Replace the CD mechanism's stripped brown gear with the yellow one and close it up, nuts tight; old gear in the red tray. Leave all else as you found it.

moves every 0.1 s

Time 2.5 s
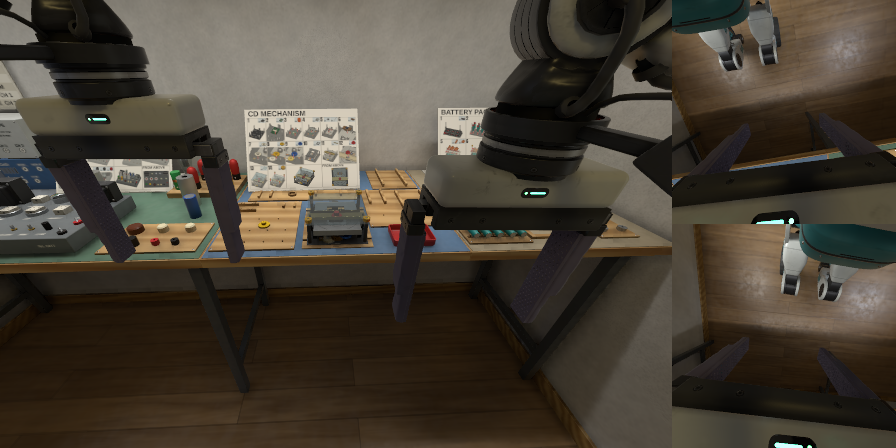C532 R535560297500600500400500501128e605504272 L452550310500600500400500501128e393495265 E500532

hold
R500498500 L500498500
R500493500e500493500 L500493500e500493500
R500485500e500484500 L500485500e500484500
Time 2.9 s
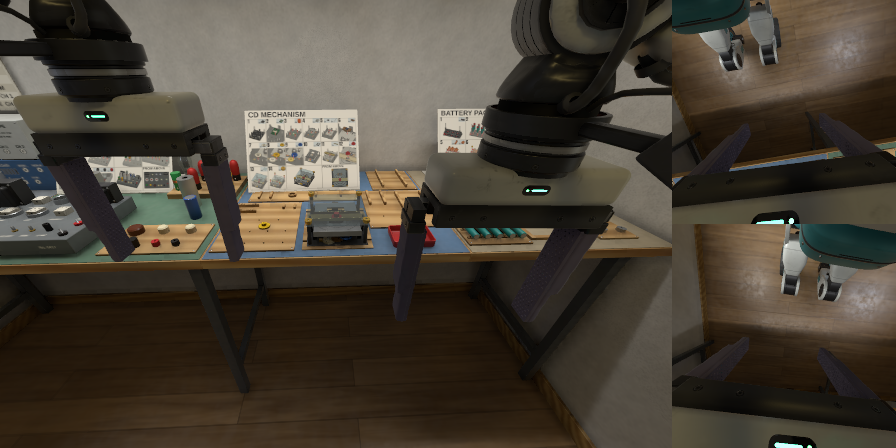C532 R535559297500600500400500501128e605504272 L452549310500600500400500501128e393495265 E500532

R500479500e500479500 L500479500e500479500
R500475500e499478500 L500475500e501478500
R500475500e499478500 L500475500e501479500
R500478500e500479500 L500478500e500479500
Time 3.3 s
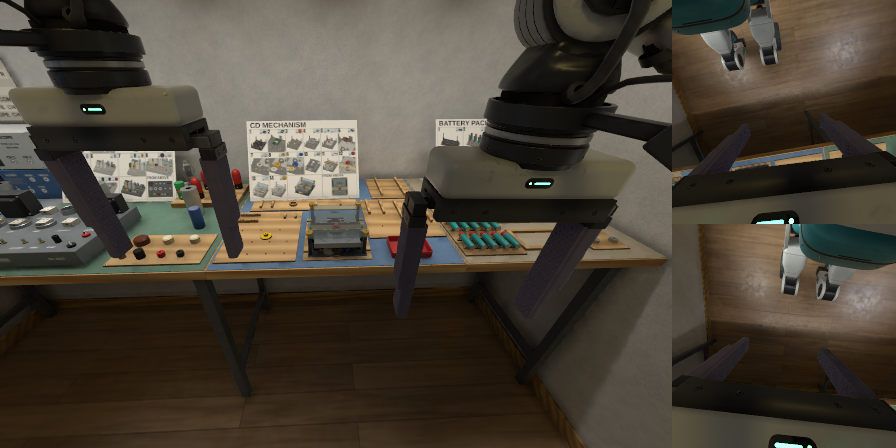C532 R535558297500600500400500501128e605504272 L451548310500600500400500501128e393496265 E500532

R500479500e500479500 L500479500e500479500
R500480500e500479500 L500480500e500479500
R500479500e500479500 L500479500e500479500
R500480500e500479500 L500479500e500479500
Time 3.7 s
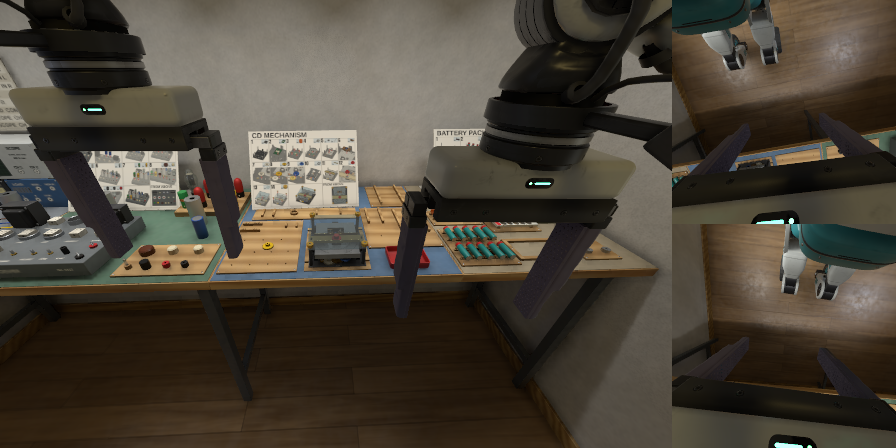C532 R535558297500600500400500501128e605503272 L451548310500600500400500501128e393494265 E500532

R500480500e500479500 L500479500e500479500
R500480500e500480500 L500480500e500479500
R500482500e500481500 L500483500e500480500
R500487500e501483501 L500488500e499482501
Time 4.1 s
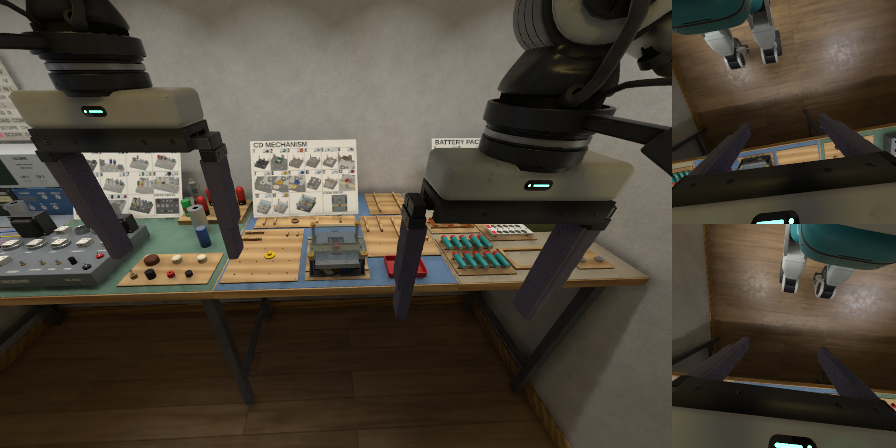C532 R535559297500600500400500501128e605504272 L452549310500600500400500501128e393495265 E500532

Re501490501 L500494500
hold
R500500500
hold
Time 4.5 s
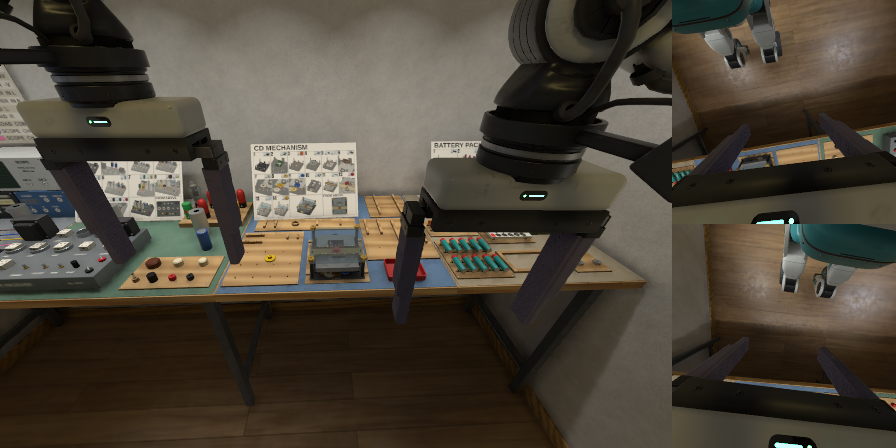C532 R535560297500600500400500501128e605504272 L451550310500600500400500501128e393495265 E500532

hold
hold
B500500492
B500500481
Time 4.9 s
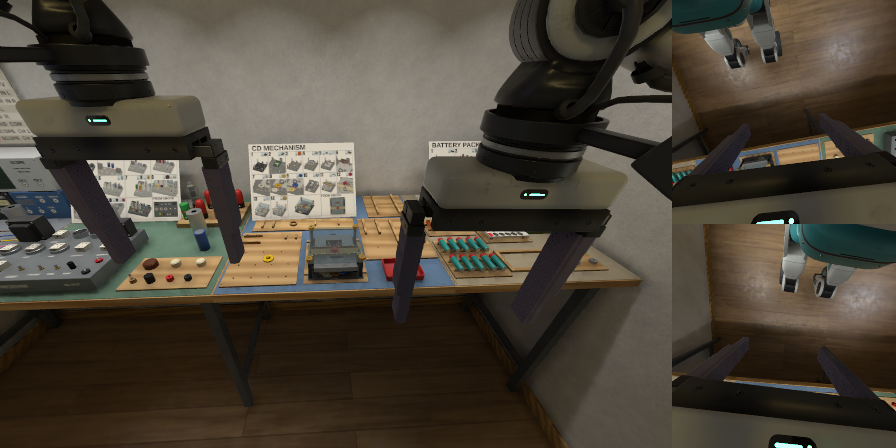C532 R535560297500600500400500501128e605504273 L452550310500600500400500501128e392495264 E500532

B500500476
B500500484
B504500495
B513500501
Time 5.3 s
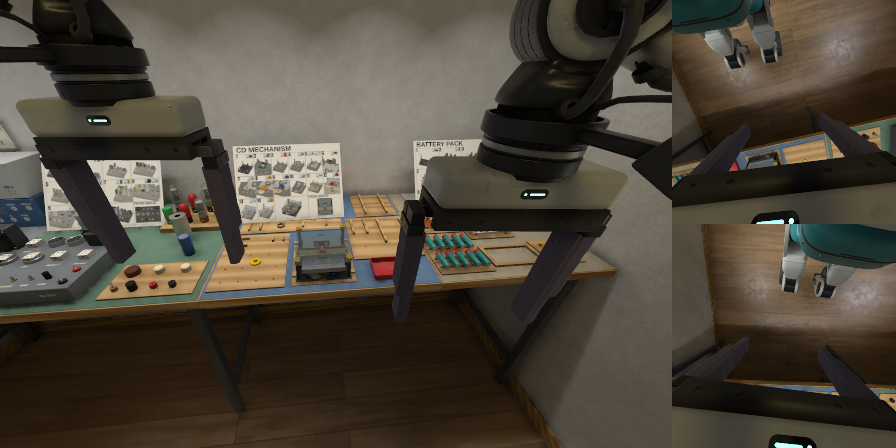C532 R535560297500600500400500501128e605504272 L451550311500600500400500501128e393495265 E500532

B524500502
B535500501
B545500500
B554500500
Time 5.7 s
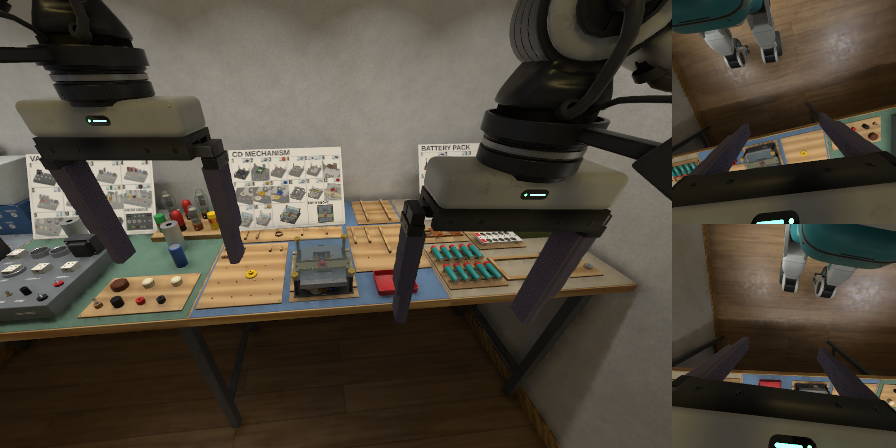C532 R535560297500600500400500501128e605504270 L451550310500600500400500501128e393495263 E500532

B560500501
B563500501
B565500501
B565500500
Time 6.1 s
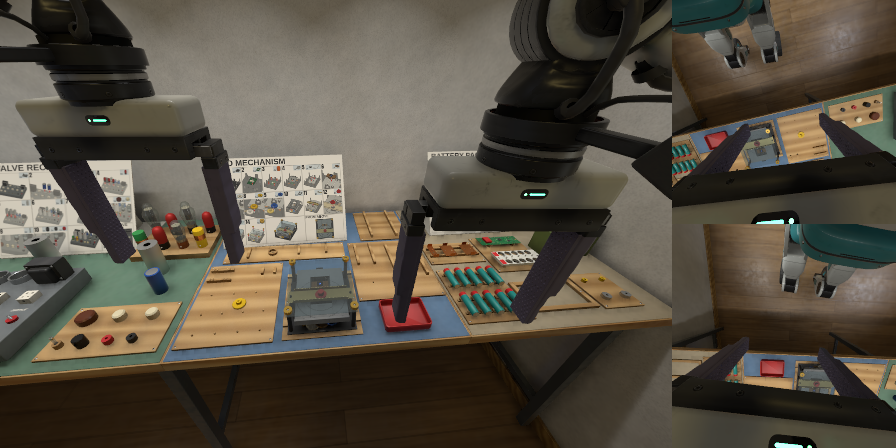C532 R535560297500600500400500501128e605504269 L451550310500600500400500501128e393495262 E500532

B562500500
B558500501
B552500501
B543500501
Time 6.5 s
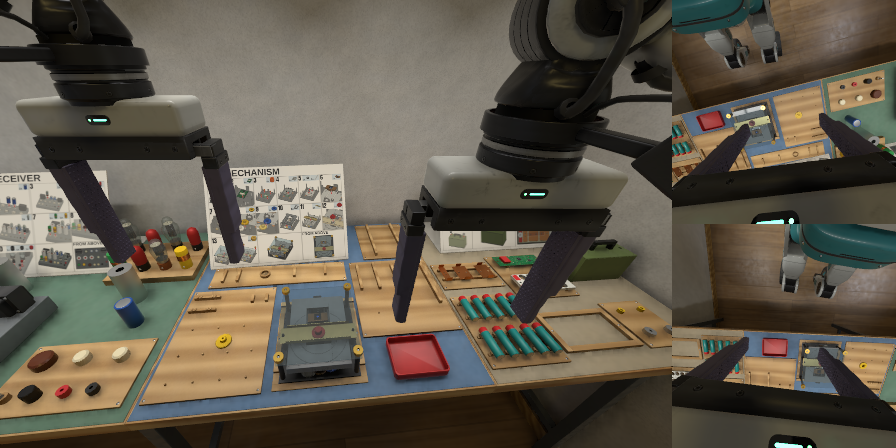C532 R535560297500600500400500501128e605504270 L451550310500600500400500501128e393495262 E500532

B533500500
B523500500
B512500500
B503500506
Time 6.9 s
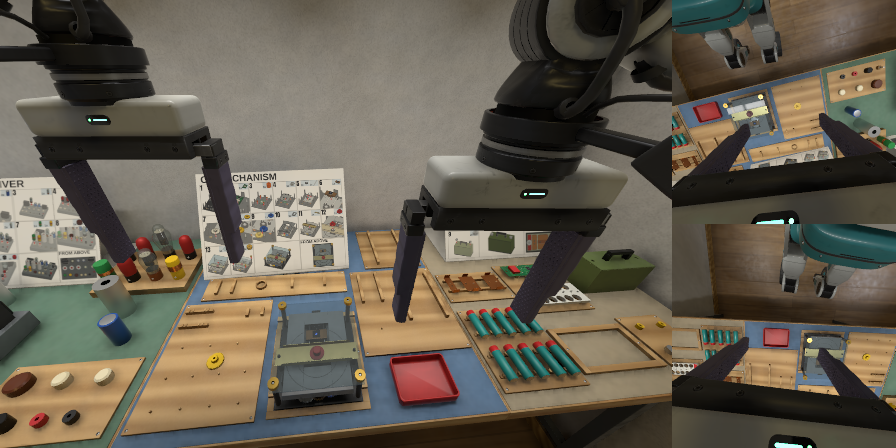C532 R535560297500600500400500501128e605504272 L451550310500600500400500501128e393495265 E500532

B499500520
B499500534
B500500537
R499500501 B501500527
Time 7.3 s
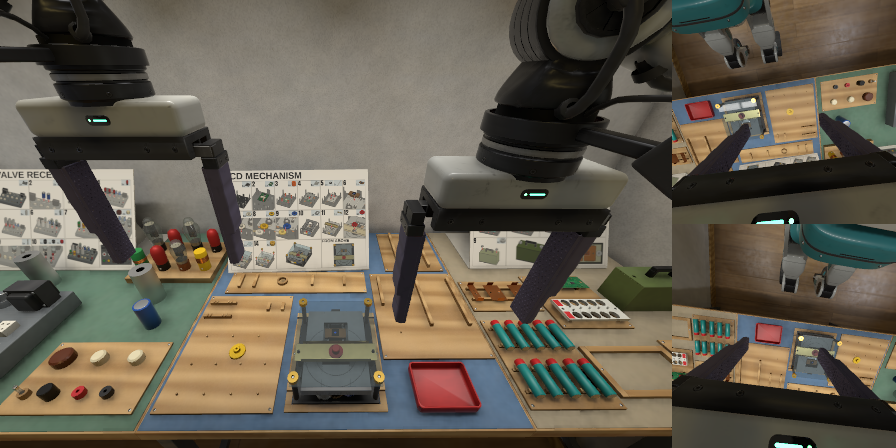C532 R535560297500600500400500501128e606504271 L451550310500600500400500501128e393495266 E500532

hold
hold
hold
R501500500
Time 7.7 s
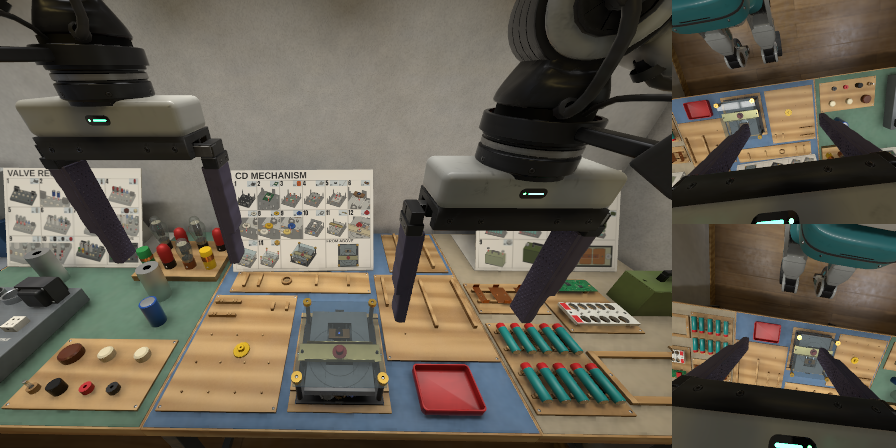C532 R535560297500600500400500501128e605504273 L451550310500600500400500501128e392495265 E500532

hold
hold
E500501
E500514
E499537
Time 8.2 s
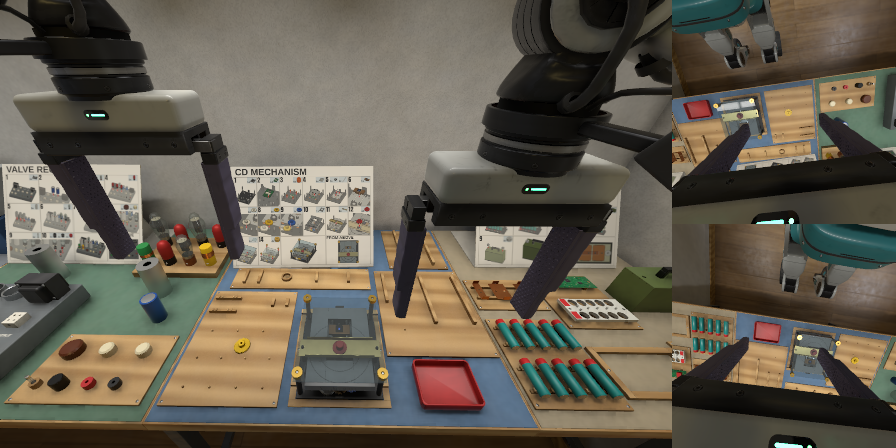C534 R535559297500600500400500501128e605503273 L451549311500600500400500501128e393494265 E500534

E499558
E499562
E499545
hold
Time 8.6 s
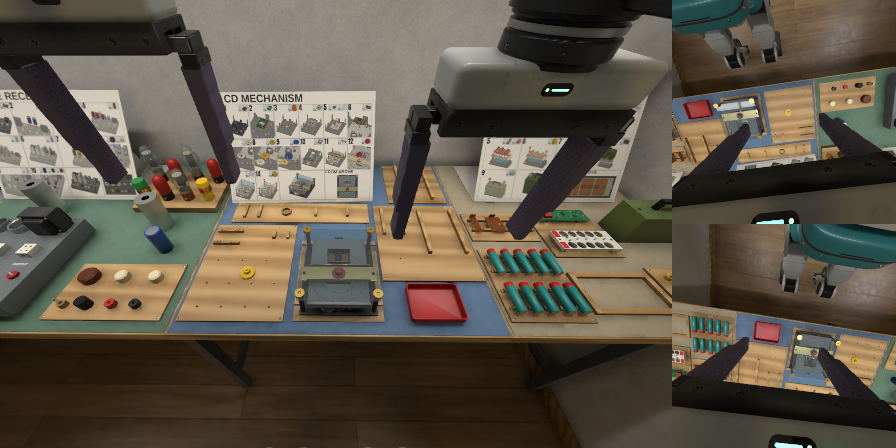C547 R534555299500600500400500500128e605499276 L451545312500600500400500500128e392490267 E500547

hold
hold
hold
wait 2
R501505505500500500460 L504506499500503500460
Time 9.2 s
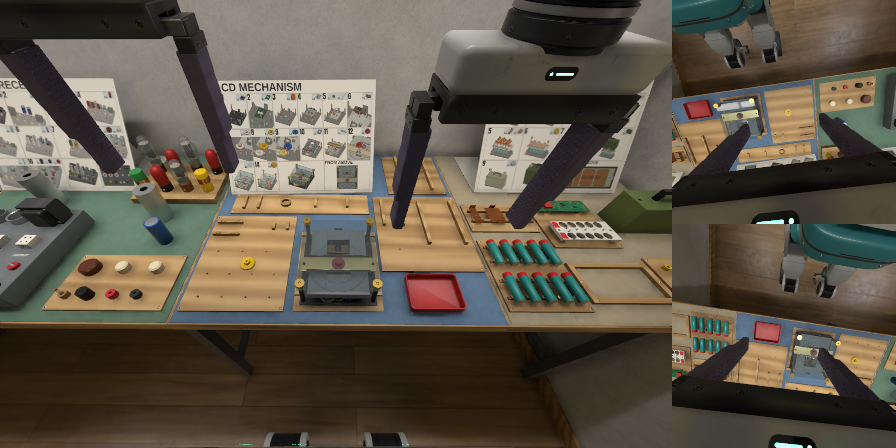C548 R534554300500600500400500500128e605498276 L451544313500600500400500500128e392489267 E500548

R502512511500500500460 L509514498500506500460
R504522519500500500460 L517525498500511500460
R505529526 L523534497500515500460
R506534531 L526540496500518500460e511507517
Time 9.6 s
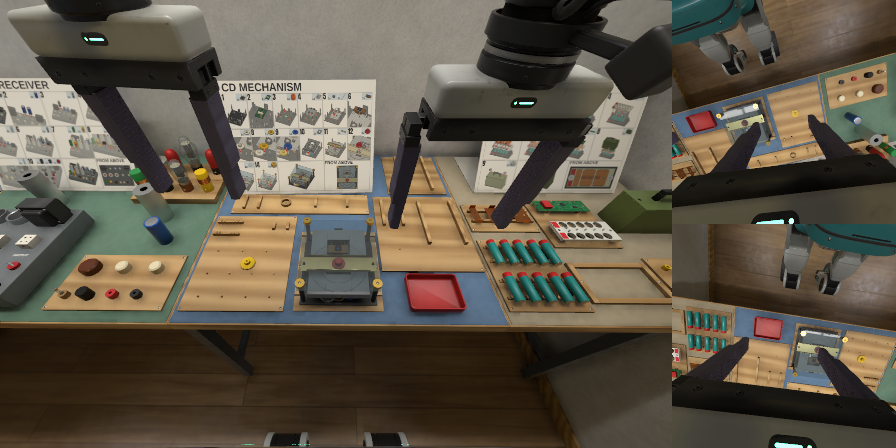C548 R536563307500600499400500500128e605503279 L457554312500600500401500516084e394492271 E500548

R506536532 L527541495500519500460e513507518
R506536532 L528541495500519500467e515509521
R506536533501501500460 L529542495500519499500e517511522
R506535532501501500460 L528542495500519499500
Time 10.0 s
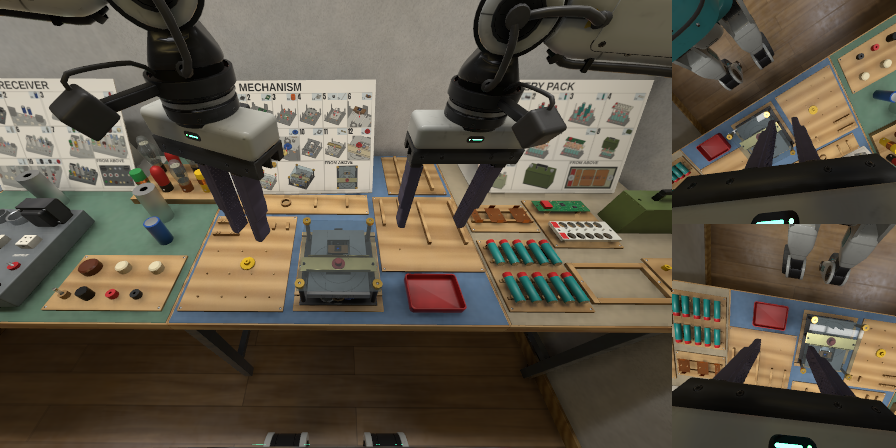C548 R538577320500600499400500500085e604511284 L468570310499600500408499540029e401495280 E500548

R506532529501500500460 L527541495500519500500
R504524521501500500473e495509507 L525538496500517500500
R502515514 L521533496500514499500
R501506507 L513523497500509499500
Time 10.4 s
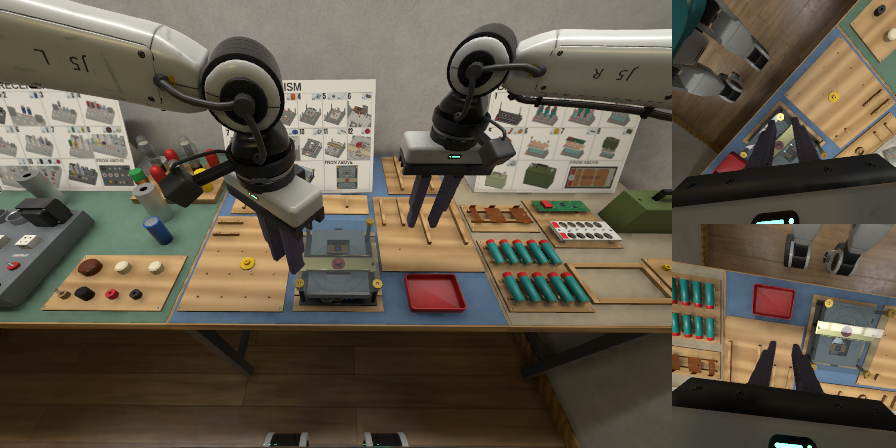C548 R540590331500600500400500501030e601516288 L480589307500600500424500565029e410502290 E500548

L506515499500504499500
L502508500
R500500500 L500504500
hold
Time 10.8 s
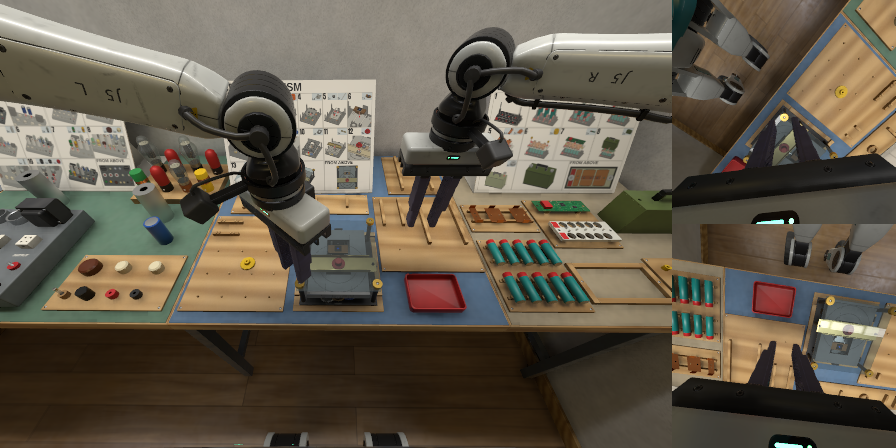C548 R540590332500600500400500501030e601516288 L482594307500600500426500567029e412504291 E500548

hold
L500500500
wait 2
L500506500
L500513500e503502502
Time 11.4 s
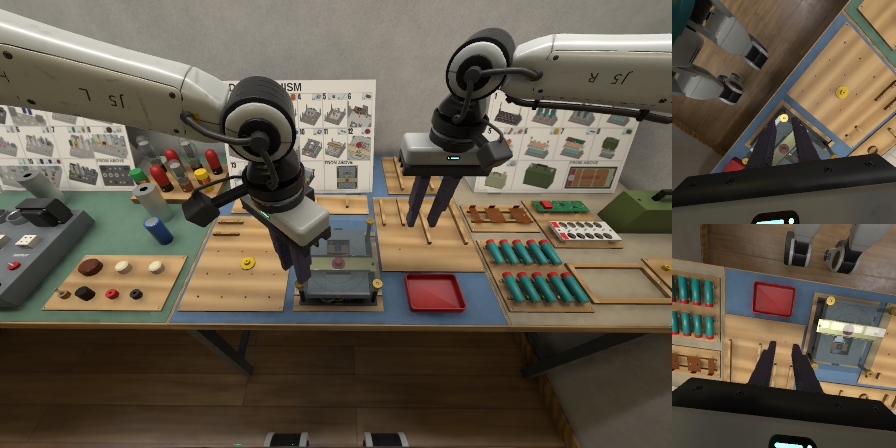C548 R540590332500600500400500501030e601516288 L482596307500600500426501567029e412505292 E500548

L500519500
L500522501
L500520500
L500516500
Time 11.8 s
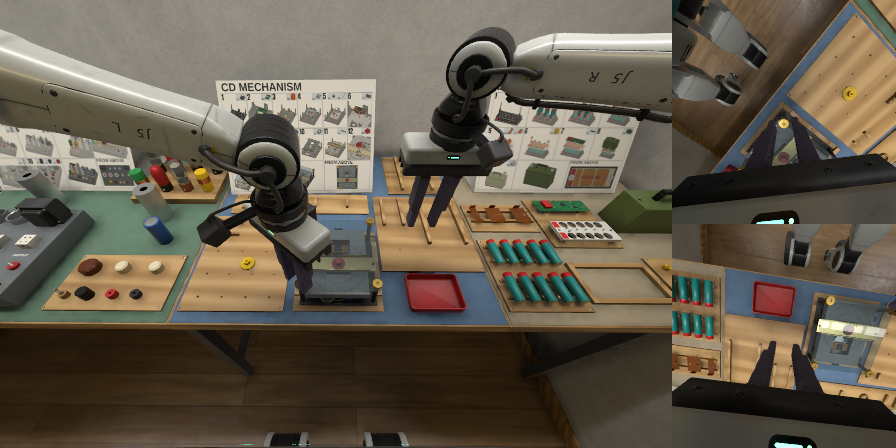C548 R540590332500600500400500501030e601516288 L482604307500600499426501567029e414508294 E500548

L500511500
L500507500500501500471
hold
hold
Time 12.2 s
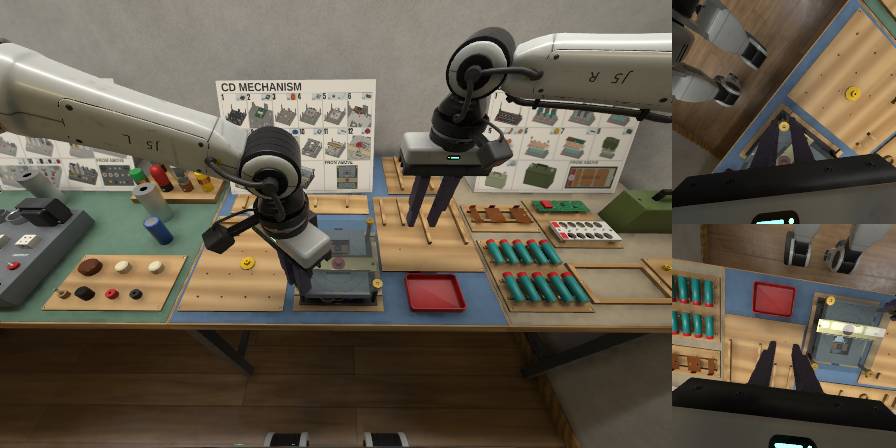C548 R540590332500600500400500501030e601516288 L482607307500600499427501568017e414510295 E500548

hold
R500500500500501500500 L500500500501496500500
R499500500500507500500 L500500500501476500500
R497501501500516500500 L500500500500456500500e506490498
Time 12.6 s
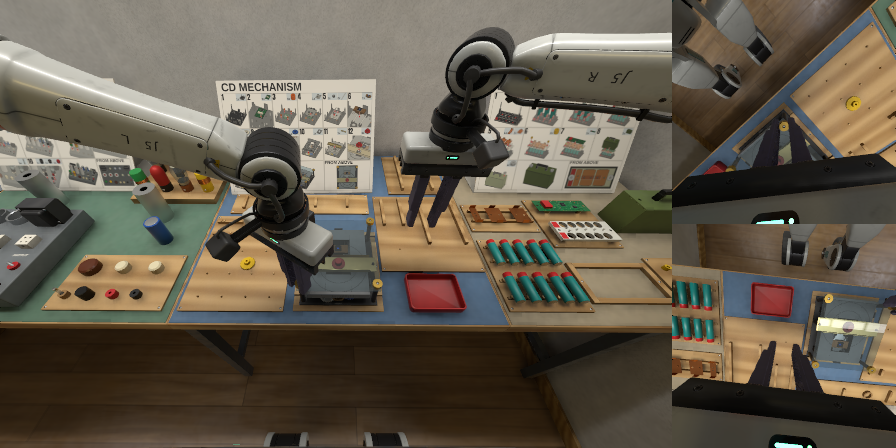C548 R540590332500600500400500509030e601516288 L482607307500600500412500548016e414509295 E500548

R495502504500529500500 L500500500500446500500
R494502505500541500500 L500500500500444500500
R493503506500548500500e491494504 L500500501500444500500e507490497
R492503506500551500500e489493504 L500500501500444500500
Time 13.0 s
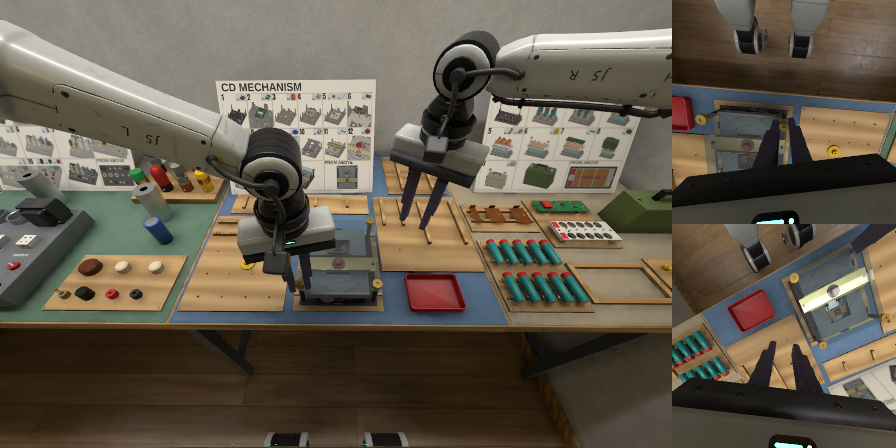C548 R537591334500600500424500565030e598515290 L482607307500600500405500468016e417504293 E500548

R491503506500552500500e490495504 L500500501500444500500
R491504506500552500500e490495504 L500500500500444500500
R492503506500552500500e491495503 L499500500500445500500
R492503506501551500500e490495503 L499500500500445500500
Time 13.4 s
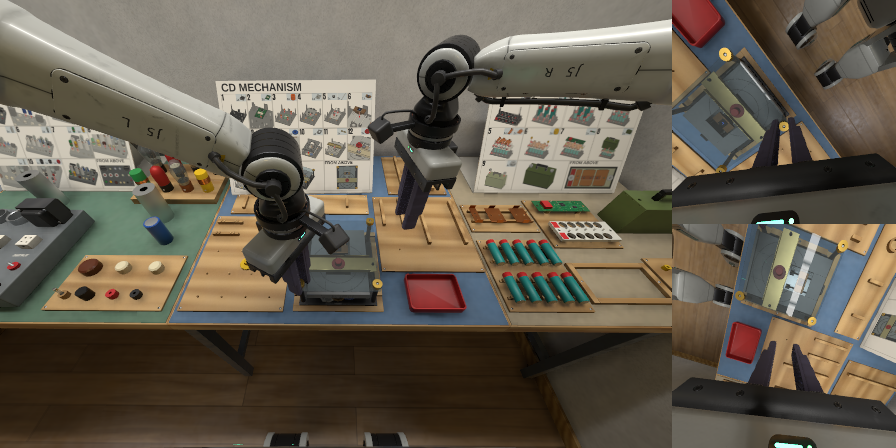C548 R534593336500600499483501599030e593513292 L482607307500600500451500413016e421499292 E500548

R492503506501551500500e490495503 L499500500500444500500
R491503506500552500500e489495503 L499500500500444500500
R491503506500552501500e489495503 L499500500500444500500e506494497
R492503506500552500500e489494502 L500500500500444500500e500500500
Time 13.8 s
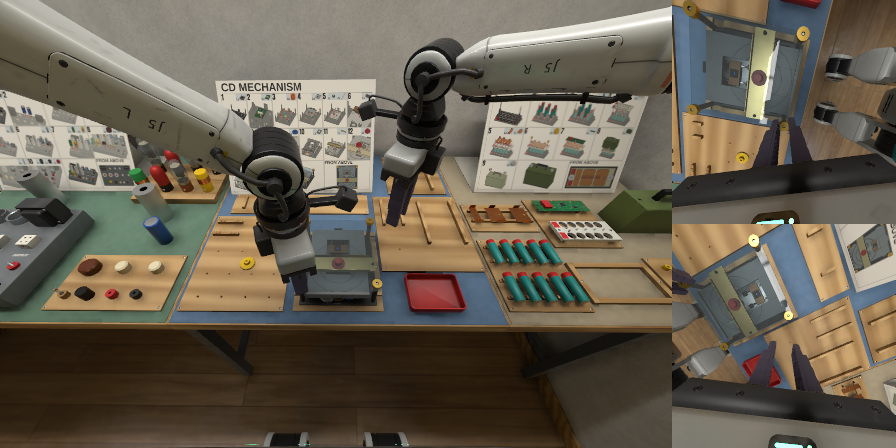C548 R530594339500600499565501576030e588510293 L482607307500600500542500409016e424494290 E500548

R492503506500552500500 L500500500500445500500e500500500
R492503506501551500500 L500500500500445500500e499501501
R492504505501551500500 L500500499500444500500e500500500
R491503505500552500500 L500500499500444500500e500500500
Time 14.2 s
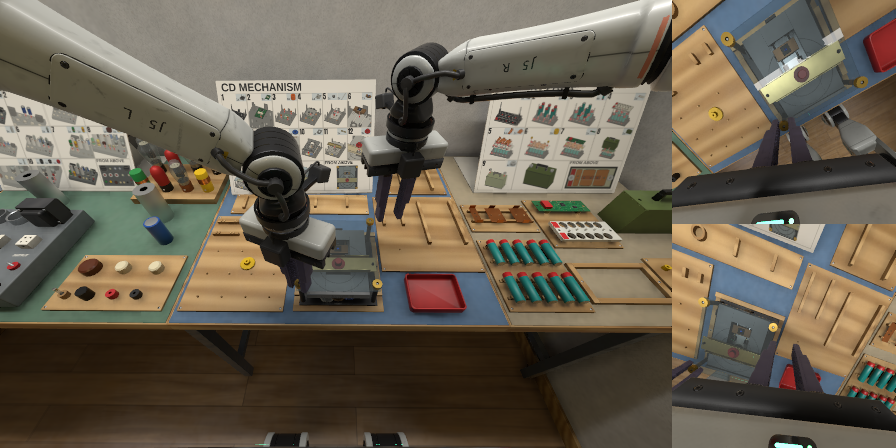C548 R526596341500600500600500509030e582508294 L482607307500600500595500470016e424495290 E500548

R492503506500552500500 L500500499500444500500e499501500
R492503506500552500500 L500500499500444500500e501499500
R492503506500552500500 L500500499500445500500e502498499
R492503506500551500500 L500500499500445500500e503497499
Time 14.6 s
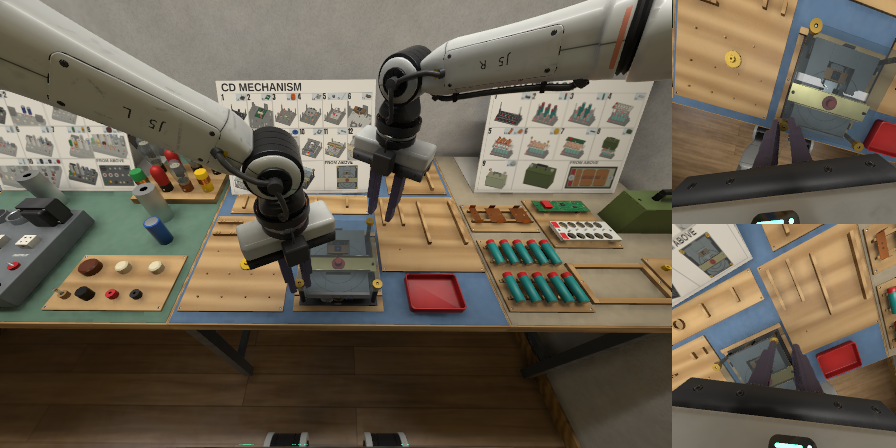C548 R523597344500600500583500444030e576506295 L482607307500600500591500541016e425494290 E500548

R492503505500551500500e489502503 L500500500500444500500e500500500
R492503506501551500500e491503503 L500500500500448500500
R493504505500546500500e490503503 L500500500500467500500
R494505504500538500500e494506504
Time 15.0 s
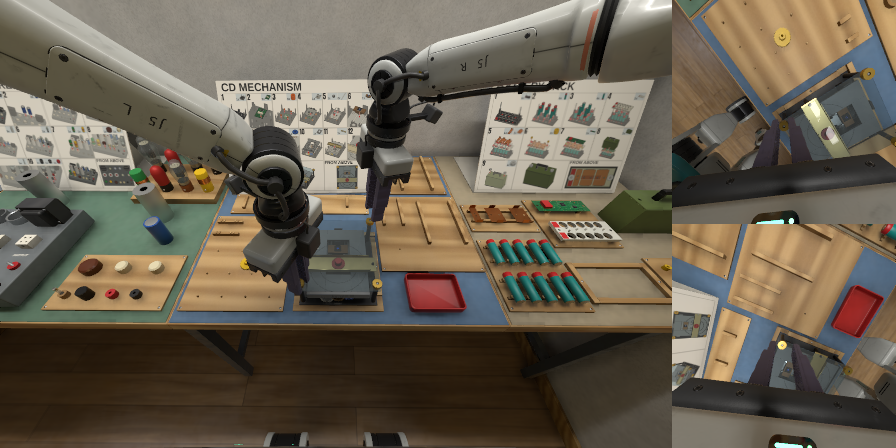C548 R520598346500600500523500403030e571506297 L482607307500600500543500590016e426493289 E500548

R496507502500524500500e498508504 Le499502501
R498507501500512500500 L501500500500500500500
R499506500500505500500
R500504500
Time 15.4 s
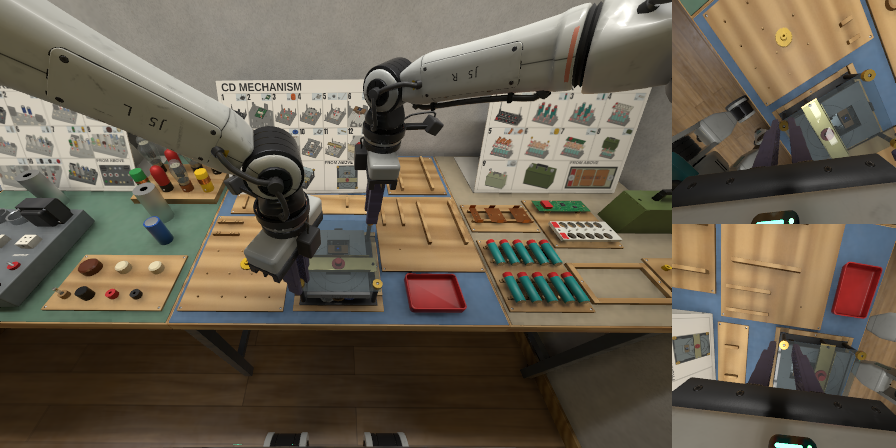C548 R519601347500600500499500400030e570509298 L482607307500600500542500591016e426493289 E500548

hold
hold
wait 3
R500502500
R500506500
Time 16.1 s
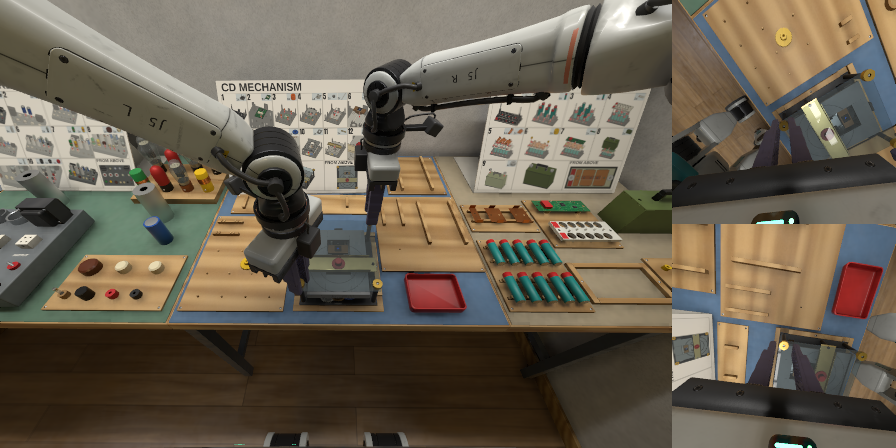C548 R519602347500600500499500400030e570509298 L482607307500600500542500591016e426493289 E500548

R500510500
R500512500
R500510500
R500507500
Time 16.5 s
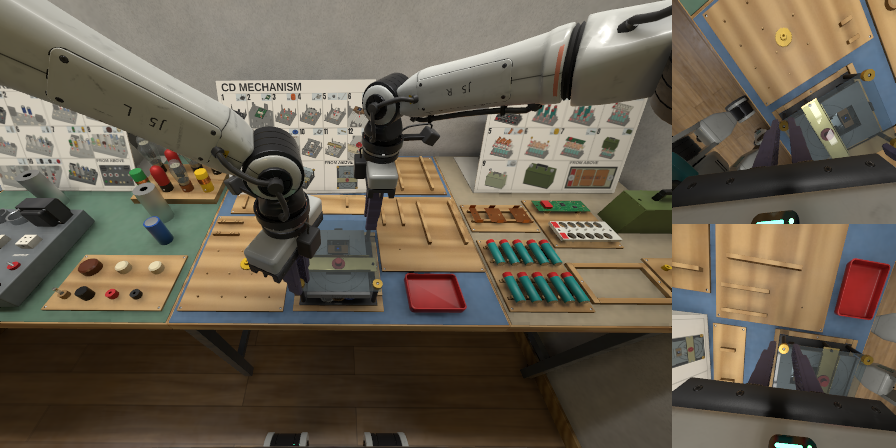C548 R519606347500600500499500400030e570511299 L482607307500600500542500591016e426493289 E500548

hold
R501501500
R501500500500500500470 L500500500500500500511
hold
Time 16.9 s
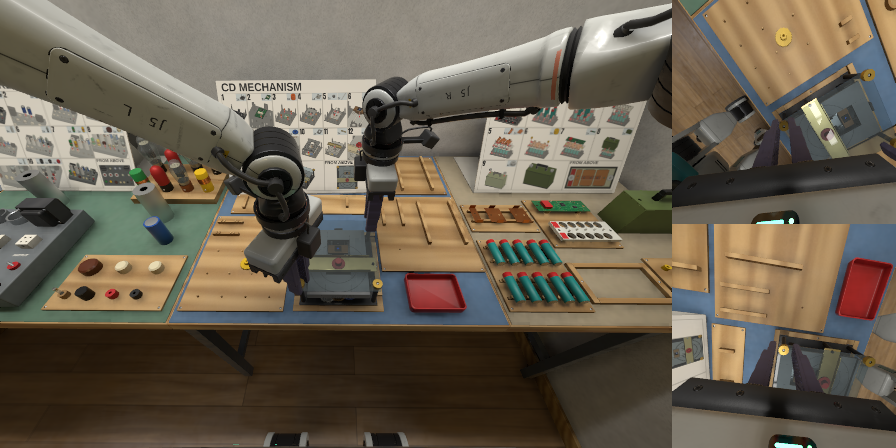C548 R519607347500600500499500400030e570512299 L482607307500600500542500591016e426493289 E500548

hold
hold
hold
hold
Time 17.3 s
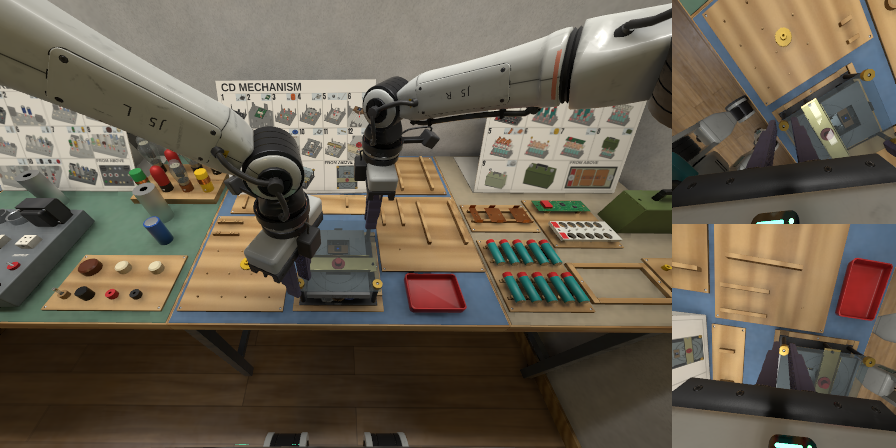C548 R519607347500600500499500400016e570512299 L482607307500600500542500591027e426493289 E500548

R500500500500496500500 L500501500500504500500
R499500500500477500500 L500501500500523500500
R499500500500456500500 L500500500500544500500
R499500500500446500500 L500500500500554500500
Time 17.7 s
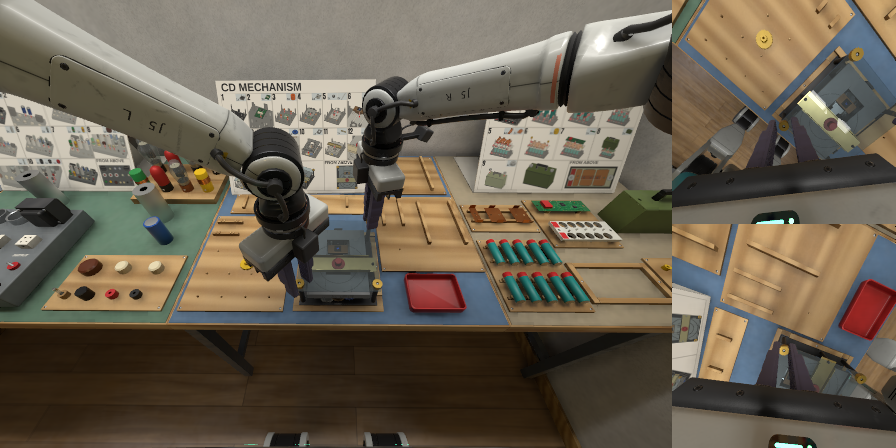C548 R519607347500600500532500405016e571513299 L482607307500600500570500572027e423496290 E500548

R500500500500444500500 L500500500500555500500
R500500500500444500500 L500500500500555500500
R500500500500444500500 L500500500500556500500
R500500500500444500500 L500500500500556500500e493511503
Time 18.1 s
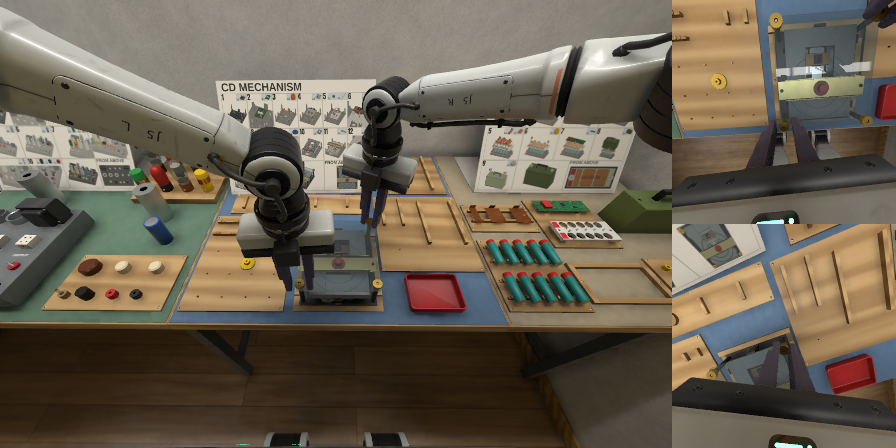C548 R519607347500600500592500461016e573518300 L482607307500600500600500496027e418502293 E500548

R500500499500444500500 L500500500500556500500
R500500499500444500500e502504501 L500500500500556500500
R500500500500445500500 L499500500500555500500
R500500500500445500500 L500500499500555500500
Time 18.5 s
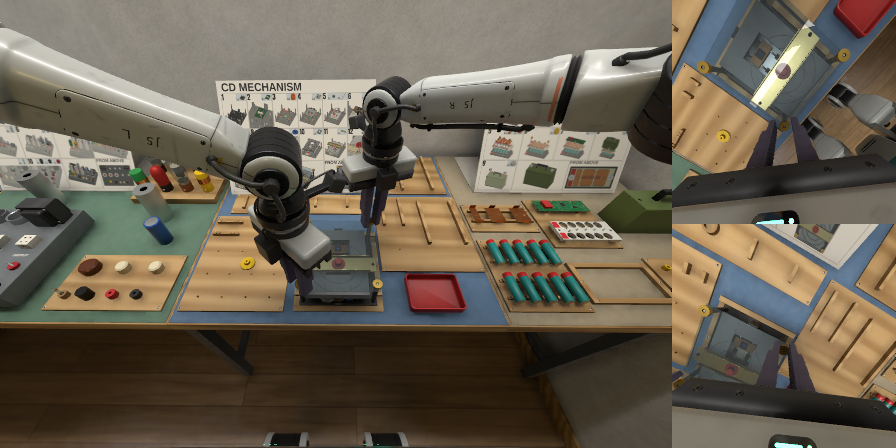C548 R519607347500600500591500542016e575520300 L482607307500600500564500423027e416507294 E500548

R500500500500444500500 L500500499500556500500e496509502
R500500500500444500500 L500500500500556500500
R500500500500444500500 L500500500500556500500
R500500500500444500500 L500500500500555500500e498509502
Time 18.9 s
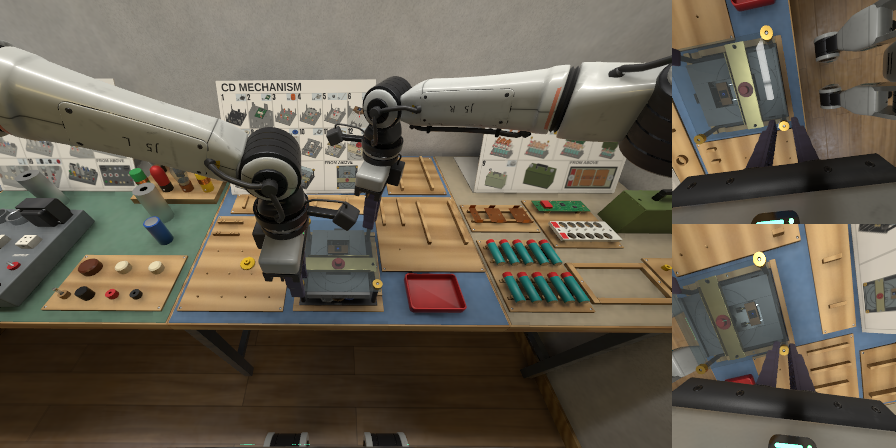C548 R519607347500600500529500596016e576523301 L482607307500600500486500401027e413511295 E500548

R500500500500445500500 L500500500500555500500
R500500500500445500500 L500500500500556500500
R500500500500444500500e500502500 L500500500500556500500e498505501
R500500501500444500500 L500500500500556500500
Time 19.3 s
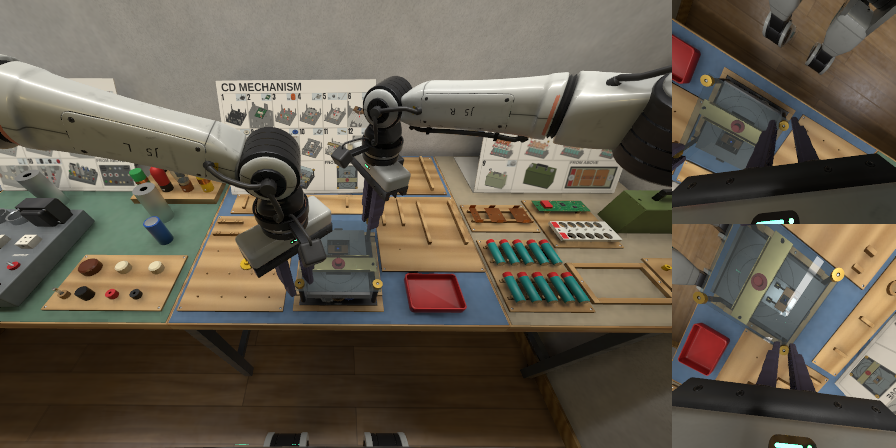C548 R519607347500600500449500586016e577525301 L482607307500600500417501444027e412514295 E500548

R500500501500444500500 L500500500500556501500
R500500501500444500500 L500501500500555501500
R500500500500444500500 L500501500500555500500e499505501
R500500500500445500500 L500500500500556500500
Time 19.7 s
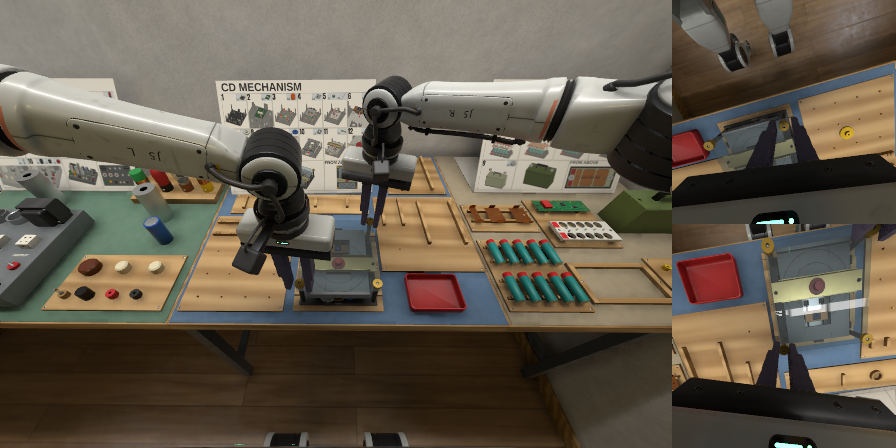C548 R519607347500600500402500519016e577527301 L482607307500600500403500524027e411517296 E500548

R500500500500448500500 L500500500500552500500
R500500500500467500500 L500500500500532500500
L500500501500512500500
L500500500
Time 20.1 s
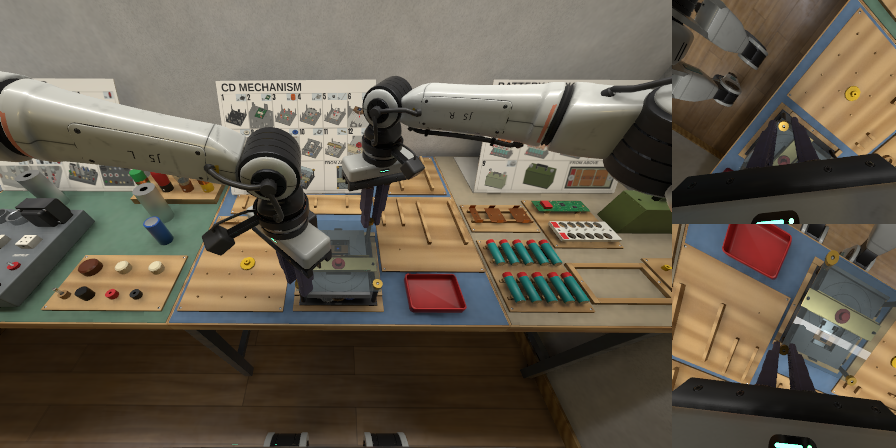C548 R519607347500600500405500470016e577529301 L482607307500600500427500568027e410519296 E500548

R500500500500500500511 L500500500500500500486
hold
hold
hold
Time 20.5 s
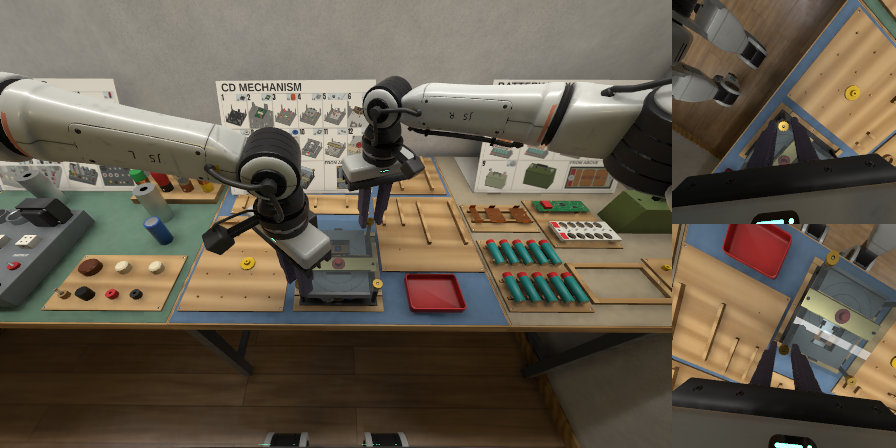C548 R519607347500600500405500470027e577529301 L482607307500600500427500568027e410519296 E500548

hold
hold
R500500500500504500500 L500500500500496500500
R500500500500523500500 L500500500500476500495e504496500
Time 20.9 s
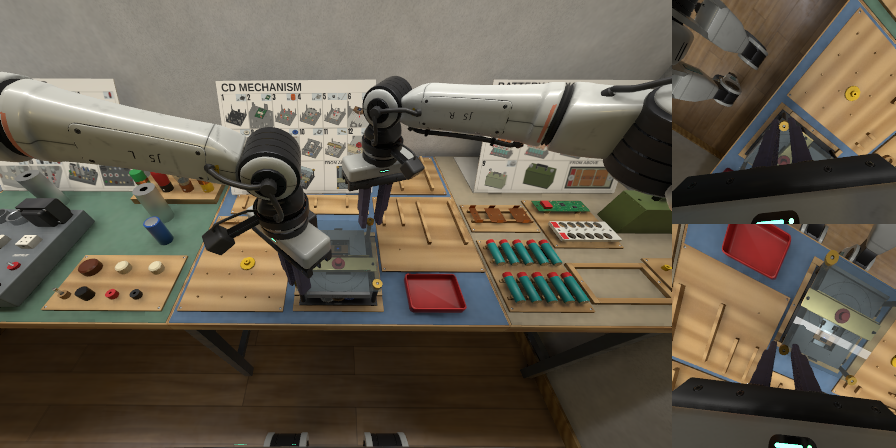C548 R519607347500600500404500472027e577529301 L482607307500600500425500566017e410519296 E500548

R500500500500544500500 L500500500500456500500
R500500500500554500500e498494500 L500500500500446500500
R500500500500555500500 L500500500500444500500
R500500500500555500500 L500500500500444500500e504492499
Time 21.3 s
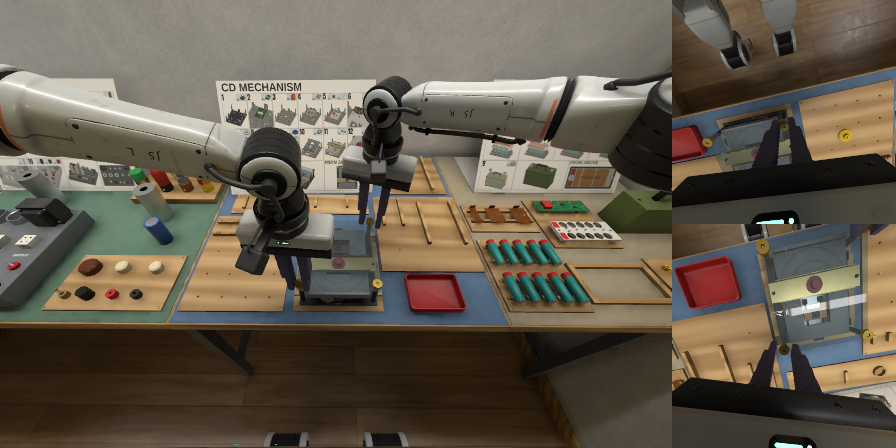C548 R519607347500600500406500534027e577527301 L482607307500600500400500509017e411517296 E500548

R500500500500556500500 L500500500500445500500
R500500500500556500500 L500500500500445500500
R499500500500556500500 L500500500500444500500e504492499
R499500500500556500500 L500500500500444500500
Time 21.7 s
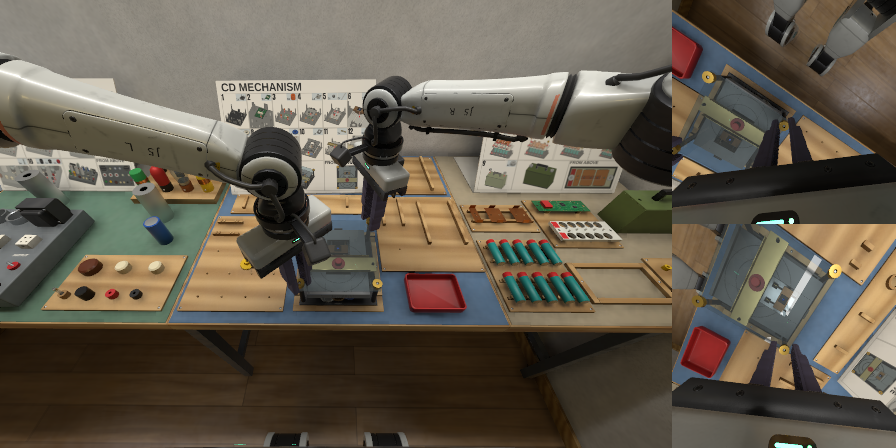C548 R519607347500600500472500596027e576525301 L482607307500600500434500425017e413513295 E500548

R500500500500555500500e498492499 L500500500500444500500
R500500500500555500500 L500500500500444500500
R500499500500556500500 L500500500500444500500e504490498
R500500500500556500500 L500500500500444500500
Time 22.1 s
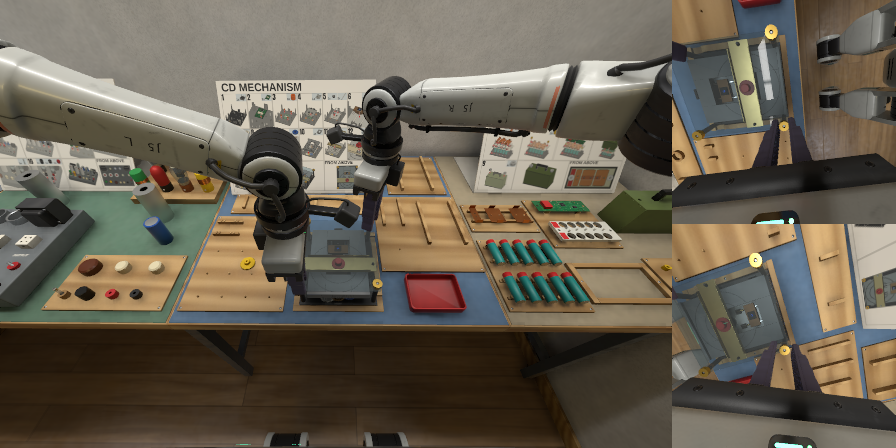C548 R519607347500600500543500590027e575522300 L482607307500600500501500400017e414510295 E500548

R501500501501556500500 L500500500500445500500
R500500500500556500500 L500500500500445500500e505490497
R500500500500555500500 L500500500500444500500
R500500500500555500500e495490499 L500500500500444500500
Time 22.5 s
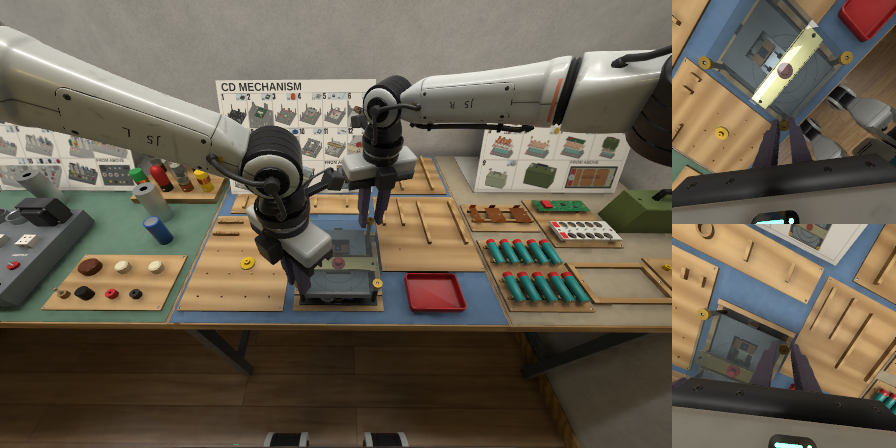C548 R519607347500600500596500528027e575520300 L482607307500600500575500434017e416506294 E500548

R500499500500556500500 L500500500500444500500
R500500500500556500500 L500500500500444500500e508487496
R500500500500556500500 L500500500500444500500
R500500500500555500500 L500500500500445500500
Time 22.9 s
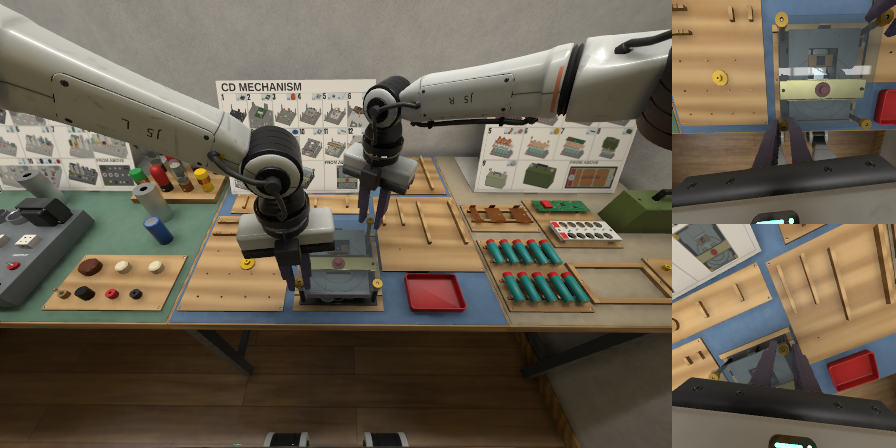C548 R519607347500600500579500439027e573516300 L482607307500600500597500522017e419500292 E500548

R500499500500555500500 L500500500500445500500
R500500500500556500500 L500501500500444500500
R500500500500552500500 L500501500500448501500
R500500500500532500500 L500501500500468501500
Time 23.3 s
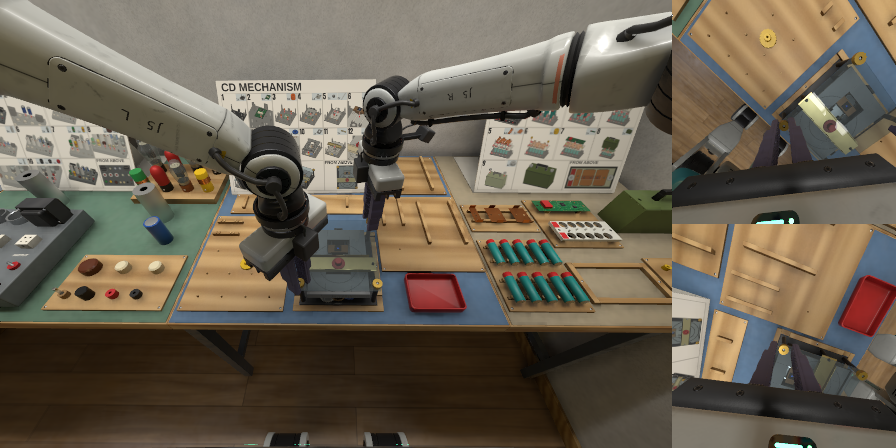C548 R519607347500600500510500400027e571513299 L482607307500600500551500586017e424495290 E500548

R500500500500512500500 L500501500500489500500
L500501500500498500500
hold
hold
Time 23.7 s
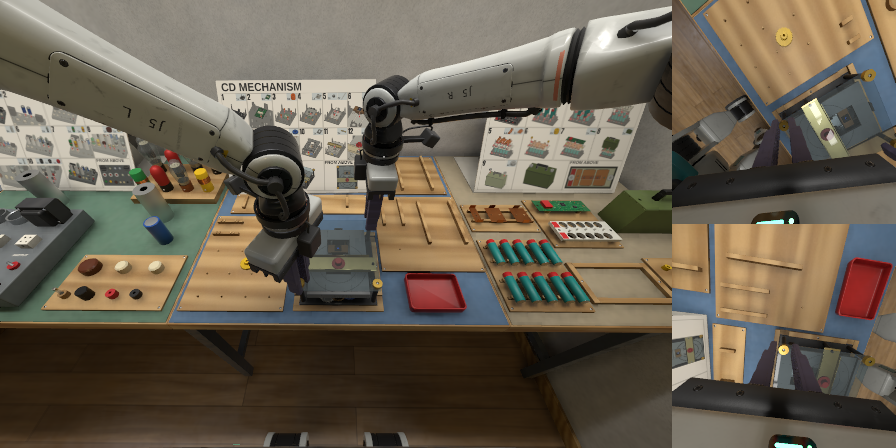C548 R519607347500600500499500400027e571512299 L482607307500600500541500591017e424495290 E500548

R500500500500499500487 L500501500500501500510
hold
hold
hold
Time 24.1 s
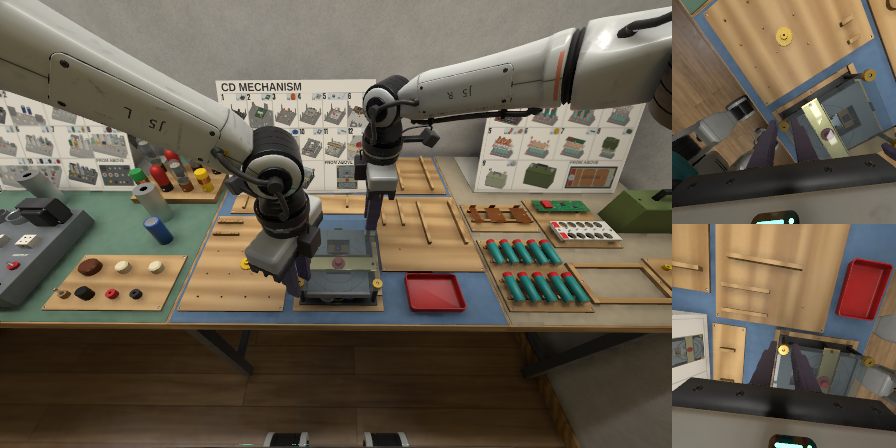C548 R519607347500600500500500400019e570512299 L482607307500600500541500591027e424495290 E500548

hold
R500500500500500500496
R500500500500497500500 L500499500500504500500
R500500500500477500500 L500499500500523500500e497503501
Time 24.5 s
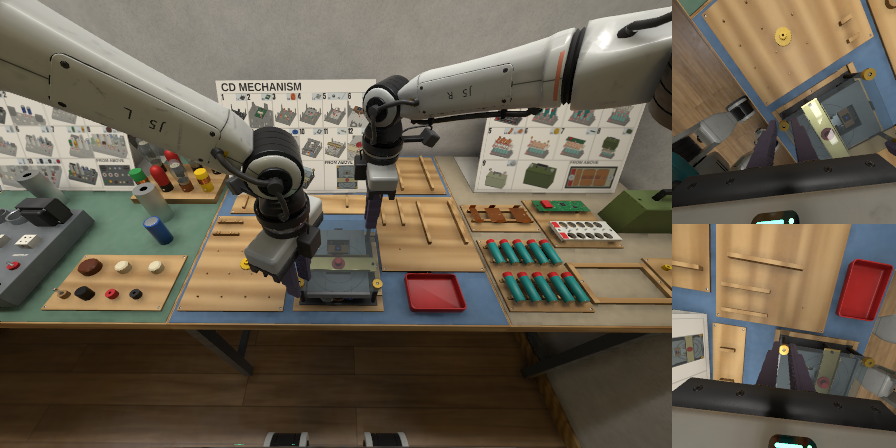C548 R519607347500600500501500400017e571512299 L482607307500600500544500590027e424495290 E500548

R500500500500456500500 L500500500500544500500
R500500500500446500500 L500500500500554500500
R500500500500445500500e503506502 L500500500500556500500
R500500500500445500500 L500500500500556500500
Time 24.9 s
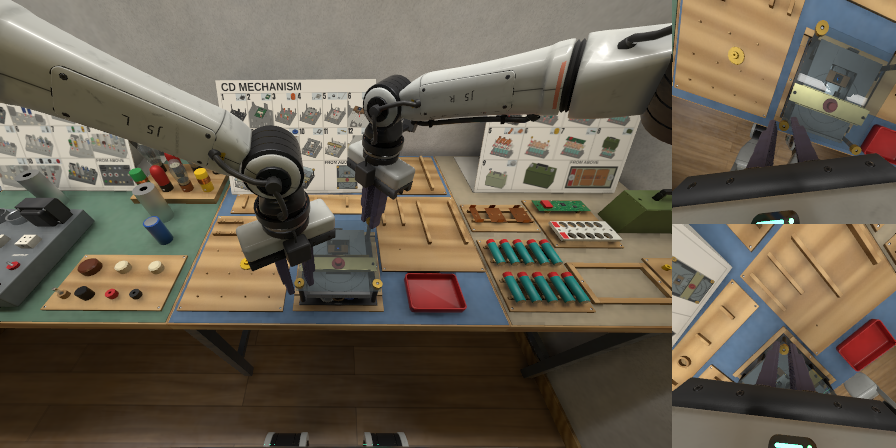C548 R519606347500600500560500420017e573515299 L482607307500600500588500547027e420500292 E500548

R500500500500444500500 L500500500500555500500
R500500500500444500500 L500500500500555500500
R500501500500444500500 L500500500500556500500e493511503
R500501500500444500500 L500500500500556500500
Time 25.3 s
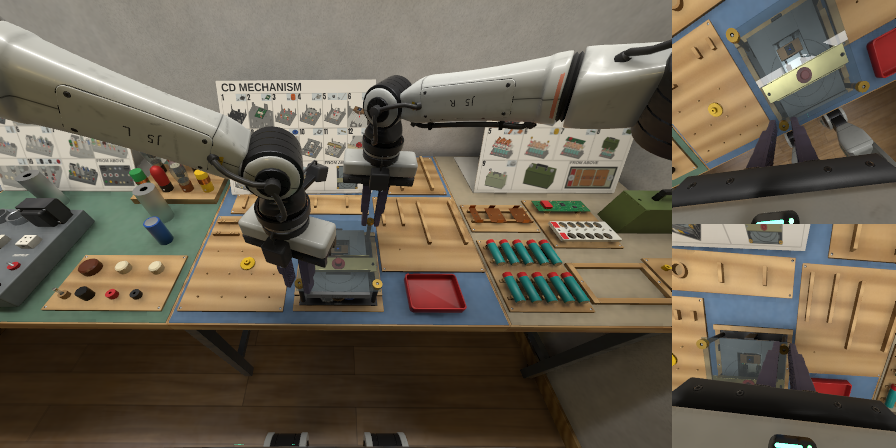C548 R519607347500600500600500502017e574519300 L482607307500600500590500456027e417505294 E500548

R500501500500444500500 L500500500500556500500
R500501500500445500500 L500500500500555500500e495508502
R500501500500445500500 L500500500499555500500
R500501500500444500500 L500500500499556500500
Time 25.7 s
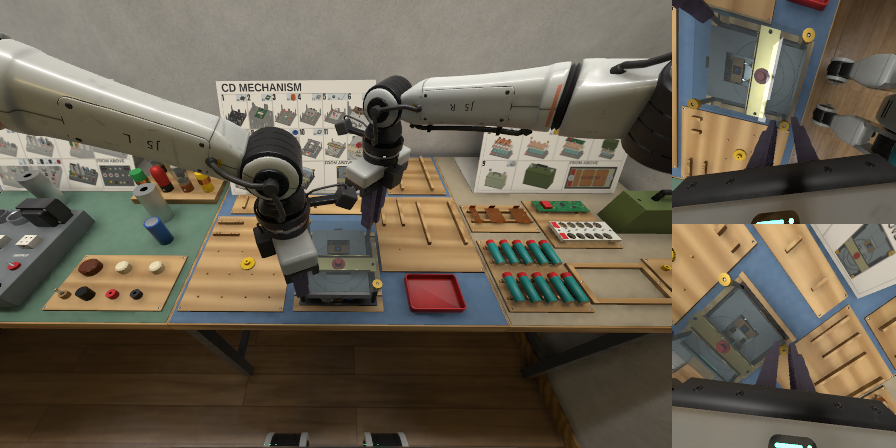C548 R519607347500600500566500575017e576523301 L482607307500600500528500404027e414510295 E500548

R500501500500444500500 L500501500500556500500e496508501
R500501500500444500500e501503500 L500500500500556500500
R500501500500444500500 L500500500500555500500
R500501500500444500500 L500500501500555500500
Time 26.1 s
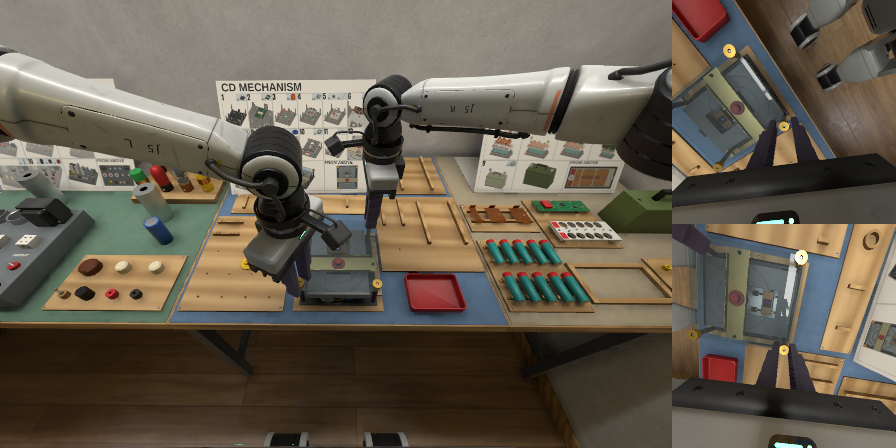C548 R519607347500600500488500599017e576524301 L482607307500600500447500415027e413513295 E500548

R500501500500444500500 L500500500500556500500e497507501
R500501500500444500500 L500500500500556500500
R500501500500445500500 L500500500500556500500
R500501500500445500500 L500500500500556500500e499505501
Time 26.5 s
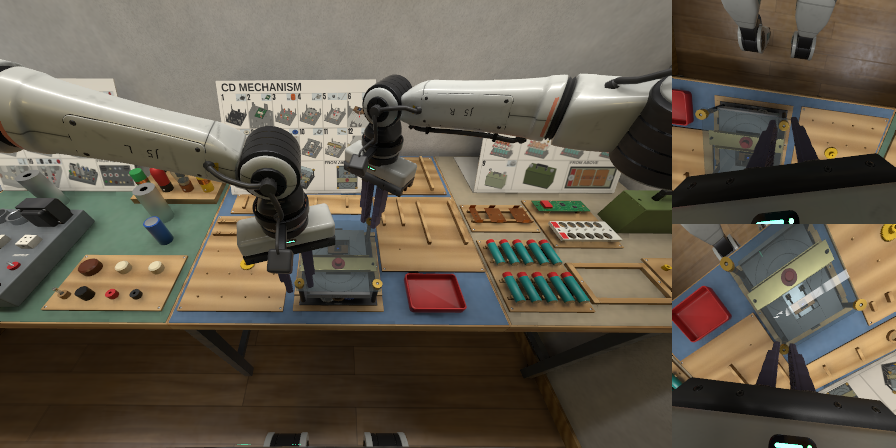C548 R519607347500600500425500566017e577527301 L482607307500600500404500472027e411516296 E500548

R500501500500444500500 L500500500500555500500
R500501500500444500500 L500500500500555500500
R500501500500448500500 L500500500500552501500
R500501500500467500500e500500500 L500500501500533501500
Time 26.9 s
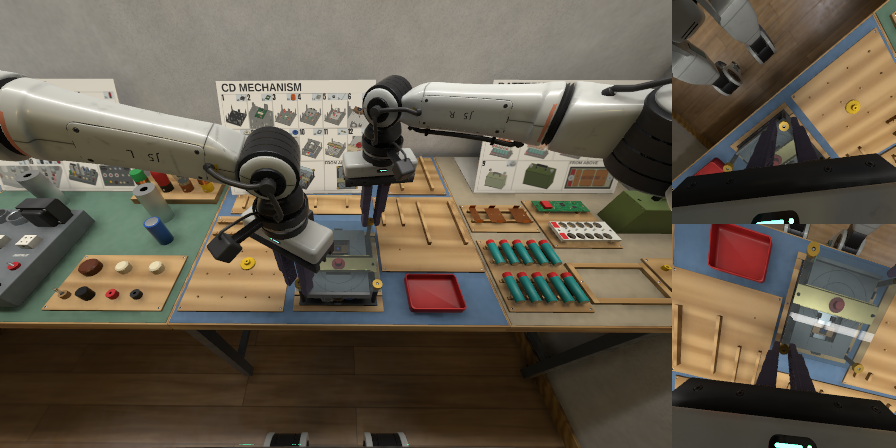C548 R519607347500600500402500480017e578529301 L482607307500600500420500560027e410519296 E500548

L500500500
hold
R500501500500500500511 L500500500500500500487
hold
hold
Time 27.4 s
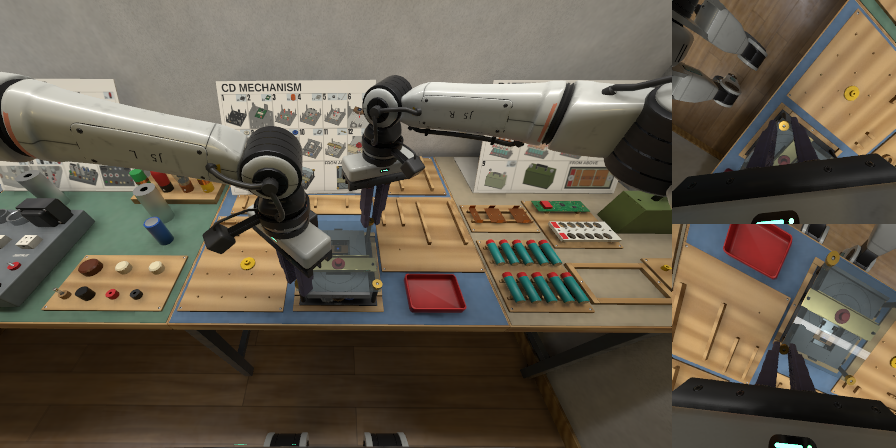C548 R519607347500600500405500470017e577528301 L482607307500600500427500568027e411519297 E500548

hold
hold
hold
R500500500500504500500 L500500500500496500500
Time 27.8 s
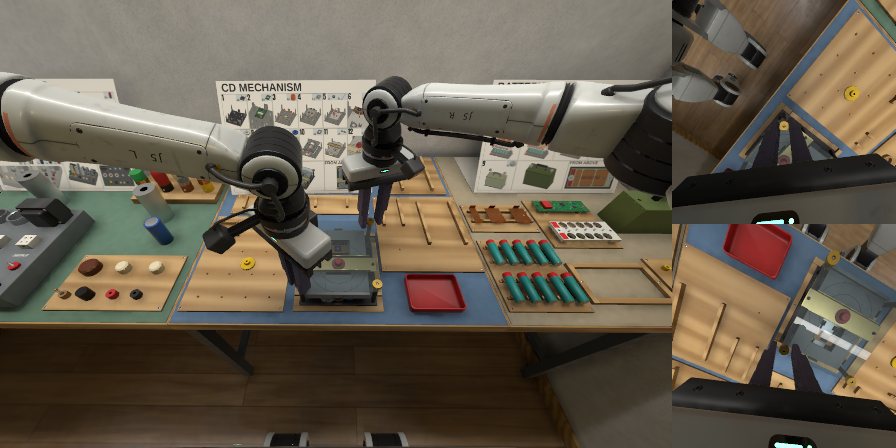C548 R519607347500600500405500470028e577528301 L482607307500600500426500568017e411519296 E500548

R500500500500523500500 L500500500500477500495e501495499
R500499500500544500500 L500500500500456500500
R500499500500554500500 L500500500500446500500
R500500500500556500500 L500500500500444500500e502493499
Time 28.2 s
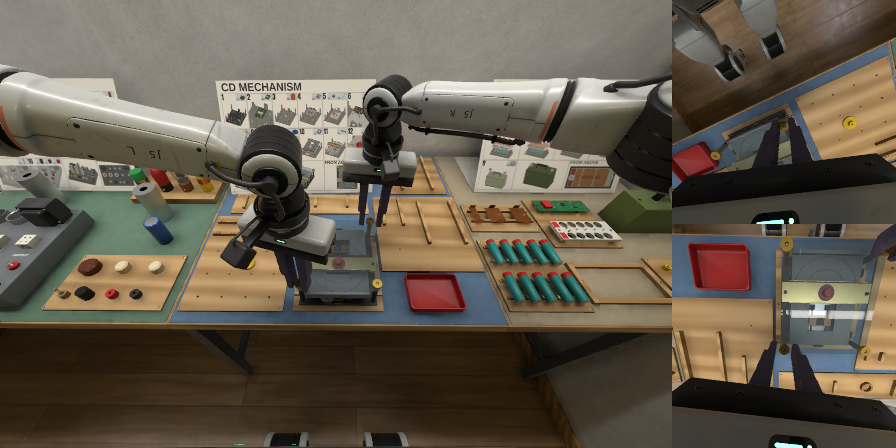C548 R519607347500600500403500524028e577528301 L482606307500600500402500519017e411517296 E500548

R500501500500556500500 L500500500500444500500
R500500500500556500500e499493499 L500500500500445500500
R499500501500555500500 L500500500500445500500
R499499500500555500500 L500500500500444500500e503491498
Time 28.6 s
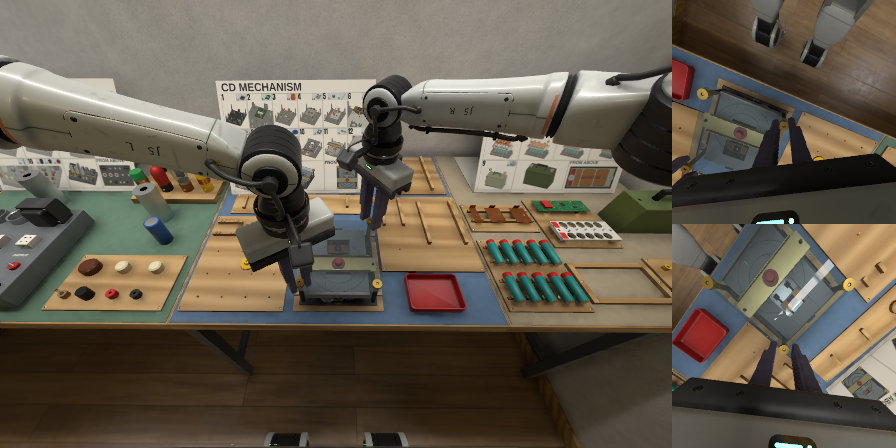C548 R519607347500600500453500588028e576525301 L482607307500600500420500441017e412515296 E500548

R500500500500556500500 L500501500500444500500
R500500500501556500500 L500501500501444500500
R500500500501556500500e499492499 L500501500500444500500
R500500500500555500500 L500501500500445500500
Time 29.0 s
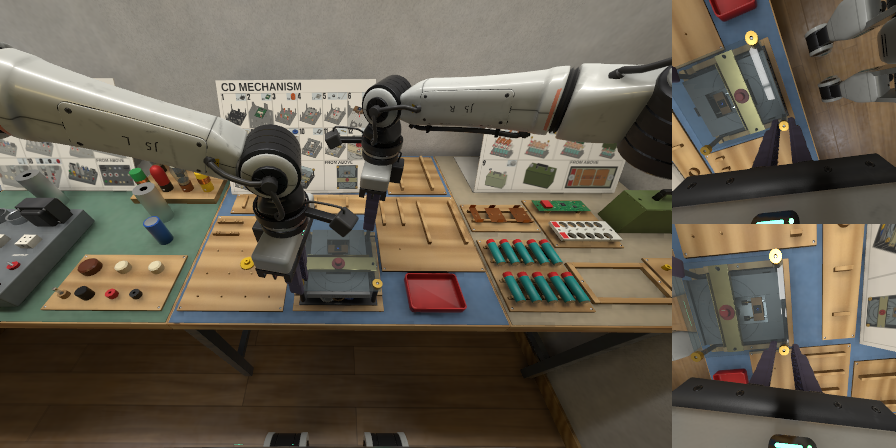C548 R519607347500600500524500597028e576523300 L482606307500600500481500402017e413511295 E500548

R500500500500555500500 L500501500500445500500e505490498
R500500500500556500500 L500501500500444500500
R500500500500556500500 L500501500500444500500
R500500501500556500500 L500501500500444500500
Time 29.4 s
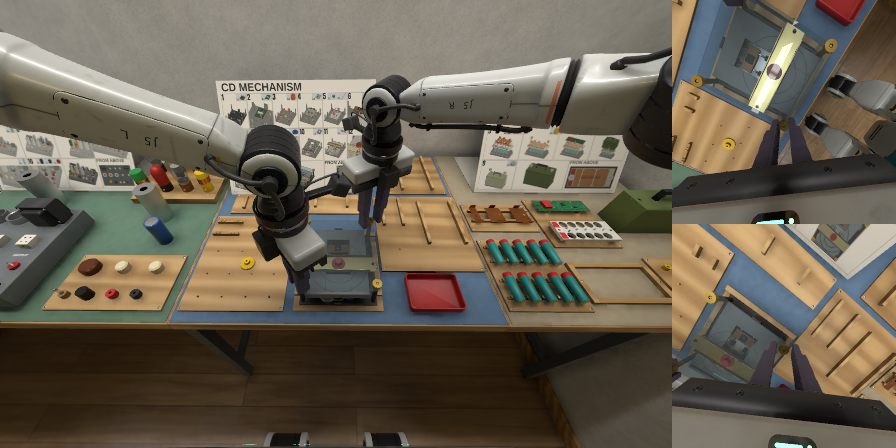C548 R519607347500600500593500538028e575521300 L482606307500600500568500426017e415507294 E500548

R500500501500556500500e497491499 L500501500500444500500e508488497
R500500500500556500500 L500501500500444500500
R500500500500555500500 L500501500500445500500
R500501500500555500500 L500501500500445500500
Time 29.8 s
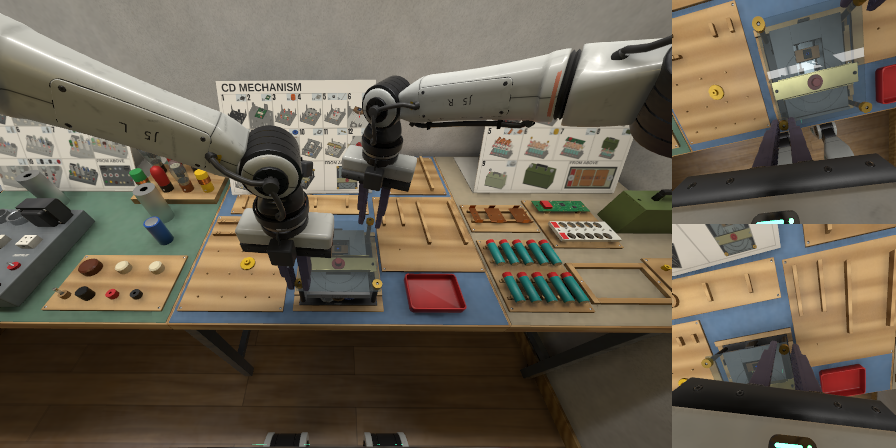C548 R519607347500600500590500456028e573518300 L482607307500600500600500501017e418502293 E500548

R500500500500556500500 L500501500500444500500e511487496
R500500500500556500500 L500501500500444500500
R500500500500555500500e493489498 L500501500500444500500
R500500500500551500500 L500501500500448500500
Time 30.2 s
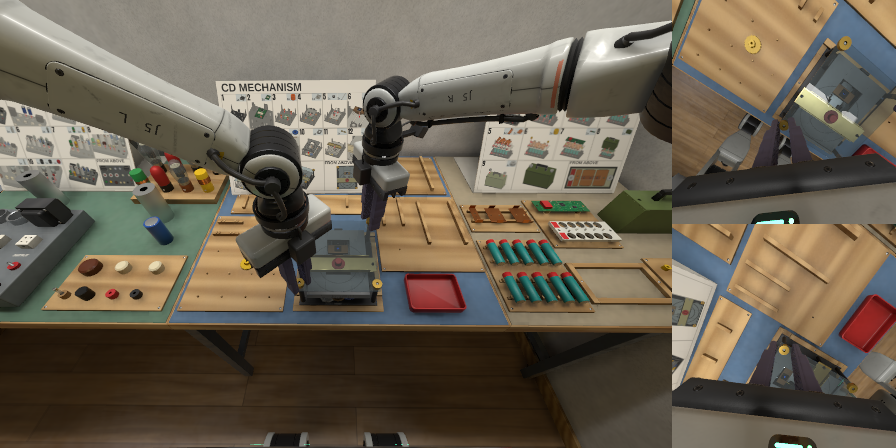C548 R519607347500600500538500407028e571514299 L482607307500600500574500568017e422497291 E500548

R500500500500533500500 L500501500500468500500
L500501500500489500500
hold
hold
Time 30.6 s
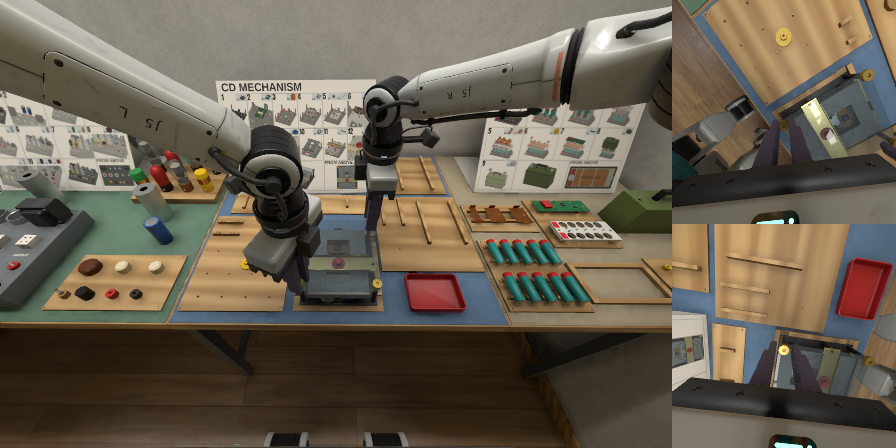C548 R519607347500600500499500400028e570512299 L482606307500600500542500591017e424495290 E500548

R500500500500500500486 L500501500500500500510
hold
hold
hold
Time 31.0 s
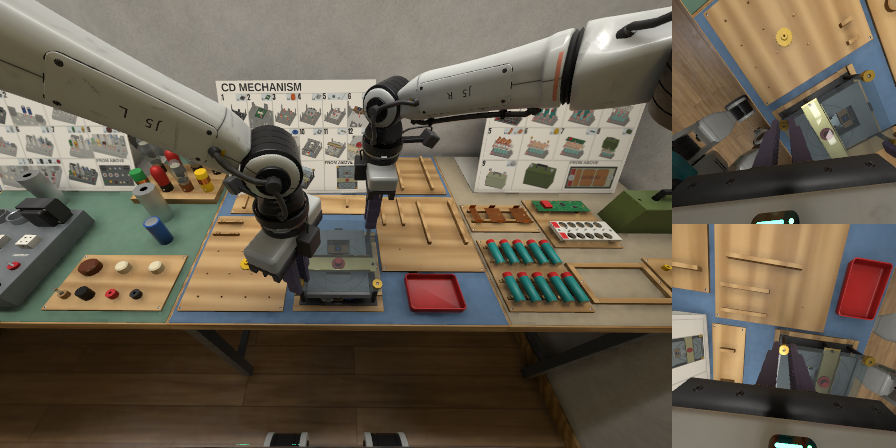C548 R519607347500600500499500400017e570512299 L482606307500600500541500591017e424495290 E500548

hold
hold
R500500500500487500496 L500500500500513500500
R500500500500465500500 L500500500500535500500
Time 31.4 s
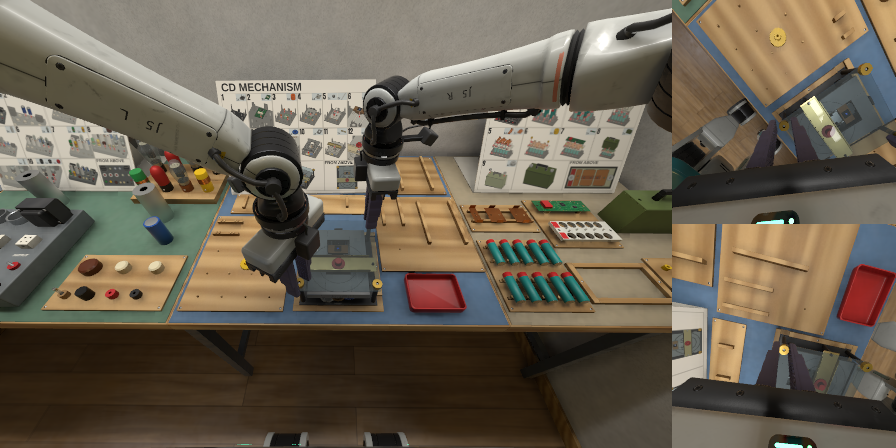C548 R519607347500600500514500401017e571513299 L482607307500600500554500584027e423495290 E500548

R500500500500450500500 L500500500500551500500
R500500500500445500500 L500500500500555500500
R500500500500444500500 L500500500500555500500e493511504
R500500500500445500500 L500500500500556500500
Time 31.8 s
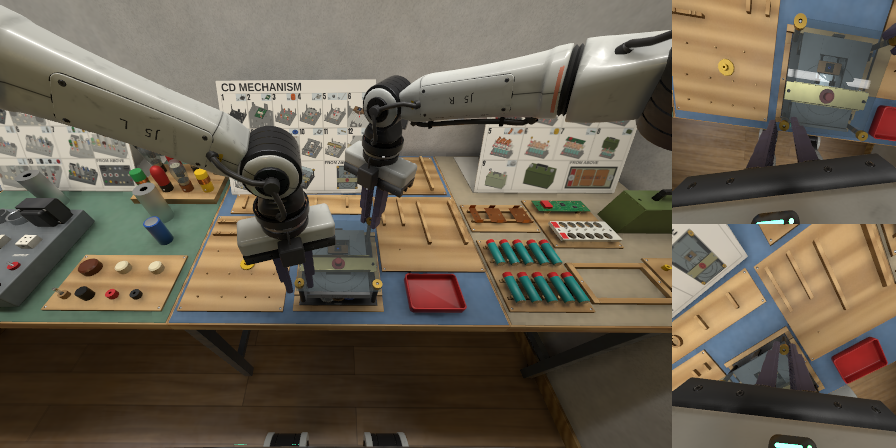C548 R519607347500600500576500435017e573517300 L482607307500600500596500528027e419501292 E500548

R500500500500445500500 L500500500500556500500
R500500500500444500500 L500500500500556500500
R500500500500444500500 L500500501500556500500
R500500500500444500500e502504501 L500500500500555500500e496508502
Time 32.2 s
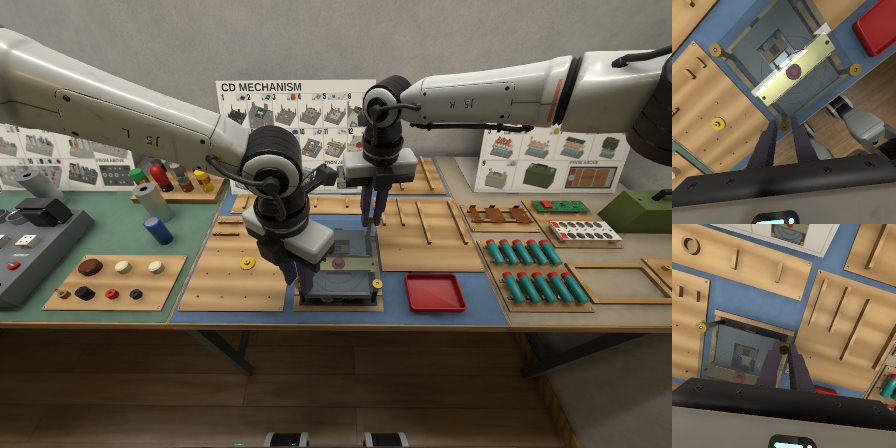C548 R519607347500600500599500512017e575520300 L482607307500600500584500447027e416507294 E500548

R500500500500444500500 L500500500500555500500
R500500500500444500500 L501500500500556500500
R500500500500445500500 L500500500500556500500
R500500500500445500500 L500500500500555500500e496507501
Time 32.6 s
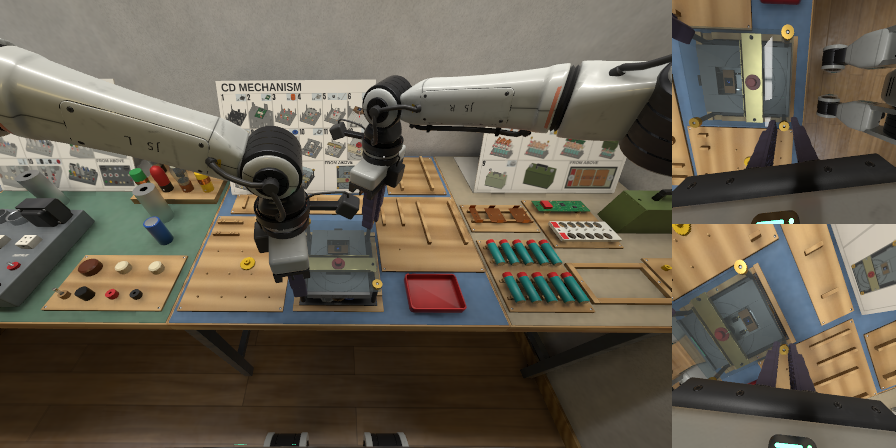C548 R519607347500600500549500587017e576523300 L482607307500600500507500400027e414511295 E500548

R500500500500444500500 L500500500500555500500
R500500500500444500500 L500500500500556500500
R500500500500444500500e501503500 L500500500500556500500e497508502
R500500500500444500500 L500500500500556500500
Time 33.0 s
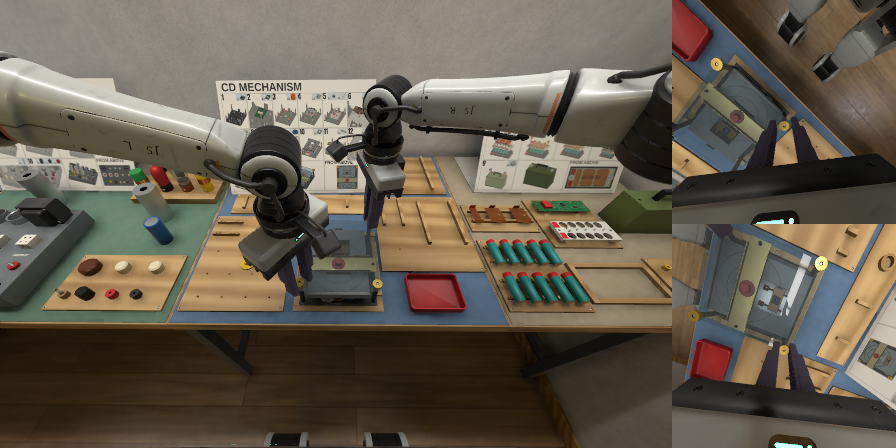C548 R519607347500600500478500598017e577525301 L482607307500600500438500421027e412514295 E500548

R500500500500444500500 L500500499500556500500
R500500500500445500500 L500500499500555500500e499506501
R500500500500445500500 L500501500500555500500
R500500500500444500500 L500500501500556500500
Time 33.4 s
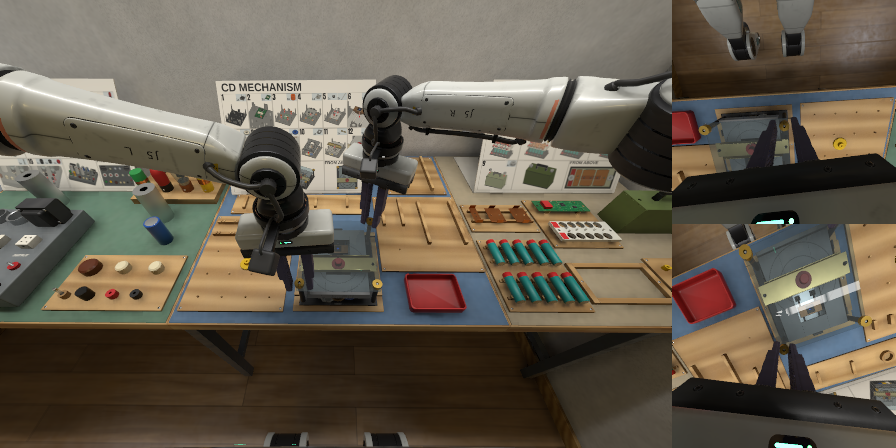C548 R519607347500600500408500540017e577527301 L482607307501600500400501503027e411517296 E500548

R500500500500444500500 L500500500500556501500e500504501
R500501500500444500500 L500500500500556501500
R500501500500457500511e500500500 L500500500500543500487
R500501500500479500500 L500500500500521500500
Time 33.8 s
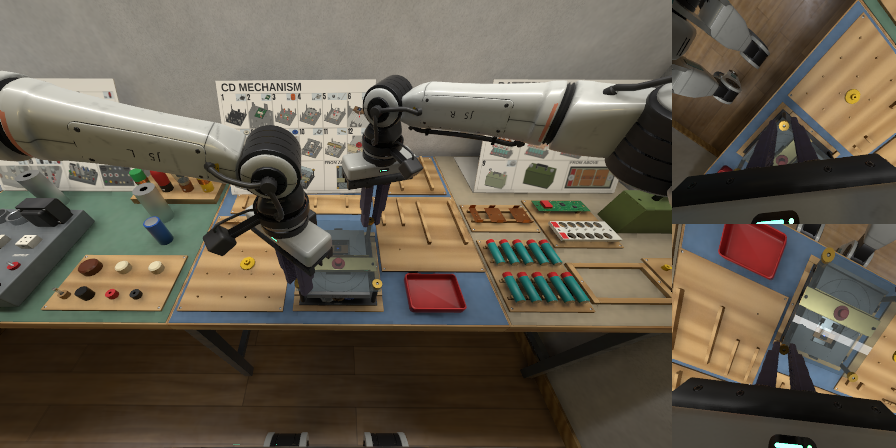C548 R519607347500600500404500472017e578528301 L482607307500600500425500567027e410519296 E500548

hold
hold
L500500500
hold
R500499500500513500500 L500500500500488500495
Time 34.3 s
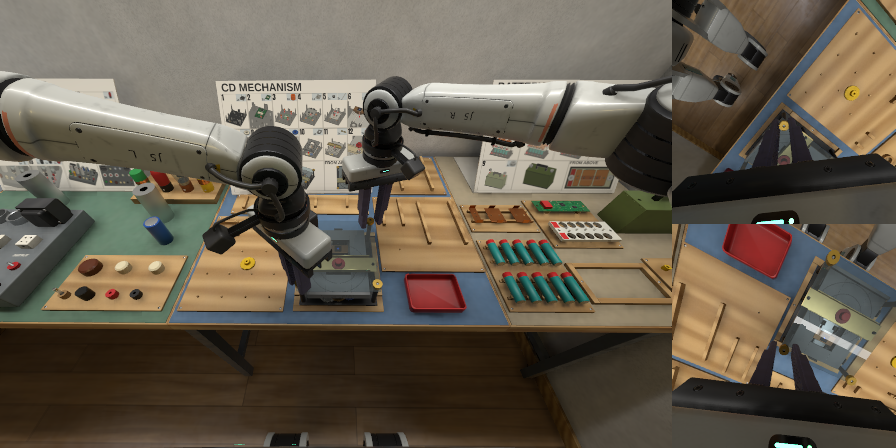C548 R519607347500600500405500470028e578528301 L482607307500600500427500568017e411519296 E500548

R500499500500535500500 L500500500500468500500
R500500500500550500500 L500500500500454500500e501494499
R500500500500555500500 L500500500500450500500
R500500500500556500500 L500500500500450500500
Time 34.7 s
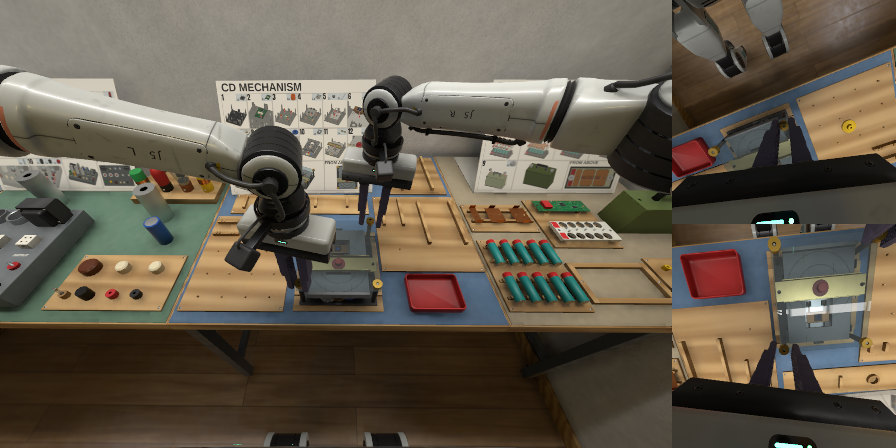C548 R519607347500600500406500534028e577527301 L482607307500600500401500515017e411517296 E500548

R500500500500555500500 L500500500500450500500e502493499
R500500500500555500500 L500500500500449500500
R500499500500556500500e498492499 L500500500500449500500
R499500500500556500500 L500500500500449500500
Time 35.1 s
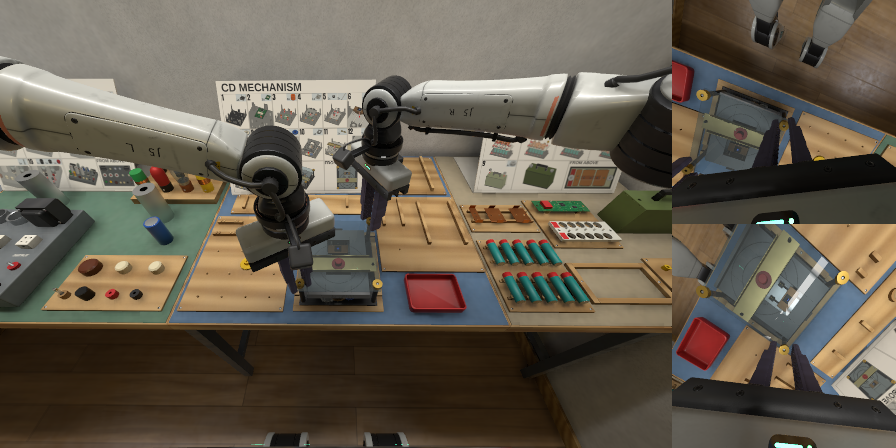C548 R519607347500600500462500593028e576525301 L482607307500600500418500442017e412515296 E500548

R499500500500556501500 L500500500500450500500e502491498
R500500500500556501500 L500500500500450500500
R501499500500555500500 L500500500500449500500
R500500500500555499500 L500500500500449500500
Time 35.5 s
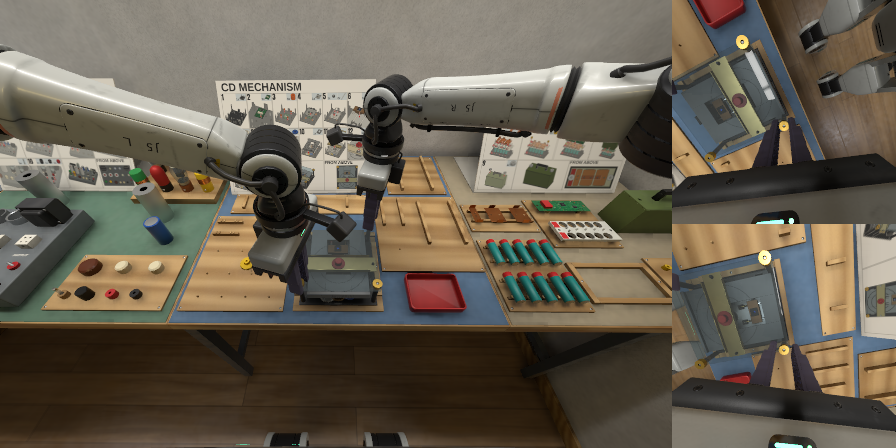C548 R519606347500600500534500594028e576523301 L482606307500600500471500404017e413512295 E500548

R500500500500556500500 L500501500500449500500
R500500500500556500500e498492499 L500501500500449500500e505490498
R500500500500556500500 L500501500500450500500
R499500500500556500500 L500501500500450500500
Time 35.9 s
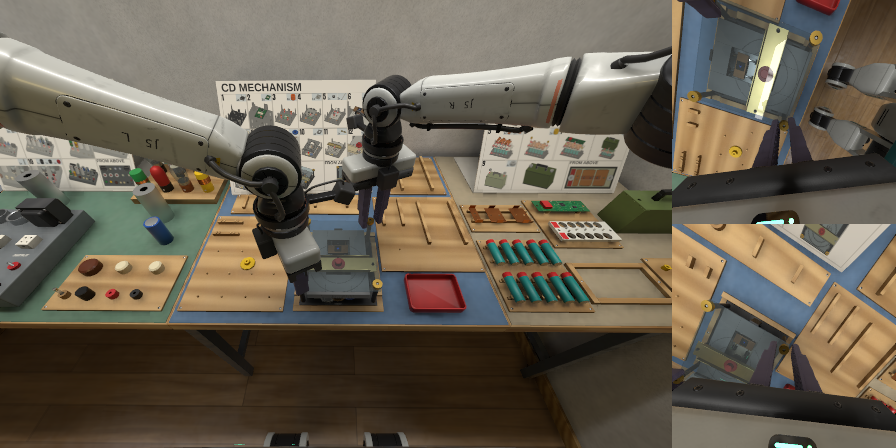C548 R519607347500600500596500528028e575520300 L482607307500600500553500415017e415508294 E500548

R500500501500555500500 L500501500500449500500
R500500500500555500500 L500501500500449500500e506490497
R500500500500556500500e495489498 L500501501500450500500
R500500500500556500500 L500501501500450500500
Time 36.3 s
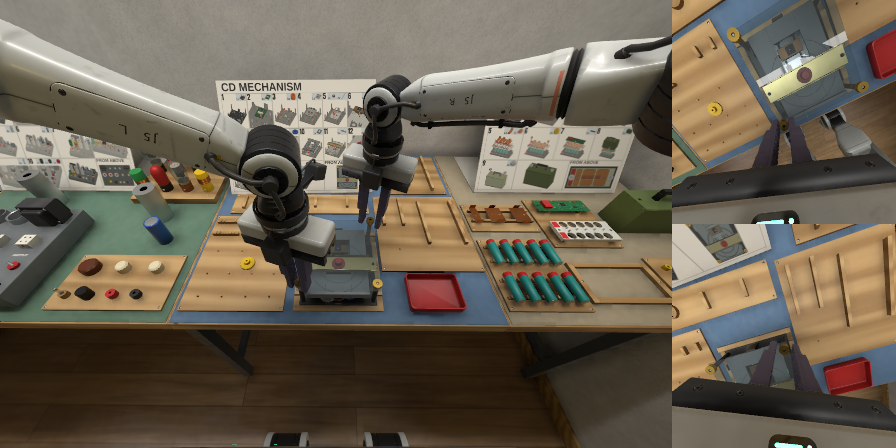C548 R519607347500600500585500447028e573517300 L482606307500600500597500475017e417504293 E500548

R500499500500555500500 L500501500500449500500
R500500500500555500500 L500501500500450501500
R500500500500556500500 L500500500500453501500
R500500500500544500500 L499500500500455500500
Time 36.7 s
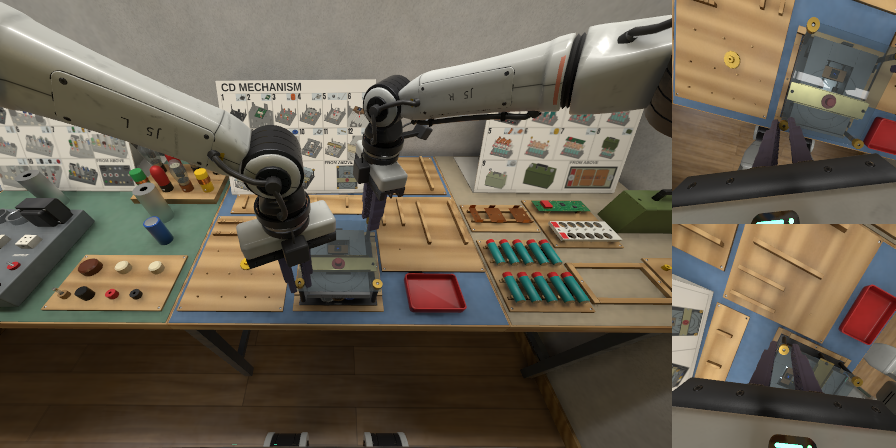C548 R519606347500600500518500402028e571513299 L482606307500600500588500547017e420500292 E500548

R500500500500521500500 L500500500500455500500e509487495
R500500500 L500499500500455500500
L500499500500456500500
L500498500500466500500
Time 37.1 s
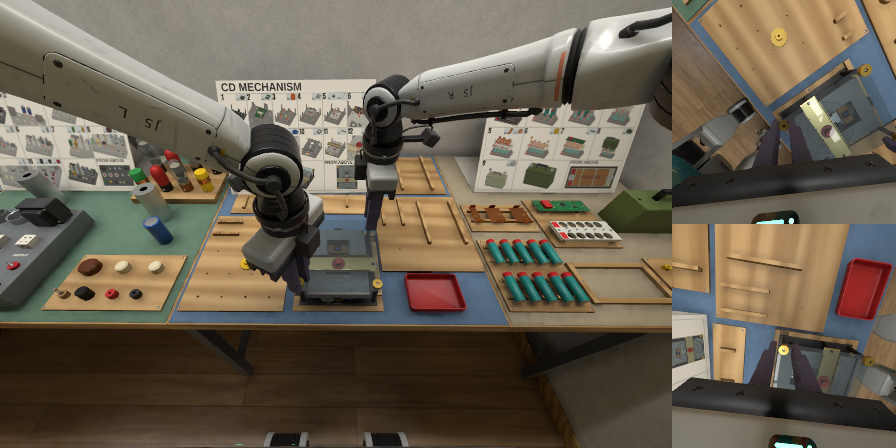C548 R519606347500600500499500400028e571512299 L482606307500600500539500592017e423495290 E500548

L500497500500483500500
L500497500
hold
hold
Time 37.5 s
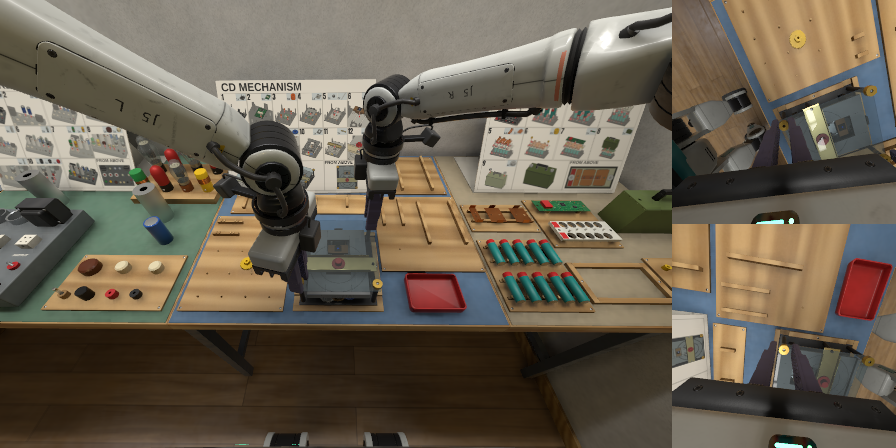C548 R519606347500600500500500400028e571512299 L482605307500600500525500597017e424493289 E500548

hold
R500500500500500500486
hold
hold
hold
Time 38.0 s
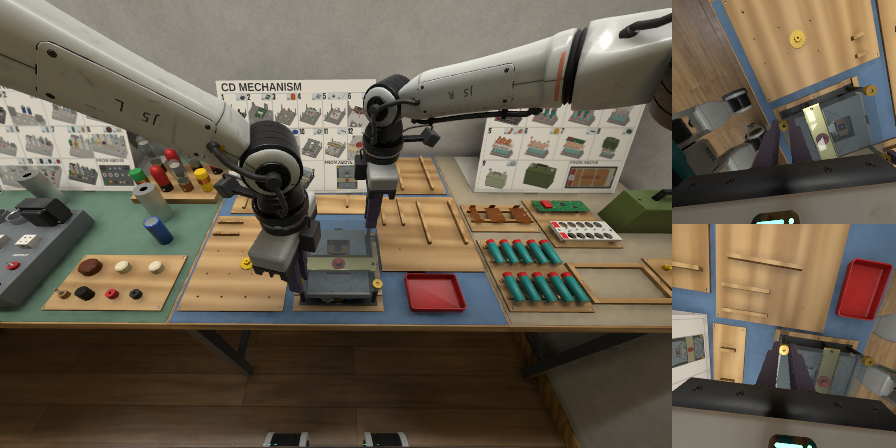C548 R519606347500600500499500400017e571513299 L482605307500600500525500597017e424493289 E500548

hold
hold
R500500500500489500496 L499498500500501500500
R500500500500469500500 L499495500500502500500
R500500500500454500500 L494492501500508500500
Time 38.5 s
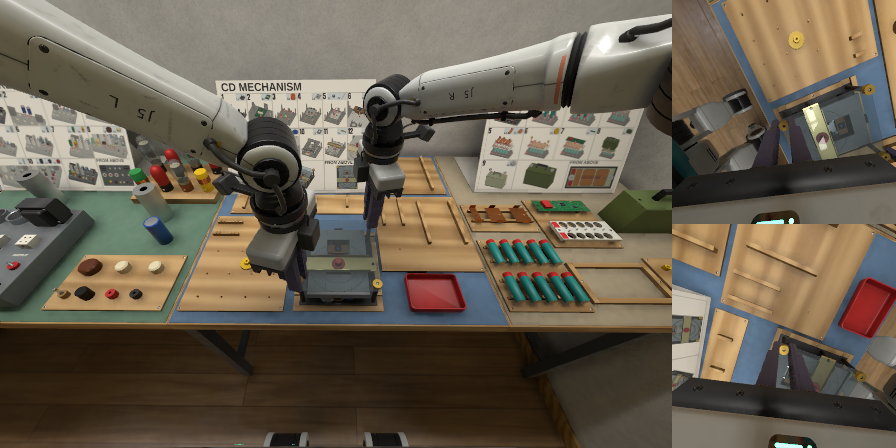C548 R519606347500600500530500404017e572514299 L482604307500600500528500596017e423493289 E500548

R500500500500450500500 L485491502500519500500
R500500500500450499500 L475492504500532500500
R500500500500449499500 L466496504500543501500
R500500500500449500500 L461499505500550501500
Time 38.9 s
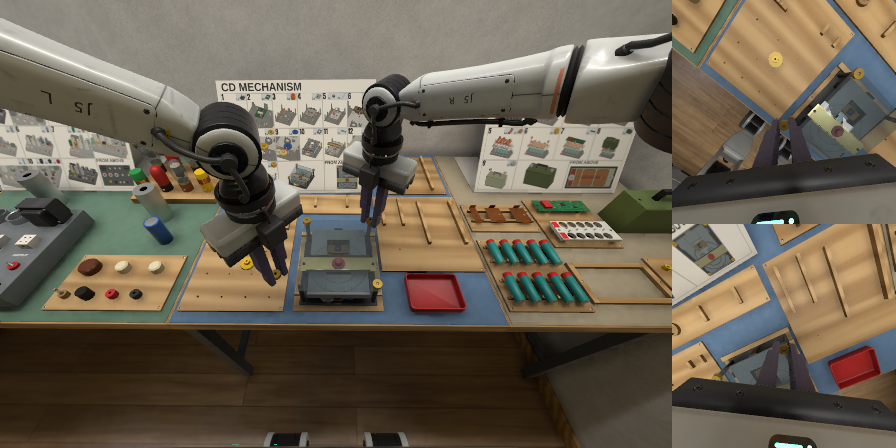C548 R519606347500600500587500452017e573517300 L470601309500600500573500569017e411496286 E500548

R500500500500450500500 L460500505500553500500e453525489
R500500500500450500500 L460500505500553500500
R500500500500449500500 L459500505500553501500
R500500500500449500500e501504501 L460500506500554501500
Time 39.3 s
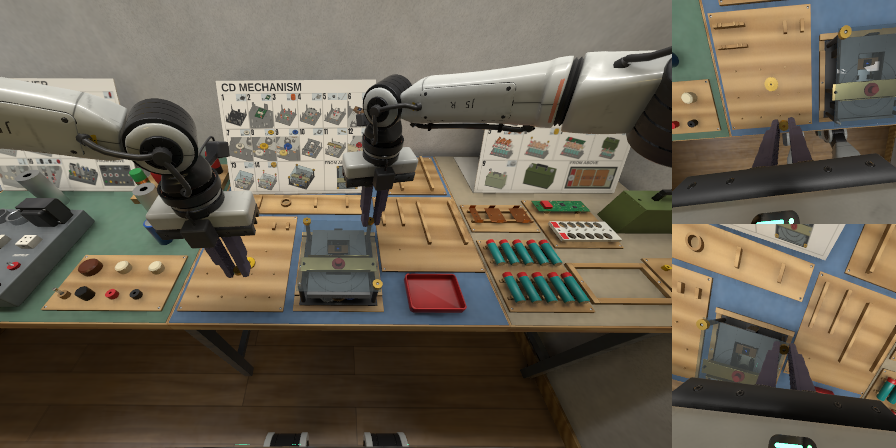C548 R519606347500600500597500525017e575520300 L452601311500600500600500496017e392506280 E500548

R500501500500449500500 L460500505500554501500e466524479
R500501500500449500500 L460501505500552500500
R500501500500450500500 L461503506500551500500
R500501500500450500500 L468510505500544501500
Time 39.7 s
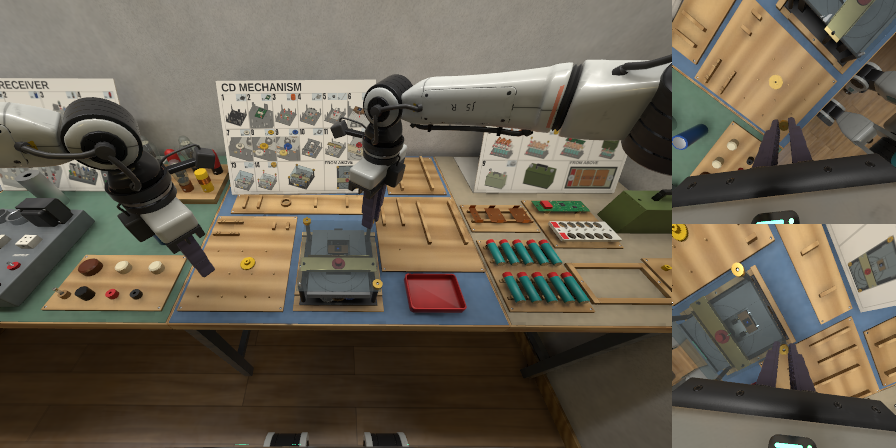C548 R519606347500600500553500585017e576523300 L435602314501600500569500428017e378515270 E500548

R500501500500449500500 L477522503500532501500
R500501500500449500500 L486532502500520500500
R500501500500450500500 L494539501500509500500e497522504
R500501500500449500500 L499535501e500518506
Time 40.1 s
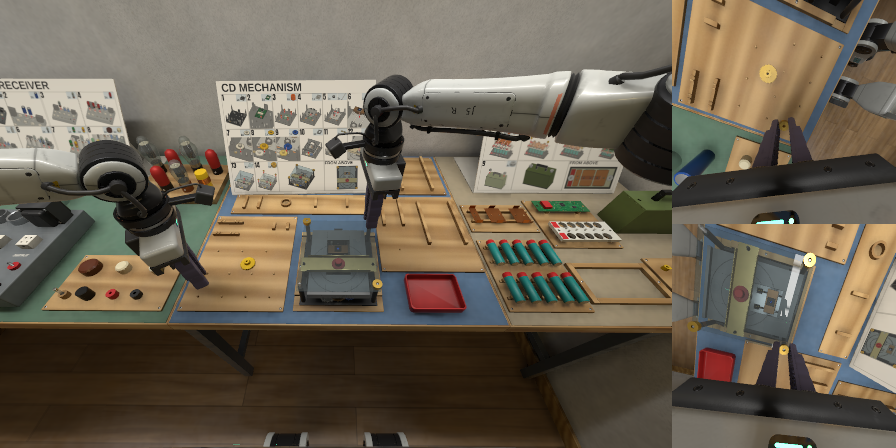C548 R519607347500600500480500598017e577525301 L430617314500600499549499413017e375523269 E500548

R500501500500449499500e499501500 L500525500501500500500
R500501500500450500500 L501514500
R500501500500450500500 L500508500
R500501500500450500500
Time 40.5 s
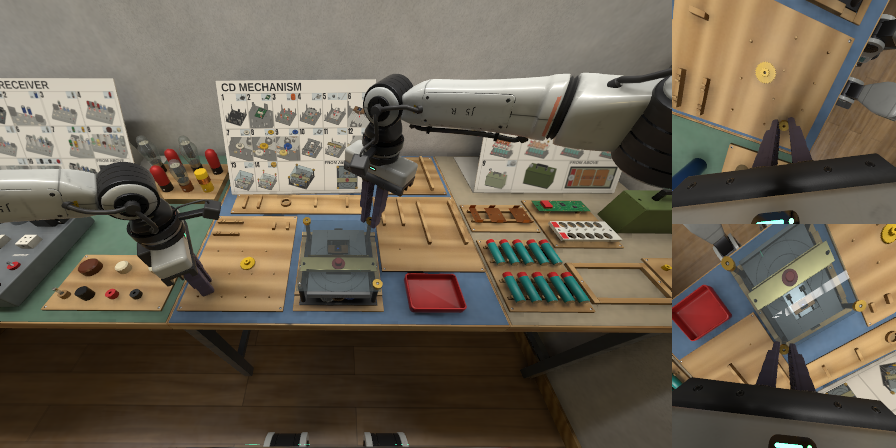C548 R519606347500600500418500557017e577526301 L430622314500600500549500413017e376526271 E500548

R500500500500453500500
R500500500500455500500
R500500500500455500500
R500499500500455499500
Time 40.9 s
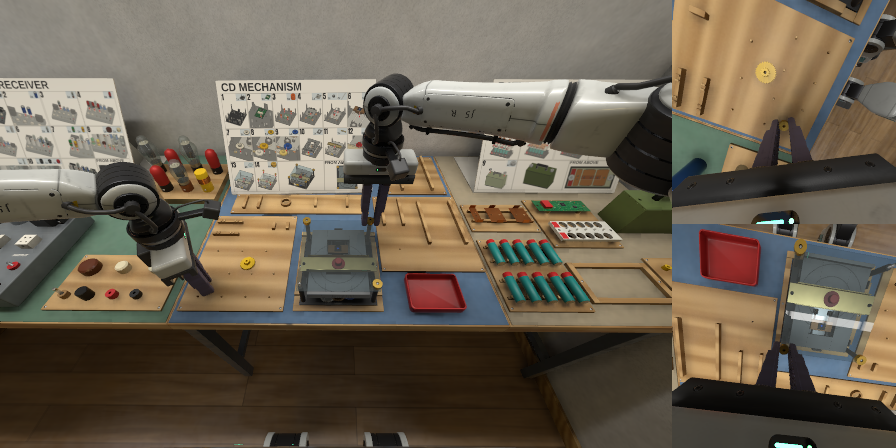C548 R519606347500600500400500492017e578528301 L430622314500600500549500413017e376526270 E500548

R500499501500455499500
R500498500500465500500
R500497500500483500500e501496499
R500497500
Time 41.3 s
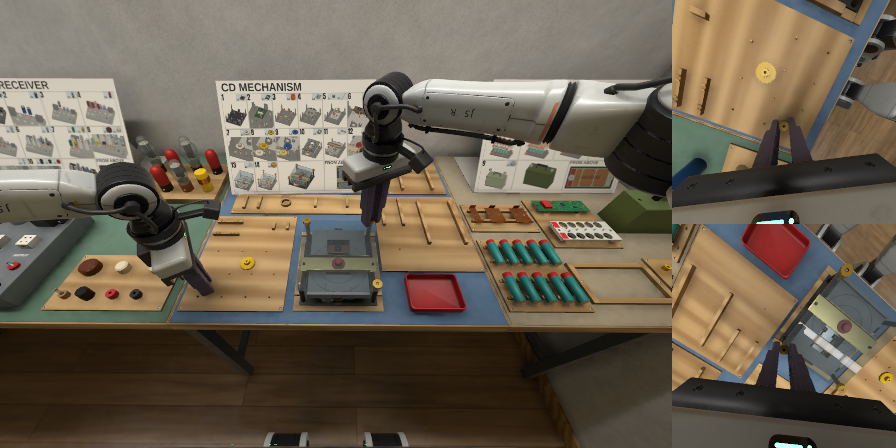C548 R519605347500600500412500453017e577529301 L430622314500600500549500413017e376526270 E500548

hold
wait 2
L500500500500500500510
hold
hold
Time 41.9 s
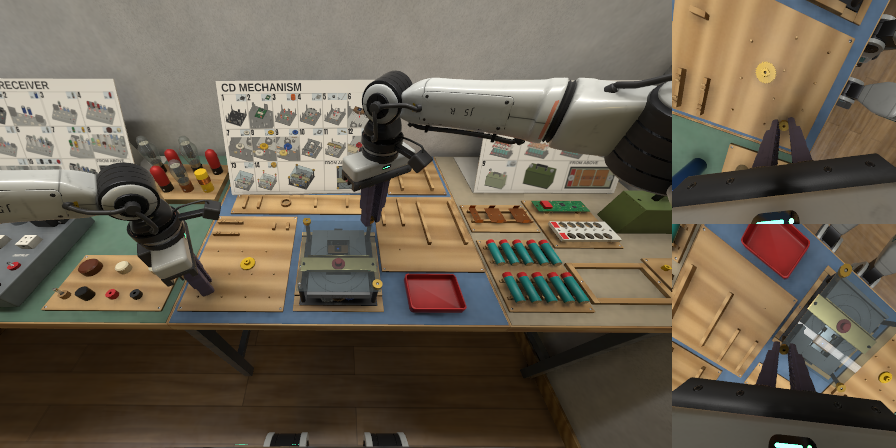C548 R519605347500600500411500454017e577528301 L430622314500600500549500413019e376526271 E500548

hold
hold
hold
R501498500 L501499500
R502495500500501500500 L500496500
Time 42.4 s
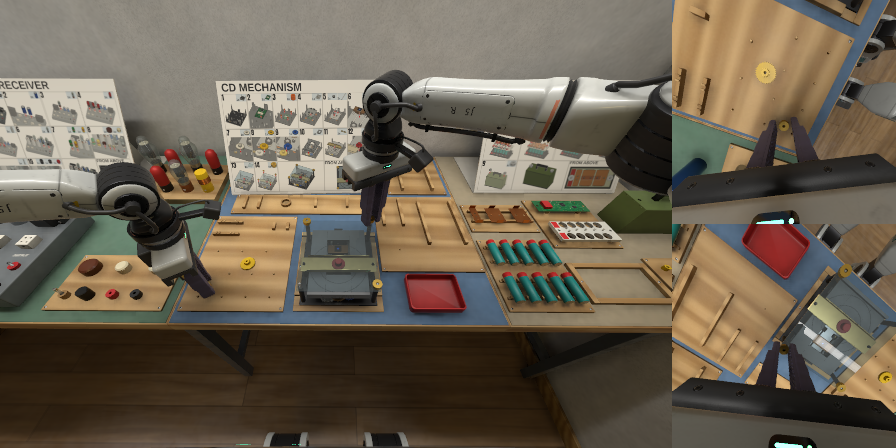C548 R519605347500600500411500454017e577528301 L430622314500600500549500413027e376526271 E500548

R509492500500504501500 L500488500
R521490501500509500500 L500477500
R534492502500514500500 L501466500
R545498502500518500500 L502458500500502500500
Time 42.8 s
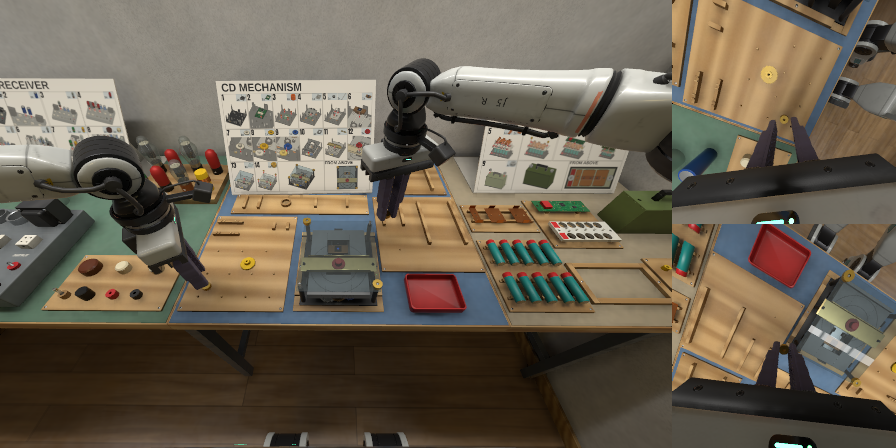C548 R530601347500600500405500469017e584526299 L430611314500600500549500413027e375523268 E500548

R544508502500518500500 L506460504500509500503
R534521502499514500500 L514469509499519500500
R521533501499509499500 L523481515499530501500
R509540501 L532492521500541501500e525491529
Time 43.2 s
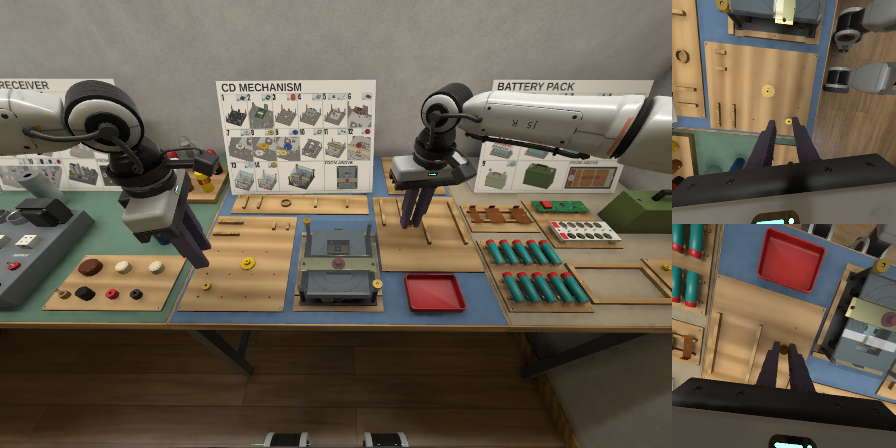C548 R543612348500600499401500487017e594530295 L438599319500600500516500401030e378518271 E500548

R503536500 L536499523500547500500e530493532
R500526500 L537501523500549500500e532497531
R499515500 L538500524500550500500e532501529
R500508500 L538500523500550499500e533504527
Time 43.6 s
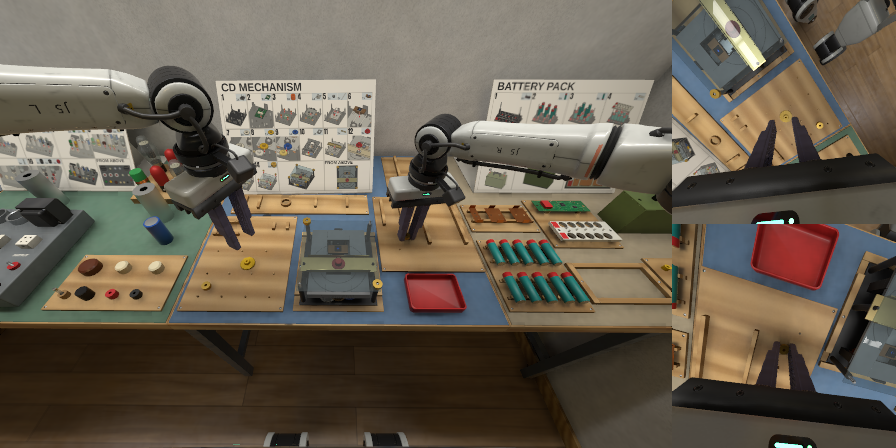C548 R543622348501600499401500487017e593536296 L454599329500600500445499417030e392517285 E500548

R500503500 L538500524500550499500
L537500524501550500500
L537500524501550500500
L537500524501550499500
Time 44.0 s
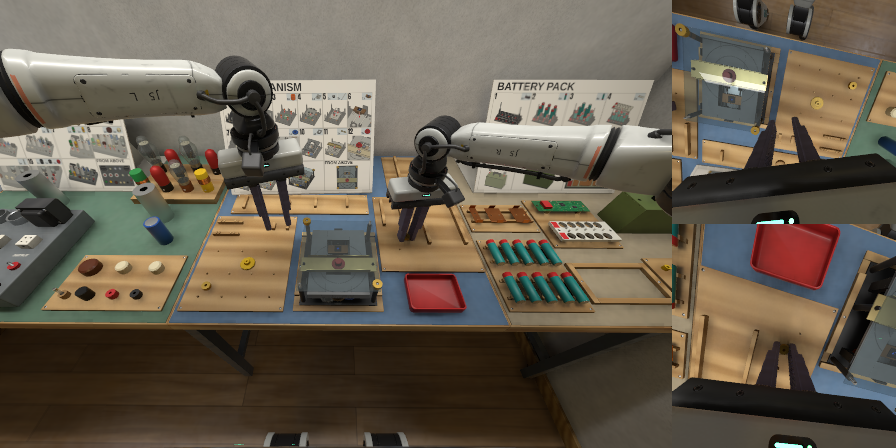C548 R543622348501600500401500487017e593536296 L471599340500600500403500477030e408520296 E500548

L534501522500547499500
L530502519501540500500
L522504513501529500500
L512506507501516500500
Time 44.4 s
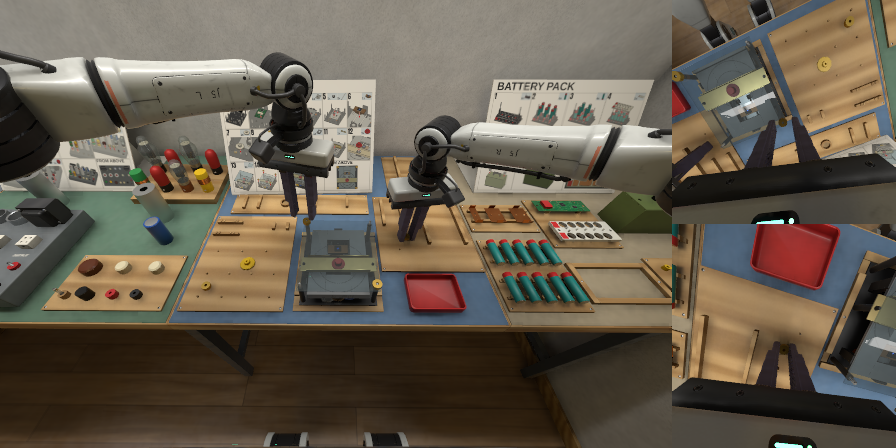C548 R543622348500600500401500487017e593536296 L482600347500600499404500528030e422524301 E500548

L504506504501507500500e505501501
L501505502e500499499
L500503500e500499500
hold
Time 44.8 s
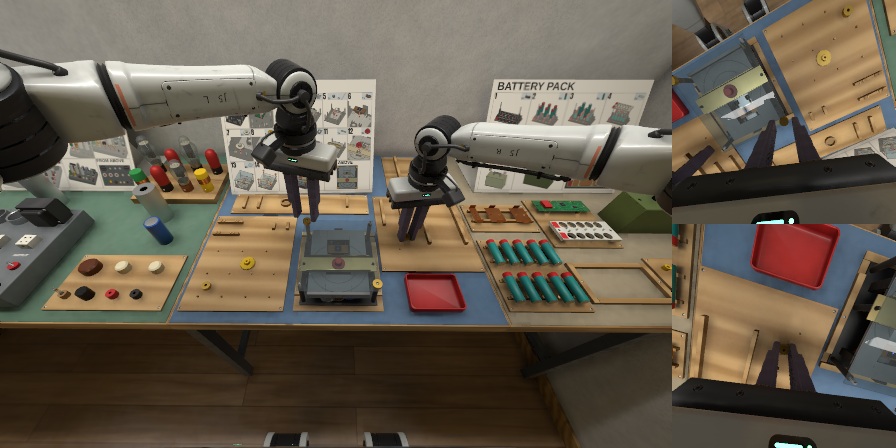C548 R543622348500600500401500487017e593536296 L482602347500600500405500532030e424525301 E500548

hold
hold
R500501500500500501511
hold
hold
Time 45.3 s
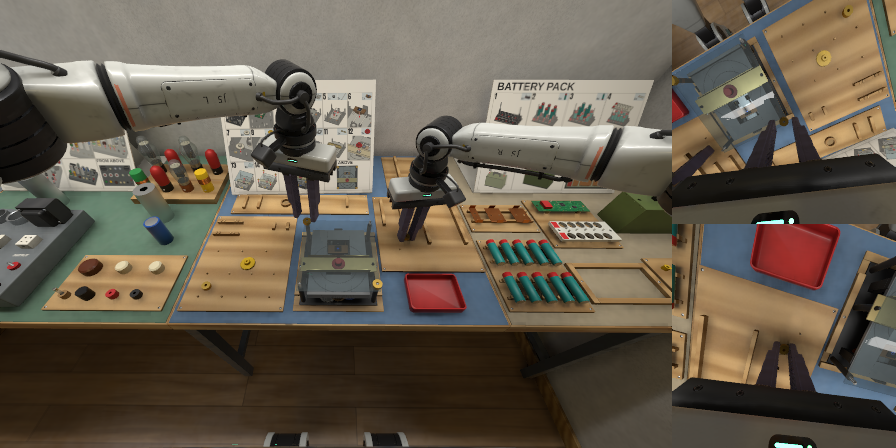C548 R543622348500600500401500487017e594536295 L482602347500600500405500532030e424525301 E500548

hold
hold
hold
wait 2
R500497500 L500501500
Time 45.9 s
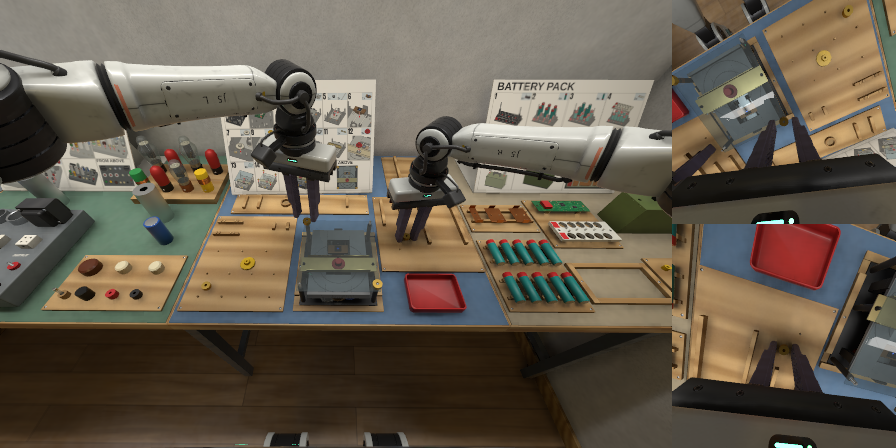C548 R543623348500600500401500487028e594536295 L482602347500600500405500532030e424524301 E500548

R500494500 L500503500
R500486500 L500506500
R500478500 L500509500
R500471500e502483498 L500509500
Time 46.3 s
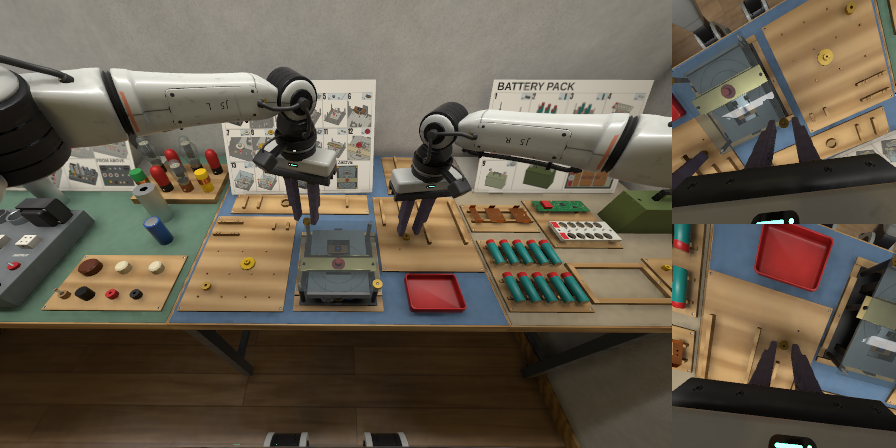C548 R543617348500600500401500487028e594533295 L482604347500600500405500532030e424526302 E500548

R500468500 L500509500
R500474500 L500506500
R500483500 L500504500500500500470
R500493500
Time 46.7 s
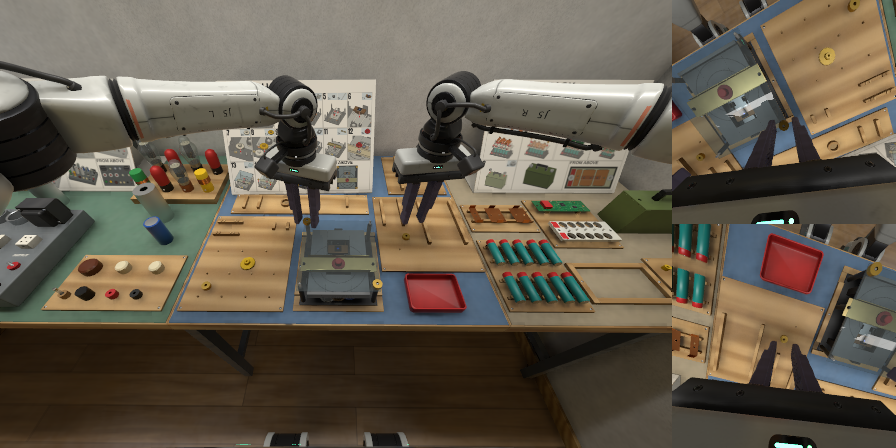C548 R543605348500600500401500487028e595528294 L482607347500600500405500532030e424527302 E500548

R500498500 L500501500
hold
hold
hold
R500499500 L500500500500497500500
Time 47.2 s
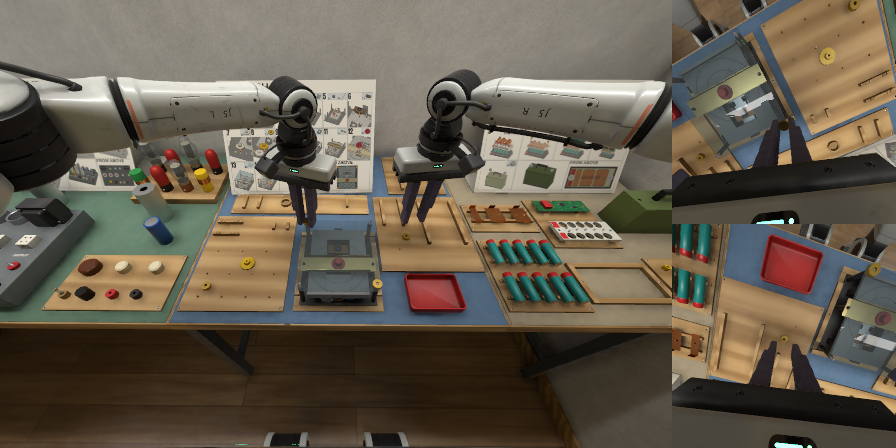C548 R543605348500600500401500487028e595527294 L482607347500600500405500531016e424527302 E500548

R500494500500502500500 L500500500500477500500
R499488499500505500500 L500500500500455500500
R497485495500515499500 L500500500500446500500
R495486491500527499500 L500500500500445500500
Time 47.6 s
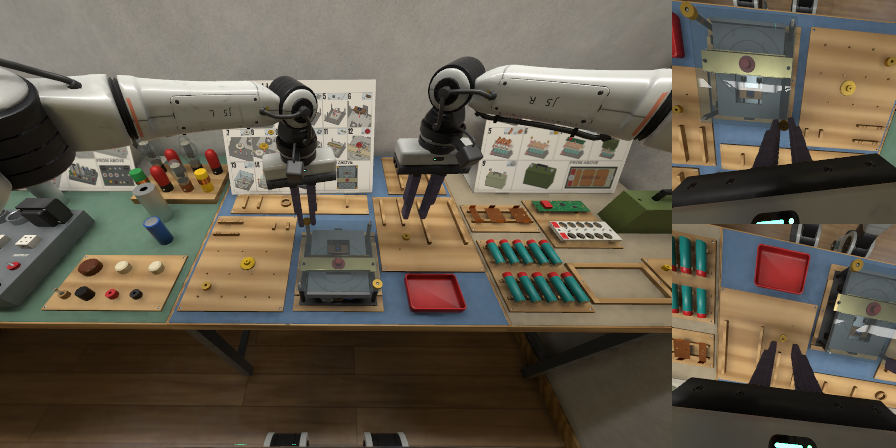C548 R542600346500600500400500503028e595525294 L482607347500600500405500468016e424527302 E500548

R492491488500538500500 L500500500500444500500e501494499
R491497485500547500500 L500500500500444500500
R490500484500551500500e502492497 L500500500500444500500
R490500484500551500500e501490497 L500500500500444500500
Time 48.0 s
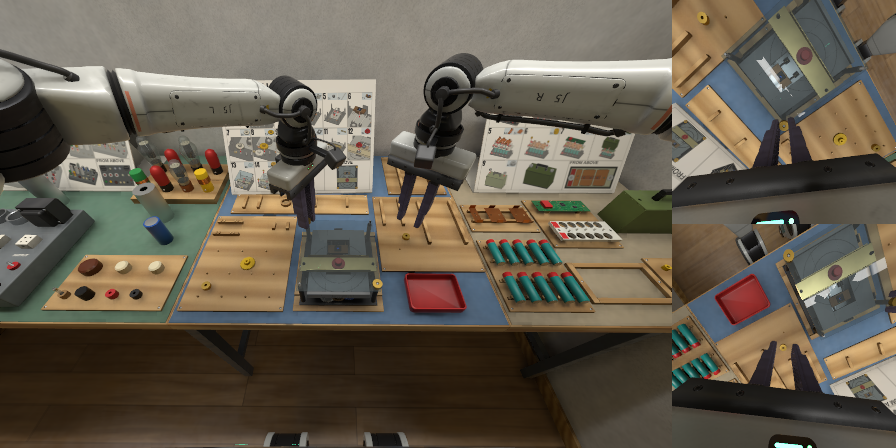C548 R538598340500600500425500567028e596522293 L482607347500600500461500408016e425524302 E500548

R491500483500551500500 L500500500500444500500
R490500483500551501500 L500500500500444500500e502493499
R490500484500552501500 L500500500500444500500
R490500484500552500500 L500500500500445500500
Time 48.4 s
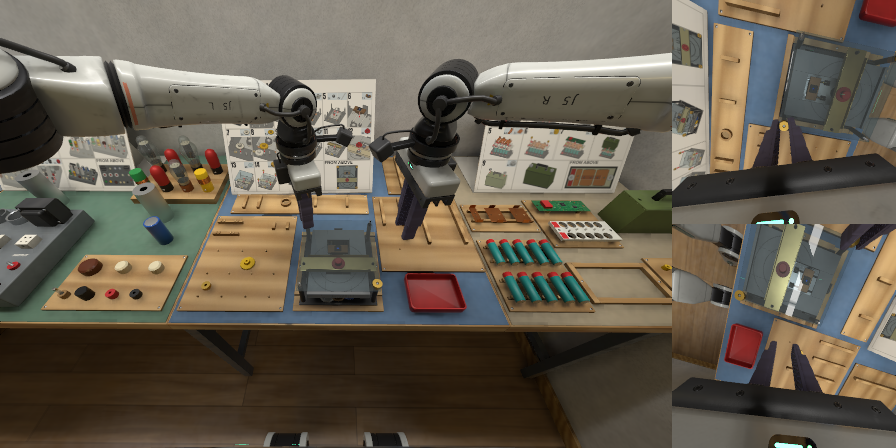C548 R534598333500600500493500600028e596518292 L482607347500600500542500409016e426522301 E500548

R490500484499551500500e497491499 L500501500500445500500
R490500484500551500500e498489498 L500501500500444500500
R490500484500551500500e497491499 L500501500500444500500
R490500484500551500500e498490498 L500501500500444500500
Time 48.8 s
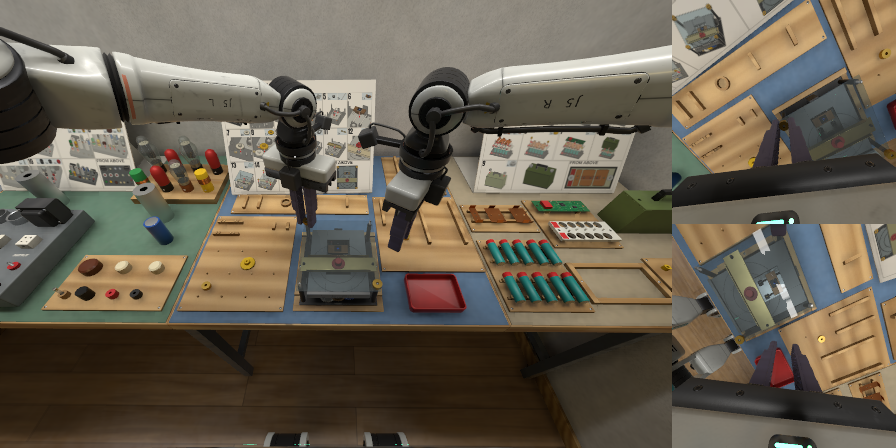C548 R530598326500600500564500577028e594515292 L482607347500600500595500470016e427519301 E500548

R490500484500552501500e496489498 L500501500500444500500
R491500484500552501500 L500501500500445500500e507490499
R491500484499551500500 L500501500500445500500
R490500483499551500500 L500501500500444500500
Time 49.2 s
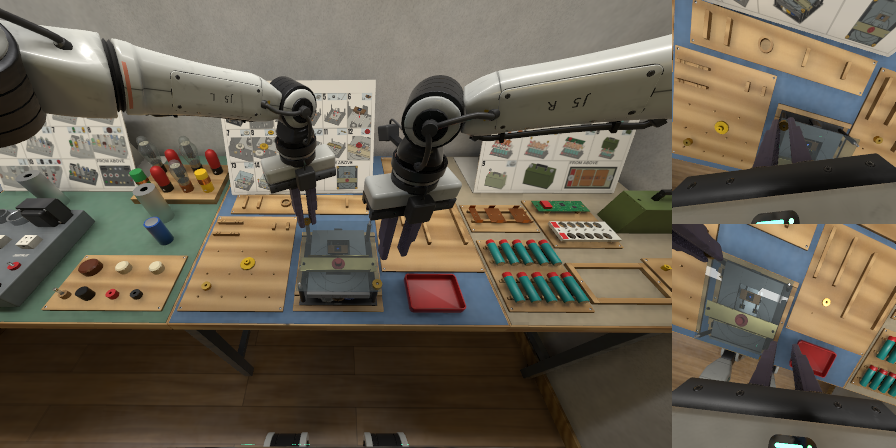C548 R526599319500600500599500510028e592510291 L482607347500600500586500551016e429515300 E500548

R489501484500551500500 L500501500500444500500
R491500484500552500500 L500501500500444500500
R491500484500552500500e490485497 L500501500500444500500e503497499
R490500484500550500500e488483497 L500501500500448500500
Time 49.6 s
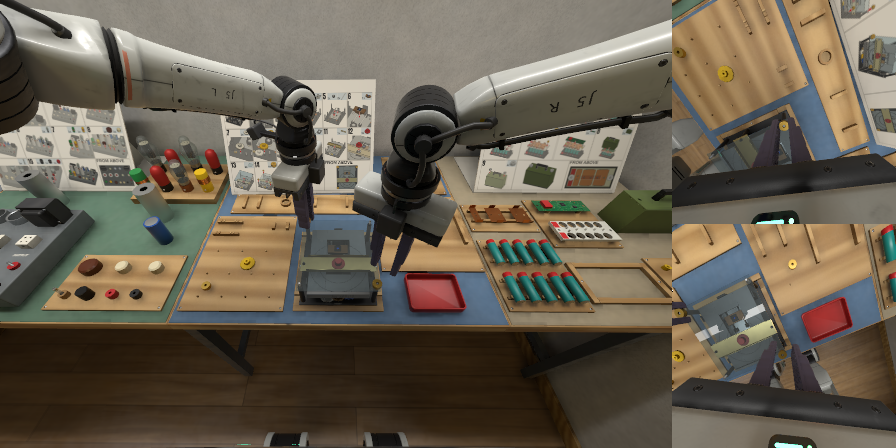C548 R521598312500600501579500438028e589504290 L482607347500600500520500598016e431512300 E500548

R491501486500545500500e489486498 L500501500500468500500
R493503488499537500500e490490499 L500501500500489500500
R495505493499524500500
R498506496500512500500
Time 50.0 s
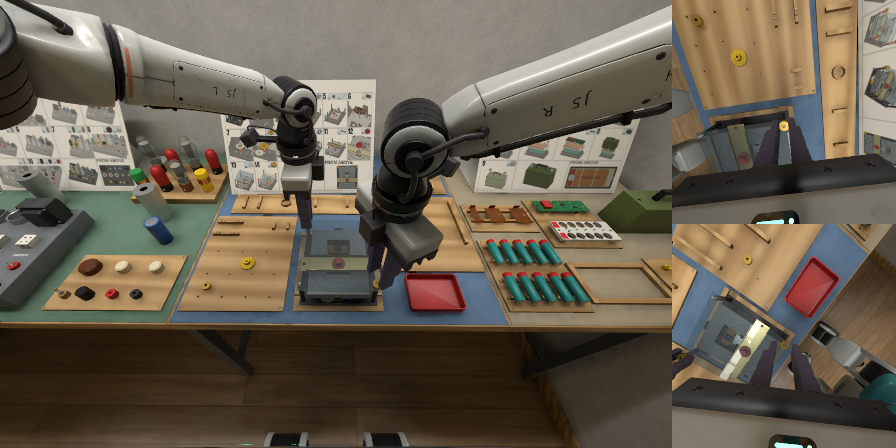C548 R519600307500600500542500409028e584500290 L482607347500600500501500600016e432511299 E500548

R500505499500505500500
R500504500
hold
hold
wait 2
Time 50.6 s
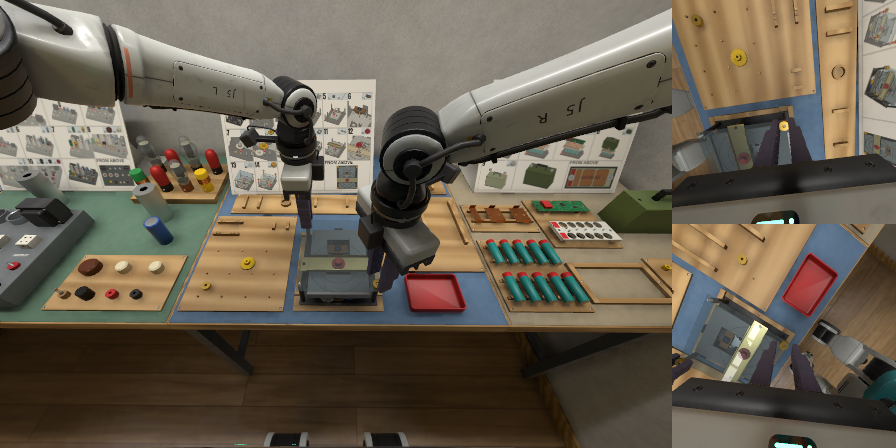C548 R519601307500600500540500408028e583500290 L482607347500600500501500600016e432511299 E500548

hold
R500503500
R500506500
R500509500
R500511500
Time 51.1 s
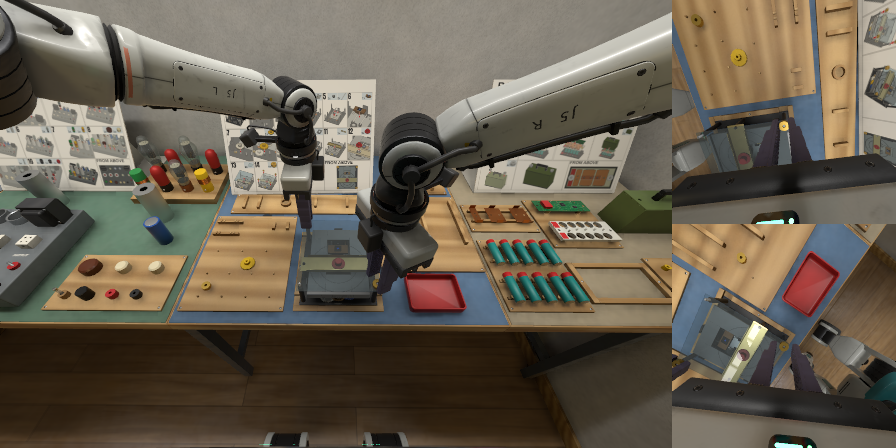C548 R519604307500600500540500408028e583501291 L482607347500600500501500600016e432511299 E500548

R500510500
R500507501
R500504501
hold
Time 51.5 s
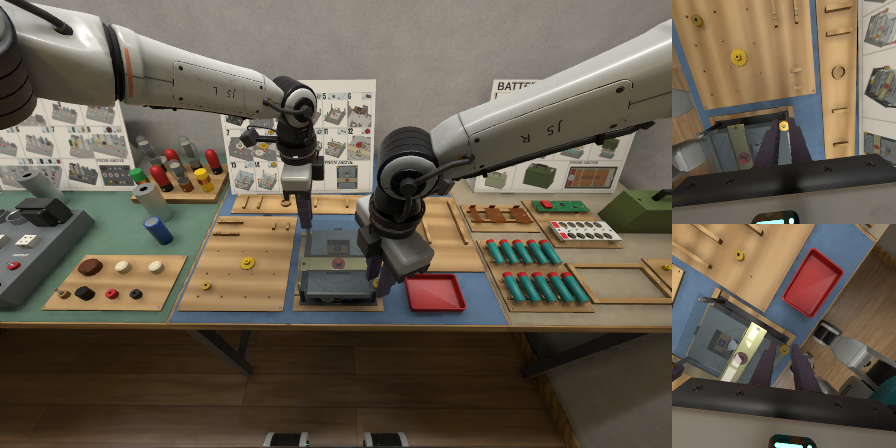C548 R519607307500600500540500408028e582503292 L482607347500600500501500600016e432511299 E500548

hold
R500500500500500500473 L500501500500500500511
hold
hold
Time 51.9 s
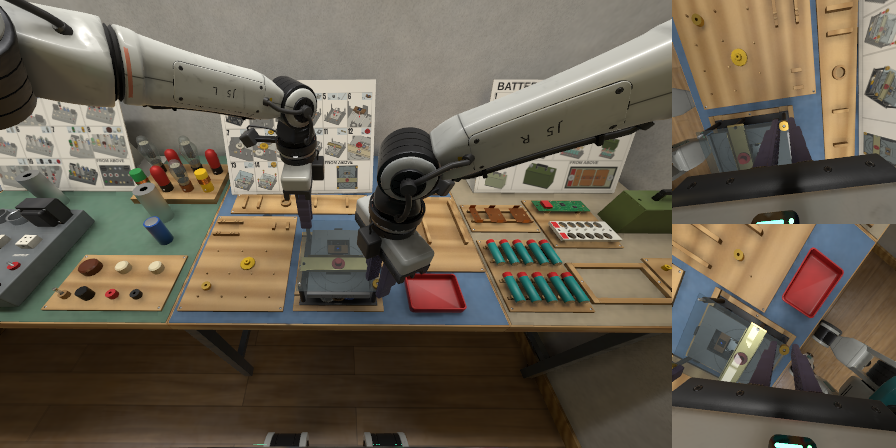C548 R519607307500600500540500408019e582503292 L482607347500600500501500600018e432511299 E500548

hold
hold
hold
R500500500500496500500 L500499500500504500500
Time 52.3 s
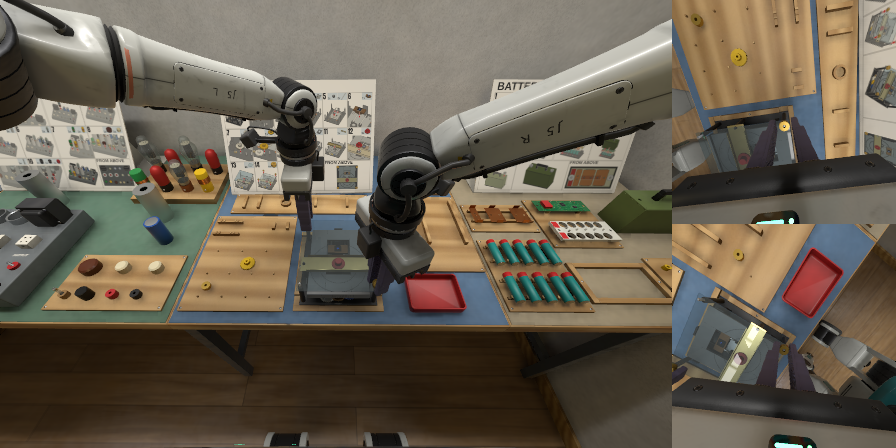C548 R519607307500600500540500408017e582503292 L482607347500600500502500600027e432511299 E500548

R500500500500477500500 L500499500500524500500
R500500500500455501500 L500500500500544500500
R500500500500446500500 L500501500500554500500
R500500500500444500500 L500501500500556500500
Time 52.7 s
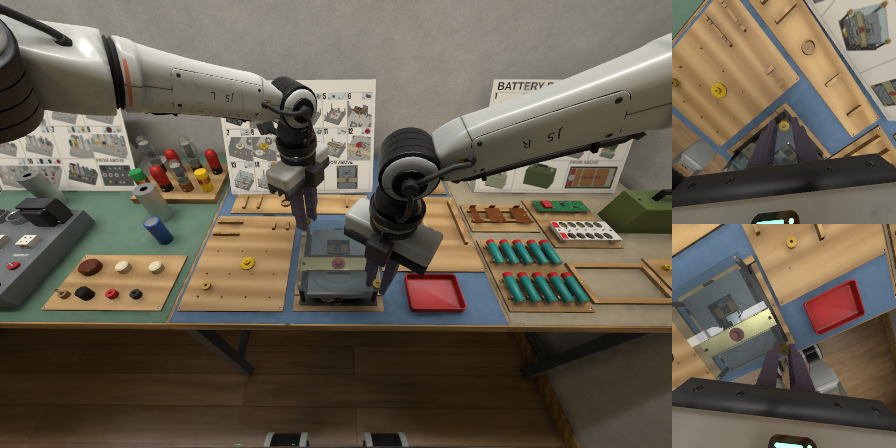C548 R519607307500600500587500451016e584506293 L483607347500600500562500578027e429514300 E500548

R500500500500444500500e505508502 L499500500500555500500
R500500500500444500500 L500500500500555500500
R500500500500444500500 L500500500500556500500
R500500500500444500500 L500500500500556500500
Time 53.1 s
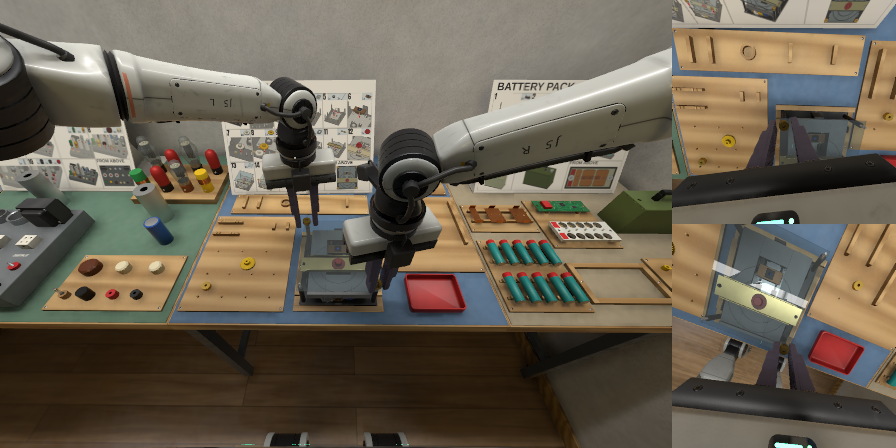C548 R519607307500600500594500533016e587511294 L482607347500600500600500507027e427518301 E500548

R500500500500445500500e503507501 L500500500500556500500
R500500500500445500500 L500500500500556500500
R500500500500444500500 L500500501500555500500
R500500500500444500500e502506501 L500500500500555500500
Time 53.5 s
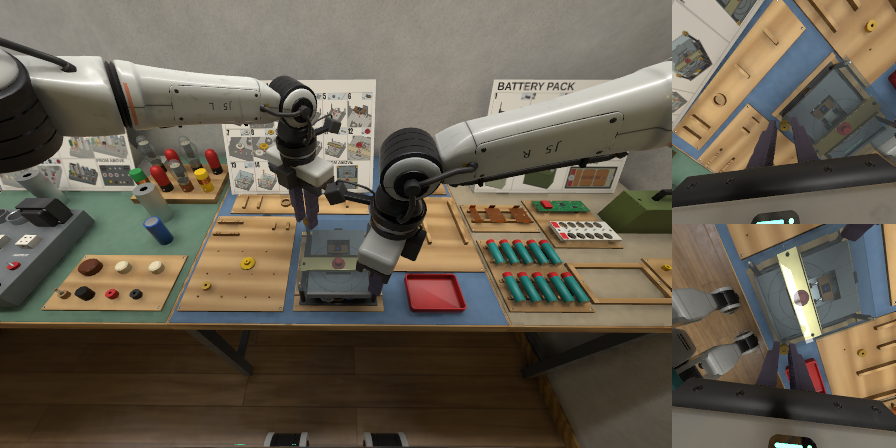C548 R519607307500600500549500587016e588514294 L482607347500600500579500438027e426522301 E500548

R500500500500444500500 L500500500500556500500
R500500500500444500500 L500500500500556500500
R500500500500444500500 L500501500500555500500
R500500500500445500500e500504501 L500500500500555500500e499502500
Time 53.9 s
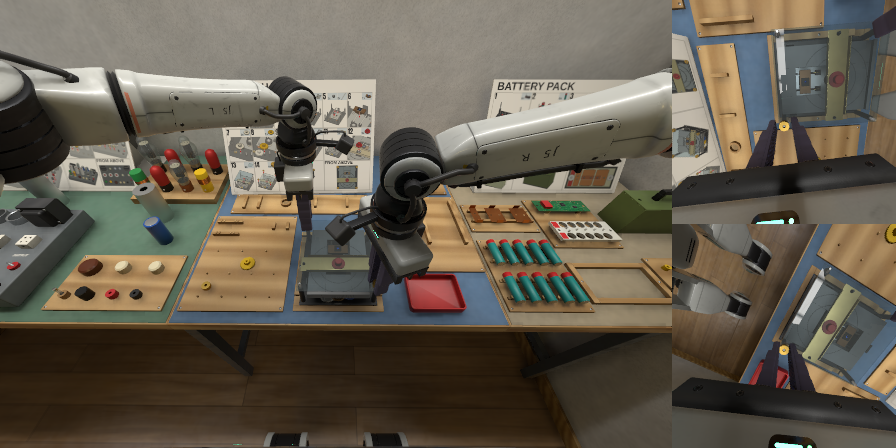C548 R519607307500600500467500595016e589517295 L482607347500600500507500400027e425525301 E500548

R500500500500445500500 L500500500500556500500
R500500500500444500500 L501500500500556500500
R500500500500444500500 L500500499500556500500
R500500500500444500500e499504501 L500500500500556500500
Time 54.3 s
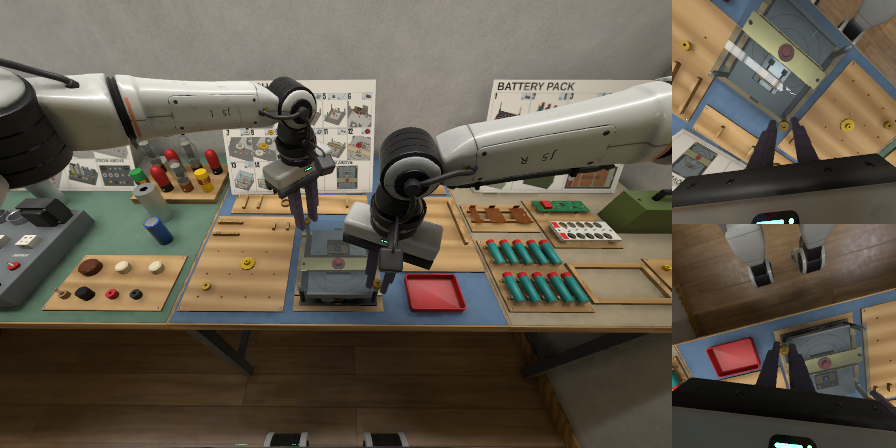C548 R519607307500600500404500530016e590520295 L482607347500600500423500436027e424526302 E500548

R500500500500444500500 L500500500500556500500
R500500500500444500500 L500500500500555500500
R500500500500444500500e501502500 L500500500500555500500
R500500500500448500500 L500500500500552501500
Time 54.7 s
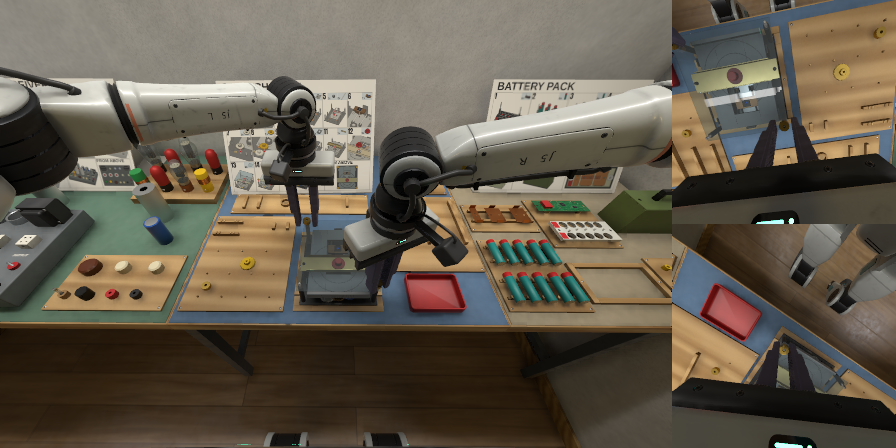C548 R519607307500600500414500449016e591521295 L482607347500600500401500513027e423528302 E500548

R500500500500468500500 L500500500500533501500
R500500500501489500500
hold
R500500500500500500511 L500500500500500500487
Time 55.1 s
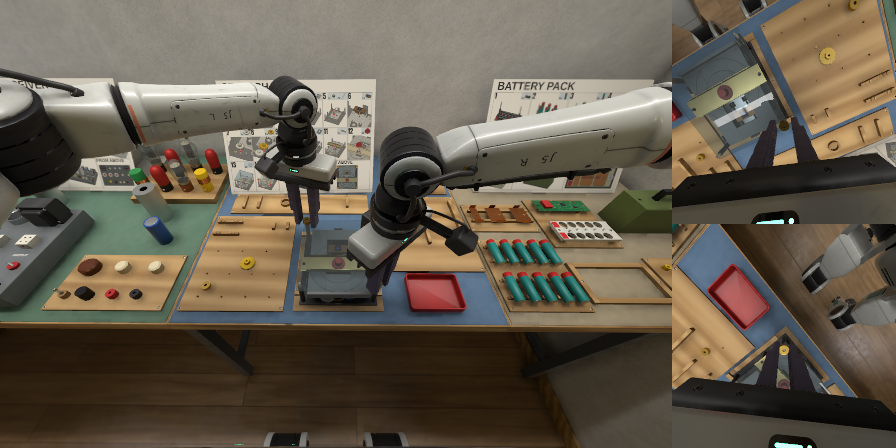C548 R519607307500600500425500434016e591521295 L482607347500600500405500532027e424529302 E500548

hold
hold
hold
R500500500500504500500 L500500500500496500496
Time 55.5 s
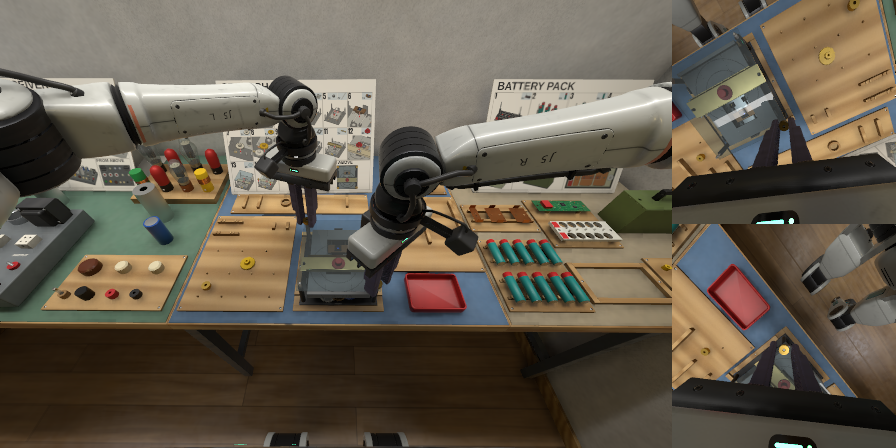C548 R519607307500600500425500434027e591521295 L482607347500600500405500532016e424529302 E500548

R500500500500523500500 L500500500500477500500e500495499
R500500500500544500500 L500500500500456500500
R500500500500554500500 L500500500500446500500
R500500500500555500500e497495500 L500500500500444500500
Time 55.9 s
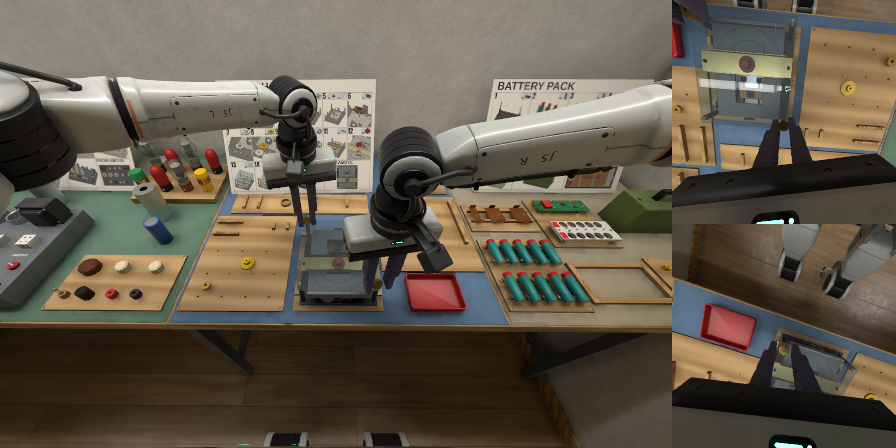C548 R519607307500600500400500493027e590521295 L482607347500600500405500468016e424527302 E500548

R500500500500555500500 L500500500500444500500
R500500500500556500500e498493499 L500500500500444500500
R500500500500556500500 L500500500500444500500
R500499501500556500500 L500500500500445500500e501493499
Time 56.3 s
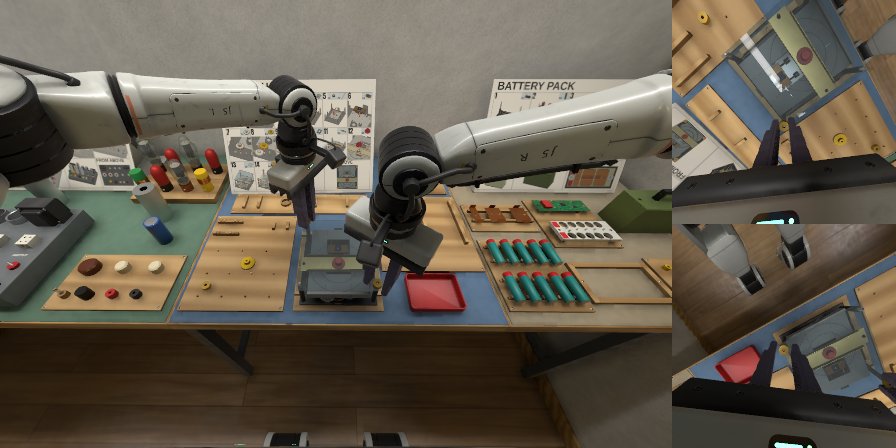C548 R519607307500600500428500569027e589518295 L482607347500600500461500408016e424526302 E500548

R500500500500556501500 L500500500500445500500
R500500500500556501500 L500500500500444500500
R500500500500555500500e497493499 L500500500500444500500
R500500500500555500500 L500500500500444500500
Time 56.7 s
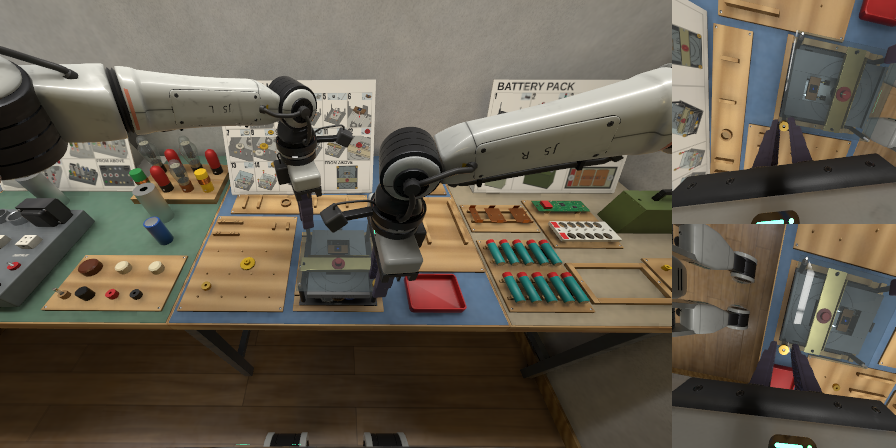C548 R519607307500600500503500600027e589516295 L482607347500600500542500409016e425524301 E500548

R500500500500556500500 L500500500500444500500
R500500500500556500500e497492499 L500500500500444500500e503492499
R500500500500556500500 L500500500500445500500
R500500500500556500500 L500500500500445500500
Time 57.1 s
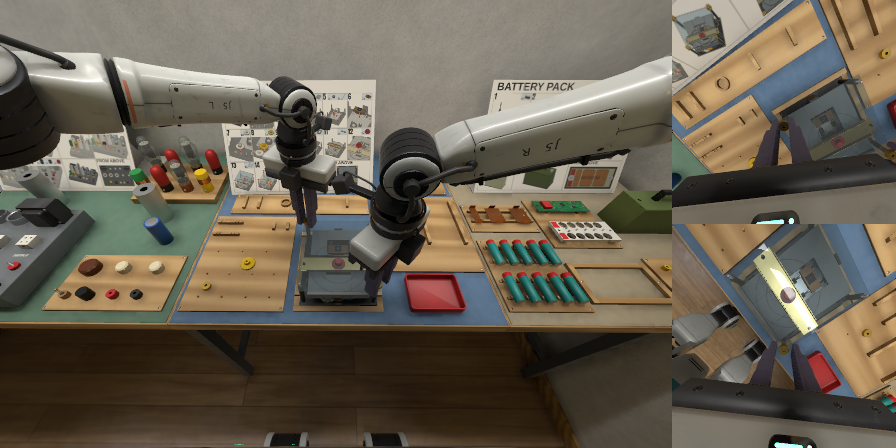C548 R519607307500600500577500564027e588513294 L482607347500600500595500470016e426521301 E500548

R500500500500555500500 L500500500500444500500
R500500500500555500500e495490498 L500500500500444500500
R500500500500556500500 L500500500500444500500
R500499500500556500500 L500500500500444500500e507490499
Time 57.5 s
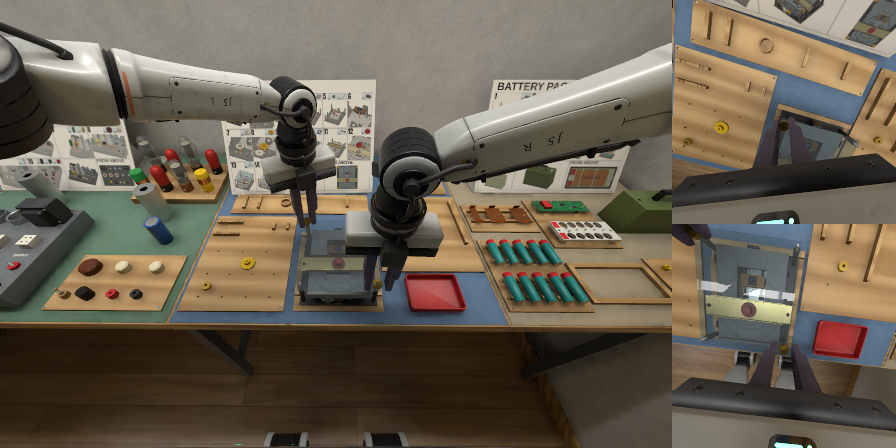C548 R519607307500600500599500486027e586509293 L482607347500600500586500551016e427518301 E500548

R500500500500556500500 L500501500500444500500
R500500500500556500500 L500501500500445500500
R500500500500555500500e493488497 L500501500500445500500
R500500500500551500500 L500501500500448500500
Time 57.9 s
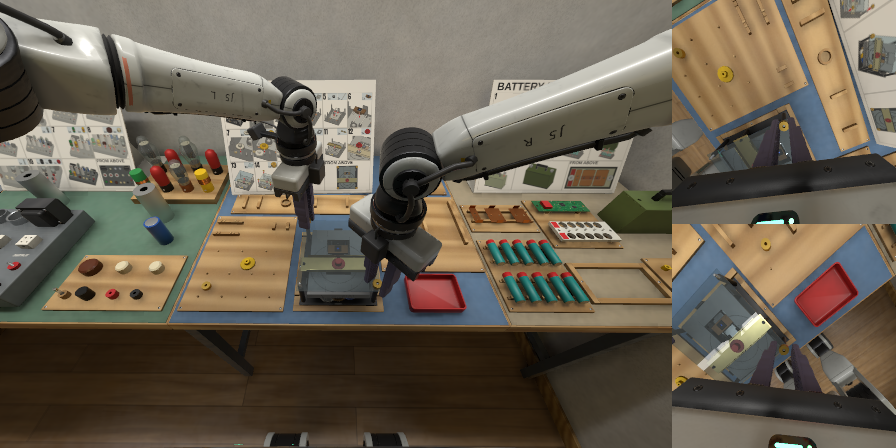C548 R519607307500600500557500418027e584505292 L482607347500600500521500598016e430514300 E500548

R500499500500532500500 L500501500500467500500
R500500500500512500500
hold
L500501500499500500500
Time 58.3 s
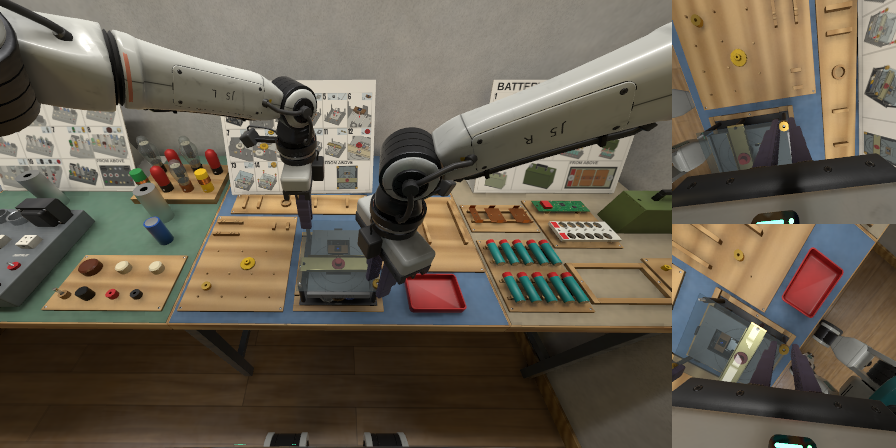C548 R519607307500600500540500408027e583503292 L482607347500600500501500600016e431513300 E500548

hold
hold
R500500500500500500487 L500501500500500500511
hold
hold
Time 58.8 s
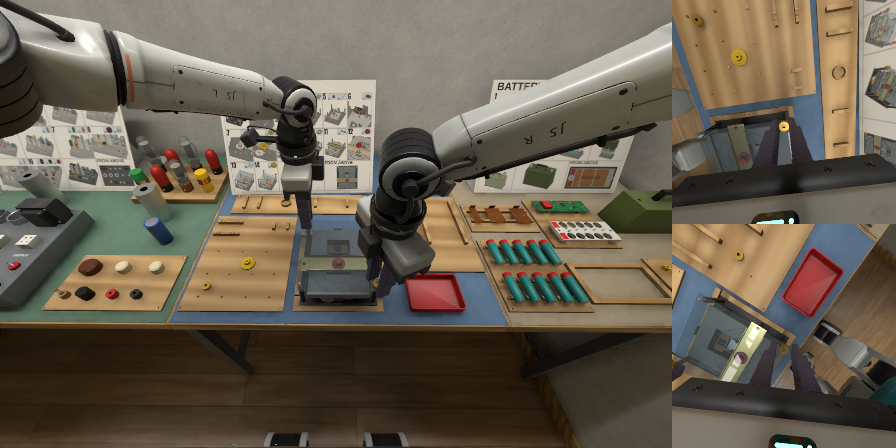C548 R519607307500600500540500408027e583503292 L482607347500600500501500600017e431513300 E500548

L500500500
R500500500500496500496 L500499500500504500500
R500500500500477500500 L500499500500524500500
R500500500500456500500 L500500500500544500500
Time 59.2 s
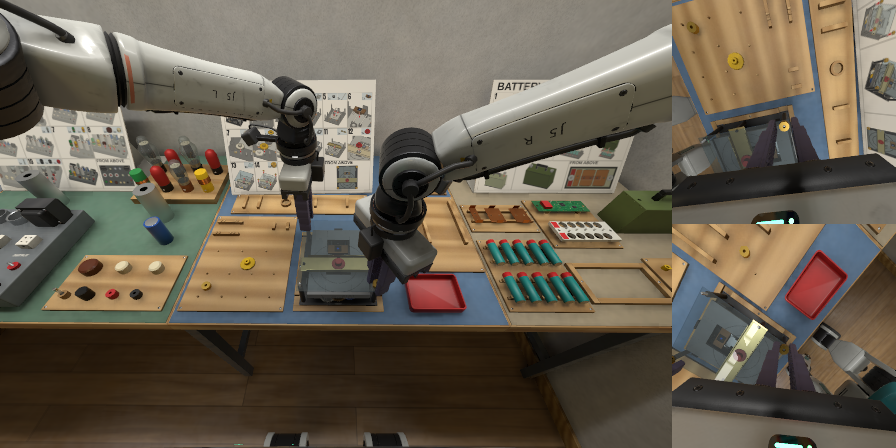C548 R519607307500600500553500415017e583504292 L482607347500600500516500599027e430514300 E500548

R500500500500446500500 L500500500500554500500
R500500500500444500500 L500500500500556500500
R500500500500444500500e503509502 L500500500500556500500
R500500501500445500500 L500500500500555500500
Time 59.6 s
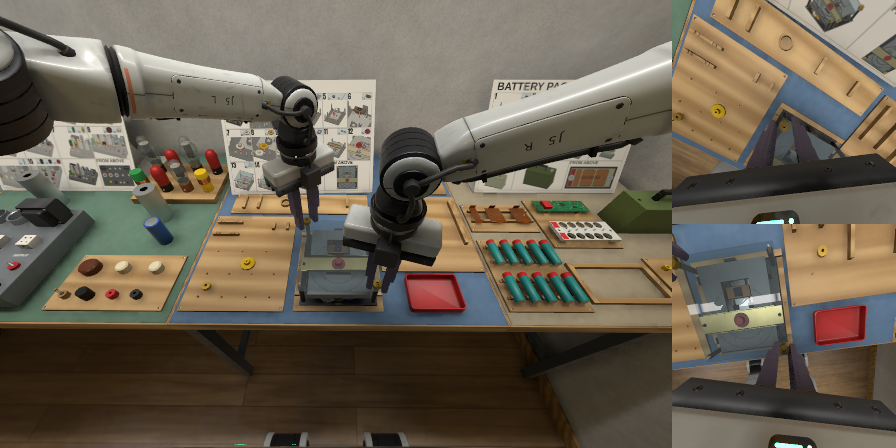C548 R519607307500600500598500481017e586509293 L482607347500600500583501556027e428518301 E500548

R500500501500445500500 L500500500500555500500e496505500
R500500500500444500500 L500500500500556499500
R500500500500444500500 L500500500500556499500
R500500500500444500500e502505501 L500500500500555500500
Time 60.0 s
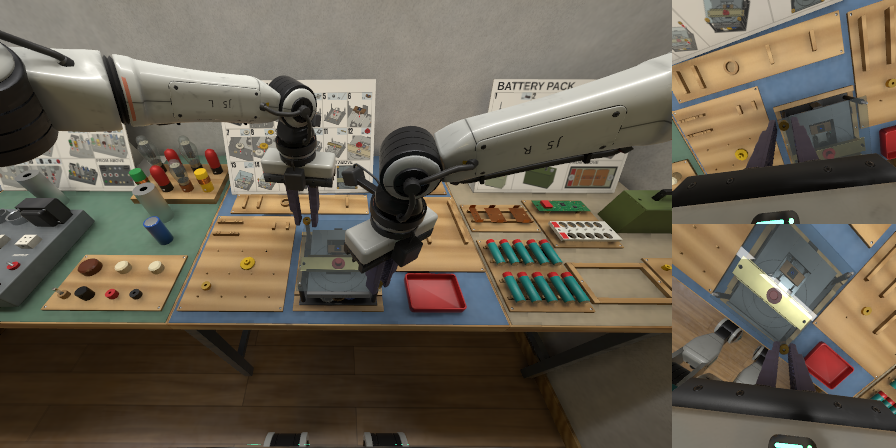C548 R519607307500600500580500560017e588513294 L482607347500600500597500476027e426520301 E500548

R500500500500444500500 L500500500500555500500
R500500500500444500500 L500500500500556500500
R500500500500445500500 L500500500500556500500
R500500500500445500500e502505501 L500500500500556500500e499503500
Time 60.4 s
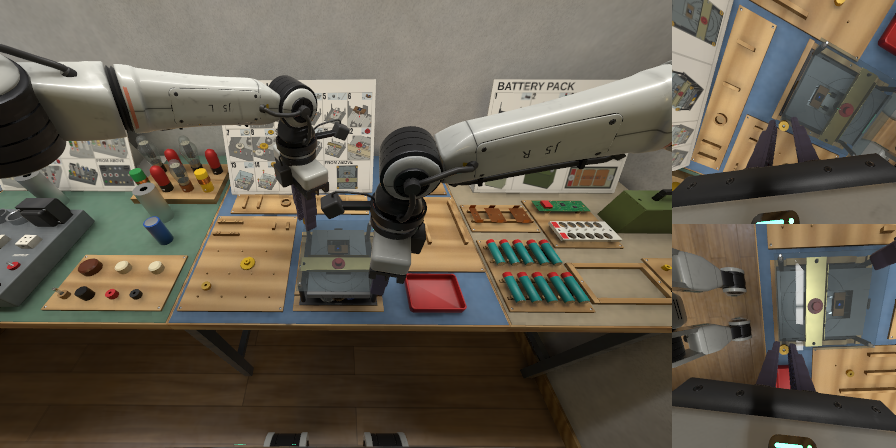C548 R519607307500600500509500600017e589516294 L482607347500600500547500412027e425523301 E500548

R500500500500444500500 L500500500500556500500
R500500500500444500500 L500500500500555500500
R500500500500444500500 L500500500500555500500
R500500500500444500500e502503500 L500500500500556500500
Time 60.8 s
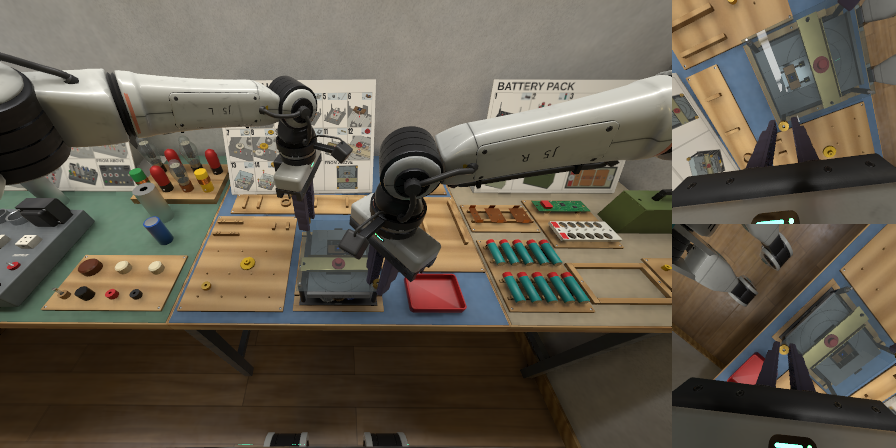C548 R519607307500600500440500580017e590518295 L482607347500600500476500403027e424525302 E500548

R500500500500444500500 L500500500500556500500
R500500500500444500500 L500500500500556500500
R500500500500444500500 L500500501500556500500
R500500500500445500500e500503501 L500500500500555500500e501501500
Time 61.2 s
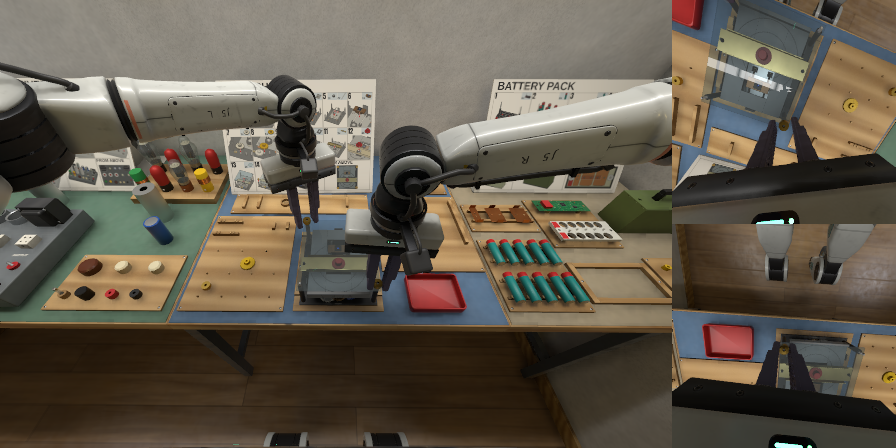C548 R519607307500600500400500498017e591520295 L482607347500600500407500463027e423528302 E500548

R500500500500445500500 L500500500500555500500
R500500500500448500500 L500500500500552500500
R500500500500467500500 L500500500500533501500
hold
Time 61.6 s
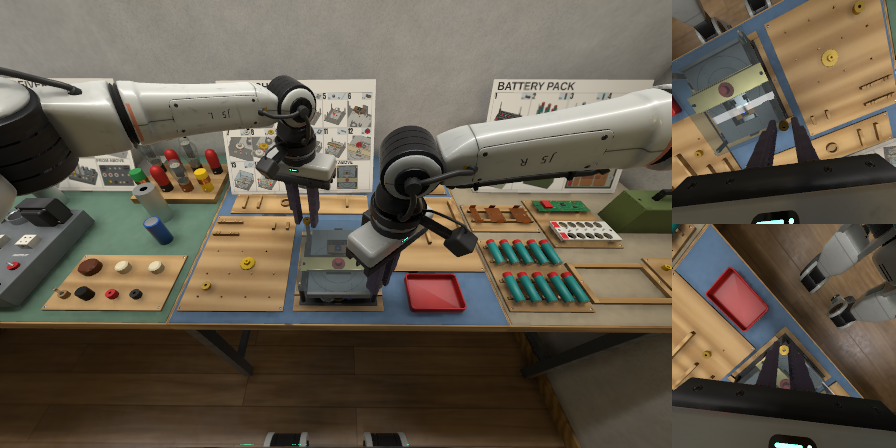C548 R519607307500600500422500437017e591522295 L482607347500600500404500528027e423528302 E500548

hold
R500500500500500500511 L500500500500500500486
hold
hold
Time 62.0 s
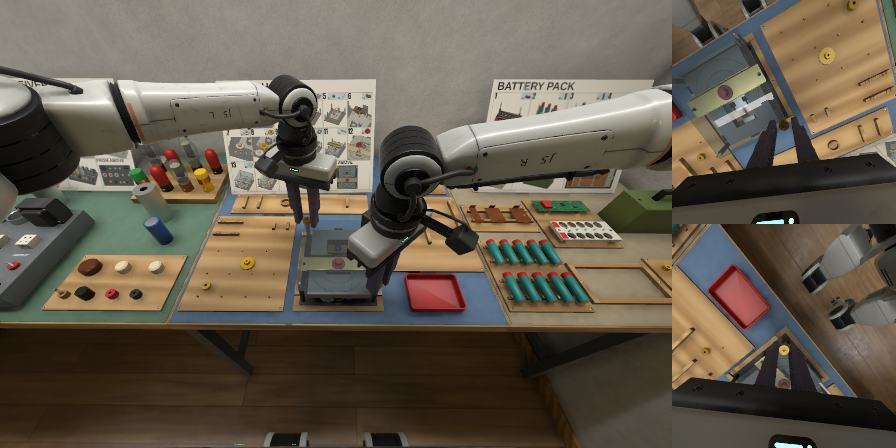C548 R519607307500600500425500434027e591522295 L482607347500600500405500532027e424528302 E500548

hold
hold
hold
hold
hold
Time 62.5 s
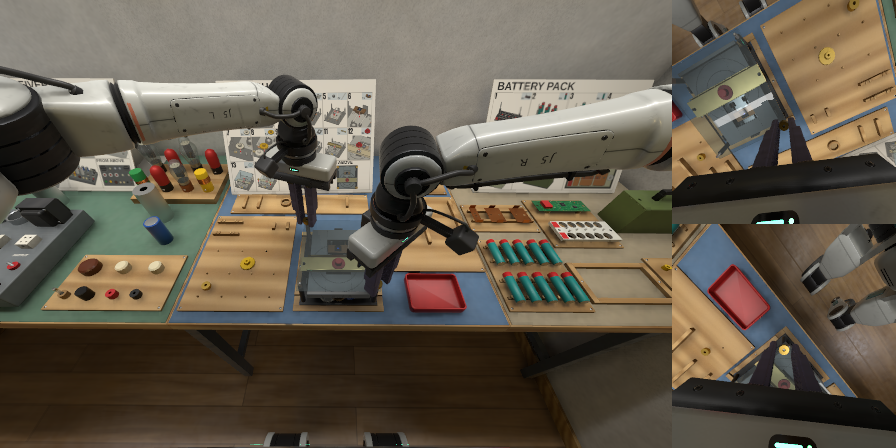C548 R519607307500600500425500434028e591522295 L482607347500600500405500532016e424528302 E500548

hold
hold
R500500500500504500500 L500500500500496500496
R500500500500523500500e497496500 L500500500500477500500
R500500500500544500500 L500500500500456500500
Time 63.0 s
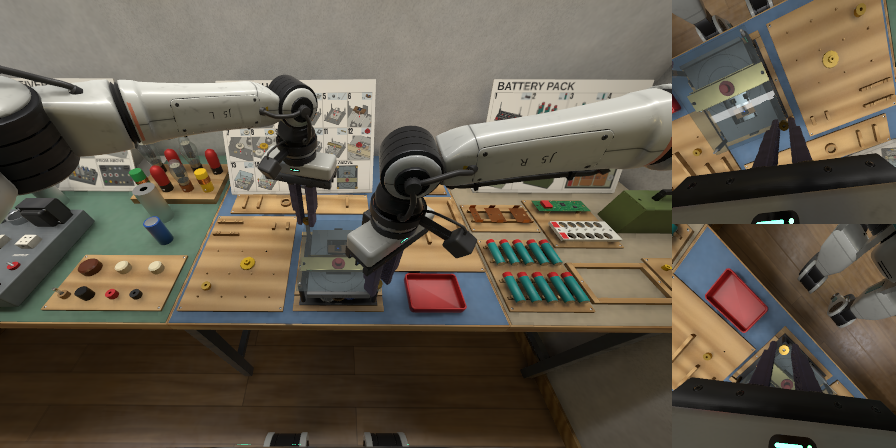C548 R519607307500600500416500446028e591521295 L482607347500600500402500518016e424528302 E500548

R500500500500554500500 L500500500500446500500
R500500500500555500500e497495500 L500500500500444500500
R500500500500555500500 L500500500500444500500
R500500500500556500500 L500500500500445500500e501493499
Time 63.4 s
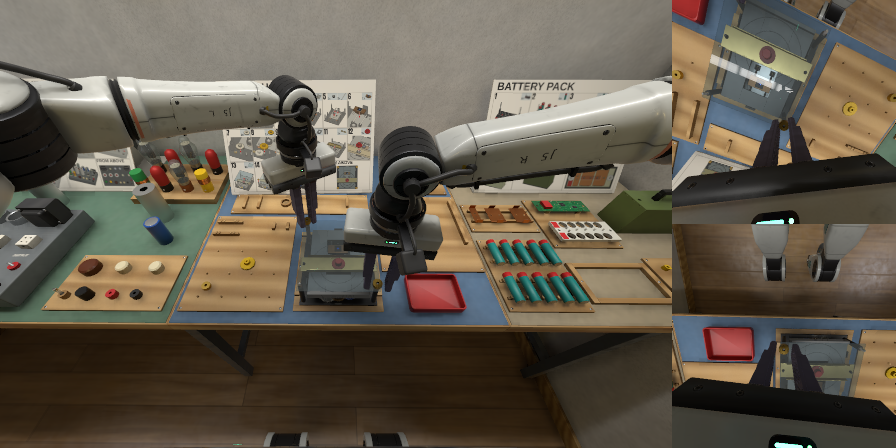C548 R519607307500600500403500524028e590520295 L482607347500600500420500440016e424527302 E500548

R500500500500556500500 L500500500500445500500
R500500500500556500500e498493499 L500500500500444500500
R500500500500556500500 L500500500500444500500
R500500500500555500500 L500500500500444500500
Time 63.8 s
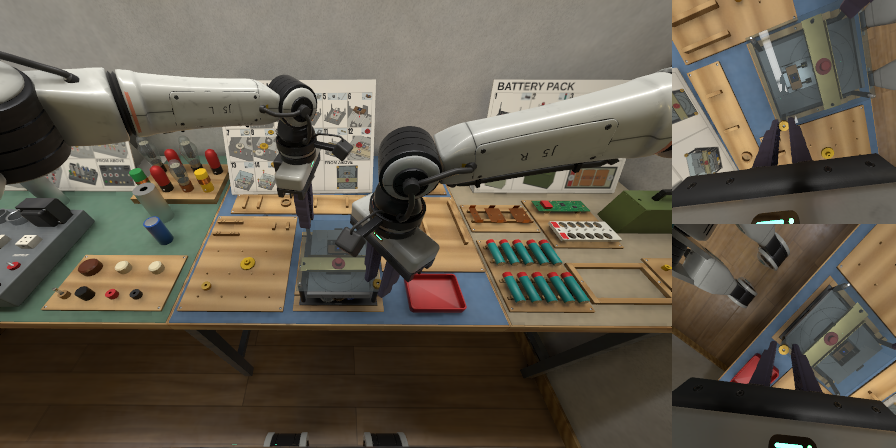C548 R519607307500600500453500588028e589517295 L482607347500600500491500400016e425525302 E500548

R500500500500555501500e500493498 L500500500500444500500
R500500500500556500500 L500500500500444500500
R500500500500556500500 L500500500500445500500e503492499
R500500500500556500500 L500501500500445500500
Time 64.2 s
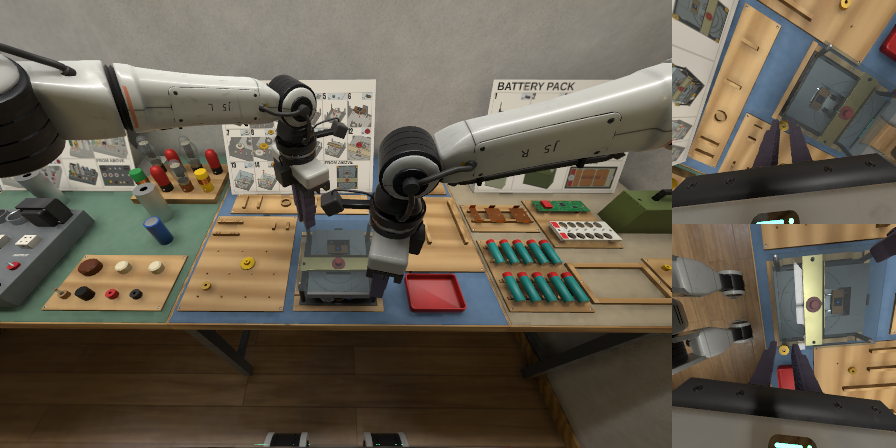C548 R519607307500600500534500594028e588514294 L482607347500600500568500426016e425522301 E500548

R500500500500556500500 L500501500500444501500
R500500500500555500500e496491499 L500501500500444501500
R500500500500555500500 L500501500500444500500
R500500500500556500500 L500501500500444500500
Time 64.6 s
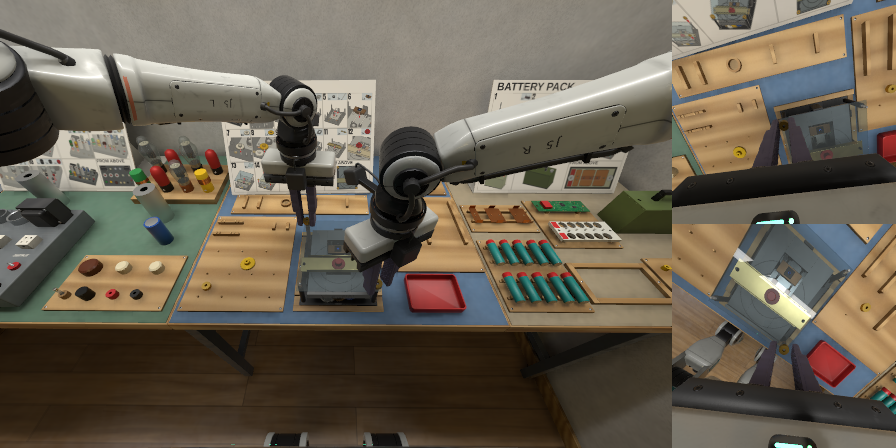C548 R519607307500600500592500538028e587511294 L482607347500600500600500501016e427520301 E500548

R500500500500556500500e495491498 L500501500500444500500
R500500500500556500500 L500501500500445500500
R500500501500555500500 L500501500500445500500
R500500500500555500500 L500501500500444500500e507489498
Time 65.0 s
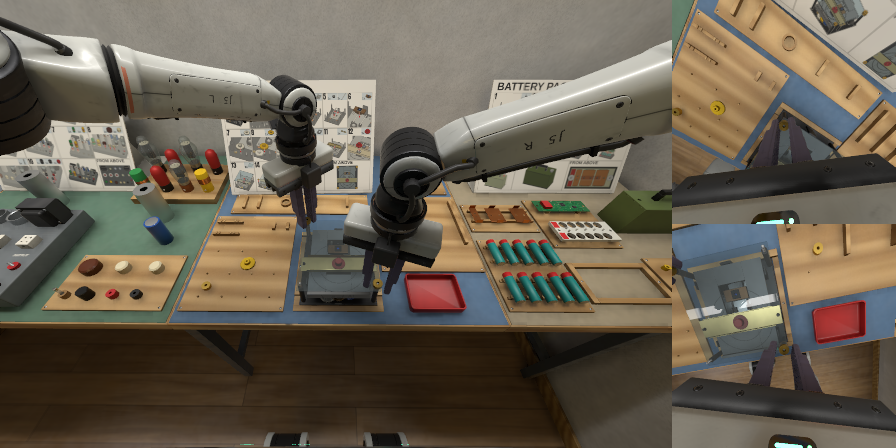C548 R519607307500600500594500466028e586508293 L482607347500600500574500567016e428517300 E500548

R500500500500556500500 L500501500500444500500
R500500500500552500500e492488497 L500501500500448501500
R500500501500533500500 L500501500500468501500
L500501500500488500500
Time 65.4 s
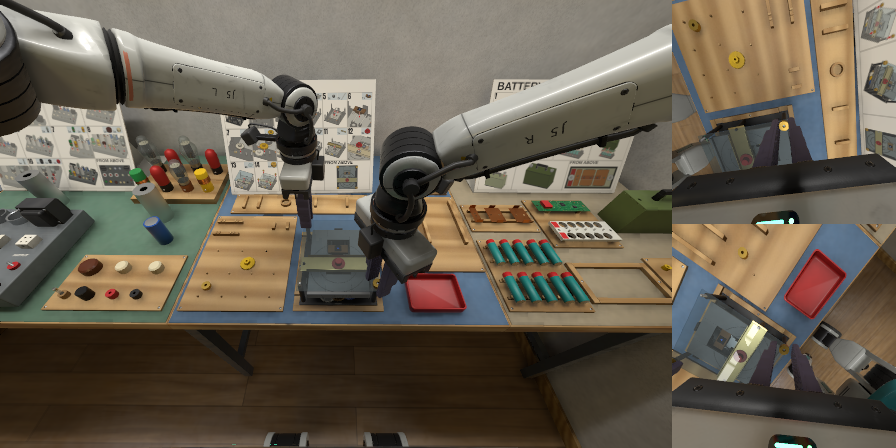C548 R519607307500600500541500409028e583503292 L482607347500600500503500600016e431513300 E500548

R500500500
hold
R500500500500500500486 L500501500500501500511
hold
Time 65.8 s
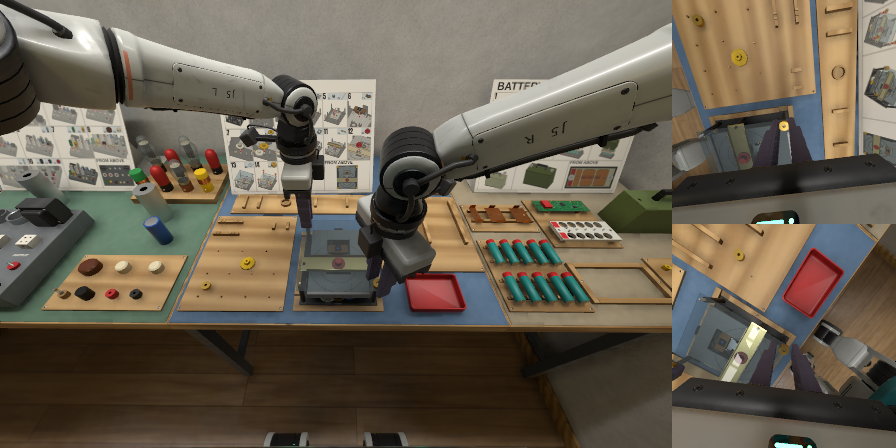C548 R519607307500600500540500408028e583503292 L482607347500600500501500600016e431512300 E500548

hold
hold
hold
hold
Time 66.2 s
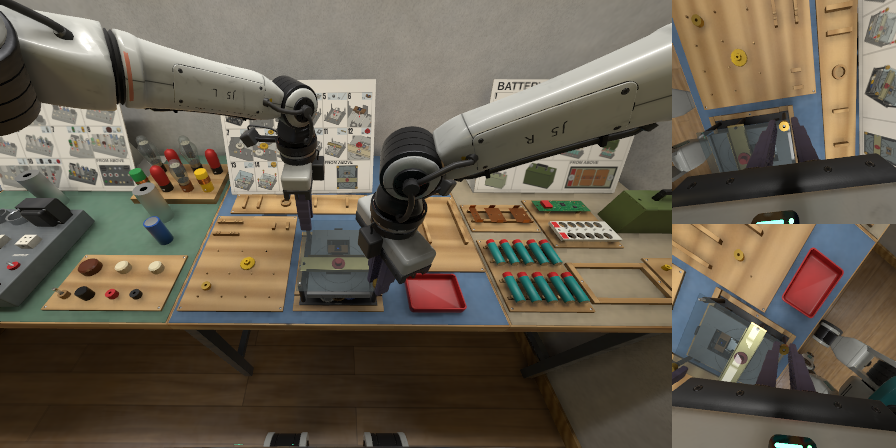C548 R519607307500600500540500408017e583503292 L482607347500600500501500600027e431513300 E500548

R500500500500496500500 L500499500500504500500
R500500500500477500496 L500500500500523500500
R500500500500456500500 L500500500500544500500
R500500500500446500500 L500500500500554500500
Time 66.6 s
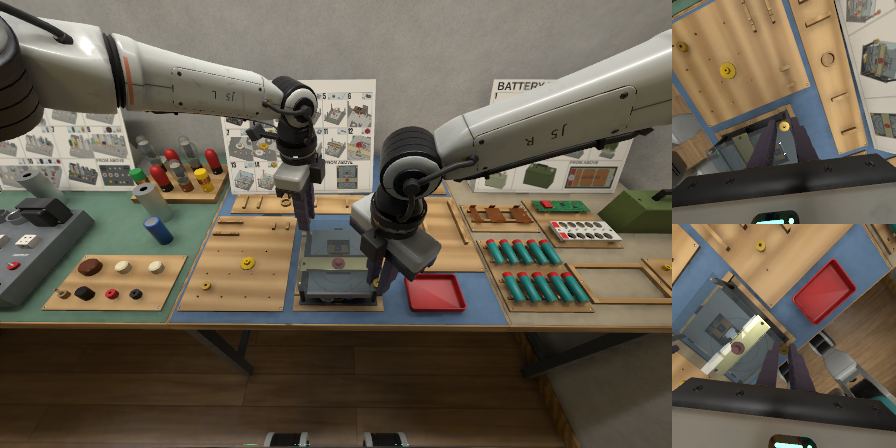C548 R519607307500600500560500420017e584506292 L482607347500600500525500597027e430514300 E500548

R500500500500444500500 L499500500500555500500
R500500500500444500500 L500500500500556500500
R500500500500445500500e501507502 L500500500500556500500
R500500500500445500500 L500500500500555500500
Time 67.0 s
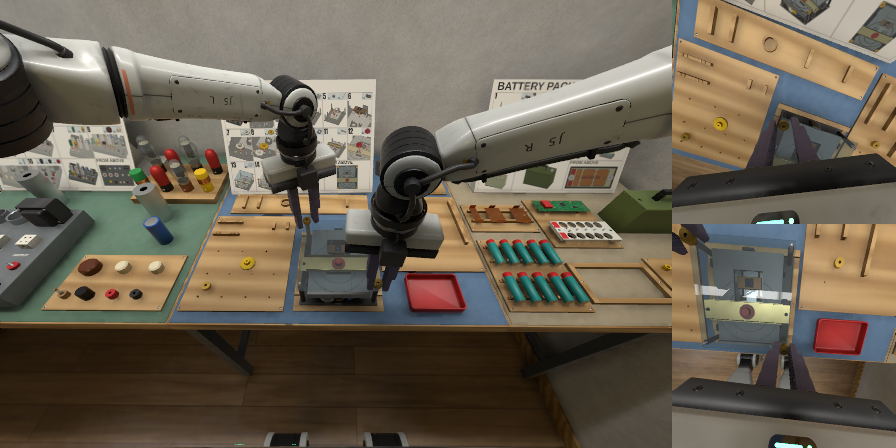C548 R519607307500600500600500501017e587510293 L482607347500600500593500537027e427518301 E500548

R500500500500444500500 L500500500500555500500
R500500500500444500500 L500500500500556500500
R500500500500444500500e502506501 L500500500500556500500
R500500500500444500500 L500500500500556500500
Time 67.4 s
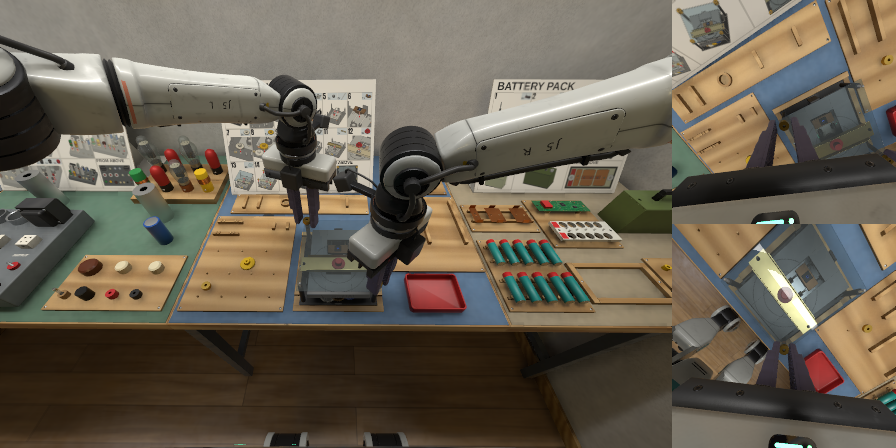C548 R519607307500600500566500575017e588513294 L482607347500600500590500456027e426521301 E500548

R500500500500444500500 L500500500500556500500e499504501
R500500500500444500500 L500500500500555500500
R500500500500445500500 L500500500500555500500
R500500500500445500500e501505501 L500500500500556500500
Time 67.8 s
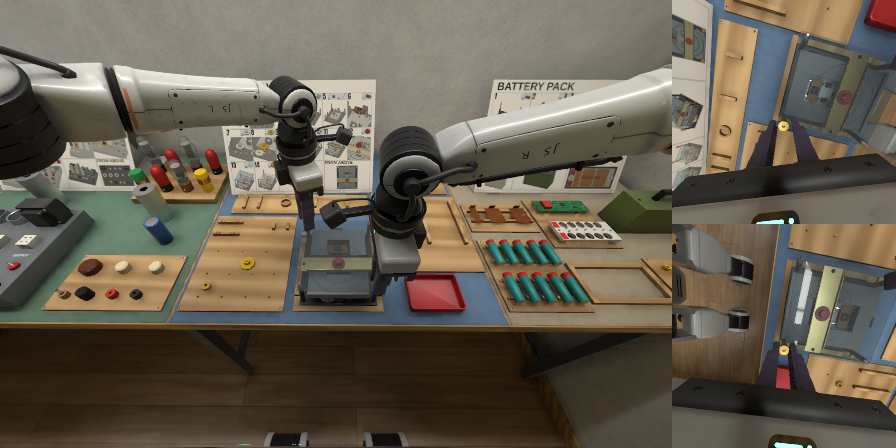C548 R519607307500600500488500599017e589517295 L482607347500600500528500404027e425524301 E500548

R500500500500444500500 L500500500500556500500
R500500500500444500500 L500500500500556500500
R500500500500444500500e502503500 L500501500500556500500
R500500500500444500500 L500500500499555500500
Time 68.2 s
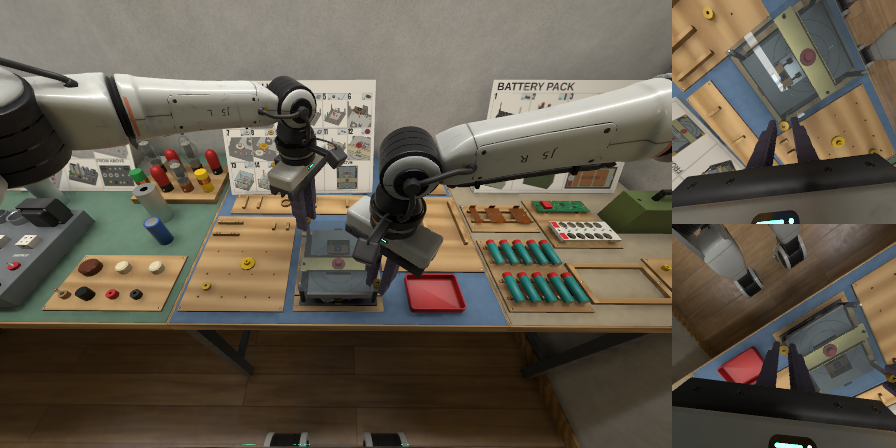C548 R519607307500600500418500558017e590519295 L482607347500600500447501415027e424526302 E500548

R500500500500444500500 L500500500500555500500e500501500
R500500500500445500500 L501500500500556500500
R500500500500445500500 L500500500500556500500
R500500500500444500500e502503500 L500500500500556500500
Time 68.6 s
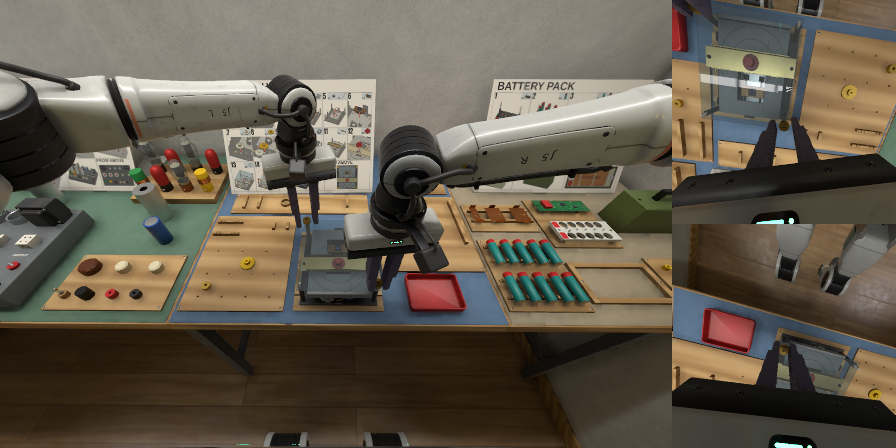C548 R519606307500600500402500478017e591521295 L482607347500600500402500483027e424527302 E500548

R500500500500448500511 L500500500500552500486
R500500500500467500500 L500500500500532500500
L500500500500511500500
hold
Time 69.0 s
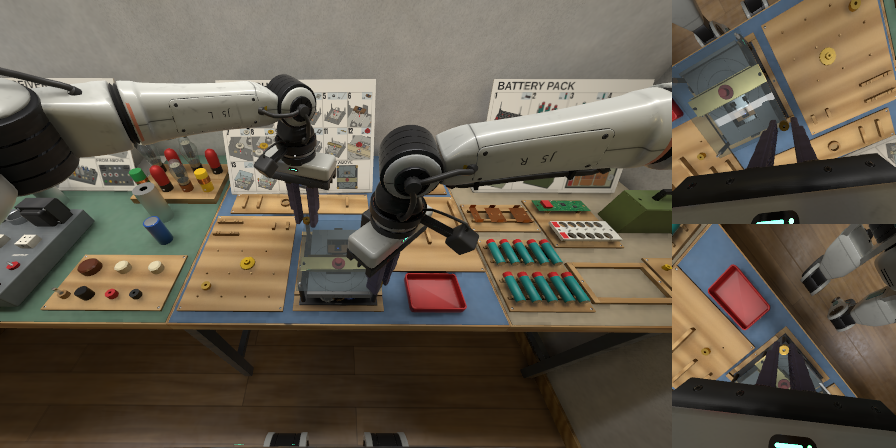C548 R519606307500600500425500434023e591522295 L482607347500600500405501532016e423529302 E500548

L500500500
hold
R500500500500504500500 L500500500500497500496
R500500500500523500500 L500500500500479500500
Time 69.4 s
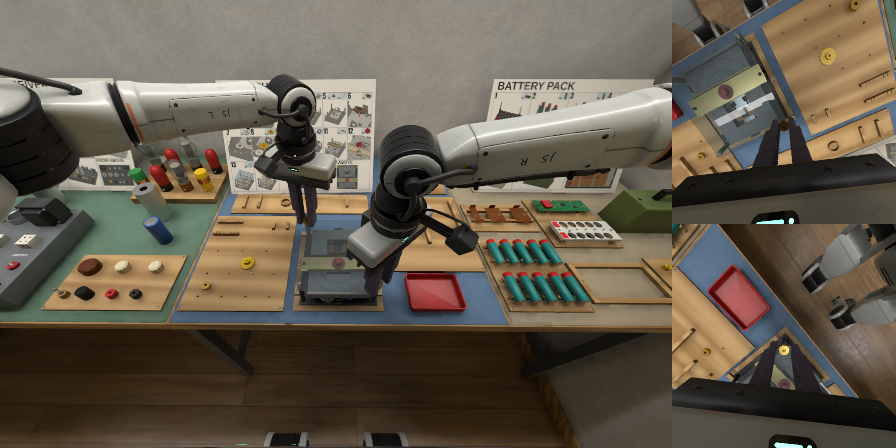C548 R519606307500600500424500436028e591522295 L482607347500600500405501530016e423529302 E500548

R500500500500544500500e498495500 L500500500500460501500
R500500500500554500500 L500500500500451501500
R500500500500555500500 L500500500500450500500
R500500500500555500500e499494499 L500500500500449500500
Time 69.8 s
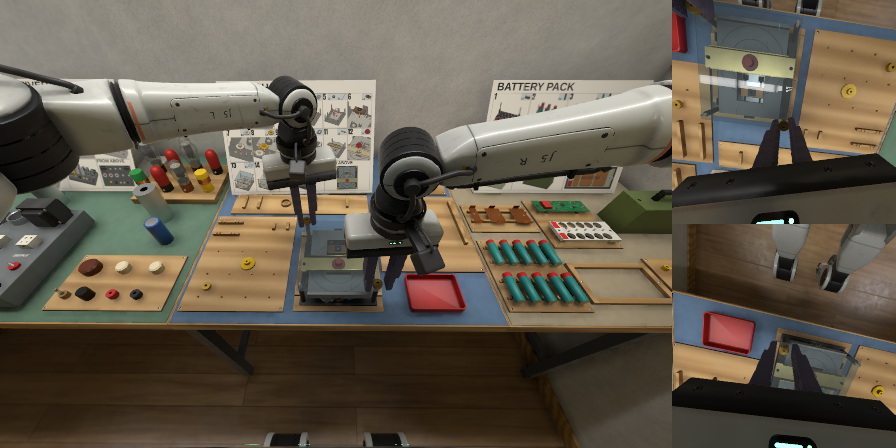C548 R519607307500600500400500493028e590521295 L482607347500600500404500473016e424528302 E500548

R499500500500556500500 L500500500500449500500
R499500500500556500500 L500500500500450500500e501493499
R500500500500556500500 L500500500500450500500
R501500500500556500500 L500500500500449500500
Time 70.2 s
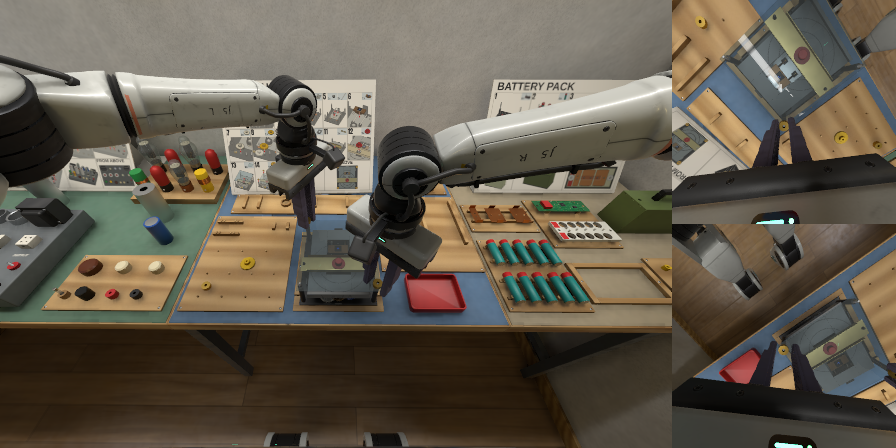C548 R519607307500600500436500576028e589518295 L482607347500600500457500410016e424526302 E500548

R500500500500556500500e498493499 L500500500500449500500
R500500500500556500500 L500500500500449500500
R500499500500555500500 L500500500500449500500
R500500500500555500500e498491498 L500500500500450500500
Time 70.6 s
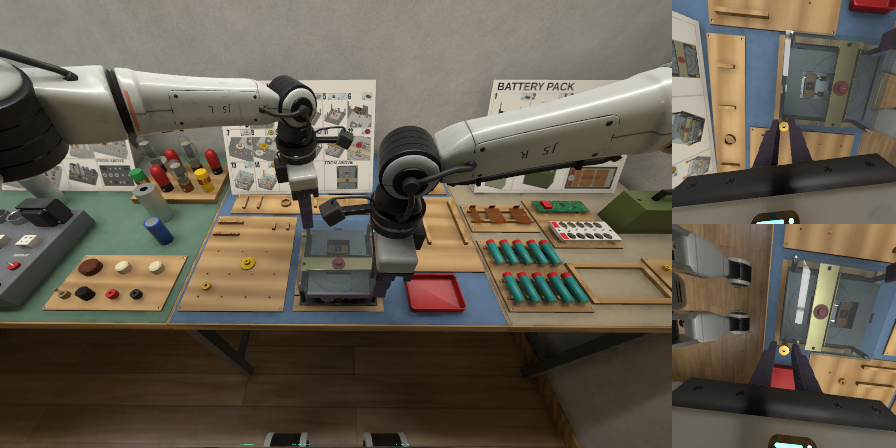C548 R519607307500600500503500600028e589516295 L483607347500600500522500402016e425524301 E500548

R500500500501556500500 L500500500500450500500
R500500500501556500500 L500500500500449500500e503492499
R500500500500555500500 L500500500500449500500
R500500500500555500500 L500500500500449500500
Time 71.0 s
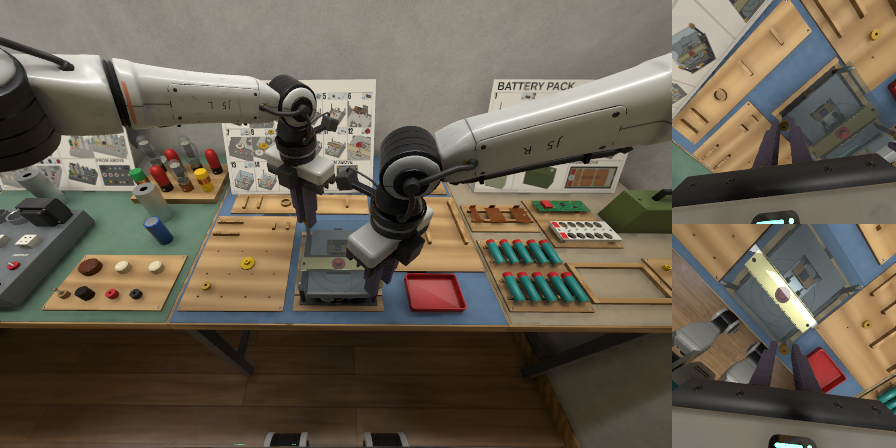C548 R519607307500600500583500556028e587512294 L482607347500600500588500453016e426521301 E500548

R500500500500556500500 L500500500500450500500
R500500500500556500500e496491498 L500500500500450500500
R500499500500556500500 L500500500500449500500
R500499500500556500500 L500500500500449500500
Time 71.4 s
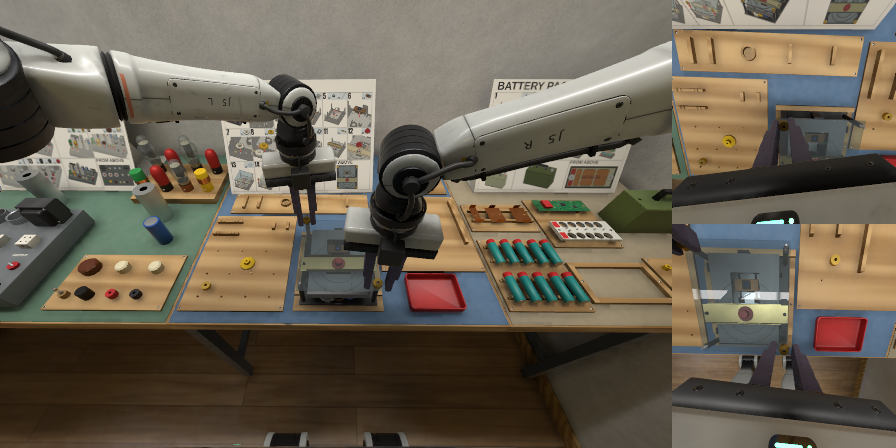C548 R519606307500600500597500476028e586508293 L482606347500600500596500526016e427519301 E500548

R499500500500555500500 L500500500499450500500e506491499
R500500500500555500500 L500500500500452500500
R500500500500552500500e494488497 L500500500500454500500
R500500500500533500500 L500500499500455500500
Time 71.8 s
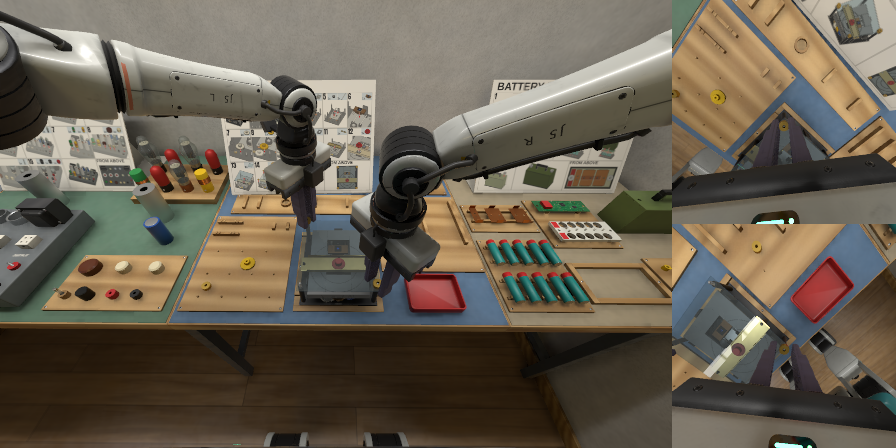C548 R519607307500600500549500413028e584504292 L482607347500600500555500584016e429515300 E500548

L500499500500455500500
L500499500500455500500
R501500500500500500500 L500498500500459500500
L500497500500474500500
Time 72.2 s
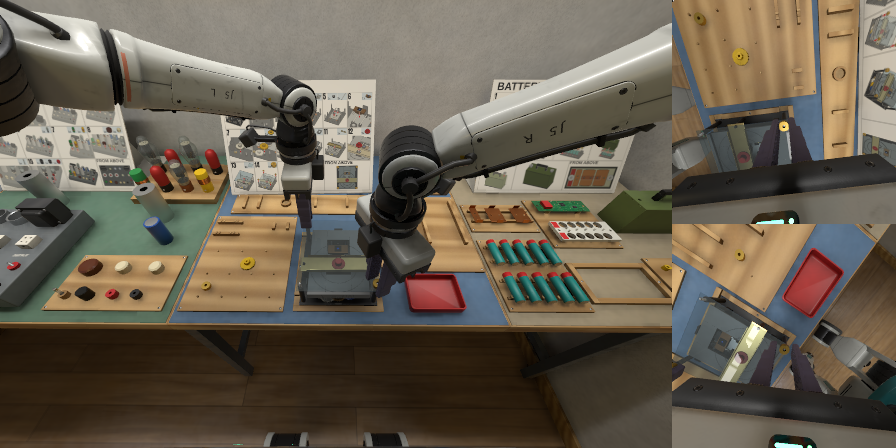C548 R519607307500600500540500408028e583504292 L482606347500600500492500600016e430512299 E500548

L500497500
hold
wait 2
R500500500500500500486
hold
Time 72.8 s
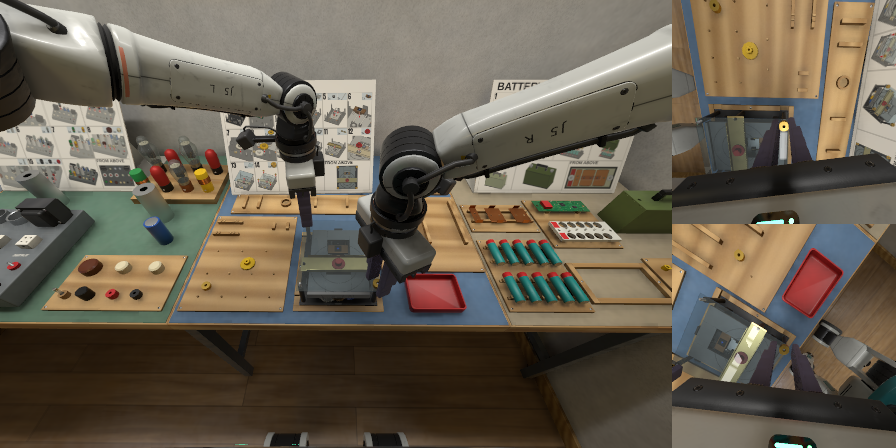C548 R519607307500600500540500408028e583504292 L482606347500600500484500599016e431512299 E500548

hold
hold
hold
hold
R500500500500489500496 L500498500
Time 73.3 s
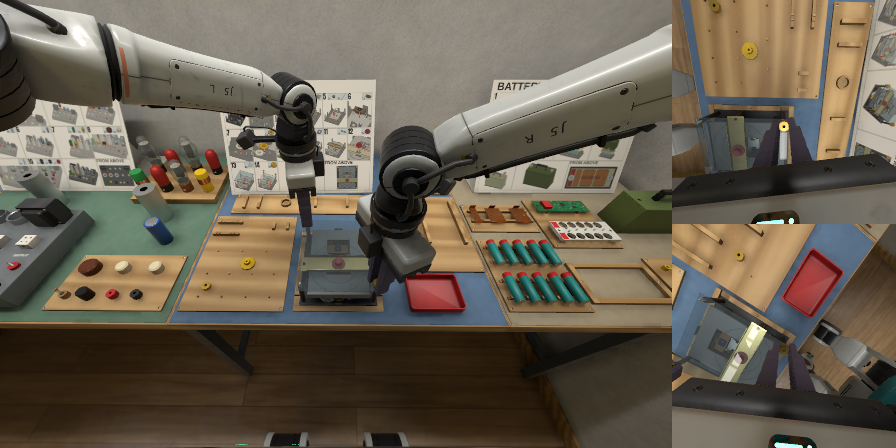C548 R519607307500600500540500408017e583504292 L482606347500600500484500599016e431512299 E500548

R500500500500468500500 L500495500500501500500
R500500500500454500500 L499492500500508500500
R500500500500450500500 L496490499500519500500
R500500500500450500500 L494491499500532500500
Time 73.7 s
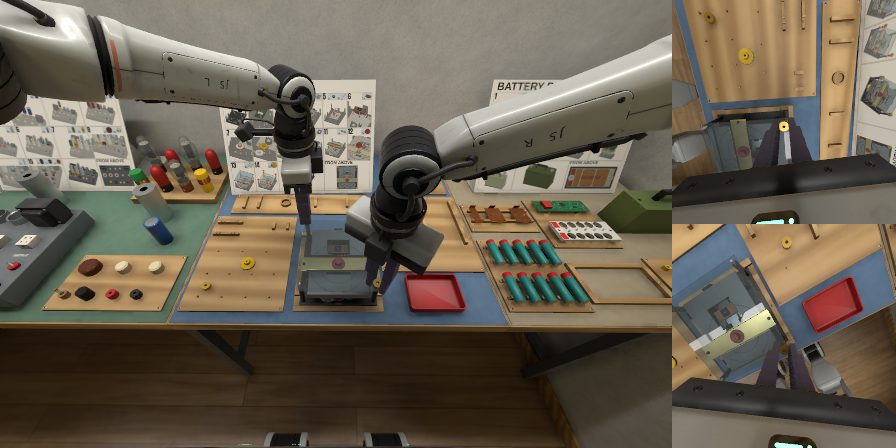C548 R519607307500600500584500446017e585507293 L482603347500600500498500600016e429511299 E500548

R500500500500449500500 L492495499499544500500
R500500500500449500500e503506501 L491499498499550501500
R500500500500450500500 L491500498500552500500
R500500500500450500500 L491500498500553500500
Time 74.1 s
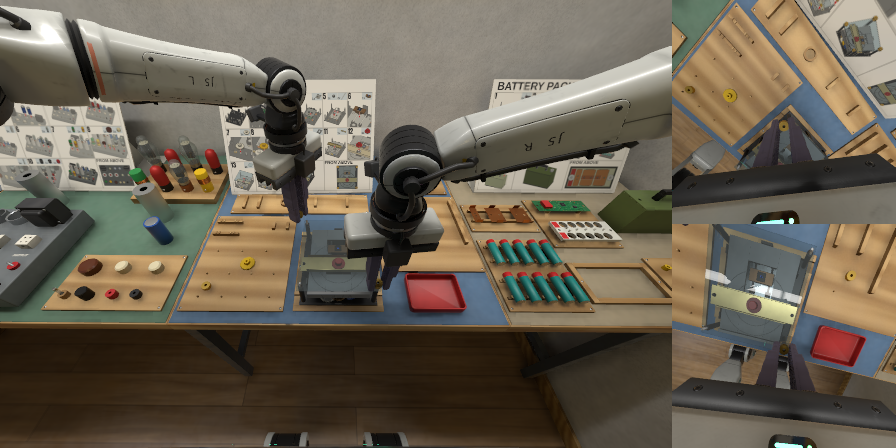C548 R519606307500600500599500510017e587511294 L479601346500600500556500583016e424513299 E500548

R500500500500449500500 L491500499500554500500
R500500500500449500500e502505501 L491500498500554500500e489504498
R500500500500449500500 L491500498500553500500e489503498
R500500500500449500500 L490500499500553500500e488505498
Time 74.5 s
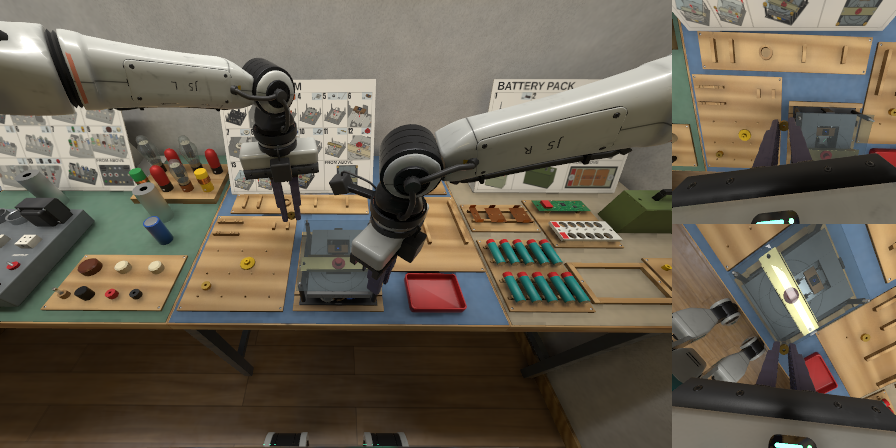C548 R519606307500600500557500582017e588513294 L474601346500600500600500507016e419515298 E500548

R500500500500450500500 L491501498500554500500e488506498
R500500500500450500500 L491501498500553500500e489506498
R500500500500449500500 L491502498499551500500e490507498
R500500500500449500500 L492510498499544500500e493509500
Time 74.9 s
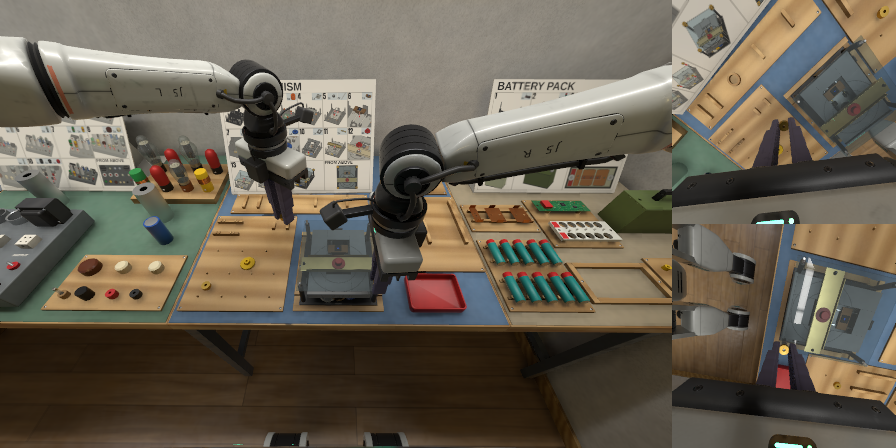C548 R519606307500600500485500599017e589516294 L470601345500600500575500434016e414518297 E500548

R500500500500449500500 L495521499500533500500
R500500500500450500500 L497532500500520500500
R500500500500450500500 L498539500500508500500
R500500500500449500500e499504501 L500536500
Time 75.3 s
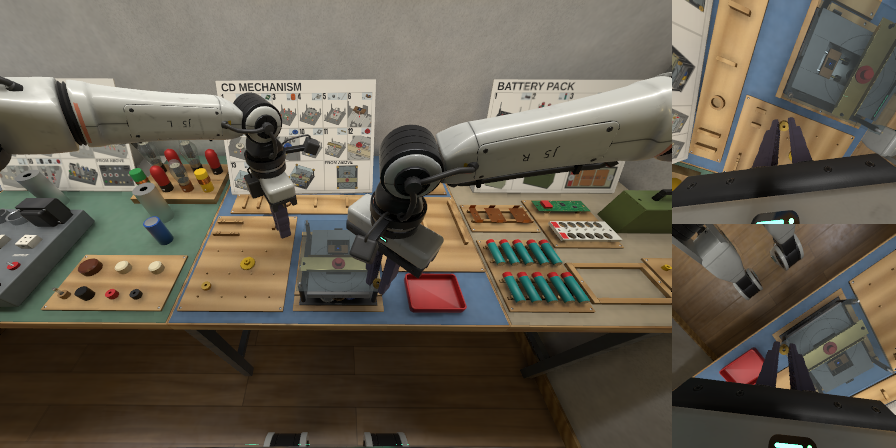C548 R519606307500600500421500562017e590519295 L468614345500600499550500413016e413525299 E500548

R500500500500449500500 L500525500
R500500500500451500500 L500514500
R500500500500453500500 L500507500
R500500500500454500500e500501500 L500504500
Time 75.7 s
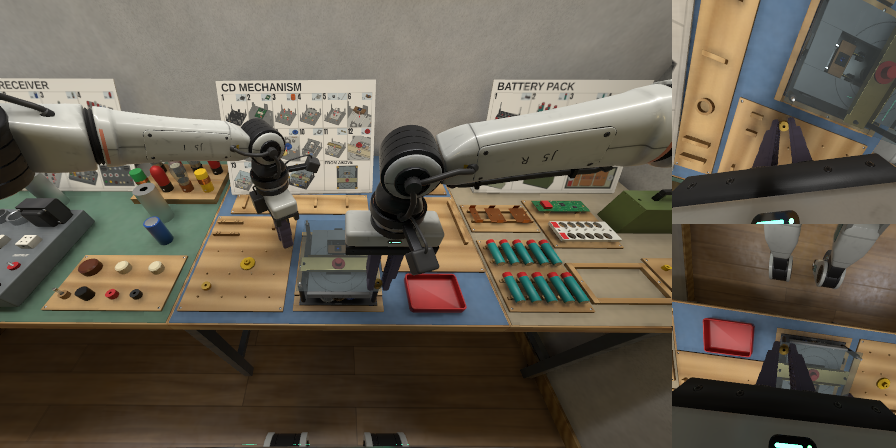C548 R519606307500600500400500501017e591521295 L468622345500600500550500413016e414529299 E500548

R500499500500455500500 L500501500500501500500
R500499500500456500500
R500499500500456500500
R500498500500465500500
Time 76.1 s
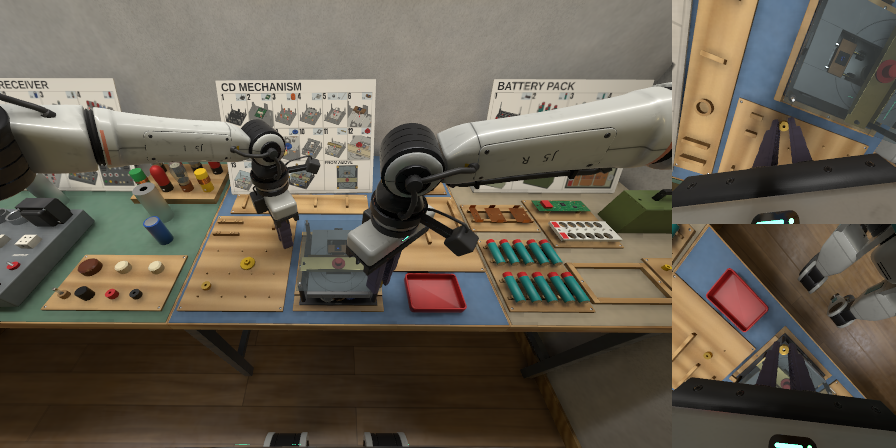C548 R519606307500600500427500432017e591522295 L468622345500600500549500413016e414530299 E500548

R500497500500483500500
R500498500
hold
hold
L500500500500500500511
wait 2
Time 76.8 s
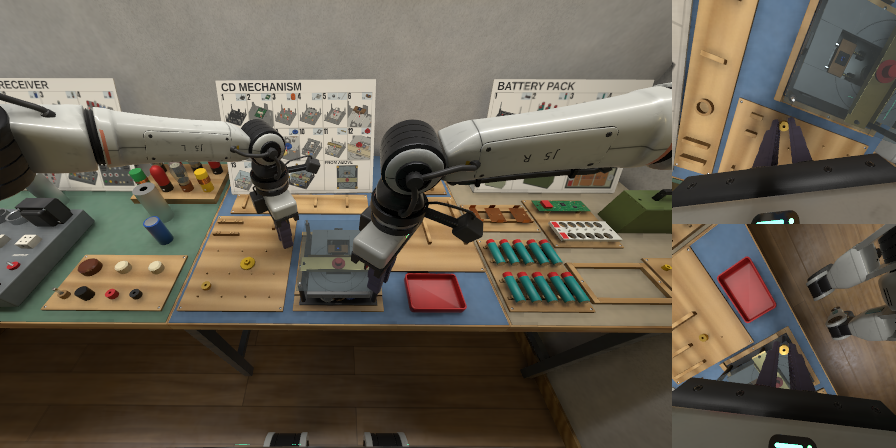C548 R519605307500600500438500422017e591522295 L468622345500600500549500413016e414529299 E500548

hold
hold
hold
R500498500 L501498500
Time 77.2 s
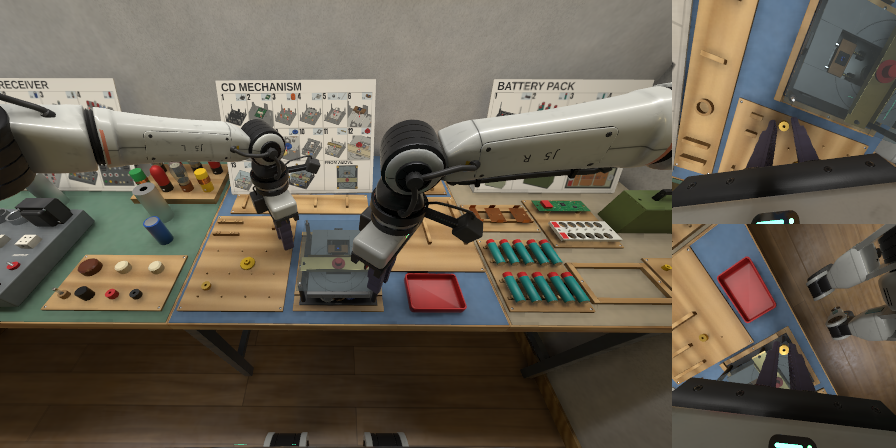C548 R519605307500600500437500422017e591522295 L468622345500600500549500413027e414529299 E500548

R501495501500501500500 L500495500
R505492505500509500500 L500486500
R511490512500520500500e509492494 L500474500
R518492519500532500500e512491492 L500463499
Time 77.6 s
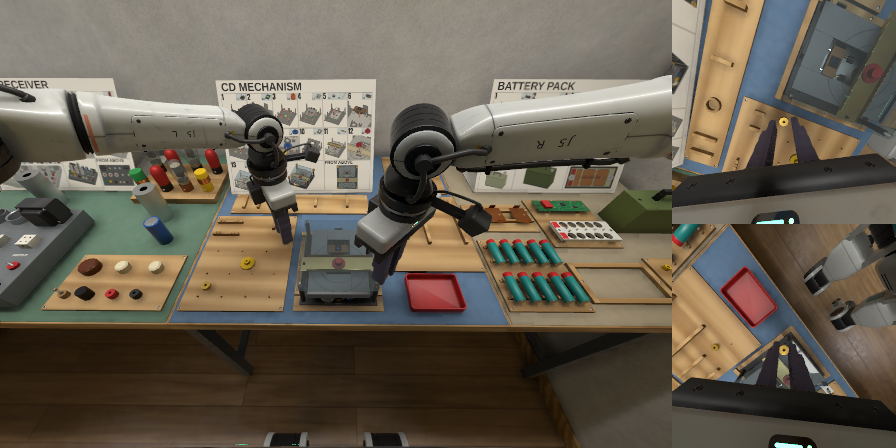C548 R522601311500600500423500437017e593520294 L468614345500600500549500413027e413526299 E500548

R525496525500544500500 L498455497500502500500
R529499529500551499500 L495458489500508500521
R530499530500553499500 L489470477500516500500
R529500529501553499500 L484484466499523500500
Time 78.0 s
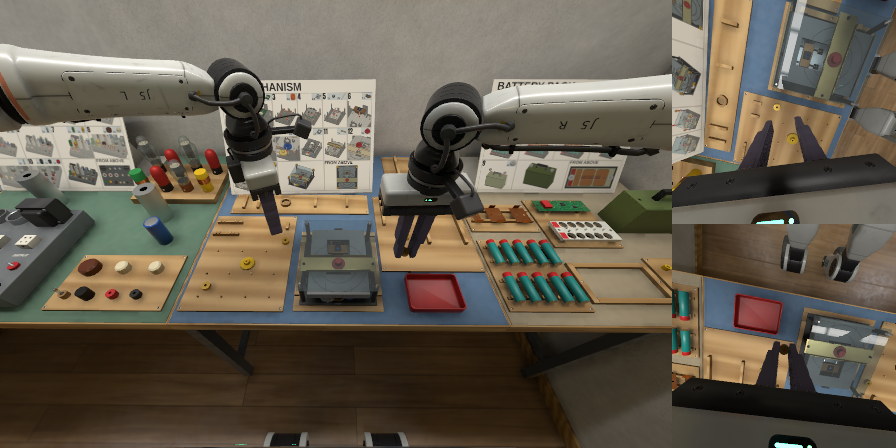C548 R534601323500600499400500508017e599520290 L465598338500600501534501406048e407518294 E500548

R528502528501551500500e509499494 L480493458499528500500
R524510525501544500500e506501496 L482499461499526500500
R518521519500533500500 L487501472499519500500e482498487
R511533511500520500500 L492501484499511501500
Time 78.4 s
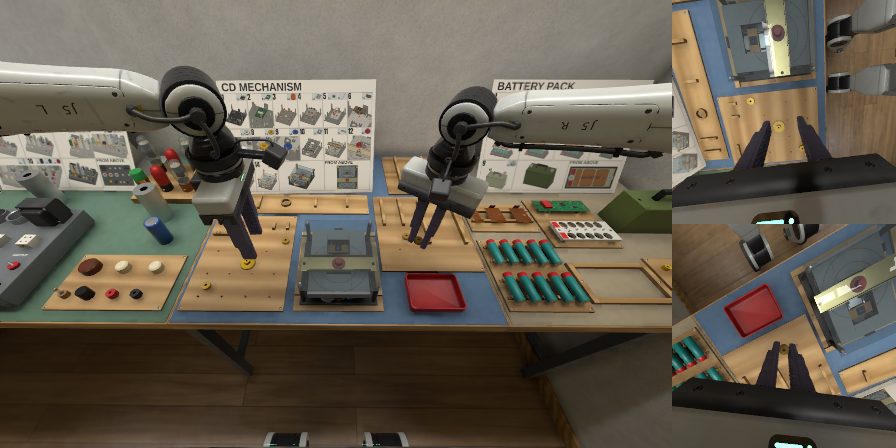C548 R544607332500600499422500562017e602521289 L458597323500600500501500400048e395516287 E500548

R505539505501508500500
R501536501
R500525500
R500515500500500500500
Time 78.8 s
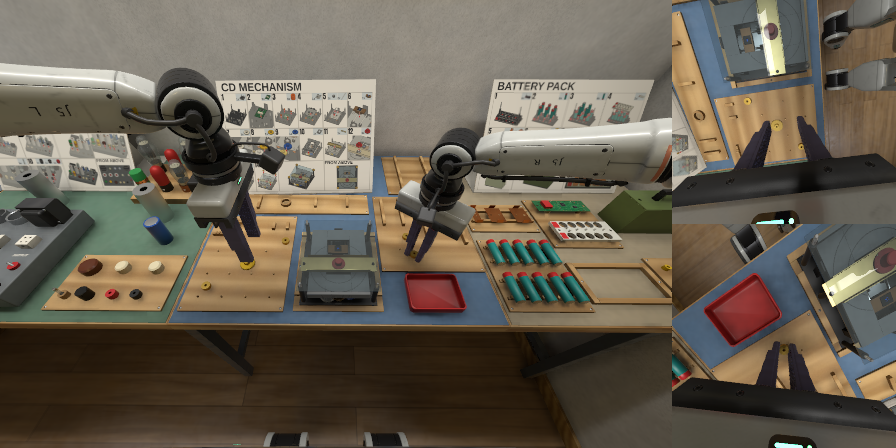C548 R545620333500600500424500565017e602528290 L458598323500600500499500400048e394516286 E500548

R499508500
hold
hold
R500500499500500500511
hold
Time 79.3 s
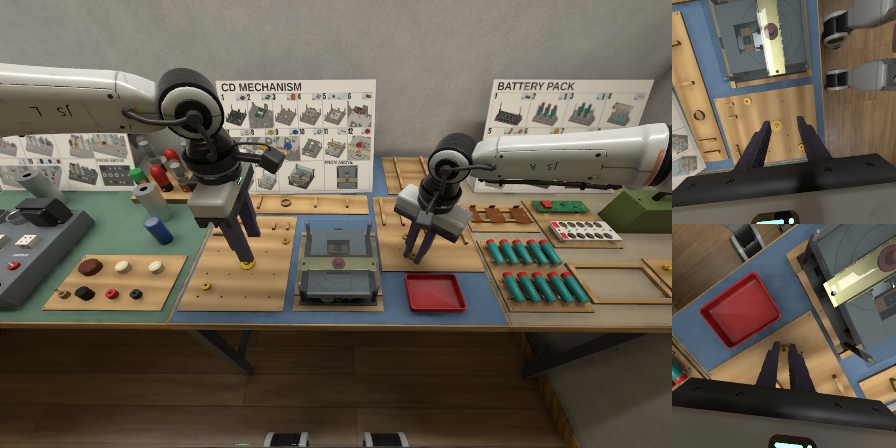C548 R544622333500600500424500565017e601529291 L458598323500600500499500400048e394516286 E500548

hold
hold
hold
hold
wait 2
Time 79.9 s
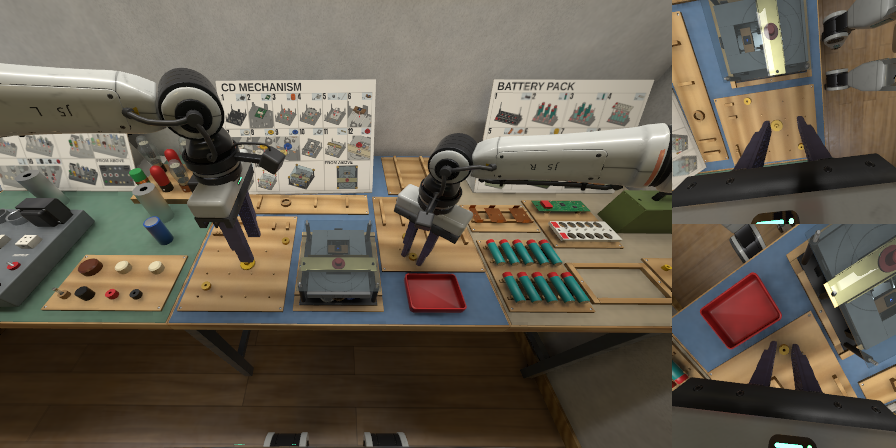C548 R544622333500600500424500565028e601529291 L458598323500600500499500400048e394516286 E500548

R500497501
R500492500500500500485
R499484500501500502500
R498479500503500504500
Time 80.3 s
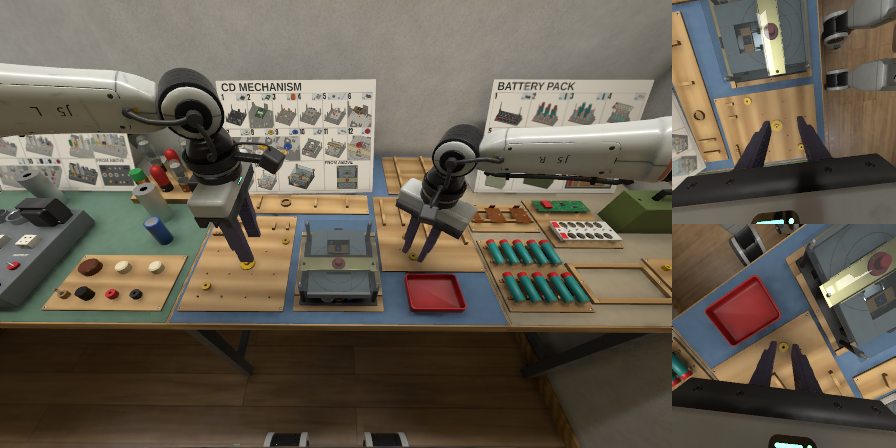C548 R544617333498600501424498565028e602528290 L458598323500600500499500400048e394516286 E500548

R496481500507500507500
R494486499509500511500
R493490499511500513500
R492492499512500514500
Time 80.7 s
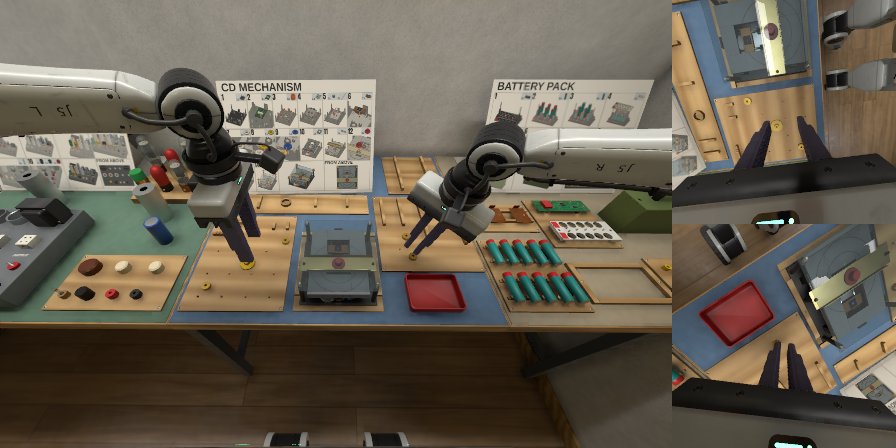C548 R541611333482597516426476563013e612527282 L458598323500600500499500400048e394516286 E500548

R491493498512500515500
R492493499512500515500e525507472
R493492499512500514500
R492491499512500514500
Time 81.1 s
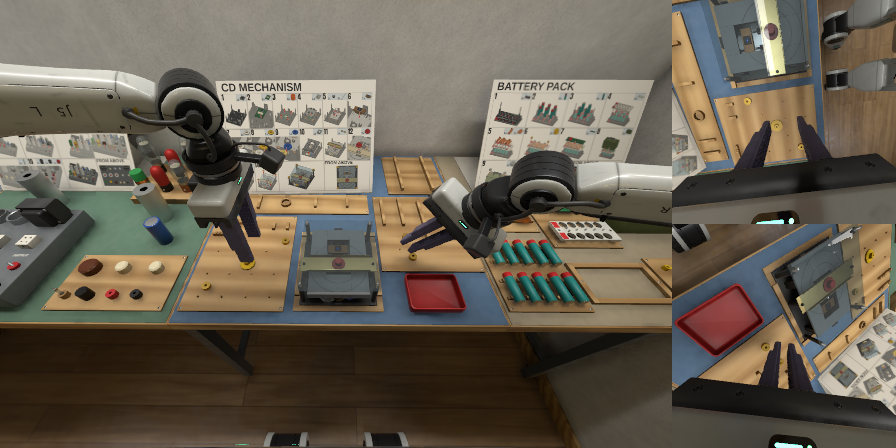C548 R538608332464588531433452557013e623530270 L458598323500600500499500400048e394516286 E500548

R492492498512500515500
R493492498512499515500
R493491498512499514500
R493490498512500514500
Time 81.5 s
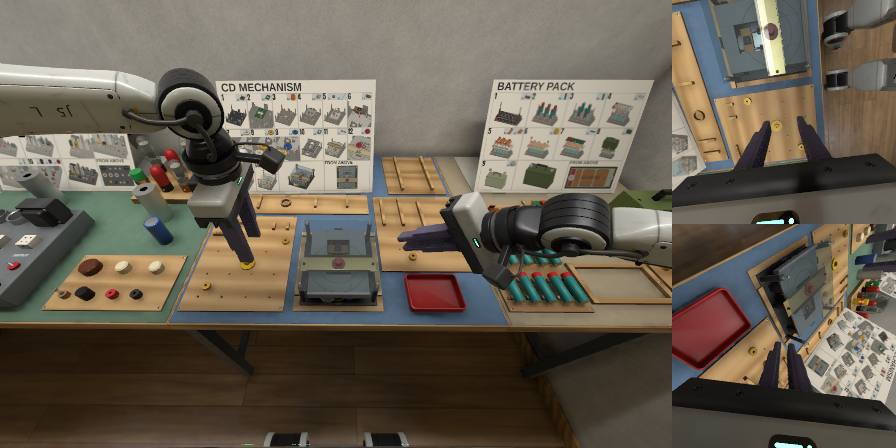C548 R535604331445569547448427544013e630536258 L458598323500600500499500400048e394516286 E500548

R493490497512500515500
R493491496511500514500
R494494494509500510500
R494497492506500507500
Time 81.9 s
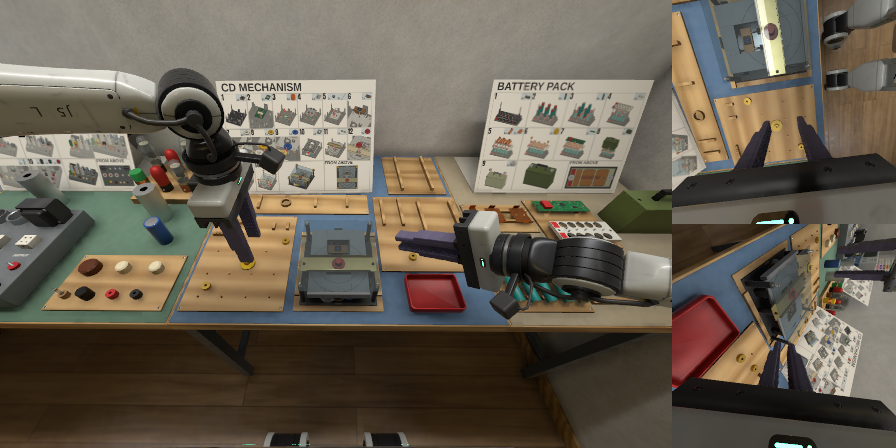C548 R532601329434550556462413532013e633542249 L458598323500600500499500400048e394516286 E500548

R495498491504500505500
R495498491504500505500
R494498492504500505500
R495498492504500505500
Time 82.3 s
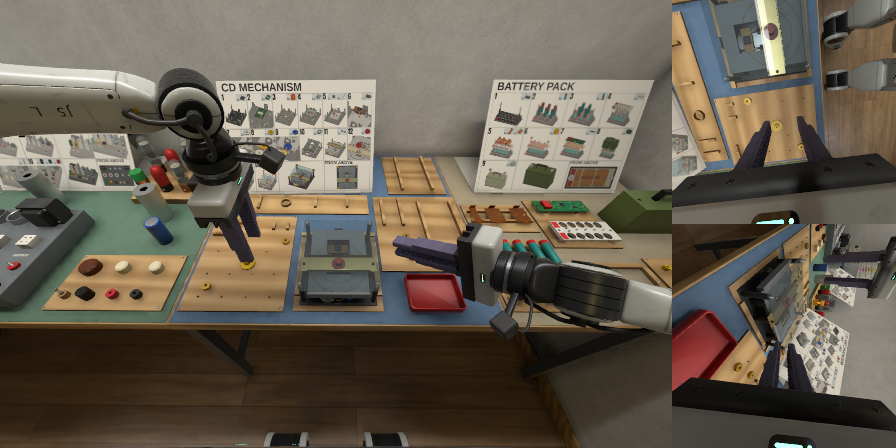C548 R530600326431543559468410528013e634547245 L458598323500600500499500400048e394516286 E500548

R495498491504499504500
R496499491503500503500
R496499491502500503500
R495500491502500503500
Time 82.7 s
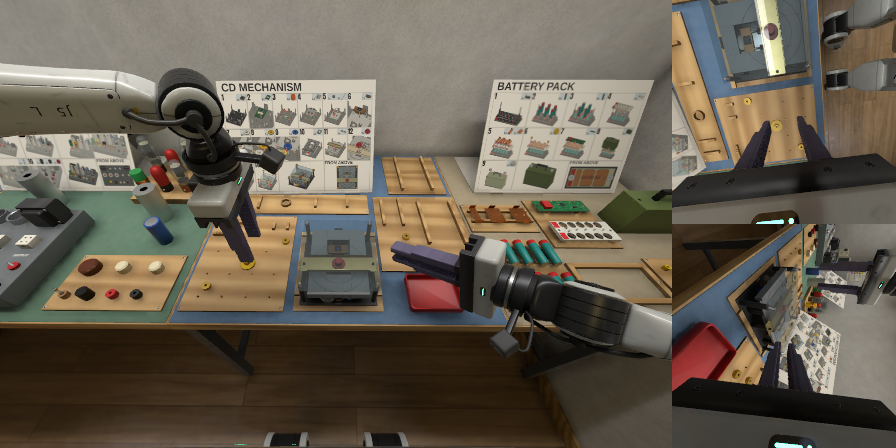C548 R528599321429536560473407523013e634554238 L458598323500600500499500400048e394516286 E500548

R495499492503500503500
R496500492503500503500
R497499492503500503500
R497499492502500503500
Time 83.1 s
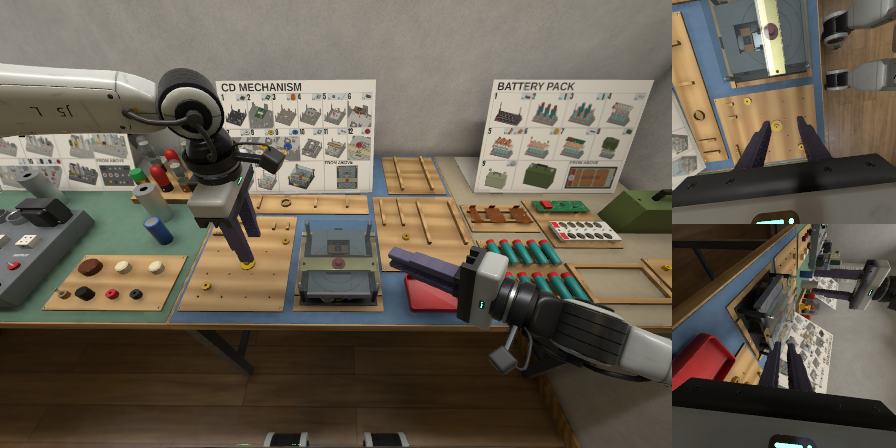C548 R526599318427530562477405519013e633561232 L458598323500600500499500400048e394516286 E500548

R496500491502500503500
R493499488504500504500
R490498480506500507500
R488498473507500509500
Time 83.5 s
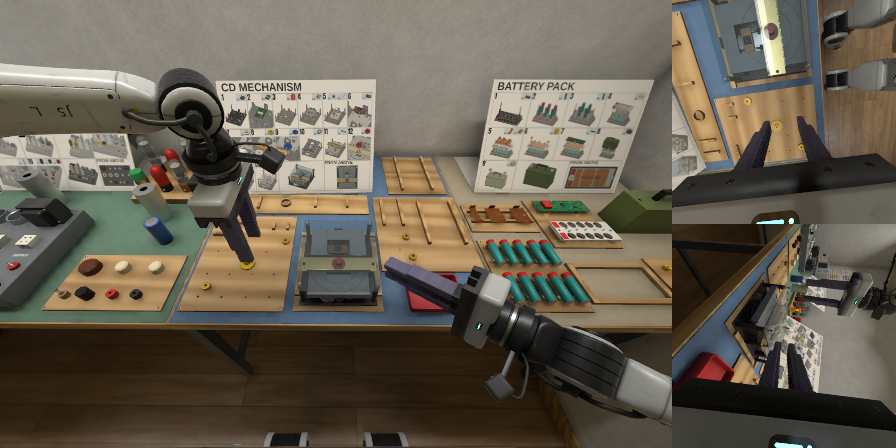C548 R523598312425522563483402514013e630569222 L458598323500600500499500400048e394516286 E500548

R487499470508501510500
R484501470509501510500
R484507475507500509500
R485516485504499506500
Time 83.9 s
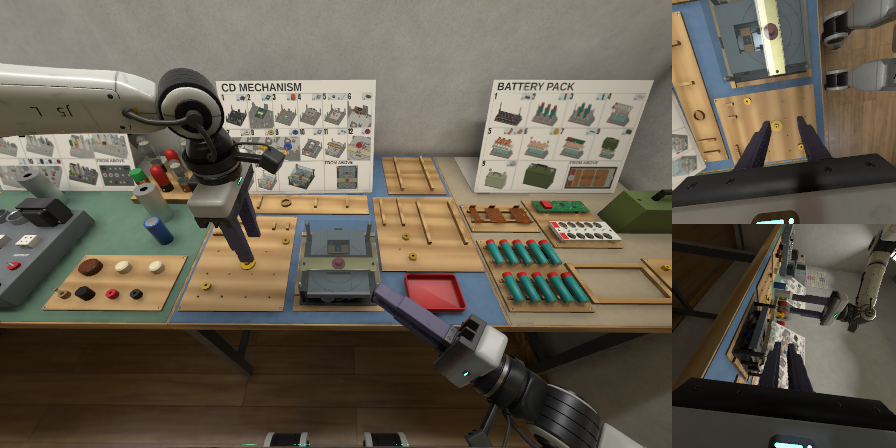C548 R516600299424502565499400501013e620580205 L458598323500600500499500400048e394516286 E500548

R486520495502499503500
R487518502e492515510
R487513506e493513513
R486508510e493513513
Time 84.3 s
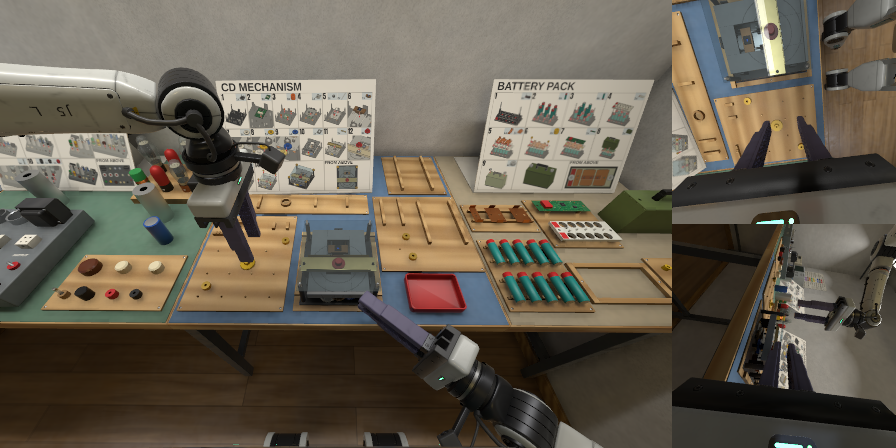C548 R510607301424499565501400500013e616586208 L458598323500600500499500400048e394516286 E500548

R486503511e492513513
R486501512e491513513
R486500512e491512512
R487500512e490512512
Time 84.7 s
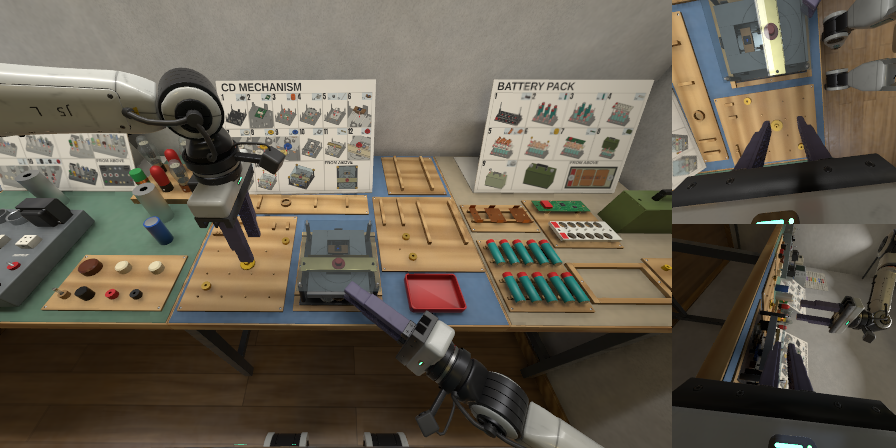C548 R505607305424500565500400500013e612592213 L458598323500600500499500400048e394516286 E500548

R489500510e491510510
R492500507e494507507
R495500503e496504504
Re498501501
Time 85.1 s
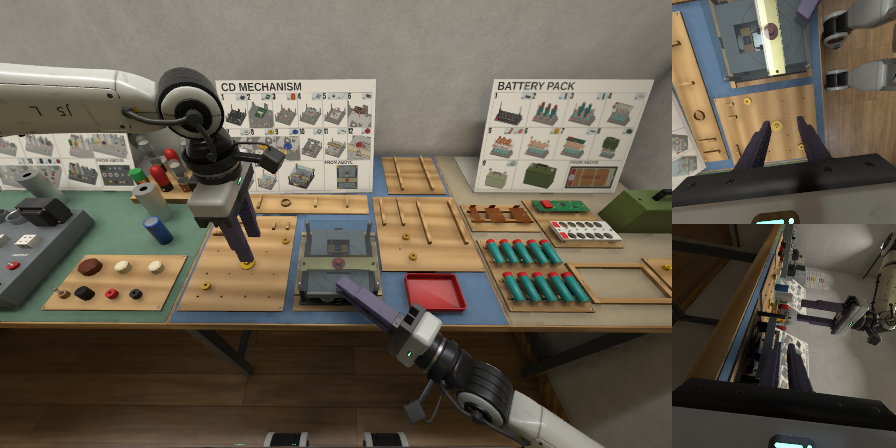C548 R501607308424500565500400500013e609596216 L458597323500600500499500400048e394516286 E500548

hold
hold
hold
R500501500
R500501500500500500488e501500502
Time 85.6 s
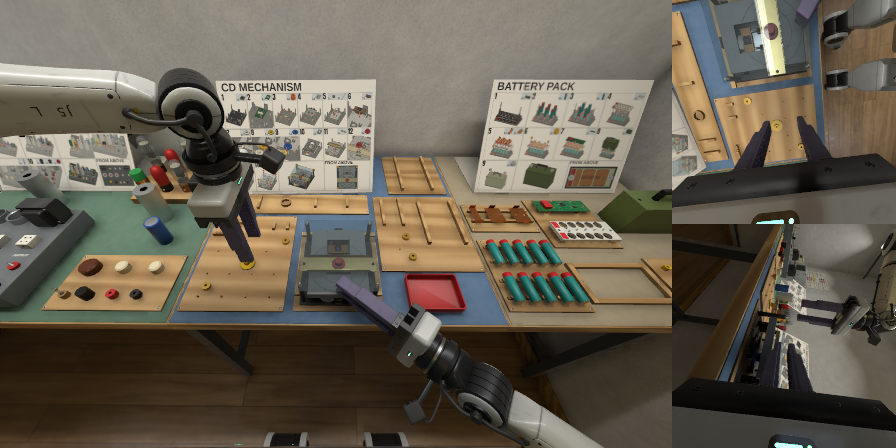C548 R501607308424500565500400500013e609596216 L458598323500600500499500400048e394516286 E500548

R500501500e501500502
Re500500501
hold
hold
hold
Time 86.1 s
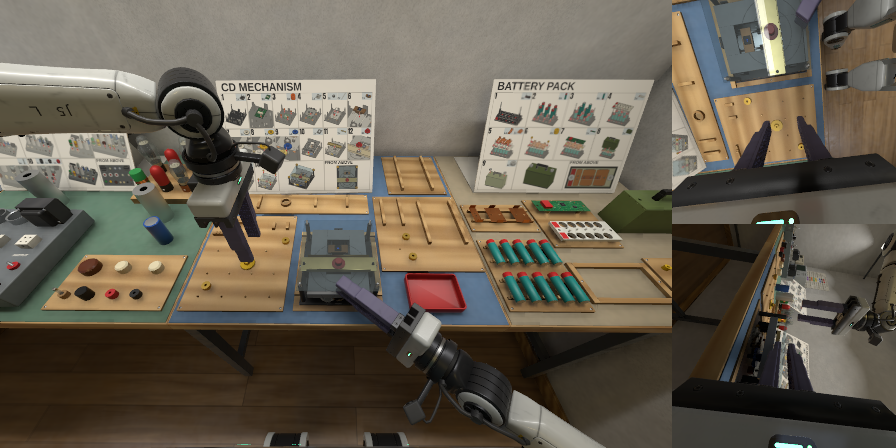C548 R501608308424500565500400500013e609595217 L458597323500600500499500400048e394516286 E500548

hold
hold
hold
R500498500
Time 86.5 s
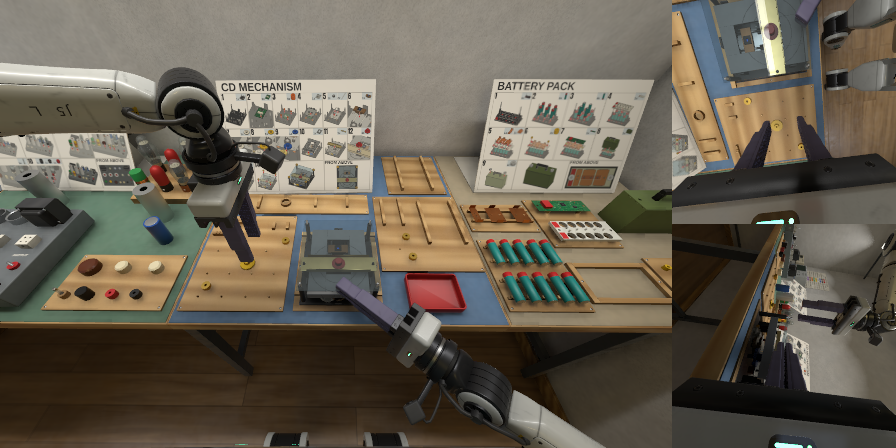C548 R501608308424500565500400500002e609595217 L458597323500600500499500400048e394516286 E500548

R500495500
R501492501
R502489501
R507484504
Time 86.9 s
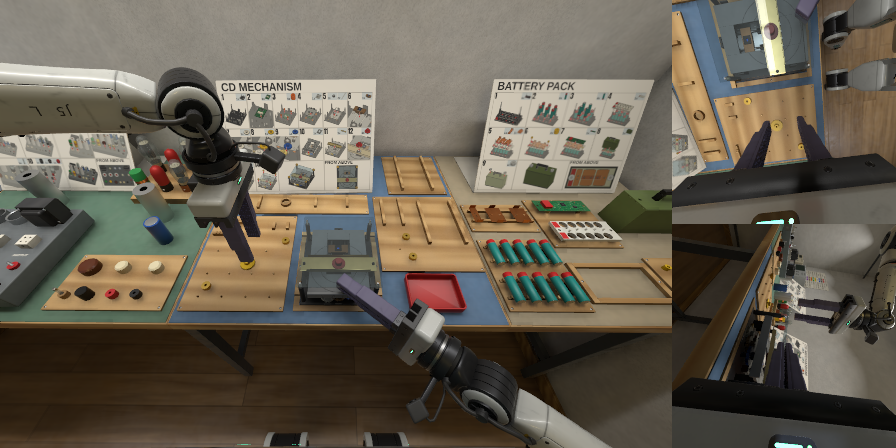C548 R501604309424500564500400501002e609595216 L458597323500600500499500400048e394516286 E500548

R515482508
R523483512
R529486516e528472517 L501500500
R533489519e530465522 L508501499
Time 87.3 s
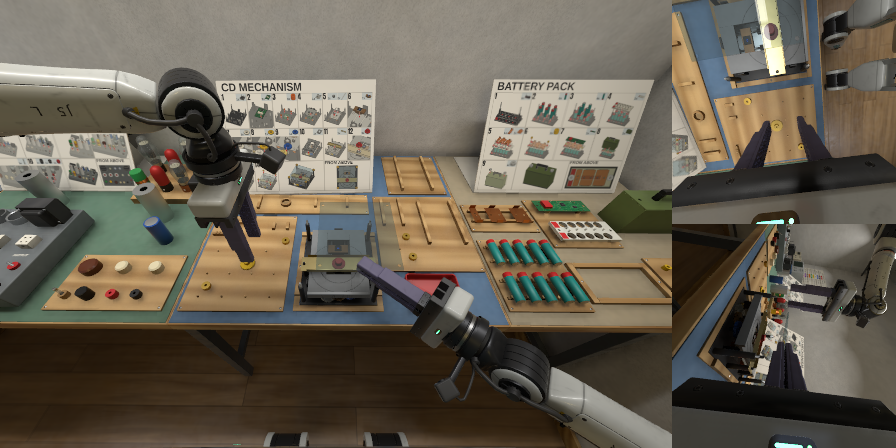C548 R512597315423500564500400501002e618587221 L458598323500600500499500400048e394516286 E500548

R535493521501501500500e529462523 L517501499
R535495521e525462522 L530502500
R536495521e520463518 L541502500
R536495520 L548503500
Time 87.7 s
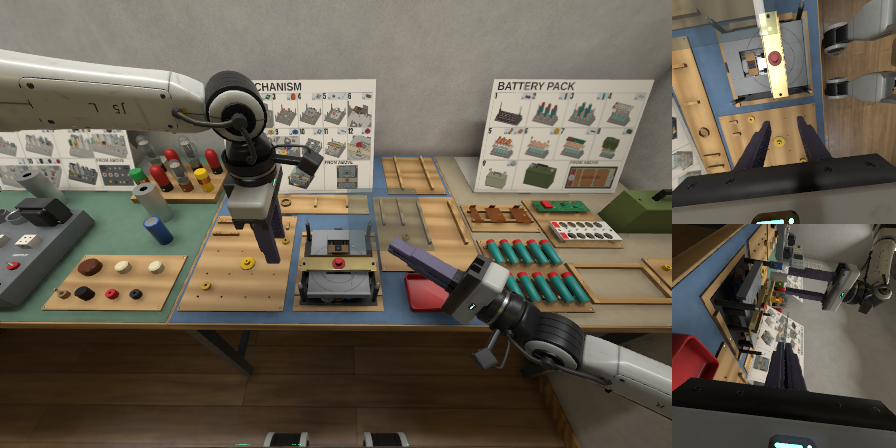C548 R528595324424500565500400500002e629570230 L473598322499600500499500400048e404515292 E500548

R536495520 L551503500
R535495521 L551504499
R535495521 L548504499
R536495520 L540507499
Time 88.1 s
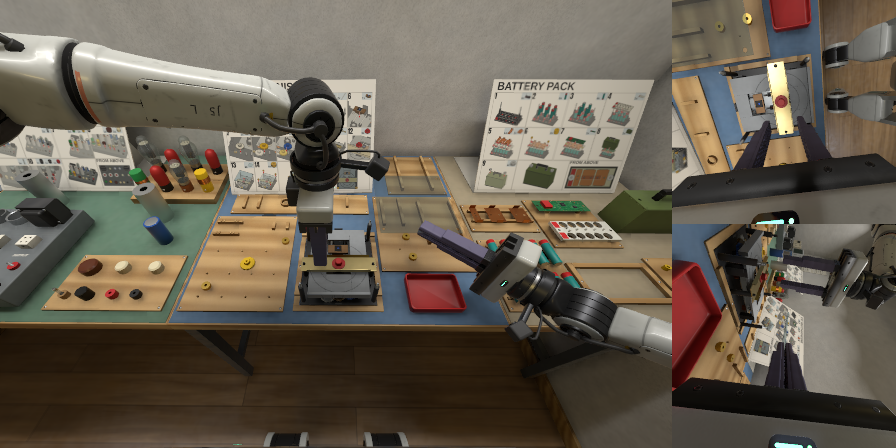C548 R543593332424500565500400500002e633559234 L494600322499600500499500400048e423517299 E500548

R535495520 L530511500
R533496520 L517512501
R531496519 L506511500
R524496514 L501508500
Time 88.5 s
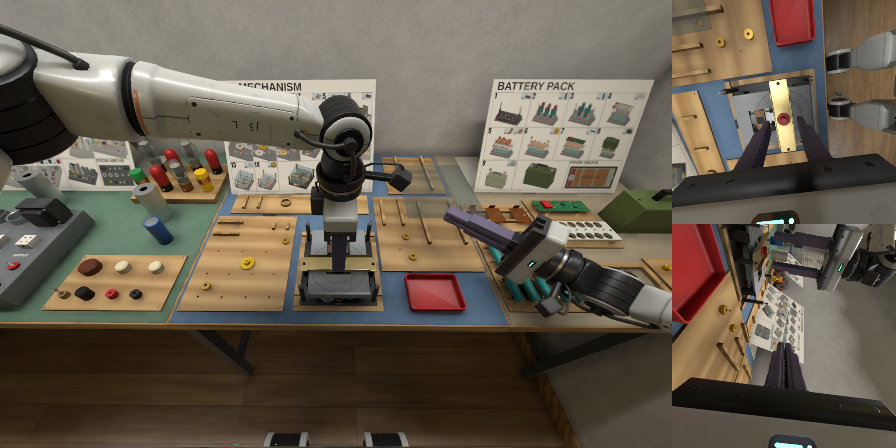C548 R558591340424500565500400500002e634554236 L500605322499600500499500400048e431520301 E500548

R515497509 L500505500
R507499504
hold
hold
hold
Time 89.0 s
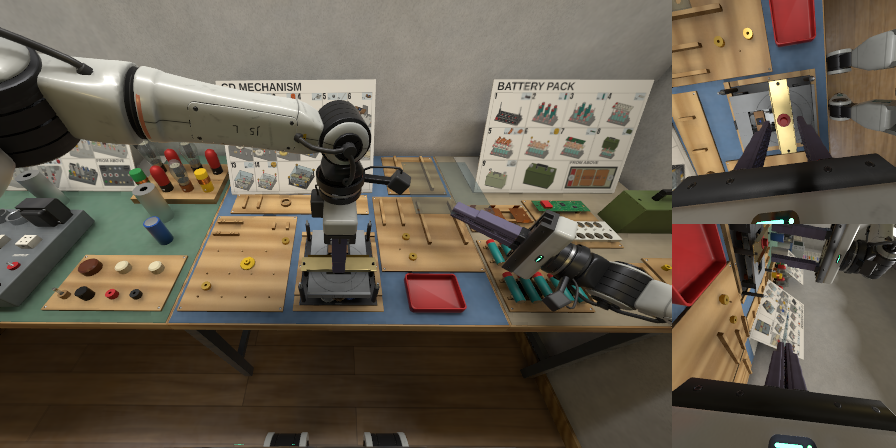C548 R560590342424500565500400500002e634554236 L501606322500600500499500400048e431520302 E500548

hold
L500502500
L500504500
L500507500e501500500
L500509500
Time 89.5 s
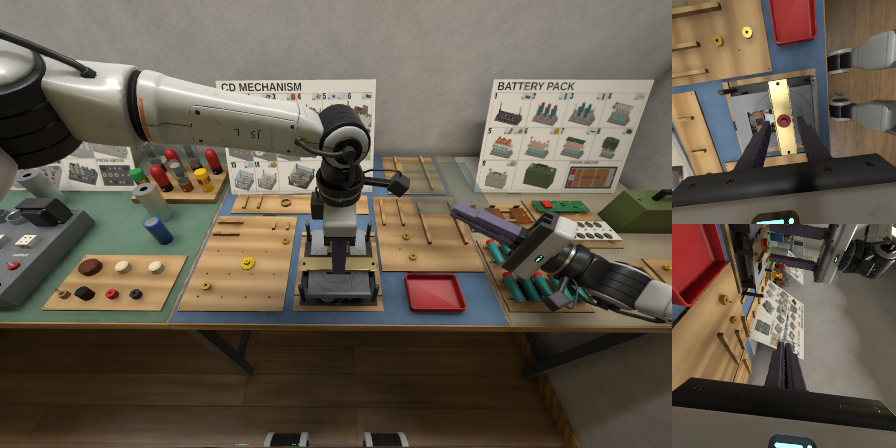C548 R560590342424500565500400500002e634554236 L500607322500600500499500400048e431521302 E500548

L500510500
L500511500
L500508500
L500505500
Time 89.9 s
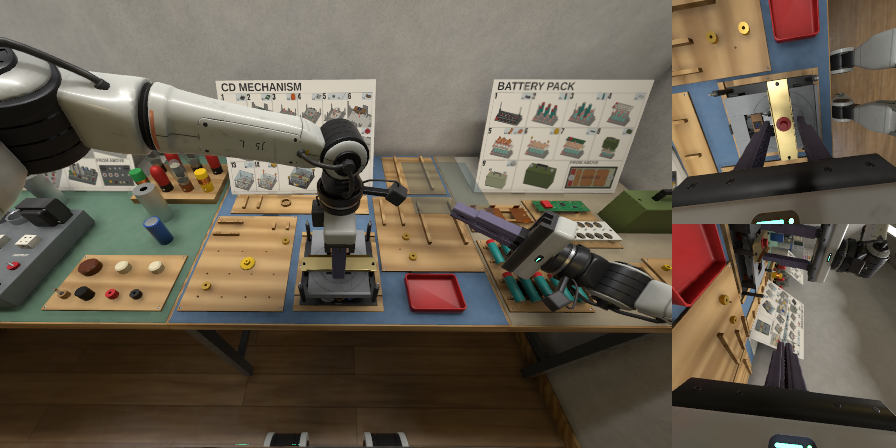C548 R560590342424500565500400500002e634554236 L500612322500600500499500400048e432523302 E500548

hold
L500501500
L500500500500500499485
hold
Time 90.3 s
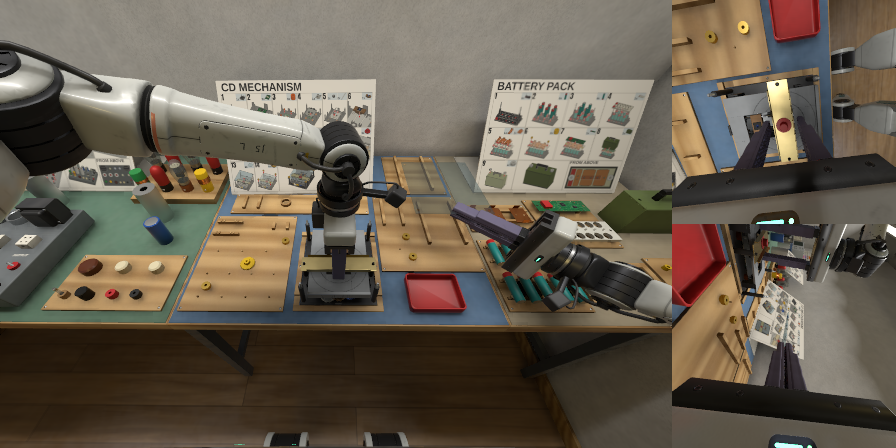C548 R560590342424500565500400500002e634554236 L501613322500600500499500400048e431523302 E500548

hold
hold
hold
hold
hold
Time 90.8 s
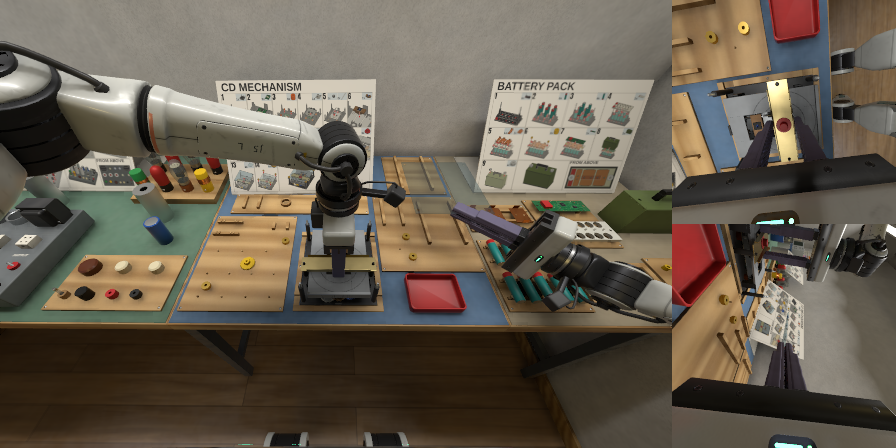C548 R560590342424500565500400500002e634554236 L500612322500600500499500400036e431523302 E500548

hold
hold
L500497500500500501496
L500492500
L499483502
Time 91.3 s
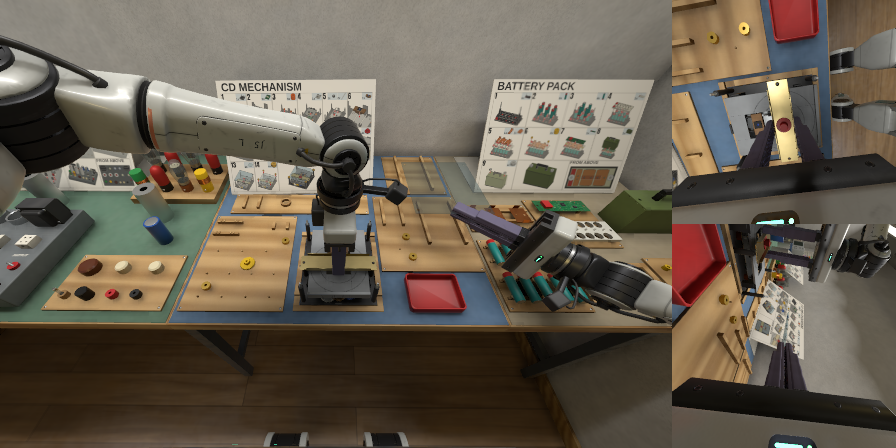C548 R560590342424500565500400500002e634554236 L500610322499600500499500400036e432522302 E500548

L496476505
L487475512
L477480521
L468488530
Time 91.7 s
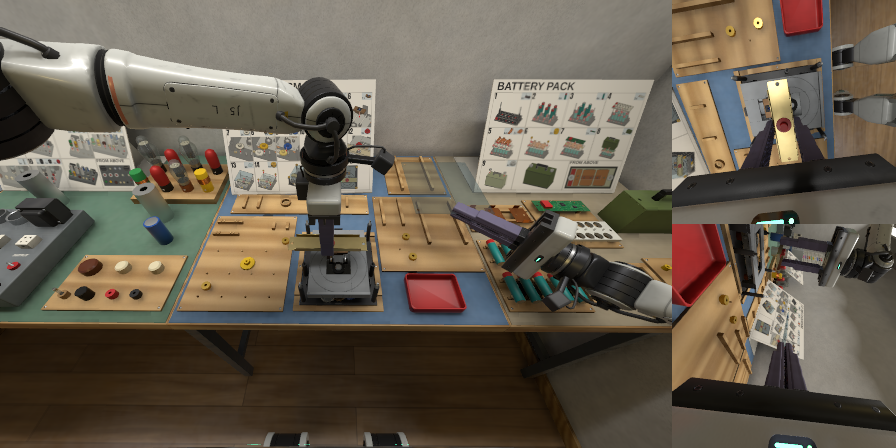C548 R560590342424500565500400500002e634554236 L493601329500600500499500400036e427518301 E500548

L462496536
L460500538
L460501538
L460501538501500500500
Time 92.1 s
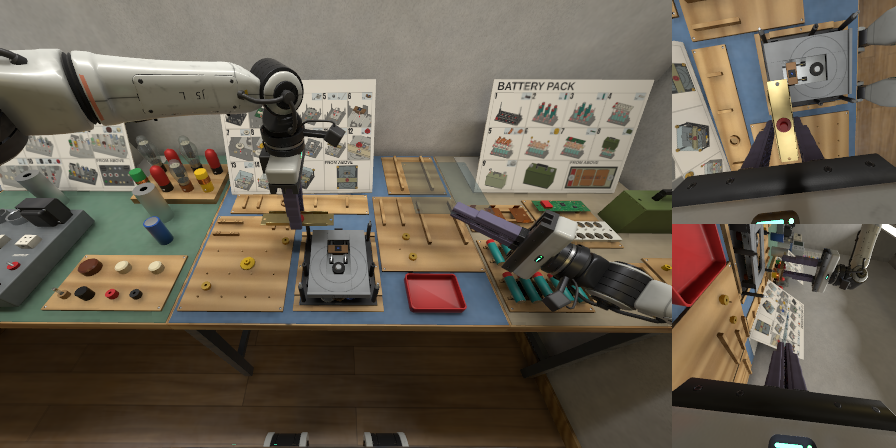C548 R560590342424500565500400500002e634554236 L476601345500600499499499400036e419521300 E500548

L462503536
L468512529
L477523521
L488533512
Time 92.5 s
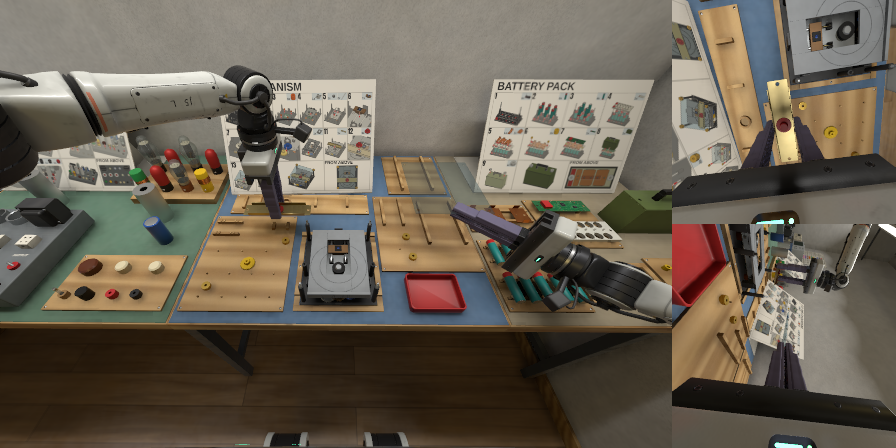C548 R560590342424500565500400500002e634554236 L464606356500600500499500400036e416527300 E500548

L496537505e504516503
L500531501e504512502
L501520500
L500511499
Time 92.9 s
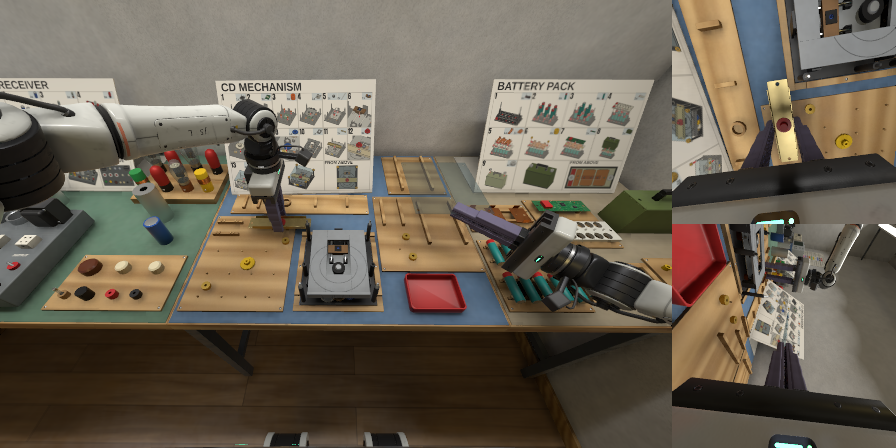C548 R560591342424500565500400500002e634554236 L463620358500600500499500400036e418533301 E500548

L500505500
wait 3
L500500500500500500512
hold
hold
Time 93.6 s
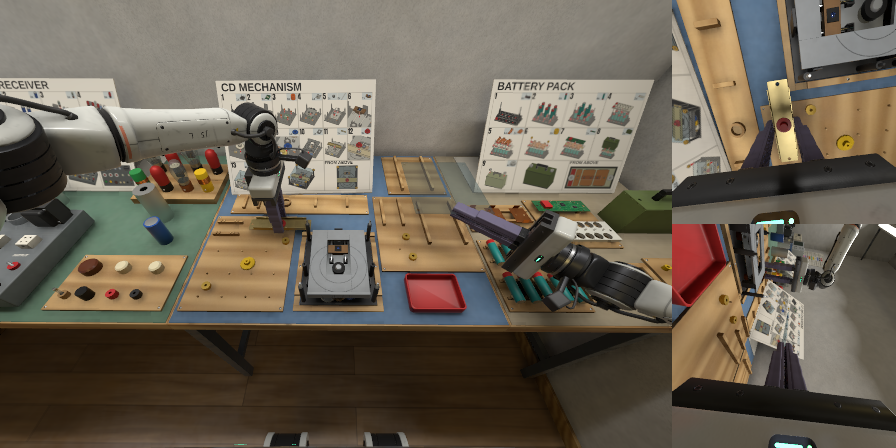C548 R560590342424500565500400500002e634554236 L463620358500600500499500400036e418533301 E500548

hold
hold
hold
L500498499
L500494499
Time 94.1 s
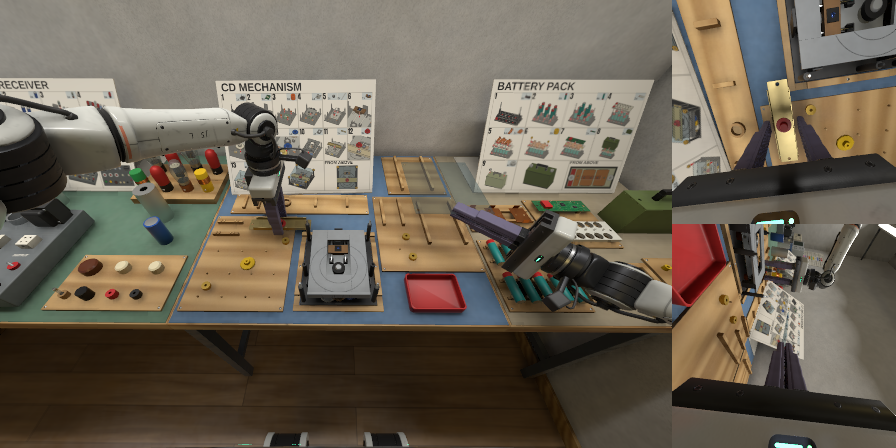C548 R560590342424500565500400500002e634554236 L463620357500600500499500400048e418533301 E500548

L500484500
L500472501
L503463498500504500540
L509461492500510500540
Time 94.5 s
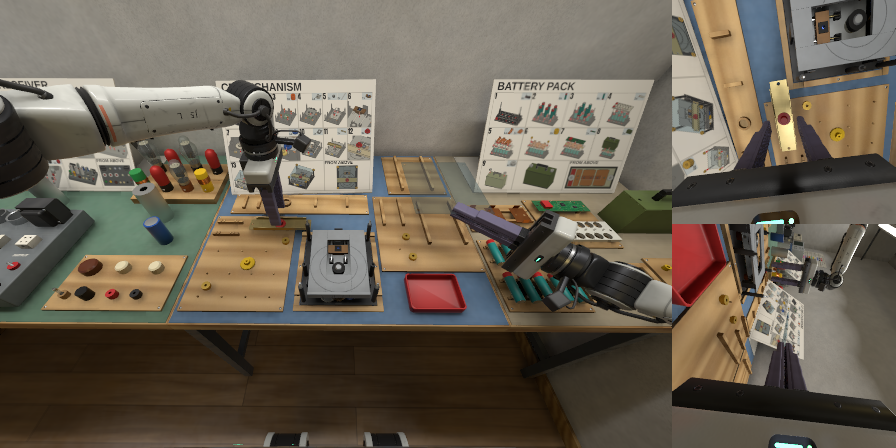C548 R560590342424500565500400500002e634554236 L464609357500600500497500400048e417528300 E500548

L519469485500522500540
L530482477499536500540
L539493470499546501540
L543498467500551501538e515495503
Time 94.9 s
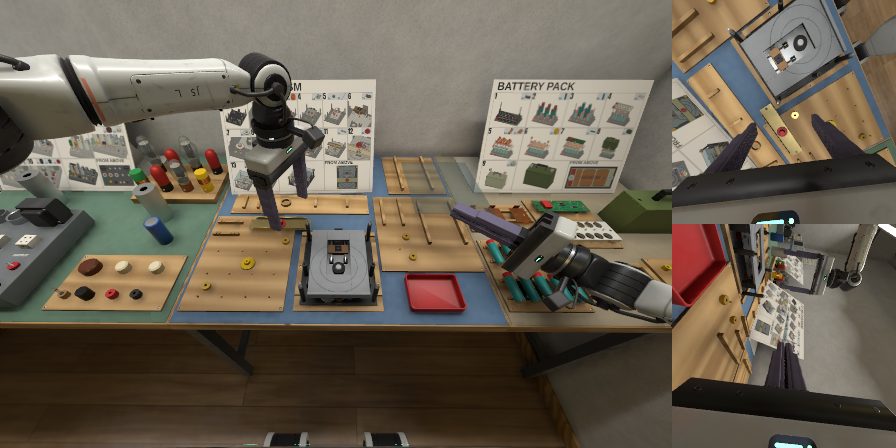C548 R560590342424500565500400500002e634554236 L476600348500600500450500414112e419523300 E500548

L544500466500553500500e516497503
L544500465499553499500e519500504
L540503468499548500500
L533507474500540500500
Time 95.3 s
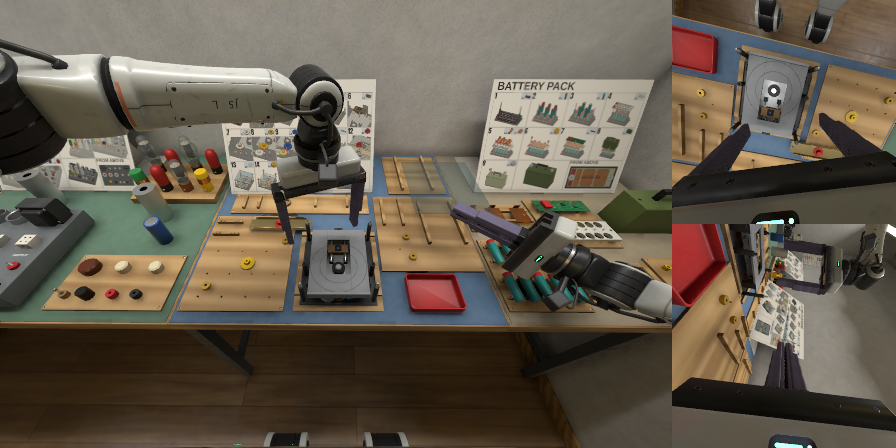C548 R560590342424500565500400500002e634554236 L494600333500600500404500473128e427522302 E500548

L522511482500528500500
L511512491499514499500
L504511497499505499500
L501507500
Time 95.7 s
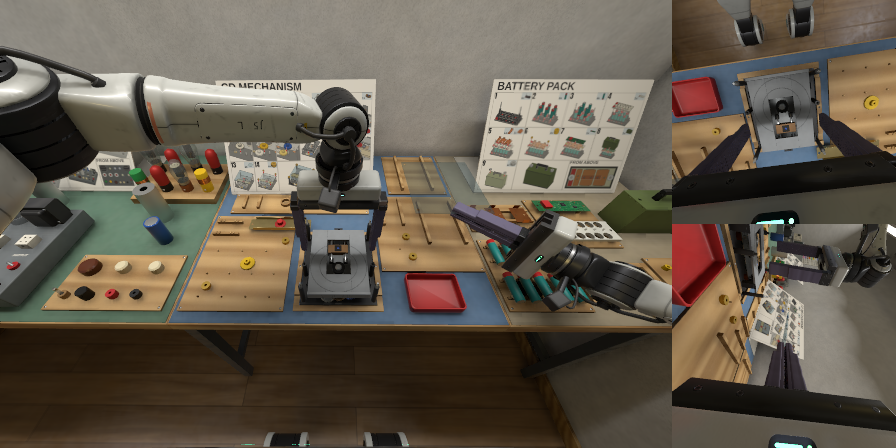C548 R560590342424500565500400500002e634554236 L500605328500600500400500500128e431526303 E500548

L500503500
L500501500
hold
hold
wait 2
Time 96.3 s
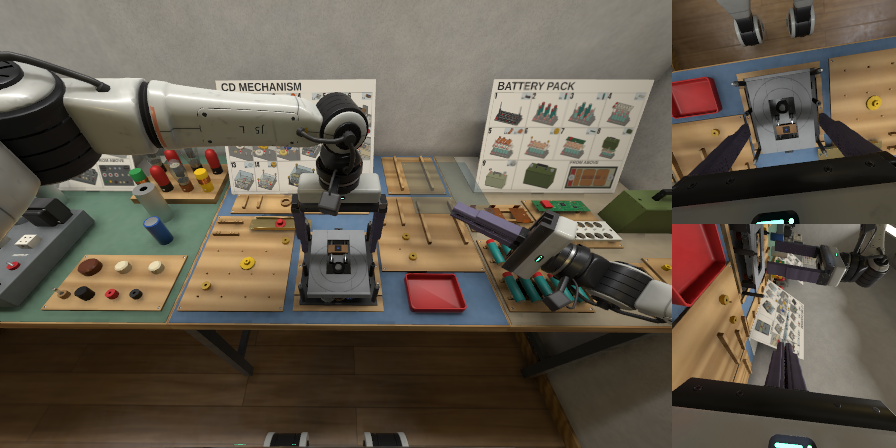C548 R560590342424500565500400500002e634554236 L501606328500600500400500501128e431526303 E500548

L500502500
L500504500
L500507500
L500509500
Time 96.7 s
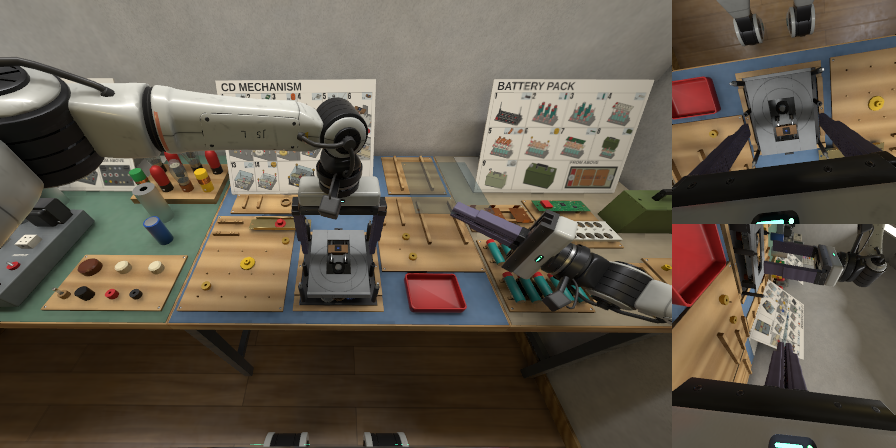C548 R560590342424500565500400500002e634554236 L501608328500600500400500501128e431527303 E500548

L500511500
L500512500
L500511500
L500510500
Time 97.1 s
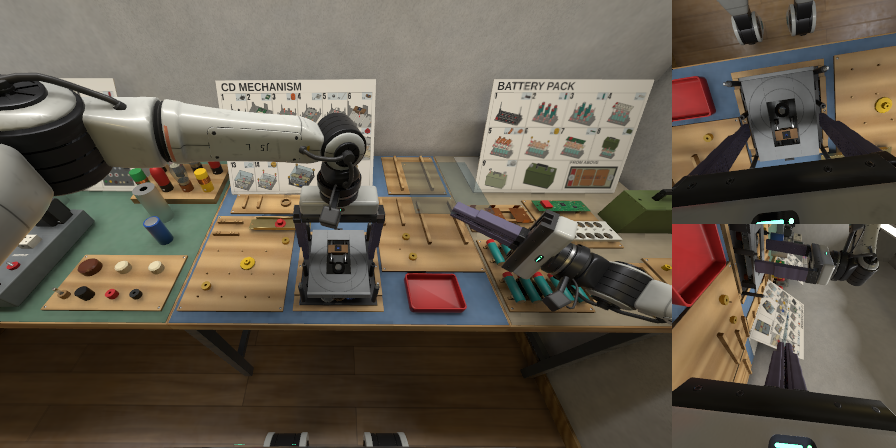C548 R560590342424500565500400500002e634554236 L501613328500600500400500501128e431530303 E500548

L500508500
L500505500
hold
hold
L500500500500500500491
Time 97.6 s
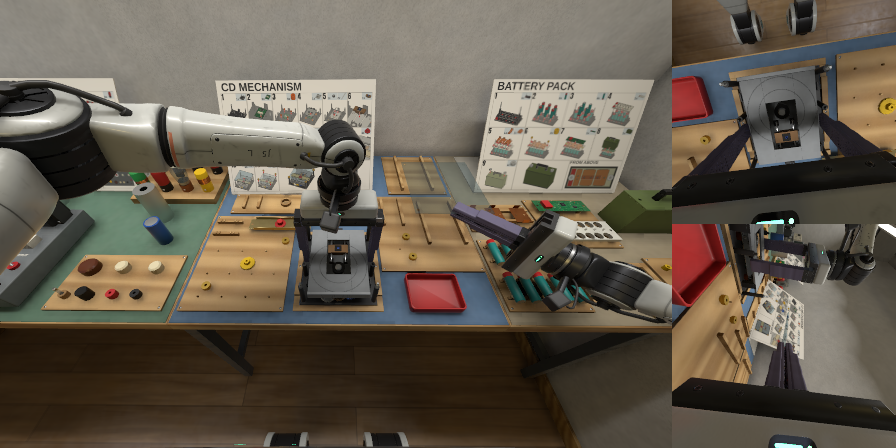C548 R560590342424500565500400500002e634554236 L501615328500600500400500501128e432531303 E500548

hold
hold
hold
hold
L500497500500500500493
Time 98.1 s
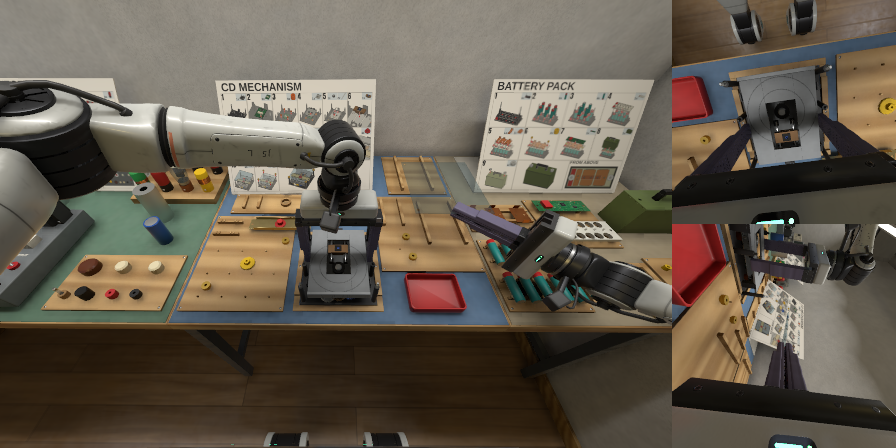C548 R560590342424500565500400500002e634554236 L501615328500600500400500501123e432531303 E500548

L500493500500500500504
L500482500
L498473500
L491468500500499500500
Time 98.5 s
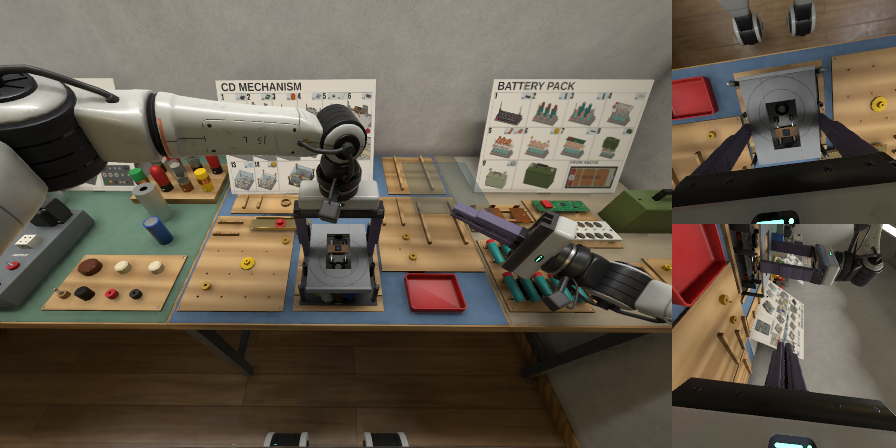C548 R560590342424500565500400500002e634554236 L500608328500600500400500501123e431527303 E500548

L482470499500498500500
L468480498500497500500e470484492
L456491497500496501500
L450497496499495501500
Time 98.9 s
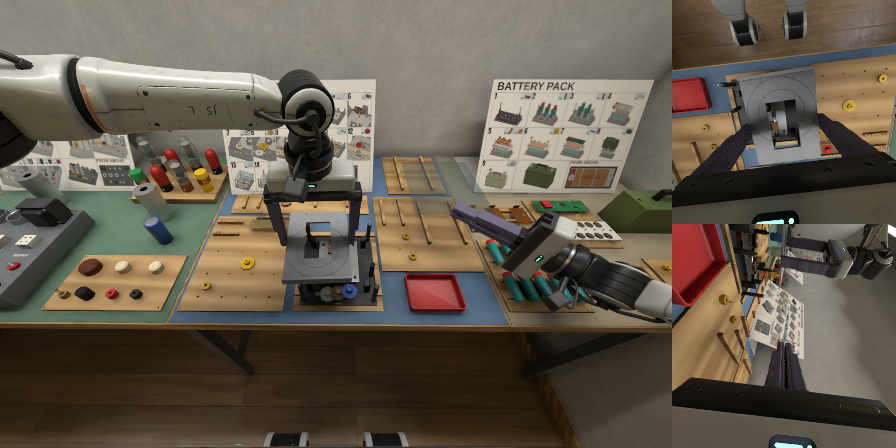C548 R560590342424500565500400500002e634554236 L487599328500600501400500496123e418521299 E500548

L447499496499495500500
L447500497499495500500
L447501497500495501500
L450503497500495501500
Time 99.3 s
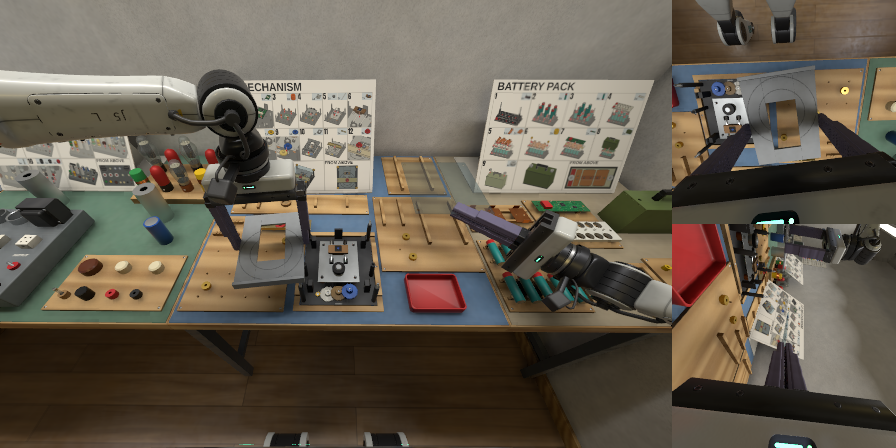C548 R560590342424500565500400500002e634554236 L467599326501600500401501489123e398522291 E500548

L455507497500496500500
L467519497499497501500e479507485
L479531498499498501500e489512493
L491538500e497514500
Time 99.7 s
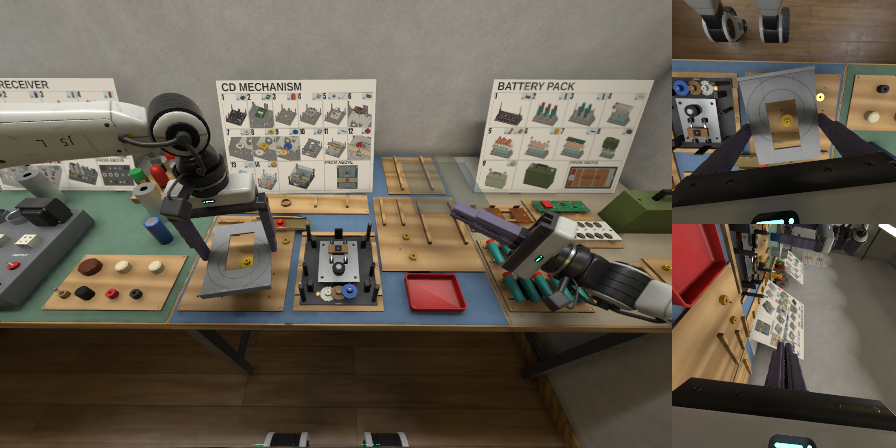C548 R560590342424500565500400500002e634554236 L449607325500600500401500484123e388526284 E500548

L497538501
L500529500
L500518499
L500509500
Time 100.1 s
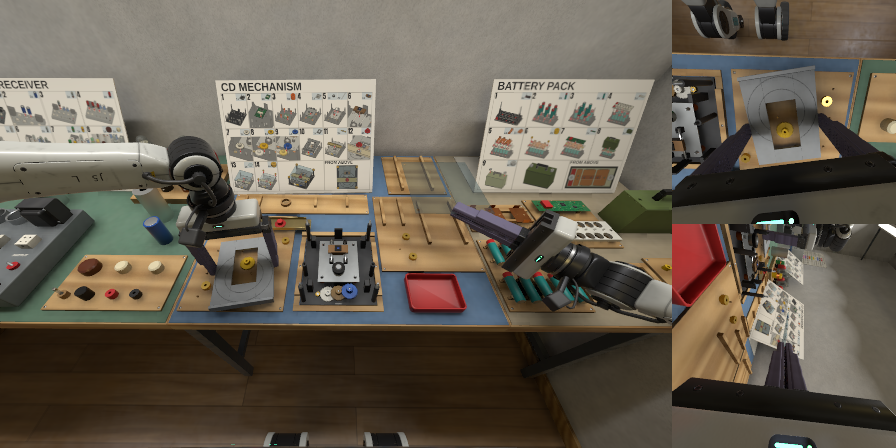C548 R560590342424500565500400500002e634554236 L449620325500600500401500484123e389531285 E500548

L500504500
L501501500
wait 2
L500500500
L500500500500500500510
hold
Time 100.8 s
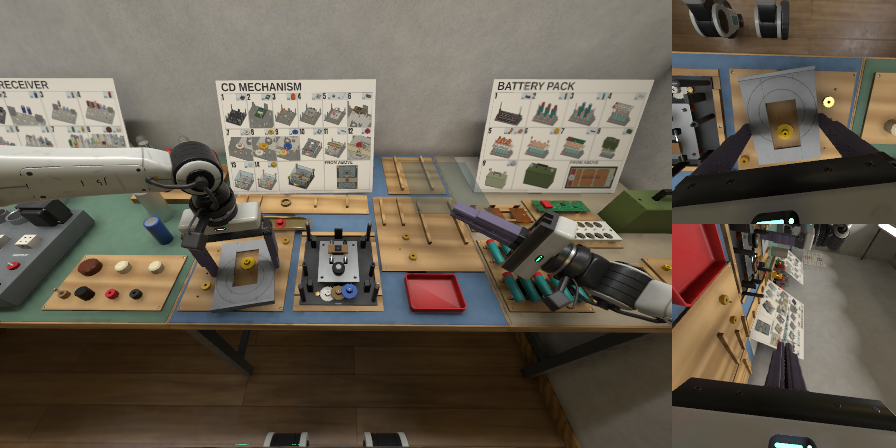C548 R560590342424500565500400500002e634554236 L449621325500600500401500484123e389532285 E500548

hold
hold
hold
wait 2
L500497500
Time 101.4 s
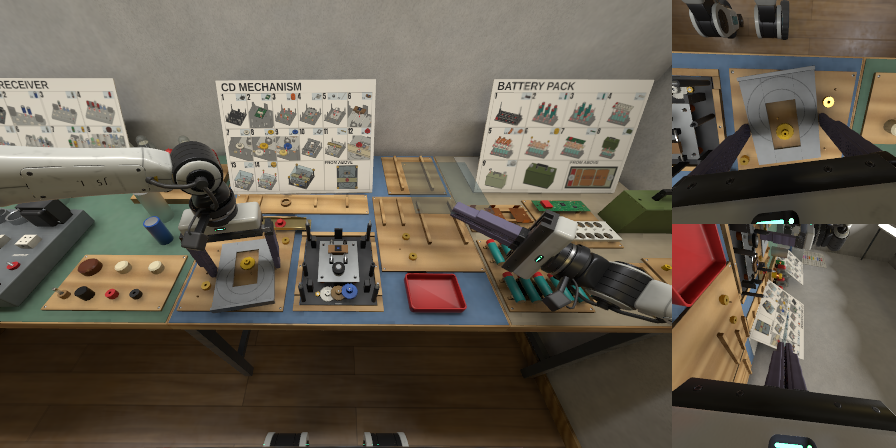C548 R560590342424500565500400500002e634554236 L449621325500600500401500484128e389532285 E500548

L500491500
L500479500
L500468500
L504462499500497500500
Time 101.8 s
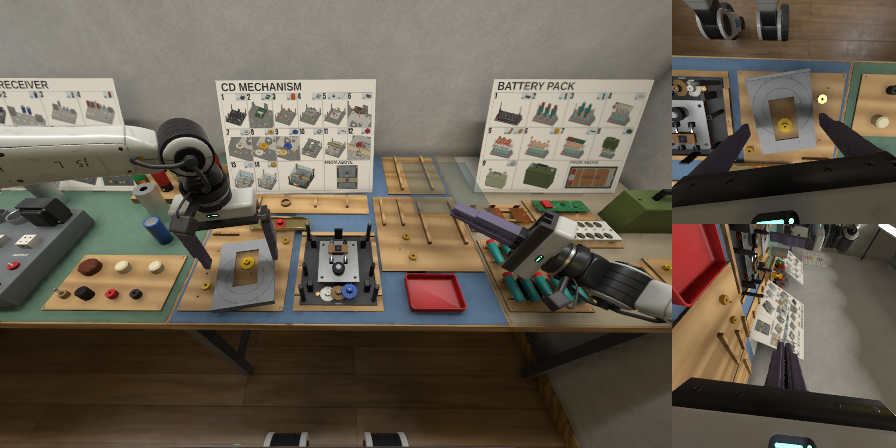C548 R560590342424500565500400500002e634554236 L449611325500600500401500483128e388528284 E500548

L510462497500492500460
L523472494500484500460e512484507
L536484490500475500460e522484514
L545494488500469500500
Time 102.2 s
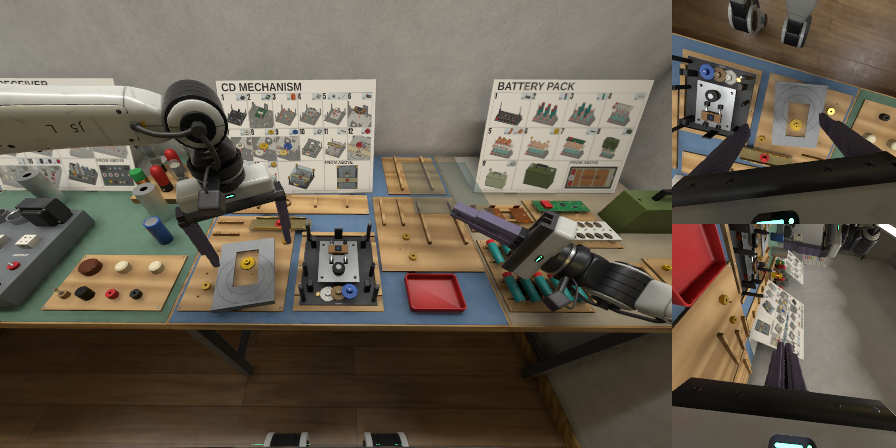C548 R560590342424500565500400500002e634554236 L458600323500600500408500461128e393522287 E500548

L549498487500466500500
L551500487500464499460
L552500487500464499460
L552500486500464499460
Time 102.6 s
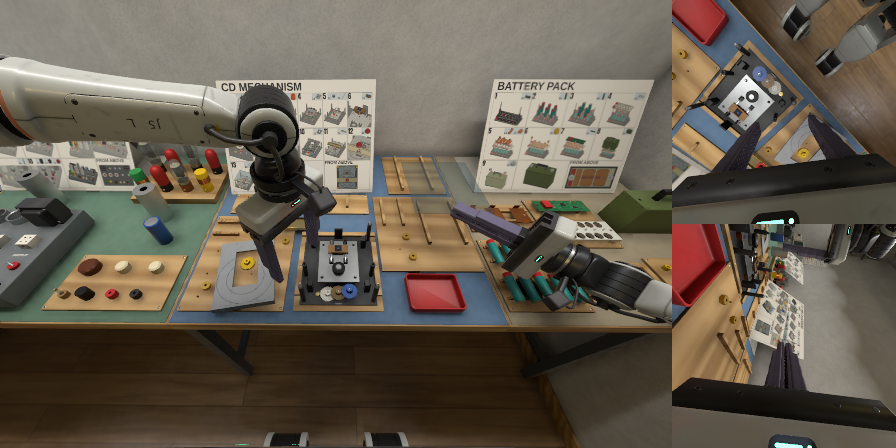C548 R560590342424500565500400500002e634554236 L483600316499600500446500416088e410519296 E500548

L550501486500464499460e544494513
L547503487500466499460e544495510
L543507489500469499463e540497507
L532515492500477499500
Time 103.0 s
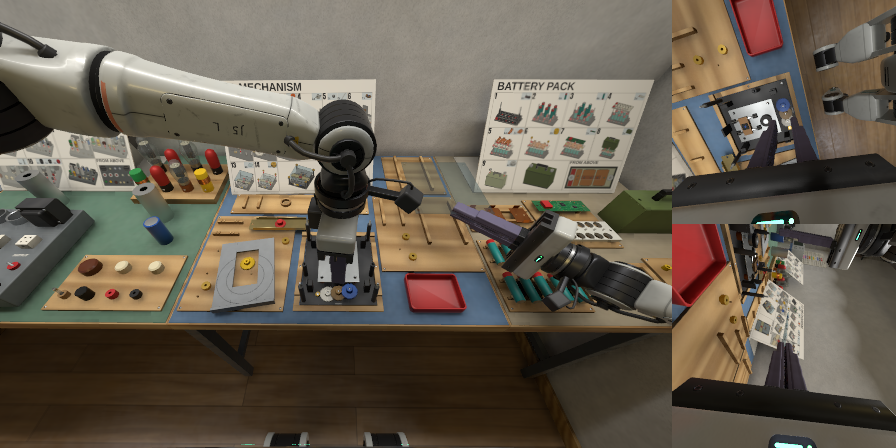C548 R560590342424500565500400500002e634554236 L503602311500600500491500400025e429517301 E500548

L519521496500486499500
L508520498500494499500
L502516499
L500510500501500500500
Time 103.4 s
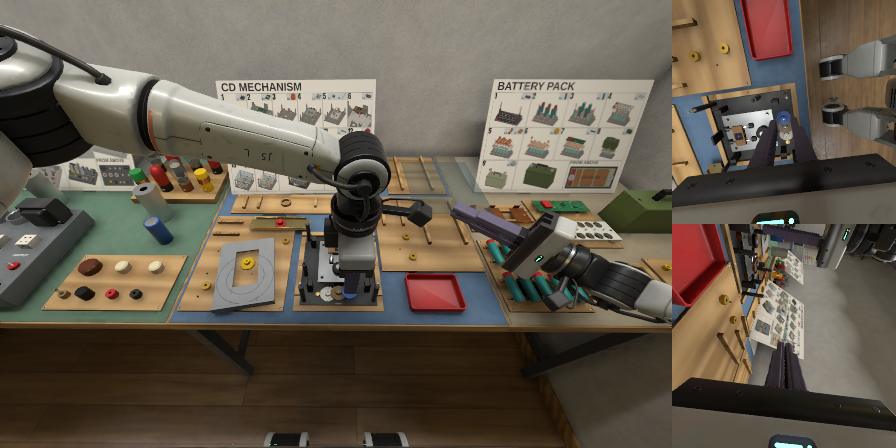C548 R560590342424500565500400500002e634554236 L506610310500600500499500400025e435521302 E500548

L500505500
hold
hold
L499500500
hold
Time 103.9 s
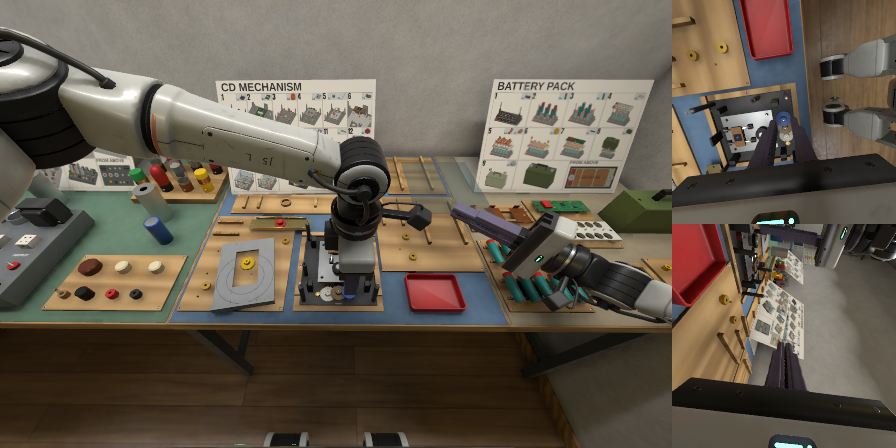C548 R560590342424500565500400500002e634554236 L506611310500600500499500400025e435521302 E500548

hold
hold
L500502500
L500504500
L500508501
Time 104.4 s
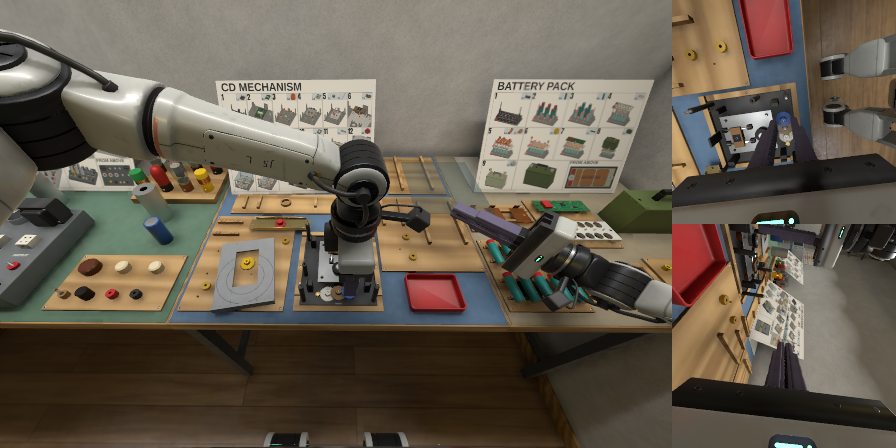C548 R560590342424500565500400500002e634554236 L506612310500600500499500400025e435522302 E500548

L500510501
L501511500
L501511499
L500509500
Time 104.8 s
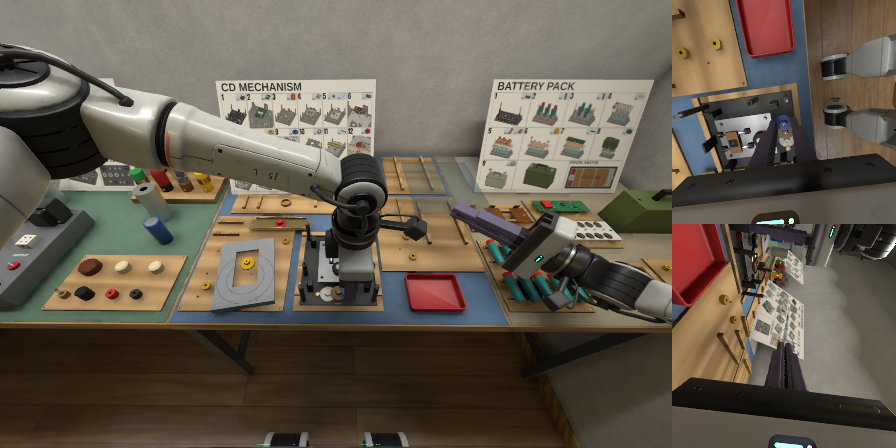C548 R560590342424500565500400500002e634554236 L506617310500600500499500400025e436524303 E500548

L499506500
hold
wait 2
L501500500500500500484
hold
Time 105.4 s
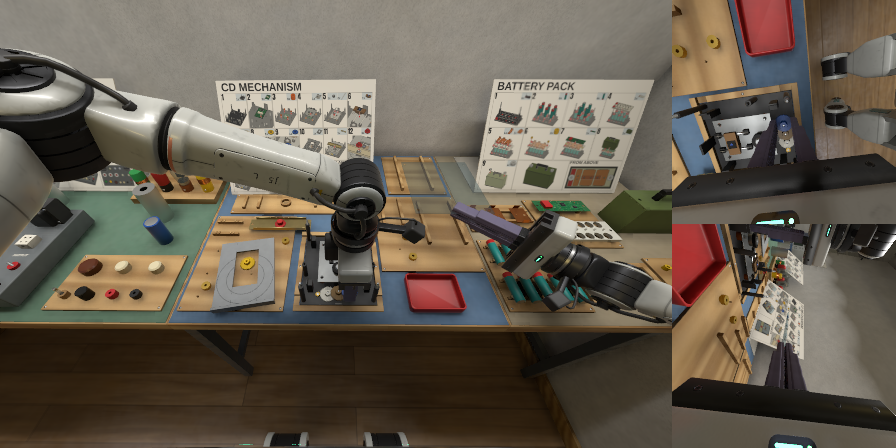C548 R560590342424500565500400500002e634554236 L506618310500600500499500400025e436525303 E500548

L500500500
hold
hold
hold
L500498500500500500497
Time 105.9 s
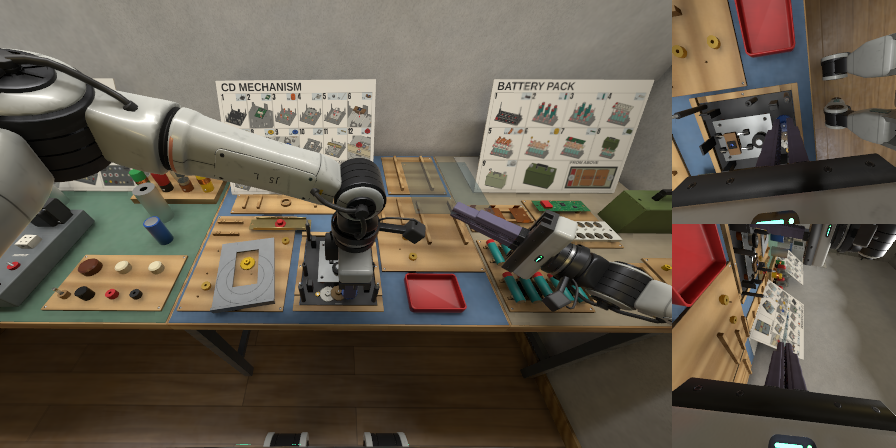C548 R560590342424500565500400500002e634554236 L506618310500600500499500400011e436525303 E500548

L500495500
L500488500
L500477500
L496469500
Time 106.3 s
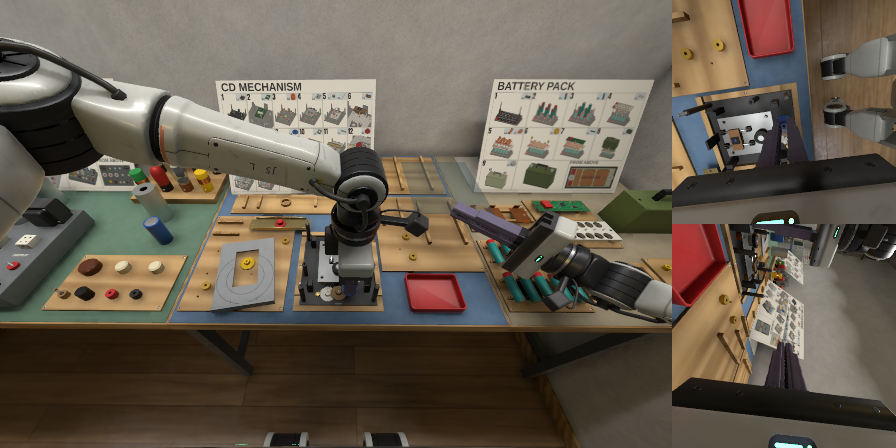C548 R560590342424500565500400500002e634554236 L506614310500600500499500400011e435522302 E500548

L489466500
L478472501
L464483502
L453493502
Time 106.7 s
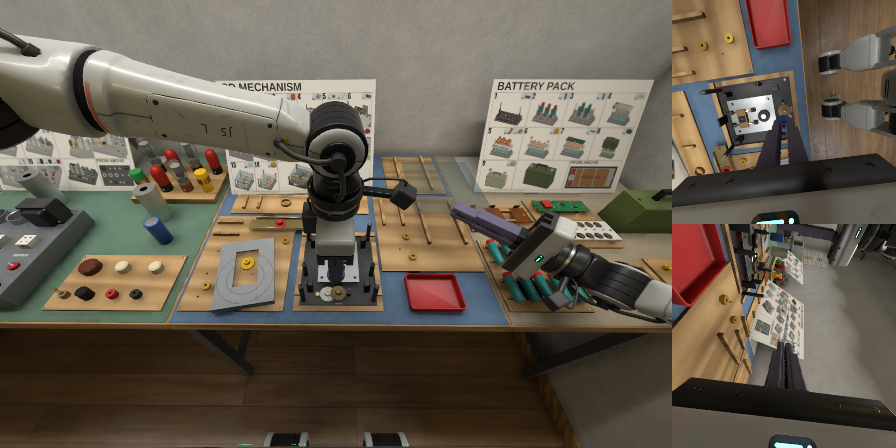C548 R560590342424500565500400500002e634554236 L497601311500600501499501400011e424516300 E500548

L448498502e451496485
L447500502e453498482
L447501502e454501479
L452507502
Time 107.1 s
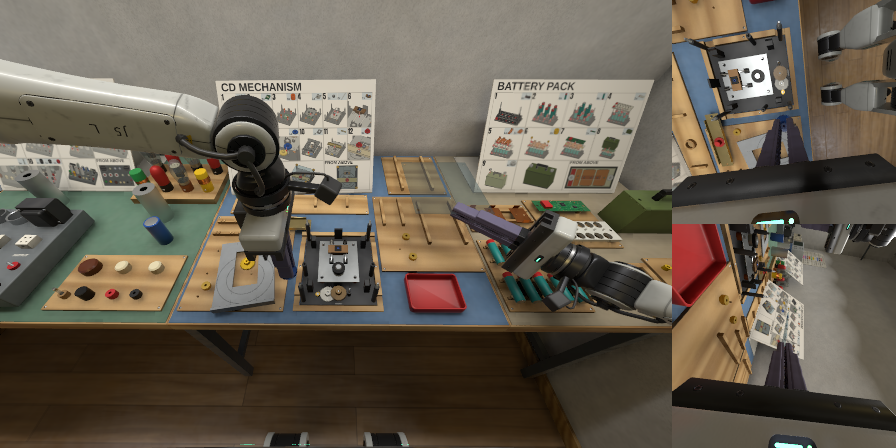C548 R560590342424500565500400500002e634554236 L477600311500600501499501400011e403516292 E500548

L461515501
L474525501
L488534500
L496532500
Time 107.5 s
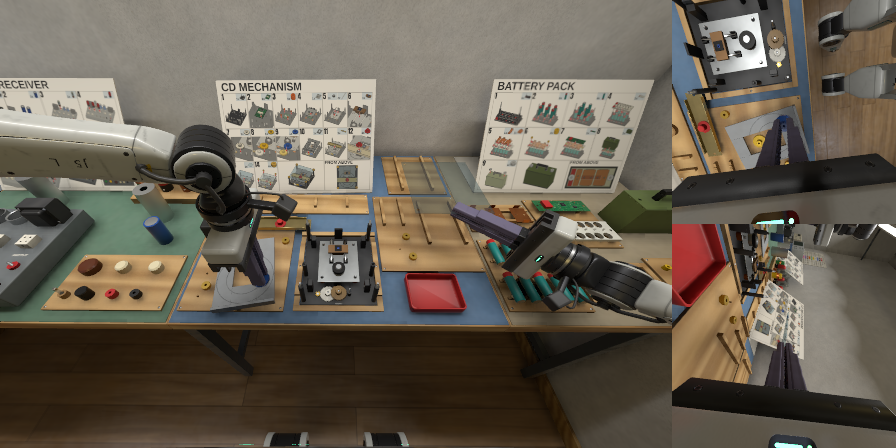C548 R560590342424500565500400500002e634554236 L462611312500600500499500400011e394522288 E500548

L500523500500500500500
L500514500
L500507500
L500503500
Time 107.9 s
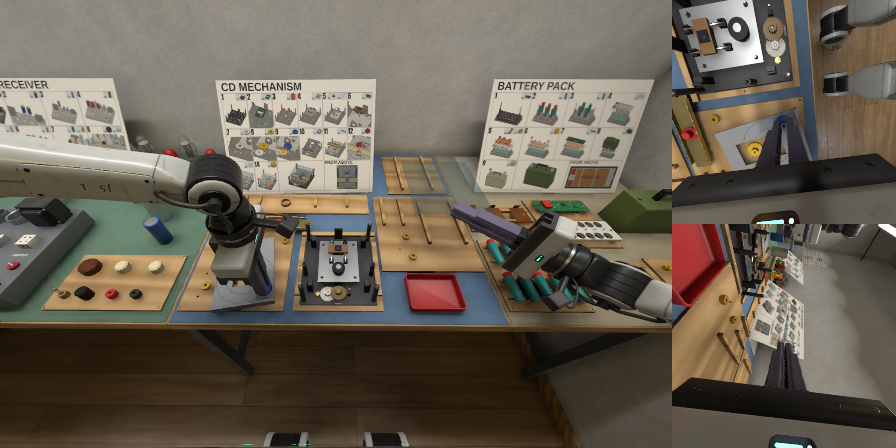C548 R560590342424500565500400500002e634554236 L461618312500600500499500400011e394525289 E500548

hold
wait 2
L500500500500500500514
hold
hold
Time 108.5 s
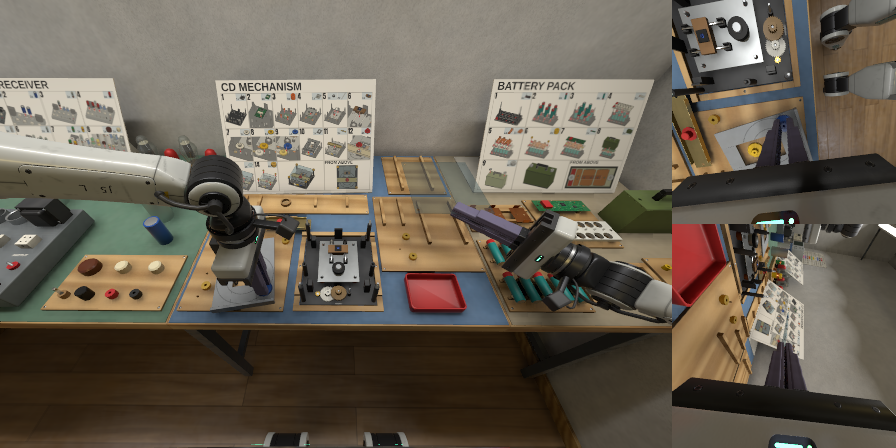C548 R560590342424500565500400500002e634554236 L461618312500600500499500400019e394525289 E500548

hold
L500498500
L500494500
L500485500e501488498
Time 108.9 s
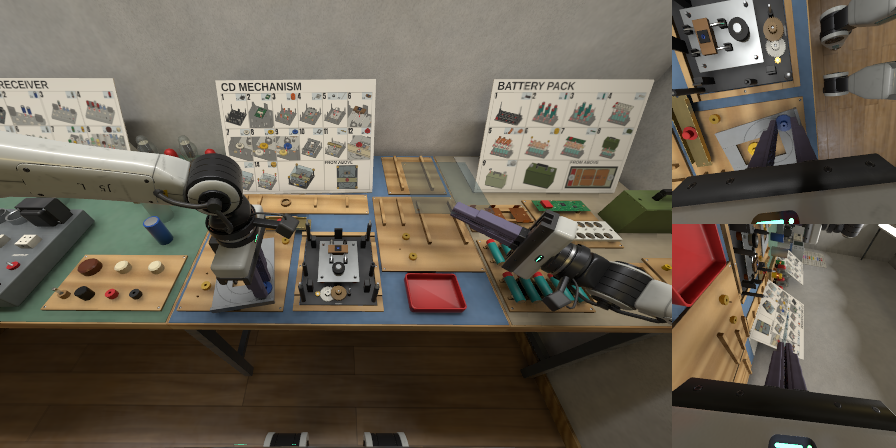C548 R560590342424500565500400500002e634554236 L461617312500600500499500400025e394525289 E500548

L501473500e499484496
L505466500e502484497
L512465499
L525473499
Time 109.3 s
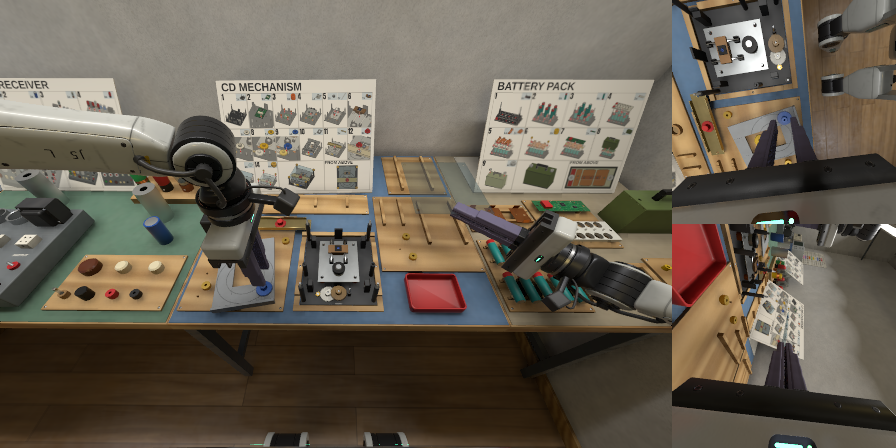C548 R560590342424500565500400500002e634554236 L464604312500600500499500400025e395518288 E500548

L539485499
L548495498
L553499497
L552503497e547497517
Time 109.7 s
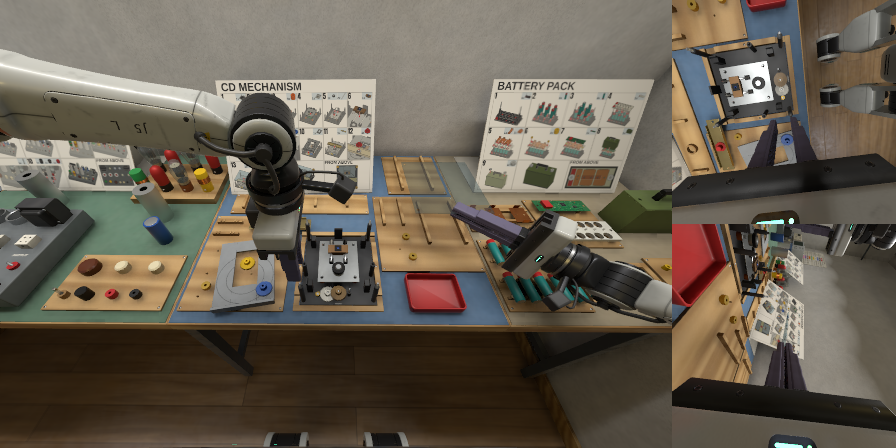C548 R560590342424500565500400500002e634554236 L483600311499600500499500400025e412516296 E500548

L547507498
L536514499
L523523499
L511526499
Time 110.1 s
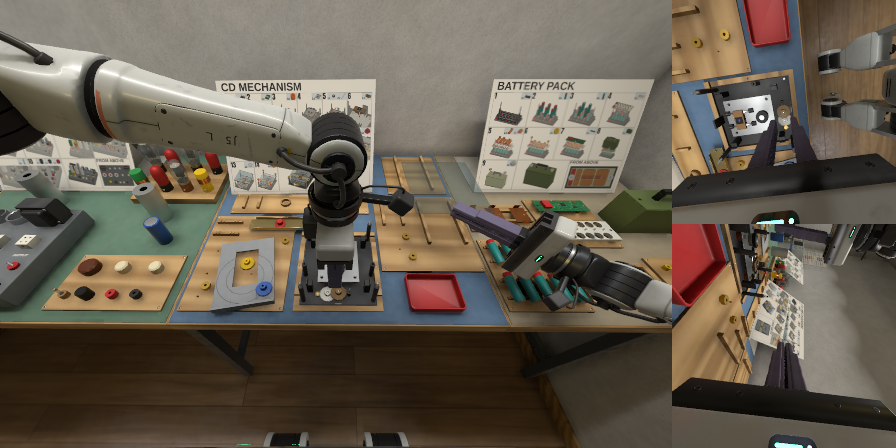C548 R560590342424500565500400500002e634554236 L499606310499600500499500400025e428518301 E500548

L503521500
L500513500
L500507500
L500503500
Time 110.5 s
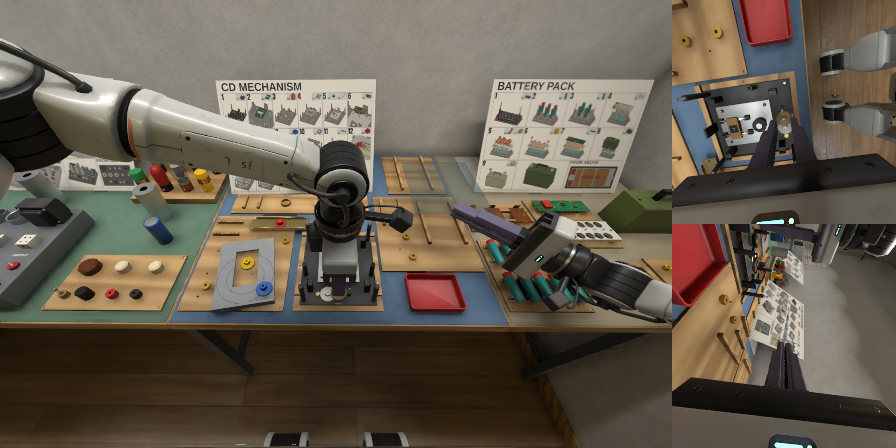C548 R560590342424500565500400500002e634554236 L500613310500600500499500400025e430522302 E500548

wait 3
L500500500
hold
hold
L500502500
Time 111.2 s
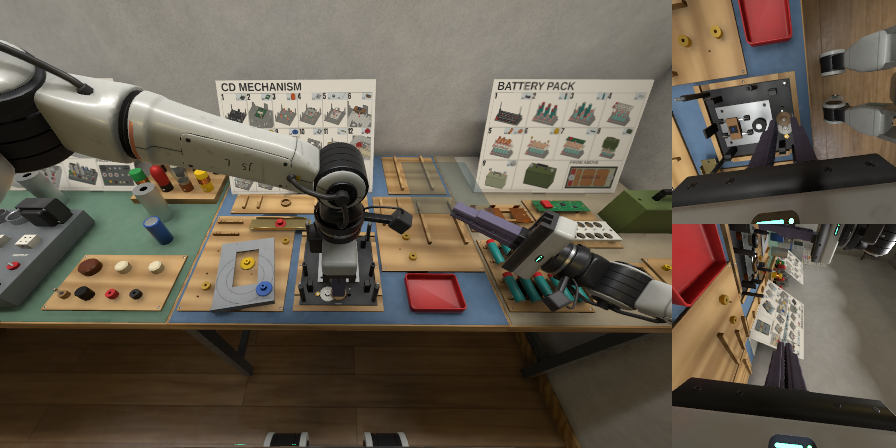C548 R560590342424500565500400500002e634554236 L500613310500600500499500400025e429522302 E500548

L500504500
L500508500
L500510500
L500512500
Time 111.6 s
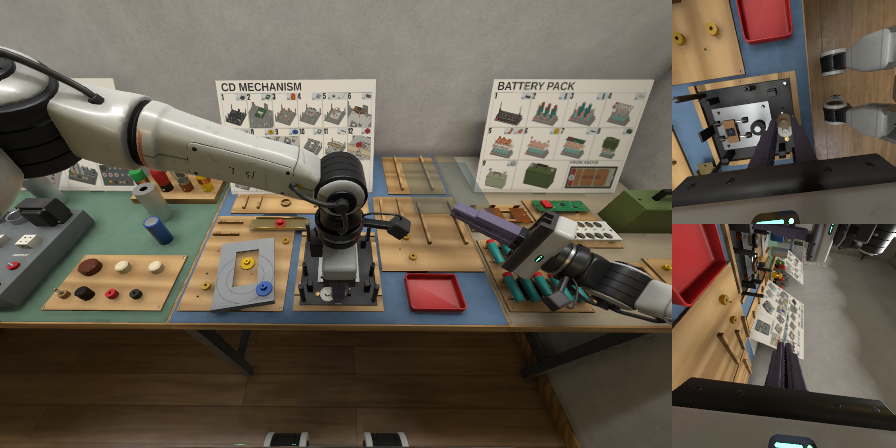C548 R560590342424500565500400500002e634554236 L500617310500600500499500400025e430524302 E500548

L500511500
L501508500
L501505501
L500503500
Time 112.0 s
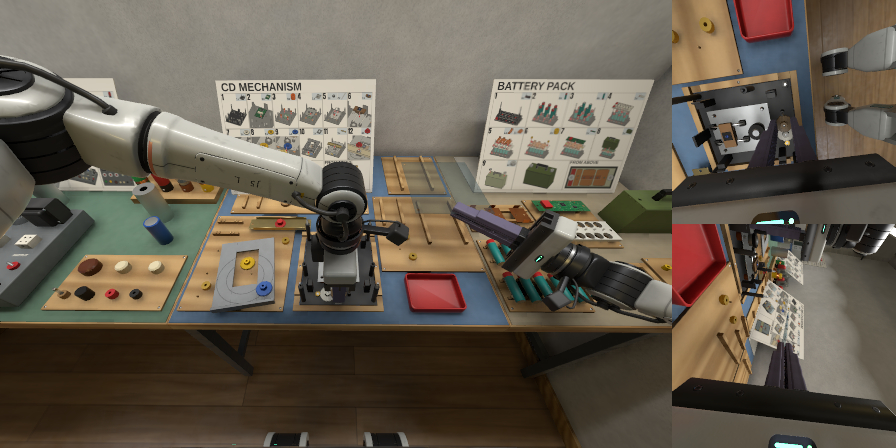C548 R560590342424500565500400500002e634554236 L501620310500600500499500400024e431526303 E500548

hold
hold
L499501500500500500485
hold
hold
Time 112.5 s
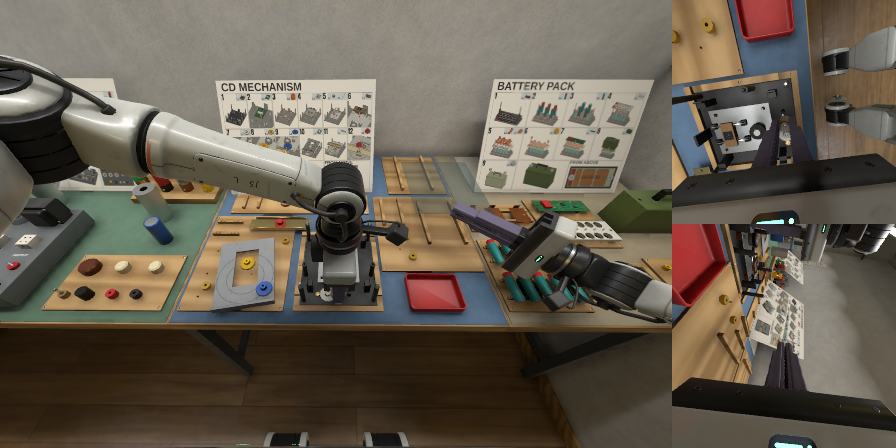C548 R560590342424500565500400500002e634554236 L501620310500600501499501400011e430526303 E500548

hold
L500501500499500500497
L500499500
L500495500
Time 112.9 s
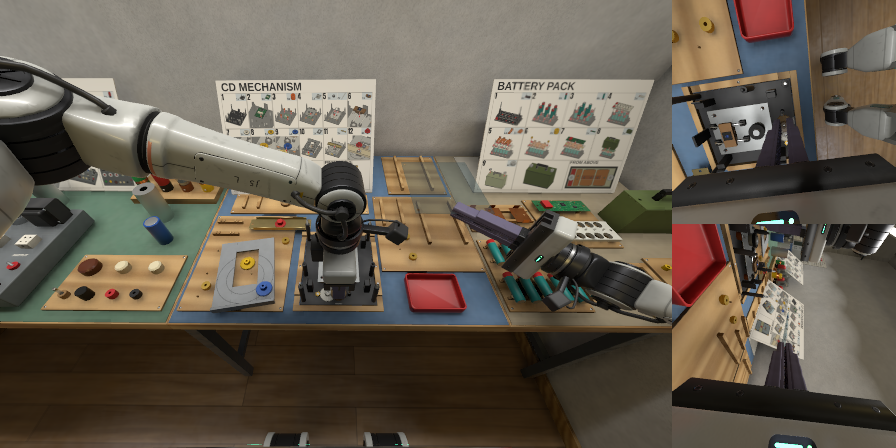C548 R560590342424500565500400500002e634554236 L501619310500600500499500400011e430526302 E500548

L500485500
L500475500
L502466500
L507463500
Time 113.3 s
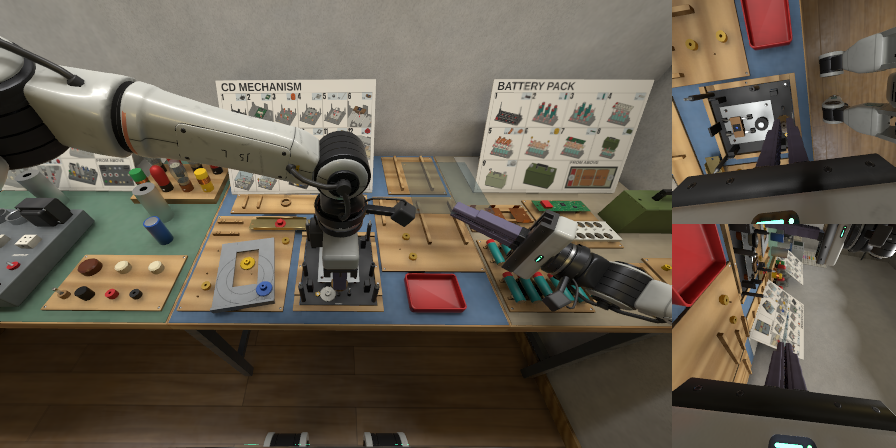C548 R560590342424500565500400500002e634554236 L501608310500600500499500400011e429521302 E500548

L518470500500500500500
L531481500500500499500
L541492499500500498500e535497501
L547498500500500498500
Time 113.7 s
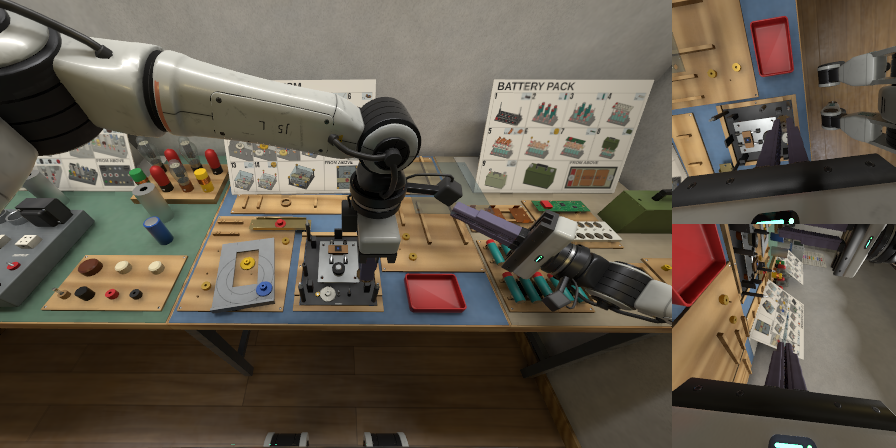C548 R560591342424500565500400500002e634554236 L516601310502600500499500400011e439517301 E500548

L550500500500500498500
L550501500500500497500
L547503500501500497500
L543507500501500497500
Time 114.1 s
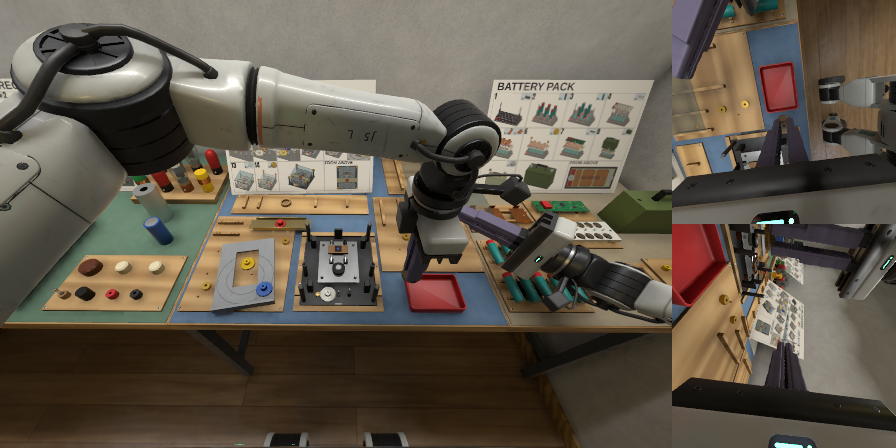C548 R560591342424500565500400500002e634554236 L537602310505600500499500400011e458521300 E500548

L532517500
L519525501
L508525501
L502519501
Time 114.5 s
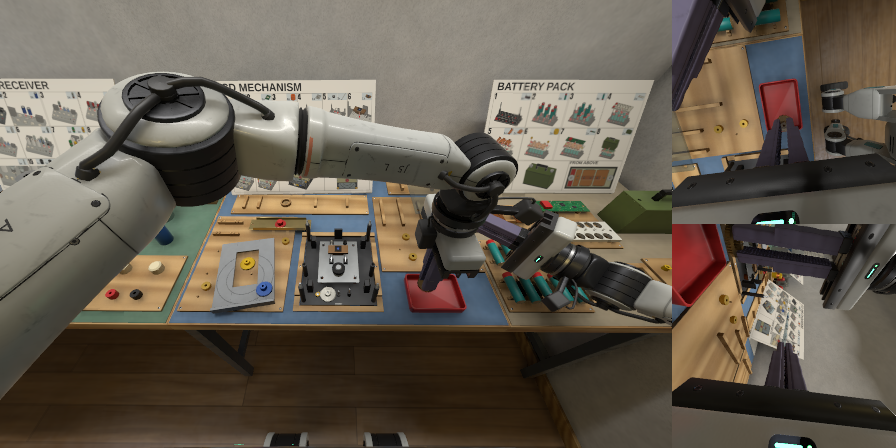C548 R560591342424500565500400500002e634554236 L544611310506600500499500400011e467528298 E500548

L500510501
L500503500500500499500
hold
hold
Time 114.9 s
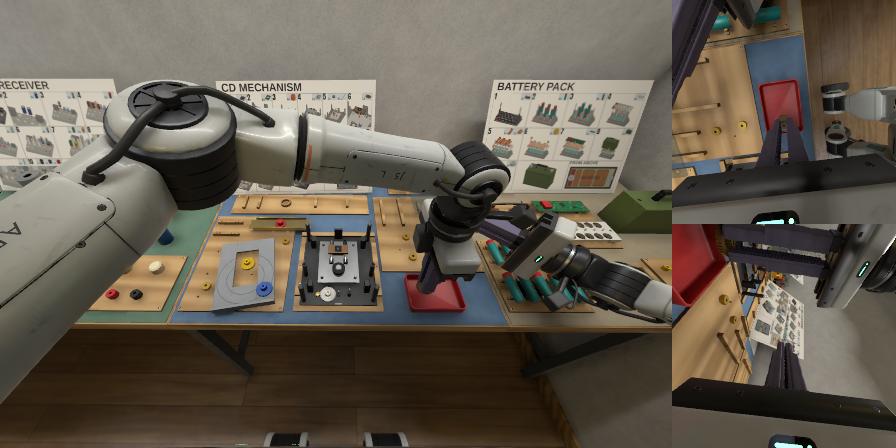C548 R560591342424500565500400500002e634554236 L544613310507600500499500400011e467529298 E500548

L500503500
L500508500
L500513500
L500516500e499516501
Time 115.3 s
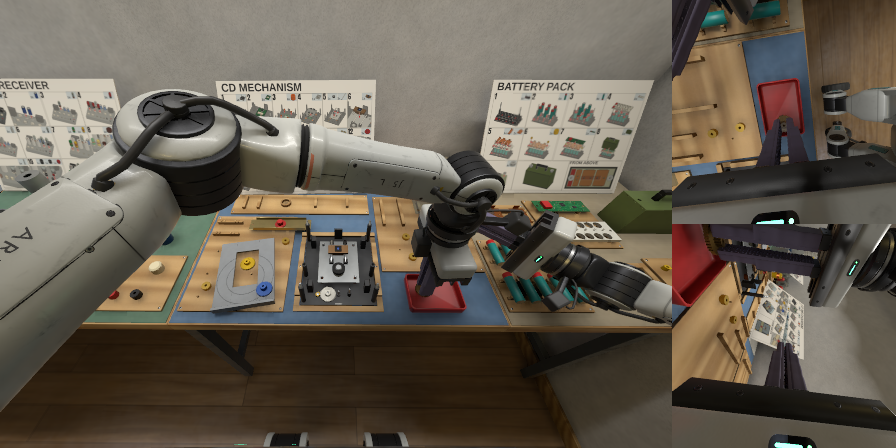C548 R560591342424500565500400500002e634554236 L544616310507600500499500400011e467531298 E500548

L499515500e499518502
L499512500
R500500500 L500508500
L500505500
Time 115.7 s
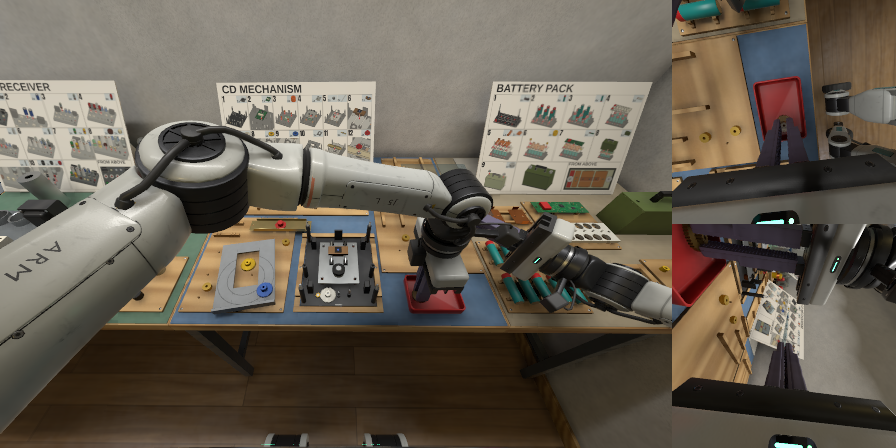C548 R560592342424500565500400500002e634555237 L544622310507600500499500400011e467537298 E500548

hold
L500501500
hold
hold
L500501500500500500514
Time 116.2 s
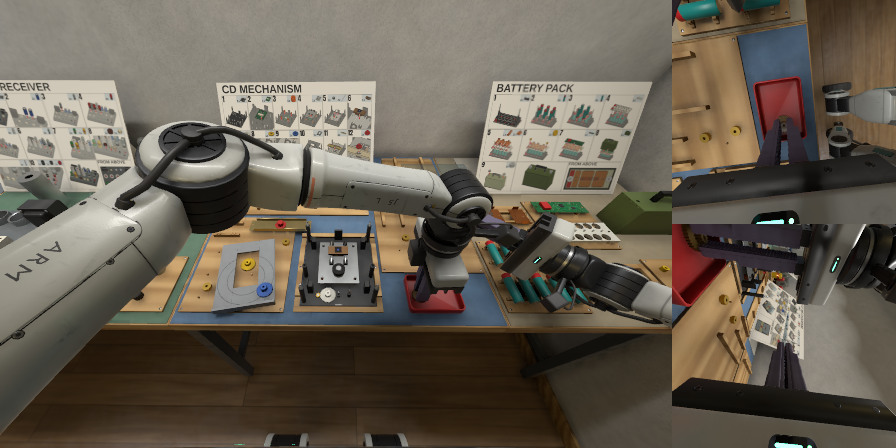C548 R560592342424500565500400500002e634555237 L544622310507600500499500400011e467537298 E500548

hold
hold
hold
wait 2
L500498500
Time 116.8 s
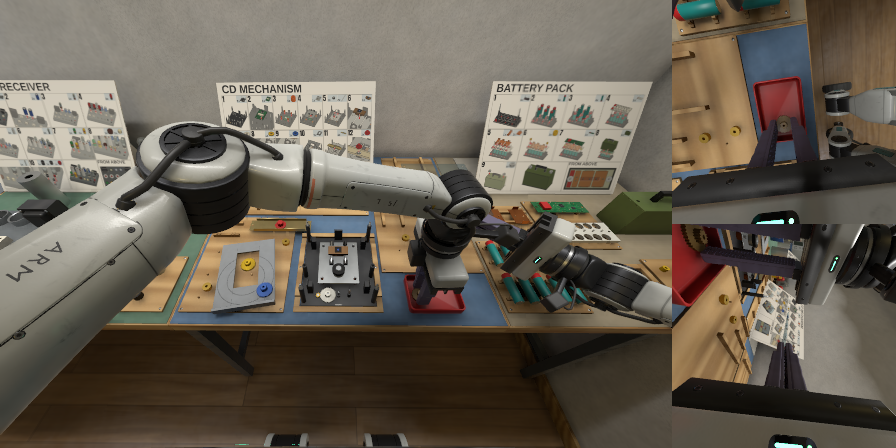C548 R560592342424500565500400500002e634555237 L544623310507600500499500400025e467537298 E500548

L500494500
L500485500
L500472500
L497463501
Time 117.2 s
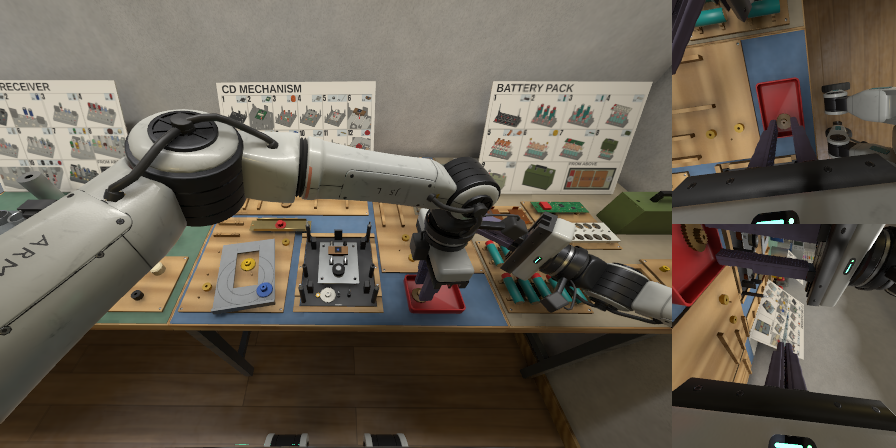C548 R560592342424500565500400500002e634555237 L544616310507600500499500400025e466534298 E500548

L491460502
L480467504500499501500
L466479506500498501500
L454491508500498501500
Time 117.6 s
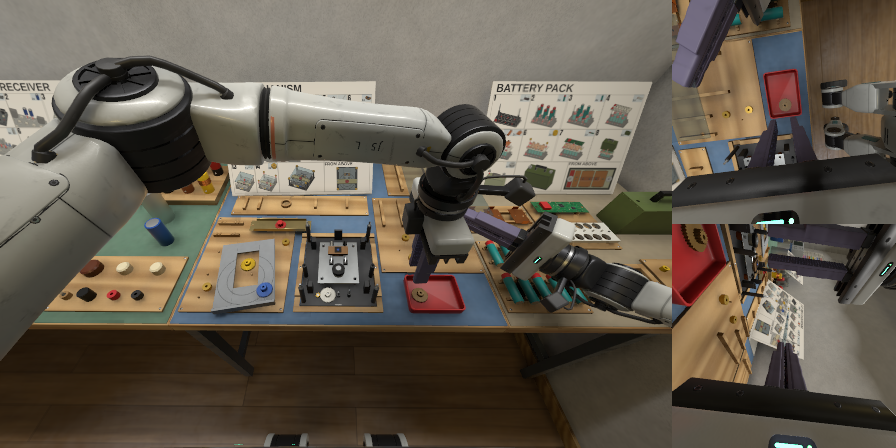C548 R560592342424500565500400500002e634555237 L535602312506600501501500400025e457525301 E500548

L448497510499497501500
L446500511499497502500
L446501511499497502500
L446501510500497502500
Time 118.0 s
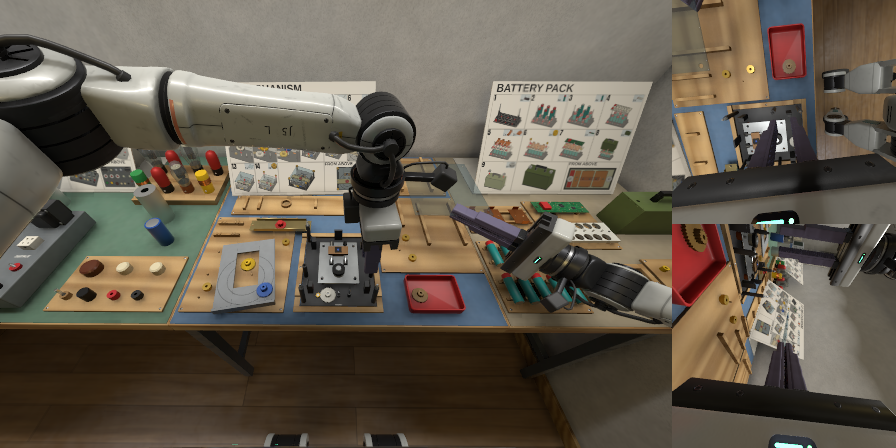C548 R560592342424500565500400500002e634555237 L512601316505600500505500400025e436523303 E500548

L445500511500497502500
L445500511
L446500511499498502500
L446500510499497502500e459498486
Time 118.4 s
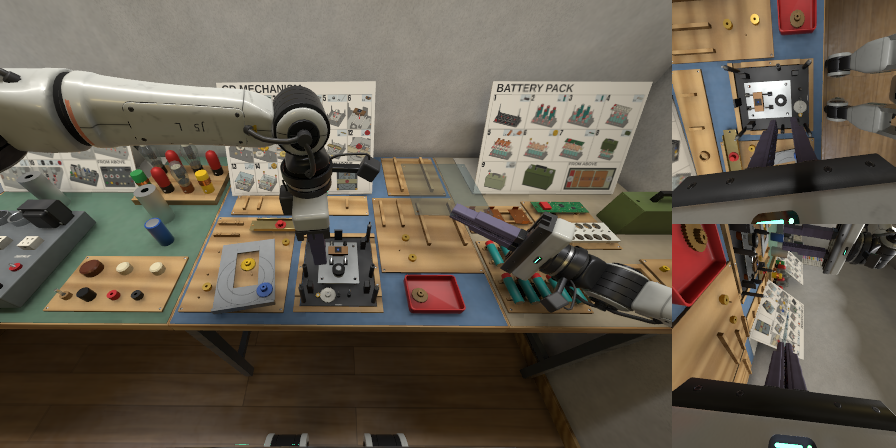C548 R560592342424500565500400500002e634555237 L489601321503600501509500400025e415523299 E500548

L446500510500497502500e459498483
L446500510500497502500e463499482
L446500511499497502500e464500480
L449503510499497501500
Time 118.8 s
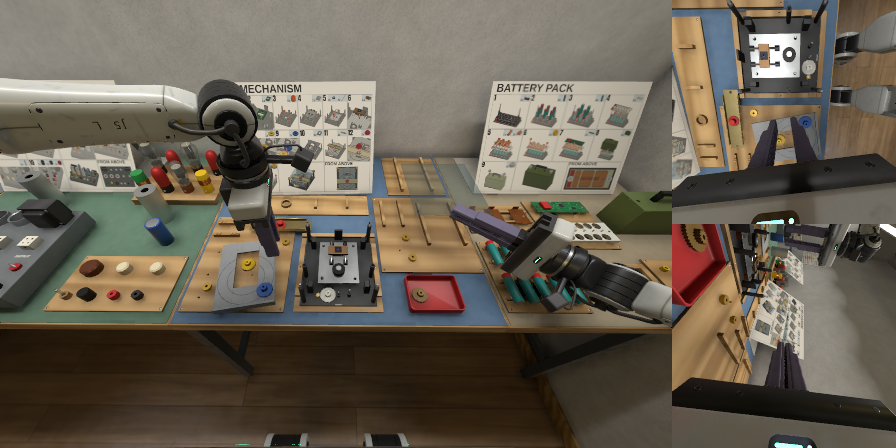C548 R560592342424500565500400500002e634555237 L465601326502600500513500401025e398523291 E500548

L453508509500497501500
L463516507500498502500
L478525505
L490527502
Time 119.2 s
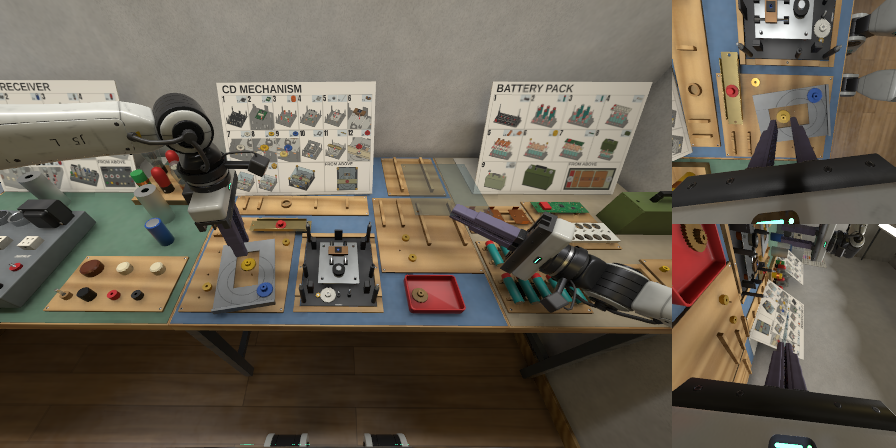C548 R560592342424500565500400500002e634555237 L449608329500600500516500401025e389527285 E500548

L496522500
L500514500
L501508500
hold
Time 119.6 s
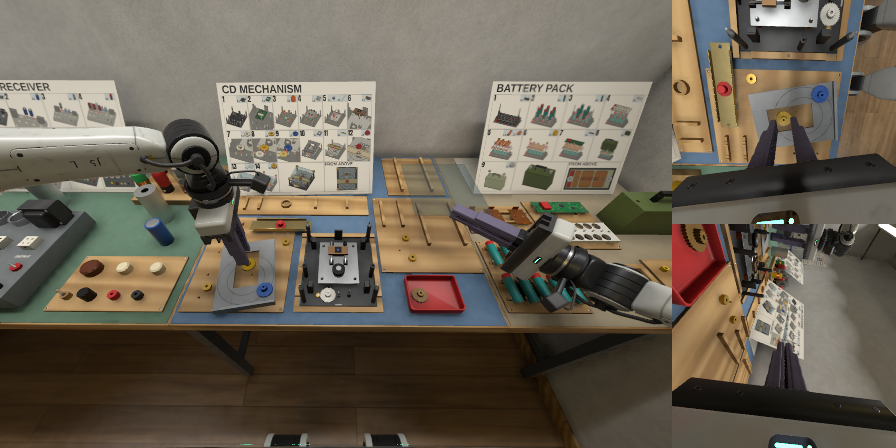C548 R560592342424500565500400500002e634555237 L448615329500600500516500401025e389530286 E500548

L500501500
hold
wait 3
L500502500
L500504500
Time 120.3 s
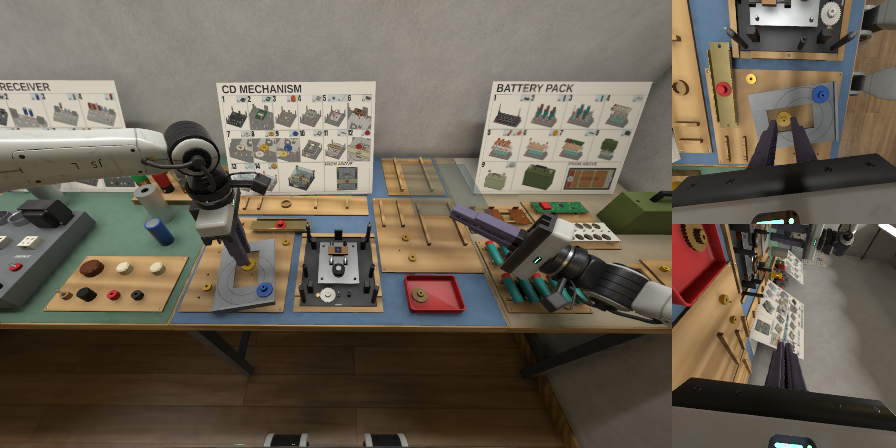C548 R560592342424500565500400500002e634555237 L448616329500600500516500401025e389530286 E500548

L500508500
L500510500
L500511500
L500511500
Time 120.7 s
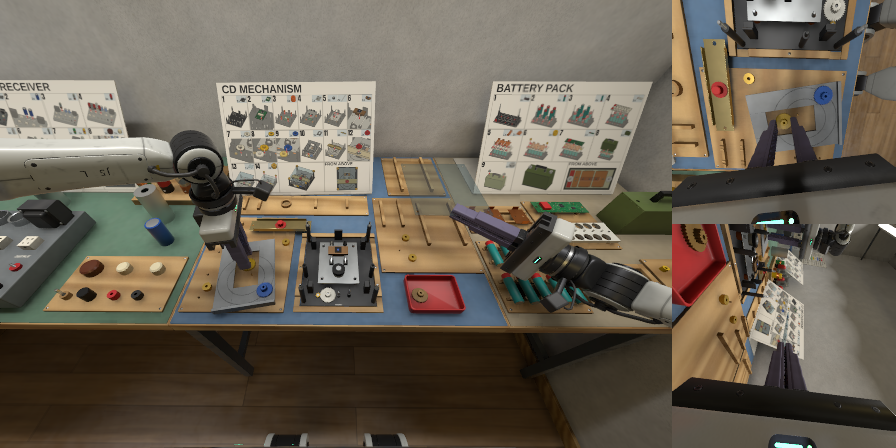C548 R560592342424500565500400500002e634555237 L448619329500600500516500401025e390532286 E500548

L500509500
L500505501
L500502500
hold
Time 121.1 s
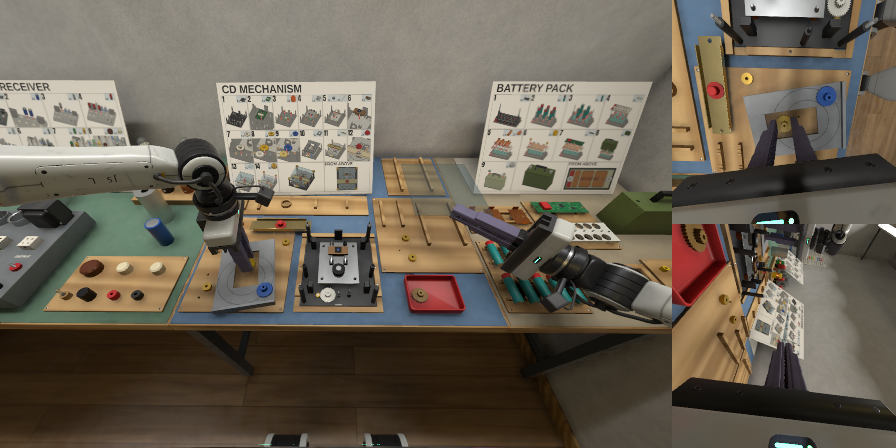C548 R560592342424500565500400500002e634555237 L448622329500600500516500401025e390533287 E500548

L500500500500500500484
hold
hold
hold
hold
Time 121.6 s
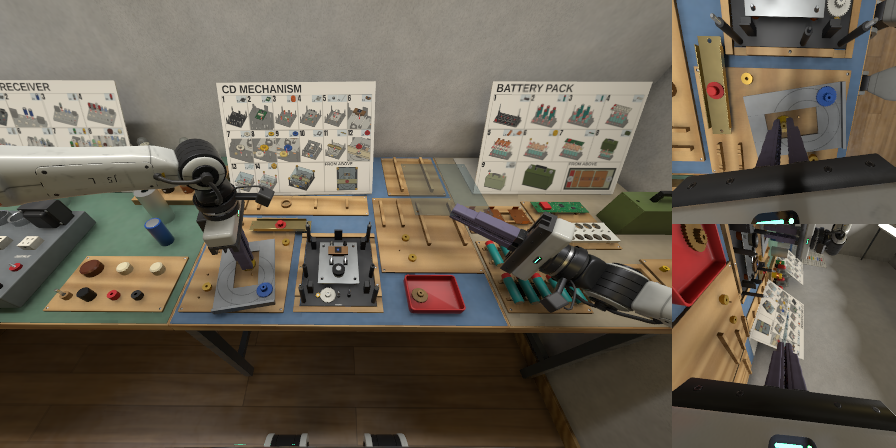C548 R560592342424500565500400500002e634555237 L448622329500600500516500401011e390534287 E500548

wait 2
L500496500
L500489500e498492498
L500477500e499486498
L501466499
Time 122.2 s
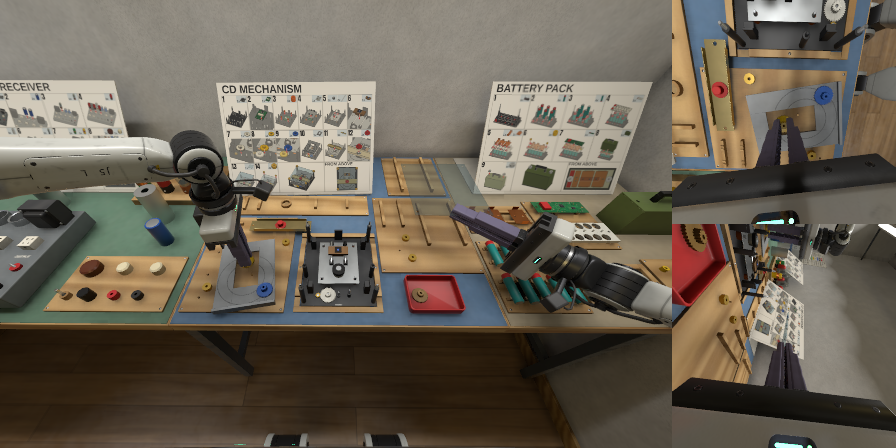C548 R560592342424500565500400500002e634555237 L448619329500600500516500401011e390530286 E500548

L507461497
L514464494500501500500
L528476489500503500500
L540488485500504500500
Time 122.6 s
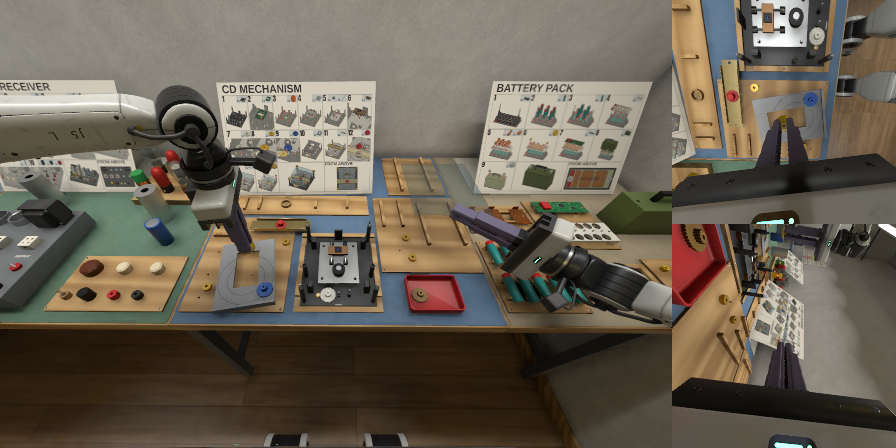C548 R560592342424500565500400500002e634555237 L453604327500600501515501401011e392524287 E500548

L547496482500505500500
L549499481499505500500e533493519
L550501480499505500500
L550501481500505500500
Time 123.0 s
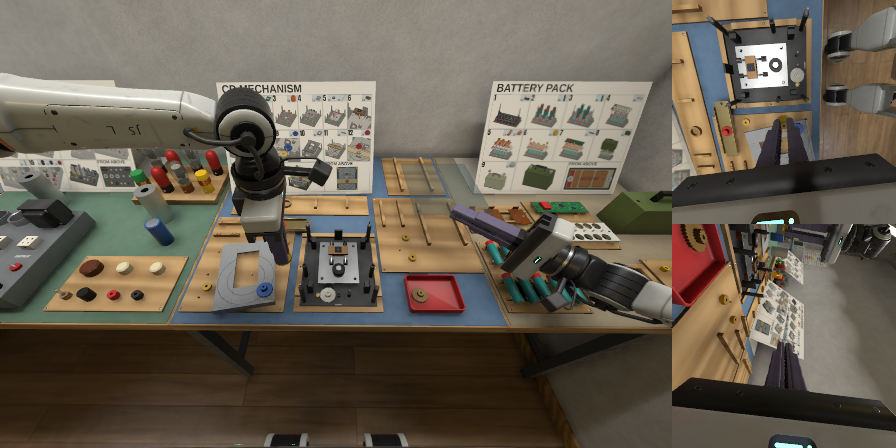C548 R560592342424500565500400500002e634555237 L476602318499600500507500400011e406521295 E500548

L549503481500505499500
L545505483500504499500
L533513487500503499500
L521520492500502499500
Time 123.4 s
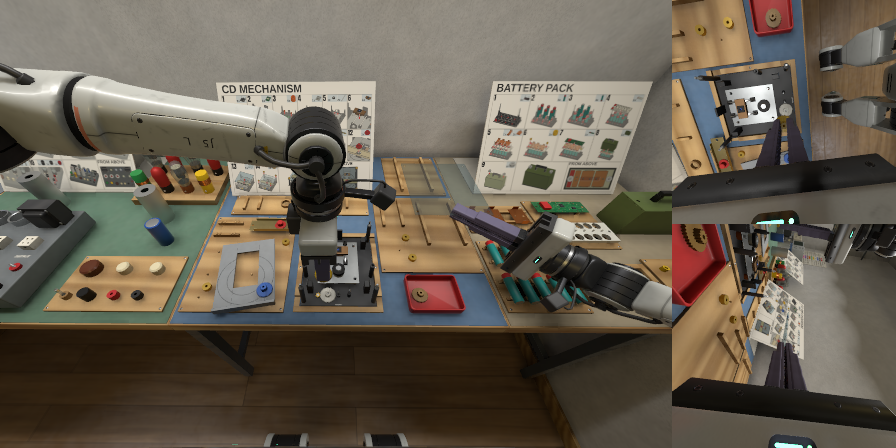C548 R560592342424500565500400500002e634555237 L494605311500600500501500400011e421523301 E500548

L509520496
L502516499500501500500
L500510500
L500505500
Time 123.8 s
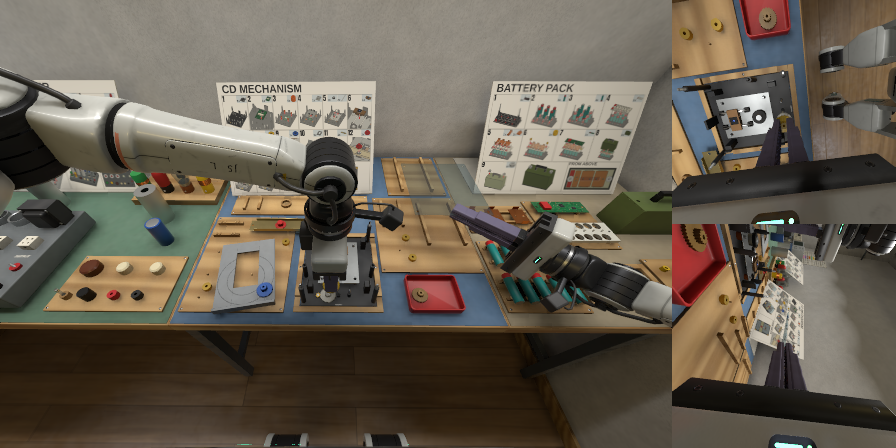C548 R560592342424500565500400500002e634555237 L497611310499600500499500400011e425527302 E500548

L500502500
hold
hold
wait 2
L502502500
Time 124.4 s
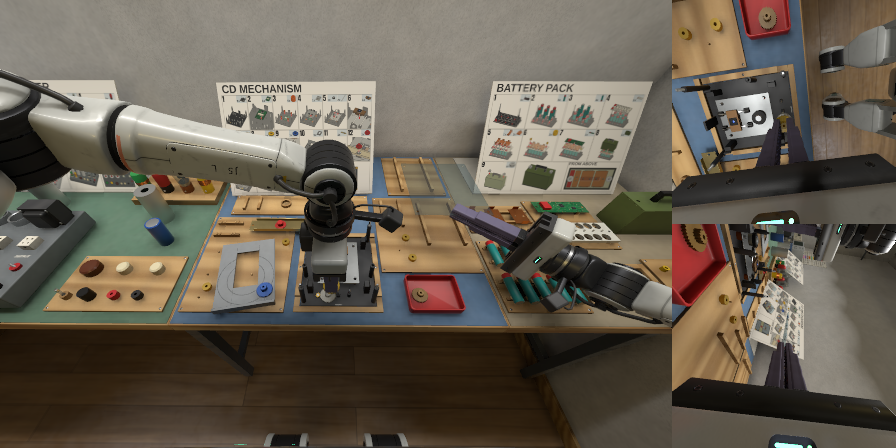C548 R560592342424500565500400500002e634555237 L497612310500600500499500400011e425527302 E500548

L504505500
L506508500
L507509500
L506508500
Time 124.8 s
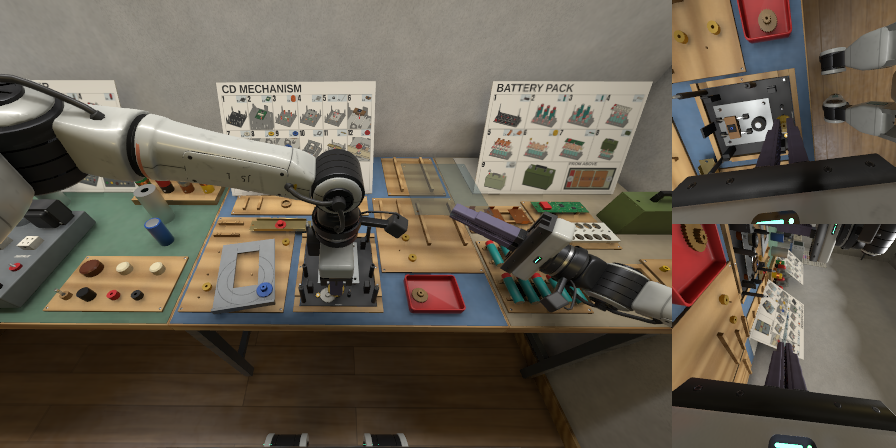C548 R560592342424500565500400500002e634555237 L500616310500600500499500400011e427529302 E500548

L505506500
L503504501
L501503501
L500503500
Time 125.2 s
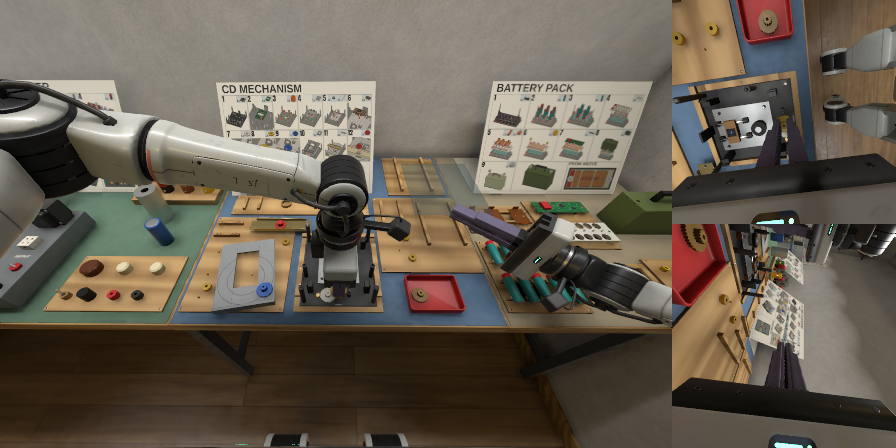C548 R560592342424500565500400500002e634555237 L501618310500600500499500400011e429530303 E500548

L500504499
L500505500
L500506500
L500506500
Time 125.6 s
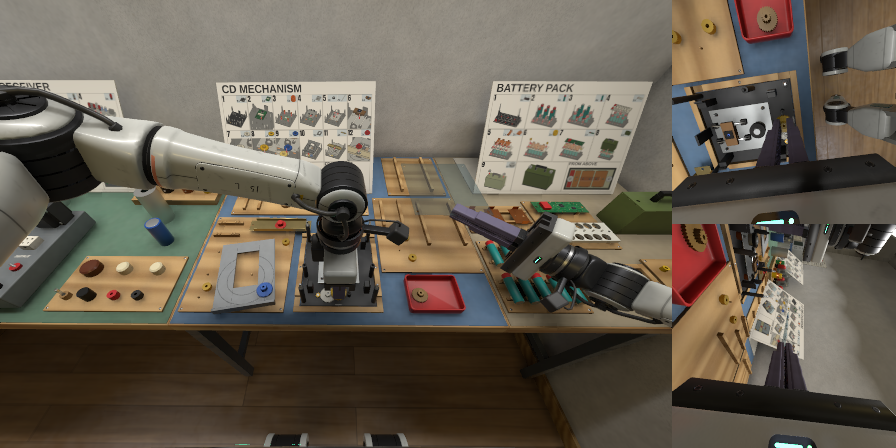C548 R560592342424500565500400500002e634555237 L501620310500600500499500400011e429531303 E500548

L500505500
L500503500
L500502500
hold
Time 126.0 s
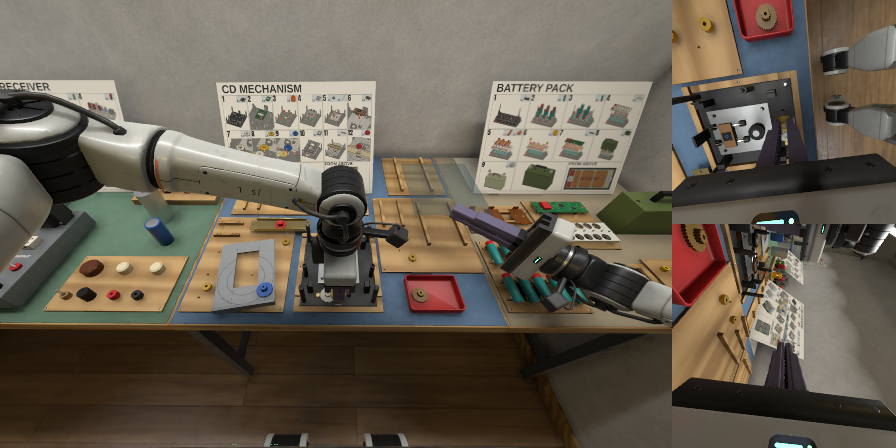C548 R560592342424500565500400500002e634555237 L501621310500600500499500400011e429532303 E500548

hold
hold
L500500500500500500514
hold
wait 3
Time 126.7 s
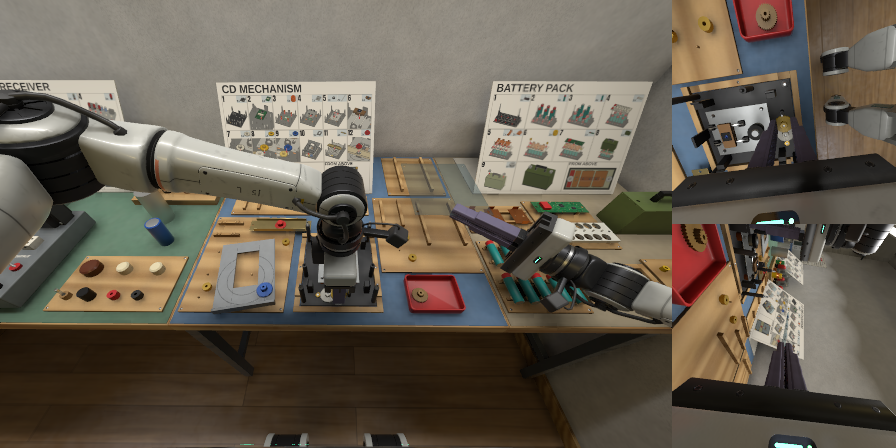C548 R560592342424500565500400500002e634555237 L501621310500600500499500400025e429532303 E500548

hold
L500498500
L500495500
L500485500
L500473500
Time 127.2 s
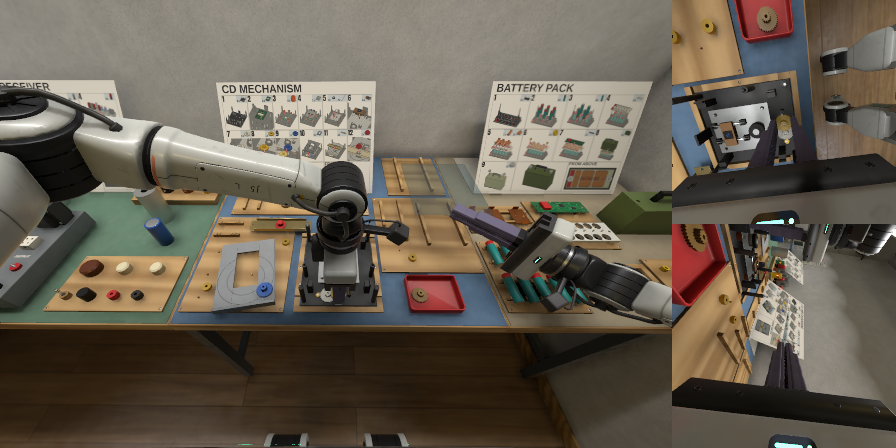C548 R560592342424500565500400500002e634555237 L501618310500600500499500400025e429531303 E500548

L496465500e492476496
L490462500e488477495
L479468501e476483493
L465481502e465490490
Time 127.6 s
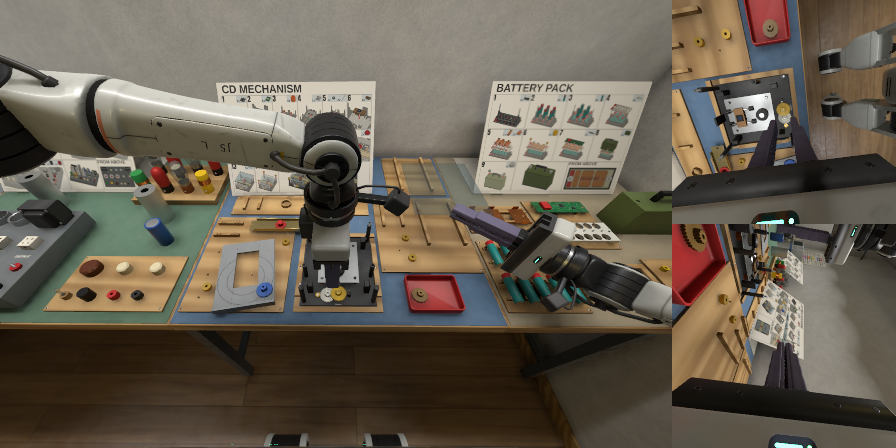C548 R560592342424500565500400500002e634555237 L496603311500600500499500400025e422522301 E500548

L454493502e456496486
L448498502e452499482
L448501502
L450505502
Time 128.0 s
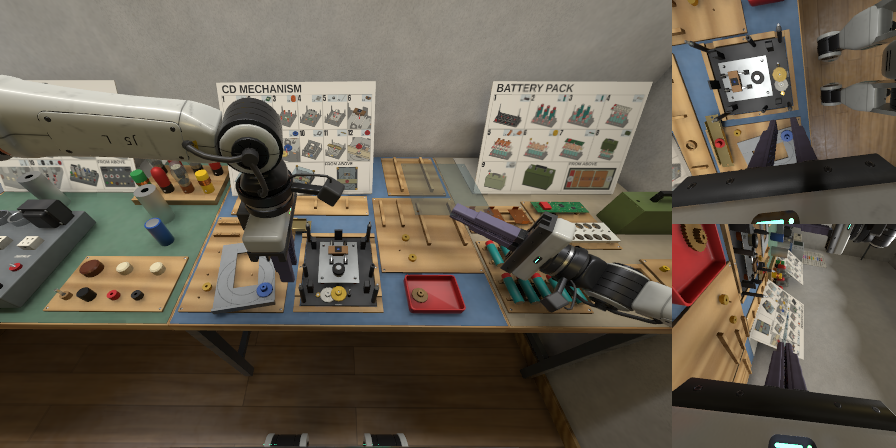C548 R560592342424500565500400500002e634555237 L475601311500600500499500400025e403521293 E500548

L460512502
L473520501
L485522500
L495519500
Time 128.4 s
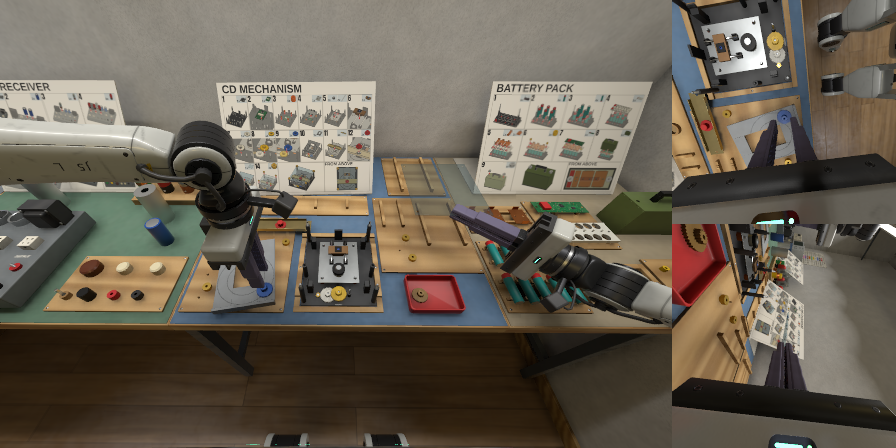C548 R560592342424500565500400500002e634555237 L462609312500600500499500400025e392526287 E500548

L500513500
L500507501
L500503500
hold
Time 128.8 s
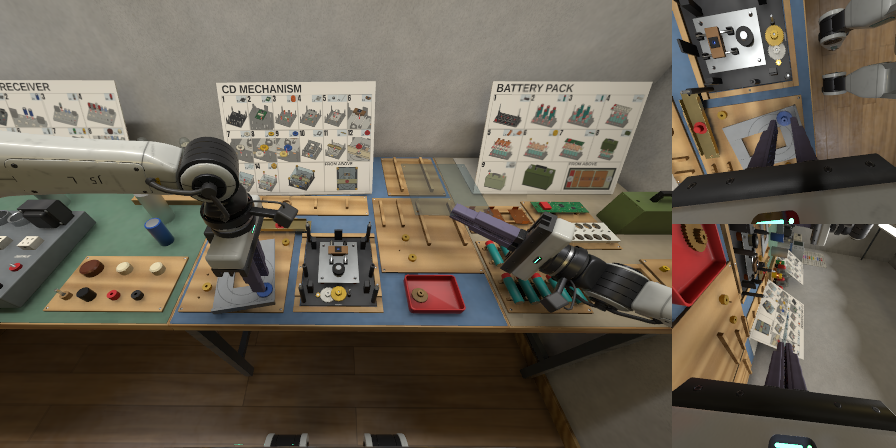C548 R560592342424500565500400500002e634555237 L461613312500600500499500400025e393528288 E500548

hold
hold
L500500500
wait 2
L500502500
L500504500
L500508499
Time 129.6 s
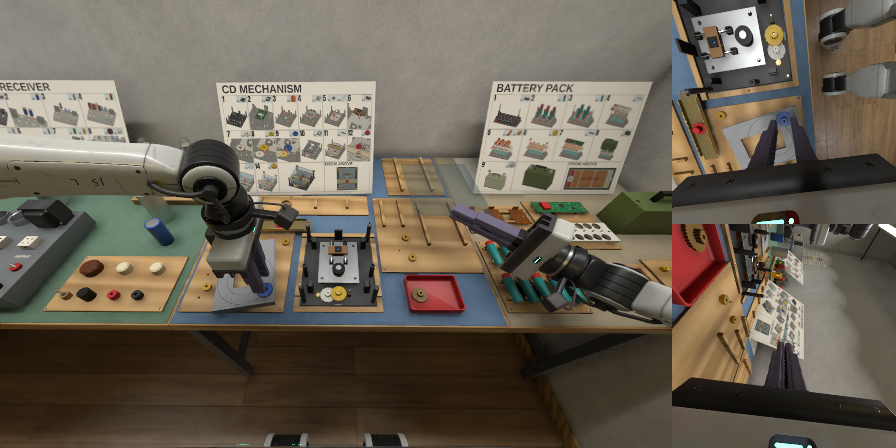C548 R560592342424500565500400500002e634555237 L462613312500600500499500400025e393528288 E500548

L500510499
L500511500
L500511500
L500509500
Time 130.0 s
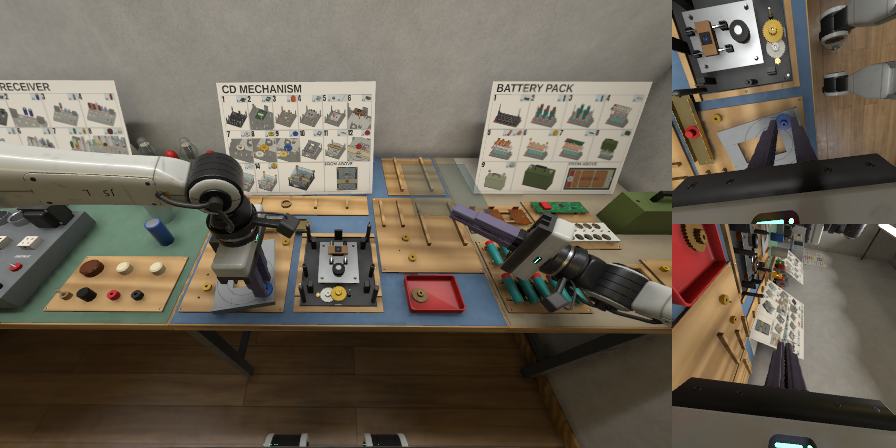C548 R560592342424500565500400500002e634555237 L462618312500600500499500400025e393531289 E500548

L500505500
L500502500
hold
L500500500500500500484
hold
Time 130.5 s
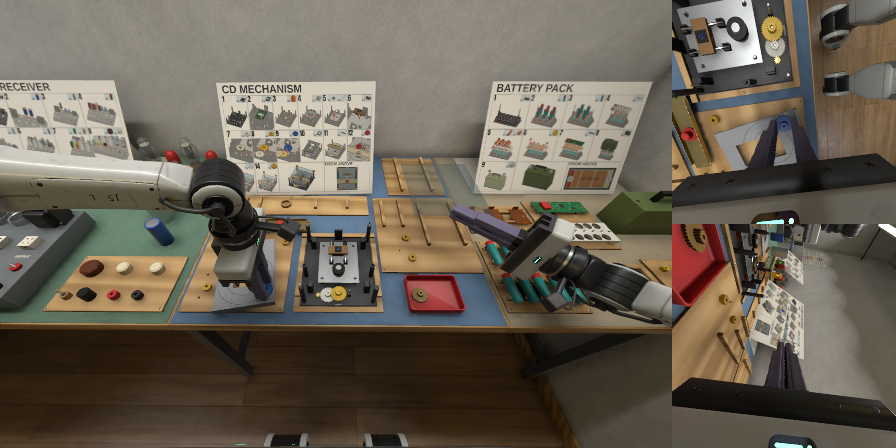C548 R560592342424500565500400500002e634555237 L462620312500600500499500400025e393531289 E500548

hold
hold
hold
hold
hold
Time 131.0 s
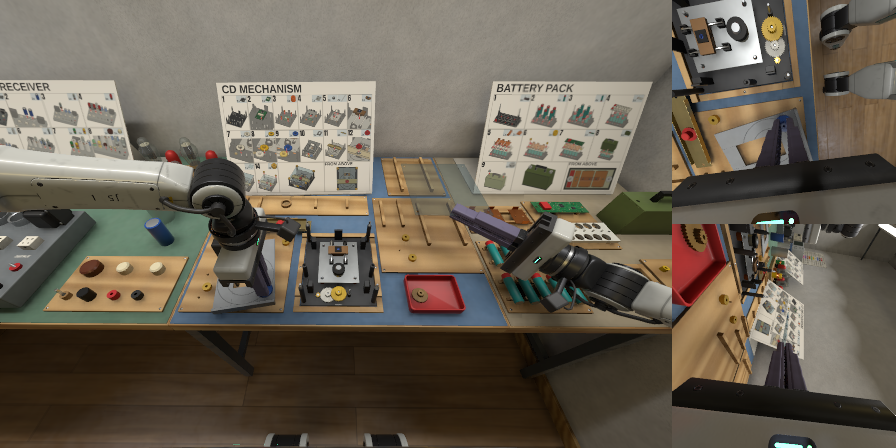C548 R560592342424500565500400500002e634555237 L462620312500600500499500400011e393531289 E500548

L500496500e501495500
L500491500e500492499
L500479500
L501468500
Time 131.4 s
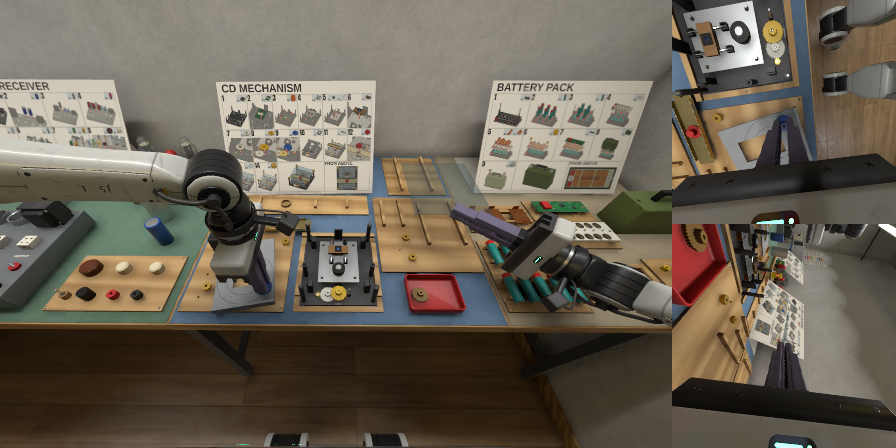C548 R560591342424500565500400500002e634554236 L462615312500600500499500400011e393528288 E500548

L509465499
L518470499500500500500
L532481499
L543491498
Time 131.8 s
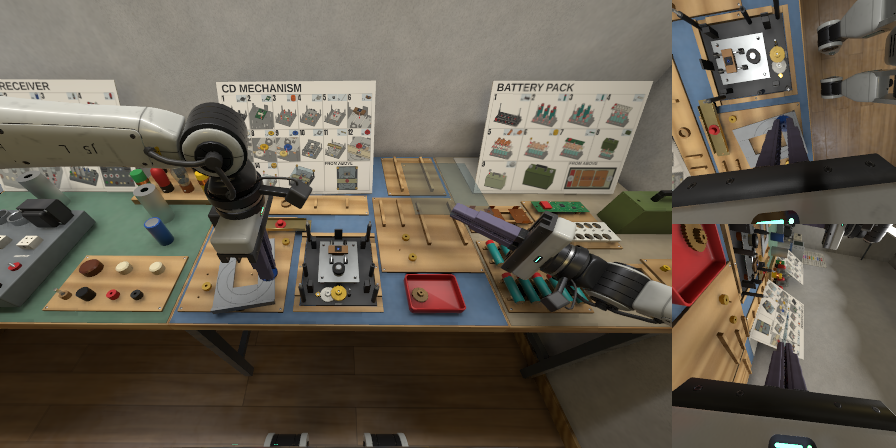C548 R560591342424500565500400500002e634554237 L470602312500600500499500400011e398522291 E500548

L549498498e544495522
L550500498e545496519
L549502498e545500516
L547504498e541502512
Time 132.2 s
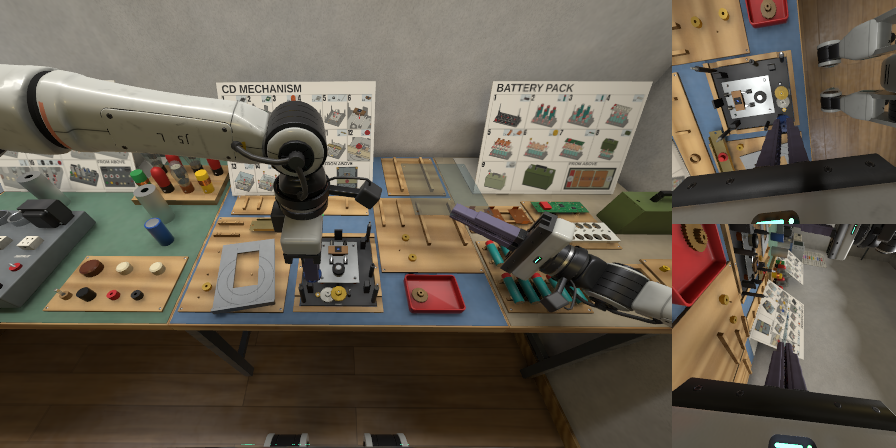C548 R560592342424500565500400500002e634555237 L491602311499600500499500400011e418521299 E500548

L537509498
L524514499
L511515500
L504513500
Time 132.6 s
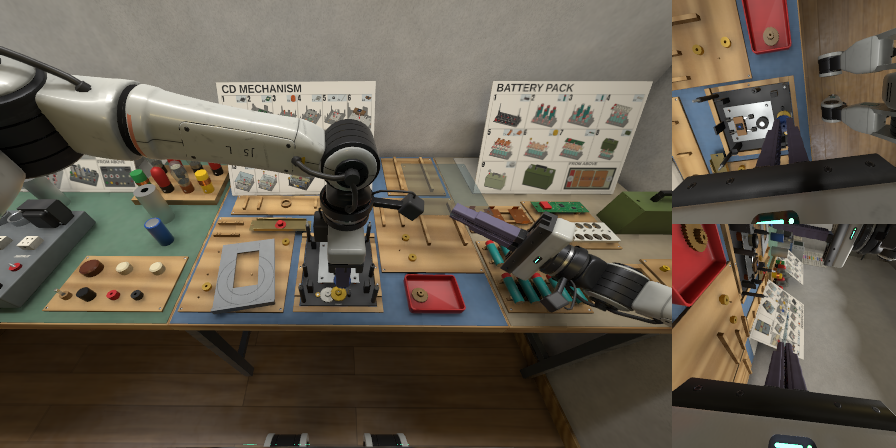C548 R560592342424500565500400500002e634555237 L502607310499600500499500400011e430524302 E500548

L501509500
L499505500
L499502500
hold
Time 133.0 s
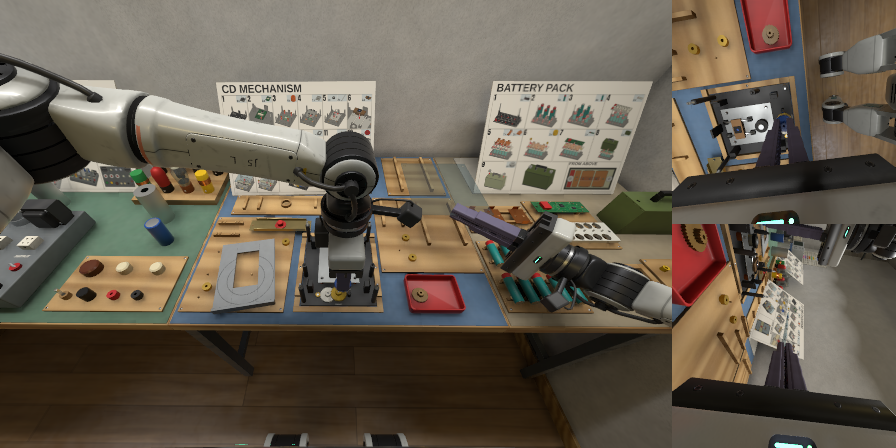C548 R560591342424500565500400500002e634555237 L503610310500600500499500400011e430526302 E500548

hold
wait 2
L502502501
L504505501
L506508500
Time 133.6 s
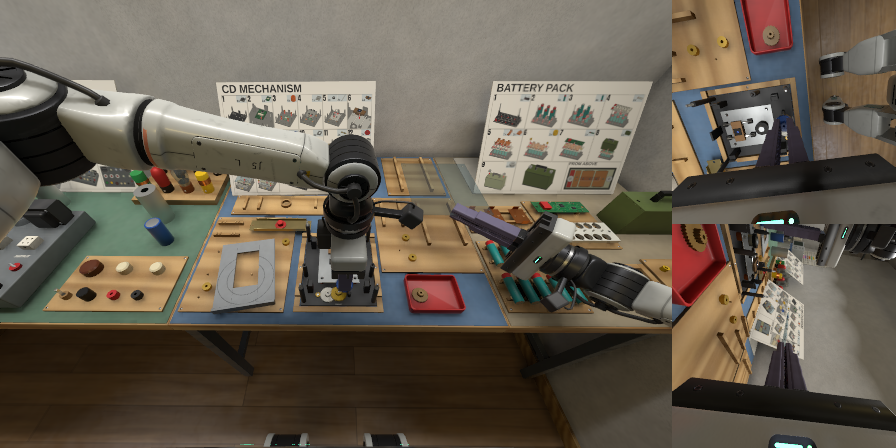C548 R560591342424500565500400500002e634555237 L504611310500600500499500400011e431526303 E500548

L507509500
L507508500
L505506500
L502504500
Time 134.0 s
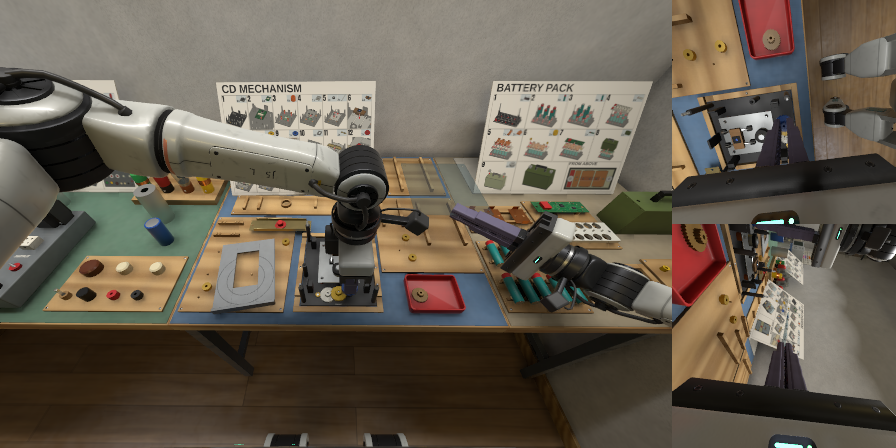C548 R560591342424500565500400500002e634555237 L506614310500600500499500400011e434528303 E500548

L500503500
L500504500
L500505500
L500505500
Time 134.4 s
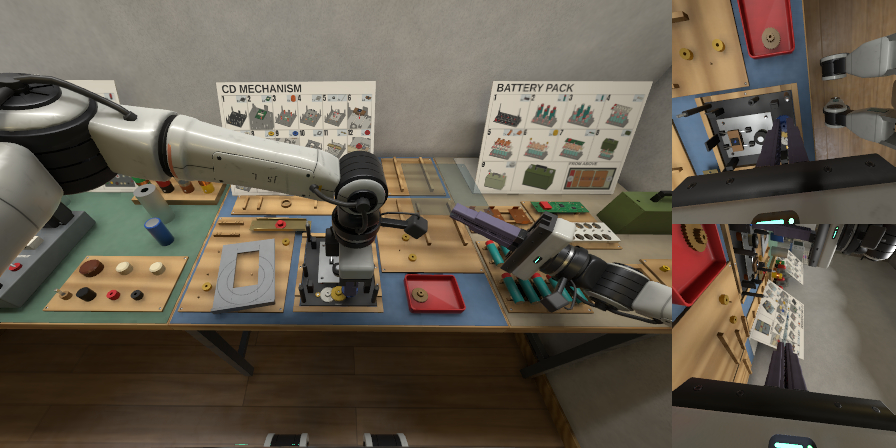C548 R560591342424500565500400500002e634555237 L506616310500600500499500400011e434529303 E500548

L500506500
L500506500
L500505500
L500504500
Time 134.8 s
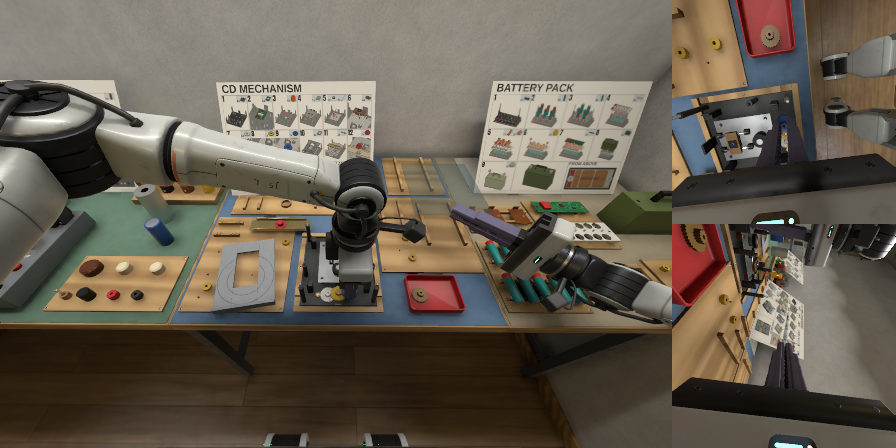C548 R560591342424500565500400500002e634555237 L506619310500600500499500400011e434531303 E500548

L500503500
hold
hold
L500500500500500500514
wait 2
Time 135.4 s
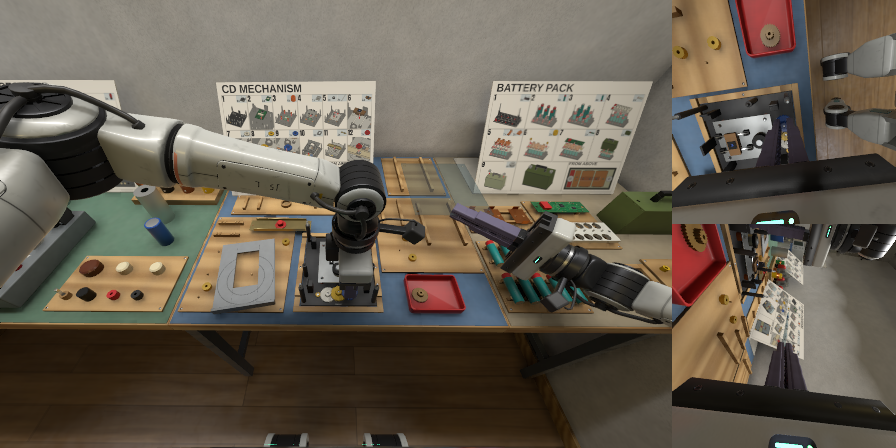C548 R560591342424500565500400500002e634555237 L506619310500600500499500400012e434531303 E500548

hold
hold
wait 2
L500497500
L500491500
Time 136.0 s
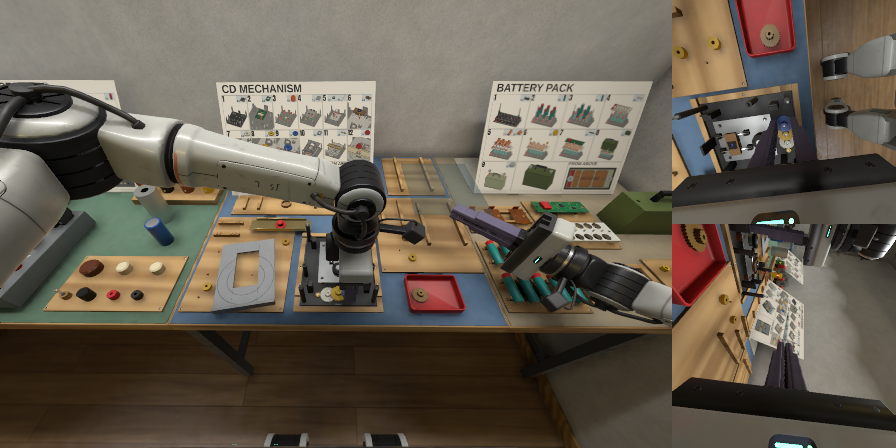C548 R560591342424500565500400500002e634555237 L506619310500600500499500400025e434531303 E500548

L500480500
L499470500500500500540
L493465502500505500540
L484468504500511500540
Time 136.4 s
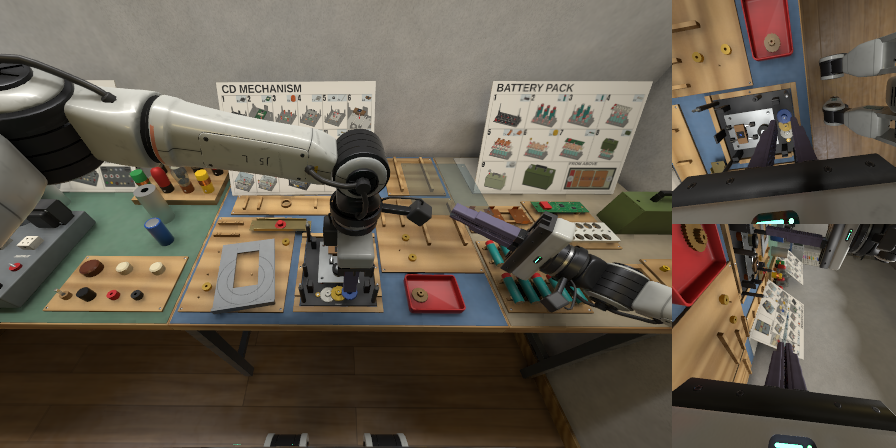C548 R560591342424500565500400500002e634555237 L505607311500600500496500400025e432525303 E500548

L470479507500520500540
L459490510500528500540
L453497512499533500540
L451499513499535501540
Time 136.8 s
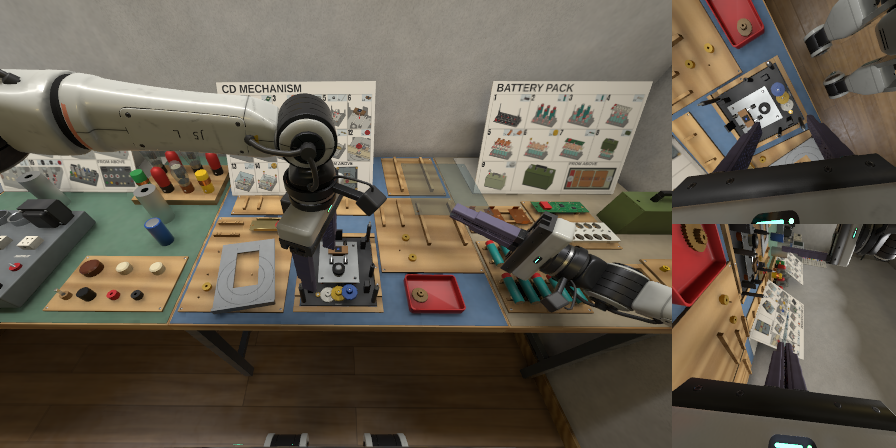C548 R560591342424500565500400500002e634555237 L489601315501600500459500409094e416523299 E500548

L450500513500535501534e459501484
L450500513500535500500
L450500513500536500500
L451502513500535501500
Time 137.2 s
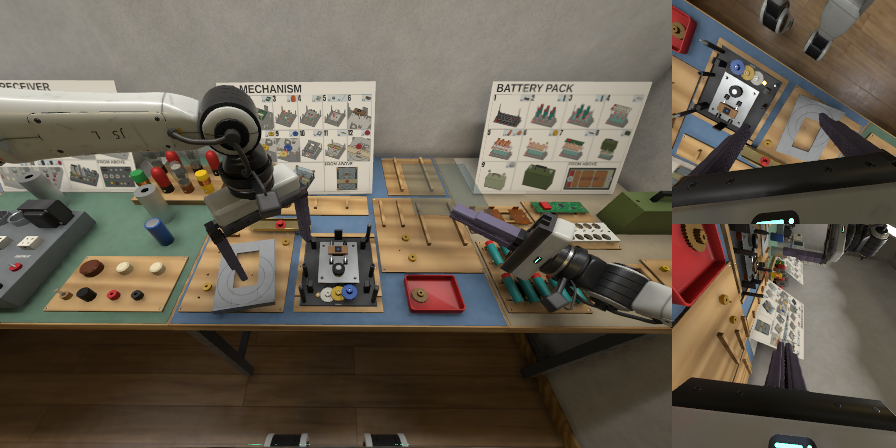C548 R560592342424500565500400500002e634555237 L467601321501600500418501442128e398525291 E500548

L454505512500532501500
L460510510500528501500
L472518507500520501500
L485524504500511501500
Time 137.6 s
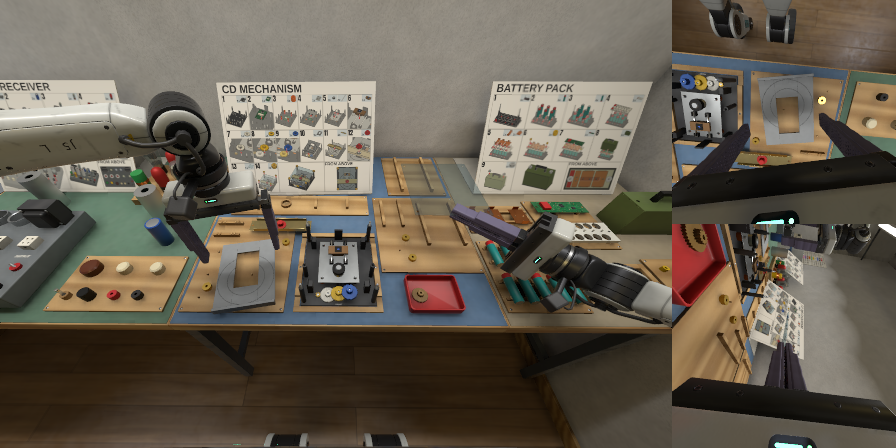C548 R560592342424500565500400500002e634555237 L450606325501600500402501479128e388529284 E500548

L494522502500505501500
L499516501e502503502
L500509500
L501504500
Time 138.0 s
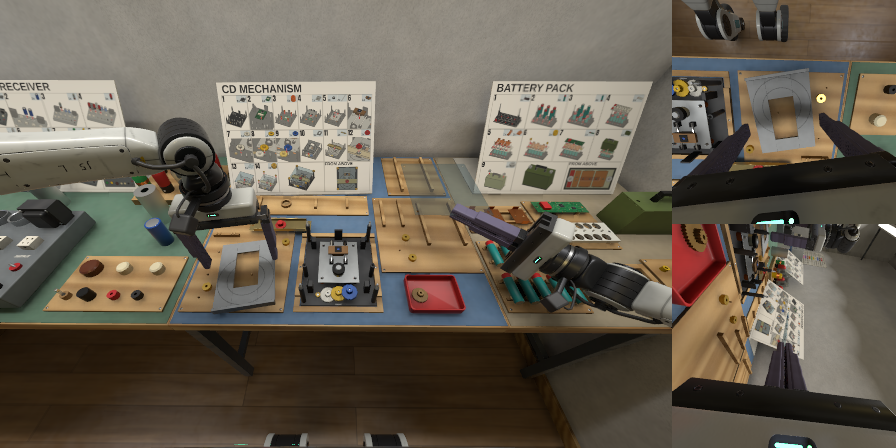C548 R560592342424500565500400500002e634555237 L449613325500600500401500484128e388532284 E500548

hold
L500501500
hold
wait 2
L500501499
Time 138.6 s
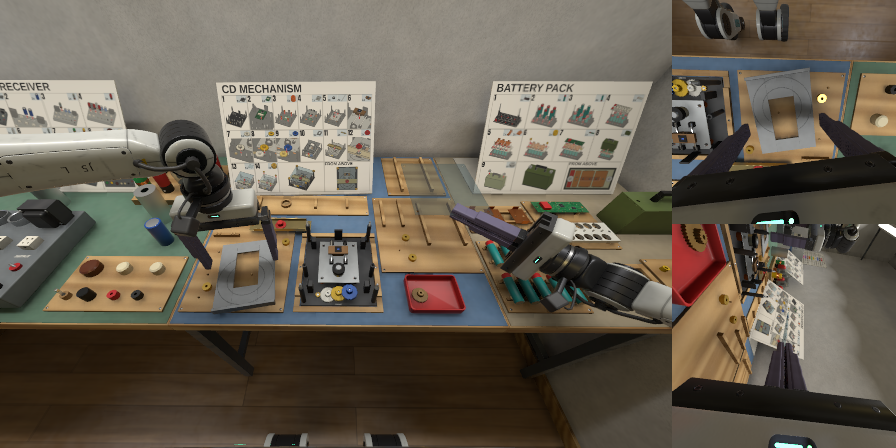C548 R560592342424500565500400500002e634555237 L449614325500600500401500484128e388532284 E500548

L500504500
L500507500
L500509500
L500511500
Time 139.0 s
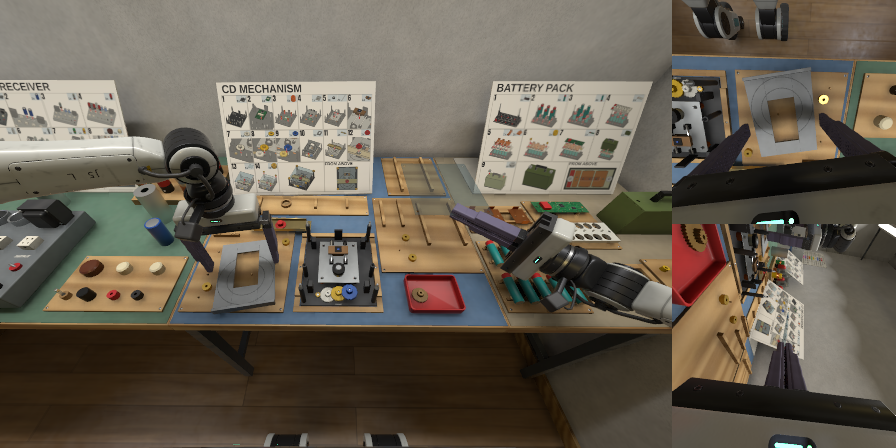C548 R560592342424500565500400500002e634555237 L449617325500600500401500484128e388533285 E500548

L500512500
L500511500
L500510500
L500507500
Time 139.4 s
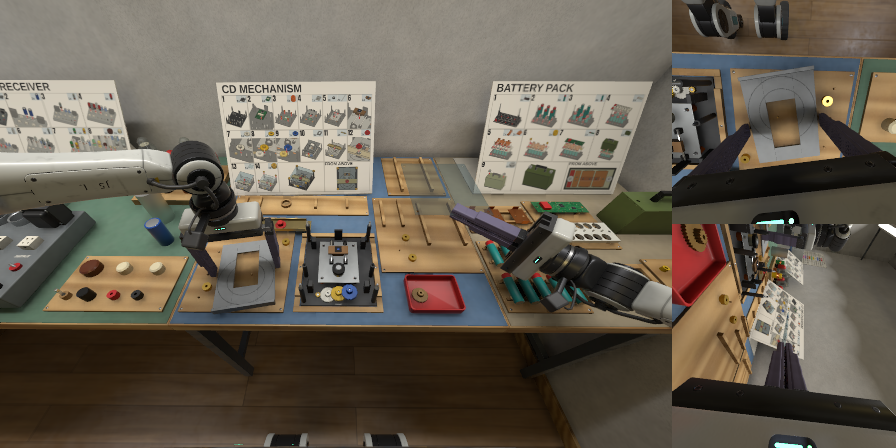C548 R560592342424500565500400500002e634555237 L449622325500600500401500484128e388535285 E500548

L500505500
hold
hold
L500500500500500500491
hold
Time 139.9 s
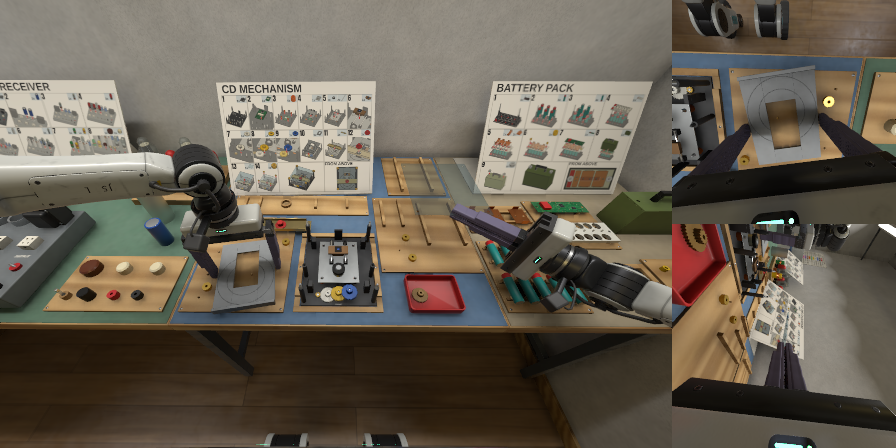C548 R560592342424500565500400500002e634555237 L449622325500600500401500484128e388536285 E500548

hold
hold
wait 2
L500499500500500500493
L500496500500500500504
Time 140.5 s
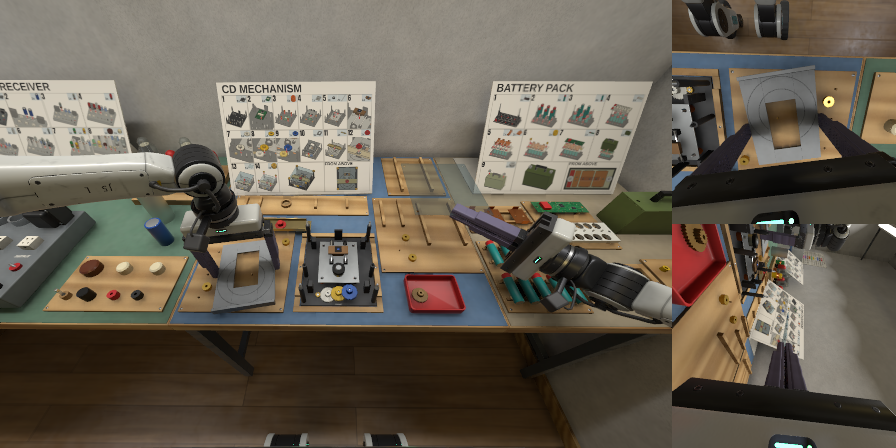C548 R560592342424500565500400500002e634555237 L449622325500600500401500484123e388536285 E500548

L500489500
L500476500
L501464500
L505458500
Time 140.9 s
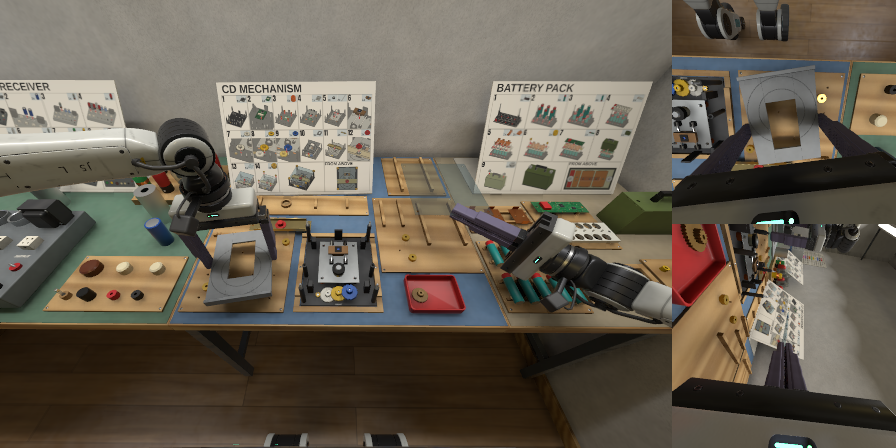C548 R560592342424500565500400500002e634555237 L449611325500600500401500484123e387532284 E500548

L513460500500501500500
L527472501500503500500e517484512
L540486503500504500500e528489520
L549495503500505500500e538495525
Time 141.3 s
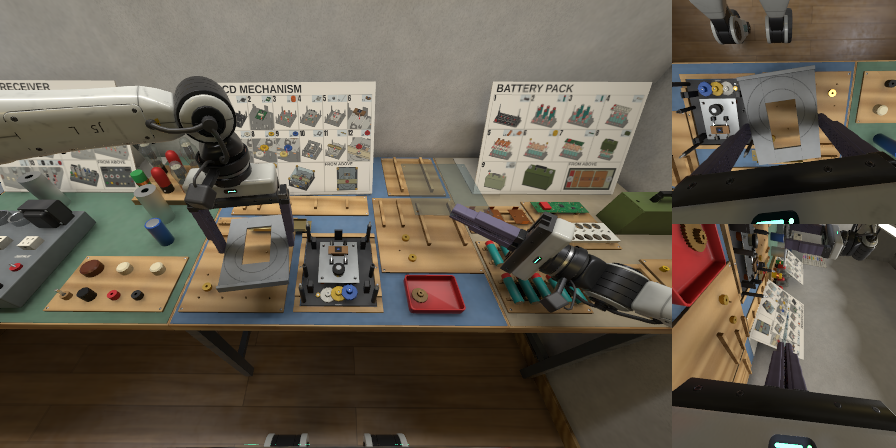C548 R560592342424500565500400500002e634555237 L462600326500600500401500488123e395526289 E500548

L554499503500505500500e541499524
L555500502500505499500e545499522
L555500502500505499500
L553501503501505499500
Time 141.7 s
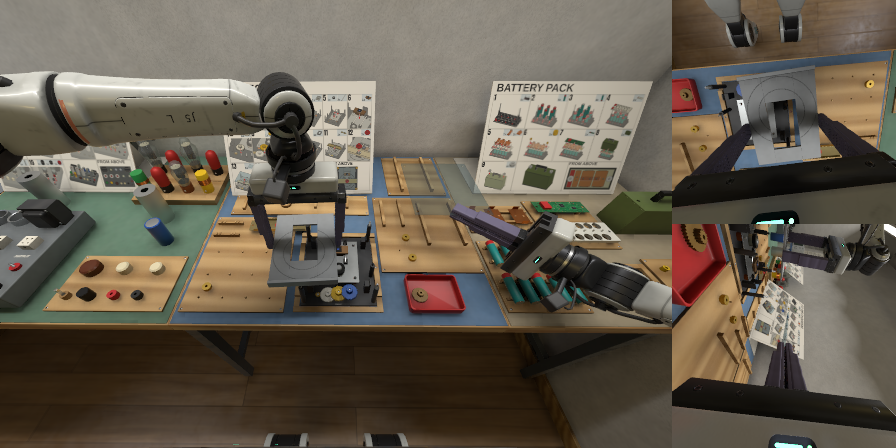C548 R560591342424500565500400500002e634555237 L486600327500600499400500496123e414525299 E500548

L548505503501505499500
L536513502
L524519502500502500500
L511520501
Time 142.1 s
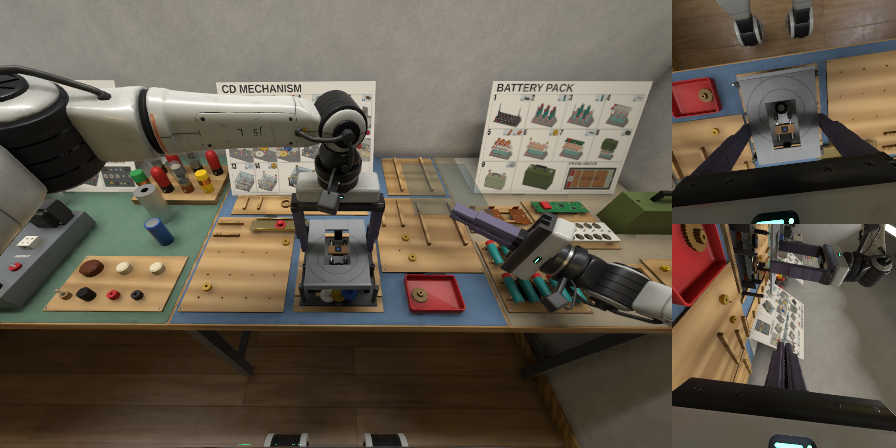C548 R560591342424500565500400500002e634554237 L501606328500600499400500500123e430529303 E500548

L503516500
L500510500
L500505500
hold
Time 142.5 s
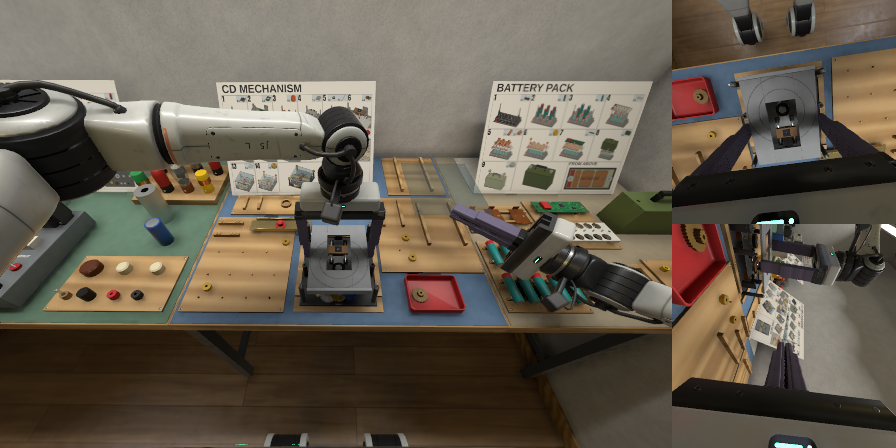C548 R560591342424500565500400500002e634554237 L501611328500600500400500500123e431531303 E500548

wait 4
L499500500
L499501500
L500501500500501500500
L500501500
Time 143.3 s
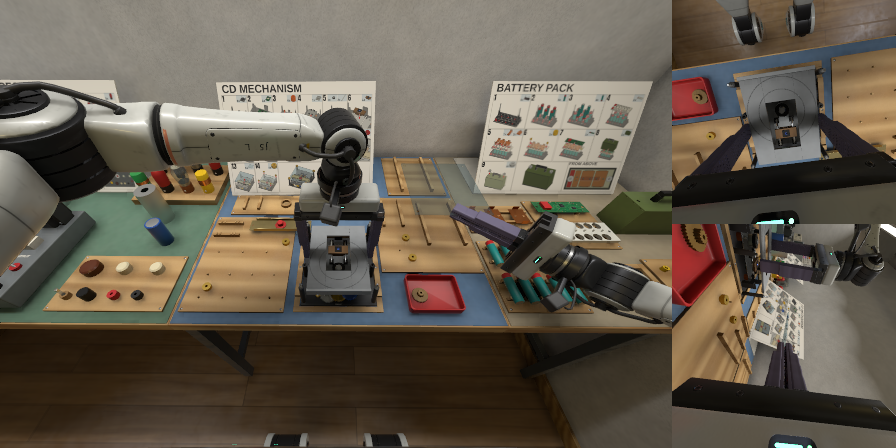C548 R560591342424500565500400500002e634555237 L500611328500600500400500501123e431532303 E500548

L500502500
L500503500
L500504500
L500504500
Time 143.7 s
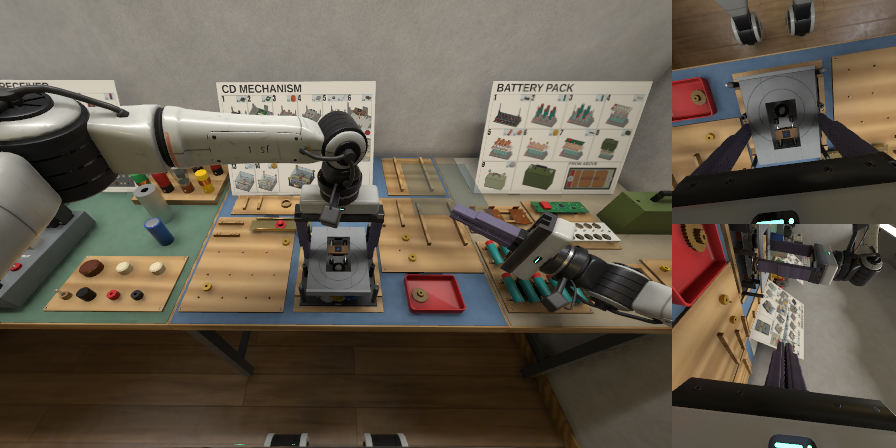C548 R560591342424500565500400500002e634555237 L500612328500600500400500501123e431532303 E500548

L500505500
L500505500
L500505500
L500505500
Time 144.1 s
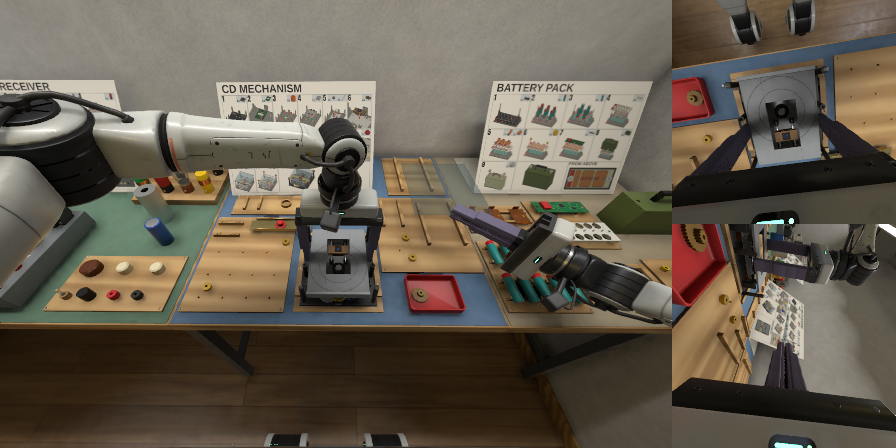C548 R560591342424500565500400500002e634555237 L500614328500600500400500501123e431534303 E500548

L500504500
L500503500
hold
hold
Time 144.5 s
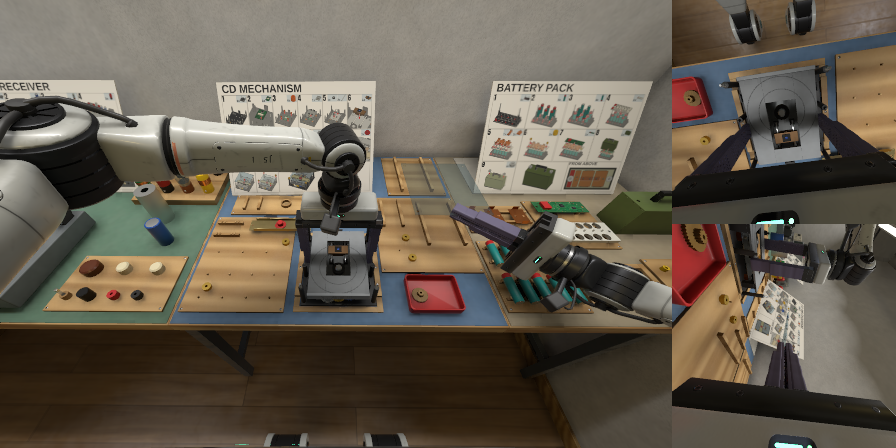C548 R560591342424500565500400500002e634555237 L500616328500600500400500501123e431534303 E500548

L500500501
hold
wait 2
L500500500500500500510
hold
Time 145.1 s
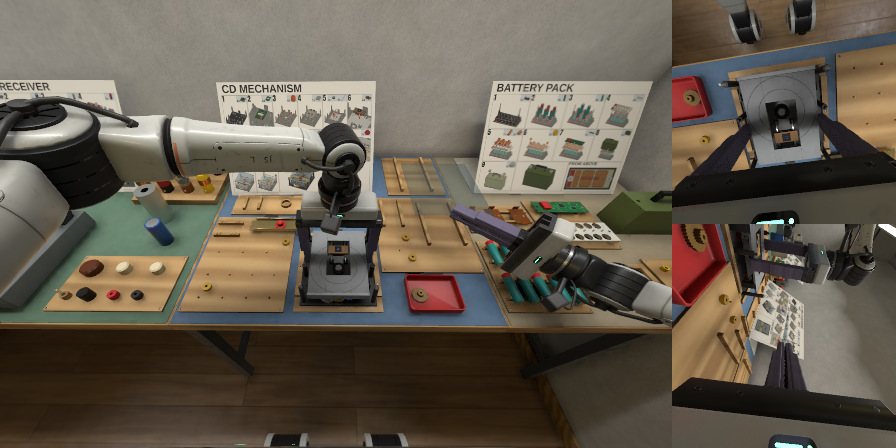C548 R560591342424500565500400500002e634555237 L500616328500600500400500501123e431535303 E500548

hold
hold
L500498500
L500495500
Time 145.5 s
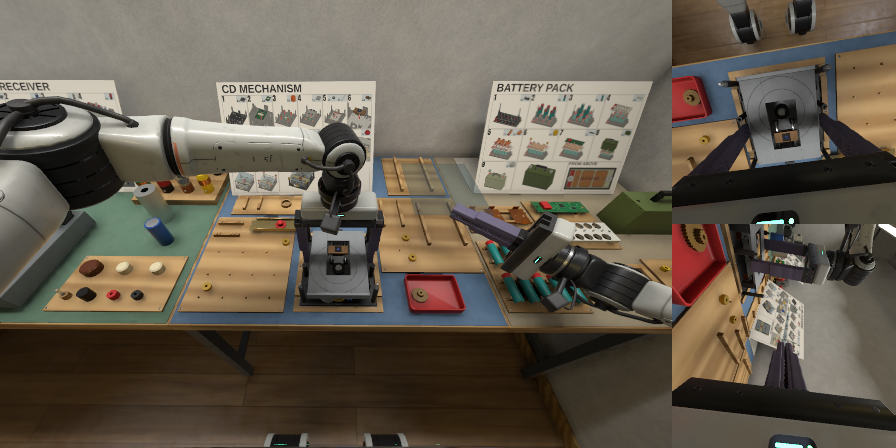C548 R560591342424500565500400500002e634555237 L500616328500600500400500501128e431534303 E500548

L500487500
L499476500500499500500
L495470504500494500460
L487471510500485500460
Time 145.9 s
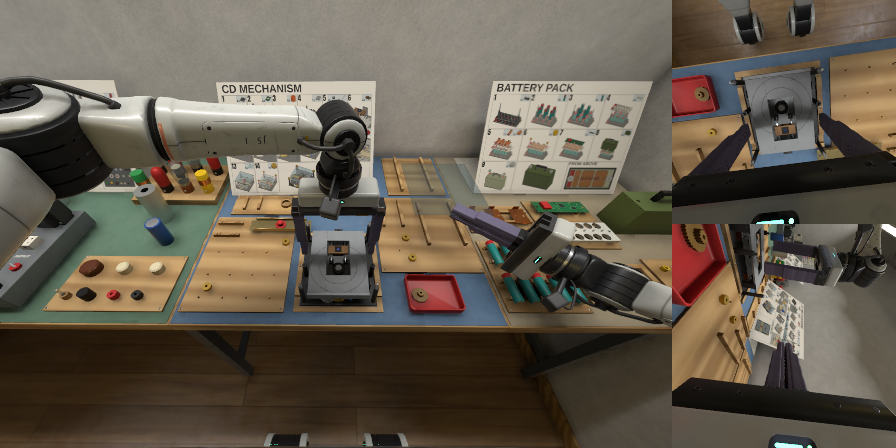C548 R560591342424500565500400500002e634555237 L500607329500600500400500497128e430530303 E500548

L477479518500473500460
L468490525500462500460
L463497529500455500460e481496496
L460500531500452500460e483495496
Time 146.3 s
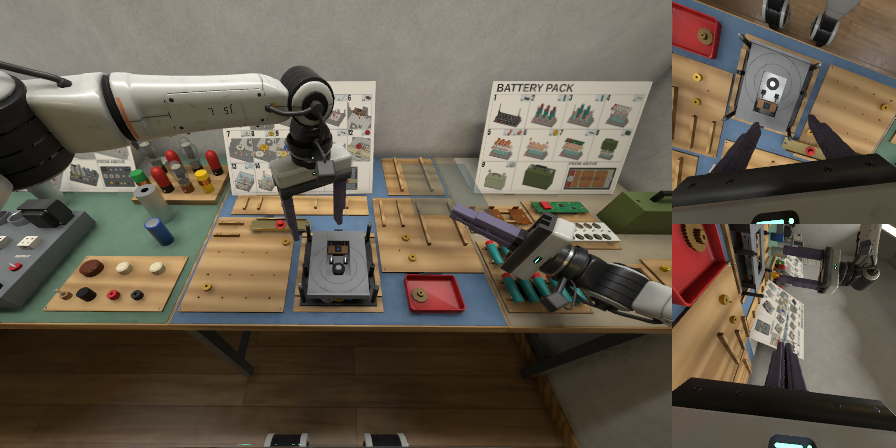C548 R560591342424500565500400500002e634555237 L487601339500600500415500447088e422527301 E500548

L460500531500451500500e484499496
L460500531500451500500e486501496
L463504529500455500500
L468510525501462500500
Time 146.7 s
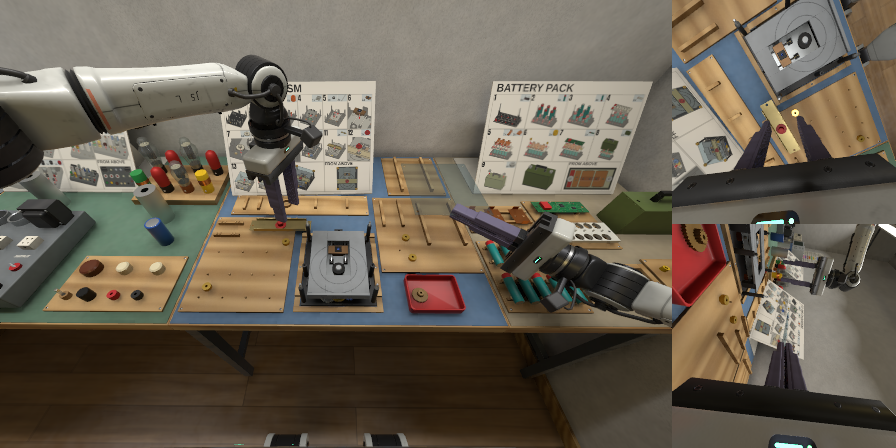C548 R560592342424500565500400500002e634555237 L470602352501600499471500404048e417527300 E500548

L477519518501472501500
L487526510500484501500
L496526504500494500500
L499520501501499500500
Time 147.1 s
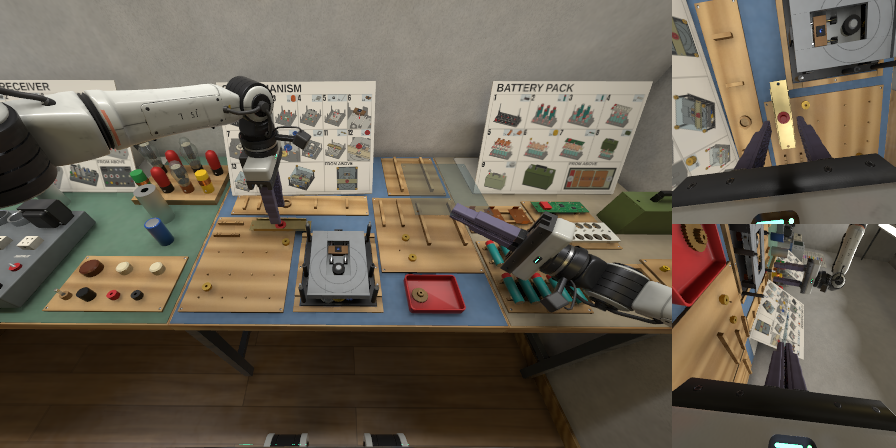C548 R560592342424500565500400500002e634555237 L463611357500600499499499400048e416532300 E500548

L500512500
L500506500
L500503500
hold
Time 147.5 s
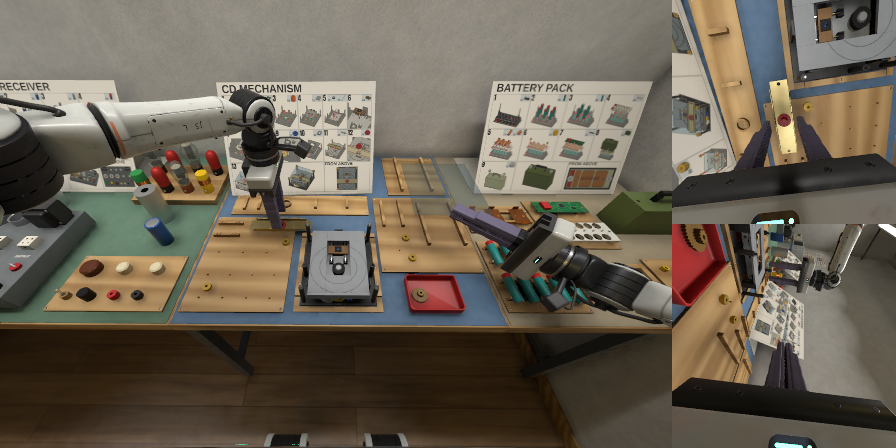C548 R560591342424500565500400500002e634555237 L463615358500600500499500400048e416534300 E500548

hold
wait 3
L500501500
L500503500
L500507500
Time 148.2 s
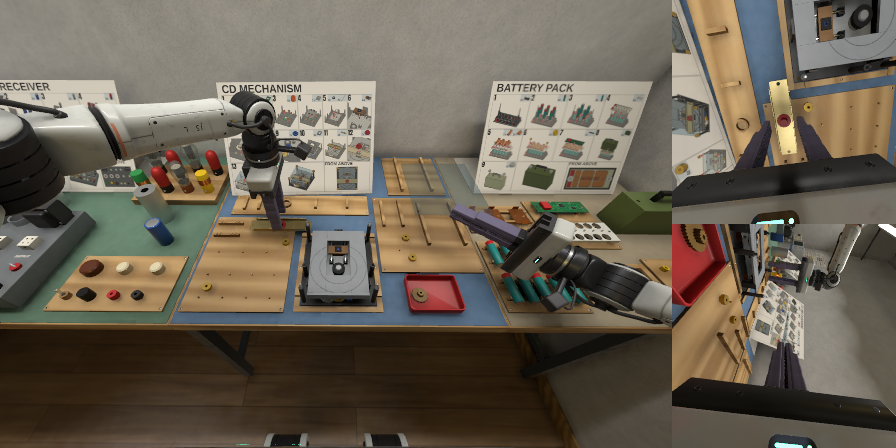C548 R560591342424500565500400500002e634555237 L463616358500600500499500400048e416534300 E500548

L500510500
L500511500
L500510500
L500508500
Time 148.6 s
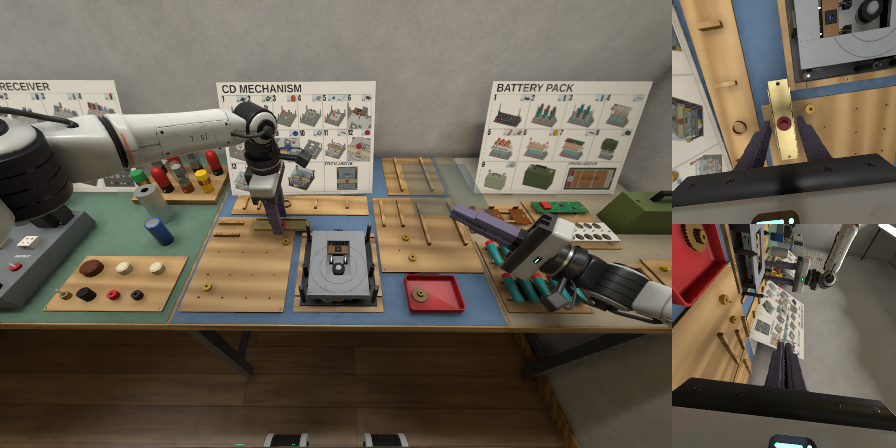C548 R560591342424500565500400500002e634555237 L463621358500600500499500400048e417536301 E500548

L501505500
hold
L500501500
L500500500500500500486
hold
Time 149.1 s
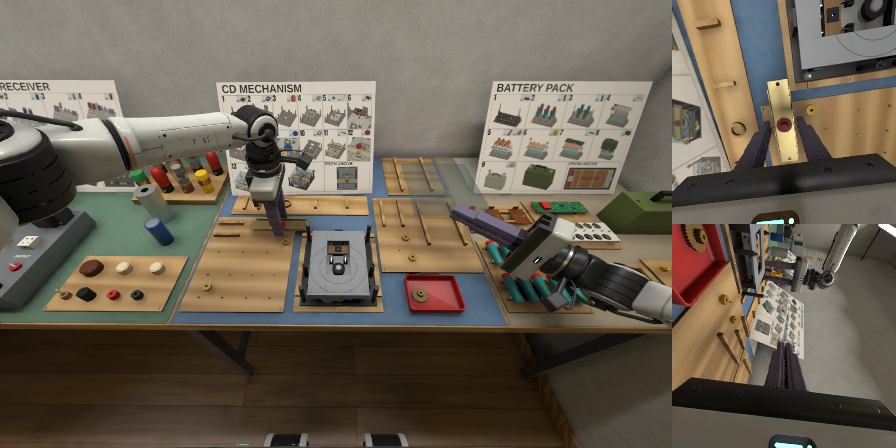C548 R560591342424500565500400500002e634555237 L463622358500600500499500400048e417537301 E500548

hold
hold
hold
L500500500500500500496
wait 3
L500496499
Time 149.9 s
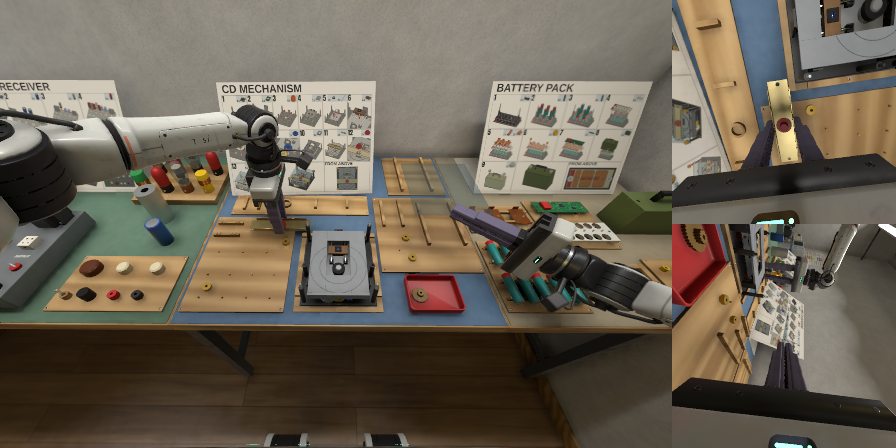C548 R560591342424500565500400500002e634555237 L463621358500600500499500400036e417537301 E500548

L500490499
L500477500
L501466500
L504462496
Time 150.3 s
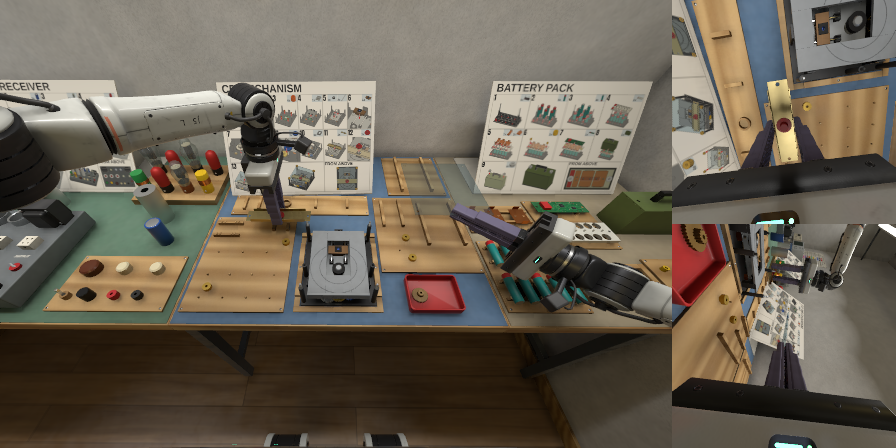C548 R560591342424500565500400500002e634555237 L464610357500600500499500400036e416533300 E500548

L510465490
L520475480
L529488472
L535496467e507491501
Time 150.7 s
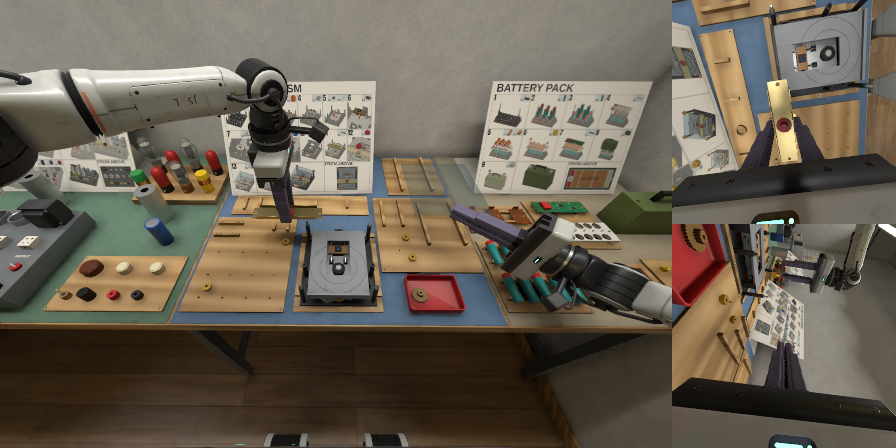C548 R560592342424500565500400500002e634555237 L474602348500600501499501400036e416527300 E500548

L538499465e511491502
L538500464
L538500464
L537501465
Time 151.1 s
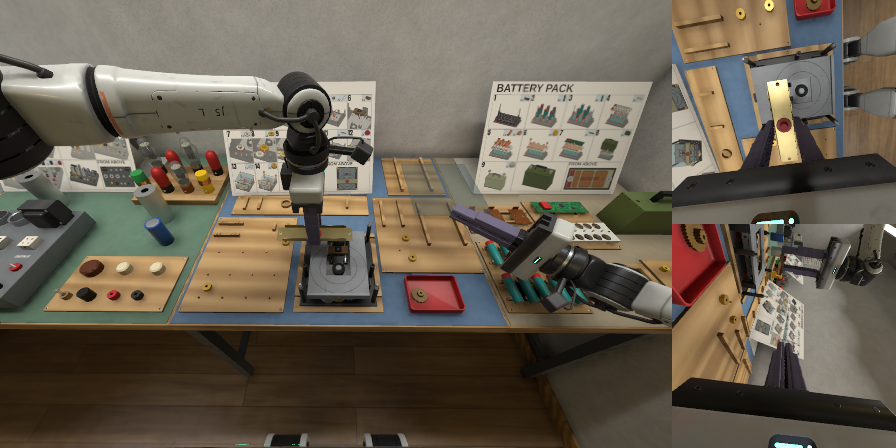C548 R560592342424500565500400500002e634555237 L490602332500600501499501400036e422524301 E500548

L534504467
L527510475
L518515483
L509516491
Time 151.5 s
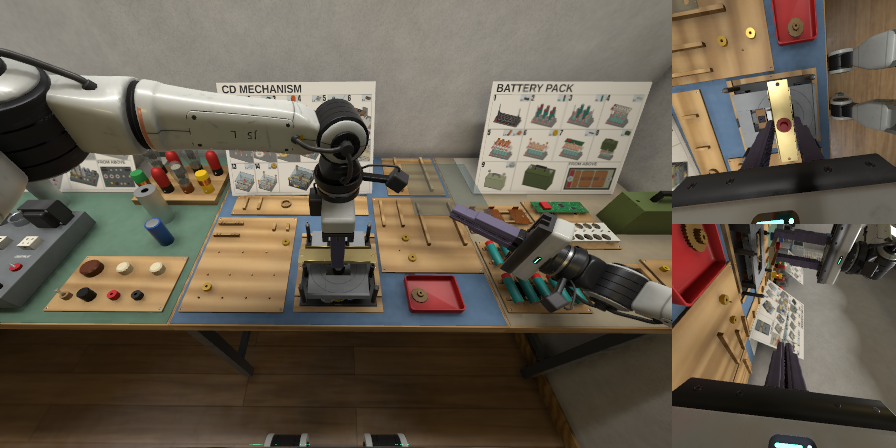C548 R560592342424500565500400500002e634555237 L500607322500600500499500400036e429525302 E500548

L503514497
L500509500
L500504501
hold
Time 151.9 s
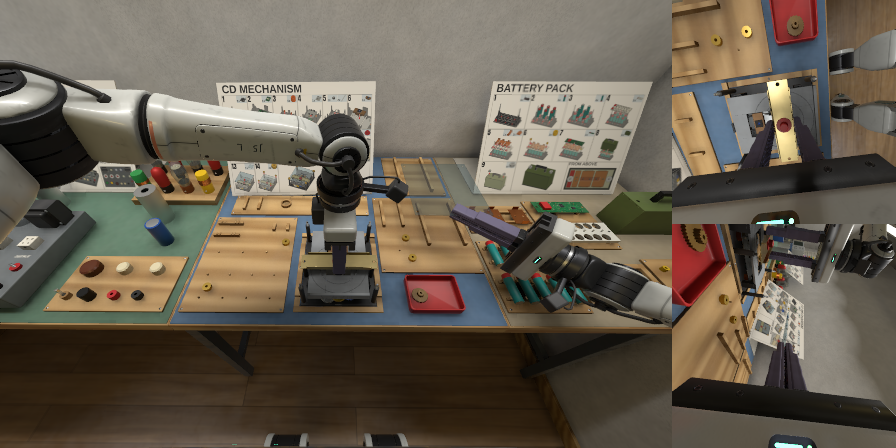C548 R560592342424500565500400500002e634555237 L501610322500600500499500400036e430527303 E500548

hold
L499500500
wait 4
L500501500
hold
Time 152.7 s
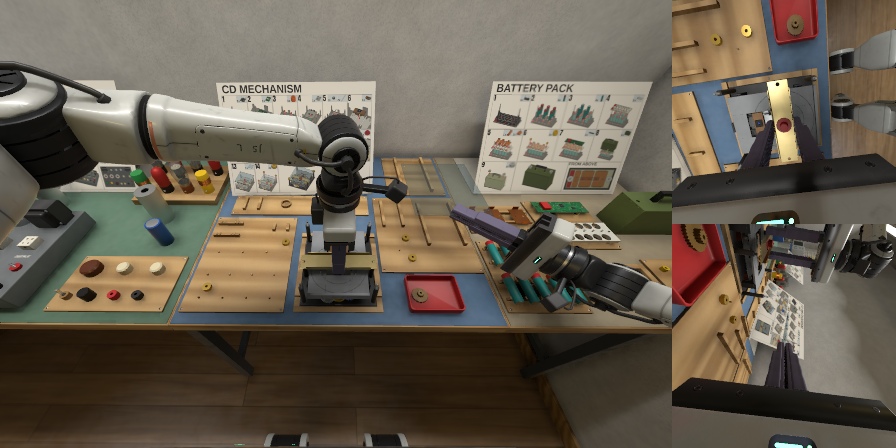C548 R560592342424500565500400500002e634555237 L501611322500600500499500400036e430527303 E500548

L500501499
L500501499
L500502500
L500503500
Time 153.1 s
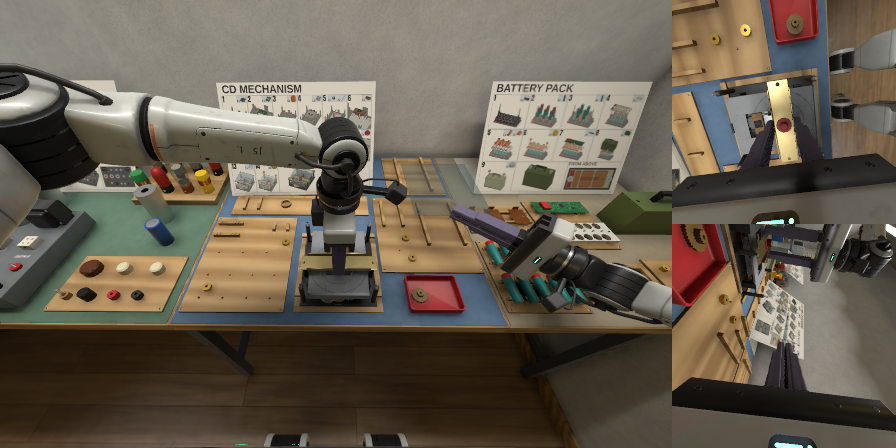C548 R560592342424500565500400500002e634555237 L501611322500600500499500400036e430528303 E500548

L500503500
L500504500
L500504500
L500503500
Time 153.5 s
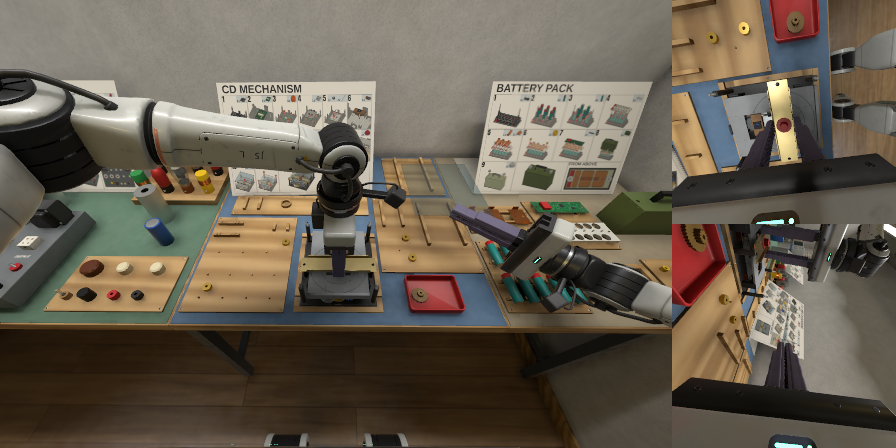C548 R560592342424500565500400500002e634555237 L501613322500600500499500400036e430529303 E500548

hold
L500501500
hold
hold
L500500500500499500512
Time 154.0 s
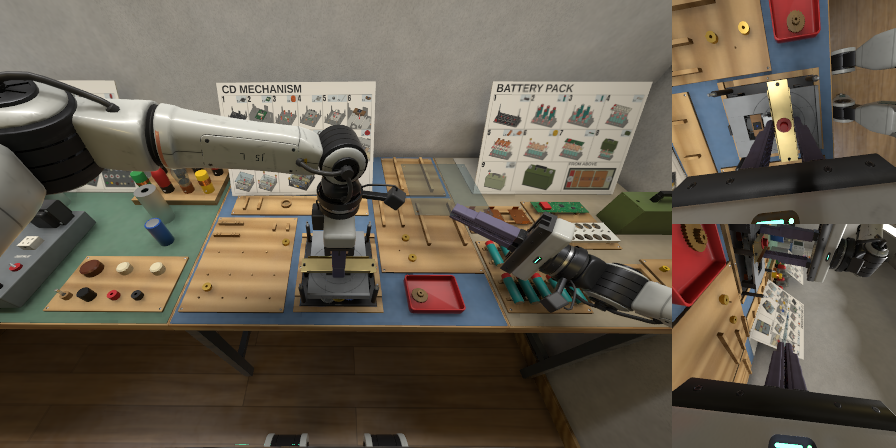C548 R560592342424500565500400500002e634555237 L501614322500600500499500400036e430529303 E500548

hold
L500500500500500500500
hold
hold
L500497500
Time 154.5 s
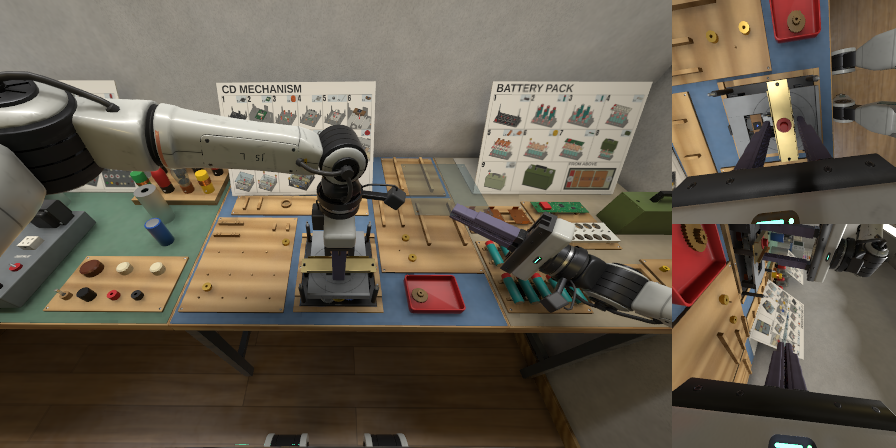C548 R560592342424500565500400500002e634555237 L501614322500600500500500400048e430529303 E500548

L499492500
L498482500500501500500
L494474499500504500481
L483475498500511500500
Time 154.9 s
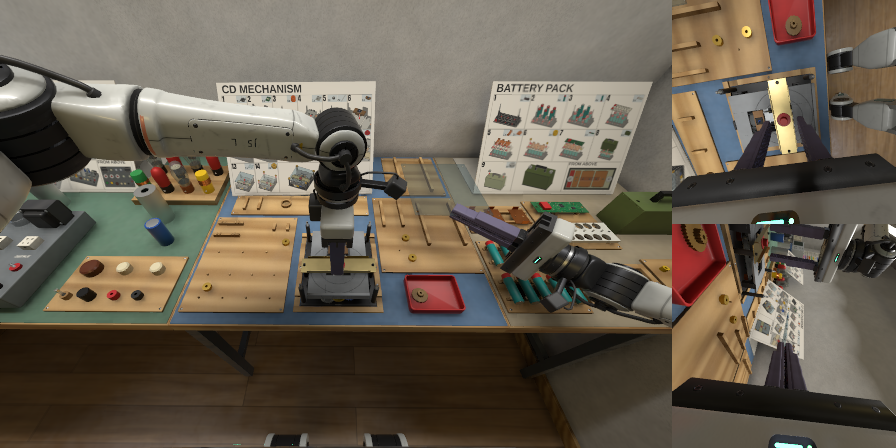C548 R560592342424500565500400500002e634555237 L499607322500600500497500400048e428525302 E500548

R499500499 L471481497500518500500
R494500497 L459490495499526500500
R488501494 L452496494499531500500e457497486
R479503488 L449500494500532501500
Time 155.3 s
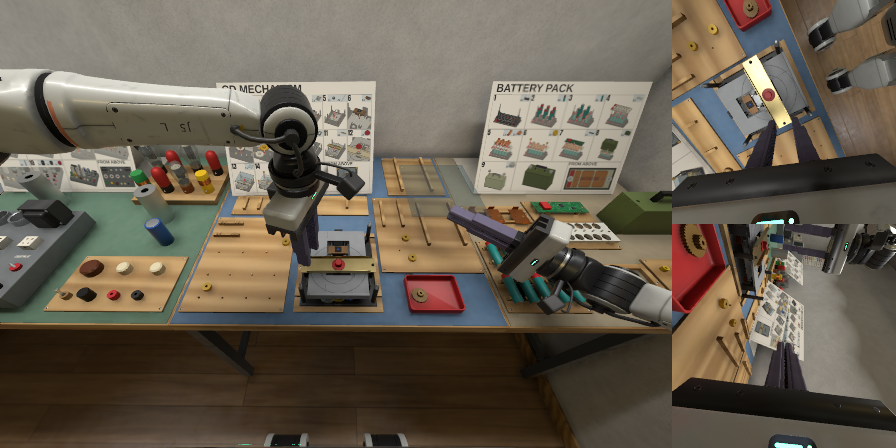C548 R559592341424500565500400500002e634555236 L486601321501600500467500406029e412523298 E500548

R471504483 L449500494500533501500
R466504481 L448500494499533501500
R465504480 L448500494499533501500
R464505479 L449500494500533500500
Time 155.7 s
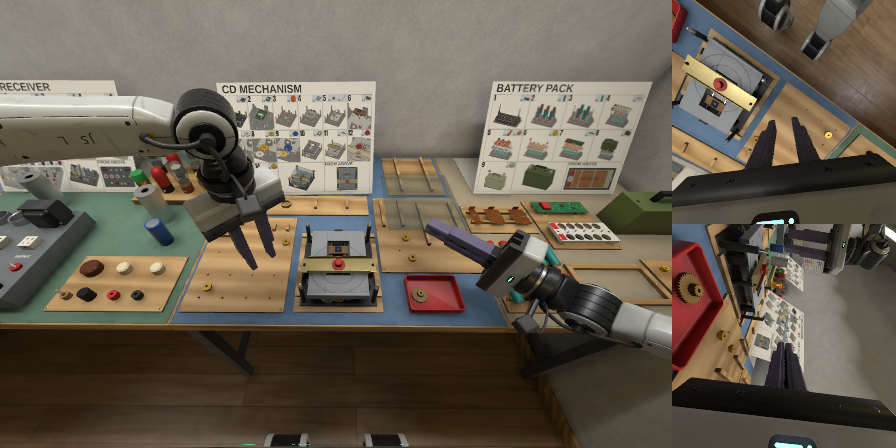C548 R544594333424500565500400500002e633558235 L460601318500600500422500437029e392525287 E500548

R464505478 L449500494500533500500
R464504479 L449501494500533501500e468503467
R464505479 L452503494500532501500
R464505479 L460510495500527501500
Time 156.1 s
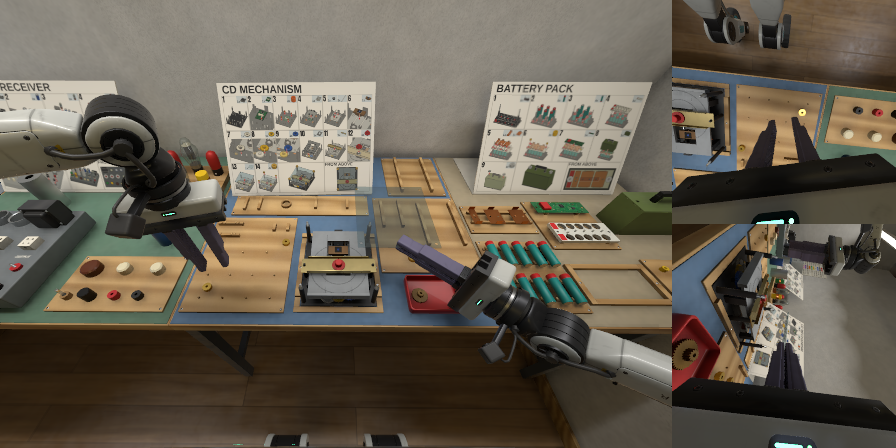C548 R528597324424500565500400500002e630569231 L439602315501600501402501481029e377527272 E500548

R464505479 L470520497499520501500
R464505480 L483529499499511501500
R465505480 L493533499500504501500
R468505481 L499527499
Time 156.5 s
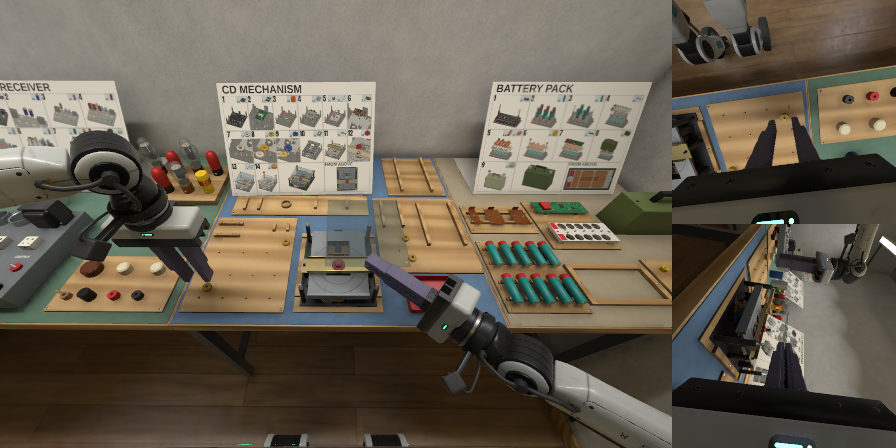C548 R512599315424500565500400500002e620585223 L430613314500600499400500500029e373532267 E500548

R471505483 L500517500
R476506487 L500509500
R482507491 L500505500
R490508495500499500500
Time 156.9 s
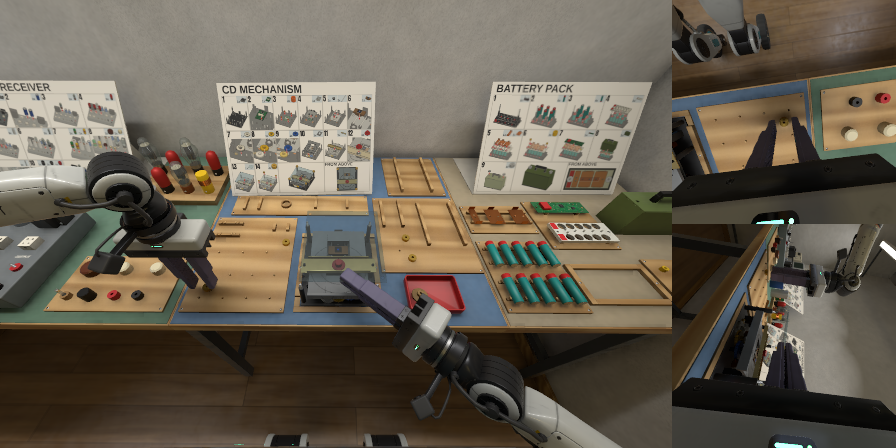C548 R502602309424500565500400500002e609595216 L430619314500600500400500500029e373534268 E500548

R496509498
R500507500
R500504500
hold
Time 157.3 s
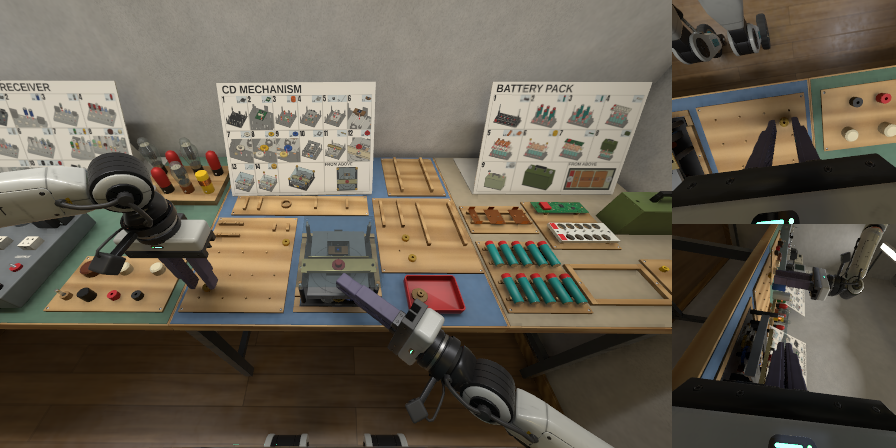C548 R501605309424500565500400500002e610595217 L430619314500600500400500500029e373534268 E500548

hold
hold
R501500500
hold
R500501500
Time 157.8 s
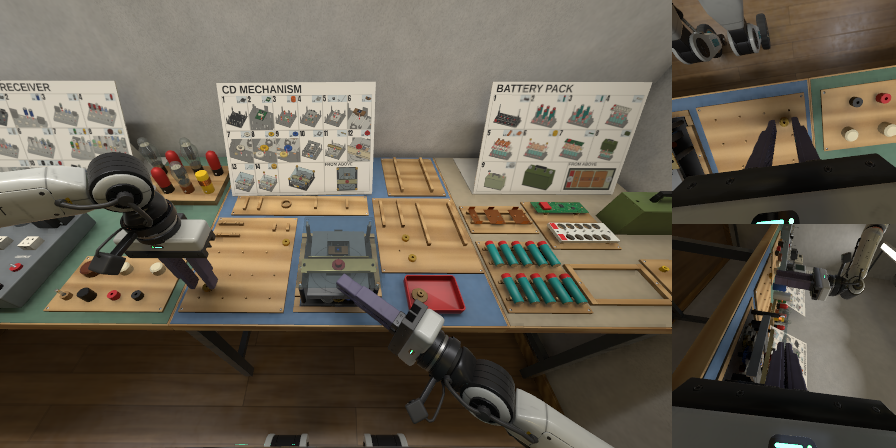C548 R501605309424500565500400500002e610595217 L430619314500600500400500500029e373534268 E500548

hold
R500501500
R500502500
R500504500
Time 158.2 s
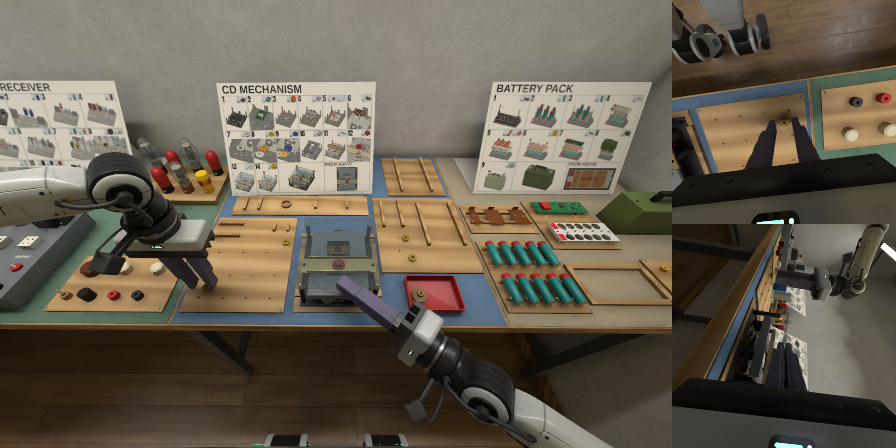C548 R501606309424500565500400500002e610595218 L430619314500600500400500500029e373534268 E500548

R500505500
R500506500
R500506500
R500505500
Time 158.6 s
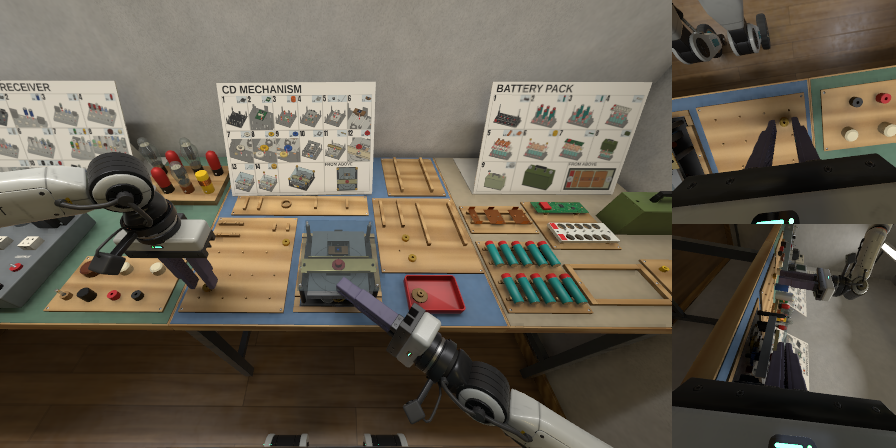C548 R501609309424500565500400500002e610595219 L430619314500600500400500500029e373534268 E500548

L500500500500501500500
R500501500
hold
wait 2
R500500500500500500511
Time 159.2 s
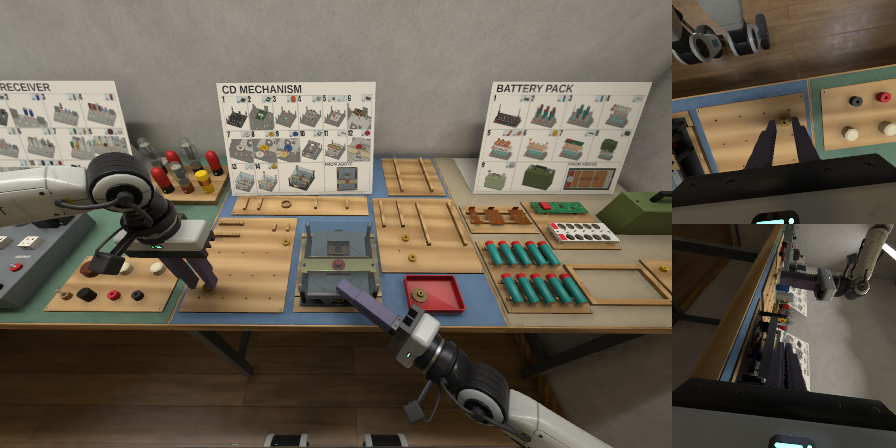C548 R501609309424500565500400500002e610595219 L430619314500600500400500501029e373534268 E500548

hold
hold
hold
R500499500
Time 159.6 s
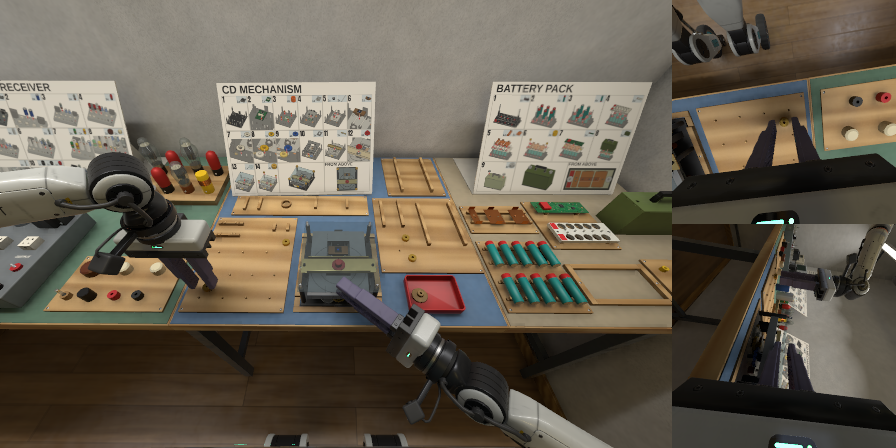C548 R501609309424500565500400500013e610595219 L430619314500600500400500501029e373534268 E500548

hold
R501499498
R504500496
R508500493
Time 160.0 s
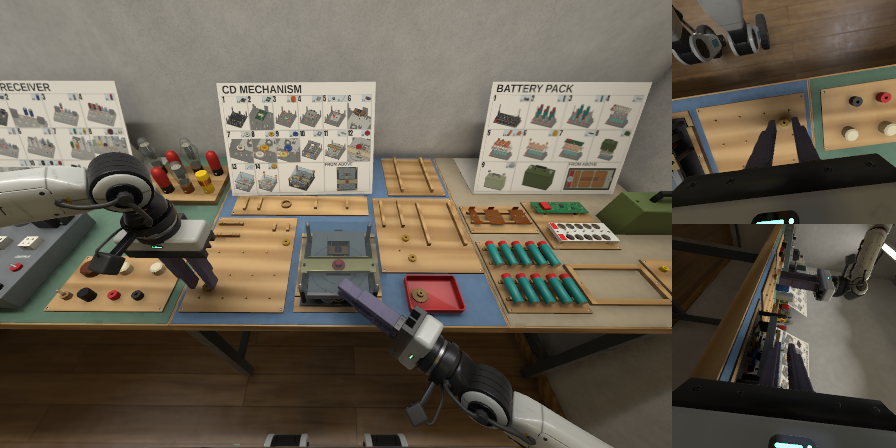C548 R502609308424500565500400500013e611594219 L430619314500600500400500501029e373534268 E500548

R513500489
R516499486
R517499485
R517497486
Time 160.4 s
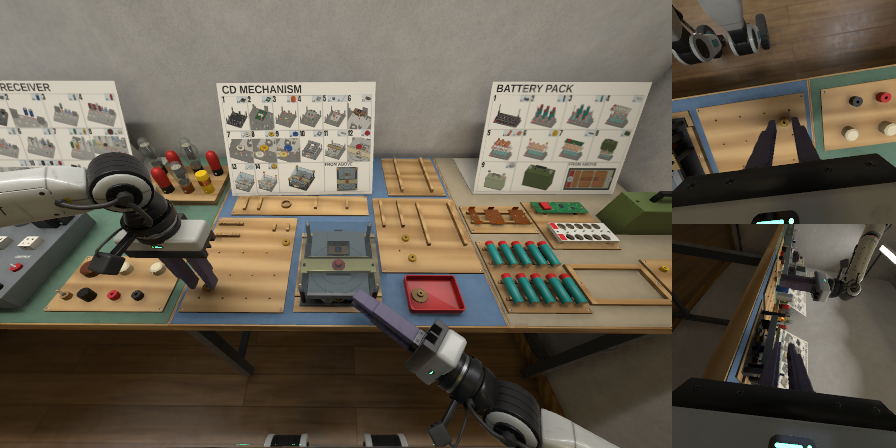C548 R509608301424500565500400500013e618587216 L430619314500600500400500501029e373534268 E500548

R517492489
R516486493
R515480498500500499500
R515481508498500497500
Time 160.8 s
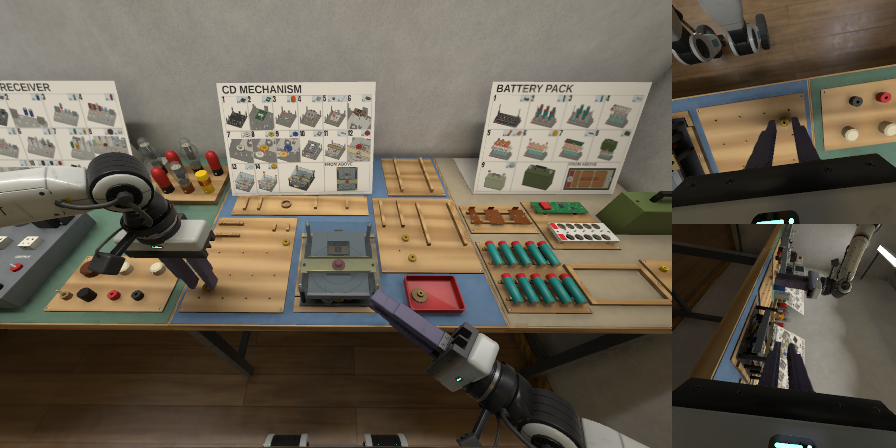C548 R516602299424502564499400501013e625577214 L430619314500600500400500501029e373534268 E500548

R515487520494500493500
R517495530491501490500
R518500537490500488500
R519503540489500487500e498508521
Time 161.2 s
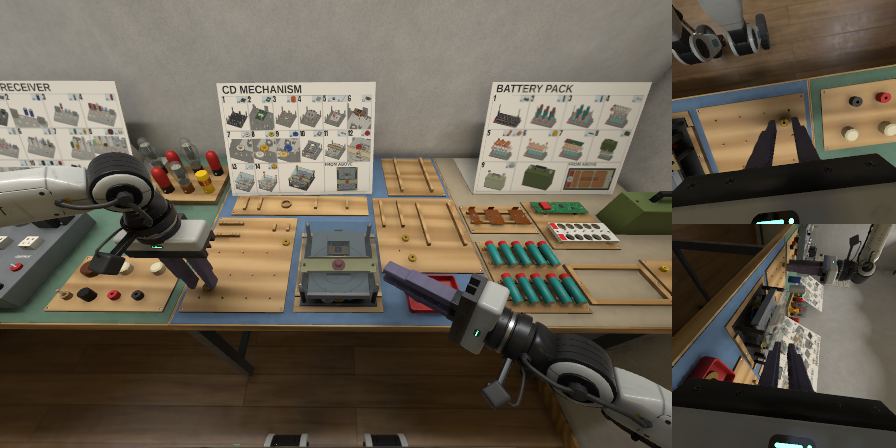C548 R523600311425519563485402512013e626574217 L430619314500600500400500501029e373534268 E500548

R520504542488501486500e499507531
R520505539488501485516e498505537
R518506535488500485500
R515506528488500486500
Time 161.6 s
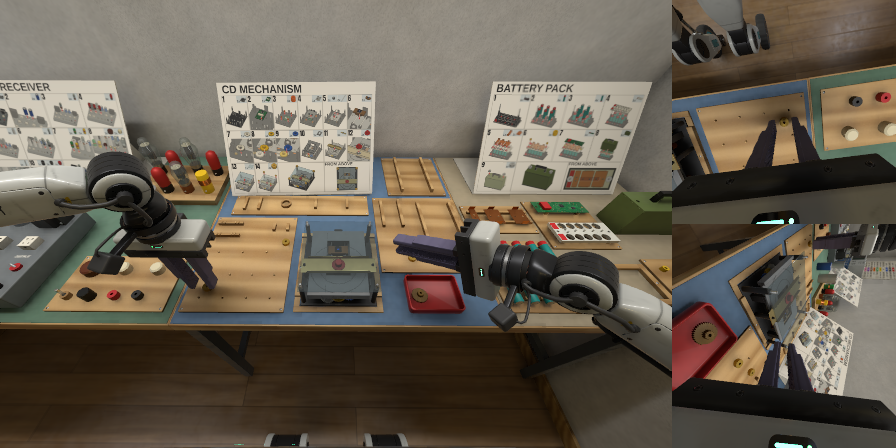C548 R531602329433549556463413531014e626576232 L430618314500600500400500501029e373534268 E500548

R511507520488501486500
R508507514488501486500
R507507512488500486500
R506507511488500485500
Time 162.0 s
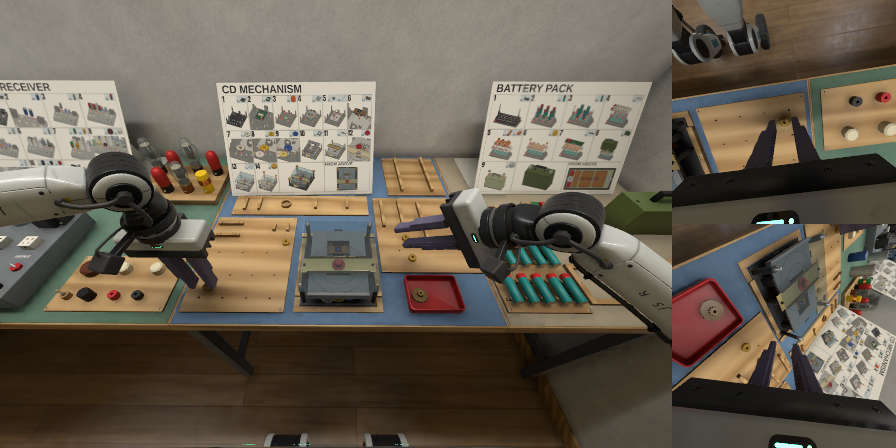C548 R535604335444568547449427544029e621578249 L430618314500600500400500501029e373534268 E500548

R506507511488500485500
R507506511488500486500
R507506510488500486500
R507505510489500485500
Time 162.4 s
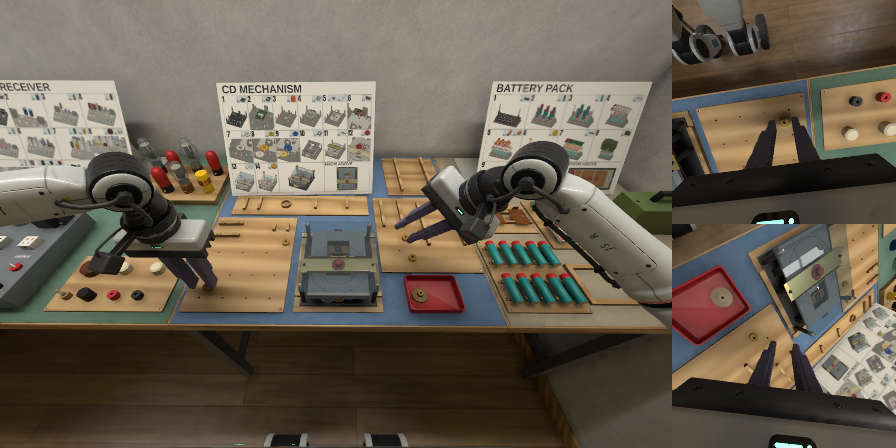C548 R537607340460586533435448556029e612576266 L430618314500600500400500501029e373534268 E500548

R507505510489500485500
R507505509488500486500
R507504509488500486500
R507504510489500486500
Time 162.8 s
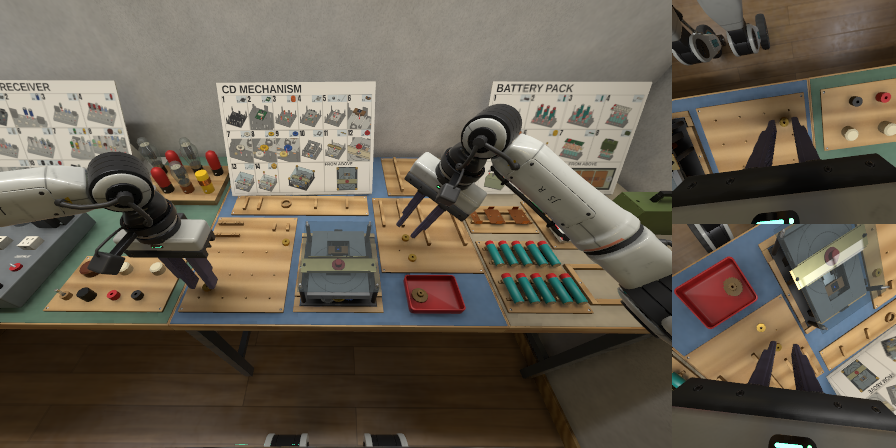C548 R541609345483597514426478563029e602570281 L430618314500600500400500501029e373534268 E500548

R506505510489500486500e474480528
R506508508490500488500e480478523
R505513506493501491500e486483515
R504517504496501494500e492492507
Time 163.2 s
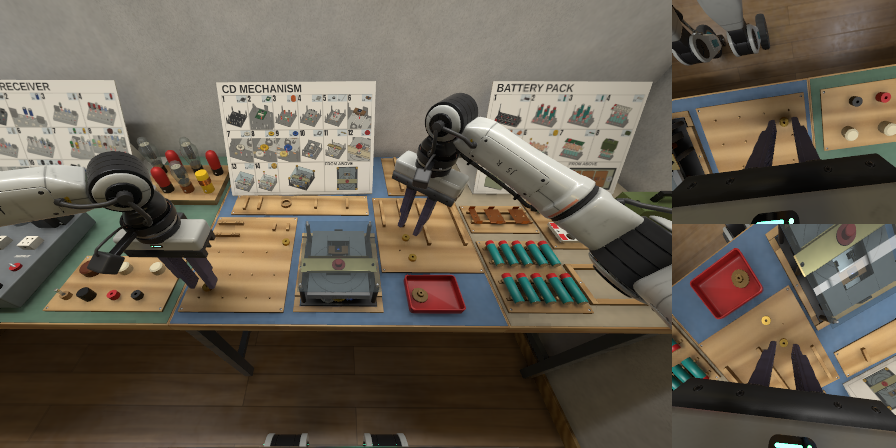C548 R543614348499600501424499565029e593562291 L430618314500600500400500501029e373534268 E500548

R501516502
R500513500
R500508500
hold
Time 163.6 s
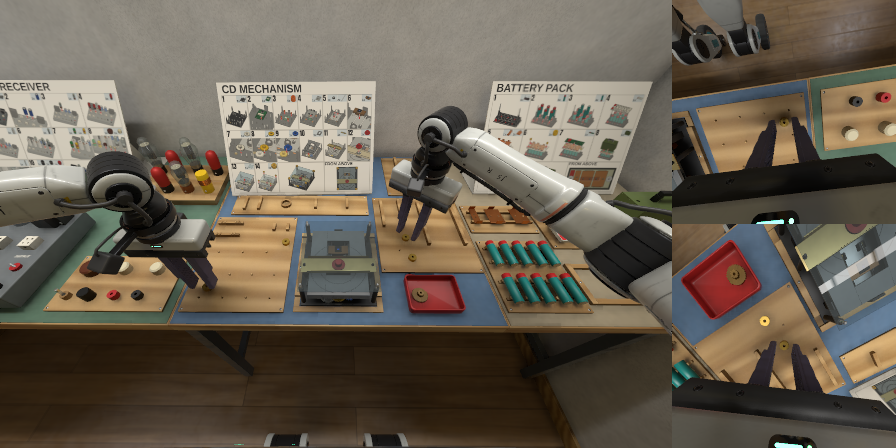C548 R543618348500600500424500565029e591563291 L430618314500600500400500501029e373534268 E500548

R500501500
hold
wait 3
R500502500 L500502500
R500505500 L500505500
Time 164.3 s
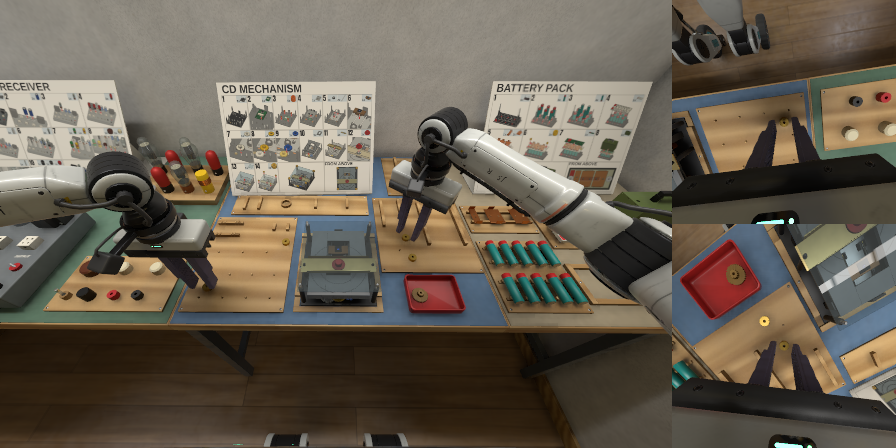C548 R543618348500600500424500565029e592563291 L430618314500600500400500501029e373534268 E500548

R500509500 L500509500
R499510500 L500511500
R499509500 L500509500
R500507499500500500485 L500506501500500500485e502498502
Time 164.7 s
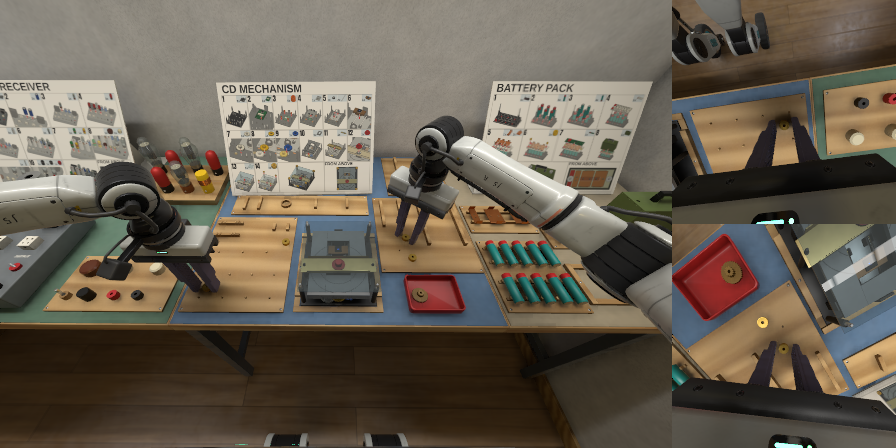C548 R543622348500600500424500565029e591564291 L430622314500600500400500501029e374536268 E500548

L500503500
R500501500
hold
R500500500500500500495
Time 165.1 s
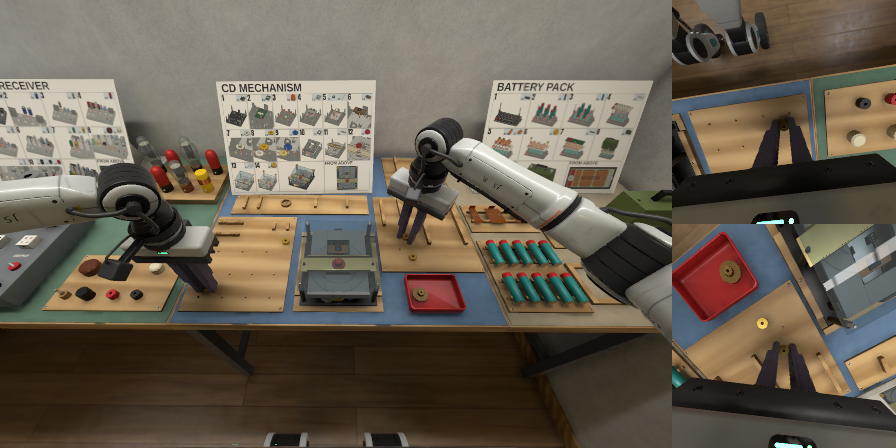C548 R543623348500600500424500565017e591564291 L430623314500600500400500501016e374534269 E500548

R500500500 L500500501500500500496
R500499500
R500496500 L500496500
R500491500 L500491500
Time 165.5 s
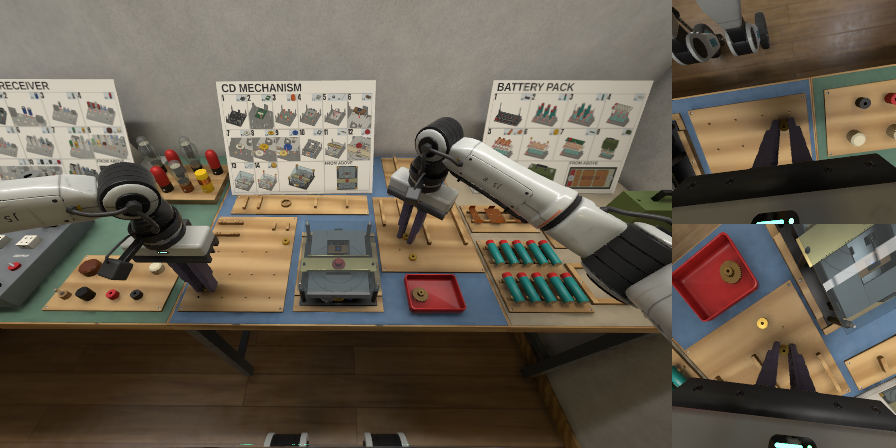C548 R543622348500600500424500565017e591564291 L430622314500600500400500501016e374534269 E500548

R500480500 L500479500
R500468500 L500468499
R499459500500499500500e503473507 L501459499
R497456500499496500500e503462509 L504456499500501500500
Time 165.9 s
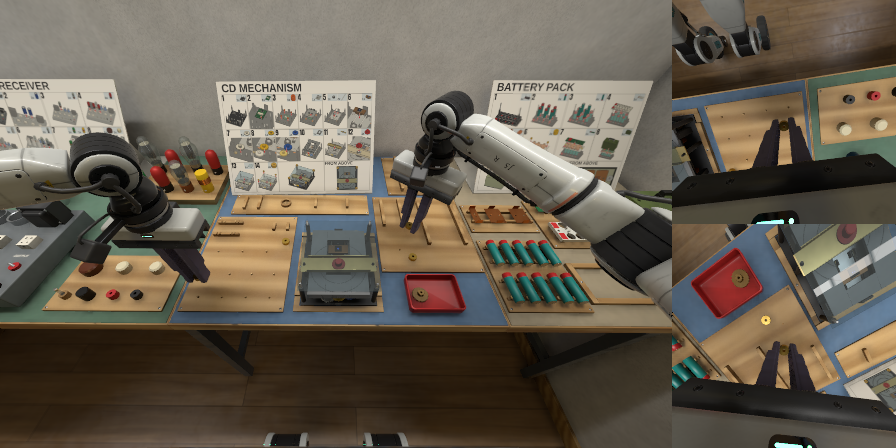C548 R543610348500600501424500565017e592558293 L430610314500600500400500501016e373531267 E500548

R491463500499488500500e498466509 L513463498500505500500
R482474499500478500500e492474509 L524475497499510500500
R471486499500466500500e484481510 L536487496499515500500
R465495499500458500500e477490511 L546496495500518500500
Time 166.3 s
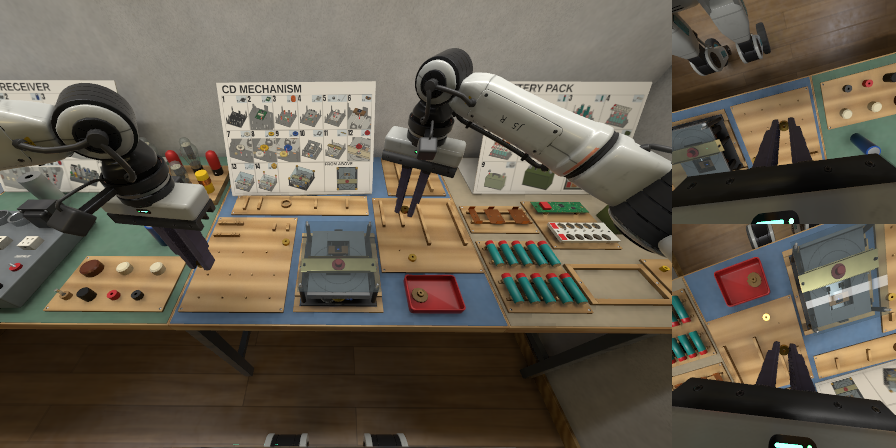C548 R535598348500600500407500537017e589546297 L440598313500600500401500515016e377526272 E500548

R463500499500456500500 L550500493500519500500
R465500500500458500500 L550500493500520499500
R474499500500468501500 L550500494500520499500
R483500499500479501500 L549501494500520499500
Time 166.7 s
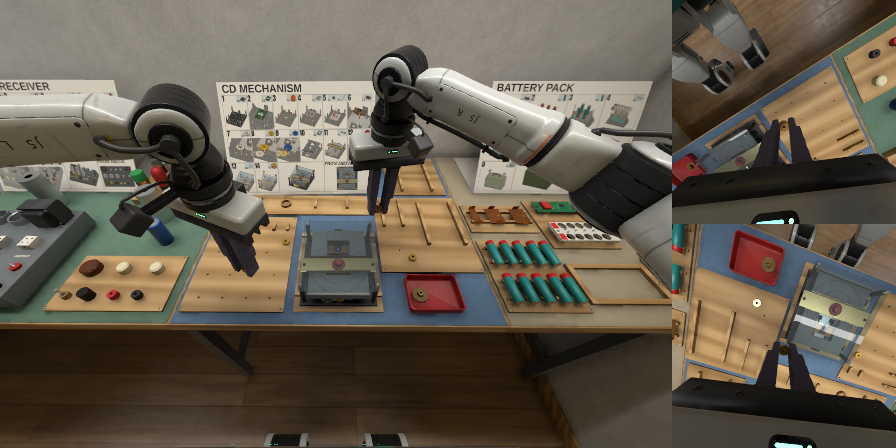C548 R521598347500600500402500479017e579544301 L462598310500600500410500544016e391524286 E500548

R492500500501490500500 L548500494500519499500e538496525
R498500500501497500500 L544500494500517500500e536494521
L533500496500513500500
L521500497500509499500
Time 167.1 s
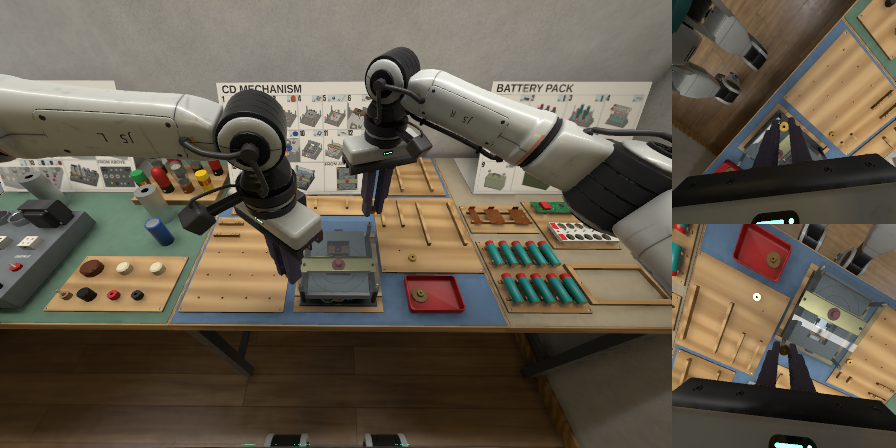C548 R519598347500600501405500470017e577544301 L479598308499600500423500563016e407522295 E500548

L510500499
hold
R500500500
hold
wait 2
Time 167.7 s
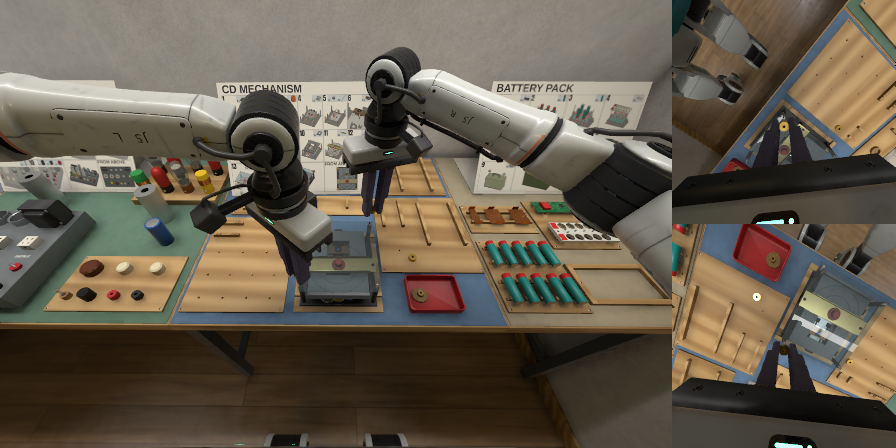C548 R519598347500600500405500470017e577544301 L482598307500600500426500567016e408523296 E500548

hold
R500503500 L500503500
R500508499 L499507500
R500513499 L499513500500501500500
R500516500 L499516500
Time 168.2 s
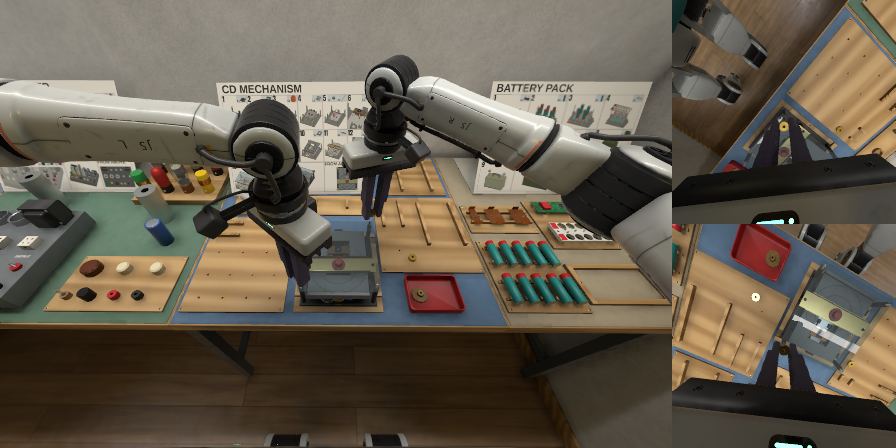C548 R519600347500600500405500470017e578545301 L482600307500600500426500568016e408524297 E500548

R500515500 L500515499
R500512500 L500511499
R500508500 L500508500
R500506500 L500507501
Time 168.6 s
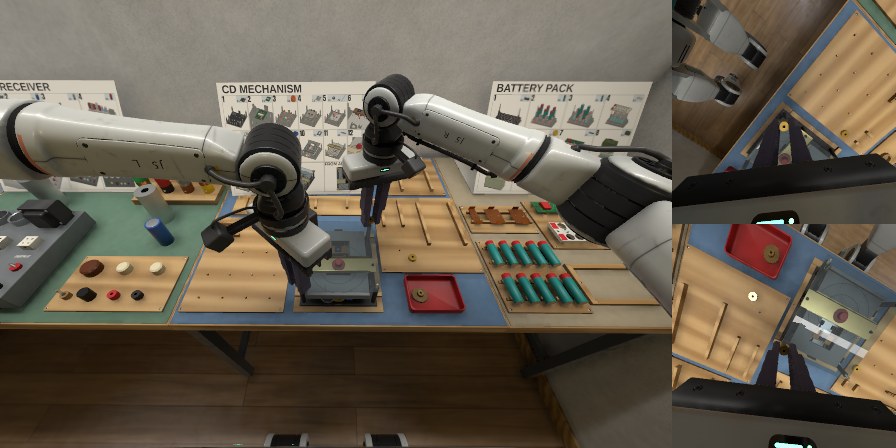C548 R519607347500600500405500470017e578548300 L482606307500600500427500568016e409527297 E500548

R500504500 L500505500
R500503500 L500503500
hold
hold
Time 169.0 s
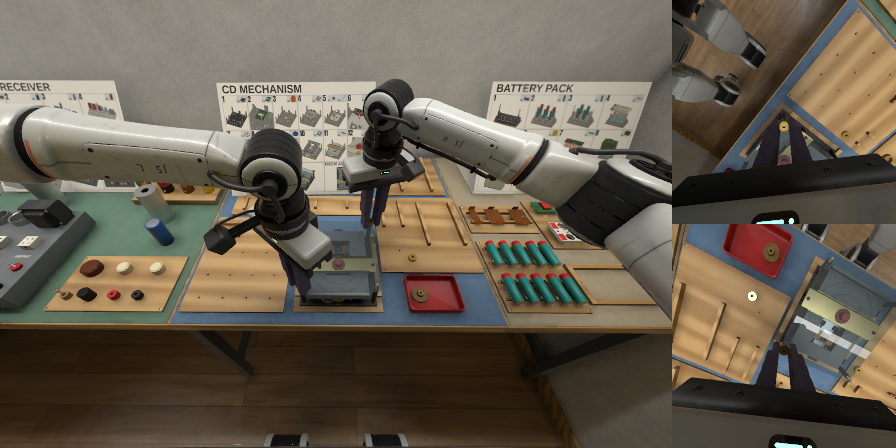C548 R519608347500600501405500470017e578548300 L482608307500600500427500568016e409528297 E500548

R500500500499523500500 L500501500500477500500
R500500500499546500500 L500501500500454500500
R500500500500555500500 L500501500500445500500e502496500
R500500500500556500500 L500501500500444500504
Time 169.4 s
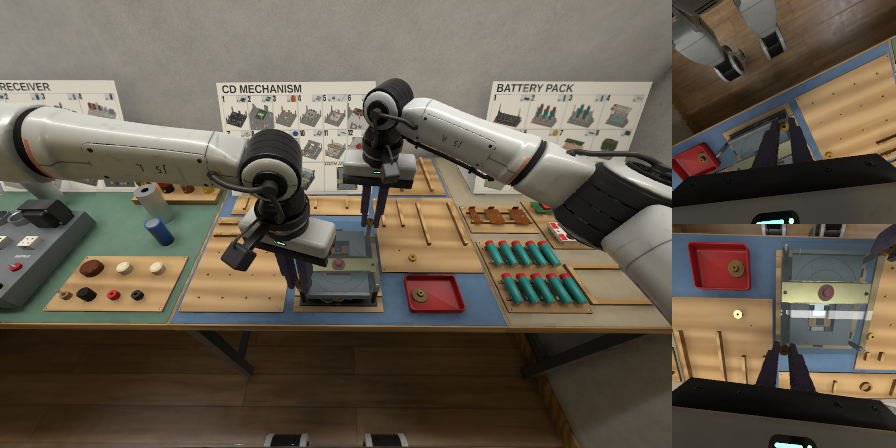C548 R519608347500600500403500524017e577549300 L482608307500600500402500521017e409527297 E500548

R500500500500556500500e498508499 L500501500500444500500
R500500500500555500500 L500500500500444500500
R501500500500555500500 L500500500500443500500
R501500500500556500500 L499500500500443500500
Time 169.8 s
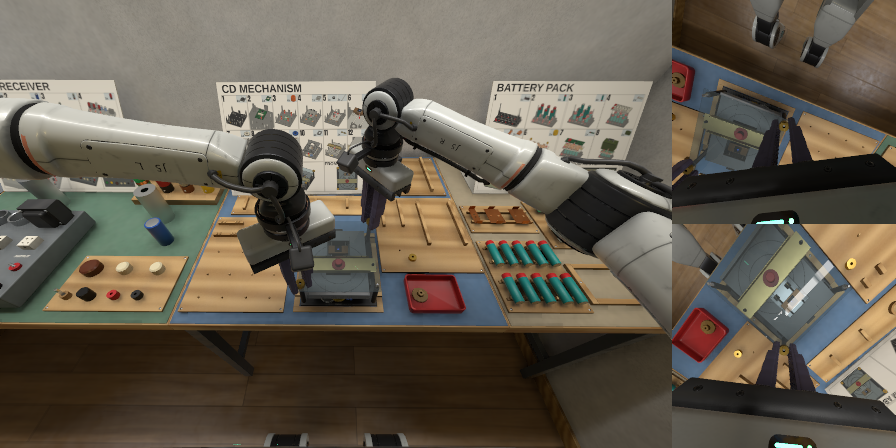C548 R519608347500600500443500582017e577552300 L482608307500600500413500450017e409526297 E500548

R501500500500556500500 L499500500500444500500e499495499
R501500499500556500500 L499500500500444500500
R501500499500556500500 L500500499500444500500
R500500500500556500500 L500500499500443500500
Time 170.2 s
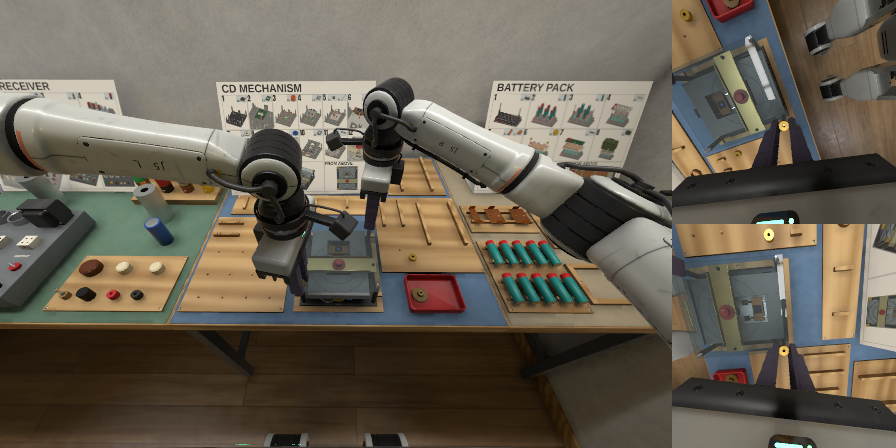C548 R519608347500600500534500594017e576554299 L482608307500600500489500401017e409525297 E500548

R500500500500555500500e499500500 L500500500500443500500e502495500
R500500500500555500500 L500500500500444500500
R500500499500556500500 L500500500500444500500
R500500499500556500500e500500500 L500500500500443500500
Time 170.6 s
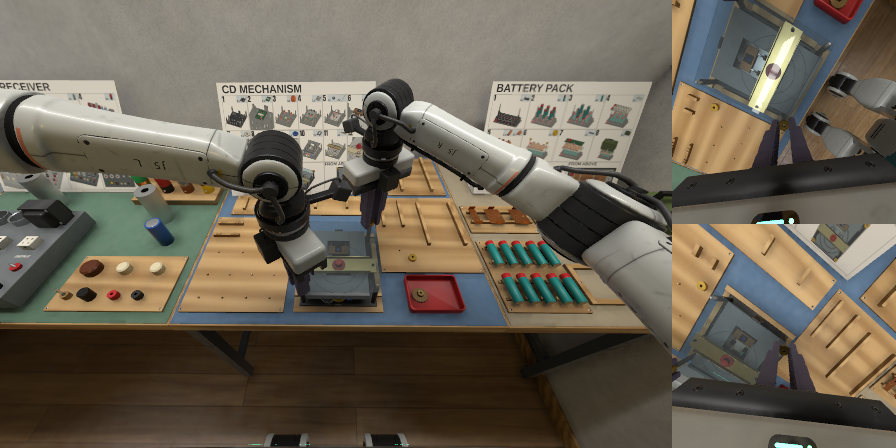C548 R519608347500600500592500538017e575555299 L482608307500600500566500425017e410523297 E500548

R500500499500556500500e501496501 L500500500500443500500
R500500499500556500500 L500500501501443500500
R500500499500556500500 L500500501501444500500e501492499
R499500499500555500500e501498500 L500500500500444500500
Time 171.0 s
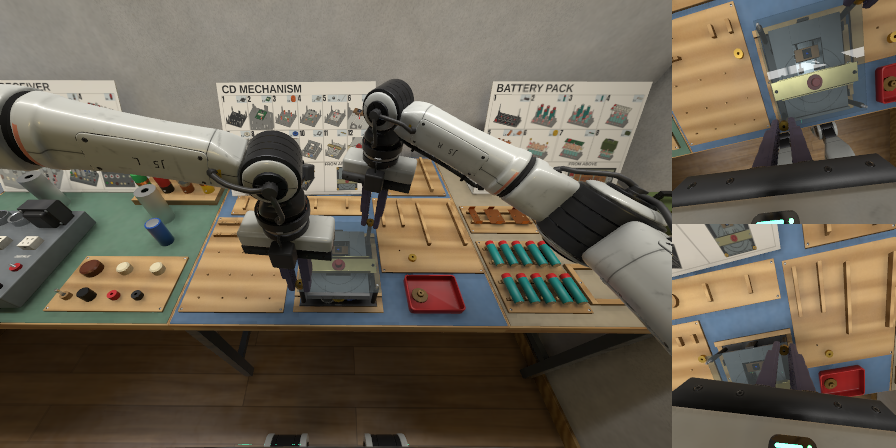C548 R519608347500600500590500457017e575555299 L482608307500600500600500500017e410522297 E500548

R499500500500555500500 L500500500500443500500
R499500500500556501500 L500500500500443500500
R499500500500556501500 L500500500500444500500
R500500500500552500510 L500500500500448500500
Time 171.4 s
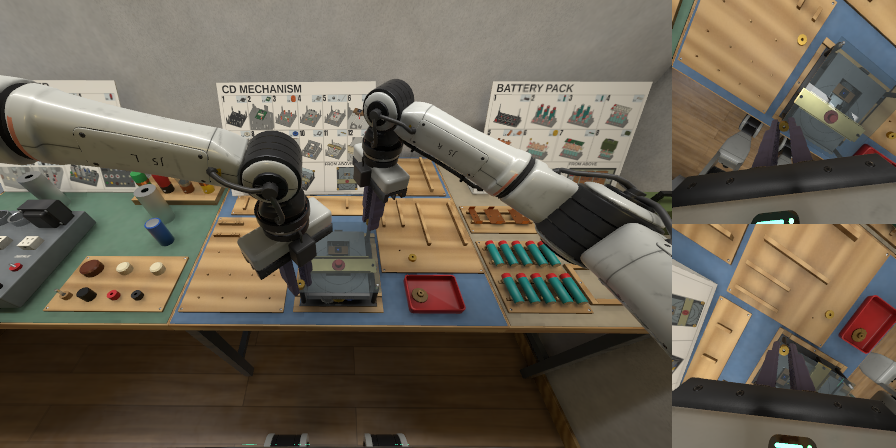C548 R519608347500600500528500404017e575556299 L482608307500600500567500574017e411520297 E500548

R500500500500533500500 L500500500500467500500
L500500500500488500500
hold
hold
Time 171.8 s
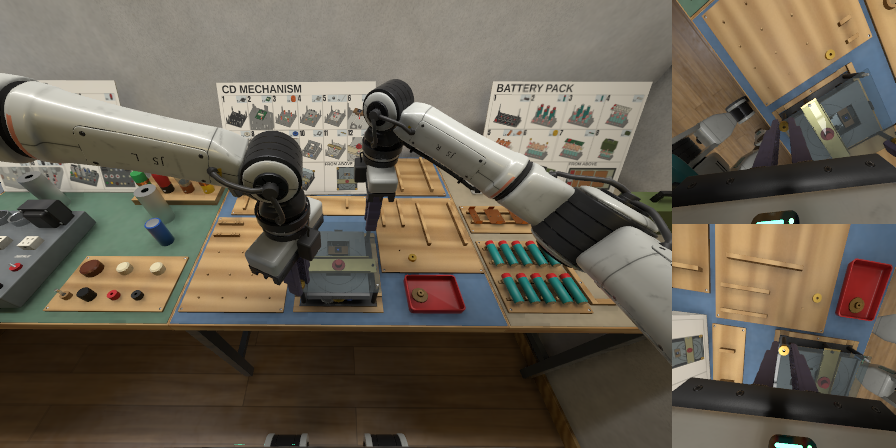C548 R519608347500600500500500400027e575557299 L482608307500600500543500590016e411519297 E500548

hold
R500500500500496500500 L501500500500504500500
R500500500500477500500 L501500500500523500500
R500500500500456500500 L500500500500544500500e499501500
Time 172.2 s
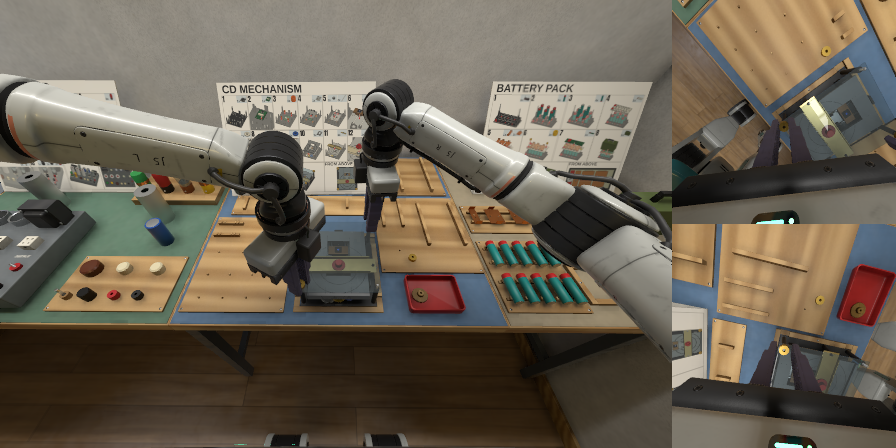C548 R519608347500600500514500401027e575556299 L482608307500600500555500583016e411520297 E500548

R500500500500446500500 L500500500499554500500
R501500500500445500500 L500500500500555500500
R500500500500445500500 L500500500500555500500
R500499501500444500500 L500499500500556500500
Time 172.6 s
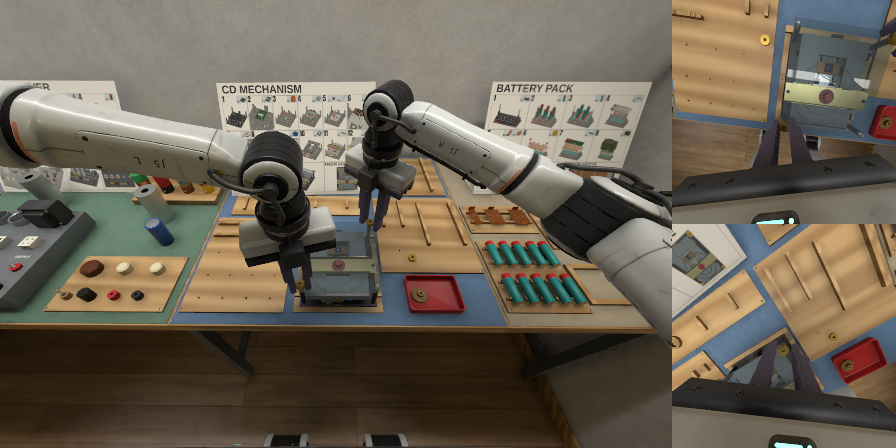C548 R519608347500600500582500442027e576553300 L482608307500600500599500517016e410522297 E500548

R500499500500444500500 L500499500500556500500e500502500
R500500500500444500500 L500499500500556500500
R499500500500444500500 L500499500500556500500
R500500500500445500500 L499499500500556500500
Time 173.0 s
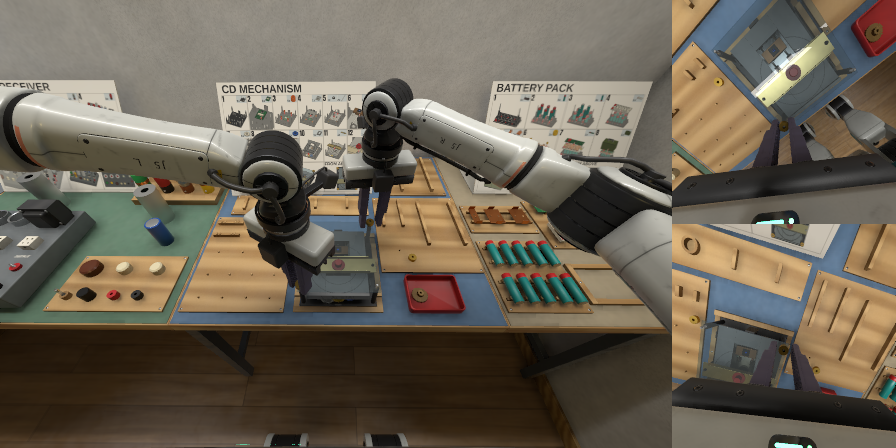C548 R519608347500600500597500523027e577550300 L482608307500600500578500438016e410523297 E500548

R500500500500445500500 L499499500500555500500
R500499500500444500500 L500499499500555500500e500501500
R500500500500444500500 L500499499500556500500
R500500500500444500500 L500499500500556500500
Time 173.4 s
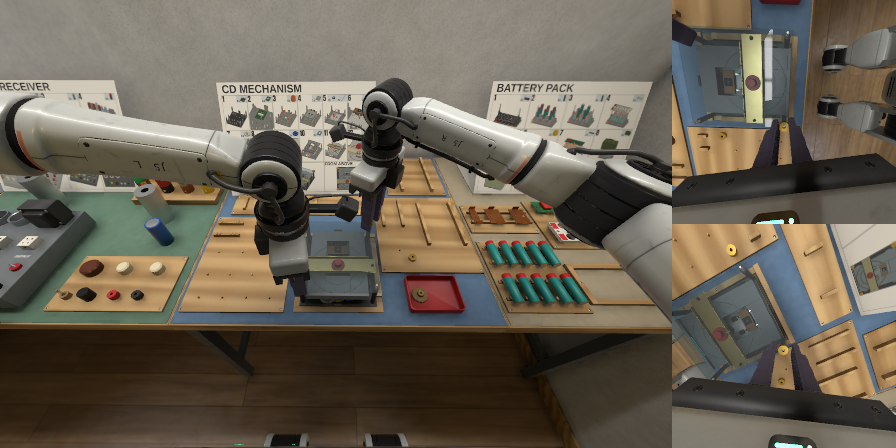C548 R519608347500600500548500588027e577548300 L482608307500600500506500400016e409525297 E500548

R500499500500444500500 L500499500500556500500
R500499500500445500500 L500499500500556500500e500501500
R500500500499445500500 L500499500500556500500
R500500500499444500500 L500499500500556500500
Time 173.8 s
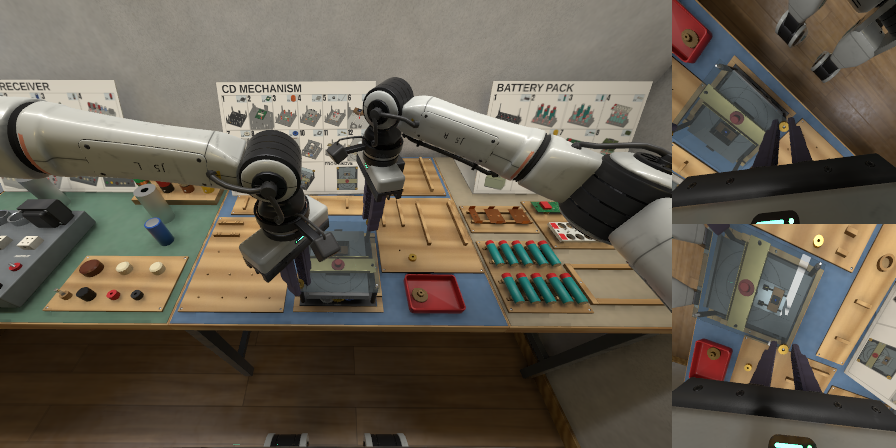C548 R519607347500600500478500598027e578546301 L482608307500600500438500422016e409526297 E500548

R500500500500444500500 L500499501500555500500
R500500500500444500500 L501499501500555500500e502500501
R500500500500444500500 L501499501500556500500
R500500500500445500500 L501499500500556500500
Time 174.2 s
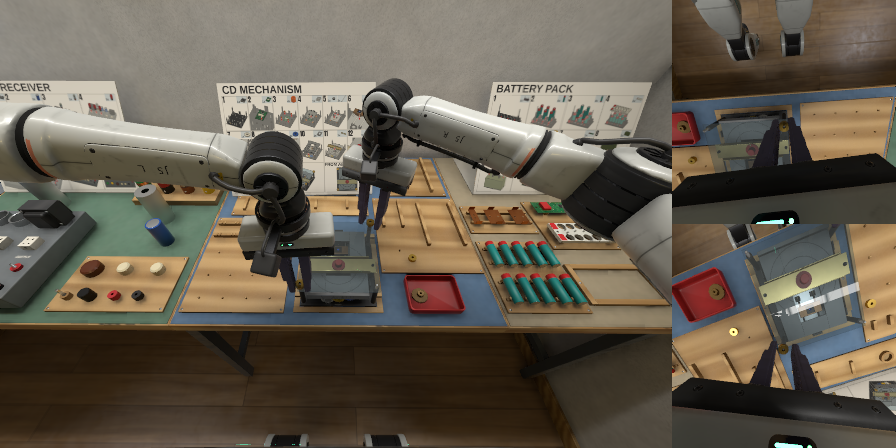C548 R519608347500600500408500539027e578545301 L482609307500600500400500504016e409527297 E500548

R501500500500445500500 L500499500500556500500
R500500500500448500500 L500499500500552500500
R500500500500467500500 L500499500500532500500
R500500500500488500500 L500499500500512499500
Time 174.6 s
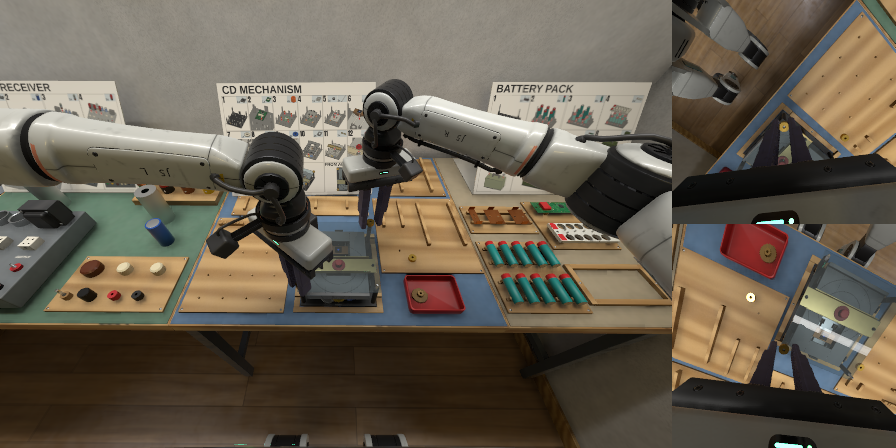C548 R519608347500600500403500474027e578544301 L482608307500600500424500565016e409529297 E500548

hold
L500499500500500500500
R500500500500501500487 L500499500500500500511
hold
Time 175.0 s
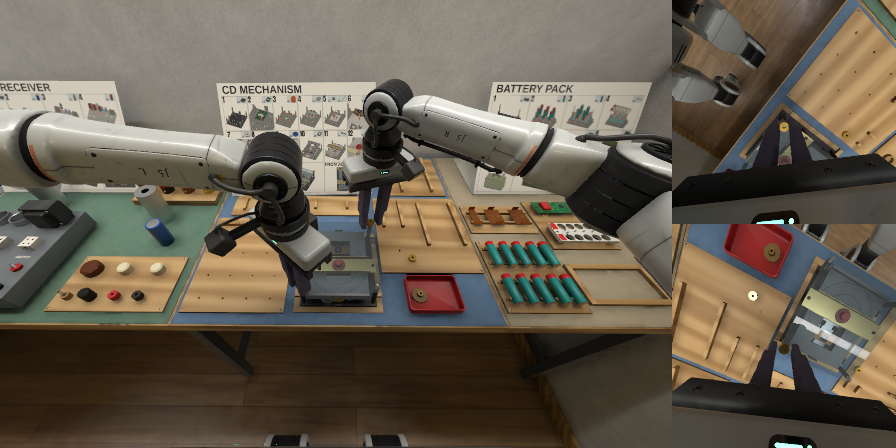C548 R519608347500600500405500470027e578544301 L482608307500600500427500569016e408529297 E500548

R500500500500500500500
hold
hold
hold
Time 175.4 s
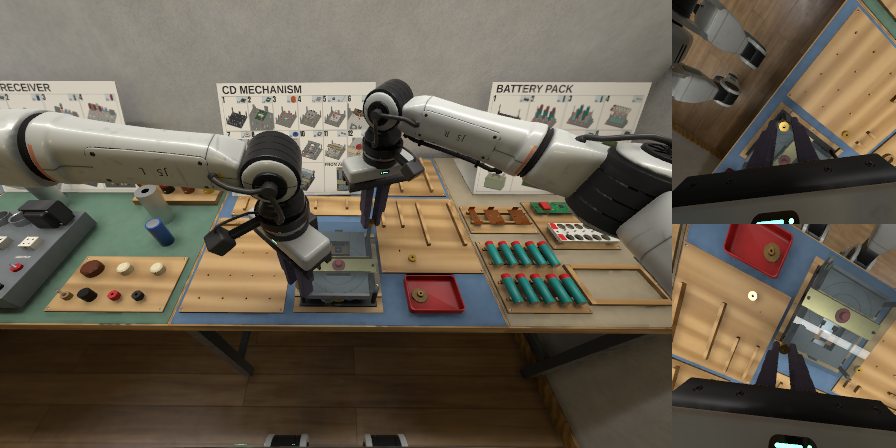C548 R519608347500600500405500470017e578544301 L482608307500600500427500569027e408529297 E500548

R500500500500504500495 L500500500500496500500e502496500
R500500500500523500500 L500500500500476500500
R500500500500544500500 L500500500500456500500
R500500500500554500500e499505500 L500500499500447500500
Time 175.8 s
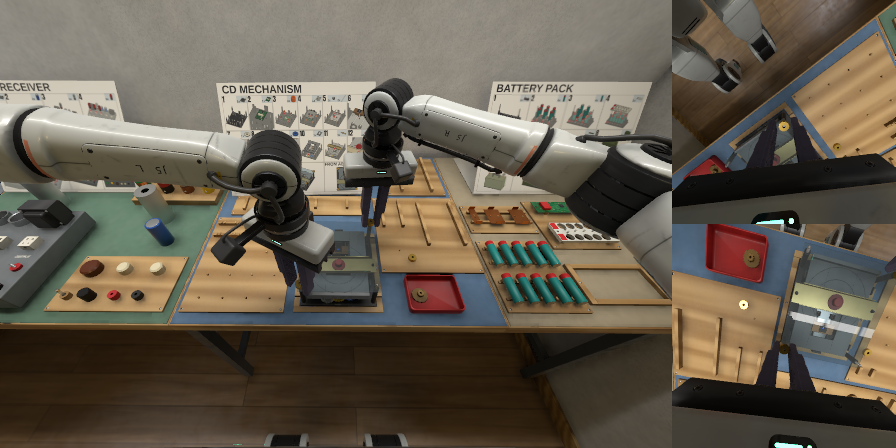C548 R519608347500600500400500493017e578544301 L482608307500600500413500549027e408528297 E500548

R500500500500555500500 L500500500500445500500
R499500500500555500500 L500500500500444500500e502496500
R499500500500556500500 L500500500500444500500
R499500500500556500500 L500500500500444500500
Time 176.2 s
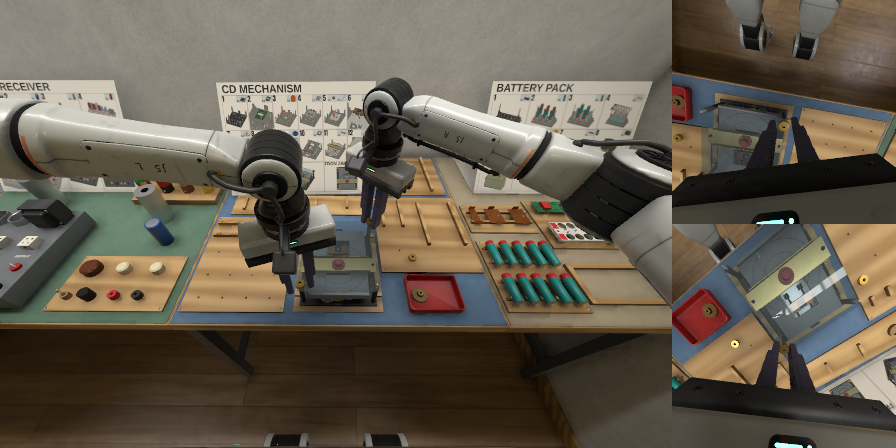C548 R519608347500600500435500576017e578546301 L482608307500600500409500459027e409526297 E500548

R499500500500556500500 L500500500500444500500
R499499500500556500500 L500500500500444500500e501495500
R500499500500556500500 L500500500500444500500
R500499500500555500500 L500500500500445499500
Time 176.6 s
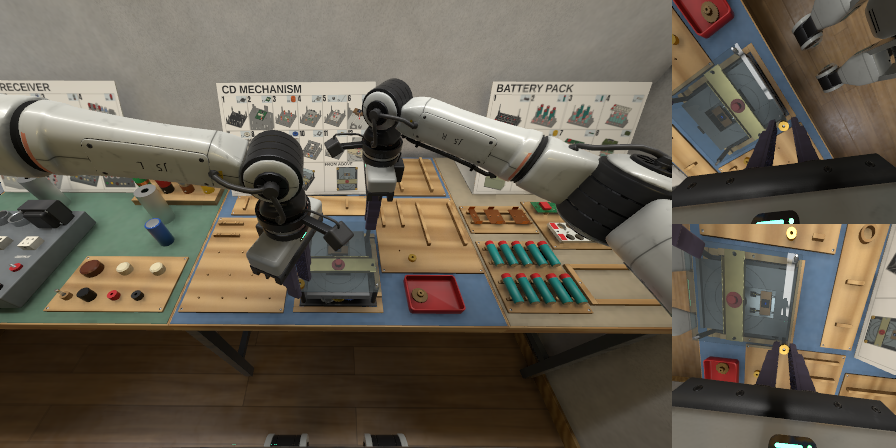C548 R519608347500600500514500599017e577547301 L482608307499600500470500405027e410525297 E500548

R500499500500555500500e499508499 L500500500500445499500
R500499500500556500500 L500500500500444500500e500494499
R500499501501556500500 L500500500500444500500
R500499501501556500500 L500499500500444500500
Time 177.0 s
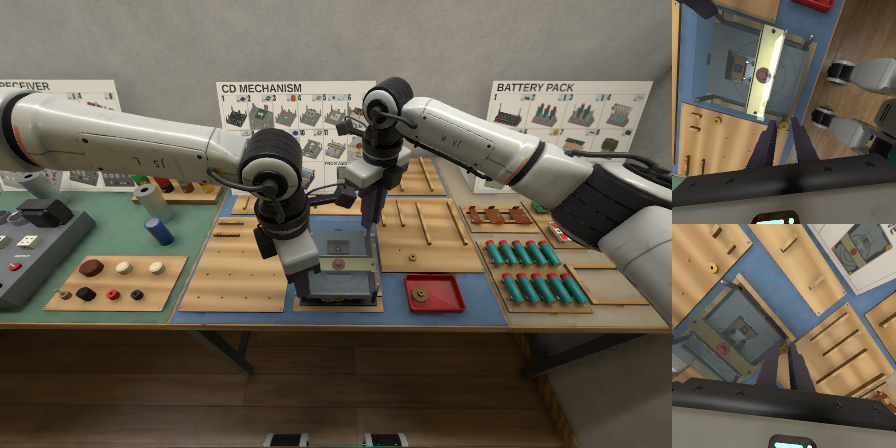C548 R519608347500600500582500557017e577550300 L482607307500600500550500414027e410523297 E500548

R500499501501556500500 L500500500500444500500
R500499501500556500500 L500500500500445500500
R500499501500556500500 L500500500500445500500e503495500
R500499501501556500500 L500500500500444500500
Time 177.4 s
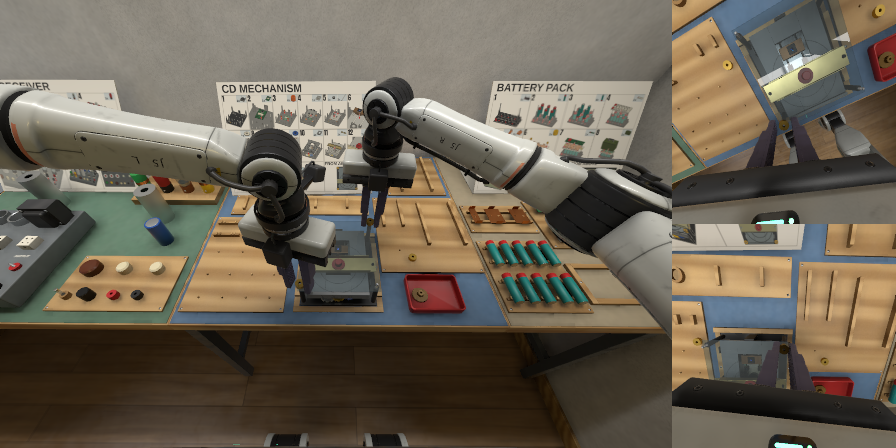C548 R519608347500600499597500476017e576552300 L482608307500600500598500479027e410522297 E500548

R501499501501556500500 L500500500500444500500
R501499501500556500500 L500500499500444500500
R501499501500555500500 L500499500500444500500e502493499
R501499501500555499500 L500500500500445500500
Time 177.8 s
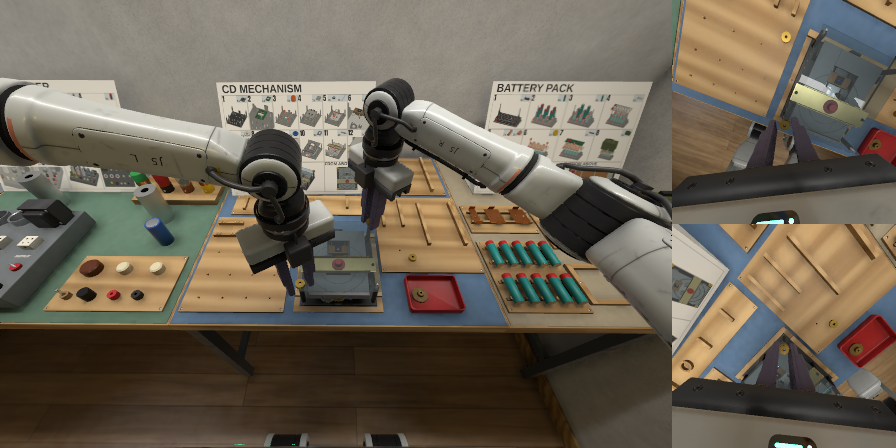C548 R519608347499600500556500417017e576554299 L482608307500600500586500550027e410520296 E500548

R501499501500552499500 L500500500500449500500
R501499500500533500500 L500500499500468500500
R501499500500512500500 L500500500500488500500
hold
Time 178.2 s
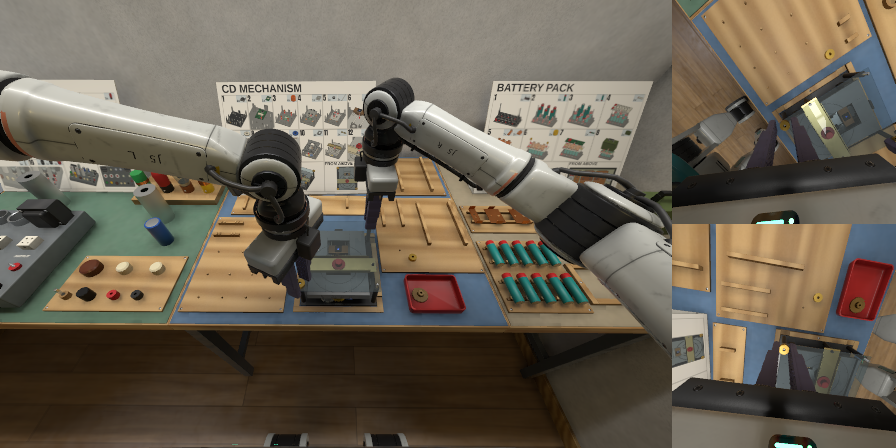C548 R519608347500600500500500400017e575556299 L482607307500600500543500590027e411519296 E500548

R501499500500500500510 L500500500500500500486
hold
hold
hold
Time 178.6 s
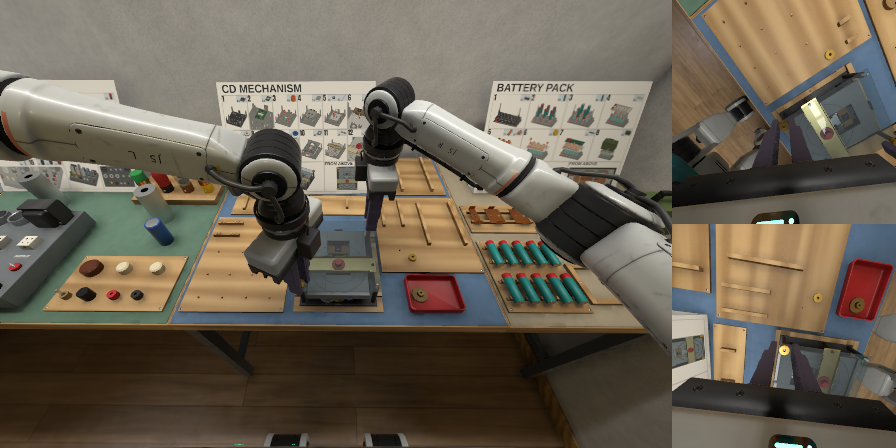C548 R519607347500600500500500400027e575556299 L482607307500600500543500590016e411519296 E500548

hold
hold
R500500500500496500500 L500500500500504500496
R499500500500477500500 L500500500500523500500
R500500500500456500500 L500500500500544500500
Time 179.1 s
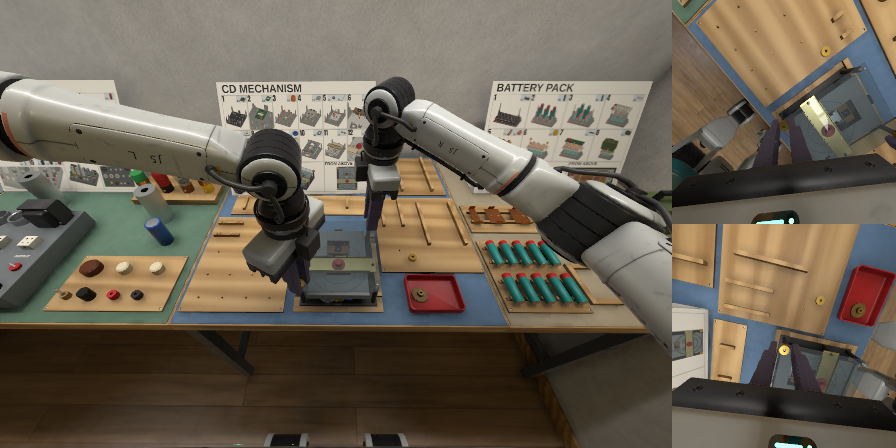C548 R519607347500600500514500401027e575555299 L482607307500600500555500583016e410519296 E500548

R500501500500446499500 L500500500500554501500e500503501
R500500500500445500500 L500500500500556501500
R499500499500444500500 L500500499500556500500
R500500500500444500500 L500500499499555500500
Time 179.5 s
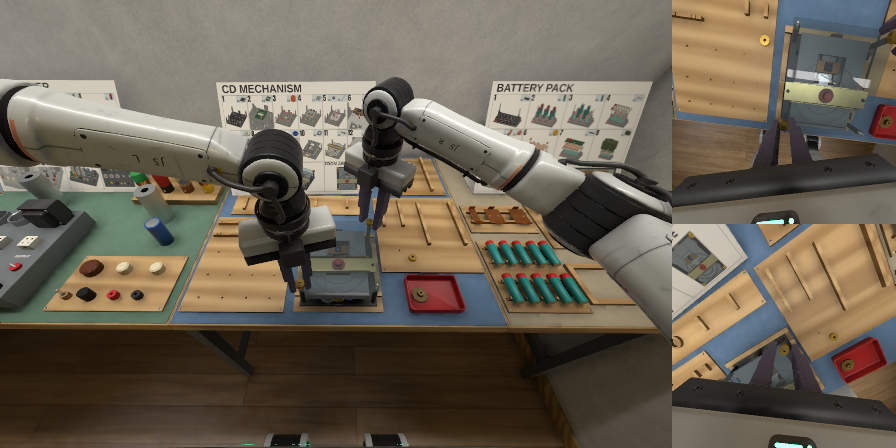C548 R519608347500600500575500434027e576552300 L482608307500600500597500526016e410521297 E500548

R500500500500444500500 L500500499499555500500e498502500
R500500500500445500500 L500500500500556500500
R500500500500445500500 L500500500500556500500
R500500500500444500500 L500500500500556500500
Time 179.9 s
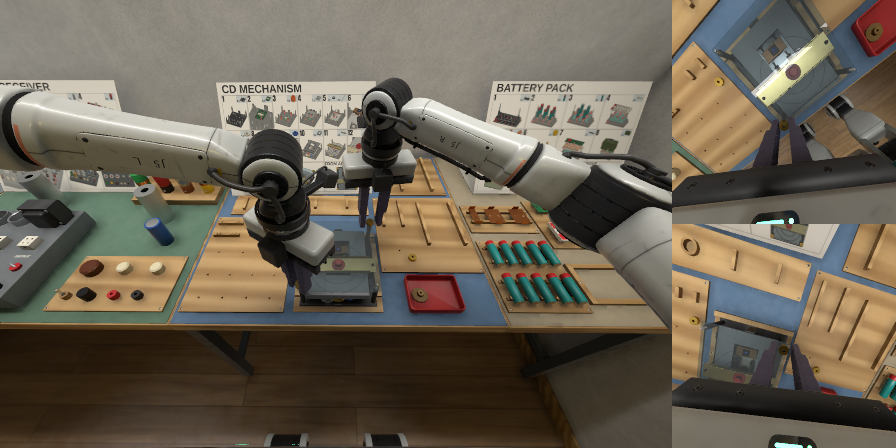C548 R519608347501600500598499522027e577550300 L482608307500600500578500438016e410523297 E500548

R500500500500444501500 L500500500500556500500
R500500500500444501500 L500499500500556500500e499501500
R500500500500444500500e500499500 L500499500500556500500
R500500500500444500500 L500499500500555500500
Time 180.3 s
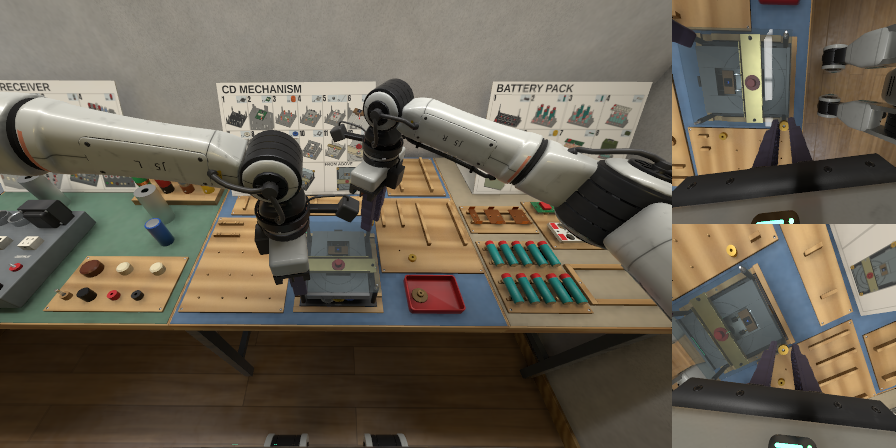C548 R519608347500600500548500588027e577548300 L482608307500600500506500400016e409525297 E500548

R500500499500445500500 L500499500500555500500
R501499500500445500500 L500499500500556500500
R500500500500444500500 L500499500500556500500
R500500500500444500500 L500499500500556500500e501500500
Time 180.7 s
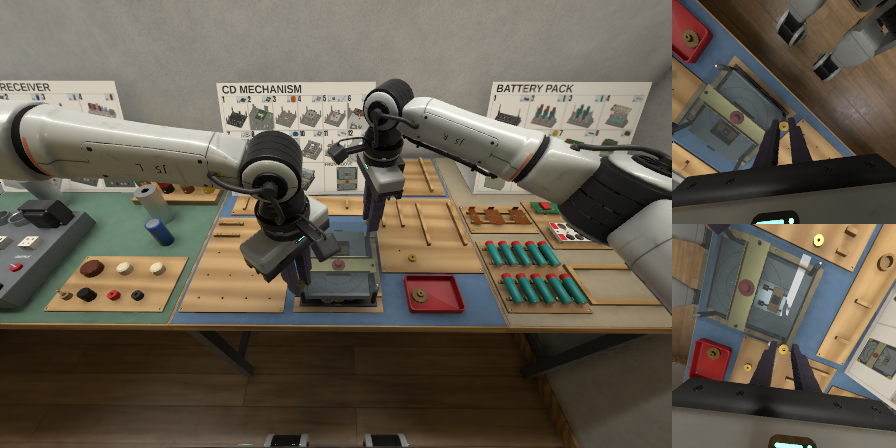C548 R519608347500600500467500595027e578547300 L482608307500600500430500429016e409527297 E500548

R500500500500444500500 L500499500500556500500
R500500500500444500500 L500499500500556500500
R500500500500445500500 L500499500500555500500
R500500500500445500500 L500499500500555500500
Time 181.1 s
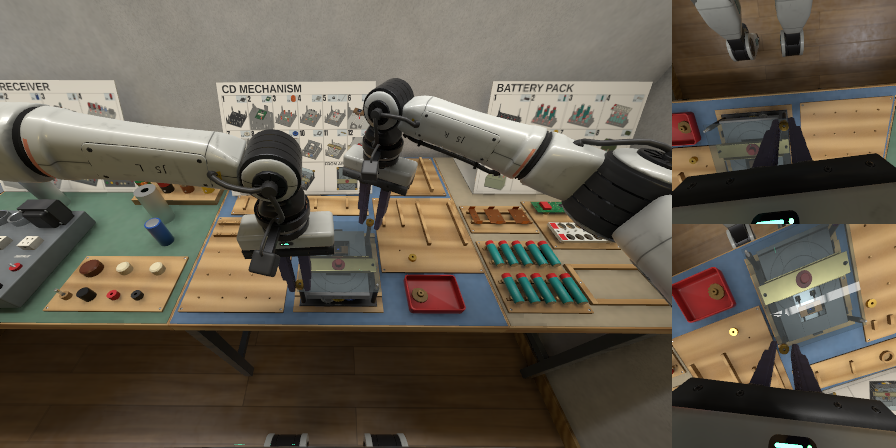C548 R519608347500600500413500548027e578545301 L482608307500600500400500494016e409527297 E500548

R500500500500444500500 L500499500500556500500e500500500
R500500500500448500500 L500499500500552500500
R500500500500468500500 L500499500500533500500
R500500500500488500500
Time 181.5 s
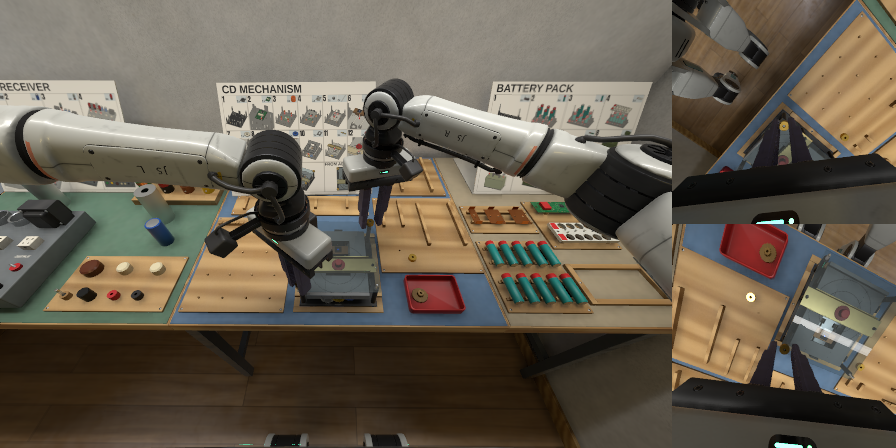C548 R519608347500600500404500472027e578544301 L482608307500600500426500567016e409528297 E500548

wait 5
L500498500
hold
hold
R500500499500500500487 L500498500500500500511
hold
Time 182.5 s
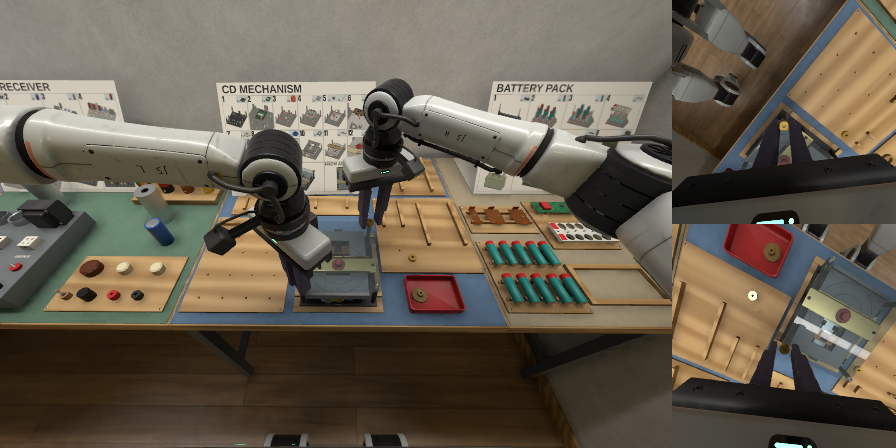C548 R519608347500600500405500470027e578544301 L482608307500600500427500568016e409528297 E500548

hold
R500500500
hold
L500501499
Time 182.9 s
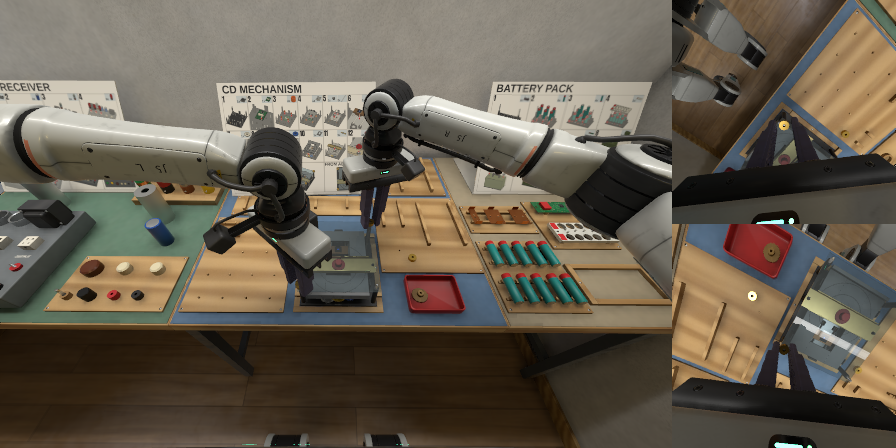C548 R519608347500600500405500470017e578544301 L482607307500600500427500568027e409528297 E500548

R500500500500513500500 L500501499500488500500
R500500500500535499495 L500501500500466500500
R500500500500550499500 L500500500500450500500e502496500
R500500500500555500500 L500500500500445500500
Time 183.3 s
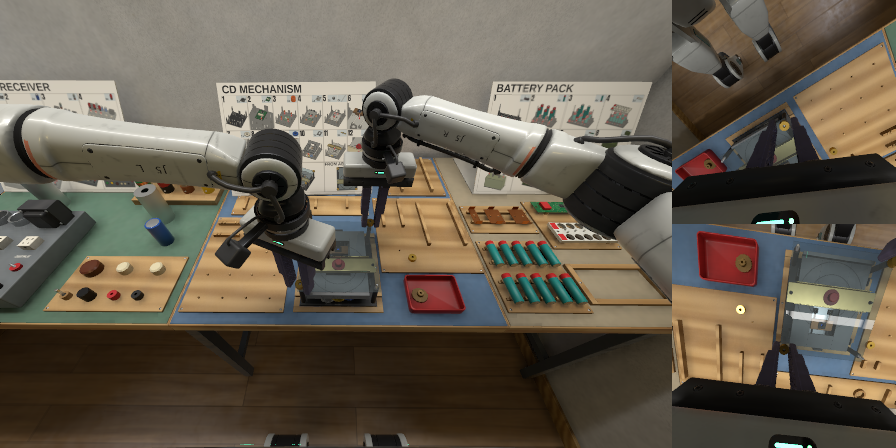C548 R519608347500600500401500514017e578544301 L482607307500600500405500531027e409527297 E500548

R500500500500556500500 L500500500500444500500
R500500501500556500500 L500500500500444500500
R500500501500555500500 L500500500500444500500e502496500
R500500501501555500500 L500500500500444500500
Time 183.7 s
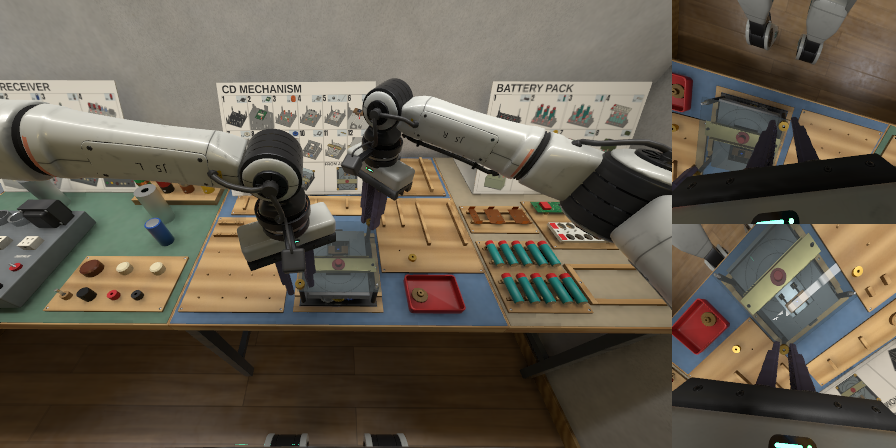C548 R519608347500600500435500576017e578546301 L482607307500600500409500459027e409526297 E500548

R500500500501556500500 L500500500500444500500
R500500500500556500500 L500500500500445500500
R500500500500556500500e499507499 L500500500500445500500e499494499
R500500500500556500500 L500500500500444500500
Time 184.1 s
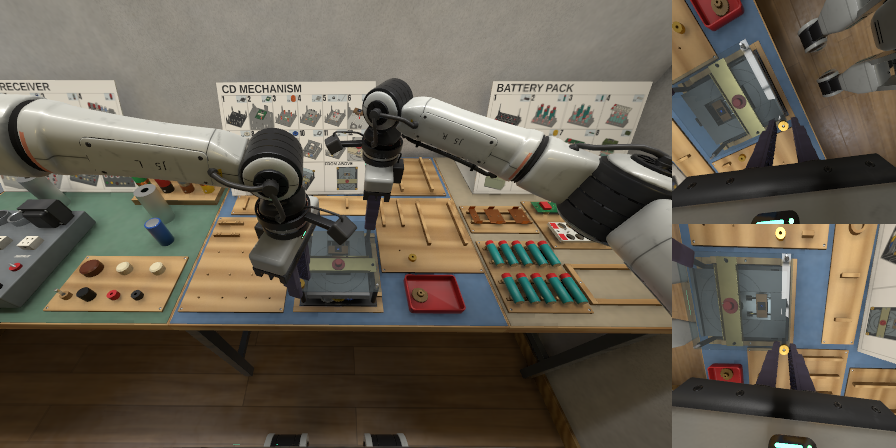C548 R519608347500600500524500597017e577548300 L482607307500600500479500402027e409525297 E500548

R500500501500556500500 L501500500501444500500
R500500501500556500500 L500500500500444500500
R500500500500556500500 L500500500500444500500
R500500500501556500500 L500500501500444500500e502495500
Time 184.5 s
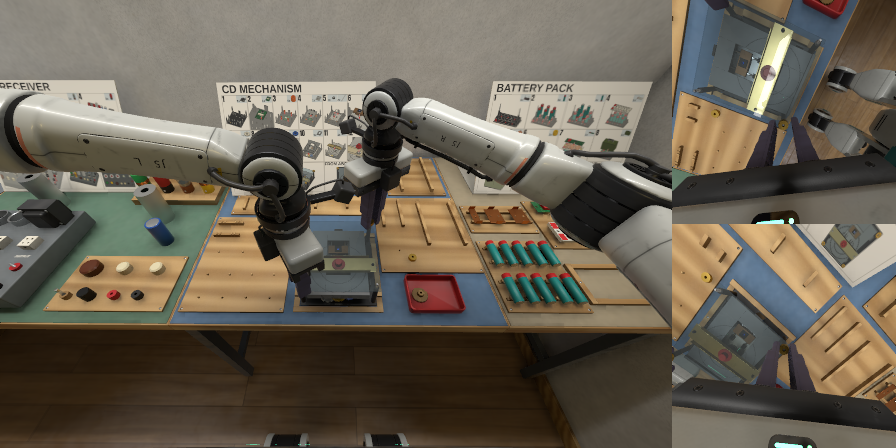C548 R519608347500600499588500547017e577549300 L482607307500600500559500419027e410524297 E500548

R500500500501555500500 L500501500500445500500
R500500500500555500500 L500500500501445500500
R500500500500556500500 L500500500501444500500
R500500500500556500500 L500500500500444500500e501494499
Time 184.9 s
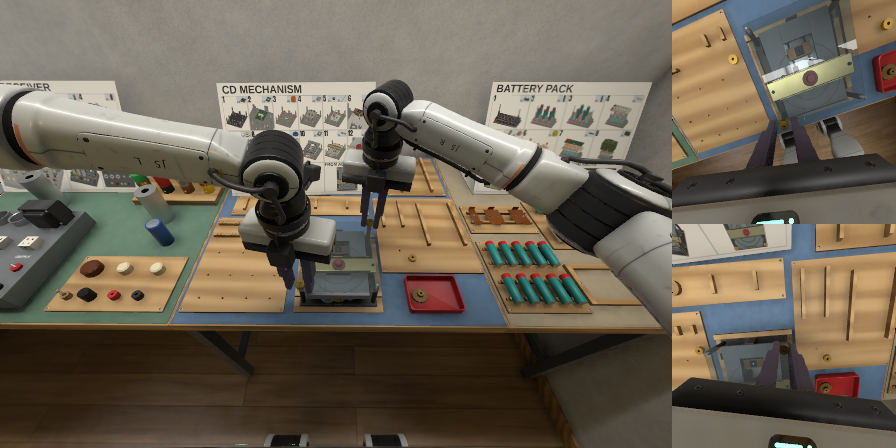C548 R519608347500600500594500466017e577552300 L482608307500600500599500490027e410522297 E500548

R500500500500556500500 L500500500500445500500
R500500500500556500500 L500500500500445500500
R500500500500556500500e496509499 L500500500500444500500
R500500500500555500500 L500500500500444500500
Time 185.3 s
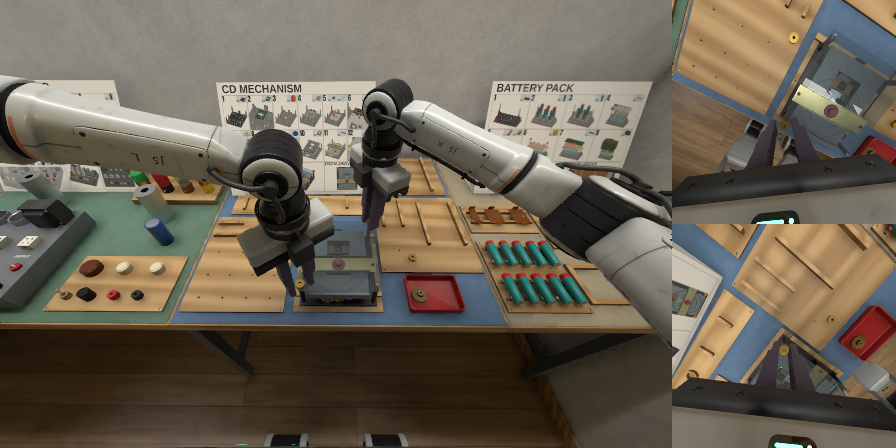C548 R519608347500600500538500407017e576554300 L482608307500600500574500567027e411520297 E500548

R500500500500543500500 L500500500500457500500
R500500500500521500500 L500500500500479500500
hold
hold
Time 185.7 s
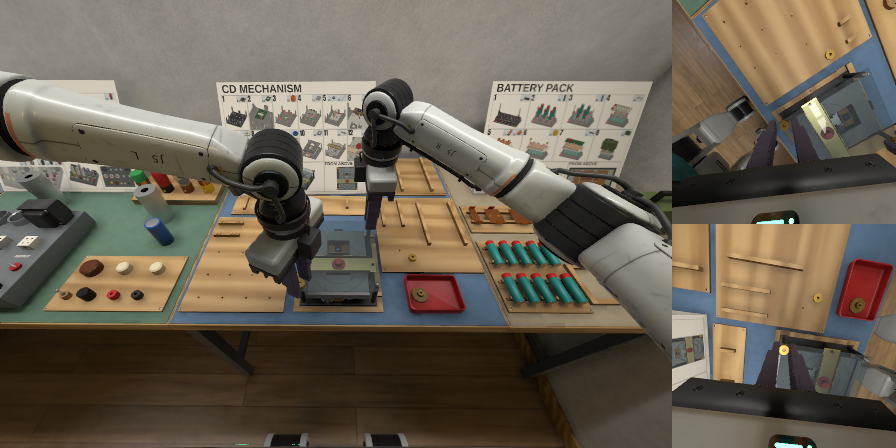C548 R519608347500600500500500400017e575556299 L482607307500600500543500590027e411519296 E500548

R500500500500500500510 L500500500500500500486
hold
hold
hold
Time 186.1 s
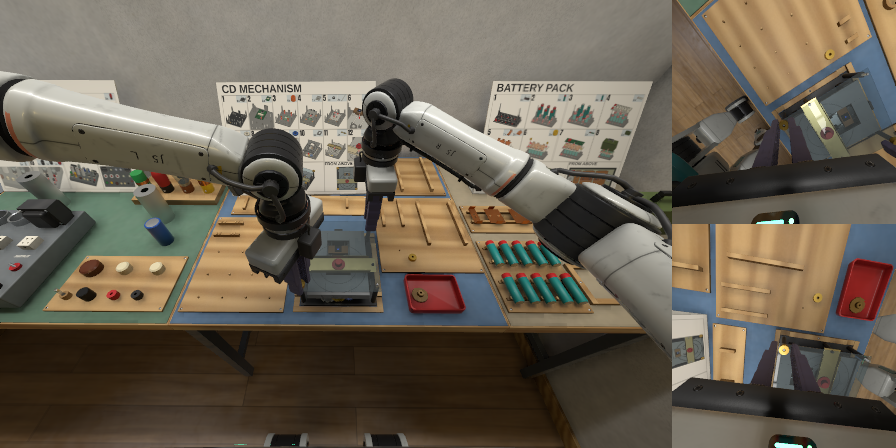C548 R519608347500600500500500400027e575556299 L482607307500600500542500591016e411519296 E500548

hold
hold
R500500500500488500500 L500500499500513500496
R500500500500465500500 L500500499500535500500e500500500
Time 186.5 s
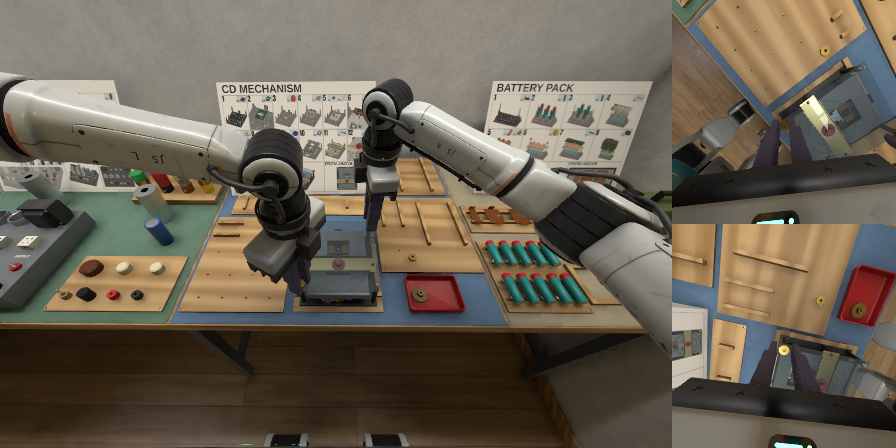C548 R519608347500600500514500401027e575556299 L482607307500600500555500583016e411519296 E500548

R500499500500450500500 L500500499500550500500
R501499500500445500500 L500500500500555500500
R501500500500444500500 L500500500500556500500
R500500500500444500500 L500500500500556500500
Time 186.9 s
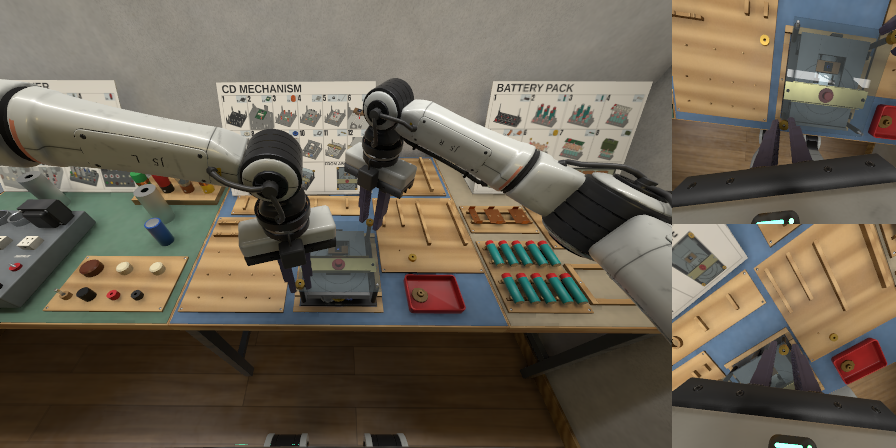C548 R519608347500600500582500443027e576553300 L482608307500600500599500516016e410521297 E500548

R499500500500444500500 L500500500500556500500e499501500
R499500500500444500500 L500500500500556500500
R500500500500445500500 L500500500500555500500
R500500500500445500500 L500500500500555500500
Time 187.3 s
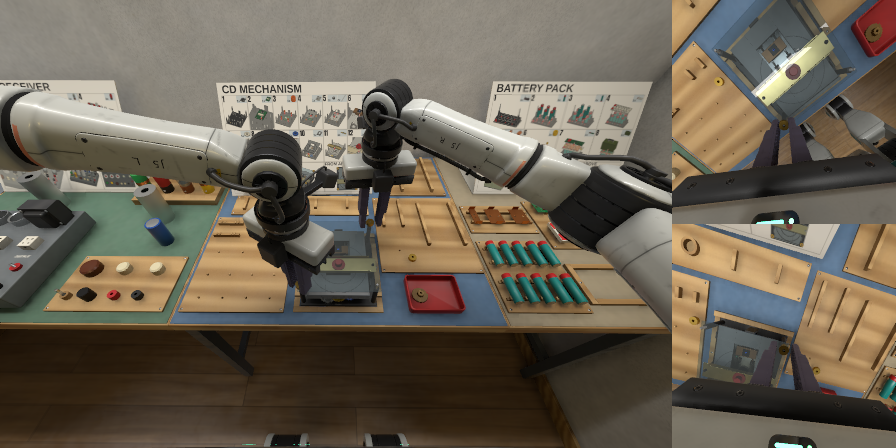C548 R519608347500600500599500512027e577550300 L482608307500600500584500446016e410523297 E500548

R500500500500444500500 L500500500500556500500
R500500500500444500500 L500500500500556500500
R500500500500444500500 L500500500500556500500e500501500
R500499500499444500500 L500500499500556500500
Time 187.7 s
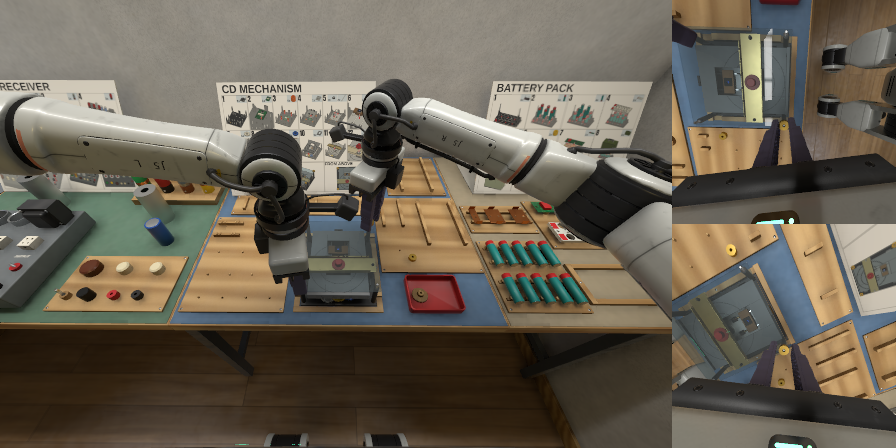C548 R519608347500600500548500588027e577548300 L482608307500600500506500400016e409524297 E500548

R501499500500445500500 L500500499500556500500
R500500500500445500500 L500500499500556500500
R500500499500444500500 L500500500500555500500
R500500500500444500500 L500500500500555500500e500500500
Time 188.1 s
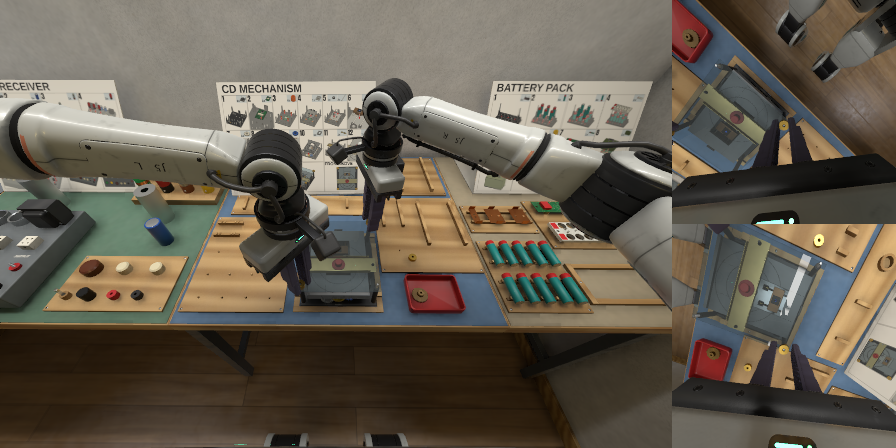C548 R519608347500600500477500597027e578546301 L482608307500600500438500422016e409526297 E500548

R500500500500444500500 L500500500500556500500
R500500500500445500500 L500500500500556500500
R500500500500445500500 L500500499500556500500
R500500500500444500500 L500500499500556500500
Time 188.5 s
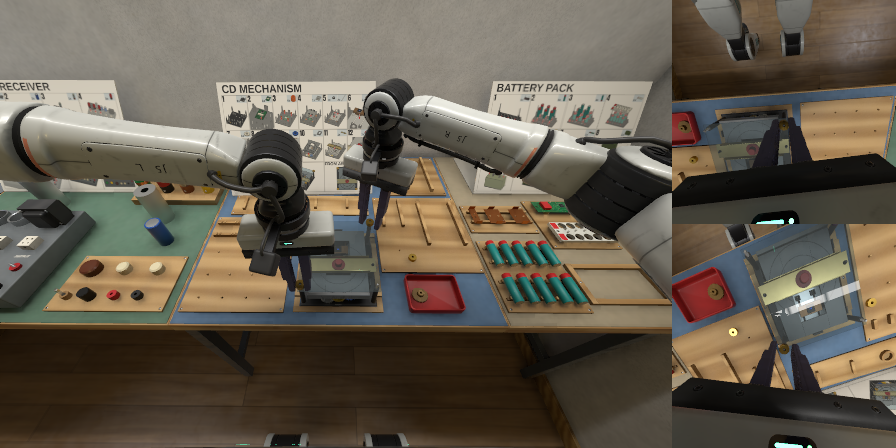C548 R519608347500600500408500539027e578545301 L482608307500600500400500504016e409527297 E500548

R500500500500444500500 L500500499500556500500e500500500
R500500500500444499500 L500499500500555500500
R500500500500457499500 L500499500500543500500
R499500499500479500500 L500499500500521500500
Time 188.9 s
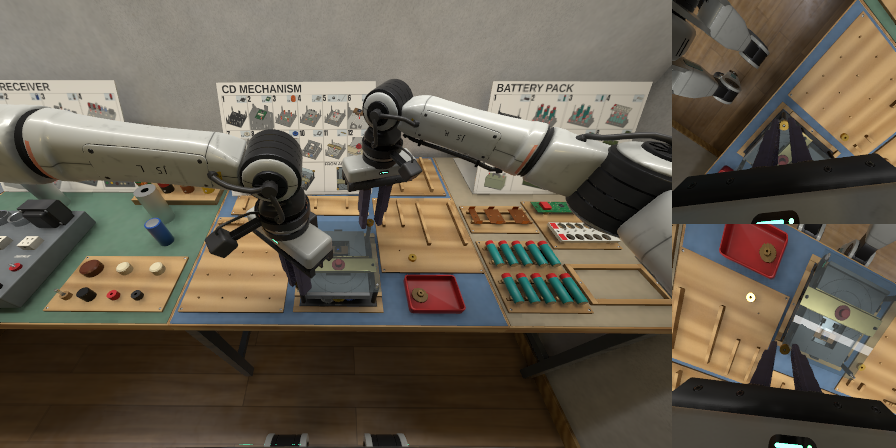C548 R519608347500600500404500471027e578543301 L482608307500600500426500567016e409528297 E500548

hold
R500499500
L500499500500500500500
hold
R500500500
R500500500500500500473 L500499500500500500511
hold
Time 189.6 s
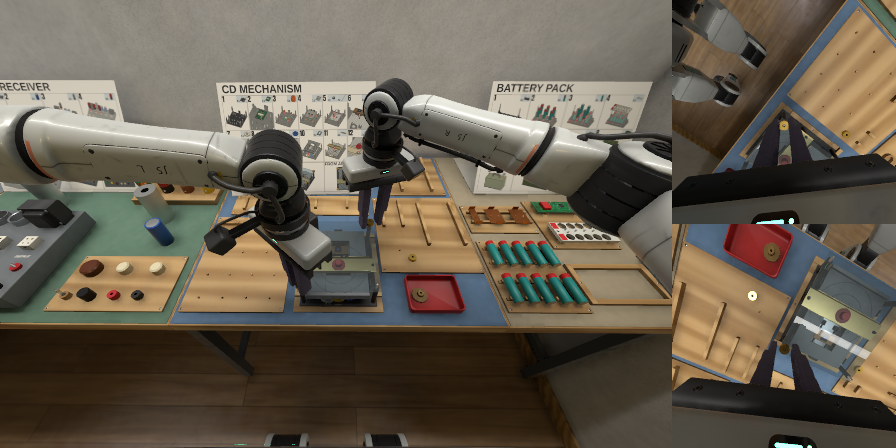C548 R519608347500600500405500470027e578543301 L482608307500600500427500568016e409528297 E500548

hold
hold
hold
hold
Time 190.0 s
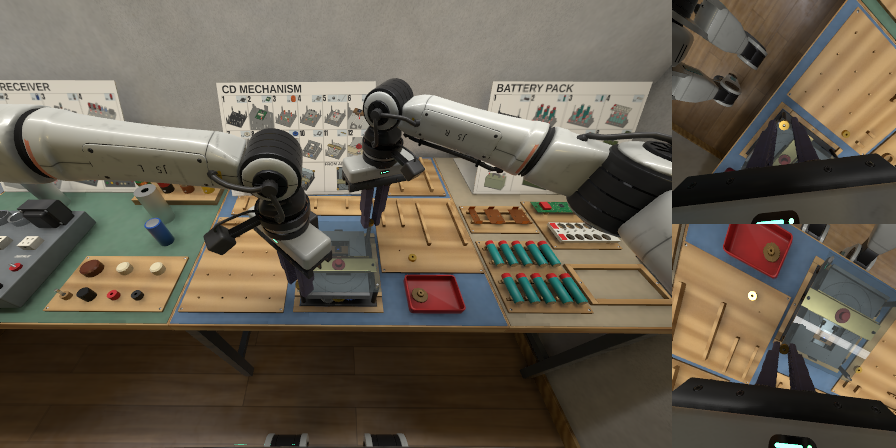C548 R519608347500600500405500470016e578543301 L482607307500600500427500568027e409528297 E500548

R500501500500512500500 L499501500500487500500
R500501500500535500500 L500501500500465500500
R500501500500550500500e499506500 L500500499500450500500e501496500
R500500500500555500500 L500500500500445500500
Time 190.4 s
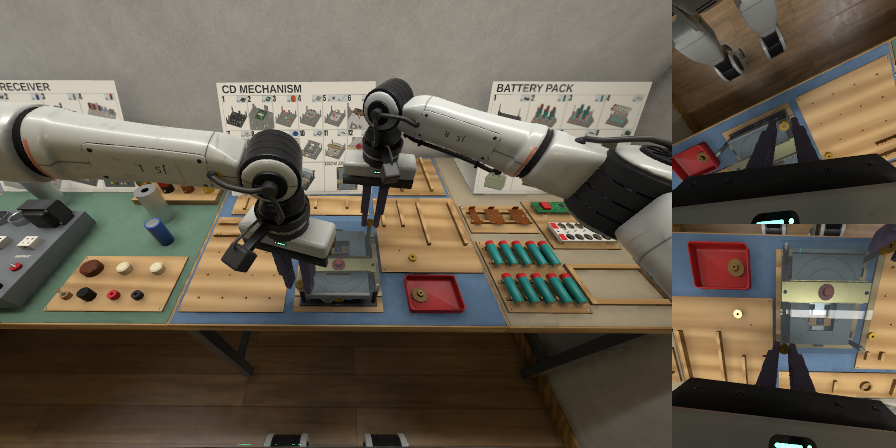C548 R519608347500600500403500524016e578544301 L482608307500600500402500520027e409527297 E500548

R500500500500556500500 L500500500500445500500
R500500500500556500500 L500500500500445500500
R500500500500555500500 L500500500500444500500e501496500
R500500500500555500500 L500500500500444500500
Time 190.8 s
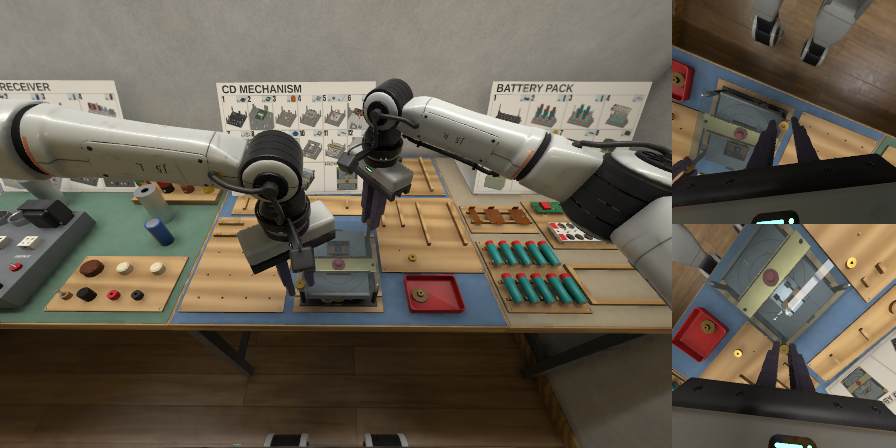C548 R519608347500600500452500588016e578546301 L482608307500600500419500441027e409526297 E500548

R500500500500556500500 L500500500500444500500
R500500500500556500500 L500500500500444499500
R500500500500556500500 L500500500500444499500e500495499
R500500501500556500500 L500500500500445500500
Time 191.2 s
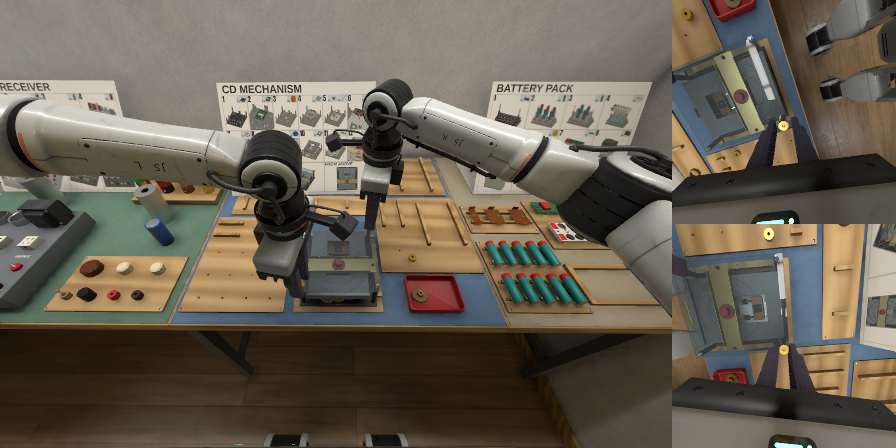C548 R519608347500600500534500594016e578547301 L482608307500600500490500401027e409525297 E500548

R500500501500556500500 L500500500500445500500
R500500501500556500500 L500500500500444500500
R500500500500556500500 L500500500500444500500
R500500500500556500500e499508499 L500500501500444500500e502495500
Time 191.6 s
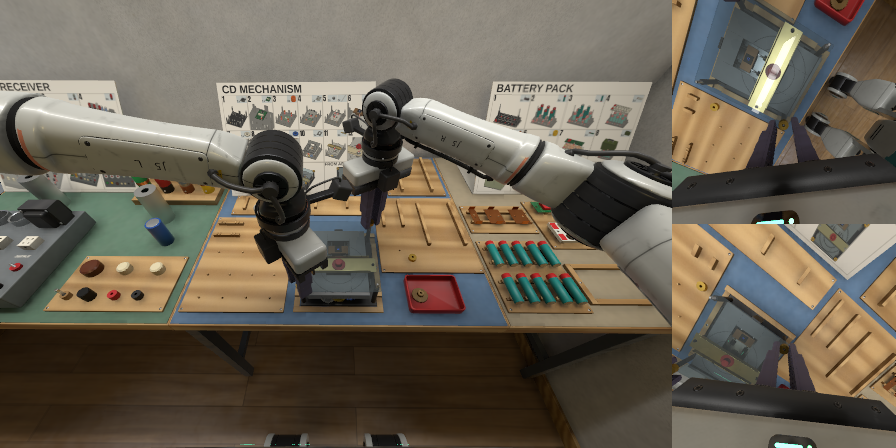C548 R519608347500600500593500538016e577549300 L482608307500600500567500426027e410524297 E500548

R500500501500555500500 L500501501500444500500
R500500501501555500500 L500500500500445500500
R500500501501556500500 L500500500500445500500
R500500501500556500500 L500500500500444500500e501493499
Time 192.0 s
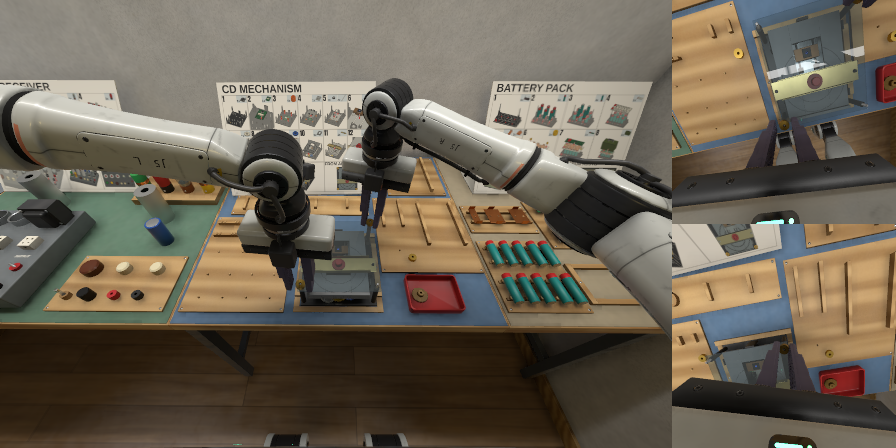C548 R519608347500600500591500457016e576552300 L482608307500600500600500500027e410522297 E500548

R500500501500556500500 L500500500500444500500
R501500501500557500500 L500500500500444500500
R500500500500549500500 L500500500500453500500
R499500499500534500500 L500500499500468500500
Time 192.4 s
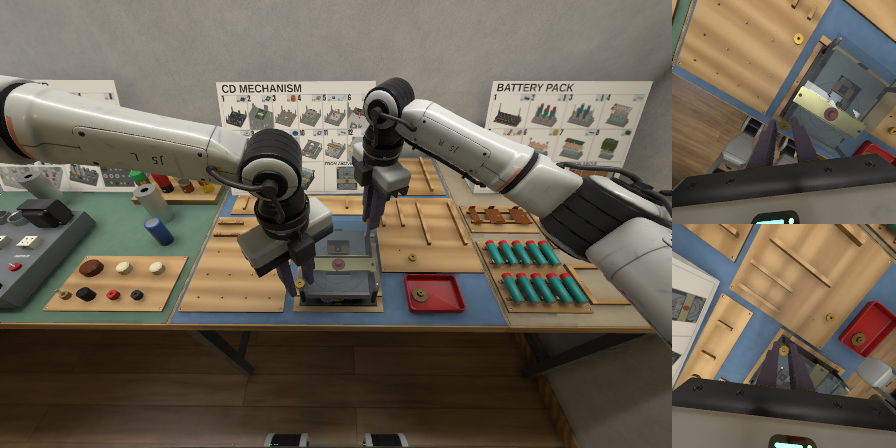C548 R519608347500600500538500407017e576554300 L482608307500600500574500568027e410520297 E500548

R499500500500523500500 L500500499500478500500
R500500500500520500500 L500501500500481500500
R500500500500520500500 L500501500500482500500
R500500500500520500500 L500500500500482500500
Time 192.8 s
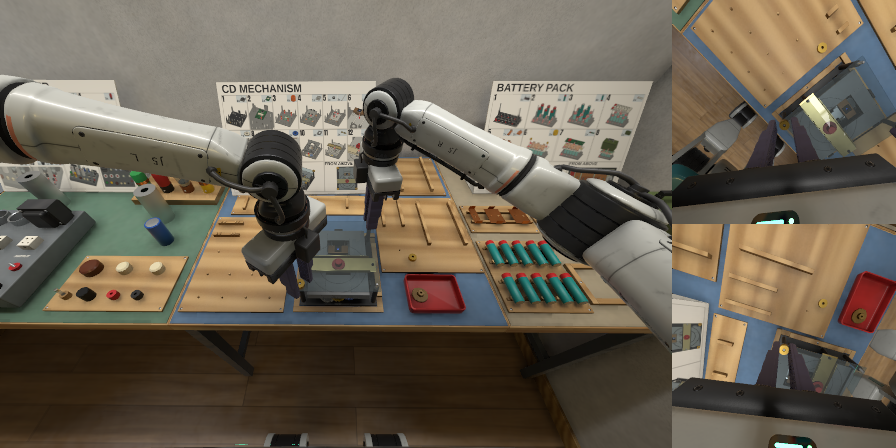C548 R519608347500600500510500401017e575555299 L482608307500600500551500586027e411520297 E500548

R500500500500516500500 L500499500500486500500
L500500500
hold
L500500500500500500500
R500500500500501500510 L500500500500500500473
hold
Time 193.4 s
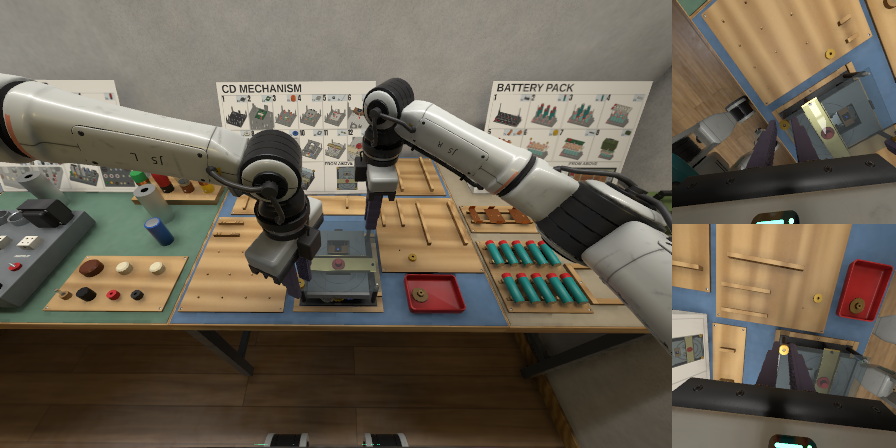C548 R519608347500600500500500400017e575555299 L482608307500600500543500590027e411520296 E500548

hold
hold
hold
hold
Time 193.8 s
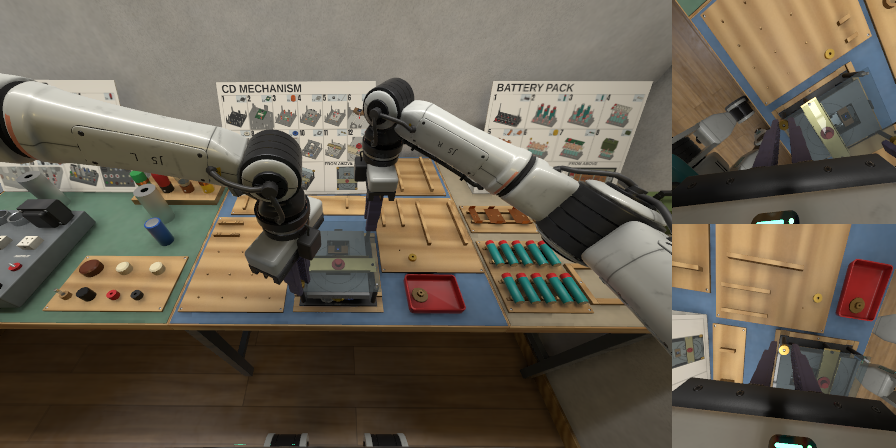C548 R519608347500600500500500400027e575555299 L482608307500600500543500590016e411520296 E500548

R500500500500488500500 L500500500500512500500
R500500500500468500500 L500500500500534500500e500500500
R500500500500453500500 L500500500500550501500
R500500500500448500500 L500500500500555501500
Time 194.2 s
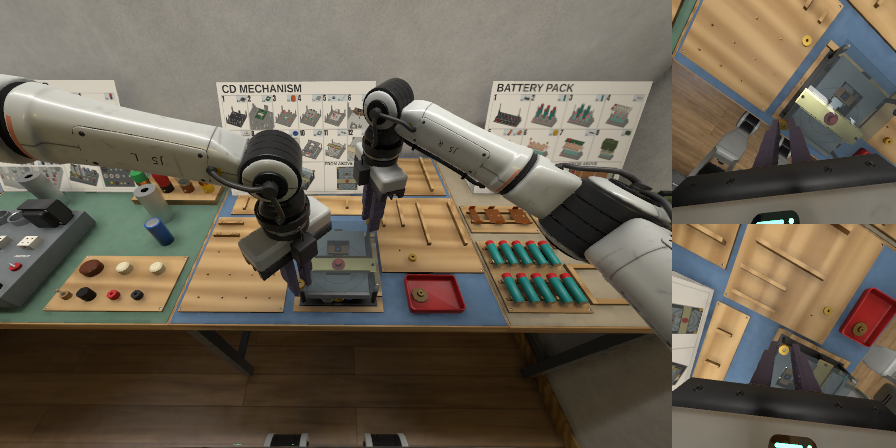C548 R519608347500600500540500408027e576554300 L482608307500600500577500564016e411520297 E500548

R500500500500448500500 L500500500500556500500
R500500500500448500500 L500500500500556500500
R500500501500448500500 L500500500500556500500e499501500
R500500500500448500500 L500500500500556500500
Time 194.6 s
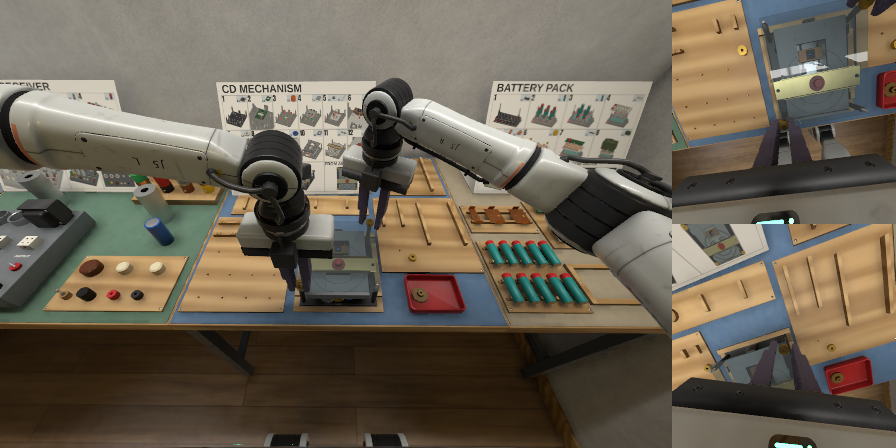C548 R519608347500600500593499463027e576551300 L482608307500600500599500485016e410522297 E500548

R500500500500448501500 L501500500500556500500
R500500500500448501500 L501500500500555500500
R500500500500448500500 L501500500500555500500
R500500500500448500500 L501500500500556500500
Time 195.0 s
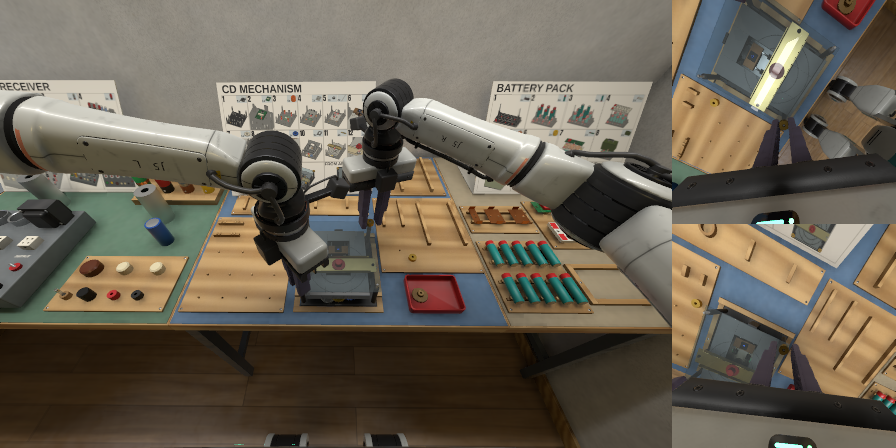C548 R519608347500600500592500540027e577549300 L482608307500600500556500417016e409524297 E500548

R500500500500448500500 L500500500500556500500e500501500
R501499500500448500500 L500500500500556500500
R501499500500447500500 L500500500500556500500
R500500500500447500500 L500500500500556500500
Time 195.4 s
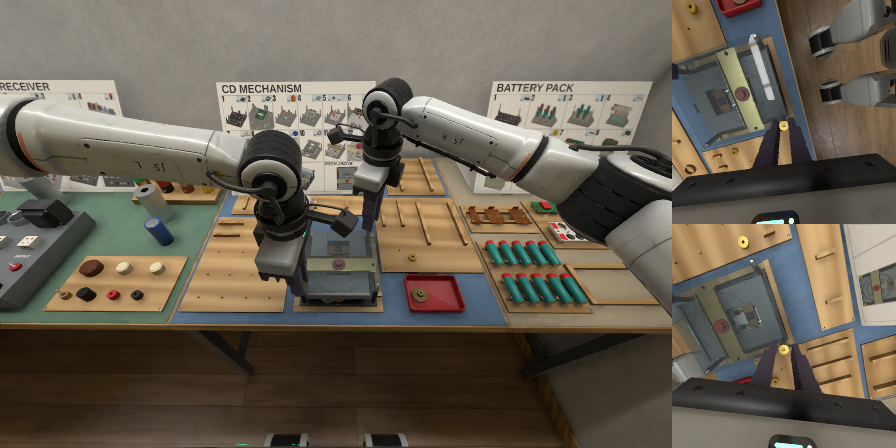C548 R519608347500600500537500593027e578547300 L482608307500600500475500403016e409525297 E500548

R500500500500448500500 L500500500500556500500
R500500500500448500500 L500500500500556500500e500500500
R500500500500448500500 L500500499500555500500
R500500500500448500500 L500500499500556500500
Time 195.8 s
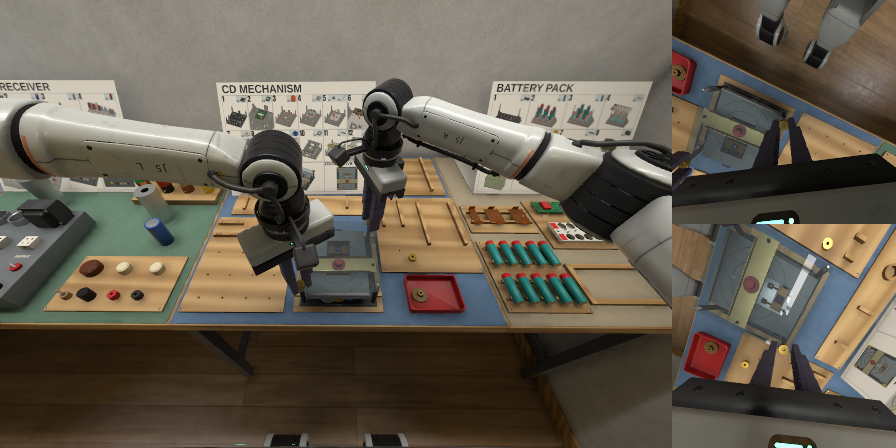C548 R519608347500600500469500595027e578545301 L482608307500600500417500445016e409526297 E500548

R500500500500448500500 L500500499500556500500
R500500500500448500500 L500500499500557500500
R500500500500448500500 L500500499500557500500e500500500
R500500500500448500500 L500500500500557500500
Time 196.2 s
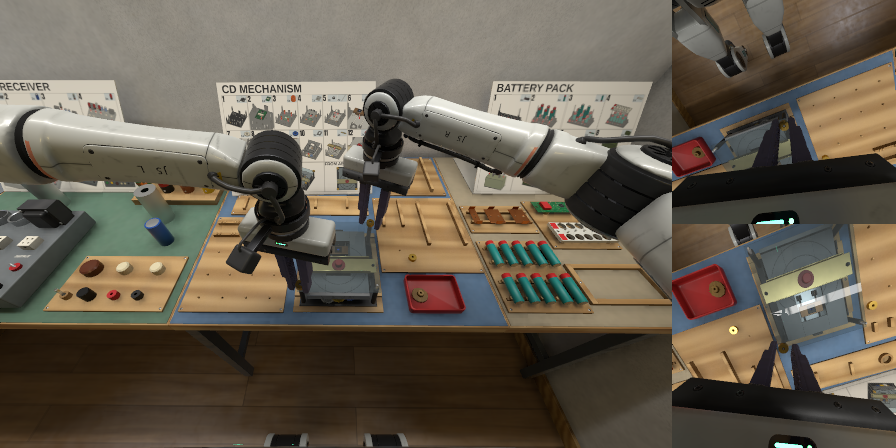C548 R519608347500600500411500546027e578544301 L482608307500600500403500524017e409528297 E500548

R500500500500459500500 L500500500500545500500
R499500500500480500500 L500500500500522500500
hold
L500500500500502500500
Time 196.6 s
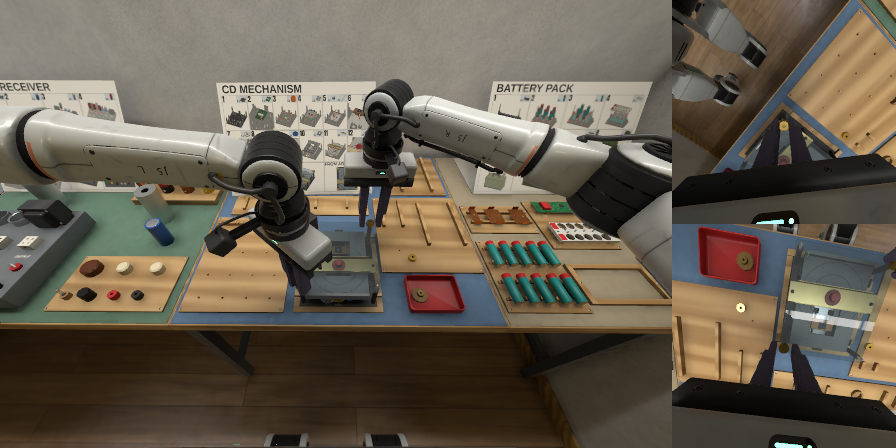C548 R519608347500600500400500501027e578544301 L482608307500600500426500567016e409528297 E500548

hold
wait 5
L500501500500501500511
hold
hold
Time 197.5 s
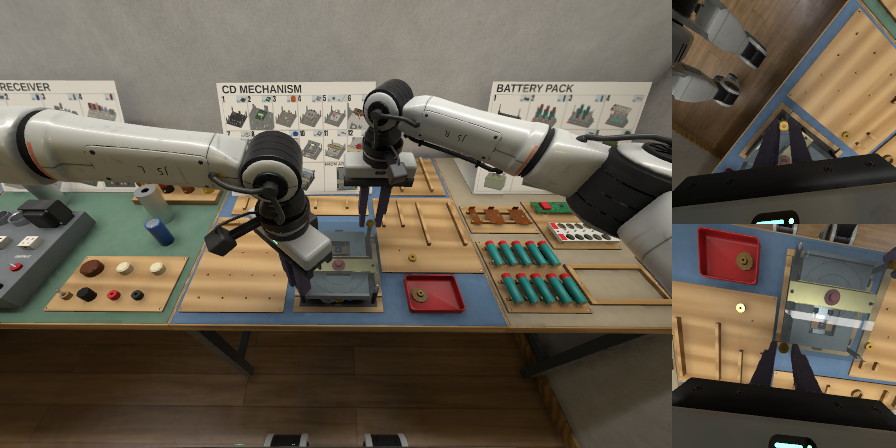C548 R519608347500600500400500501027e578544301 L482608307500600500427500568016e409528297 E500548

hold
R501498500 L500498500
R501495500 L500495500
R503491498500500500503 L499491503500498500500
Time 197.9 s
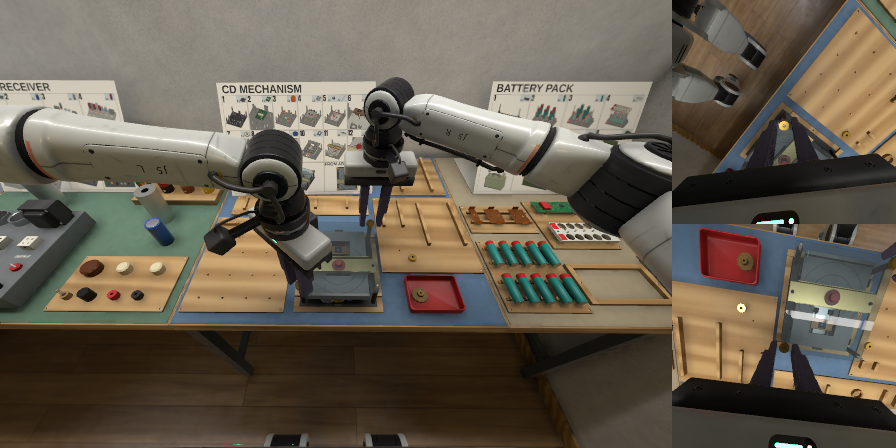C548 R519607347500600500400500501027e579543301 L482607307500600500427500568027e409528297 E500548

R507486495e508498498 L497486508500495500500
R517486491 L493485518500490500503
R529490484 L489489531500483500500
R538495479 L486495540500477500500
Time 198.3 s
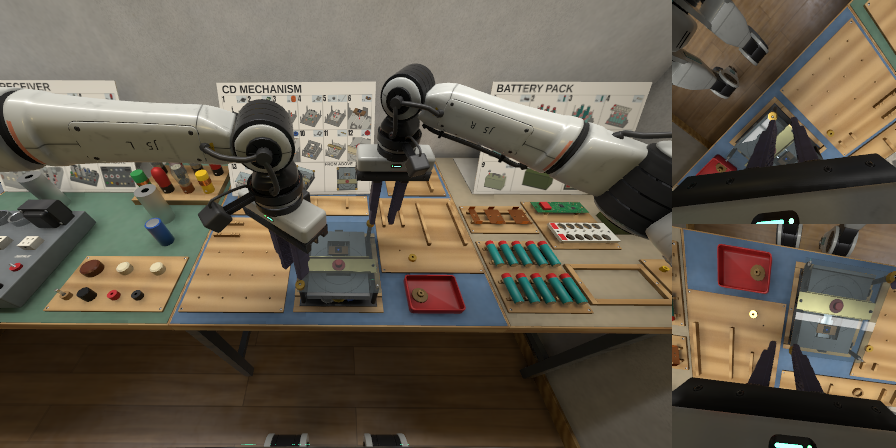C548 R527602343500600501400500501030e587542298 L479602315500600500417501556027e407526296 E500548

R541499477 L484498545500474500500
R537507479 L482500546500474500500e503498501
R529517483 L482501546501474501500e505499502
R519526489 L485507541501476501500e506505503
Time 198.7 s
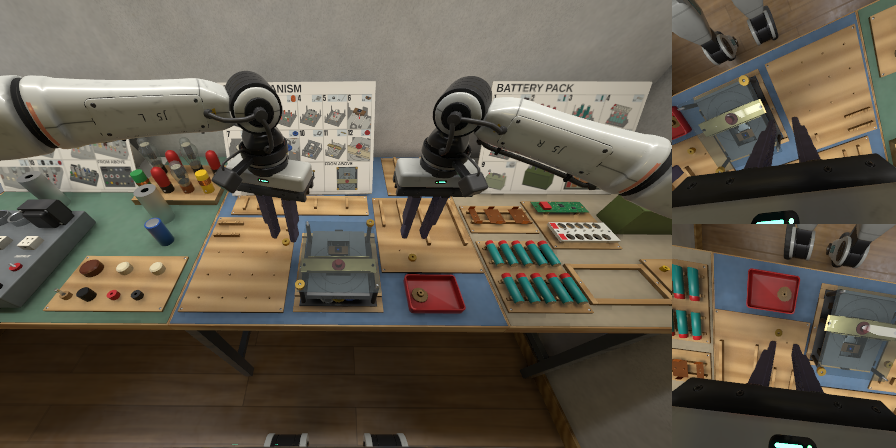C548 R542605334499600501400499501030e603544290 L472601335500600499402500520030e408526297 E500548

R509532495 L489518531501482500500
R503530499 L493527521501489500500
R500521500 L497532510501495500500
R500512500 L500529502
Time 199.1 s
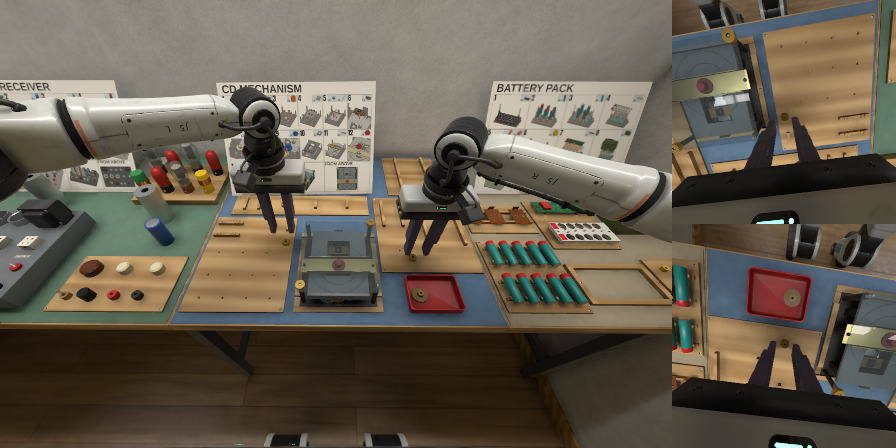C548 R545616333500600500400500501030e605549287 L469612344500600499400500501030e411532298 E500548

R500507500 L500521500
R500503500 L500512500
L500506500500500500500
L500503500
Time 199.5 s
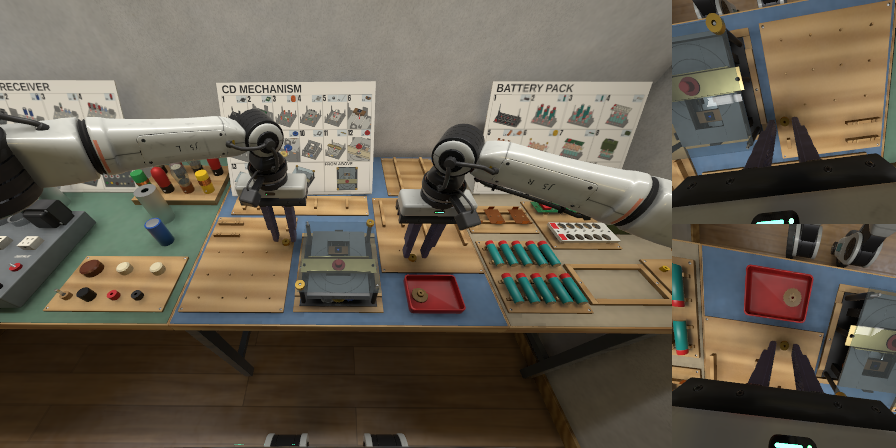C548 R544618333500600500400500501030e605550287 L468618345500600500400500501030e411535299 E500548

hold
hold
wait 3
R500503500 L500502500
R500505500 L499505500
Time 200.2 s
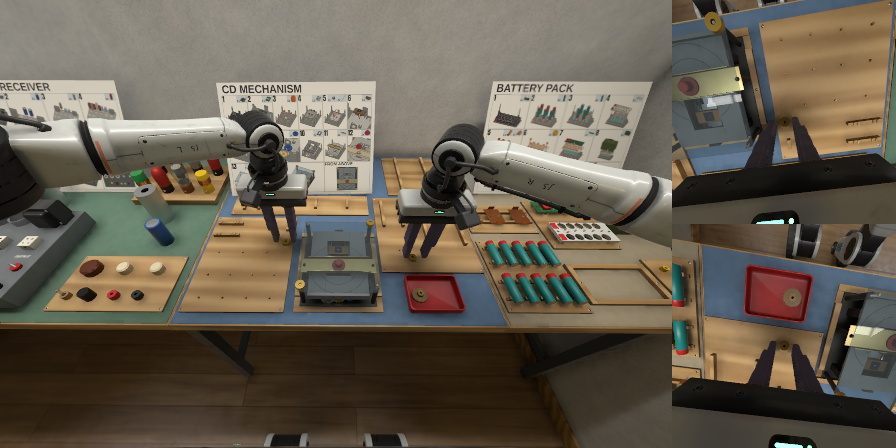C548 R544619333500600500400500501030e605550287 L469619345500600500400500501030e411535299 E500548

R500509500 L499509500
R500511500 L499510500
R500510500 L500509499
R500506500500500500484 L500506500500500500484
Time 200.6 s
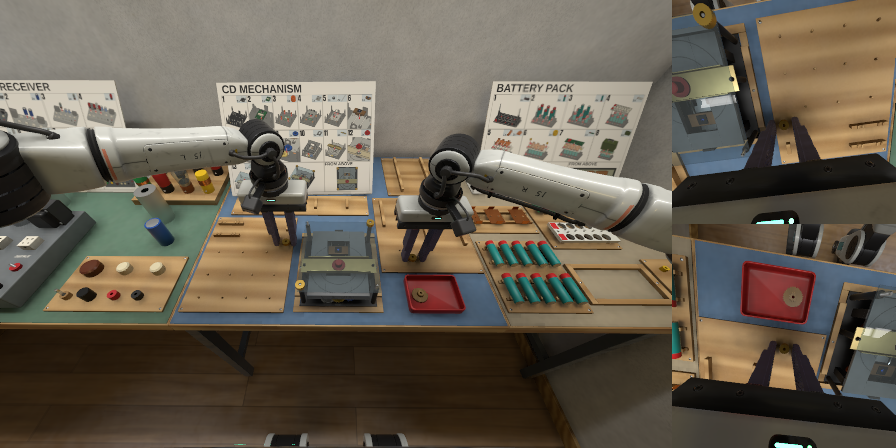C548 R544623333500600500400500501030e604552287 L468623344500600500400500501030e411537299 E500548

R500503500 L500503500
L500501500
hold
R500499500 L500500500500500500495
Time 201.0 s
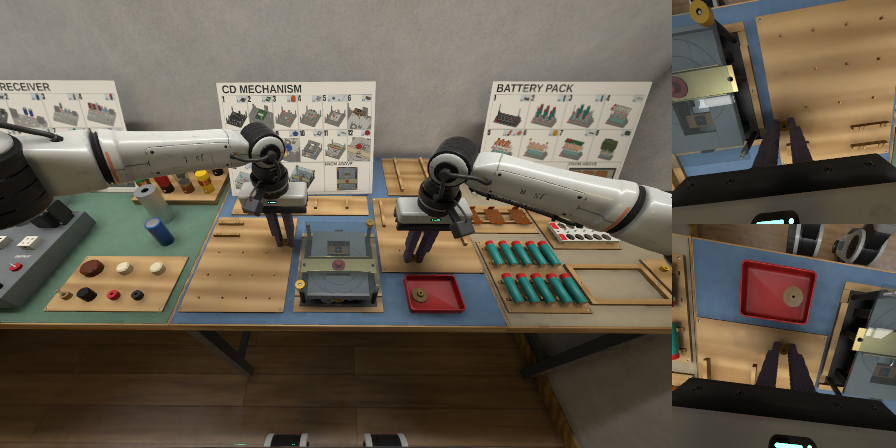C548 R544623333500600500400500501017e604552287 L468623345500600500400500501017e411538299 E500548

R500496500500500500496 L500497500
R500489500 L500493500
R500476500 L500482500
R500464500 L500472500
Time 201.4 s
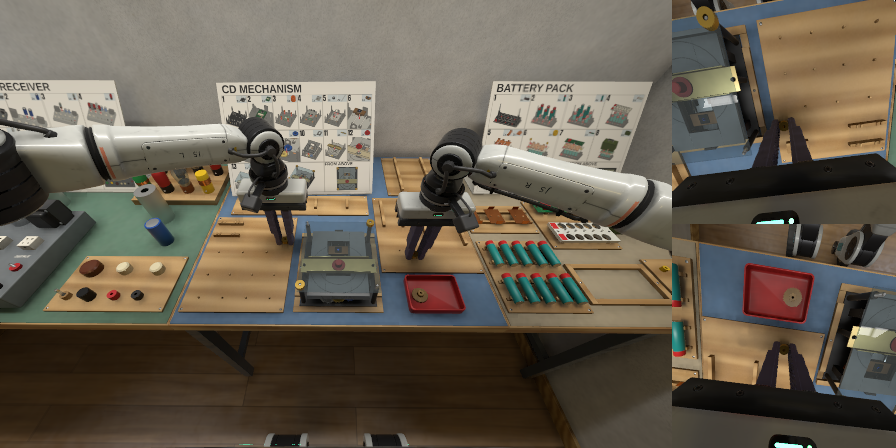C548 R544618333500600500400500501017e605550287 L468620344500600500400500501017e411536298 E500548

R498457498499498500500 L500463500
R494456494499495500500 L501459500
R486465486500489499500 L507462501500504500500
R477478477500482499500 L514470502500509500500e513482503
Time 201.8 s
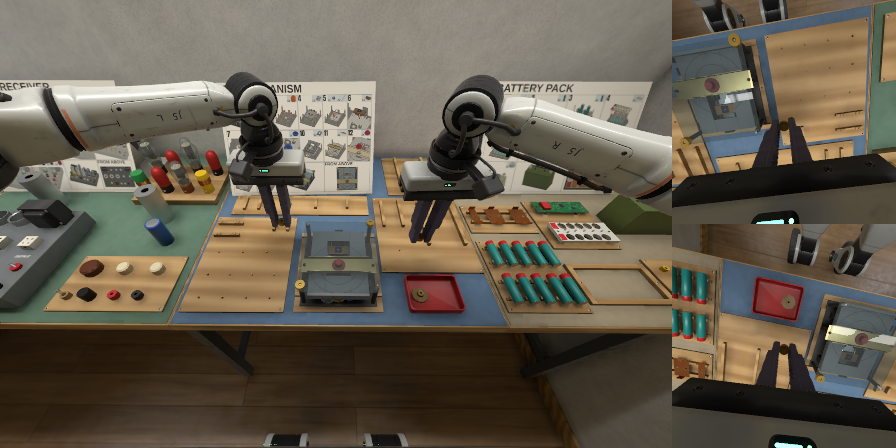C548 R541601330500600500400500492017e604543289 L469603345500600500400500503017e411529298 E500548

R469490469500474500500 L524482505500515500500e523489507
R464497464499470500500 L530491506500519500500
R464500463499470500500 L526498505500516500500
R466501465499472500500 L518500504501511500500
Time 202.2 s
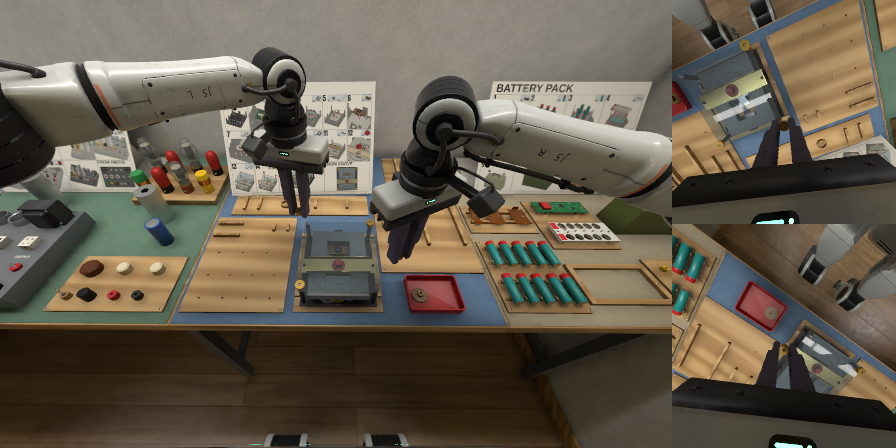C548 R527598315501600500412501452017e597542293 L480598347500600499404500527017e421526301 E500548

R474500474499479501500 L509500502501506500500
R484500483499487501500
R492500492500494501500
R497501498500498500500
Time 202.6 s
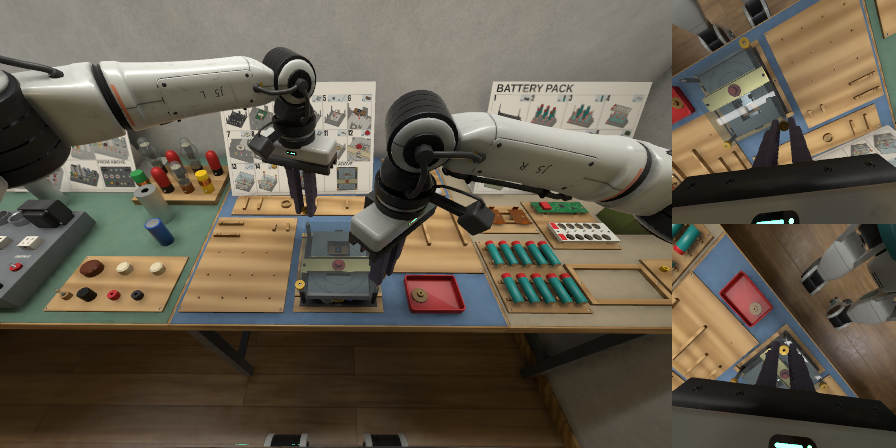C548 R519598307500600500425500434017e592542296 L483598347500600500405500532017e423526301 E500548

R500500500
hold
hold
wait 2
R500504500 L500504500
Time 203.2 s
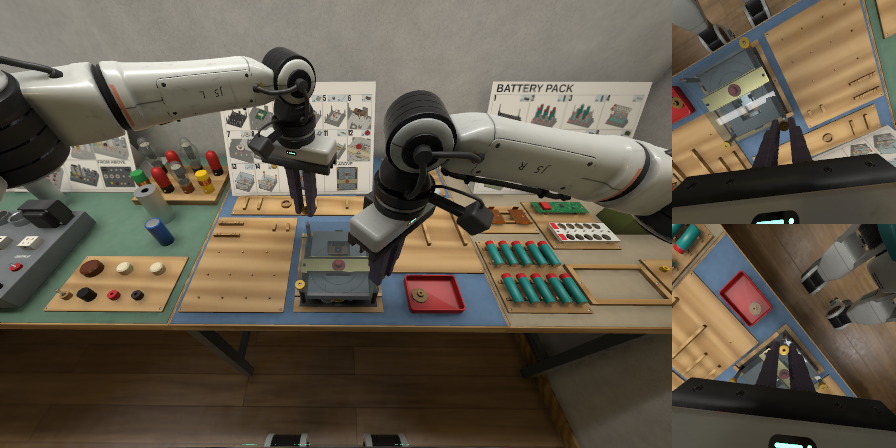C548 R519598307500600500425500434017e592542296 L483598347500600500405500532017e423526301 E500548

R500508500500499500500 L500508500
R500513499500498500500 L500513500
R500516499500498500500 L500516499
R500515499 L500515499
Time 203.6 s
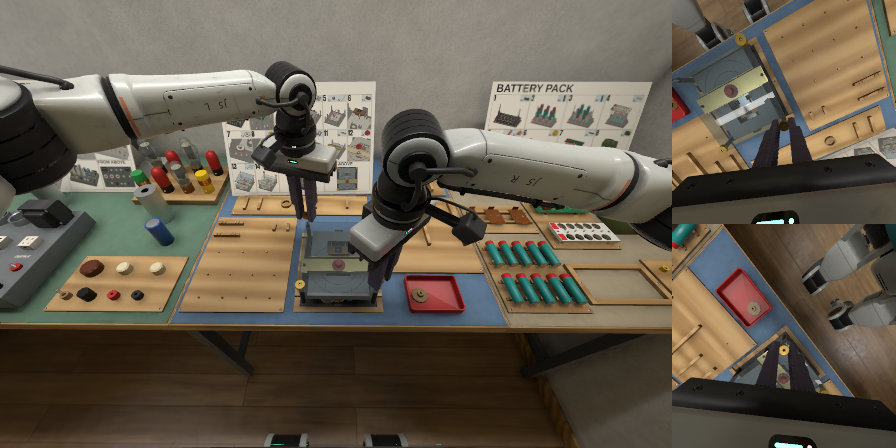C548 R519603307500600500427500432017e592545295 L483603347500600500405500532017e423529302 E500548

R500511500 L500511500
R500508500 L500508500
R500507500 L500507500
R500505500 L500505500
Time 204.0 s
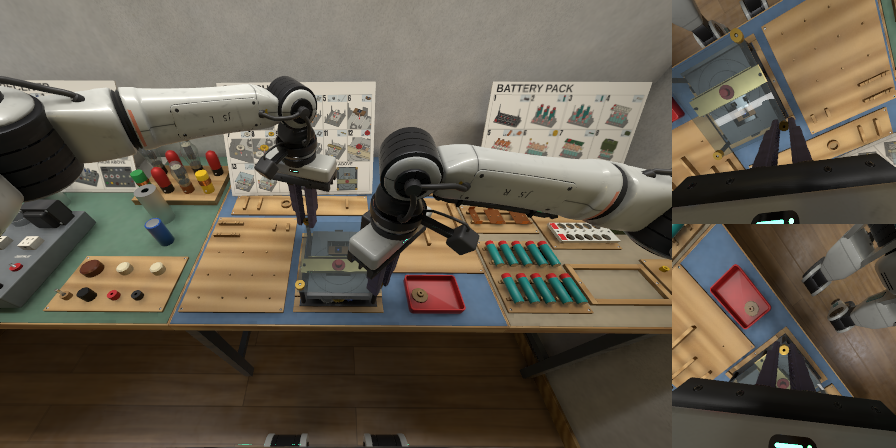C548 R519607307500600500427500432017e593547295 L483607347500600500405500532017e423531302 E500548

R500503500
hold
L500502501
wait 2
R500501500500523500500 L500502501500477500500
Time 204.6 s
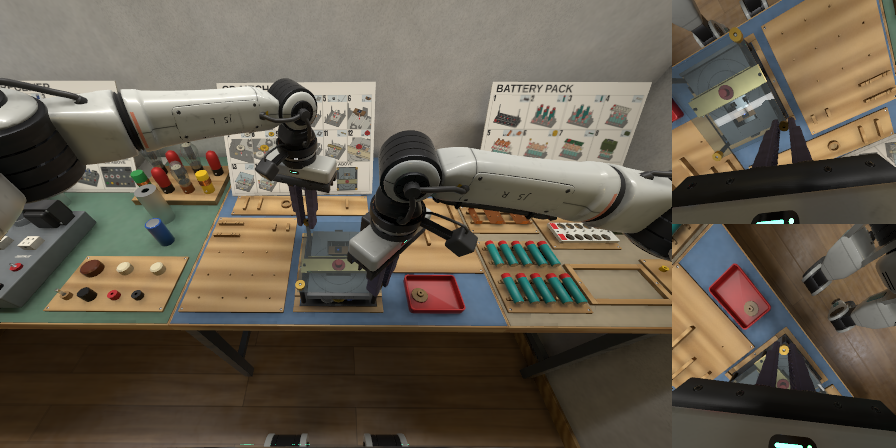C548 R519608307500600500427500432017e593547295 L483608347500600500405500532017e423531302 E500548

R500501500500546500500 L500502501500454500500
R500501500500555500500 L500501500500444500500
R500501500500556500500 L500501500500443500500
R500501500500556500500 L500501500500443500500e502494500
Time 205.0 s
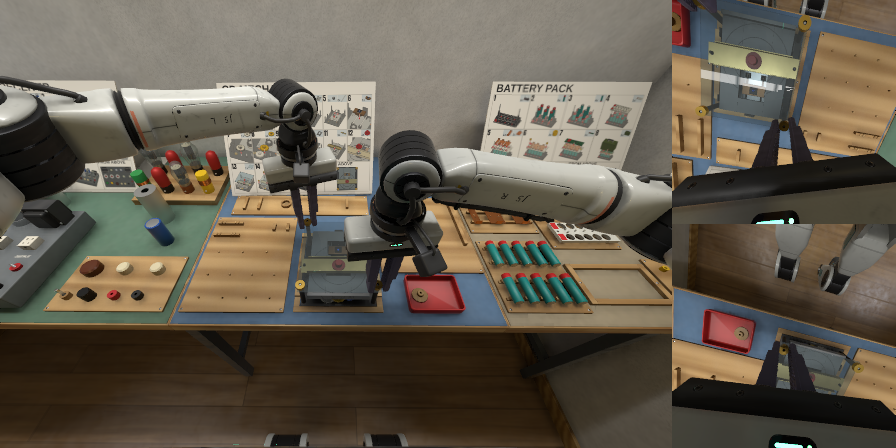C548 R519608307500600500400500500017e592549295 L483608347500600500409500458017e423531302 E500548

R500501500500556500500 L500501500500444500500
R500501500500557500500 L499500500500444500500
R500501500500557500500 L500500500500444500500
R500501500500556500500 L500500500500444500500
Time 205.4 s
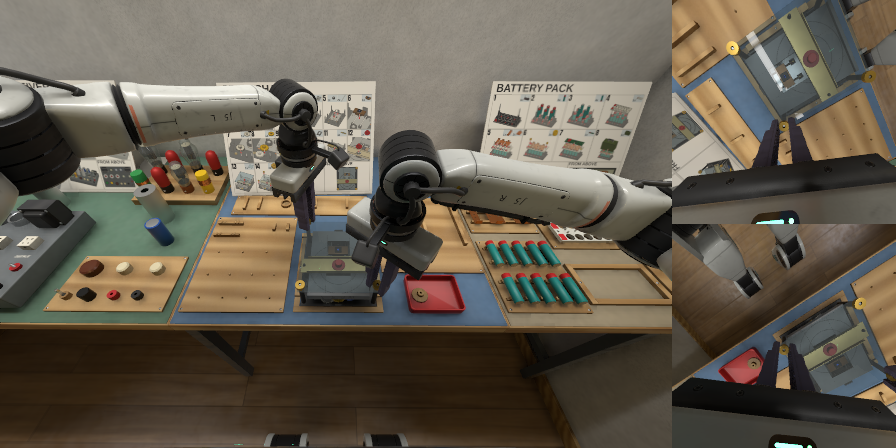C548 R519608307500600500433500574017e592551295 L483608347500600500469500405017e424528302 E500548

R500501500500556500500 L500500500500443500500
R500501500500557500500 L500500500500443500500
R500501500500557500500 L500500500500444500500
R500501500500556500500e501499500 L500500500500444500500e501493499
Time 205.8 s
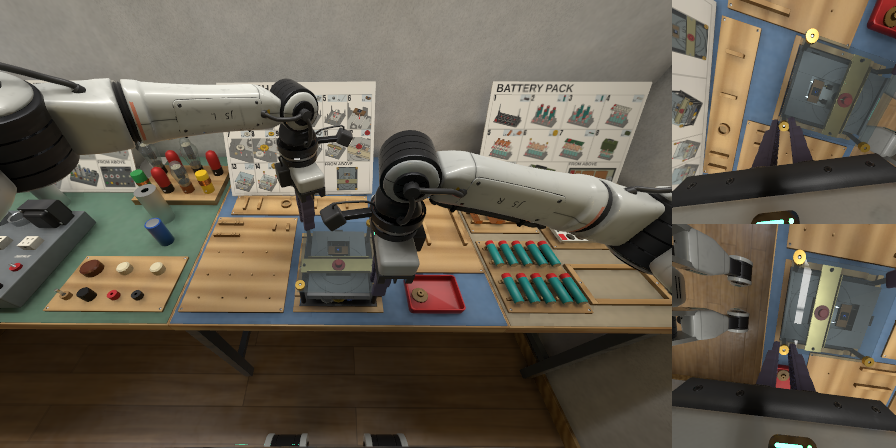C548 R519608307500600500510500599017e592553294 L483608347500600500551500414017e424527302 E500548

R500501500500556500500e503491501 L500500500501443500500
R500501500500556500500 L500500500501444500500
R500501500500556500500 L500500500500444500500
R500501500500556500500 L500500500500443500500
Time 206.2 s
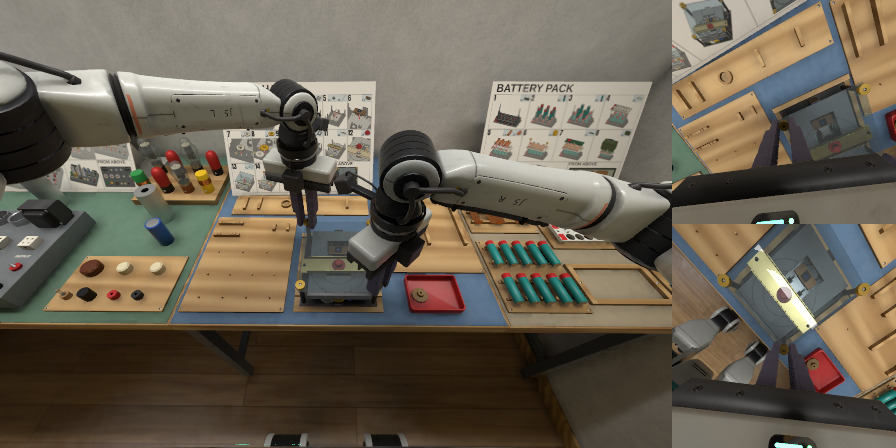C548 R519608307500600500574500567017e592552295 L483608347500600500595500470017e425525302 E500548

R500501500500556500500 L500500500500444500500
R500501500500555500500e501504499 L500500500500444500500
R500501500500555500500e502492501 L500500501500443500500
R500501500500556500500 L500500500500444500500
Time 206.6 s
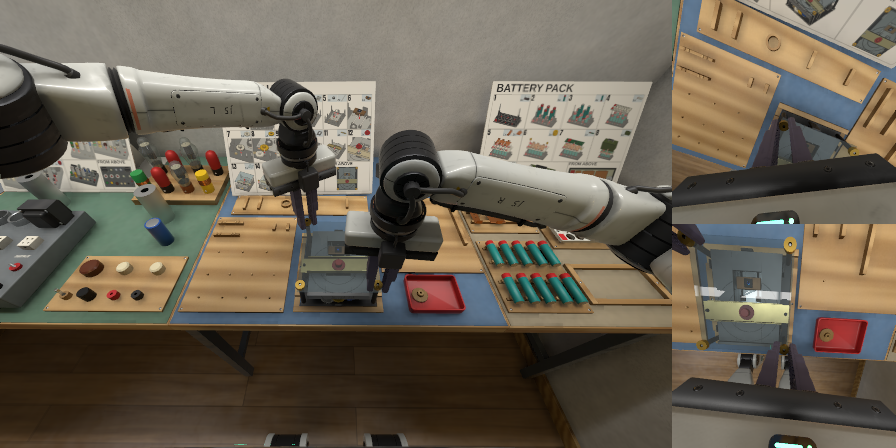C548 R519608307500600500598500480017e592552295 L483608347500600500580500559017e426523301 E500548

R500501500500556500500 L500500500500444500500e504491499
R500501500500556500500e501503499 L500500500500443500500
R500501500500552500511 L500500500500447501500
R500501500500533500500 L500500500500467500500
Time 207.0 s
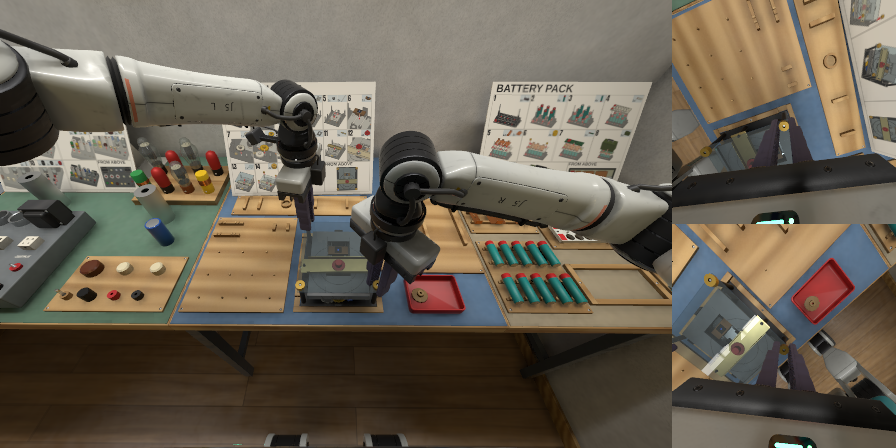C548 R519608307500600500552500415017e592553294 L483608347500600500512500599017e427519301 E500548

L499500500499488500500
hold
hold
hold
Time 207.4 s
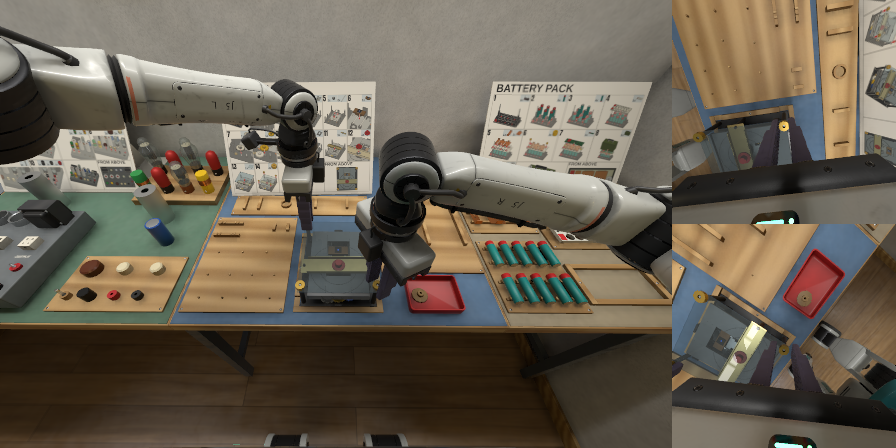C548 R519608307500600500543500410028e592553294 L483608347500600500501500600017e427519301 E500548

R500499500500496500500 L500500500500504500500
R500499500500477500500 L500500500500523500500
R500500500500456500500 L499500500500544500500
R500500500500446500500 L499500500500554500500
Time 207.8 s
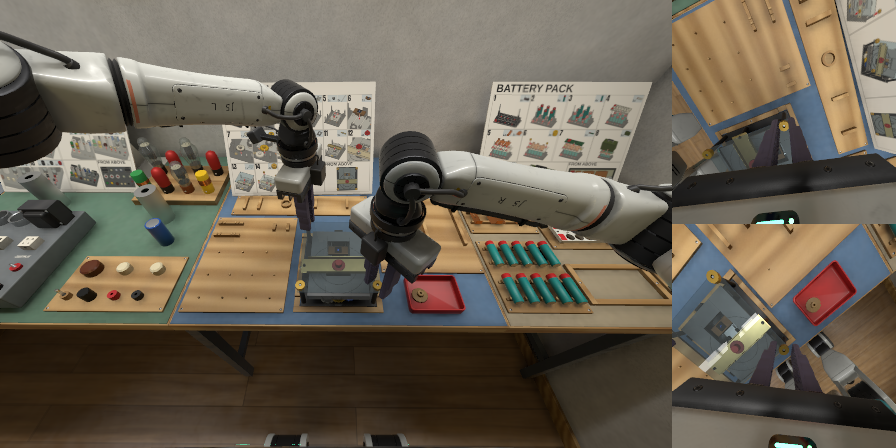C548 R519608307500600500570500429028e592552294 L483608347500600500534500594017e427521301 E500548

R500500500500444500500 L500500500500555500500
R500500500500444500500 L500500500500555500500
R500500500500445500500 L500500500500556500500
R500500500500445500500 L500500500500556500500
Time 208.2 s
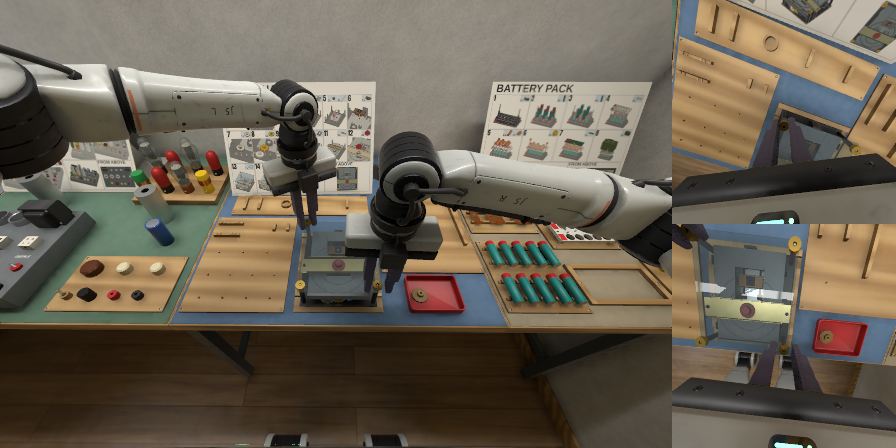C548 R519608307500600500600500494028e592550295 L483608347500600500588500547017e425524302 E500548

R500499500500444500500 L500500500500556500500
R500499500500444500500 L500500500500556500500
R500500500500444500500 L500500500500556500500
R500501500500444500500 L500500500500555500500
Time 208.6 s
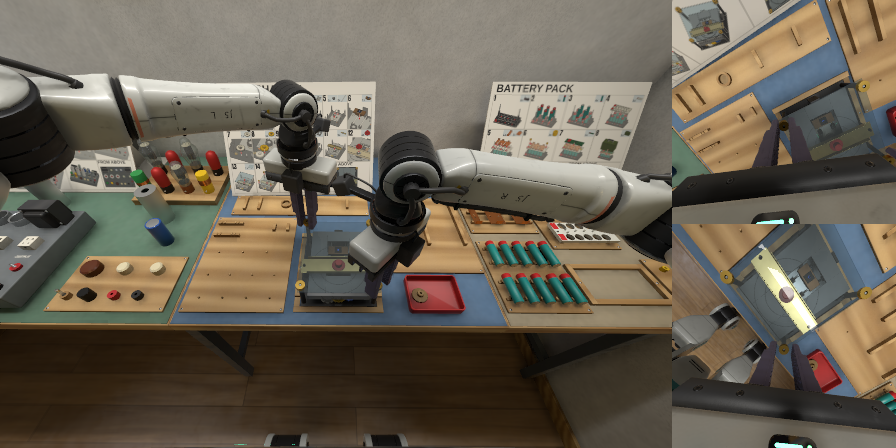C548 R519608307500600500571500570028e592548295 L482608347500600500594500466017e424526302 E500548

R500500500500444500500 L500500500500555500500e500500500
R500499500500445500500 L501500500500556500500
R500500500500445500500 L501500500500556500500
R500500500500444500500 L501500500500556500500
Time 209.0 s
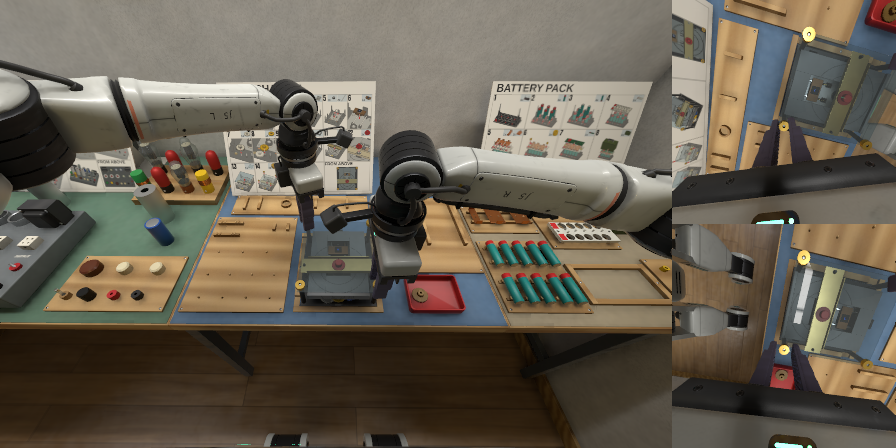C548 R519608307500600500485500599028e593547295 L482608347500600500528500404017e424527302 E500548

R500500500499444500500 L501499500500556500500
R500500500499444500500 L501499500500556500500
R500500500500444500500 L500499500500556500500
R500499500500445500500 L500499500499556500500
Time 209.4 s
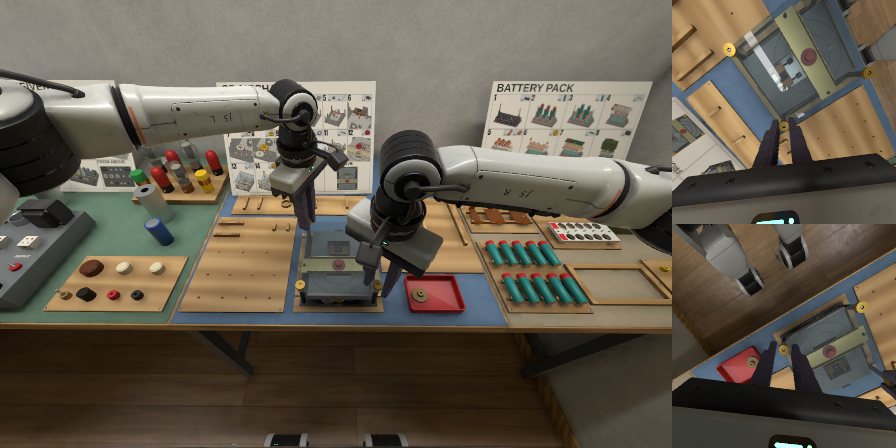C548 R519608307500600500416500555028e593545295 L483608347500600501447500415017e423529302 E500548

R500499500500445500500 L500499500499555500500
R500500500500444500500e502494500 L500499500500555500500
R500501500500444500500 L500499499500556500500
R500500500500444500500 L500499499500556500500
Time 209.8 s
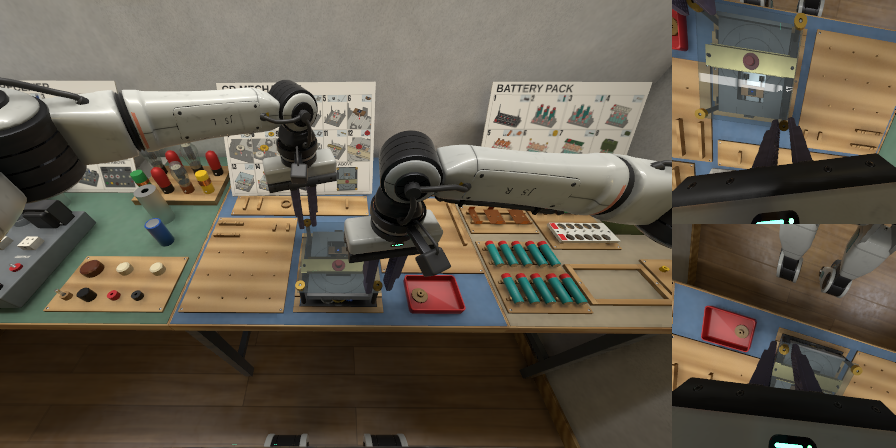C548 R519608307500600500403500475028e593544295 L483608347500600500402500482017e423531302 E500548

R500500500500448500500 L500499500500552500500
R500500500500468500500 L500499500500533500500
R500500500500489500500
hold
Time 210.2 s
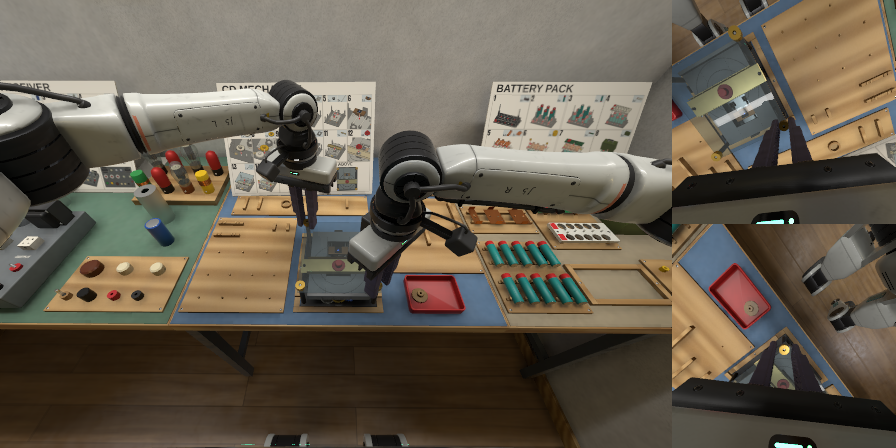C548 R519608307500600500427500432028e593543295 L483608347500600500405500531017e423532302 E500548

hold
R500499500501500500486 L500499500500500500510
hold
R500500500500500500500
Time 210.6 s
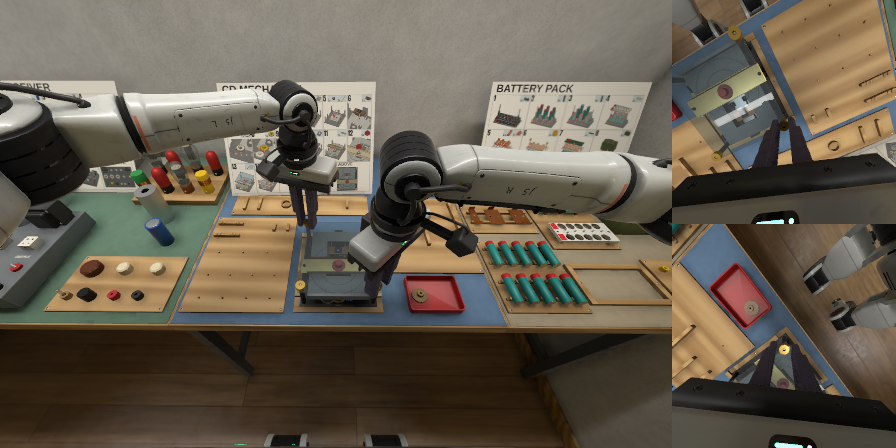C548 R519608307500600500427500432027e593543295 L483608347500600500405500531017e423532302 E500548

hold
hold
hold
R500500499500504500496 L500501499500497500500
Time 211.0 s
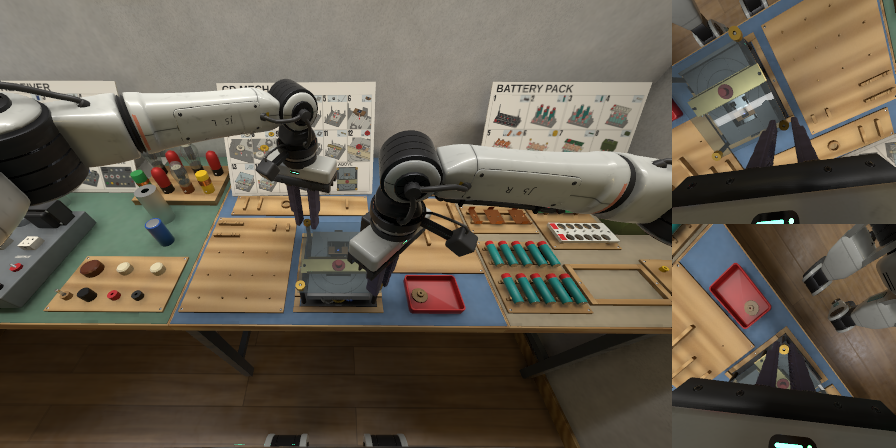C548 R519608307500600500427500432017e593543295 L483608347500600500405500531027e423532302 E500548

R500500499500523500500 L500501499500477500500e501495500
R500500499500544500500 L499500500500456500500
R500500499500554500500 L500499500500446500500
R500500499500555500500 L500500500500444500500
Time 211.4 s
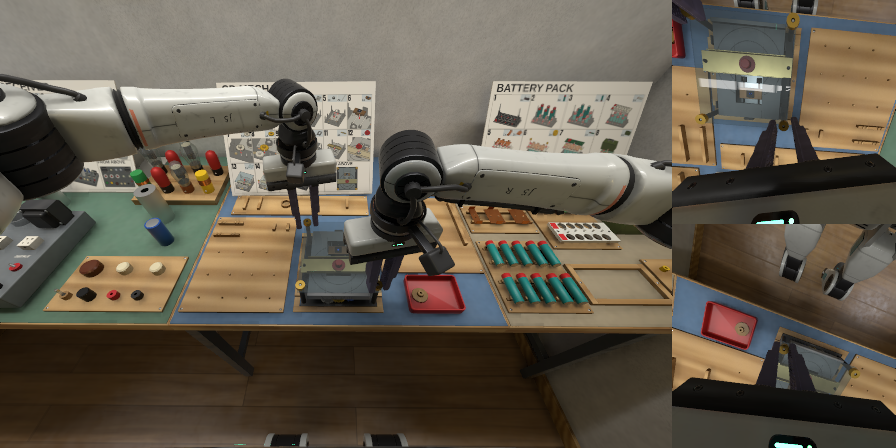C548 R519608307500600501401500490017e593544295 L482608347500600500405500468027e423530302 E500548

R500500499500555500500 L500500500500444500500
R500500499499556500500 L500500500500445500500
R500500499499556501500e499499500 L500500500500445500500
R500500500500556501500 L500500500500444500500
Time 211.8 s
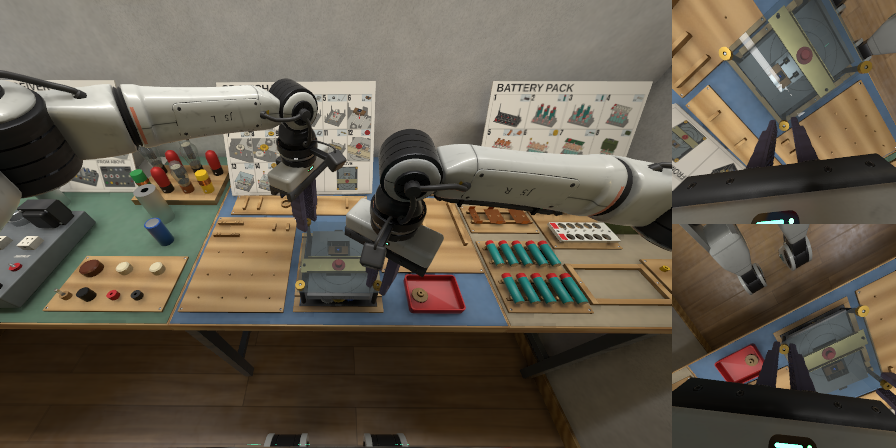C548 R519607307500600500426500567017e593545295 L482608347500600500460500408027e424529302 E500548

R499500500500556500500 L500499500500444500500
R499500500500556500500 L500499500501444500500e500492499
R499500500500556500500 L500500500501444500500
R500500500500556500500 L501500500500445500500
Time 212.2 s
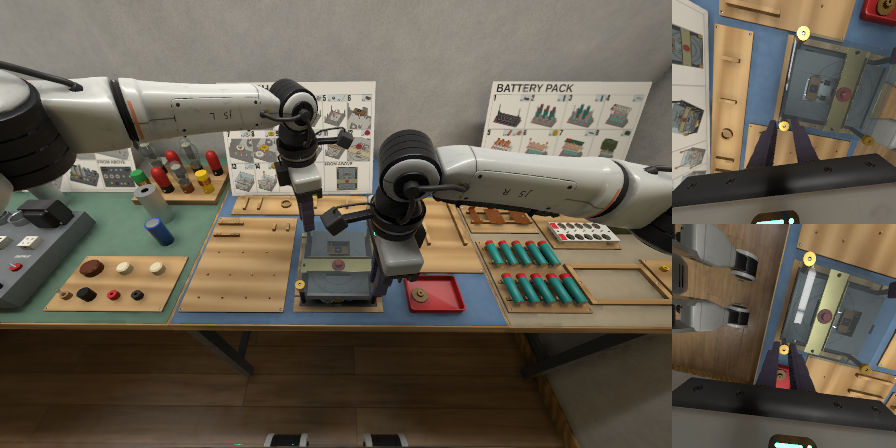C548 R519608307500600500500500600017e593546295 L482608347500600500542500409027e424527302 E500548

R500500500500555500500 L500500500500445500500
R500500500501555500500 L500500500500444500500
R500500501501556500500 L500500500500444499500
R500500501500556500500 L500499500500444500500
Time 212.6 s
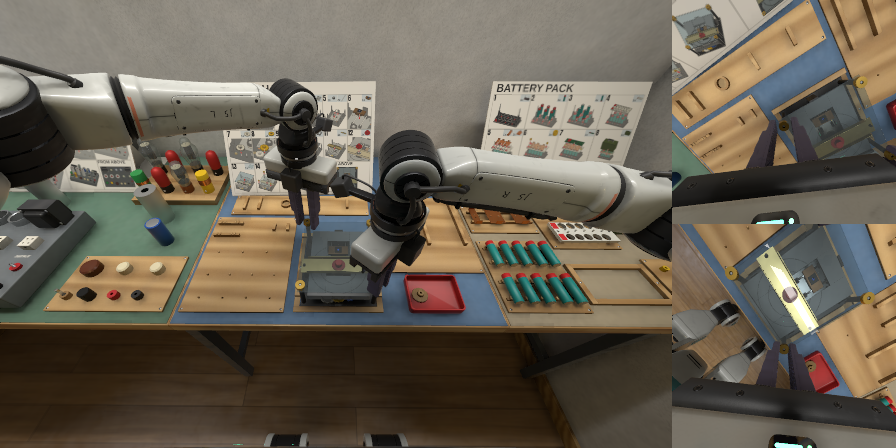C548 R519608307500600500574500567017e593548295 L483608347500600500596500470027e425526302 E500548

R500500501500556500500 L499500500500444500500e502491499
R500500501500556500500 L500500500500445500500
R500500501501556500500 L500500500500445500500
R500500500501556500500 L500500500500444500500
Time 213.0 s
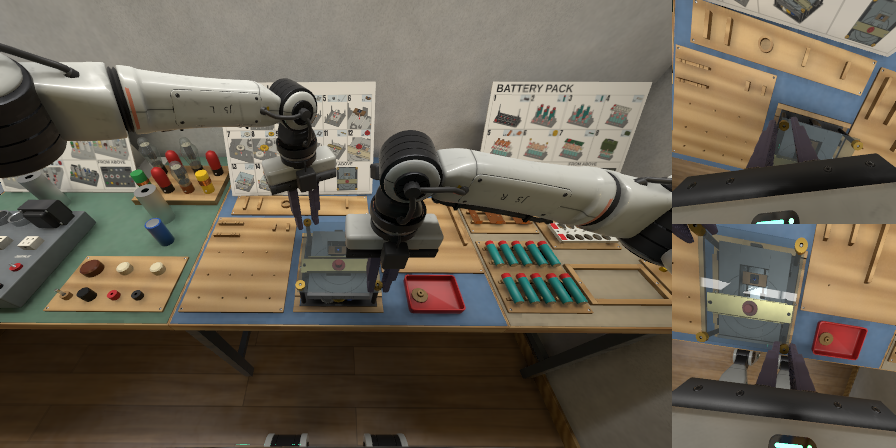C548 R519608307500600500600500500017e592550295 L483608347500600500591500542027e425523301 E500548

R500500500500556500500 L500500500500444500500
R500500500500555500500 L501499500500444500500
R500500500500555500500 L500500500500445500500
R500500500500552500500 L500500500500449500500
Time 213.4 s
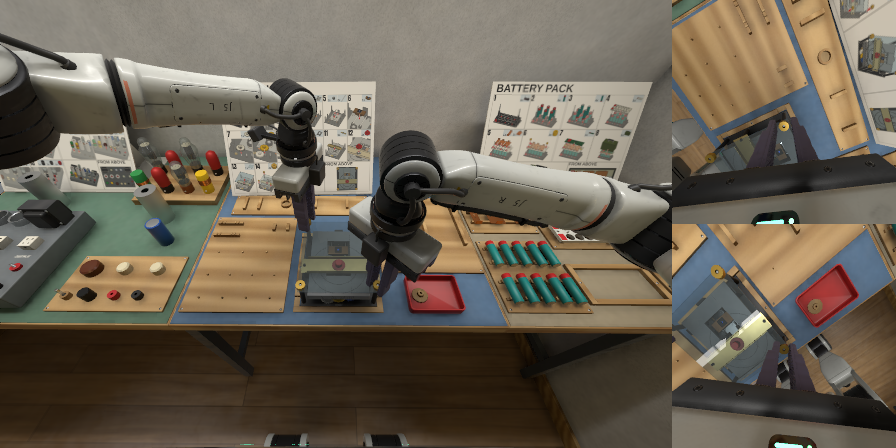C548 R519608307500600500560500420017e592552294 L482608347500600500521500598027e426521301 E500548

R500500500500533500500 L500500499500467500500
R500500500500512500500
hold
R500500500500500500511 L500500501499500500487
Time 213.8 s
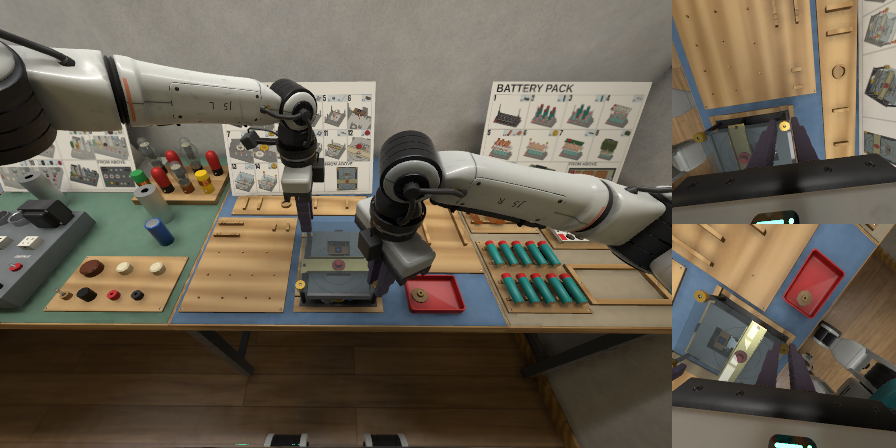C548 R519608307500600500543500410017e592553294 L483608347500600500501500600027e427520301 E500548

hold
hold
hold
hold
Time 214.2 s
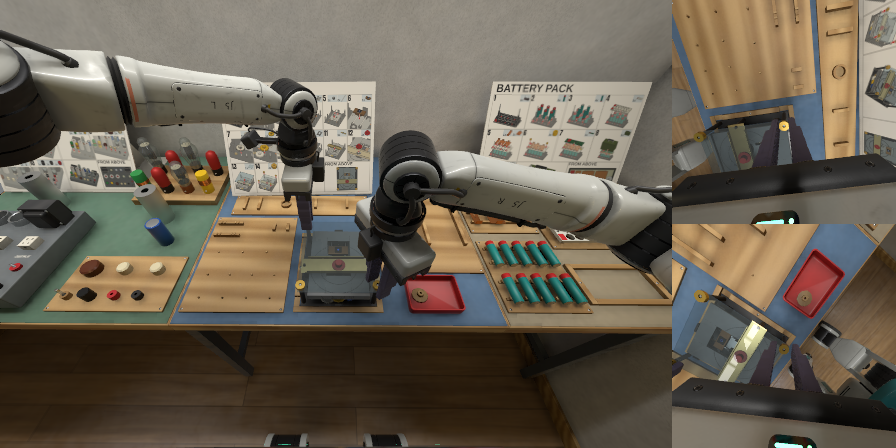C548 R519608307500600500543500410028e592553294 L483608347500600499501501600017e427520301 E500548

hold
R501500500500496500500 L500500500500504500500
R501500500500477500500 L500500500501523500495
R500500500500456500500 L500500500501544500500
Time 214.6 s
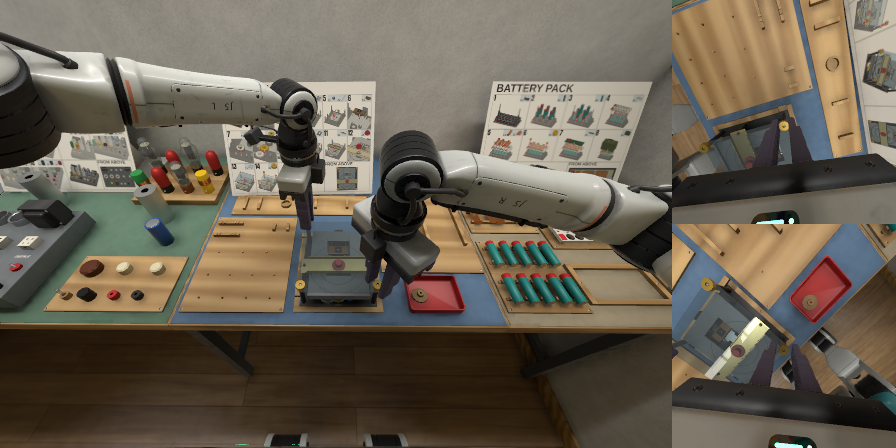C548 R519608307500600500563500422028e592553294 L483608347500600500525500597017e427520301 E500548

R499500500500446500500 L500500500500554500500
R500500500500444500500 L500500500500556500500
R500500500500444500500 L500500500500556500500
R500500500500444500500 L500500500500555500500
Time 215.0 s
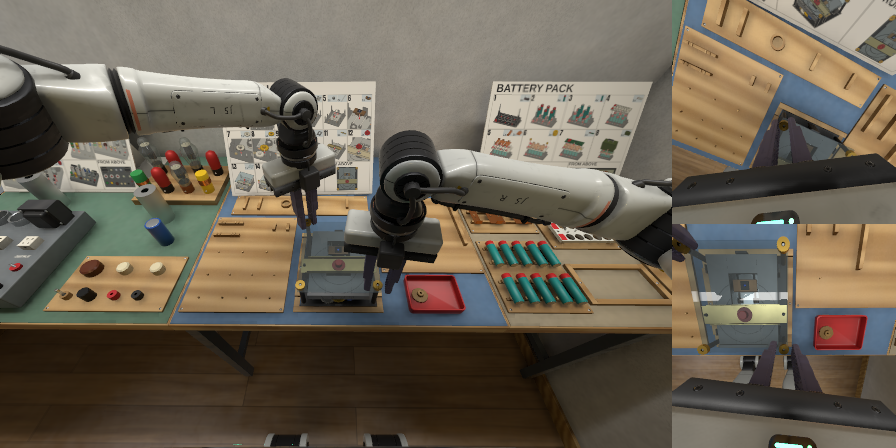C548 R519608307500600500600500494028e592551295 L483608347500600500588500547017e425523301 E500548

R500500500500445500500 L500500500500555500500e499502500
R500500500500445500500 L500500500500556500500
R500500500500444500500 L500500500500556500500
R500500500500444500500 L500500500500556500500
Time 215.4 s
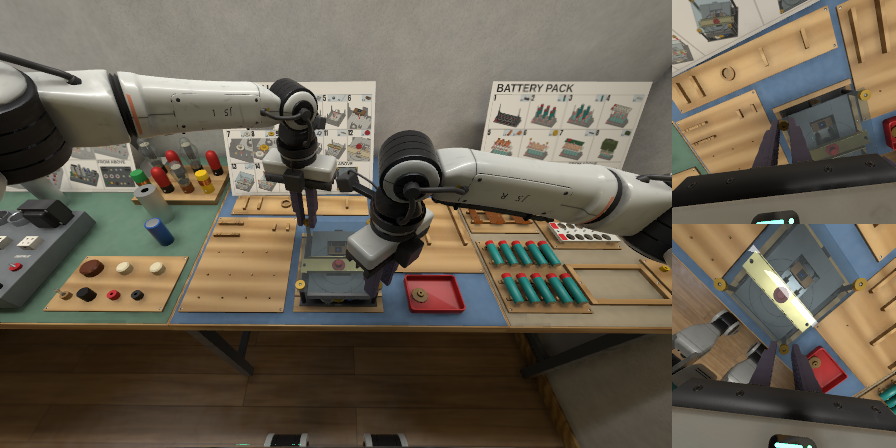C548 R519608307500600500571500570028e592549295 L483608347500600500594500466017e425525302 E500548

R500500500500444500500 L500500500500556500500
R500500500500444500500 L500500500500556500500
R500500500500445500500e502494500 L500500500500555500500
R500500500500445500500 L500500500500555500500
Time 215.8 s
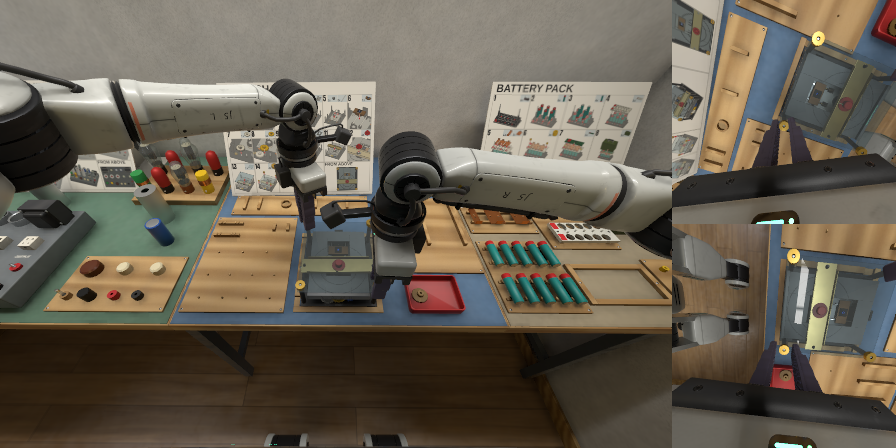C548 R519608307500600500496500600028e593547295 L483608347500600500538500407017e424528302 E500548

R500500500500444500500 L500500500500556500500
R500500500500444500500 L500500500500556500500
R500500500500444500500 L500500500500556500500
R500500500500444500500 L500500500500556500500
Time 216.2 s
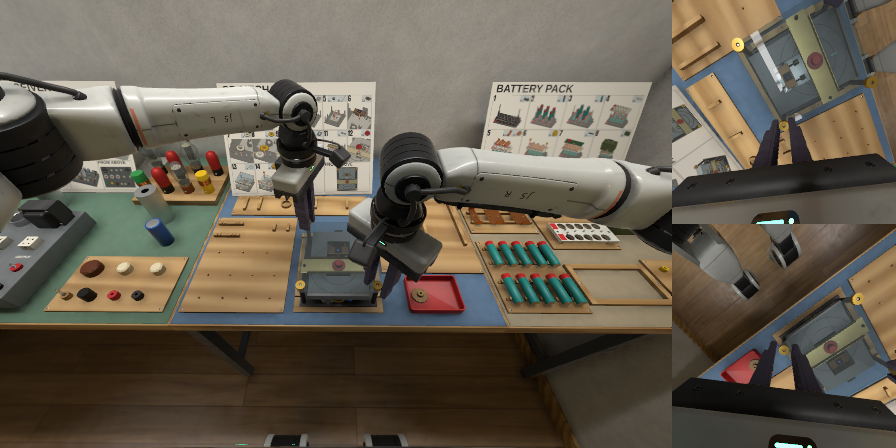C548 R519608307500600500423500563028e593546295 L483608347500600500456500410017e423530302 E500548

R500500500500445500500 L500500500500556500500
R500500500500445499500 L500500500500556500500e500501500
R500500500500444499500 L500499500500555500500
R500500500500444500500 L500499500500555500500
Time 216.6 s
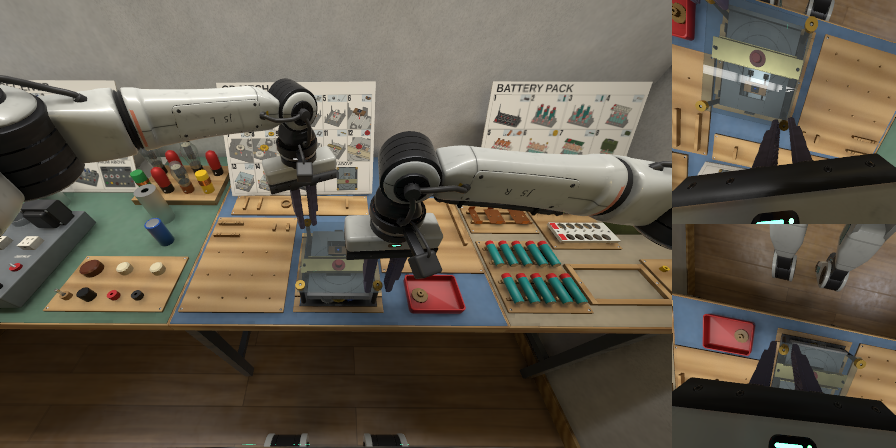C548 R519608307500600500401500485028e593544295 L483608347500600500404500472017e423530302 E500548

R500500500500444500500 L500499500500556500500
R500500500500448500500 L500499500500552500500
R500500500500468500500 L500499500500533500500
R500500500500489500500
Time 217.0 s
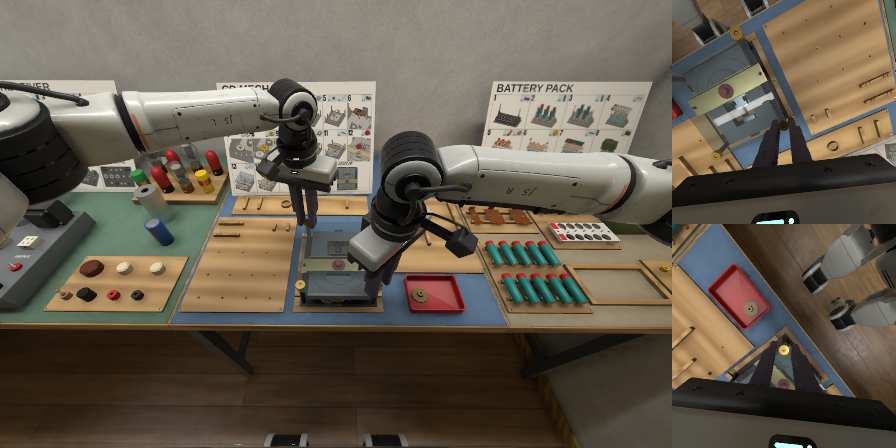C548 R519608307500600500427500432028e593543295 L483608347500600500405500532017e423532302 E500548

hold
R500500500
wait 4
L500498500
hold
hold
R500500500500500500486 L500498500500500500510
hold
hold
hold
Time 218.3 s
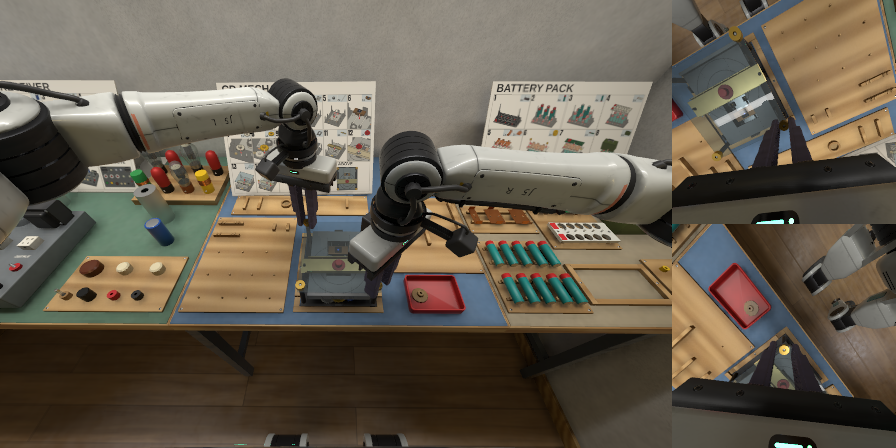C548 R519608307500600500427500432028e593543295 L483608347500600500405500531017e423532302 E500548

hold
hold
R500500499500512500500 L500501499500488500500
R500500499500534500496 L500501499500466500500
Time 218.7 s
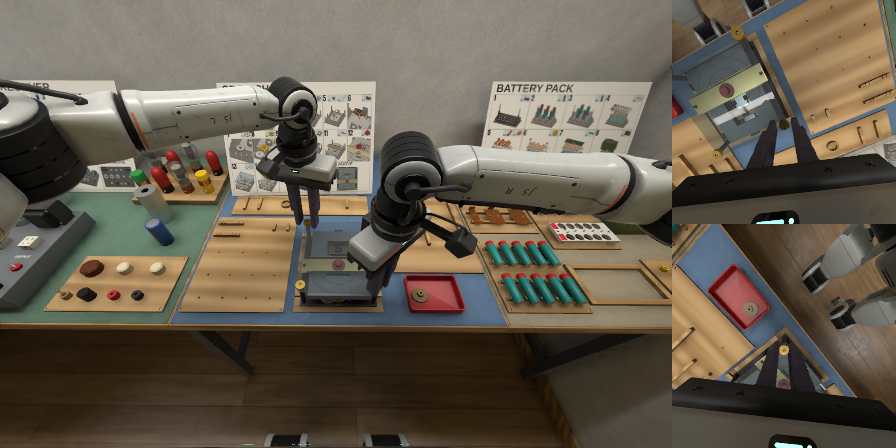C548 R519608307500600500422500437017e593544295 L483607347500600500403500525027e423532302 E500548

R500500499500550500500 L499501500500450500500e501495500
R500500499500555500500e500500500 L500500500500445500500
R500500499500556500500 L500499500500444500500
R500500499499556500500 L500500500500444500500
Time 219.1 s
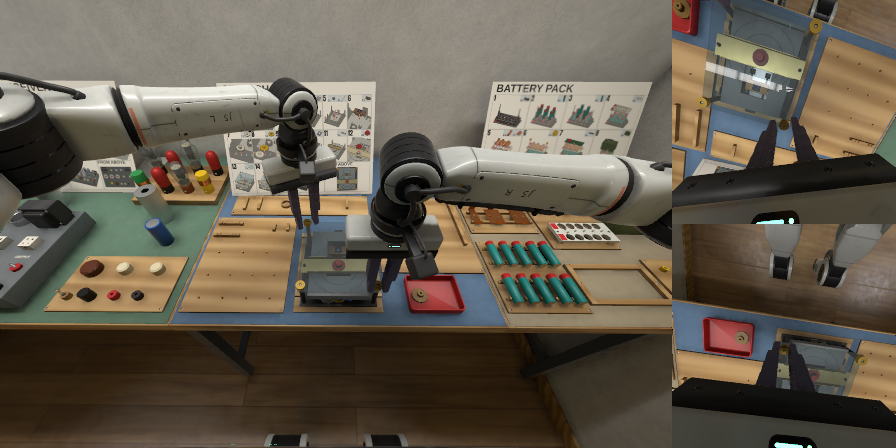C548 R519608307500600501401500511017e593544295 L483608347500600500414500449027e423530302 E500548

R500500500499555500500 L500501500500444500500
R500500500500555500500 L500500500500444500500
R500500500500556500500 L500499499500444500500
R500500500500556500500 L500500499500445500500
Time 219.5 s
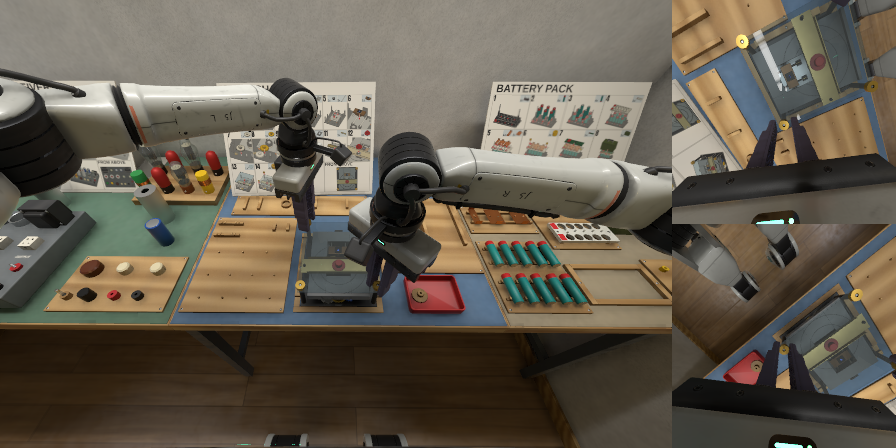C548 R519608307500600500441500581017e593546295 L482608347500600500481500402027e424529302 E500548

R500500500500556500500 L501500500500445500500
R500500500500556500500 L500500501501444500500e501493499
R500500500500556500500e500500500 L500500500501444500500
R500500500500556500500 L500500499500445499500
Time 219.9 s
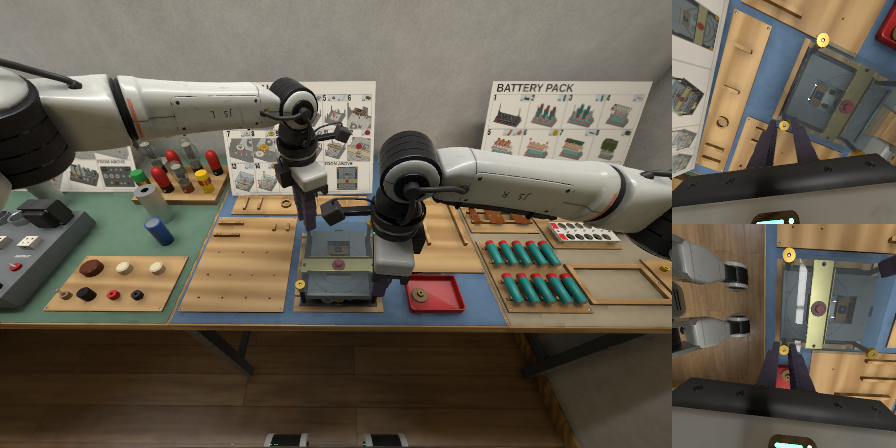C548 R519608307500600500521500598017e593547295 L482608347500600500560501420027e424526302 E500548

R500500500500556500500 L500499500500445500500
R500500500500556500500 L500500500500444500500
R500500500500555500500 L501500500500444500500
R500500500500555500500 L499500500500444500500
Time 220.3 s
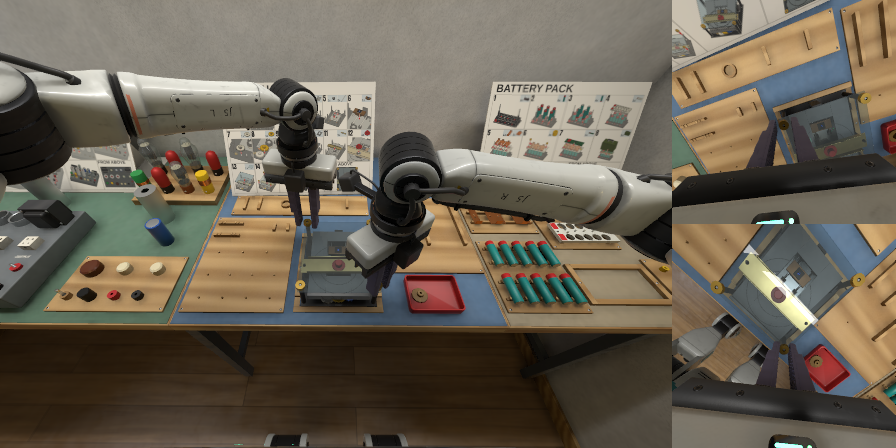C548 R519608307500600500587500550017e593549295 L483608347500600500600500491027e425525302 E500548

R500500500500556500500 L500500500500444500500
R500500500500556500500 L500500500500444500500
R500499500500556500500 L500500500500445500500e505492500
R500499500500556500500 L500500500500445500500
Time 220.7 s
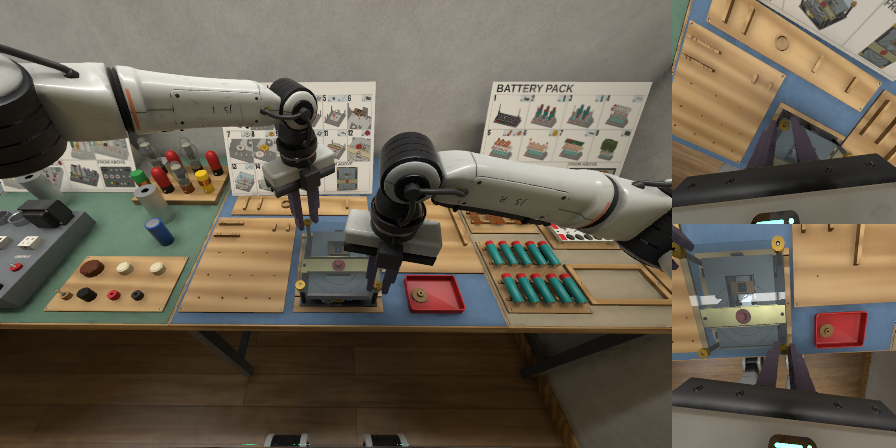C548 R519608307500600500598500479017e592551294 L483608347500600500580500560027e426522301 E500548

R500499500500556500500 L500500500500444500500
R500499500500555500500 L500500500500444500500
R500499500500543500500 L500500500500457500500
R500499500500521500500 L500499500500479500500
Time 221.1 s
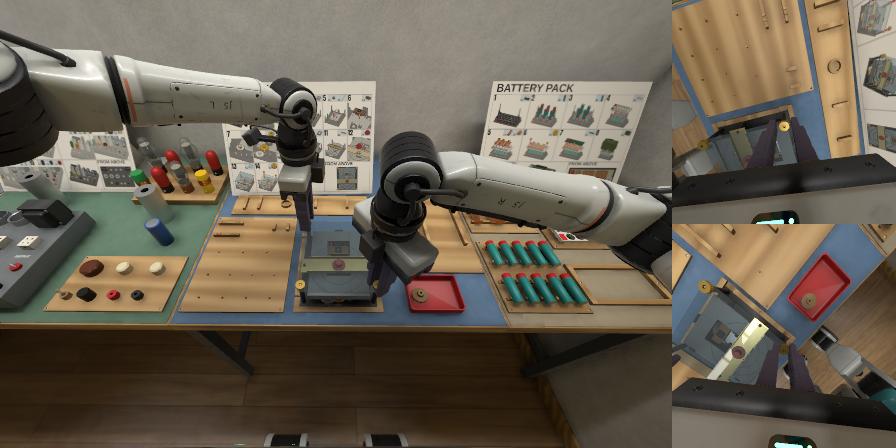C548 R519608307500600500552500415017e592553294 L482608347500600500511500599027e427520301 E500548

hold
hold
R500499500500500500511 L500500500500500500487
hold
hold
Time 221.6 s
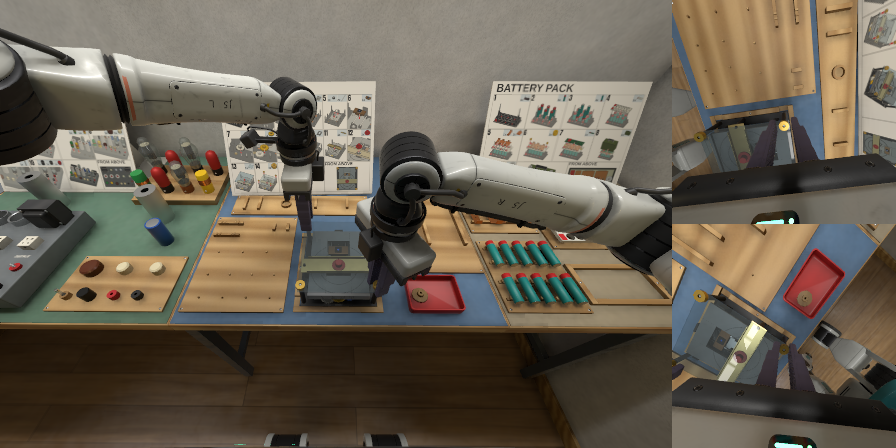C548 R519608307500600500543500410017e592553294 L482607347500600500501500600027e427519301 E500548

hold
hold
hold
R500501500500488500500 L500501500500513500500
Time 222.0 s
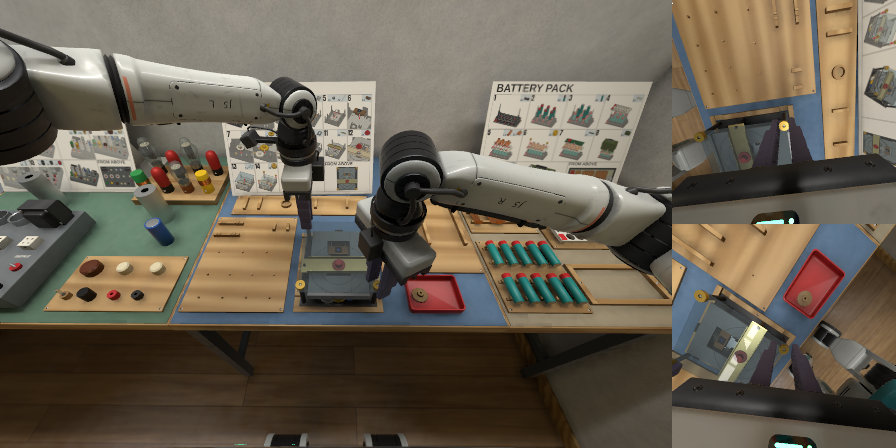C548 R519608307500600500545500411028e592553294 L482607347500600500503500600017e427520301 E500548

R500501500500465500500 L500501500500535500495
R500500500500450500500e502492501 L500501500500550500500
R500500500500445500500 L500500500500555500500
R500500500500444500500 L500500500500556500500
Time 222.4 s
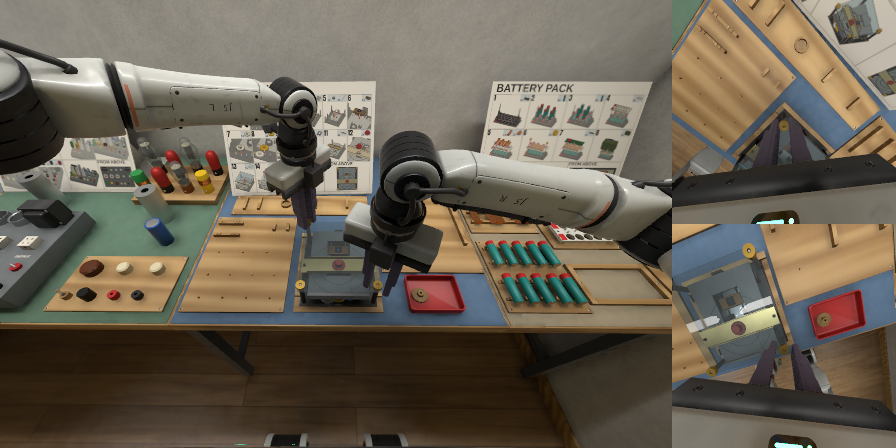C548 R519608307500600500589500454028e592551295 L482607347500600500561500579017e426522301 E500548

R500500500500444500500 L500500499500556500500
R500500500500445500500 L500500499500556500500
R500500500500445500500 L500500499500556500500
R500500500500444500500 L500500500500556500500
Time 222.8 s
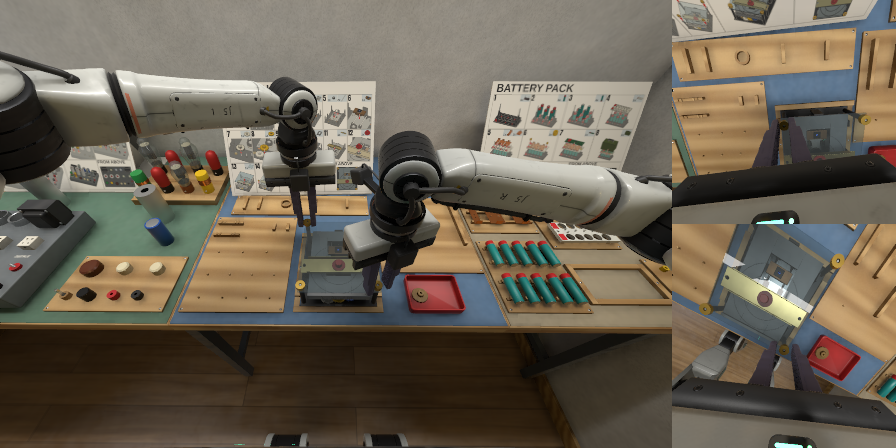C548 R519608307500600500590500545028e592549295 L483607347500600500600500496017e425525301 E500548

R500500500500444500500 L500500500500555500500e499502500
R500500499500444500500 L500500500500555500500
R500500500500444500500 L500500500500556500500
R500500500500444500500 L500500500500556500500
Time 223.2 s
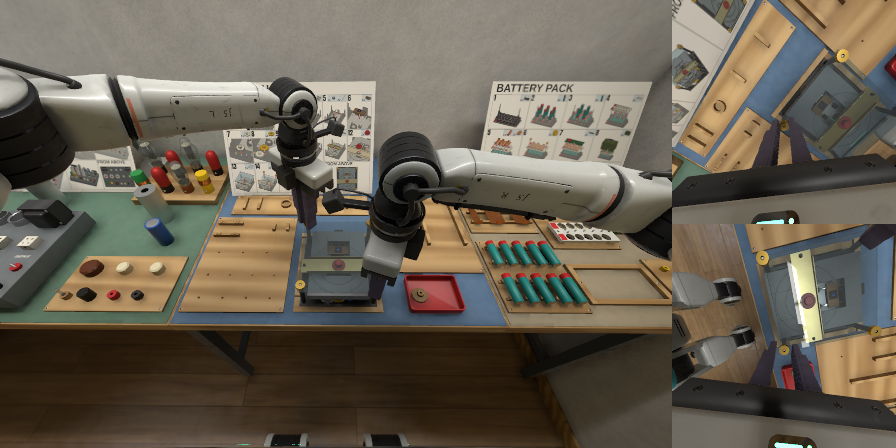C548 R519608307500600500526500596028e592547295 L483607347500600500564500423017e424526302 E500548

R500500500500445500500 L499500500500556500500
R500500500500445500500 L499500500500556500500
R500500500500444500500 L499500500500555500500
R500500500500444500500 L500500500500555500500
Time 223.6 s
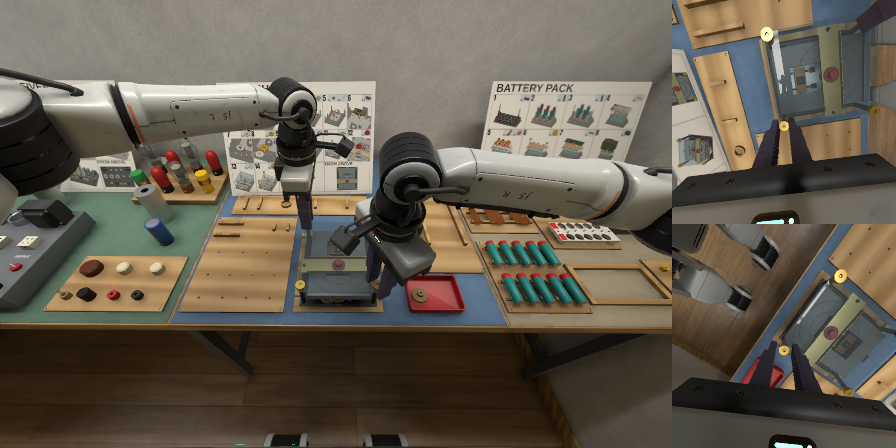C548 R519608307500600500446500584028e593546295 L483607347500600500487500401017e423529302 E500548

R500500500500444500500 L500500500500556500500
R500500500500444500500 L499500500500556500500e500499500
R500500500500445500500 L499500500500556500500
R500500500500445500500 L500500500500556500500
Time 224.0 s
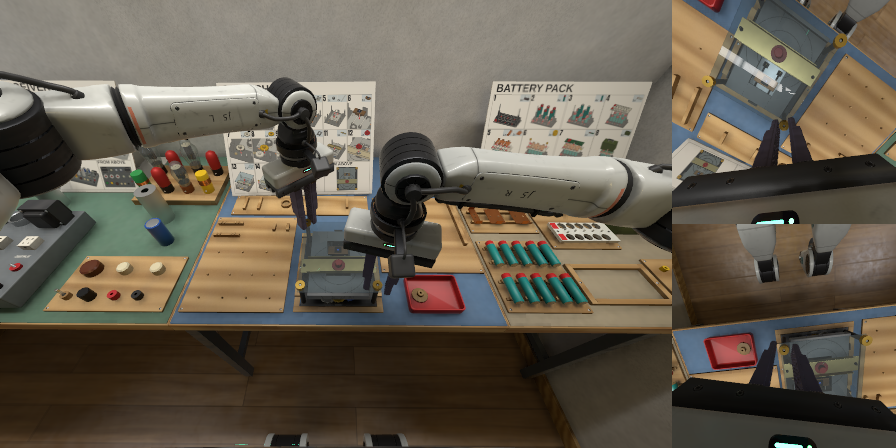C548 R519608307500600500401500517028e593545295 L482608347500600500417500444017e423529302 E500548

R500500500500444499500 L500500501500556500500
R500500500500444499500 L500500501500555500500
R500501500500444500500 L500500501501555500500
R500501500500457500500 L500500501501543500500
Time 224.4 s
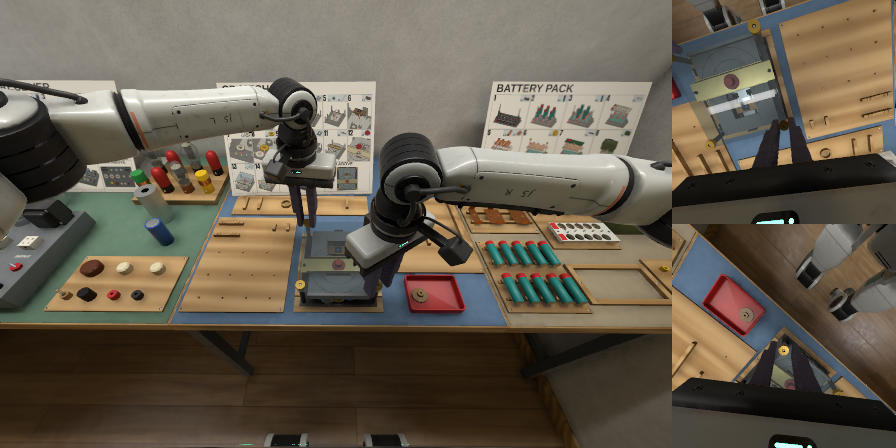C548 R519608307500600500420500439028e593544295 L482608347500600500402500521017e423531302 E500548

R500500500500479500500 L500500500500521500500
L500500500500506500500
hold
hold
hold
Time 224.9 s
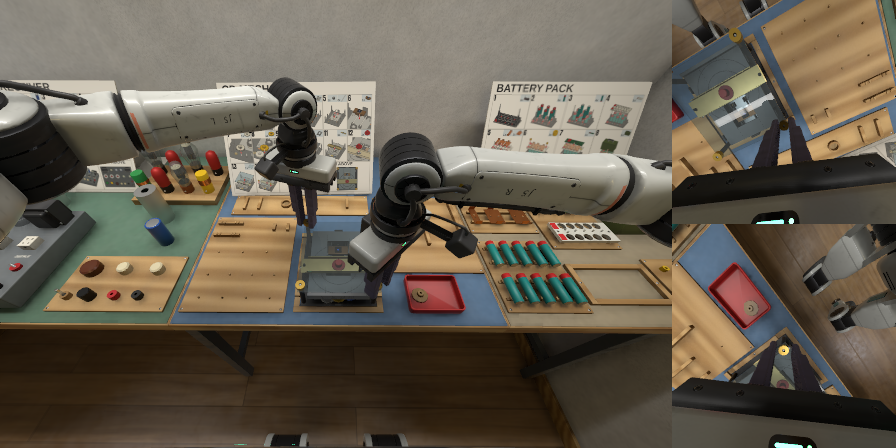C548 R519608307500600500427500432028e593544295 L482608347500600500405500532017e423532302 E500548

hold
L500501500
hold
hold
R500500500500500500473 L500501500500500500510
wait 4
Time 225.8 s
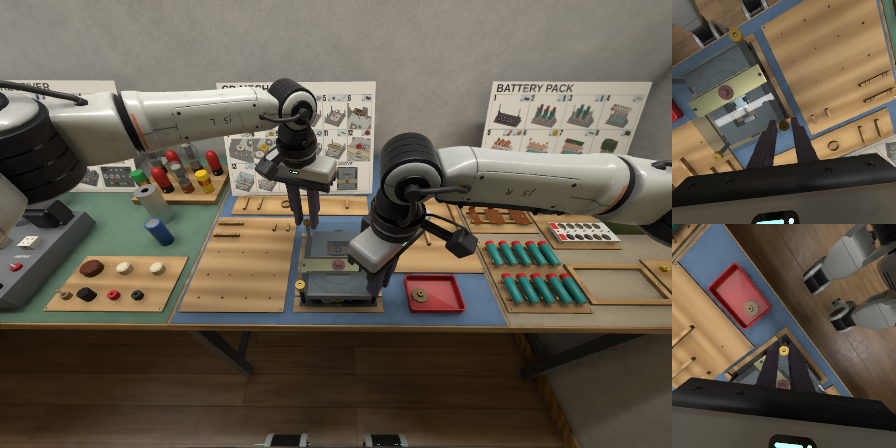C548 R519608307500600500427500432016e593544295 L482608347500600500405500532027e423532302 E500548

hold
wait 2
R500500500500512500500 L500500500500487500500
R500500500500535500500e501498500 L500500500500465500500
R500500500500550500500 L500500501500450500500
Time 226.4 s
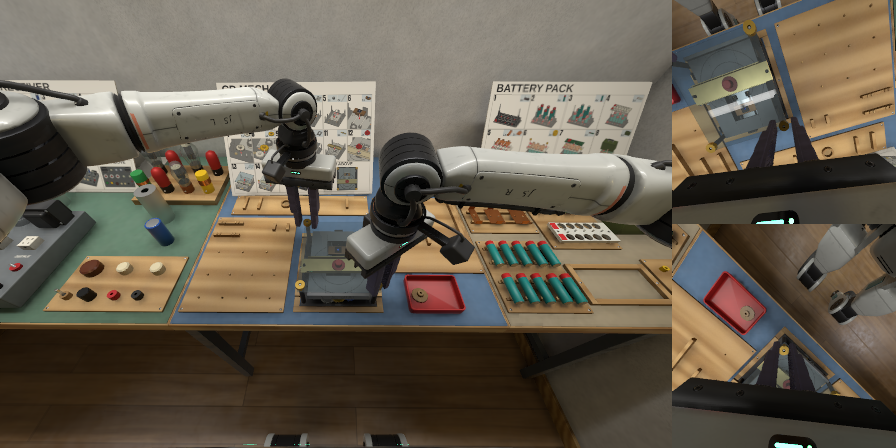C548 R519608307500600500418500443016e593543295 L482608347500600500402500517027e423531302 E500548

R500500500500555500500 L501500500500445500500
R500500500500556500500 L501500500500444500500e502494500
R500500500500556500500 L500500500500445500500
R500500500500556500500 L500499500500445500500
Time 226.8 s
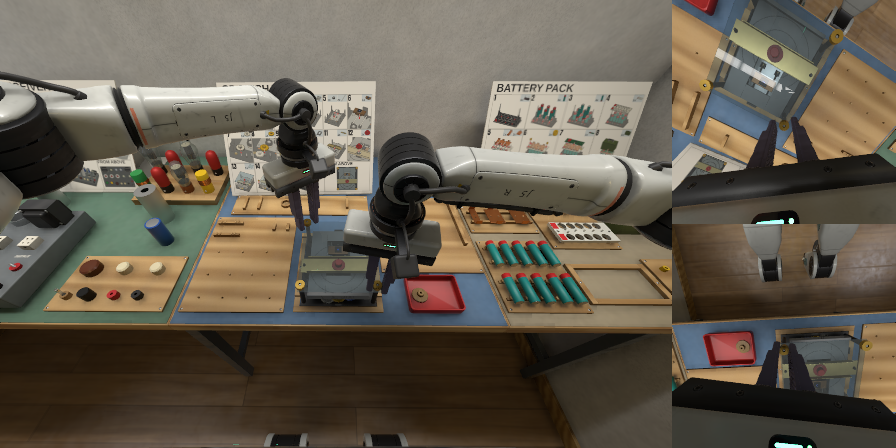C548 R519608307500600500405500531016e593544295 L483608347500600500427500432027e424530302 E500548

R500500500500556500500 L500500500500444500500
R501500500500555500500 L500500500500444500500
R501500500500555500500 L500500500500444500500
R500500500500556500500 L500500500500444500500
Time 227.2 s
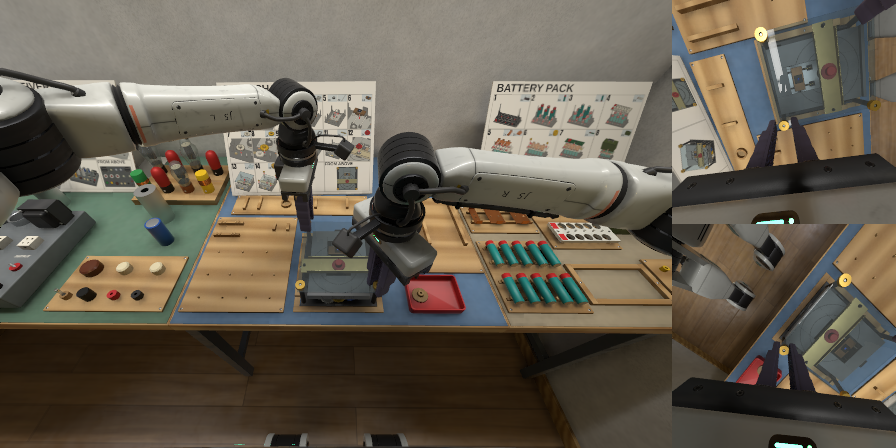C548 R519608307500600500459500591016e593546295 L483608347500600500502500400027e424529302 E500548

R500500500500556500500 L500500500501445500500
R500500500500556500500e501501499 L500500500501445500500e501493499
R500500500500556500500 L500500500500444500500
R500500500500556500500 L501500500500444500500
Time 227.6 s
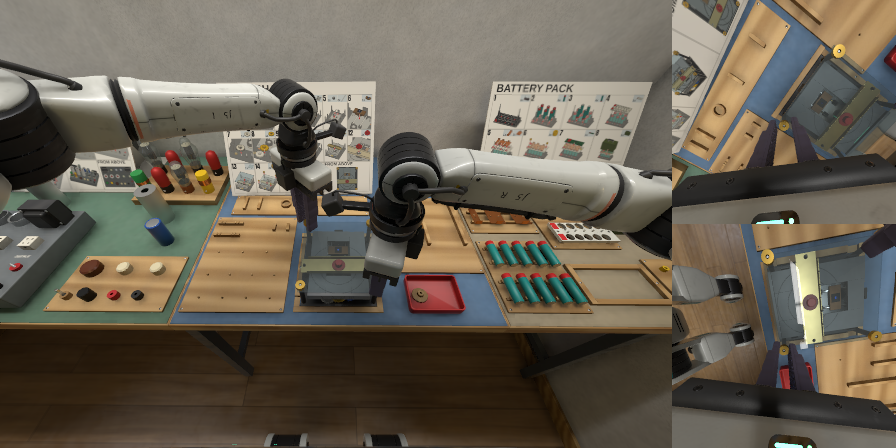C548 R519608307500600500541500591016e592547295 L482608347500600500575500434027e424527302 E500548

R500500500500556500500 L500500500500444500500
R500500500500555500500 L500500500500444500500
R500500500500555500500 L500500500500444500500
R500500499500556500500 L500500500500445500500e503491499
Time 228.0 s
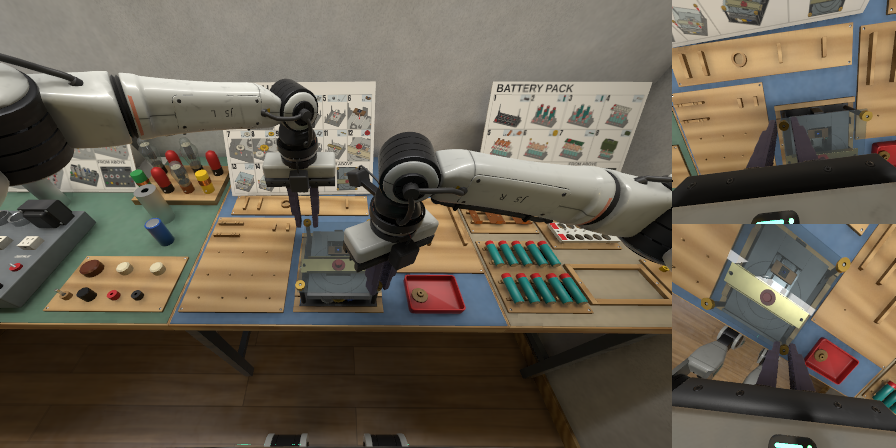C548 R519608307500600500595500531016e592549295 L483608347500600500599500512027e425525302 E500548

R500500499500556500500 L500500500500445500500
R500500500500556500500 L500500500500444500500
R500500500500556500500 L500500499500444500500
R500500500500557500500 L500500500500445500500
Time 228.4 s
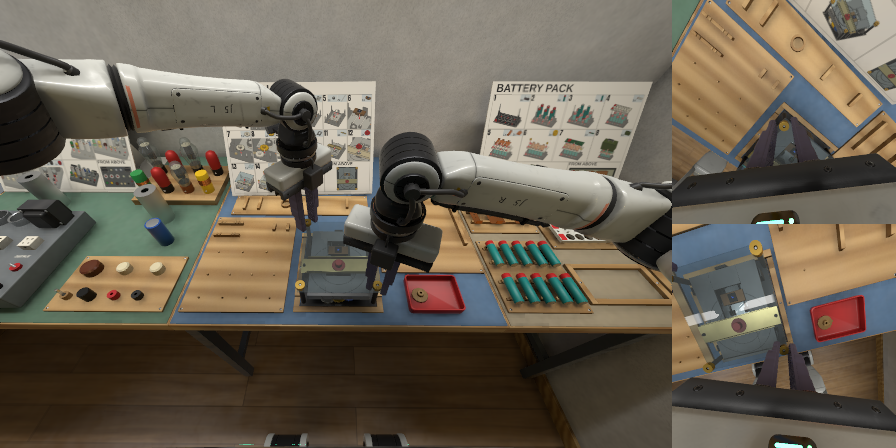C548 R519608307500600500587500451016e592552294 L483608347500600500558500582027e426522301 E500548

R500500500500557500500 L500500500500445500500
R500500500500545500500e500500500 L500500500500457500500
R500500500500523500500 L500500499500479500500
L500500500500494500500
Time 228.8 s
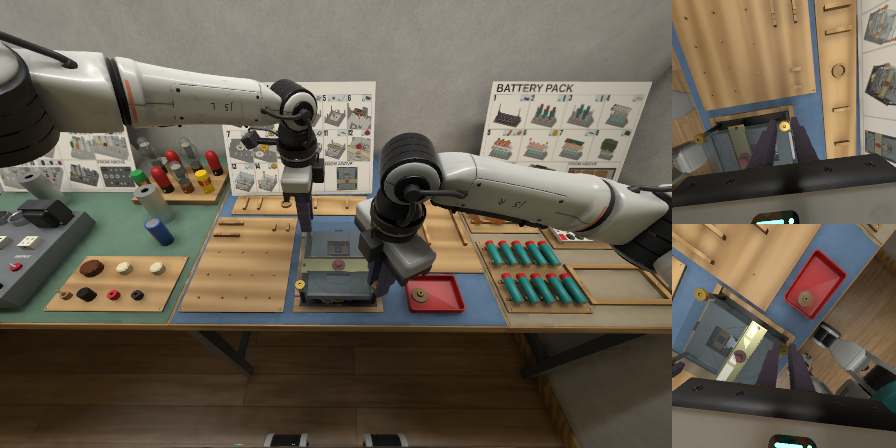C548 R519608307500600500545500410017e592552294 L483608347500600500503500600027e427520301 E500548

hold
R500500500500500500511 L500500500500500500473
hold
hold
hold
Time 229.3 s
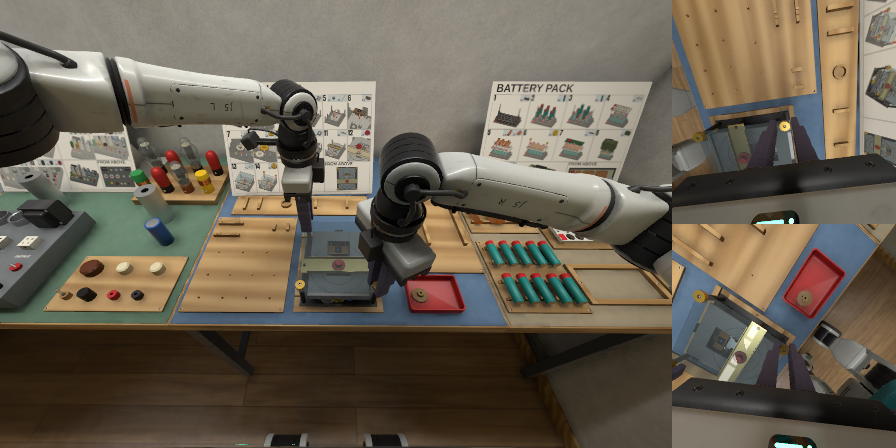C548 R519608307500600500543500410018e592552294 L483608347500600500501500600025e427520301 E500548

hold
L500500500
R500500500500488500500 L500500500500513500500
R500500500500468500500 L500500500500535500500
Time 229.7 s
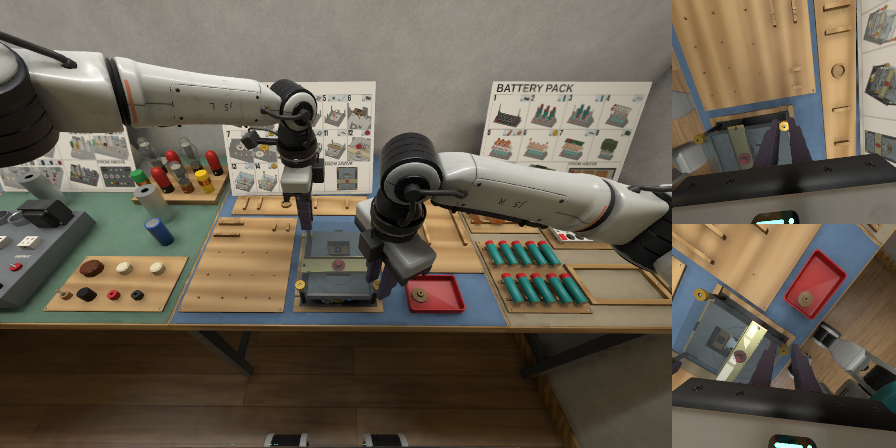C548 R519608307500600500545500410027e592552294 L482608347500600500503500600016e426520301 E500548

R500500500500454500500 L500500500500550500500
R500499500500449500500 L500500500500555500500
R500499500500448500500 L500500500500556500500
R500500500500448500500 L500500500500556500500
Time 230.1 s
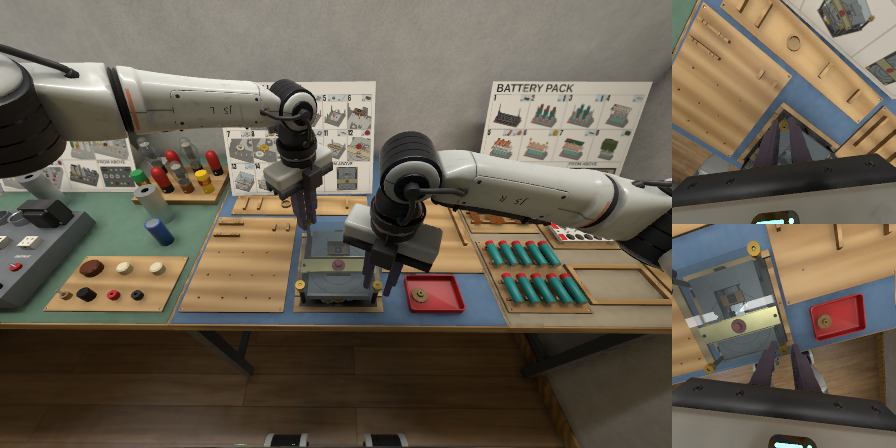C548 R519608307500600500595500468027e592550295 L483608347500600500577500564016e425523301 E500548

R500501500500449500500 L500500500500556500500
R500500500500449500500 L500500500500556500500
R500500500500448500500 L500500500500555500500
R500500500500448500500 L500500500500555500500e500501500
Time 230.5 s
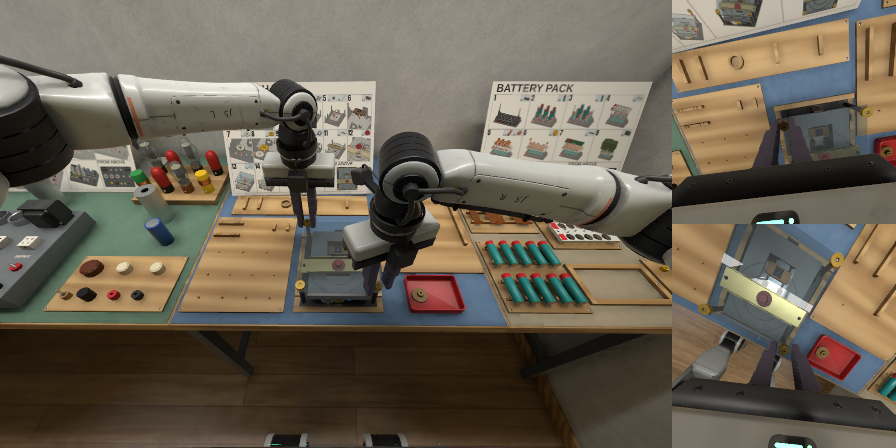C548 R519608307500600500590500543027e592549295 L483608347500600500599500486016e424526302 E500548

R500500500500449500500 L500500500500556500500
R500500500500449500500 L500500500500556500500
R500500500500448501500 L500500500500556500500
R500500500500448501500 L500500500500556500500
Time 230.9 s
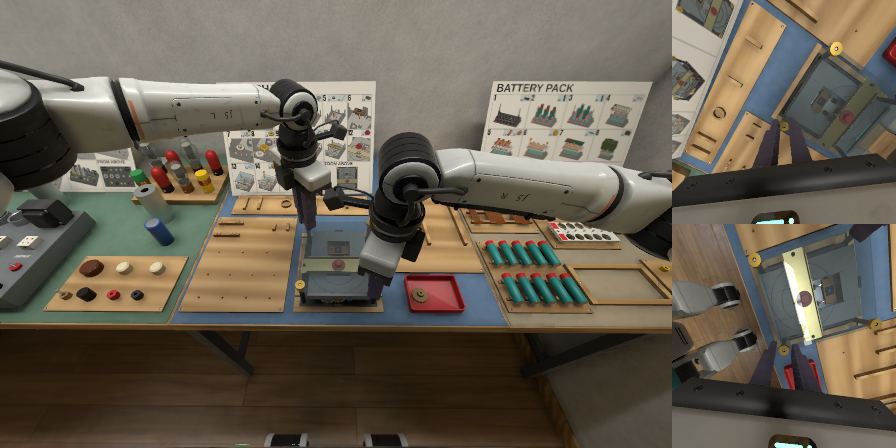C548 R519608307500600500534500594027e593547295 L483608347500600500556500417016e424527302 E500548

R500500500500449500500 L500500500500556500500
R500500500500449499500 L500500500500555500500
R500500500500448500500 L500500500500555500500
R500500500500448500500 L500500500500556500500
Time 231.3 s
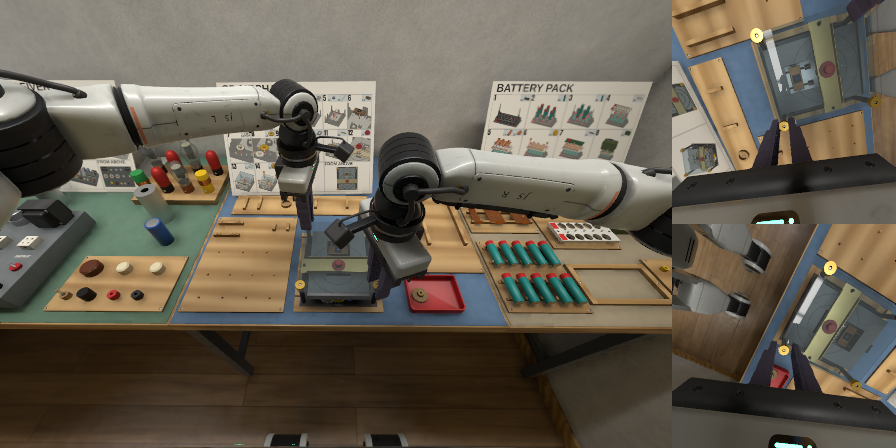C548 R519608307500600500468500595027e593546295 L483608347500600500487500401016e424529302 E500548

R500500500500449500500 L500499500500556500500
R500500500500449500500 L500499500500556500500e498500499
R500500500500448500500 L500499500500556500500
R500499500500448500500 L500499500500556500500
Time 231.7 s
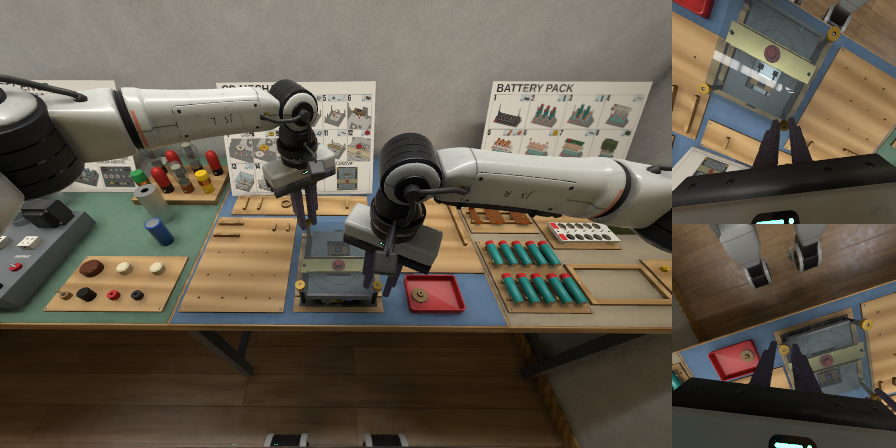C548 R519608307500600500407500536027e593545295 L483608347500600500412500452016e423530302 E500548

R500499500500460500500 L500499500500549500500
R500500500500481500500 L500500500500534500500
L500500500500523500500
L500500500500520500500
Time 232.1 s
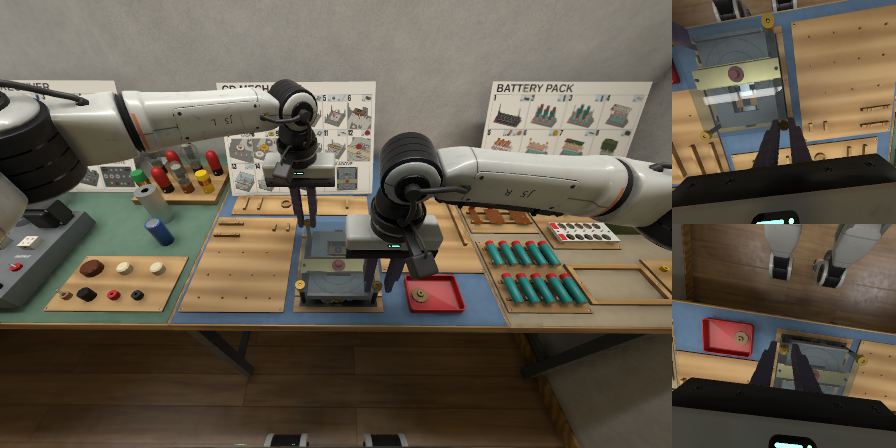C548 R519608307500600500400500500027e593544295 L483608347500600500400500504016e423532302 E500548

L500500500500520500500
L500500500500520500500
L500500499500516500500
hold
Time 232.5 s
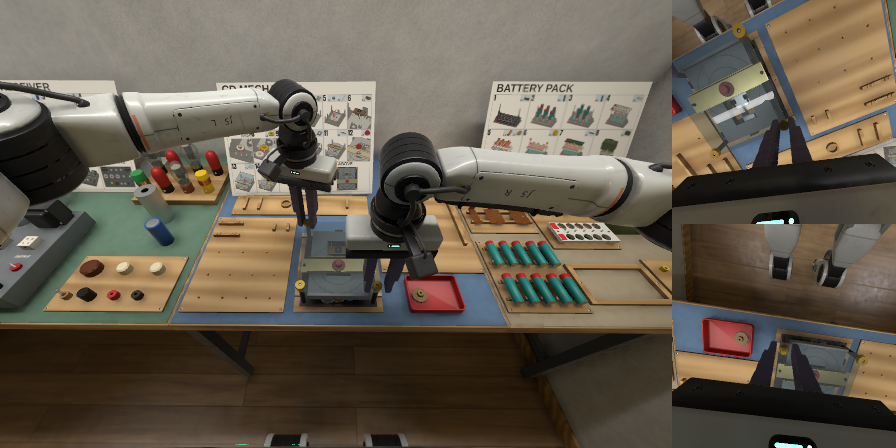C548 R519608307500600500400500501027e593545295 L483608347500600500404500529016e423532302 E500548

hold
hold
R500500500500500500506 L500500500500501500517
hold
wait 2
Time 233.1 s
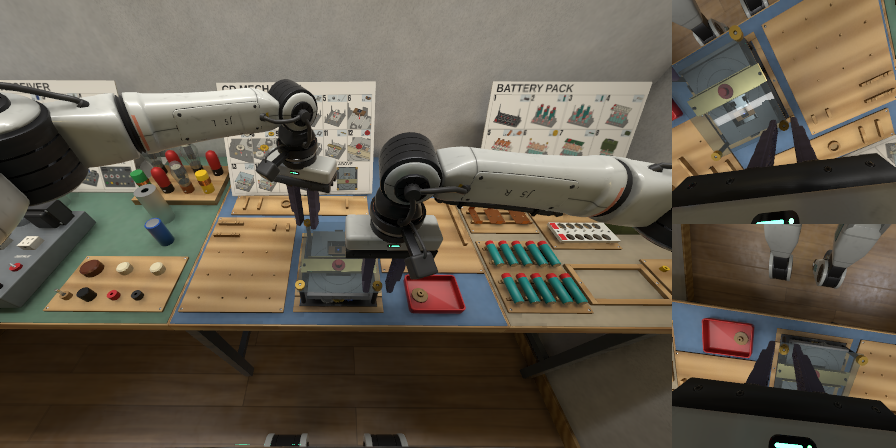C548 R519608307500600500400500501033e593545295 L483608347500600500405500531033e423532302 E500548

hold
hold
R500498500 L499498500
R500495500 L499495500
R501488499 L499488500
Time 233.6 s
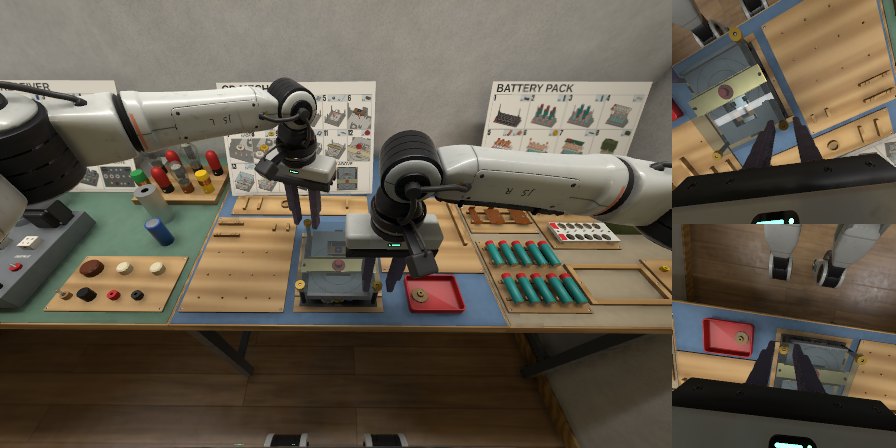C548 R519607307500600500400500501033e593544295 L482607347500600500405500532033e423532302 E500548

R503479499 L498479499
R508472497500500500540 L492471496500500500540
R516468492500500500540 L484468492500500500540
R525469488500500500540e522481488 L475469488500500500540e475480490
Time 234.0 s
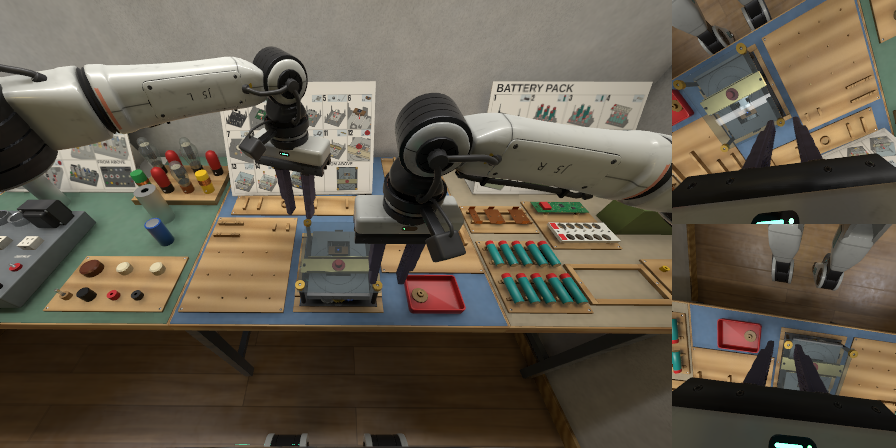C548 R522596305499600500400499501048e597539294 L479596345500600501405500532038e418526300 E500548

R532472485500500499540 L467471485499500500540
R535474483499500499540 L464474484499500500540
R535476483499500500540 L465476484499500500540
R529480486500500500540 L470480487499500501529
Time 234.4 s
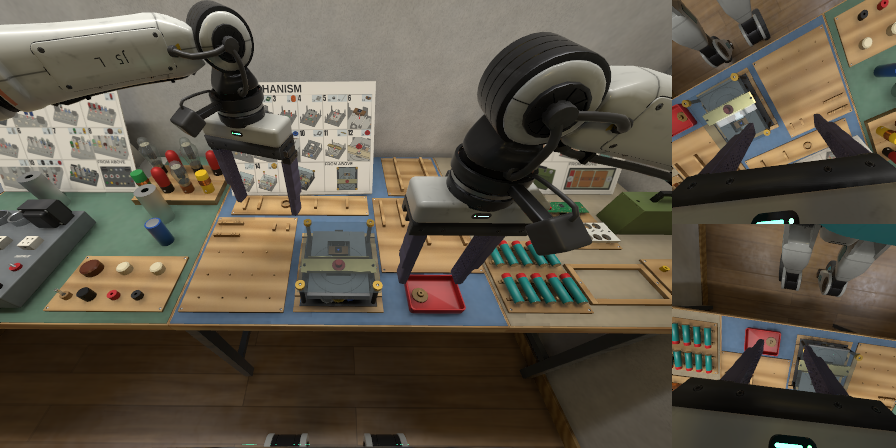C548 R535585299500600500400500501073e610533285 L466585340501600500405501532109e404520293 E500548

R520486490499500499540 L480485491
R511492495499500499525 L489493494
R505497499 L495498498
L499500500500500500500
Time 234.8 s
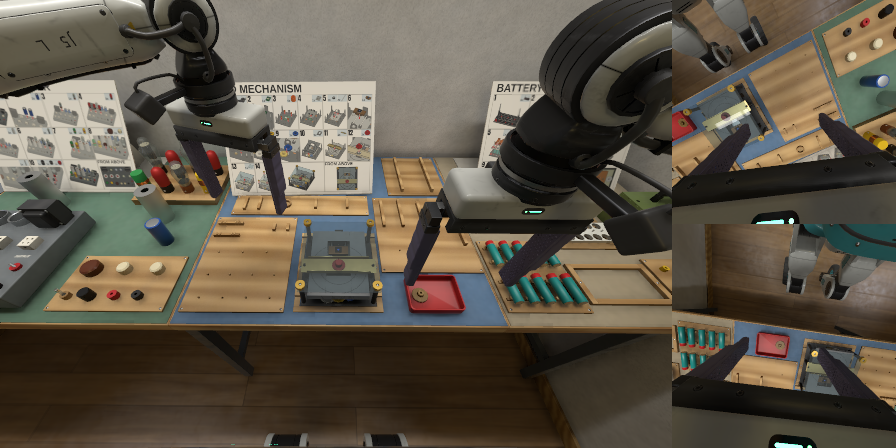C548 R543580295500600500400500501128e614531280 L458580336500600500405500532127e399518290 E500548

hold
L500500500
hold
hold
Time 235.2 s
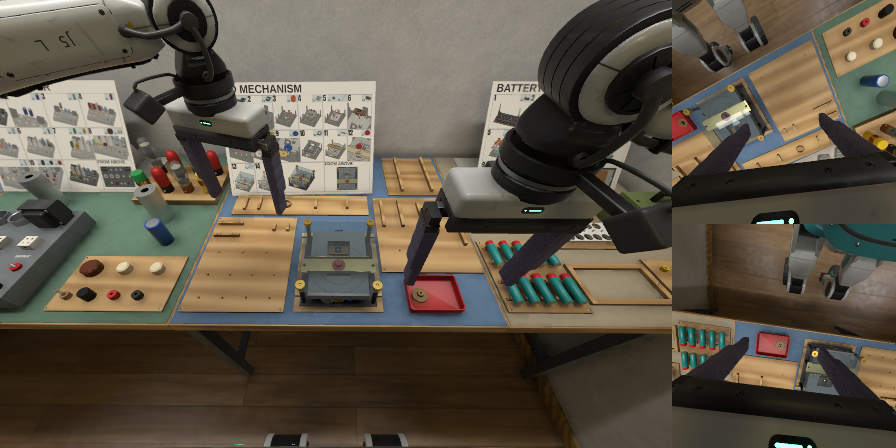C548 R543580295500600500400500501128e614531281 L458580336500600500405500532127e399518290 E500548

hold
hold
hold
hold
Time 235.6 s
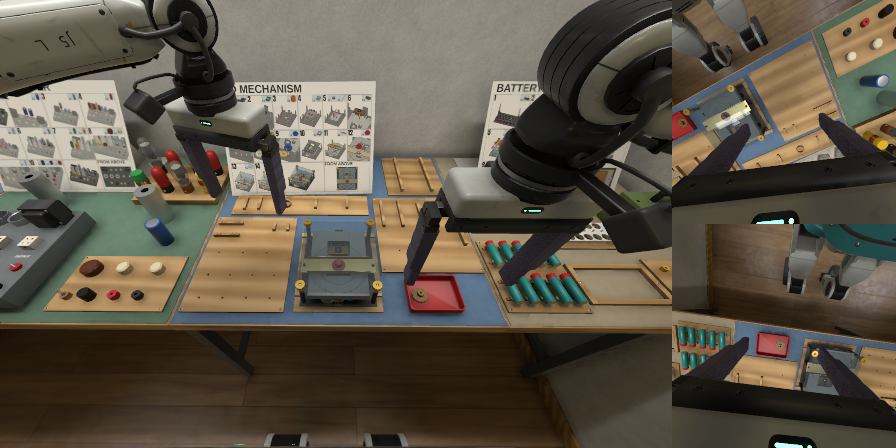C548 R543580295500600500400500501128e614531281 L458580336500600500405500532127e399518290 E500548

done
